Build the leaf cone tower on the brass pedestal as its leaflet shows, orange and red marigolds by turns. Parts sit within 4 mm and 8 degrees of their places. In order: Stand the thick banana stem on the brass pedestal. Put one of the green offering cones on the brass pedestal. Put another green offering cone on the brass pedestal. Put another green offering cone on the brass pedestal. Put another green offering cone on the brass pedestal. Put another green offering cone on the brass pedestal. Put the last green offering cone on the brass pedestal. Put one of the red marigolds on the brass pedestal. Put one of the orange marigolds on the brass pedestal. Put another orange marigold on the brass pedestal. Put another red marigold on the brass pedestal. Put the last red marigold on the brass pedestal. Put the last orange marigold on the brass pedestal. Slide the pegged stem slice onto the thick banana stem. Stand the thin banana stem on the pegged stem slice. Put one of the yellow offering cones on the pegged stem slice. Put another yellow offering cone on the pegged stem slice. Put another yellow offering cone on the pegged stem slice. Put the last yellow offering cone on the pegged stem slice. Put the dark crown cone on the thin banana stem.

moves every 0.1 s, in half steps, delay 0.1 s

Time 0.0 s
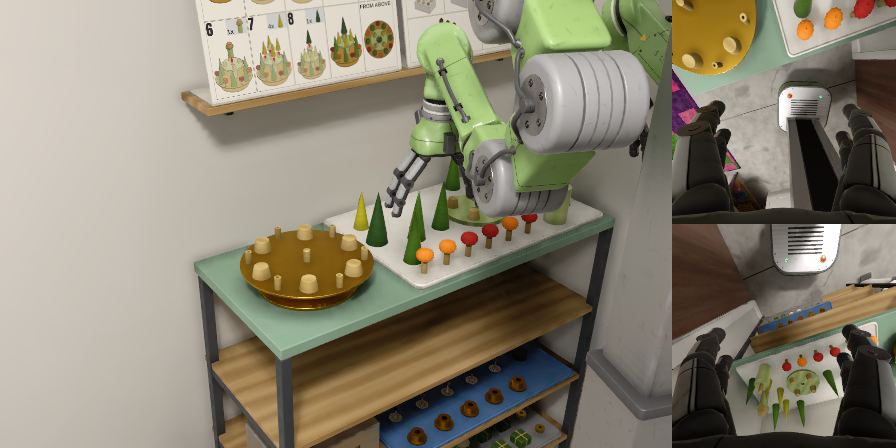C528 R621624552500600500403500475126t518426647i518574647m482574647r482426647e650589486 L542633528500600500597500525126t518574647i518426647m482426647r482574647e556590454

hold
B501502505
B503506518
R499500498 L499500498 B507511535
B509517550
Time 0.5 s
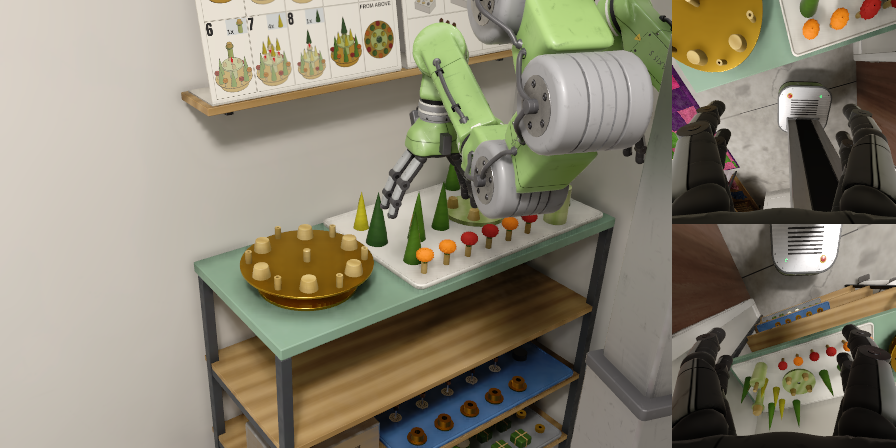C528 R616624552500600500404500471126t518426647i518574647m482574647r482426647e648589488 L538633525500600500596500529126t518574647i518426647m482426647r482574647e555590454

B511521560
B512523566
B512522566
B510520560
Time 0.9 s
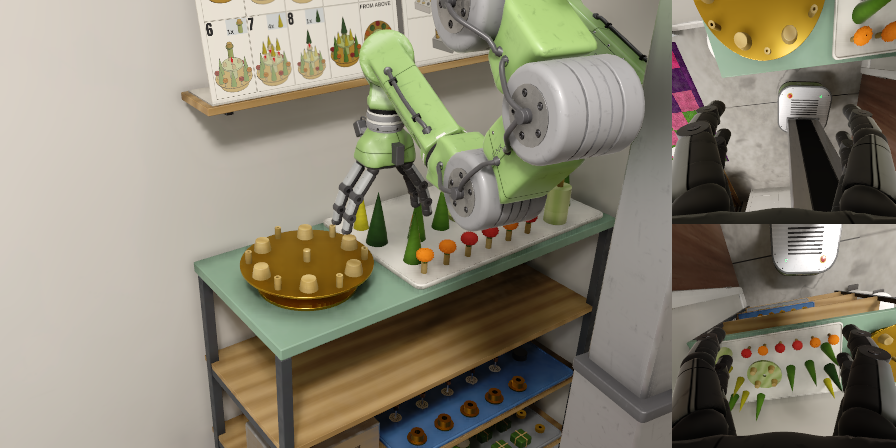C528 R587624555500600500411500455126t518426647i518574647m482574647r482426647e633589496 L516633514500600500589500546126t518574647i518426647m482426647r482574647e547590447

B508516549
L508496497 B506511533
R509498499 B503505516
hold
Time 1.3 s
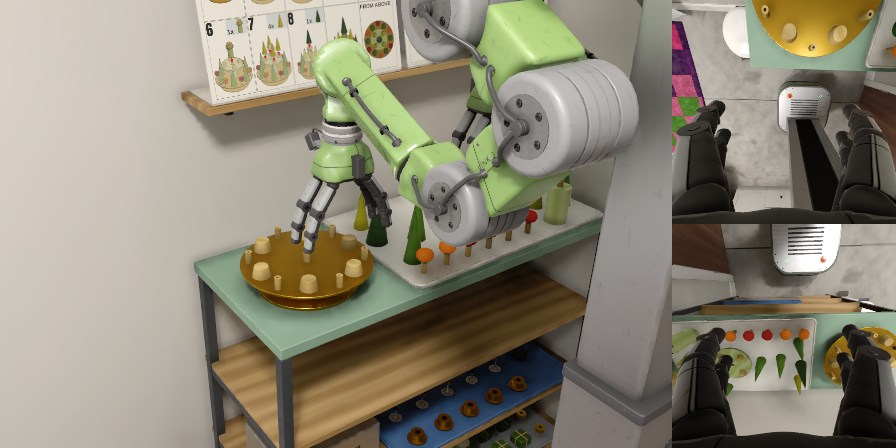C528 R568624552501600500418501443126t518426647i518574647m482574647r482426647e619589501 L502633503500600500582500557126t518574647i518426647m482426647r482574647e541590439

hold
hold
hold
hold
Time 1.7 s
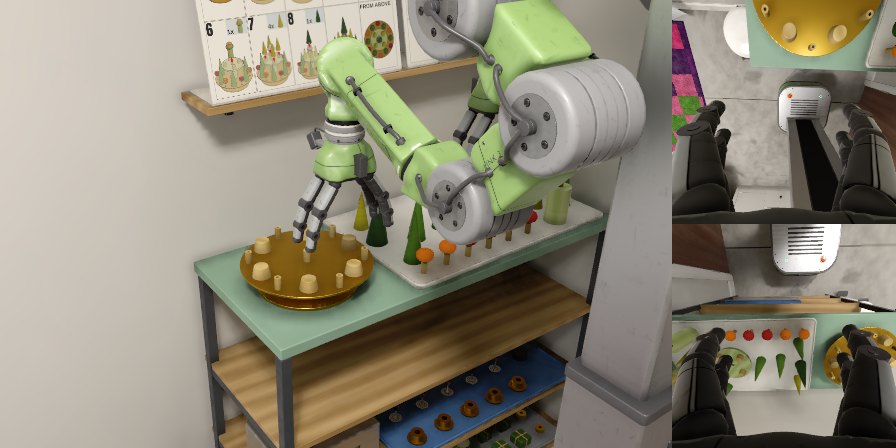C528 R569624553500600500418500443126t518426647i518574647m482574647r482426647e618589501 L503633503500600500582500557126t518574647i518426647m482426647r482574647e540590439

hold
R499504498 L499506498
R502518499e500518500 L502516499e500518500
R504532499e500532500 L504530499e500532500
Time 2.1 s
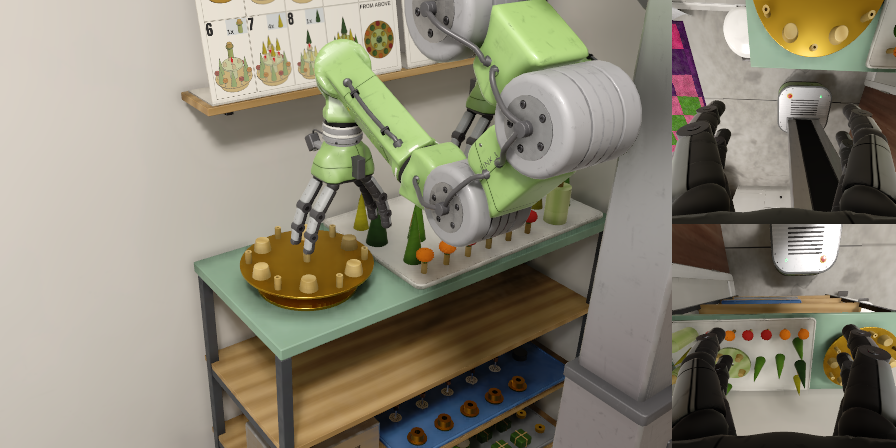C528 R568624553500600500418500443126t518426647i518574647m482574647r482426647e618589502 L502634503500600500582500557126t518574647i518426647m482426647r482574647e540591439

R502544499e500544500 L502544499e502542499
R500550500e500550500 L500550500e502546499
R500550497e500550500 L500550500e500548500
R500544497e500546500 L502546499e500546500
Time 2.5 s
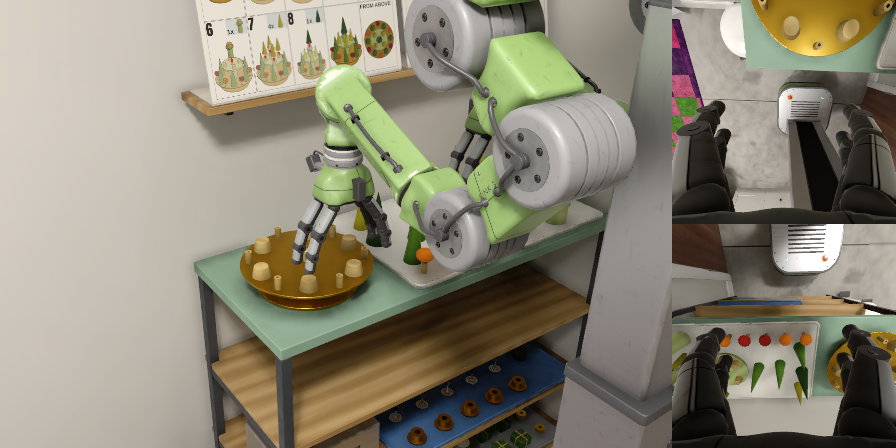C528 R568635553500600500418500443126t518426647i518574647m482574647r482426647e618598501 L502644503500600500582500557126t518574647i518426647m482426647r482574647e541599439

R502544499e500544500 L500544497e500546500
R500544500e500544500 L500544497e500546500
R502544499e500544500 L502542499e500544500
R502542499e500544500 L502542499e500542500
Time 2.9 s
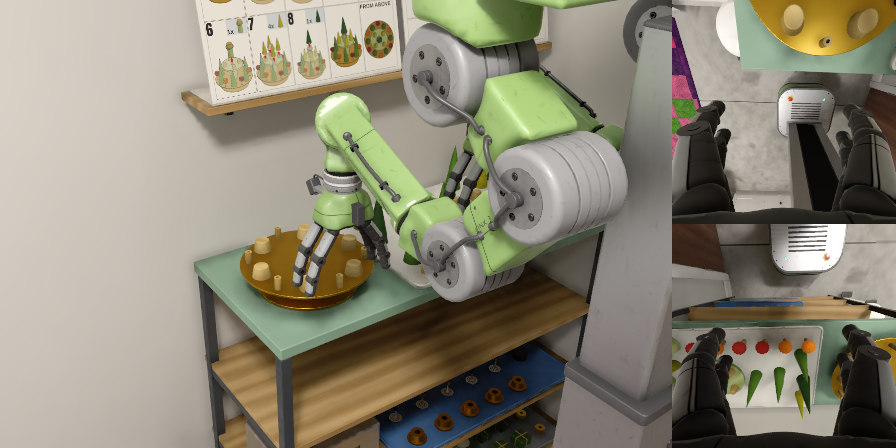C528 R568645553500600500418500443126t518426647i518574647m482574647r482426647e618608501 L502654503500600500582500557126t518574647i518426647m482426647r482574647e541609439

R502542499e500544500 L500542500e500544500
R500540500e498540501 L500540500e500542500
R500532500e498534501 L502532499e500536500
R502518499e500522503 L502518499e500526503
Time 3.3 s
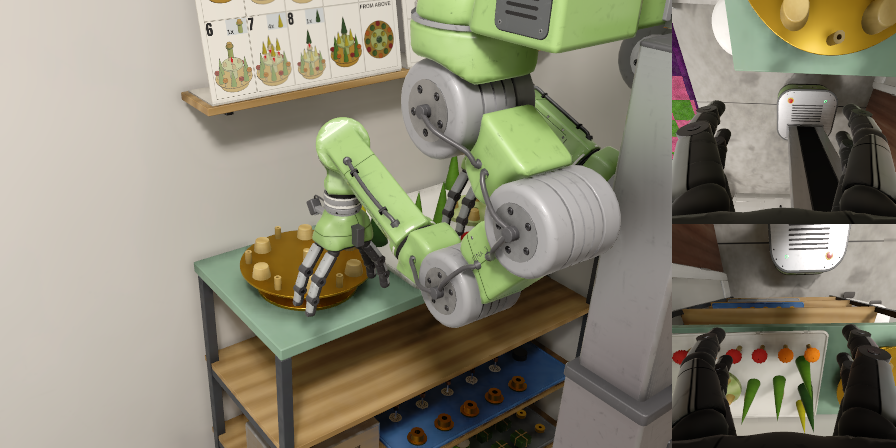C528 R568654553500600500418500443126t518426647i518574647m482574647r482426647e618617501 L502663503500600500582500557126t518574647i518426647m482426647r482574647e541618439

Re500508500 Le498510501
Re500500500 Le500502503
hold
hold
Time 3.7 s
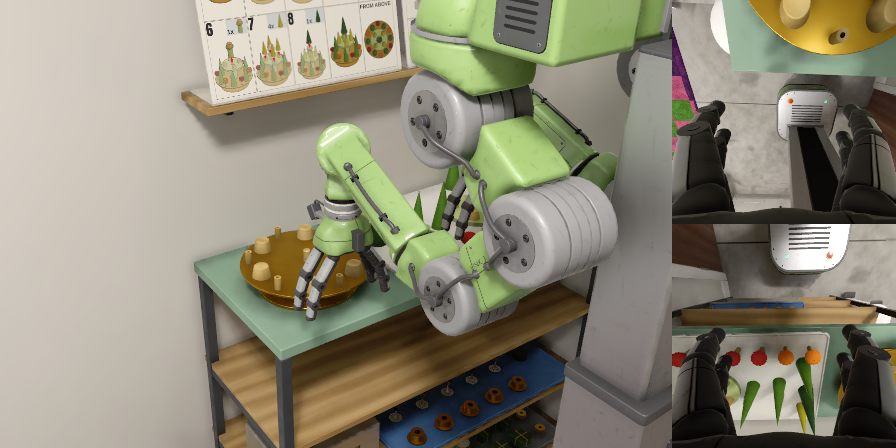C528 R569655553500600500418500443126t518426647i518574647m482574647r482426647e618620501 L502664503500600500582500557126t518574647i518426647m482426647r482574647e540622439

hold
R501502522507496500500t500505500i500495500m500495500r500505500
R504506547513490498500t500510500i500490500m500490500r500510500
R507508571518486494500t500512500i500489500m500489500r500511500
R508508587521482488500t500510500i500489500m500489500r500511500
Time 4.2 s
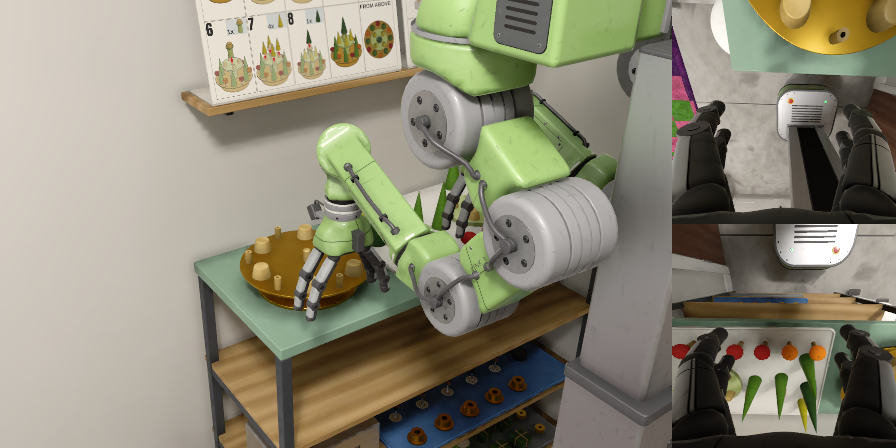C528 R569656558501600504420503441122t518431647i518569647m482569647r482431647e617622503 L502664503500600500582500557126t518574647i518426647m482426647r482574647e540622439

R515502597517480483500t500507500i500489500m500489500r500511500
R524496599511480480500t500505500i500489500m500489500r500511500
R540492594506482481500t500505500i500489500m500489500r500511500
R554492587503482480500t500506500i500489500m500489500r500511500
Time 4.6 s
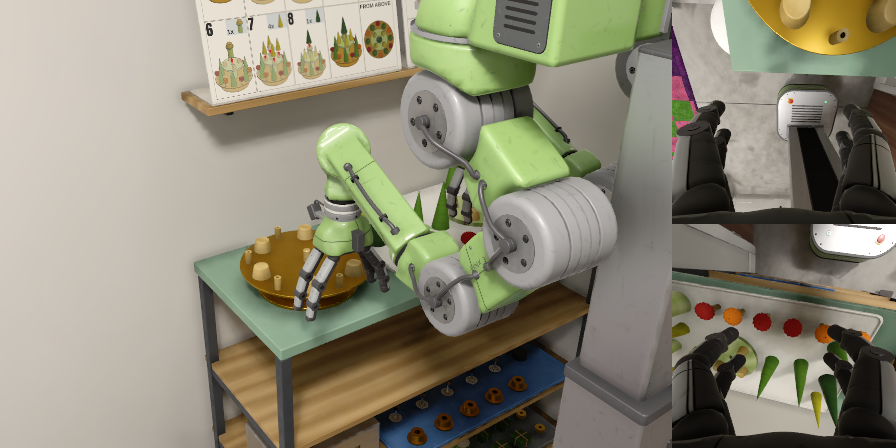C528 R572656578510598515430518431097t518442647i518555647m482555647r482445647e610622512 L502665503500600500582500557126t518574647i518426647m482426647r482574647e540622439

R568494579500480483500t500507500i500489500m500489500r500511500
R577494570496480483500t500508500i500490500m500490500r500510500 L500498500
R584496563491482484500t500508500i500496500m500496500r500504500 L488488514499494506500
R586498559488482484500t500509500i500496500m500496500r500504500 L473478531498488511500e478506535
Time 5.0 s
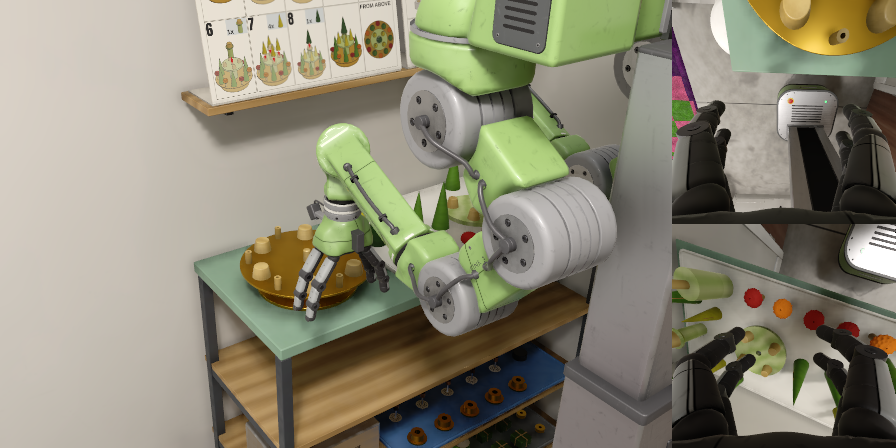C528 R586655596521597516443525422077t518450647i518543647m482543647r482457647e607619521 L502665503500600500582500557126t518574647i518426647m482426647r482574647e540622439

R587500556484482484500t500504500i500499500m500499500r500501500e503492525 L453474548499484516500e469502554
R586498552478482483500t500503499i500489498m500489498r500511498e503498525 L435474556498480518500e463494565
R585496547476484483500t500501500i500499500m500499500r500501500e502498533 L418476546496478518500e460492568
R581496541473484483500t500504499i500495499m500495499r500505499e501496536 L408484529496476515500e458494562
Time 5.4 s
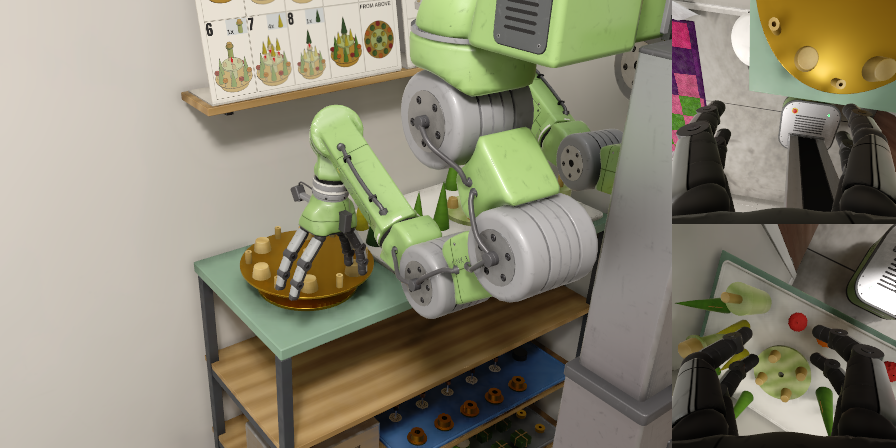C528 R604655608530595508457520412066t518457647i518539647m482539647r482461647e608616532 L492660513490599498575509566126t518574647i518426647m482426647r482574647e534621450

R579494535471486484500t500503500i500504500m500504500r500496500 L400490507500476510500
R575492530474486487500i500503500m500503500r500497500 L397492487502476506500
R561492520480488489500 L402494466502478503500
R545494512485492493500 L406496451504478502500
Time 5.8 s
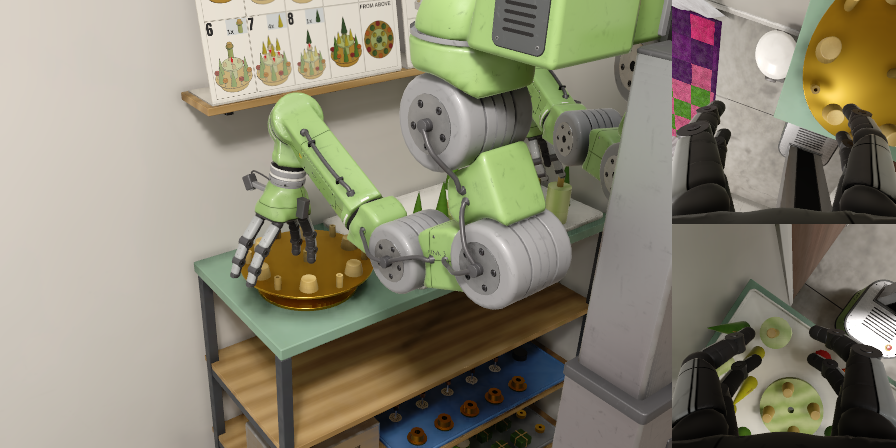C528 R622655616540591492469506405061t518461646i518537646m482537646r482463646e610610546 L471657516484599493561515578126t518574647i518426647m482426647r482574647e525620461

R522496504492496496500 L413500439507476500500
R507498500 L418502433507476500500
L422506425508478501500
L427508422508478501500
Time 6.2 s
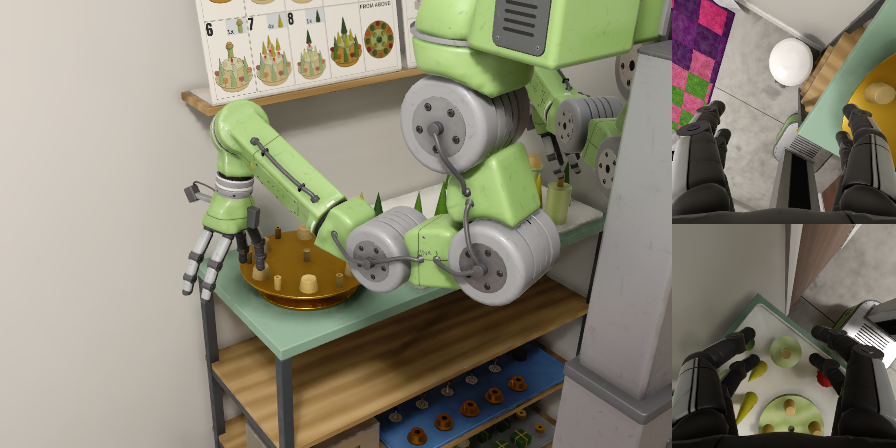C528 R628654618543589487473499404062t518461646i518539646m482539646r482461646e611607550 L452657504486599494547512588126t518574647i518426647m482426647r482574647e517620462

L433508420510476503500
R500498497 L436508418511476505500
L439510418511478505500
L443512420510478503500
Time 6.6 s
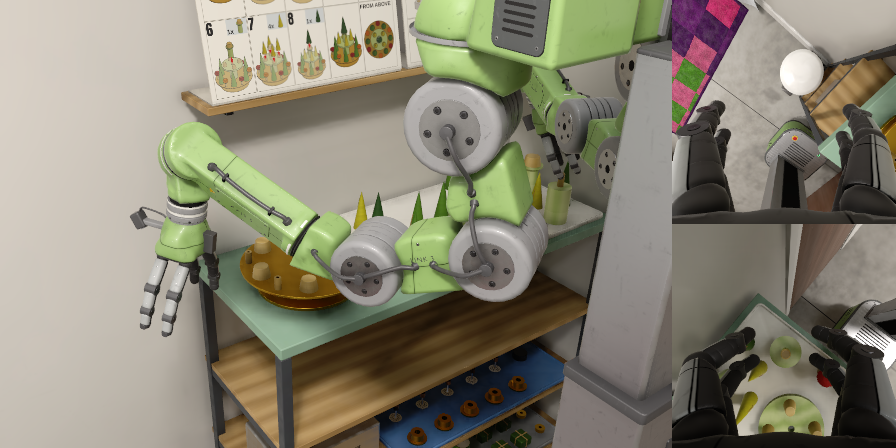C528 R628654618544589487473500404062t518461646i518539646m482539646r482461646e611608550 L437659487485599499531505595126t518574647i518426647m482426647r482574647e512623457

L455508436510482503500
L468506454507488503500
L484502474
hold
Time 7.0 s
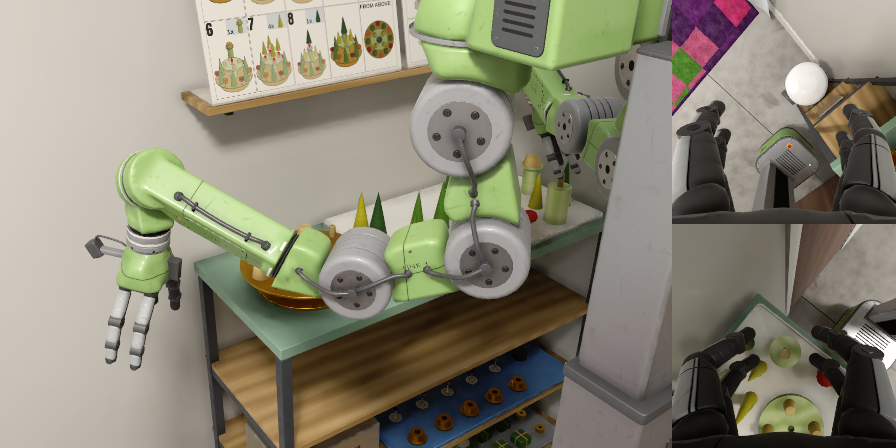C528 R628654618544589488473500404062t518461646i518539646m482539646r482461646e611608550 L427661474484599504518499598126t518574647i518426647m482426647r482574647e508624453

hold
hold
hold
hold
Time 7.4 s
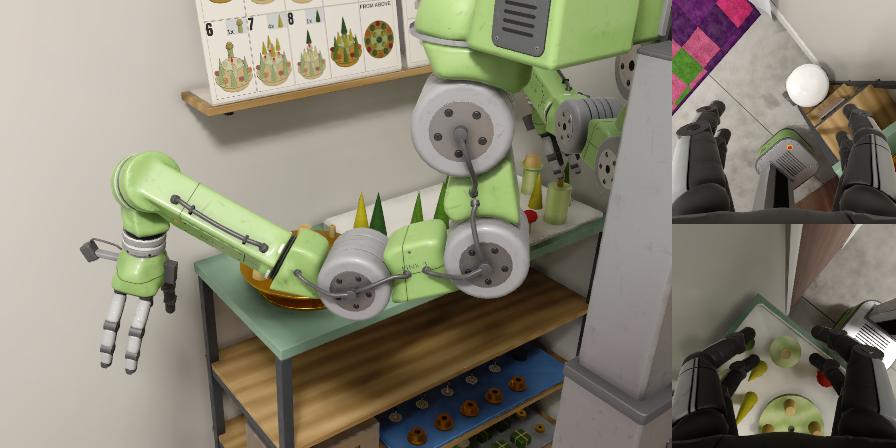C528 R628654618544589487473500404062t518461646i518539646m482539646r482461646e611608550 L426661473484599504518499598126t518574647i518426647m482426647r482574647e507624453

hold
R502498496
hold
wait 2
R505518497
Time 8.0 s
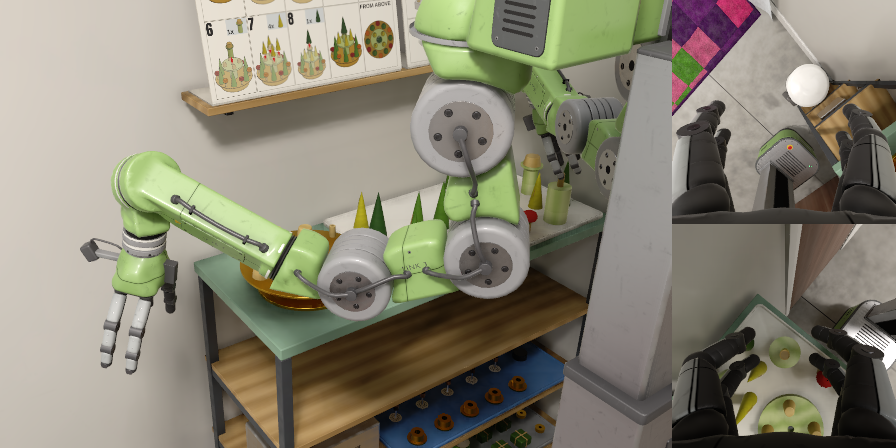C528 R628654618544589487473500404062t518461646i518539646m482539646r482461646e611608550 L426661473484599504518499598126t518574647i518426647m482426647r482574647e507624453

R508540494502498499500
R507554495
R503556498t500503500i500497500m500497500r500503500
R500544497t500508500i500492500m500492500r500508500
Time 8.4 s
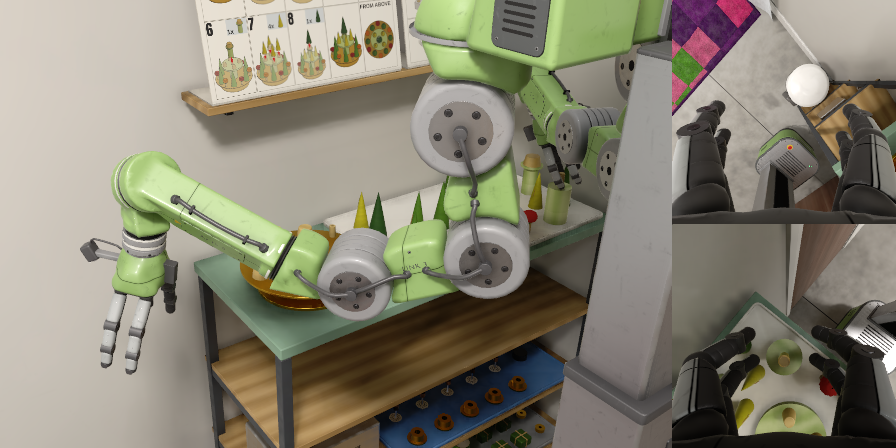C528 R629661617544589488473500404062t518461646i518539646m482539646r482461646e611613548 L426661473484599504518499598126t518574647i518426647m482426647r482574647e507624453

R500530497t500512500i500488500m500488500r500512500
R500514497t500512500i500488500m500488500r500512500
Ri500492500r500501500
Rt500500499i500498499m500495499r500505499
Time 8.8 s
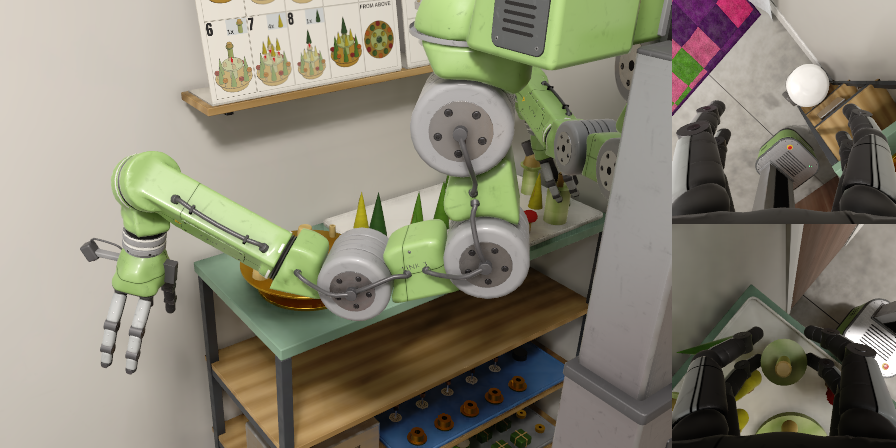C528 R629669617544589488474501404041t518472647i518529647m482532647r482468647e611617548 L426661473484599504518499598126t518574647i518426647m482426647r482574647e507624453

Rt500501498i500496498m500490497r500511497
Ri500496498
hold
Rm500491498
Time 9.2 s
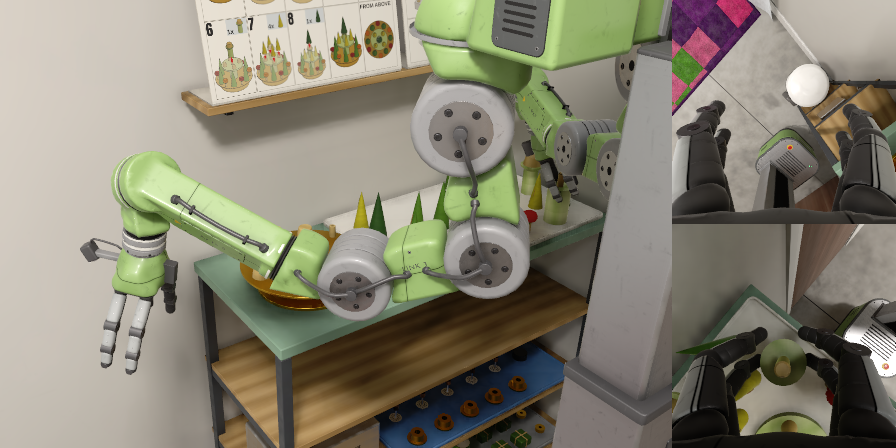C528 R629669617544589488474501404032t518475645i518523645m482531646r482468646e611617548 L426661473484599504518499598126t518574647i518426647m482426647r482574647e507624453

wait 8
R502496499
R499480498
R492460499501498502500
R464446498503490505500
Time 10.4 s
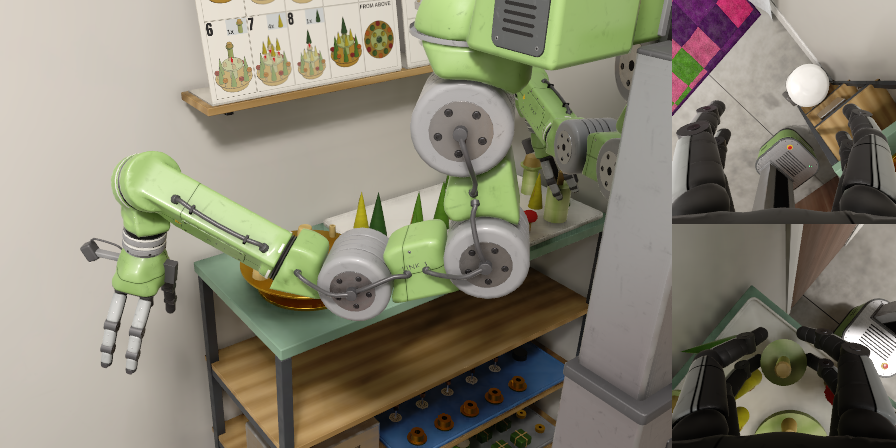C528 R628666617544589489474501403031t518475645i518522644m482531646r482468646e611616548 L426661473484599504518499598126t518574647i518426647m482426647r482574647e507624453

R437444494507482507500
R414450485509478509500
R402462479509474509500
R399474469510472507500
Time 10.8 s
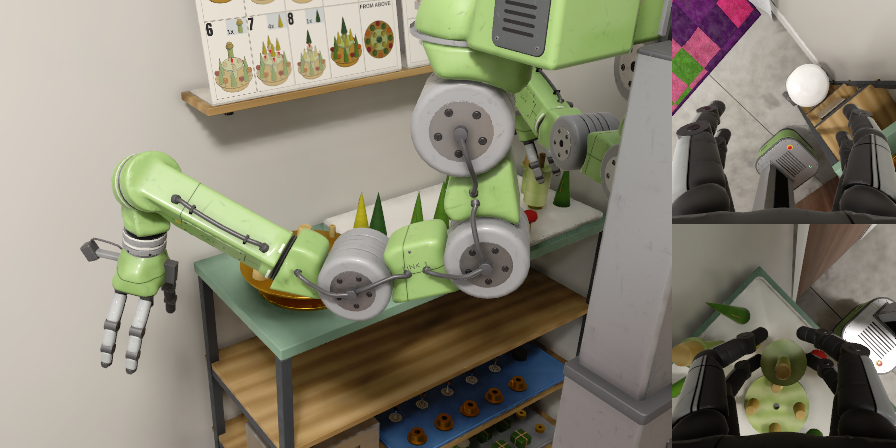C528 R613656616540592499487505401031t518475645i518522644m482531646r482468646e608613543 L426661473484599504518499598126t518574647i518426647m482426647r482574647e508624453

R399482459510472507500
R404486448507472507500
R408486440506474505500
R412484435505474504500
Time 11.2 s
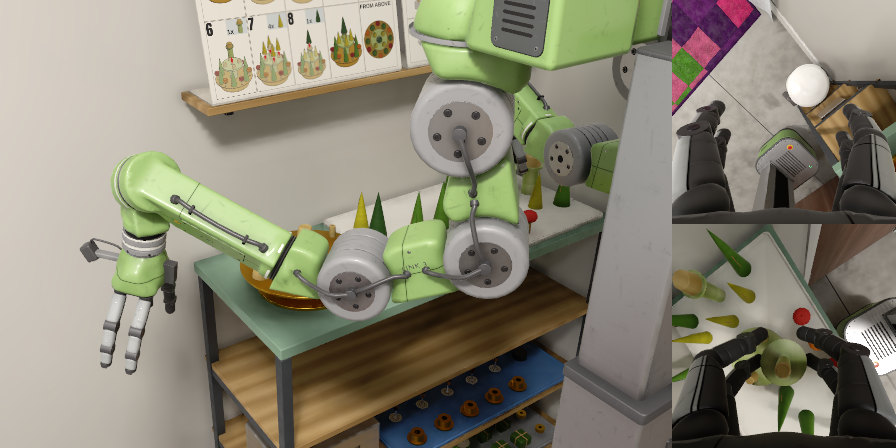C528 R592652606534593514508512401031t518475645i518522644m482531646r482468646e604614533 L426661473484599504518499598126t518574647i518426647m482426647r482574647e507624453

R414482434502474503500
R412482435502476503500
R412480438504476502500
R409478447504476502500
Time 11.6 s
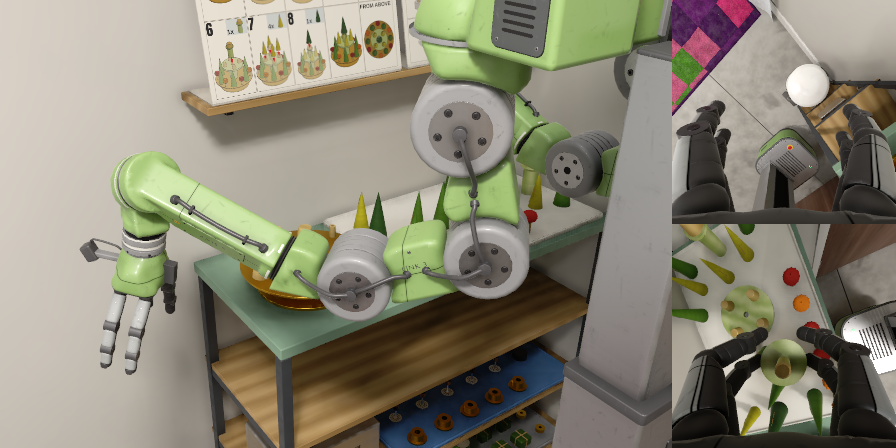C528 R572648593529593524527516405031t518475645i518522644m482531646r482468646e601614523 L426661473484599504518499598126t518574647i518426647m482426647r482574647e507624453

R404478455502478503500
R401480465501478502500
R401480472503478500500
R398484474503478500500
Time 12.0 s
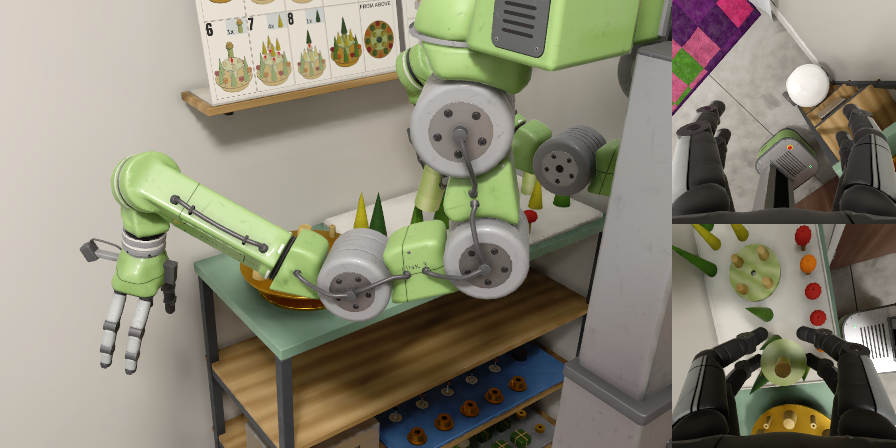C528 R551644584524592531543518411031t518475645i518522644m482531646r482468646e595612520 L426661473484599504518499598126t518574647i518426647m482426647r482574647e507624453

R397488473503478500500
R398494467500478497500
R399498461499478496500
R402504455498478494500
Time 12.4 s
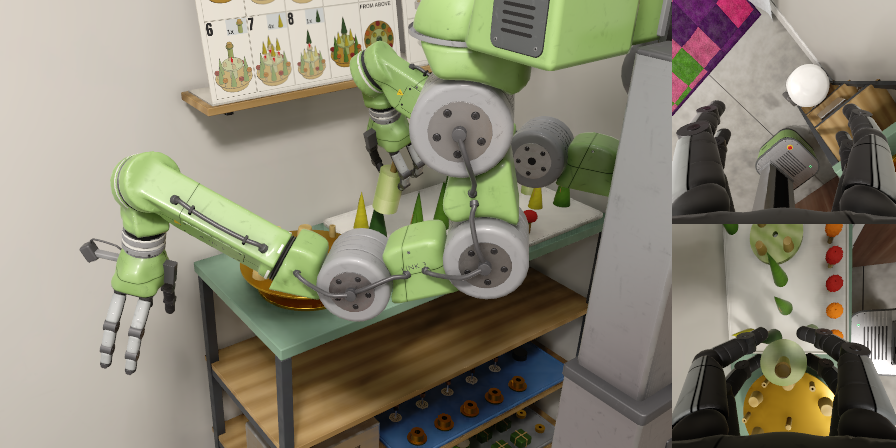C528 R528642577522591535557518420031t518475645i518522644m482531646r482468646e582609521 L426661473484599504518499598126t518574647i518426647m482426647r482574647e508624453

R404508451497478492500
R404510448496476491500
R406512447495476489500
R409516447494478487500
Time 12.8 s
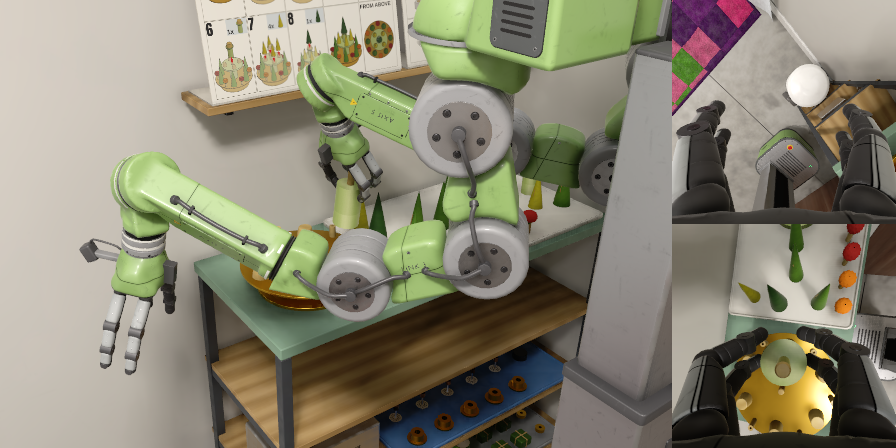C528 R507644567523590537571510430031t518475645i518522644m482531646r482468646e567604520 L426661473484599504518499598126t518574647i518426647m482426647r482574647e508624453

R414518451495478489500
R431520458496482491500
R453518472497486495500
R478510486497492500500
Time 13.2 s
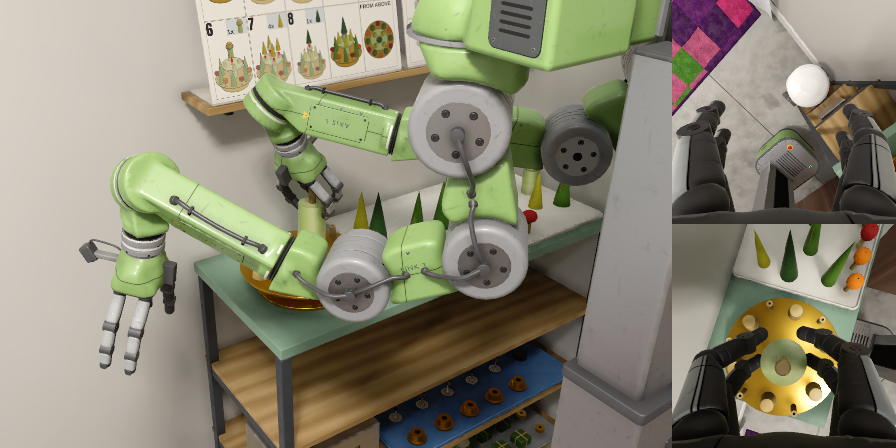C528 R490649557528589537580500440031t518475645i518522644m482531646r482468646e550597517 L426661473484599504518499598126t518574647i518426647m482426647r482574647e508624453

hold
hold
hold
hold
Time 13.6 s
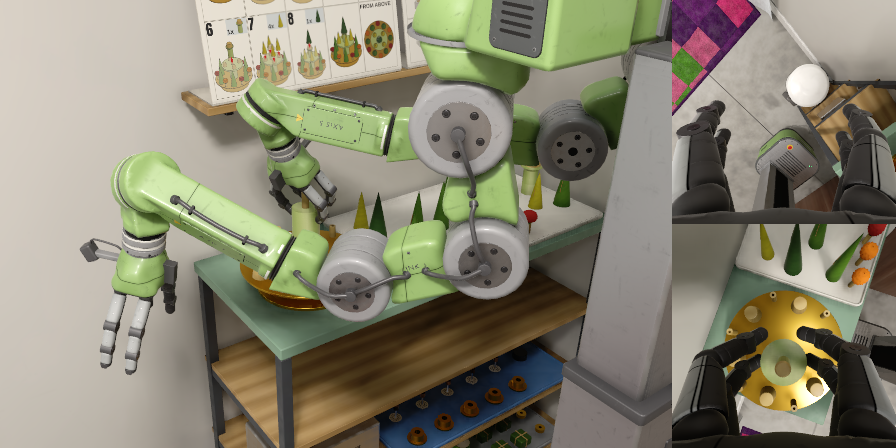C528 R488650556526589537581500442031t518475645i518522644m482531646r482468646e547597517 L426661473484599504518499598126t518574647i518426647m482426647r482574647e508624453

hold
hold
R506496501
R506496501
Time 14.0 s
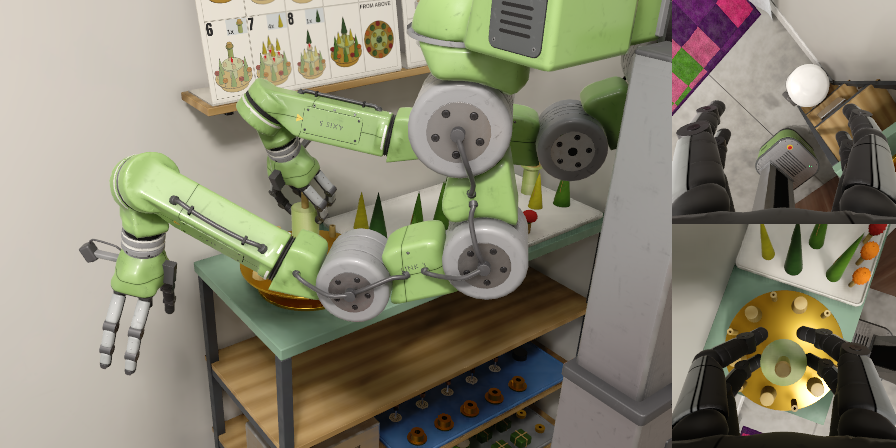C528 R488650556526589537581500442031t518475645i518522644m482531646r482468646e547597517 L426661473484599504518499598126t518574647i518426647m482426647r482574647e508624453

hold
hold
hold
hold
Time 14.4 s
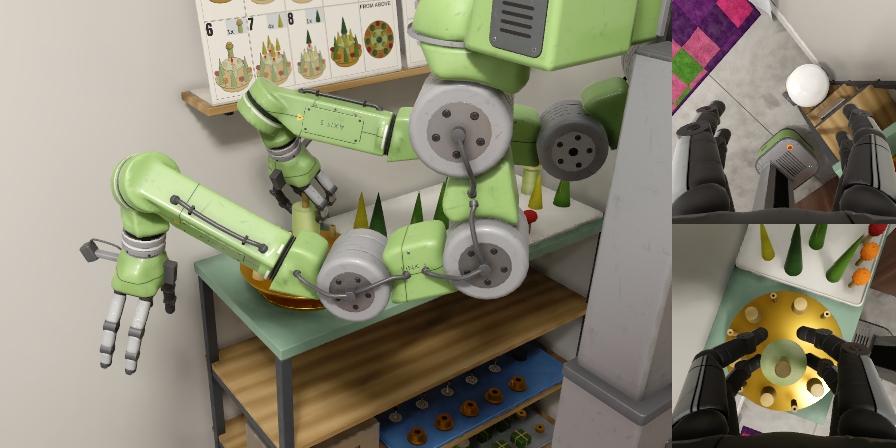C528 R488650556526589537581500442031t518475645i518522644m482531646r482468646e548597517 L426661473484599504518499598126t518574647i518426647m482426647r482574647e508624453

hold
hold
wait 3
R504504502
R505510504
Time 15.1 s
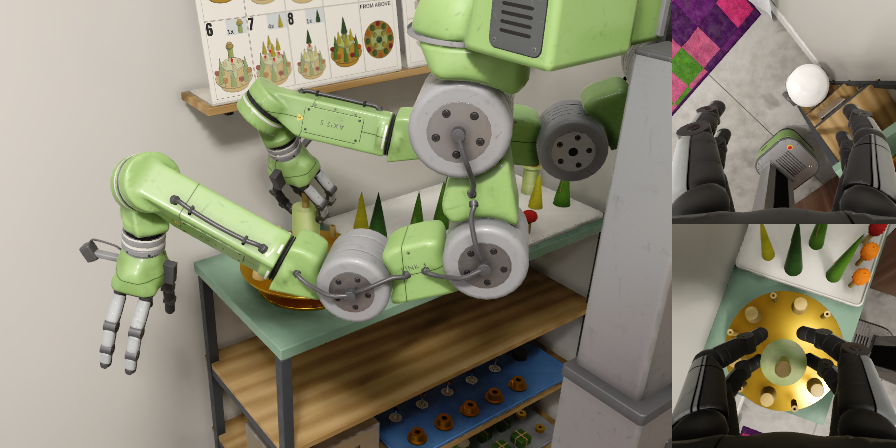C528 R488650556526589537581500442031t518475645i518522644m482531646r482468646e548597517 L426661473484599504518499598126t518574647i518426647m482426647r482574647e508624453

R505514504
R504512499
R504506499
hold
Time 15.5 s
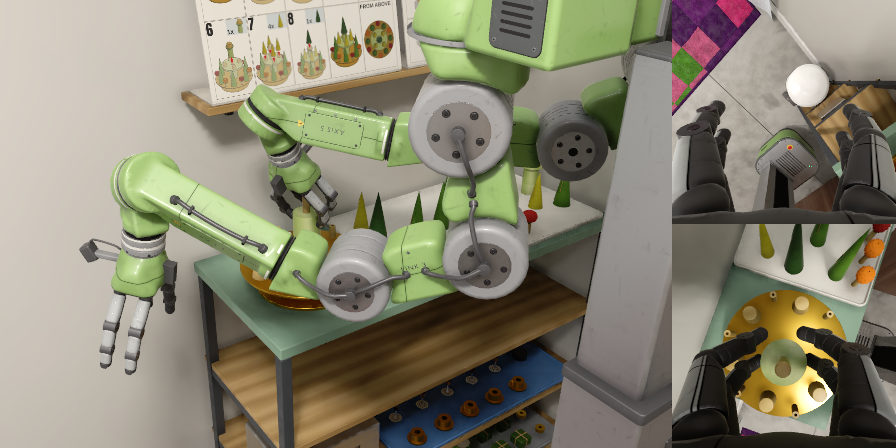C528 R488653557526589537581500442031t518475645i518522644m482531646r482468646e548599517 L426661473484599504518499598126t518574647i518426647m482426647r482574647e508624453

hold
hold
hold
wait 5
R503508498
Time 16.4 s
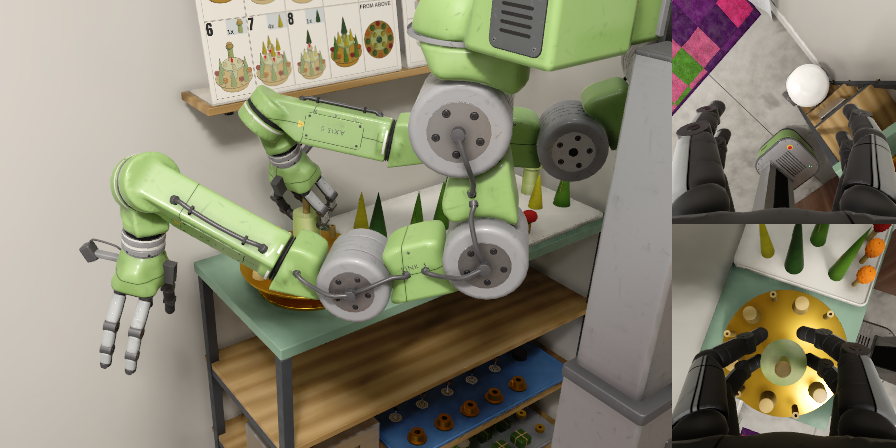C528 R488653557526589537581500442031t518475645i518522644m482531646r482468646e548599517 L426661473484599504518499598126t518574647i518426647m482426647r482574647e508624453

R503520498
R503522498
R502514499500500500500r500510498
R502506499t500496501i500504501m500495499r500506499
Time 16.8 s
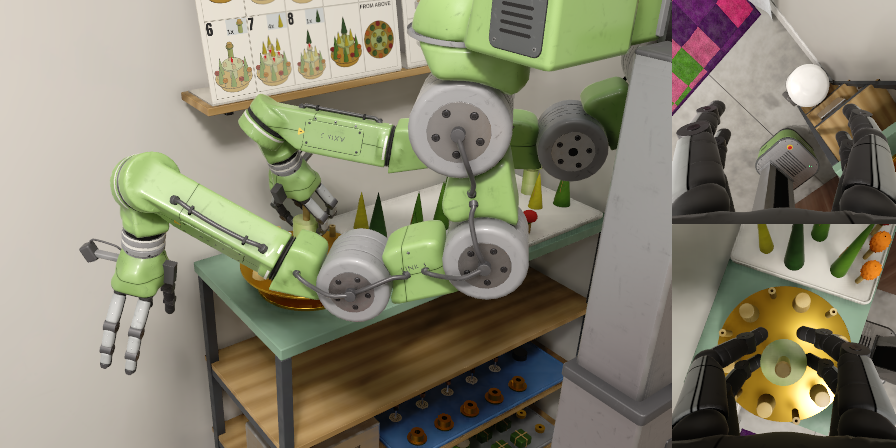C528 R488657557526589537581500442031t518475645i518522644m482531646r482468646e548601517 L426661473484599504518499598126t518574647i518426647m482426647r482574647e508624453

Rt500490502i500512502m500502500r500499500
Rt500487502i500516502m500507500r500494500
Rt500489501i500514501m500508500r500493500
R504498499
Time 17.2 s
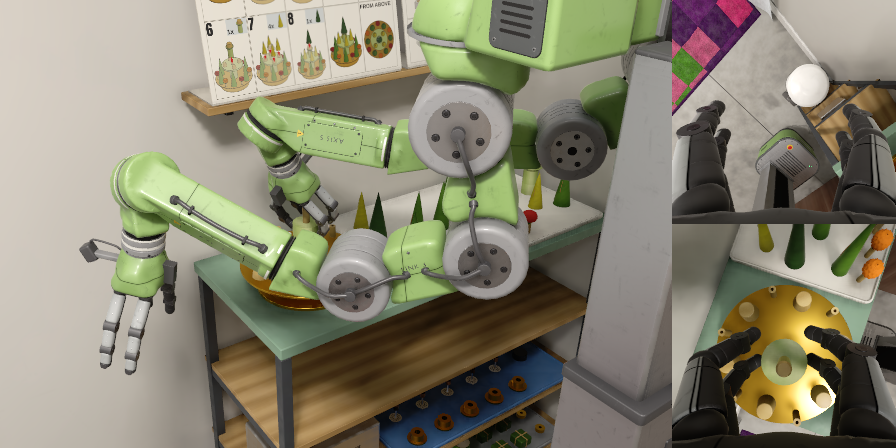C528 R488658557527589537581500442053t518465647i518533646m482535646r482465646e547601517 L426661473484599504518499598126t518574647i518426647m482426647r482574647e508624453

Rm500503500
hold
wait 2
R504476499
R507454500500498500500
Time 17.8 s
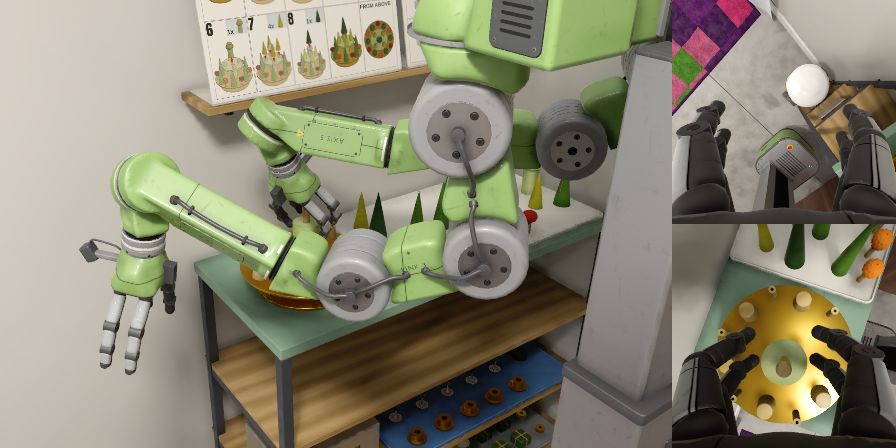C528 R488658557527589537581500442062t518461646i518539646m482539646r482461646e547601517 L426661473484599504518499598126t518574647i518426647m482426647r482574647e508624453

R519446509498490501500
R534456517497482502500t500503500i500497500m500497500r500503500
R546470524495472503500t500508500i500492500m500492500r500508500
R553484523495466503500t500512500i500488500m500488500r500512500
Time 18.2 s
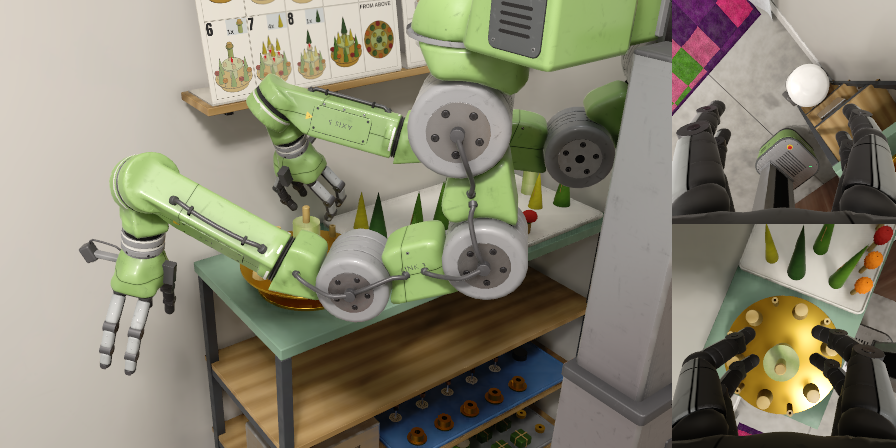C528 R491648559522590538585500448062t518461646i518539646m482539646r482461646e552599517 L426661472484599504518499598126t518574647i518426647m482426647r482574647e508624453

R558492523497466502500t500505500i500496500m500496500r500504500
R557496518498466501500t500504499i500493499m500493499r500507499
R556500517498464501500t500502500i500498500m500498500r500502500
R556504517500464500500t500501500i500498500m500498500r500502500
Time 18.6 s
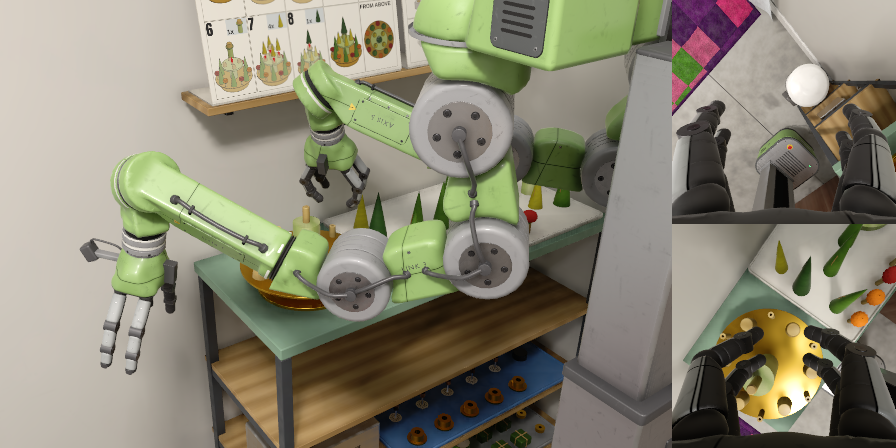C528 R502646563510591539596502471045t518470646i518530646m482530646r482469646e568607517 L426661473484599504518499598126t518574647i518426647m482426647r482574647e508624453

R556506517500464500500t500505499i500494499m500494499r500506499
R555506515501464502500t500503500i500498500m500497500r500503500
R556508514503464500500i500496499m500496499r500504499
R558508515504466499500t500500501i500501501m500500501r500500501
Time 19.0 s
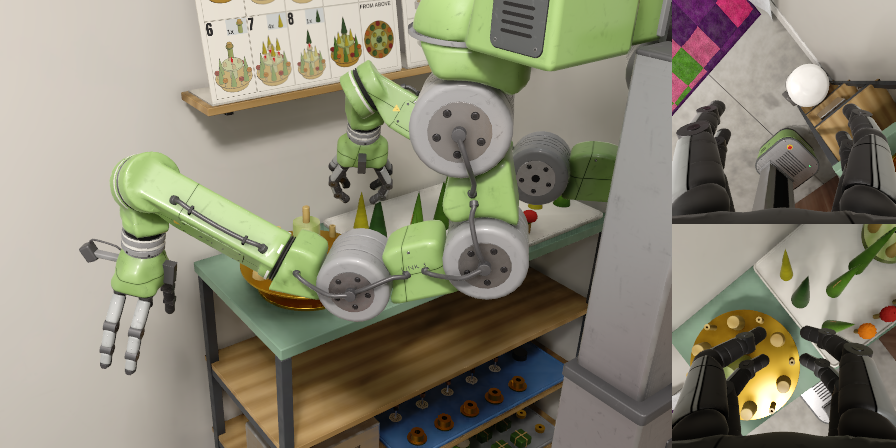C528 R513647567497592540600504499035t518474646i518525646m482525646r482475646e583614515 L426661473484599504518499598126t518574647i518426647m482426647r482574647e507624453

R555510515506466501500t500502500i500496500m500497500r500503500
R553510516506466501500t500499500i500501501m500501501r500499501
R553510516507466500500e557530484 Le500498500
R553512516509466499500t500499500
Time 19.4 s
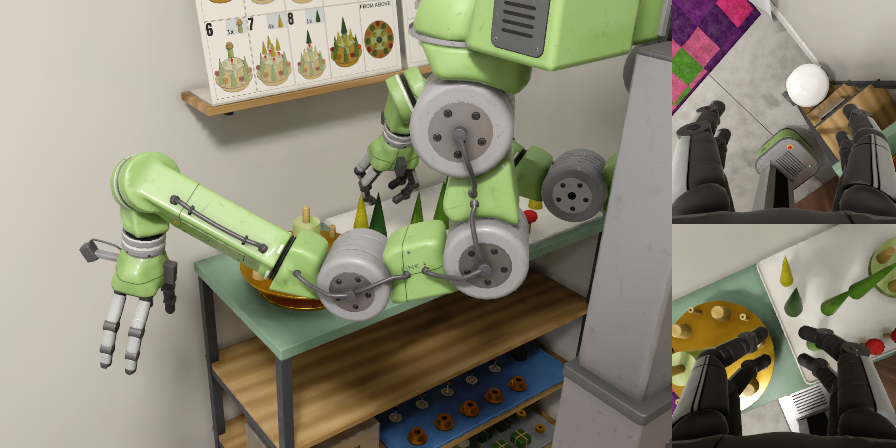C528 R524649570486590541597504525033t518475646i518524646m482524646r482476646e598620512 L426661473484599504518499598126t518574647i518426647m482426647r482574647e507624453

R553516516510466500500
R550516516510468500500
R541514510508474501500
R529510506507482500500
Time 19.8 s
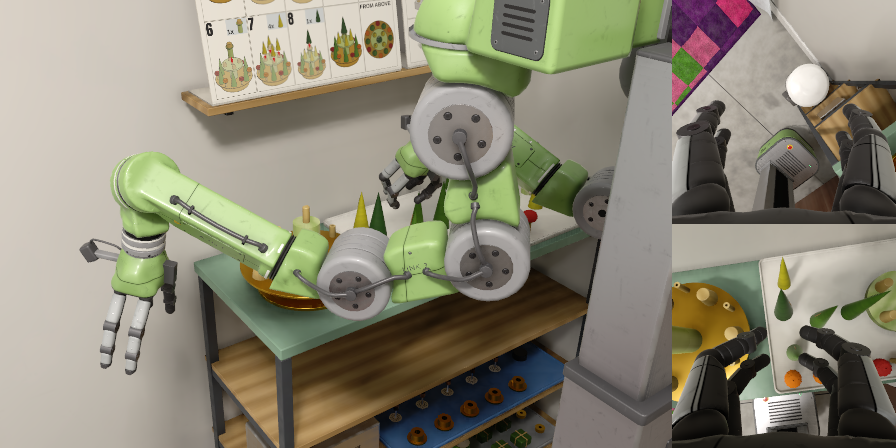C528 R535652574475587542587501549036t518474646i518525647m482525647r482475647e610625507 L426661473484599504518499598126t518574647i518426647m482426647r482574647e507624453

R515506504504492499500
hold
R503498500500500500500
hold
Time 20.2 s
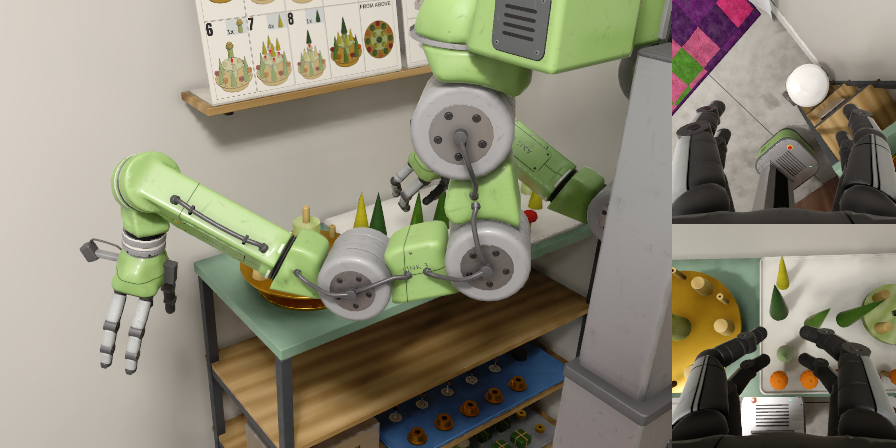C528 R538653575471586543583500556036t518474646i518526647m482525647r482475647e614627505 L426661473484599504518499598126t518574647i518426647m482426647r482574647e507624453

hold
R502520499
R503542500
R503560500
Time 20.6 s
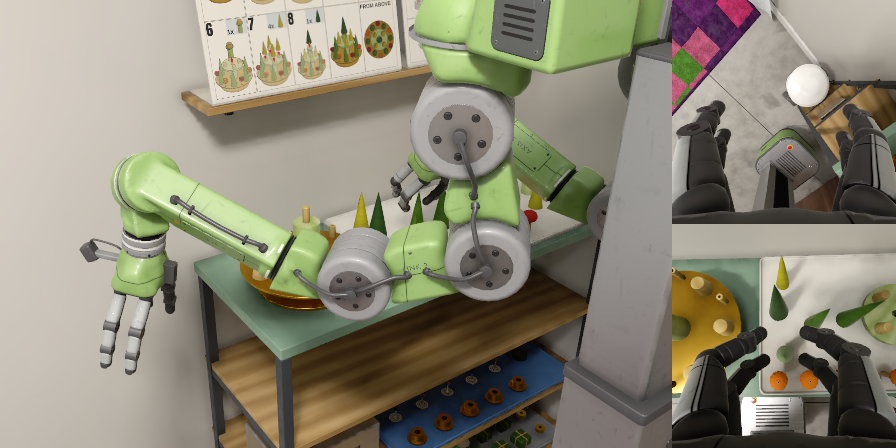C528 R538655575471586543583500556036t518474646i518526647m482525647r482475647e614627505 L426661473484599504518499598126t518574647i518426647m482426647r482574647e507624453

R503566500
R502562499
R503554498t500502500i500497500m500497500r500503500
R503540498t500504500i500495500m500495500r500505500
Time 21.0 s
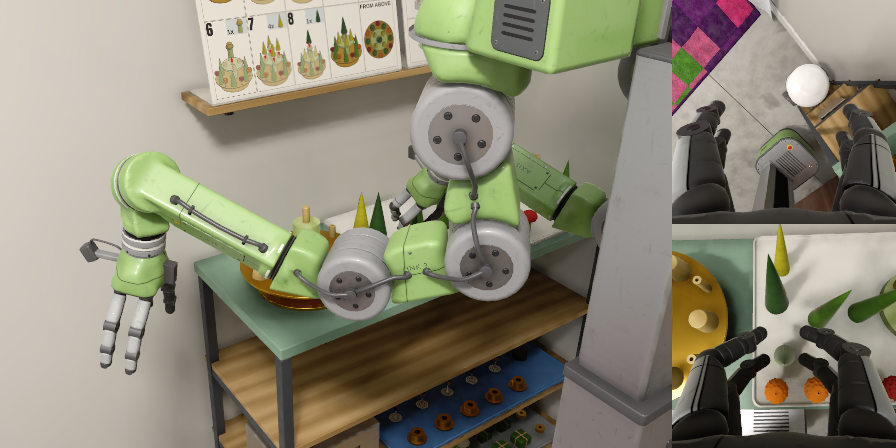C528 R538668575471586543583500556036t518474646i518526647m482525647r482475647e616631503 L426661473484599504518499598126t518574647i518426647m482426647r482574647e507624453

R503524500t500504500m500495500r500505500
R503512500t500504500i500495500m500495500r500505500
Rt500504500i500495500m500495500r500505500
Rt500504500i500495500m500495500r500502500
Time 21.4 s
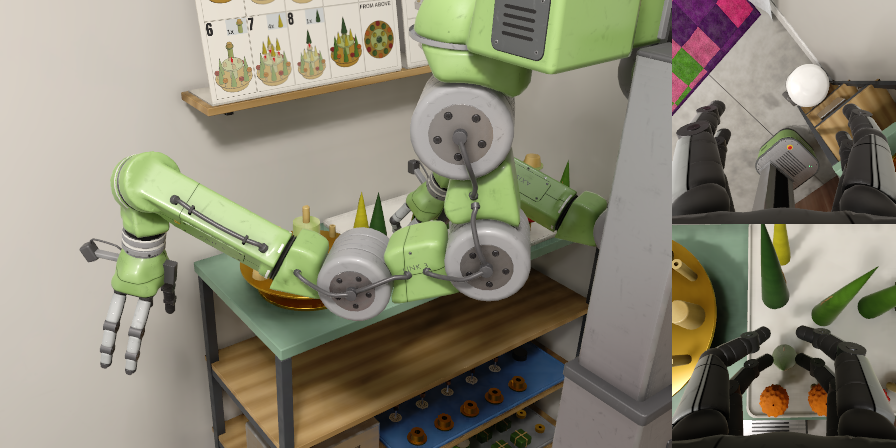C528 R538675575471586543583500556027t518478646i518521647m482521647r482479647e617633503 L426661473484599504518499598126t518574647i518426647m482426647r482574647e507624453

R502498499t500504500i500495500m500500499r500500499
Rt500504500i500495500m500500499r500500499
Rt500504500i500495500
Rt500504500i500495500
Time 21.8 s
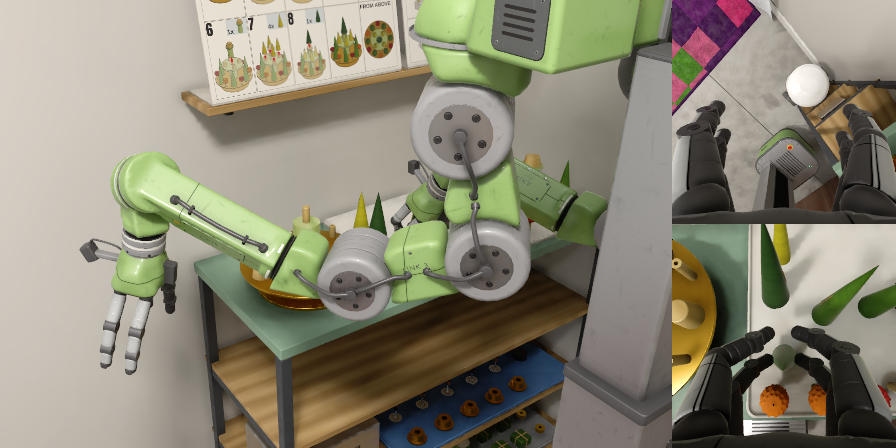C528 R538675575471586543583500556016t518483646i518515647m482520647r482479647e617633503 L426661473484599504518499598126t518574647i518426647m482426647r482574647e507624453

Rt500504500i500495500r500500501
Rt500504500i500495500m500500501r500500501
Rt500504500i500495500m500500501r500500501
Rt500504500i500495500m500500501r500500499
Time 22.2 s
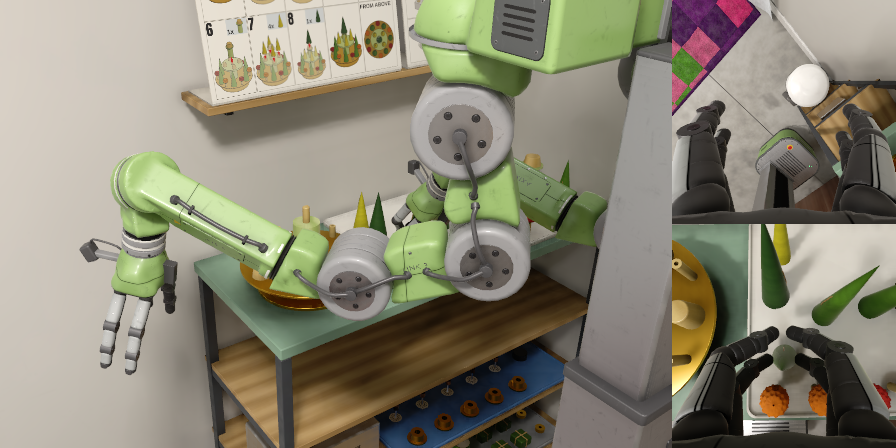C528 R538675575471586543583500556006t518488646i518510647m482520647r482479647e617633503 L426661473484599504518499598126t518574647i518426647m482426647r482574647e507624453

Rt500504500i500496500m500500499r500500499
Rt500504500m500500499
Rt500504500
Rt500503498i500494497m500493498r500506498
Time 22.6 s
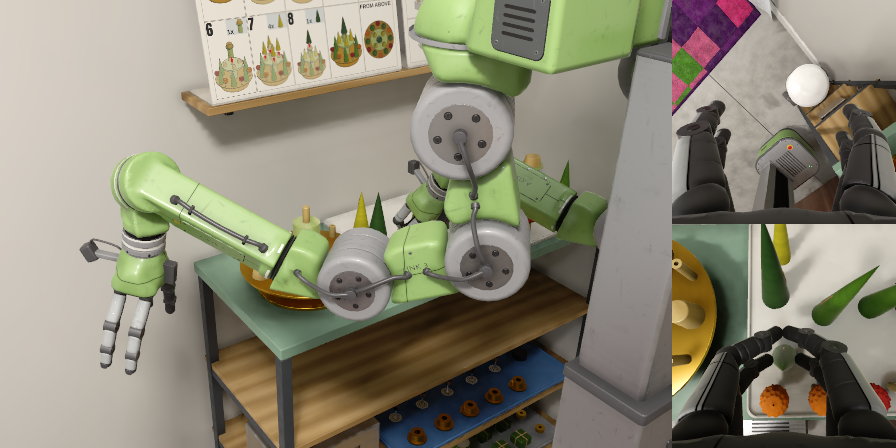C528 R538675575471586543583500556000t518492647i518506647m482521647r482479646e617633503 L426661473484599504518499598126t518574647i518426647m482426647r482574647e507624453

Rt500503500i500498499m500497500r500503500
Rm500499500r500501500
Rt500504499i500494498m500497499r500504499
Rt500504498i500493497m500496499
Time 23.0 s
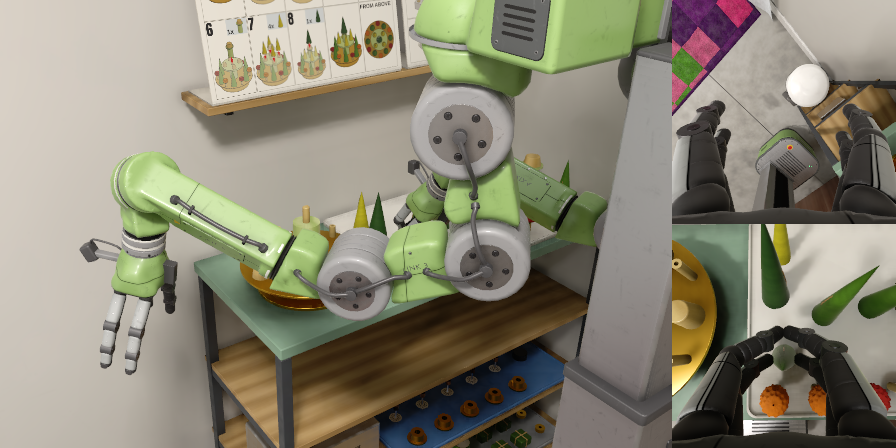C528 R538675575471586543583500556000t518494647i518506647m482519646r482480646e617633503 L426661473484599504518499598126t518574647i518426647m482426647r482574647e507624453

Rt500505498i500491497m500495499r500505499
R502494499m500495499r500505499
R502478499
R493460500
R468446503498500501500t500504498i500493497
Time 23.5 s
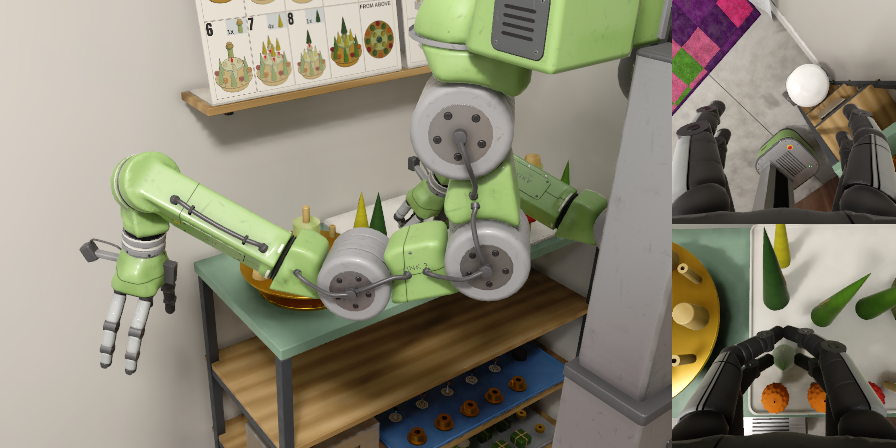C528 R538672575471586543583500556000t518494647i518506648m482519647r482480646e617633503 L426661473484599504518499598126t518574647i518426647m482426647r482574647e507624453

R443440506
R424442507
R414448507497500500500t500503498
R407452504i500494497
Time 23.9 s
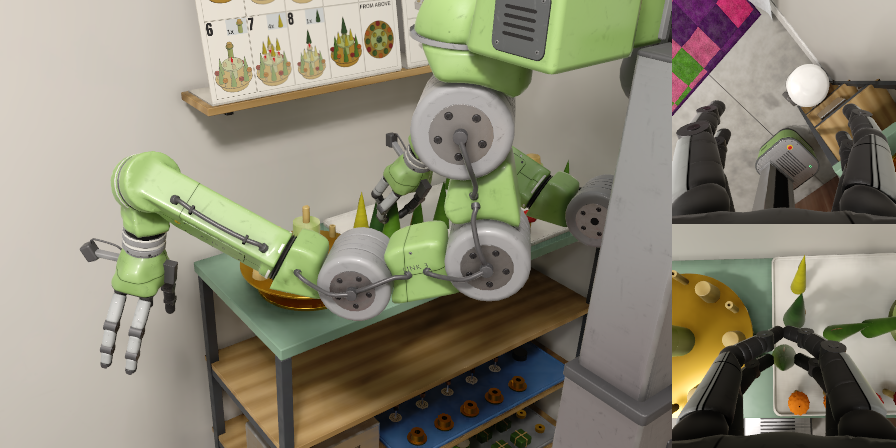C528 R524660577471586542583500556000t518494647i518506648m482519647r482480646e607629509 L426661473484599504518499598126t518574647i518426647m482426647r482574647e507624453

R405460501 L503498498
R404472500
R402480496500500503500
R399488493
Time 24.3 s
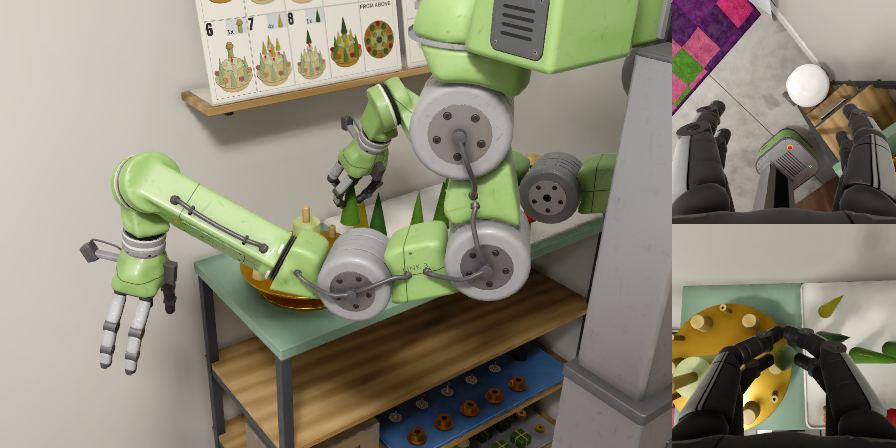C528 R503653577472587541583500556000t518493647i518505647m482519647r482480646e589622517 L426661472484599504518499598126t518574647i518426647m482426647r482574647e508624453

R399496486t500503498
R401504477501500502500i500495497
R403508471
R406512468502498503500
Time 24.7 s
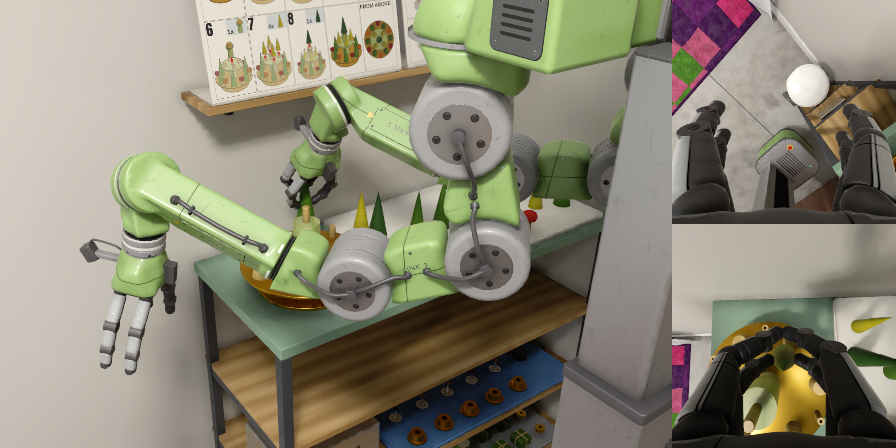C528 R481652574472587541583500555000t518493646i518505647m482519647r482480646e571615521 L426661472484599504518499598126t518574647i518426647m482426647r482574647e508624453

R415516470504498502500
R434516476
R456514482
R481508491500498503500t500502498i500496498
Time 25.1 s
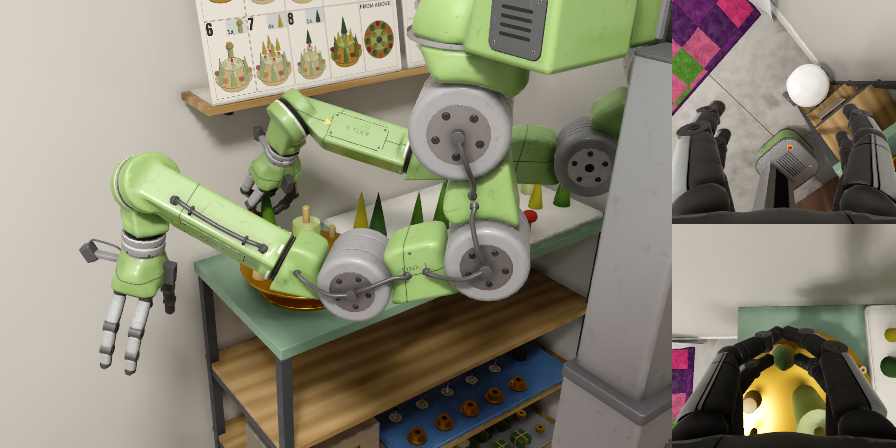C528 R464655568472586543583499556000t518493646i518505646m482519647r482480646e556608520 L426661472484599504518499598126t518574647i518426647m482426647r482574647e508624453

hold
Rt500502499
R504500499
hold
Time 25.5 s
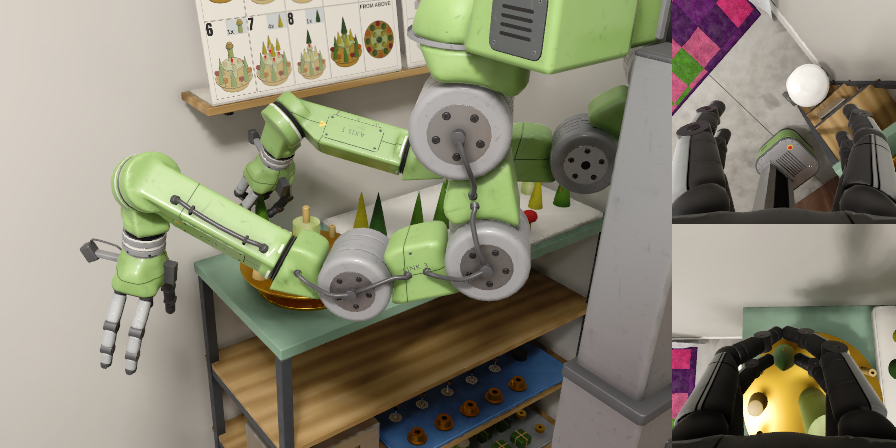C528 R462656567471586542583500556000t518492646i518505646m482519647r482480646e555607520 L426661472484599504518499598126t518574647i518426647m482426647r482574647e508624453

Rt500503499
R502502499
hold
hold
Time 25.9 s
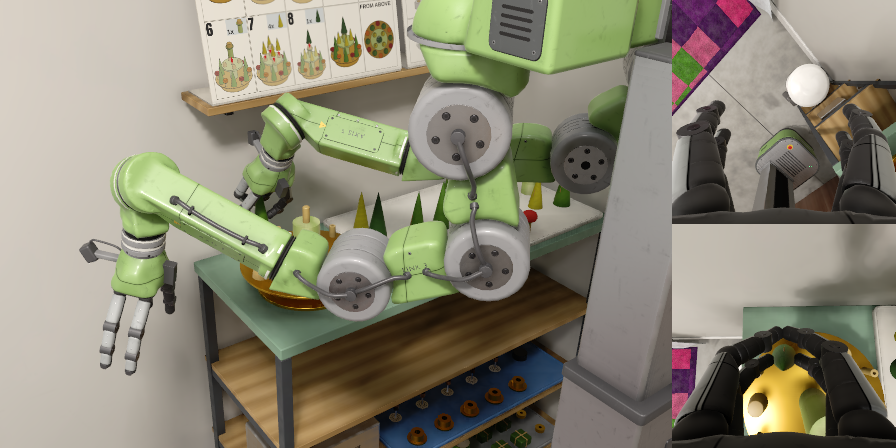C528 R462657567471586542583500556000t518492646i518505646m482519647r482480646e555608520 L426661472484599504518499598126t518574647i518426647m482426647r482574647e508624453

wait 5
Rt500502499
R503506500
R504522502
R504532502
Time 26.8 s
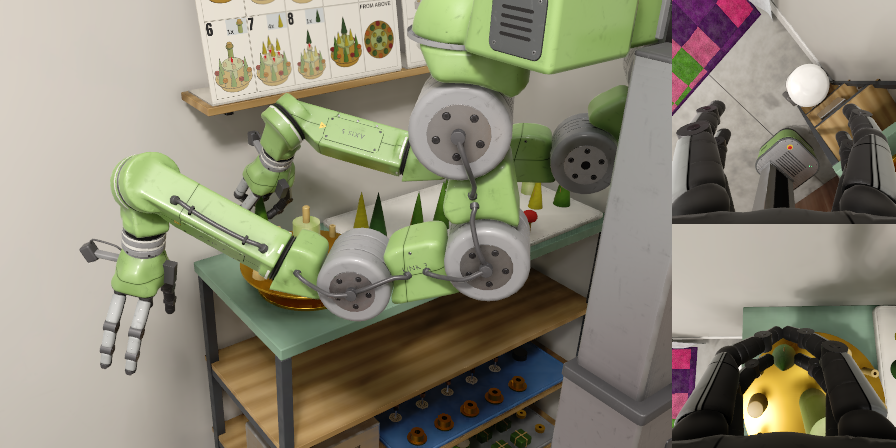C528 R462657567471586542583500556000t518492646i518505646m482519647r482480646e555608520 L426661472484599504518499598126t518574647i518426647m482426647r482574647e508624453

R504530502
R503520500t500501499i500499499m500496499r500504499
Rt500492500i500508500m500500499r500500499
R503500498t500483501i500519501m500505500r500496500
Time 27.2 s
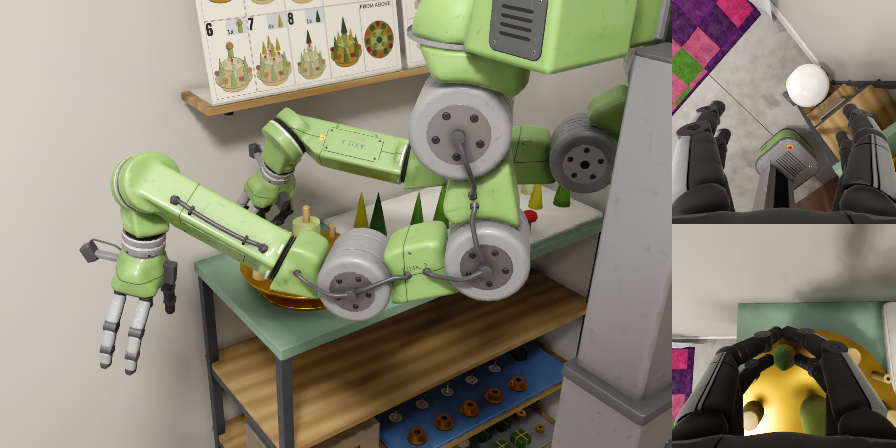C528 R462664568471586542583500556000t518492646i518505646m482519647r482480646e555610520 L426661472484599504518499598126t518574647i518426647m482426647r482574647e508624453

Rt500480501i500522501m500507500r500494500
Rt500486500
Rt500494500
Rt500499500i500503500
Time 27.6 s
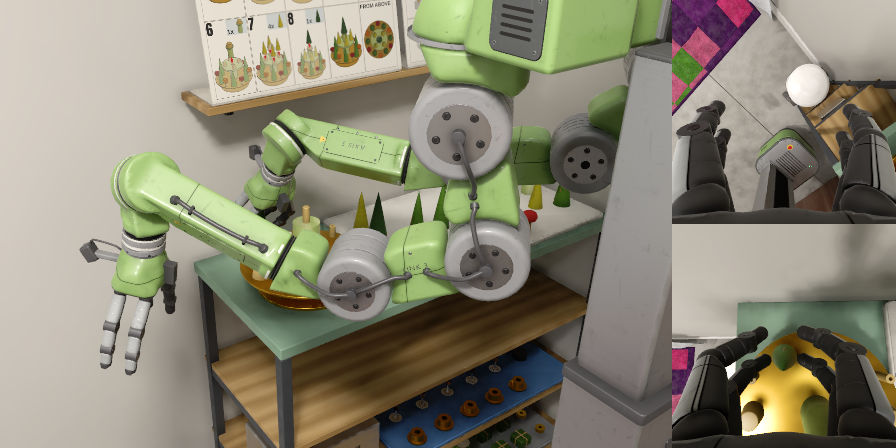C528 R462664568471586542583500556036t518473647i518525647m482525647r482475646e555610520 L426661472484599504518499598126t518574647i518426647m482426647r482574647e508624453

Rt500501500
Ri500499500
Rt500501500
Rt500501500
Ri500499500
Rt500501500i500499500
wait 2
R503496500
R503494500
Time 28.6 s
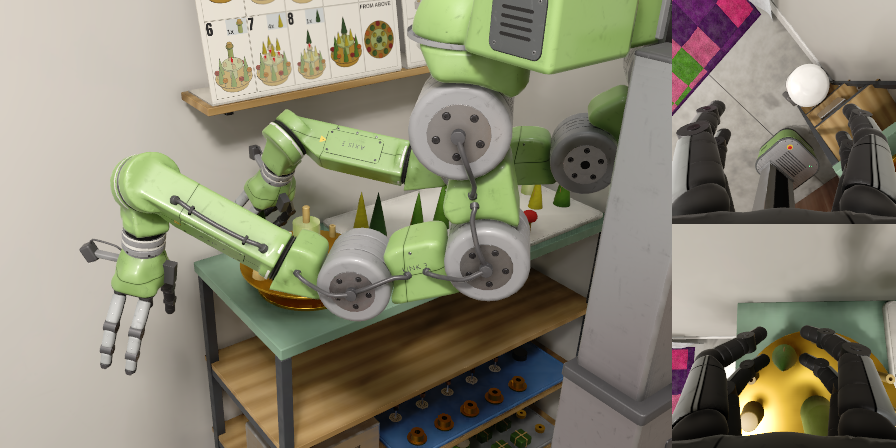C528 R462664568471586542583500556037t518474646i518526647m482526647r482474646e555610520 L426661472484599504518499598126t518574647i518426647m482426647r482574647e508624453

hold
R504498499
hold
R504496499
R510478490
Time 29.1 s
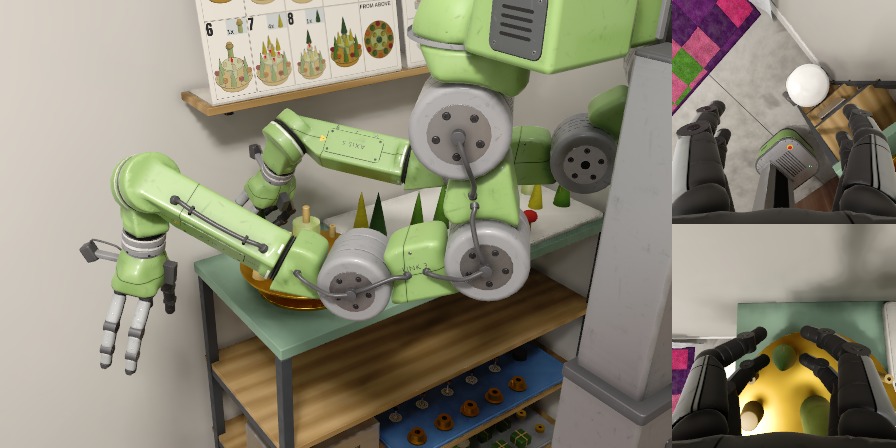C528 R462664568471586542583500556037t518474646i518526647m482526647r482474646e555610520 L426661472484599504518499598126t518574647i518426647m482426647r482574647e508624453

R517458478
R524438468505506504500
R534426466509514509500
R553430477507520510500
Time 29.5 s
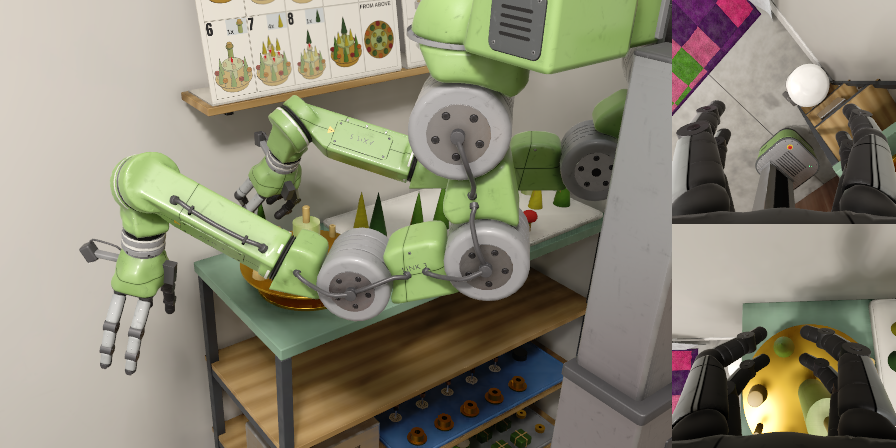C528 R466654563470584545584501554036t518474646i518526647m482526647r482474646e558611517 L426661473484599504518499598126t518574647i518426647m482426647r482574647e508624453

R571444496504524509500
R587464519502526506500
R600482537497526502500
R604496546493526500500
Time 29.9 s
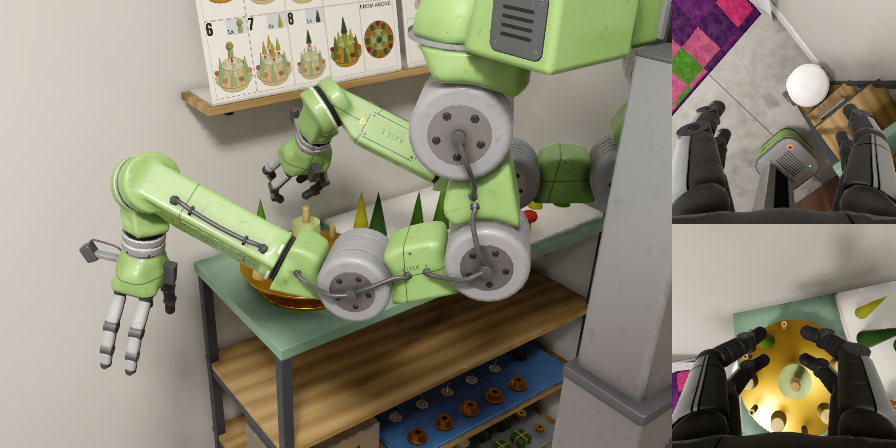C528 R481643564473581552592506539036t518474646i518526647m482526647r482474646e569615514 L426661472484599504518499598126t518574647i518426647m482426647r482574647e508624453

R604502549492524499500
R603502552492524499500e549506514
R602502550492524499500e548504512
R604504549493524500500e547506511
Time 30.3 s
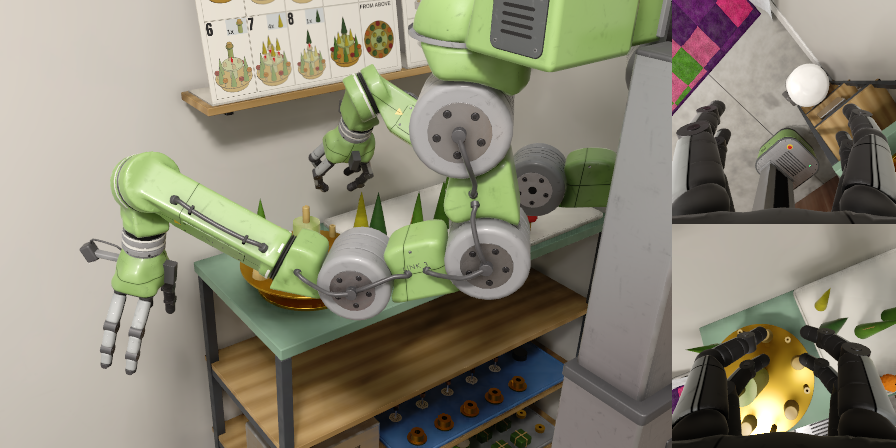C528 R503643575481584551597508523036t518474646i518526647m482526647r482474646e581618516 L426661473484599504518499598126t518574647i518426647m482426647r482574647e508624453

R605506551493526500500e547506508 Le497510502
R605504551494526499500
R605504551494526499500
R605504551494526499500
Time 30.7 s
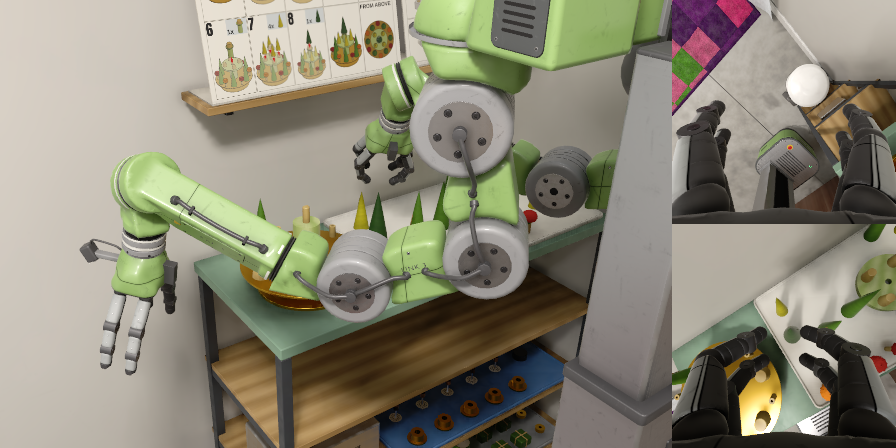C528 R525644585489586549599510505036t518474646i518526647m482526647r482474646e591620517 L426661472484599504518499598126t518574647i518426647m482426647r482574647e507625453

R604506549496526498500
R603506552496526498500
R603506552496524498500
R602506550497524500500
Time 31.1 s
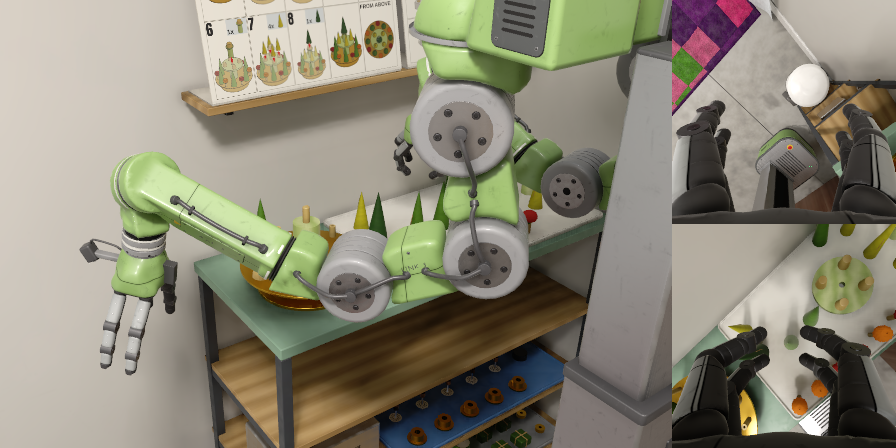C528 R547646597498588547599510486036t518474646i518526647m482526647r482474646e599621519 L426661472484599504518499598126t518574647i518426647m482426647r482574647e507625453

R604508549499526498500
R604508549499526498500
R602506550499524498500
R602506547500524497500
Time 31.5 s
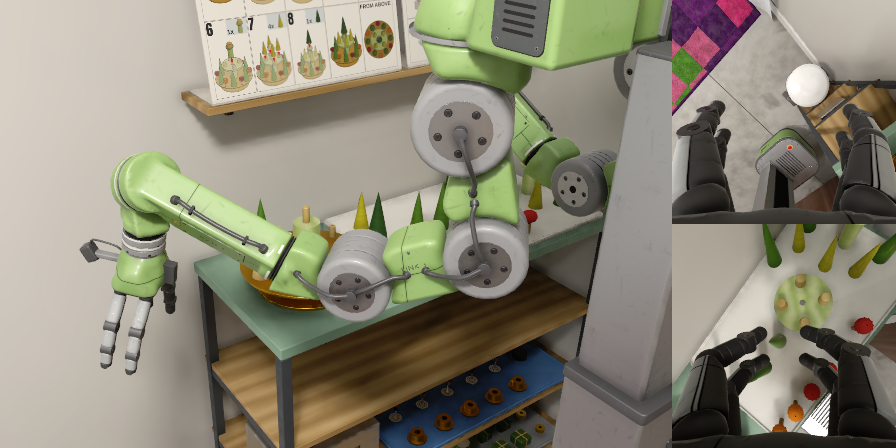C528 R569647607506589545594509468036t518474646i518526647m482526647r482474646e604622520 L426661472484599504518499598126t518574647i518426647m482426647r482574647e507625453

R602508547500524497500
R602508547502524499500
R603508545503524500500
R603508545504526499500
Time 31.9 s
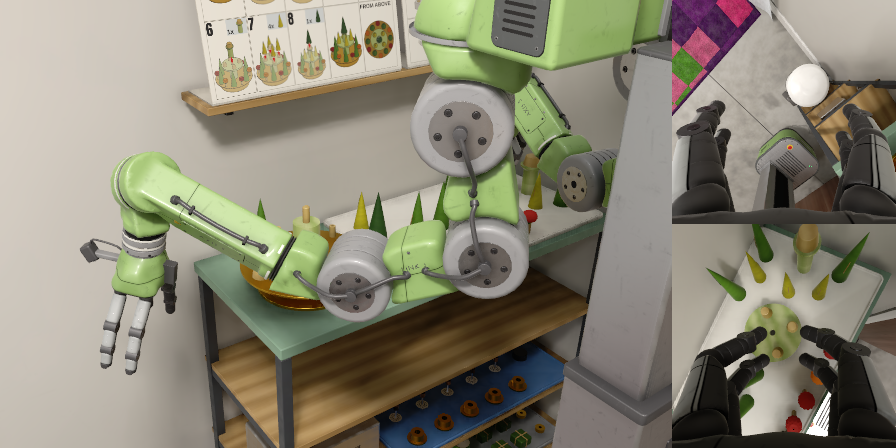C528 R590649618514589543587509452036t518474646i518526647m482526647r482474646e608622524 L426661473484599504518499598126t518574647i518426647m482426647r482574647e507625453

R605508543503526498500
R603508542506524498500
R603508542507522500500
R602510540506522498500
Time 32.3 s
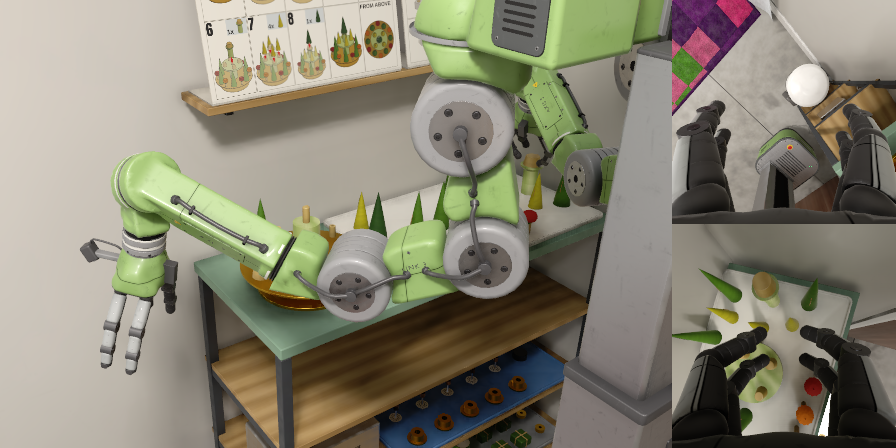C528 R613651628522588542577511437036t518474646i518526647m482526647r482474646e612623530 L426661473484599504518499598126t518574647i518426647m482426647r482574647e507625453

R598510538506522498500
R582506532506518498500
R561504523506514498500
R533502511504508499500
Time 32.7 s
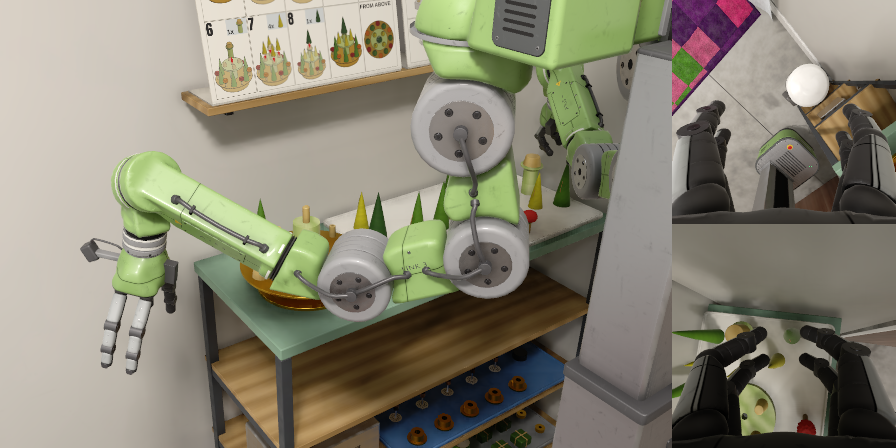C528 R632653636529586542567513427036t518474646i518526647m482526647r482474646e616623536 L426661473484599504518499598126t518574647i518426647m482426647r482574647e507625453

R511500502
hold
hold
hold
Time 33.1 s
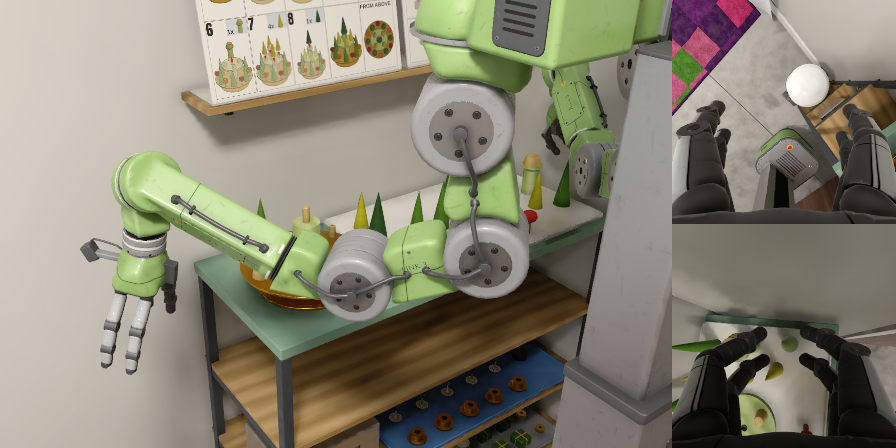C528 R635653637530586542566513426036t518474646i518526647m482526647r482474646e617624537 L426661473484599504518499598126t518574647i518426647m482426647r482574647e507625453

hold
R499500498
hold
R499500498
hold
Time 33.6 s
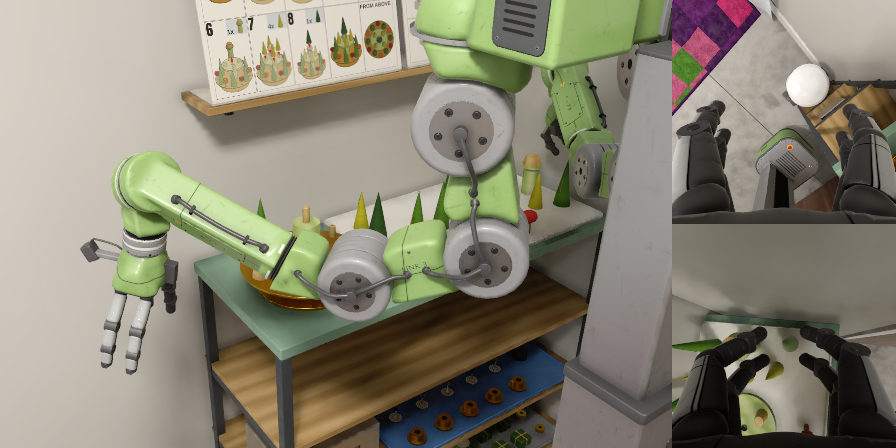C528 R635654637530586542566513426036t518474646i518526647m482526647r482474646e617624537 L426661473484599504518499598126t518574647i518426647m482426647r482574647e507625453

hold
R504518502
R507540507
R511558512
R512566514
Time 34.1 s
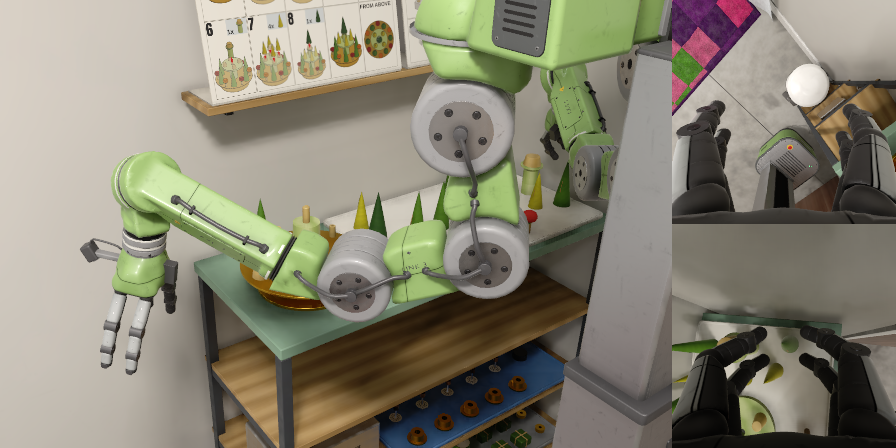C528 R635658638530586542566513426036t518474646i518526647m482526647r482474646e617625537 L426661472484599504518499598126t518574647i518426647m482426647r482574647e507625453

R512562514
R510554510t500502500i500496500m500497500r500503500
R507538507t500504500i500494500m500495500r500505500
R504526502t500504500
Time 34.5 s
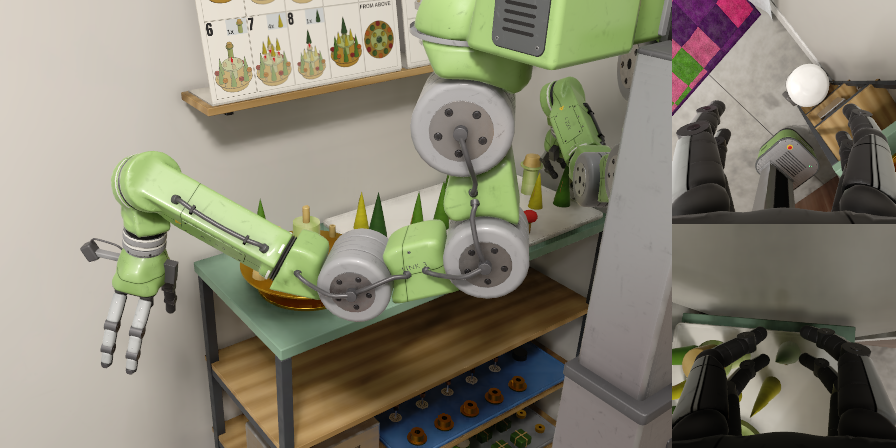C528 R637671641530586542566513426036t518474646i518526647m482526647r482474646e618629538 L426661473484599504518499598126t518574647i518426647m482426647r482574647e507625453

R503510500t500504500i500494500m500495500r500505500
Rt500504500i500494500m500495500r500505500
R502498499t500504500i500494500m500495500r500505500
Rt500504500i500494500m500499500r500499500
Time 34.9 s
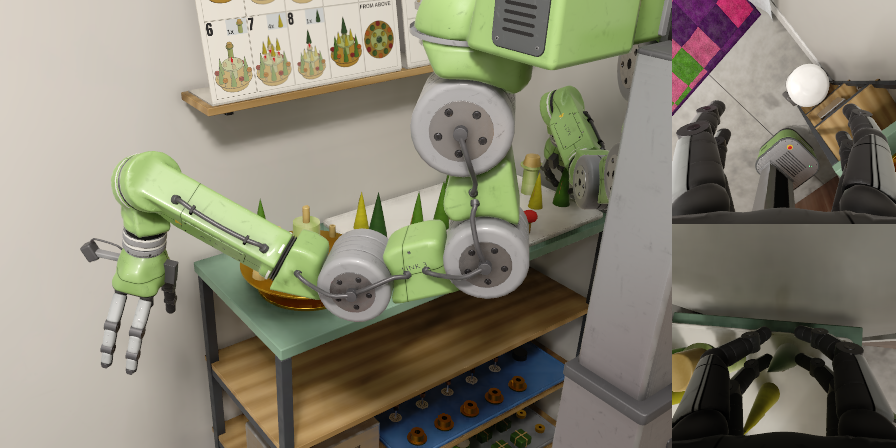C528 R638675641530586542566513426023t518479646i518519647m482521647r482479647e618630538 L426661473484599504518499598126t518574647i518426647m482426647r482574647e507625453

Rt500504501i500494500m500500499r500499500
Rt500504500i500494499
Rt500505500i500494499
Rt500506500i500494500
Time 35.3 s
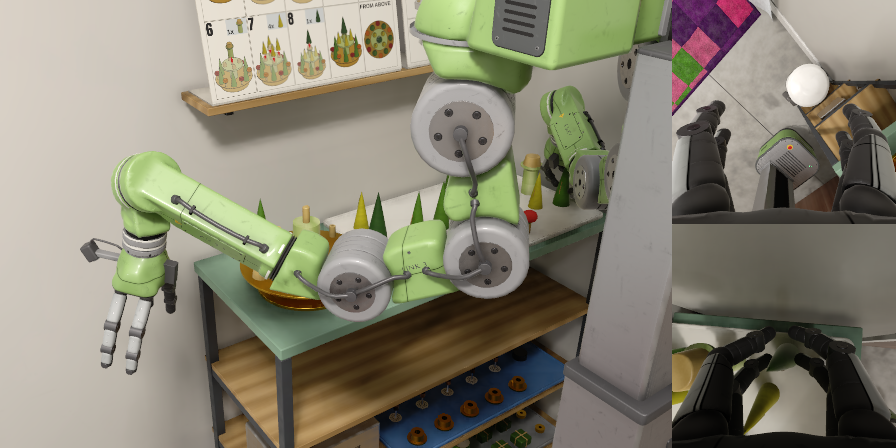C528 R638675641530586542566513426012t518484647i518512647m482520646r482479647e618630538 L426661473484599504518499598126t518574647i518426647m482426647r482574647e507625453

Rm500501500
Rt500505500i500495500
Rt500505500i500497500
Rt500505500
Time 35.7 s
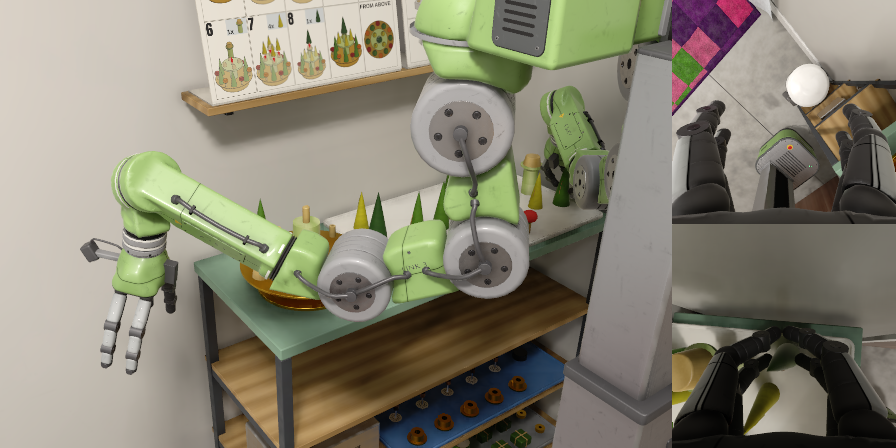C528 R638675641530586542566513426000t518490647i518506647m482521646r482479647e618630538 L426661473484599504518499598126t518574647i518426647m482426647r482574647e507625453

Rt500503498i500495498m500496499r500506498
Rt500504498i500492497m500494499r500508498
Rt500503499i500498499m500496500r500505500
Rt500504499i500495498m500497499r500503499
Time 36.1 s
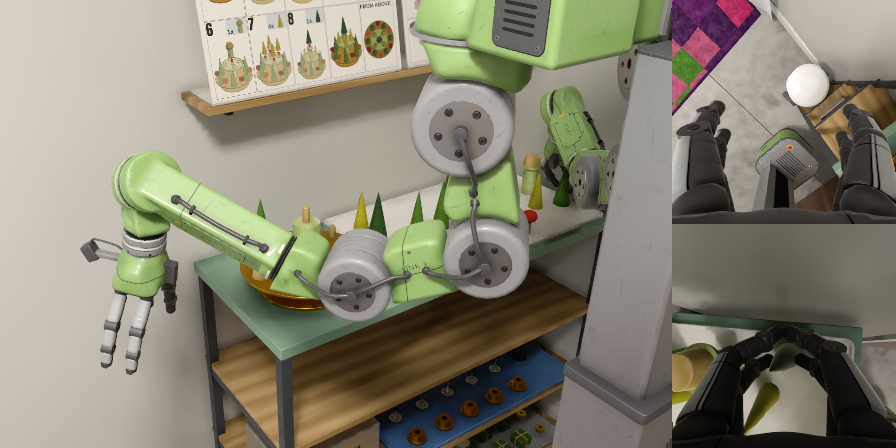C528 R638675641530586542566513426000t518493647i518505647m482520646r482481646e618630538 L426661473484599504518499598126t518574647i518426647m482426647r482574647e507625453

Rt500505498i500494497m500496498r500504498
Rm500496499
Rm500496499
Rr500504499
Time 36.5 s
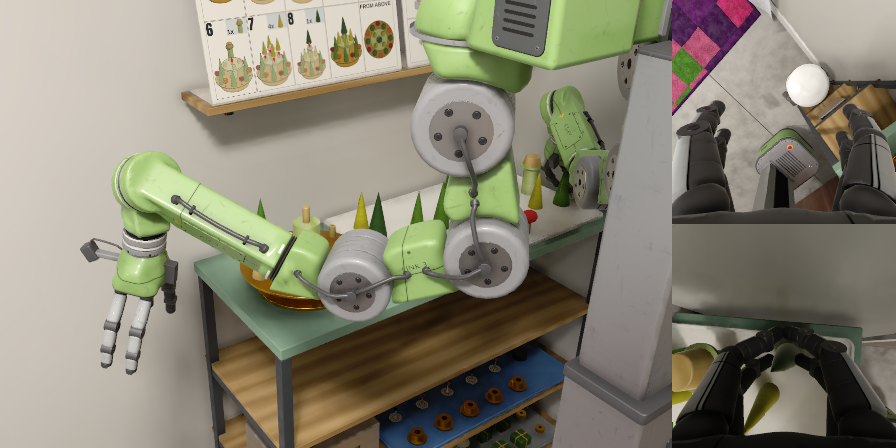C528 R638675641530586542566513426000t518493647i518505647m482520646r482481646e618630538 L426661473484599504518499598126t518574647i518426647m482426647r482574647e507625453

hold
Rt500503498i500494497
hold
R500490497
R499472496i500495498
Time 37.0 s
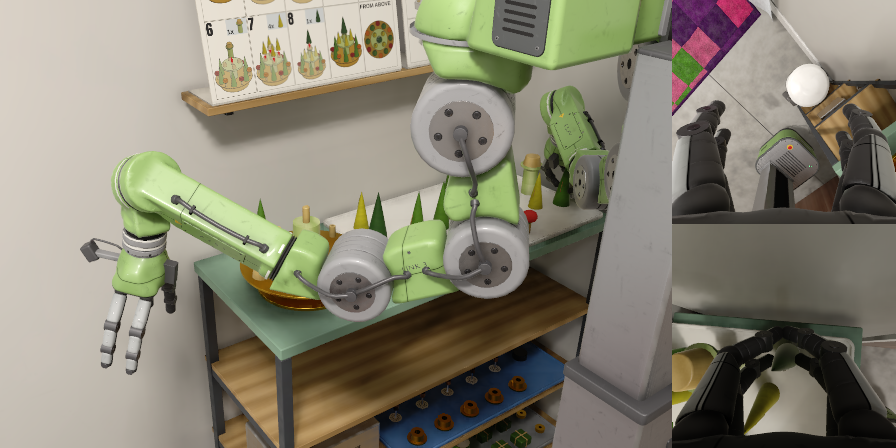C528 R638675641530586542566513426000t518493646i518505647m482520646r482481646e618630538 L426661473484599504518499598126t518574647i518426647m482426647r482574647e507625453

R491452484
R475440461496498498500
R457436442493494497500
R438440436493494497500t500503499i500496498
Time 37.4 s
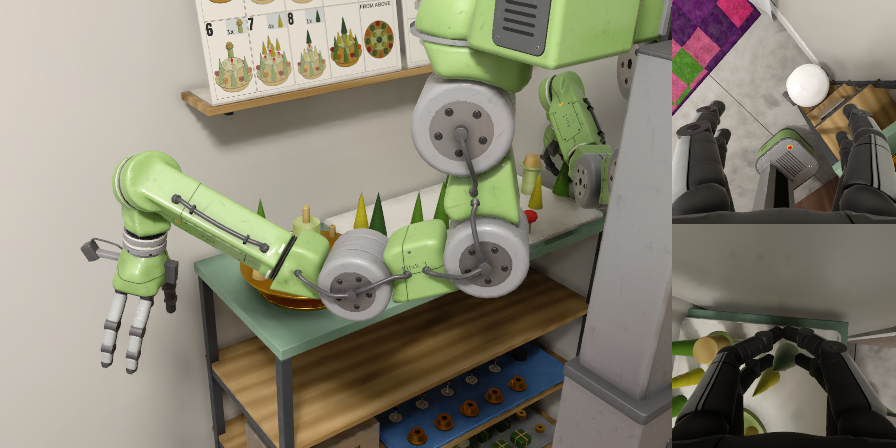C528 R634664636530586541567512427000t518493646i518505647m482520646r482481646e617628536 L426661473484599504518499598126t518574647i518426647m482426647r482574647e507625453

R423450440493494500500
R411458448493494500500e479478473 Le498502501
R404466455494494499500
R399470461496494501500
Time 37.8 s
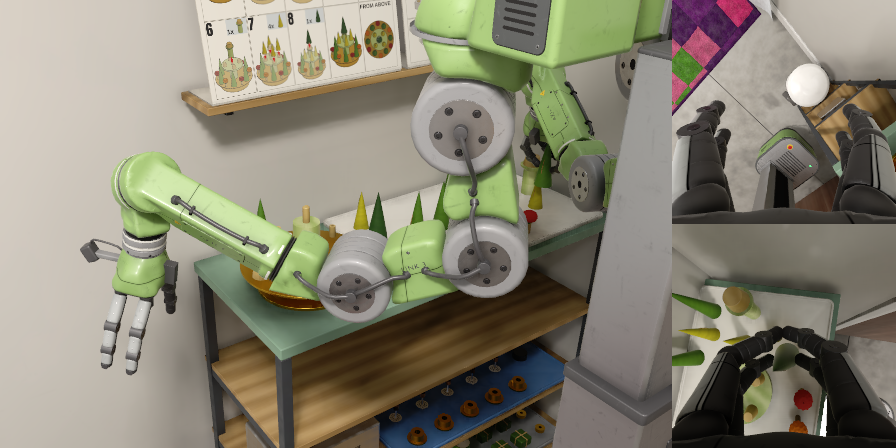C528 R617654624529587540571509430000t518493646i518505647m482520646r482481646e613625528 L426661472484599504518499598126t518574647i518426647m482426647r482574647e507625453

R397474463497494502500
R396476464498494501500
R396476464498494501500
R397476463500494503500t500502498
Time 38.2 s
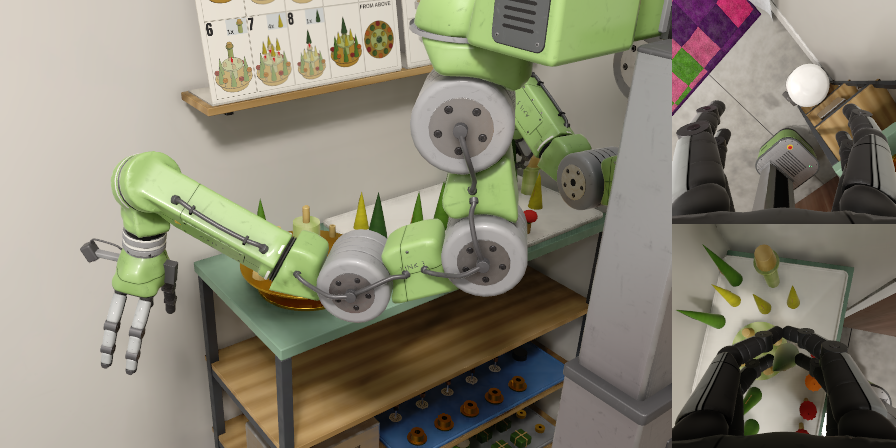C528 R595648616527587540574508433000t518493646i518505647m482520646r482481646e608622525 L426661473484599504518499598126t518574647i518426647m482426647r482574647e507625453

R396478461500494503500
R396480461500494503500i500496498
R397480463500494503500
R397482463500494503500t500503499
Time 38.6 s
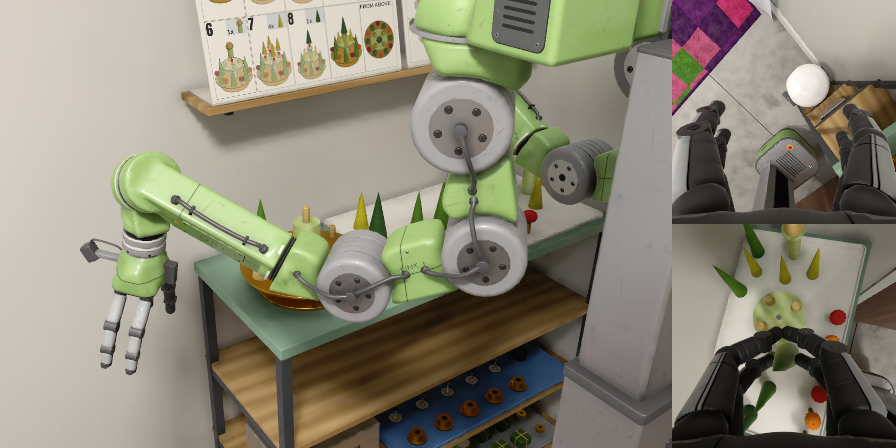C528 R572644608524588542576509436000t518492646i518505646m482520646r482481646e601619525 L426661472484599504518499598126t518574647i518426647m482426647r482574647e507625453

R398484464501492502500
R398486464502492503500
R397488465501494504500
R396490464500494503500
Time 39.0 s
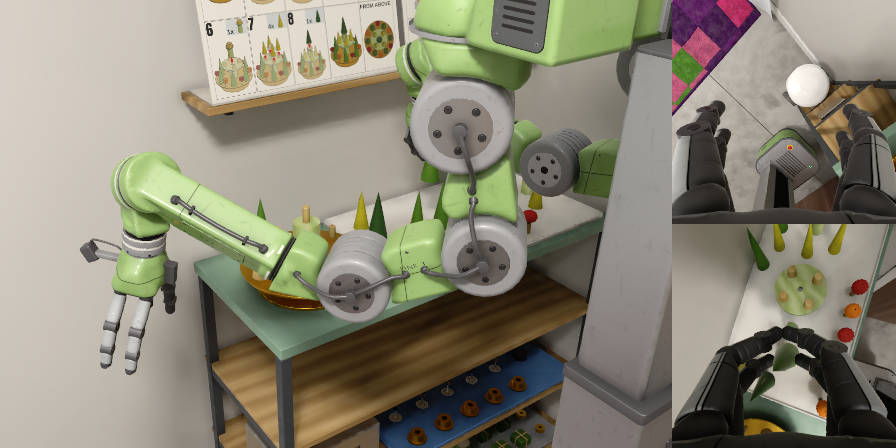C528 R549640600521587544579511440000t518492646i518505646m482520646r482481646e592615526 L426661472484599504518499598126t518574647i518426647m482426647r482574647e507625453

R397496465501492502500
R397502465502492503500
R397508465502492503500
R398516467502492503500t500502499
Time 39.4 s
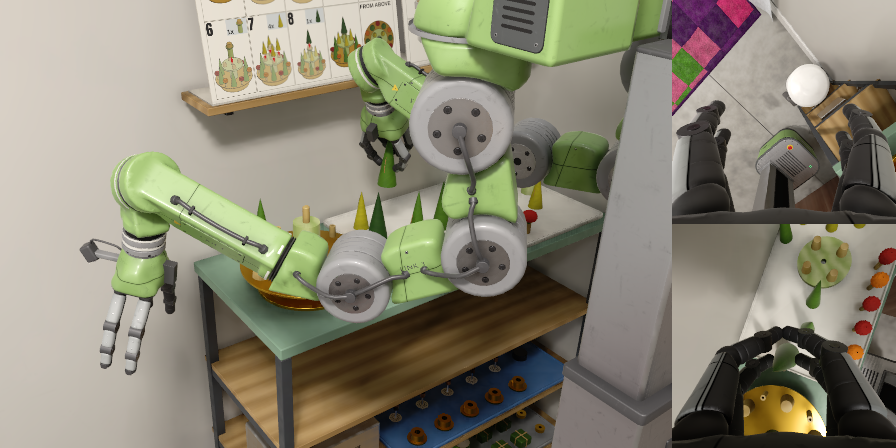C528 R526640593519587545582511444000t518492646i518505646m482520646r482481646e579611527 L426661472484599504518499598126t518574647i518426647m482426647r482574647e507625453

R399526469501492502500
R403536471501492502500
R406544471502492503500
R410548473502492503500
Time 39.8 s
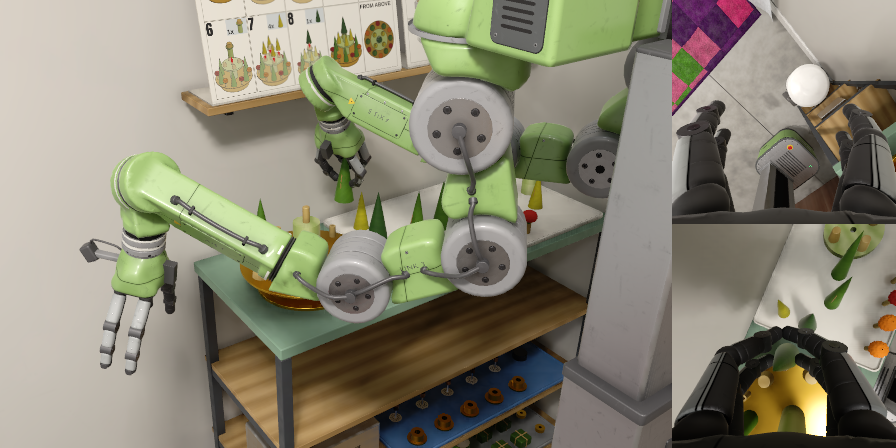C528 R504647586517586547585511448000t518492646i518505646m482520646r482481646e564608526 L426661472484599504518499598126t518574647i518426647m482426647r482574647e508625453

R419546476502494503500
R437536481502494503500
R462522488
R485510496
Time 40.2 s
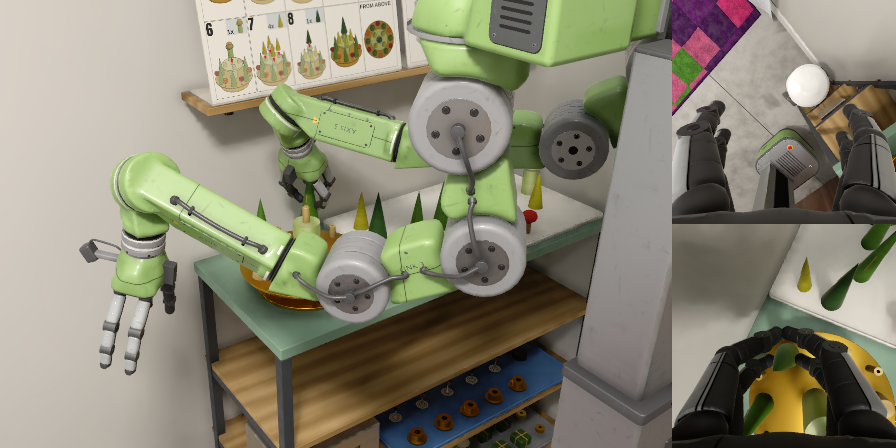C528 R487656581516586549587512452000t518492646i518505646m482520646r482481646e552604525 L426661472484599504518499598126t518574647i518426647m482426647r482574647e508625453

hold
hold
hold
hold
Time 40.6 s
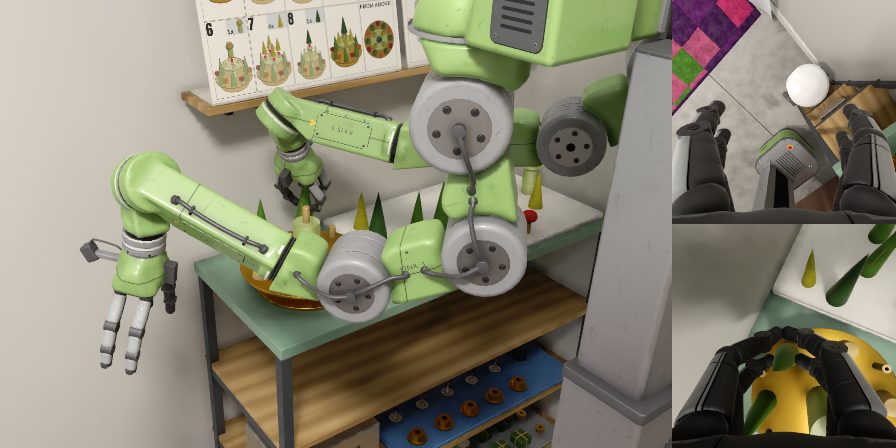C528 R486657581514586549587513452000t518492646i518505646m482520646r482481646e551604525 L426661472484599504518499598126t518574647i518426647m482426647r482574647e508625453

hold
hold
R506498501
hold
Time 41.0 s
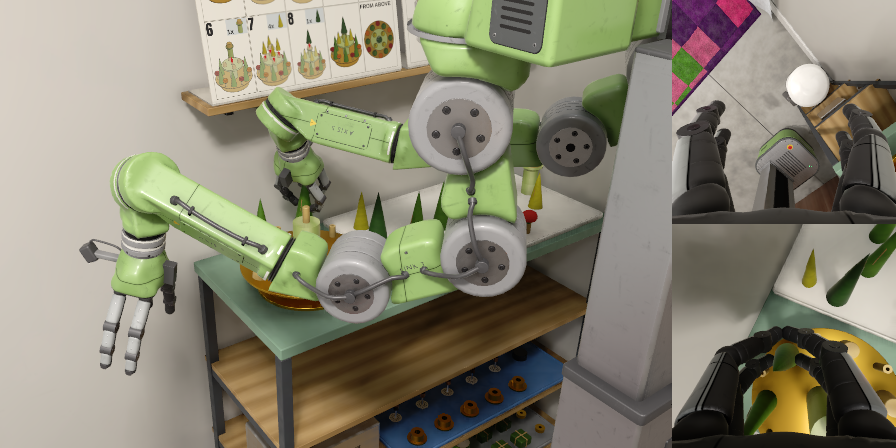C528 R486657581514586549587513452000t518492646i518505646m482520646r482481646e551604525 L426661472484599504518499598126t518574647i518426647m482426647r482574647e508625453

hold
hold
hold
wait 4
R504516499
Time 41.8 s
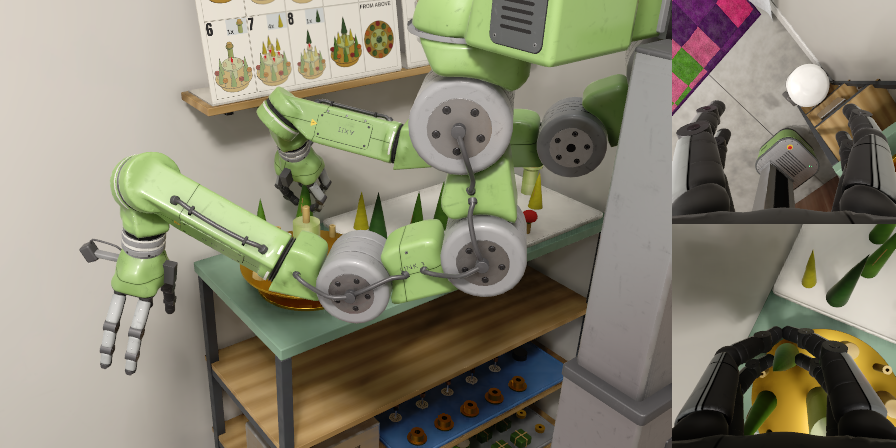C528 R486657581514586549587513452000t518492646i518505646m482520646r482481646e551604525 L426661472484599504518499598126t518574647i518426647m482426647r482574647e508625453

R504534499
R503536500
R503526500i500497499
R504514499t500497500i500504500m500498500r500501500
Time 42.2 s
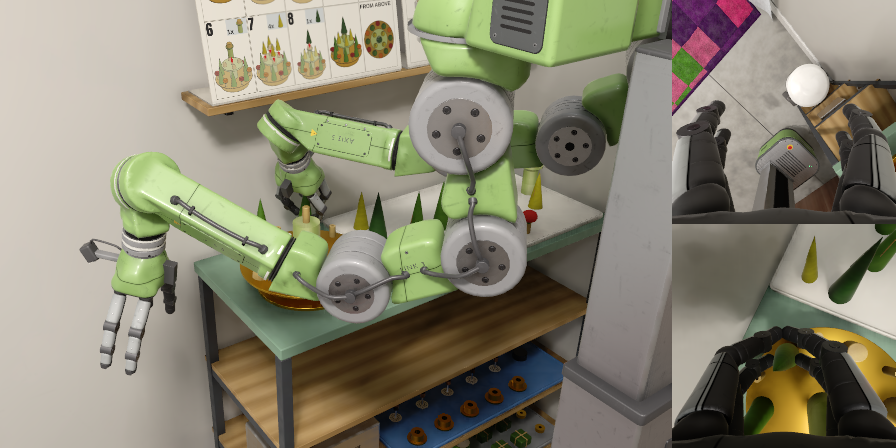C528 R486663581514586549587513452000t518492646i518505646m482520646r482481646e551606525 L426661472484599504518499598126t518574647i518426647m482426647r482574647e508625453

Rt500487501i500515501m500502500r500497500
Rt500481500i500522500m500505500r500494500
Rt500484500m500506500r500494500
Ri500512500
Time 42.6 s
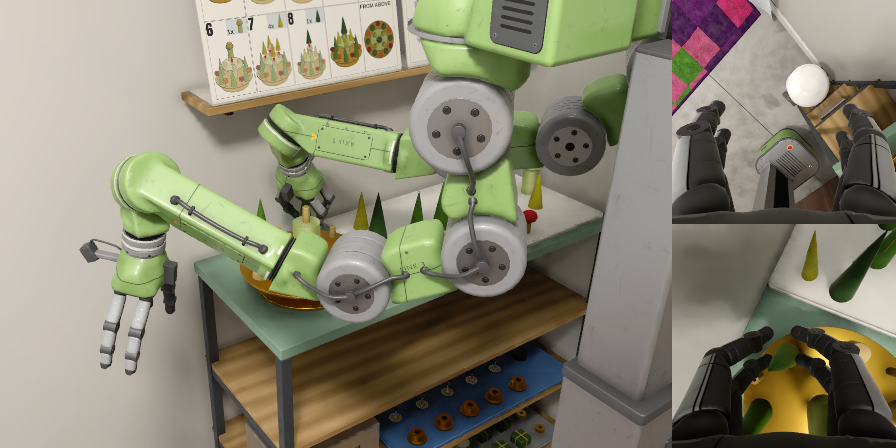C528 R487664581514586549587513452026t518478646i518519647m482523646r482478646e551607525 L426661472484599504518499598126t518574647i518426647m482426647r482574647e508625453

Ri500505500m500502500
Ri500501500
Rt500501500
hold
hold
Ri500499500
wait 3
R501474492
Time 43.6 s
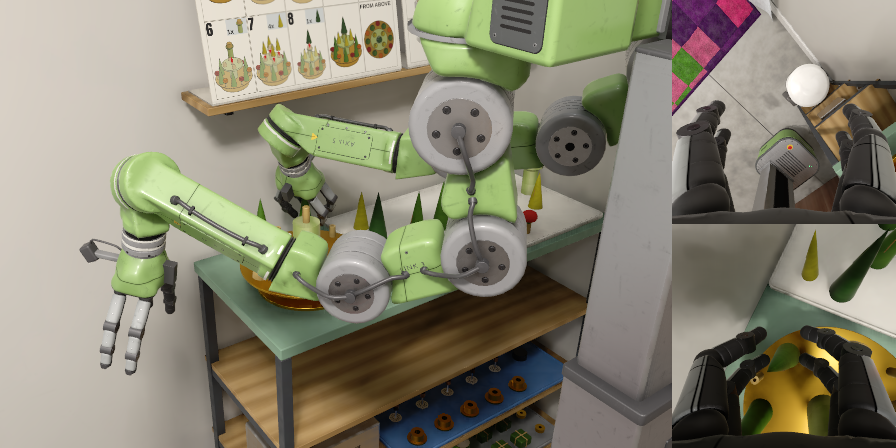C528 R487664581514586549587513452037t518474646i518526646m482526646r482474646e551607525 L426661472484599504518499598126t518574647i518426647m482426647r482574647e508625453

R501448487
R501428487505502507500
R507422490508504511500
R533422498508504514500
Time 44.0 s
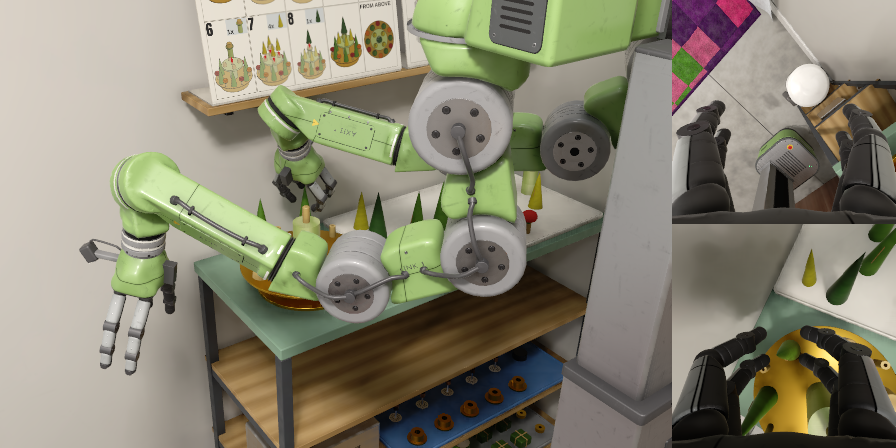C528 R486653579511585551586517452037t518474646i518526646m482526646r482474646e552606524 L426661472484599504518499598126t518574647i518426647m482426647r482574647e508625453

R561434510504502512500
R588468521499502506500
R604500529496502498500
R610520530494500492500
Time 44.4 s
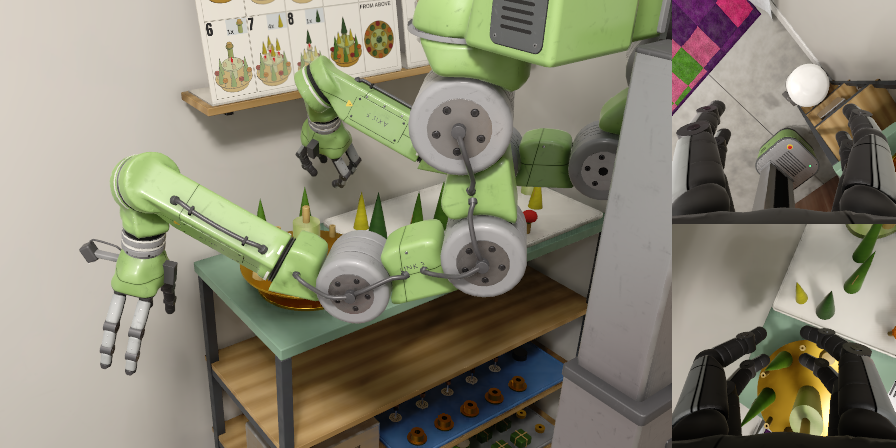C528 R500642582505585552584524452037t518474646i518526646m482526646r482474646e563611522 L426661472484599504518499598126t518574647i518426647m482426647r482574647e508625453

R610524530493498493500
R610526530493498493500
R610528530493500493500
R610528530494500492500
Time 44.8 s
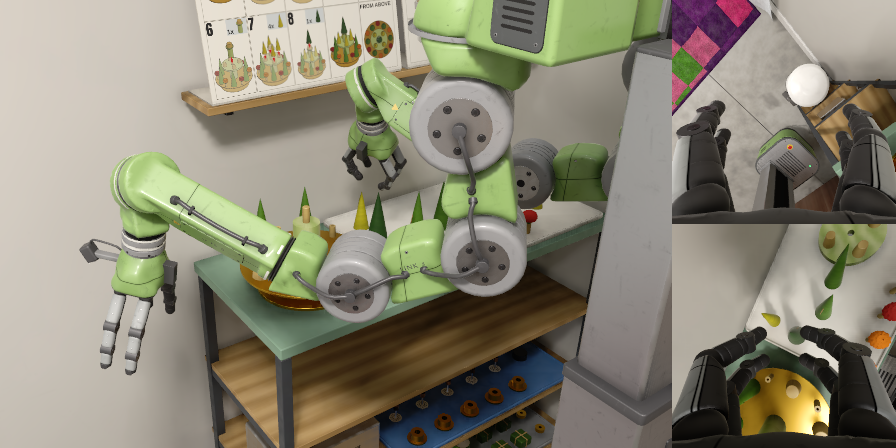C528 R523647588508587548586519452037t518474646i518526646m482526646r482474646e579619523 L426661472484599504518499598126t518574647i518426647m482426647r482574647e507625453

R606526528494500492500
R585522523495500493500
R563516516497500495500
R533508508498500497500
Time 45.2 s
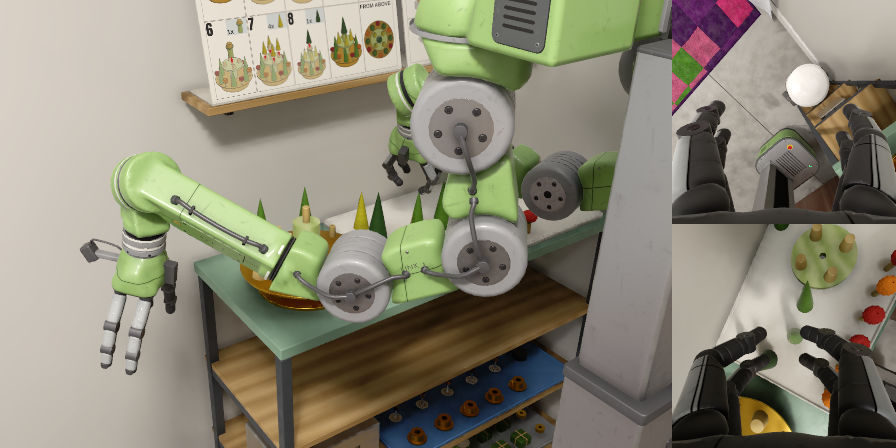C528 R542653594511589545587513452037t518474646i518526646m482526646r482474646e592623522 L426661472484599504518499598126t518574647i518426647m482426647r482574647e507625453

hold
R504500499499500498500
hold
hold
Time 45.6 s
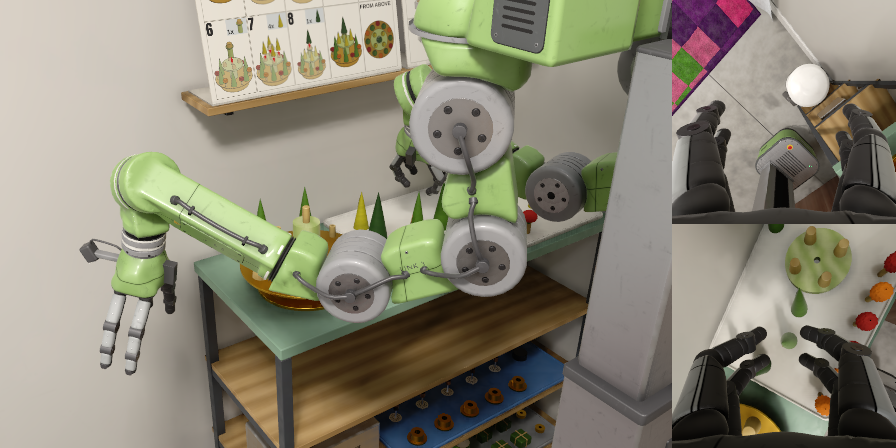C528 R545653594512589544587512452037t518474646i518526646m482526646r482474646e594624521 L426661472484599504518499598126t518574647i518426647m482426647r482574647e507625453

R503520505
R504542509
R506560513e508518497 Le498502501
R506566515
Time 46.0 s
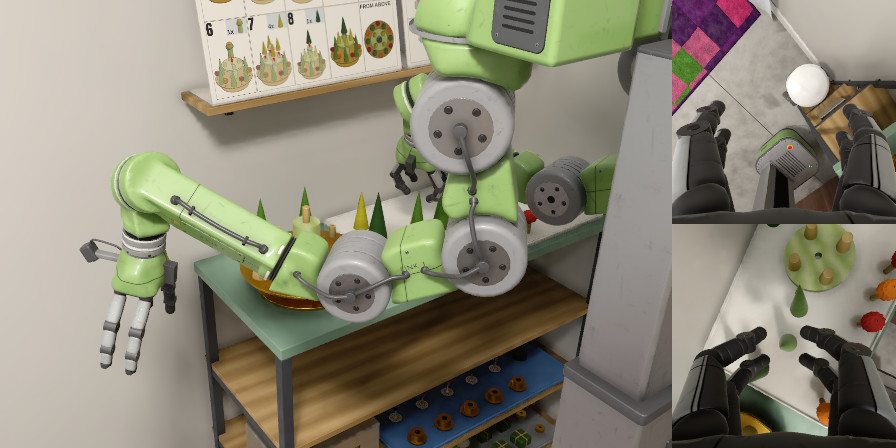C528 R545659596513589544587511452037t518474646i518526646m482526646r482474646e594626522 L426661472484599504518499598126t518574647i518426647m482426647r482574647e507625453

R508566514501500502500
R506556513t500501500i500498500m500498500r500502500
R506540508t500504500i500495500m500495500r500505500
R505526504
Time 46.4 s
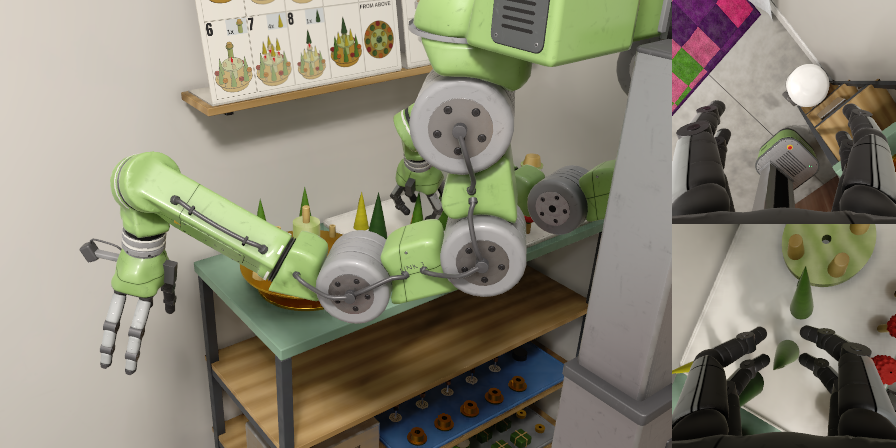C528 R546673599513589544587511452036t518474646i518525646m482525646r482475646e596630521 L426661473484599504518499598126t518574647i518426647m482426647r482574647e507625453

R504512502t500504500i500495500m500495500r500505500
Rt500504500i500495500m500495500r500505500
Ri500495500
Rt500503501i500495500m500501500r500500501
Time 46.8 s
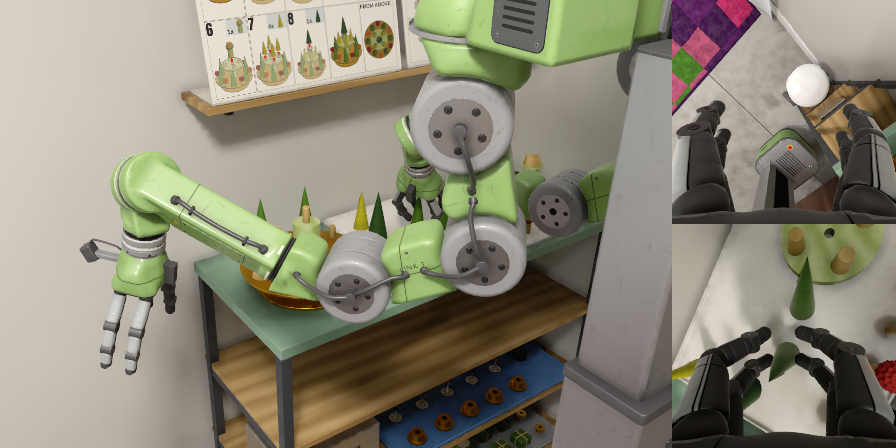C528 R546675599512589544587512452024t518479646i518519646m482520647r482480647e596631521 L426661472484599504518499598126t518574647i518426647m482426647r482574647e507625453

Rt500503501i500495500m500501500r500499500
Rt500504500i500495500
Rt500505500i500495500r500500499
Rt500505500i500495500
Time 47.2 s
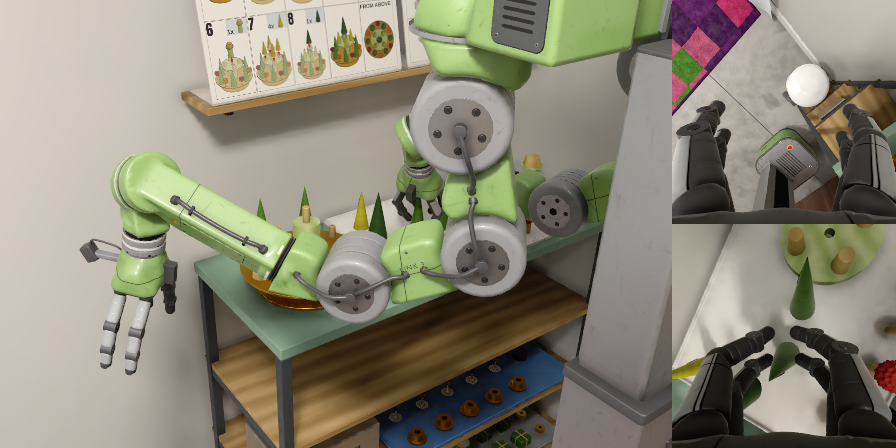C528 R546675599512589544587512452015t518483647i518514647m482521647r482479647e596631521 L426661472484599504518499598126t518574647i518426647m482426647r482574647e507625453

Rt500505500i500495500
Rt500505500i500495500
Rt500505500i500495500
Rt500505500i500495500
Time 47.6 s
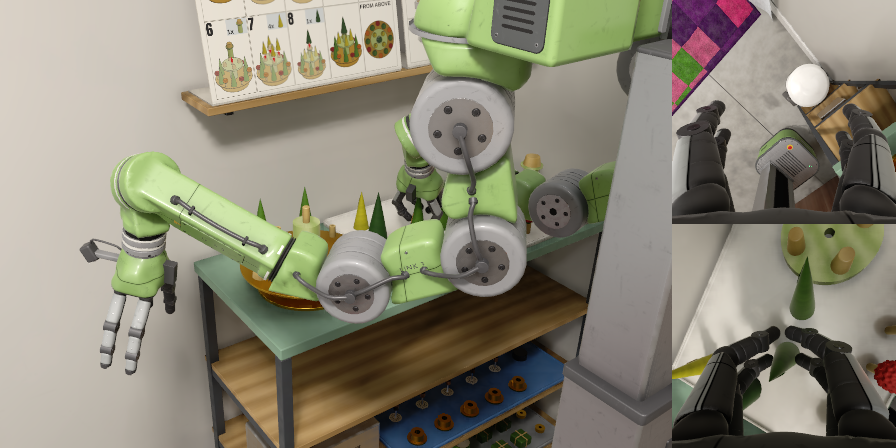C528 R546675599512589544587512452003t518490647i518508647m482521647r482479646e596631521 L426661472484599504518499598126t518574647i518426647m482426647r482574647e507625453

Rt500505500
Rt500502499i500497499m500496499r500503500
Rt500504497i500493496m500491497r500508498
Rt500502498i500495497m500494498r500505499
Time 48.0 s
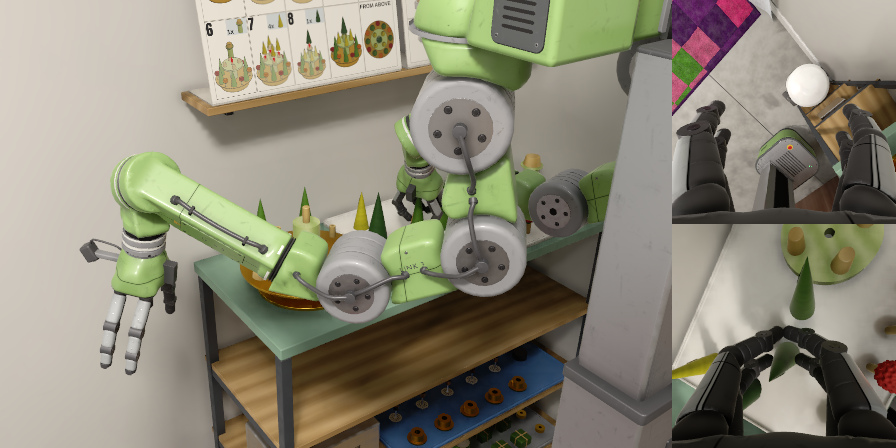C528 R546675599512589544587512452000t518493647i518506647m482520647r482480647e596631521 L426661472484599504518499598126t518574647i518426647m482426647r482574647e507625453

Rt500504499i500495498m500494499r500506499
Ri500495498
hold
Rr500505498
R502494499
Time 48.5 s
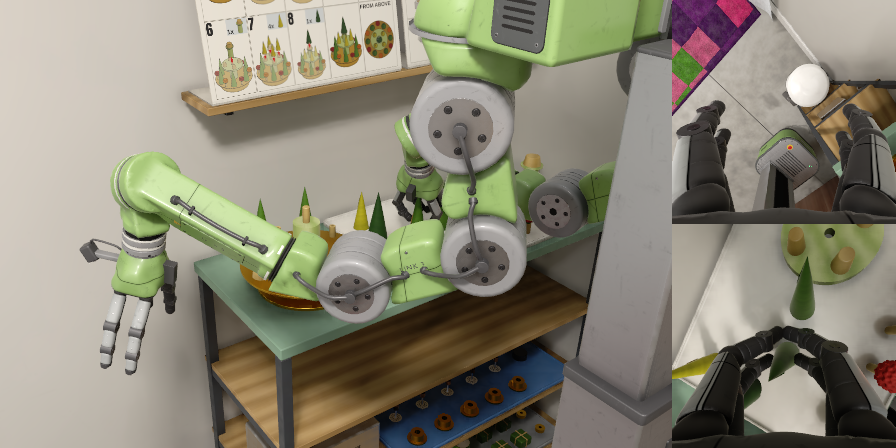C528 R546675599512589544587512452000t518493647i518506646m482519647r482481647e596631521 L426661472484599504518499598126t518574647i518426647m482426647r482574647e507625453

R500478497
R497458492
R486440473500498500500t500502498i500495498
R474434453498494501500
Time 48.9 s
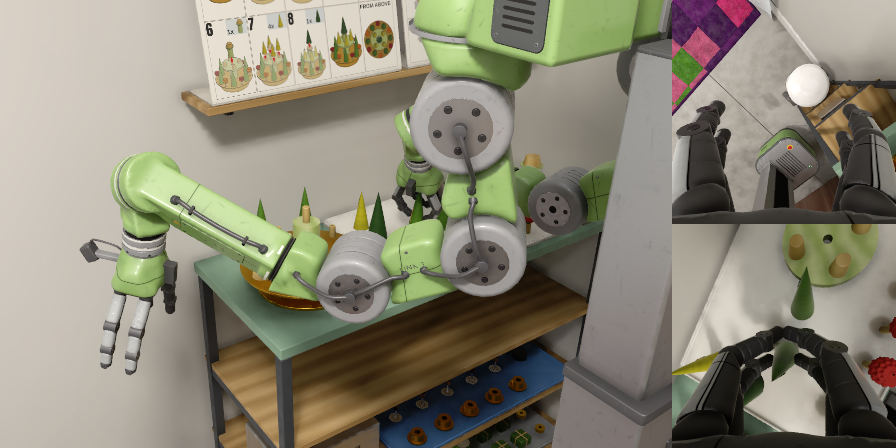C528 R546671599512589544587512452000t518493647i518506646m482519647r482481646e596630521 L426661473484599504518499598126t518574647i518426647m482426647r482574647e507625453

R460438440497492502500
R448444434498492501500
R439450431498492501500
R433456430497492500500i500496498
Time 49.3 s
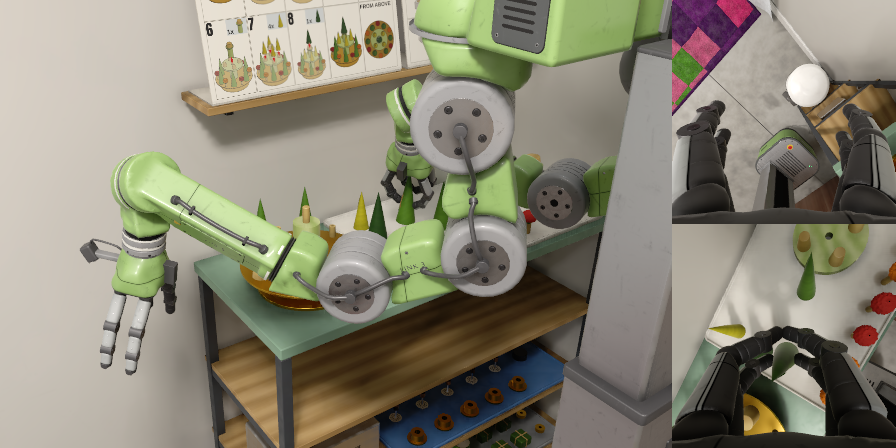C528 R537658587509589544589513457000t518492646i518505646m482519647r482481646e593625519 L426661472484599504518499598126t518574647i518426647m482426647r482574647e507625453

R431460431497492500500
R431462434497492500500
R432462433496490501500
R431462431497490502500
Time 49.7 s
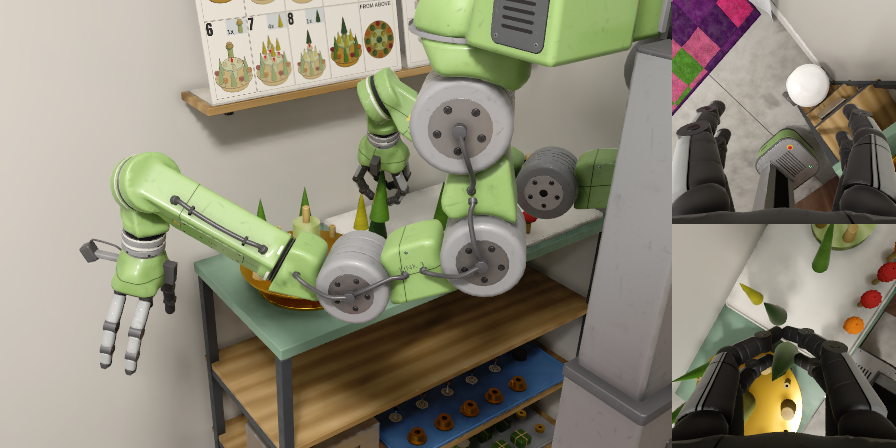C528 R522649572506590544592512462000t518492646i518505646m482519647r482481646e585619516 L426661472484599504518499598126t518574647i518426647m482426647r482574647e507625453

R429462431498490501500
R430466432498490501500
R425470433498490501500
R422478435498492501500
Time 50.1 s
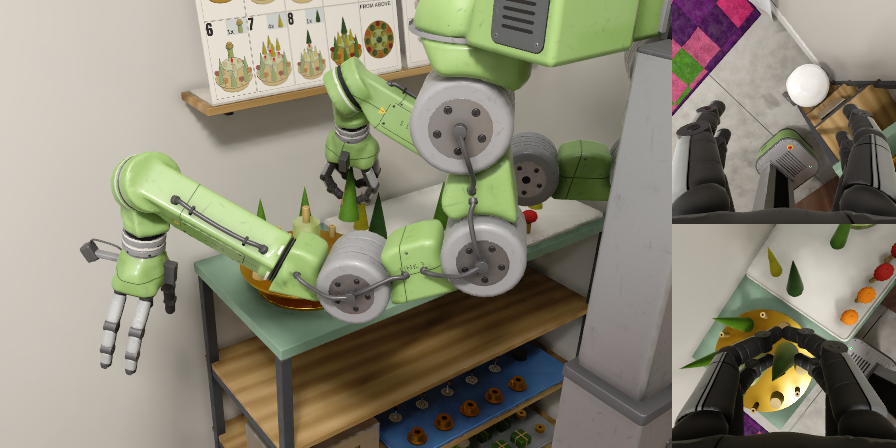C528 R506641557503590543594512469000t518492646i518505646m482519647r482481646e574612513 L426661472484599504518499598126t518574647i518426647m482426647r482574647e507625453

R418490443498490501500
R414508451500488503500
R416530464501488502500t500502499
R419548479504490502500
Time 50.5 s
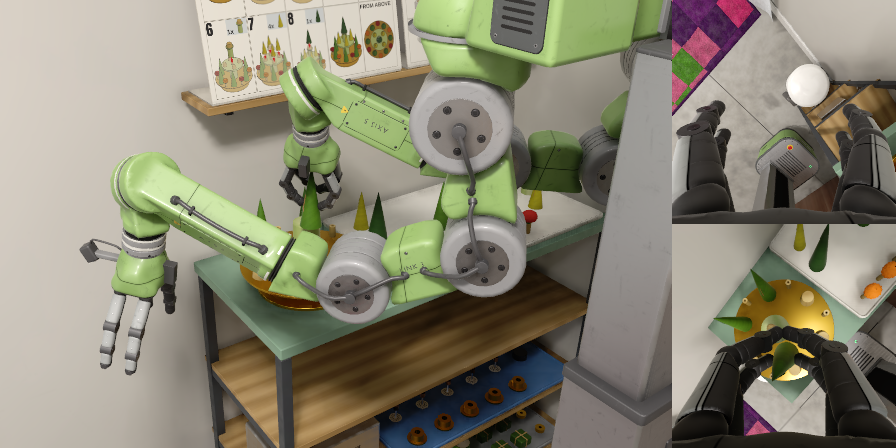C528 R488639545501591542596511475000t518492646i518505646m482519647r482481646e561606509 L426661472484599504518499598126t518574647i518426647m482426647r482574647e507625453

R426562496504490502500
R436566504502490503500
R453556506501492504500
R470540506501494504500
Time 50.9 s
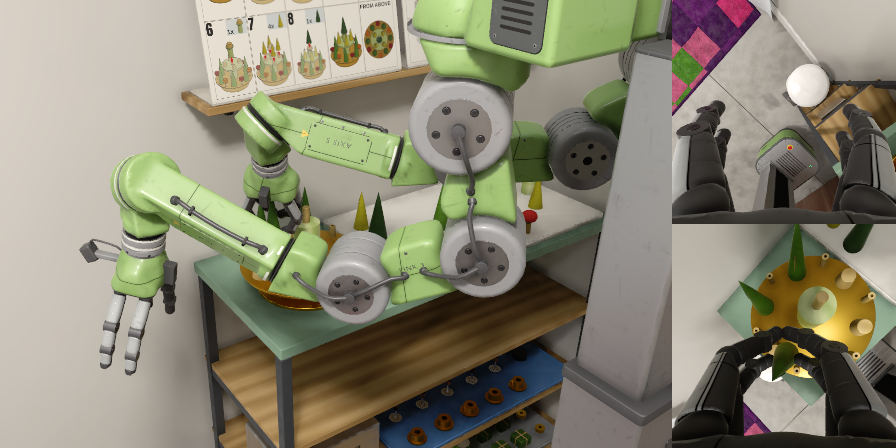C528 R471652542499589545598510482000t518492646i518505646m482519647r482481646e548604508 L426661472484599504518499598126t518574647i518426647m482426647r482574647e507625453

R486518505
R500506503
R504500502
hold
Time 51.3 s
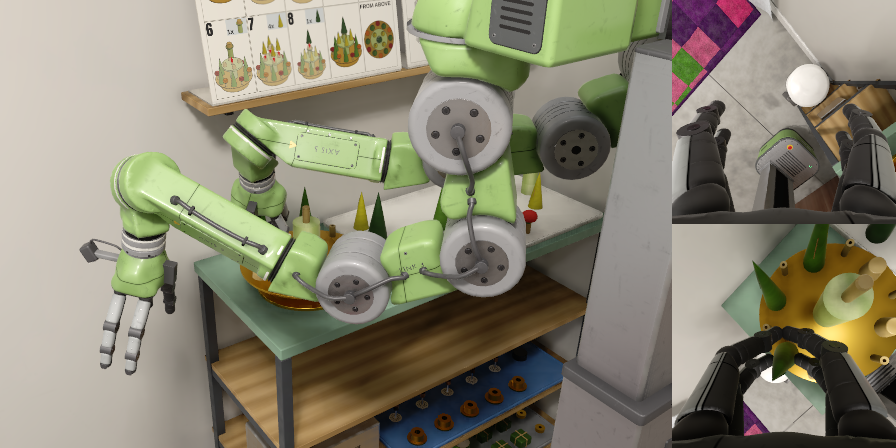C528 R466657543497589545598511484000t518492646i518505646m482519647r482481646e546603508 L426661472484599504518499598126t518574647i518426647m482426647r482574647e508625453

hold
hold
R503500500
R504500502
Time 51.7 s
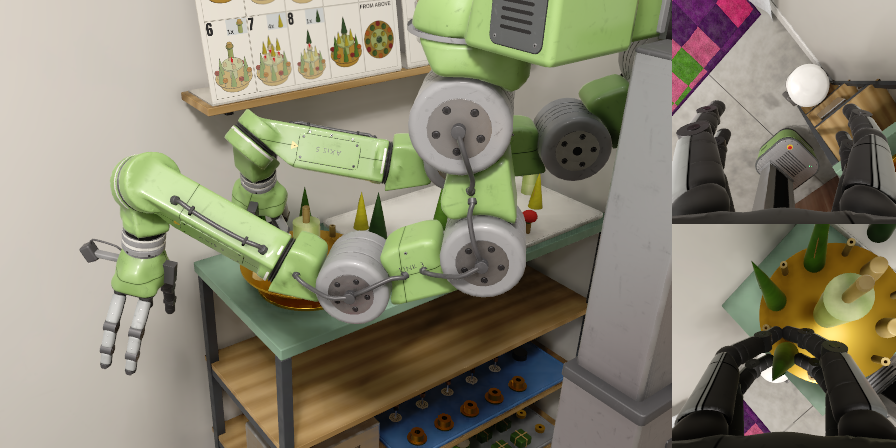C528 R466657543497589545598512485000t518492646i518505646m482519647r482481646e546604508 L426661472484599504518499598126t518574647i518426647m482426647r482574647e507625453

hold
hold
Ri500497499
hold
hold
Ri500497498
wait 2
R504508499
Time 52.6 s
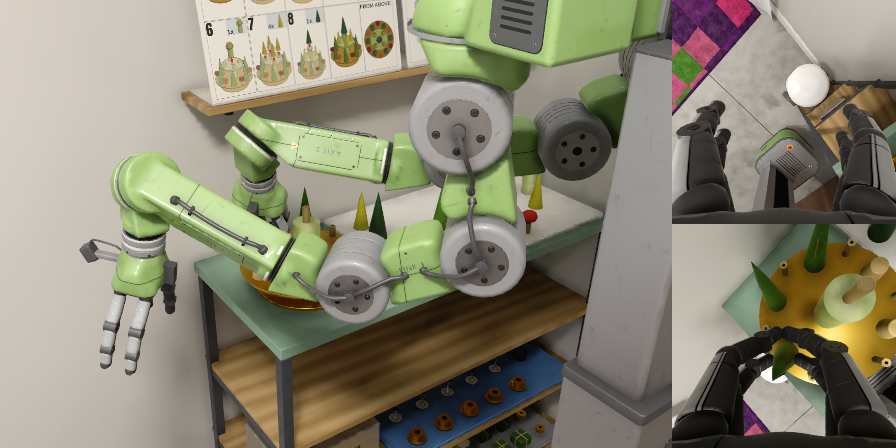C528 R466657543497589545598512484000t518492646i518505646m482519647r482481646e546604508 L426661472484599504518499598126t518574647i518426647m482426647r482574647e507625453

R504524499
R504532499
R503530500
R503518500t500500499i500499499m500496498r500504499
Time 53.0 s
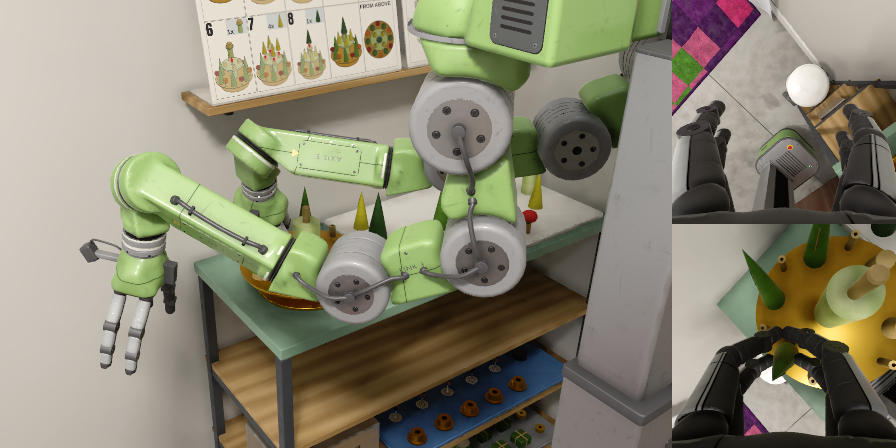C528 R467662543497589545598511484000t518492646i518505646m482519647r482481646e546605508 L426661472484599504518499598126t518574647i518426647m482426647r482574647e507625453

Rt500491501i500509501m500501499r500499500
Rt500483501i500519501m500505500r500495500
R503498498t500482501i500520501m500506500r500494500
Rt500489500m500506500r500494500
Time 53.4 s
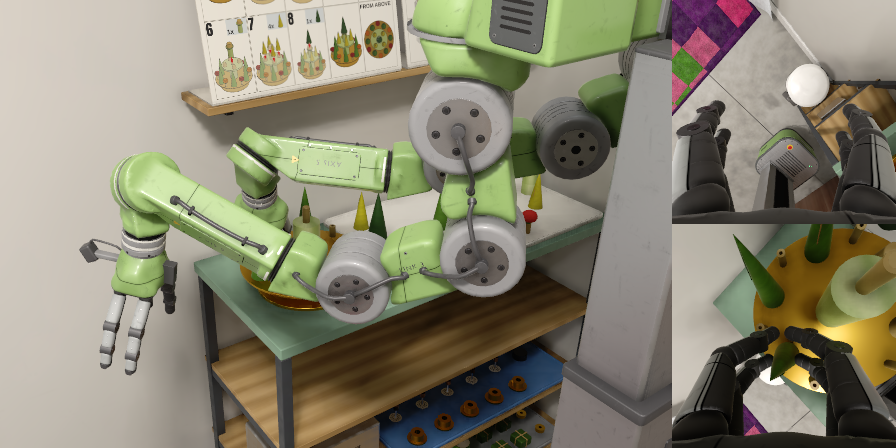C528 R467664543497589545598512484012t518485647i518512646m482521646r482479646e546606508 L426661472484599504518499598126t518574647i518426647m482426647r482574647e507625453

Rm500503500r500497500
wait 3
Ri500499500
hold
hold
R504496499
hold
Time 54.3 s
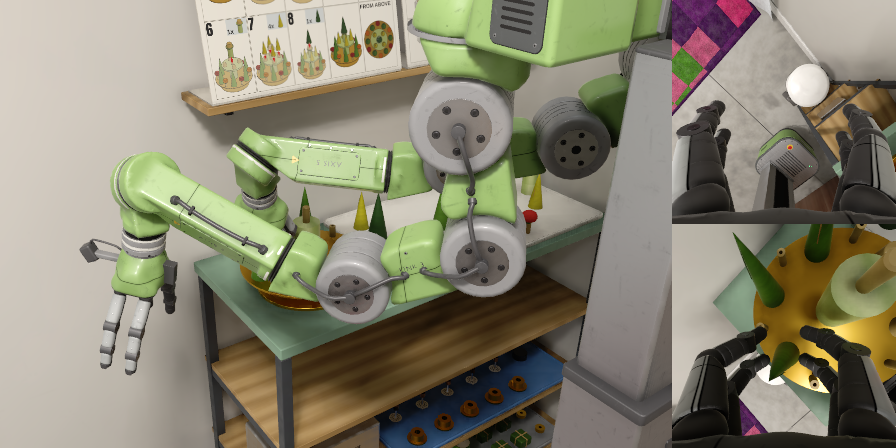C528 R466664543497589545598512484036t518474647i518526647m482526646r482474646e546606508 L426661472484599504518499598126t518574647i518426647m482426647r482574647e507625453

hold
R504494499
R504476499
R503454500
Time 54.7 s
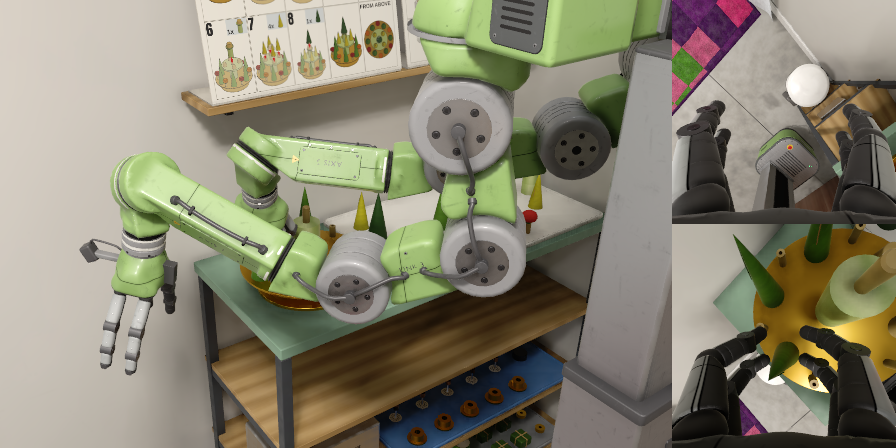C528 R467664543497589545598512484036t518474647i518525647m482526646r482474646e546606508 L426661472484599504518499598126t518574647i518426647m482426647r482574647e507625453

R506440508
R514434520500502497500
R527432535499504496500
R541432547498504497500
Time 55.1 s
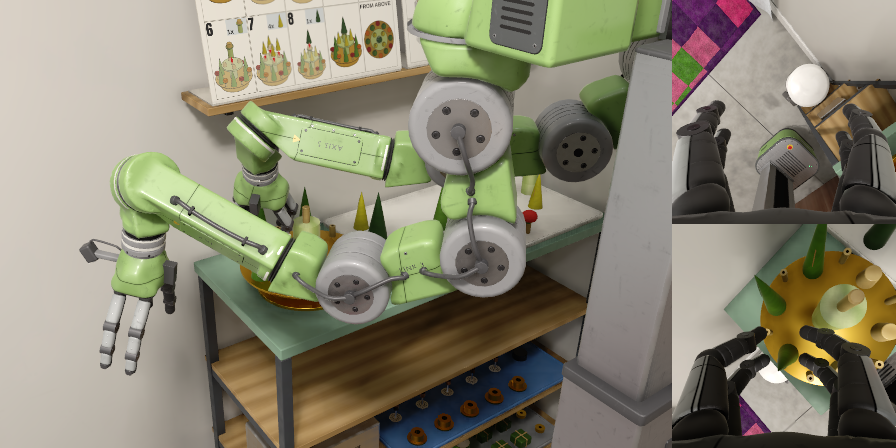C528 R468652545497589545598511484036t518474647i518525647m482526646r482474646e546603509 L426661472484599504518499598126t518574647i518426647m482426647r482574647e507625453

R561440555498504497500
R578452558499504496500
R586472559500504493500
R589488559500504493500
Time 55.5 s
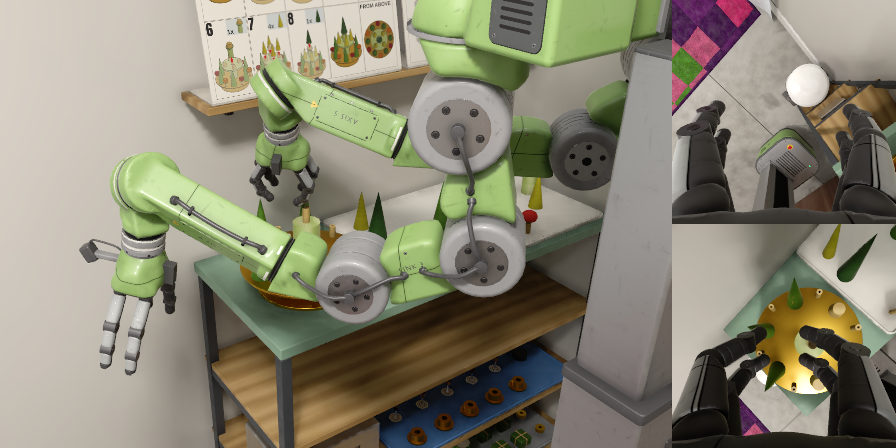C528 R479640556499590544598509482036t518474647i518525647m482526646r482474646e553602515 L426661473484599504518499598126t518574647i518426647m482426647r482574647e507625453

R592502560
R592510560499504496500
R590516561501504494500
R590520561501504494500
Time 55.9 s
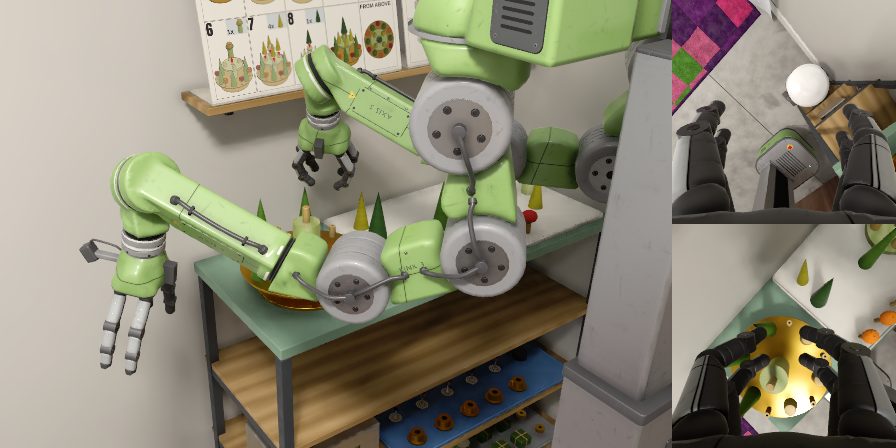C528 R498639569503590543598507480036t518474647i518525647m482526646r482474646e566608519 L426661472484599504518499598126t518574647i518426647m482426647r482574647e507625453

R590520561
R590518561500504497500
R592518560501504494500
R591518558501504494500
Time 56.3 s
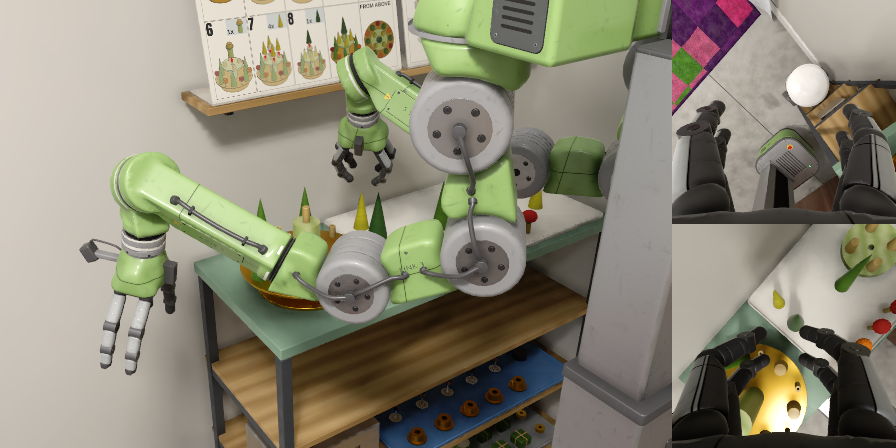C528 R517643583505590543597505478036t518474647i518525647m482526646r482474646e578614523 L426661472484599504518499598126t518574647i518426647m482426647r482574647e507625453

R588520558
R589520559500504497500
R589520559500504497500
R589518559502502496500
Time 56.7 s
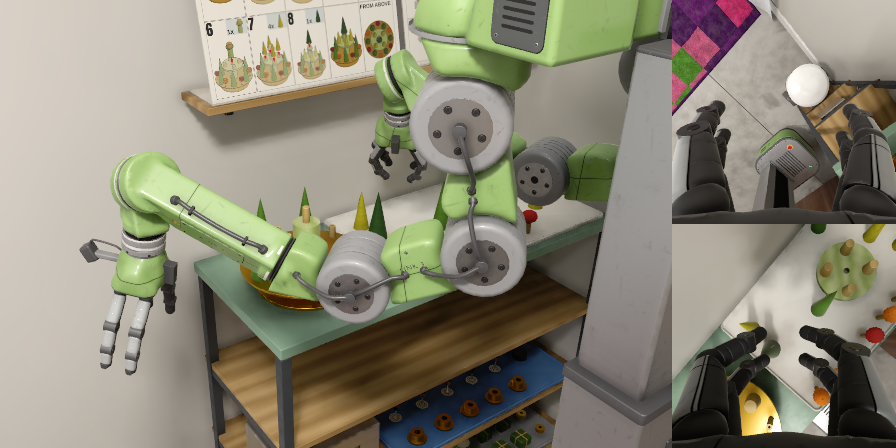C528 R535648596508590543597503476036t518474647i518525647m482526646r482474646e588619525 L426661472484599504518499598126t518574647i518426647m482426647r482574647e507625453

R588518558502502496500
R584518556502504496500
R568516545
R548510532
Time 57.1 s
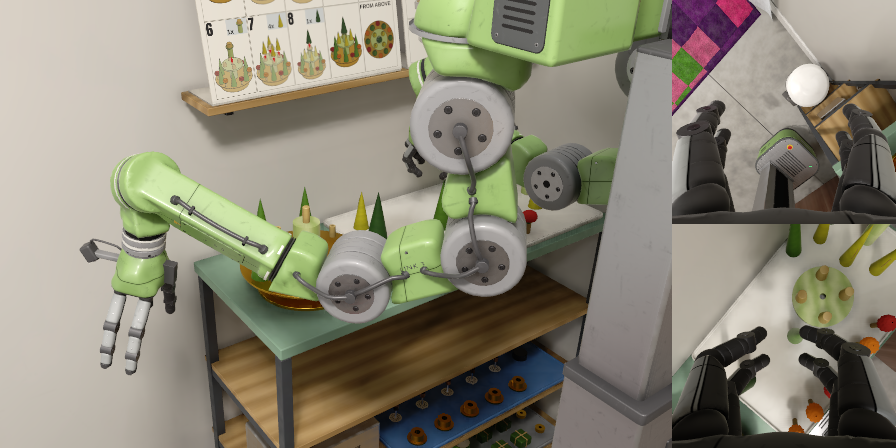C528 R554652609511589544596500474036t518474647i518525647m482526646r482474646e595622527 L426661472484599504518499598126t518574647i518426647m482426647r482574647e507625453

R526504516
hold
hold
hold
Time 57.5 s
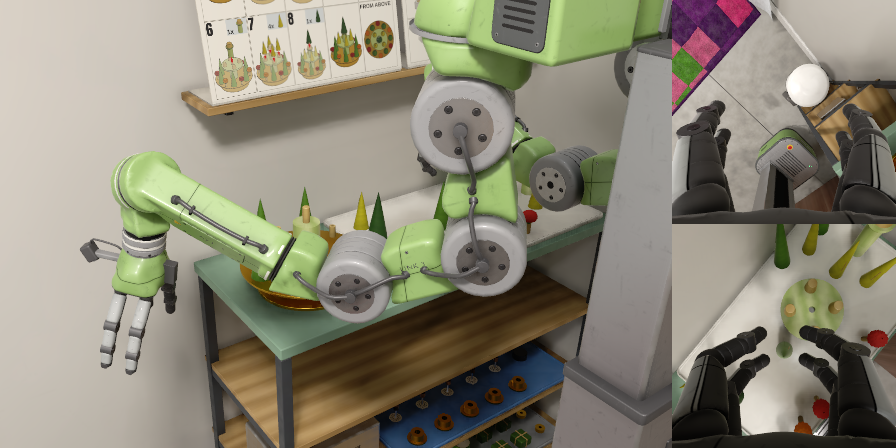C528 R560653613512589544596500473036t518474647i518525647m482526646r482474646e598623528 L426661473484599504518499598126t518574647i518426647m482426647r482574647e507625453

hold
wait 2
R500500500
hold
hold
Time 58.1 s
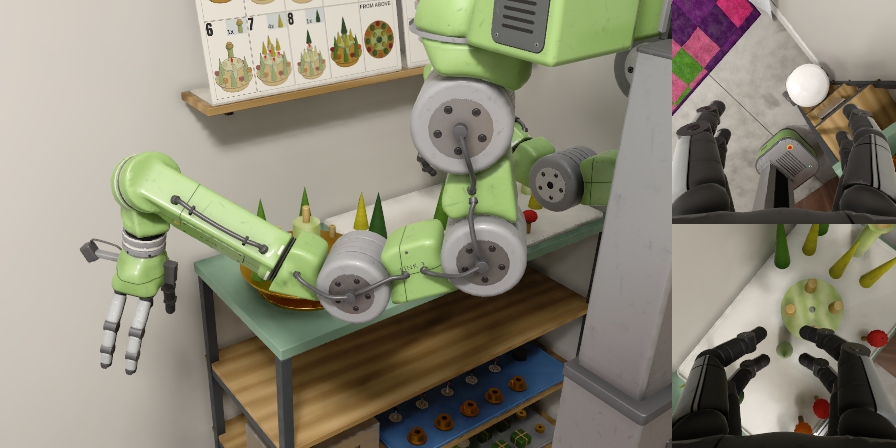C528 R560654613512589544596500473036t518474647i518525647m482526646r482474646e597623528 L426661473484599504518499598126t518574647i518426647m482426647r482574647e507625453

hold
R503518498
R502540499
R503558500
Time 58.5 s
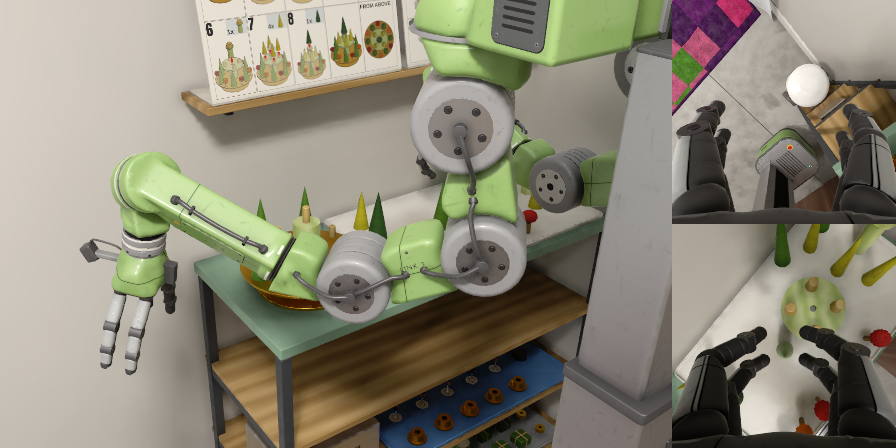C528 R560656613512589544596500473036t518474647i518525647m482526646r482474646e597624528 L426661472484599504518499598126t518574647i518426647m482426647r482574647e507625453

R503566500
R502566499
R502554499t500503500i500497500m500498500r500502500
R502540499t500505500i500495500m500495500r500505500
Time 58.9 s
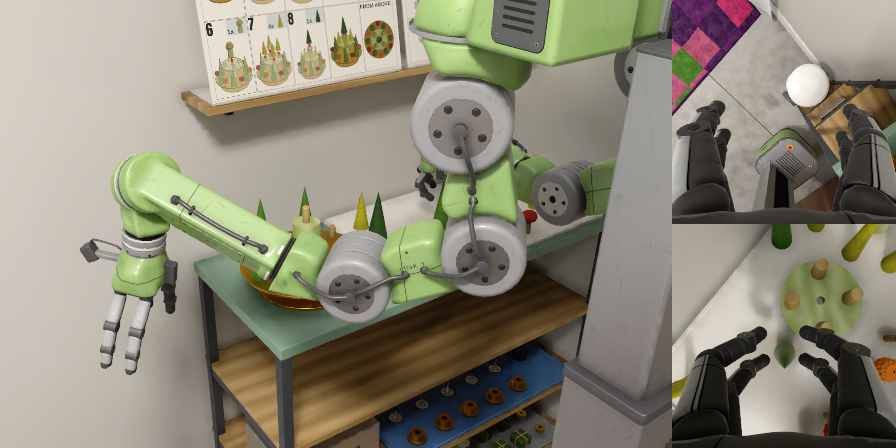C528 R560670613512589544596500473036t518474647i518525647m482526646r482474646e599629526 L426661473484599504518499598126t518574647i518426647m482426647r482574647e507625453

R502526499t500505500
Rt500505500i500495500m500495500r500505500
R503502498t500505500i500495500m500495500r500505500
Rt500505500i500495500m500495500
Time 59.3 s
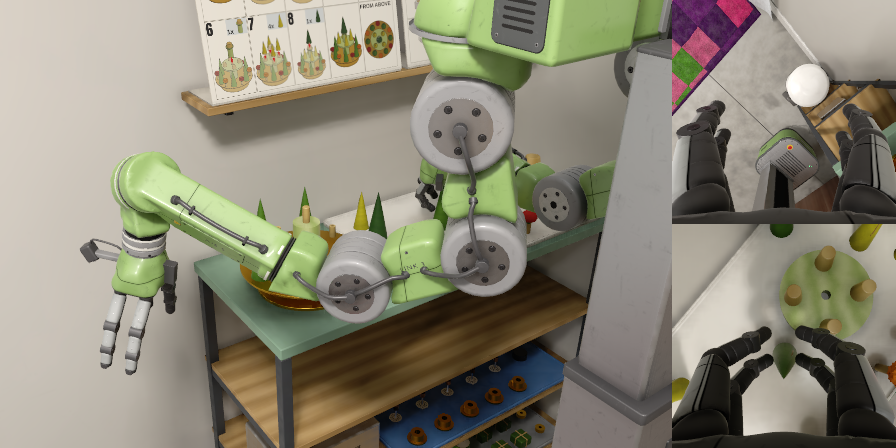C528 R560675613512589544596500473024t518480647i518520647m482520646r482479646e599631526 L426661472484599504518499598126t518574647i518426647m482426647r482574647e507625453

Rt500505500i500495500m500495500r500501500
Rt500505500i500495500m500501500r500499500
Rt500505500i500495500m500501500
Rt500505500i500495500
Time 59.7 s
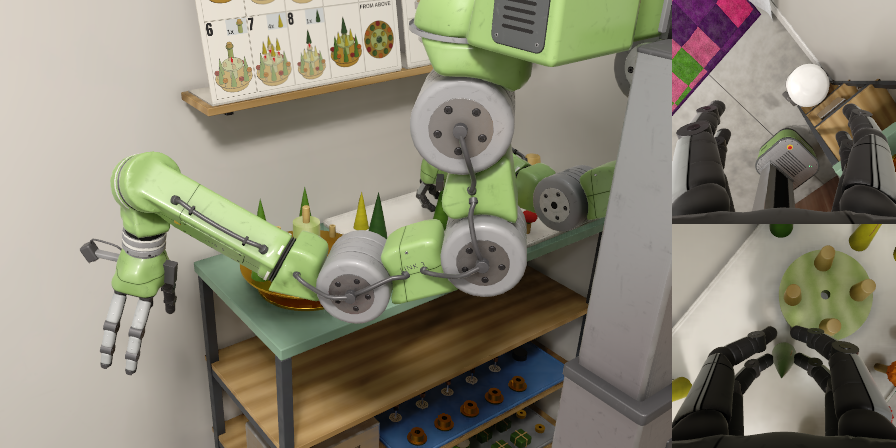C528 R560675613512589544596500473013t518486647i518514647m482519647r482479647e599631526 L426661472484599504518499598126t518574647i518426647m482426647r482574647e507625453

Rt500505500i500495500r500501500
Rt500505500i500495500
Rt500505500i500495500
Rt500505500i500495500
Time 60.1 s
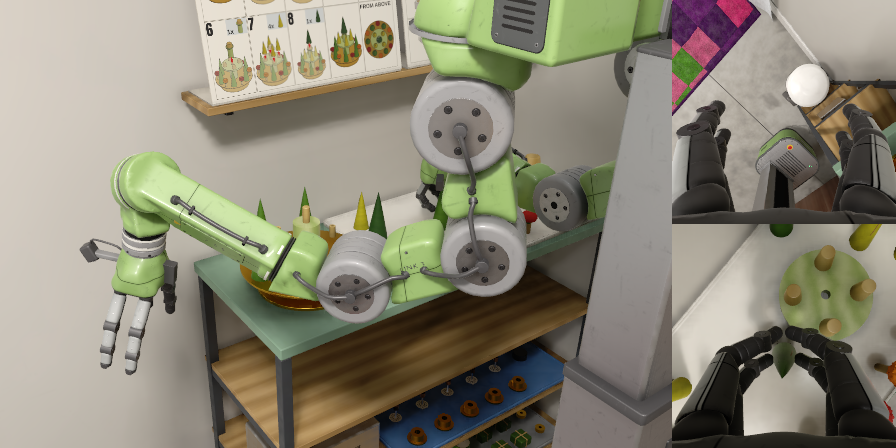C528 R560675613512589544596500473001t518492647i518509647m482520647r482479647e599631526 L426661472484599504518499598126t518574647i518426647m482426647r482574647e507625453

Rt500502499i500496498m500494498r500506498
Rt500504497i500492495m500489496r500511496
Rt500501498i500496497m500494498r500506498
R502496499
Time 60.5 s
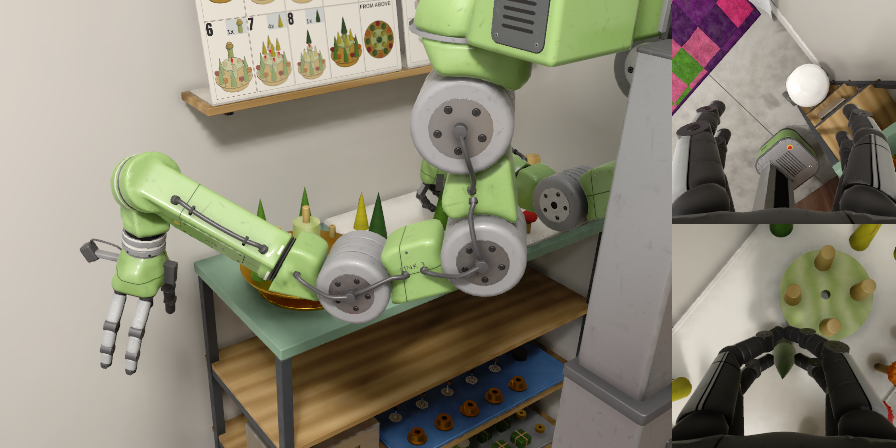C528 R560675613512589544596500473000t518494646i518506646m482518646r482481646e599631526 L426661472484599504518499598126t518574647i518426647m482426647r482574647e507625453

R502482499
R497464495
R480454475
R460452455
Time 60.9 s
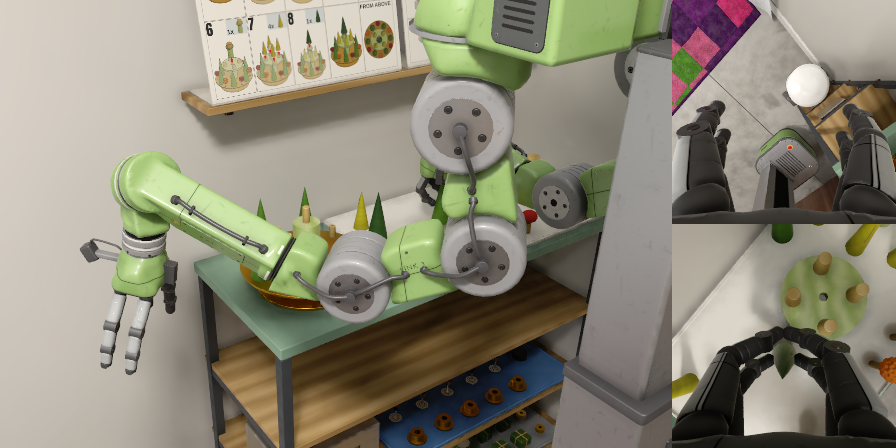C528 R559670612512589544596500473000t518493646i518506646m482518646r482481646e599630526 L426661473484599504518499598126t518574647i518426647m482426647r482574647e507625453

R447456439
R439464431
R433468427498500501500
R429470428
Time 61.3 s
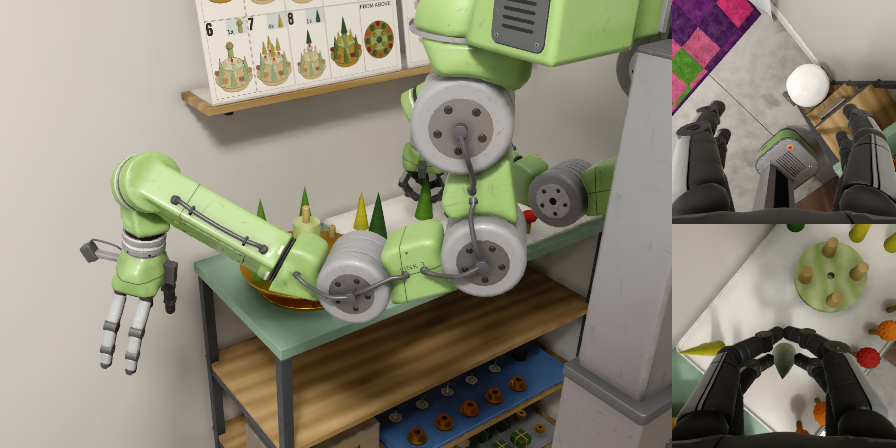C528 R547661599512589544596500474000t518493646i518506646m482518646r482481646e596627522 L426661472484599504518499598126t518574647i518426647m482426647r482574647e507625453

R425474433
R420478439
R417482441
R416486444
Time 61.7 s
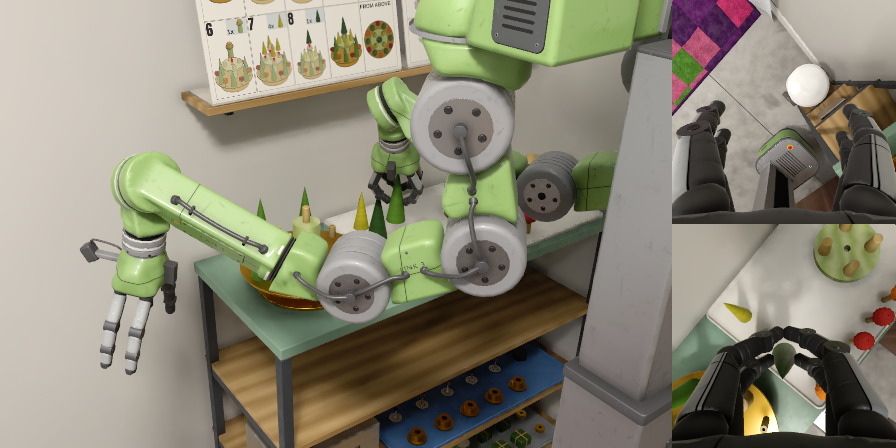C528 R530656585512589544596500473000t518493646i518506646m482518646r482481646e588623520 L426661472484599504518499598126t518574647i518426647m482426647r482574647e507625453

R417492446
R421498448
R439504460500500500500
R458508471
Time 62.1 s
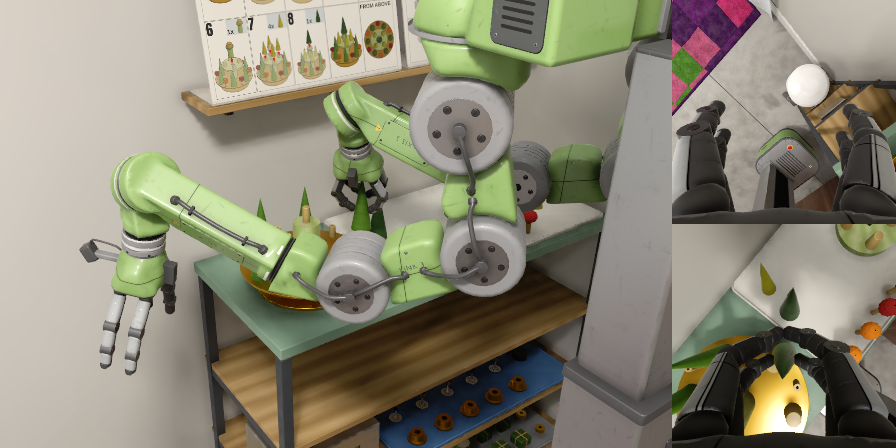C528 R512655573512589544596500473000t518493646i518506646m482518646r482481646e576618519 L426661472484599504518499598126t518574647i518426647m482426647r482574647e507625453

R480506485
hold
hold
hold
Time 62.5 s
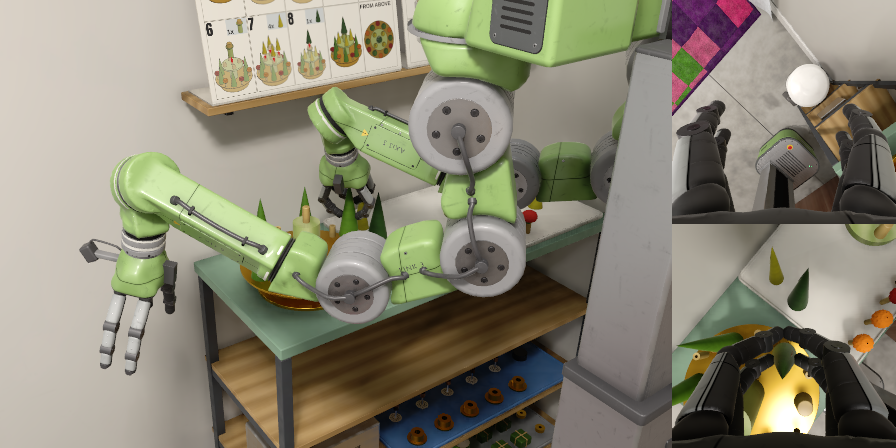C528 R508657570513589544596500473000t518493646i518506646m482518646r482481646e571617518 L426661472484599504518499598126t518574647i518426647m482426647r482574647e507625453

hold
hold
hold
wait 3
R504516502
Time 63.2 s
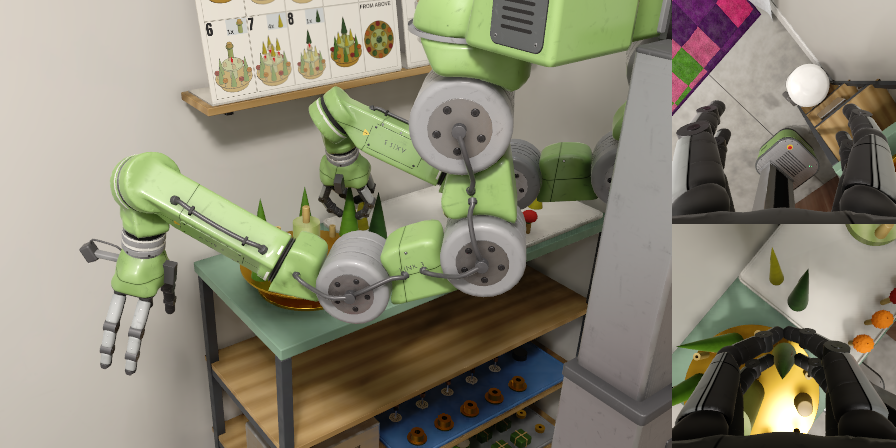C528 R508657571512589544596500473000t518493646i518506646m482518646r482481646e571617518 L426661472484599504518499598126t518574647i518426647m482426647r482574647e507625453

R504534502
R504536502
R503528500
R502516499t500497500i500503500m500498499r500502499
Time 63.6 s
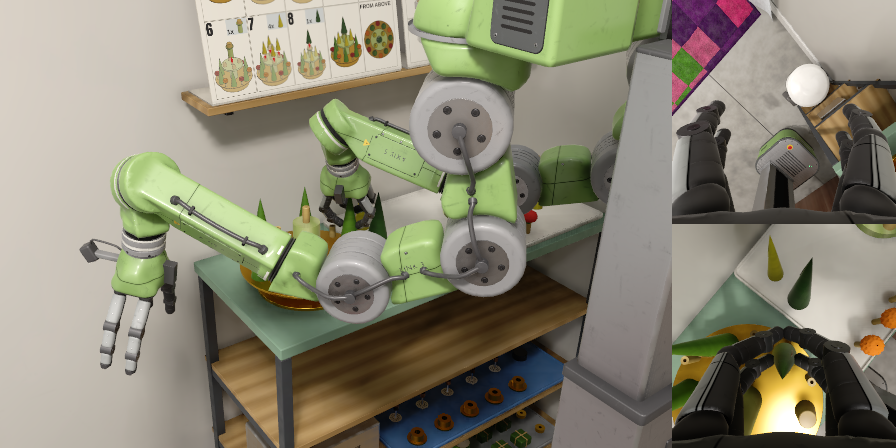C528 R508663571513589544596500473000t518493646i518506646m482518646r482481646e572620518 L426661472484599504518499598126t518574647i518426647m482426647r482574647e507625453

Rt500488501i500512501m500503500r500497500
Rt500483501i500518501m500507500r500494500
Rt500484501i500517501r500493501
Rt500491500m500505500
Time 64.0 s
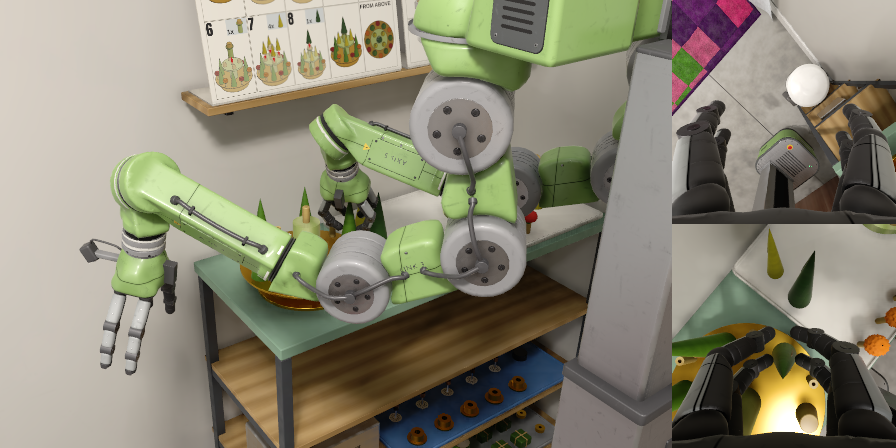C528 R508664571512589544596500473022t518480647i518518647m482522646r482478646e572621518 L426661472484599504518499598126t518574647i518426647m482426647r482574647e507625453

Ri500505500r500498500
hold
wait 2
R504476499
R505454504
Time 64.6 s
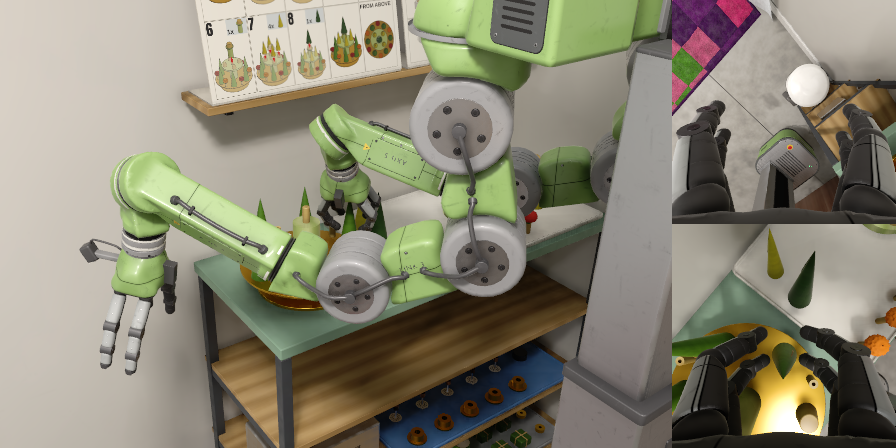C528 R508664571512589544596500473036t518474647i518526647m482526646r482475646e572621518 L426661472484599504518499598126t518574647i518426647m482426647r482574647e507625453

R513448522500498500500
R526458543500496500500
R544470565503494500500
R557480580503492500500
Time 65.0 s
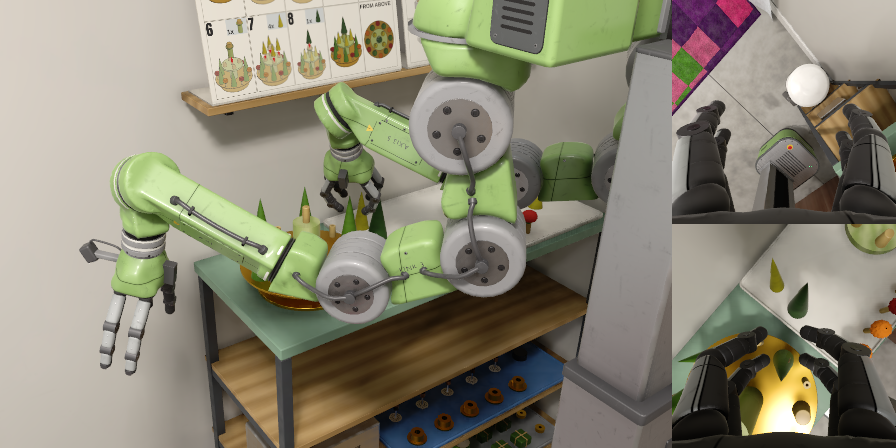C528 R510655576511589544597500475036t518474647i518526647m482526646r482474646e573617520 L426661472484599504518499598126t518574647i518426647m482426647r482574647e507625453

R565486584503490500500
R571488582506490501500
R573492578506490501500
R573496578504490499500
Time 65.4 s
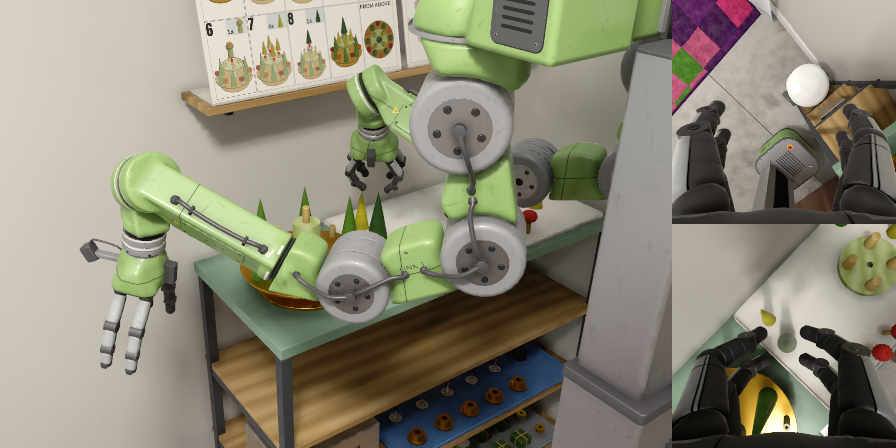C528 R523652594507588547598501482036t518474647i518526647m482526646r482474646e581619525 L426661473484599504518499598126t518574647i518426647m482426647r482574647e507625453

R573498578504490499500
R576500579504490499500
R574502577504490499500
R574502577504490499500
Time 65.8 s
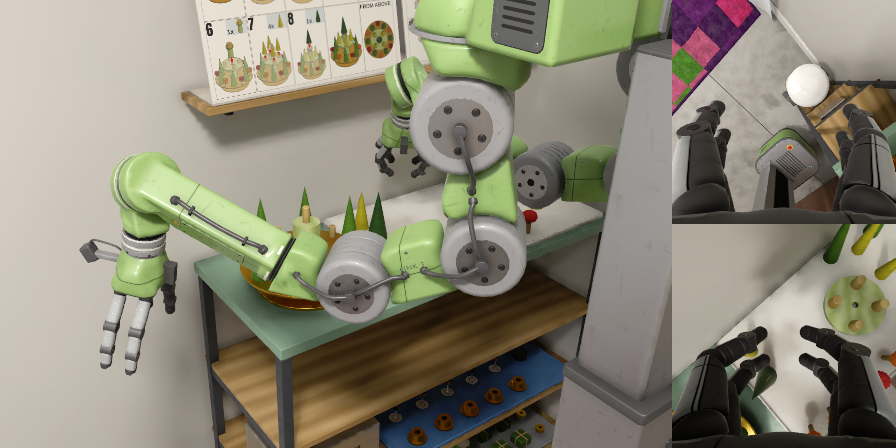C528 R538651611504587549599501490036t518474647i518526647m482526646r482474646e589622530 L426661472484599504518499598126t518574647i518426647m482426647r482574647e507625453

R576504576504490499500
R576504576504490499500
R576502576507490500500
R575504574507490500500
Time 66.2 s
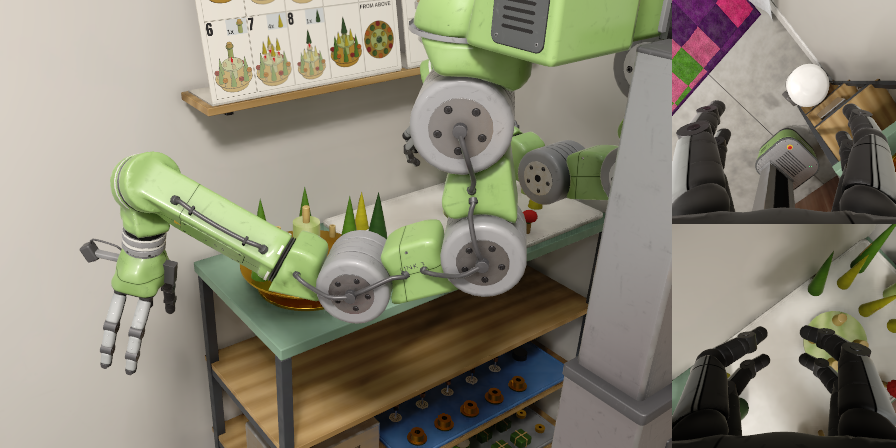C528 R554652628501586552600501497036t518474647i518526647m482526646r482474646e595623535 L426661472484599504518499598126t518574647i518426647m482426647r482574647e507625453

R572504574504490499500
R570504571504490499500
R558502557504492499500
R542502541504494499500
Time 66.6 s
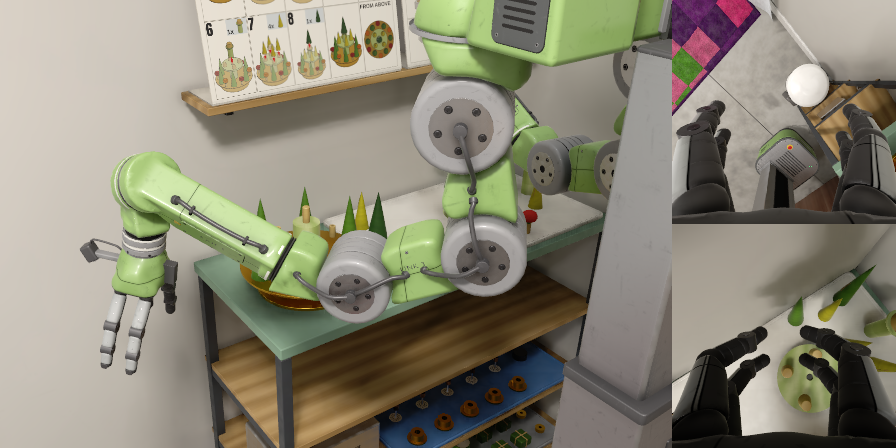C528 R569653645497584554600501505036t518474647i518526647m482526646r482474646e600623543 L426661473484599504518499598126t518574647i518426647m482426647r482574647e507625453

R521500519
R508498504
hold
hold
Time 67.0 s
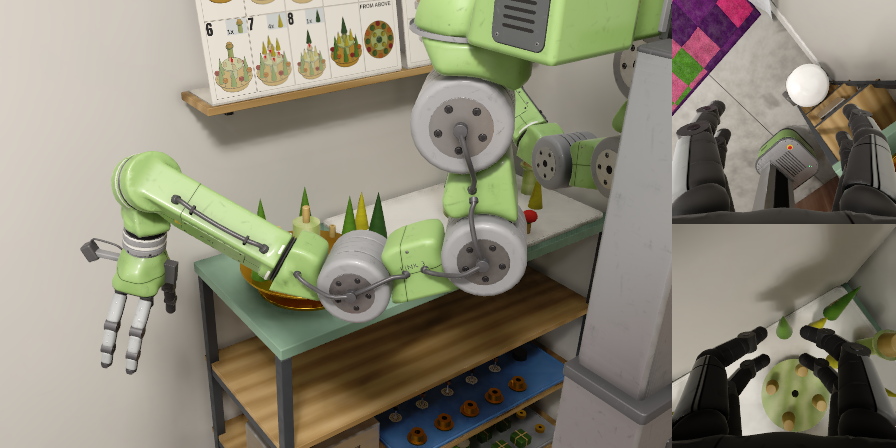C528 R575654651496583556600500508036t518474647i518526647m482526646r482474646e602622546 L426661473484599504518499598126t518574647i518426647m482426647r482574647e507625453

hold
hold
R499524506
R498548514
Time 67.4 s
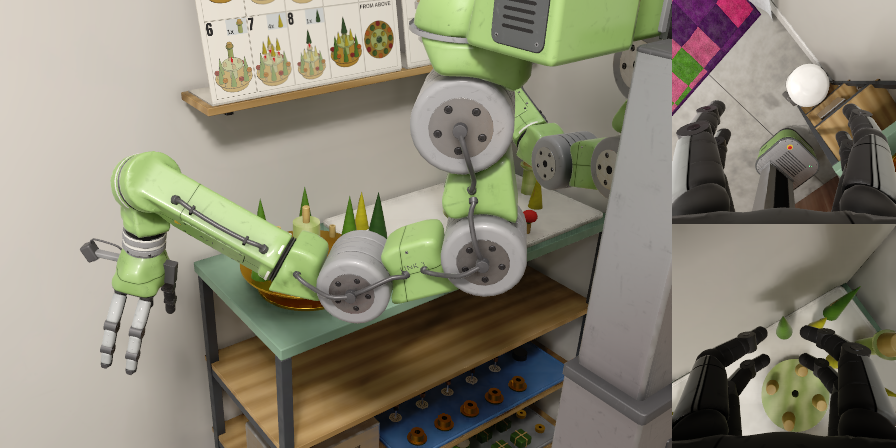C528 R574654651496583556600500508036t518474647i518526647m482526646r482474646e602622546 L426661473484599504518499598126t518574647i518426647m482426647r482574647e507625453

R499568520
R499576523
R499578523
R499568520t500503500i500497500m500498500r500502500
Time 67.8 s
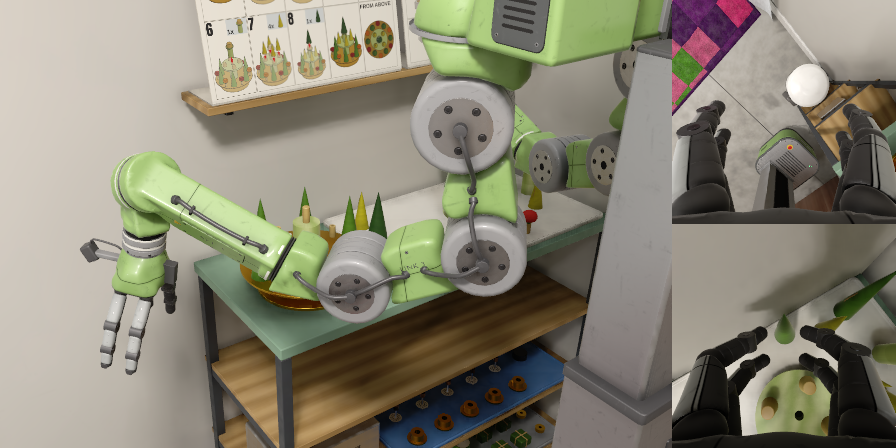C528 R574670655496583555600500508036t518474647i518526647m482526646r482474646e602625548 L426661473484599504518499598126t518574647i518426647m482426647r482574647e507625453

R502550513t500505500i500495500m500496500r500505500
R503532508t500505500i500495500
R502514503t500505500i500495500m500496500r500505500
Rt500505500i500495500m500496500r500505500
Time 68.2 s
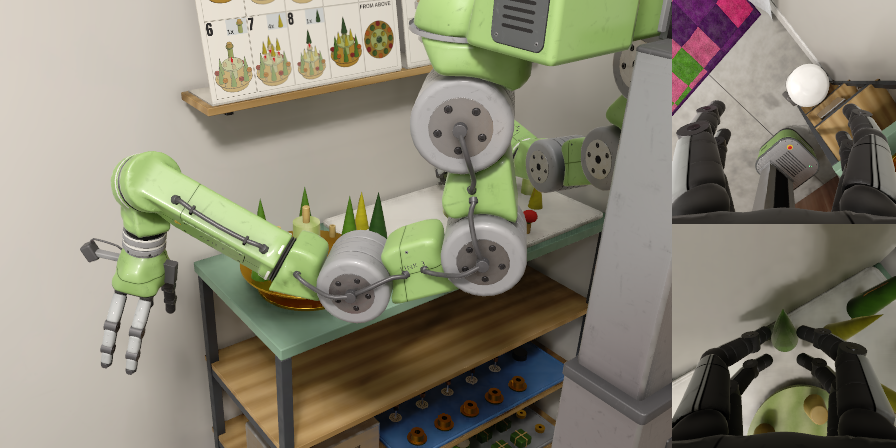C528 R574680658496583555600500508027t518479647i518522647m482523646r482479646e601626550 L426661473484599504518499598126t518574647i518426647m482426647r482574647e507625453

Rt500505500i500495500m500496500r500505500
Rt500500499i500499500m500496500r500505500
Rt500499499i500500499m500496500r500505500
Rm500496500r500505500
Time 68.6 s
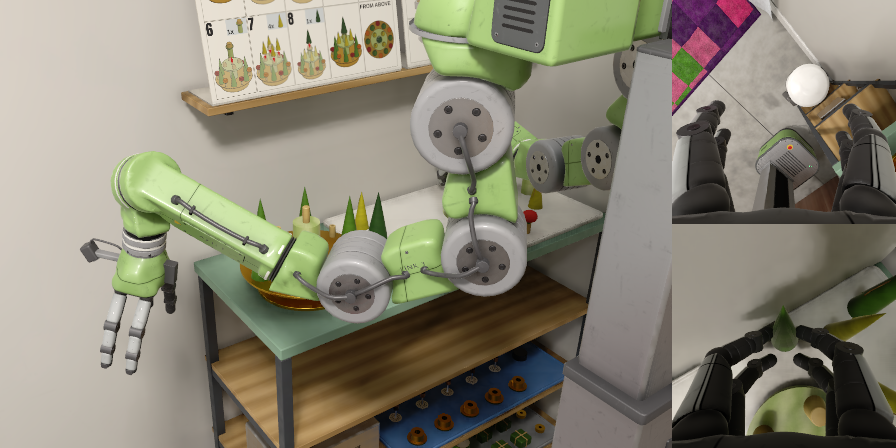C528 R574680658496583556600500508024t518481647i518520647m482518646r482484646e601626550 L426661473484599504518499598126t518574647i518426647m482426647r482574647e507625453

Rm500496500r500505500
Rm500496500r500505500
Rm500496500r500505500
Rm500496500r500505500
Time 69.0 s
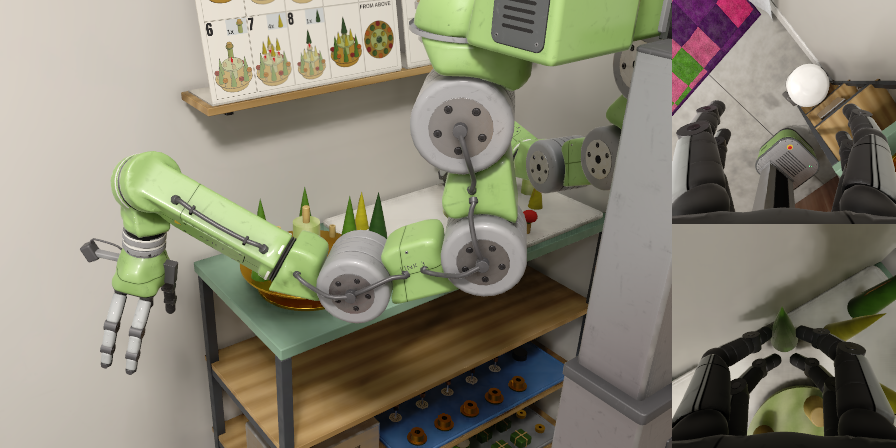C528 R574680658496583556600500508025t518480646i518521646m482514646r482489647e601626550 L426661473484599504518499598126t518574647i518426647m482426647r482574647e507625453

Rm500496500r500505500
Rm500495500r500505500
Rr500503500
Rm500495500
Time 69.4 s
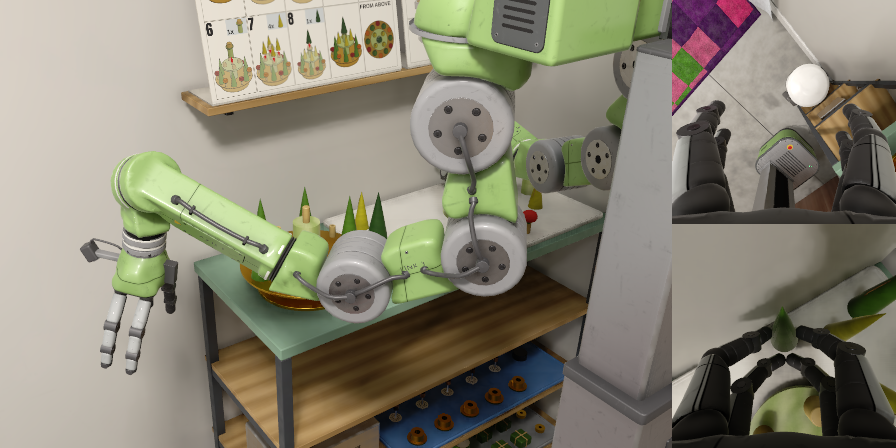C528 R574680658496583556600500508025t518480646i518521646m482509647r482495647e601626550 L426661473484599504518499598126t518574647i518426647m482426647r482574647e507625453

Rm500499499r500502499
Rt500504499i500494498m500494497r500507497
Rt500507498i500489497m500490495r500512495
Rr500511495
hold
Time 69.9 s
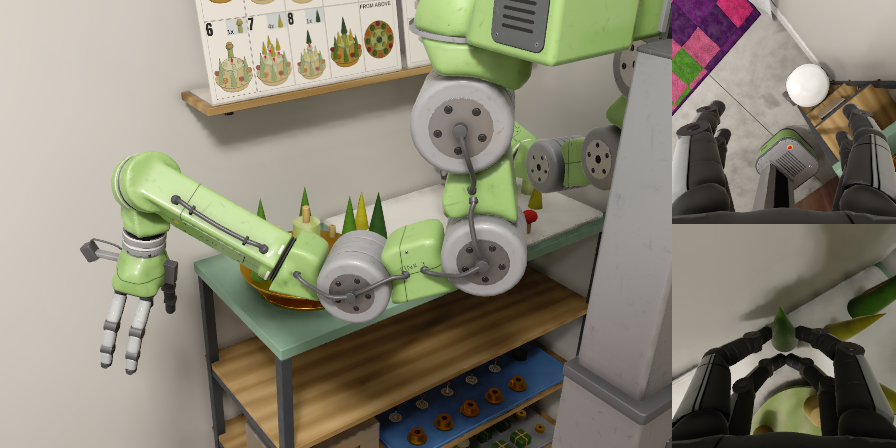C528 R574680658496583556600500508022t518481646i518519646m482508646r482496646e601626550 L426661473484599504518499598126t518574647i518426647m482426647r482574647e507625453

R502496499t500507498r500510495
R499480496
R497464490
R483456463
R468456434
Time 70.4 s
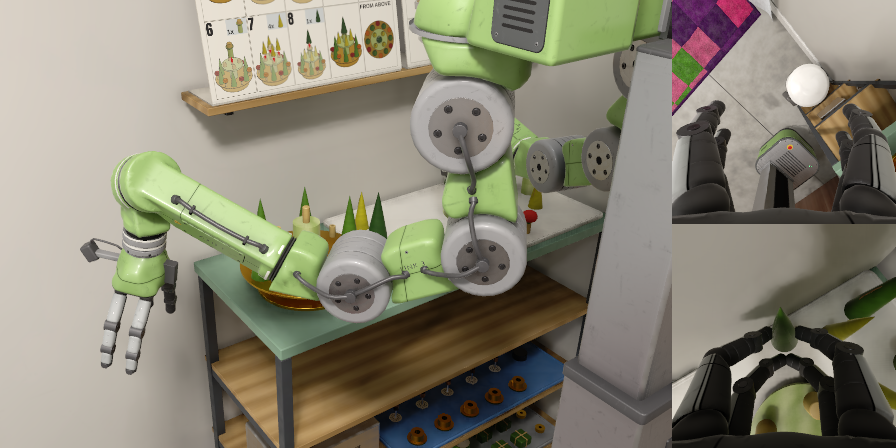C528 R573676658496583556600500508021t518482646i518518646m482508646r482496646e601626549 L426661473484599504518499598126t518574647i518426647m482426647r482574647e507625453

R456462414
R452468404500500500500
R451474400
R451478400
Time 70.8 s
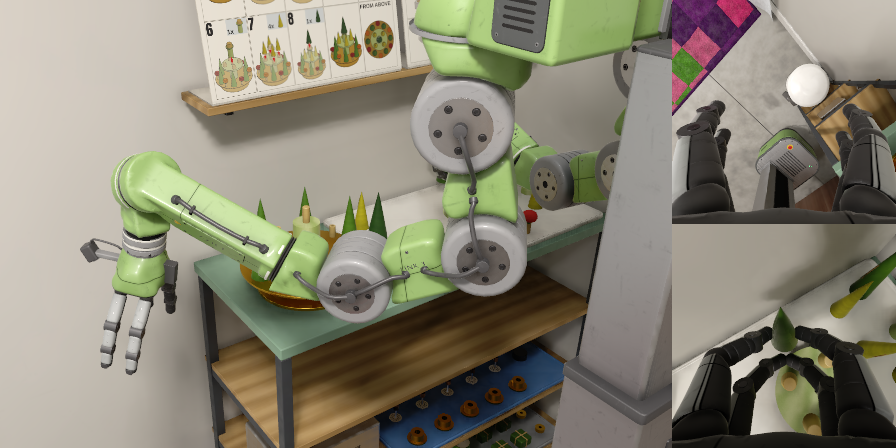C528 R565668641495582556600500508021t518482646i518518646m482508646r482496646e601629537 L426661472484599504518499598126t518574647i518426647m482426647r482574647e507625453

R449478401
R449478401498500501500
R449480401
R451482400
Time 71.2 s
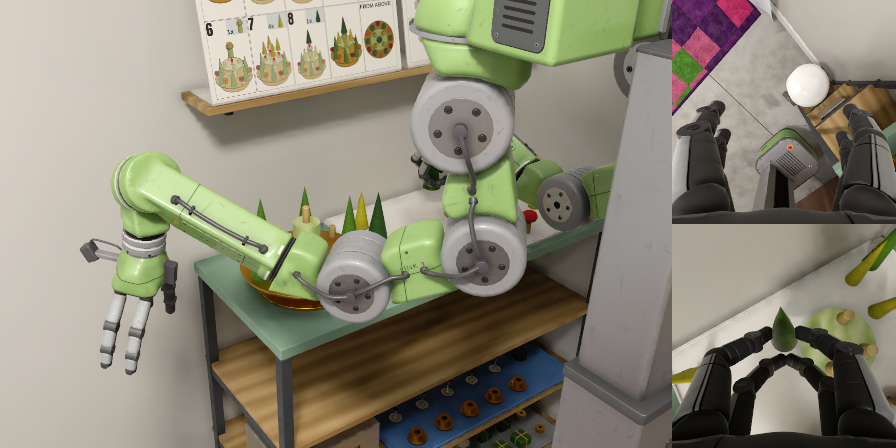C528 R554662620495582557600501508021t518482646i518518646m482508646r482496646e601632524 L426661473484599504518499598126t518574647i518426647m482426647r482574647e507625453

R451484400
R451484400
R448484399
R448486399
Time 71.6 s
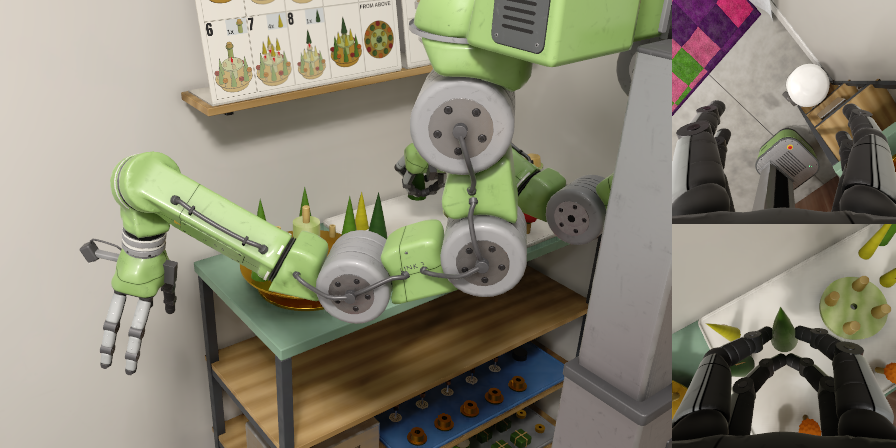C528 R543659598495582557600501508021t518482646i518518646m482508646r482496646e602632515 L426661472484599504518499598126t518574647i518426647m482426647r482574647e507625453

R448488399
R448490399498500501500
R444492400
R442494404
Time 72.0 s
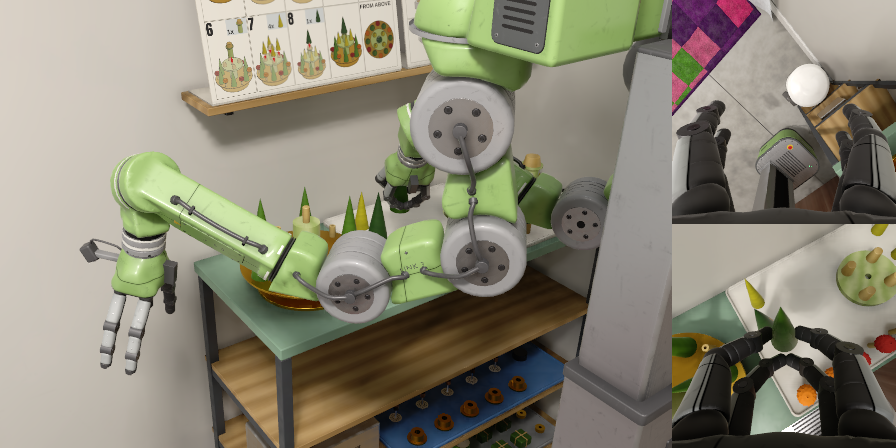C528 R532656577495582557600501508021t518482646i518518646m482508646r482496646e601631510 L426661472484599504518499598126t518574647i518426647m482426647r482574647e507625453

R436496406
R433500410
R430504412
R427508415
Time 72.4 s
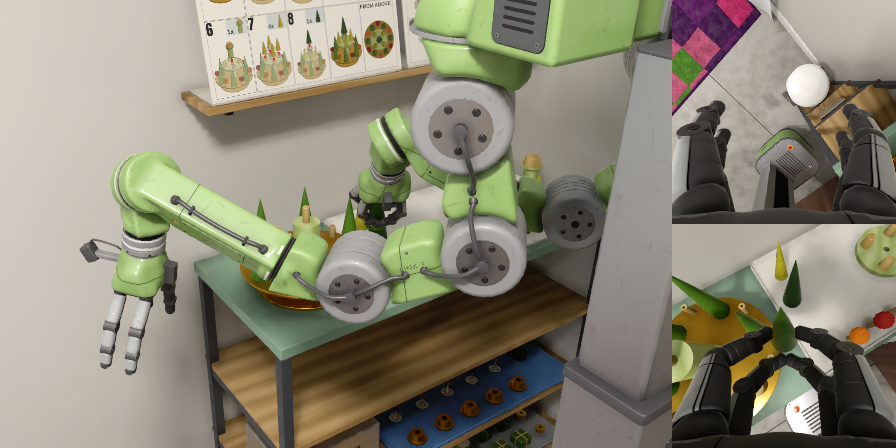C528 R518655557495582557600501508021t518482646i518518646m482508646r482496646e593628507 L426661472484599504518499598126t518574647i518426647m482426647r482574647e507625453

R426510417
R426512420
R426516420497500500500
R428516423
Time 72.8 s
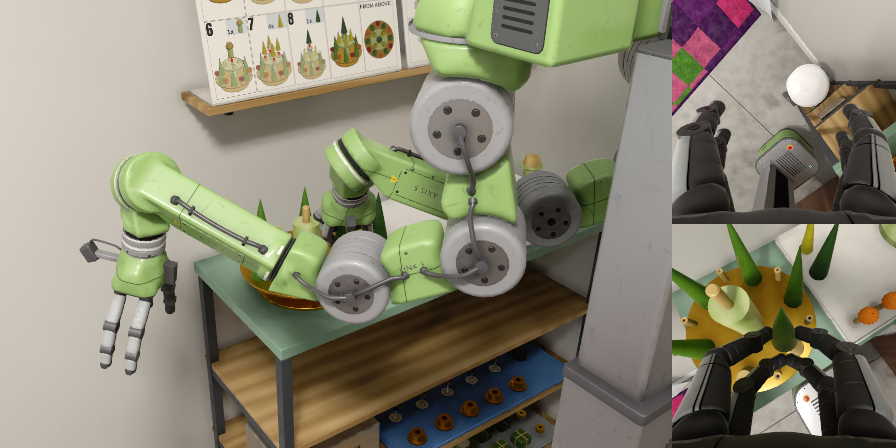C528 R502658539495582557600500507021t518482646i518518646m482508646r482496646e580625502 L426661472484599504518499598126t518574647i518426647m482426647r482574647e507625453

R442514438
R459512456498498501500
R480508475
hold
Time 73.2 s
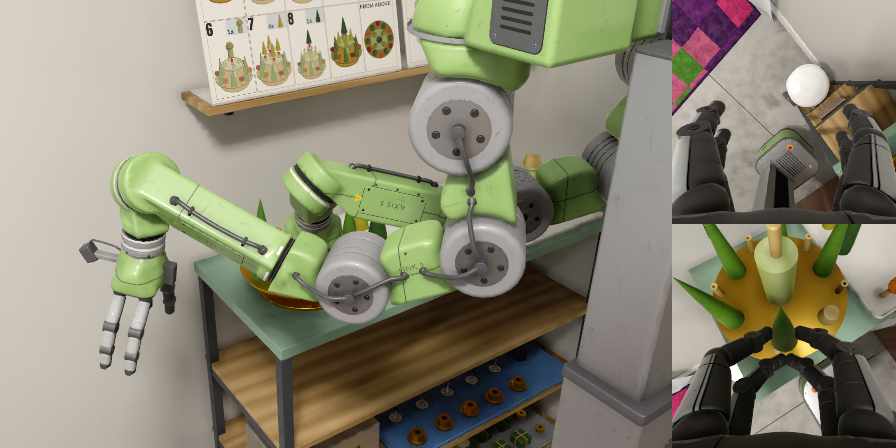C528 R489661525497583556600499507021t518482646i518518646m482508646r482496646e567620497 L426661472484599504518499598126t518574647i518426647m482426647r482574647e507625453

hold
hold
hold
hold
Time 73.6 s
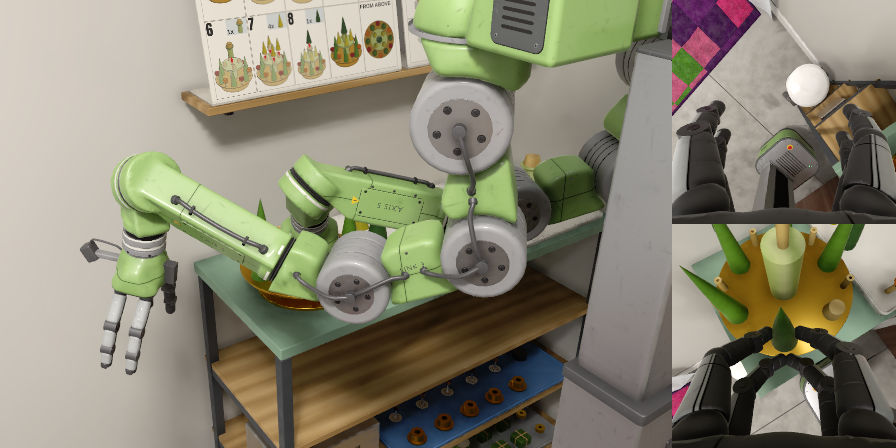C528 R488661524496583556600500508021t518482646i518518646m482508646r482496646e567620497 L426661473484599504518499598126t518574647i518426647m482426647r482574647e507625453

R501516502
R502534503
R504536502
R503526500t500505498i500494498m500492497r500508496
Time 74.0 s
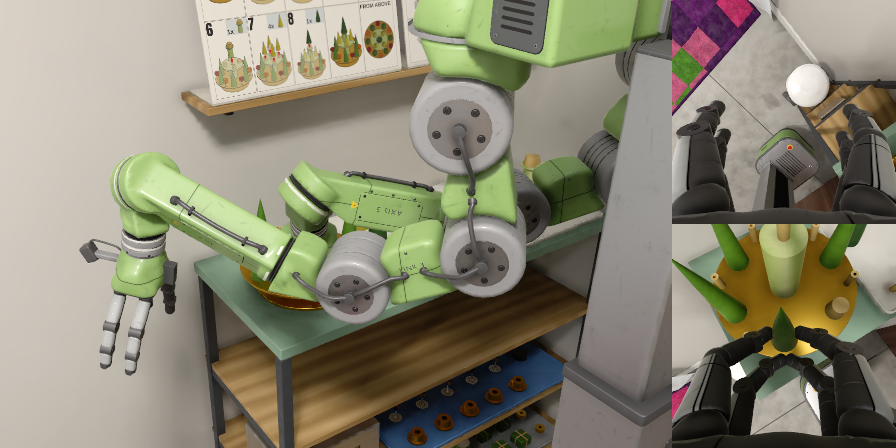C528 R488665525496583556600500507021t518482646i518518646m482508646r482496646e567621497 L426661472484599504518499598126t518574647i518426647m482426647r482574647e507625453

R503514500t500502499i500498499m500497499r500503499
Rt500499500i500501500m500501500r500499500
Rt500498500i500501500m500501500r500499500
Rt500498500i500502500m500502500r500498500
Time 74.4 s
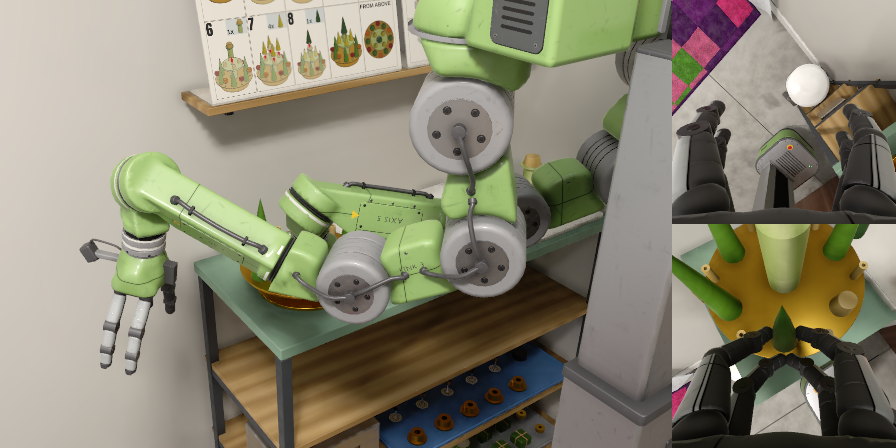C528 R488669525496583556600500507023t518481646i518520646m482509647r482496647e567623497 L426661472484599504518499598126t518574647i518426647m482426647r482574647e507625453

Rt500498500i500502500m500502500r500498500
Rt500495500i500505500m500507500r500493500
Rt500492500i500508500m500515500r500484500
Rt500494500i500506500r500482500
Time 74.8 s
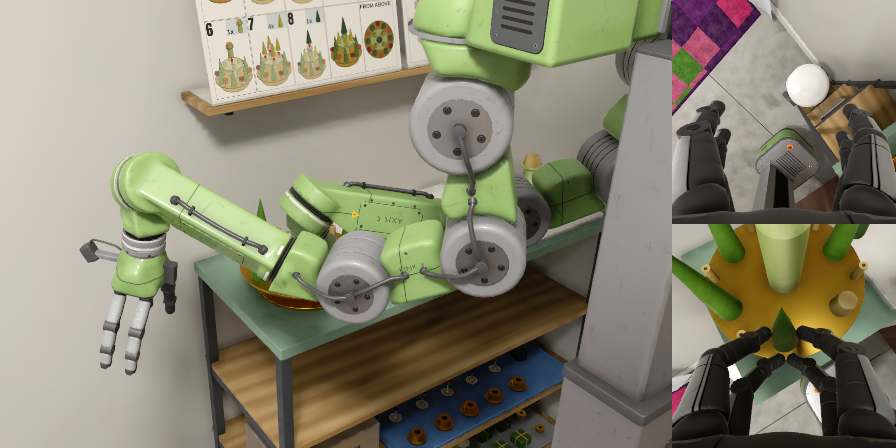C528 R488669525496583556600500508028t518478646i518522646m482511647r482493647e567623497 L426661472484599504518499598126t518574647i518426647m482426647r482574647e507625453

Rt500498500i500502500r500485500
Rt500502500i500499500m500505500
Rt500502500
hold
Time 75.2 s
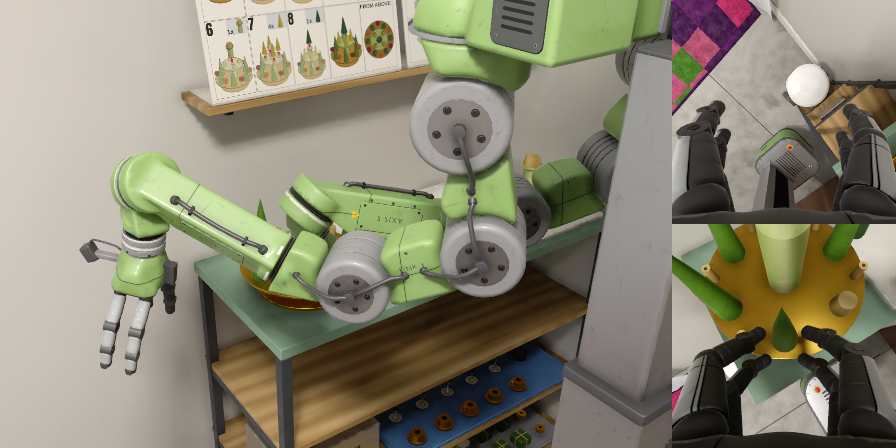C528 R488669525496583556600500508038t518473646i518527646m482525647r482475647e567623497 L426661472484599504518499598126t518574647i518426647m482426647r482574647e507625453

hold
R503476498
R503452500
R501438504501502502500
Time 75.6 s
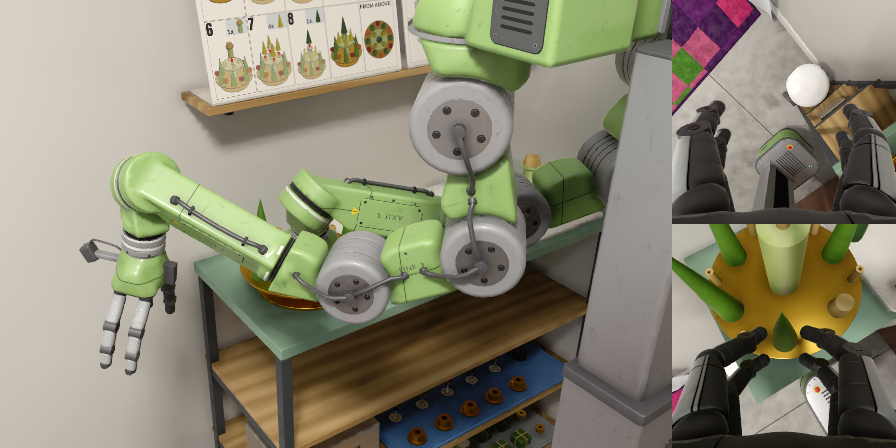C528 R488666525496583556600500508036t518474646i518526646m482526647r482474647e567622497 L426661472484599504518499598126t518574647i518426647m482426647r482574647e507625453

R500430510500506503500
R502420520500510503500
R509416533500514503500
R524426554501516504500
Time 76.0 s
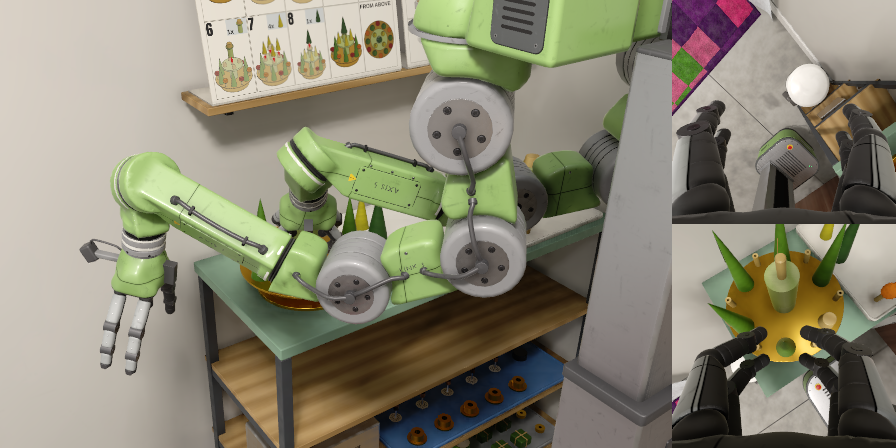C528 R488650528497583556600502503036t518474646i518526646m482526647r482474647e565616498 L426661472484599504518499598126t518574647i518426647m482426647r482574647e507625453

R540442570502516503500
R557466580504516502500
R565484584503516500500
R570496585503514500500
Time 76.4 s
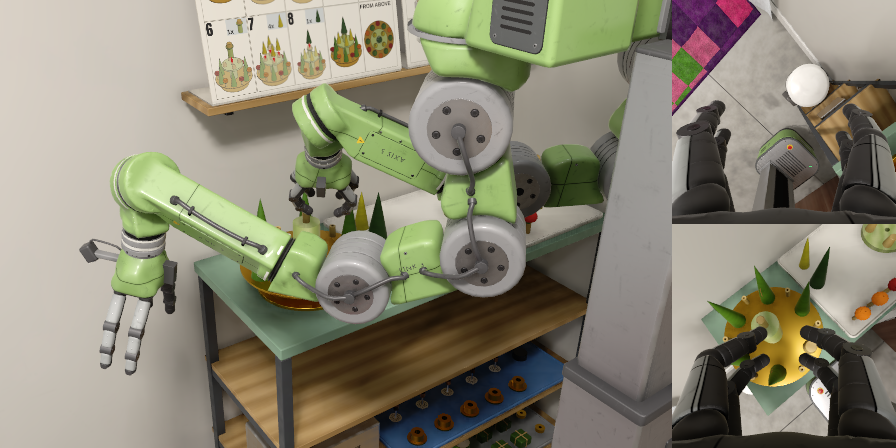C528 R497640543501582557599505491036t518474646i518526646m482526647r482474647e568613503 L426661472484599504518499598126t518574647i518426647m482426647r482574647e507625453

R571502582504514499500
R572506581504514499500
R574508583504512499500
R572506581506512501500
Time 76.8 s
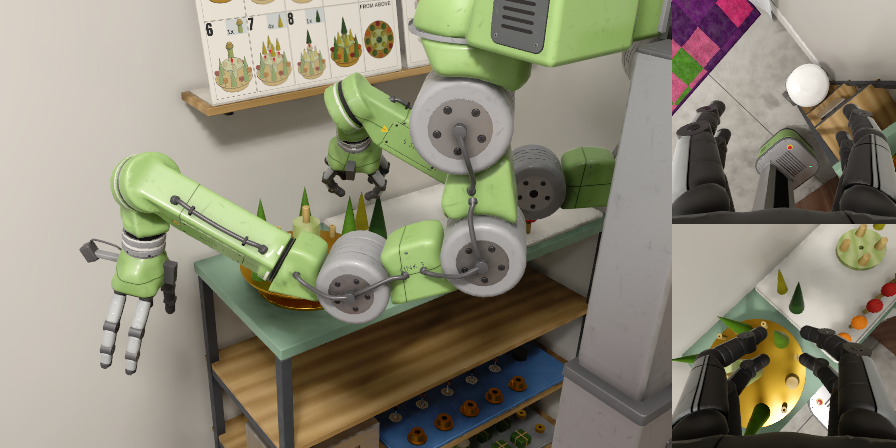C528 R511640562506581558598506482036t518474646i518526646m482526647r482474647e577617510 L426661472484599504518499598126t518574647i518426647m482426647r482574647e507625453

R574508580506514501500
R574508580504514499500
R574510580504512499500
R574510580506512501500
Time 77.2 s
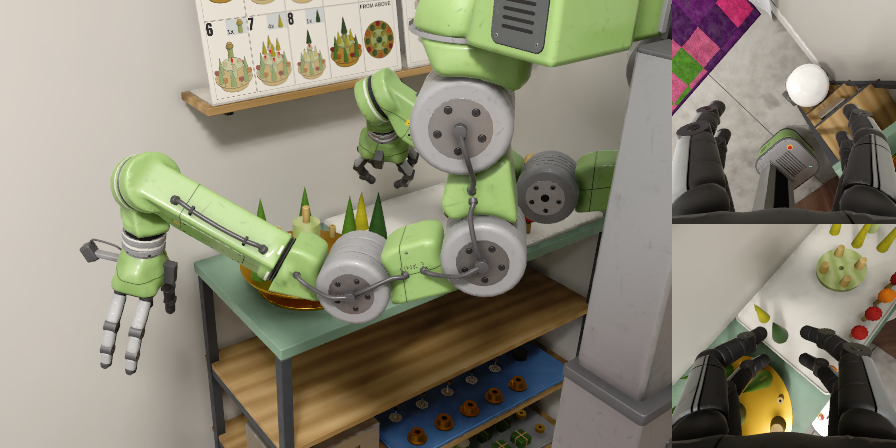C528 R527642579511580559596507473036t518474646i518526646m482526647r482474647e585621514 L426661472484599504518499598126t518574647i518426647m482426647r482574647e507625453

R574510580506512501500
R573510578506512501500
R571510579506512501500
R572510581506512501500
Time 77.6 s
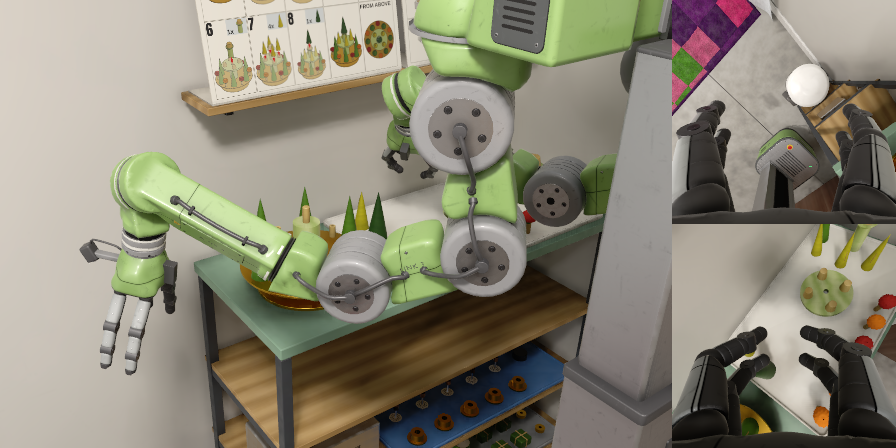C528 R542645597515578561593509465036t518474646i518526646m482526647r482474647e592625519 L426661472484599504518499598126t518574647i518426647m482426647r482574647e507625453

R572510581506510501500
R571510579506510501500
R571512579506512501500
R571512579507512500500
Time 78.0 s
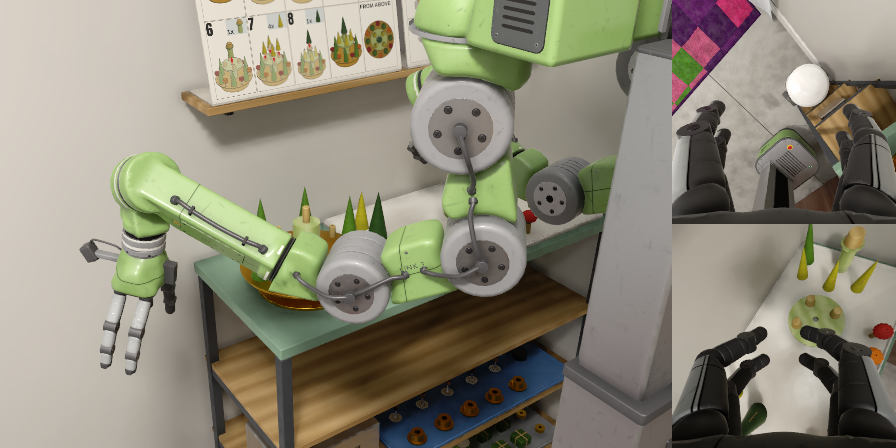C528 R558647615520576562590511457036t518474646i518526646m482526647r482474647e595627524 L426661472484599504518499598126t518574647i518426647m482426647r482574647e507625453

R572510581508510501500
R571510579507510503500
R571510579507510503500
R571510579508510501500
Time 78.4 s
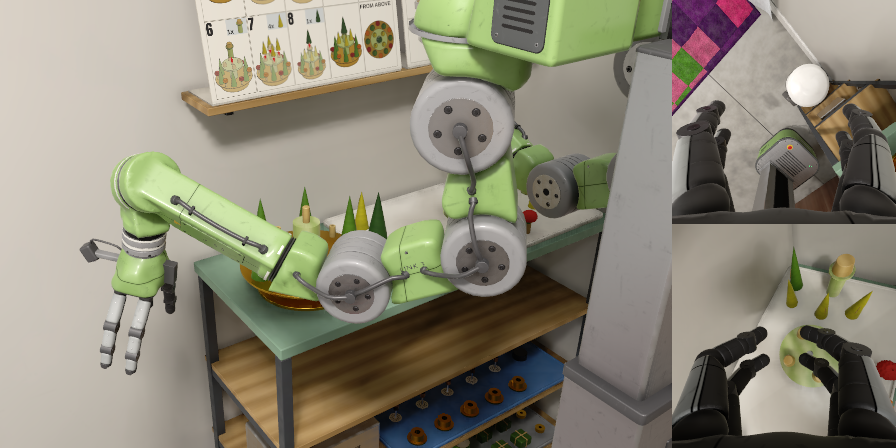C528 R573650633525574563586514450036t518474646i518526646m482526647r482474647e598628531 L426661472484599504518499598126t518574647i518426647m482426647r482574647e507625453

R571512579508510501500
R568512579508510501500
R566510576508510501500
R554506562506508501500
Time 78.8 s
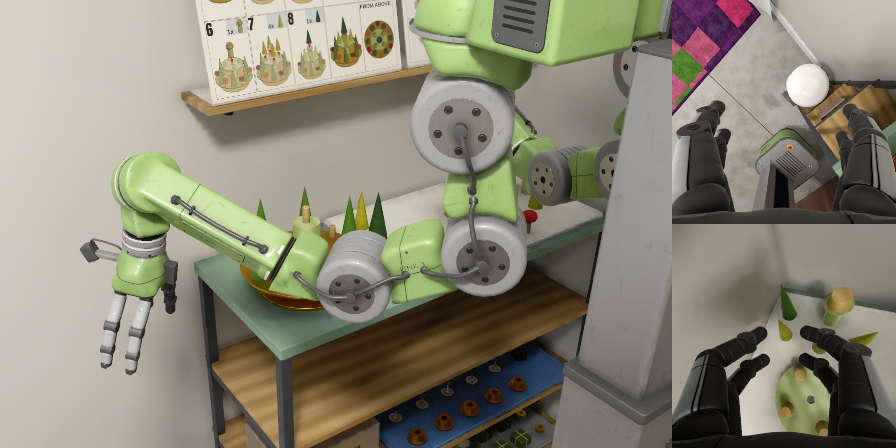C528 R588653650529571564581517444036t518474646i518526646m482526647r482474647e600627540 L426661473484599504518499598126t518574647i518426647m482426647r482574647e507625453

R537504542504504502500
R519500521503502500500
hold
hold
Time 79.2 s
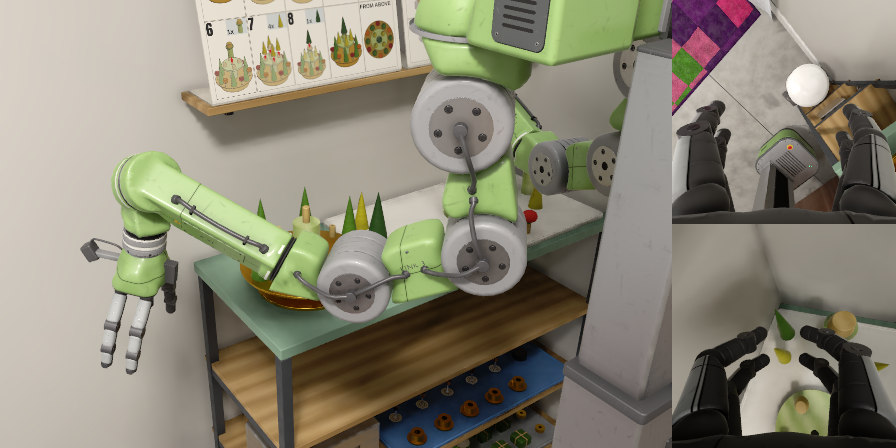C528 R595654658531570564579518442036t518474646i518526646m482526647r482474647e601625547 L426661473484599504518499598126t518574647i518426647m482426647r482574647e507625453

R499498498
R501502502
R506514513
R513526525503500500500
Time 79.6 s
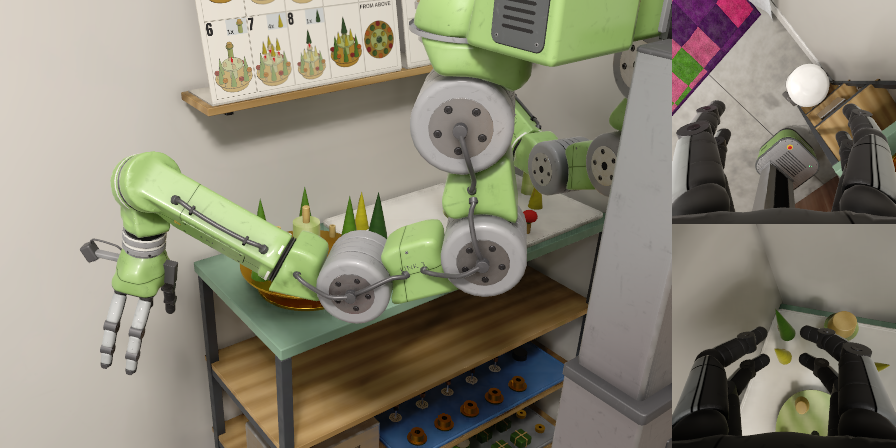C528 R595654659531570565579518442036t518474646i518526646m482526647r482474647e601625547 L426661472484599504518499598126t518574647i518426647m482426647r482574647e507625453

R518538536
R521546544
R524550547
R525550546
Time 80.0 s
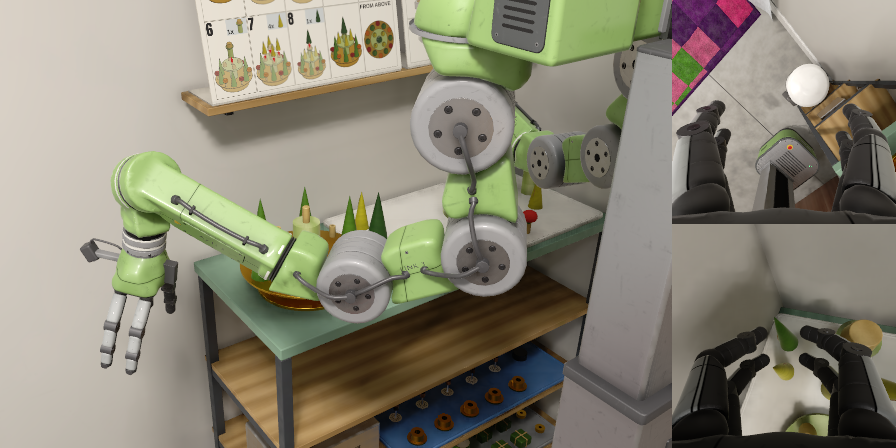C528 R599663668531569565579519442036t518474646i518526646m482526647r482474647e602625552 L426661473484599504518499598126t518574647i518426647m482426647r482574647e507625453

R523544540
R519536533t500502500i500498500m500497500r500503500
R515524524t500504500i500496500m500495500r500505500
R509516516t500504500i500496500m500495500r500505500
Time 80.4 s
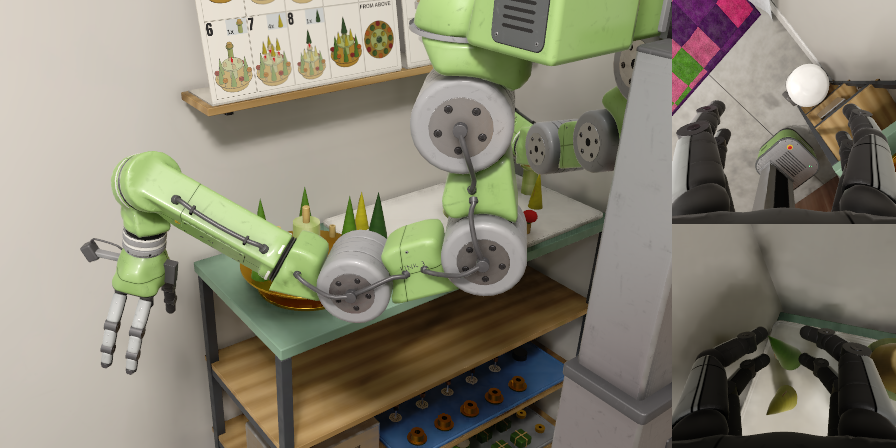C528 R603673676532569565579519442034t518475646i518525646m482525647r482475647e603621560 L426661473484599504518499598126t518574647i518426647m482426647r482574647e507625453

Rt500504500i500496500m500495500r500505500
R502500499t500504500i500496500m500495500r500505500
Rt500504500i500496500m500495500r500505500
Rt500504501i500496501m500499500r500501500
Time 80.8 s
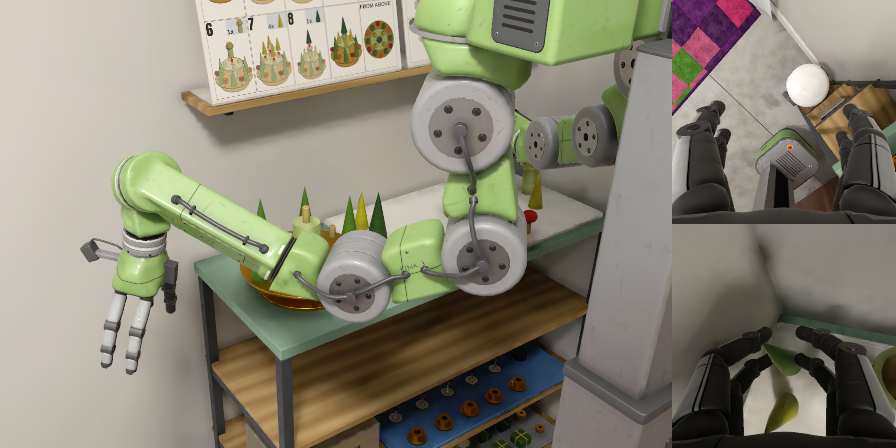C528 R604674678531569565579519442024t518480646i518521646m482520647r482480647e603620562 L426661473484599504518499598126t518574647i518426647m482426647r482574647e507625453

Rt500504500i500496500m500500499r500500499
Rt500505500i500495500m500500499r500500499
Rt500506500i500494500
R502498499i500495500
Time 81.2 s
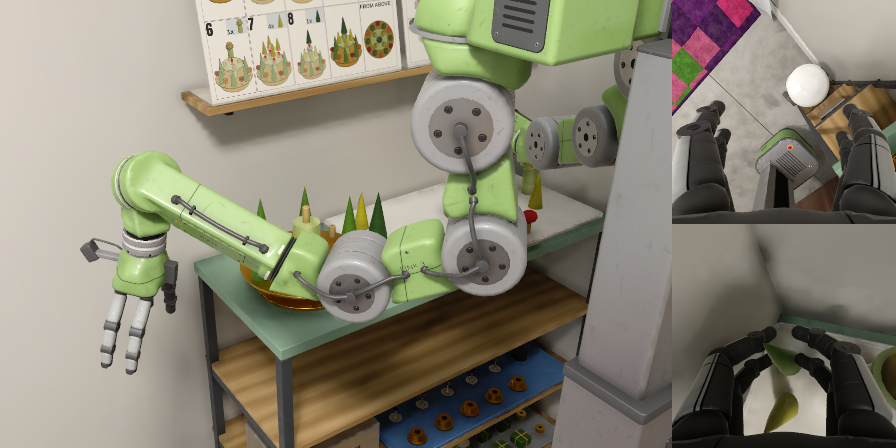C528 R604674678531569565579519442014t518486647i518516647m482520647r482479647e603620562 L426661473484599504518499598126t518574647i518426647m482426647r482574647e507625453

Rt500505500i500495500
Rt500505500i500494500
Rt500505500i500495500
Rt500505500i500495500
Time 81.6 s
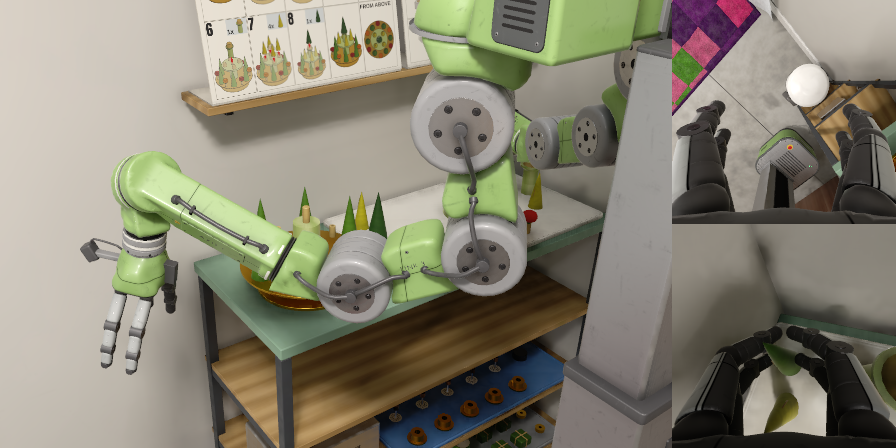C528 R604674678531569565579519442002t518492647i518510647m482520647r482479647e603620562 L426661473484599504518499598126t518574647i518426647m482426647r482574647e507625453

Rt500501499i500498499m500498499r500502499
Rt500504498i500493497m500493498r500507498
R500496497t500506497i500490495m500489497r500511497
R502478496t500506497m500490497
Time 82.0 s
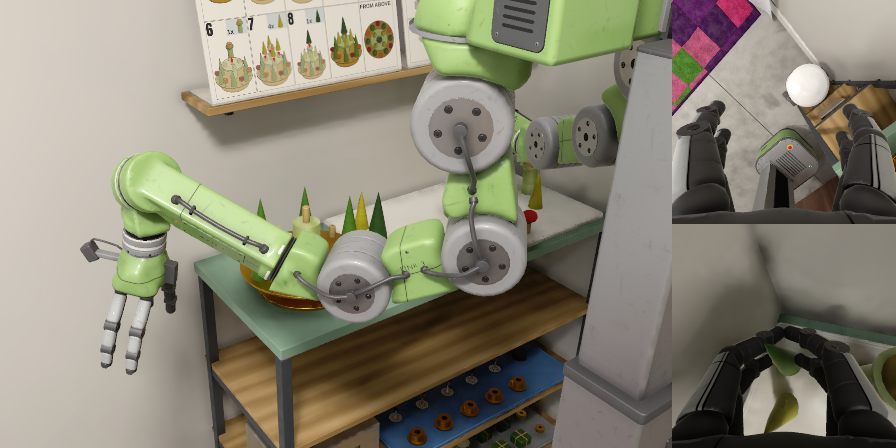C528 R604674678531569565579519442000t518494646i518507646m482520646r482480646e603620562 L426661473484599504518499598126t518574647i518426647m482426647r482574647e507625453

R503460493m500490497r500510497
R503468493
hold
R500498497
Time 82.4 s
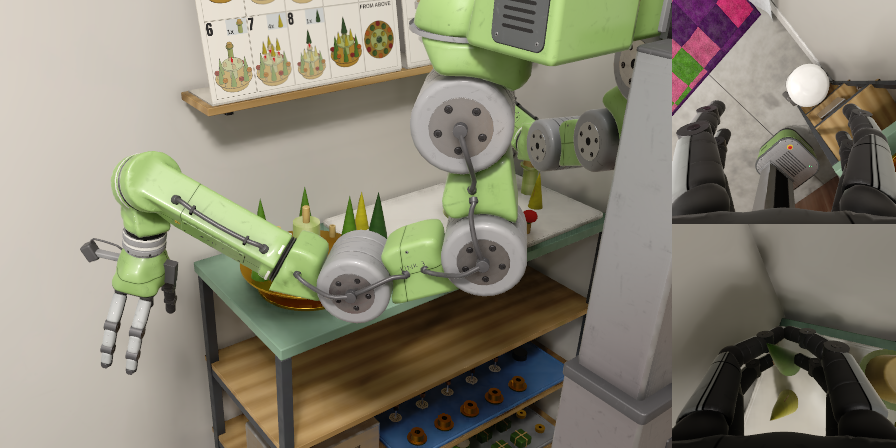C528 R604669677531569566579519442000t518495646i518506646m482519646r482481646e603620561 L426661472484599504518499598126t518574647i518426647m482426647r482574647e507625453

Ri500492497m500491498r500508498
Rt500502499i500496498m500496499r500504499
Rt500501499i500497499
hold
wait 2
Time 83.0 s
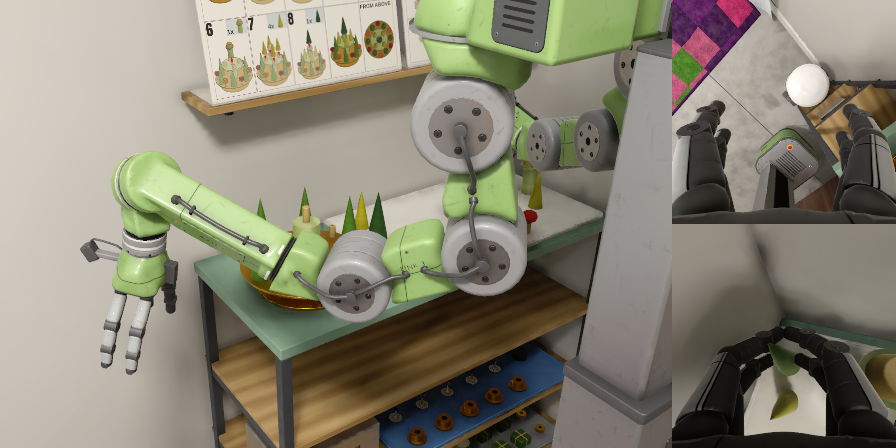C528 R604669677531569565579519442000t518494646i518507646m482520647r482481646e603620561 L426661473484599504518499598126t518574647i518426647m482426647r482574647e507625453

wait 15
Rt500503499i500496498
hold
hold
hold
Rt500502499i500497498
hold
Ri500497499
hold
hold
hold
Rt500503499i500496498
hold
hold
Ri500496499
Rt500502499i500497499
hold
hold
hold
hold
hold
Ri500496498
hold
Rt500503499
hold
Rt500502499i500497499
hold
hold
hold
R503478483499500498500
R504458468499498496500t500503499i500496498
R499442447498496494500
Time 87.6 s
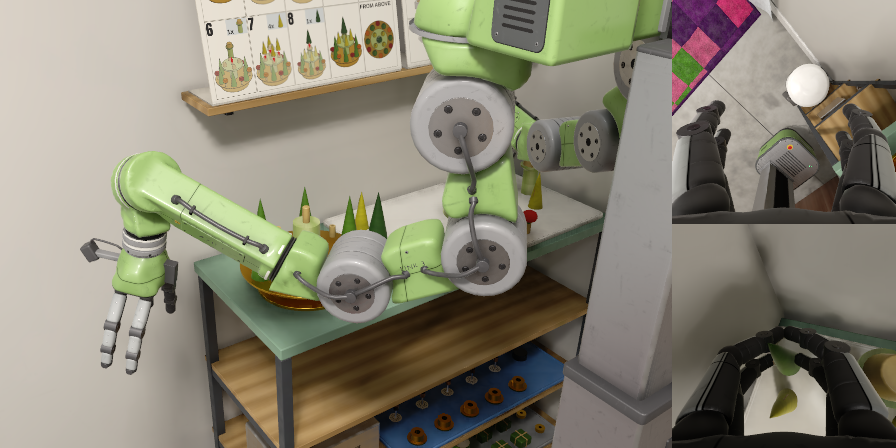C528 R604667676531569565579519442000t518494646i518507646m482520647r482481646e603621560 L426661473484599504518499598126t518574647i518426647m482426647r482574647e507625453

R492436430497496492500
R478440420498498494500i500496499
R463452416499498496500t500502499
R447466415i500497499
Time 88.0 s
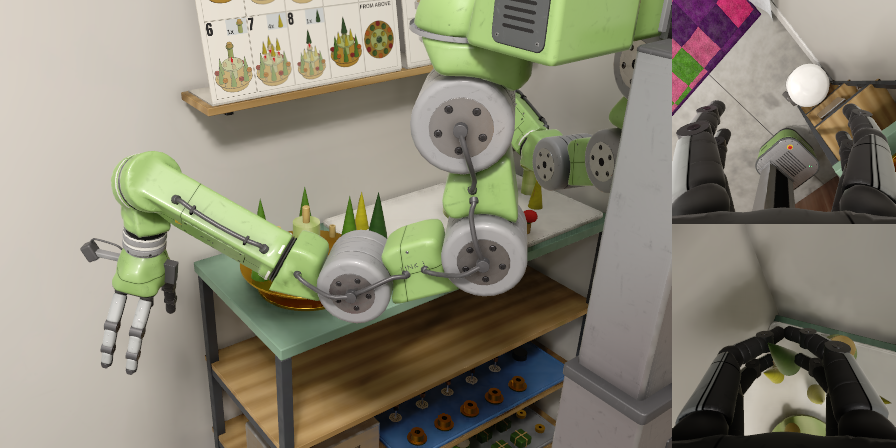C528 R602655662532568566582515445000t518494646i518507646m482520647r482481646e604625548 L426661472484599504518499598126t518574647i518426647m482426647r482574647e507625453

R438478416499498498500
R432488418498498501500
R430492419498498501500
R430494419498498501500
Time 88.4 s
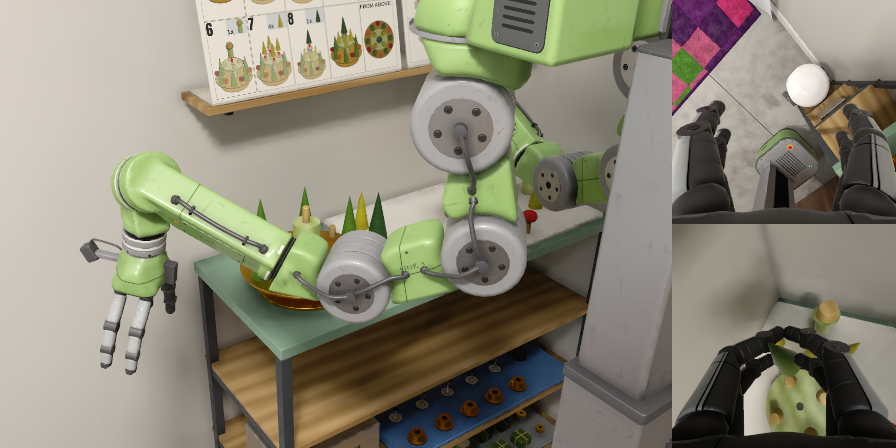C528 R589649644531568567583514446000t518494646i518507646m482520647r482481646e602629536 L426661473484599504518499598126t518574647i518426647m482426647r482574647e507625453

R434498417498498501500
R434500414498498501500
R436500413498498501500
R436500413498498501500
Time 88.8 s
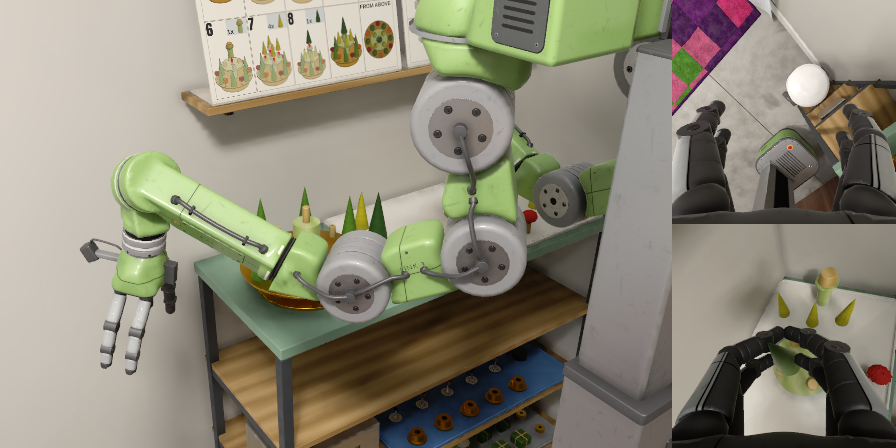C528 R574648627529568567584515448000t518494646i518507646m482520647r482481646e600630526 L426661472484599504518499598126t518574647i518426647m482426647r482574647e507625453

R437502412498498501500i500496498
R436502413498498501500
R436502413498496501500
R435502416
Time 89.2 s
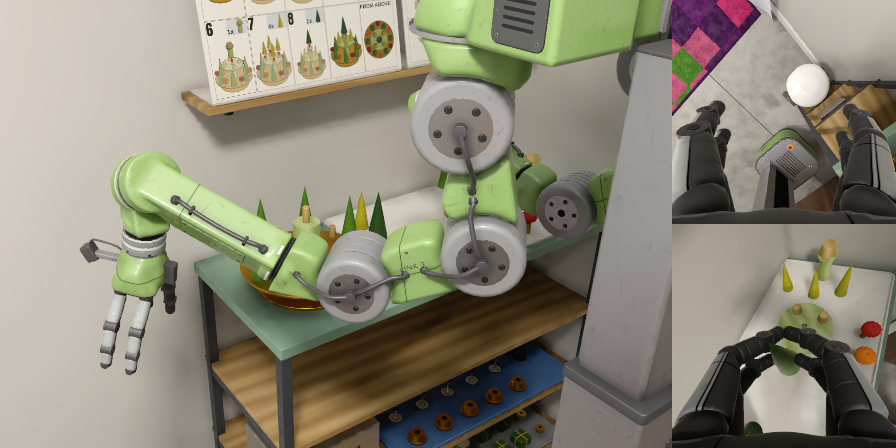C528 R560649608528568568585515450000t518494646i518507646m482520647r482481646e599631519 L426661472484599504518499598126t518574647i518426647m482426647r482574647e507625453

R435502416500498503500i500497499
R436504413498498504500
R436504413498498501500
R437504415498498501500
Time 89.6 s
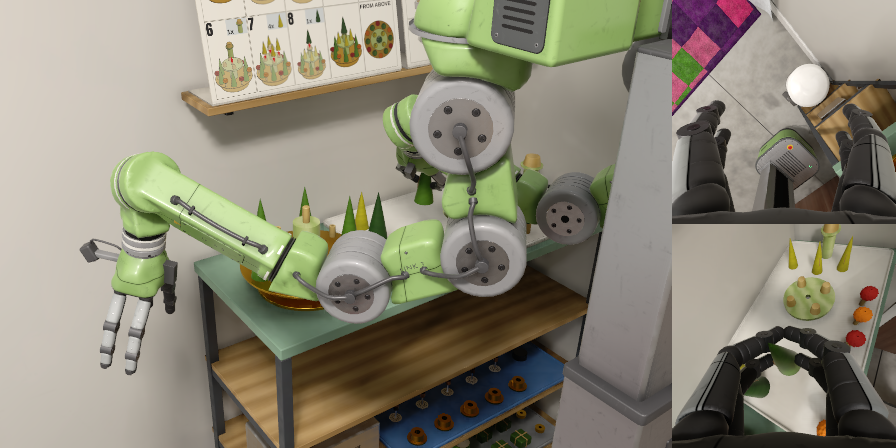C528 R546649590525569568586517452000t518494646i518507646m482520647r482481646e596630514 L426661472484599504518499598126t518574647i518426647m482426647r482574647e507625453

R437504415498496501500
R436504413
R436506413498498501500
R437510415498496504500
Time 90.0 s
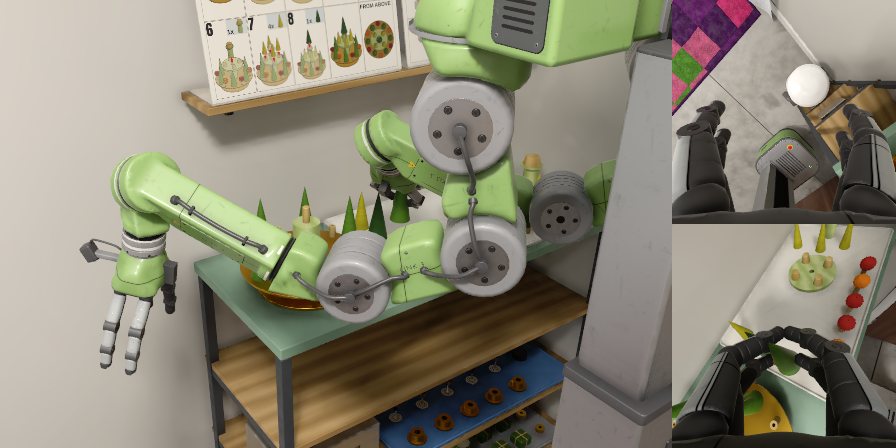C528 R532650572523569569587517454000t518494646i518507646m482520647r482481646e589627510 L426661472484599504518499598126t518574647i518426647m482426647r482574647e507625453

R436512418i500496498
R440516420498496501500
R443518423
R456518438i500496499
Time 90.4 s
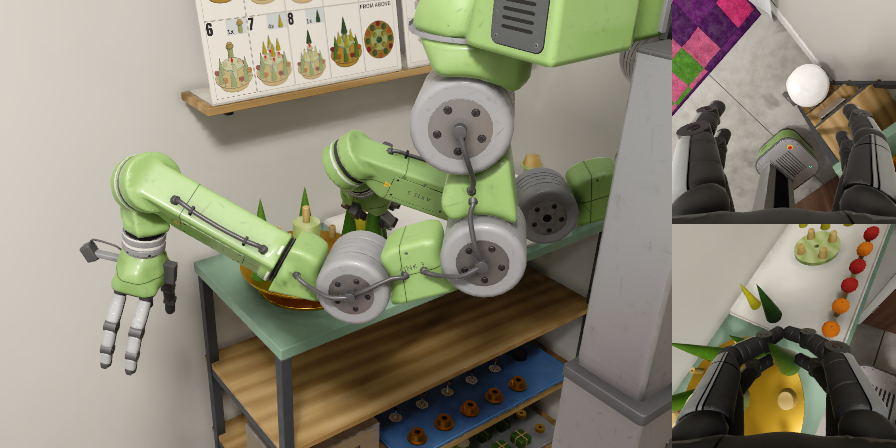C528 R518653554521569569588518456000t518494646i518507646m482520647r482481646e580624505 L426661472484599504518499598126t518574647i518426647m482426647r482574647e507625453

R469514456500498503500i500497499
R487508478
R498500494
hold
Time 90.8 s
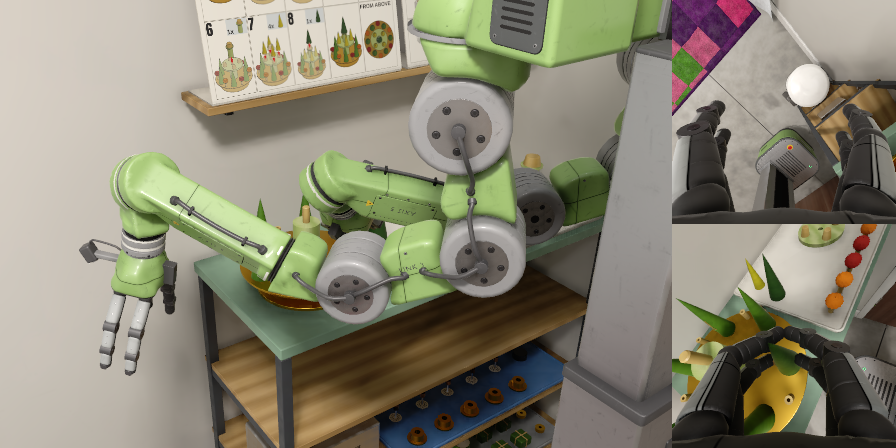C528 R510656544520569570588518456000t518494646i518507646m482520647r482481646e574623501 L426661472484599504518499598126t518574647i518426647m482426647r482574647e507625453

hold
hold
hold
hold
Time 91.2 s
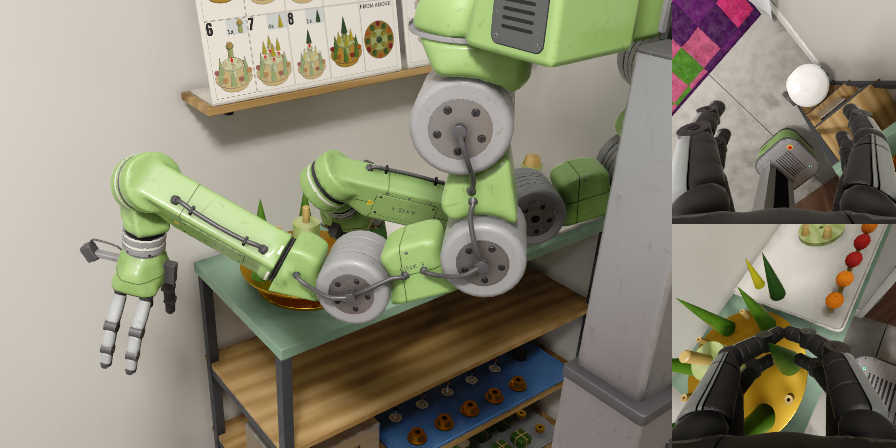C528 R510656544520569569588518457000t518494646i518507646m482520647r482481646e574623501 L426661472484599504518499598126t518574647i518426647m482426647r482574647e507625453

hold
hold
R503518500
R504534502
R504534502
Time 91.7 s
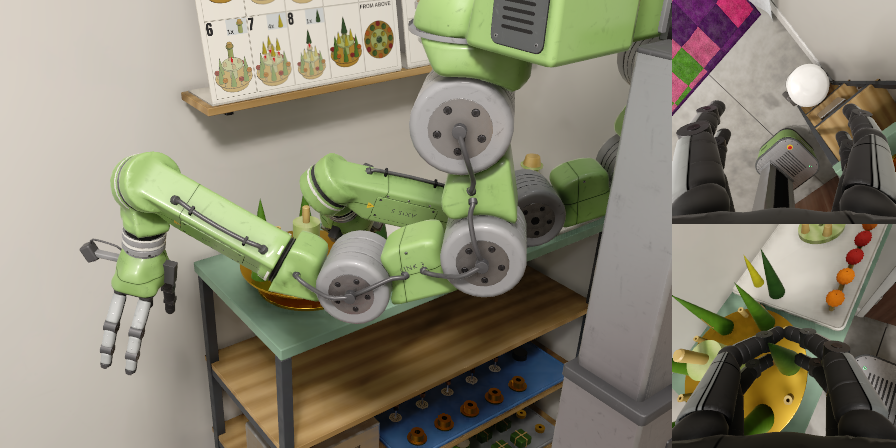C528 R510659544520569569588518456000t518494646i518507646m482520647r482481646e574624502 L426661472484599504518499598126t518574647i518426647m482426647r482574647e507625453

R503526500t500502499
Rt500497500i500502499m500498499r500502499
R503504498t500488501i500511501m500502500r500497500
Rt500483501i500518501m500506500r500494500
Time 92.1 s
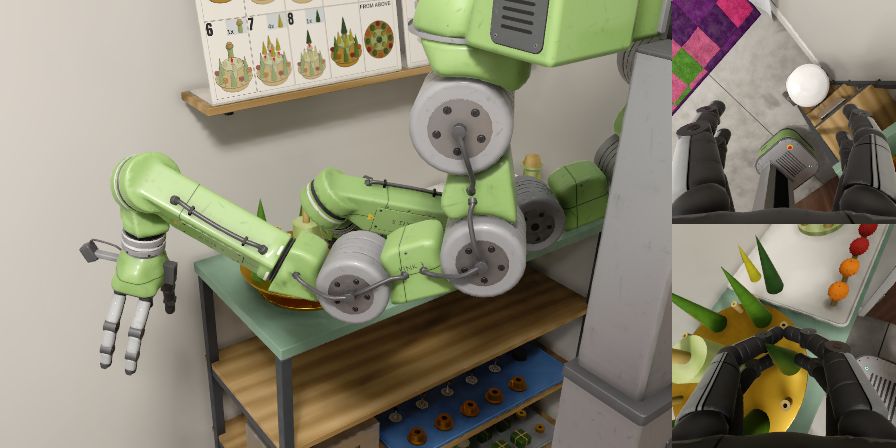C528 R510663544520569569588518456000t518492646i518508646m482520646r482481646e575626502 L426661472484599504518499598126t518574647i518426647m482426647r482574647e507625453

R503500500t500484500i500517501m500506500r500494500
Rt500490500r500495500
Rr500498500
hold
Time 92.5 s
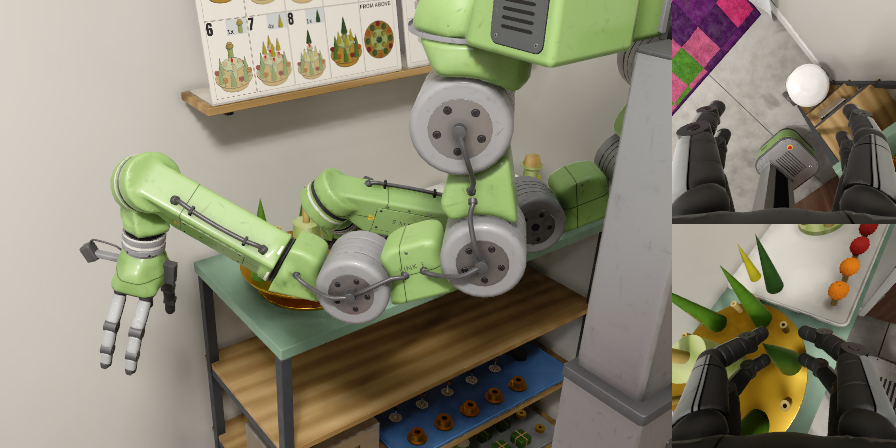C528 R510664544520569569588518457034t518475647i518525647m482525646r482474646e575627502 L426661472484599504518499598126t518574647i518426647m482426647r482574647e507625453

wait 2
R504474499
R507452503498500501500t500503500i500497500m500497500r500502500
R518452519496506508500t500502499i500497499r500503499
R537470538494512516500t500506498i500491498m500492498r500508498
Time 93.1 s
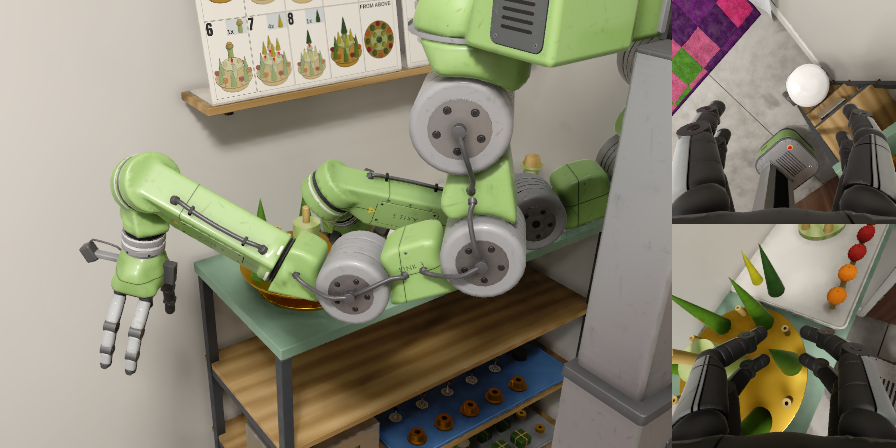C528 R510658544519570569588519457035t518475647i518526647m482526646r482474646e575625502 L426661472484599504518499598126t518574647i518426647m482426647r482574647e507625453

R560490546490516524500t500501500i500499500m500499500r500500501
R582506547488520528500t500503500i500496499m500496499r500503500
R595516543488522528500t500499501i500502501m500501501r500499501
R598520541489524525500t500502500i500497500m500497500r500504499
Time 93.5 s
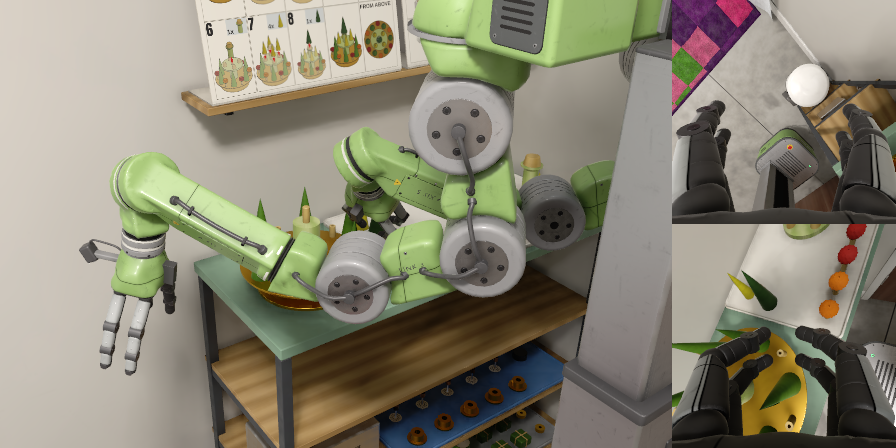C528 R522656553514578562579529446027t518478646i518521646m482521646r482478646e587629506 L426661473484599504518499598126t518574647i518426647m482426647r482574647e507625453

R599522540489524525500t500499501i500502501m500502501r500500501
R599524540486524525500
R599524540486524525500r500498501
R599526540486526525500m500501500r500499500
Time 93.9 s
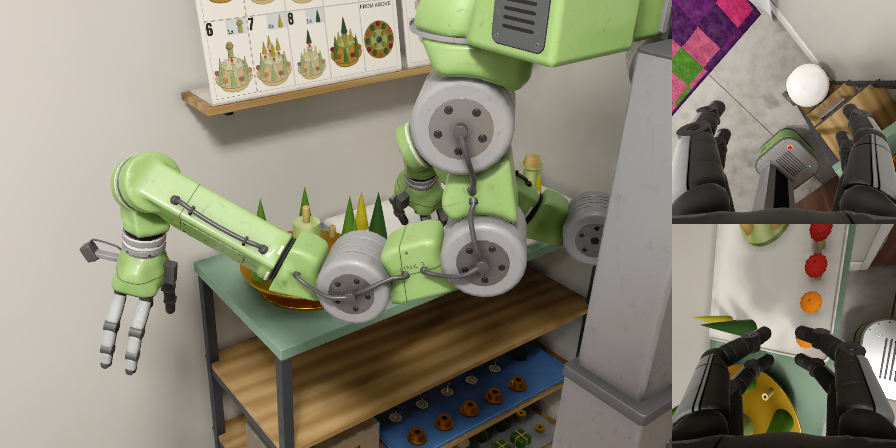C528 R543661562507585551561537430027t518478647i518521646m482521646r482479647e606636506 L426661472484599504518499598126t518574647i518426647m482426647r482574647e507625453

R595528540486526522500
R589528539485524520500
R572526532490520517500
R551520523494514512500
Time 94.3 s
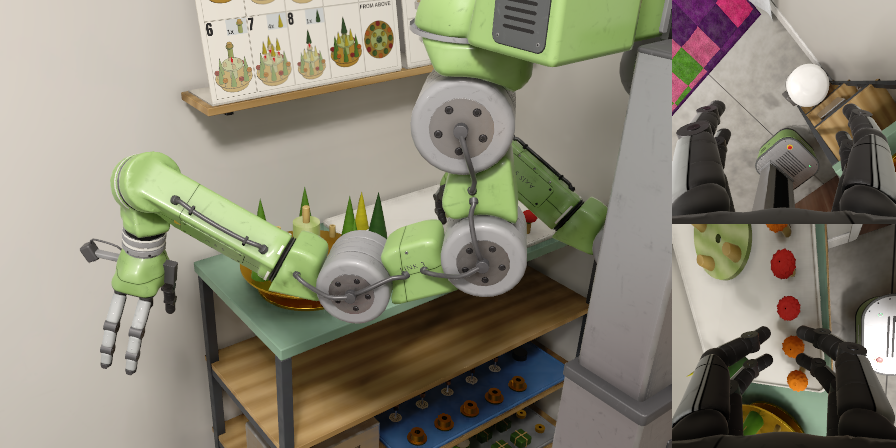C528 R563667570500592540540537416028t518478647i518522646m482522647r482478647e618640502 L426661472484599504518499598126t518574647i518426647m482426647r482574647e507625453

R526510513496506505500
hold
R502500499
hold
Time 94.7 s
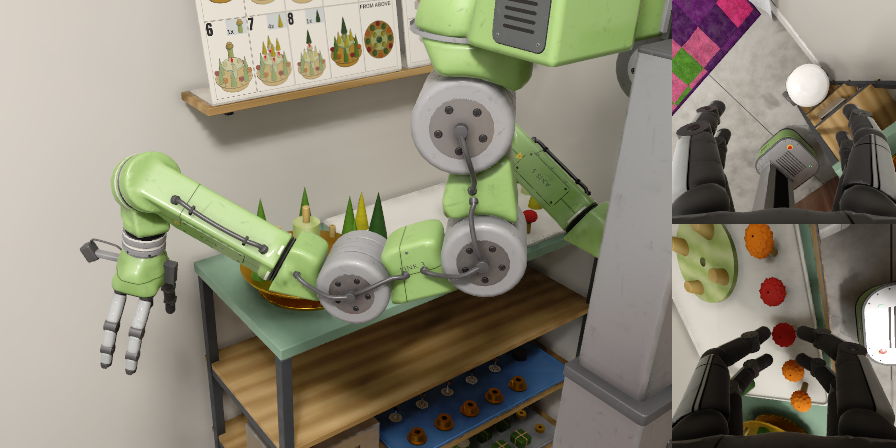C528 R569670574497593537533536413028t518478647i518522646m482522646r482478647e620641499 L426661472484599504518499598126t518574647i518426647m482426647r482574647e507625453

R502502499
R501512504500502500500
R500522510
R501528512503500500500
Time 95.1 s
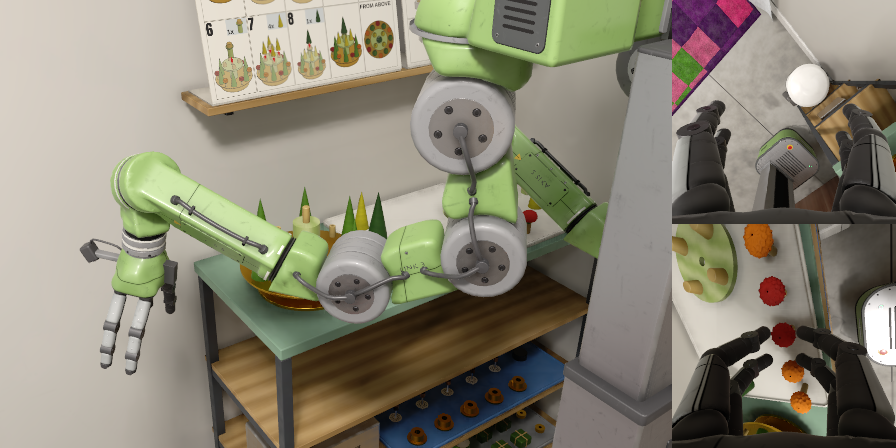C528 R569671574497593537533536413028t518478647i518522646m482522646r482478647e620642500 L426661472484599504518499598126t518574647i518426647m482426647r482574647e507625453

R503528510
R501522509
R502518506
R502510503
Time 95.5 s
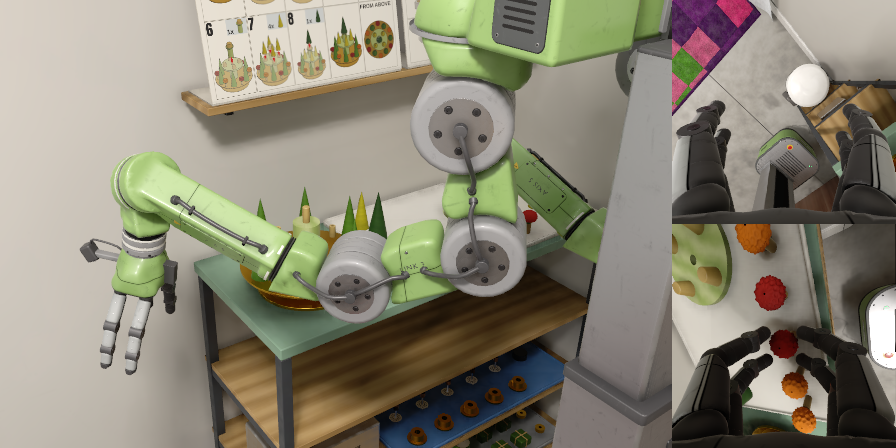C528 R569677577497592538533537413028t518478647i518522646m482522646r482478647e620643499 L426661473484599504518499598126t518574647i518426647m482426647r482574647e507625453

hold
hold
Rt500504500i500497500m500497500r500503500
Rt500506500i500492500m500492500r500509500
Rt500506500i500490500m500490500r500505500
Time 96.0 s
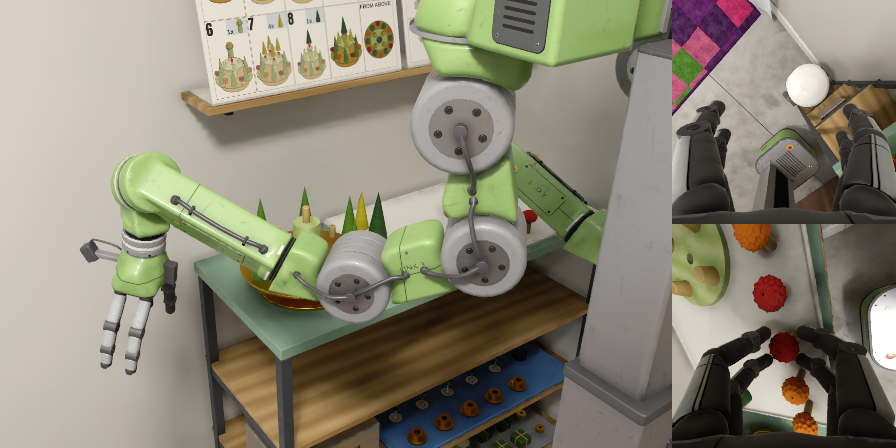C528 R569678577497592538533537413026t518480647i518521647m482521646r482479647e620644499 L426661472484599504518499598126t518574647i518426647m482426647r482574647e507625453

Rt500506500i500495500m500495500r500506500
Rt500505500i500495500m500495500r500505500
Rt500504498i500496498m500496498r500506498
Rt500505497i500493496m500493496r500509496
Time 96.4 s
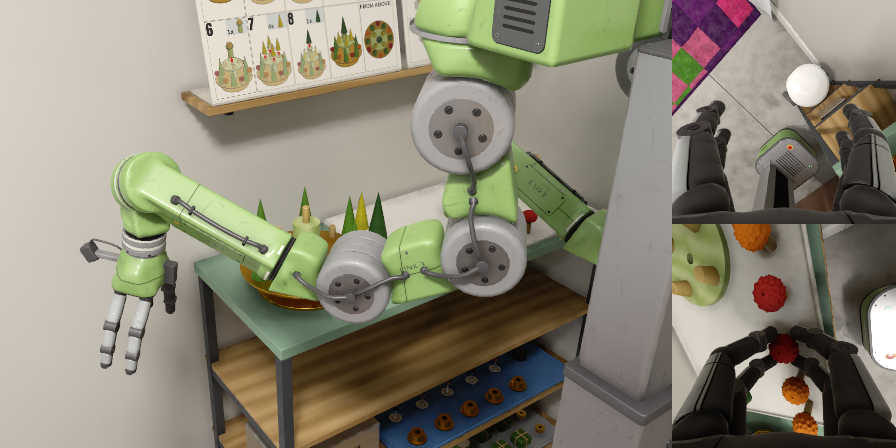C528 R569678577497592538533537413012t518486647i518514647m482514647r482486647e620644499 L426661472484599504518499598126t518574647i518426647m482426647r482574647e507625453

Ri500493497m500493497
Rt500506498i500492497m500492497r500509497
hold
hold
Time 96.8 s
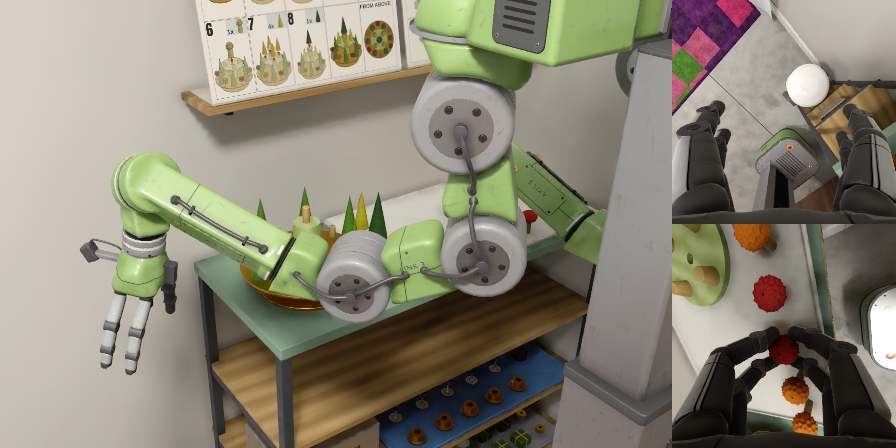C528 R569678577497592538533537413008t519488645i518512645m482512645r482488646e620644499 L426661472484599504518499598126t518574647i518426647m482426647r482574647e507625453

R502480499m500493498
R500460500
R494448499
R484446499
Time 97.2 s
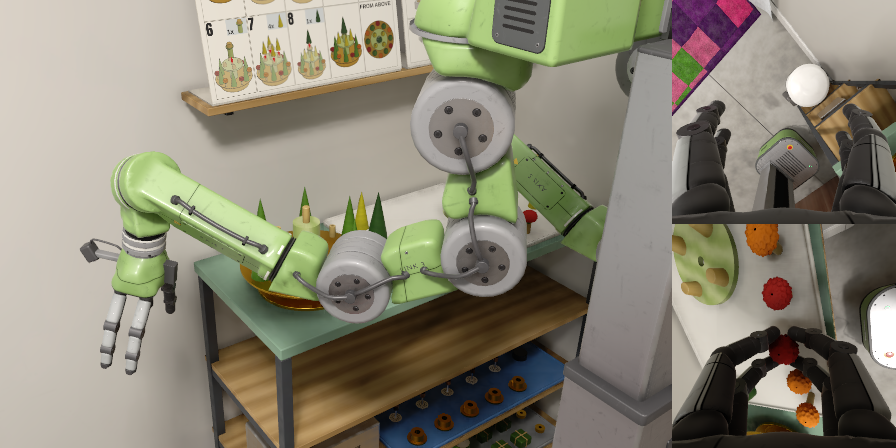C528 R568673577497592538533537413008t519489646i518512645m482512646r482488646e620643500 L426661472484599504518499598126t518574647i518426647m482426647r482574647e507625453

R454444498497496500500
R424442497497494500500
R407444497498492501500
R403446498498490501500
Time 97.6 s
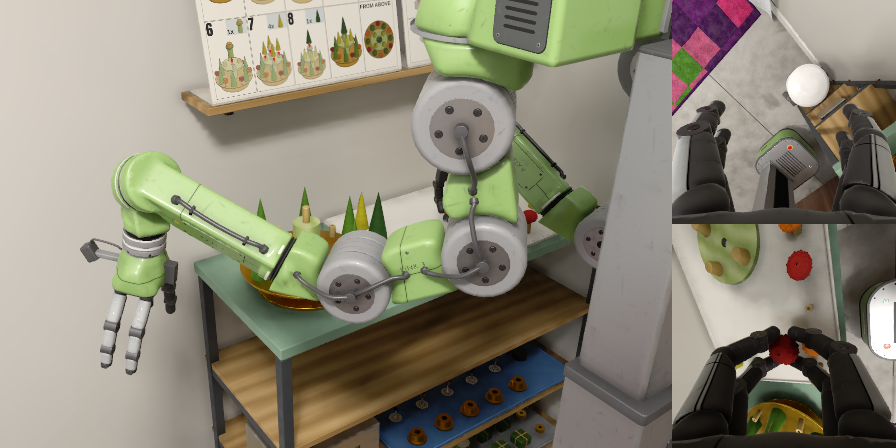C528 R556661577496593537535536414008t519489646i518512645m482511646r482488646e612639507 L426661473484599504518499598126t518574647i518426647m482426647r482574647e507625453

R402448496498490501500
R402448496498492501500
R403450495498492501500
R401452495498490501500
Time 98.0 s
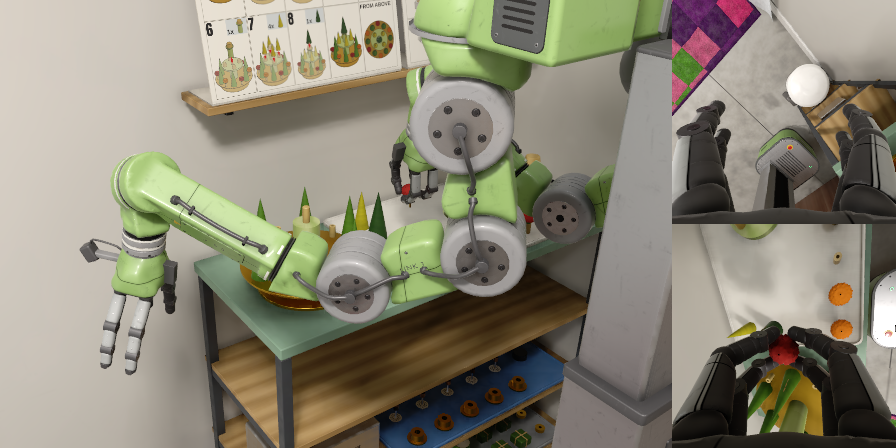C528 R534650576494593536541535416008t519489646i518512645m482511646r482488646e596631517 L426661472484599504518499598126t518574647i518426647m482426647r482574647e507625453

R398460494500490503500
R397466493500490503500
R395476491500490503500
R394488489501490502500
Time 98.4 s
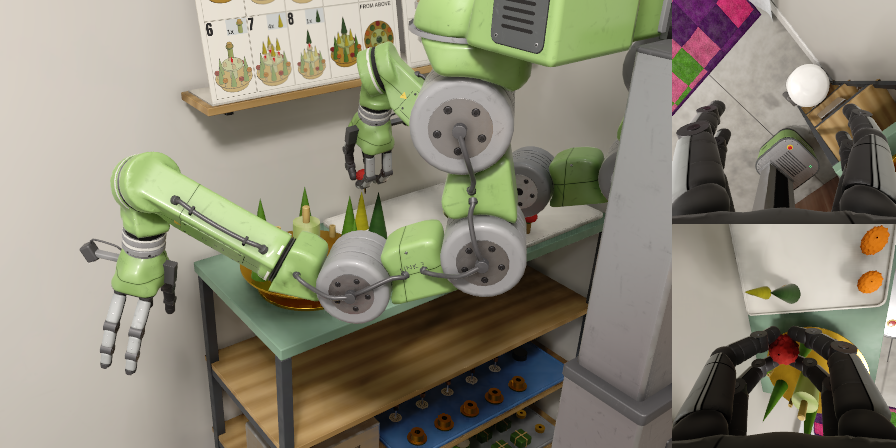C528 R511642575492594534547534418008t519489646i518512645m482511646r482488646e579622522 L426661472484599504518499598126t518574647i518426647m482426647r482574647e507625453

R393498488501490502500
R392508486501490504500
R395522491501488504500
R401536499502488503500
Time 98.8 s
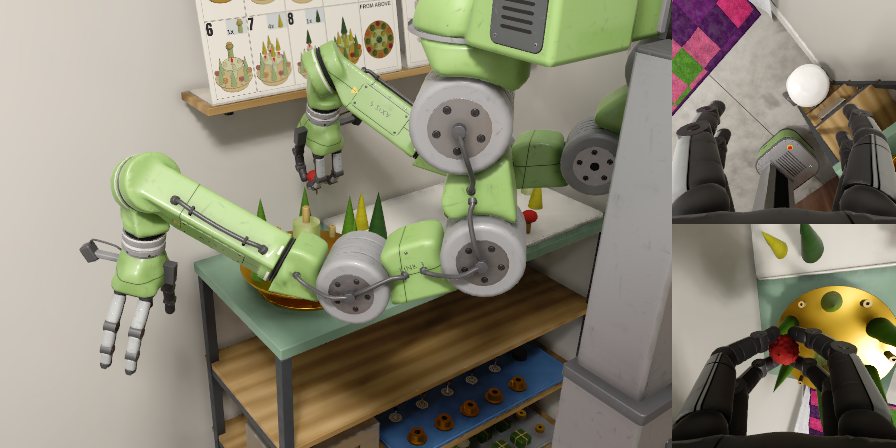C528 R487642572490594534552534422008t519489646i518512645m482511646r482488646e562614524 L426661472484599504518499598126t518574647i518426647m482426647r482574647e507625453

R422558514502488503500
R444576525502486506500
R470574524502488506500
R490558517502492506500
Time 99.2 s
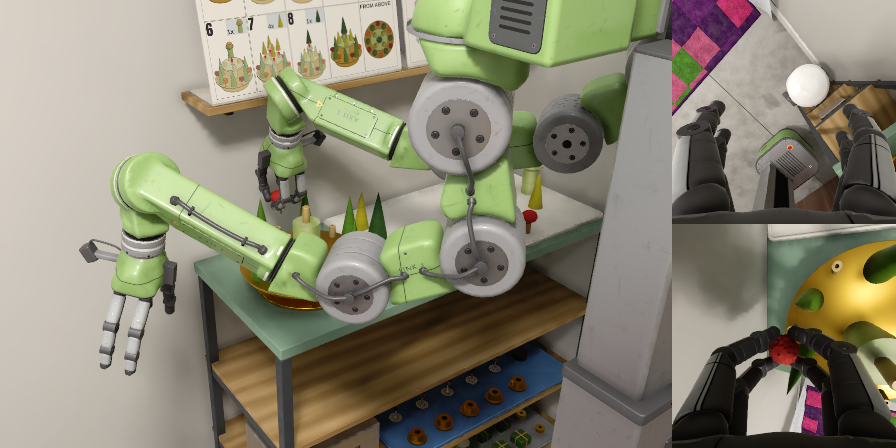C528 R471656575488593534559534427007t519489646i518512645m482511646r482488646e551608527 L426661472484599504518499598126t518574647i518426647m482426647r482574647e508625453

R500534510
hold
hold
hold
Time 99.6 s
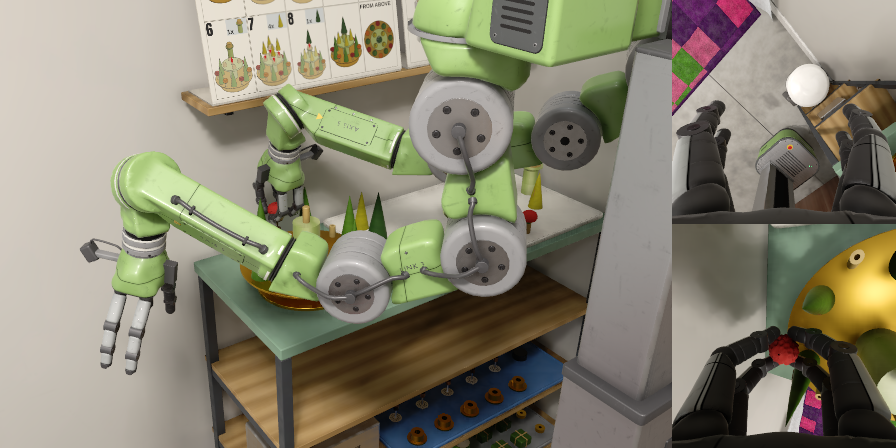C528 R470661576485593534560536429007t519489646i518512645m482511646r482488646e552610527 L426661472484599504518499598126t518574647i518426647m482426647r482574647e508625453

hold
hold
R504498502
hold
R504498499
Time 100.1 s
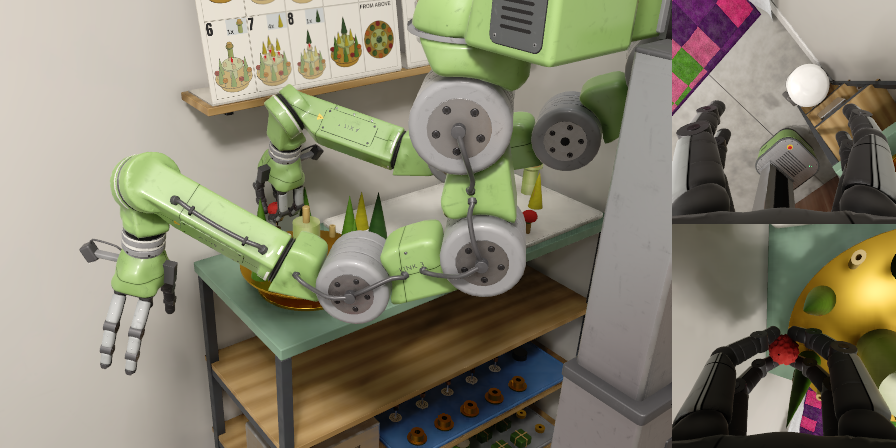C528 R470662577485593534560536429007t519489646i518512645m482511646r482488646e552610528 L426661472484599504518499598126t518574647i518426647m482426647r482574647e507625453

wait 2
R503502500
R504506502
R504508502
R504506499
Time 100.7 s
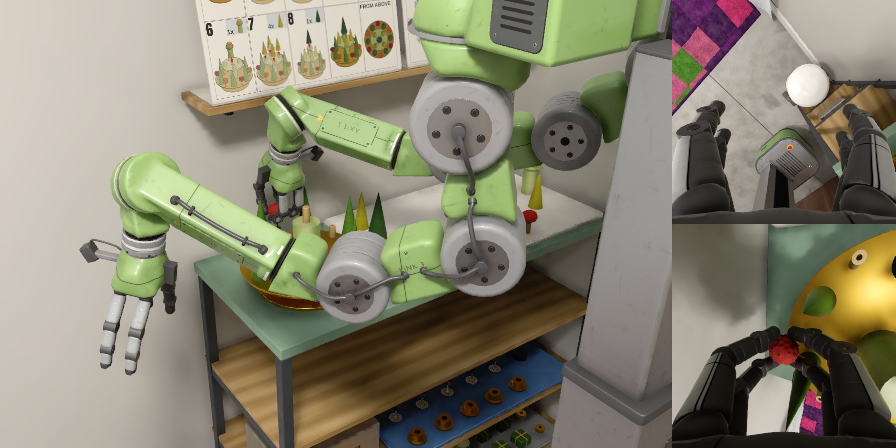C528 R470662577485593534560536429007t519489646i518512645m482511646r482488646e552611528 L426661472484599504518499598126t518574647i518426647m482426647r482574647e507625453

R503502498
hold
hold
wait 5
R503508498
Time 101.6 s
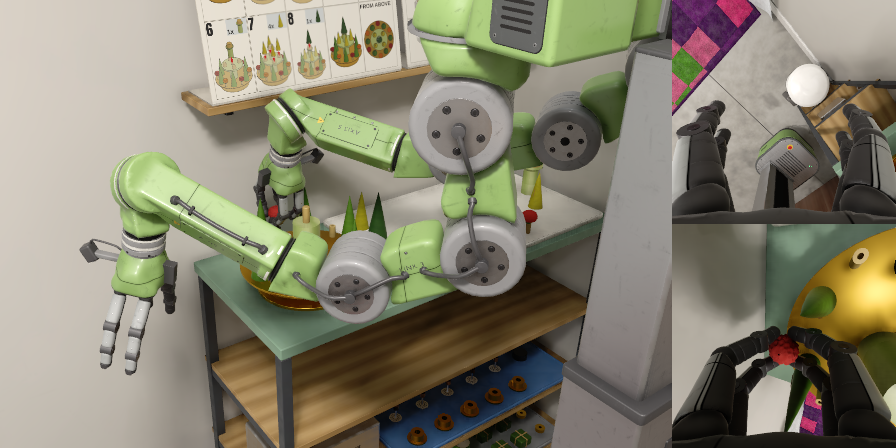C528 R470664577485593534560536429007t519489646i518512645m482511646r482488646e552611528 L426661472484599504518499598126t518574647i518426647m482426647r482574647e507625453

R502518499
R503520500
R503516500i500493498
R504508499t499500499i500497499m500497498r500503498
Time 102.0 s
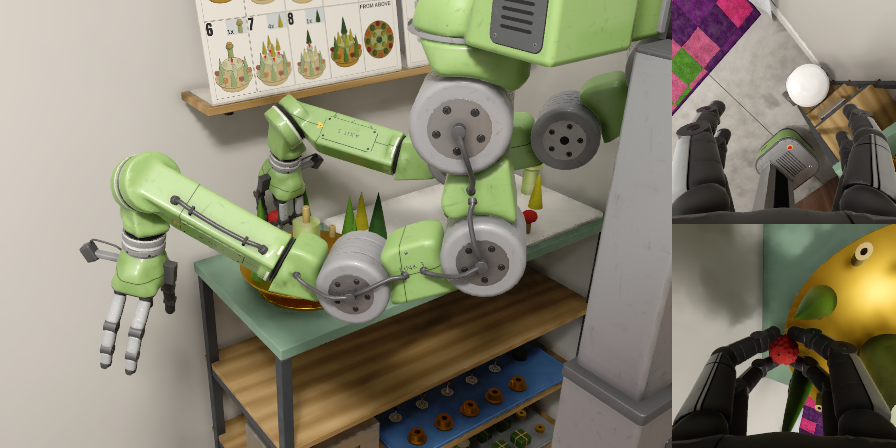C528 R470667577485593534560536429007t519489646i518512645m482511646r482488646e552611528 L426661472484599504518499598126t518574647i518426647m482426647r482574647e507625453

Rt499494501i500504501m500505500r500495500
Rt500490501i500509501m500510501r500490501
Rt500490501i500511501m500511501r500490501
Rm500508501r500492501
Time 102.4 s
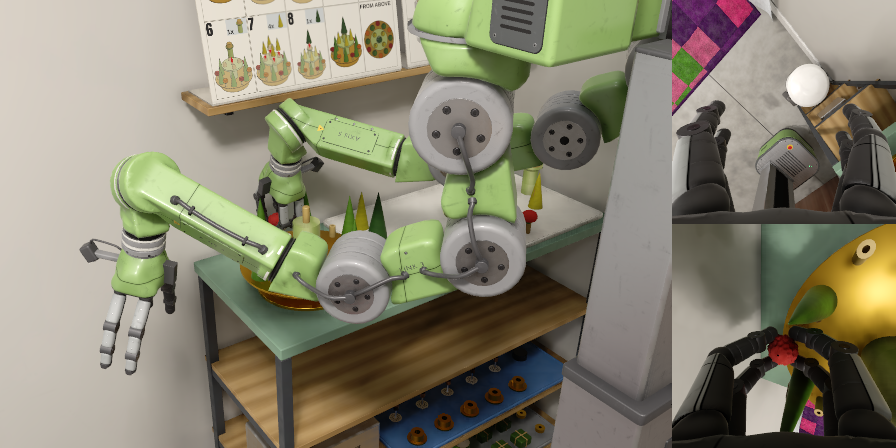C528 R470668577485593534560536429015t518484646i518515646m482515646r482485646e552612528 L426661472484599504518499598126t518574647i518426647m482426647r482574647e507625453

Ri500504500m500503500r500496500
Ri500501500r500499500
hold
Rt500501500
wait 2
R505480497
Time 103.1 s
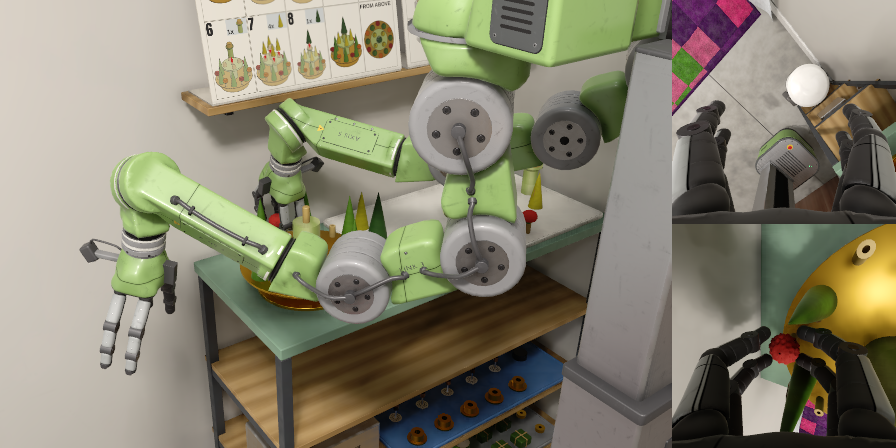C528 R470668577485593534560536429028t519478647i518522646m482522646r482478647e552612528 L426661472484599504518499598126t518574647i518426647m482426647r482574647e507625453

R505460494
R505448494
R508444494
R517430490500502500500
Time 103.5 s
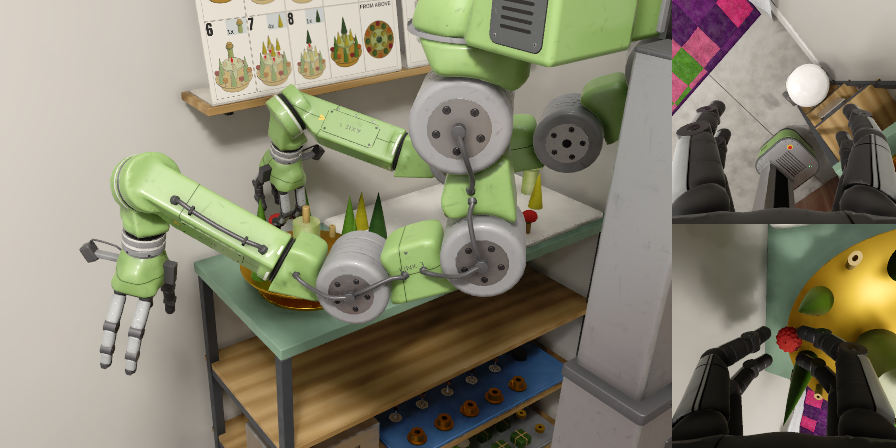C528 R471660576484593534560536429028t519478647i518522646m482522646r482478647e553611527 L426661472484599504518499598126t518574647i518426647m482426647r482574647e507625453

R532422482500504500500
R555432478499506498500
R576446473497504495500
R592466467497504495500
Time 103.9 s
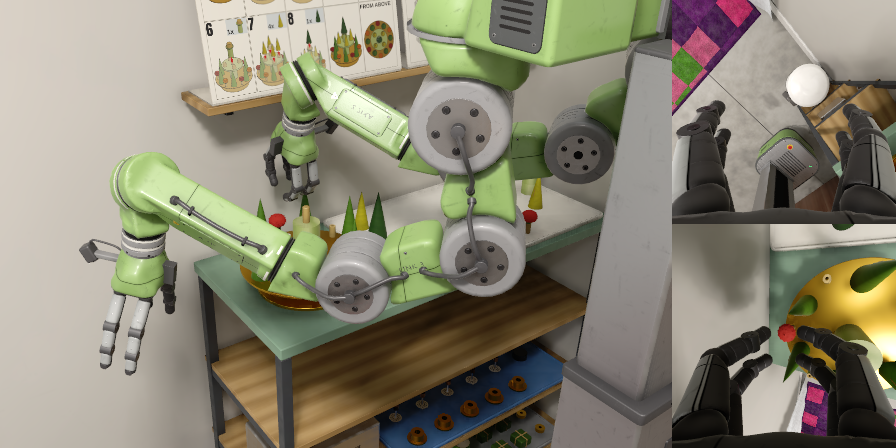C528 R479645572485593534558536427028t519478647i518522646m482522646r482478647e556612525 L426661472484599504518499598126t518574647i518426647m482426647r482574647e507625453

R598482465497504495500
R598500462495504493500
R598512462495504493500
R597524463497502492500
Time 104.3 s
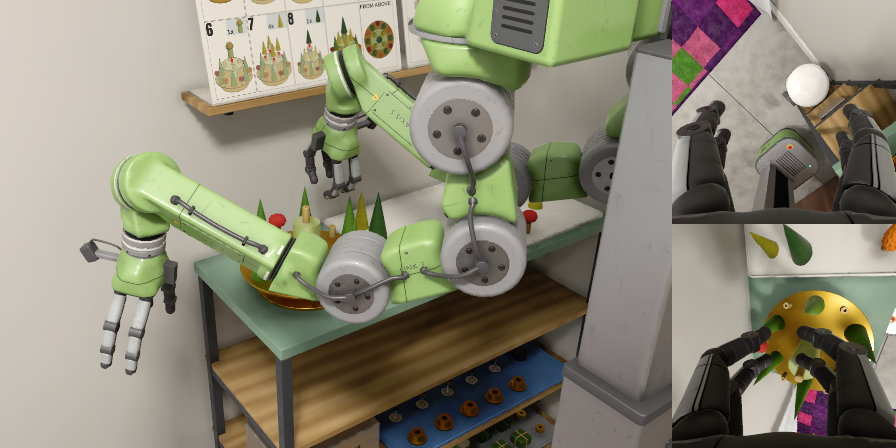C528 R499642565487594532558534425028t519478647i518522646m482522646r482478647e569619521 L426661472484599504518499598126t518574647i518426647m482426647r482574647e507625453

R594532470497502492500
R591544477495504493500
R592554484494504492500
R587560492496504491500
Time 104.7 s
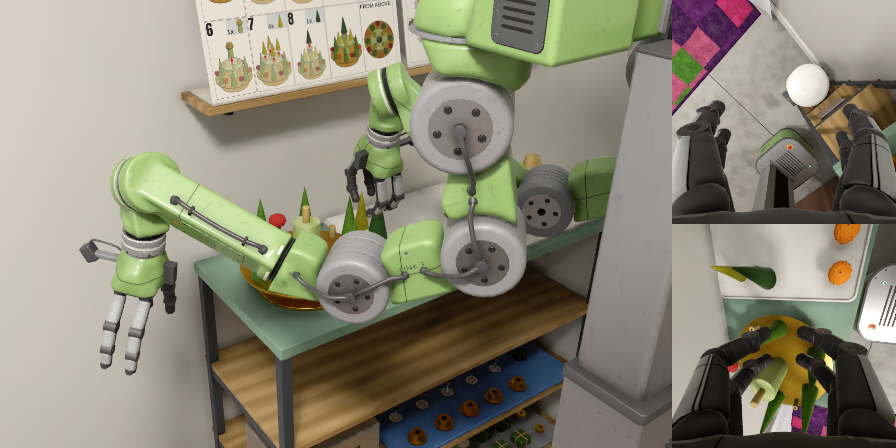C528 R519650559491595531557530424028t519478647i518522646m482522646r482478647e585627515 L426661472484599504518499598126t518574647i518426647m482426647r482574647e507625453

R585564496497504492500
R582564498497504495500
R578560499497504495500
R563550499498502494500
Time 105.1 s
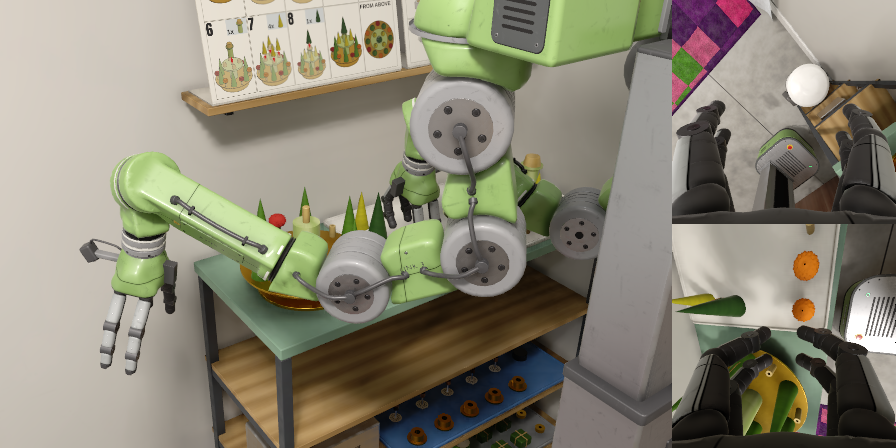C528 R537663558495596528556526422028t519478647i518522646m482522646r482478647e601635510 L426661472484599504518499598126t518574647i518426647m482426647r482574647e507625453

R546536499499502496500
R524518500
hold
hold
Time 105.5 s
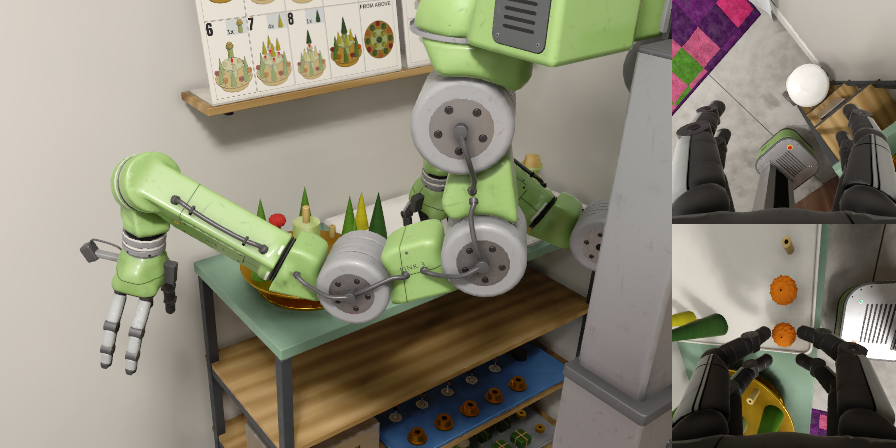C528 R545669558497596528556524421028t519478647i518522646m482522646r482478647e609639507 L426661472484599504518499598126t518574647i518426647m482426647r482574647e507625453

hold
hold
hold
R502512503
R500524507
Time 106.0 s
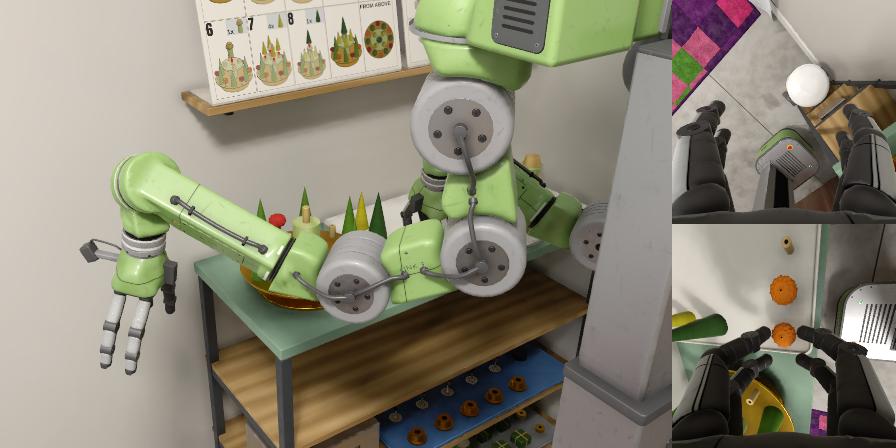C528 R544669558498596528556524421028t519478647i518522646m482522646r482478647e609639507 L426661472484599504518499598126t518574647i518426647m482426647r482574647e507625453

R500530507
R500528507
R502524506
R503518505
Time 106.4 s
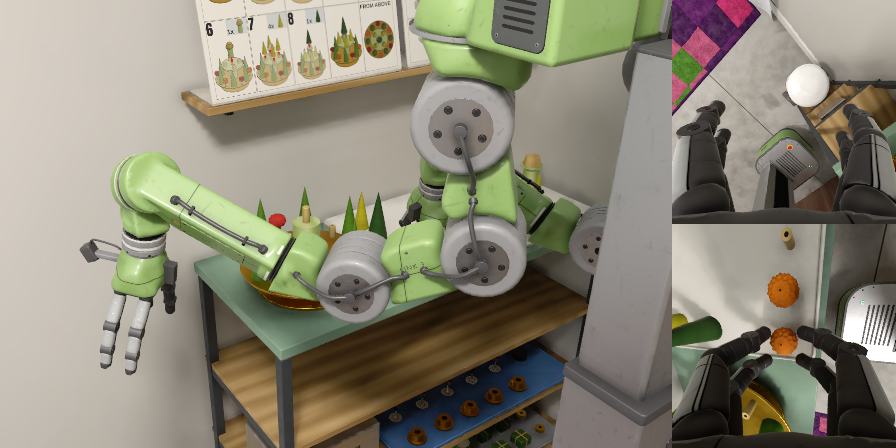C528 R544675559498596528556524421028t519478647i518522646m482522646r482478647e609641507 L426661472484599504518499598126t518574647i518426647m482426647r482574647e507625453

R502510503
R503502500
hold
Rt500503500i500498500m500498500r500503500
Rt500508500i500492500m500492500r500508500
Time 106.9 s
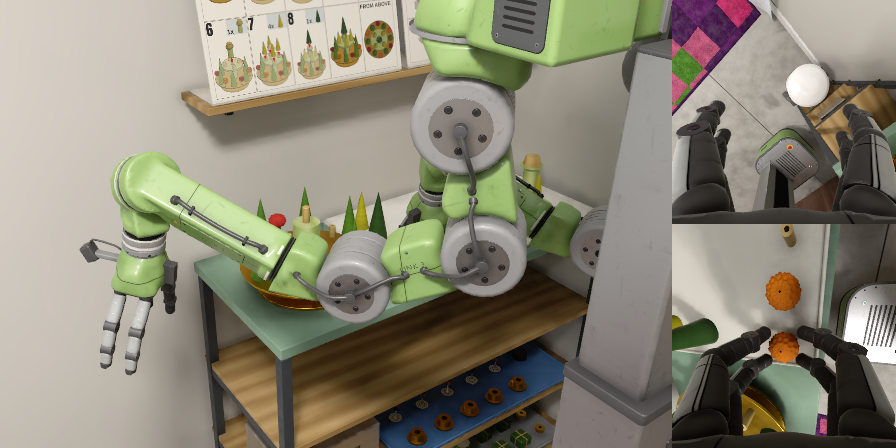C528 R544678560498596528556524421028t519478647i518522646m482522646r482478647e609642507 L426661472484599504518499598126t518574647i518426647m482426647r482574647e507625453

Rt500501500i500498500m500498500r500502500
Rt500505499i500492498m500493498r500508498
Rt500503500i500497500m500497500r500504500
Ri500496500m500496500r500505500
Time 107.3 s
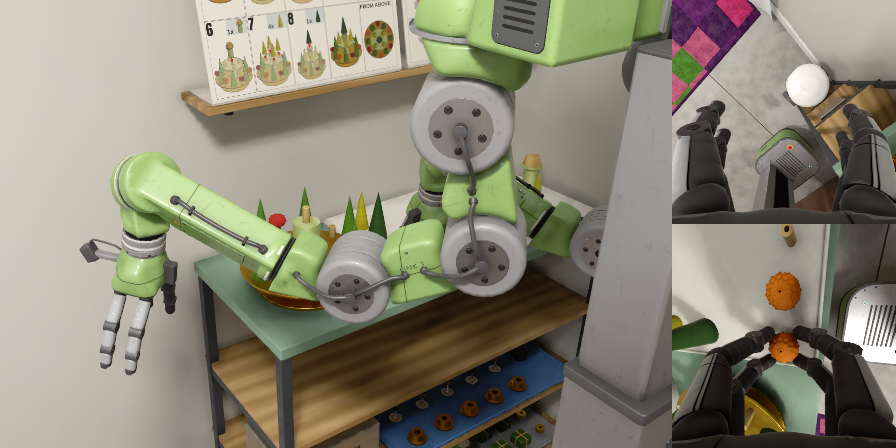C528 R544678560498596528556524421020t519482646i518518646m482517646r482482646e609642507 L426661472484599504518499598126t518574647i518426647m482426647r482574647e507625453

Rt500501501i500497501r500503501
Rt500501500i500499500m500501500r500501500
Rt500504498i500495498m500495498r500505498
Rt500507497i500493497m500493497r500508496
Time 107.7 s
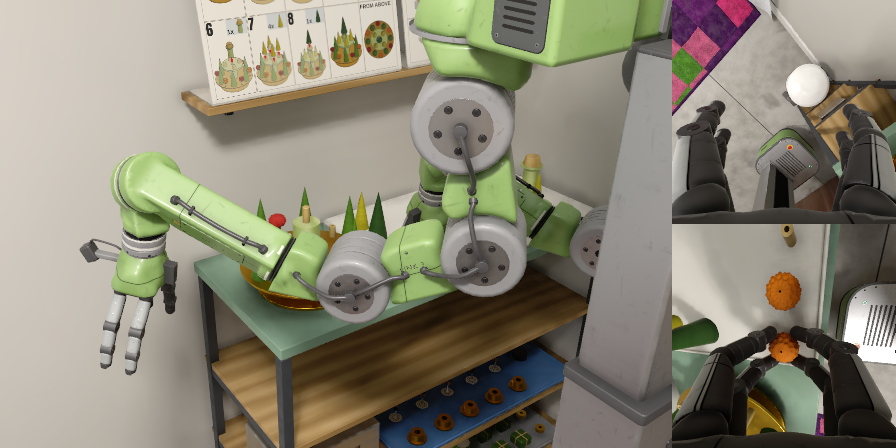C528 R544678560498596528556524421014t519485647i518515647m482515646r482486647e609642507 L426661472484599504518499598126t518574647i518426647m482426647r482574647e507625453

Rm500492497r500507497
Ri500493497r500507497
Rm500492498
hold
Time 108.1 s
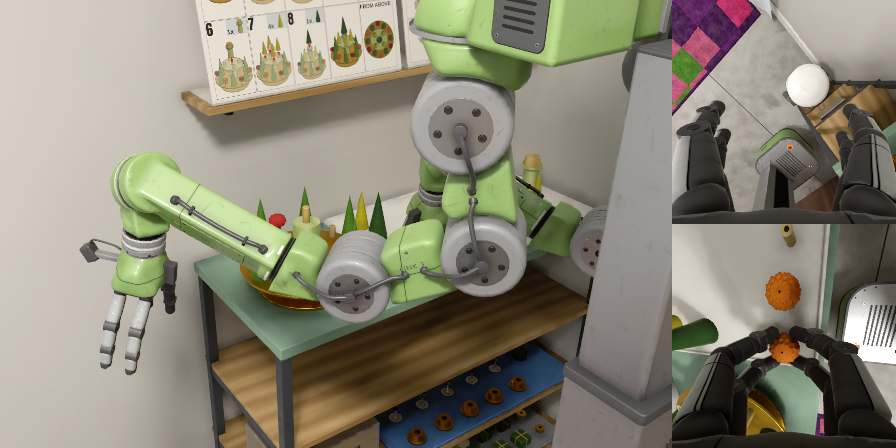C528 R544678560498596528556524421011t519487646i518514646m482514646r482488646e609642507 L426661472484599504518499598126t518574647i518426647m482426647r482574647e507625453

Ri500493498
R503496500
R503480500
R502462499t500503499i500495498m500495498r500504499
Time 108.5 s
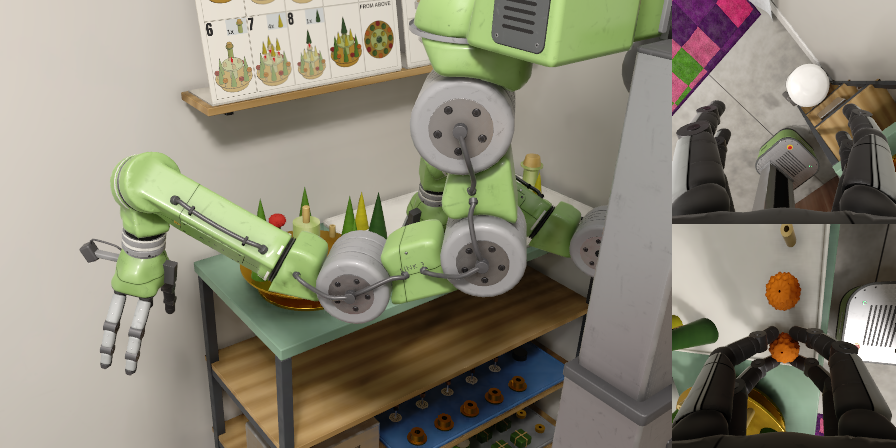C528 R544678560498596528556524421011t519487646i518514646m482513646r482488646e609642507 L426661472484599504518499598126t518574647i518426647m482426647r482574647e507625453

R496450498500498500500
R486444498499494498500t500504499i500494498m500494498r500505499
R462436495497484500500r500506498
R434430490496476501500
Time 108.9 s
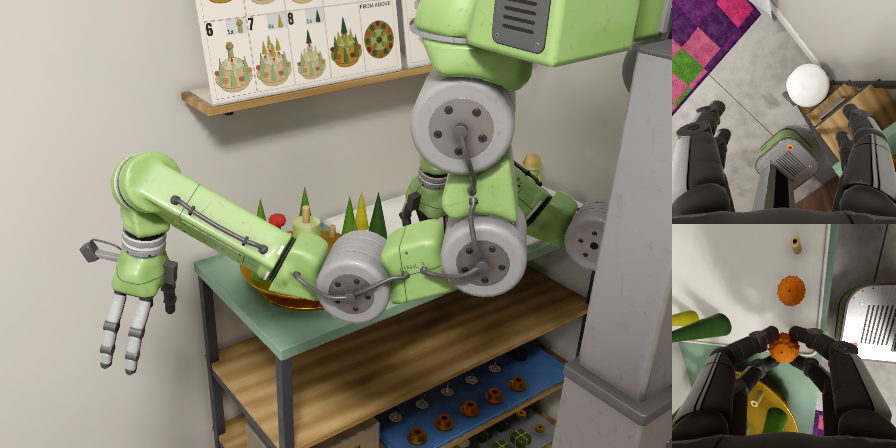C528 R543668560497596528558524422011t519487646i518513646m482513646r482487646e606638509 L426661472484599504518499598126t518574647i518426647m482426647r482574647e507625453

R419430486496472501500
R414432485497468500500i500493498m500493498r500507498
R412436484497466500500t499505498m500493497r500507497
R408440482497466502500
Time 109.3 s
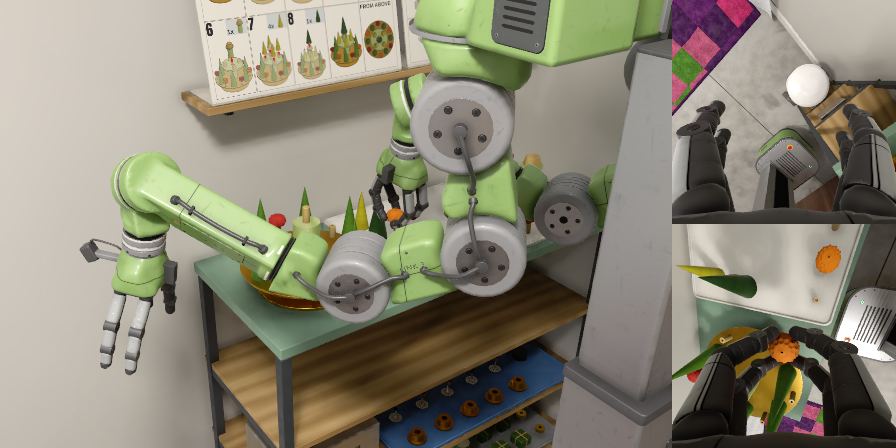C528 R526654557493597524573521435010t519487646i518513646m482513646r482488646e593629514 L426661473484599504518499598126t518574647i518426647m482426647r482574647e507625453

R407448476497468502500i500493497
R403458471497466502500r500506498e431446510 Le498502501
R401472467498466501500
R398482467498466501500
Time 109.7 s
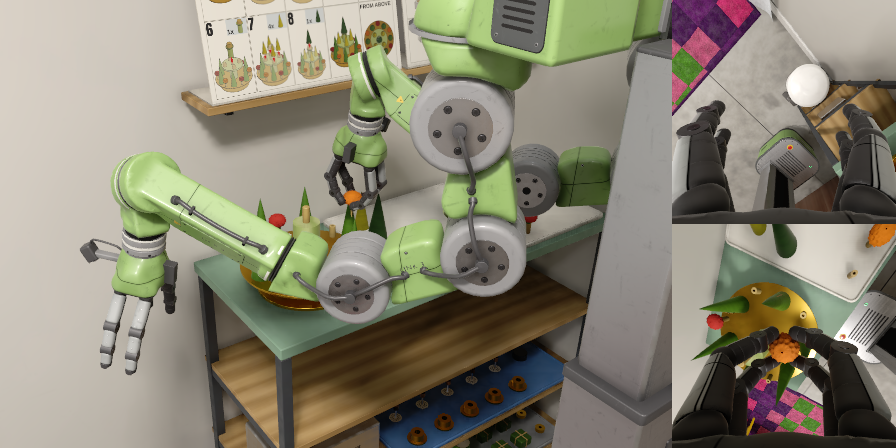C528 R505643552488597519587519454010t519487646i518513646m482513646r482488646e577617517 L426661472484599504518499598126t518574647i518426647m482426647r482574647e507625453

R396496478500466503500
R395506494501466504500
R398524511502466506500
R404538524503466508500
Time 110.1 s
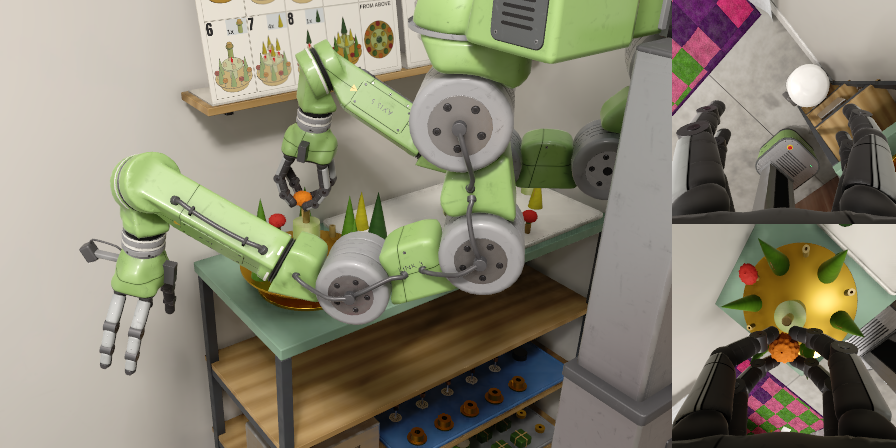C528 R482642548485598515596518477010t519487646i518513646m482513646r482488646e560609519 L426661472484599504518499598126t518574647i518426647m482426647r482574647e507626453

R419558524503468508500
R434572515504470509500
R453570506504476509500
R471554501501484509500
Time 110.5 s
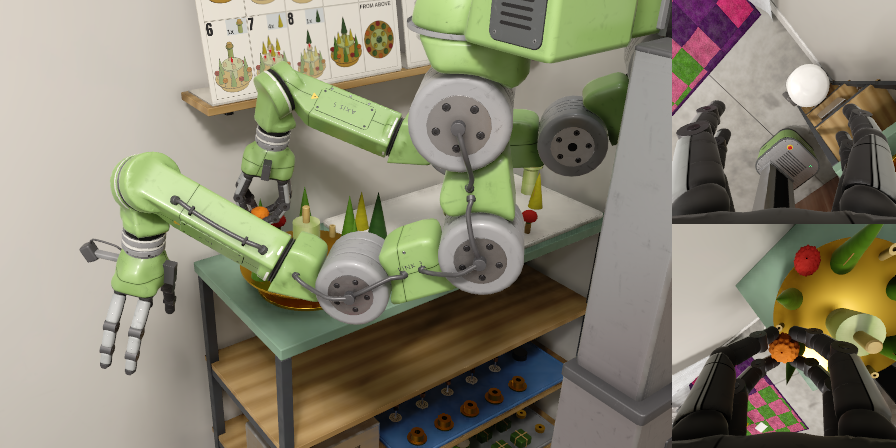C528 R463653552480597512598520501010t519487646i518513646m482513646r482488646e549604522 L426661473484599504518499598126t518574647i518426647m482426647r482574647e507626453

R489530498500492507500
R500512500
R503502500
hold
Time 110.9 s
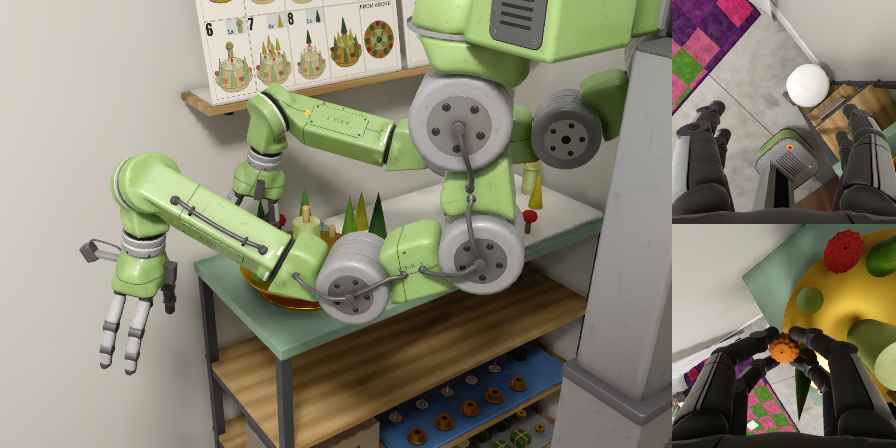C528 R459660552476596511597523509010t519487646i518513646m482513646r482488646e548605523 L426661472484599504518499598126t518574647i518426647m482426647r482574647e507626453

R504500499501500502500
hold
R504502499
R504506499
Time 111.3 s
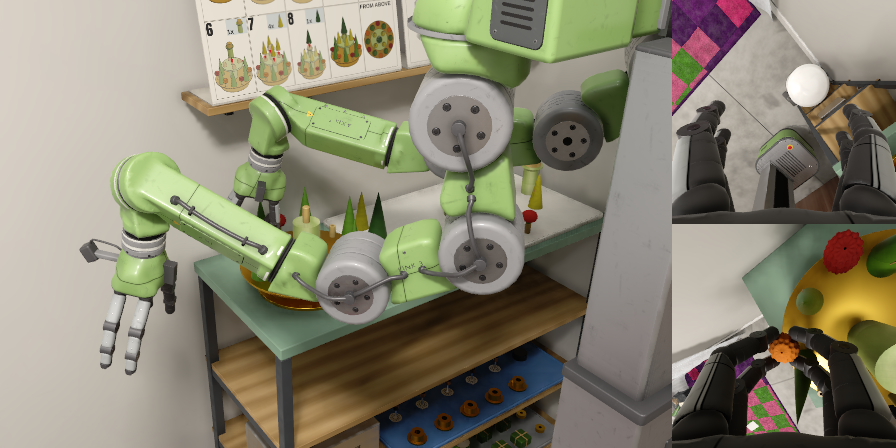C528 R459661552475596512597524509010t519487646i518513646m482513646r482488646e549606522 L426661472484599504518499598126t518574647i518426647m482426647r482574647e507626453

R504510499
R504508499
R504506499
hold
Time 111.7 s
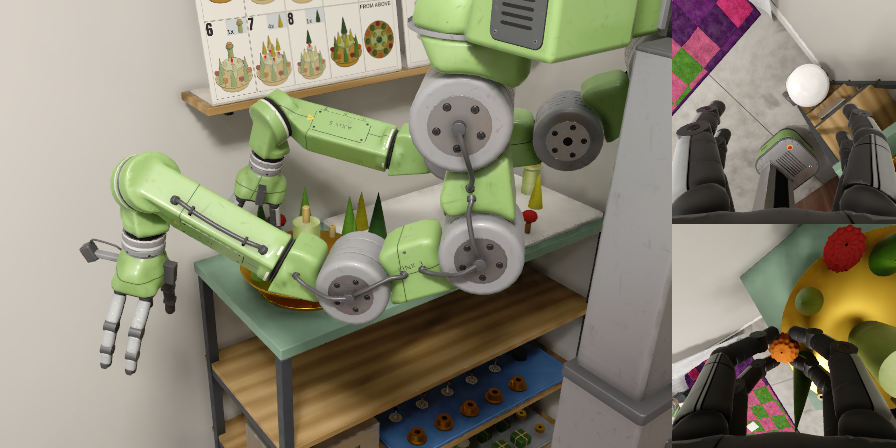C528 R459663552475596512597524509010t519487646i518513646m482513646r482488646e549606522 L426661472484599504518499598126t518574647i518426647m482426647r482574647e507625453

hold
hold
R503506500
R500514500
R500518500
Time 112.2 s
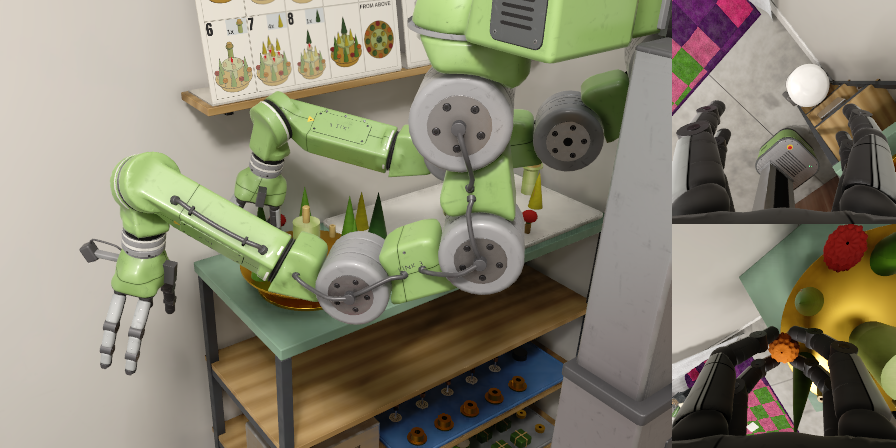C528 R459664552475596512597524509010t519487646i518513646m482513646r482488646e549607522 L426661472484599504518499598126t518574647i518426647m482426647r482574647e507625453

R500516500t500504498i500495498m500495498r500505498
R503512498t500501500i500498500m500498500r500502500
Rt500499500i500501500m500501500r500499500
Rt500499500i500501500m500501500r500498500
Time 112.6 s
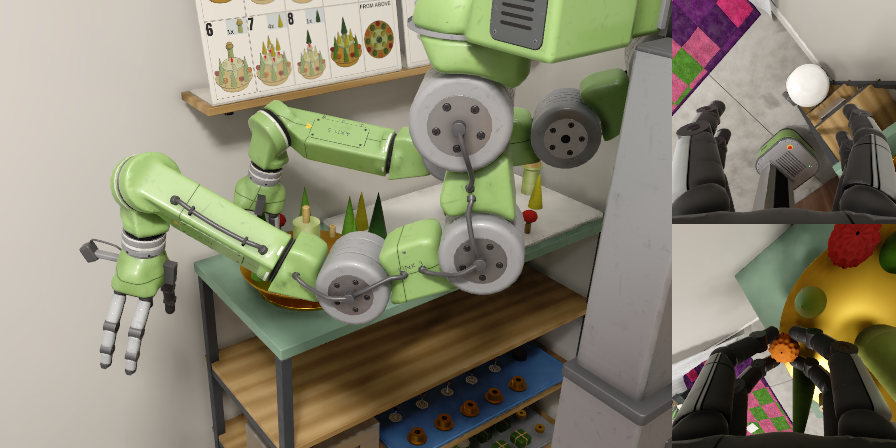C528 R458667552475596512597524509011t519487646i518513646m482513646r482488646e548607522 L426661472484599504518499598126t518574647i518426647m482426647r482574647e507625453

Rt500498500i500502500m500502500r500498500
Rt500498500i500503500m500503500r500497500
Rt500494500i500507500m500506500r500494500
Rt500493500i500507500m500506500r500493500
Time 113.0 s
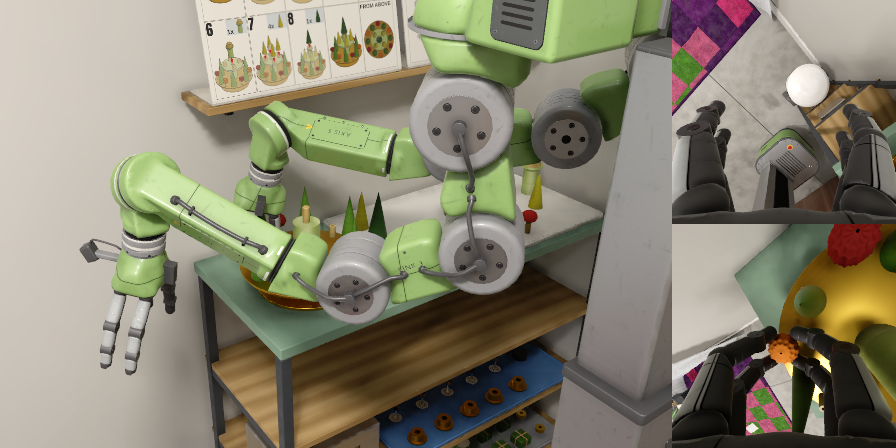C528 R459668552475596512597524509015t519485647i518515646m482515646r482485646e549607522 L426661472484599504518499598126t518574647i518426647m482426647r482574647e507626453

Ri500505500
hold
hold
R503498500
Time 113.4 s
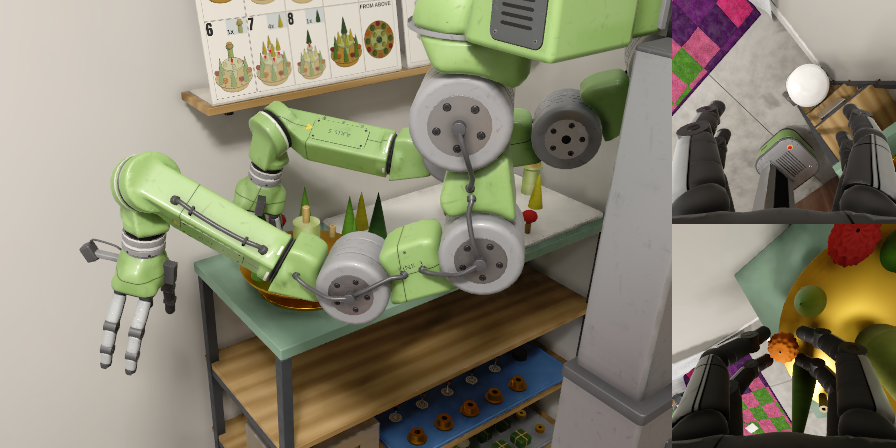C528 R458668552475596512597524509028t519478647i518522646m482521646r482478646e549607522 L426661472484599504518499598126t518574647i518426647m482426647r482574647e507625453

hold
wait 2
R509474496
R515450494
R521436492500504500500
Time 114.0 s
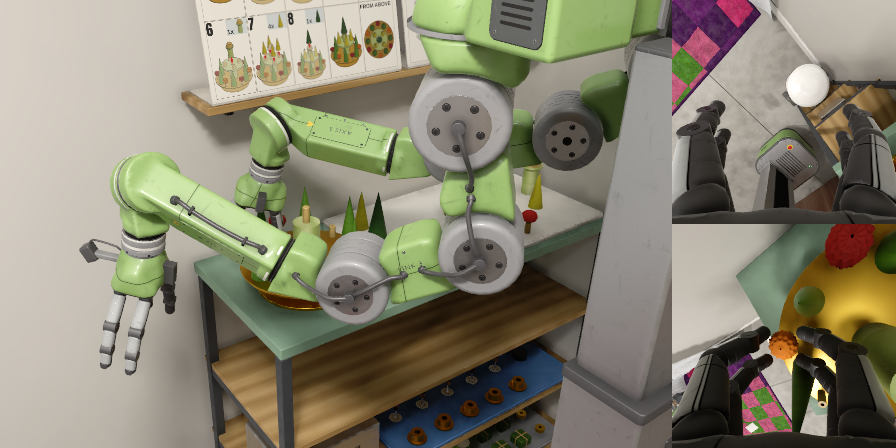C528 R459664551475596512597524509028t519478647i518522646m482521646r482478646e549607522 L426661472484599504518499598126t518574647i518426647m482426647r482574647e507625453

R528430495497510500500
R542422500496516501500
R559418507493522500500
R579434515492524499500
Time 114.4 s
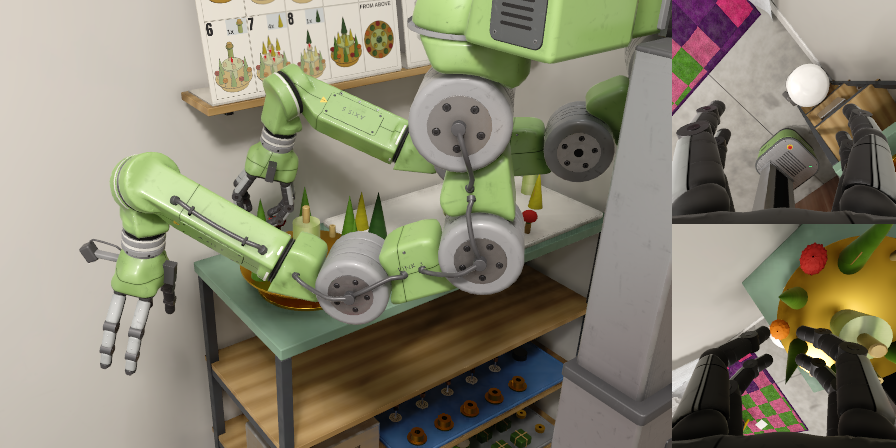C528 R466649551475596512597525500028t519478647i518522646m482521646r482478646e553608522 L426661472484599504518499598126t518574647i518426647m482426647r482574647e507625453

R597452522492524499500
R606474525490524500500
R611488529490524500500
R609502533489522498500
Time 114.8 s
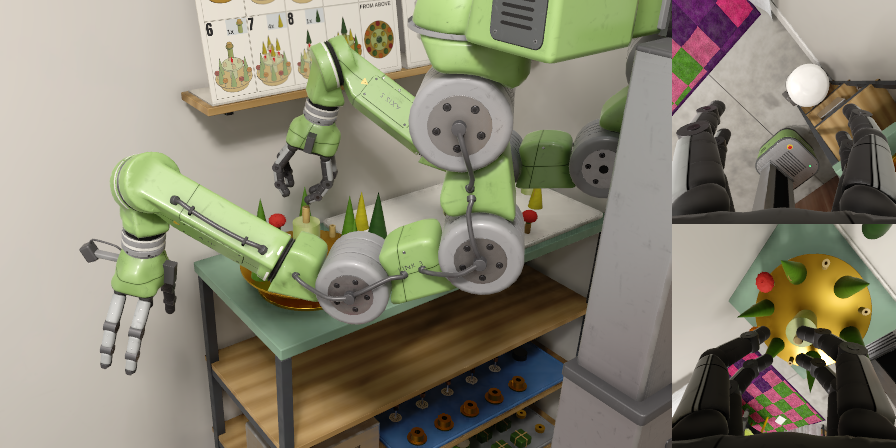C528 R486640556475596510595526482028t519478647i518522646m482521646r482478646e564613523 L426661472484599504518499598126t518574647i518426647m482426647r482574647e507625453

R609508536488522496500
R607516537489522495500
R607520540489522495500
R605524541489522495500
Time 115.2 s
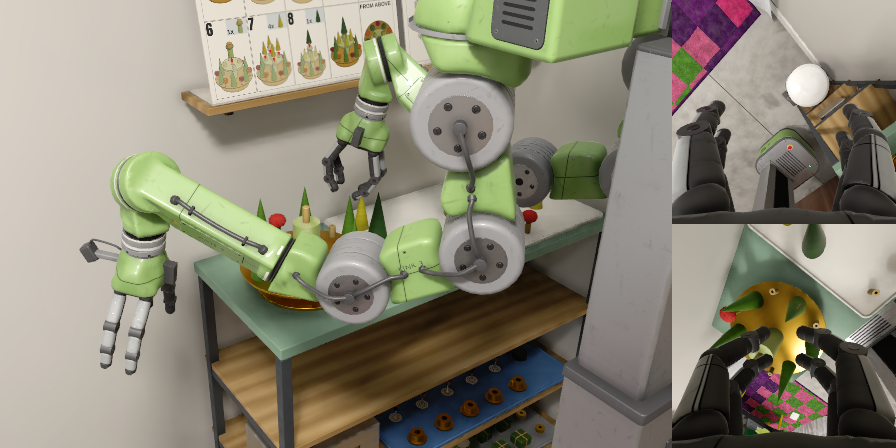C528 R509643563477597507591524465028t519478647i518522646m482521646r482478646e579619524 L426661472484599504518499598126t518574647i518426647m482426647r482574647e507625453

R605526543490524497500
R603530542490524497500
R603532542490522497500
R603532545489522495500
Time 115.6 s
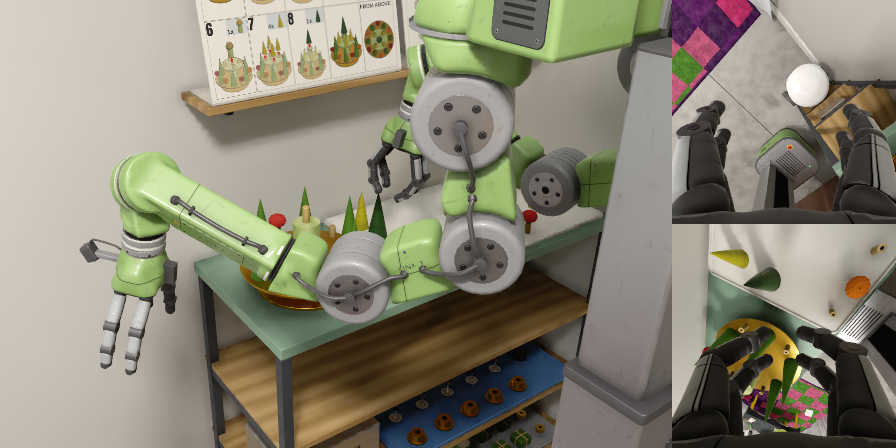C528 R531649572479598503583519448028t519478647i518522646m482521646r482478646e592623524 L426661472484599504518499598126t518574647i518426647m482426647r482574647e507625453

R603532545489522495500
R602532543489522495500
R602534540489524495500
R602532540489524495500
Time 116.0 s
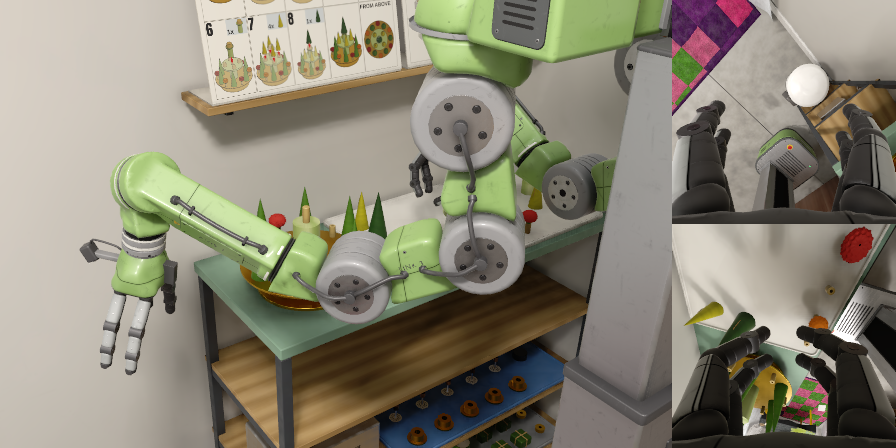C528 R552655582481598498574513434028t519478647i518522646m482521646r482478646e602625524 L426661472484599504518499598126t518574647i518426647m482426647r482574647e507625453

R602532540488522494500
R603532537490522493500
R605532533490522493500
R602532530490520493500
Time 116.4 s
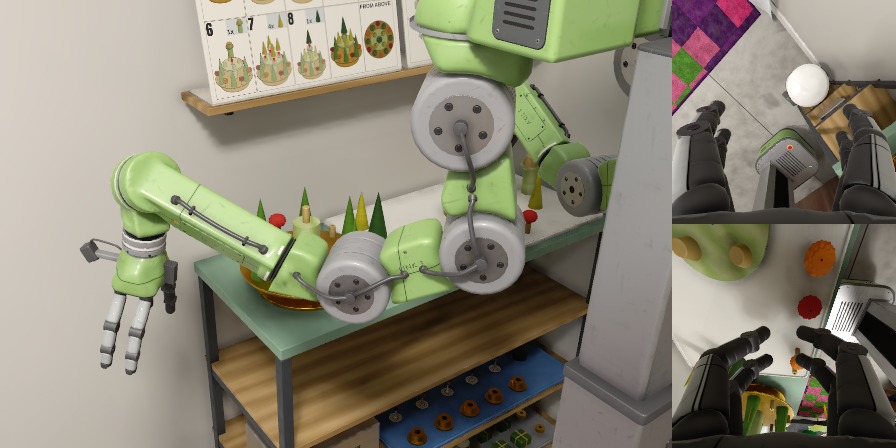C528 R574663590484598493562504422028t519478647i518522646m482521646r482478646e608625526 L426661473484599504518499598126t518574647i518426647m482426647r482574647e507625453

R597530526490520493500
R582524518493518493500
R561516513497512495500
R532508507
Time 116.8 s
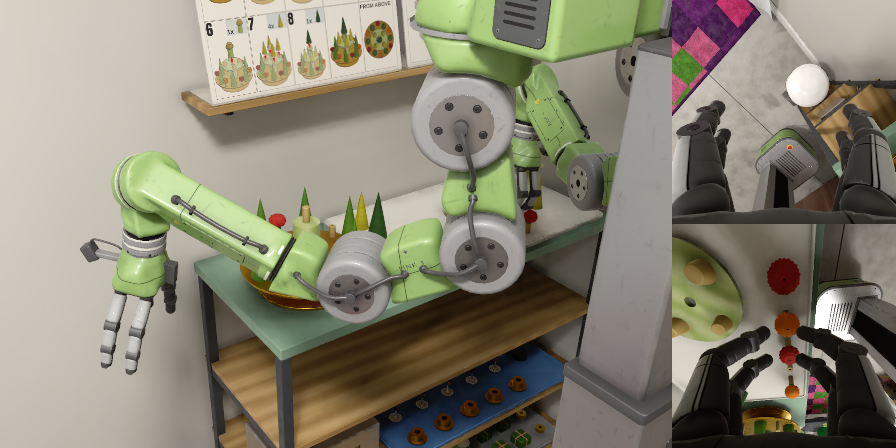C528 R593669595487598488551496414028t519478647i518522646m482521646r482478646e613625529 L426661473484599504518499598126t518574647i518426647m482426647r482574647e507625453

R510502500500502497500
hold
R499498498500500500500
hold
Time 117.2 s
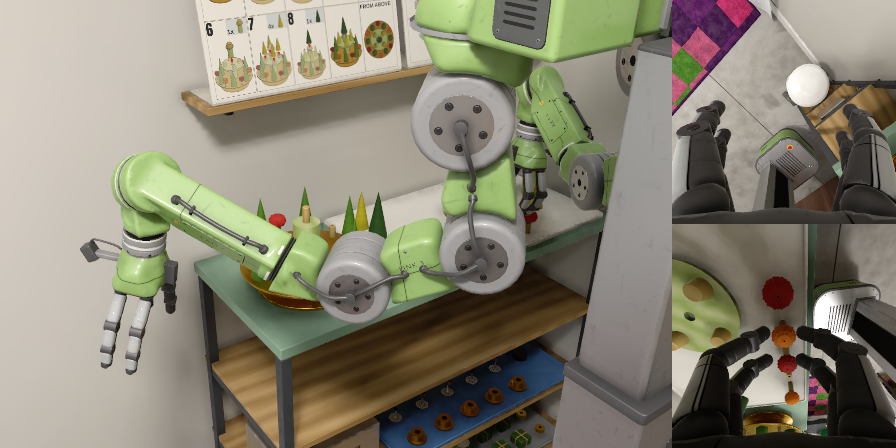C528 R595669596488598488549495413028t519478647i518522646m482521646r482478646e614625529 L426661473484599504518499598126t518574647i518426647m482426647r482574647e507625453

R502500499
R498512497
R494522495e499510491
R494528495e500510490
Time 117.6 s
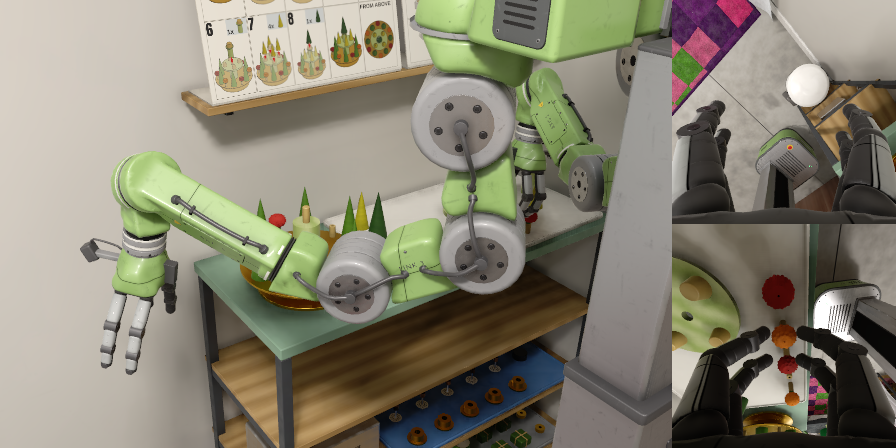C528 R595671595488598487550495413028t519478647i518522646m482521646r482478646e614626529 L426661473484599504518499598126t518574647i518426647m482426647r482574647e507625453

R497528495
R498526494
R499518496503500500500
R500510497
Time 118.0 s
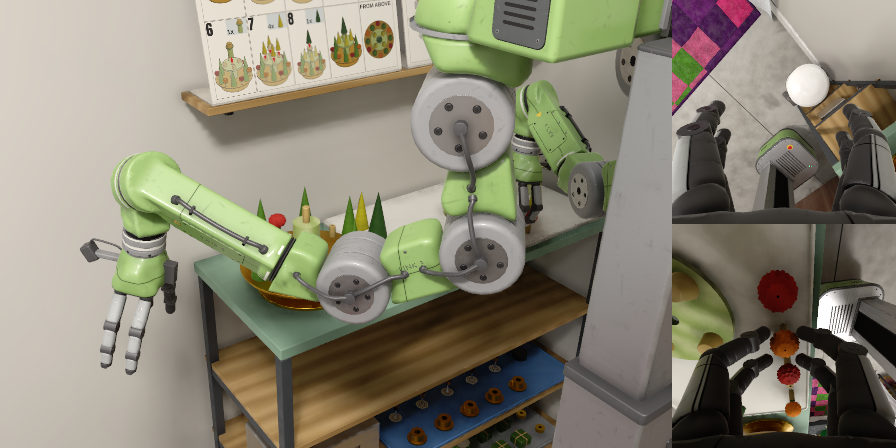C528 R593677595488598488550495413028t519478647i518522646m482521646r482478646e614628528 L426661473484599504518499598126t518574647i518426647m482426647r482574647e507626453

hold
R502500499
Rt500503500i500499500m500498500r500502500
Rt500508500i500493501m500493501r500508500
Rt500504500i500498500m500498500r500502500
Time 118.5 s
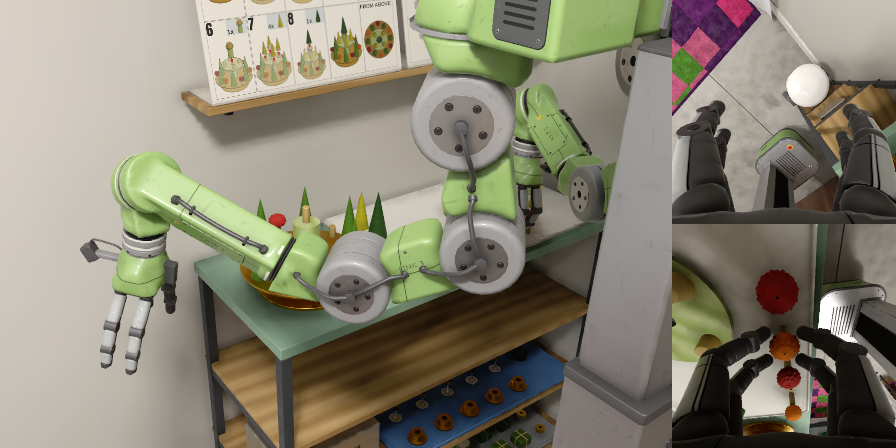C528 R593678595488599488550496413027t519479647i518522646m482521646r482479646e614629527 L426661473484599504518499598126t518574647i518426647m482426647r482574647e507626453

Rt500504498i500493498m500494498r500507498
Rt500502500i500498500m500498500r500502500
Rt500504500i500496500m500496500r500504500
Ri500498501m500498501
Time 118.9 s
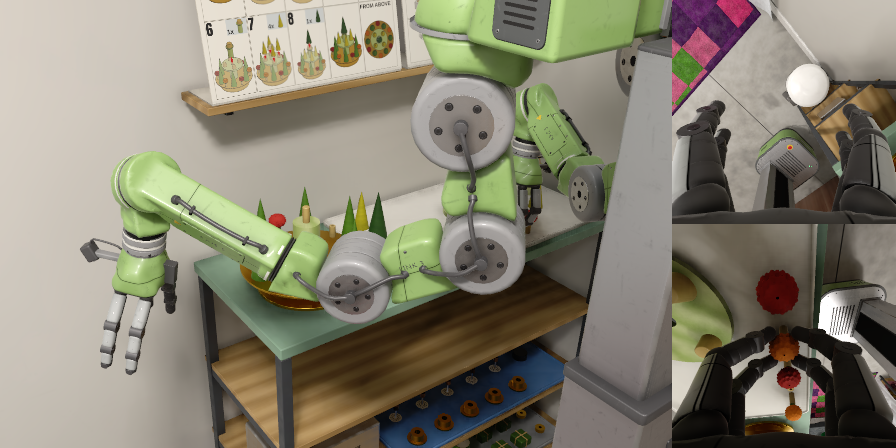C528 R593678595488599488550496413016t519484646i518516646m482516646r482485646e614629527 L426661473484599504518499598126t518574647i518426647m482426647r482574647e507626453

Rt500501500i500496500m500496500r500504500
Rt500501500i500498500m500499500r500501500
Rt500504498i500493497m500494497r500506497
Ri500495498m500496498r500504498
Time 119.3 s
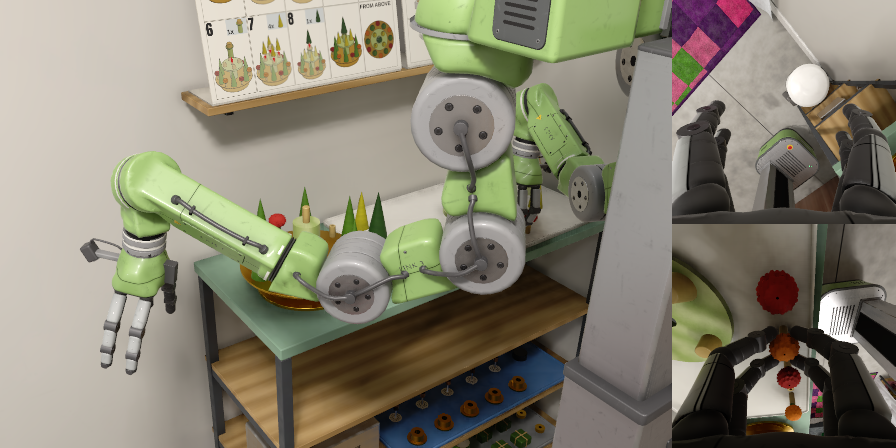C528 R593678595488599489550496413014t519486647i518515647m482514647r482486646e614629527 L426661473484599504518499598126t518574647i518426647m482426647r482574647e507626453

Rt500505498i500495498m500495498r500505498
Rm500496499
hold
hold
hold
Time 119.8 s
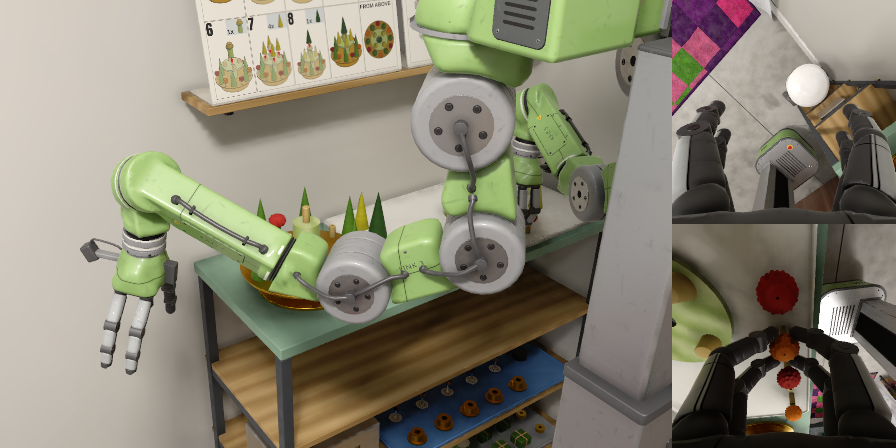C528 R593678595488599488550496413012t519487646i518514646m482513646r482488646e614629527 L426661473484599504518499598126t518574647i518426647m482426647r482574647e507626453

hold
R499500498
hold
hold
R500482497i500493498m500494498
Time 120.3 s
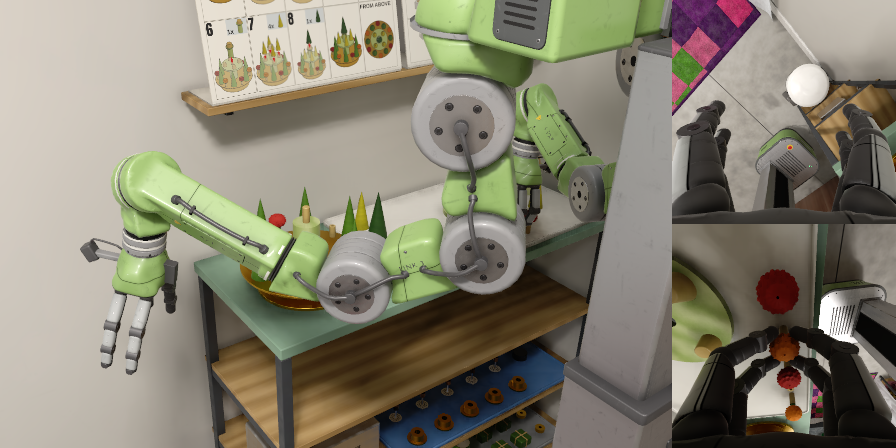C528 R593678595488599489549496413012t519487646i518514646m482513646r482488646e614629527 L426661473484599504518499598126t518574647i518426647m482426647r482574647e507626453

R499462498i500494498m500495498
R496452498500502500500t499504499
R485452496498504501500i500493498r500505499
R457456494500514500500i500494498m500496499r500504499
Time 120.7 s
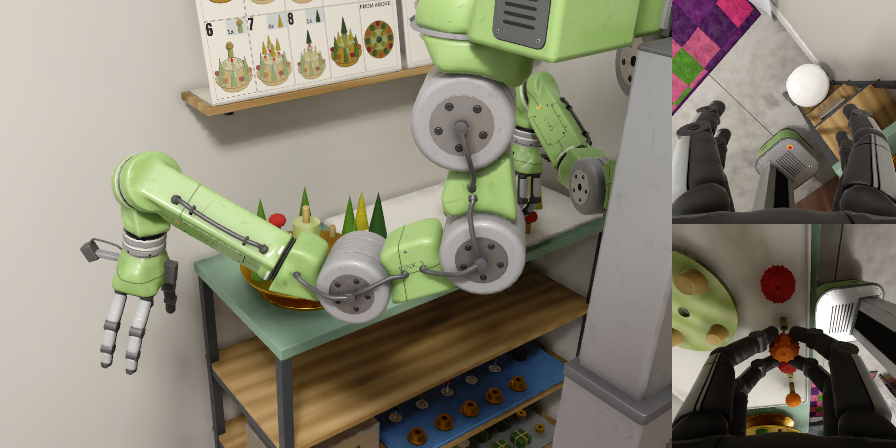C528 R592670594487599489549496413011t519487646i518514646m482513646r482488646e613626527 L426661473484599504518499598126t518574647i518426647m482426647r482574647e507626453

R425462492503522500500i500495498r500503499
R405468491501528502500
R399472489501530502500i500494498r500504498
R400472487501530502500t500505498i500493498m500494498r500505498
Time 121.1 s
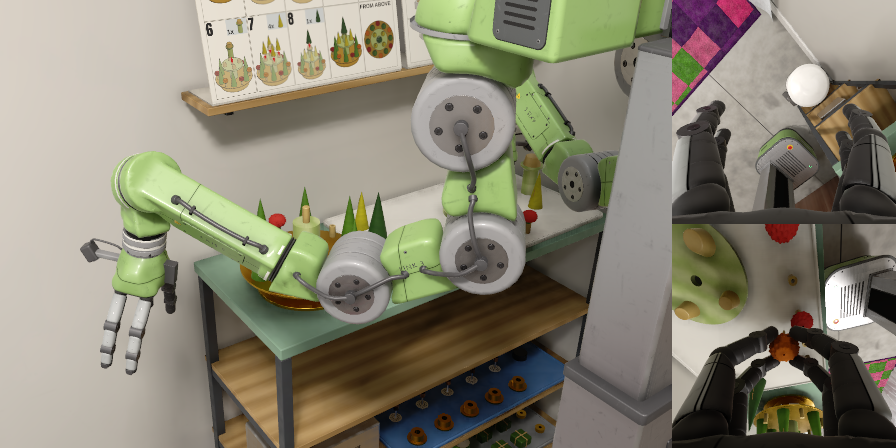C528 R576663593486599492533497406011t519487646i518514646m482513646r482488646e609625528 L426661472484599504518499598126t518574647i518426647m482426647r482574647e507626453

R402472486502530503500t500506498i500492497r500506498
R399472486502530503500
R399474486501530504500m500494498
R401474485502530506500
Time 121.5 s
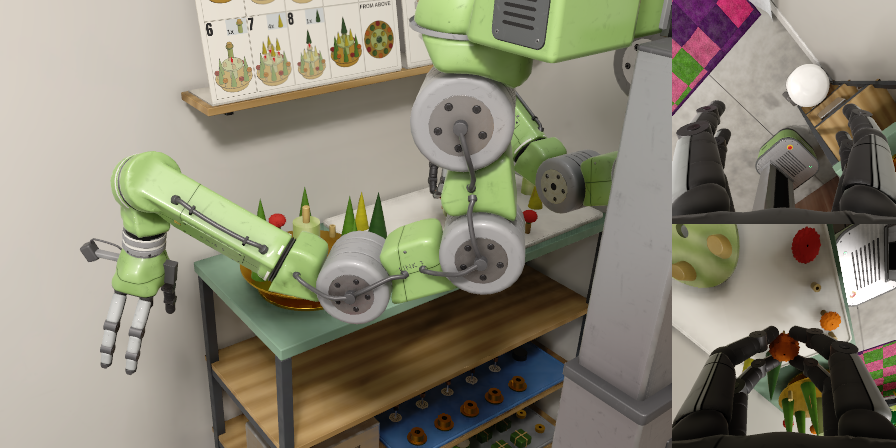C528 R553657590484599497511499401011t519487646i518514646m482513646r482488646e601626531 L426661473484599504518499598126t518574647i518426647m482426647r482574647e507626453

R401474485502530506500
R399474486502530506500
R401476489502530506500
R401478492502530506500
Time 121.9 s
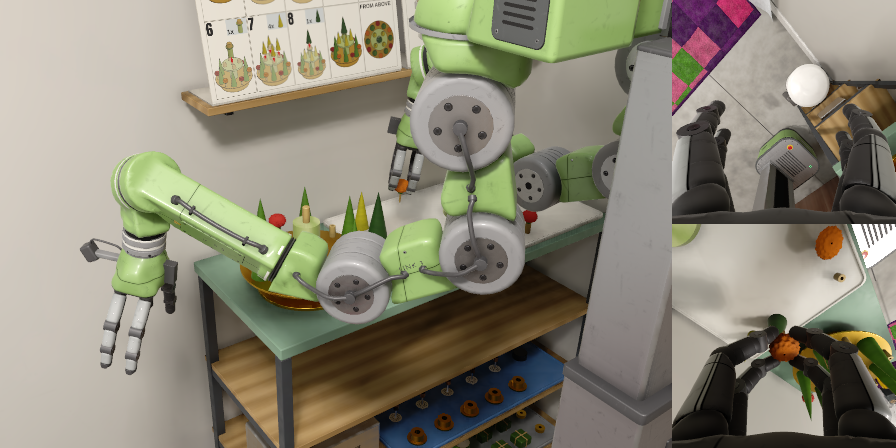C528 R531652587481598502488500401011t519487646i518514646m482513646r482488646e590626535 L426661473484599504518499598126t518574647i518426647m482426647r482574647e507626453

R399480493502530506500
R400490490501532504500
R405502487498532504500
R423524478497530502500
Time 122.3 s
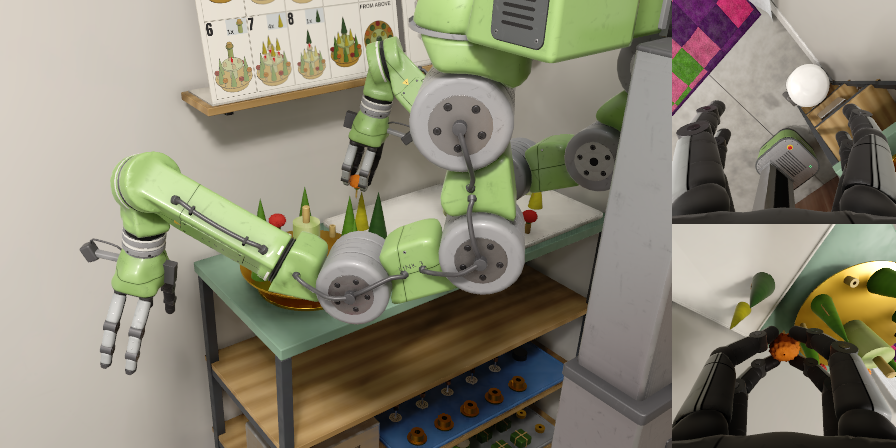C528 R508650585480598507466500406011t519487646i518514646m482513646r482488646e576623537 L426661472484599504518499598126t518574647i518426647m482426647r482574647e507626453

R449546473494524499500
R476552473493518497500
R496542481494512499500
R503524490t500505498i500494498m500495498r500504499
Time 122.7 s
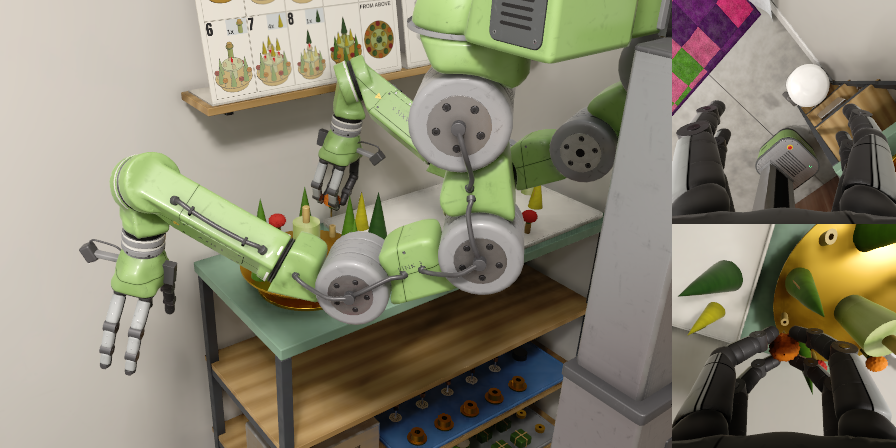C528 R498659580483598505450496413011t519487646i518514646m482513646r482488646e569623536 L426661472484599504518499598126t518574647i518426647m482426647r482574647e507626453

R505508497498500501500t500504498i500495498m500496499r500502499
hold
Rr500503499
hold
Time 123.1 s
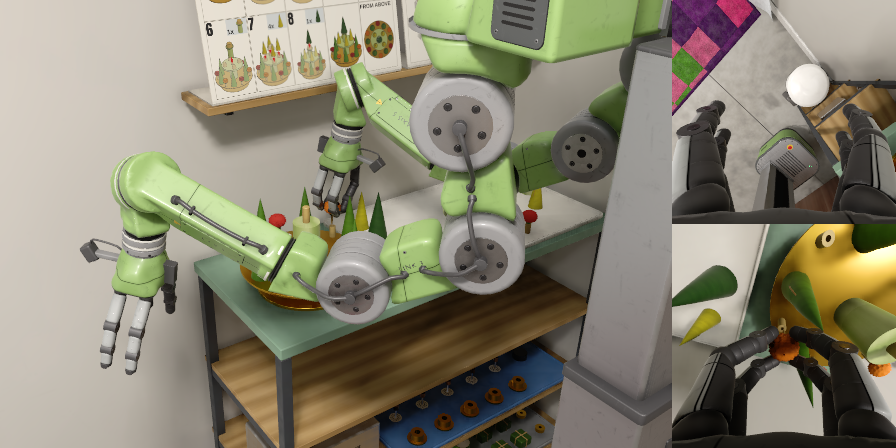C528 R498661579483598505450495414011t519487646i518514646m482513646r482487646e569624535 L426661472484599504518499598126t518574647i518426647m482426647r482574647e507626453

hold
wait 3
R506502501
R506506501
R504506502
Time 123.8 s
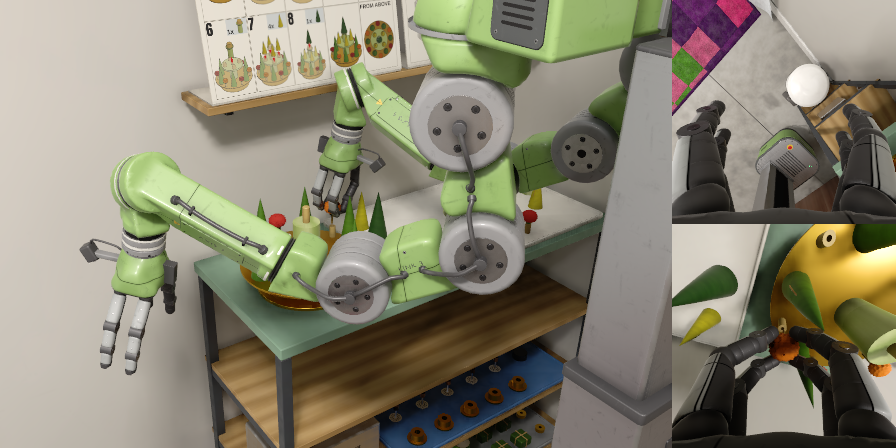C528 R499661579483598505450495414011t519487646i518514646m482513646r482487646e570624535 L426661472484599504518499598126t518574647i518426647m482426647r482574647e507626453

R503506500
hold
hold
hold
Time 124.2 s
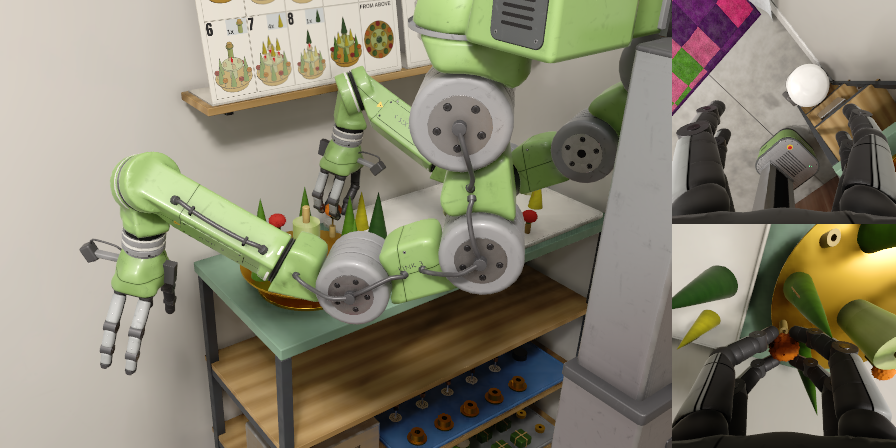C528 R499662579483598504450495414011t519487646i518514646m482513646r482487646e570625535 L426661472484599504518499598126t518574647i518426647m482426647r482574647e507626453

R503510498
R503520498
R503522498
R502516499t499503499i500496499m500497499r500503499
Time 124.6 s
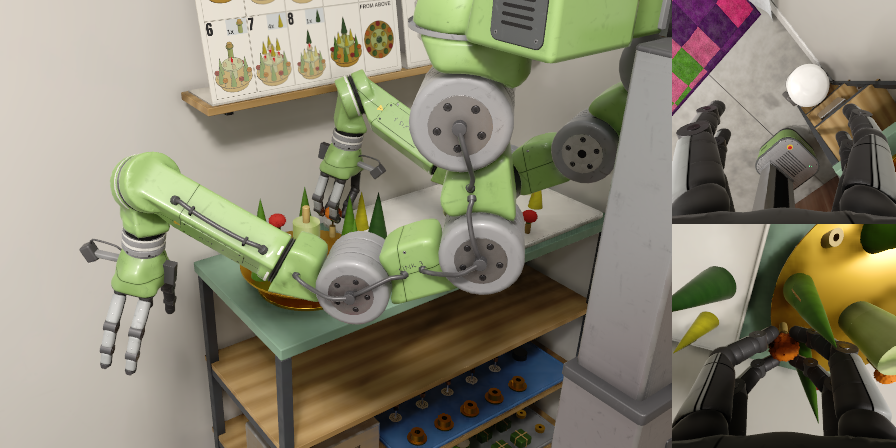C528 R499665579483598505450495414011t519487646i518514646m482513646r482487646e570626535 L426661472484599504518499598126t518574647i518426647m482426647r482574647e507626453

R502510499t500501500i500499500m500499500r500501500
Rt500499500i500501500m500501500r500499500
Rt500499500i500501500m500501500r500498500
Rt500498500i500502500m500502500r500498500
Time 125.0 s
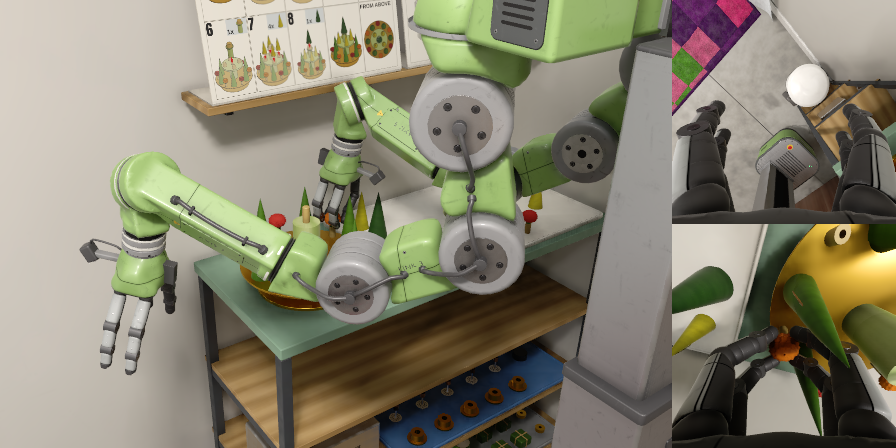C528 R499667579483598505450495414013t519486646i518515646m482513646r482487646e571626534 L426661472484599504518499598126t518574647i518426647m482426647r482574647e507626453

Rt500497500i500503500m500503500r500497500
Rt500494500i500506500m500507500r500494500
Rt500494500i500506500m500507500r500494500
Ri500504500r500495500
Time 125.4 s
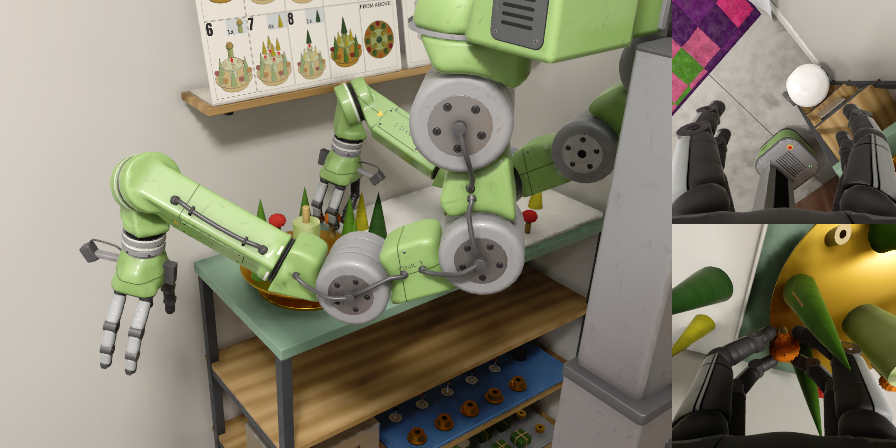C528 R499667579483598505450495414019t519483646i518518646m482516646r482484646e571626534 L426661472484599504518499598126t518574647i518426647m482426647r482574647e507626453

hold
Rt499499500r500498500
hold
hold
R506474498
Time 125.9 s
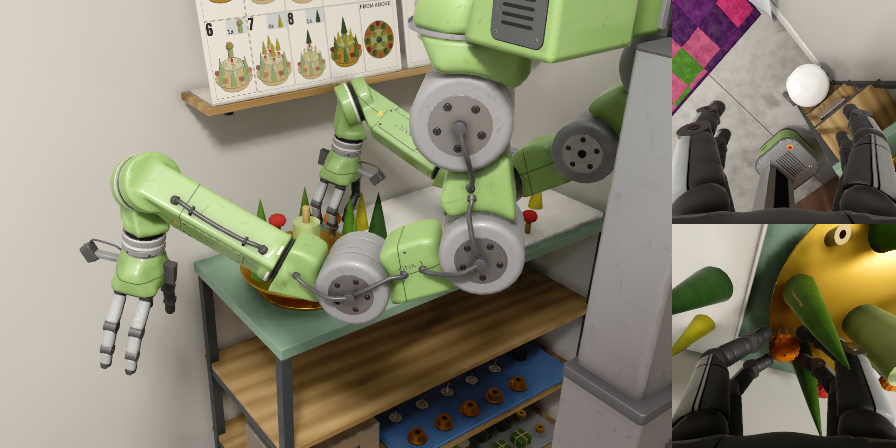C528 R499667579483598505450495414027t518478646i518521646m482522646r482478646e571626534 L426661472484599504518499598126t518574647i518426647m482426647r482574647e507626453

R512450499
R513434511504504502500
R517430524507506503500
R538442537506504501500
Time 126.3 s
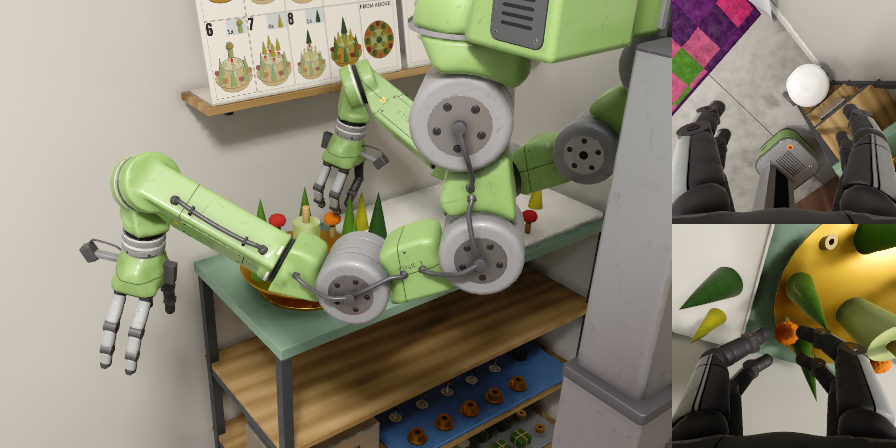C528 R500657581482598507448496414028t518478646i518521646m482522646r482478646e570625535 L426661472484599504518499598126t518574647i518426647m482426647r482574647e507626453

R566464544503502498500
R589486539501500494500
R604502532498498494500
R608512524498496494500
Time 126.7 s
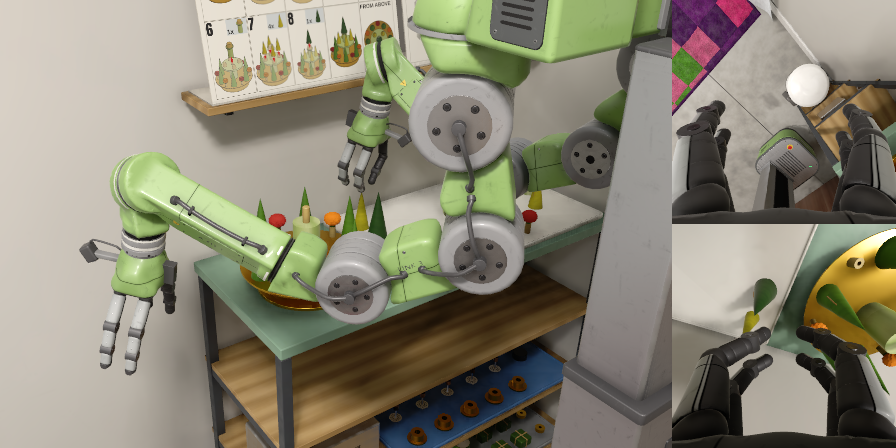C528 R515650589483598509448499415028t518478646i518521646m482522646r482478646e576624538 L426661473484599504518499598126t518574647i518426647m482426647r482574647e507626453

R609516518497496492500
R609520516497498492500
R611522514497498492500
R611522514497496492500
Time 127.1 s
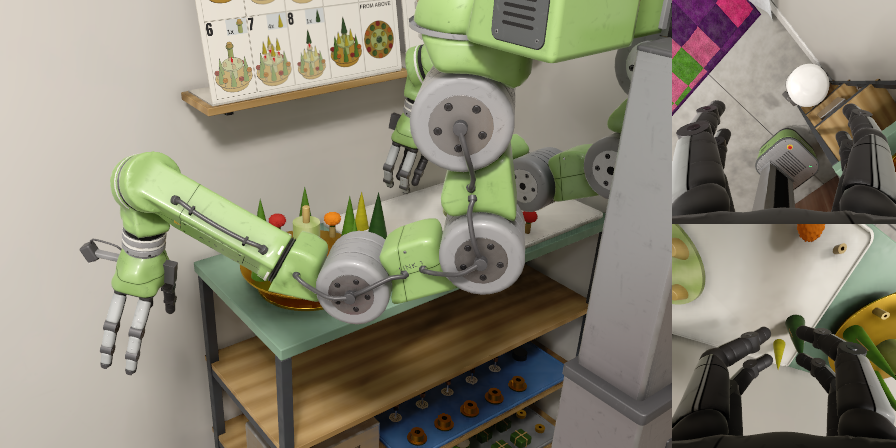C528 R538654593487599507449500414028t518478646i518521646m482522646r482478646e588627537 L426661472484599504518499598126t518574647i518426647m482426647r482574647e507625453

R609524516497496492500
R608524514497496492500
R608524514497496492500
R608524514497496492500
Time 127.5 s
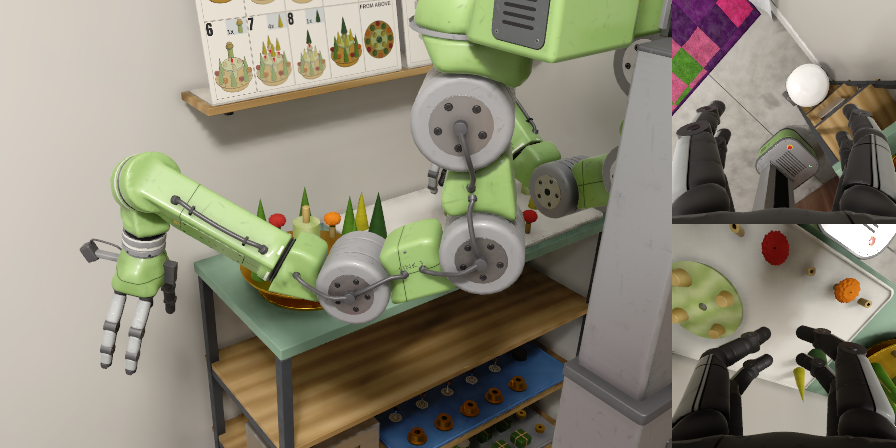C528 R561659597491599505452500412028t518478646i518521646m482522646r482478646e600629533 L426661472484599504518499598126t518574647i518426647m482426647r482574647e507626453

R610524513497496492500
R610522513497496492500
R608524514497496492500
R607524512497496492500
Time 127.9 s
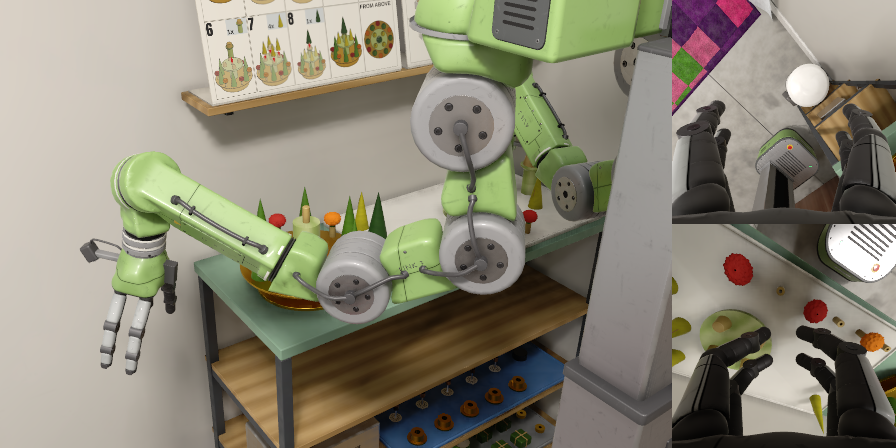C528 R584664600495600503455500411028t518478646i518521646m482522646r482478646e608630530 L426661472484599504518499598126t518574647i518426647m482426647r482574647e507626453

R603522513497498492500
R581520511497498495500
R558514505498498497500
R531506502
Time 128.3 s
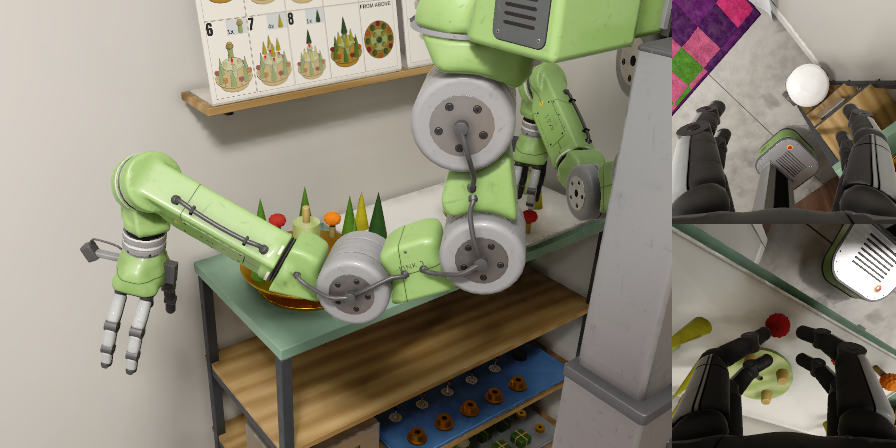C528 R604668603498600500457499410028t518478646i518521646m482522646r482478646e614630530 L426661473484599504518499598126t518574647i518426647m482426647r482574647e507626453

R510502500500500497500
hold
hold
hold
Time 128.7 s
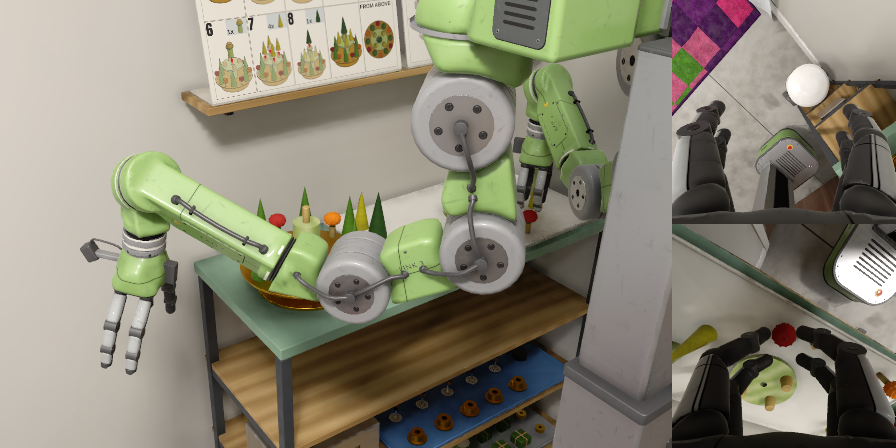C528 R606669603500600500457500410028t518478646i518521646m482522646r482478646e615631531 L426661473484599504518499598126t518574647i518426647m482426647r482574647e507626453

hold
hold
R500500497
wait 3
R502510499
R500524500502500499500e501510494
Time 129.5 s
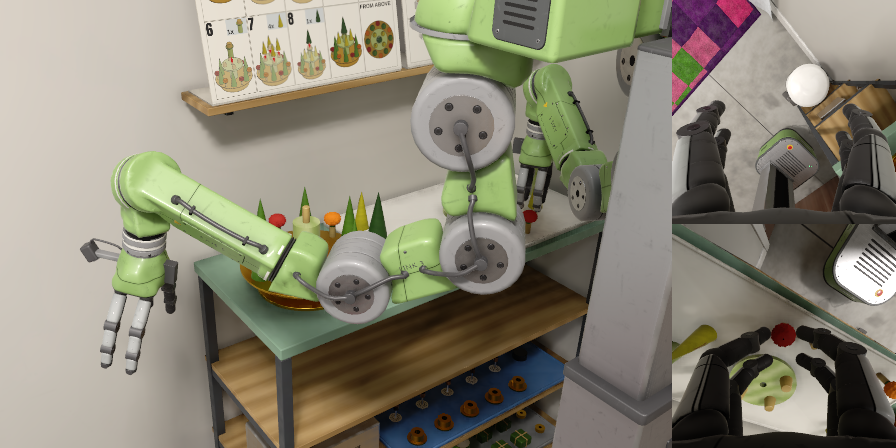C528 R606669603500600500457500410028t518478646i518521646m482522646r482478646e615631530 L426661473484599504518499598126t518574647i518426647m482426647r482574647e507626453

R500530500e500510493
R502530499
R500526497
R502518499
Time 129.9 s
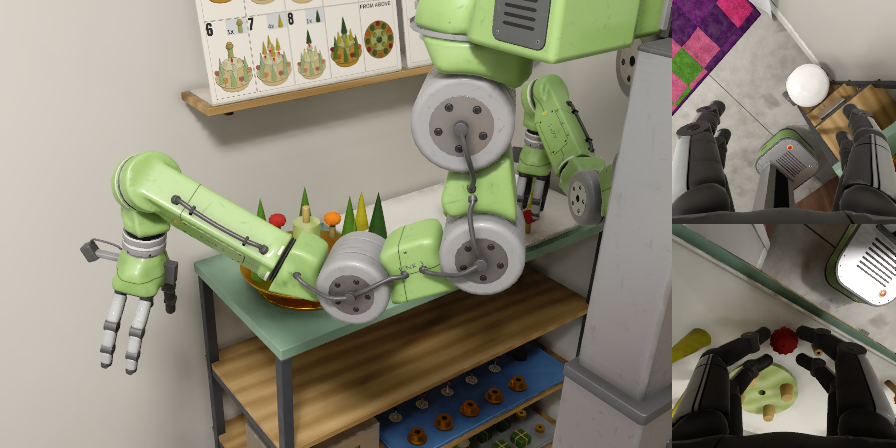C528 R606675603501600500457500410028t518478646i518521646m482522646r482478646e614633529 L426661473484599504518499598126t518574647i518426647m482426647r482574647e507626453

R502508499
R502502499
hold
Rt500502500i500498500m500498500r500502500
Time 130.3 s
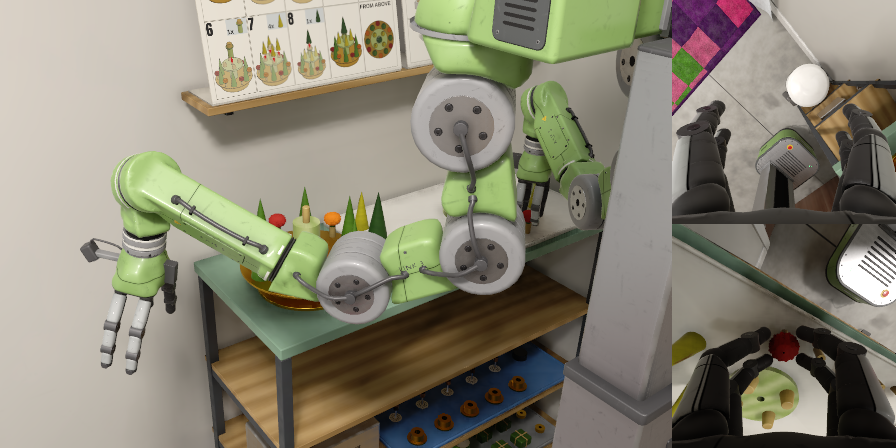C528 R606678603500600500457500410028t518478646i518521646m482522646r482478646e615634529 L426661473484599504518499598126t518574647i518426647m482426647r482574647e507626453

Rt500508500i500492500m500492500r500507500
Rt500501500i500498500m500498500r500501500
Rt500504499i500493498m500493498r500507498
Rt500503500i500497500m500497500r500503500
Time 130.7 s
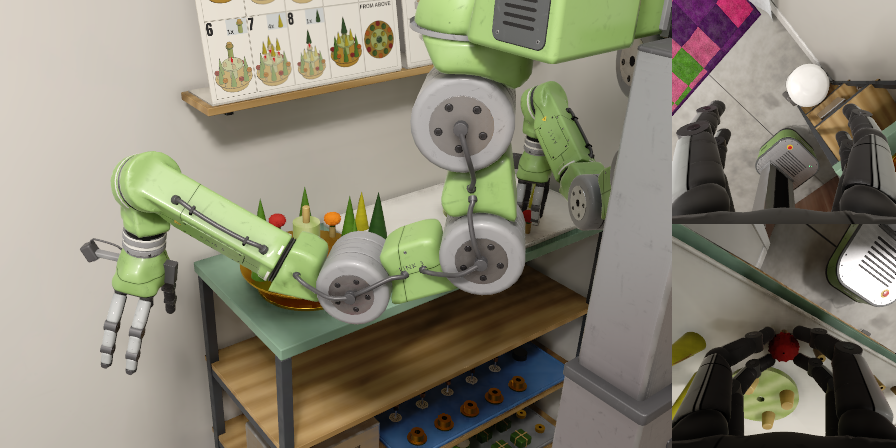C528 R606678603500600500457501410018t518483646i518517647m482517647r482482646e615634529 L426661473484599504518499598126t518574647i518426647m482426647r482574647e507626453

Ri500496500m500496500
Rt500503501m500497501r500502501
Rt500503500i500497500m500497500r500503500
Rt500501500i500499500m500499500r500501500
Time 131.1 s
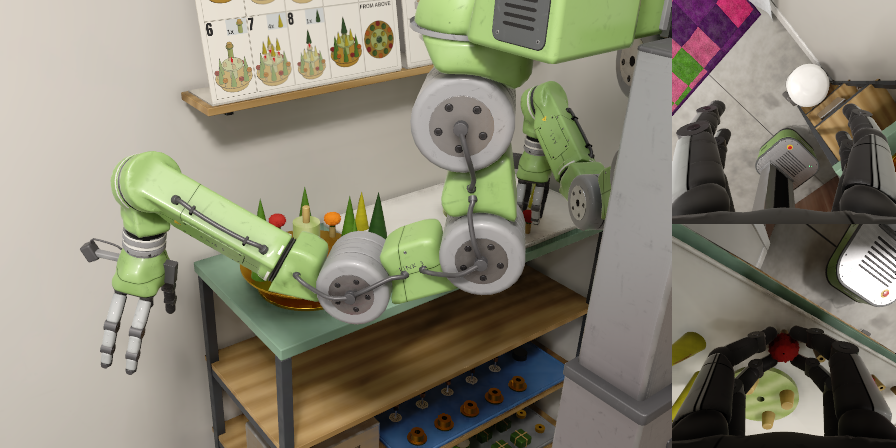C528 R606678603500600500457501410013t518485647i518514646m482514646r482485646e615634529 L426661473484599504518499598126t518574647i518426647m482426647r482574647e507626453

Rt500504498i500494498m500495498r500505498
hold
Rt500505498i500493498m500493498r500506498
hold
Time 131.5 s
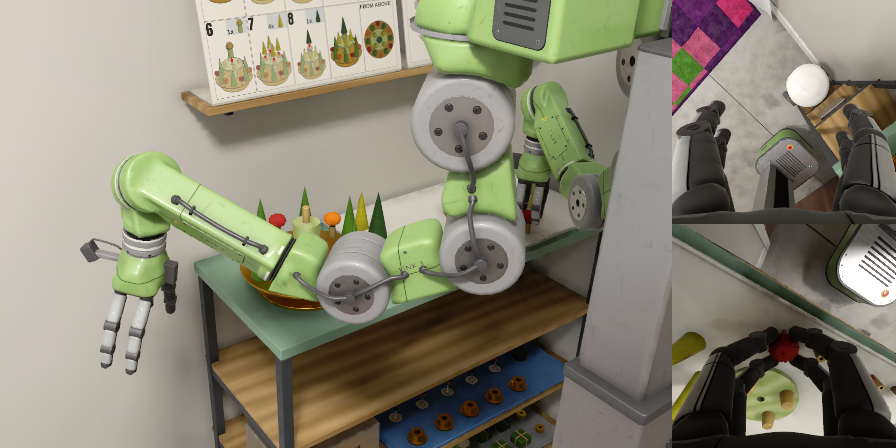C528 R606678603500600500457501410011t518487646i518513646m482513646r482486646e615634529 L426661473484599504518499598126t518574647i518426647m482426647r482574647e507626453

Rm500494498
Ri500494498
R502496499
R502480499
R499464498
R493454497
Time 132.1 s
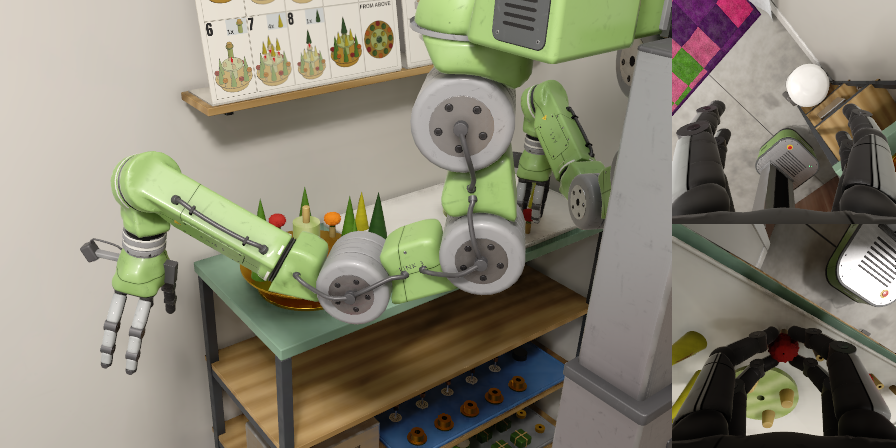C528 R606676603500600500457501410010t518487646i518512646m482512646r482486646e615634529 L426661473484599504518499598126t518574647i518426647m482426647r482574647e507626453

R483452493t500505498i500493497m500493497r500507498
R454454486501500502500
R423462478t500506498i500492497
R406468468503500500500i500493497
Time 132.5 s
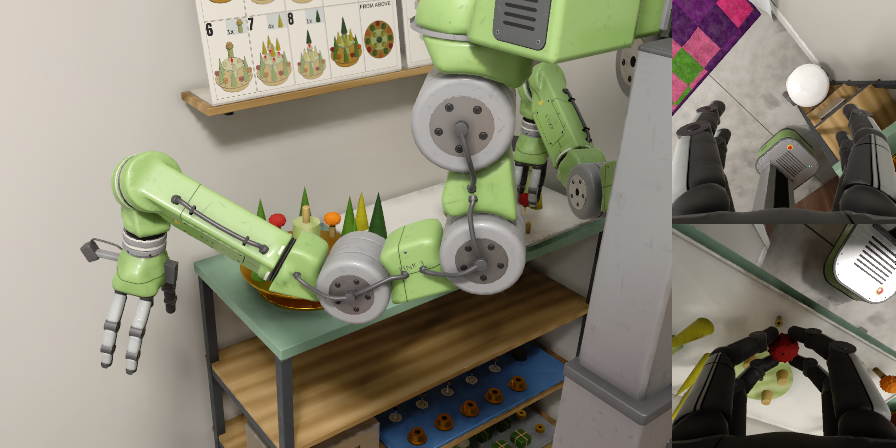C528 R601666602500600501457501410009t518487646i518512646m482512646r482486646e613629529 L426661473484599504518499598126t518574647i518426647m482426647r482574647e507626453

R403472461504500502500
R406476454
R409478447501500504500
R411480441502500506500
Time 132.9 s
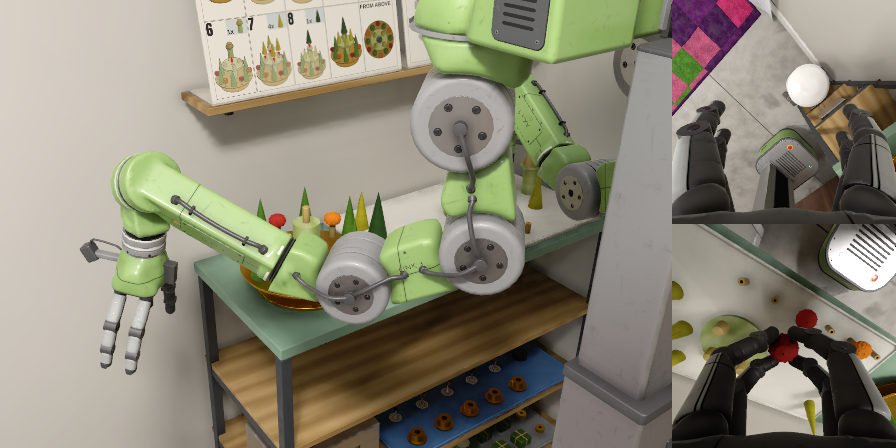C528 R580660594500600504457503410009t518487646i518512646m482512646r482486646e608627526 L426661473484599504518499598126t518574647i518426647m482426647r482574647e507626453

R416482437
R418486433501500504500
R417486431
R419486430
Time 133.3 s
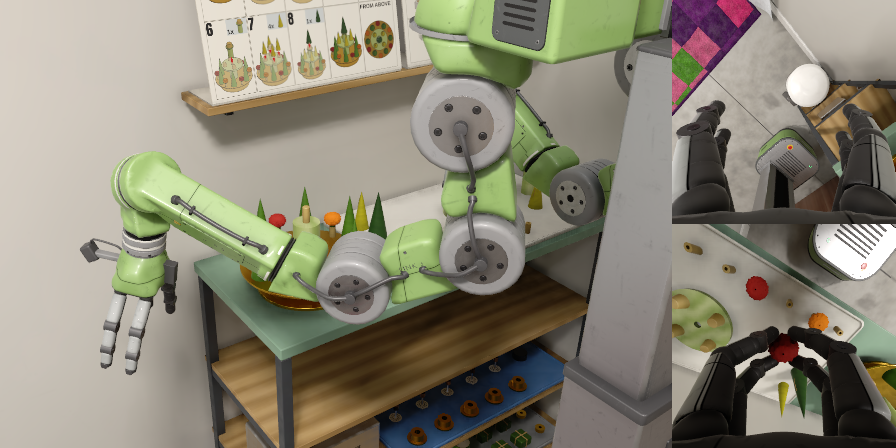C528 R561657580497600505456504410009t518488646i518512646m482512646r482486646e604626521 L426661472484599504518499598126t518574647i518426647m482426647r482574647e507626453

R422486428497500502500
R423484427
R425480426497500502500
R428476423497500502500
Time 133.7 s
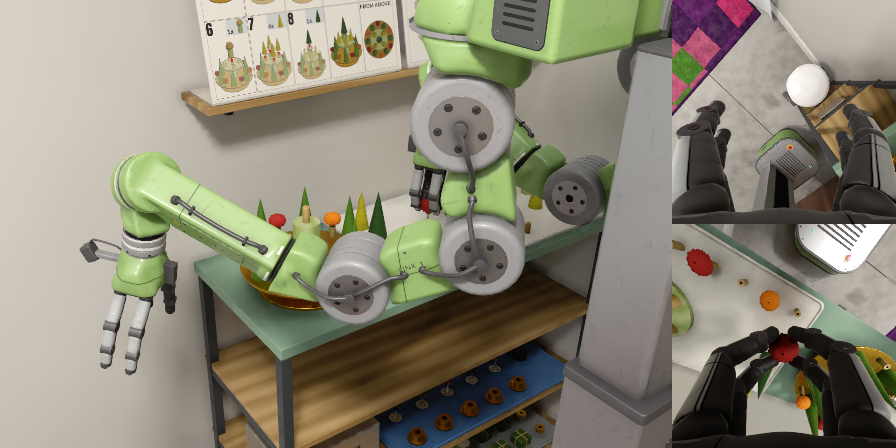C528 R543654565497600505456503410009t518488646i518512646m482512646r482486646e600623517 L426661472484599504518499598126t518574647i518426647m482426647r482574647e507626453

R431472424495500503500
R429468428
R427466432497500502500e458456493 Le500502500
R420466439496500501500
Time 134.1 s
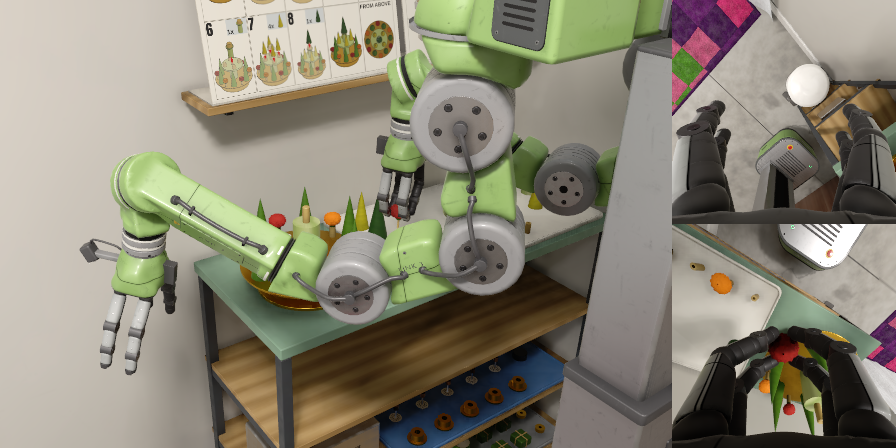C528 R527648549496600503456501410009t518488646i518512646m482512646r482486646e593617515 L426661472484599504518499598126t518574647i518426647m482426647r482574647e507626453

R414468448
R406472461497498502500
R401474475
R397484487498500501500r501508497
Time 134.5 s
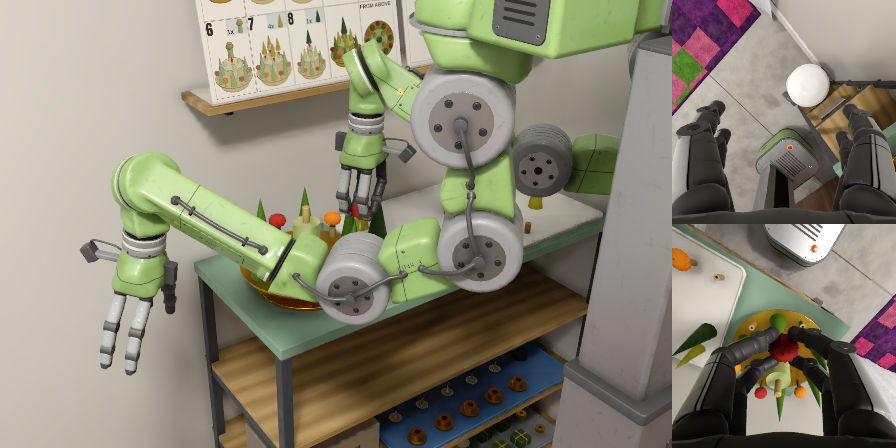C528 R508642537497600501456499410009t518488646i518512646m482512646r482486646e578609515 L426661472484599504518499598126t518574647i518426647m482426647r482574647e507626453

R395498491
R402518494498500501500
R410540491
R431562485501500502500
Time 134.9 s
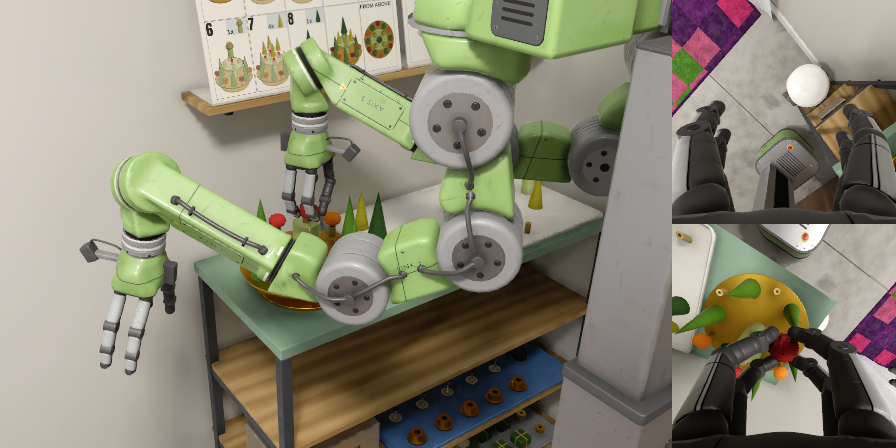C528 R486642534499600500456499410009t519488646i518512646m482512646r482487646e558604517 L426661472484599504518499598126t518574647i518426647m482426647r482574647e507626453

R452576480501500502500
R474570481501500502500
R490554485
R500530493
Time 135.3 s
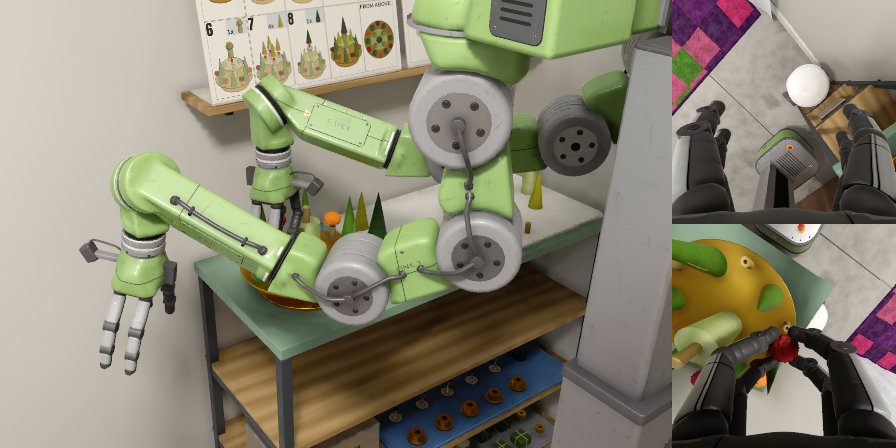C528 R474656530501600500456500410009t519488646i518512646m482512646r482487646e549606515 L426661472484599504518499598126t518574647i518426647m482426647r482574647e507626453

hold
hold
R503498500
hold
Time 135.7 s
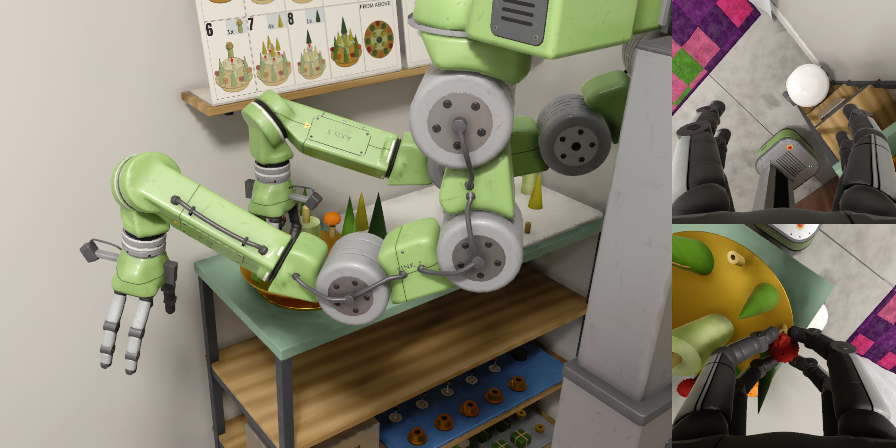C528 R473660529500600500456500410009t519488646i518512646m482512646r482487646e549608515 L426661472484599504518499598126t518574647i518426647m482426647r482574647e507626453

R504502502
R505508504
R505510504
R504508502
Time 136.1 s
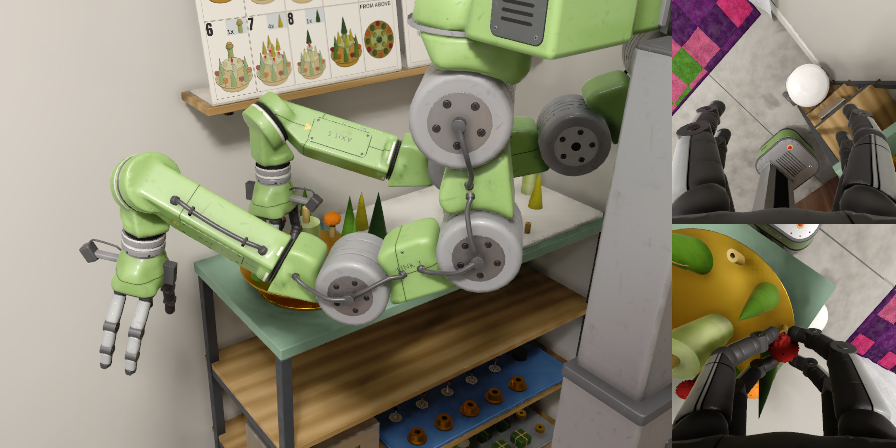C528 R474662529500600500456500410009t519488646i518512646m482512646r482487646e549609515 L426661472484599504518499598126t518574647i518426647m482426647r482574647e507626453

hold
hold
R503498498
hold
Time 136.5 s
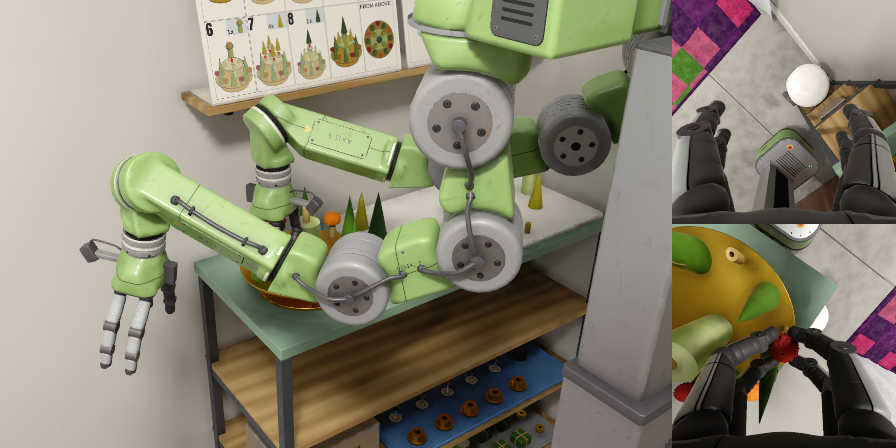C528 R474663529500600500456500410009t519488646i518512646m482512646r482487646e549609515 L426661472484599504518499598126t518574647i518426647m482426647r482574647e507626453

Ri501493498m501493497r501508497
hold
R506498501
hold
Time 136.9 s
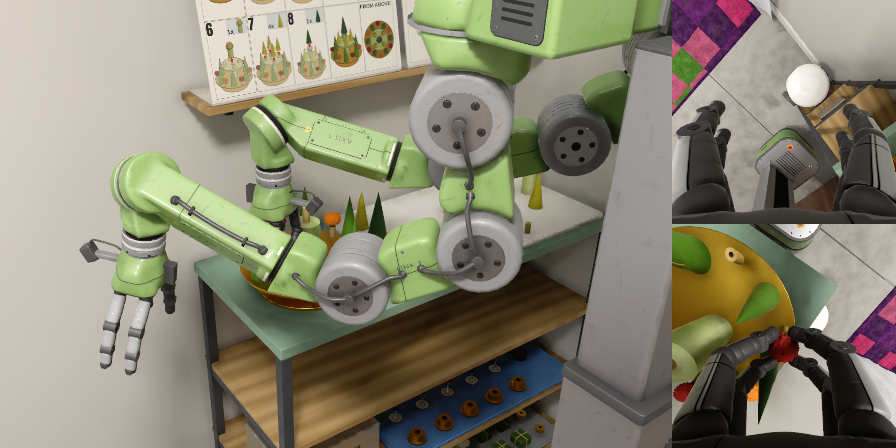C528 R474663529500600500456500410009t519488646i518512646m482512646r482487646e549609515 L426661472484599504518499598126t518574647i518426647m482426647r482574647e507626453

hold
Ri501493497m501493497r501507497
Ri501493497m501493497r501507497
Ri501493497m501493497r501507497
R503502498i501493497m501493497r501507497
R503512498i501493497m501493497r501507497
R503518498i501493498m501493498r501507498
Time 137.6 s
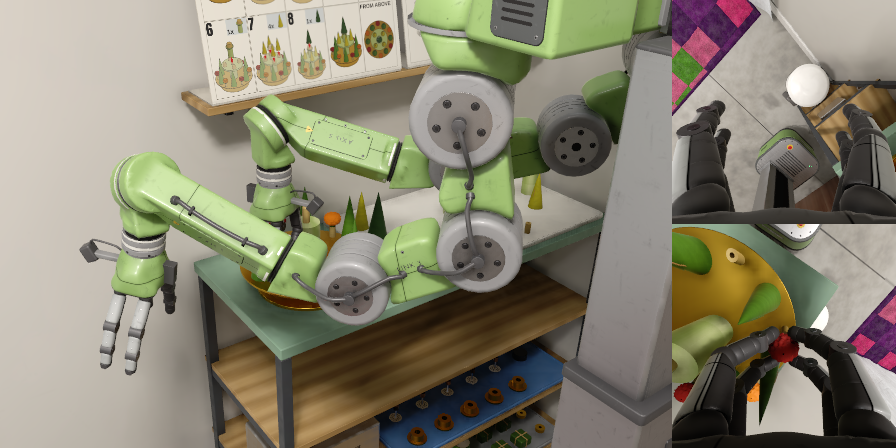C528 R474663529500600500456500410009t519488646i518512646m482512646r482487646e550609515 L426661472484599504518499598126t518574647i518426647m482426647r482574647e507626453

R503518498i501493498m501493498r501507498
R502512499t500502499i501496499m501496499r501504499
Rt500499500i500500499m500500499r500500499
Ri500501500m500501500r500499500
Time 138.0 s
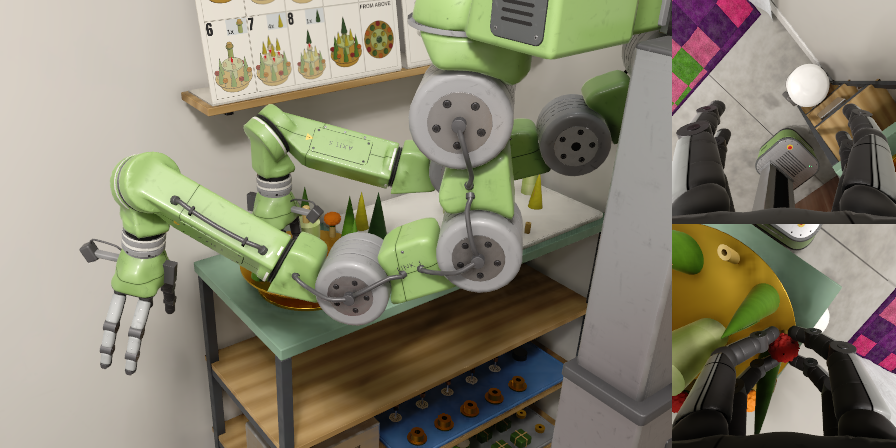C528 R474667529500600500456500410009t519488646i518512646m482512646r482487646e550611515 L426661472484599504518499598126t518574647i518426647m482426647r482574647e507626453

R504498499t500499500i500502500m500502500r500498500
Rt500498500i500502500m500502500r500498500
Rt500497500i500503500m500503500r500497500
Rt500492500i500507500m500508500r500493500
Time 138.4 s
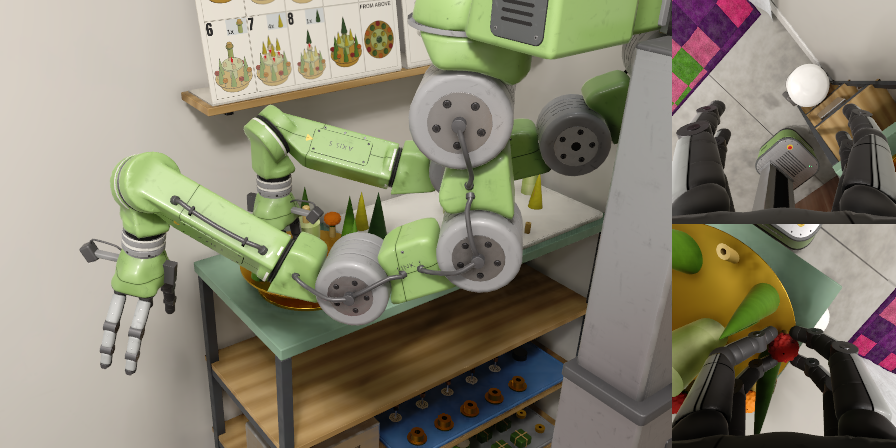C528 R474667529500600500456500410013t519486646i518514646m482515646r482485646e550611515 L426661472484599504518499598126t518574647i518426647m482426647r482574647e507626453

Rm500507500r500494500
Rt500495500
Ri500503500
hold
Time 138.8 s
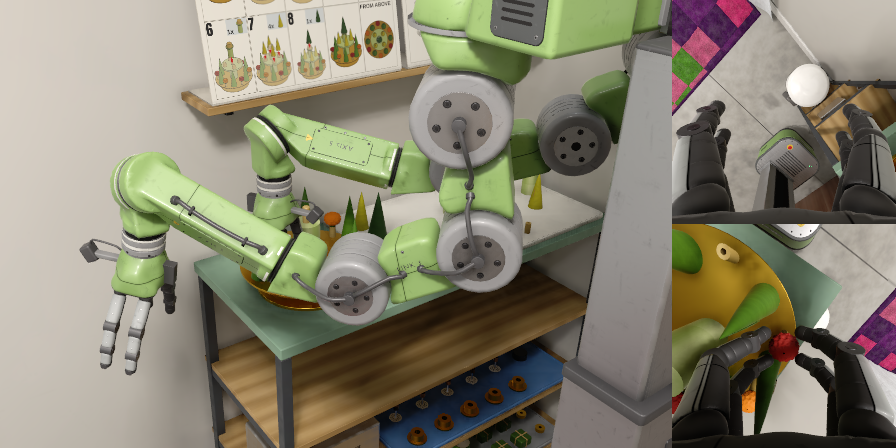C528 R474667529500600500456500410027t519478646i518521646m482522646r482478646e550611515 L426661472484599504518499598126t518574647i518426647m482426647r482574647e507626453

hold
R504474499
R506448501
R513428515499502498500
R525418531499506498500
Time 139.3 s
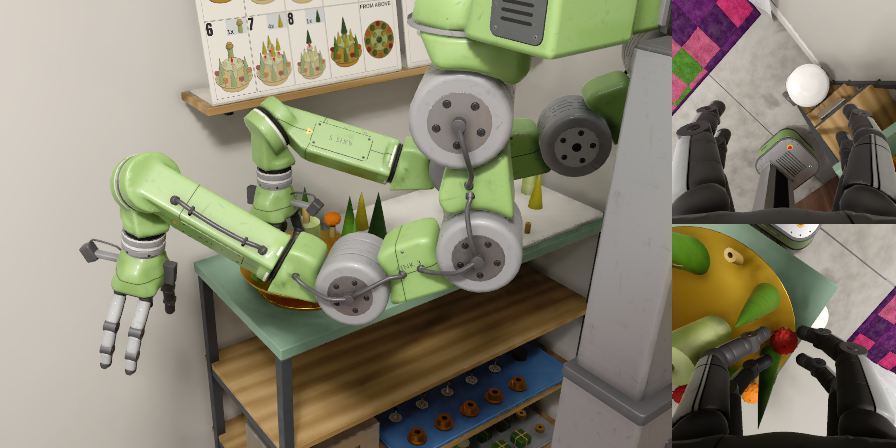C528 R474662529499600500456500410028t519478646i518522646m482522646r482478646e550610515 L426661472484599504518499598126t518574647i518426647m482426647r482574647e507626453

R542420546497508500500
R559430556496510498500
R578450558496512498500
R591470558496512498500
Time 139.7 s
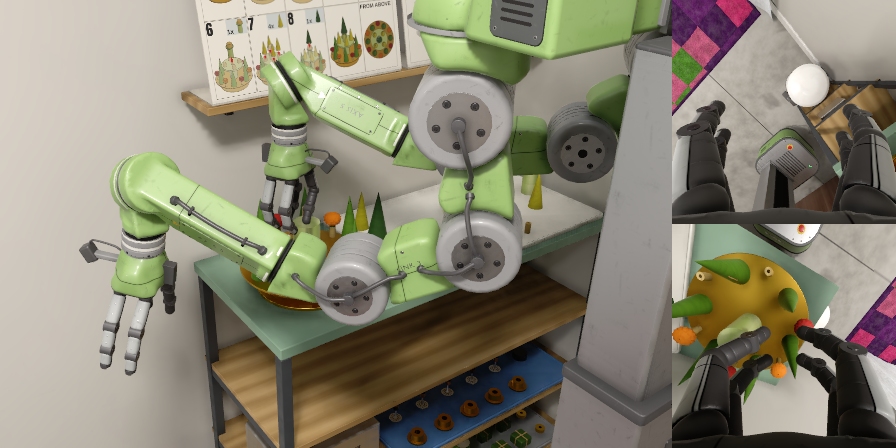C528 R482645538499600498452498413028t519478646i518522646m482522646r482478646e554606520 L426661472484599504518499598126t518574647i518426647m482426647r482574647e507626453

R599490557495512496500
R601504556495510496500
R598518555495510496500
R597528556497510495500
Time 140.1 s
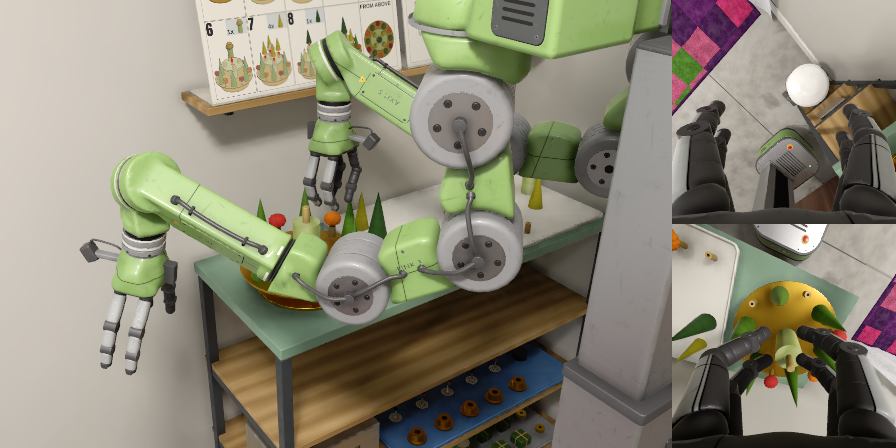C528 R501642550499600495444495417029t519478646i518522646m482522646r482478646e568607524 L426661472484599504518499598126t518574647i518426647m482426647r482574647e507626453

R597536554498510497500
R596538552496510498500
R599538550496510498500
R600538547499510498500
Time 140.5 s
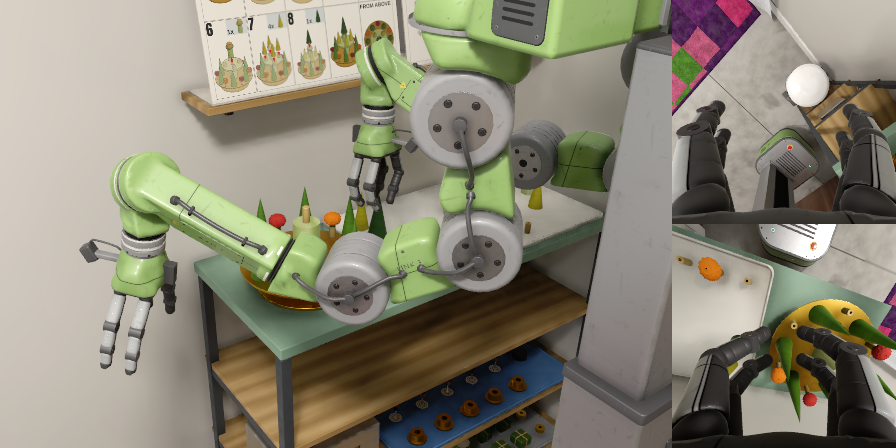C528 R521649562499600492438493422029t519478646i518522646m482522646r482478646e582612526 L426661472484599504518499598126t518574647i518426647m482426647r482574647e507626453

R598538545500510500500
R601538546500512500500
R603534542497510500500
R603532542497510500500
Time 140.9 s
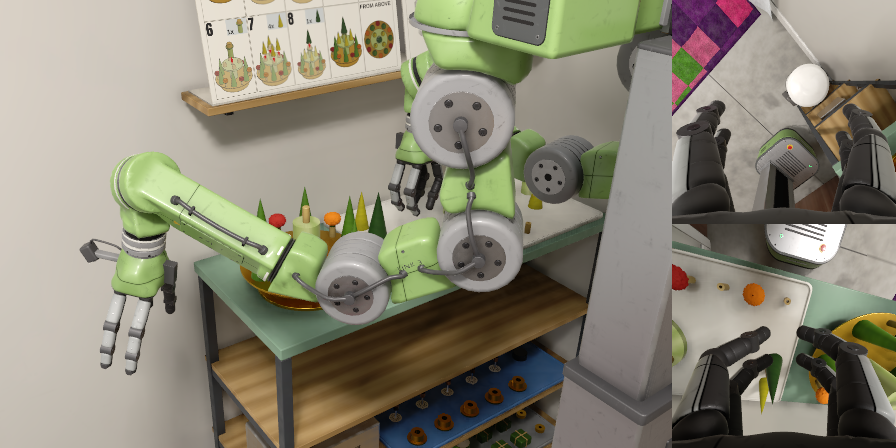C528 R542657572497600492432492427029t519478646i518522646m482522646r482478646e595619525 L426661472484599504518499598126t518574647i518426647m482426647r482574647e507626453

R602530540497510500500
R602530540496510498500
R602528540493510497500
R597528536492510496500
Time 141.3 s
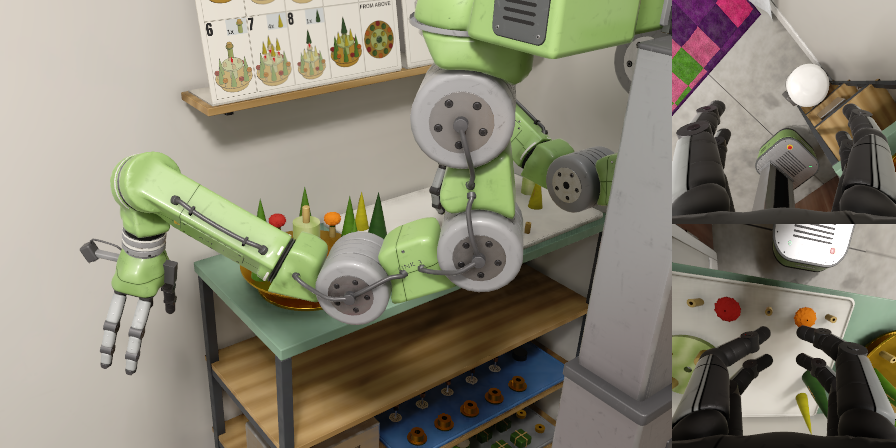C528 R564663581496599489427490432029t519478646i518522646m482522646r482478646e604622524 L426661472484599504518499598126t518574647i518426647m482426647r482574647e507626453

R580524529492506496500
R557518521494504495500
R530508511
hold
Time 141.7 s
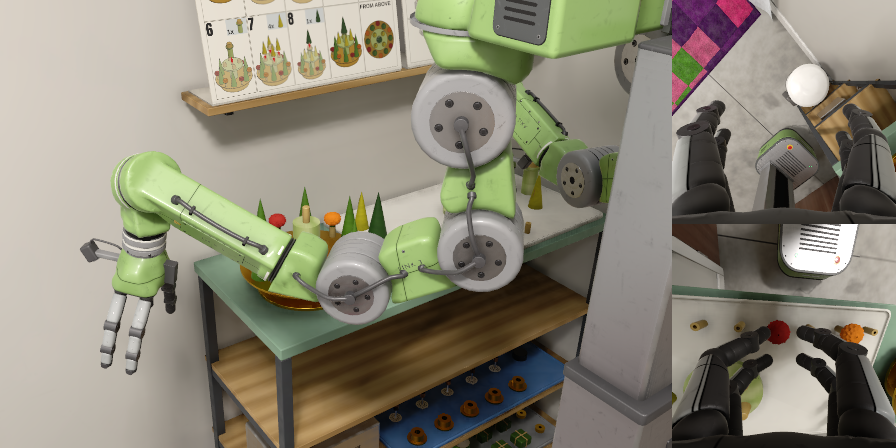C528 R580669588497598483423487437029t519478646i518522646m482522646r482478646e608622527 L426661473484599504518499598126t518574647i518426647m482426647r482574647e507626453

hold
hold
hold
hold
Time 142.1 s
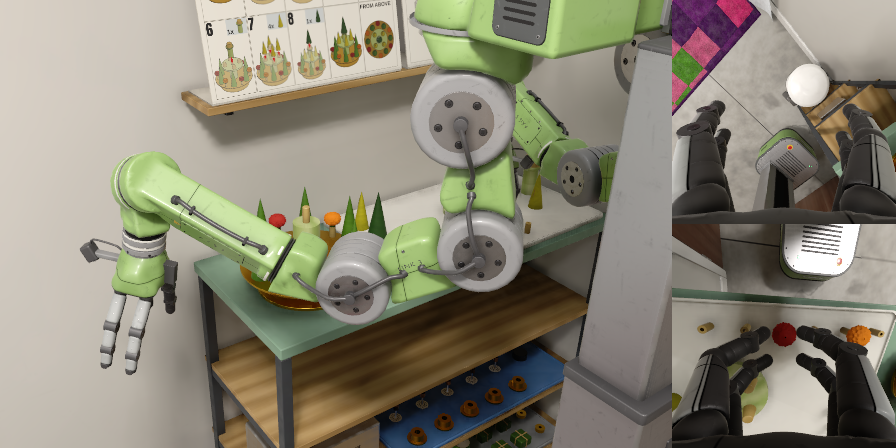C528 R582669588498599483423488437029t519478646i518522646m482522646r482478646e609622527 L426661472484599504518499598126t518574647i518426647m482426647r482574647e507626453

R500500500
hold
hold
hold
R502512496
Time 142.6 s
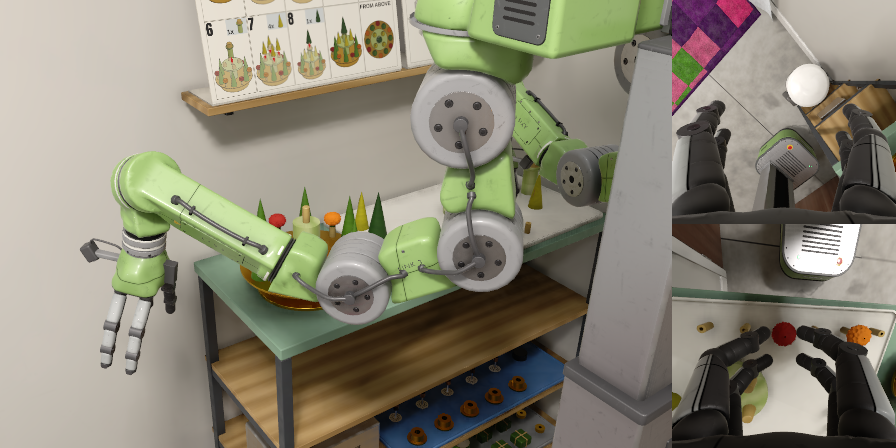C528 R581669588499599483423488437029t519478646i518522646m482522646r482478646e608622528 L426661473484599504518499598126t518574647i518426647m482426647r482574647e507626453

R501526492500502500500e501510494
R501530492e503508493
R501528494e503506493
R501526494e501508494
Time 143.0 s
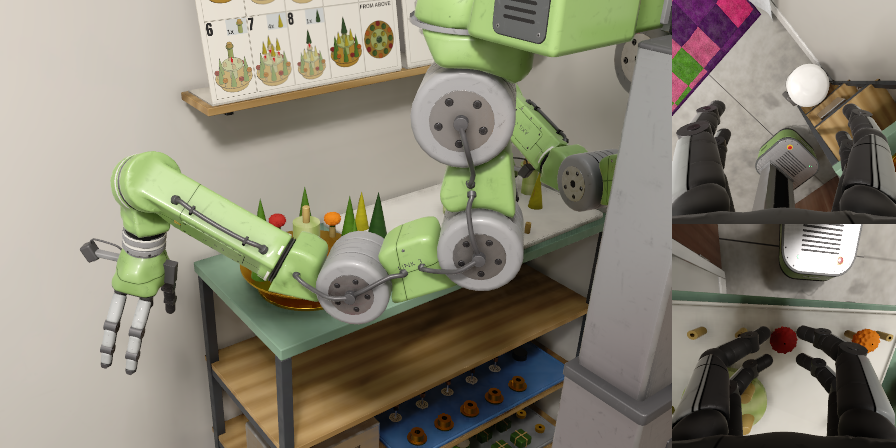C528 R581674587499598483423488438029t519478646i518522646m482522646r482478646e609623526 L426661473484599504518499598126t518574647i518426647m482426647r482574647e507626453

R501520494
R502510496
R502502499
hold
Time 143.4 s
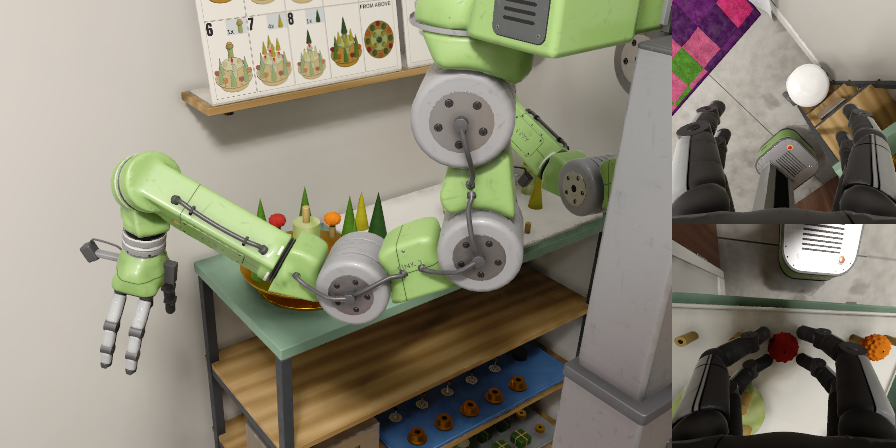C528 R581678586499598483423488438029t519478646i518522646m482522646r482478646e609625525 L426661473484599504518499598126t518574647i518426647m482426647r482574647e507626453

Rt500502500i500498500m500498500r500501500
Rt500508500i500492500m500493500r500507500
Rt500506500i500495500m500495500r500505500
Rt500504499i500494499m500495499r500506499
Rt500501500i500499500m500499500r500500501
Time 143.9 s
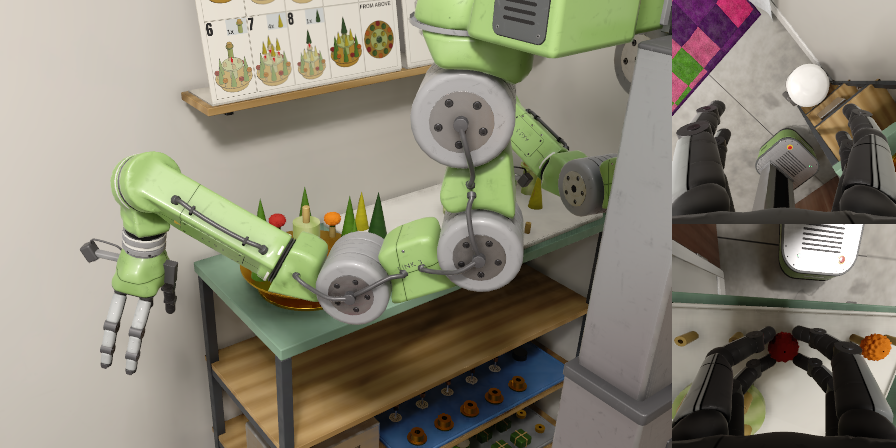C528 R581678586499599483423488438017t519484646i518517646m482517646r482483646e609625525 L426661473484599504518499598126t518574647i518426647m482426647r482574647e507626453

Rt500504500i500496500m500496500r500503500
Rt500503501m500497501r500503501
Rt500504500i500496500r500504500
Rt500501500i500499500m500499500r500501500
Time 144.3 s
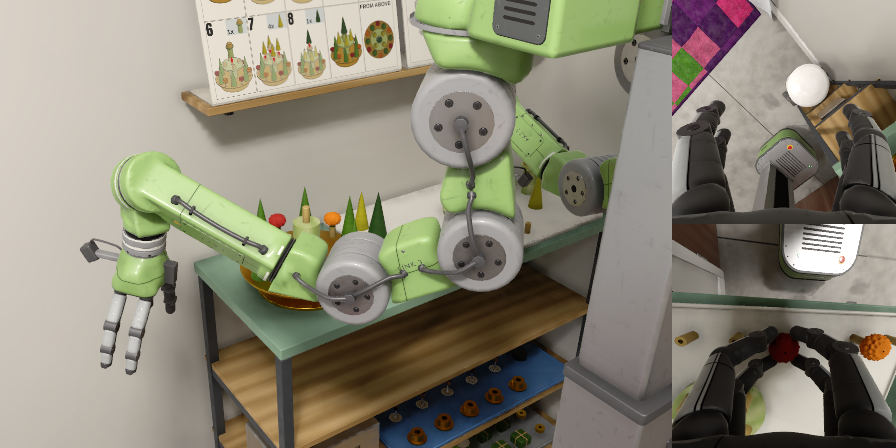C528 R581678586499599483423488438012t519486647i518514647m482515647r482485647e609625525 L426661473484599504518499598126t518574647i518426647m482426647r482574647e507626453

Rt500504498i500495498m500495498r500505498
Rt500505498i500492497m500492497r500508497
hold
Rt500505498i500492497m500492497r500508497
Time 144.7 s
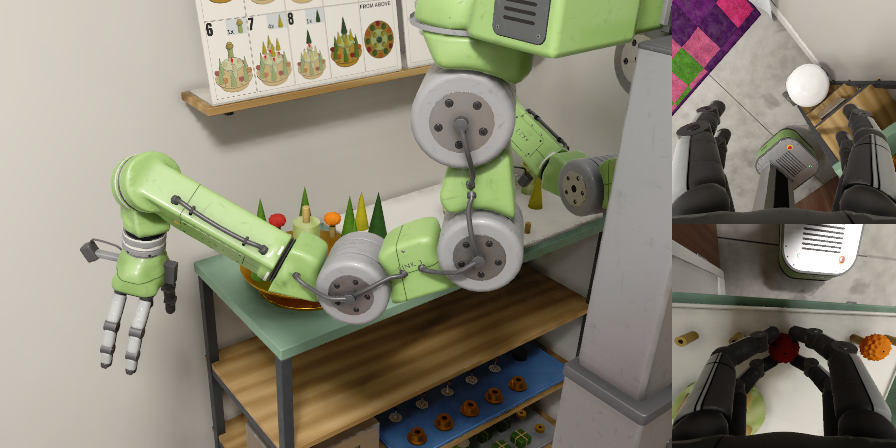C528 R581678586499599483423488438009t519488646i518513646m482513646r482486646e609625525 L426661473484599504518499598126t518574647i518426647m482426647r482574647e507626453

Rt500503499i500495498m500496498r500505498
hold
R502496499i500496499
R502480499r500506498
R502464499
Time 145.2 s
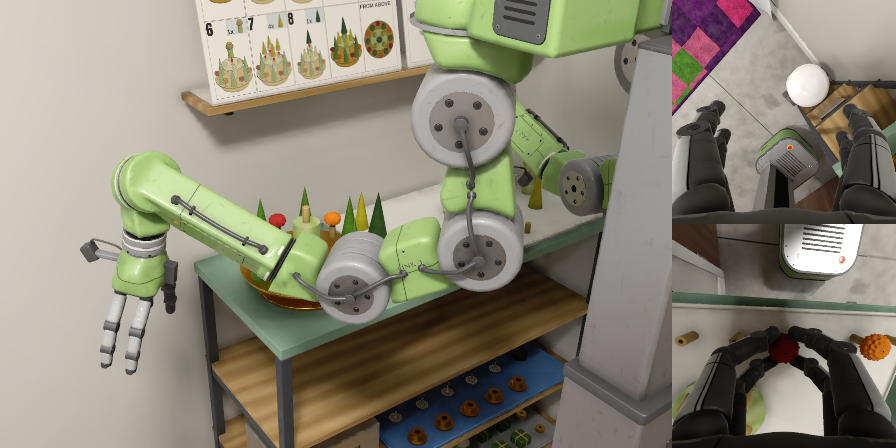C528 R581678586499599483423488438009t519488646i518513646m482513646r482486646e609625525 L426661473484599504518499598126t518574647i518426647m482426647r482574647e507626453

R498454497
R487452492501502502500
R457458481508508504500e496472483 Le498502501
R429466469513516505500e493488473
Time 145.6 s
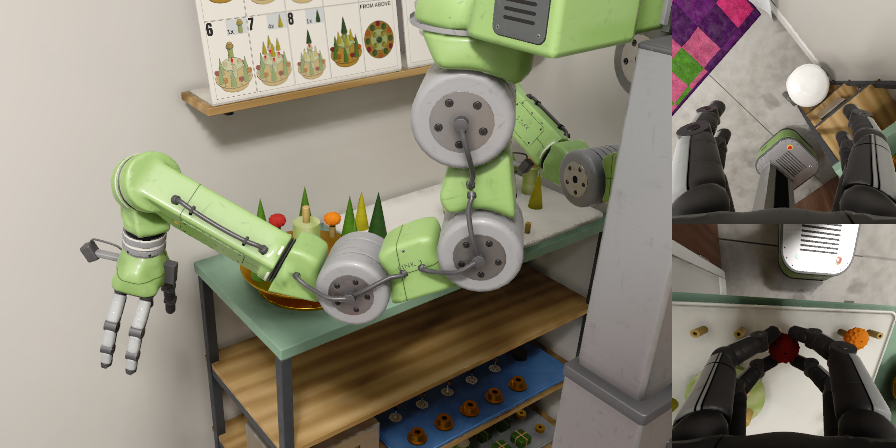C528 R580669586498599484422488438009t519488646i518513646m482513646r482486646e609620525 L426661473484599504518499598126t518574647i518426647m482426647r482574647e507626453

R412472459508520504500
R408478453501520502500t499504499i500494498m500495499
R406482451498520501500m500494499r500507498e473498500
R408488450497520502500t500505498i500493497m500493498r500508497e471498501
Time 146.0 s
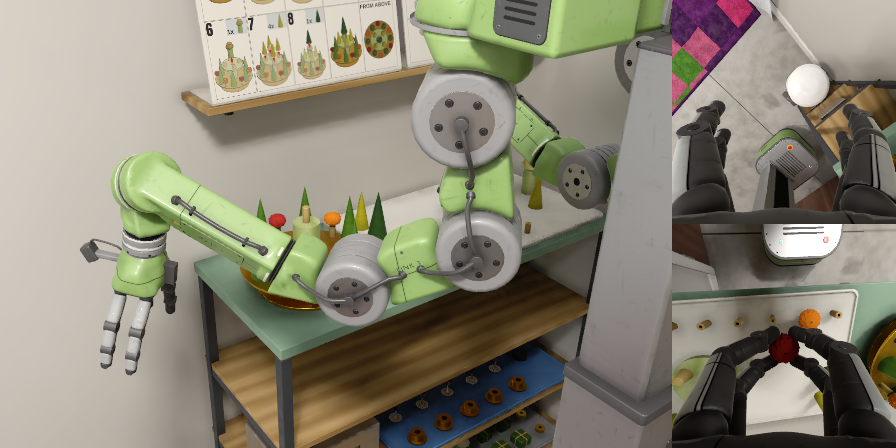C528 R562663578494599490415490448009t519488646i518513646m482513646r482486646e606619521 L426661472484599504518499598126t518574647i518426647m482426647r482574647e507626453

R408488450495522503500t500505498i500492497m500492497e470498502
R407488448495522503500e463502504
R407486448494520502500e457504509 Le503492498
R408490450494520502500
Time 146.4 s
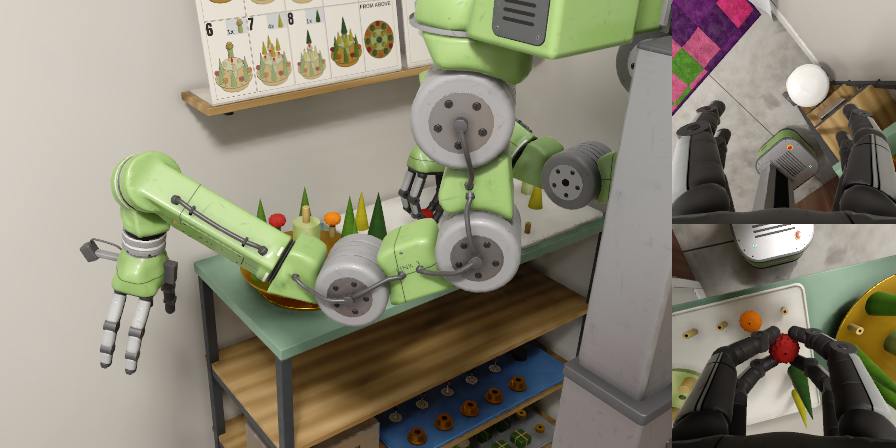C528 R542660567492599489408489463008t519489646i518512646m482513646r482486646e599619521 L426661473483599504518499598126t518574647i518426647m482426647r482574647e507627453

R407494456494522502500
R410500463494522502500
R426504479496518501500
R447508491497514502500
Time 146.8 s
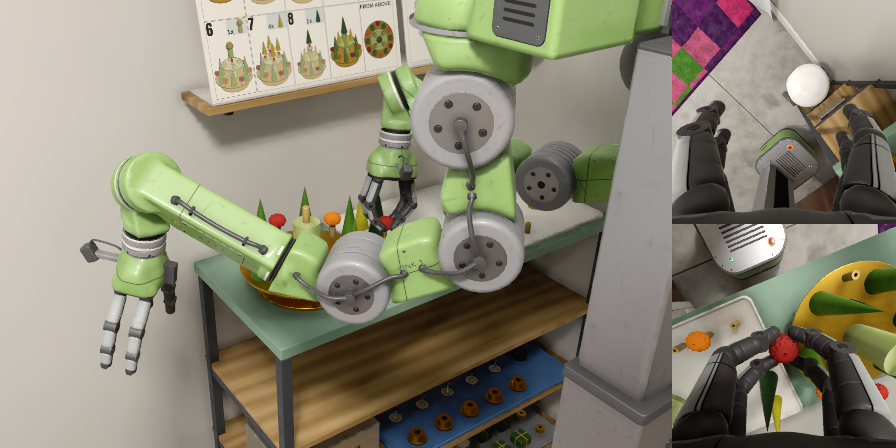C528 R521659557491599487403488478008t519489646i518512646m482513646r482486646e587620523 L426661472484599504518499598126t518574647i518426647m482426647r482574647e507625453

R473506497498508501500
hold
Rt500504498i500495498m500494498r500507497
Rt500503499i500496499m500496499r500505498
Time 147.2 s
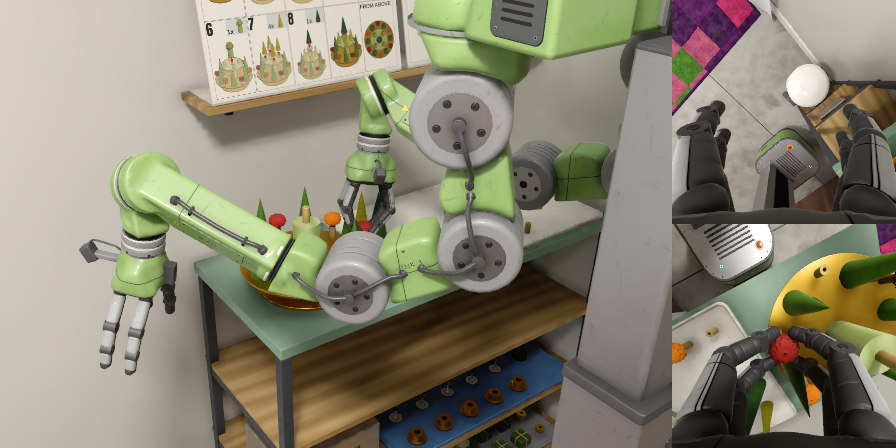C528 R513661556491599486402489484008t519489646i518512646m482513646r482486646e582620525 L426661473484599504518499598126t518574647i518426647m482426647r482574647e507625453

hold
hold
Rm500495498
R504500502
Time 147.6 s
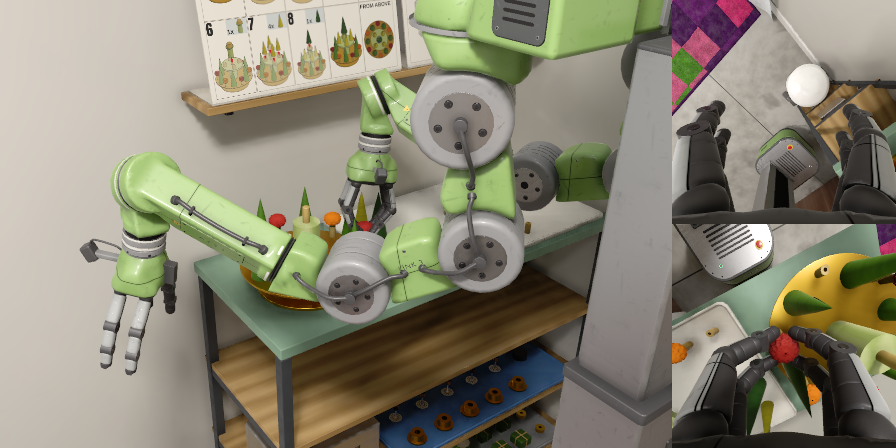C528 R514661556490598486402488484008t519489646i518513646m482513646r482486646e582621525 L426661472484599504518499598126t518574647i518426647m482426647r482574647e507625453

hold
hold
hold
R503502500
R504506502
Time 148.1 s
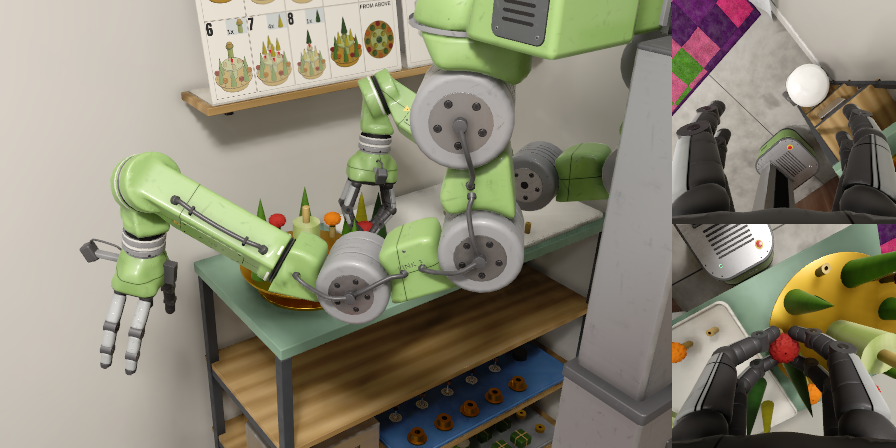C528 R514661556490598486402488484008t519489646i518513646m482513646r482486646e582621525 L426661472484599504518499598126t518574647i518426647m482426647r482574647e507625453

R504508502
R503508500
hold
hold
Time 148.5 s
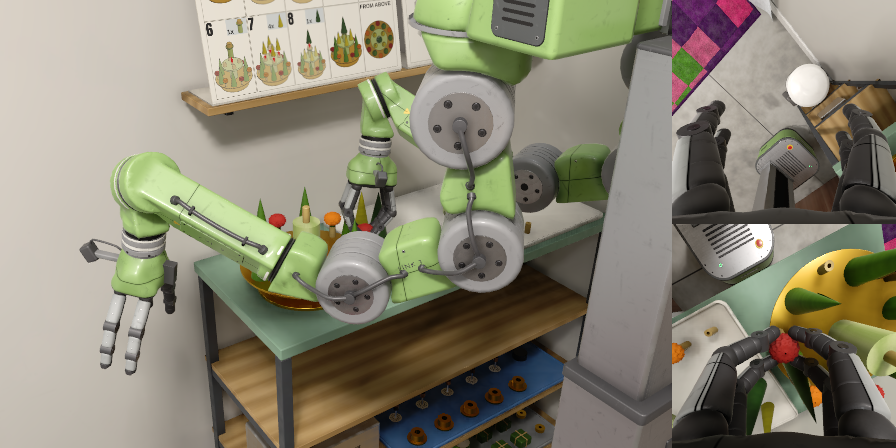C528 R514663557490598486402488484008t519489646i518513646m482513646r482486646e583622525 L426661472484599504518499598126t518574647i518426647m482426647r482574647e507625453

hold
hold
R502508499
R502518496
R502520496
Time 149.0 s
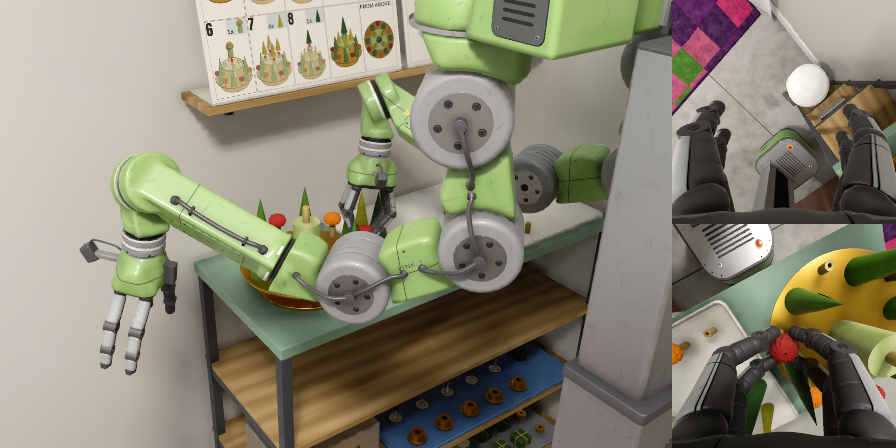C528 R514663556490598486402488484008t519489646i518513646m482513646r482486646e583622525 L426661472484599504518499598126t518574647i518426647m482426647r482574647e507625453

R503516498t499502500i500496499m500496499r500504499
R503508498t500501500i500499500m500499500r500501500
Rt500499500i500501500m500501500r500499500
Ri500501500m500501500r500499500
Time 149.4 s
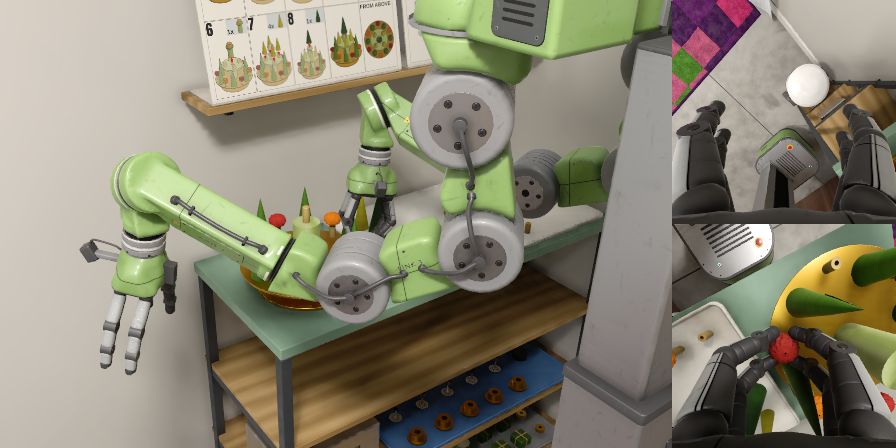C528 R514667556490598486402488484009t519488647i518513647m482513646r482486646e583624524 L426661472484599504518499598126t518574647i518426647m482426647r482574647e507625453

Rt500498500i500502500m500502500r500498500
R503500500t500497500i500503500m500503500r500497500
Rt500493500i500506500m500506500r500494500
Rt500491500i500507500m500508500r500493500
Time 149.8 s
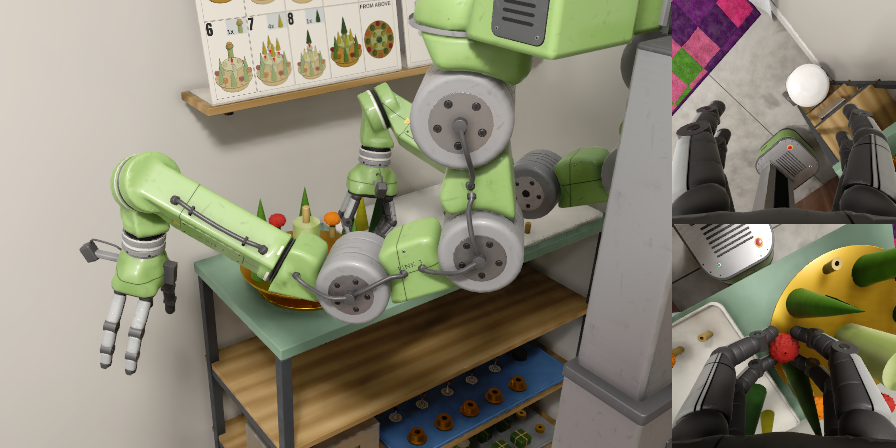C528 R514667556490598486402488484013t519486647i518515647m482515647r482484647e583624524 L426661472484599504518499598126t518574647i518426647m482426647r482574647e507625453

Rt500493500m500505500r500496500
hold
hold
hold
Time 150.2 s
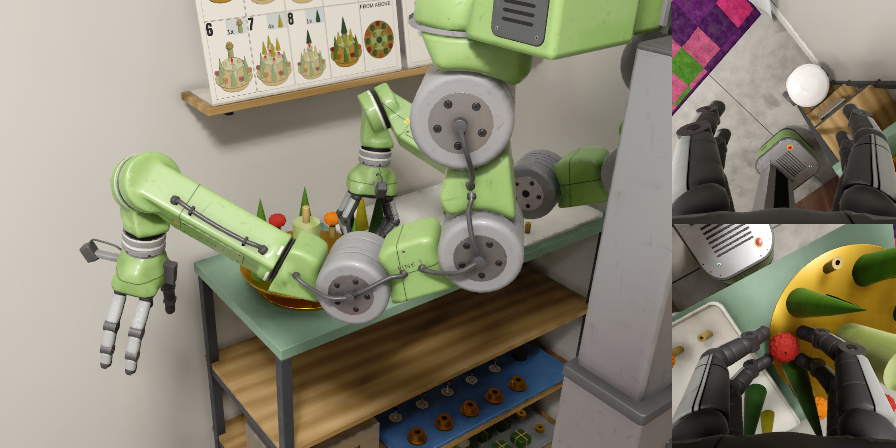C528 R514667556490598486402488484029t519478647i518522647m482522647r482478647e583624524 L426661472484599504518499598126t518574647i518426647m482426647r482574647e507625453

hold
hold
R502498499
R503496498
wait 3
R504478502
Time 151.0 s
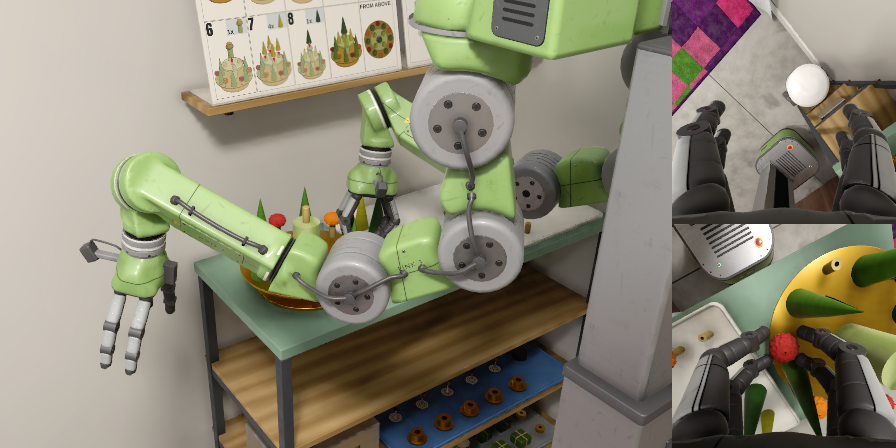C528 R514667556490598486402488484029t519478647i518522647m482522647r482478647e583624524 L426661472484599504518499598126t518574647i518426647m482426647r482574647e507625453

R509458506
R516454506501492502500
R523462505504482502500
R532476507506474501500
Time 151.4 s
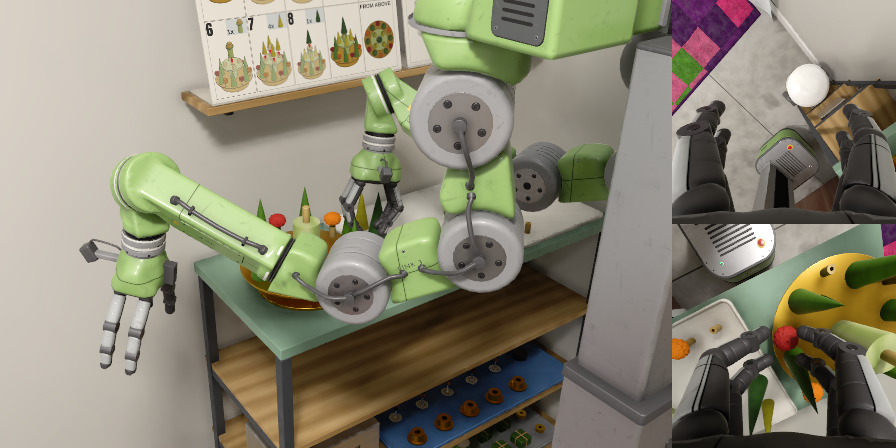C528 R516659557490599486403487480029t519478647i518522647m482522647r482478647e584621525 L426661472484599504518499598126t518574647i518426647m482426647r482574647e507625453

R537492508506468501500
R539504509506466501500
R539506514508466501500
R542510514507466500500
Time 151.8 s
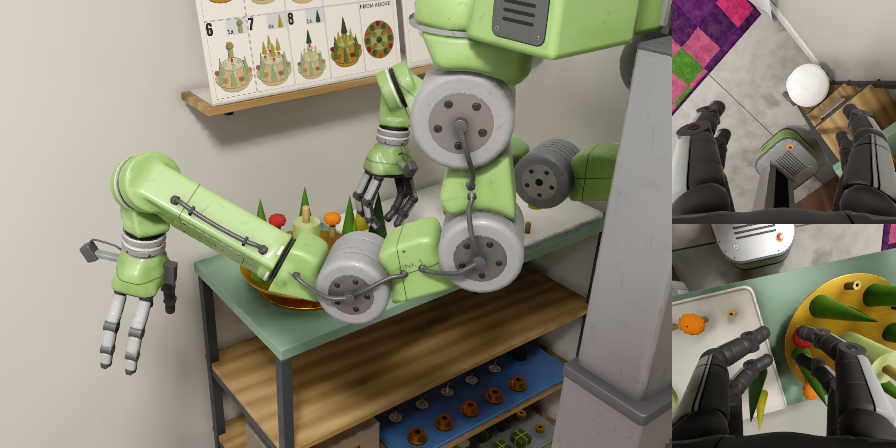C528 R524658559492599489410487458029t519478647i518522647m482522647r482478647e588619523 L426661472484599504518499598126t518574647i518426647m482426647r482574647e507625453

R543510511506466501500
R541512510506466501500
R539512509507466500500
R540512511506466498500
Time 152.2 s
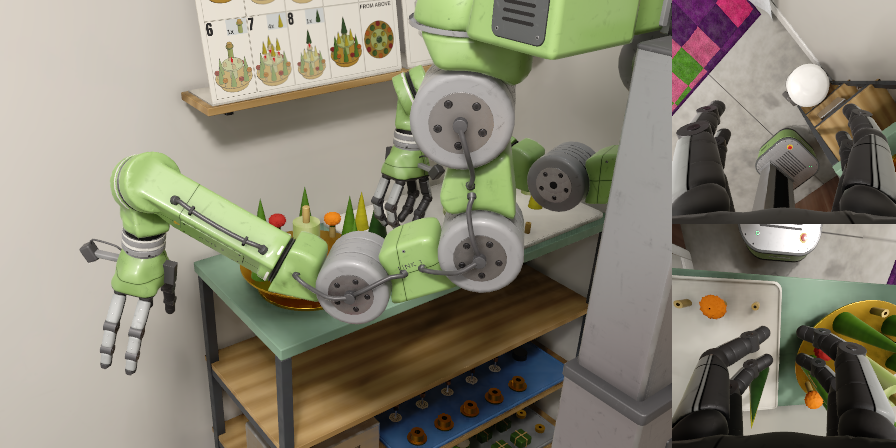C528 R532661562493599491424489435029t519478647i518522647m482522647r482478647e594619521 L426661472484599504518499598126t518574647i518426647m482426647r482574647e507625453

R541512510506466498500
R541512510506466498500
R541512510506466498500
R540512511506466498500e521492488 Le500502500
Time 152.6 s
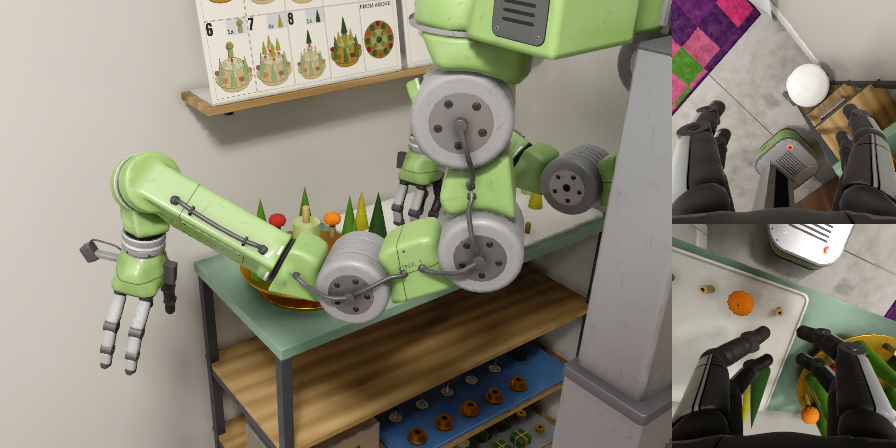C528 R541663564496600494444493418029t519478647i518522647m482522647r482478647e599619519 L426661472484599504518499598126t518574647i518426647m482426647r482574647e507625453

R539512509504466499500
R540512508503466498500
R541514510505466497500
R540512511506466498500
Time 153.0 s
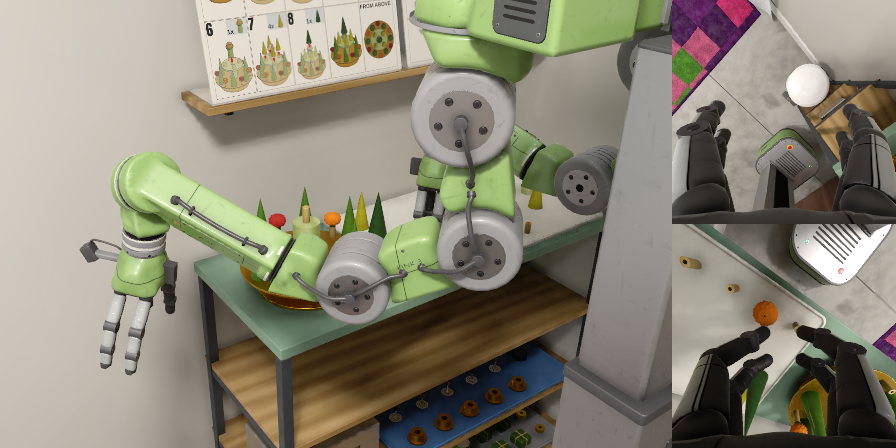C528 R549666567498600497467496406029t519478647i518522647m482522647r482478647e604618516 L426661472484599504518499598126t518574647i518426647m482426647r482574647e507626453

R536512509504468499500
R530508508503474498500e511508492
R522506504503482498500e507508495
R513504501502490499500e503504498
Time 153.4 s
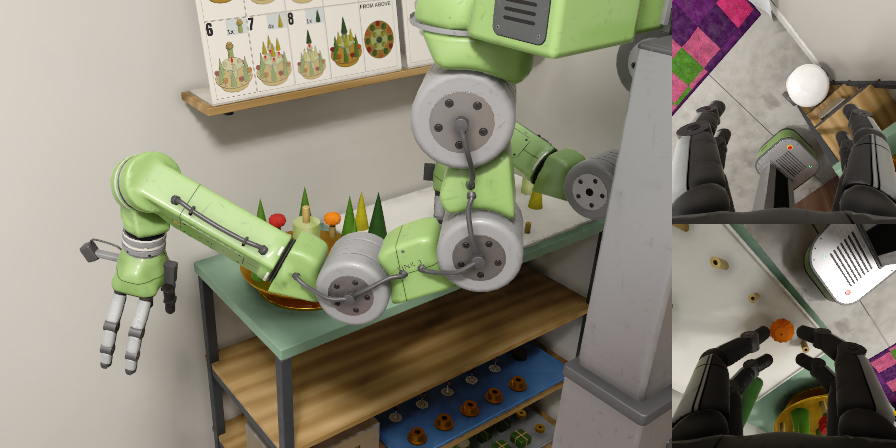C528 R556669569499600500488499401029t519478647i518522647m482522647r482478647e607619513 L426661472484599504518499598126t518574647i518426647m482426647r482574647e507626453

R506500501e500500500
Re498500501
hold
R502500499
R502512499
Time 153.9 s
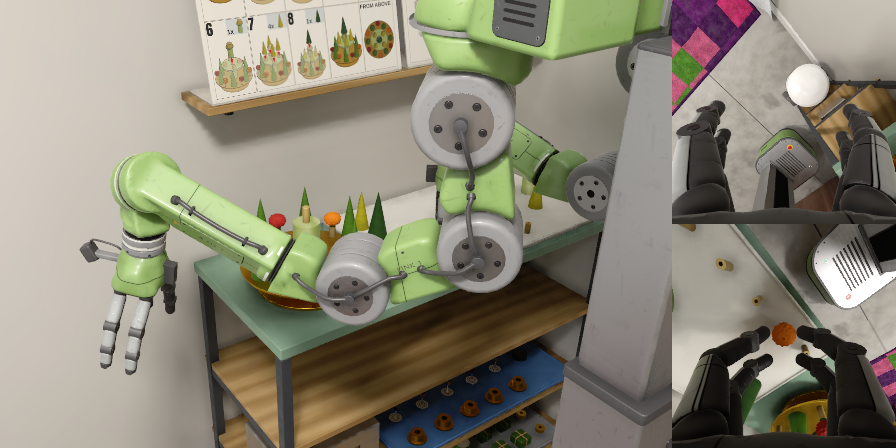C528 R557669569500600500490500400029t519478647i518522647m482522647r482478647e608620513 L426661472484599504518499598126t518574647i518426647m482426647r482574647e507626453

R502524499502500499500
R503530500
R503530500
R502526499
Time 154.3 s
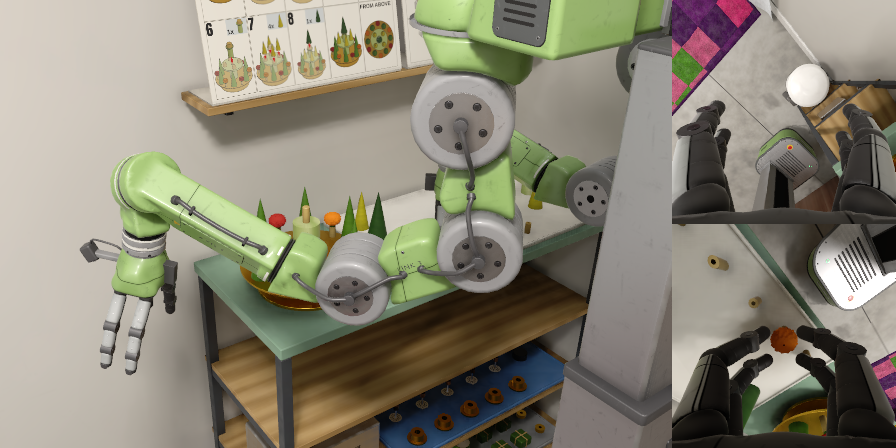C528 R557674569501600500490500400029t519478647i518522647m482522647r482478647e608622513 L426661472484599504518499598126t518574647i518426647m482426647r482574647e507626453

R502520499
hold
hold
hold
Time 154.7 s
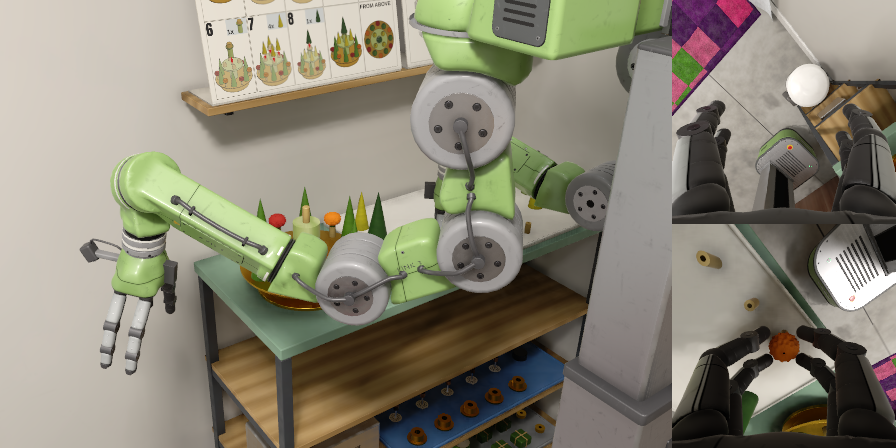C528 R556678569500600500490501400029t519478647i518522647m482522647r482478647e608624513 L426661472484599504518499598126t518574647i518426647m482426647r482574647e507626453

Rt499503500i500497500m500497500r500503500
R502500499t499509500i500494500m500492500r500508500
Rt500511500m500490500r500510500
Rt500505500i500494500m500495500r500505500
Rt500504500i500494500m500495500r500505500
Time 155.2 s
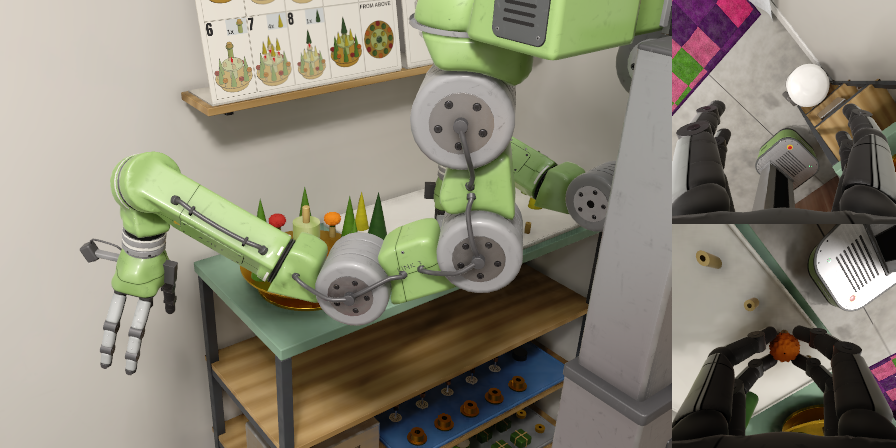C528 R556678569500600501490501400015t518486647i518517647m482515647r482485647e608624512 L426661472484599504518499598126t518574647i518426647m482426647r482574647e507626453

Rt500502499i500497499m500497499r500503499
Rt500507497i500493497m500492497r500508497
Ri500493496m500492496
hold
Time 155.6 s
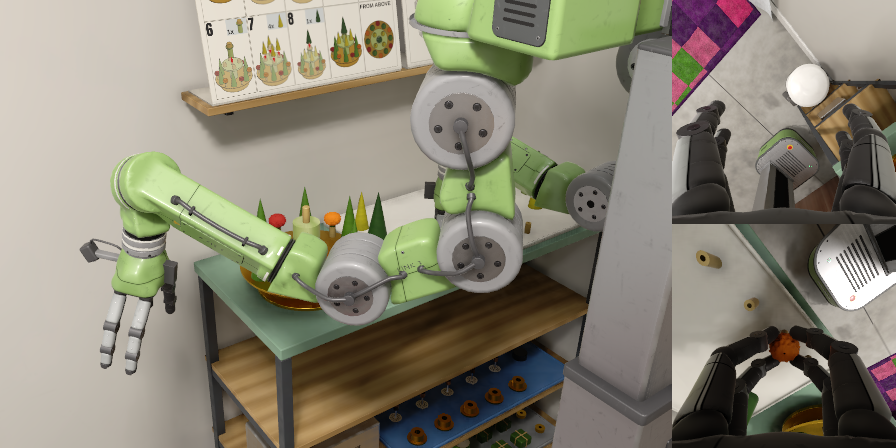C528 R556678569500600501490501400010t519488646i518514646m482513646r482488646e608624512 L426661472484599504518499598126t518574647i518426647m482426647r482574647e507626453

hold
R503482500m500494498
R502464499i500495498r500504498
R500454497
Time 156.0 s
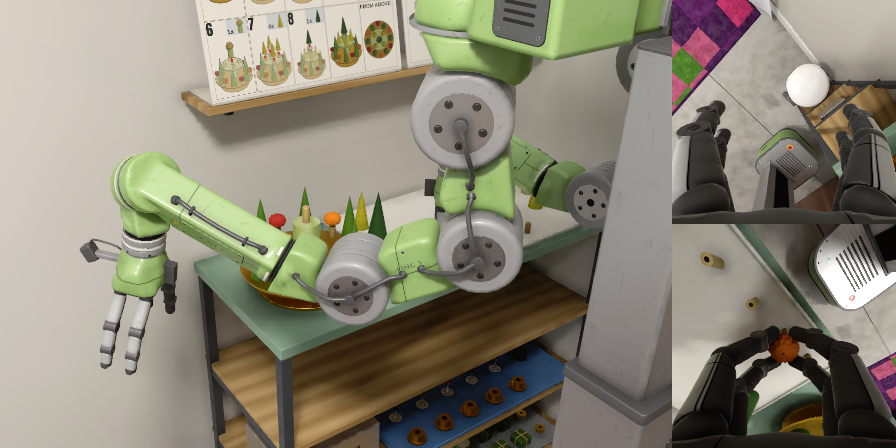C528 R556675569500600501490501400009t519488646i518513645m482511645r482490645e608623513 L426661473484599504518499598126t518574647i518426647m482426647r482574647e507626453

R496452491500498500500
R476456470502490503500
R456460448505484507500
R442464433505478507500e495504486 Le500498500
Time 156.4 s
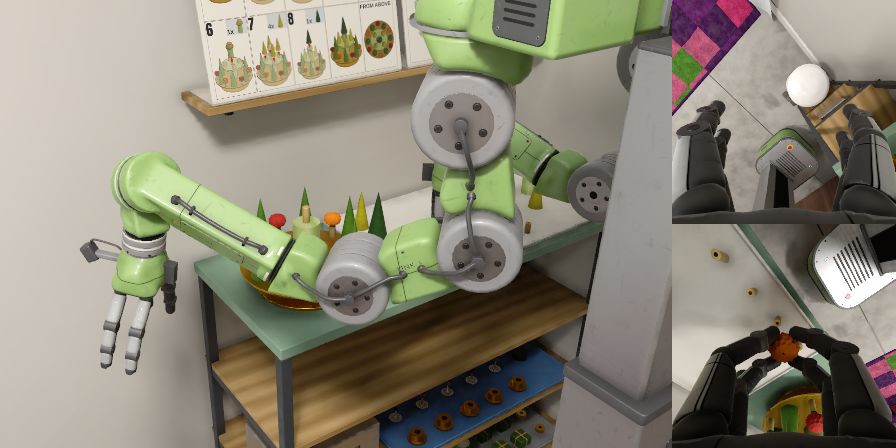C528 R553666565498600502495502400010t519488646i518514645m482511645r482489645e608620512 L426661473484599504518499598126t518574647i518426647m482426647r482574647e507626453

R439468428503476505500
R436468428502476503500
R435470426502476503500
R435472426501476502500
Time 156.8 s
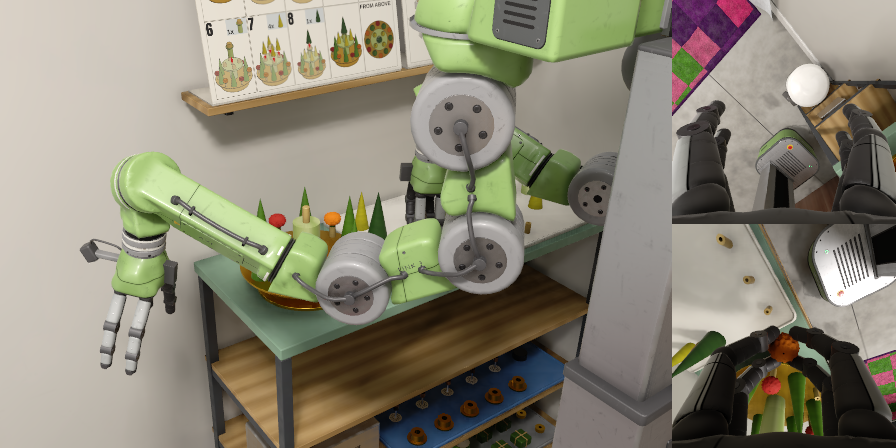C528 R539659549495600505512506401010t519488646i518514645m482511645r482489645e606619509 L426661472484599504518499598126t518574647i518426647m482426647r482574647e507626453

R435474426500476500500
R433476430500476500500
R430478432501474502500
R423486440500474500500
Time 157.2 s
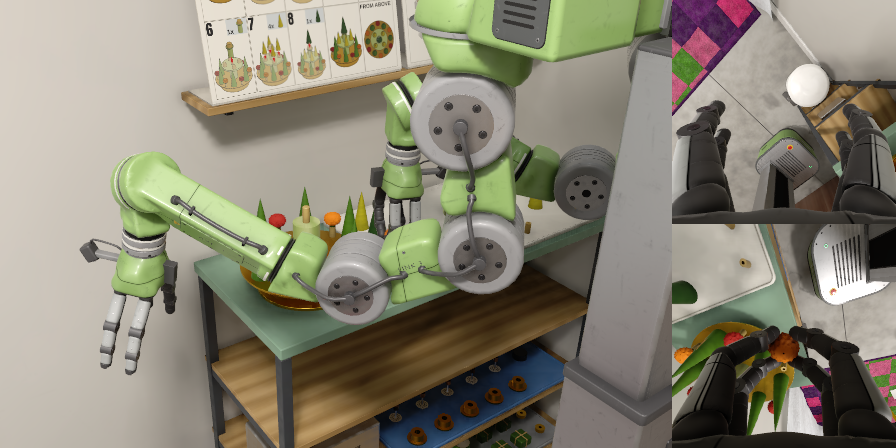C528 R524653534495600506530507405010t519488646i518514645m482511645r482489645e598616509 L426661472484599504518499598126t518574647i518426647m482426647r482574647e507626453

R418496453498474497500
R420512481497472495500e424478510
R430528508494474495500e433480516
R456536524492480496500e451492520
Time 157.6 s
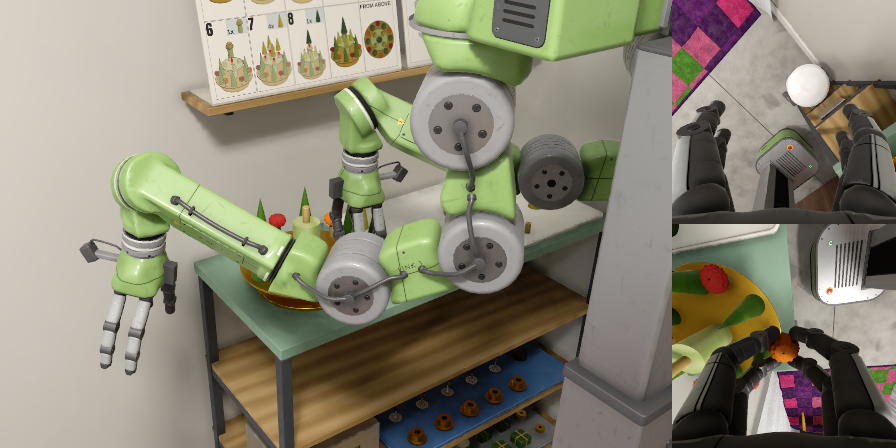C528 R507654526498600504549504413010t519488646i518514645m482511645r482489645e583612509 L426661472484599504518499598126t518574647i518426647m482426647r482574647e507626453

R478534528493486497500t499505498i501494498m501496498r501504498e470506519 Le498500501
R494520519
R501504509500498503500i501494499m501496499r501504499
R504498502i501494498m501496499r501504499
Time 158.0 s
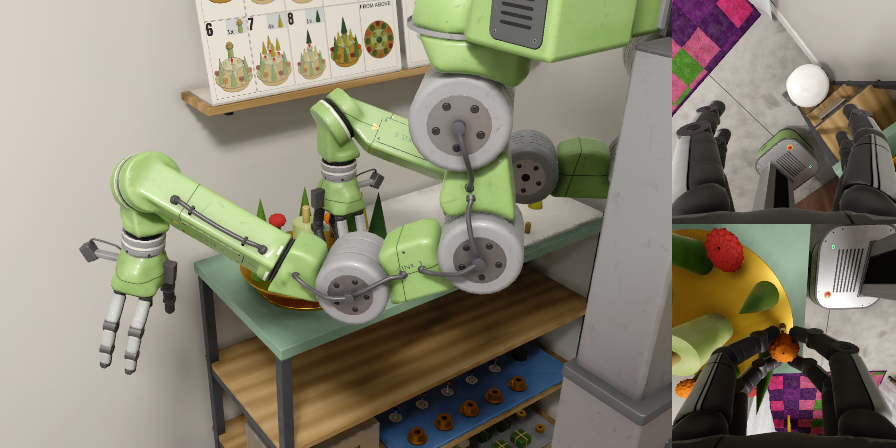C528 R501660530501600500556499417010t519488646i518514645m482511645r482489645e575611512 L426661473484599504518499598126t518574647i518426647m482426647r482574647e507626453

hold
Ri501494498m501495498r501504499
R502504506i501494498m501495498r501504499
R504510509i501494498m501495498r501504498
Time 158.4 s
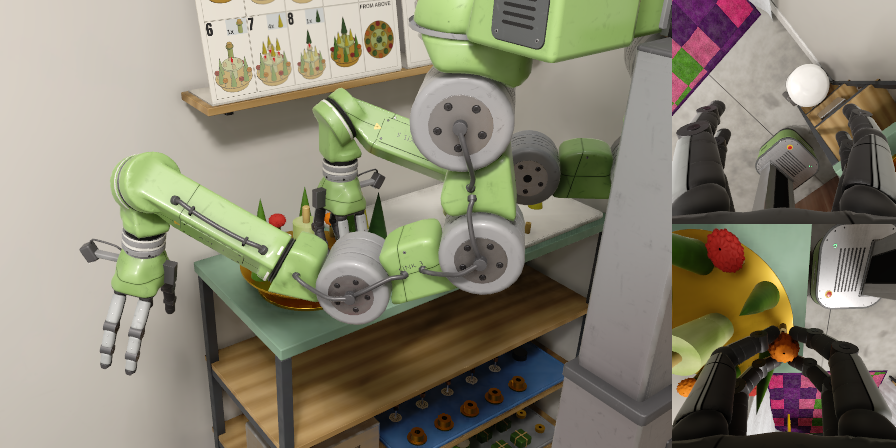C528 R501660530500600500556500417010t519488646i518514646m482511646r482489645e576611512 L426661472484599504518499598126t518574647i518426647m482426647r482574647e507626453

R505512507i501494498m501496498r501504498
R504510502i501494498m501496498r501504498
R503506500i501494498m502496499r501504499
Ri502494498m502496499r502504499
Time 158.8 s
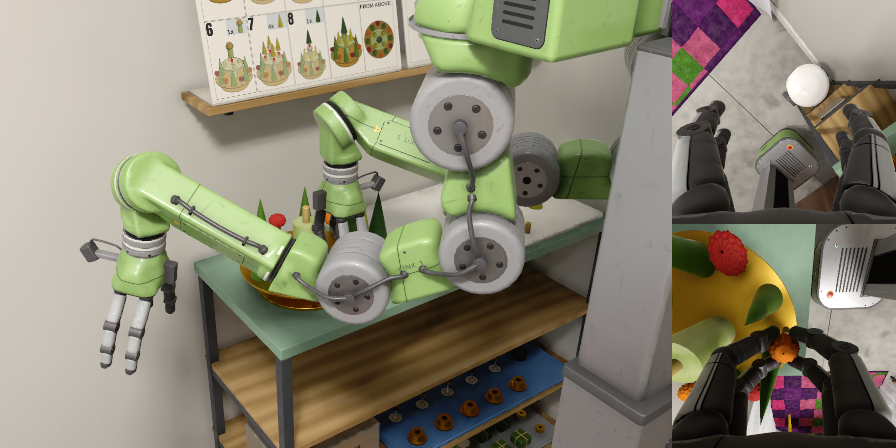C528 R502662532499600500556500417009t519489646i518514646m482511645r482489645e576612513 L426661472484599504518499598126t518574647i518426647m482426647r482574647e507625453

Ri502494498m502496499r502504499
R504506499i502494498m502496499r502504499
Ri502495498m502496499r502504499
Ri502495498m502496499r502504499
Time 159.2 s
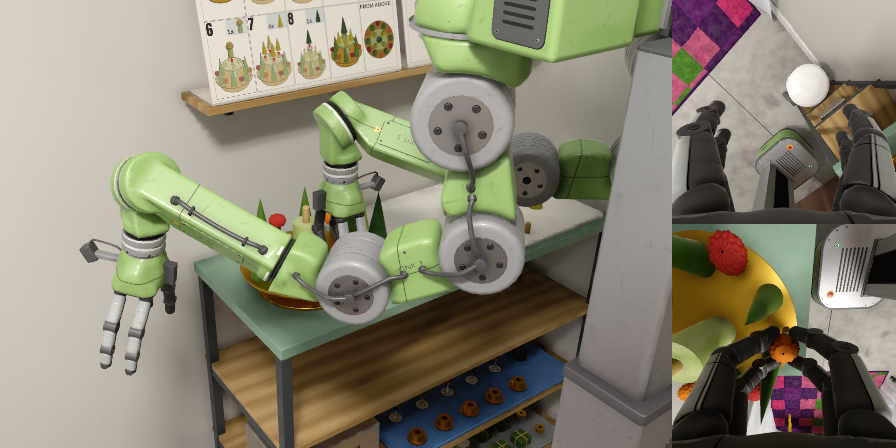C528 R502662532499600500556500417009t519489646i518514646m482511645r482489645e576613513 L426661472484599504518499598126t518574647i518426647m482426647r482574647e507626453

R504498499i502494498m502496499r502504499
R504492499i502494498m502496499r502504499
R502492499i502494498m502495498r502504498
Ri502494498m502495498r502504498
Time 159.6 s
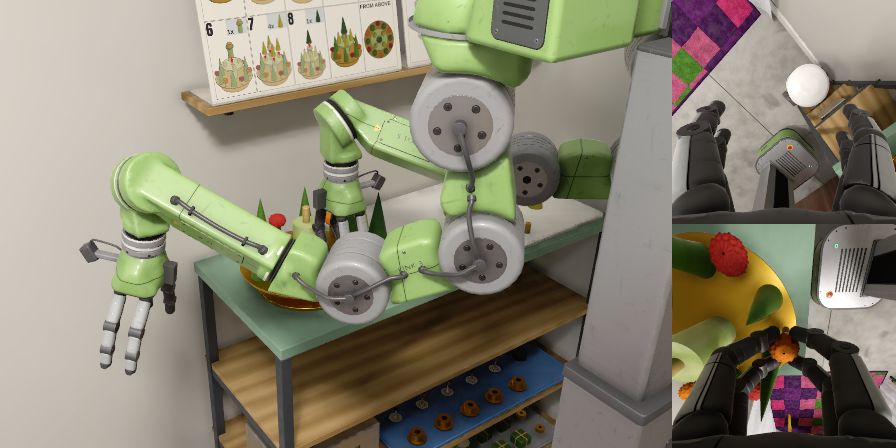C528 R502661532500600500556500417010t519489646i518514646m482511646r482489646e576612513 L426661472484599504518499598126t518574647i518426647m482426647r482574647e507626453

Ri502494498m502495498r502504498
Ri502494498m502495498r502504499
Ri502494498m502495498r502504499
R505502497i502494498m502495498r502504499
R505504494i502494498m502496498r502504498
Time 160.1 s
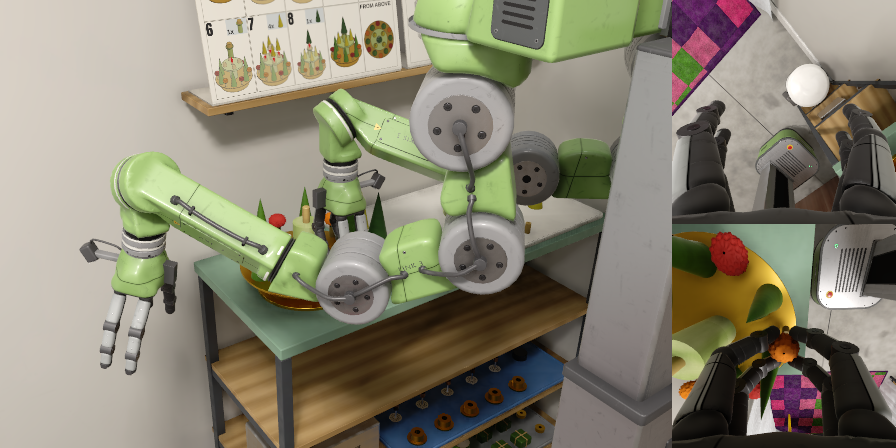C528 R502661532500600500556500417010t519489646i518514646m482511645r482489646e576612513 L426661472484599504518499598126t518574647i518426647m482426647r482574647e507626453

R504506495i502494498m502496498r502504498
R503508498i502494498m502496498r502504498
Ri502494498m502495499r502504499
Ri502494498m502495499r502504499
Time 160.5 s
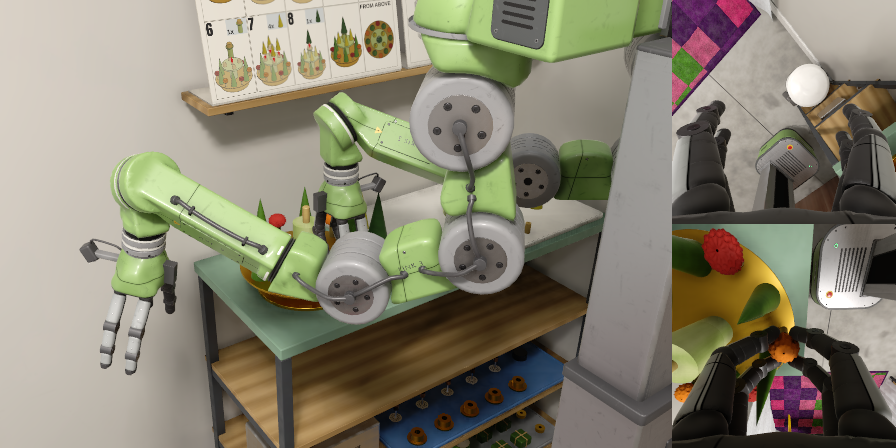C528 R502663531500600500556500417010t519489646i518514646m482511645r482489645e576613513 L426661472484599504518499598126t518574647i518426647m482426647r482574647e507626453

R503500500i502494498m502495499r502504499
Ri502494498m502496498r502504498
Ri502494498m502496498r502504498
R503504500i502494498m502496498r502504498
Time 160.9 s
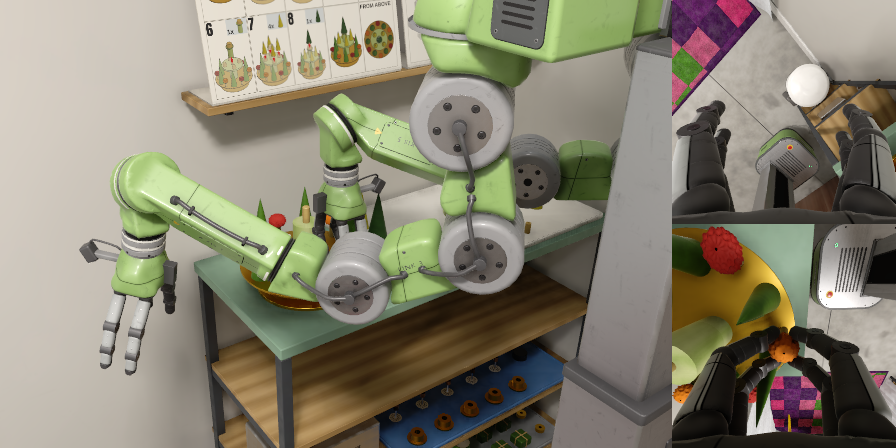C528 R502663531500600500556500417010t519489646i518514646m482511646r482489645e576613513 L426661472484599504518499598126t518574647i518426647m482426647r482574647e507626453

R501508502i502494498m502496498r502504499
R500512500i502494498m502496499r502504499
R500514500i502494498m502495499r502504499
R502514499i502494498m502495499r502504499
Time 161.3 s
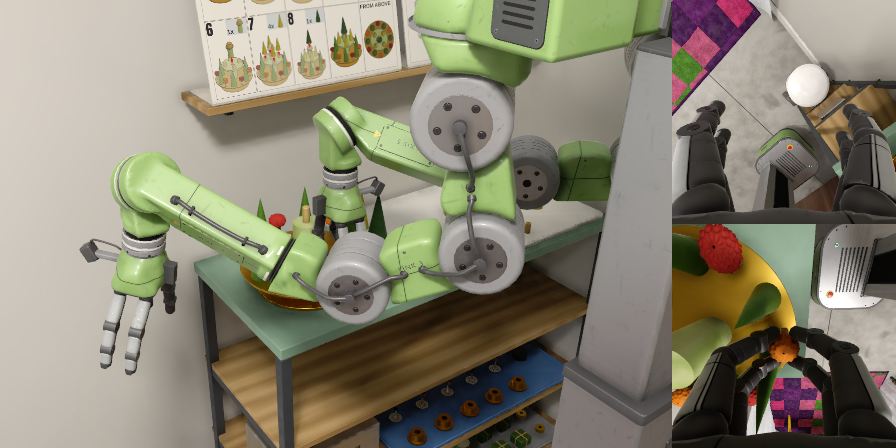C528 R502665531500600500556500417010t519489646i518514646m482511645r482489645e576614513 L426661472484599504518499598126t518574647i518426647m482426647r482574647e507626453

R502512499t499504499i502495499m502496499r502503499
R503510498t500501500i501498500m501499500r501501500
R502502499t500499500i500501500m500501500r500499500
Rt500498500i500501500m500502500
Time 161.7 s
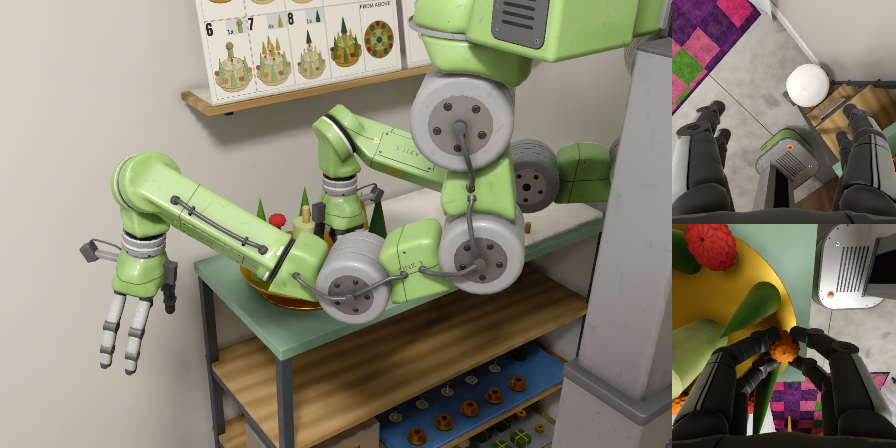C528 R501667531500600500556500417010t519489646i518514646m482511646r482489646e576615513 L426661472484599504518499598126t518574647i518426647m482426647r482574647e507625453

Rt500498500i500502500m500502500r500498500
Rt500497500i500503500m500503500r500497500
Rt499493500i500506500m500507500r500492500
Rt499491500i500508500m500508500r500490501
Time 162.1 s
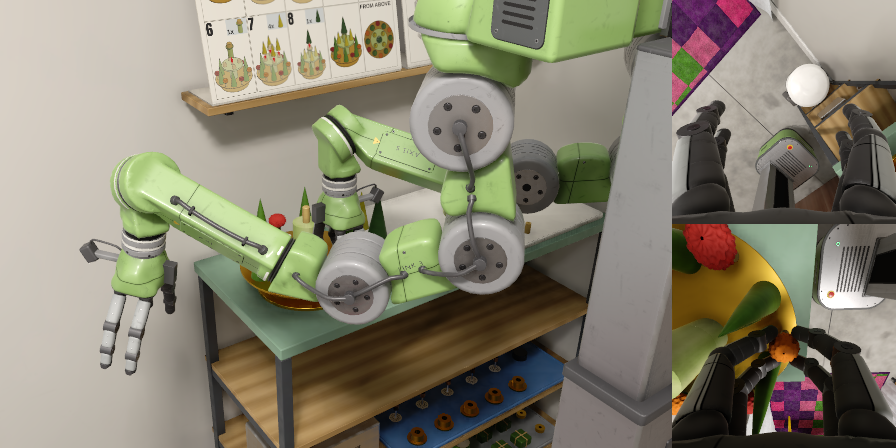C528 R501668531500600500556500417015t520486646i518517646m482514646r482487646e576615513 L426661472484599504518499598126t518574647i518426647m482426647r482574647e507626453

Rt499493500i500506500
Rt500497501i500502501
Ri500499500r500499500
hold
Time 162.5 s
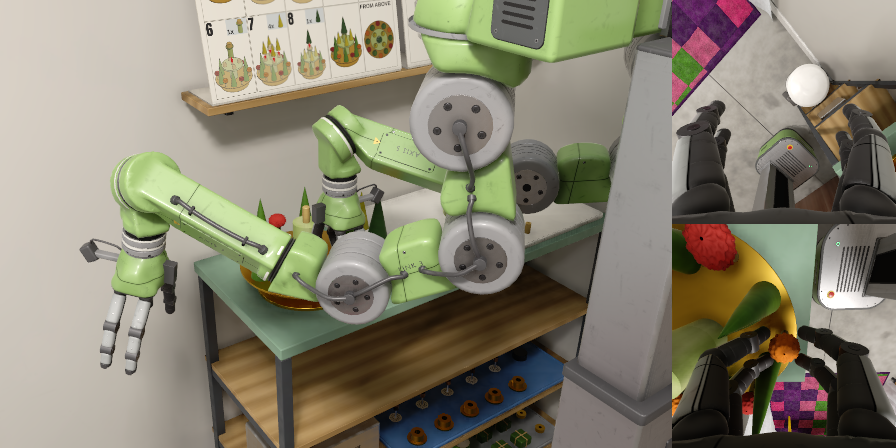C528 R501668531500600500556500417030t519478647i518523647m482521646r482478646e576615513 L426661472484599504518499598126t518574647i518426647m482426647r482574647e507626453

Ri500499500m500501501
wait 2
R503476500
R503450500
R501428509503498500500
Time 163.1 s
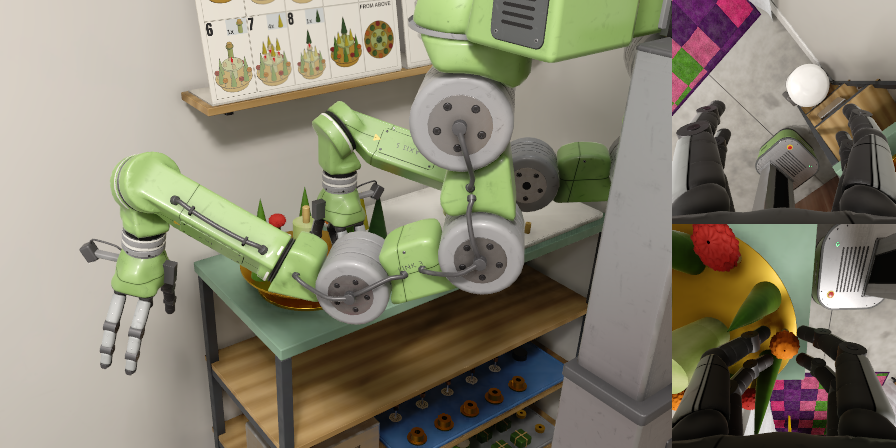C528 R501664531500600500556500417029t519478647i518522647m482522647r482478646e576615513 L426661472484599504518499598126t518574647i518426647m482426647r482574647e507626453

R505418521506494501500t500498500i500502500m500502500r500497501
R512416538511492502500t500492500i500508500m500507500r500492501
R525426553513492501500t500487499i500513500m500513499r500486500
R545448566512492499500t500483500i500517500m500517500r500483500
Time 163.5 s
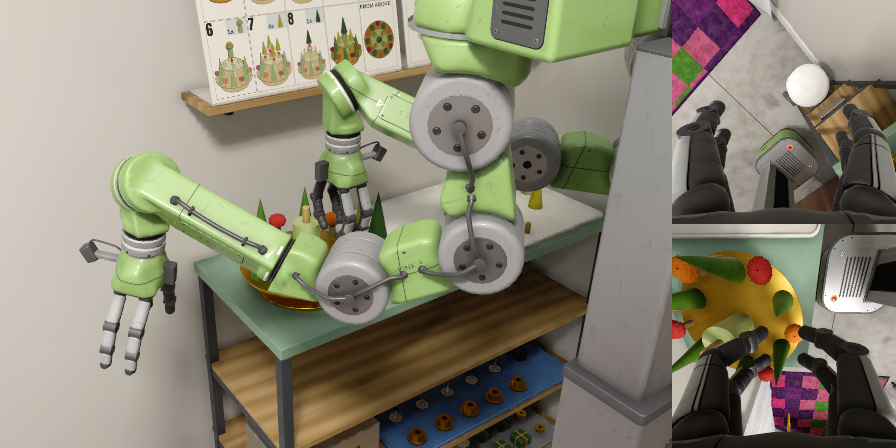C528 R502648537498600506560506420037t519473647i518526647m482526647r482474647e576606514 L426661472484599504518499598126t518574647i518426647m482426647r482574647e507626453

R562468576512490496500t500482500i500519500m500519500r500481500
R571488579511492495500t500482500i500519500m500519500r500481500
R574500580510494493500t500482500i500519500m500519500r500481500
R572510581509494491500t500482499i500519499m500519499r500481499
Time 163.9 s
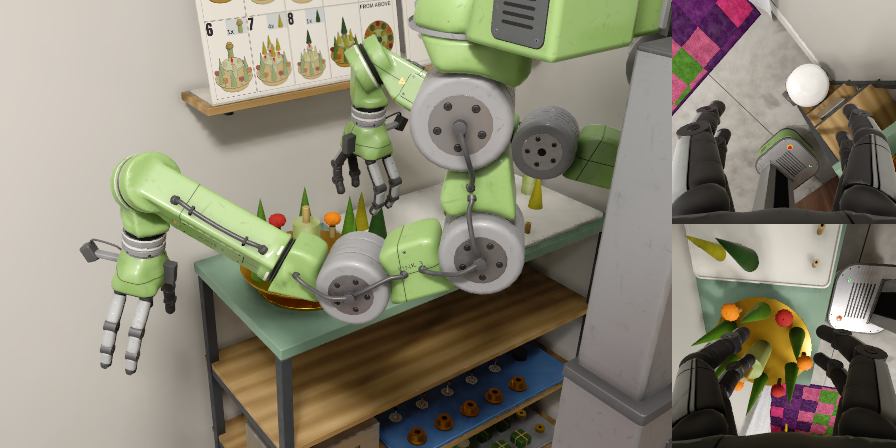C528 R515642554499599513565511425080t519452647i518547647m482547647r482453647e583602516 L426661472484599504518499598126t518574647i518426647m482426647r482574647e507625453

R571514582509492489500t499482499i500519499m500519499r500481499
R568514582509494489500t499483500i500518500m500518500r500482500
R570514581509494489500t500491501i500513500m500513500r500487500
R571514579509494489500t500496501r500494500
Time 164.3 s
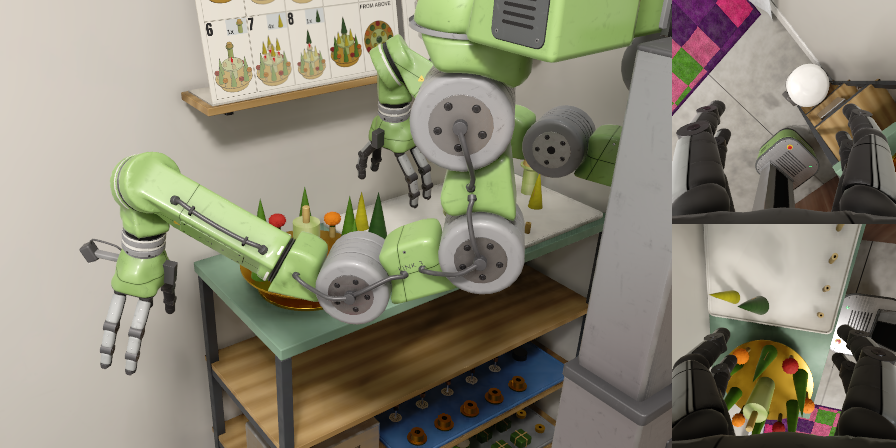C528 R530644572505598519569510428126t518429647i518571647m482571647r482429647e589603520 L426661472484599504518499598126t518574647i518426647m482426647r482574647e507625453

R573512578507494490500t500497499
R574510577507494490500t500498499
R576510576507494490500
R574512577507494490500
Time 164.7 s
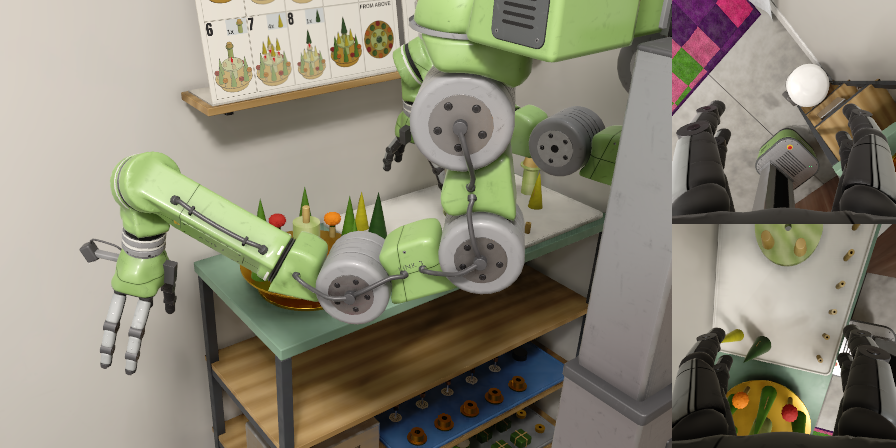C528 R545647589511596524573508432126t518426646i518574647m482574647r482426647e593605523 L426661472484599504518499598126t518574647i518426647m482426647r482574647e507626453

R574512577506494488500
R573510578508494487500
R572510577509494489500
R573510575507494490500
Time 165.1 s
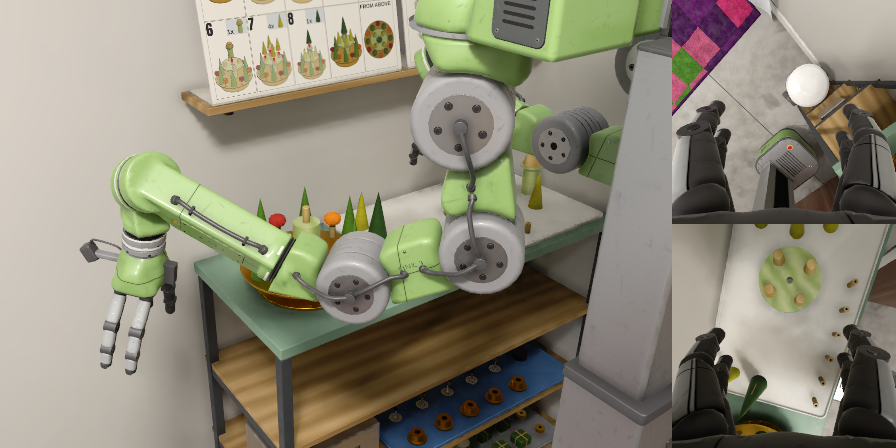C528 R561649607518594529577505436126t518426646i518574647m482574647r482426647e596606528 L426661472484599504518499598126t518574647i518426647m482426647r482574647e507626453

R573512575507494490500
R572512577507494490500
R569510573507494490500
R556508558506496491500
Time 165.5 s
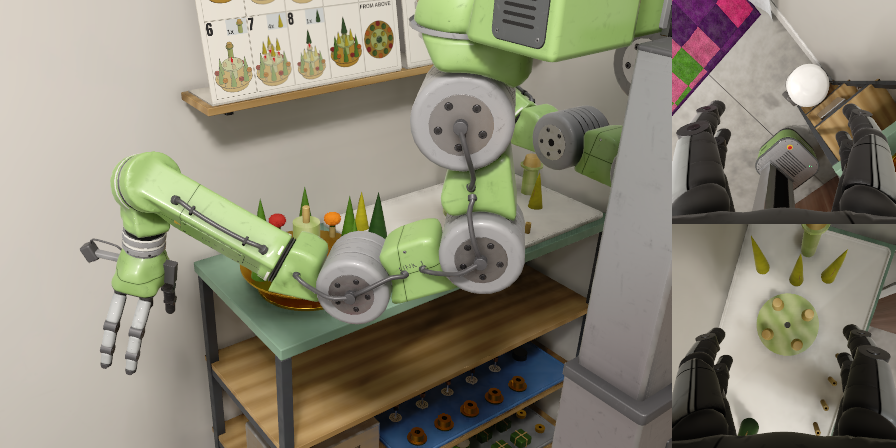C528 R576652623524591534580501440126t518426646i518574647m482574647r482426647e599608535 L426661472484599504518499598126t518574647i518426647m482426647r482574647e507626453

R539506541505496494500
R519502521505498497500
R508498504
hold
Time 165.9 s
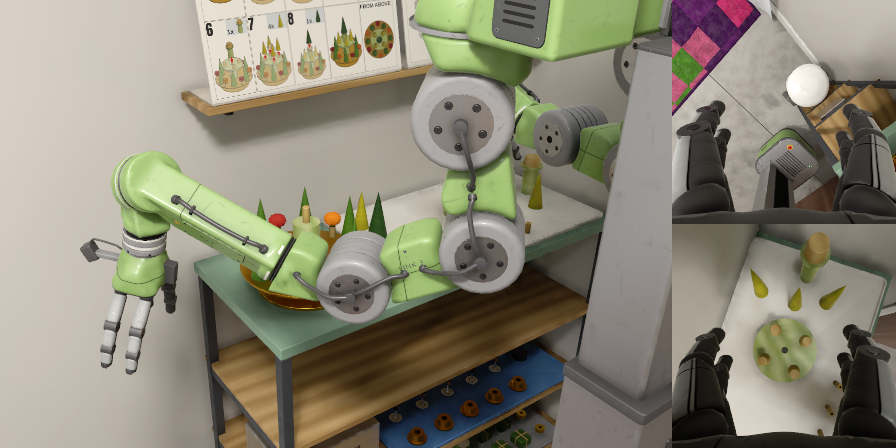C528 R583653631527589536581500442126t518426646i518574647m482574647r482426647e600608539 L426661473484599504518499598126t518574647i518426647m482426647r482574647e507626453

hold
hold
hold
R500500500
hold
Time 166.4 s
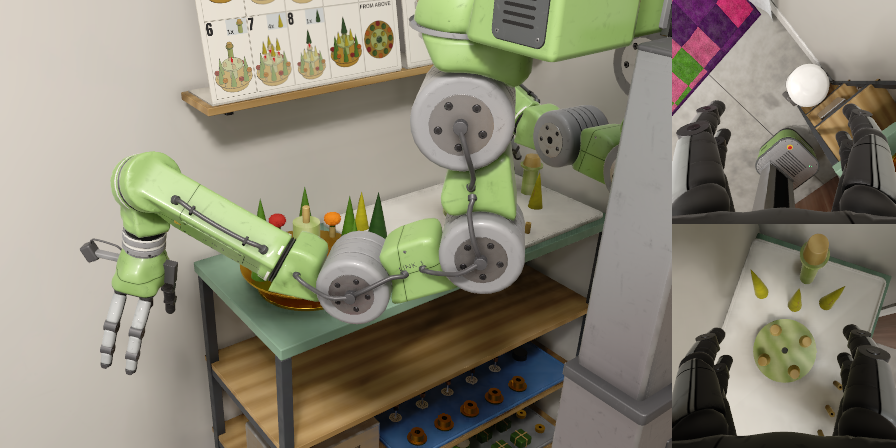C528 R583653631527589537581500442126t518426646i518574647m482574647r482426647e600608539 L426661473484599504518499598126t518574647i518426647m482426647r482574647e507626453

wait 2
Rt500498499i500501499m500501499r500498499
R502500499t500491495i500509495m500509495r500491495
Rt500482488i500519489m500519489r500481489
Rt500476483i500525484m500525484r500475484
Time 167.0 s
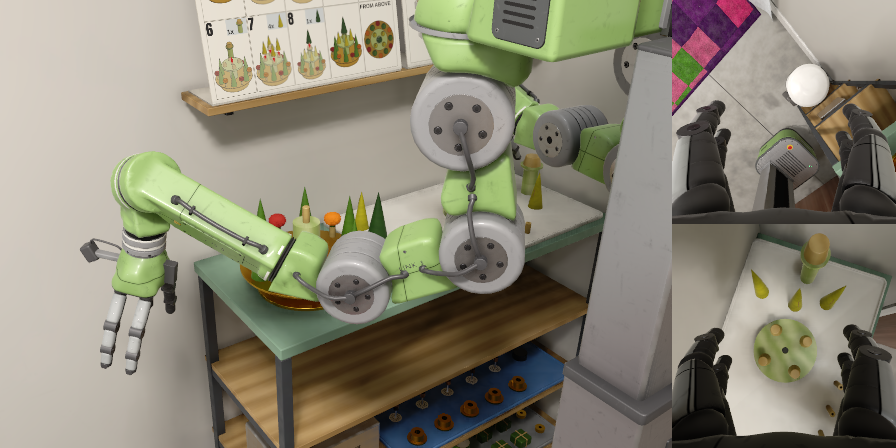C528 R583653631527589537581500442126t518424645i518576646m482576646r482424646e600608539 L426661473484599504518499598126t518574647i518426647m482426647r482574647e507626453

Rt500480485i500521486m500521486r500479486
Rt500489491r500487490
hold
Rt500500499
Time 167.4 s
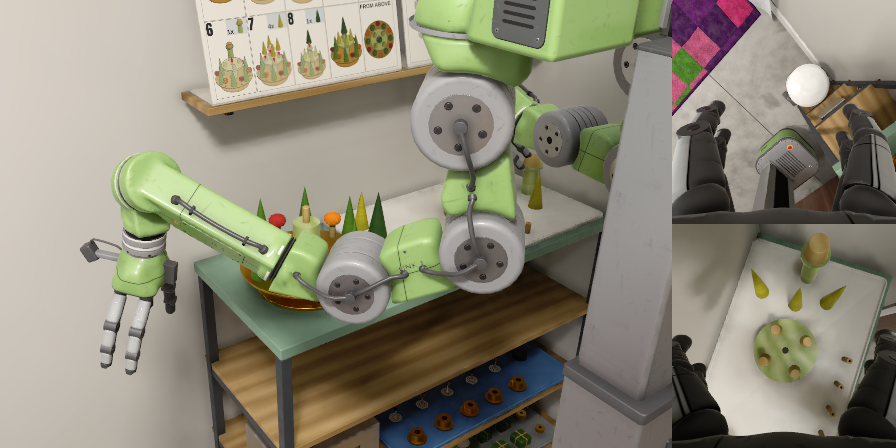C528 R583653631527589537581500442126t518399628i518601630m482601630r482400630e600608539 L426661473484599504518499598126t518574647i518426647m482426647r482574647e507626453

hold
R502512499t500506505i500494504m500494504r500506504
R503536498t500511509i500488507m500488507r500512507
R503562498t500512510i500488507m500488507r500513508
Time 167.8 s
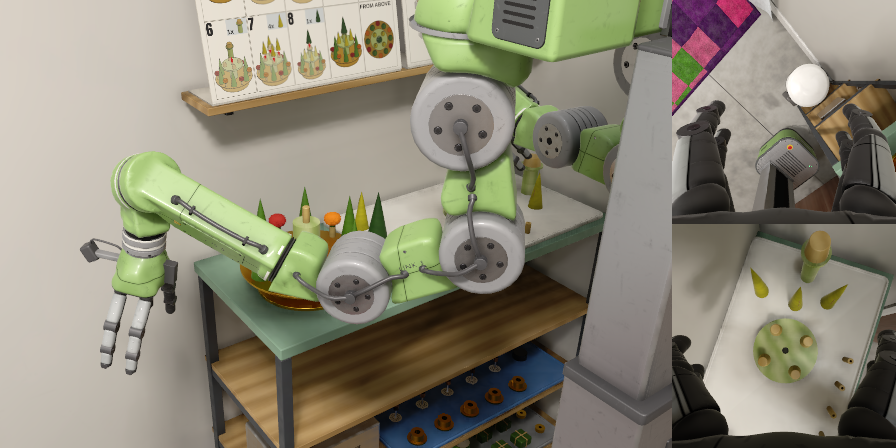C528 R583655631527589537581500442126t518402629i518599631m482599631r482401631e600609539 L426661472484599504518499598126t518574647i518426647m482426647r482574647e507626453

R503580498t500506505i500490506m500490506r500510507
R502582499t500505503i500497501m500498501r500504503
R502582499t500501500i500498501m500498501r500501500
R502568499t500505503i500492504m500492504r500507503
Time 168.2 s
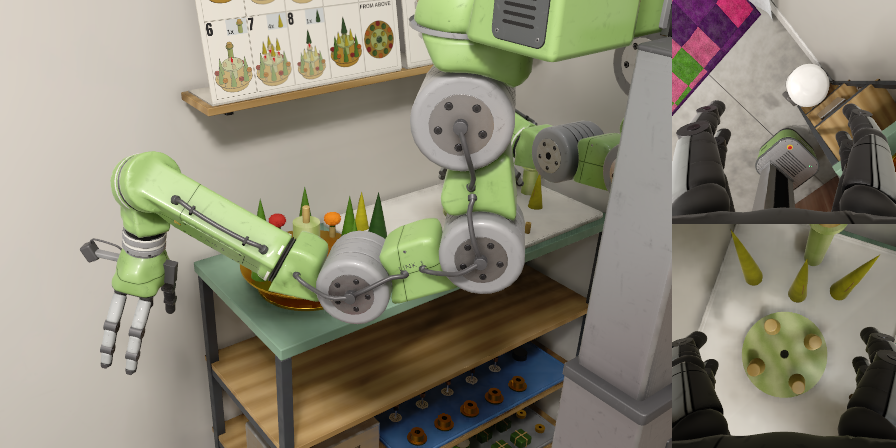C528 R583672631527589536581500441126t518412637i518588637m482589637r482413638e600615539 L426661473484599504518499598126t518574647i518426647m482426647r482574647e507626453

R502548496t500500501i500499501m500497502r500501501
R502532496t500505504i500494504m500493505r500506504
R502526499t500510506i500491506m500491506r500508506
R502518499t500512508i500490507m500489507r500511507
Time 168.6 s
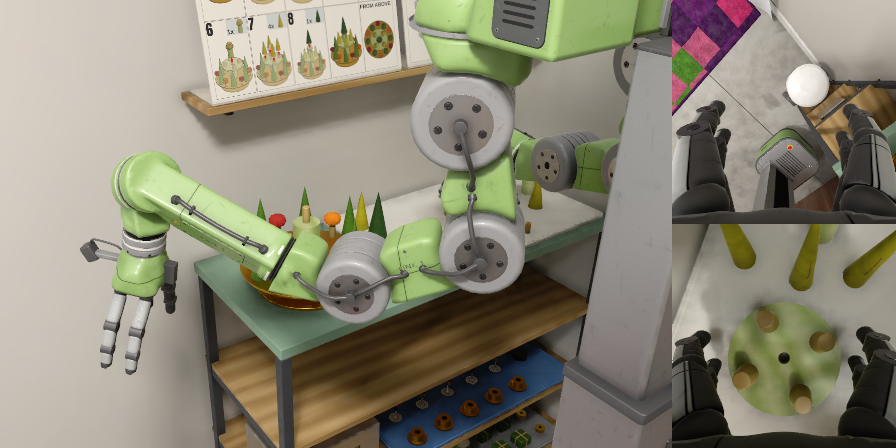C528 R583683631527589537581500441126t518415640i518584640m482584641r482416641e600620538 L426661473484599504518499598126t518574647i518426647m482426647r482574647e507626453

R502508499t500510506i500490506m500488505r500511505
Rt500508503i500490503m500495503r500506503
Rt500507500i500494501m500495501r500506501
Rt500504500i500495501m500501500r500499500
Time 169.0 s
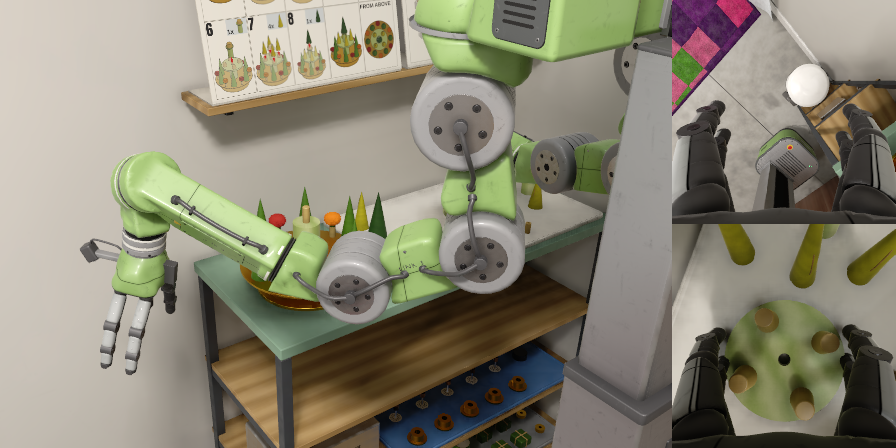C528 R583684631527589537581500442126t518428647i518572647m482576645r482424645e600620539 L426661472484599504518499598126t518574647i518426647m482426647r482574647e507626453

Rt500498499i500493503m500491503r500509503
Rt500506502i500479505m500478506r500522506
Rt500516504i500466505m500463507r500537507
Rt500519504i500467503m500461507r500539507
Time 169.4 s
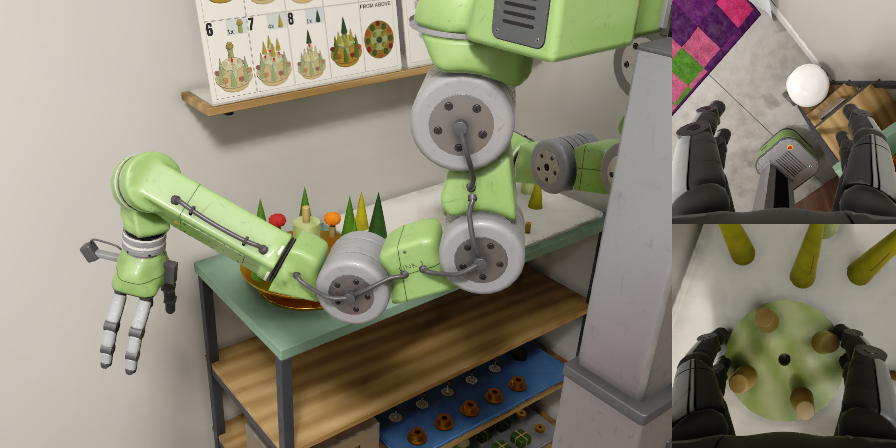C528 R583684631527589537581500442113t518432648i518561650m482574646r482426646e600620539 L426661472484599504518499598126t518574647i518426647m482426647r482574647e507626453

Rt500510502i500476502m500467506r500534506
Rt500499500i500483502m500473506r500530507
Rt500495500i500485502m500476505r500529507
Rt500494499i500489502m500479505r500526507
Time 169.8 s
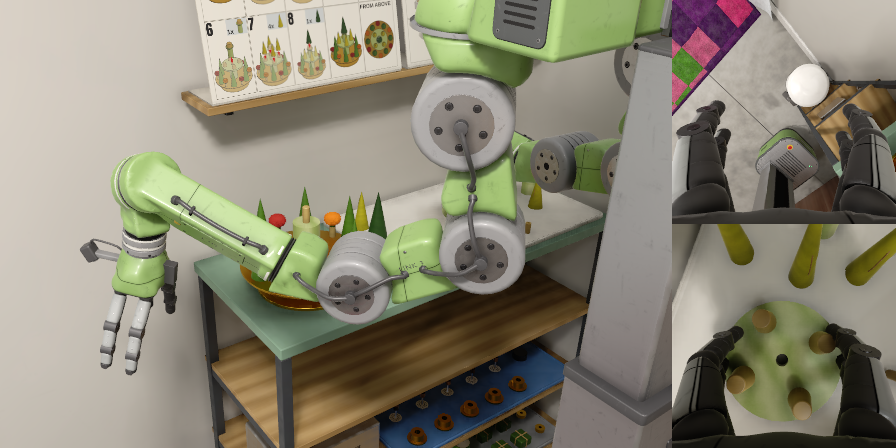C528 R583684631527589536581499442096t518445650i518556651m482571647r482423645e600620539 L426661472484599504518499598126t518574647i518426647m482426647r482574647e507626453

Rt500493499i500492502m500483505r500522507
Rt500493498i500495501m500486504r500519506
Rt500493498i500498500m500488503r500517505
Rt500495498i500498500m500489503r500516505
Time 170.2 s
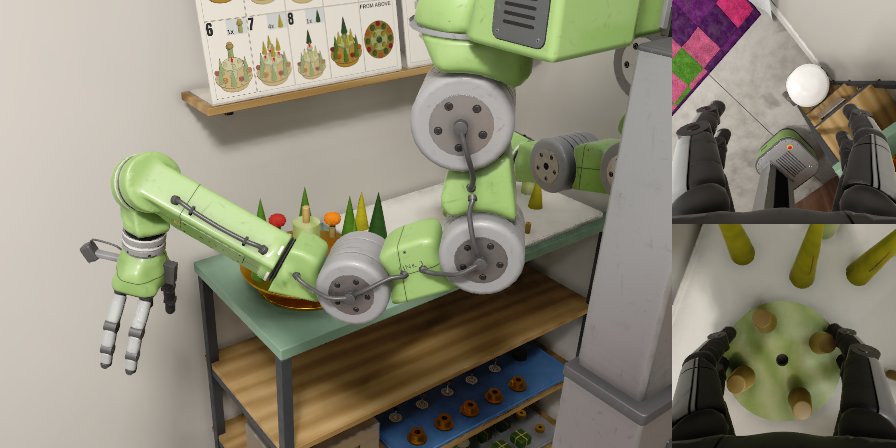C528 R583684631527589536581499442106t518437649i518558651m482572647r482423645e600620539 L426661472484599504518499598126t518574647i518426647m482426647r482574647e507626453

Rt500496499i500499500m500489503r500515505
hold
R503504498501500502500t500500501i500496501m500487504r500516505
Rt500503501i500493501m500484505r500519506
Rt500505501i500490501m500481505r500522506
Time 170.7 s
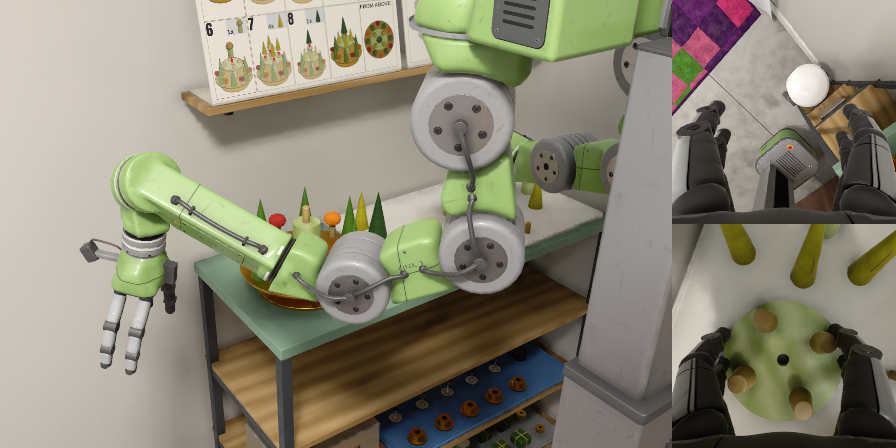C528 R583684631527589537581500442111t518432648i518558651m482573646r482424645e600620539 L426661472484599504518499598126t518574647i518426647m482426647r482574647e507626453

Rt500508502i500485502m500476506r500527507
Ri500485502m500475506r500528507
Rt500503501i500486502m500477506r500527507
Ri500488502m500478505r500526507
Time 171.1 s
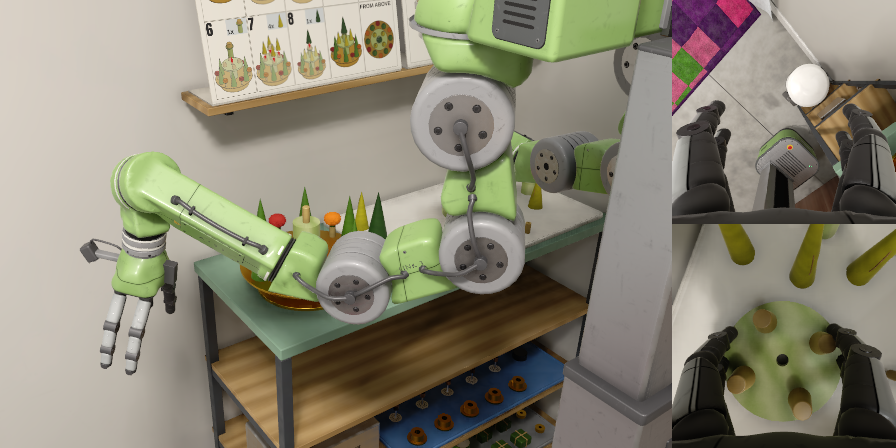C528 R583684631527589536581499442101t518440650i518557651m482572647r482424645e600620539 L426661472484599504518499598126t518574647i518426647m482426647r482574647e507626453

Ri500489502m500479505r500525507
Rt500498500i500490502m500480505r500524507
Rt500498499i500491501m500481504r500523506
Rt500498499m500482504r500522506
Rt500498499i500492501
Ri500493501m500484504r500521506
Rt500497499i500495501m500485504r500519506
Rm500486504
R502498499i500495501
R500482497t500499500i500495501r500518506
R493460493
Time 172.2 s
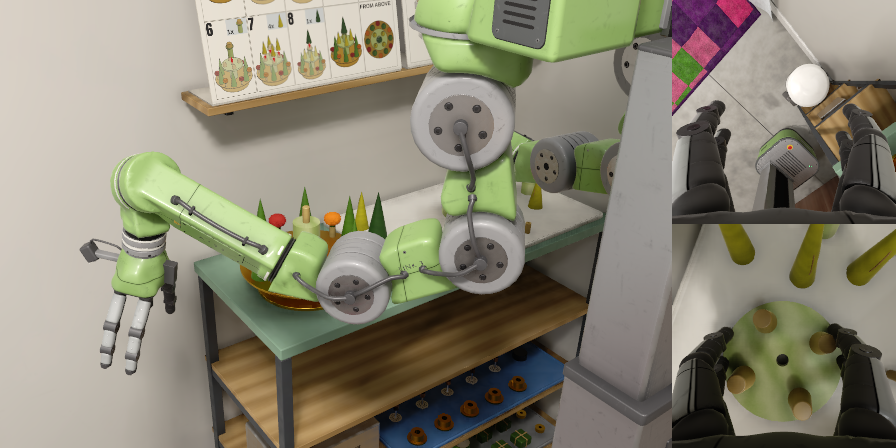C528 R583684631527589536581499442107t518435648i518558651m482572647r482424645e600620539 L426661472484599504518499598126t518574647i518426647m482426647r482574647e507626453

R474444477501500502500r500519506
R454438459t500501500i500494501m500485504r500520506
R438440448500500503500i500493501m500484504r500521506
R431442444
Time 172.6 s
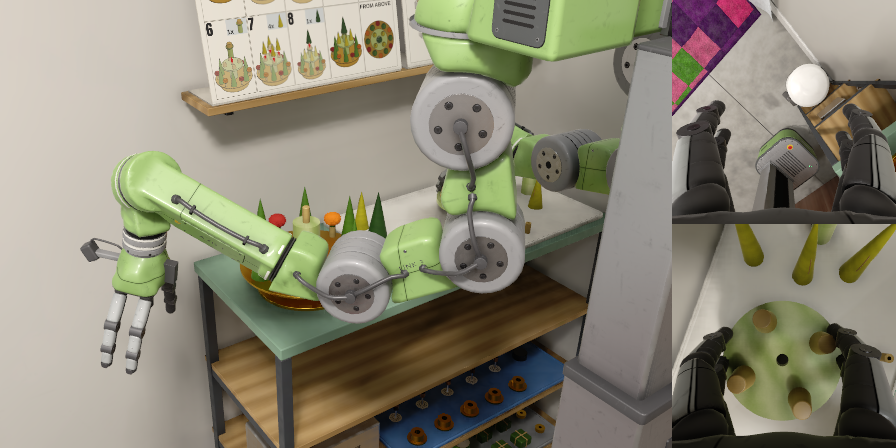C528 R578674626526589537581501442108t518434648i518558651m482572647r482423645e599618535 L426661473484599504518499598126t518574647i518426647m482426647r482574647e507625453

R427444442498498501500
R427448442i500494501m500485504r500520506
R427448442497500502500e472466488 Le498502501
R425448440t500499500i500495501m500486504r500519506
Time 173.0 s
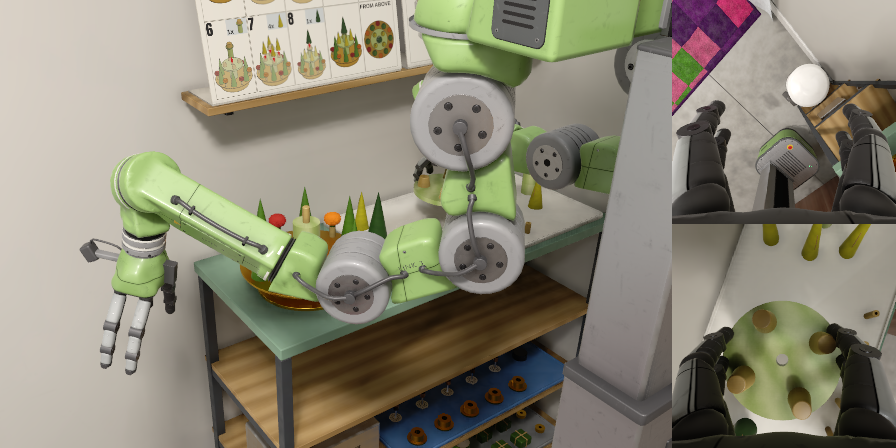C528 R562662614524589537582502443106t518435648i518557651m482571647r482423645e595614530 L426661472484599504518499598126t518574647i518426647m482426647r482574647e507625453

R424450438497500502500
R424454438
R424454438
R423454440498500501500i500494501m500485504r500520506
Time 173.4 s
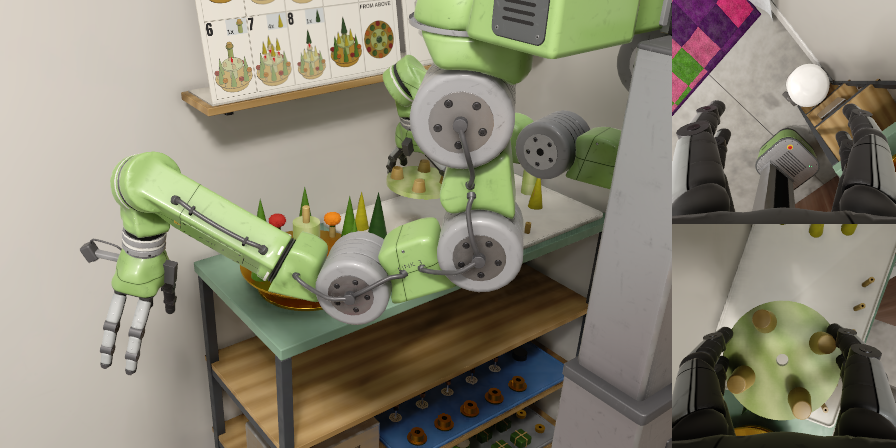C528 R546652601523590536582502443108t518434648i518558651m482572647r482423645e589607528 L426661472484599504518499598126t518574647i518426647m482426647r482574647e507626453

R422458438t500501500
R420462439498498501500i500493501
R420468439m500484504r500521506
R419472438m500485504r500520506
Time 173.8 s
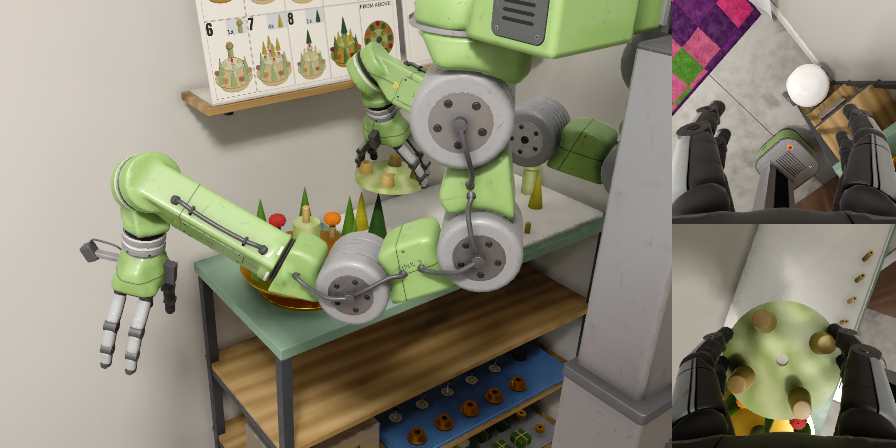C528 R528644588523590536582502443107t518435648i518558651m482571647r482423645e579601526 L426661472484599504518499598126t518574647i518426647m482426647r482574647e507626453

R419478435500500500500i500494501
R419484435
R419490435500498500500t500499500i500495501m500486504r500519506e435480485
R419496435500498497500e431482483
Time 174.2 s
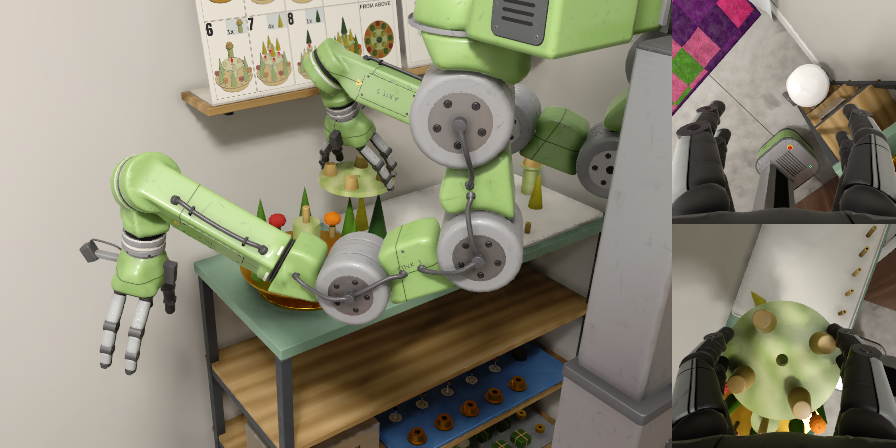C528 R510639574524590536582501443106t518435648i518557651m482571647r482423645e566594523 L426661472484599504518499598126t518574647i518426647m482426647r482574647e507626453

R423504437e432486480 Le500496500
R428508441500498500500e437496481 Le500490500
R446512452501498502500i500494501m500485504r500520506
R467514467501498502500t500501500
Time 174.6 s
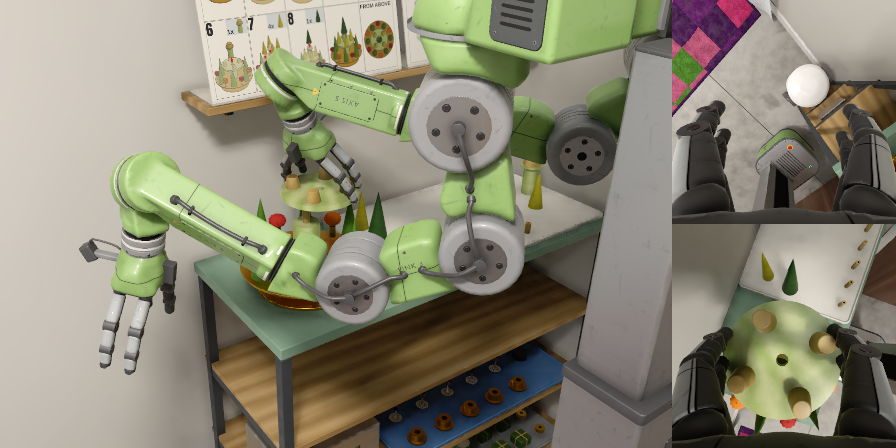C528 R493640560526589537583499444108t518434648i518558651m482571647r482423645e552591519 L426661472484599504518499598126t518574647i518426647m482426647r482574647e507625453

R487506485i500493501
Rr500521506
Rr500520506
Ri500494501
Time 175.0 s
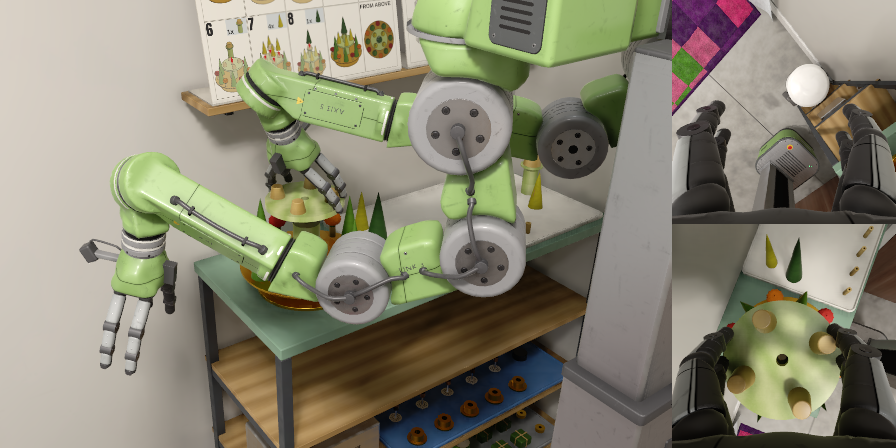C528 R488642556526589538583499444106t518435648i518557651m482571647r482423645e548591517 L426661472484599504518499598126t518574647i518426647m482426647r482574647e508625453

Rt500499500
Ri500495501m500486504r500519506
hold
R504496499
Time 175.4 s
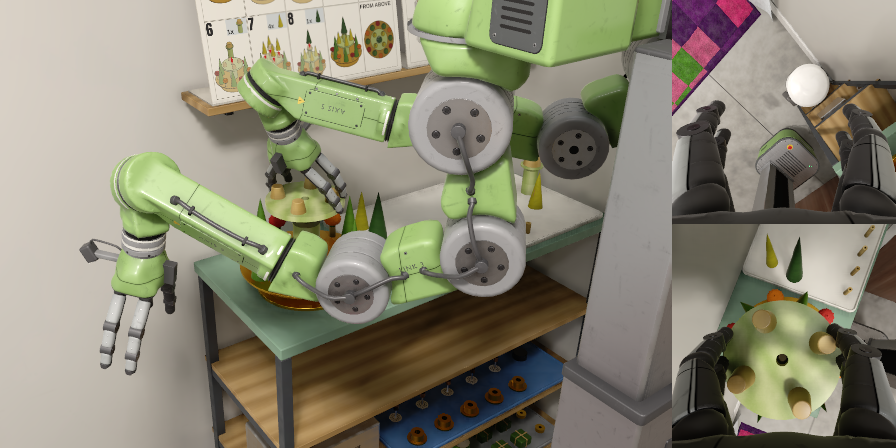C528 R488642556525589538583500444107t518434648i518558651m482571647r482423645e548592517 L426661472484599504518499598126t518574647i518426647m482426647r482574647e507625453

Ri500494501m500485504r500520506
Rt500501500
R504498499i500493501
R504498499m500484504r500521506
R506502501498500501500m500485504
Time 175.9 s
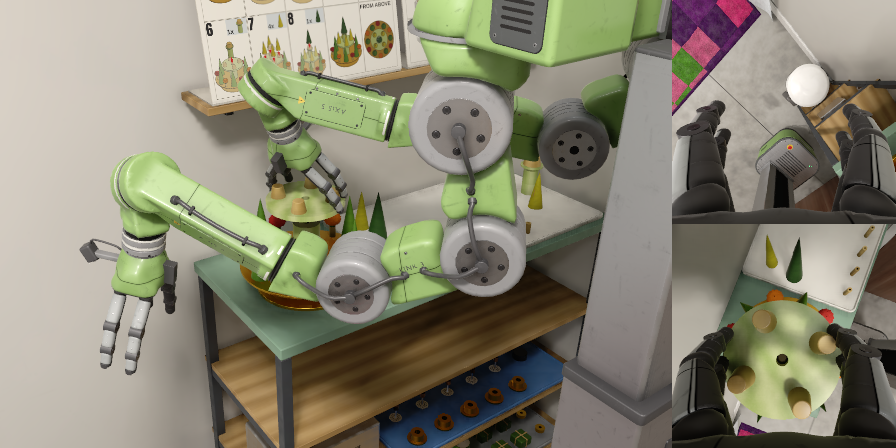C528 R488642556525589537583500444107t518435648i518557651m482571647r482423645e548592517 L426661472484599504518499598126t518574647i518426647m482426647r482574647e507625453

R506510501497500502500i500494501r500520506
R506514501
R504514499498500501500t500499500i500495501m500486504r500519506
R504508499
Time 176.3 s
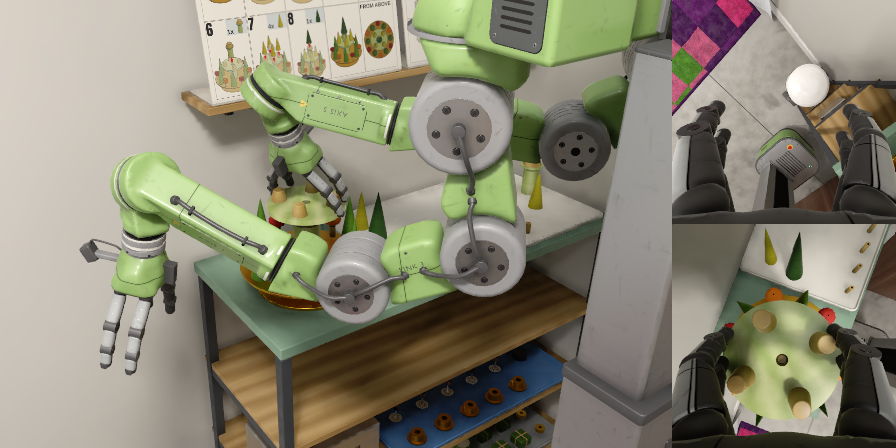C528 R489644557525590536583499444106t518435648i518557651m482571647r482423645e549593517 L426661472484599504518499598126t518574647i518426647m482426647r482574647e507625453

hold
hold
R502512499i500494501r500520506
R502526499t500501500m500485504
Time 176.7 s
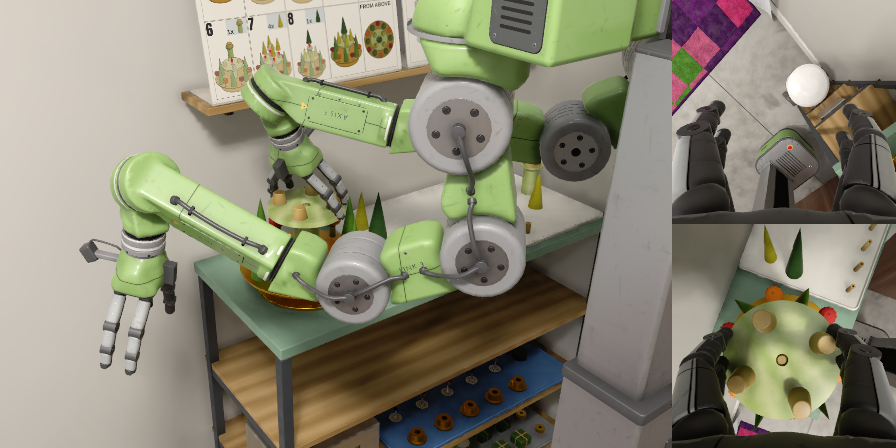C528 R489646557525590536583499444108t518434648i518558651m482571647r482423645e549594517 L426661472484599504518499598126t518574647i518426647m482426647r482574647e507625453

R502530499
R502522499
R504512499t500496499i500501500m500491503r500514505
Rt500489496i500514496m500502499r500503501
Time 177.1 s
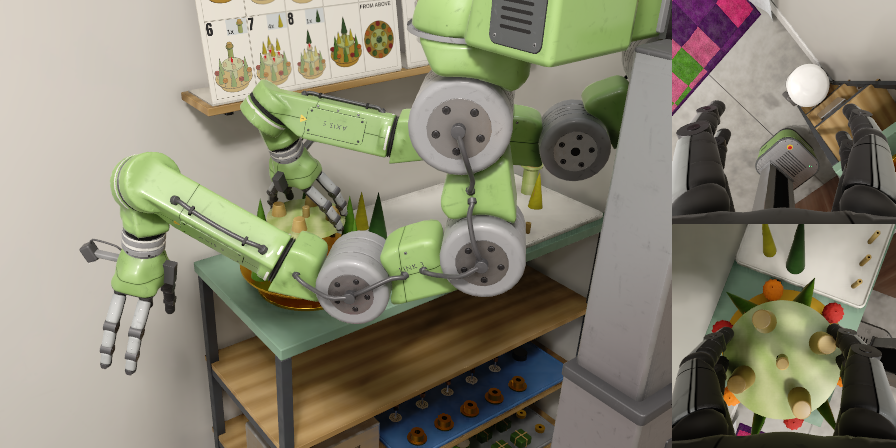C528 R488652557525590536583499444107t518435648i518558651m482571647r482423645e549597517 L426661473484599504518499598126t518574647i518426647m482426647r482574647e507625453

Rt500485495i500523492m500509496r500496498
Rt500487495i500522491m500509495r500495497
Ri500514494m500508496r500494497
Rm500504498r500497498
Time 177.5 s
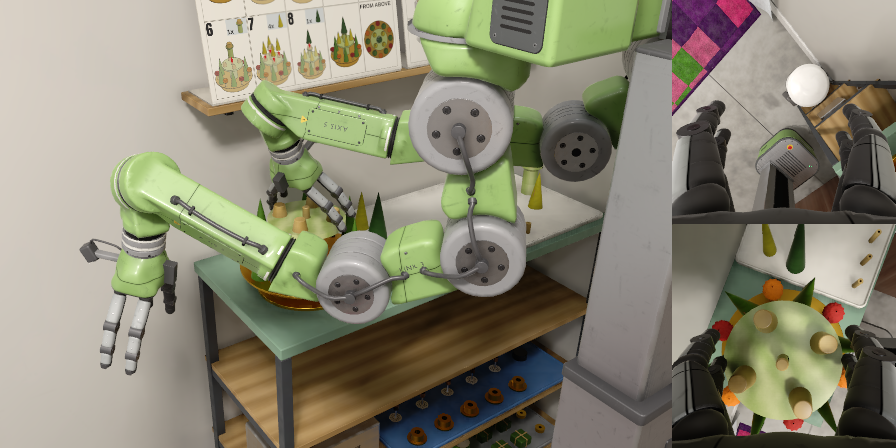C528 R489652557525590536583499444126t518420643i518578644m482579643r482420643e549598517 L426661472484599504518499598126t518574647i518426647m482426647r482574647e507625453

hold
hold
hold
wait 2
R503476498
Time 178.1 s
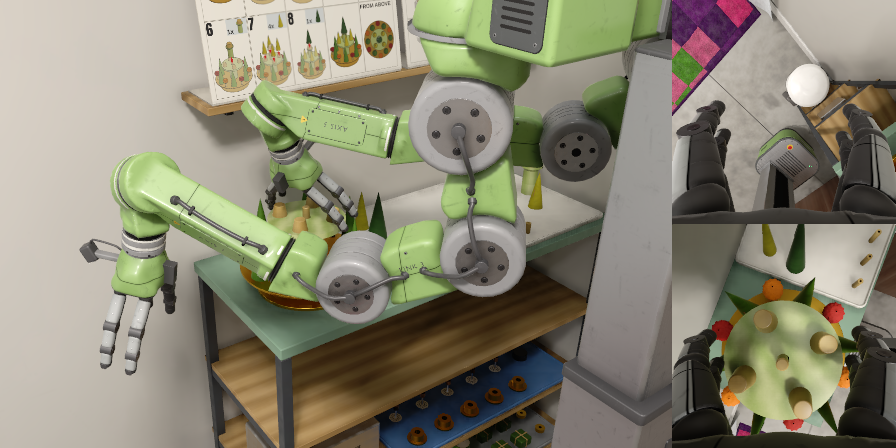C528 R489652557525590536583499444126t518418642i518582642m482582642r482418642e549598517 L426661472484599504518499598126t518574647i518426647m482426647r482574647e507625453

R508454501
R527450517
R550462536t500504502i500496502m500497502r500503502
R572476552t500510504i500490504m500491504r500508504
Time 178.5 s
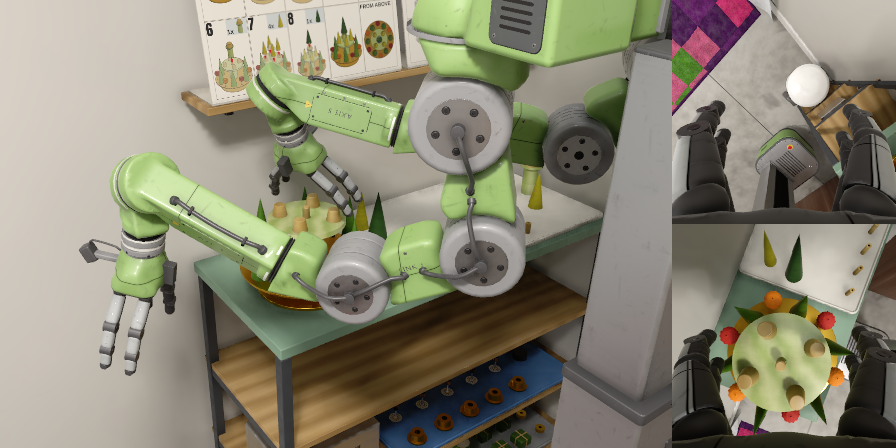C528 R492644559524590536583500445126t518418642i518582642m482582642r482418642e551595518 L426661472484599504518499598126t518574647i518426647m482426647r482574647e507625453

R587488563502502499500t500513504i500487504m500488504r500512504
R592496567t500509503i500489503m500488503r500512503
R592500567503502498500i500491501m500491501r500509501
R591504566t500501500i500489500m500489500r500511500
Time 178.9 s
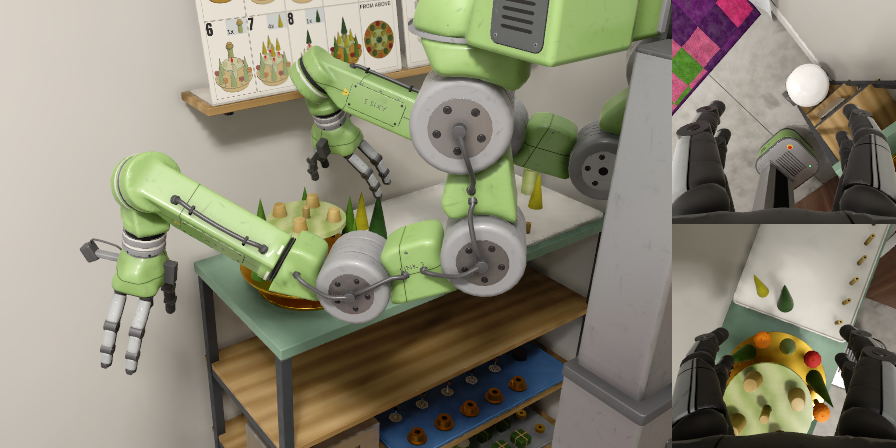C528 R509641572524590536583501444123t518431647i518569646m482570646r482430646e564599522 L426661473484599504518499598126t518574647i518426647m482426647r482574647e507625453

R591506566t500503500i500488500m500487500r500513500
R592506567502502496500t500506500i500488500m500487500r500513500
R592508567t500510500i500488500m500487500r500513500
R591508566t500510499i500488500m500487500r500513500
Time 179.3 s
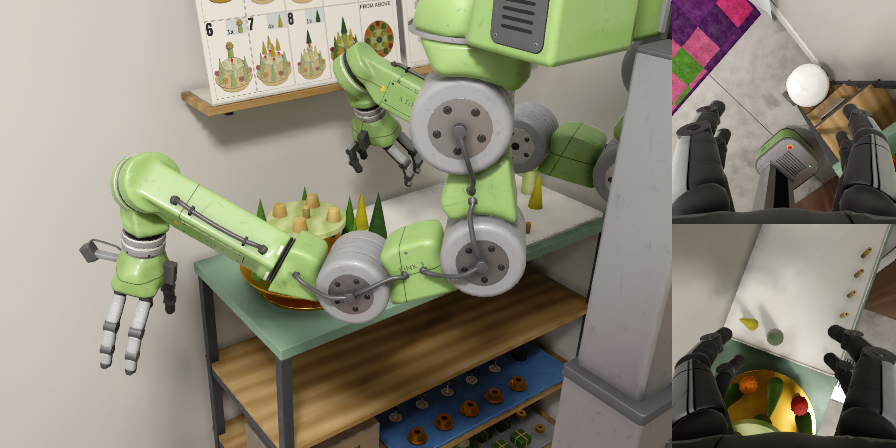C528 R528643587525589537583500444105t518435647i518556646m482555646r482445646e576604525 L426661472484599504518499598126t518574647i518426647m482426647r482574647e507625453

R591510566503500498500t500509499i500488500m500487500r500513500
R591508566t500509500i500489500m500494500r500506500
R590508564t500509500i500495500m500495500r500505500
R588508565503502498500t500510500i500496500m500496500r500504500
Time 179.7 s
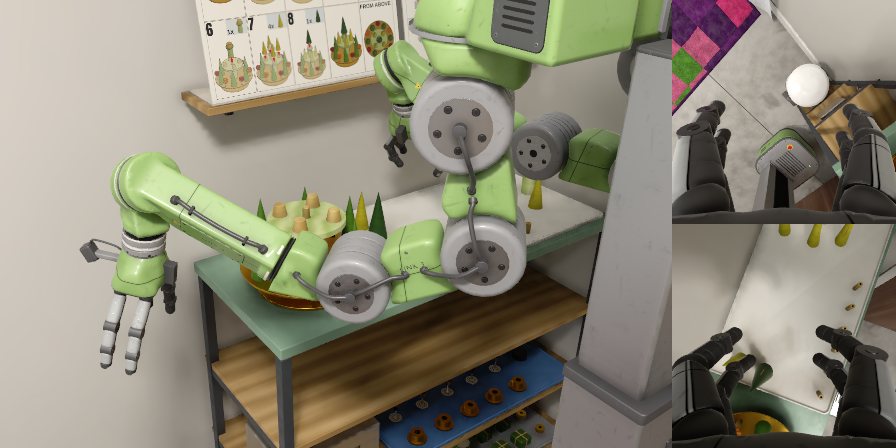C528 R547645601526589538583501444079t518447646i518542646m482543646r482457646e586608528 L426661472484599504518499598126t518574647i518426647m482426647r482574647e507625453

R588510565t500510500
R590510564t500501500i500495500m500495500r500505500
R590508564503500498500t500509500i500484498m500484498r500516498
R591508566t500504500i500499500m500500501r500500501
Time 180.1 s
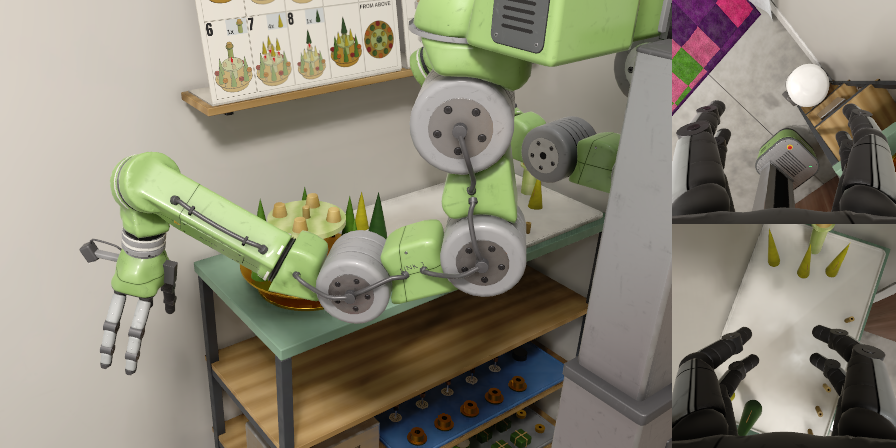C528 R566647616527588539582500443067t518456647i518539646m482539646r482461646e594612532 L426661472484599504518499598126t518574647i518426647m482426647r482574647e507625453

R590508564t500508499i500494499m500494499r500507499
R588508565502502499500t500499500i500508501m500508501r500492501
R588508565503502498500t500499500e525496529
R587508563
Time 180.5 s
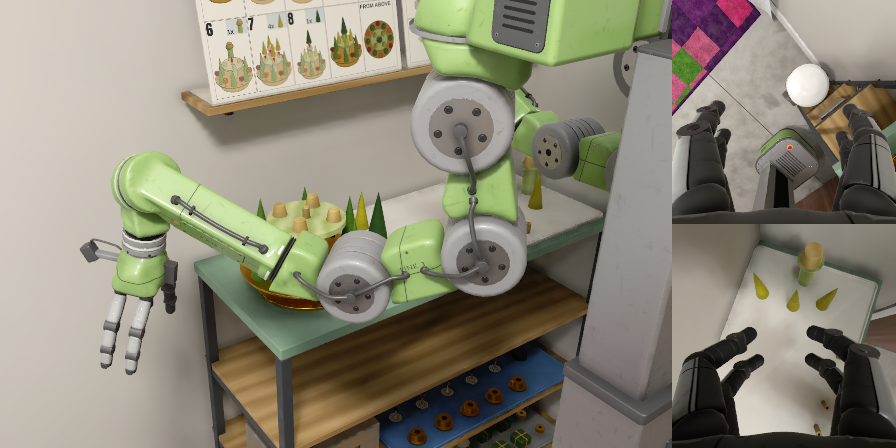C528 R585649630528587539582500442057t518462646i518535646m482535646r482465646e599613538 L426661472484599504518499598126t518574647i518426647m482426647r482574647e507625453

R587508563504500499500
R590508564
R588508562
R587508563503500498500
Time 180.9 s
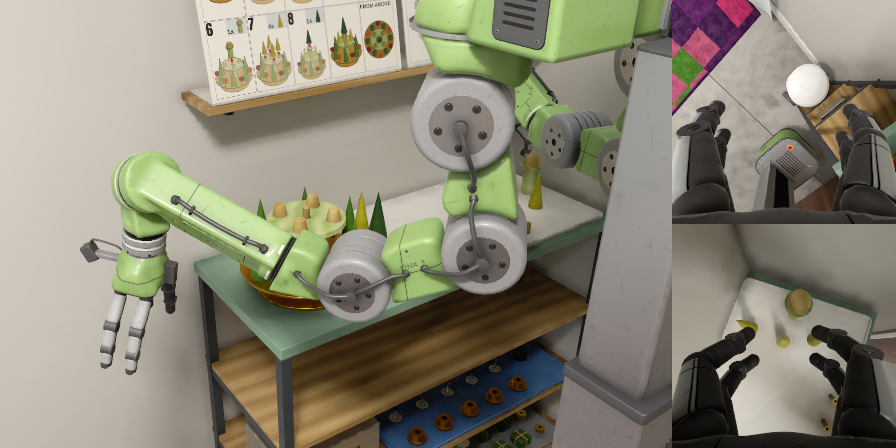C528 R604651645529587540581500442063t518461646i518539647m482539647r482461647e605612545 L426661473484599504518499598126t518574647i518426647m482426647r482574647e507625453

R583508561
R566506548
R546504534
R523500515
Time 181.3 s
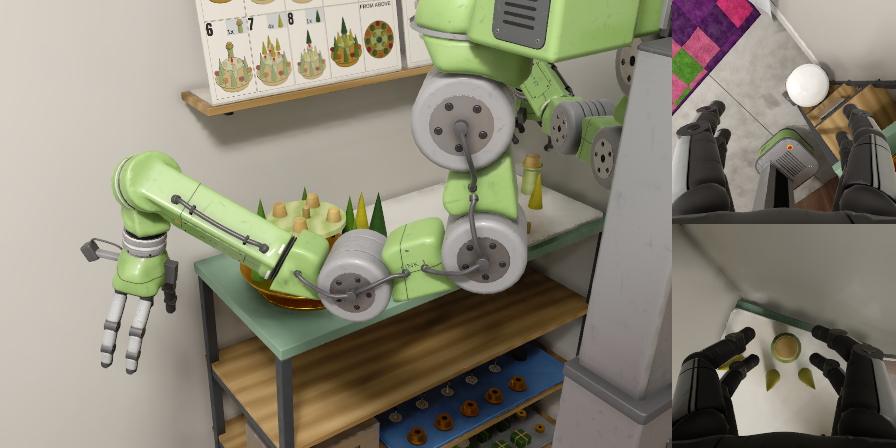C528 R620653657530586541581500442063t518461646i518539647m482539647r482461647e610610554 L426661473484599504518499598126t518574647i518426647m482426647r482574647e507625453

R507498503
hold
hold
hold
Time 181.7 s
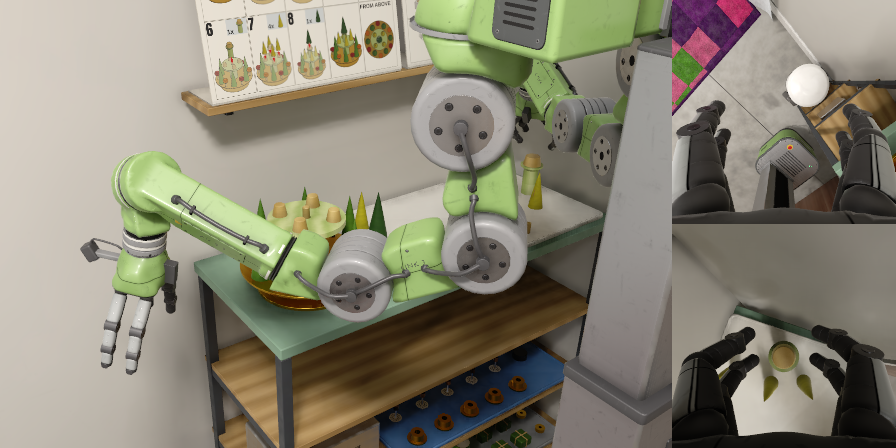C528 R622653658530586541581500442063t518461646i518539647m482539647r482461647e612610556 L426661473484599504518499598126t518574647i518426647m482426647r482574647e507625453

hold
hold
R499500498
hold
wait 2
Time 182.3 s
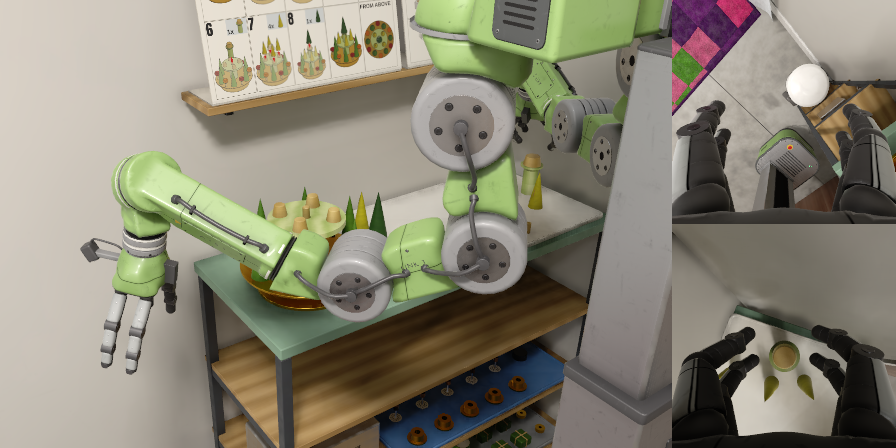C528 R621654658530586542581500442063t518461646i518539647m482539647r482461647e611610556 L426661473484599504518499598126t518574647i518426647m482426647r482574647e507625453

R500518497502500499500
R499540498
R499554498
R499552498t500503500i500497500m500497500r500503500
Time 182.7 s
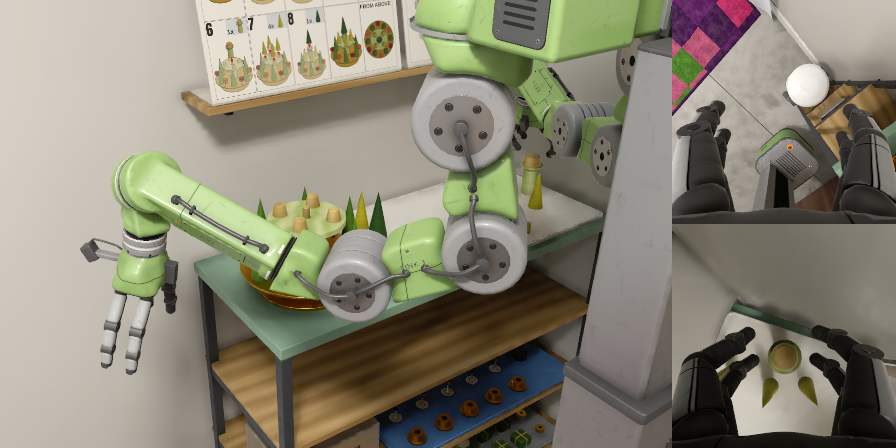C528 R621659658530586542581500442063t518461646i518539647m482539647r482461647e611612556 L426661473484599504518499598126t518574647i518426647m482426647r482574647e507625453

R500544497501500502500t500508500i500492500m500492500r500508500
R500528497t500512500i500488500m500488500r500512500
R502512496t500512500i500488500m500488500r500512500
Ri500492500m500496500r500504500
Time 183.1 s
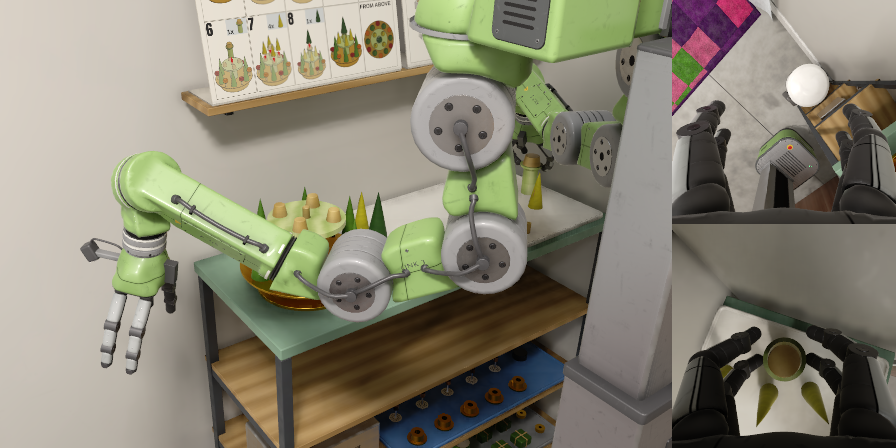C528 R621668658530586542581500442046t518470646i518531647m482533647r482467647e611615555 L426661473484599504518499598126t518574647i518426647m482426647r482574647e507625453

Rt500500499i500498499m500494499r500505499
Rt500500499i500495498m500490497r500511497
Rt500500499m500489497
hold
hold
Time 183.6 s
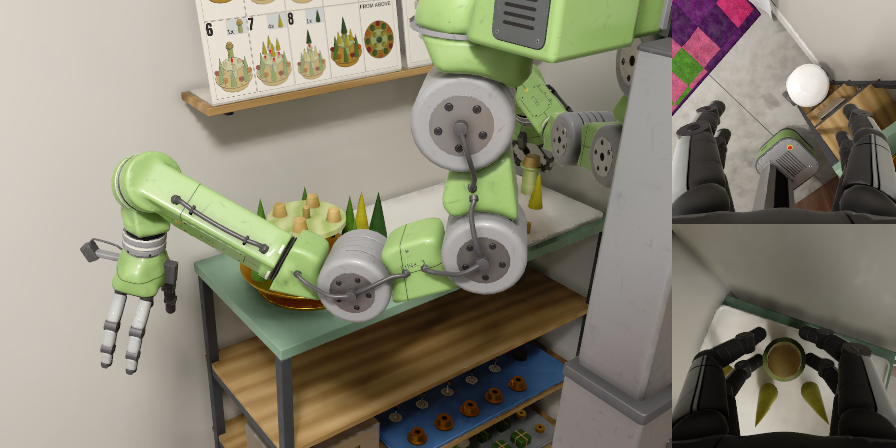C528 R621668658530586542581500442034t518474645i518523645m482532647r482468647e611616555 L426661473484599504518499598126t518574647i518426647m482426647r482574647e507625453

hold
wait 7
R500480497
R498460494
R488440476500498497500
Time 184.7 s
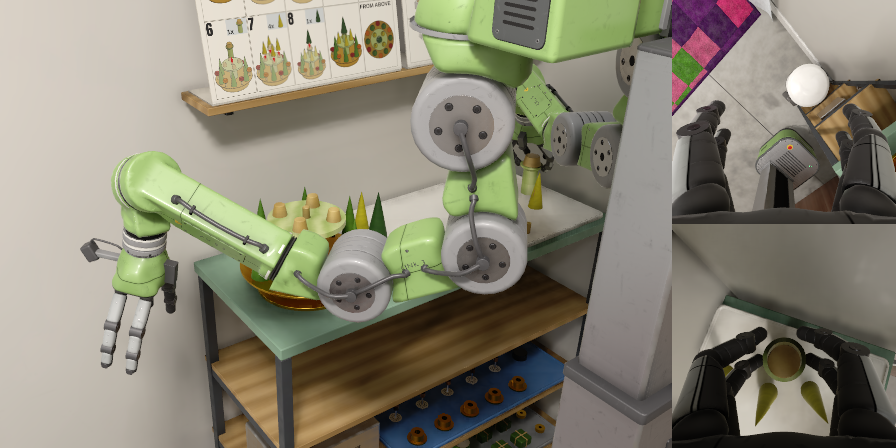C528 R621667658530586542581500442032t518474645i518522645m482532647r482468647e611615555 L426661473484599504518499598126t518574647i518426647m482426647r482574647e507625453

R476432453499496496500
R463430438498494497500
R453434430498494497500
R440446430497494500500
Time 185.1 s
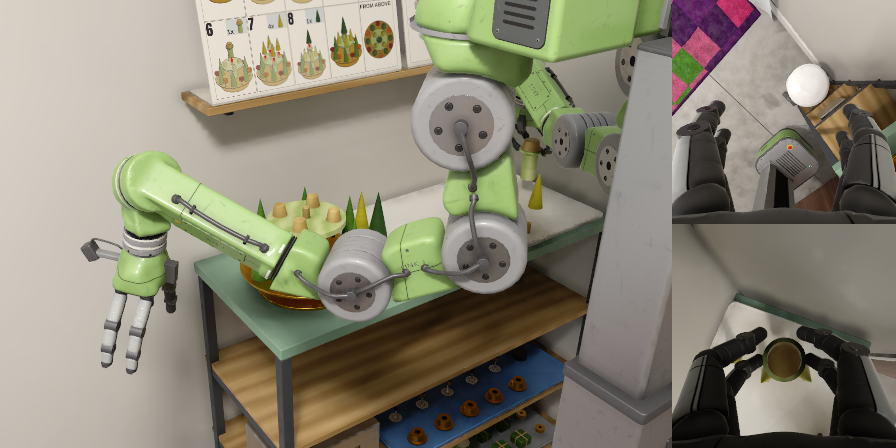C528 R616653650530585543583499444032t518474645i518522645m482532647r482468647e610614548 L426661473484599504518499598126t518574647i518426647m482426647r482574647e507625453

R433456430497494500500
R425464433497494500500
R420470436497494500500
R418474436498494501500
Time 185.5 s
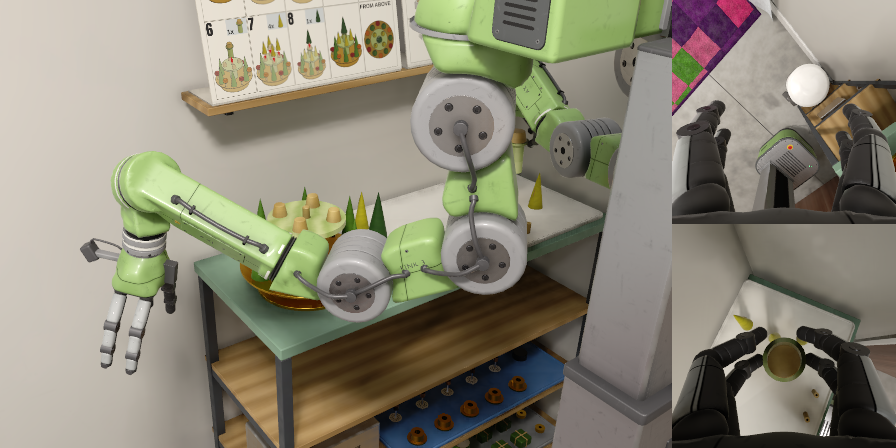C528 R602643635528585545586498449032t518474645i518522645m482532647r482468647e607613537 L426661473484599504518499598126t518574647i518426647m482426647r482574647e507625453

R414476438498494501500
R413478439498494501500
R413478439500494503500e476496480
R413480439500494503500
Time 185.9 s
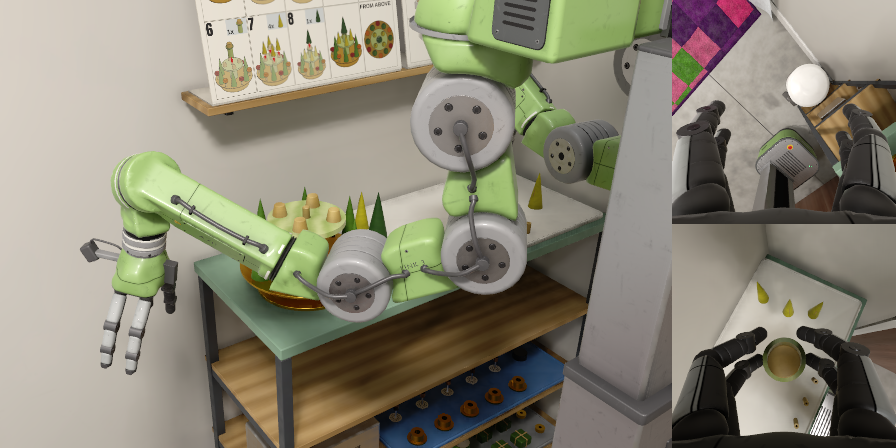C528 R583638622526585546588498453032t518474645i518522645m482532647r482468647e602612530 L426661472484599504518499598126t518574647i518426647m482426647r482574647e507625453

R412480442500494503500
R412480442500494503500
R411480441500494503500
R412480442500494503500
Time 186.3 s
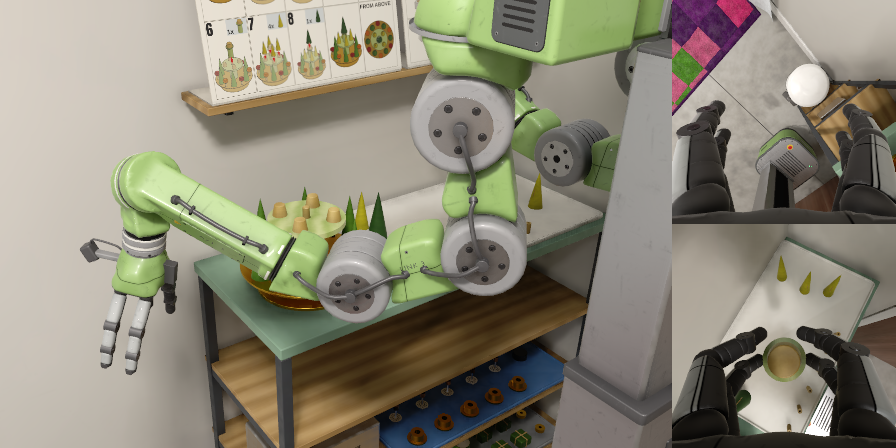C528 R564634609523585547590500457032t518474645i518522645m482532647r482468647e597611526 L426661473484599504518499598126t518574647i518426647m482426647r482574647e507625453

R412482442498494501500
R412482442498494501500
R414480441500494503500
R414482441500494503500e451486493 Le498498501
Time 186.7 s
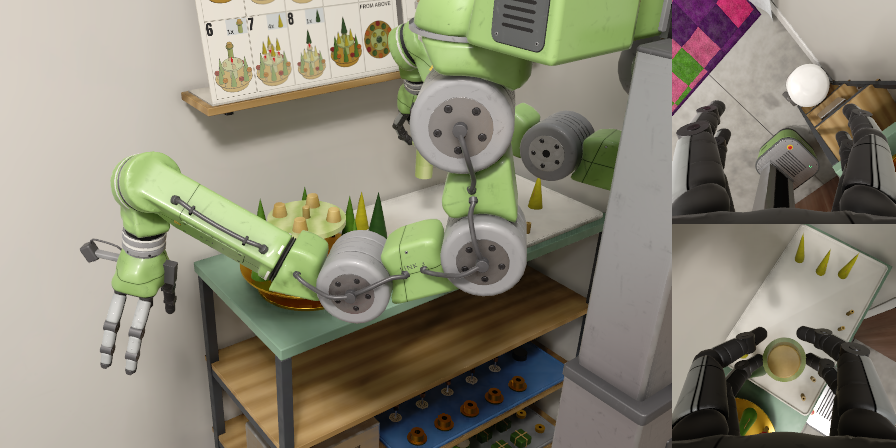C528 R545630597520585548592501461032t518474645i518522645m482532647r482468647e589606524 L426661472484599504518499598126t518574647i518426647m482426647r482574647e507625453

R415482440498494501500
R415482440498494501500
R415482440500494503500
R415484440498494501500
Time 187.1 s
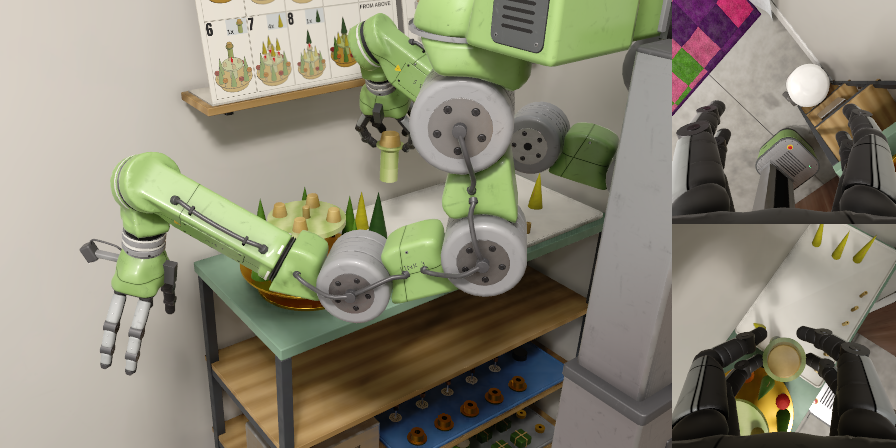C528 R525626584518585549594501465032t518474645i518522645m482532647r482468647e578602522 L426661472484599504518499598126t518574647i518426647m482426647r482574647e507625453

R415486440498494501500
R417488439498494501500
R417492439501494502500
R417500439501494502500
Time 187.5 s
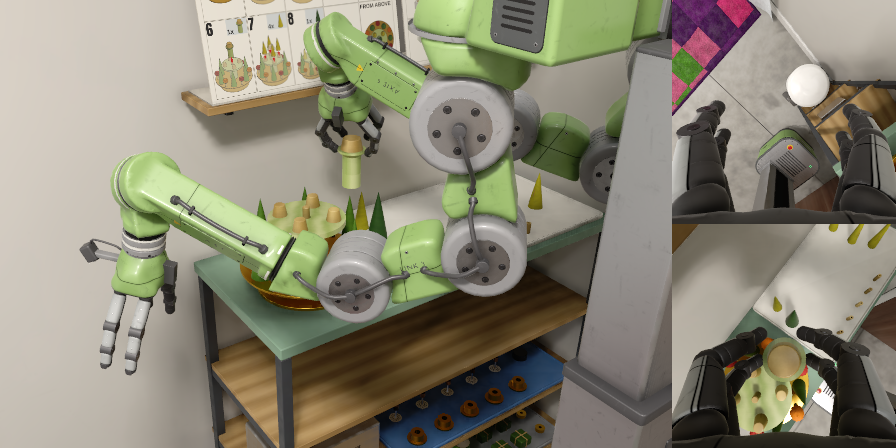C528 R506623571516586549595500468032t518474645i518522645m482532647r482468647e566595518 L426661472484599504518499598126t518574647i518426647m482426647r482574647e507625453

R422506442498494501500
R440508454498494501500
R460510467
R481508484
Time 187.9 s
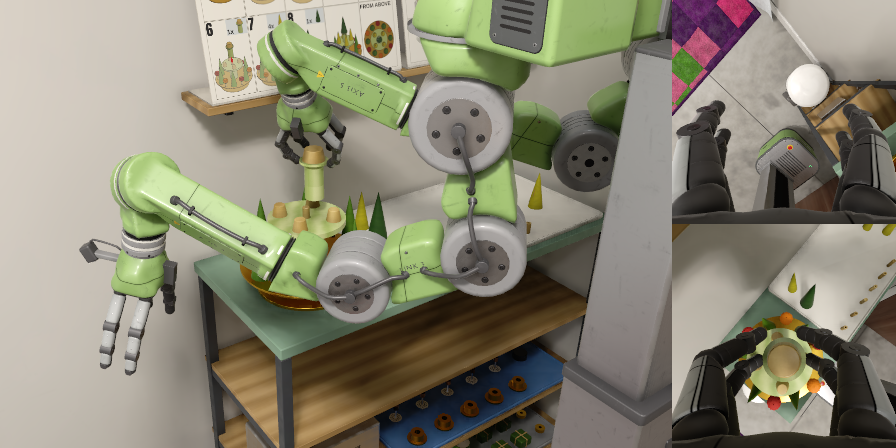C528 R489624559515585550596499472032t518474645i518522645m482532647r482468647e554591514 L426661472484599504518499598126t518574647i518426647m482426647r482574647e508625453

hold
R503498500
hold
hold
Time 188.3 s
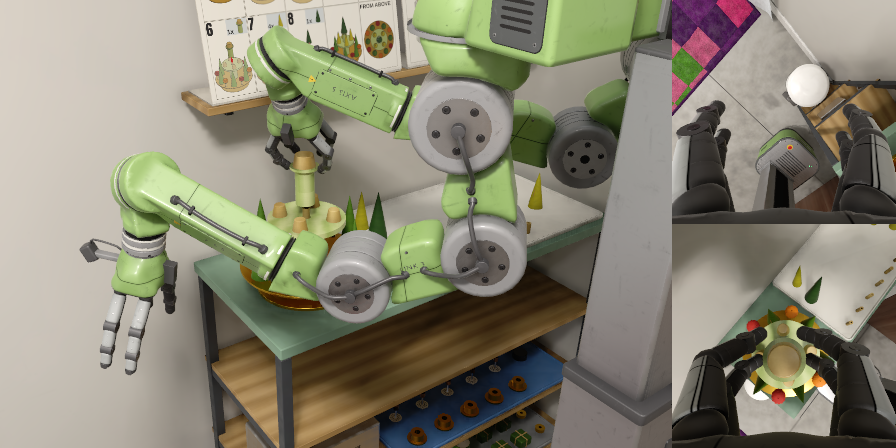C528 R486625557514586550596500472032t518474645i518522645m482532647r482468647e552591513 L426661473484599504518499598126t518574647i518426647m482426647r482574647e508625453

hold
hold
R504498499
R507498500
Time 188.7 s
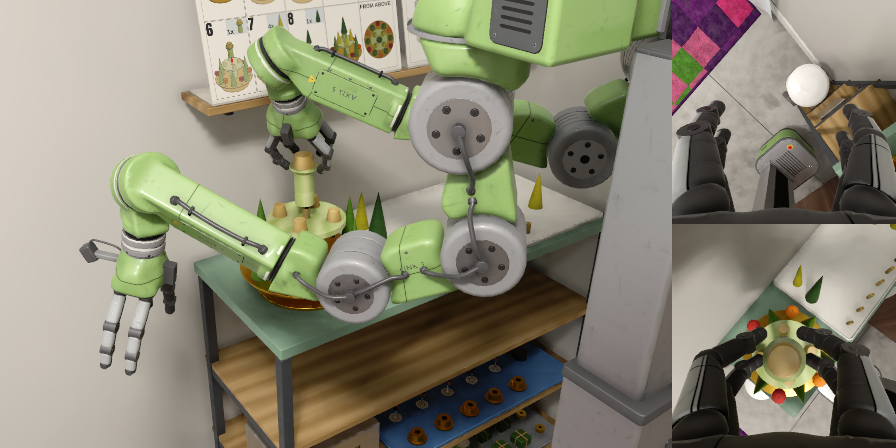C528 R486625557514586550596500473032t518474645i518522645m482532647r482468647e552591513 L426661472484599504518499598126t518574647i518426647m482426647r482574647e508625453

hold
hold
hold
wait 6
R504504499
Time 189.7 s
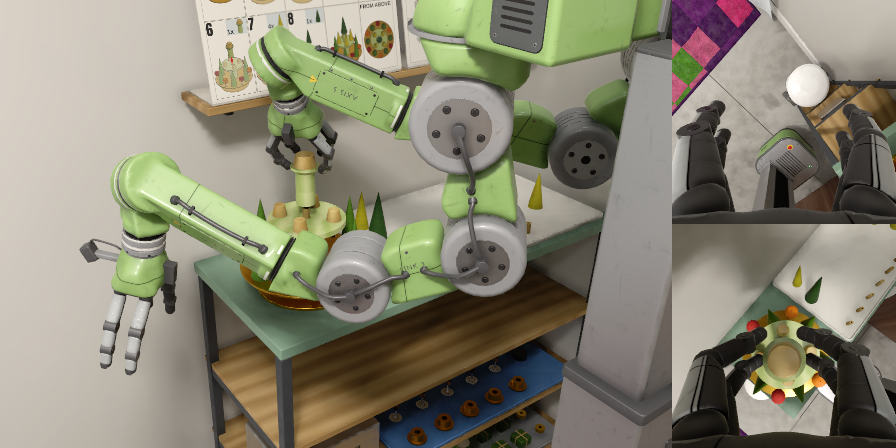C528 R487626557514586550596500473032t518474645i518522645m482532647r482468647e552591513 L426661472484599504518499598126t518574647i518426647m482426647r482574647e508625453

R504512499
R504514499
R504510499
R504506499
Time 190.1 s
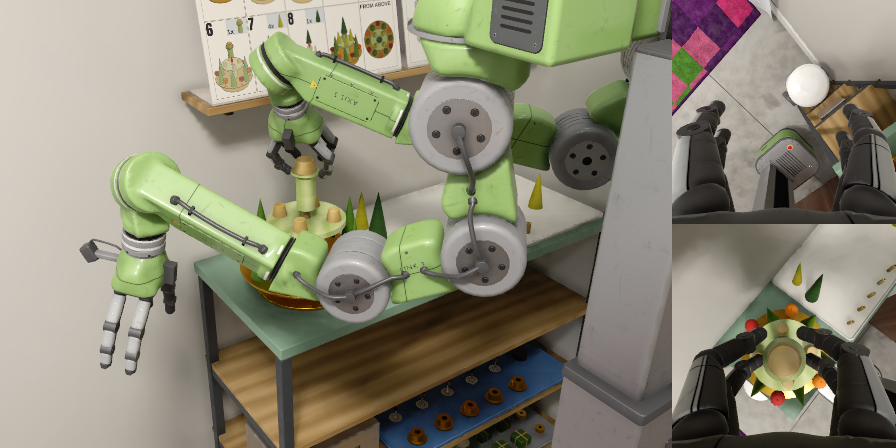C528 R487628557514586550596500473032t518474645i518522645m482532647r482468647e552593513 L426661472484599504518499598126t518574647i518426647m482426647r482574647e508625453

hold
hold
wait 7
R503506500
R503516500497498500500
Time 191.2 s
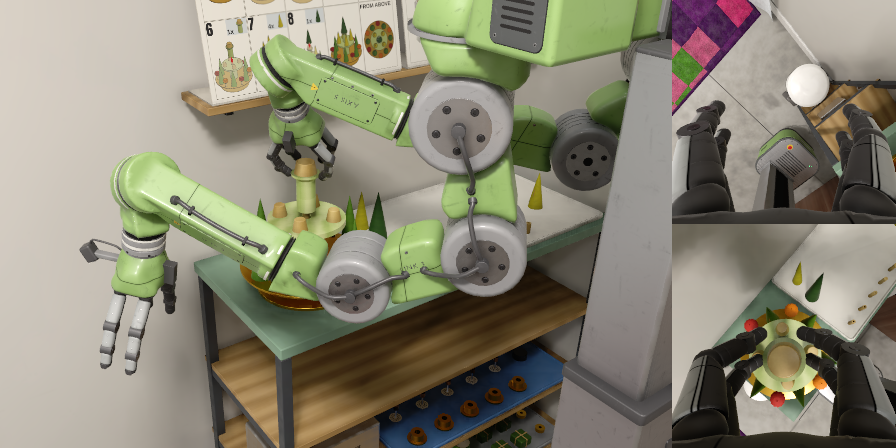C528 R487629557514586550596500473032t518474645i518522645m482532646r482468647e553594513 L426661472484599504518499598126t518574647i518426647m482426647r482574647e508625453

R503518500
R503512500m500490498
R503506498t500497501i500504501m500494499r500506499
Rt500491501i500512502m500502500r500499500
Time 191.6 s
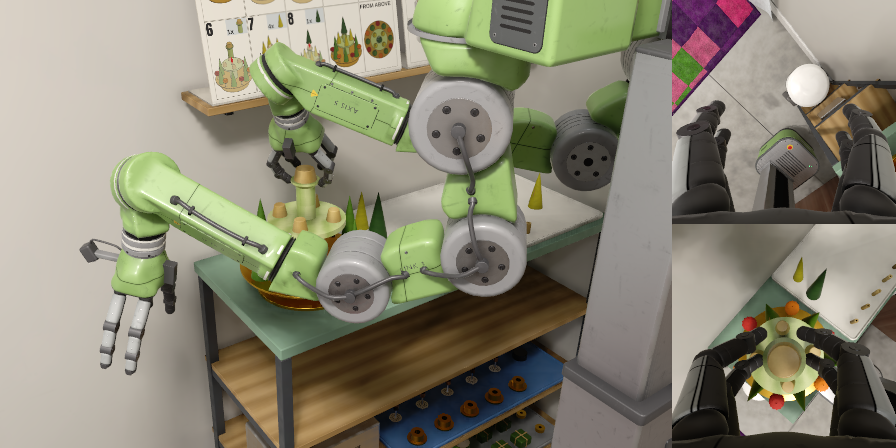C528 R487633557514586549596499473032t518474645i518522645m482532647r482468647e553596513 L426661472484599504518499598126t518574647i518426647m482426647r482574647e508625453

Rt500487501i500517502m500507500r500493500
Rm500507500r500493500
Rt500494500m500506500r500493500
Rm500503500r500497500
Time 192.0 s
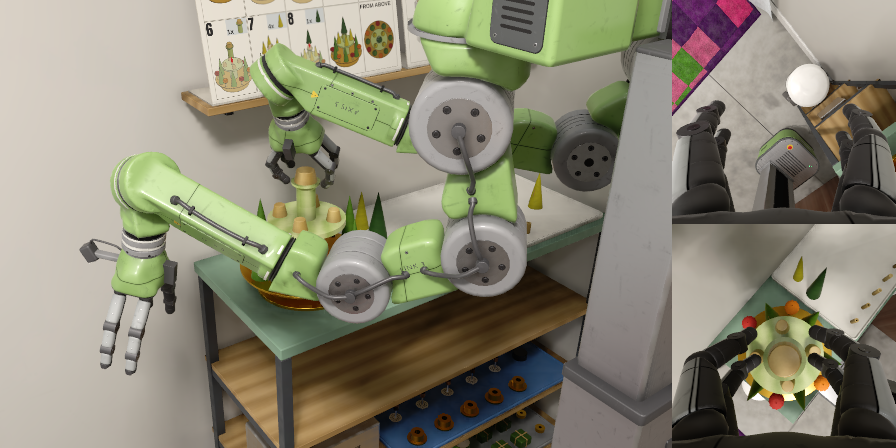C528 R487633557514586549596500473059t518462646i518537647m482538647r482462647e553596513 L426661472484599504518499598126t518574647i518426647m482426647r482574647e508625453

Rm500501500
hold
Ri500501500
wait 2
R503476500
R508452504
R525450524
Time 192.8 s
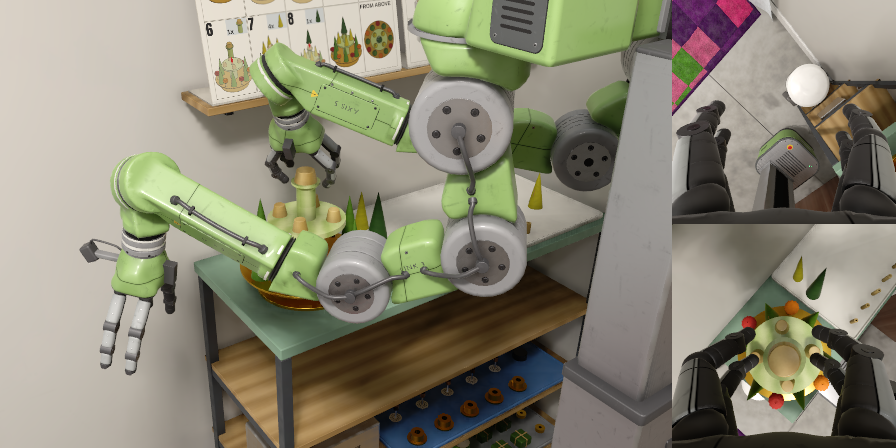C528 R487631557514586549596499473063t518461646i518539647m482540647r482460647e552595513 L426661472484599504518499598126t518574647i518426647m482426647r482574647e508625453

R547464545500500503500t500503500i500497500m500497500r500503500
R568482562500498503500t500508500i500492500m500492500r500508500
R584496570t500512500i500488500m500488500r500512500
R593508569500498500500t500512500i500488500m500488500r500512500
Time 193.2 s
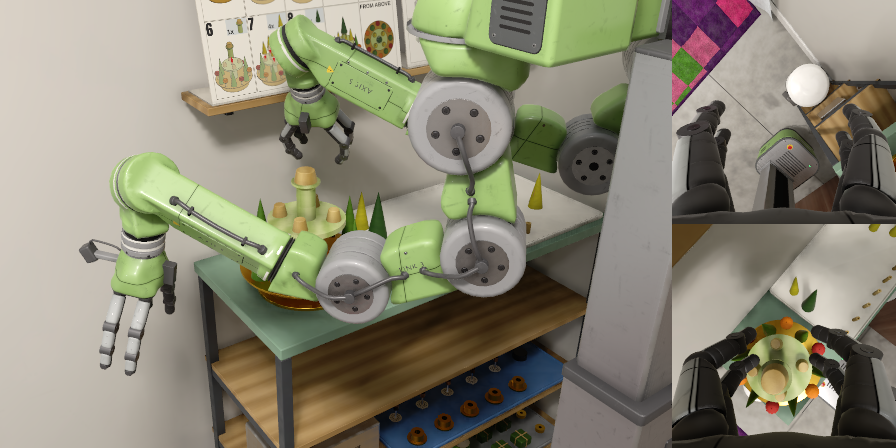C528 R495623565512587549597501474058t518464646i518537647m482537647r482462647e559594517 L426661472484599504518499598126t518574647i518426647m482426647r482574647e508625453

R595516560500496500500t500501500i500497500m500498500r500502500
R598520555t500505499i500492498m500492498r500508498
R599522553499498498500t500503500i500496500m500496500r500504500
R599524553499498498500t500503500i500495499m500495499r500505499
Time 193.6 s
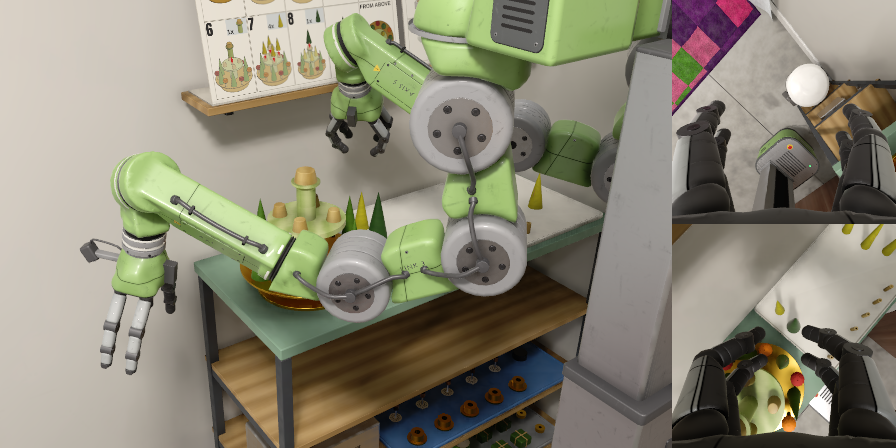C528 R515626579510587549597502477040t518472646i518528647m482528646r482471647e574602521 L426661473484599504518499598126t518574647i518426647m482426647r482574647e507625453

R598524555499496498500t500505499i500492498m500492498r500508498
R598524555499496498500t500499500i500499500m500500501r500500501
R597524554499498498500t500503499i500496499m500496499r500504499
R597522554499498498500t500499501i500504502m500503502r500497502
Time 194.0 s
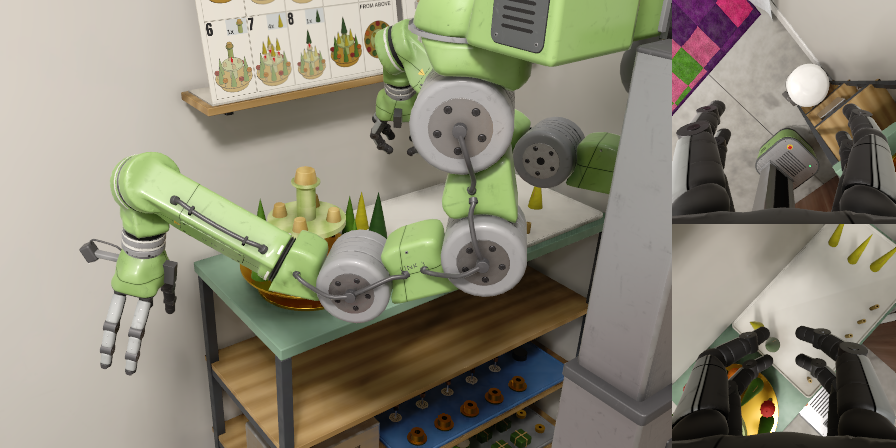C528 R535632591508587548598502480027t518477646i518520645m482521645r482479645e588610522 L426661472484599504518499598126t518574647i518426647m482426647r482574647e507625453

R597522554499496498500i500503501
R596524552r500498501
R599524553499498498500m500501500
R599524553499496498500
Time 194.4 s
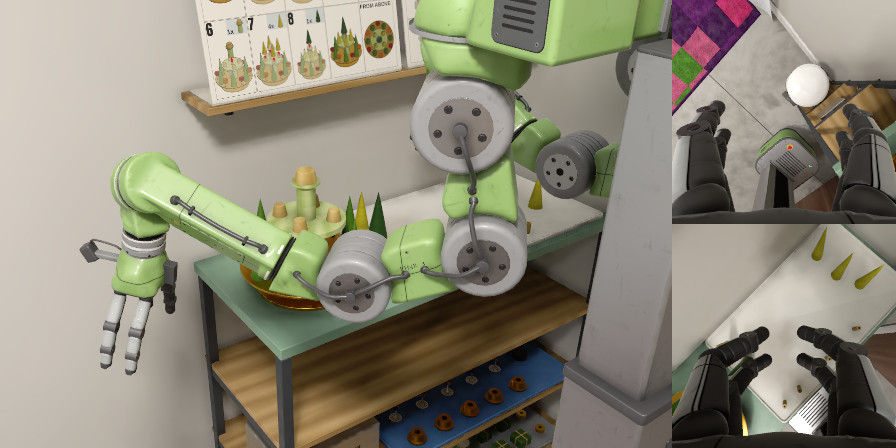C528 R556637603508588547598501482031t518476646i518523646m482523647r482477647e599615523 L426661472484599504518499598126t518574647i518426647m482426647r482574647e507625453

R597524554
R596524552500498500500
R596522552500496500500
R596522552
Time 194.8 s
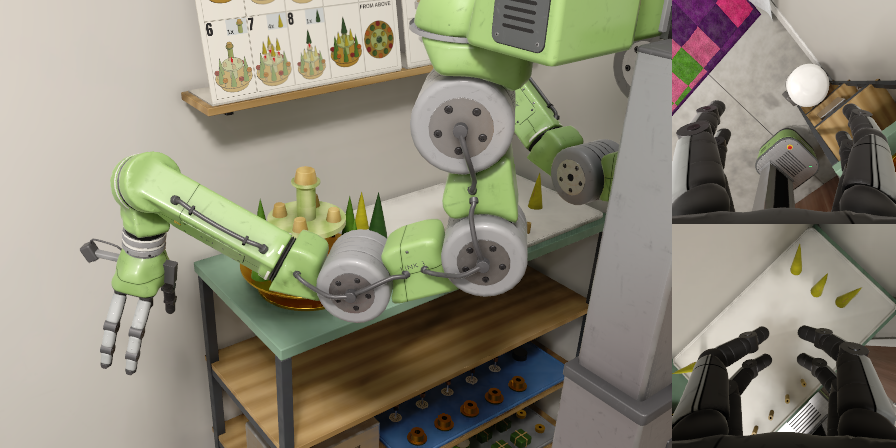C528 R576642615507589546599501485031t518476647i518523647m482523646r482477647e606619524 L426661472484599504518499598126t518574647i518426647m482426647r482574647e507625453

R596522552502496499500
R599524553
R596522552500498500500
R596522552499496498500
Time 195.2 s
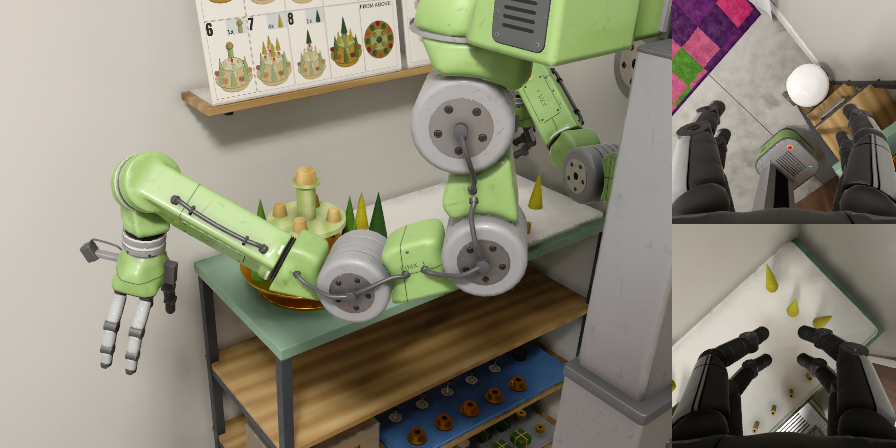C528 R597648626505589546599500488031t518476647i518524647m482523646r482477647e611621528 L426661472484599504518499598126t518574647i518426647m482426647r482574647e507625453

R592522550
R575518540500498500500
R553512526
R528504512
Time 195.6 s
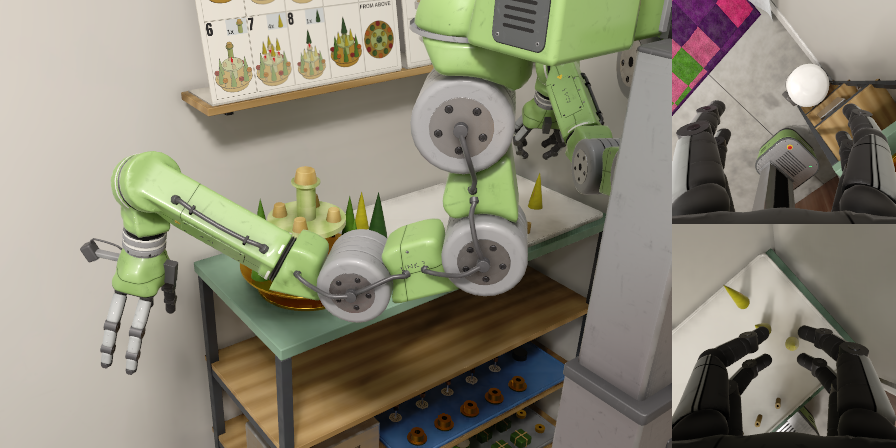C528 R616652637504589545599500490031t518476647i518524647m482523646r482477647e616621536 L426661473484599504518499598126t518574647i518426647m482426647r482574647e507625453

R510500503502500499500
hold
R499498498
hold
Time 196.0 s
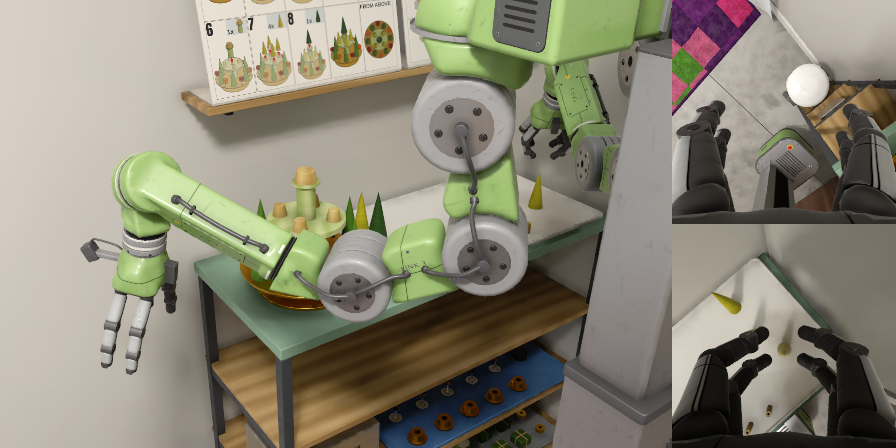C528 R619653639504589545600500490031t518476647i518524647m482523646r482477647e617621537 L426661473484599504518499598126t518574647i518426647m482426647r482574647e507625453

hold
R499500498
hold
hold
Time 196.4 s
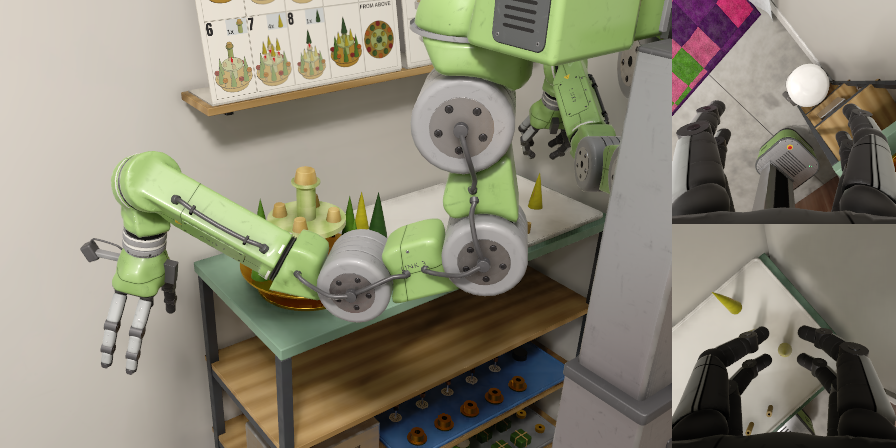C528 R619653639505589545600500490031t518476647i518524647m482523646r482477647e617621537 L426661473484599504518499598126t518574647i518426647m482426647r482574647e507625453

hold
R502520499
R502544499
R502564499
R502572499
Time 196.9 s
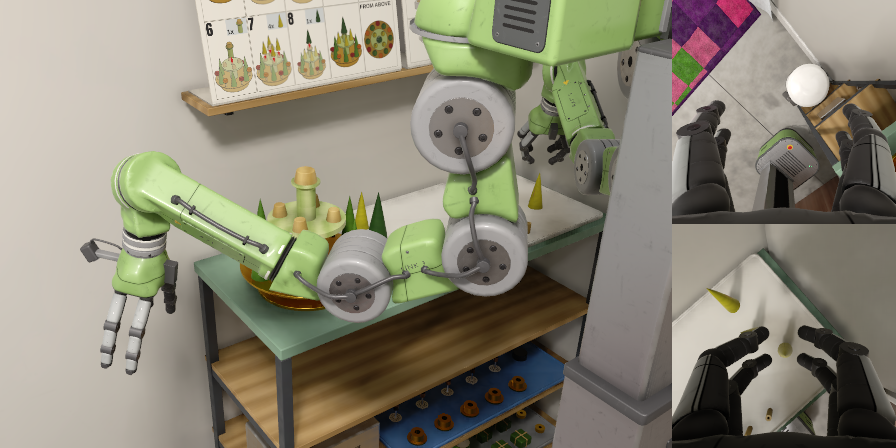C528 R619658639505589545599500490031t518476647i518524647m482523646r482477647e617622537 L426661473484599504518499598126t518574647i518426647m482426647r482574647e507625453

R500570497
R500560497t500503500i500497500m500498500r500503500
R500544497t500505500i500495500m500495500r500505500
R502528499t500505500r500505500
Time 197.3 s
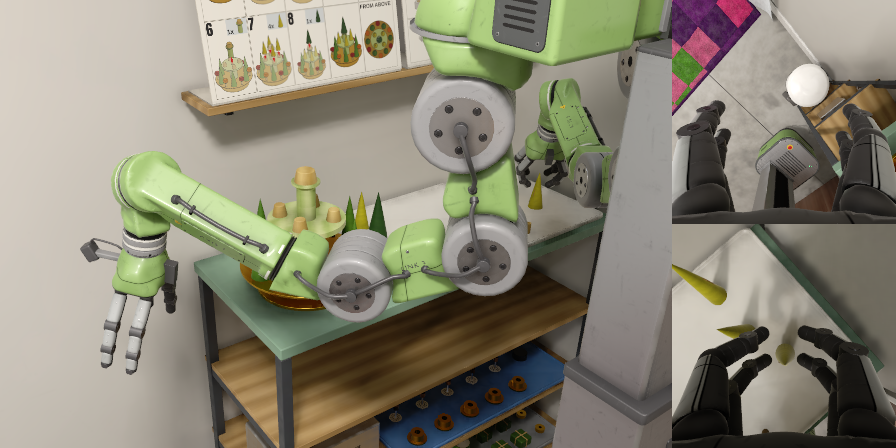C528 R619673639505589545599500490031t518477647i518523647m482523646r482477647e617627535 L426661473484599504518499598126t518574647i518426647m482426647r482574647e507625453

R502512499t500505500i500495500m500495500r500505500
Rt500505500i500495500m500495500r500505500
Rt500505500i500495500m500495500r500505500
Rt500505500i500495500m500499500r500501500
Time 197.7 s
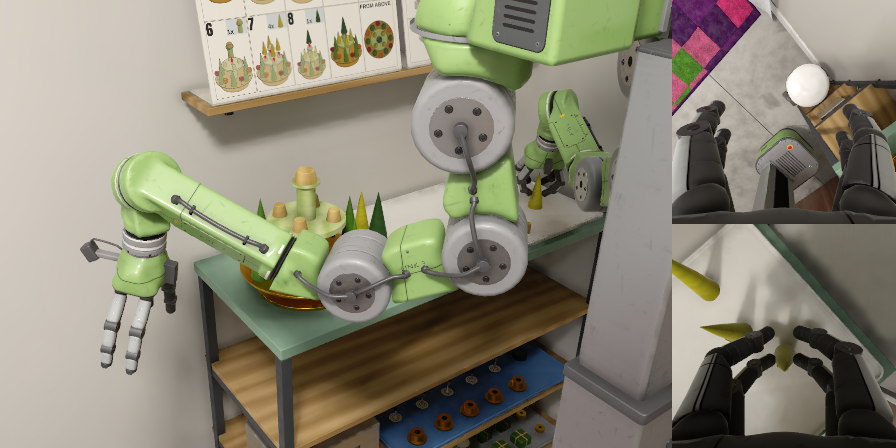C528 R619677639505589545600500490018t518483647i518517647m482518647r482482647e617629534 L426661473484599504518499598126t518574647i518426647m482426647r482574647e507625453

Rt500505500i500495500m500501500
Rt500505500i500495500m500500499
Rt500505500i500495500
Rt500505500i500495500
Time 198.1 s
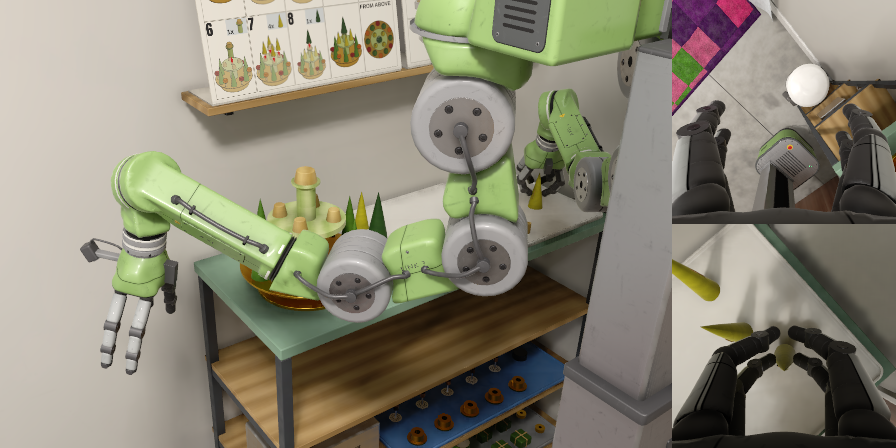C528 R619677639505589545600500490007t518489647i518512647m482518647r482483647e617629534 L426661473484599504518499598126t518574647i518426647m482426647r482574647e507625453

Rt500505500i500495500
Rt500502500i500497500r500502499
Rt500502498i500495497m500494498r500507497
Rt500505497i500491495m500490497r500512496
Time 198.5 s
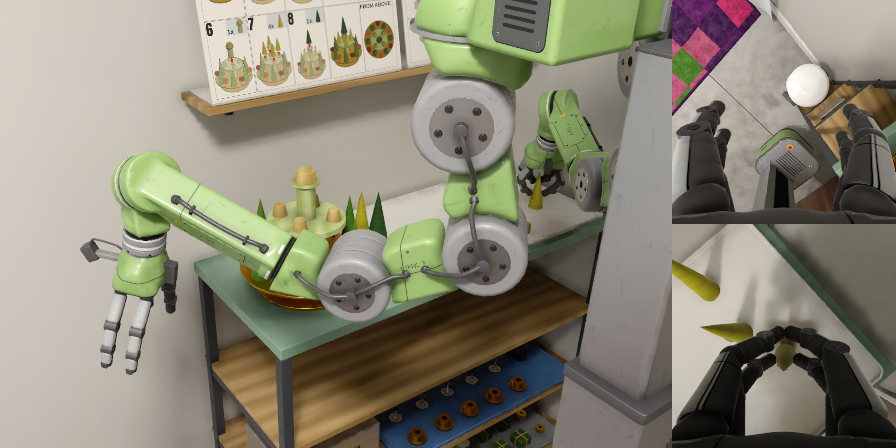C528 R619677639505589545600500490000t518494647i518508647m482518646r482483647e617629534 L426661473484599504518499598126t518574647i518426647m482426647r482574647e507625453

Ri500491495
Rt500502499i500497499m500495499r500505499
R499496498501498502500
R498480497
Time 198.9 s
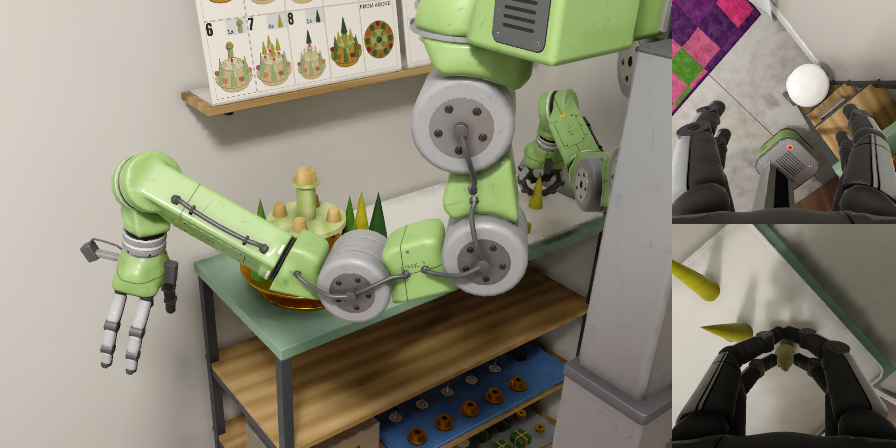C528 R619677639505589545600500490000t518494646i518506646m482518646r482485646e617629534 L426661473484599504518499598126t518574647i518426647m482426647r482574647e507625453

R494464495500498500500
R468454483498492501500
R440450471497486502500r500505498
R420452464497482502500
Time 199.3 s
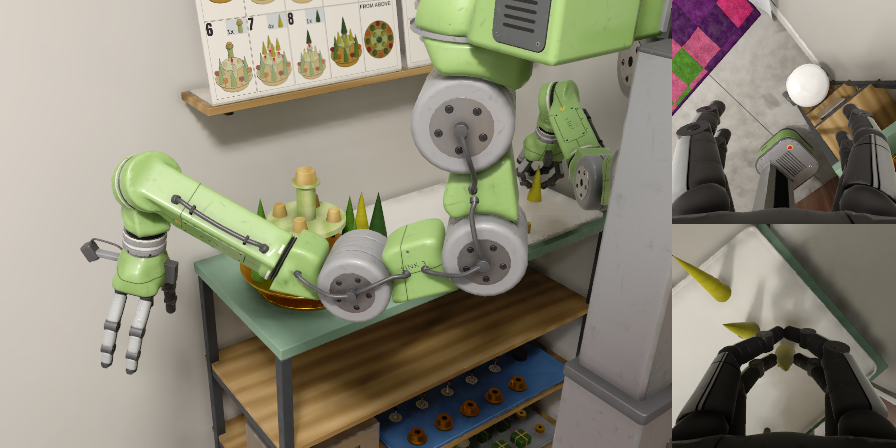C528 R616670638502589545600501493000t518494646i518507646m482518647r482485647e617627533 L426661473484599504518499598126t518574647i518426647m482426647r482574647e507625453

R412456459497480502500
R408462457497478502500
R408464457498478504500
R408462457498478504500
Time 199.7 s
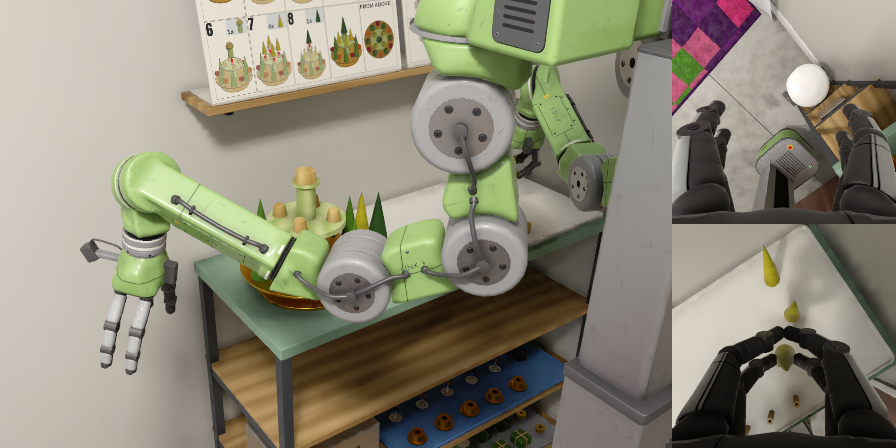C528 R597661629495590544600502507000t518494646i518507646m482518647r482485646e613625529 L426661472484599504518499598126t518574647i518426647m482426647r482574647e507625453

R410462456498478504500
R409464454499478506500
R409464454499478506500
R410464453499478506500
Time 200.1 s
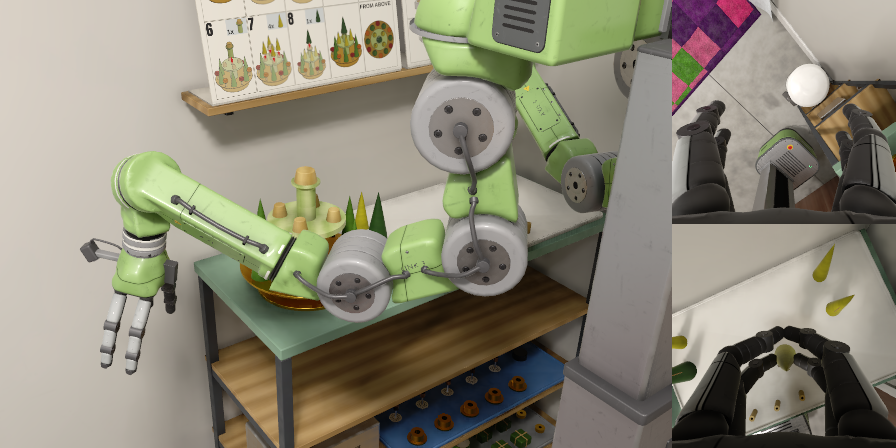C528 R577653620486590542597504523000t518494646i518507646m482518647r482485646e610624526 L426661473484599504518499598126t518574647i518426647m482426647r482574647e507625453

R410466453502478506500
R409466452502478506500
R411466451502478506500
R414466451502478506500
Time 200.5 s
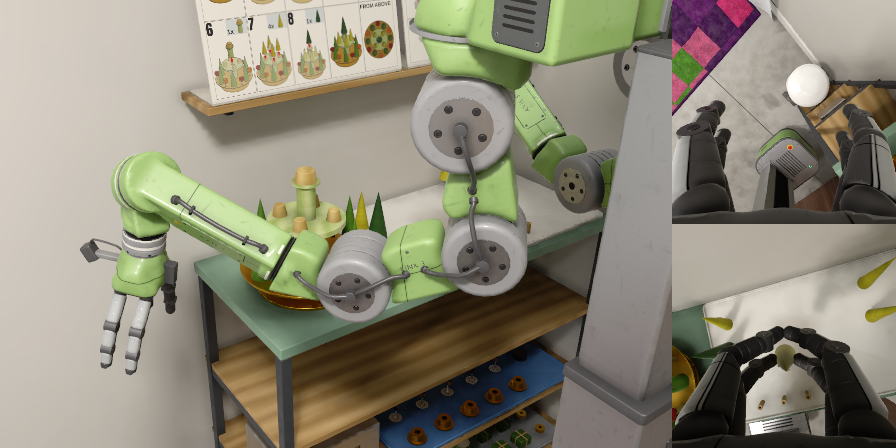C528 R557645610477589540592507538000t518494646i518507646m482518647r482485646e606622524 L426661473484599504518499598126t518574647i518426647m482426647r482574647e507625453

R414466451505478507500
R411466451505478507500
R412466452505478507500
R413468454505478507500
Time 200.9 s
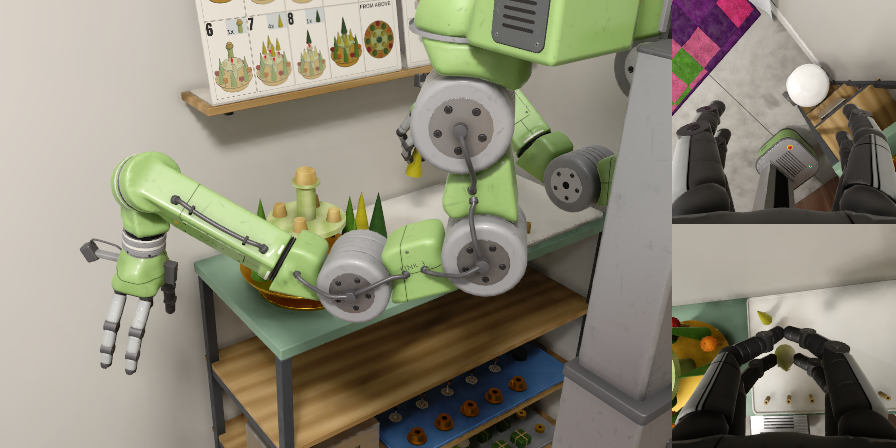C528 R537638599467586538584509553000t518494646i518507646m482518647r482485646e601620523 L426661472484599504518499598126t518574647i518426647m482426647r482574647e507625453

R412468452505478507500
R412468452506478505500
R413468454507478507500
R410472453507478507500e464482498
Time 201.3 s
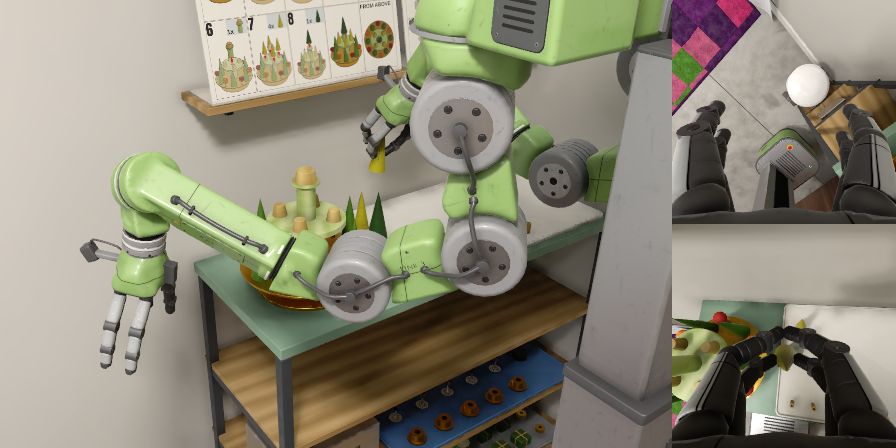C528 R518631589458584536575509566000t518494646i518507646m482518647r482485646e594618523 L426661472484599504518499598126t518574647i518426647m482426647r482574647e507625453

R410474453506478505500 Le498504501
R411478451508478504500
R411482451511478505500
R411486451510474503500
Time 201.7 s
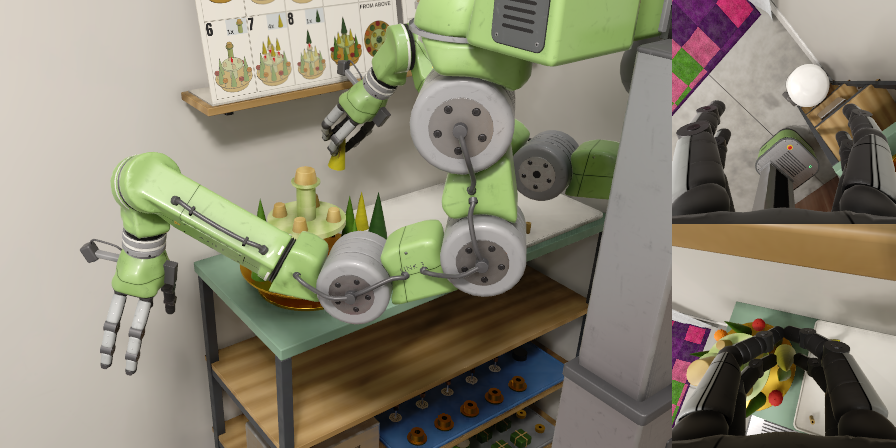C528 R497626579451580533563507578000t518494646i518507646m482518647r482485646e585615523 L426661472484599504518499598126t518574647i518426647m482426647r482574647e507626453

R414494448507472500500
R424504448507468495500
R438514454507466493500
R457522460502466489500
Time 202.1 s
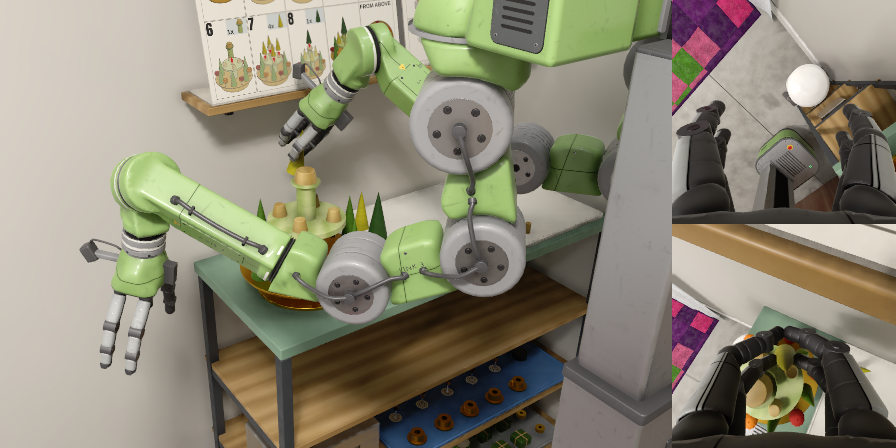C528 R478625567446579527545501589000t518494646i518507646m482518647r482485646e575611522 L426661472484599504518499598126t518574647i518426647m482426647r482574647e507625453

R473526465500468486500
R485528472497470485500
R494526477494470485500
R498520484492476486500
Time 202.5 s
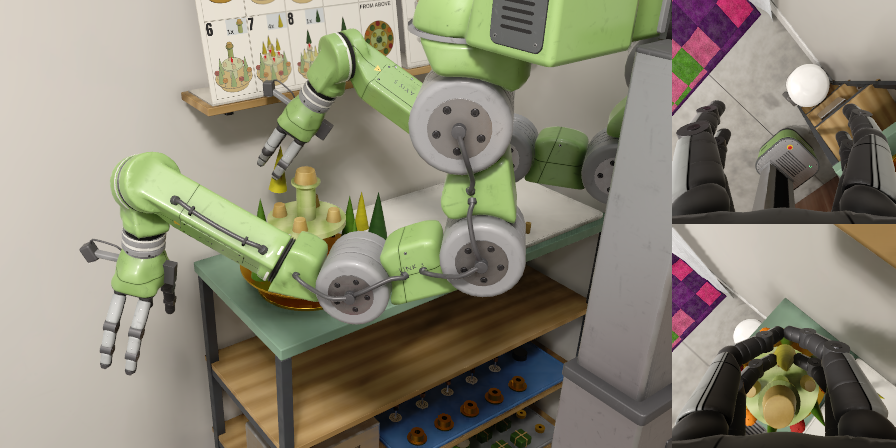C528 R470631559449585515523497597000t518494646i518507646m482518647r482485646e568607523 L426661472484599504518499598126t518574647i518426647m482426647r482574647e507625453

R503514490493484490500
R504506495497492495500
R503500498
hold
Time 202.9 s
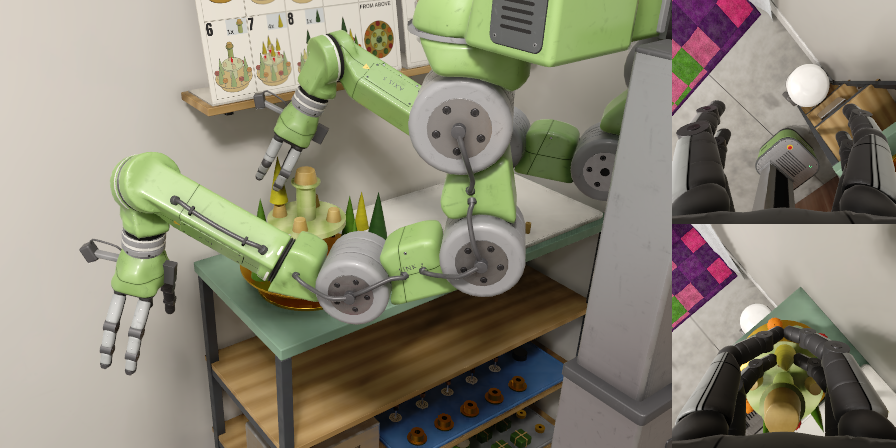C528 R470635556455589504510500600000t518494646i518507646m482518647r482485646e565604525 L426661473484599504518499598126t518574647i518426647m482426647r482574647e507625453

hold
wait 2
R506498501
hold
hold
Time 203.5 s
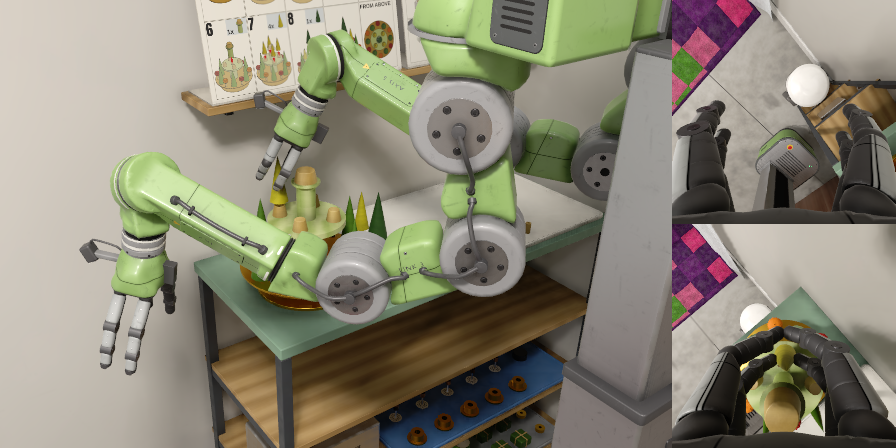C528 R470635556455589504510500600000t518494646i518507646m482518647r482485646e566604525 L426661472484599504518499598126t518574647i518426647m482426647r482574647e507625453

hold
R503514500
R504532502
R504534502
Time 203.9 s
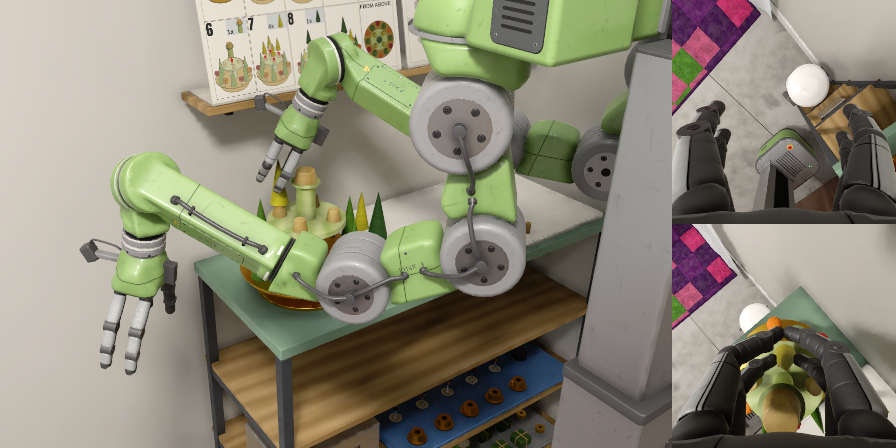C528 R470637556455589505510500600000t518494646i518507646m482518647r482485646e566605525 L426661472484599504518499598126t518574647i518426647m482426647r482574647e507625453

R503526500t500502499m500495498
R504514499t500497500i500502499m500498499r500502499
Rt500489501i500510501m500502500r500496500
Rt500484500i500516500m500505500r500492500
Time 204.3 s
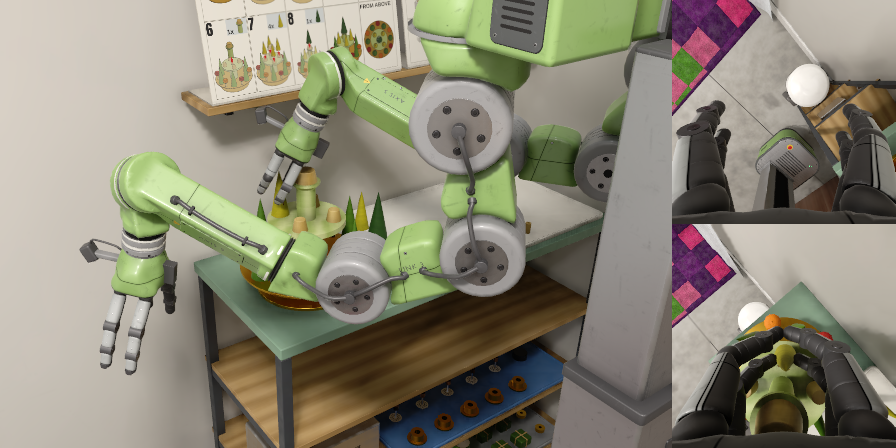C528 R470642557455589504510500600000t518492646i518507646m482518646r482484646e567608524 L426661472484599504518499598126t518574647i518426647m482426647r482574647e507625453

Rt500486500i500515501m500505500r500492500
Rt500492500
Rr500498500
hold
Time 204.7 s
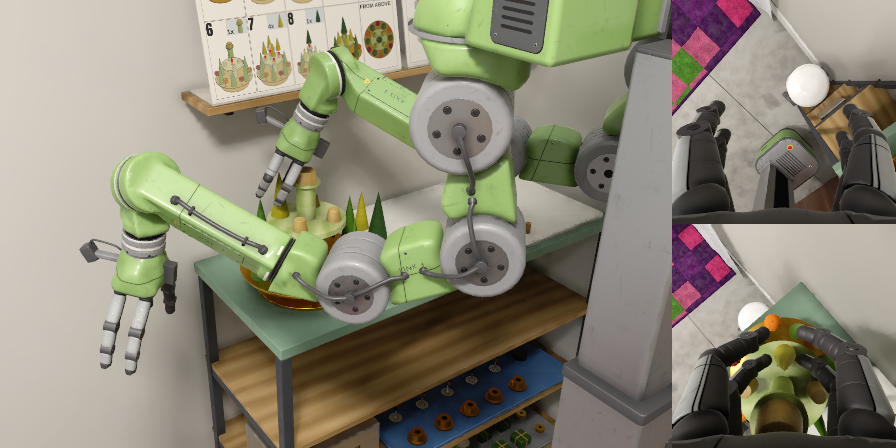C528 R470642557455589505510500600030t518477647i518523647m482523647r482476646e567608524 L426661472484599504518499598126t518574647i518426647m482426647r482574647e507625453

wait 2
R502476499
R504450499
R512434496500504500500
R523430494498510501500
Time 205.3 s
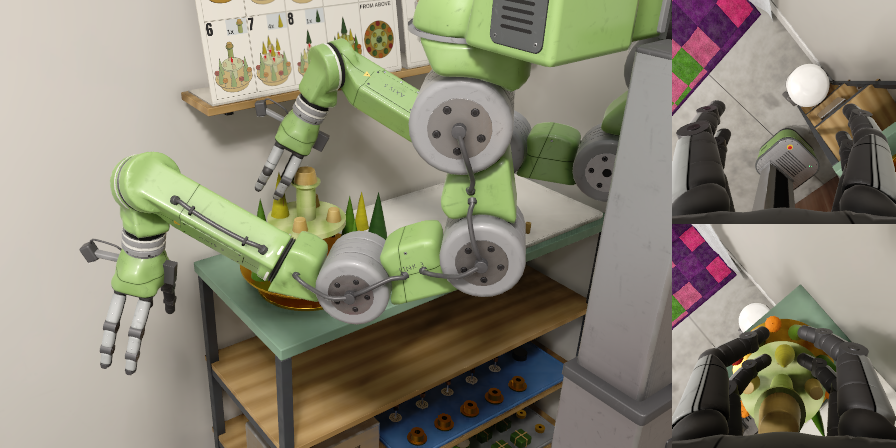C528 R470637557455589505510500600031t518477647i518523647m482523647r482476646e566605525 L426661472484599504518499598126t518574647i518426647m482426647r482574647e507625453

R543428499498516501500
R566434510499522498500
R583462527499526498500e544494496
R591492546502526499500
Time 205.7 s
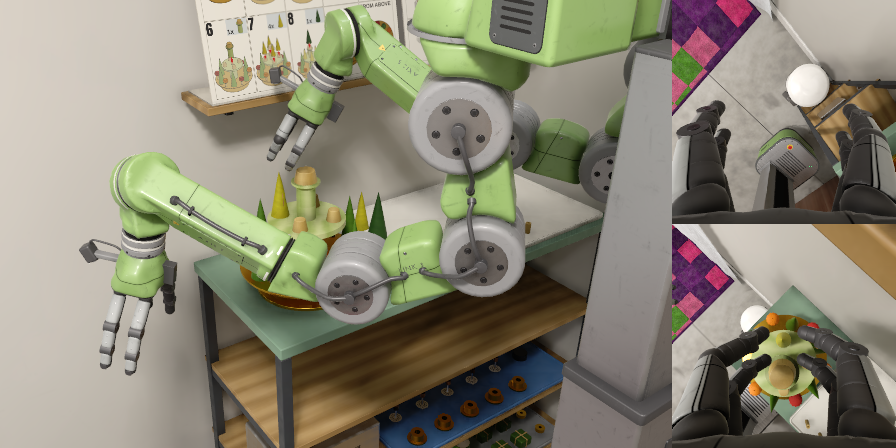C528 R479622557455589509521501598031t518477647i518523647m482523647r482476646e570602523 L426661472484599504518499598126t518574647i518426647m482426647r482574647e507625453

R588524555502524499500
R579548559503524498500
R571564558504524499500
R565572554506522501500
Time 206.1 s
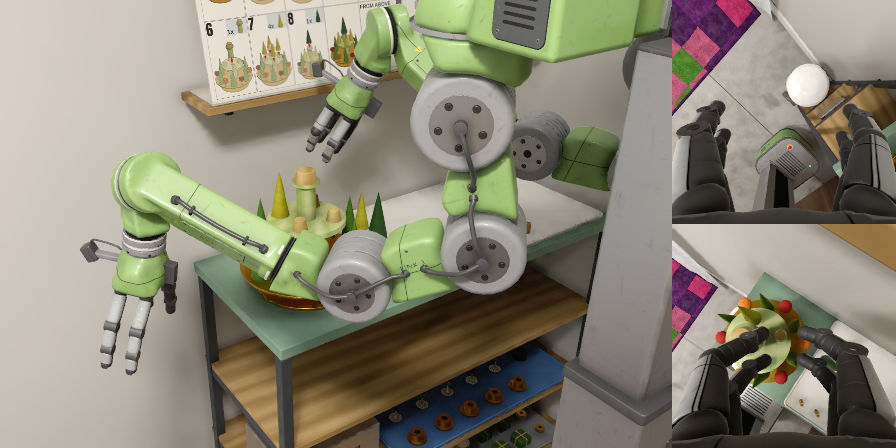C528 R497625568457588518538499592031t518477647i518523647m482523647r482476646e582607523 L426661472484599504518499598126t518574647i518426647m482426647r482574647e507625453

R561576555506522501500
R556574558506522501500
R549570566503522500500
R540560577500522500500
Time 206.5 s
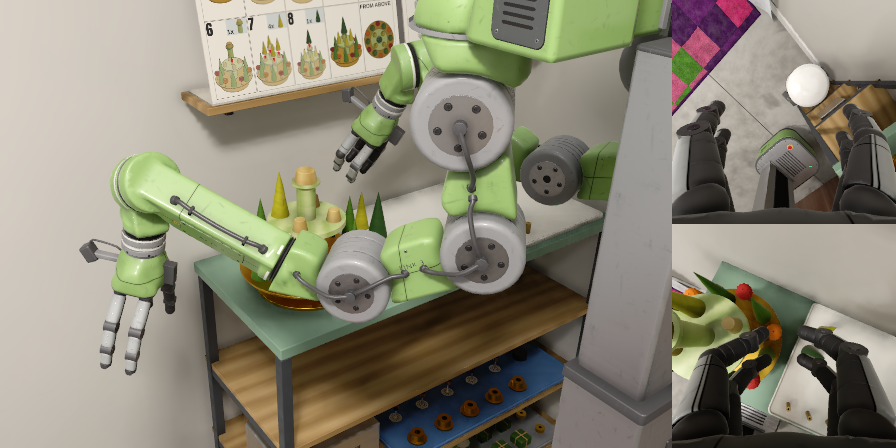C528 R509641581460587528553497585031t518477647i518523647m482523647r482476646e591618522 L426661472484599504518499598126t518574647i518426647m482426647r482574647e507625453

R529544590497524500500
R517528593494524499500
R510516579494520499500
R506508557496514501500
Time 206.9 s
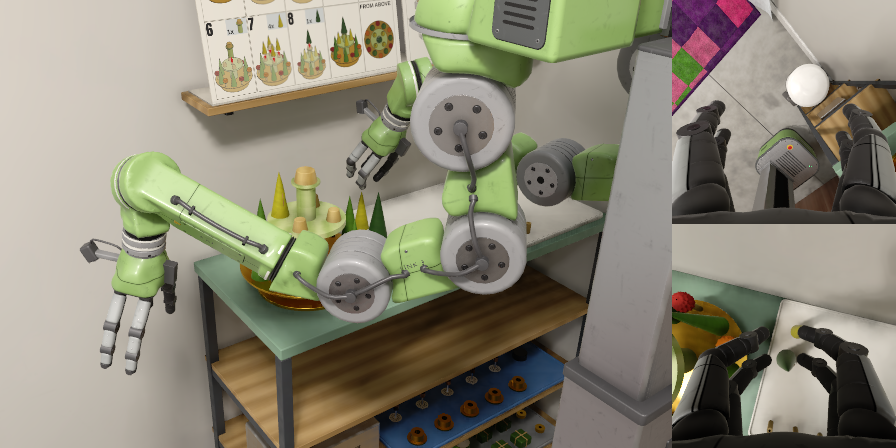C528 R515652600466588532567499574031t518477647i518523647m482523647r482476646e590619529 L426661472484599504518499598126t518574647i518426647m482426647r482574647e507625453

R505500531
hold
R503496498502500499500
hold
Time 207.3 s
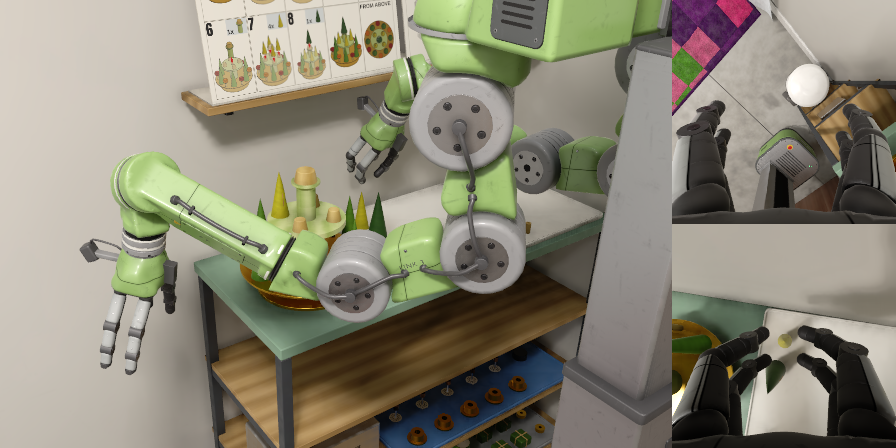C528 R516653608468589532571500570031t518477647i518523647m482523647r482476646e588618534 L426661473484599504518499598126t518574647i518426647m482426647r482574647e507625453

hold
hold
hold
R498520504
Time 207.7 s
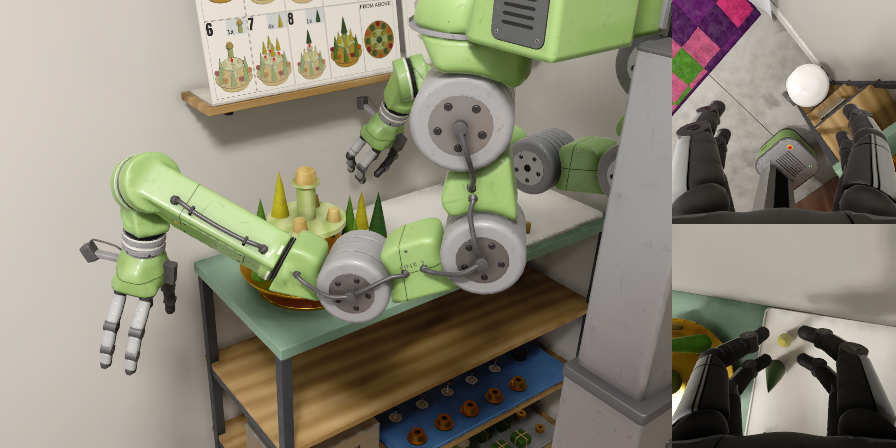C528 R516653608468589533571500570031t518477647i518523647m482523647r482476646e588617533 L426661472484599504518499598126t518574647i518426647m482426647r482574647e507625453

R494544509
R491564511500500503500
R489572513
R491572511
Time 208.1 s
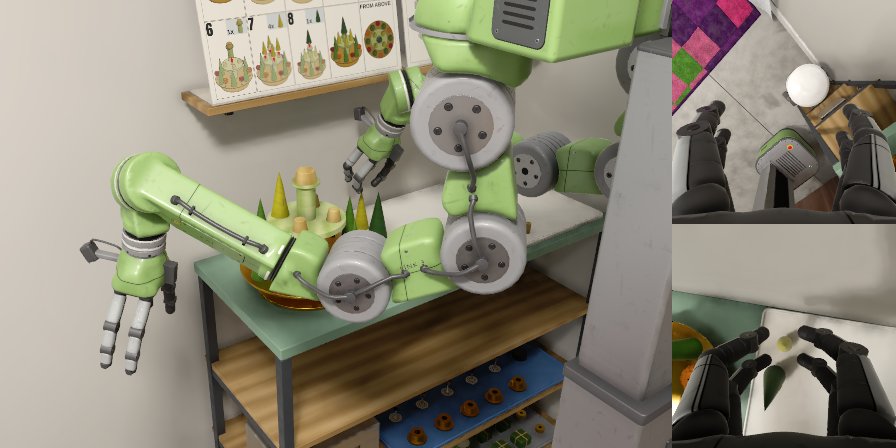C528 R514662609468589532571500570031t518477647i518523647m482523647r482476646e587620534 L426661472484599504518499598126t518574647i518426647m482426647r482574647e507625453

R493562510t500503500i500497500m500497500r500503500
R497544507t500505500i500495500m500495500r500505500
R498528504t500505500i500495500
Rt500505500i500495500m500495500r500505500
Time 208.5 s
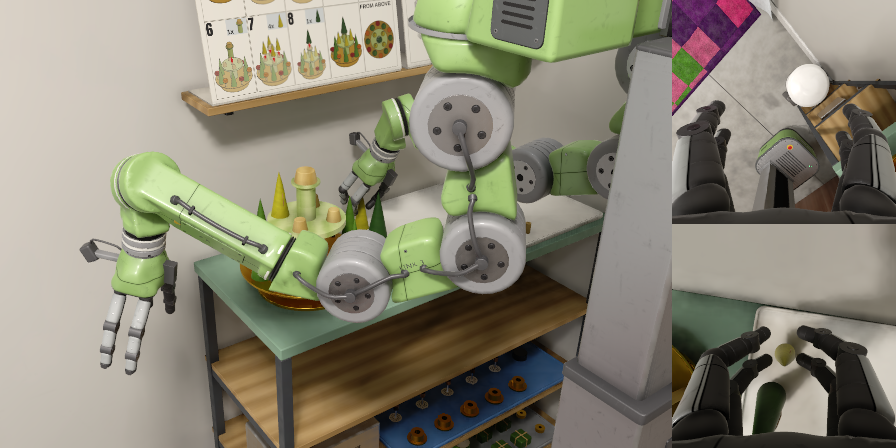C528 R512675612468589532571501570027t518479647i518522647m482521647r482478646e586623536 L426661473484599504518499598126t518574647i518426647m482426647r482574647e507625453

R502504499t500505500i500495500m500495500r500505500
Rt500505500i500495500m500495500r500505500
Rt500505500i500495500m500499500r500501500
Rt500505500i500495500m500500499r500499500
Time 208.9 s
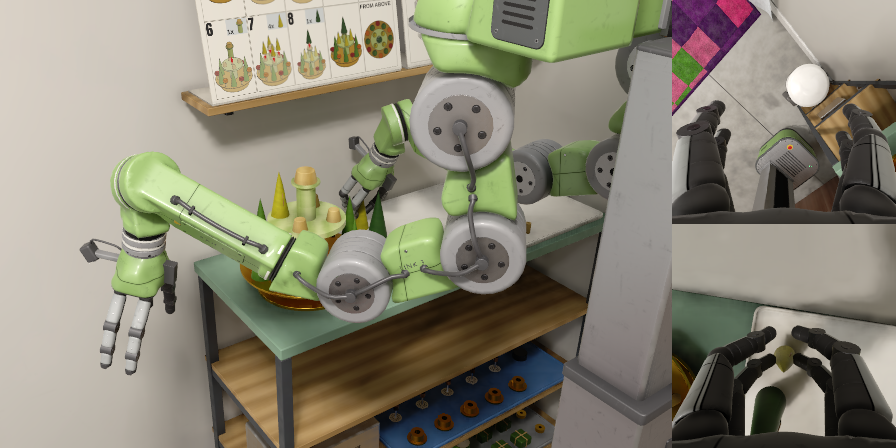C528 R512677612467589532571501570015t518485647i518516647m482517647r482483647e586623536 L426661472484599504518499598126t518574647i518426647m482426647r482574647e507625453

Rt500505500i500495500
Rt500505500i500495500
Rt500505500i500495500r500501500
Rt500505500i500495500m500501501
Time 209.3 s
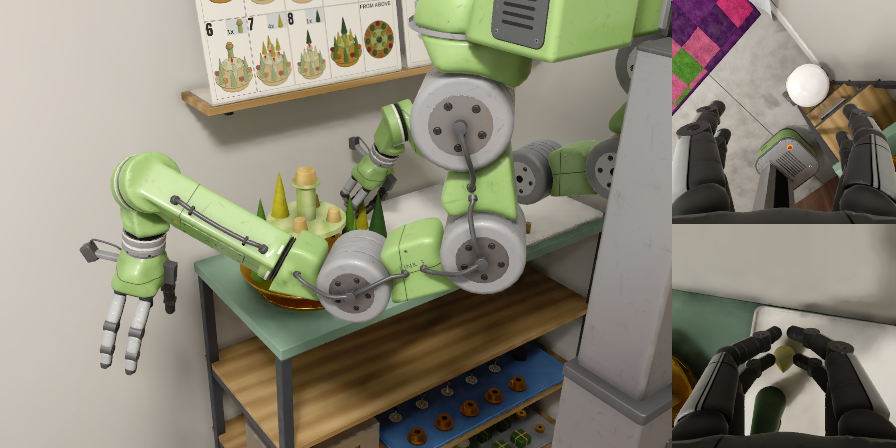C528 R512677612467589532571501570003t518491647i518510647m482518646r482481647e586623536 L426661472484599504518499598126t518574647i518426647m482426647r482574647e507625453

Rt500501499i500498499m500499500r500503499
Rt500503498i500494497m500493498r500508497
Rt500502498i500495497m500494498r500507498
Rt500505498i500492496m500491497r500510497
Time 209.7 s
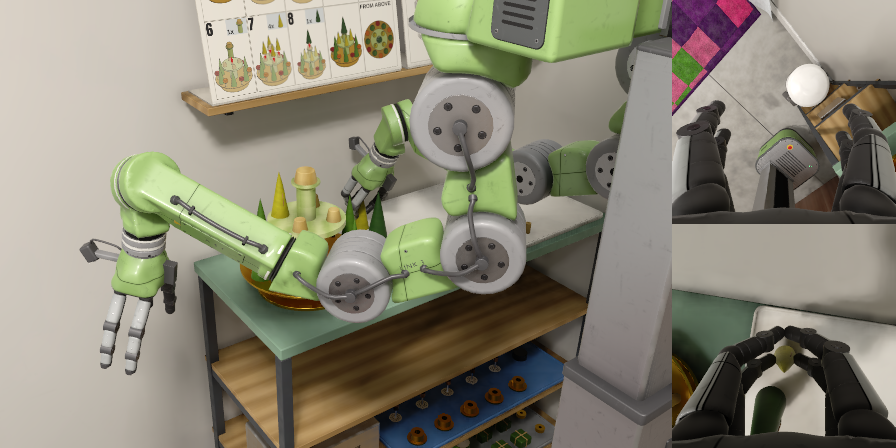C528 R512677612467589532571501570000t518494646i518507646m482518647r482483647e586623536 L426661472484599504518499598126t518574647i518426647m482426647r482574647e507625453

Rt500502499i500497499m500496499r500505499
R502494499i500497499
R502480499500502500500
R502462496r500504498
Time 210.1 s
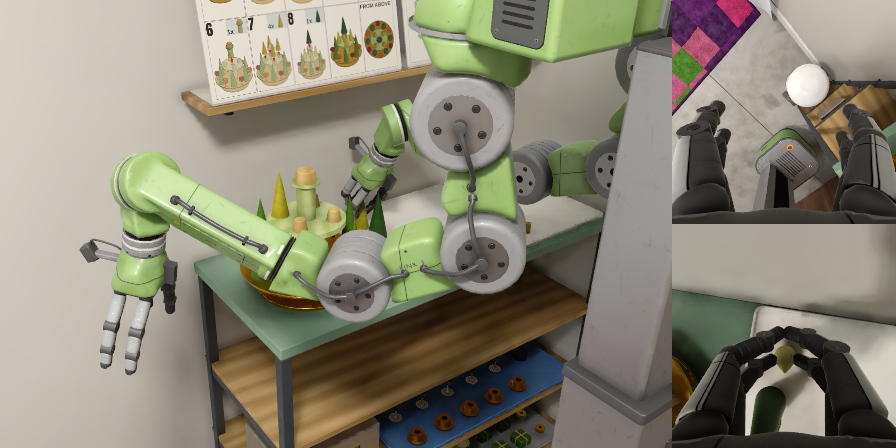C528 R512677612467589532571501570000t518494646i518507646m482518646r482484647e586623536 L426661472484599504518499598126t518574647i518426647m482426647r482574647e507625453

R496444481500512500500
R488432462501522502500
R485432447502528503500
R484436440502532503500
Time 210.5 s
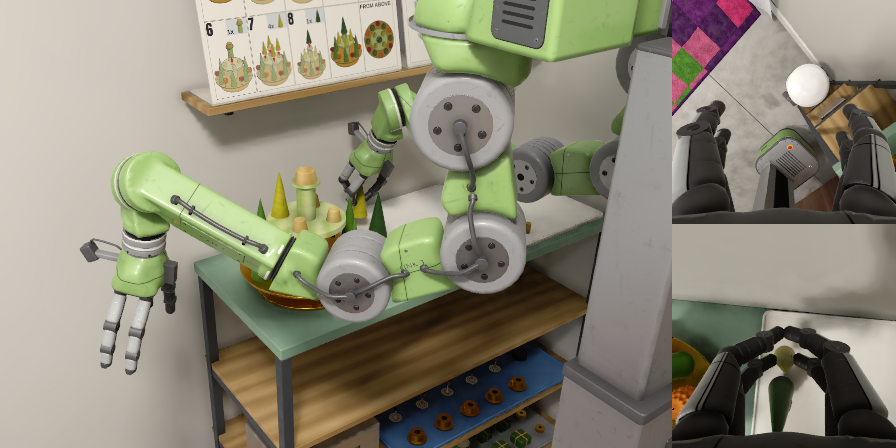C528 R510666608470589535577501564000t518494646i518507646m482518646r482484646e585621533 L426661473484599504518499598126t518574647i518426647m482426647r482574647e507625453

R486444436503534505500
R490452434505536507500
R496460432502536506500
R497462433502534506500
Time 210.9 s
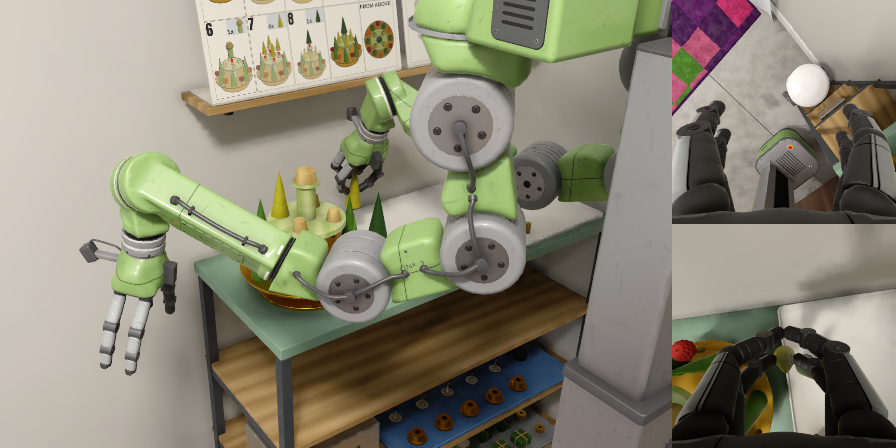C528 R508654595476586545590503543000t518494646i518507646m482518646r482484646e584621525 L426661472484599504518499598126t518574647i518426647m482426647r482574647e507625453

R490458441502534506500
R481450450499536506500
R473446458497536502500
R466444466494534499500
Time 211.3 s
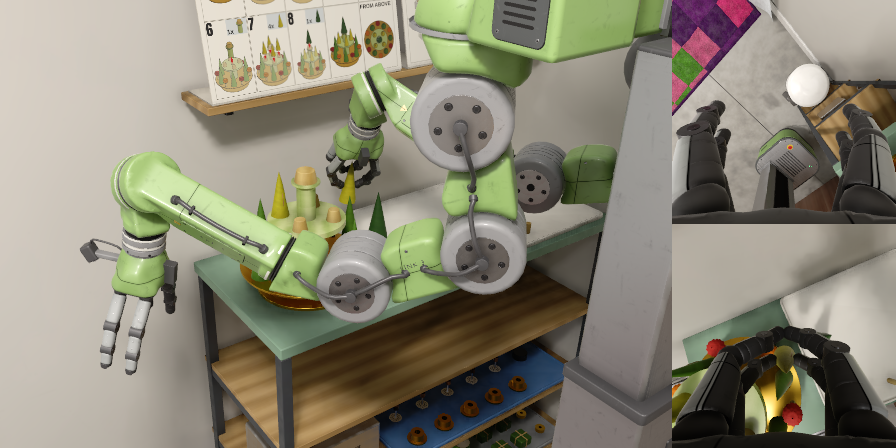C528 R505645582484585551598507519000t518494646i518507646m482518646r482484646e581618520 L426661472484599504518499598126t518574647i518426647m482426647r482574647e507625453

R462450471492534496500
R462460471491534494500
R459476470491532494500
R460492472494530495500
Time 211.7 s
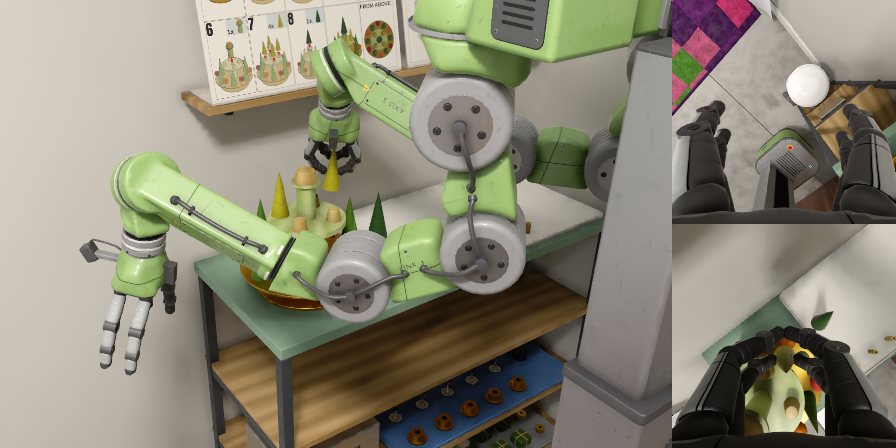C528 R497635576499587549600505493000t518494646i518507646m482518646r482484646e567605520 L426661472484599504518499598126t518574647i518426647m482426647r482574647e507625453

R469502478495524496500
R478504483498518497500
R491504491499510498500
R499500496
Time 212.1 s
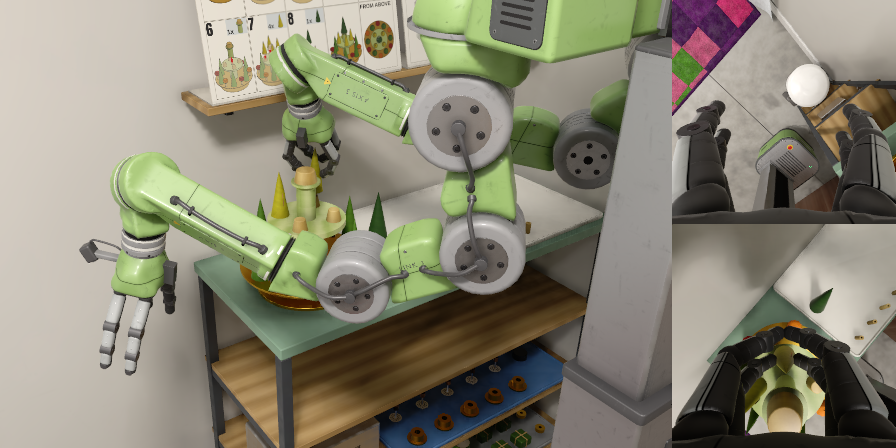C528 R490635571512589544597500474000t518494646i518507646m482518646r482484646e555596521 L426661472484599504518499598126t518574647i518426647m482426647r482574647e508625453

hold
hold
hold
hold
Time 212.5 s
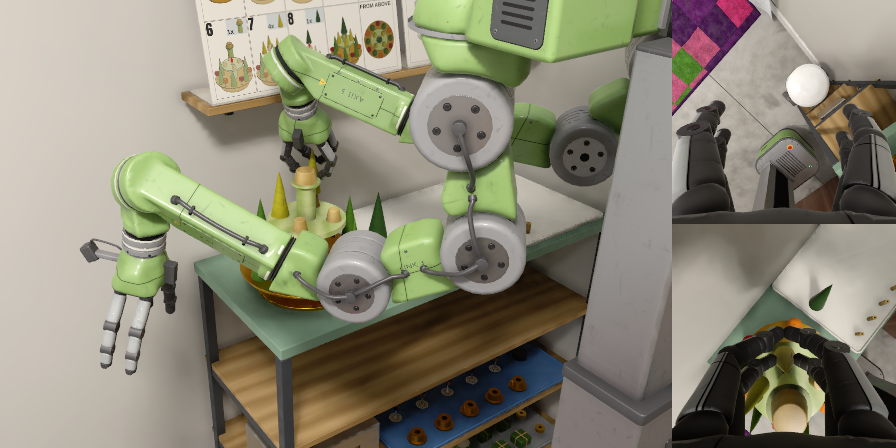C528 R490635570512589544596500473000t518494646i518507646m482518646r482484646e554596521 L426661472484599504518499598126t518574647i518426647m482426647r482574647e508625453

R504516499
R506532501
R506534501
R504526499t500502499r500504499
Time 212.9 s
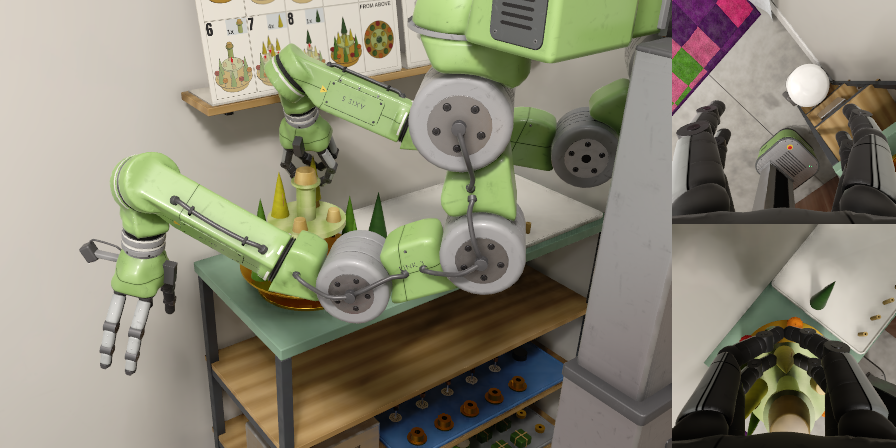C528 R490639570512589544596500473000t518494646i518507646m482518646r482484646e555598521 L426661472484599504518499598126t518574647i518426647m482426647r482574647e508625453

R504514499t500497500i500502499m500498499r500502499
Rt500489500i500510500m500503499r500497500
Rt500484500i500516500m500506500r500493500
Rt500486500i500515501
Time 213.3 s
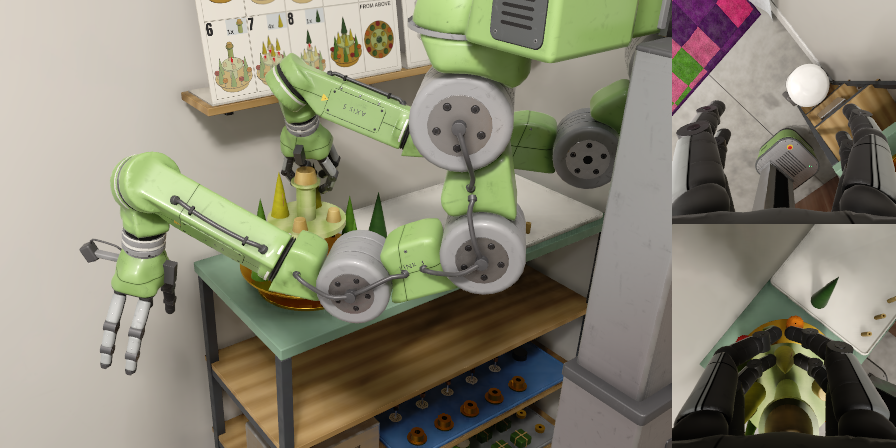C528 R490642570512589544596500473008t518488646i518511646m482519646r482482646e555601521 L426661472484599504518499598126t518574647i518426647m482426647r482574647e508625453

hold
hold
hold
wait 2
R504476499
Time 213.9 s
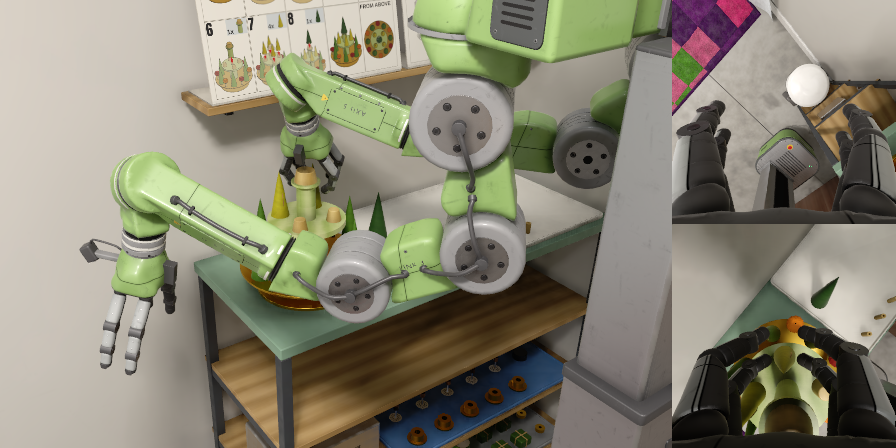C528 R490642570512589544596500473031t518477646i518523646m482523646r482477646e555601521 L426661472484599504518499598126t518574647i518426647m482426647r482574647e508625453

R506454501
R518450514503500505500
R536460531507500510500
R561478545508498511500
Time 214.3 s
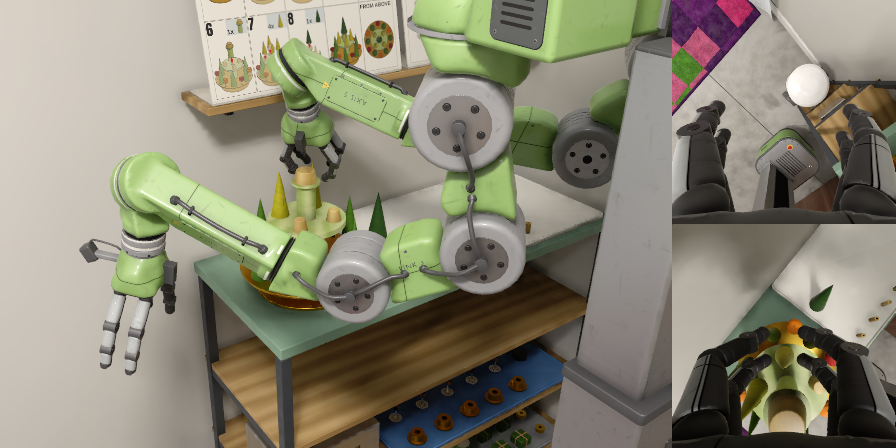C528 R491635571511589545596502473031t518477646i518523646m482523646r482477646e556598521 L426661472484599504518499598126t518574647i518426647m482426647r482574647e508625453

R581492552504496509500
R593504552501494504500
R596510549496494501500
R596512549493494497500
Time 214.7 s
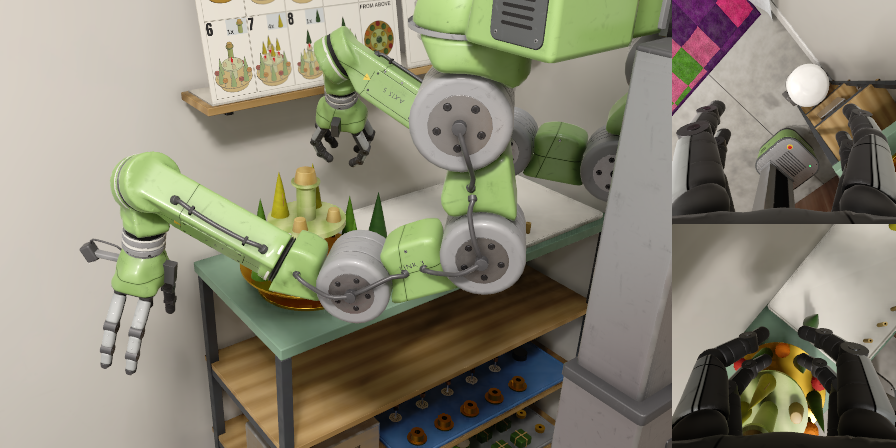C528 R506633582503588548597510476031t518477646i518523646m482523646r482477646e570606523 L426661473484599504518499598126t518574647i518426647m482426647r482574647e507625453

R596514549492492496500
R594516549492492496500e554510513
R593516552492492496500e549508514
R593516552492492496500e545510515
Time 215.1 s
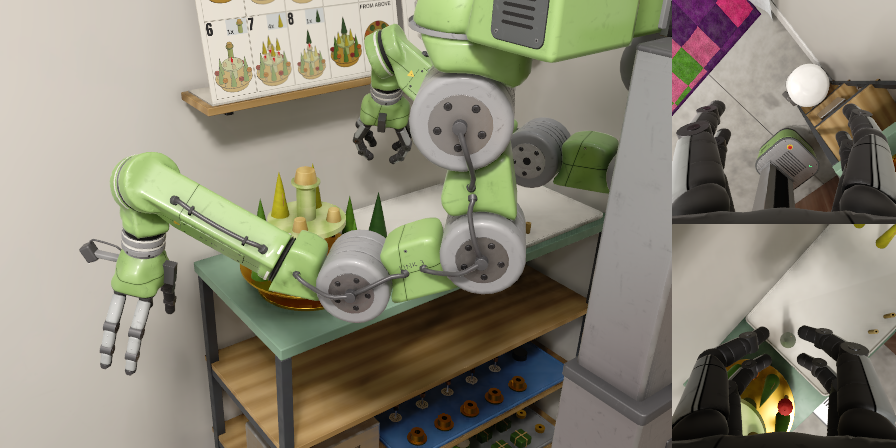C528 R526636593501590543598507482031t518477646i518523646m482523646r482477646e584610526 L426661472484599504518499598126t518574647i518426647m482426647r482574647e507625453

R596518552492492496500e542510514
R593516552493492497500e541506513 Le497506502
R594520549492492499500
R594520549492492499500
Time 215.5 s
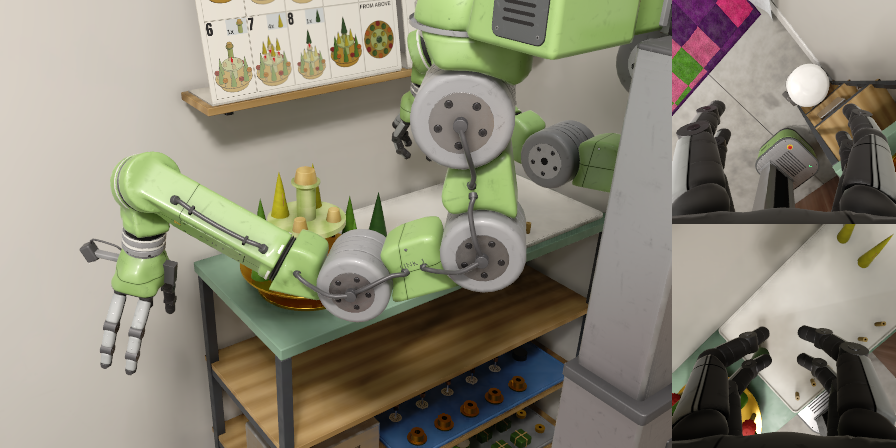C528 R546640604501593538599504488031t518477646i518523646m482523646r482477646e594612528 L426661472484599504518499598126t518574647i518426647m482426647r482574647e507625453

R593516552493492497500
R591518553493492497500
R590518554492492499500
R589520557490492497500
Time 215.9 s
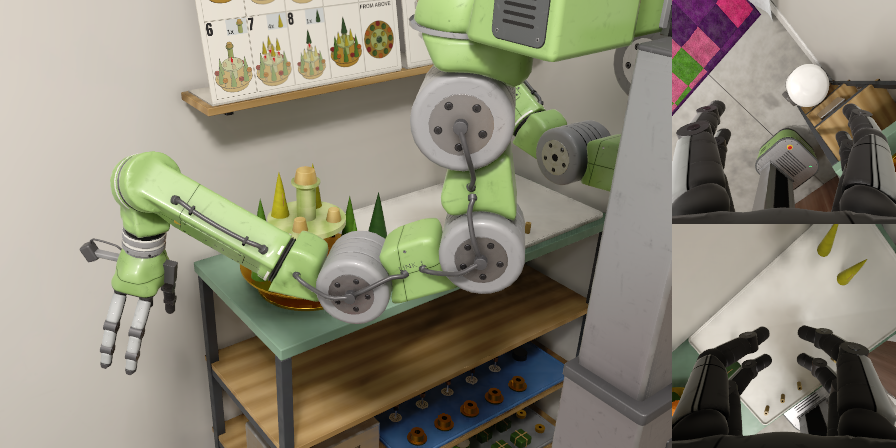C528 R565644615499595532600503494031t518477646i518523646m482523646r482477646e601613533 L426661472484599504518499598126t518574647i518426647m482426647r482574647e507625453

R588518558490492497500
R588518558492492499500
R586518559493492497500
R585518560493490497500
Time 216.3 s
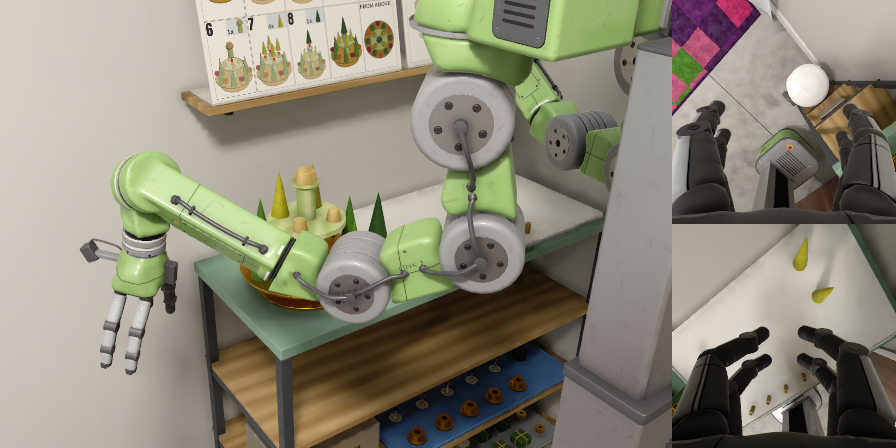C528 R584648628499597524600501500031t518477646i518523646m482523646r482477646e606611542 L426661473484599504518499598126t518574647i518426647m482426647r482574647e507625453

R579518556492490499500
R564514545494494499500
R545508532497496500500
R522504514
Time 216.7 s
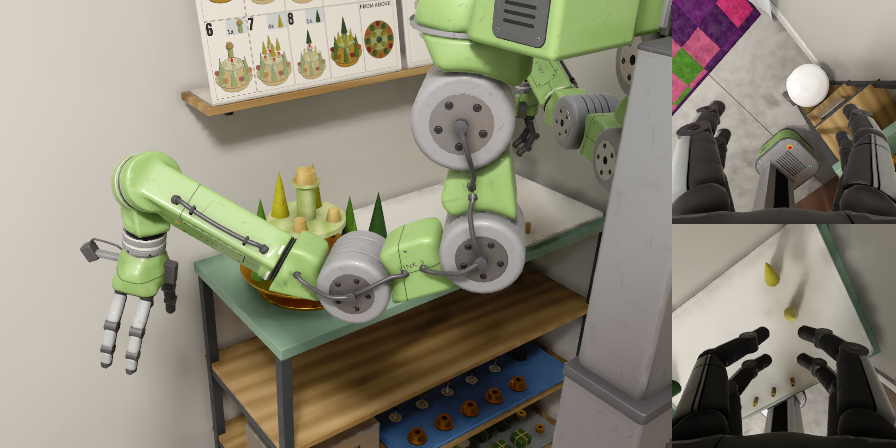C528 R601653640498598518600500507031t518477646i518524646m482523646r482477646e611607554 L426661473484599504518499598126t518574647i518426647m482426647r482574647e507625453

R507500503
hold
hold
hold
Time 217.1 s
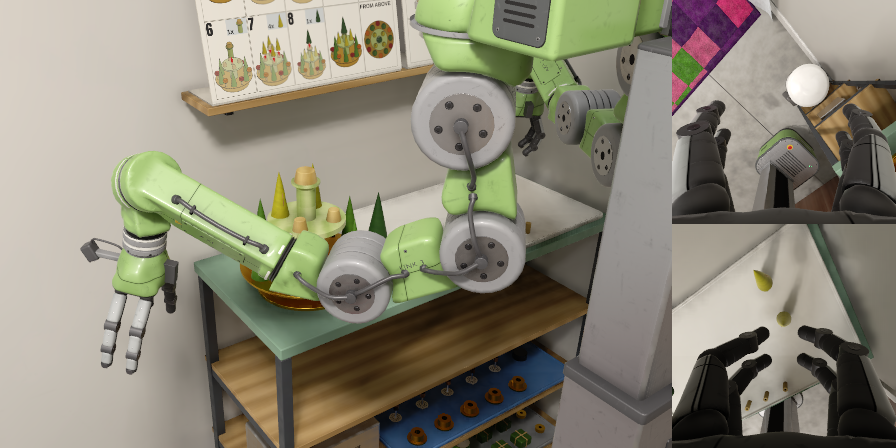C528 R603653642498599517600500508031t518477646i518524646m482523646r482477646e612606556 L426661473484599504518499598126t518574647i518426647m482426647r482574647e507625453

R502498499
hold
R500498497
hold
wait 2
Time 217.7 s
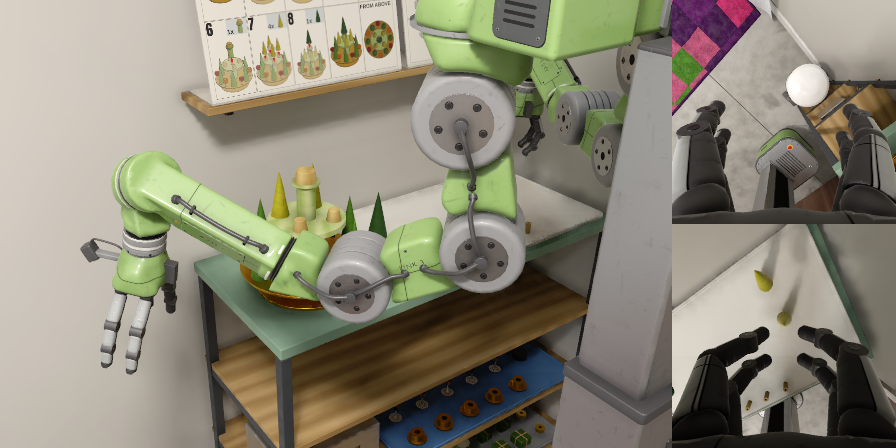C528 R603653642498598517600500508031t518477646i518524646m482523646r482477646e612606555 L426661473484599504518499598126t518574647i518426647m482426647r482574647e507625453

R500524497
R500550497
R500570497
R500578497
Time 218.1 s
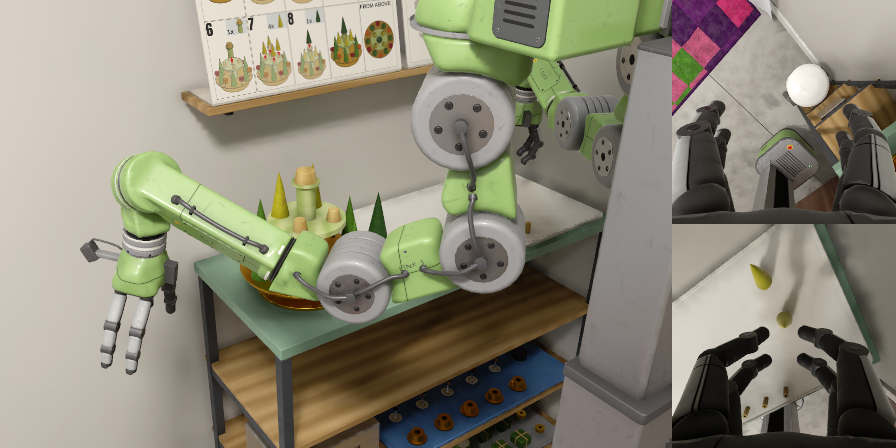C528 R603660642499599517600500508031t518477646i518524646m482523646r482477646e612608555 L426661473484599504518499598126t518574647i518426647m482426647r482574647e507625453

R502576499
R502568499t500501500i500498500m500498500r500502500
R502550499t500504500i500495500m500495500r500504500
R500532497
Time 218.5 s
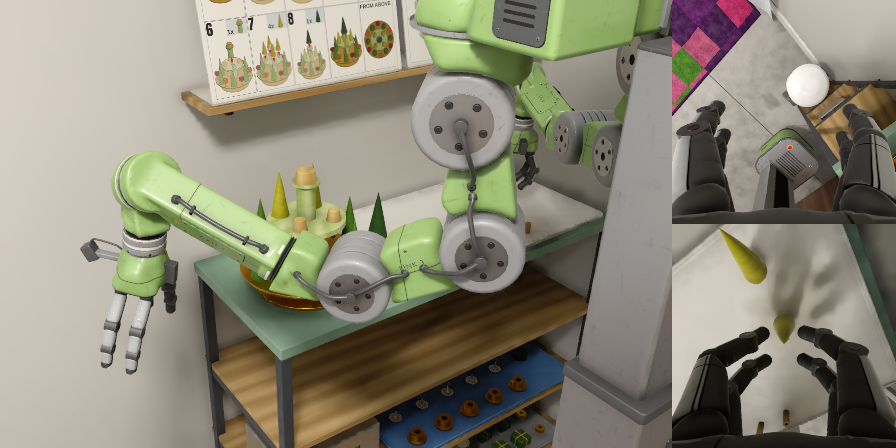C528 R603676642499599517600500508030t518477646i518523646m482523646r482477646e612615554 L426661473484599504518499598126t518574647i518426647m482426647r482574647e507625453

R500514497i500495500m500495500r500504500
Rt500504500i500495500m500495500r500504500
Ri500495500m500495500r500504500
Rt500504500i500495500m500495500r500504500
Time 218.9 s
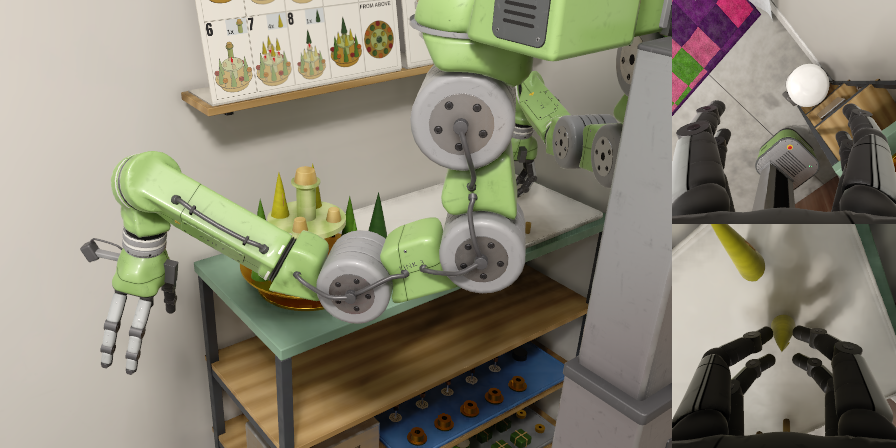C528 R603679642498598517600500508020t518482646i518517647m482517646r482482646e612617554 L426661473484599504518499598126t518574647i518426647m482426647r482574647e507625453

Rt500499500i500500499m500495500r500504500
Ri500500499m500495500r500504500
Rm500495500r500504500
Rm500495500r500504500
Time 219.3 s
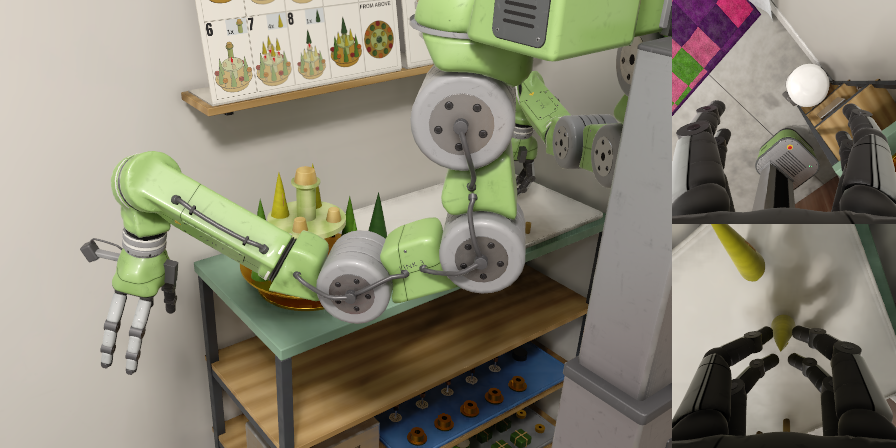C528 R603679642498598517600500508020t518481646i518517646m482511647r482486646e612617554 L426661473484599504518499598126t518574647i518426647m482426647r482574647e507625453

Ri500501500m500495500r500504500
Rm500495500r500504500
Rr500504500
Rr500504500
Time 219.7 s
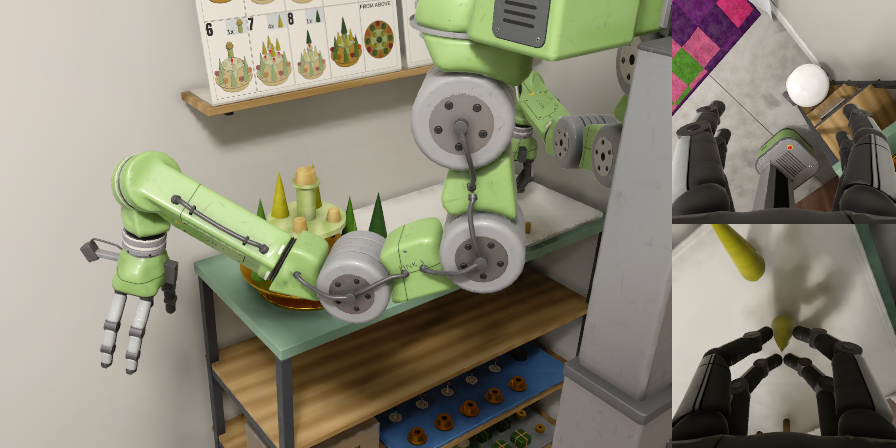C528 R603679642498598517600500508021t518481646i518518646m482506647r482491646e612617554 L426661473484599504518499598126t518574647i518426647m482426647r482574647e507625453

Rt500499500r500505500
Rt500502499i500497499m500496498r500503498
Rt500506498i500492497m500490495r500508496
Rt500504500i500496500m500498499r500503499
Rt500499500i500500501m500498499r500502499
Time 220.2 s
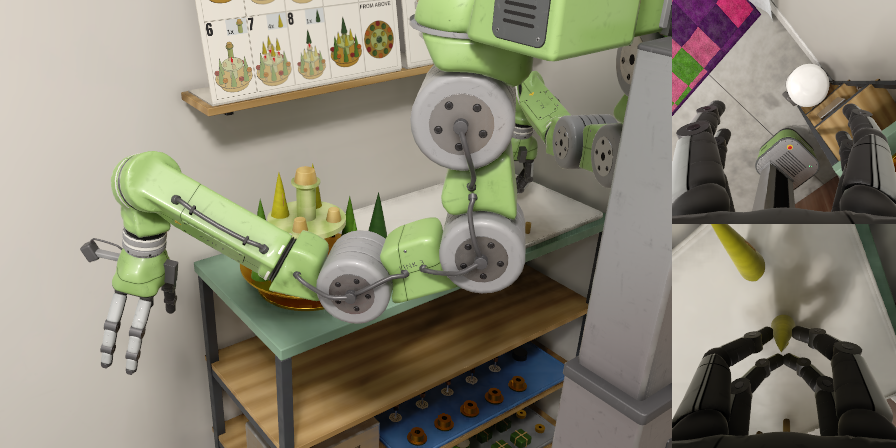C528 R603679642498598517600500508018t518483646i518516646m482505646r482493646e612617554 L426661473484599504518499598126t518574647i518426647m482426647r482574647e507625453

Rt500502499i500495499m500493497r500507497
Rt500505498i500491496m500489495r500511495
hold
R500494497m500489495
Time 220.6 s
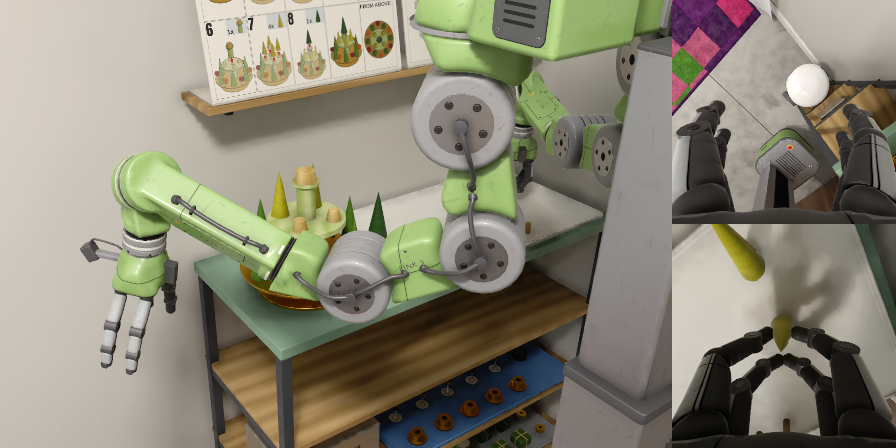C528 R603679642498598517600500508017t518482646i518515646m482505646r482493646e612617554 L426661473484599504518499598126t518574647i518426647m482426647r482574647e507625453

R499478496i500493498
R493462490
R472454471
R450454447501498502500
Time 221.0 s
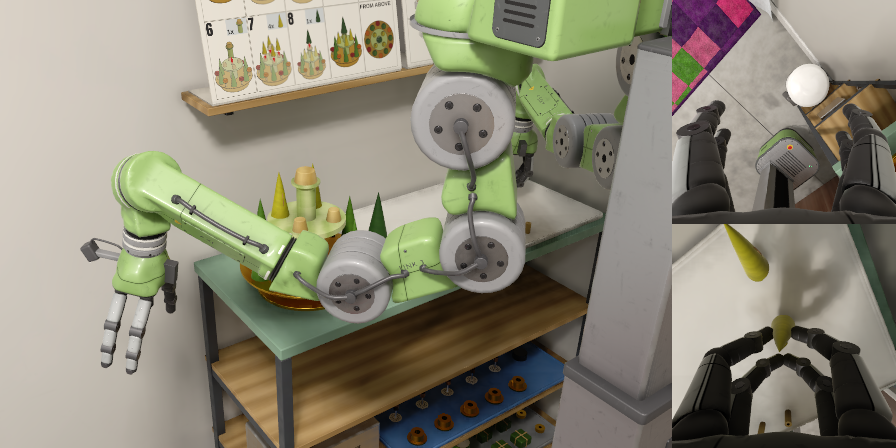C528 R602674640498598518600500507017t518483646i518515646m482505646r482493646e612616553 L426661473484599504518499598126t518574647i518426647m482426647r482574647e507625453

R435460433
R431464427501500502500
R427468425501500502500
R427470425501500502500
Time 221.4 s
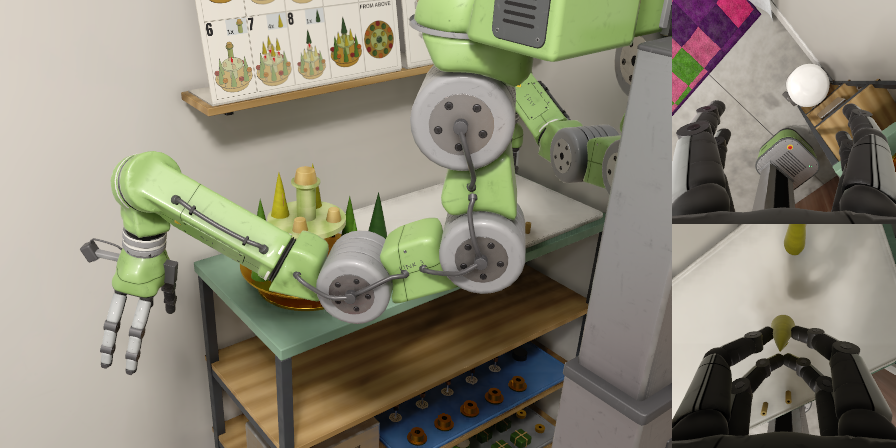C528 R588666626497598520600501508016t518483646i518515646m482505646r482493646e609618542 L426661472484599504518499598126t518574647i518426647m482426647r482574647e507625453

R427470425
R427470425500500503500e488492455 Le498502501
R426470423
R427470422500500503500
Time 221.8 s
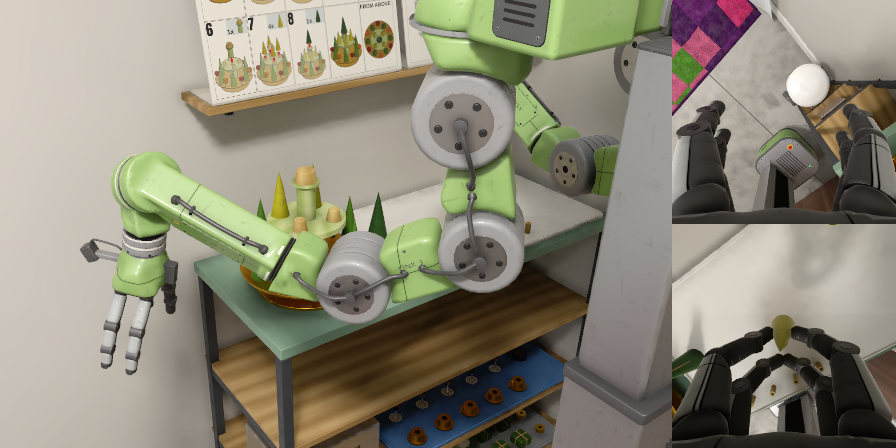C528 R572659610496598521600502508016t518483646i518515646m482505646r482493646e606618530 L426661473484599504518499598126t518574647i518426647m482426647r482574647e507626453

R427472425501498502500
R427472425501498502500
R427472425500500503500
R428472423500500503500e483500480
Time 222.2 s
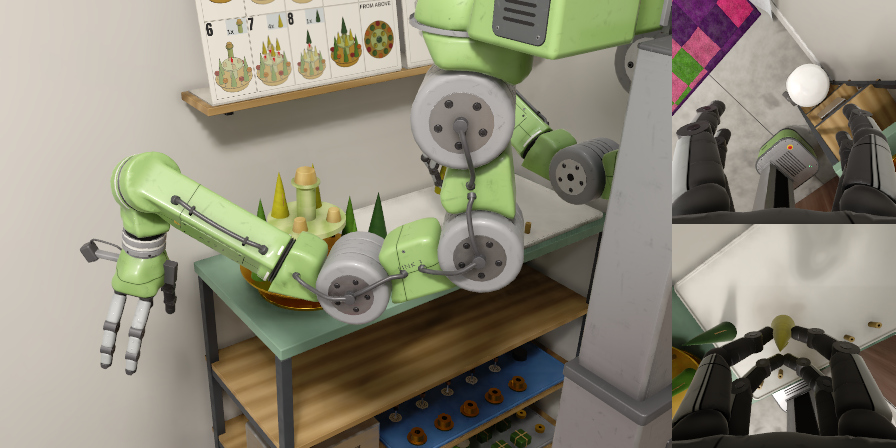C528 R556653594495597523600503509016t518483646i518515646m482505646r482493646e603617522 L426661472484599504518499598126t518574647i518426647m482426647r482574647e507626453

R427472425501500502500e480502485
R427474425501500502500
R428472426
R428472426500500503500
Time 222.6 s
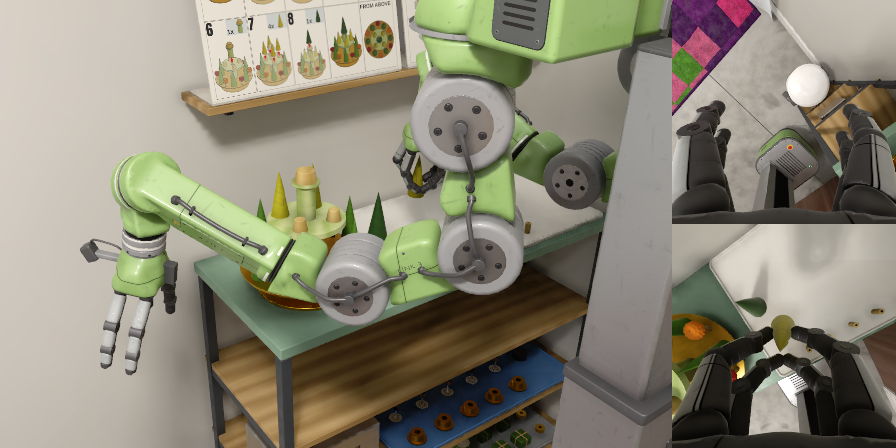C528 R540647578494597524600504509016t518483646i518515646m482505646r482493646e599617518 L426661472484599504518499598126t518574647i518426647m482426647r482574647e507626453

R428472423
R429472425
R431472424499500498500
R431472424
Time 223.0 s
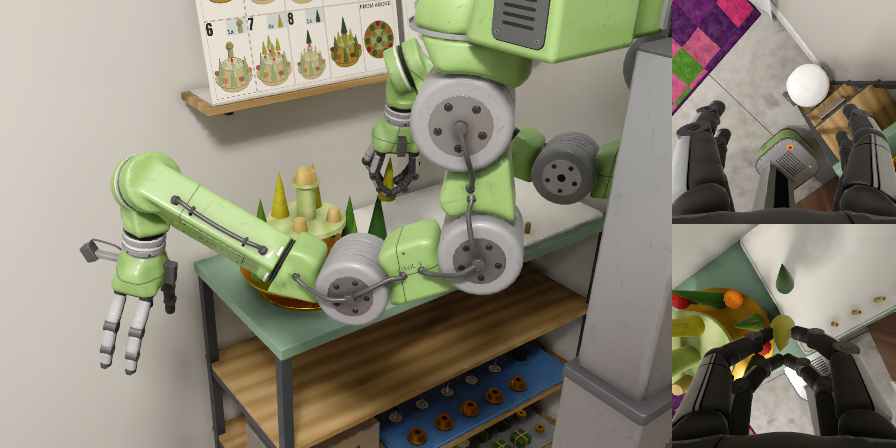C528 R524641561494597525600504509016t518483646i518515646m482505646r482493646e592613515 L426661472484599504518499598126t518574647i518426647m482426647r482574647e507626453

R431472424496500498500
R429474425496500498500
R425480428496500498500
R420488436494500499500
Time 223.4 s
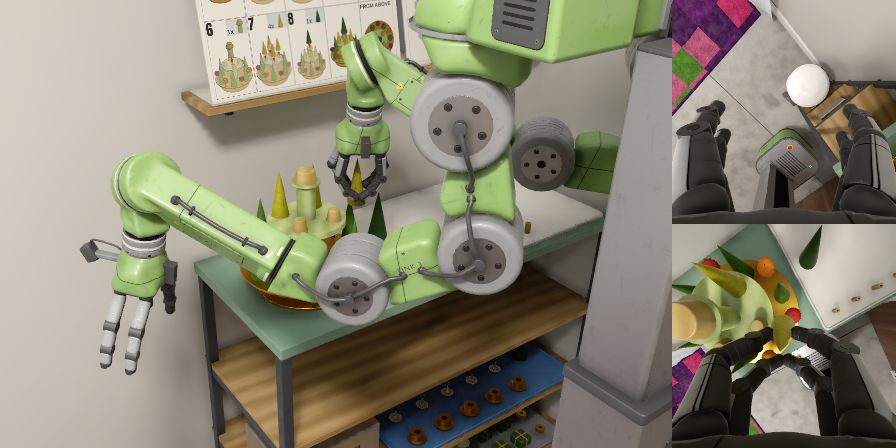C528 R508636545497597523600501508016t518483646i518515646m482505646r482493646e581606513 L426661472484599504518499598126t518574647i518426647m482426647r482574647e507626453

R412496452493500500500
R412504469493500500500
R426510489494500502500
R450510502497500502500
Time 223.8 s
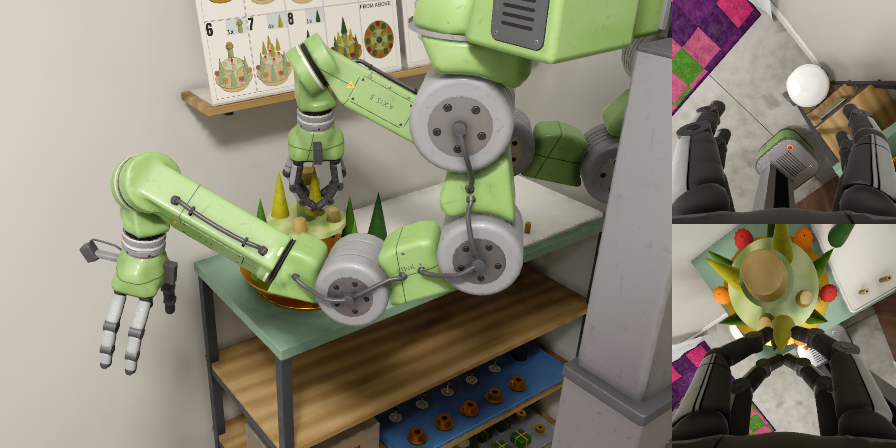C528 R489636535500598519600499507016t518483646i518515646m482505646r482493646e564600511 L426661472484599504518499598126t518574647i518426647m482426647r482574647e507626453

R477504506
hold
hold
hold
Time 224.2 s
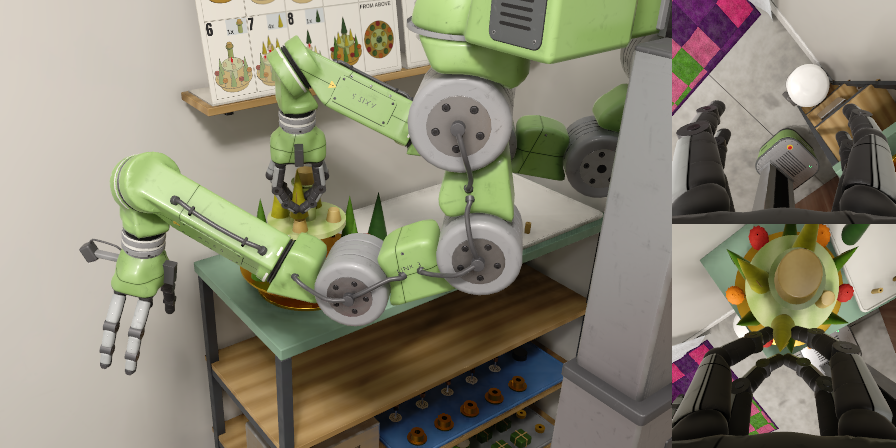C528 R484637536499598518600500507016t518483646i518515646m482505646r482493646e557599512 L426661473484599504518499598126t518574647i518426647m482426647r482574647e507626453

R503500500498500501500
hold
R503512500
R504528502
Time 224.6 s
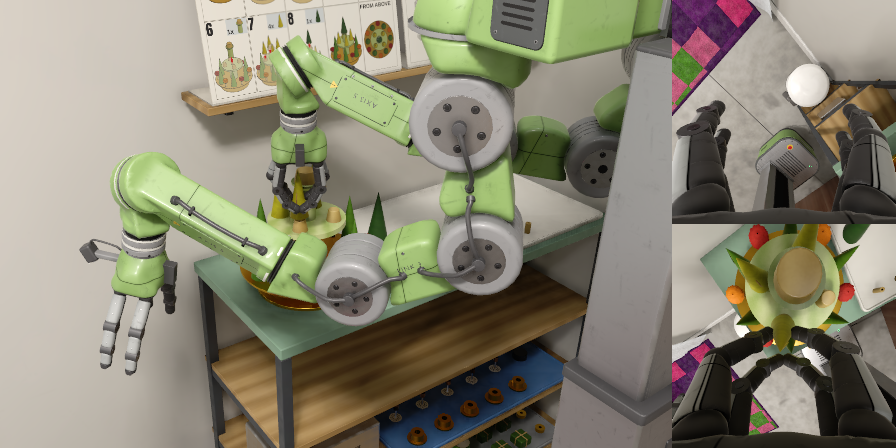C528 R484637536499598517600500508016t518483646i518515646m482505646r482493646e558599512 L426661472484599504518499598126t518574647i518426647m482426647r482574647e507626453

R506536501
R506532501r500510496
R503518500t500503499i500497499m500495498r500505498
R503506500t500499500i500501500m500501500r500499500
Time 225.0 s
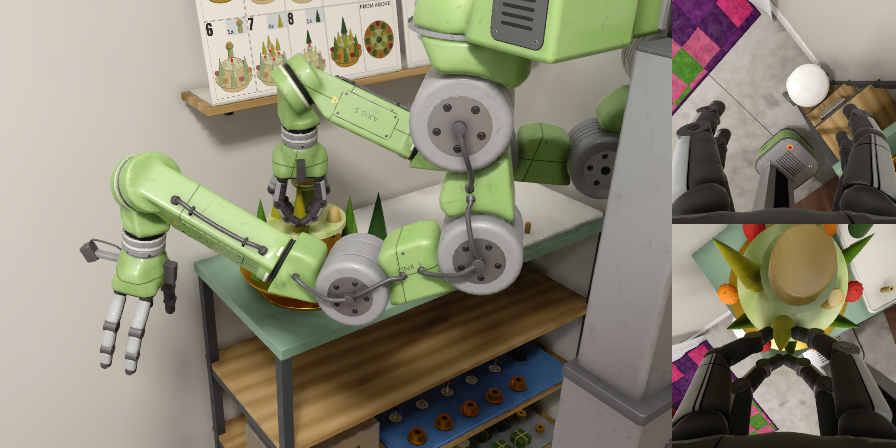C528 R484645536499599517600500507016t518483646i518515646m482505646r482493646e559604512 L426661472484599504518499598126t518574647i518426647m482426647r482574647e507626453

hold
Rt500498500i500501500m500502500r500498500
Rt500498500i500502500m500502500r500498500
Rt500496500i500504500m500503500r500497500
Rt500493500i500508500m500512500r500488500
Ri500506500m500516500r500487500
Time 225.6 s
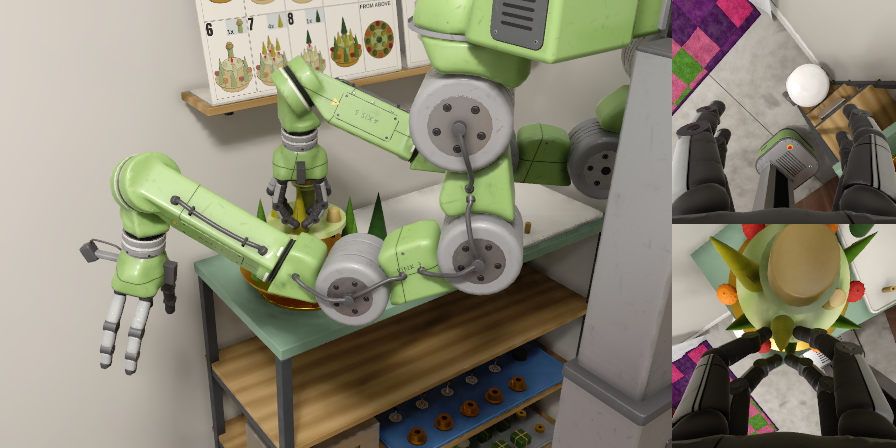C528 R484645536499598517600500508024t518479646i518519646m482508647r482490646e559604513 L426661472484599504518499598126t518574647i518426647m482426647r482574647e507626453

Rt500498500
Rt500501500r500494500
Rt500502501r500497500
hold
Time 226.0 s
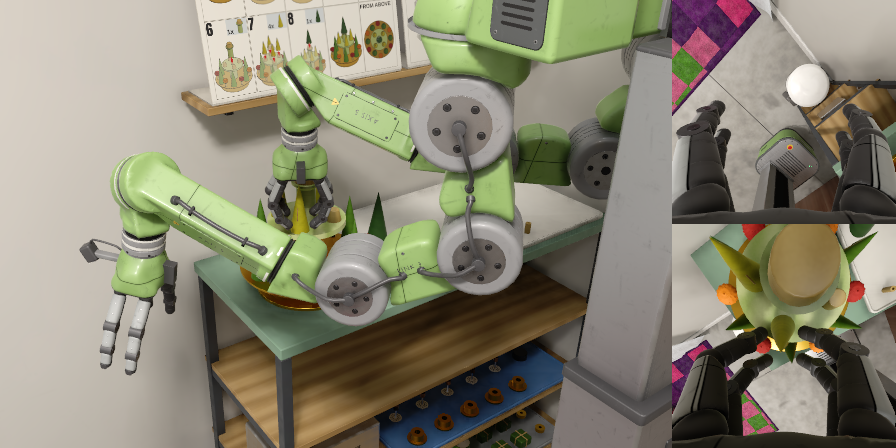C528 R484645536499598517600500508032t518476646i518524646m482523647r482477646e559604513 L426661472484599504518499598126t518574647i518426647m482426647r482574647e507626453

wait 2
R503496498
R503474498
R503450500
R506436505501500502500
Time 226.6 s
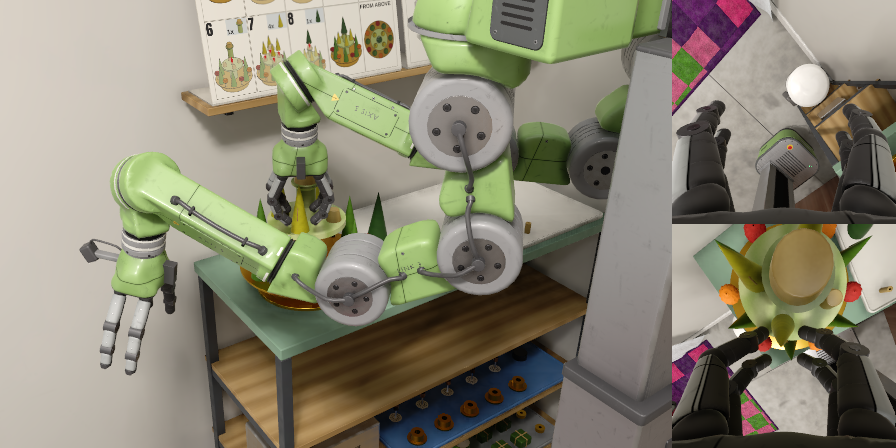C528 R484641536498598517600500508032t518476647i518524646m482523647r482476646e558603512 L426661472484599504518499598126t518574647i518426647m482426647r482574647e507626453

R513432515504500502500
R526432530507502503500
R541438544508504504500
R559460559510504503500
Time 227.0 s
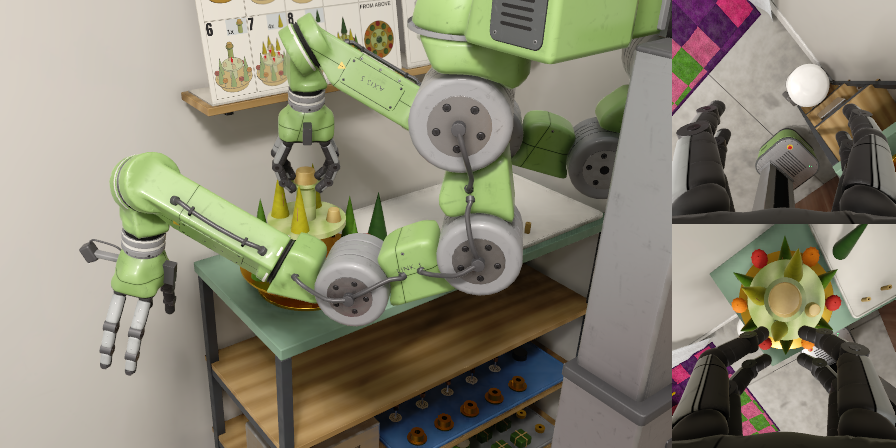C528 R488627541496598521600502507032t518476647i518524646m482523647r482476646e560595513 L426661472484599504518499598126t518574647i518426647m482426647r482574647e507626453

R575484572510504503500
R582504577510504503500
R583516579510504500500
R582524577509504499500
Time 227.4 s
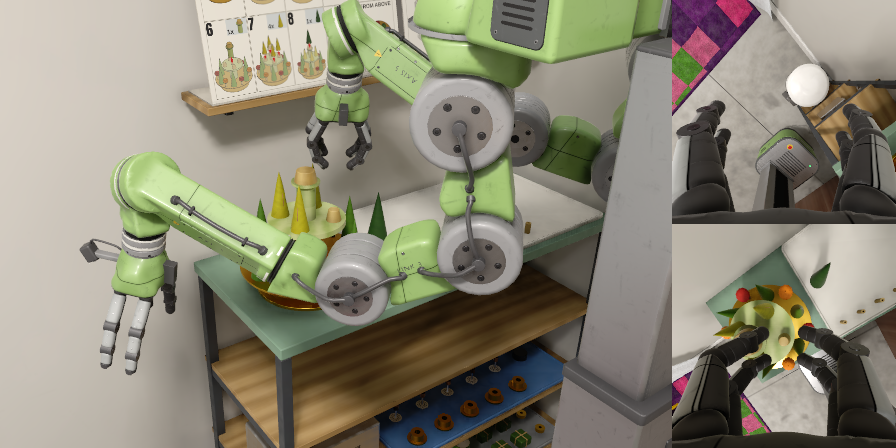C528 R503624557493596527600506504032t518476647i518524646m482523647r482476646e571597517 L426661473484599504518499598126t518574647i518426647m482426647r482574647e507626453

R580526578509504499500
R577528578509504499500
R577530578508504497500
R578530579508504497500
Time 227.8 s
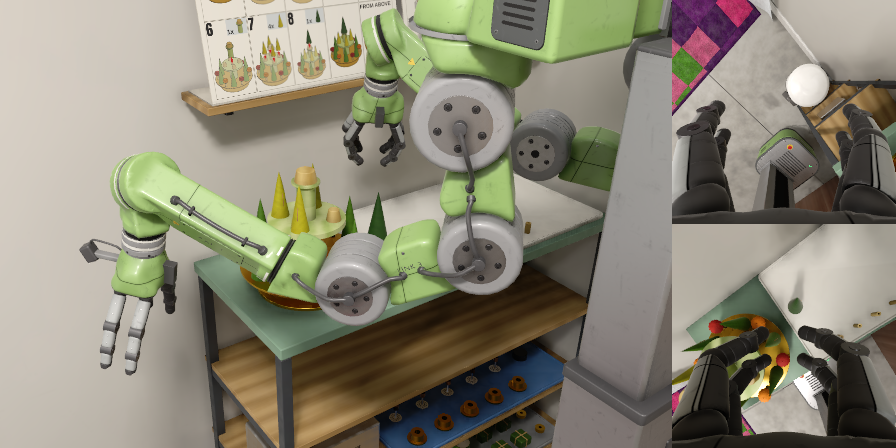C528 R519630574494594533600505502032t518476647i518524646m482523647r482476646e582605520 L426661472484599504518499598126t518574647i518426647m482426647r482574647e507626453

R578528579509504499500
R579528576509506499500
R579528576508504497500
R579530576506504498500e533518511
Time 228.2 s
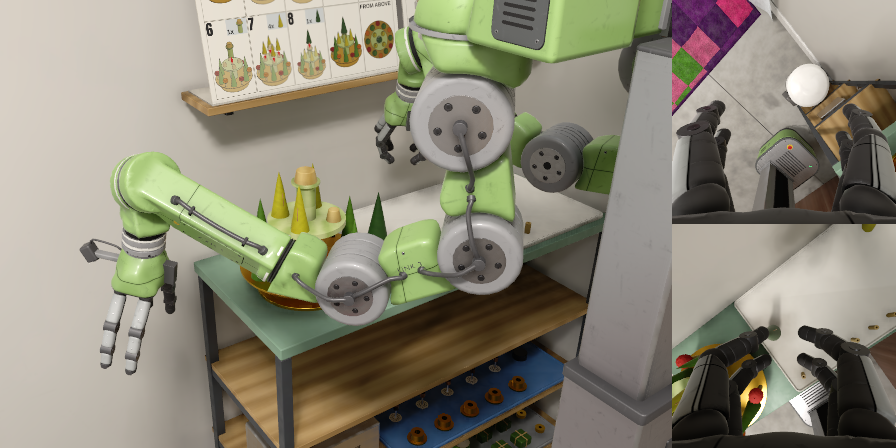C528 R536636591497592538600504499032t518476647i518524646m482523647r482476646e591612523 L426661472484599504518499598126t518574647i518426647m482426647r482574647e507626453

R579528576507504500500
R579528576509504499500
R578528575509504499500
R579526576507504500500
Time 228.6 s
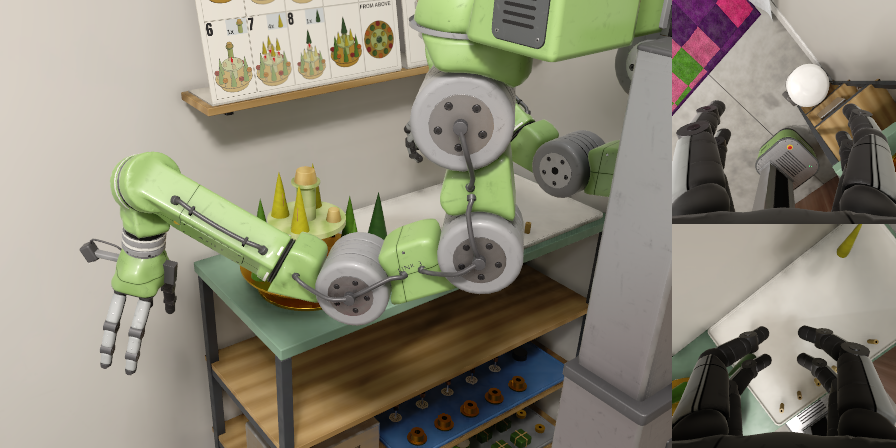C528 R552643608498591542600503497032t518476647i518524646m482523647r482476646e597616526 L426661472484599504518499598126t518574647i518426647m482426647r482574647e507626453

R577526578506504498500
R576524579508504497500
R575522582509504499500
R574518583508504497500
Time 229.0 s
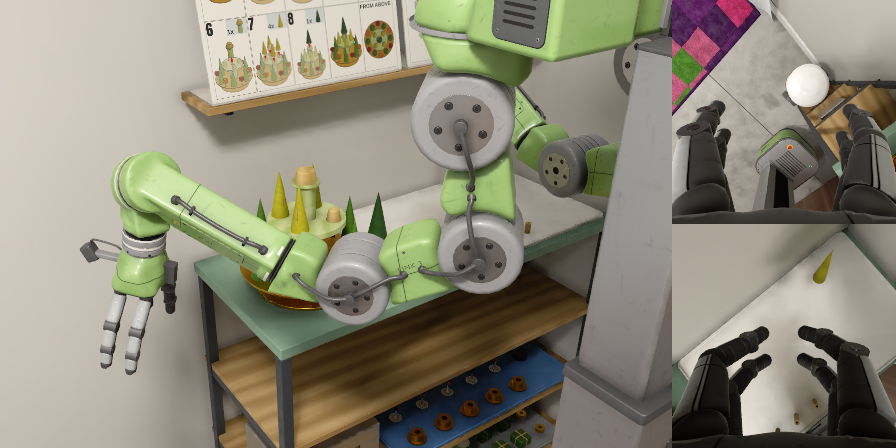C528 R568649626501589546600502494032t518476647i518524646m482523647r482476646e601619531 L426661473484599504518499598126t518574647i518426647m482426647r482574647e507626453

R572516584506504498500
R570514585506502498500
R566510583506502498500
R553508568506502498500
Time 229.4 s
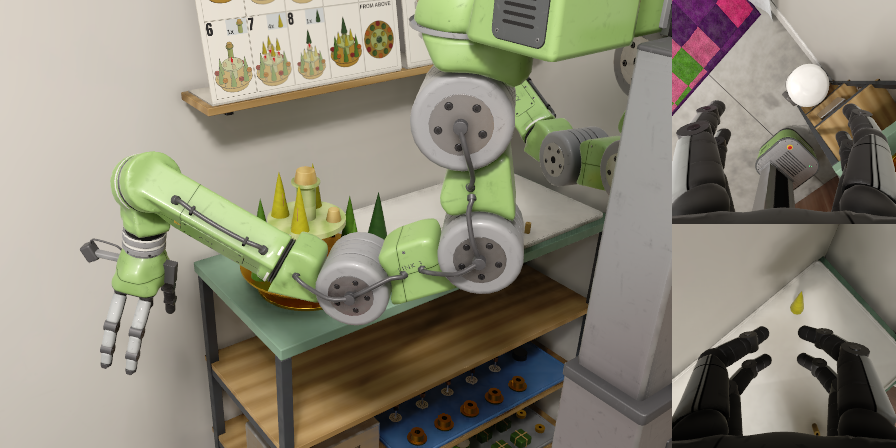C528 R584652644503587549600501492032t518476647i518524646m482523647r482476646e604619541 L426661473484599504518499598126t518574647i518426647m482426647r482574647e507626453

R538504547506502498500
R519500523
R505498507
hold
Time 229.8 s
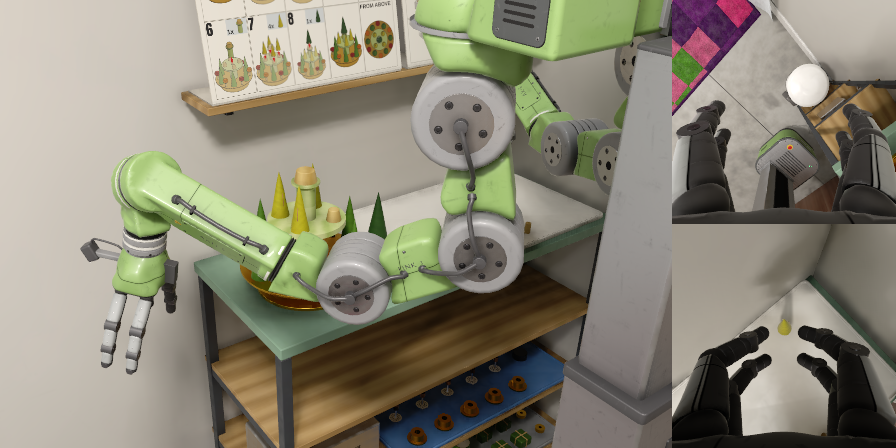C528 R590654653505586551600500490032t518476647i518524646m482523647r482476646e606617548 L426661473484599504518499598126t518574647i518426647m482426647r482574647e507626453

hold
hold
hold
R502524506
R504552512
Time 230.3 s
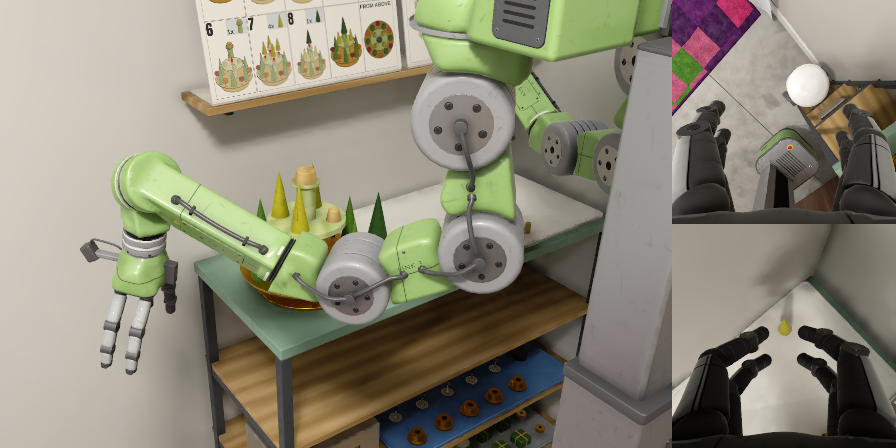C528 R590654653505586551600500490032t518476647i518524646m482523647r482476646e606617548 L426661473484599504518499598126t518574647i518426647m482426647r482574647e507626453

R504572519
R503580522500500500500
R505582521
R503574518t500503500i500498501m500497500r500502500
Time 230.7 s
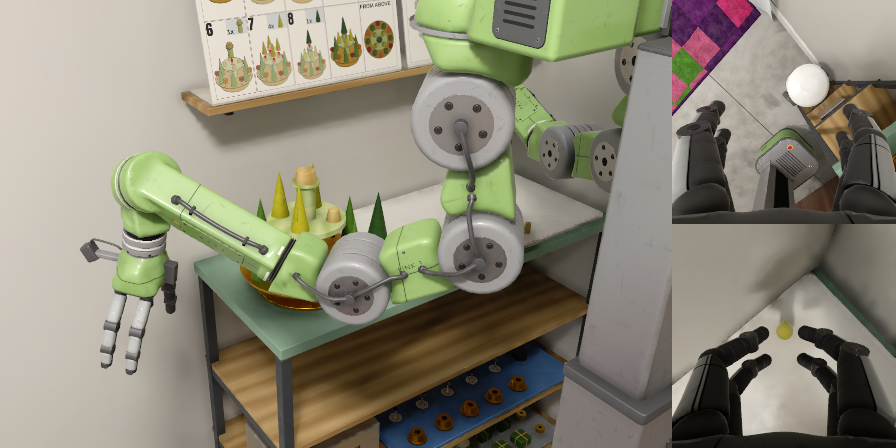C528 R590668657505586551600500490032t518476647i518524646m482523647r482476646e606620551 L426661473484599504518499598126t518574647i518426647m482426647r482574647e507626453

R502556513t500506500i500496501m500495500r500505500
R503534508i500496500m500495500
R504514502t500506500i500494500m500495500r500505500
Rt500506500i500494500m500495500r500505500
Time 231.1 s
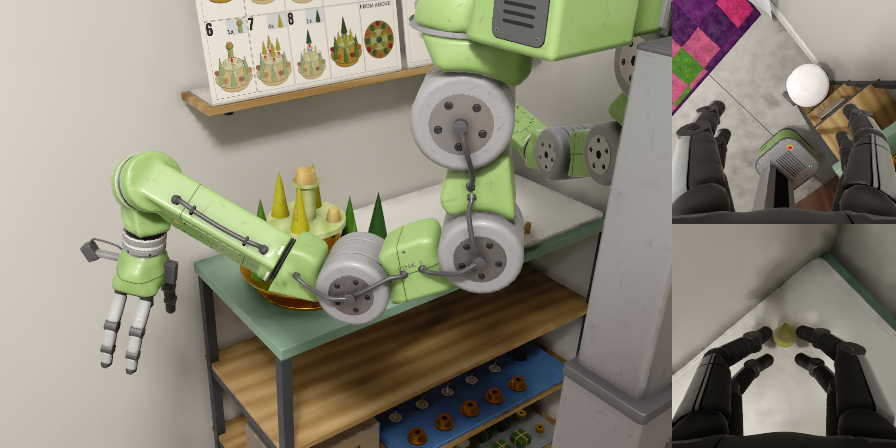C528 R591681661505586551600500490024t518481647i518521647m482520647r482480646e606622554 L426661473484599504518499598126t518574647i518426647m482426647r482574647e507626453

Rt500506500i500495500m500495500r500505500
Rt500501500i500499500m500495500r500505500
Rt500500499i500500499m500494500r500505500
Rm500494500r500505500
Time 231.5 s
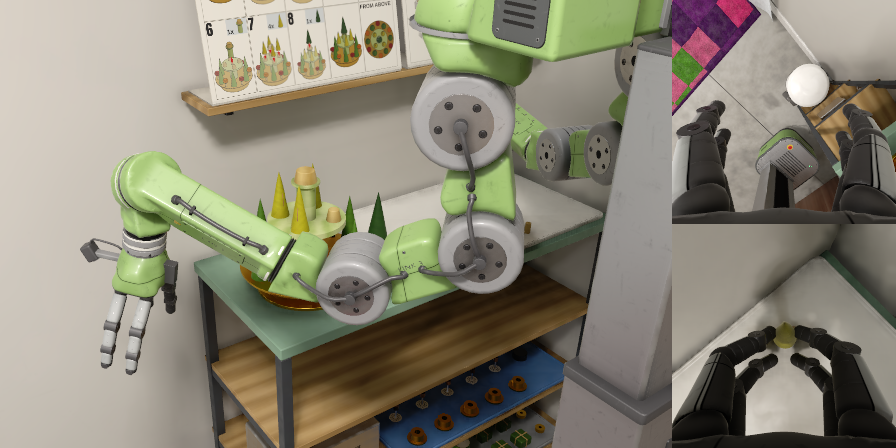C528 R591681661505586551600500490018t518485648i518519648m482514647r482485647e606622553 L426661472484599504518499598126t518574647i518426647m482426647r482574647e507626453

Rm500494500r500505500
Rm500494500r500505500
Rm500495500r500505500
Rr500505500
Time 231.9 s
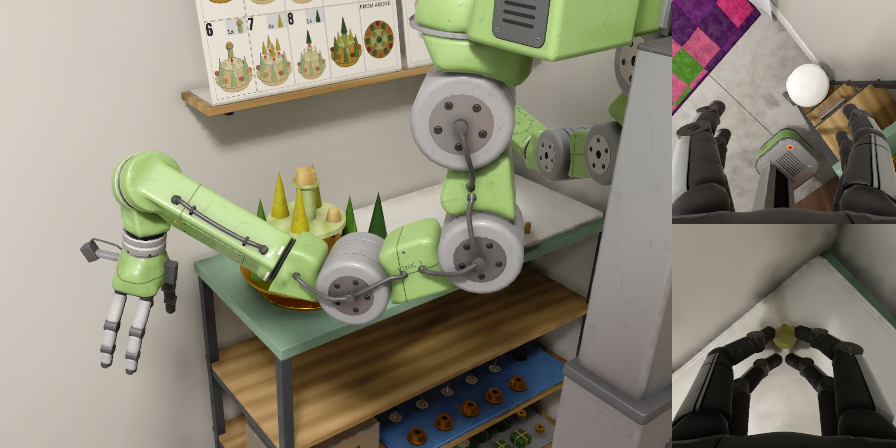C528 R591681661505586551600500490020t518484647i518519647m482508647r482491647e606622553 L426661473484599504518499598126t518574647i518426647m482426647r482574647e507626453

Rt500503499i500495499m500496498r500503498
Rt500507498i500490497m500491495r500508496
Rt500508497i500489496m500490494r500509495
Rm500490495
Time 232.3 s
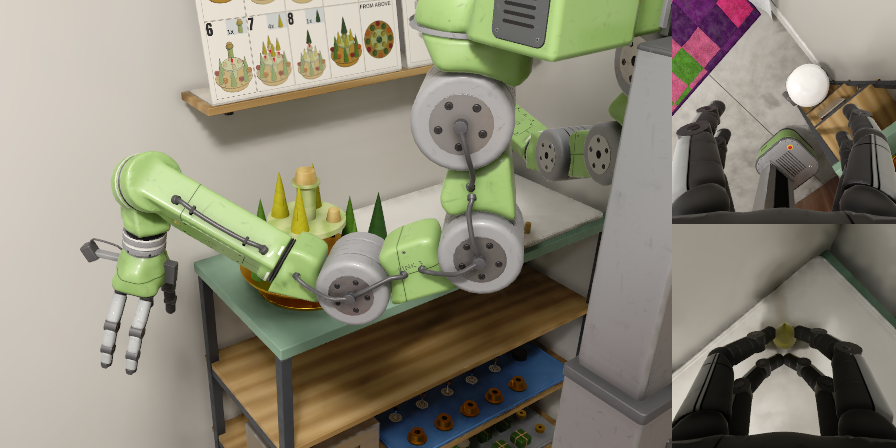C528 R591681661505586551600500490017t518485646i518518647m482505646r482493646e606622553 L426661473484599504518499598126t518574647i518426647m482426647r482574647e507626453

R500496497i500490497r500509496
R499480496i500490497
R494460492500498500500
R478450469500494500500
R458450441497488500500
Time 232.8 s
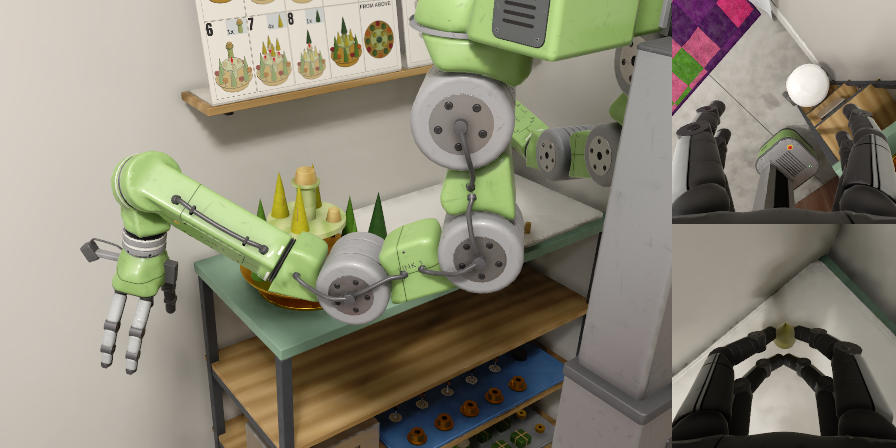C528 R590677660505586551600500491016t518486646i518518646m482505646r482493646e606622553 L426661473484599504518499598126t518574647i518426647m482426647r482574647e507626453

R446456423496484498500
R438460416496482501500
R437464415496482501500
R437464415496480501500
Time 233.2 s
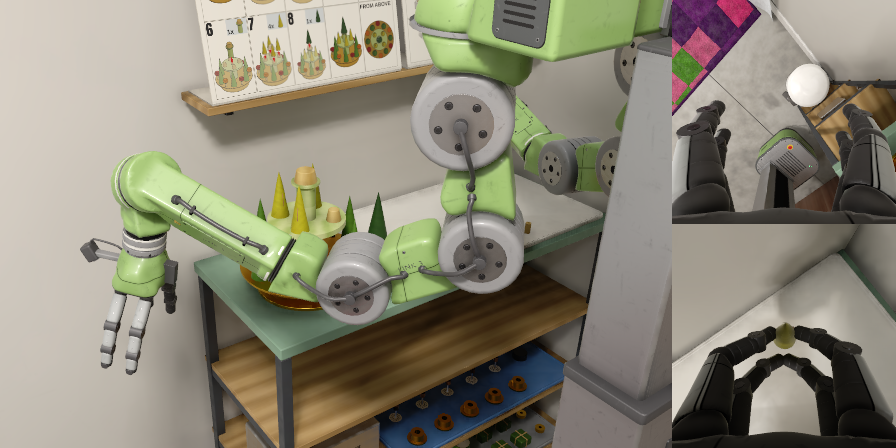C528 R579667645499586550600500502016t518486646i518518646m482505646r482493646e604624541 L426661472484599504518499598126t518574647i518426647m482426647r482574647e507626453

R437466415494480499500
R434468414497482500500
R437468415497482500500
R436468413496480501500e498490460 Le498502501
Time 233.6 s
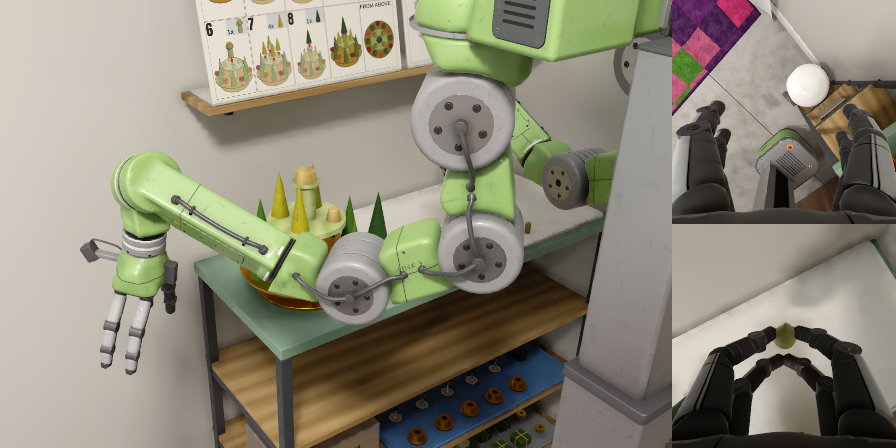C528 R566660627493587548599499515016t518486646i518518646m482505646r482493646e604625530 L426661473484599504518499598126t518574647i518426647m482426647r482574647e507626453

R436468413496480501500
R436468413498480501500
R437470415498480501500
R436468413498480501500
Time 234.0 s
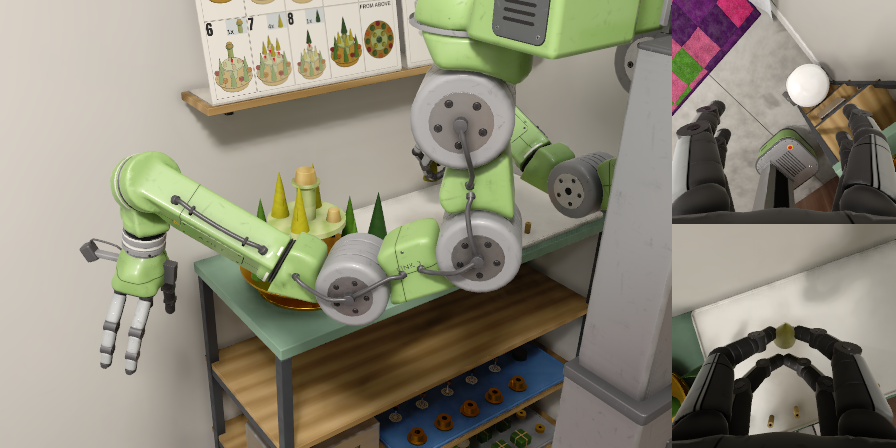C528 R552653608486588546596500529016t518486646i518518646m482505646r482493646e604623521 L426661472484599504518499598126t518574647i518426647m482426647r482574647e507626453

R436468413498482501500
R436470413498482501500
R437470415498480501500
R436468413500480503500
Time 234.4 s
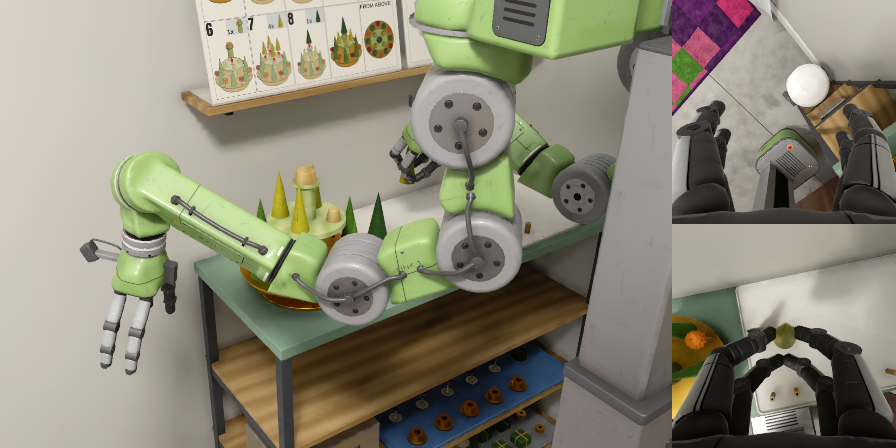C528 R537646590480588544591500542016t518486646i518518646m482505646r482493646e603622515 L426661472484599504518499598126t518574647i518426647m482426647r482574647e507626453

R436472413501480502500
R436474413501480502500
R433478413501480502500
R431482414501480502500
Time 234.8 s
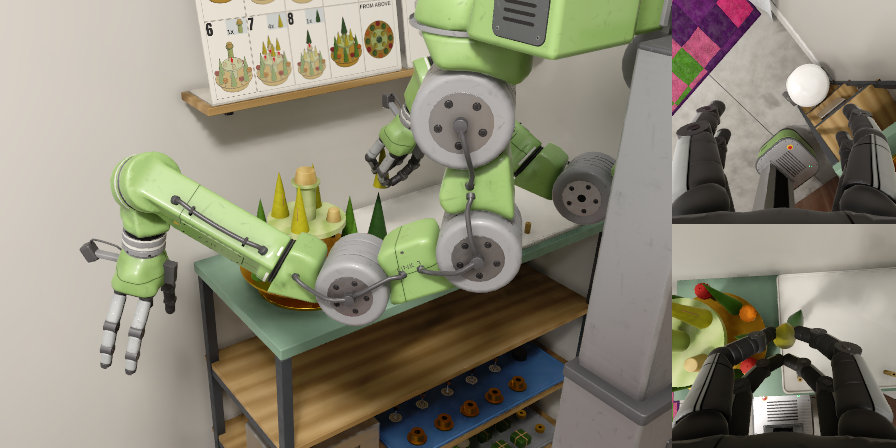C528 R523640571473587541584500555016t518486646i518518646m482505646r482493646e600620512 L426661472484599504518499598126t518574647i518426647m482426647r482574647e507626453

R432490418501480502500
R434496424500480503500
R444504439500484503500
R460508457501488502500
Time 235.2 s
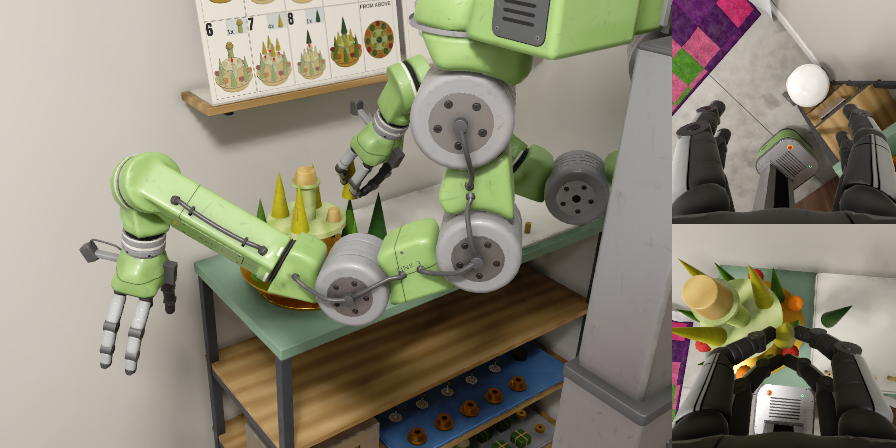C528 R508638554467586538575500566016t518486646i518518646m482505646r482493646e594619509 L426661472484599504518499598126t518574647i518426647m482426647r482574647e507626453

R481506479
hold
hold
R504498499
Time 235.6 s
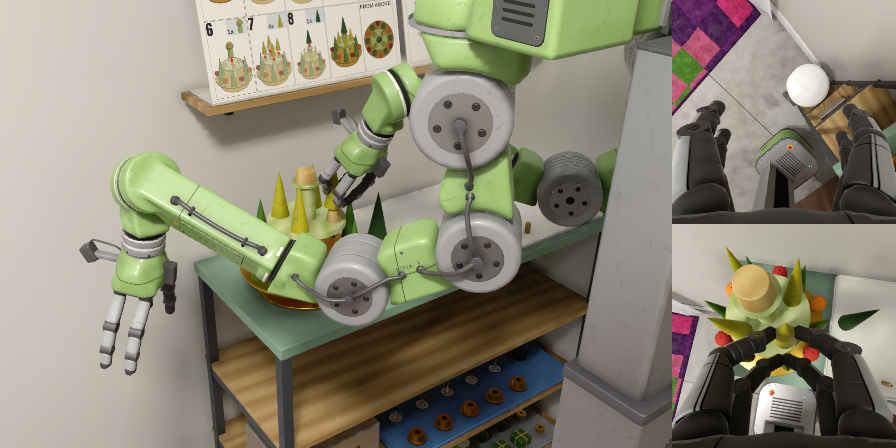C528 R502639548465586537571499570016t518486646i518518646m482505646r482493646e592619508 L426661472484599504518499598126t518574647i518426647m482426647r482574647e507626453

hold
hold
R503516500
R503532500
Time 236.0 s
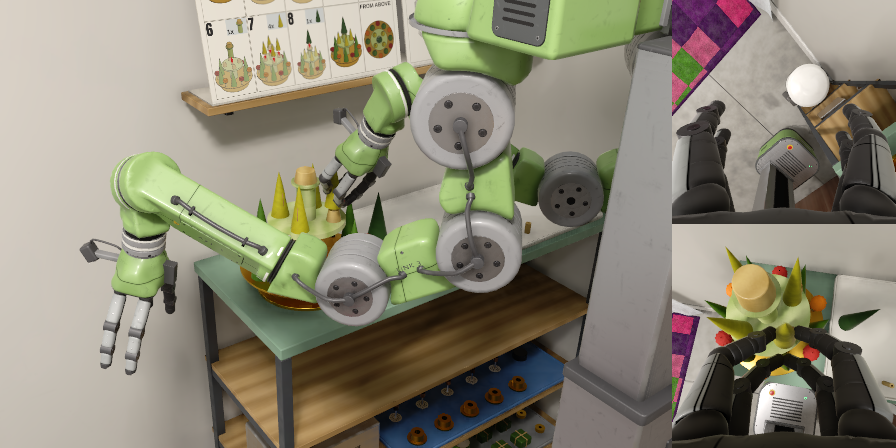C528 R502639548464586537571500570016t518486646i518518646m482505646r482493646e592619508 L426661472484599504518499598126t518574647i518426647m482426647r482574647e507626453

R503534500
R503526500t500505498i500492497m500493497r500507497
R503516500t500502499i500497499m500498499r500502499
Rt500499500i500501500m500501500r500499500
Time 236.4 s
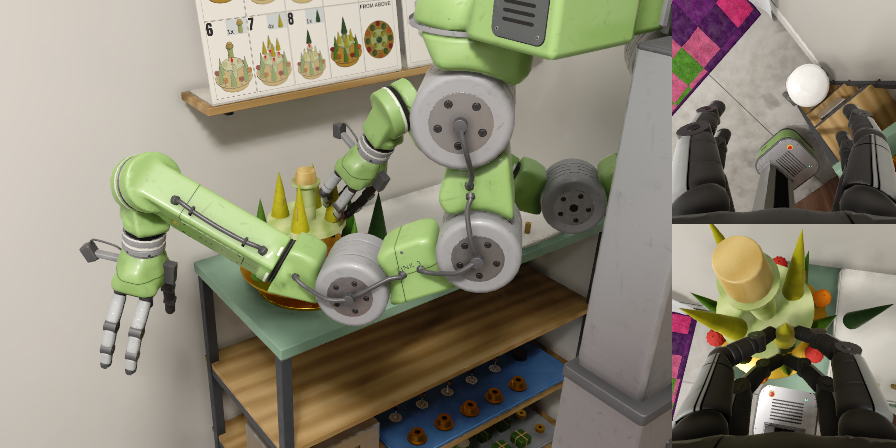C528 R502646548464586537571500570016t518485646i518518646m482505646r482493646e593622508 L426661472484599504518499598126t518574647i518426647m482426647r482574647e507626453

Rt500499500m500501500r500499500
Rt500498500i500502500m500502500r500498500
Rt500498500i500503500m500502500r500498500
Rt500494500i500506500m500507500r500493500
Rt500492500i500508500m500516500r500486500
Rt500494500i500505500
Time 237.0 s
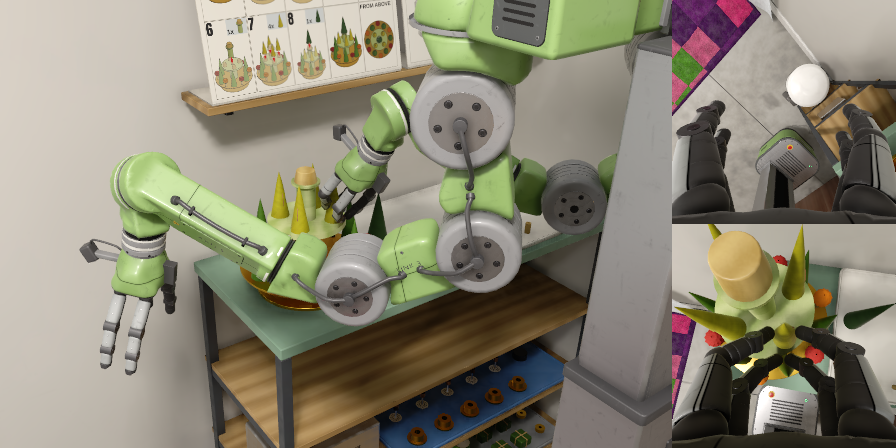C528 R502647548464586537571500570024t518482646i518521647m482509646r482490646e594622508 L426661472484599504518499598126t518574647i518426647m482426647r482574647e507626453

Rt500498500i500501500
Ri500498500
hold
Ri500498500
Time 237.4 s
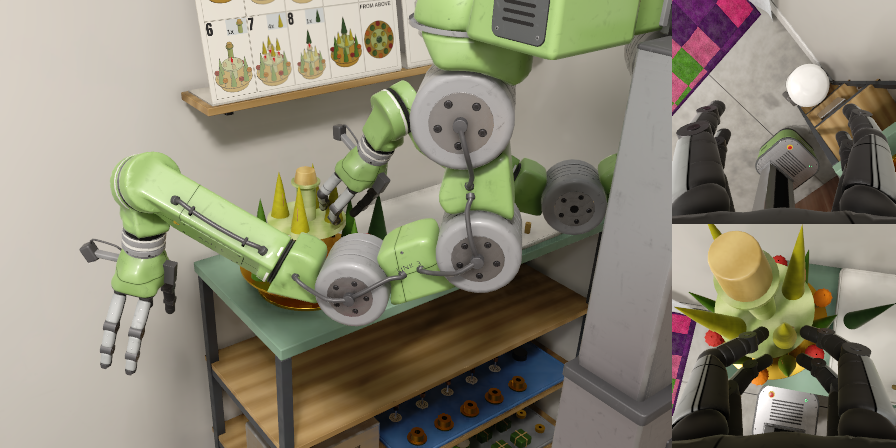C528 R502647548464586537571500570033t518476646i518525647m482523646r482477646e594622508 L426661472484599504518499598126t518574647i518426647m482426647r482574647e507626453

hold
hold
R504476499
R504452499t500497500i500503500m500503500r500496500
R508436494501500502500t500496500i500504500m500504500
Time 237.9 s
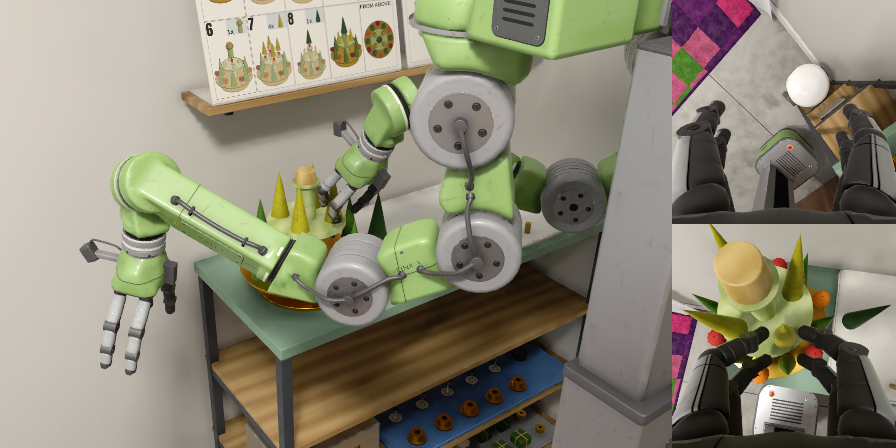C528 R502643548464586537571500570031t518476646i518524647m482523646r482477646e593622508 L426661472484599504518499598126t518574647i518426647m482426647r482574647e507626453

R515432494500500503500r500496500
R524434517500498503500
R532446546500500503500
R534484569
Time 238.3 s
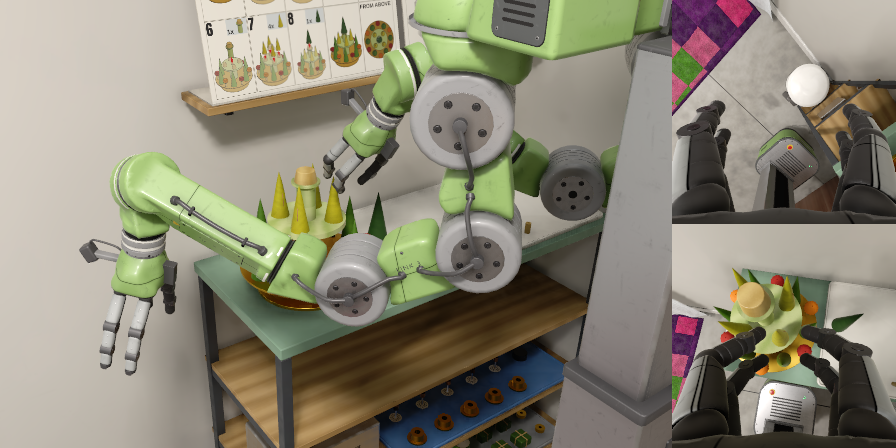C528 R505630550462585536571501571039t518473647i518527647m482527646r482473646e593617509 L426661472484599504518499598126t518574647i518426647m482426647r482574647e507626453

R534522586
R533544592502500499500
R533550587502500499500
R531554586
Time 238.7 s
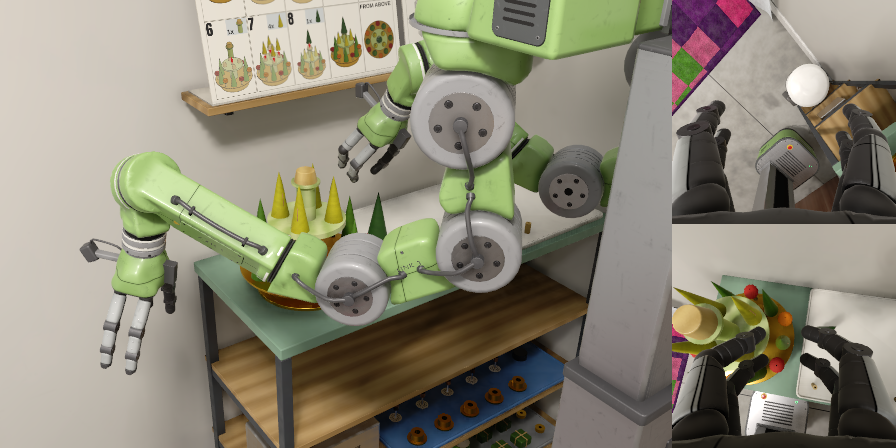C528 R512635568462585536571501570039t518473647i518527647m482527646r482473646e595618513 L426661473484599504518499598126t518574647i518426647m482426647r482574647e507626453

R531554586502500499500
R530554584
R527556579
R520548562502502499500
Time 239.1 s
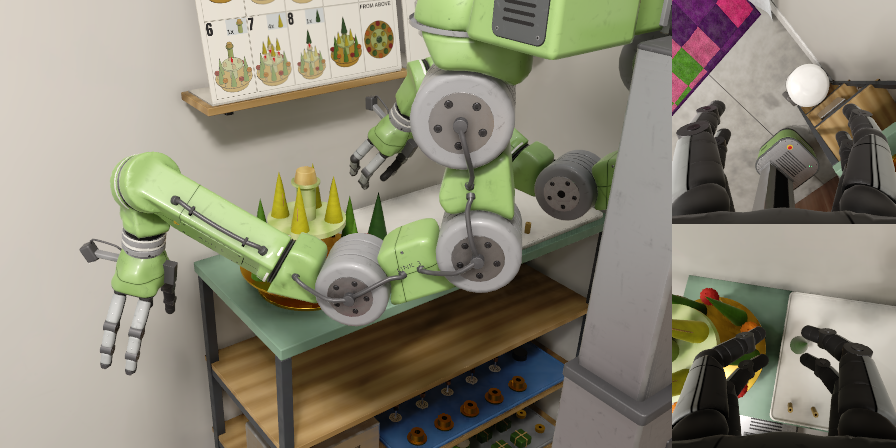C528 R518647587463586536571501570039t518473646i518527647m482527646r482473646e596622519 L426661472484599504518499598126t518574647i518426647m482426647r482574647e507626453

R513534542
R507518520
R505506504
hold
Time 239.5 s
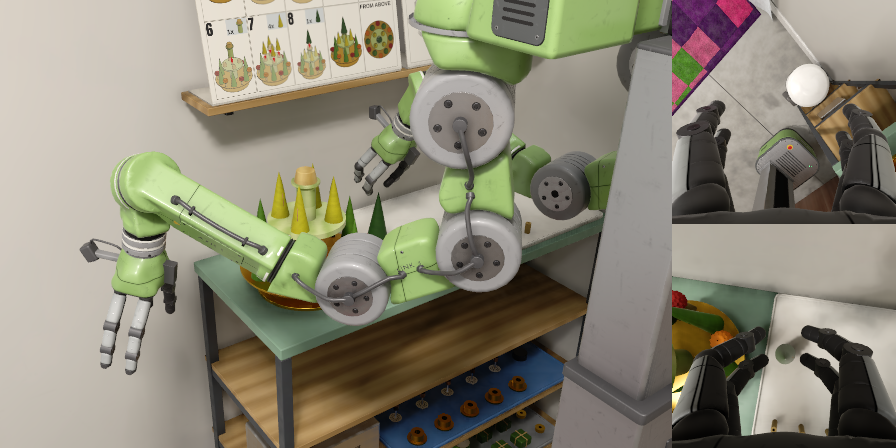C528 R520654595464586537571500570039t518473647i518527647m482527646r482473646e596624522 L426661473484599504518499598126t518574647i518426647m482426647r482574647e507626453

hold
R503516500
R503538500
R503556500
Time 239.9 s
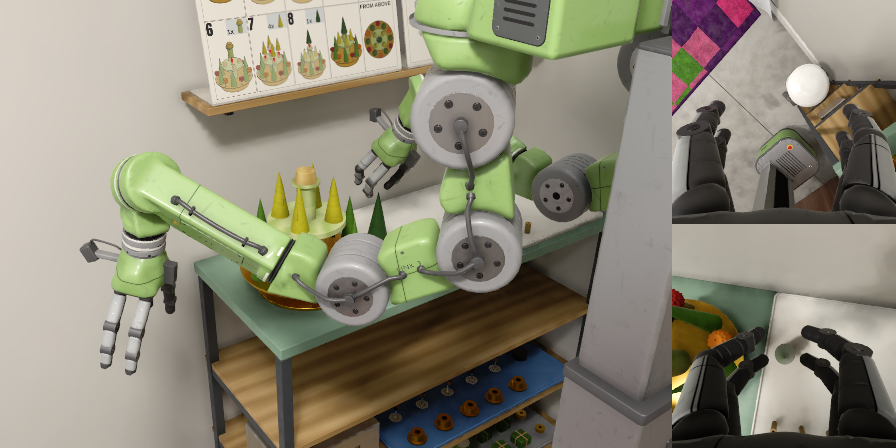C528 R520656595464586537572500570039t518473646i518527647m482527646r482473646e597624522 L426661472484599504518499598126t518574647i518426647m482426647r482574647e507626453

R502564499
R503558498501498502500
R503546498t500503500i500497500m500498500r500502500
R504534499t500505500i500495500m500495500r500504500
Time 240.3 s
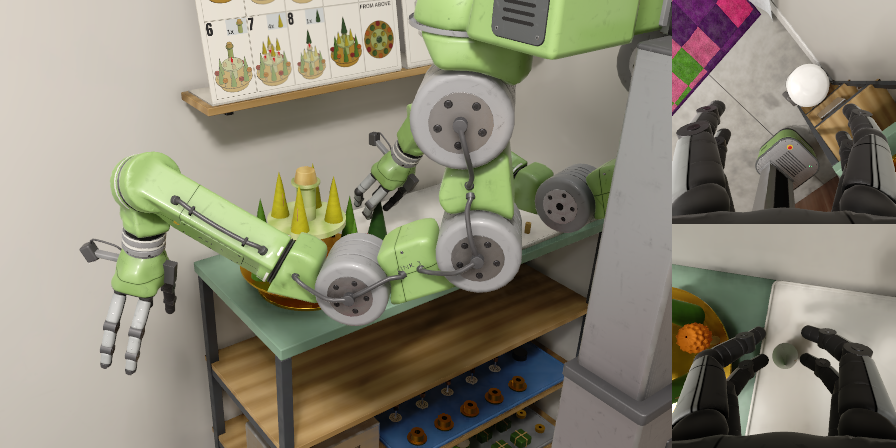C528 R520669595464586537571500570039t518473646i518527647m482527646r482473646e598629520 L426661472484599504518499598126t518574647i518426647m482426647r482574647e507626453

R503522500i500495500
R502512499t500505500i500495500m500495500r500504500
Rt500505500i500495500m500495500r500504500
Rt500505500i500495500r500504500
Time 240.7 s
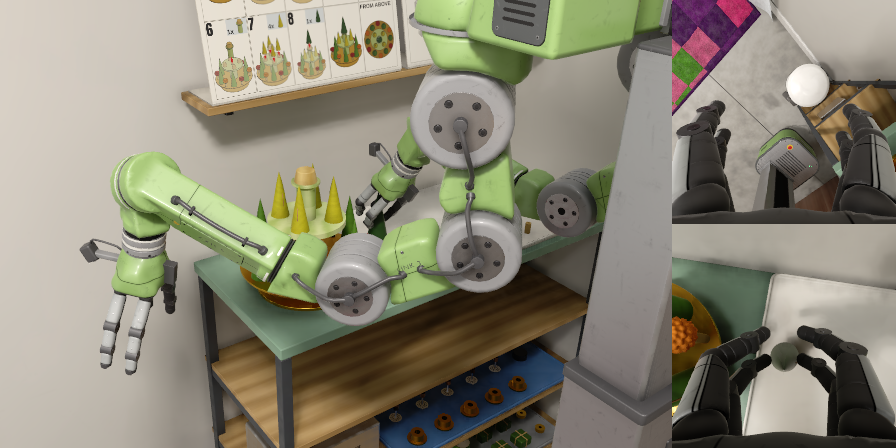C528 R520673595464585537571500570028t518479646i518522647m482522646r482477646e599630520 L426661472484599504518499598126t518574647i518426647m482426647r482574647e507626453

Rt500505500i500495500m500495500r500504500
Rt500505500i500495500m500501500r500499500
Rt500505500i500495500m500501500r500499500
Rt500505500i500495500
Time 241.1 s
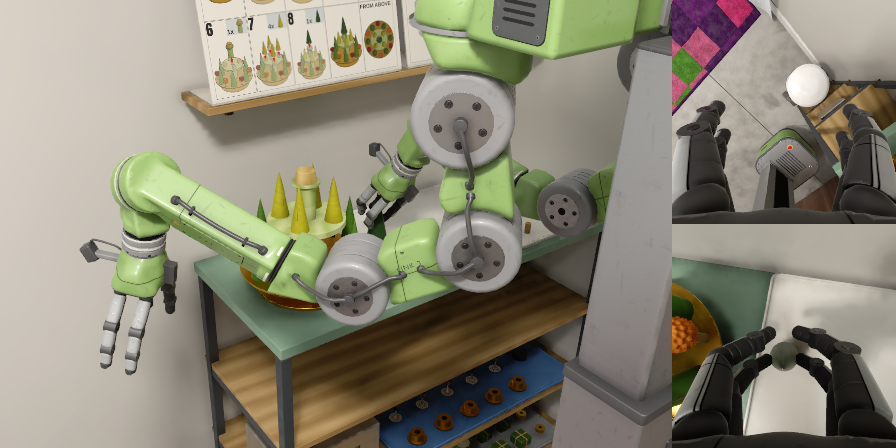C528 R520673595463585537571500571016t518485646i518516647m482521647r482478647e599630519 L426661472484599504518499598126t518574647i518426647m482426647r482574647e507626453

Rt500504500i500495500
Rt500502499i500496499m500495499r500505499
Rt500505498i500492497m500489497r500511497
Rt500501500i500498500m500495500r500505500
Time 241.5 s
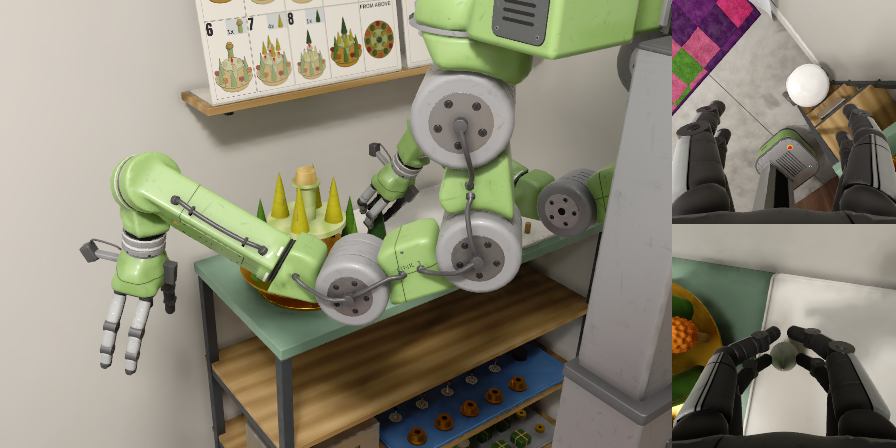C528 R520673595463585537571500571006t518489646i518511646m482521647r482478647e599630519 L426661472484599504518499598126t518574647i518426647m482426647r482574647e507626453

Rt500501500i500497499m500496499r500504499
Rt500503499i500494498m500491497r500508497
Rt500505498i500493497m500490496r500510497
Rt500504498m500490496
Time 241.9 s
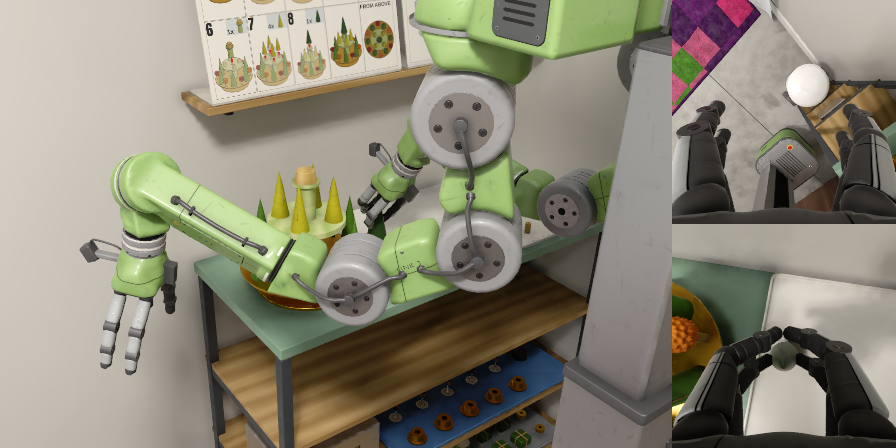C528 R520673595463585537571500571000t518492645i518506645m482520647r482479646e599630519 L426661472484599504518499598126t518574647i518426647m482426647r482574647e507626453

Rt500501499i500499499m500494497r500506498
Rt500499500i500501500m500496499r500504499
Rm500496499
hold
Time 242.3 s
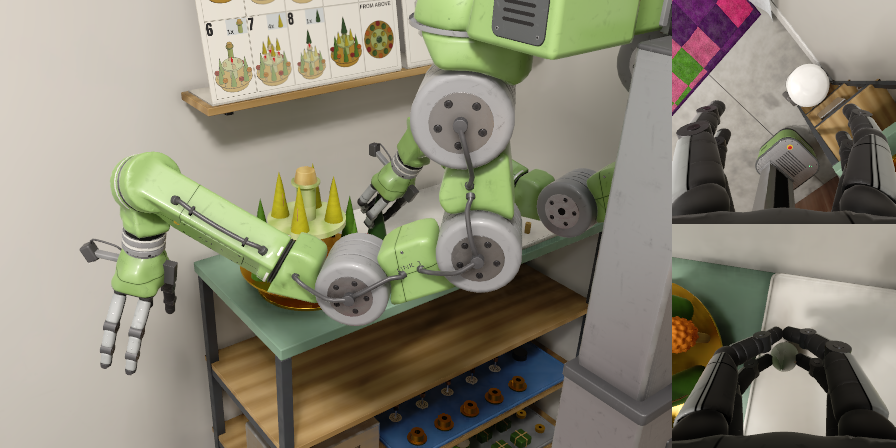C528 R520673595463585537571500571000t518492645i518506645m482520646r482479646e599630519 L426661472484599504518499598126t518574647i518426647m482426647r482574647e507626453

R503492500t500503499i500495498m500490497r500509497
R502476499t500504499
R499456496
R492432486t500499501i500501501m500496499r500504499
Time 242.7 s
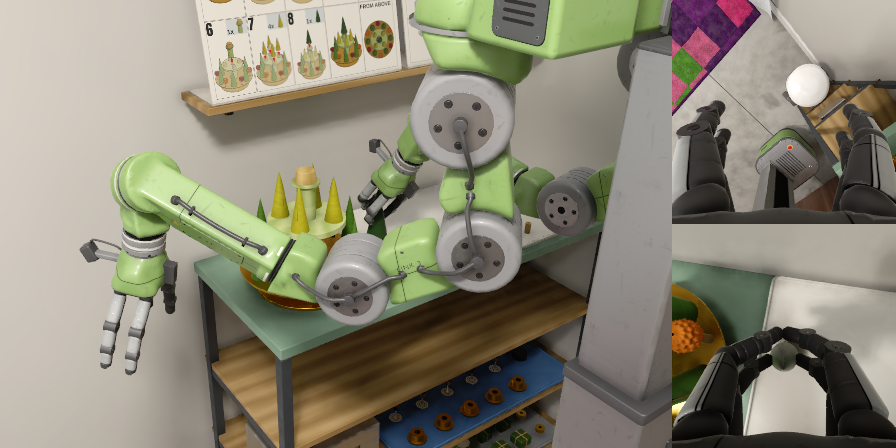C528 R520670595463585537571500571000t518493645i518506644m482520646r482479646e599630520 L426661473484599504518499598126t518574647i518426647m482426647r482574647e507626453

R484418474t500499500
R478408466
R473406463t500502499i500497499m500492498r500507498
R469404460t500504498i500495497m500490496r500509497
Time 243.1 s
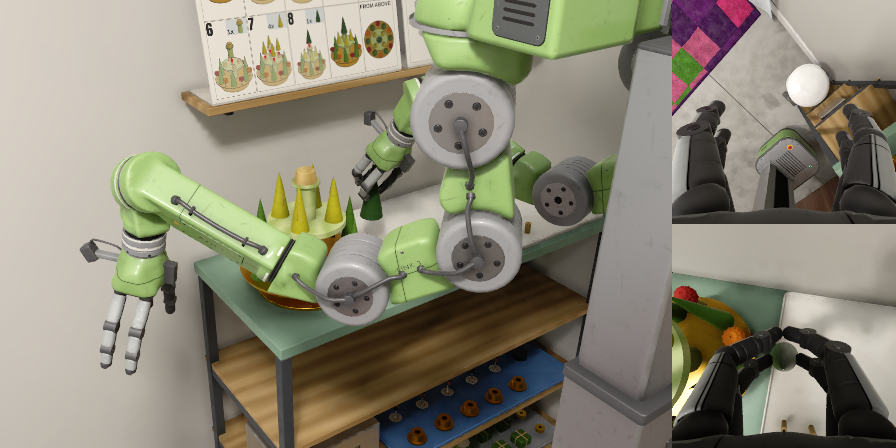C528 R516652589463585537571500571000t518491645i518507645m482520647r482479646e596625520 L426661472484599504518499598126t518574647i518426647m482426647r482574647e507626453

R467406460
R464406459499500498500t500502499i500497498m500491497
R461408456t500499501i500501501m500496499r500504499
R458412451
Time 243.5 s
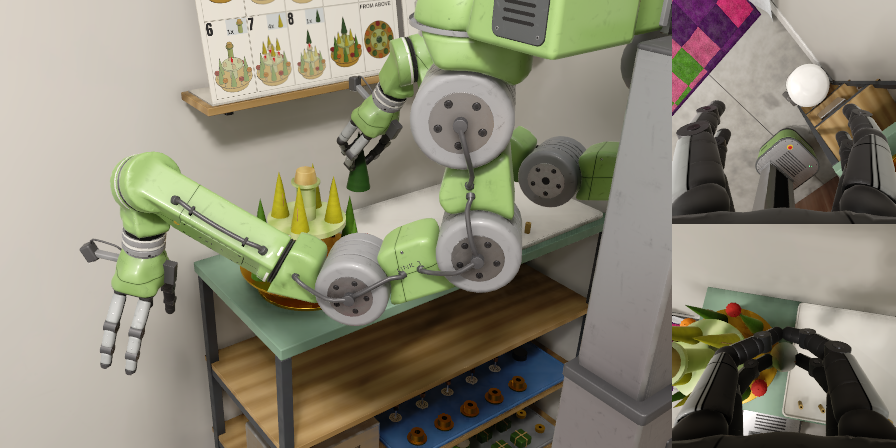C528 R508632580464585537571499570000t518493645i518506644m482519646r482479646e589617521 L426661472484599504518499598126t518574647i518426647m482426647r482574647e507626453

R457418447
R453422445t500502499i500497499m500493498r500507498
R447432442497500500500t500504498i500494497m500490497r500510497
R439456438i500495497
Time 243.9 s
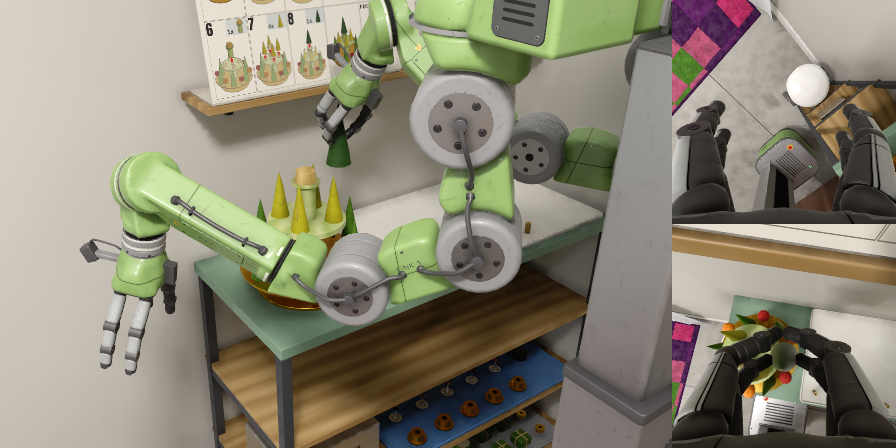C528 R498615569464586537571499570000t518492645i518506645m482520646r482479646e580606520 L426661472484599504518499598126t518574647i518426647m482426647r482574647e507626453

R437478439t500503499i500497498m500491497r500508498
R450500450501500502500t500499500i500501500m500496499r500504499
R468508466
R488506484500500503500
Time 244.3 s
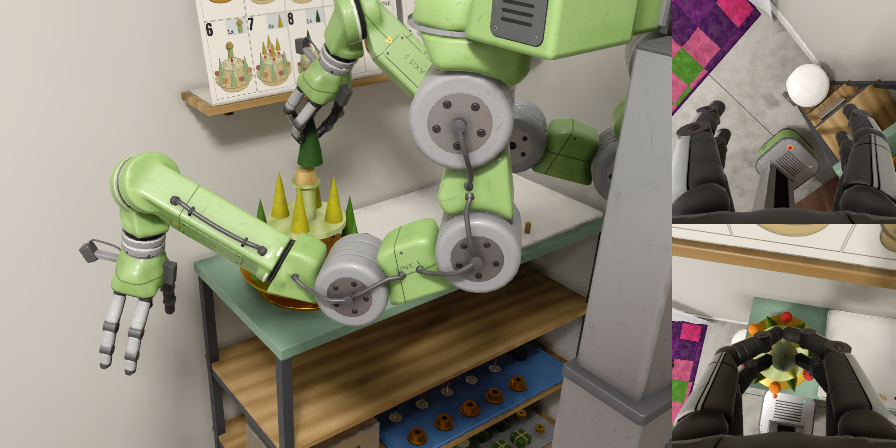C528 R485612557465586537571499570000t518492645i518506644m482520646r482479646e570600516 L426661472484599504518499598126t518574647i518426647m482426647r482574647e507626453

R499500496t500502499i500497499m500493498r500507498
Rt500504499i500495498m500490497r500510497
hold
Ri500497499m500491497r500508498
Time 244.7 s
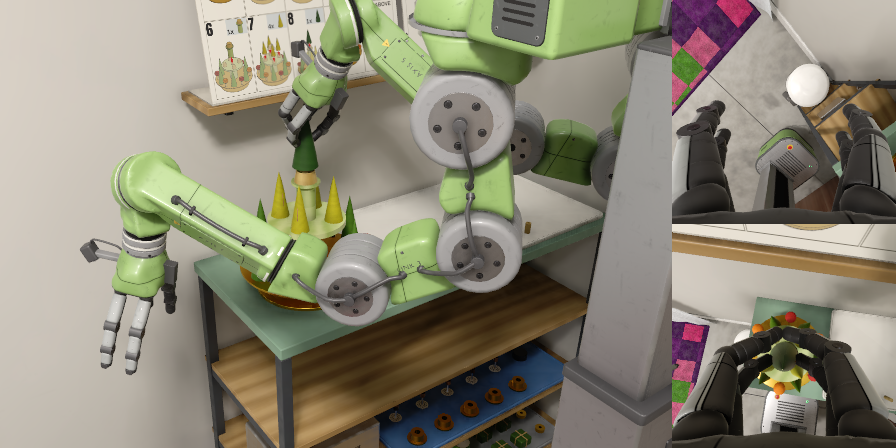C528 R484612556464586537571500570000t518492645i518506644m482519647r482479646e569600516 L426661473484599504518499598126t518574647i518426647m482426647r482574647e507626453

Rt500499500i500501500m500496498r500504499
hold
Rm500496499
Rt500501499i500498499m500494498r500506498
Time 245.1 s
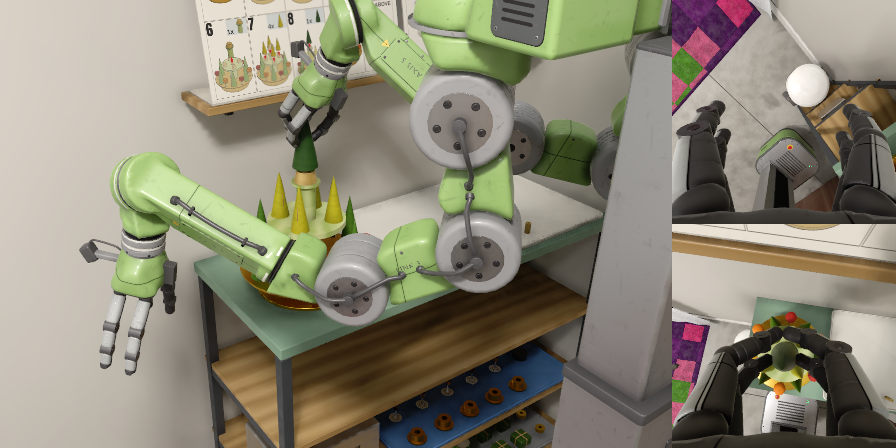C528 R484612556464586537571500570000t518492645i518507644m482520646r482479646e569600516 L426661472484599504518499598126t518574647i518426647m482426647r482574647e507626453

Rt500504498i500495498m500490497r500509497
Rt500504499
hold
R503510500t500499501i500501501m500496499r500504499
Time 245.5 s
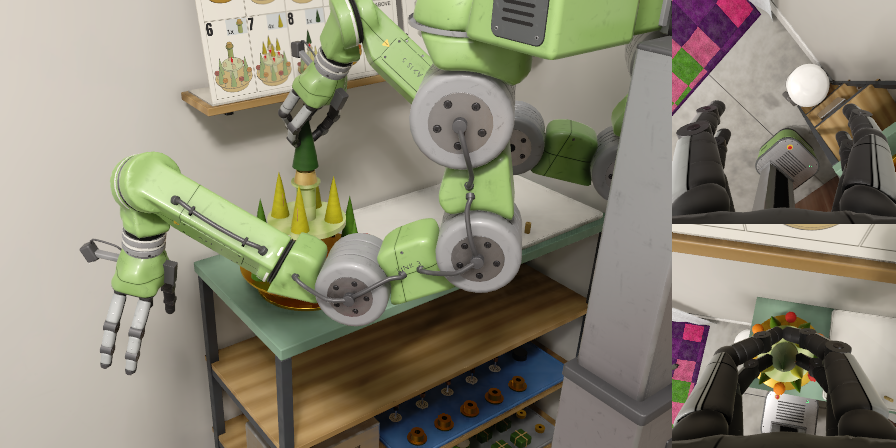C528 R484612556464586537571500570000t518493645i518506644m482519646r482480646e569600516 L426661472484599504518499598126t518574647i518426647m482426647r482574647e507626453

R503528500
R506536501
R504530499t500501499i500498499m500493498r500506498
R504520499t500499500i500500499m500495499r500504499
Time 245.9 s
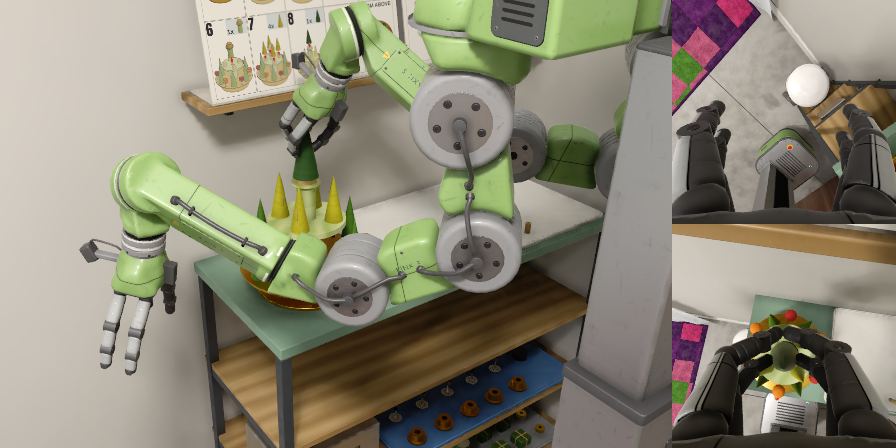C528 R484618556464586536571500570000t518492646i518507645m482520646r482479646e570603515 L426661472484599504518499598126t518574647i518426647m482426647r482574647e507626453

Rt500491501i500509501m500500499r500500499
Rt500483501i500518502m500506500r500495500
R502500499t500483501i500520502m500507500r500494500
Rm500508501r500494501
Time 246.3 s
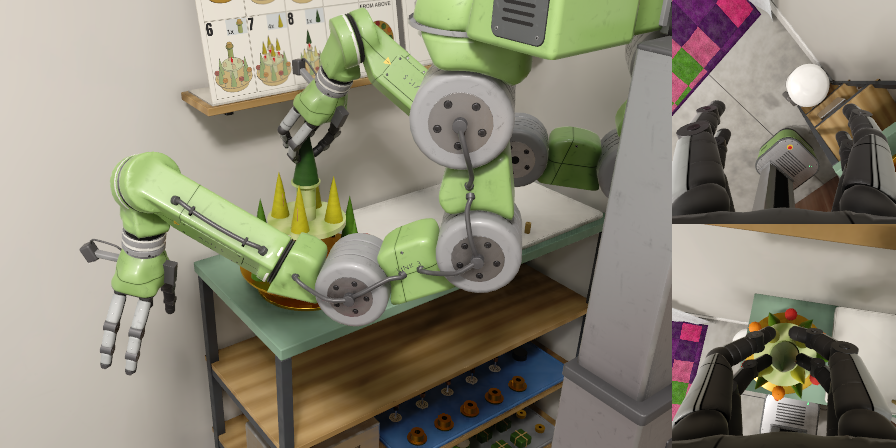C528 R484620556464586537571500570021t518480646i518517646m482522646r482477646e571605515 L426661472484599504518499598126t518574647i518426647m482426647r482574647e507626453

Rm500504500
hold
hold
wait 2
R503494500
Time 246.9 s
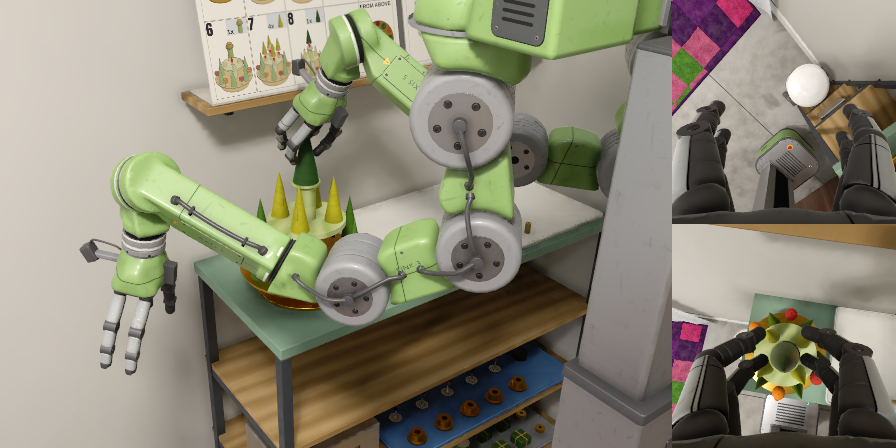C528 R484620556464586537571500570039t518473647i518527647m482528646r482472647e571605515 L426661472484599504518499598126t518574647i518426647m482426647r482574647e507626453

R503478500
R506460498t500497500i500503500m500503500r500498500
R512446489501498502500t500491500i500508500m500508500r500492500
R523442477502496503500t500486500i500514500m500513500r500487500
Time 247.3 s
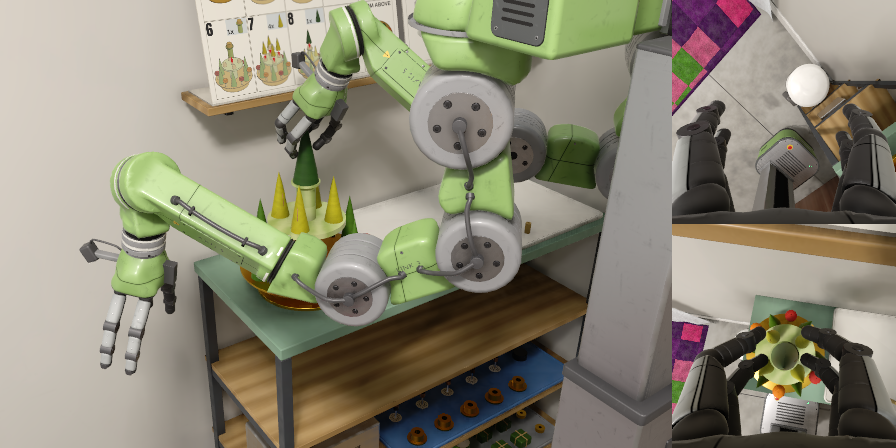C528 R484616556464586537571500570040t518472647i518528647m482528646r482472647e570603515 L426661472484599504518499598126t518574647i518426647m482426647r482574647e507626453

R543458460503492505500t500485500i500516500m500516500r500484500
R555480443503488505500m500512500
R556514433504488502500e550544470 Le498498501
R547540432504488502500t500498500
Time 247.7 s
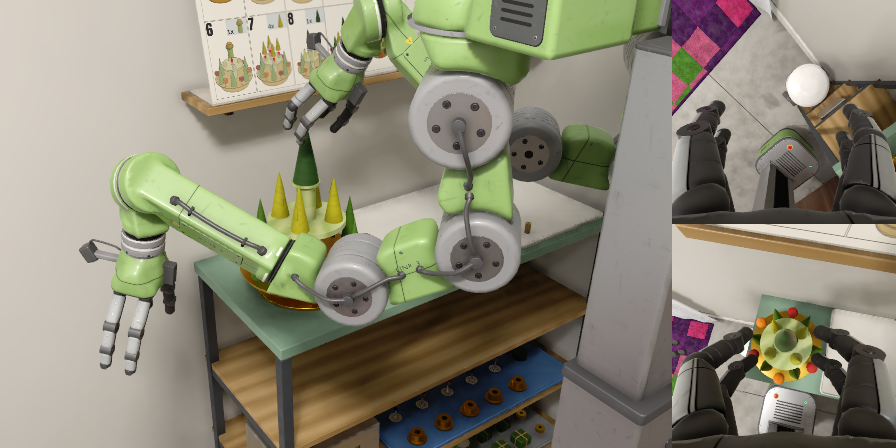C528 R491607548459584536567501574071t518457647i518543647m482543647r482457647e577602512 L426661472484599504518499598126t518574647i518426647m482426647r482574647e507626453

R540554432502488503500
R536552437502490503500
R532544448503492500500
R523530464502494499500
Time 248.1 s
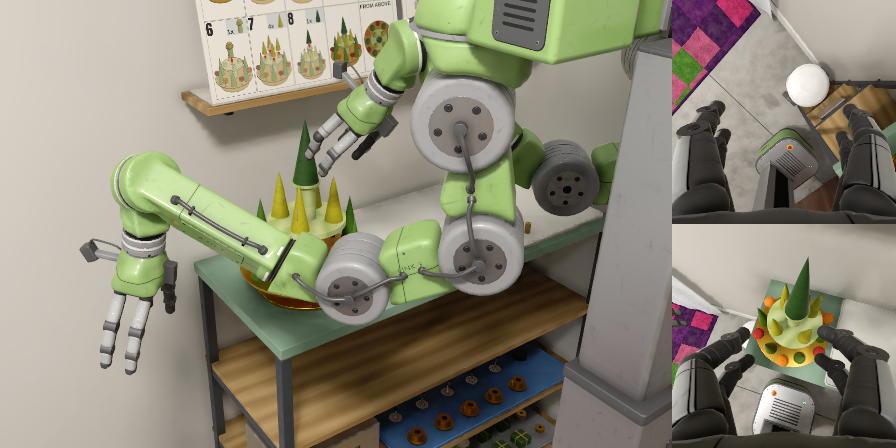C528 R500617534453581535560501580075t518455647i518545647m482545646r482455647e589614505 L426661472484599504518499598126t518574647i518426647m482426647r482574647e507626453

R513516481
hold
hold
hold
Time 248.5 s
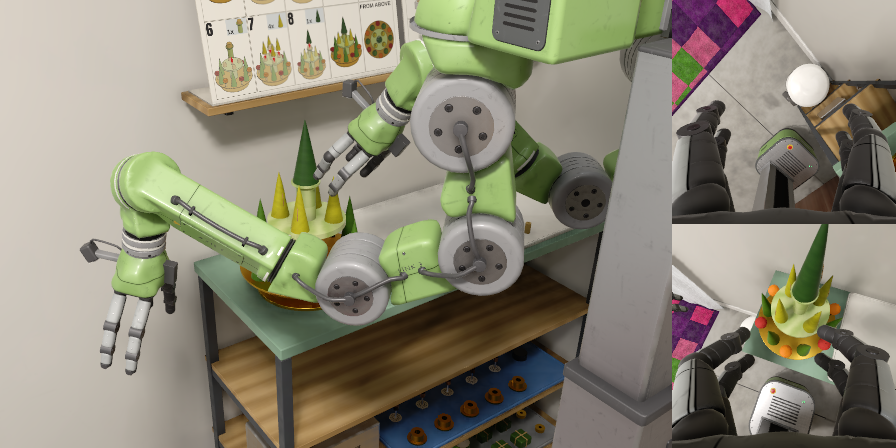C528 R503621529452581534558500581075t518455647i518545647m482545646r482455647e594617504 L426661472484599504518499598126t518574647i518426647m482426647r482574647e507626453

hold
hold
hold
hold
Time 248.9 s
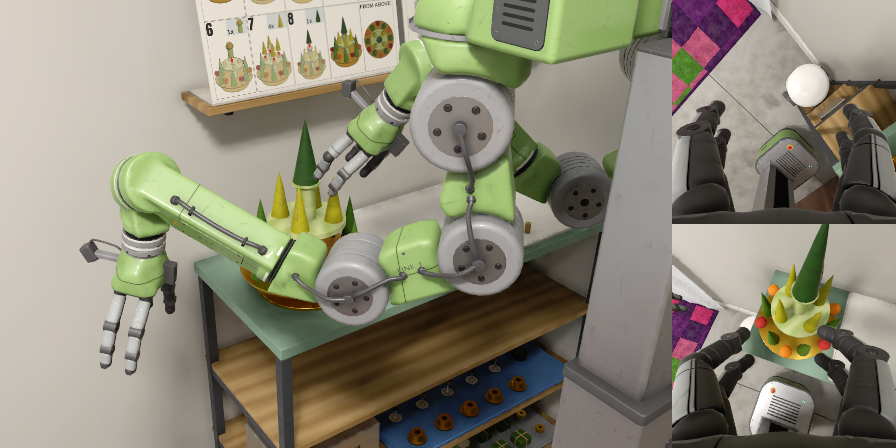C528 R503621529453581534558500581075t518455647i518545647m482545646r482455647e593617504 L426661472484599504518499598126t518574647i518426647m482426647r482574647e507626453

hold
hold
hold
hold
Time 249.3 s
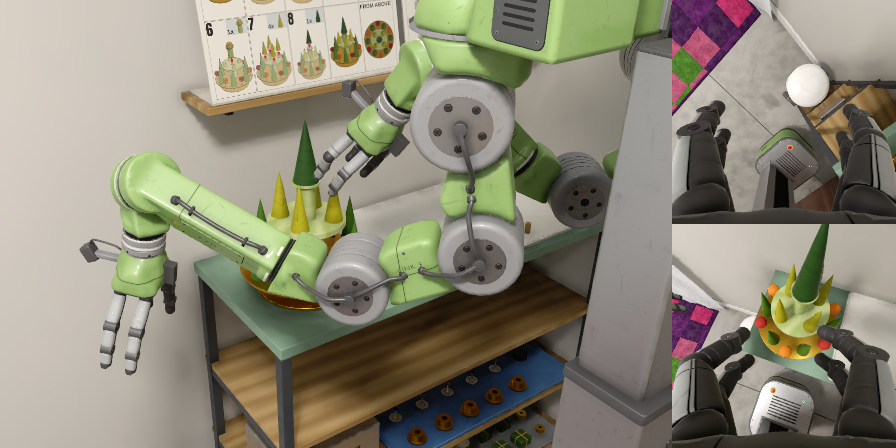C528 R503621529453581534558500581075t518455647i518545647m482545646r482455647e593617504 L426661472484599504518499598126t518574647i518426647m482426647r482574647e507626453

done
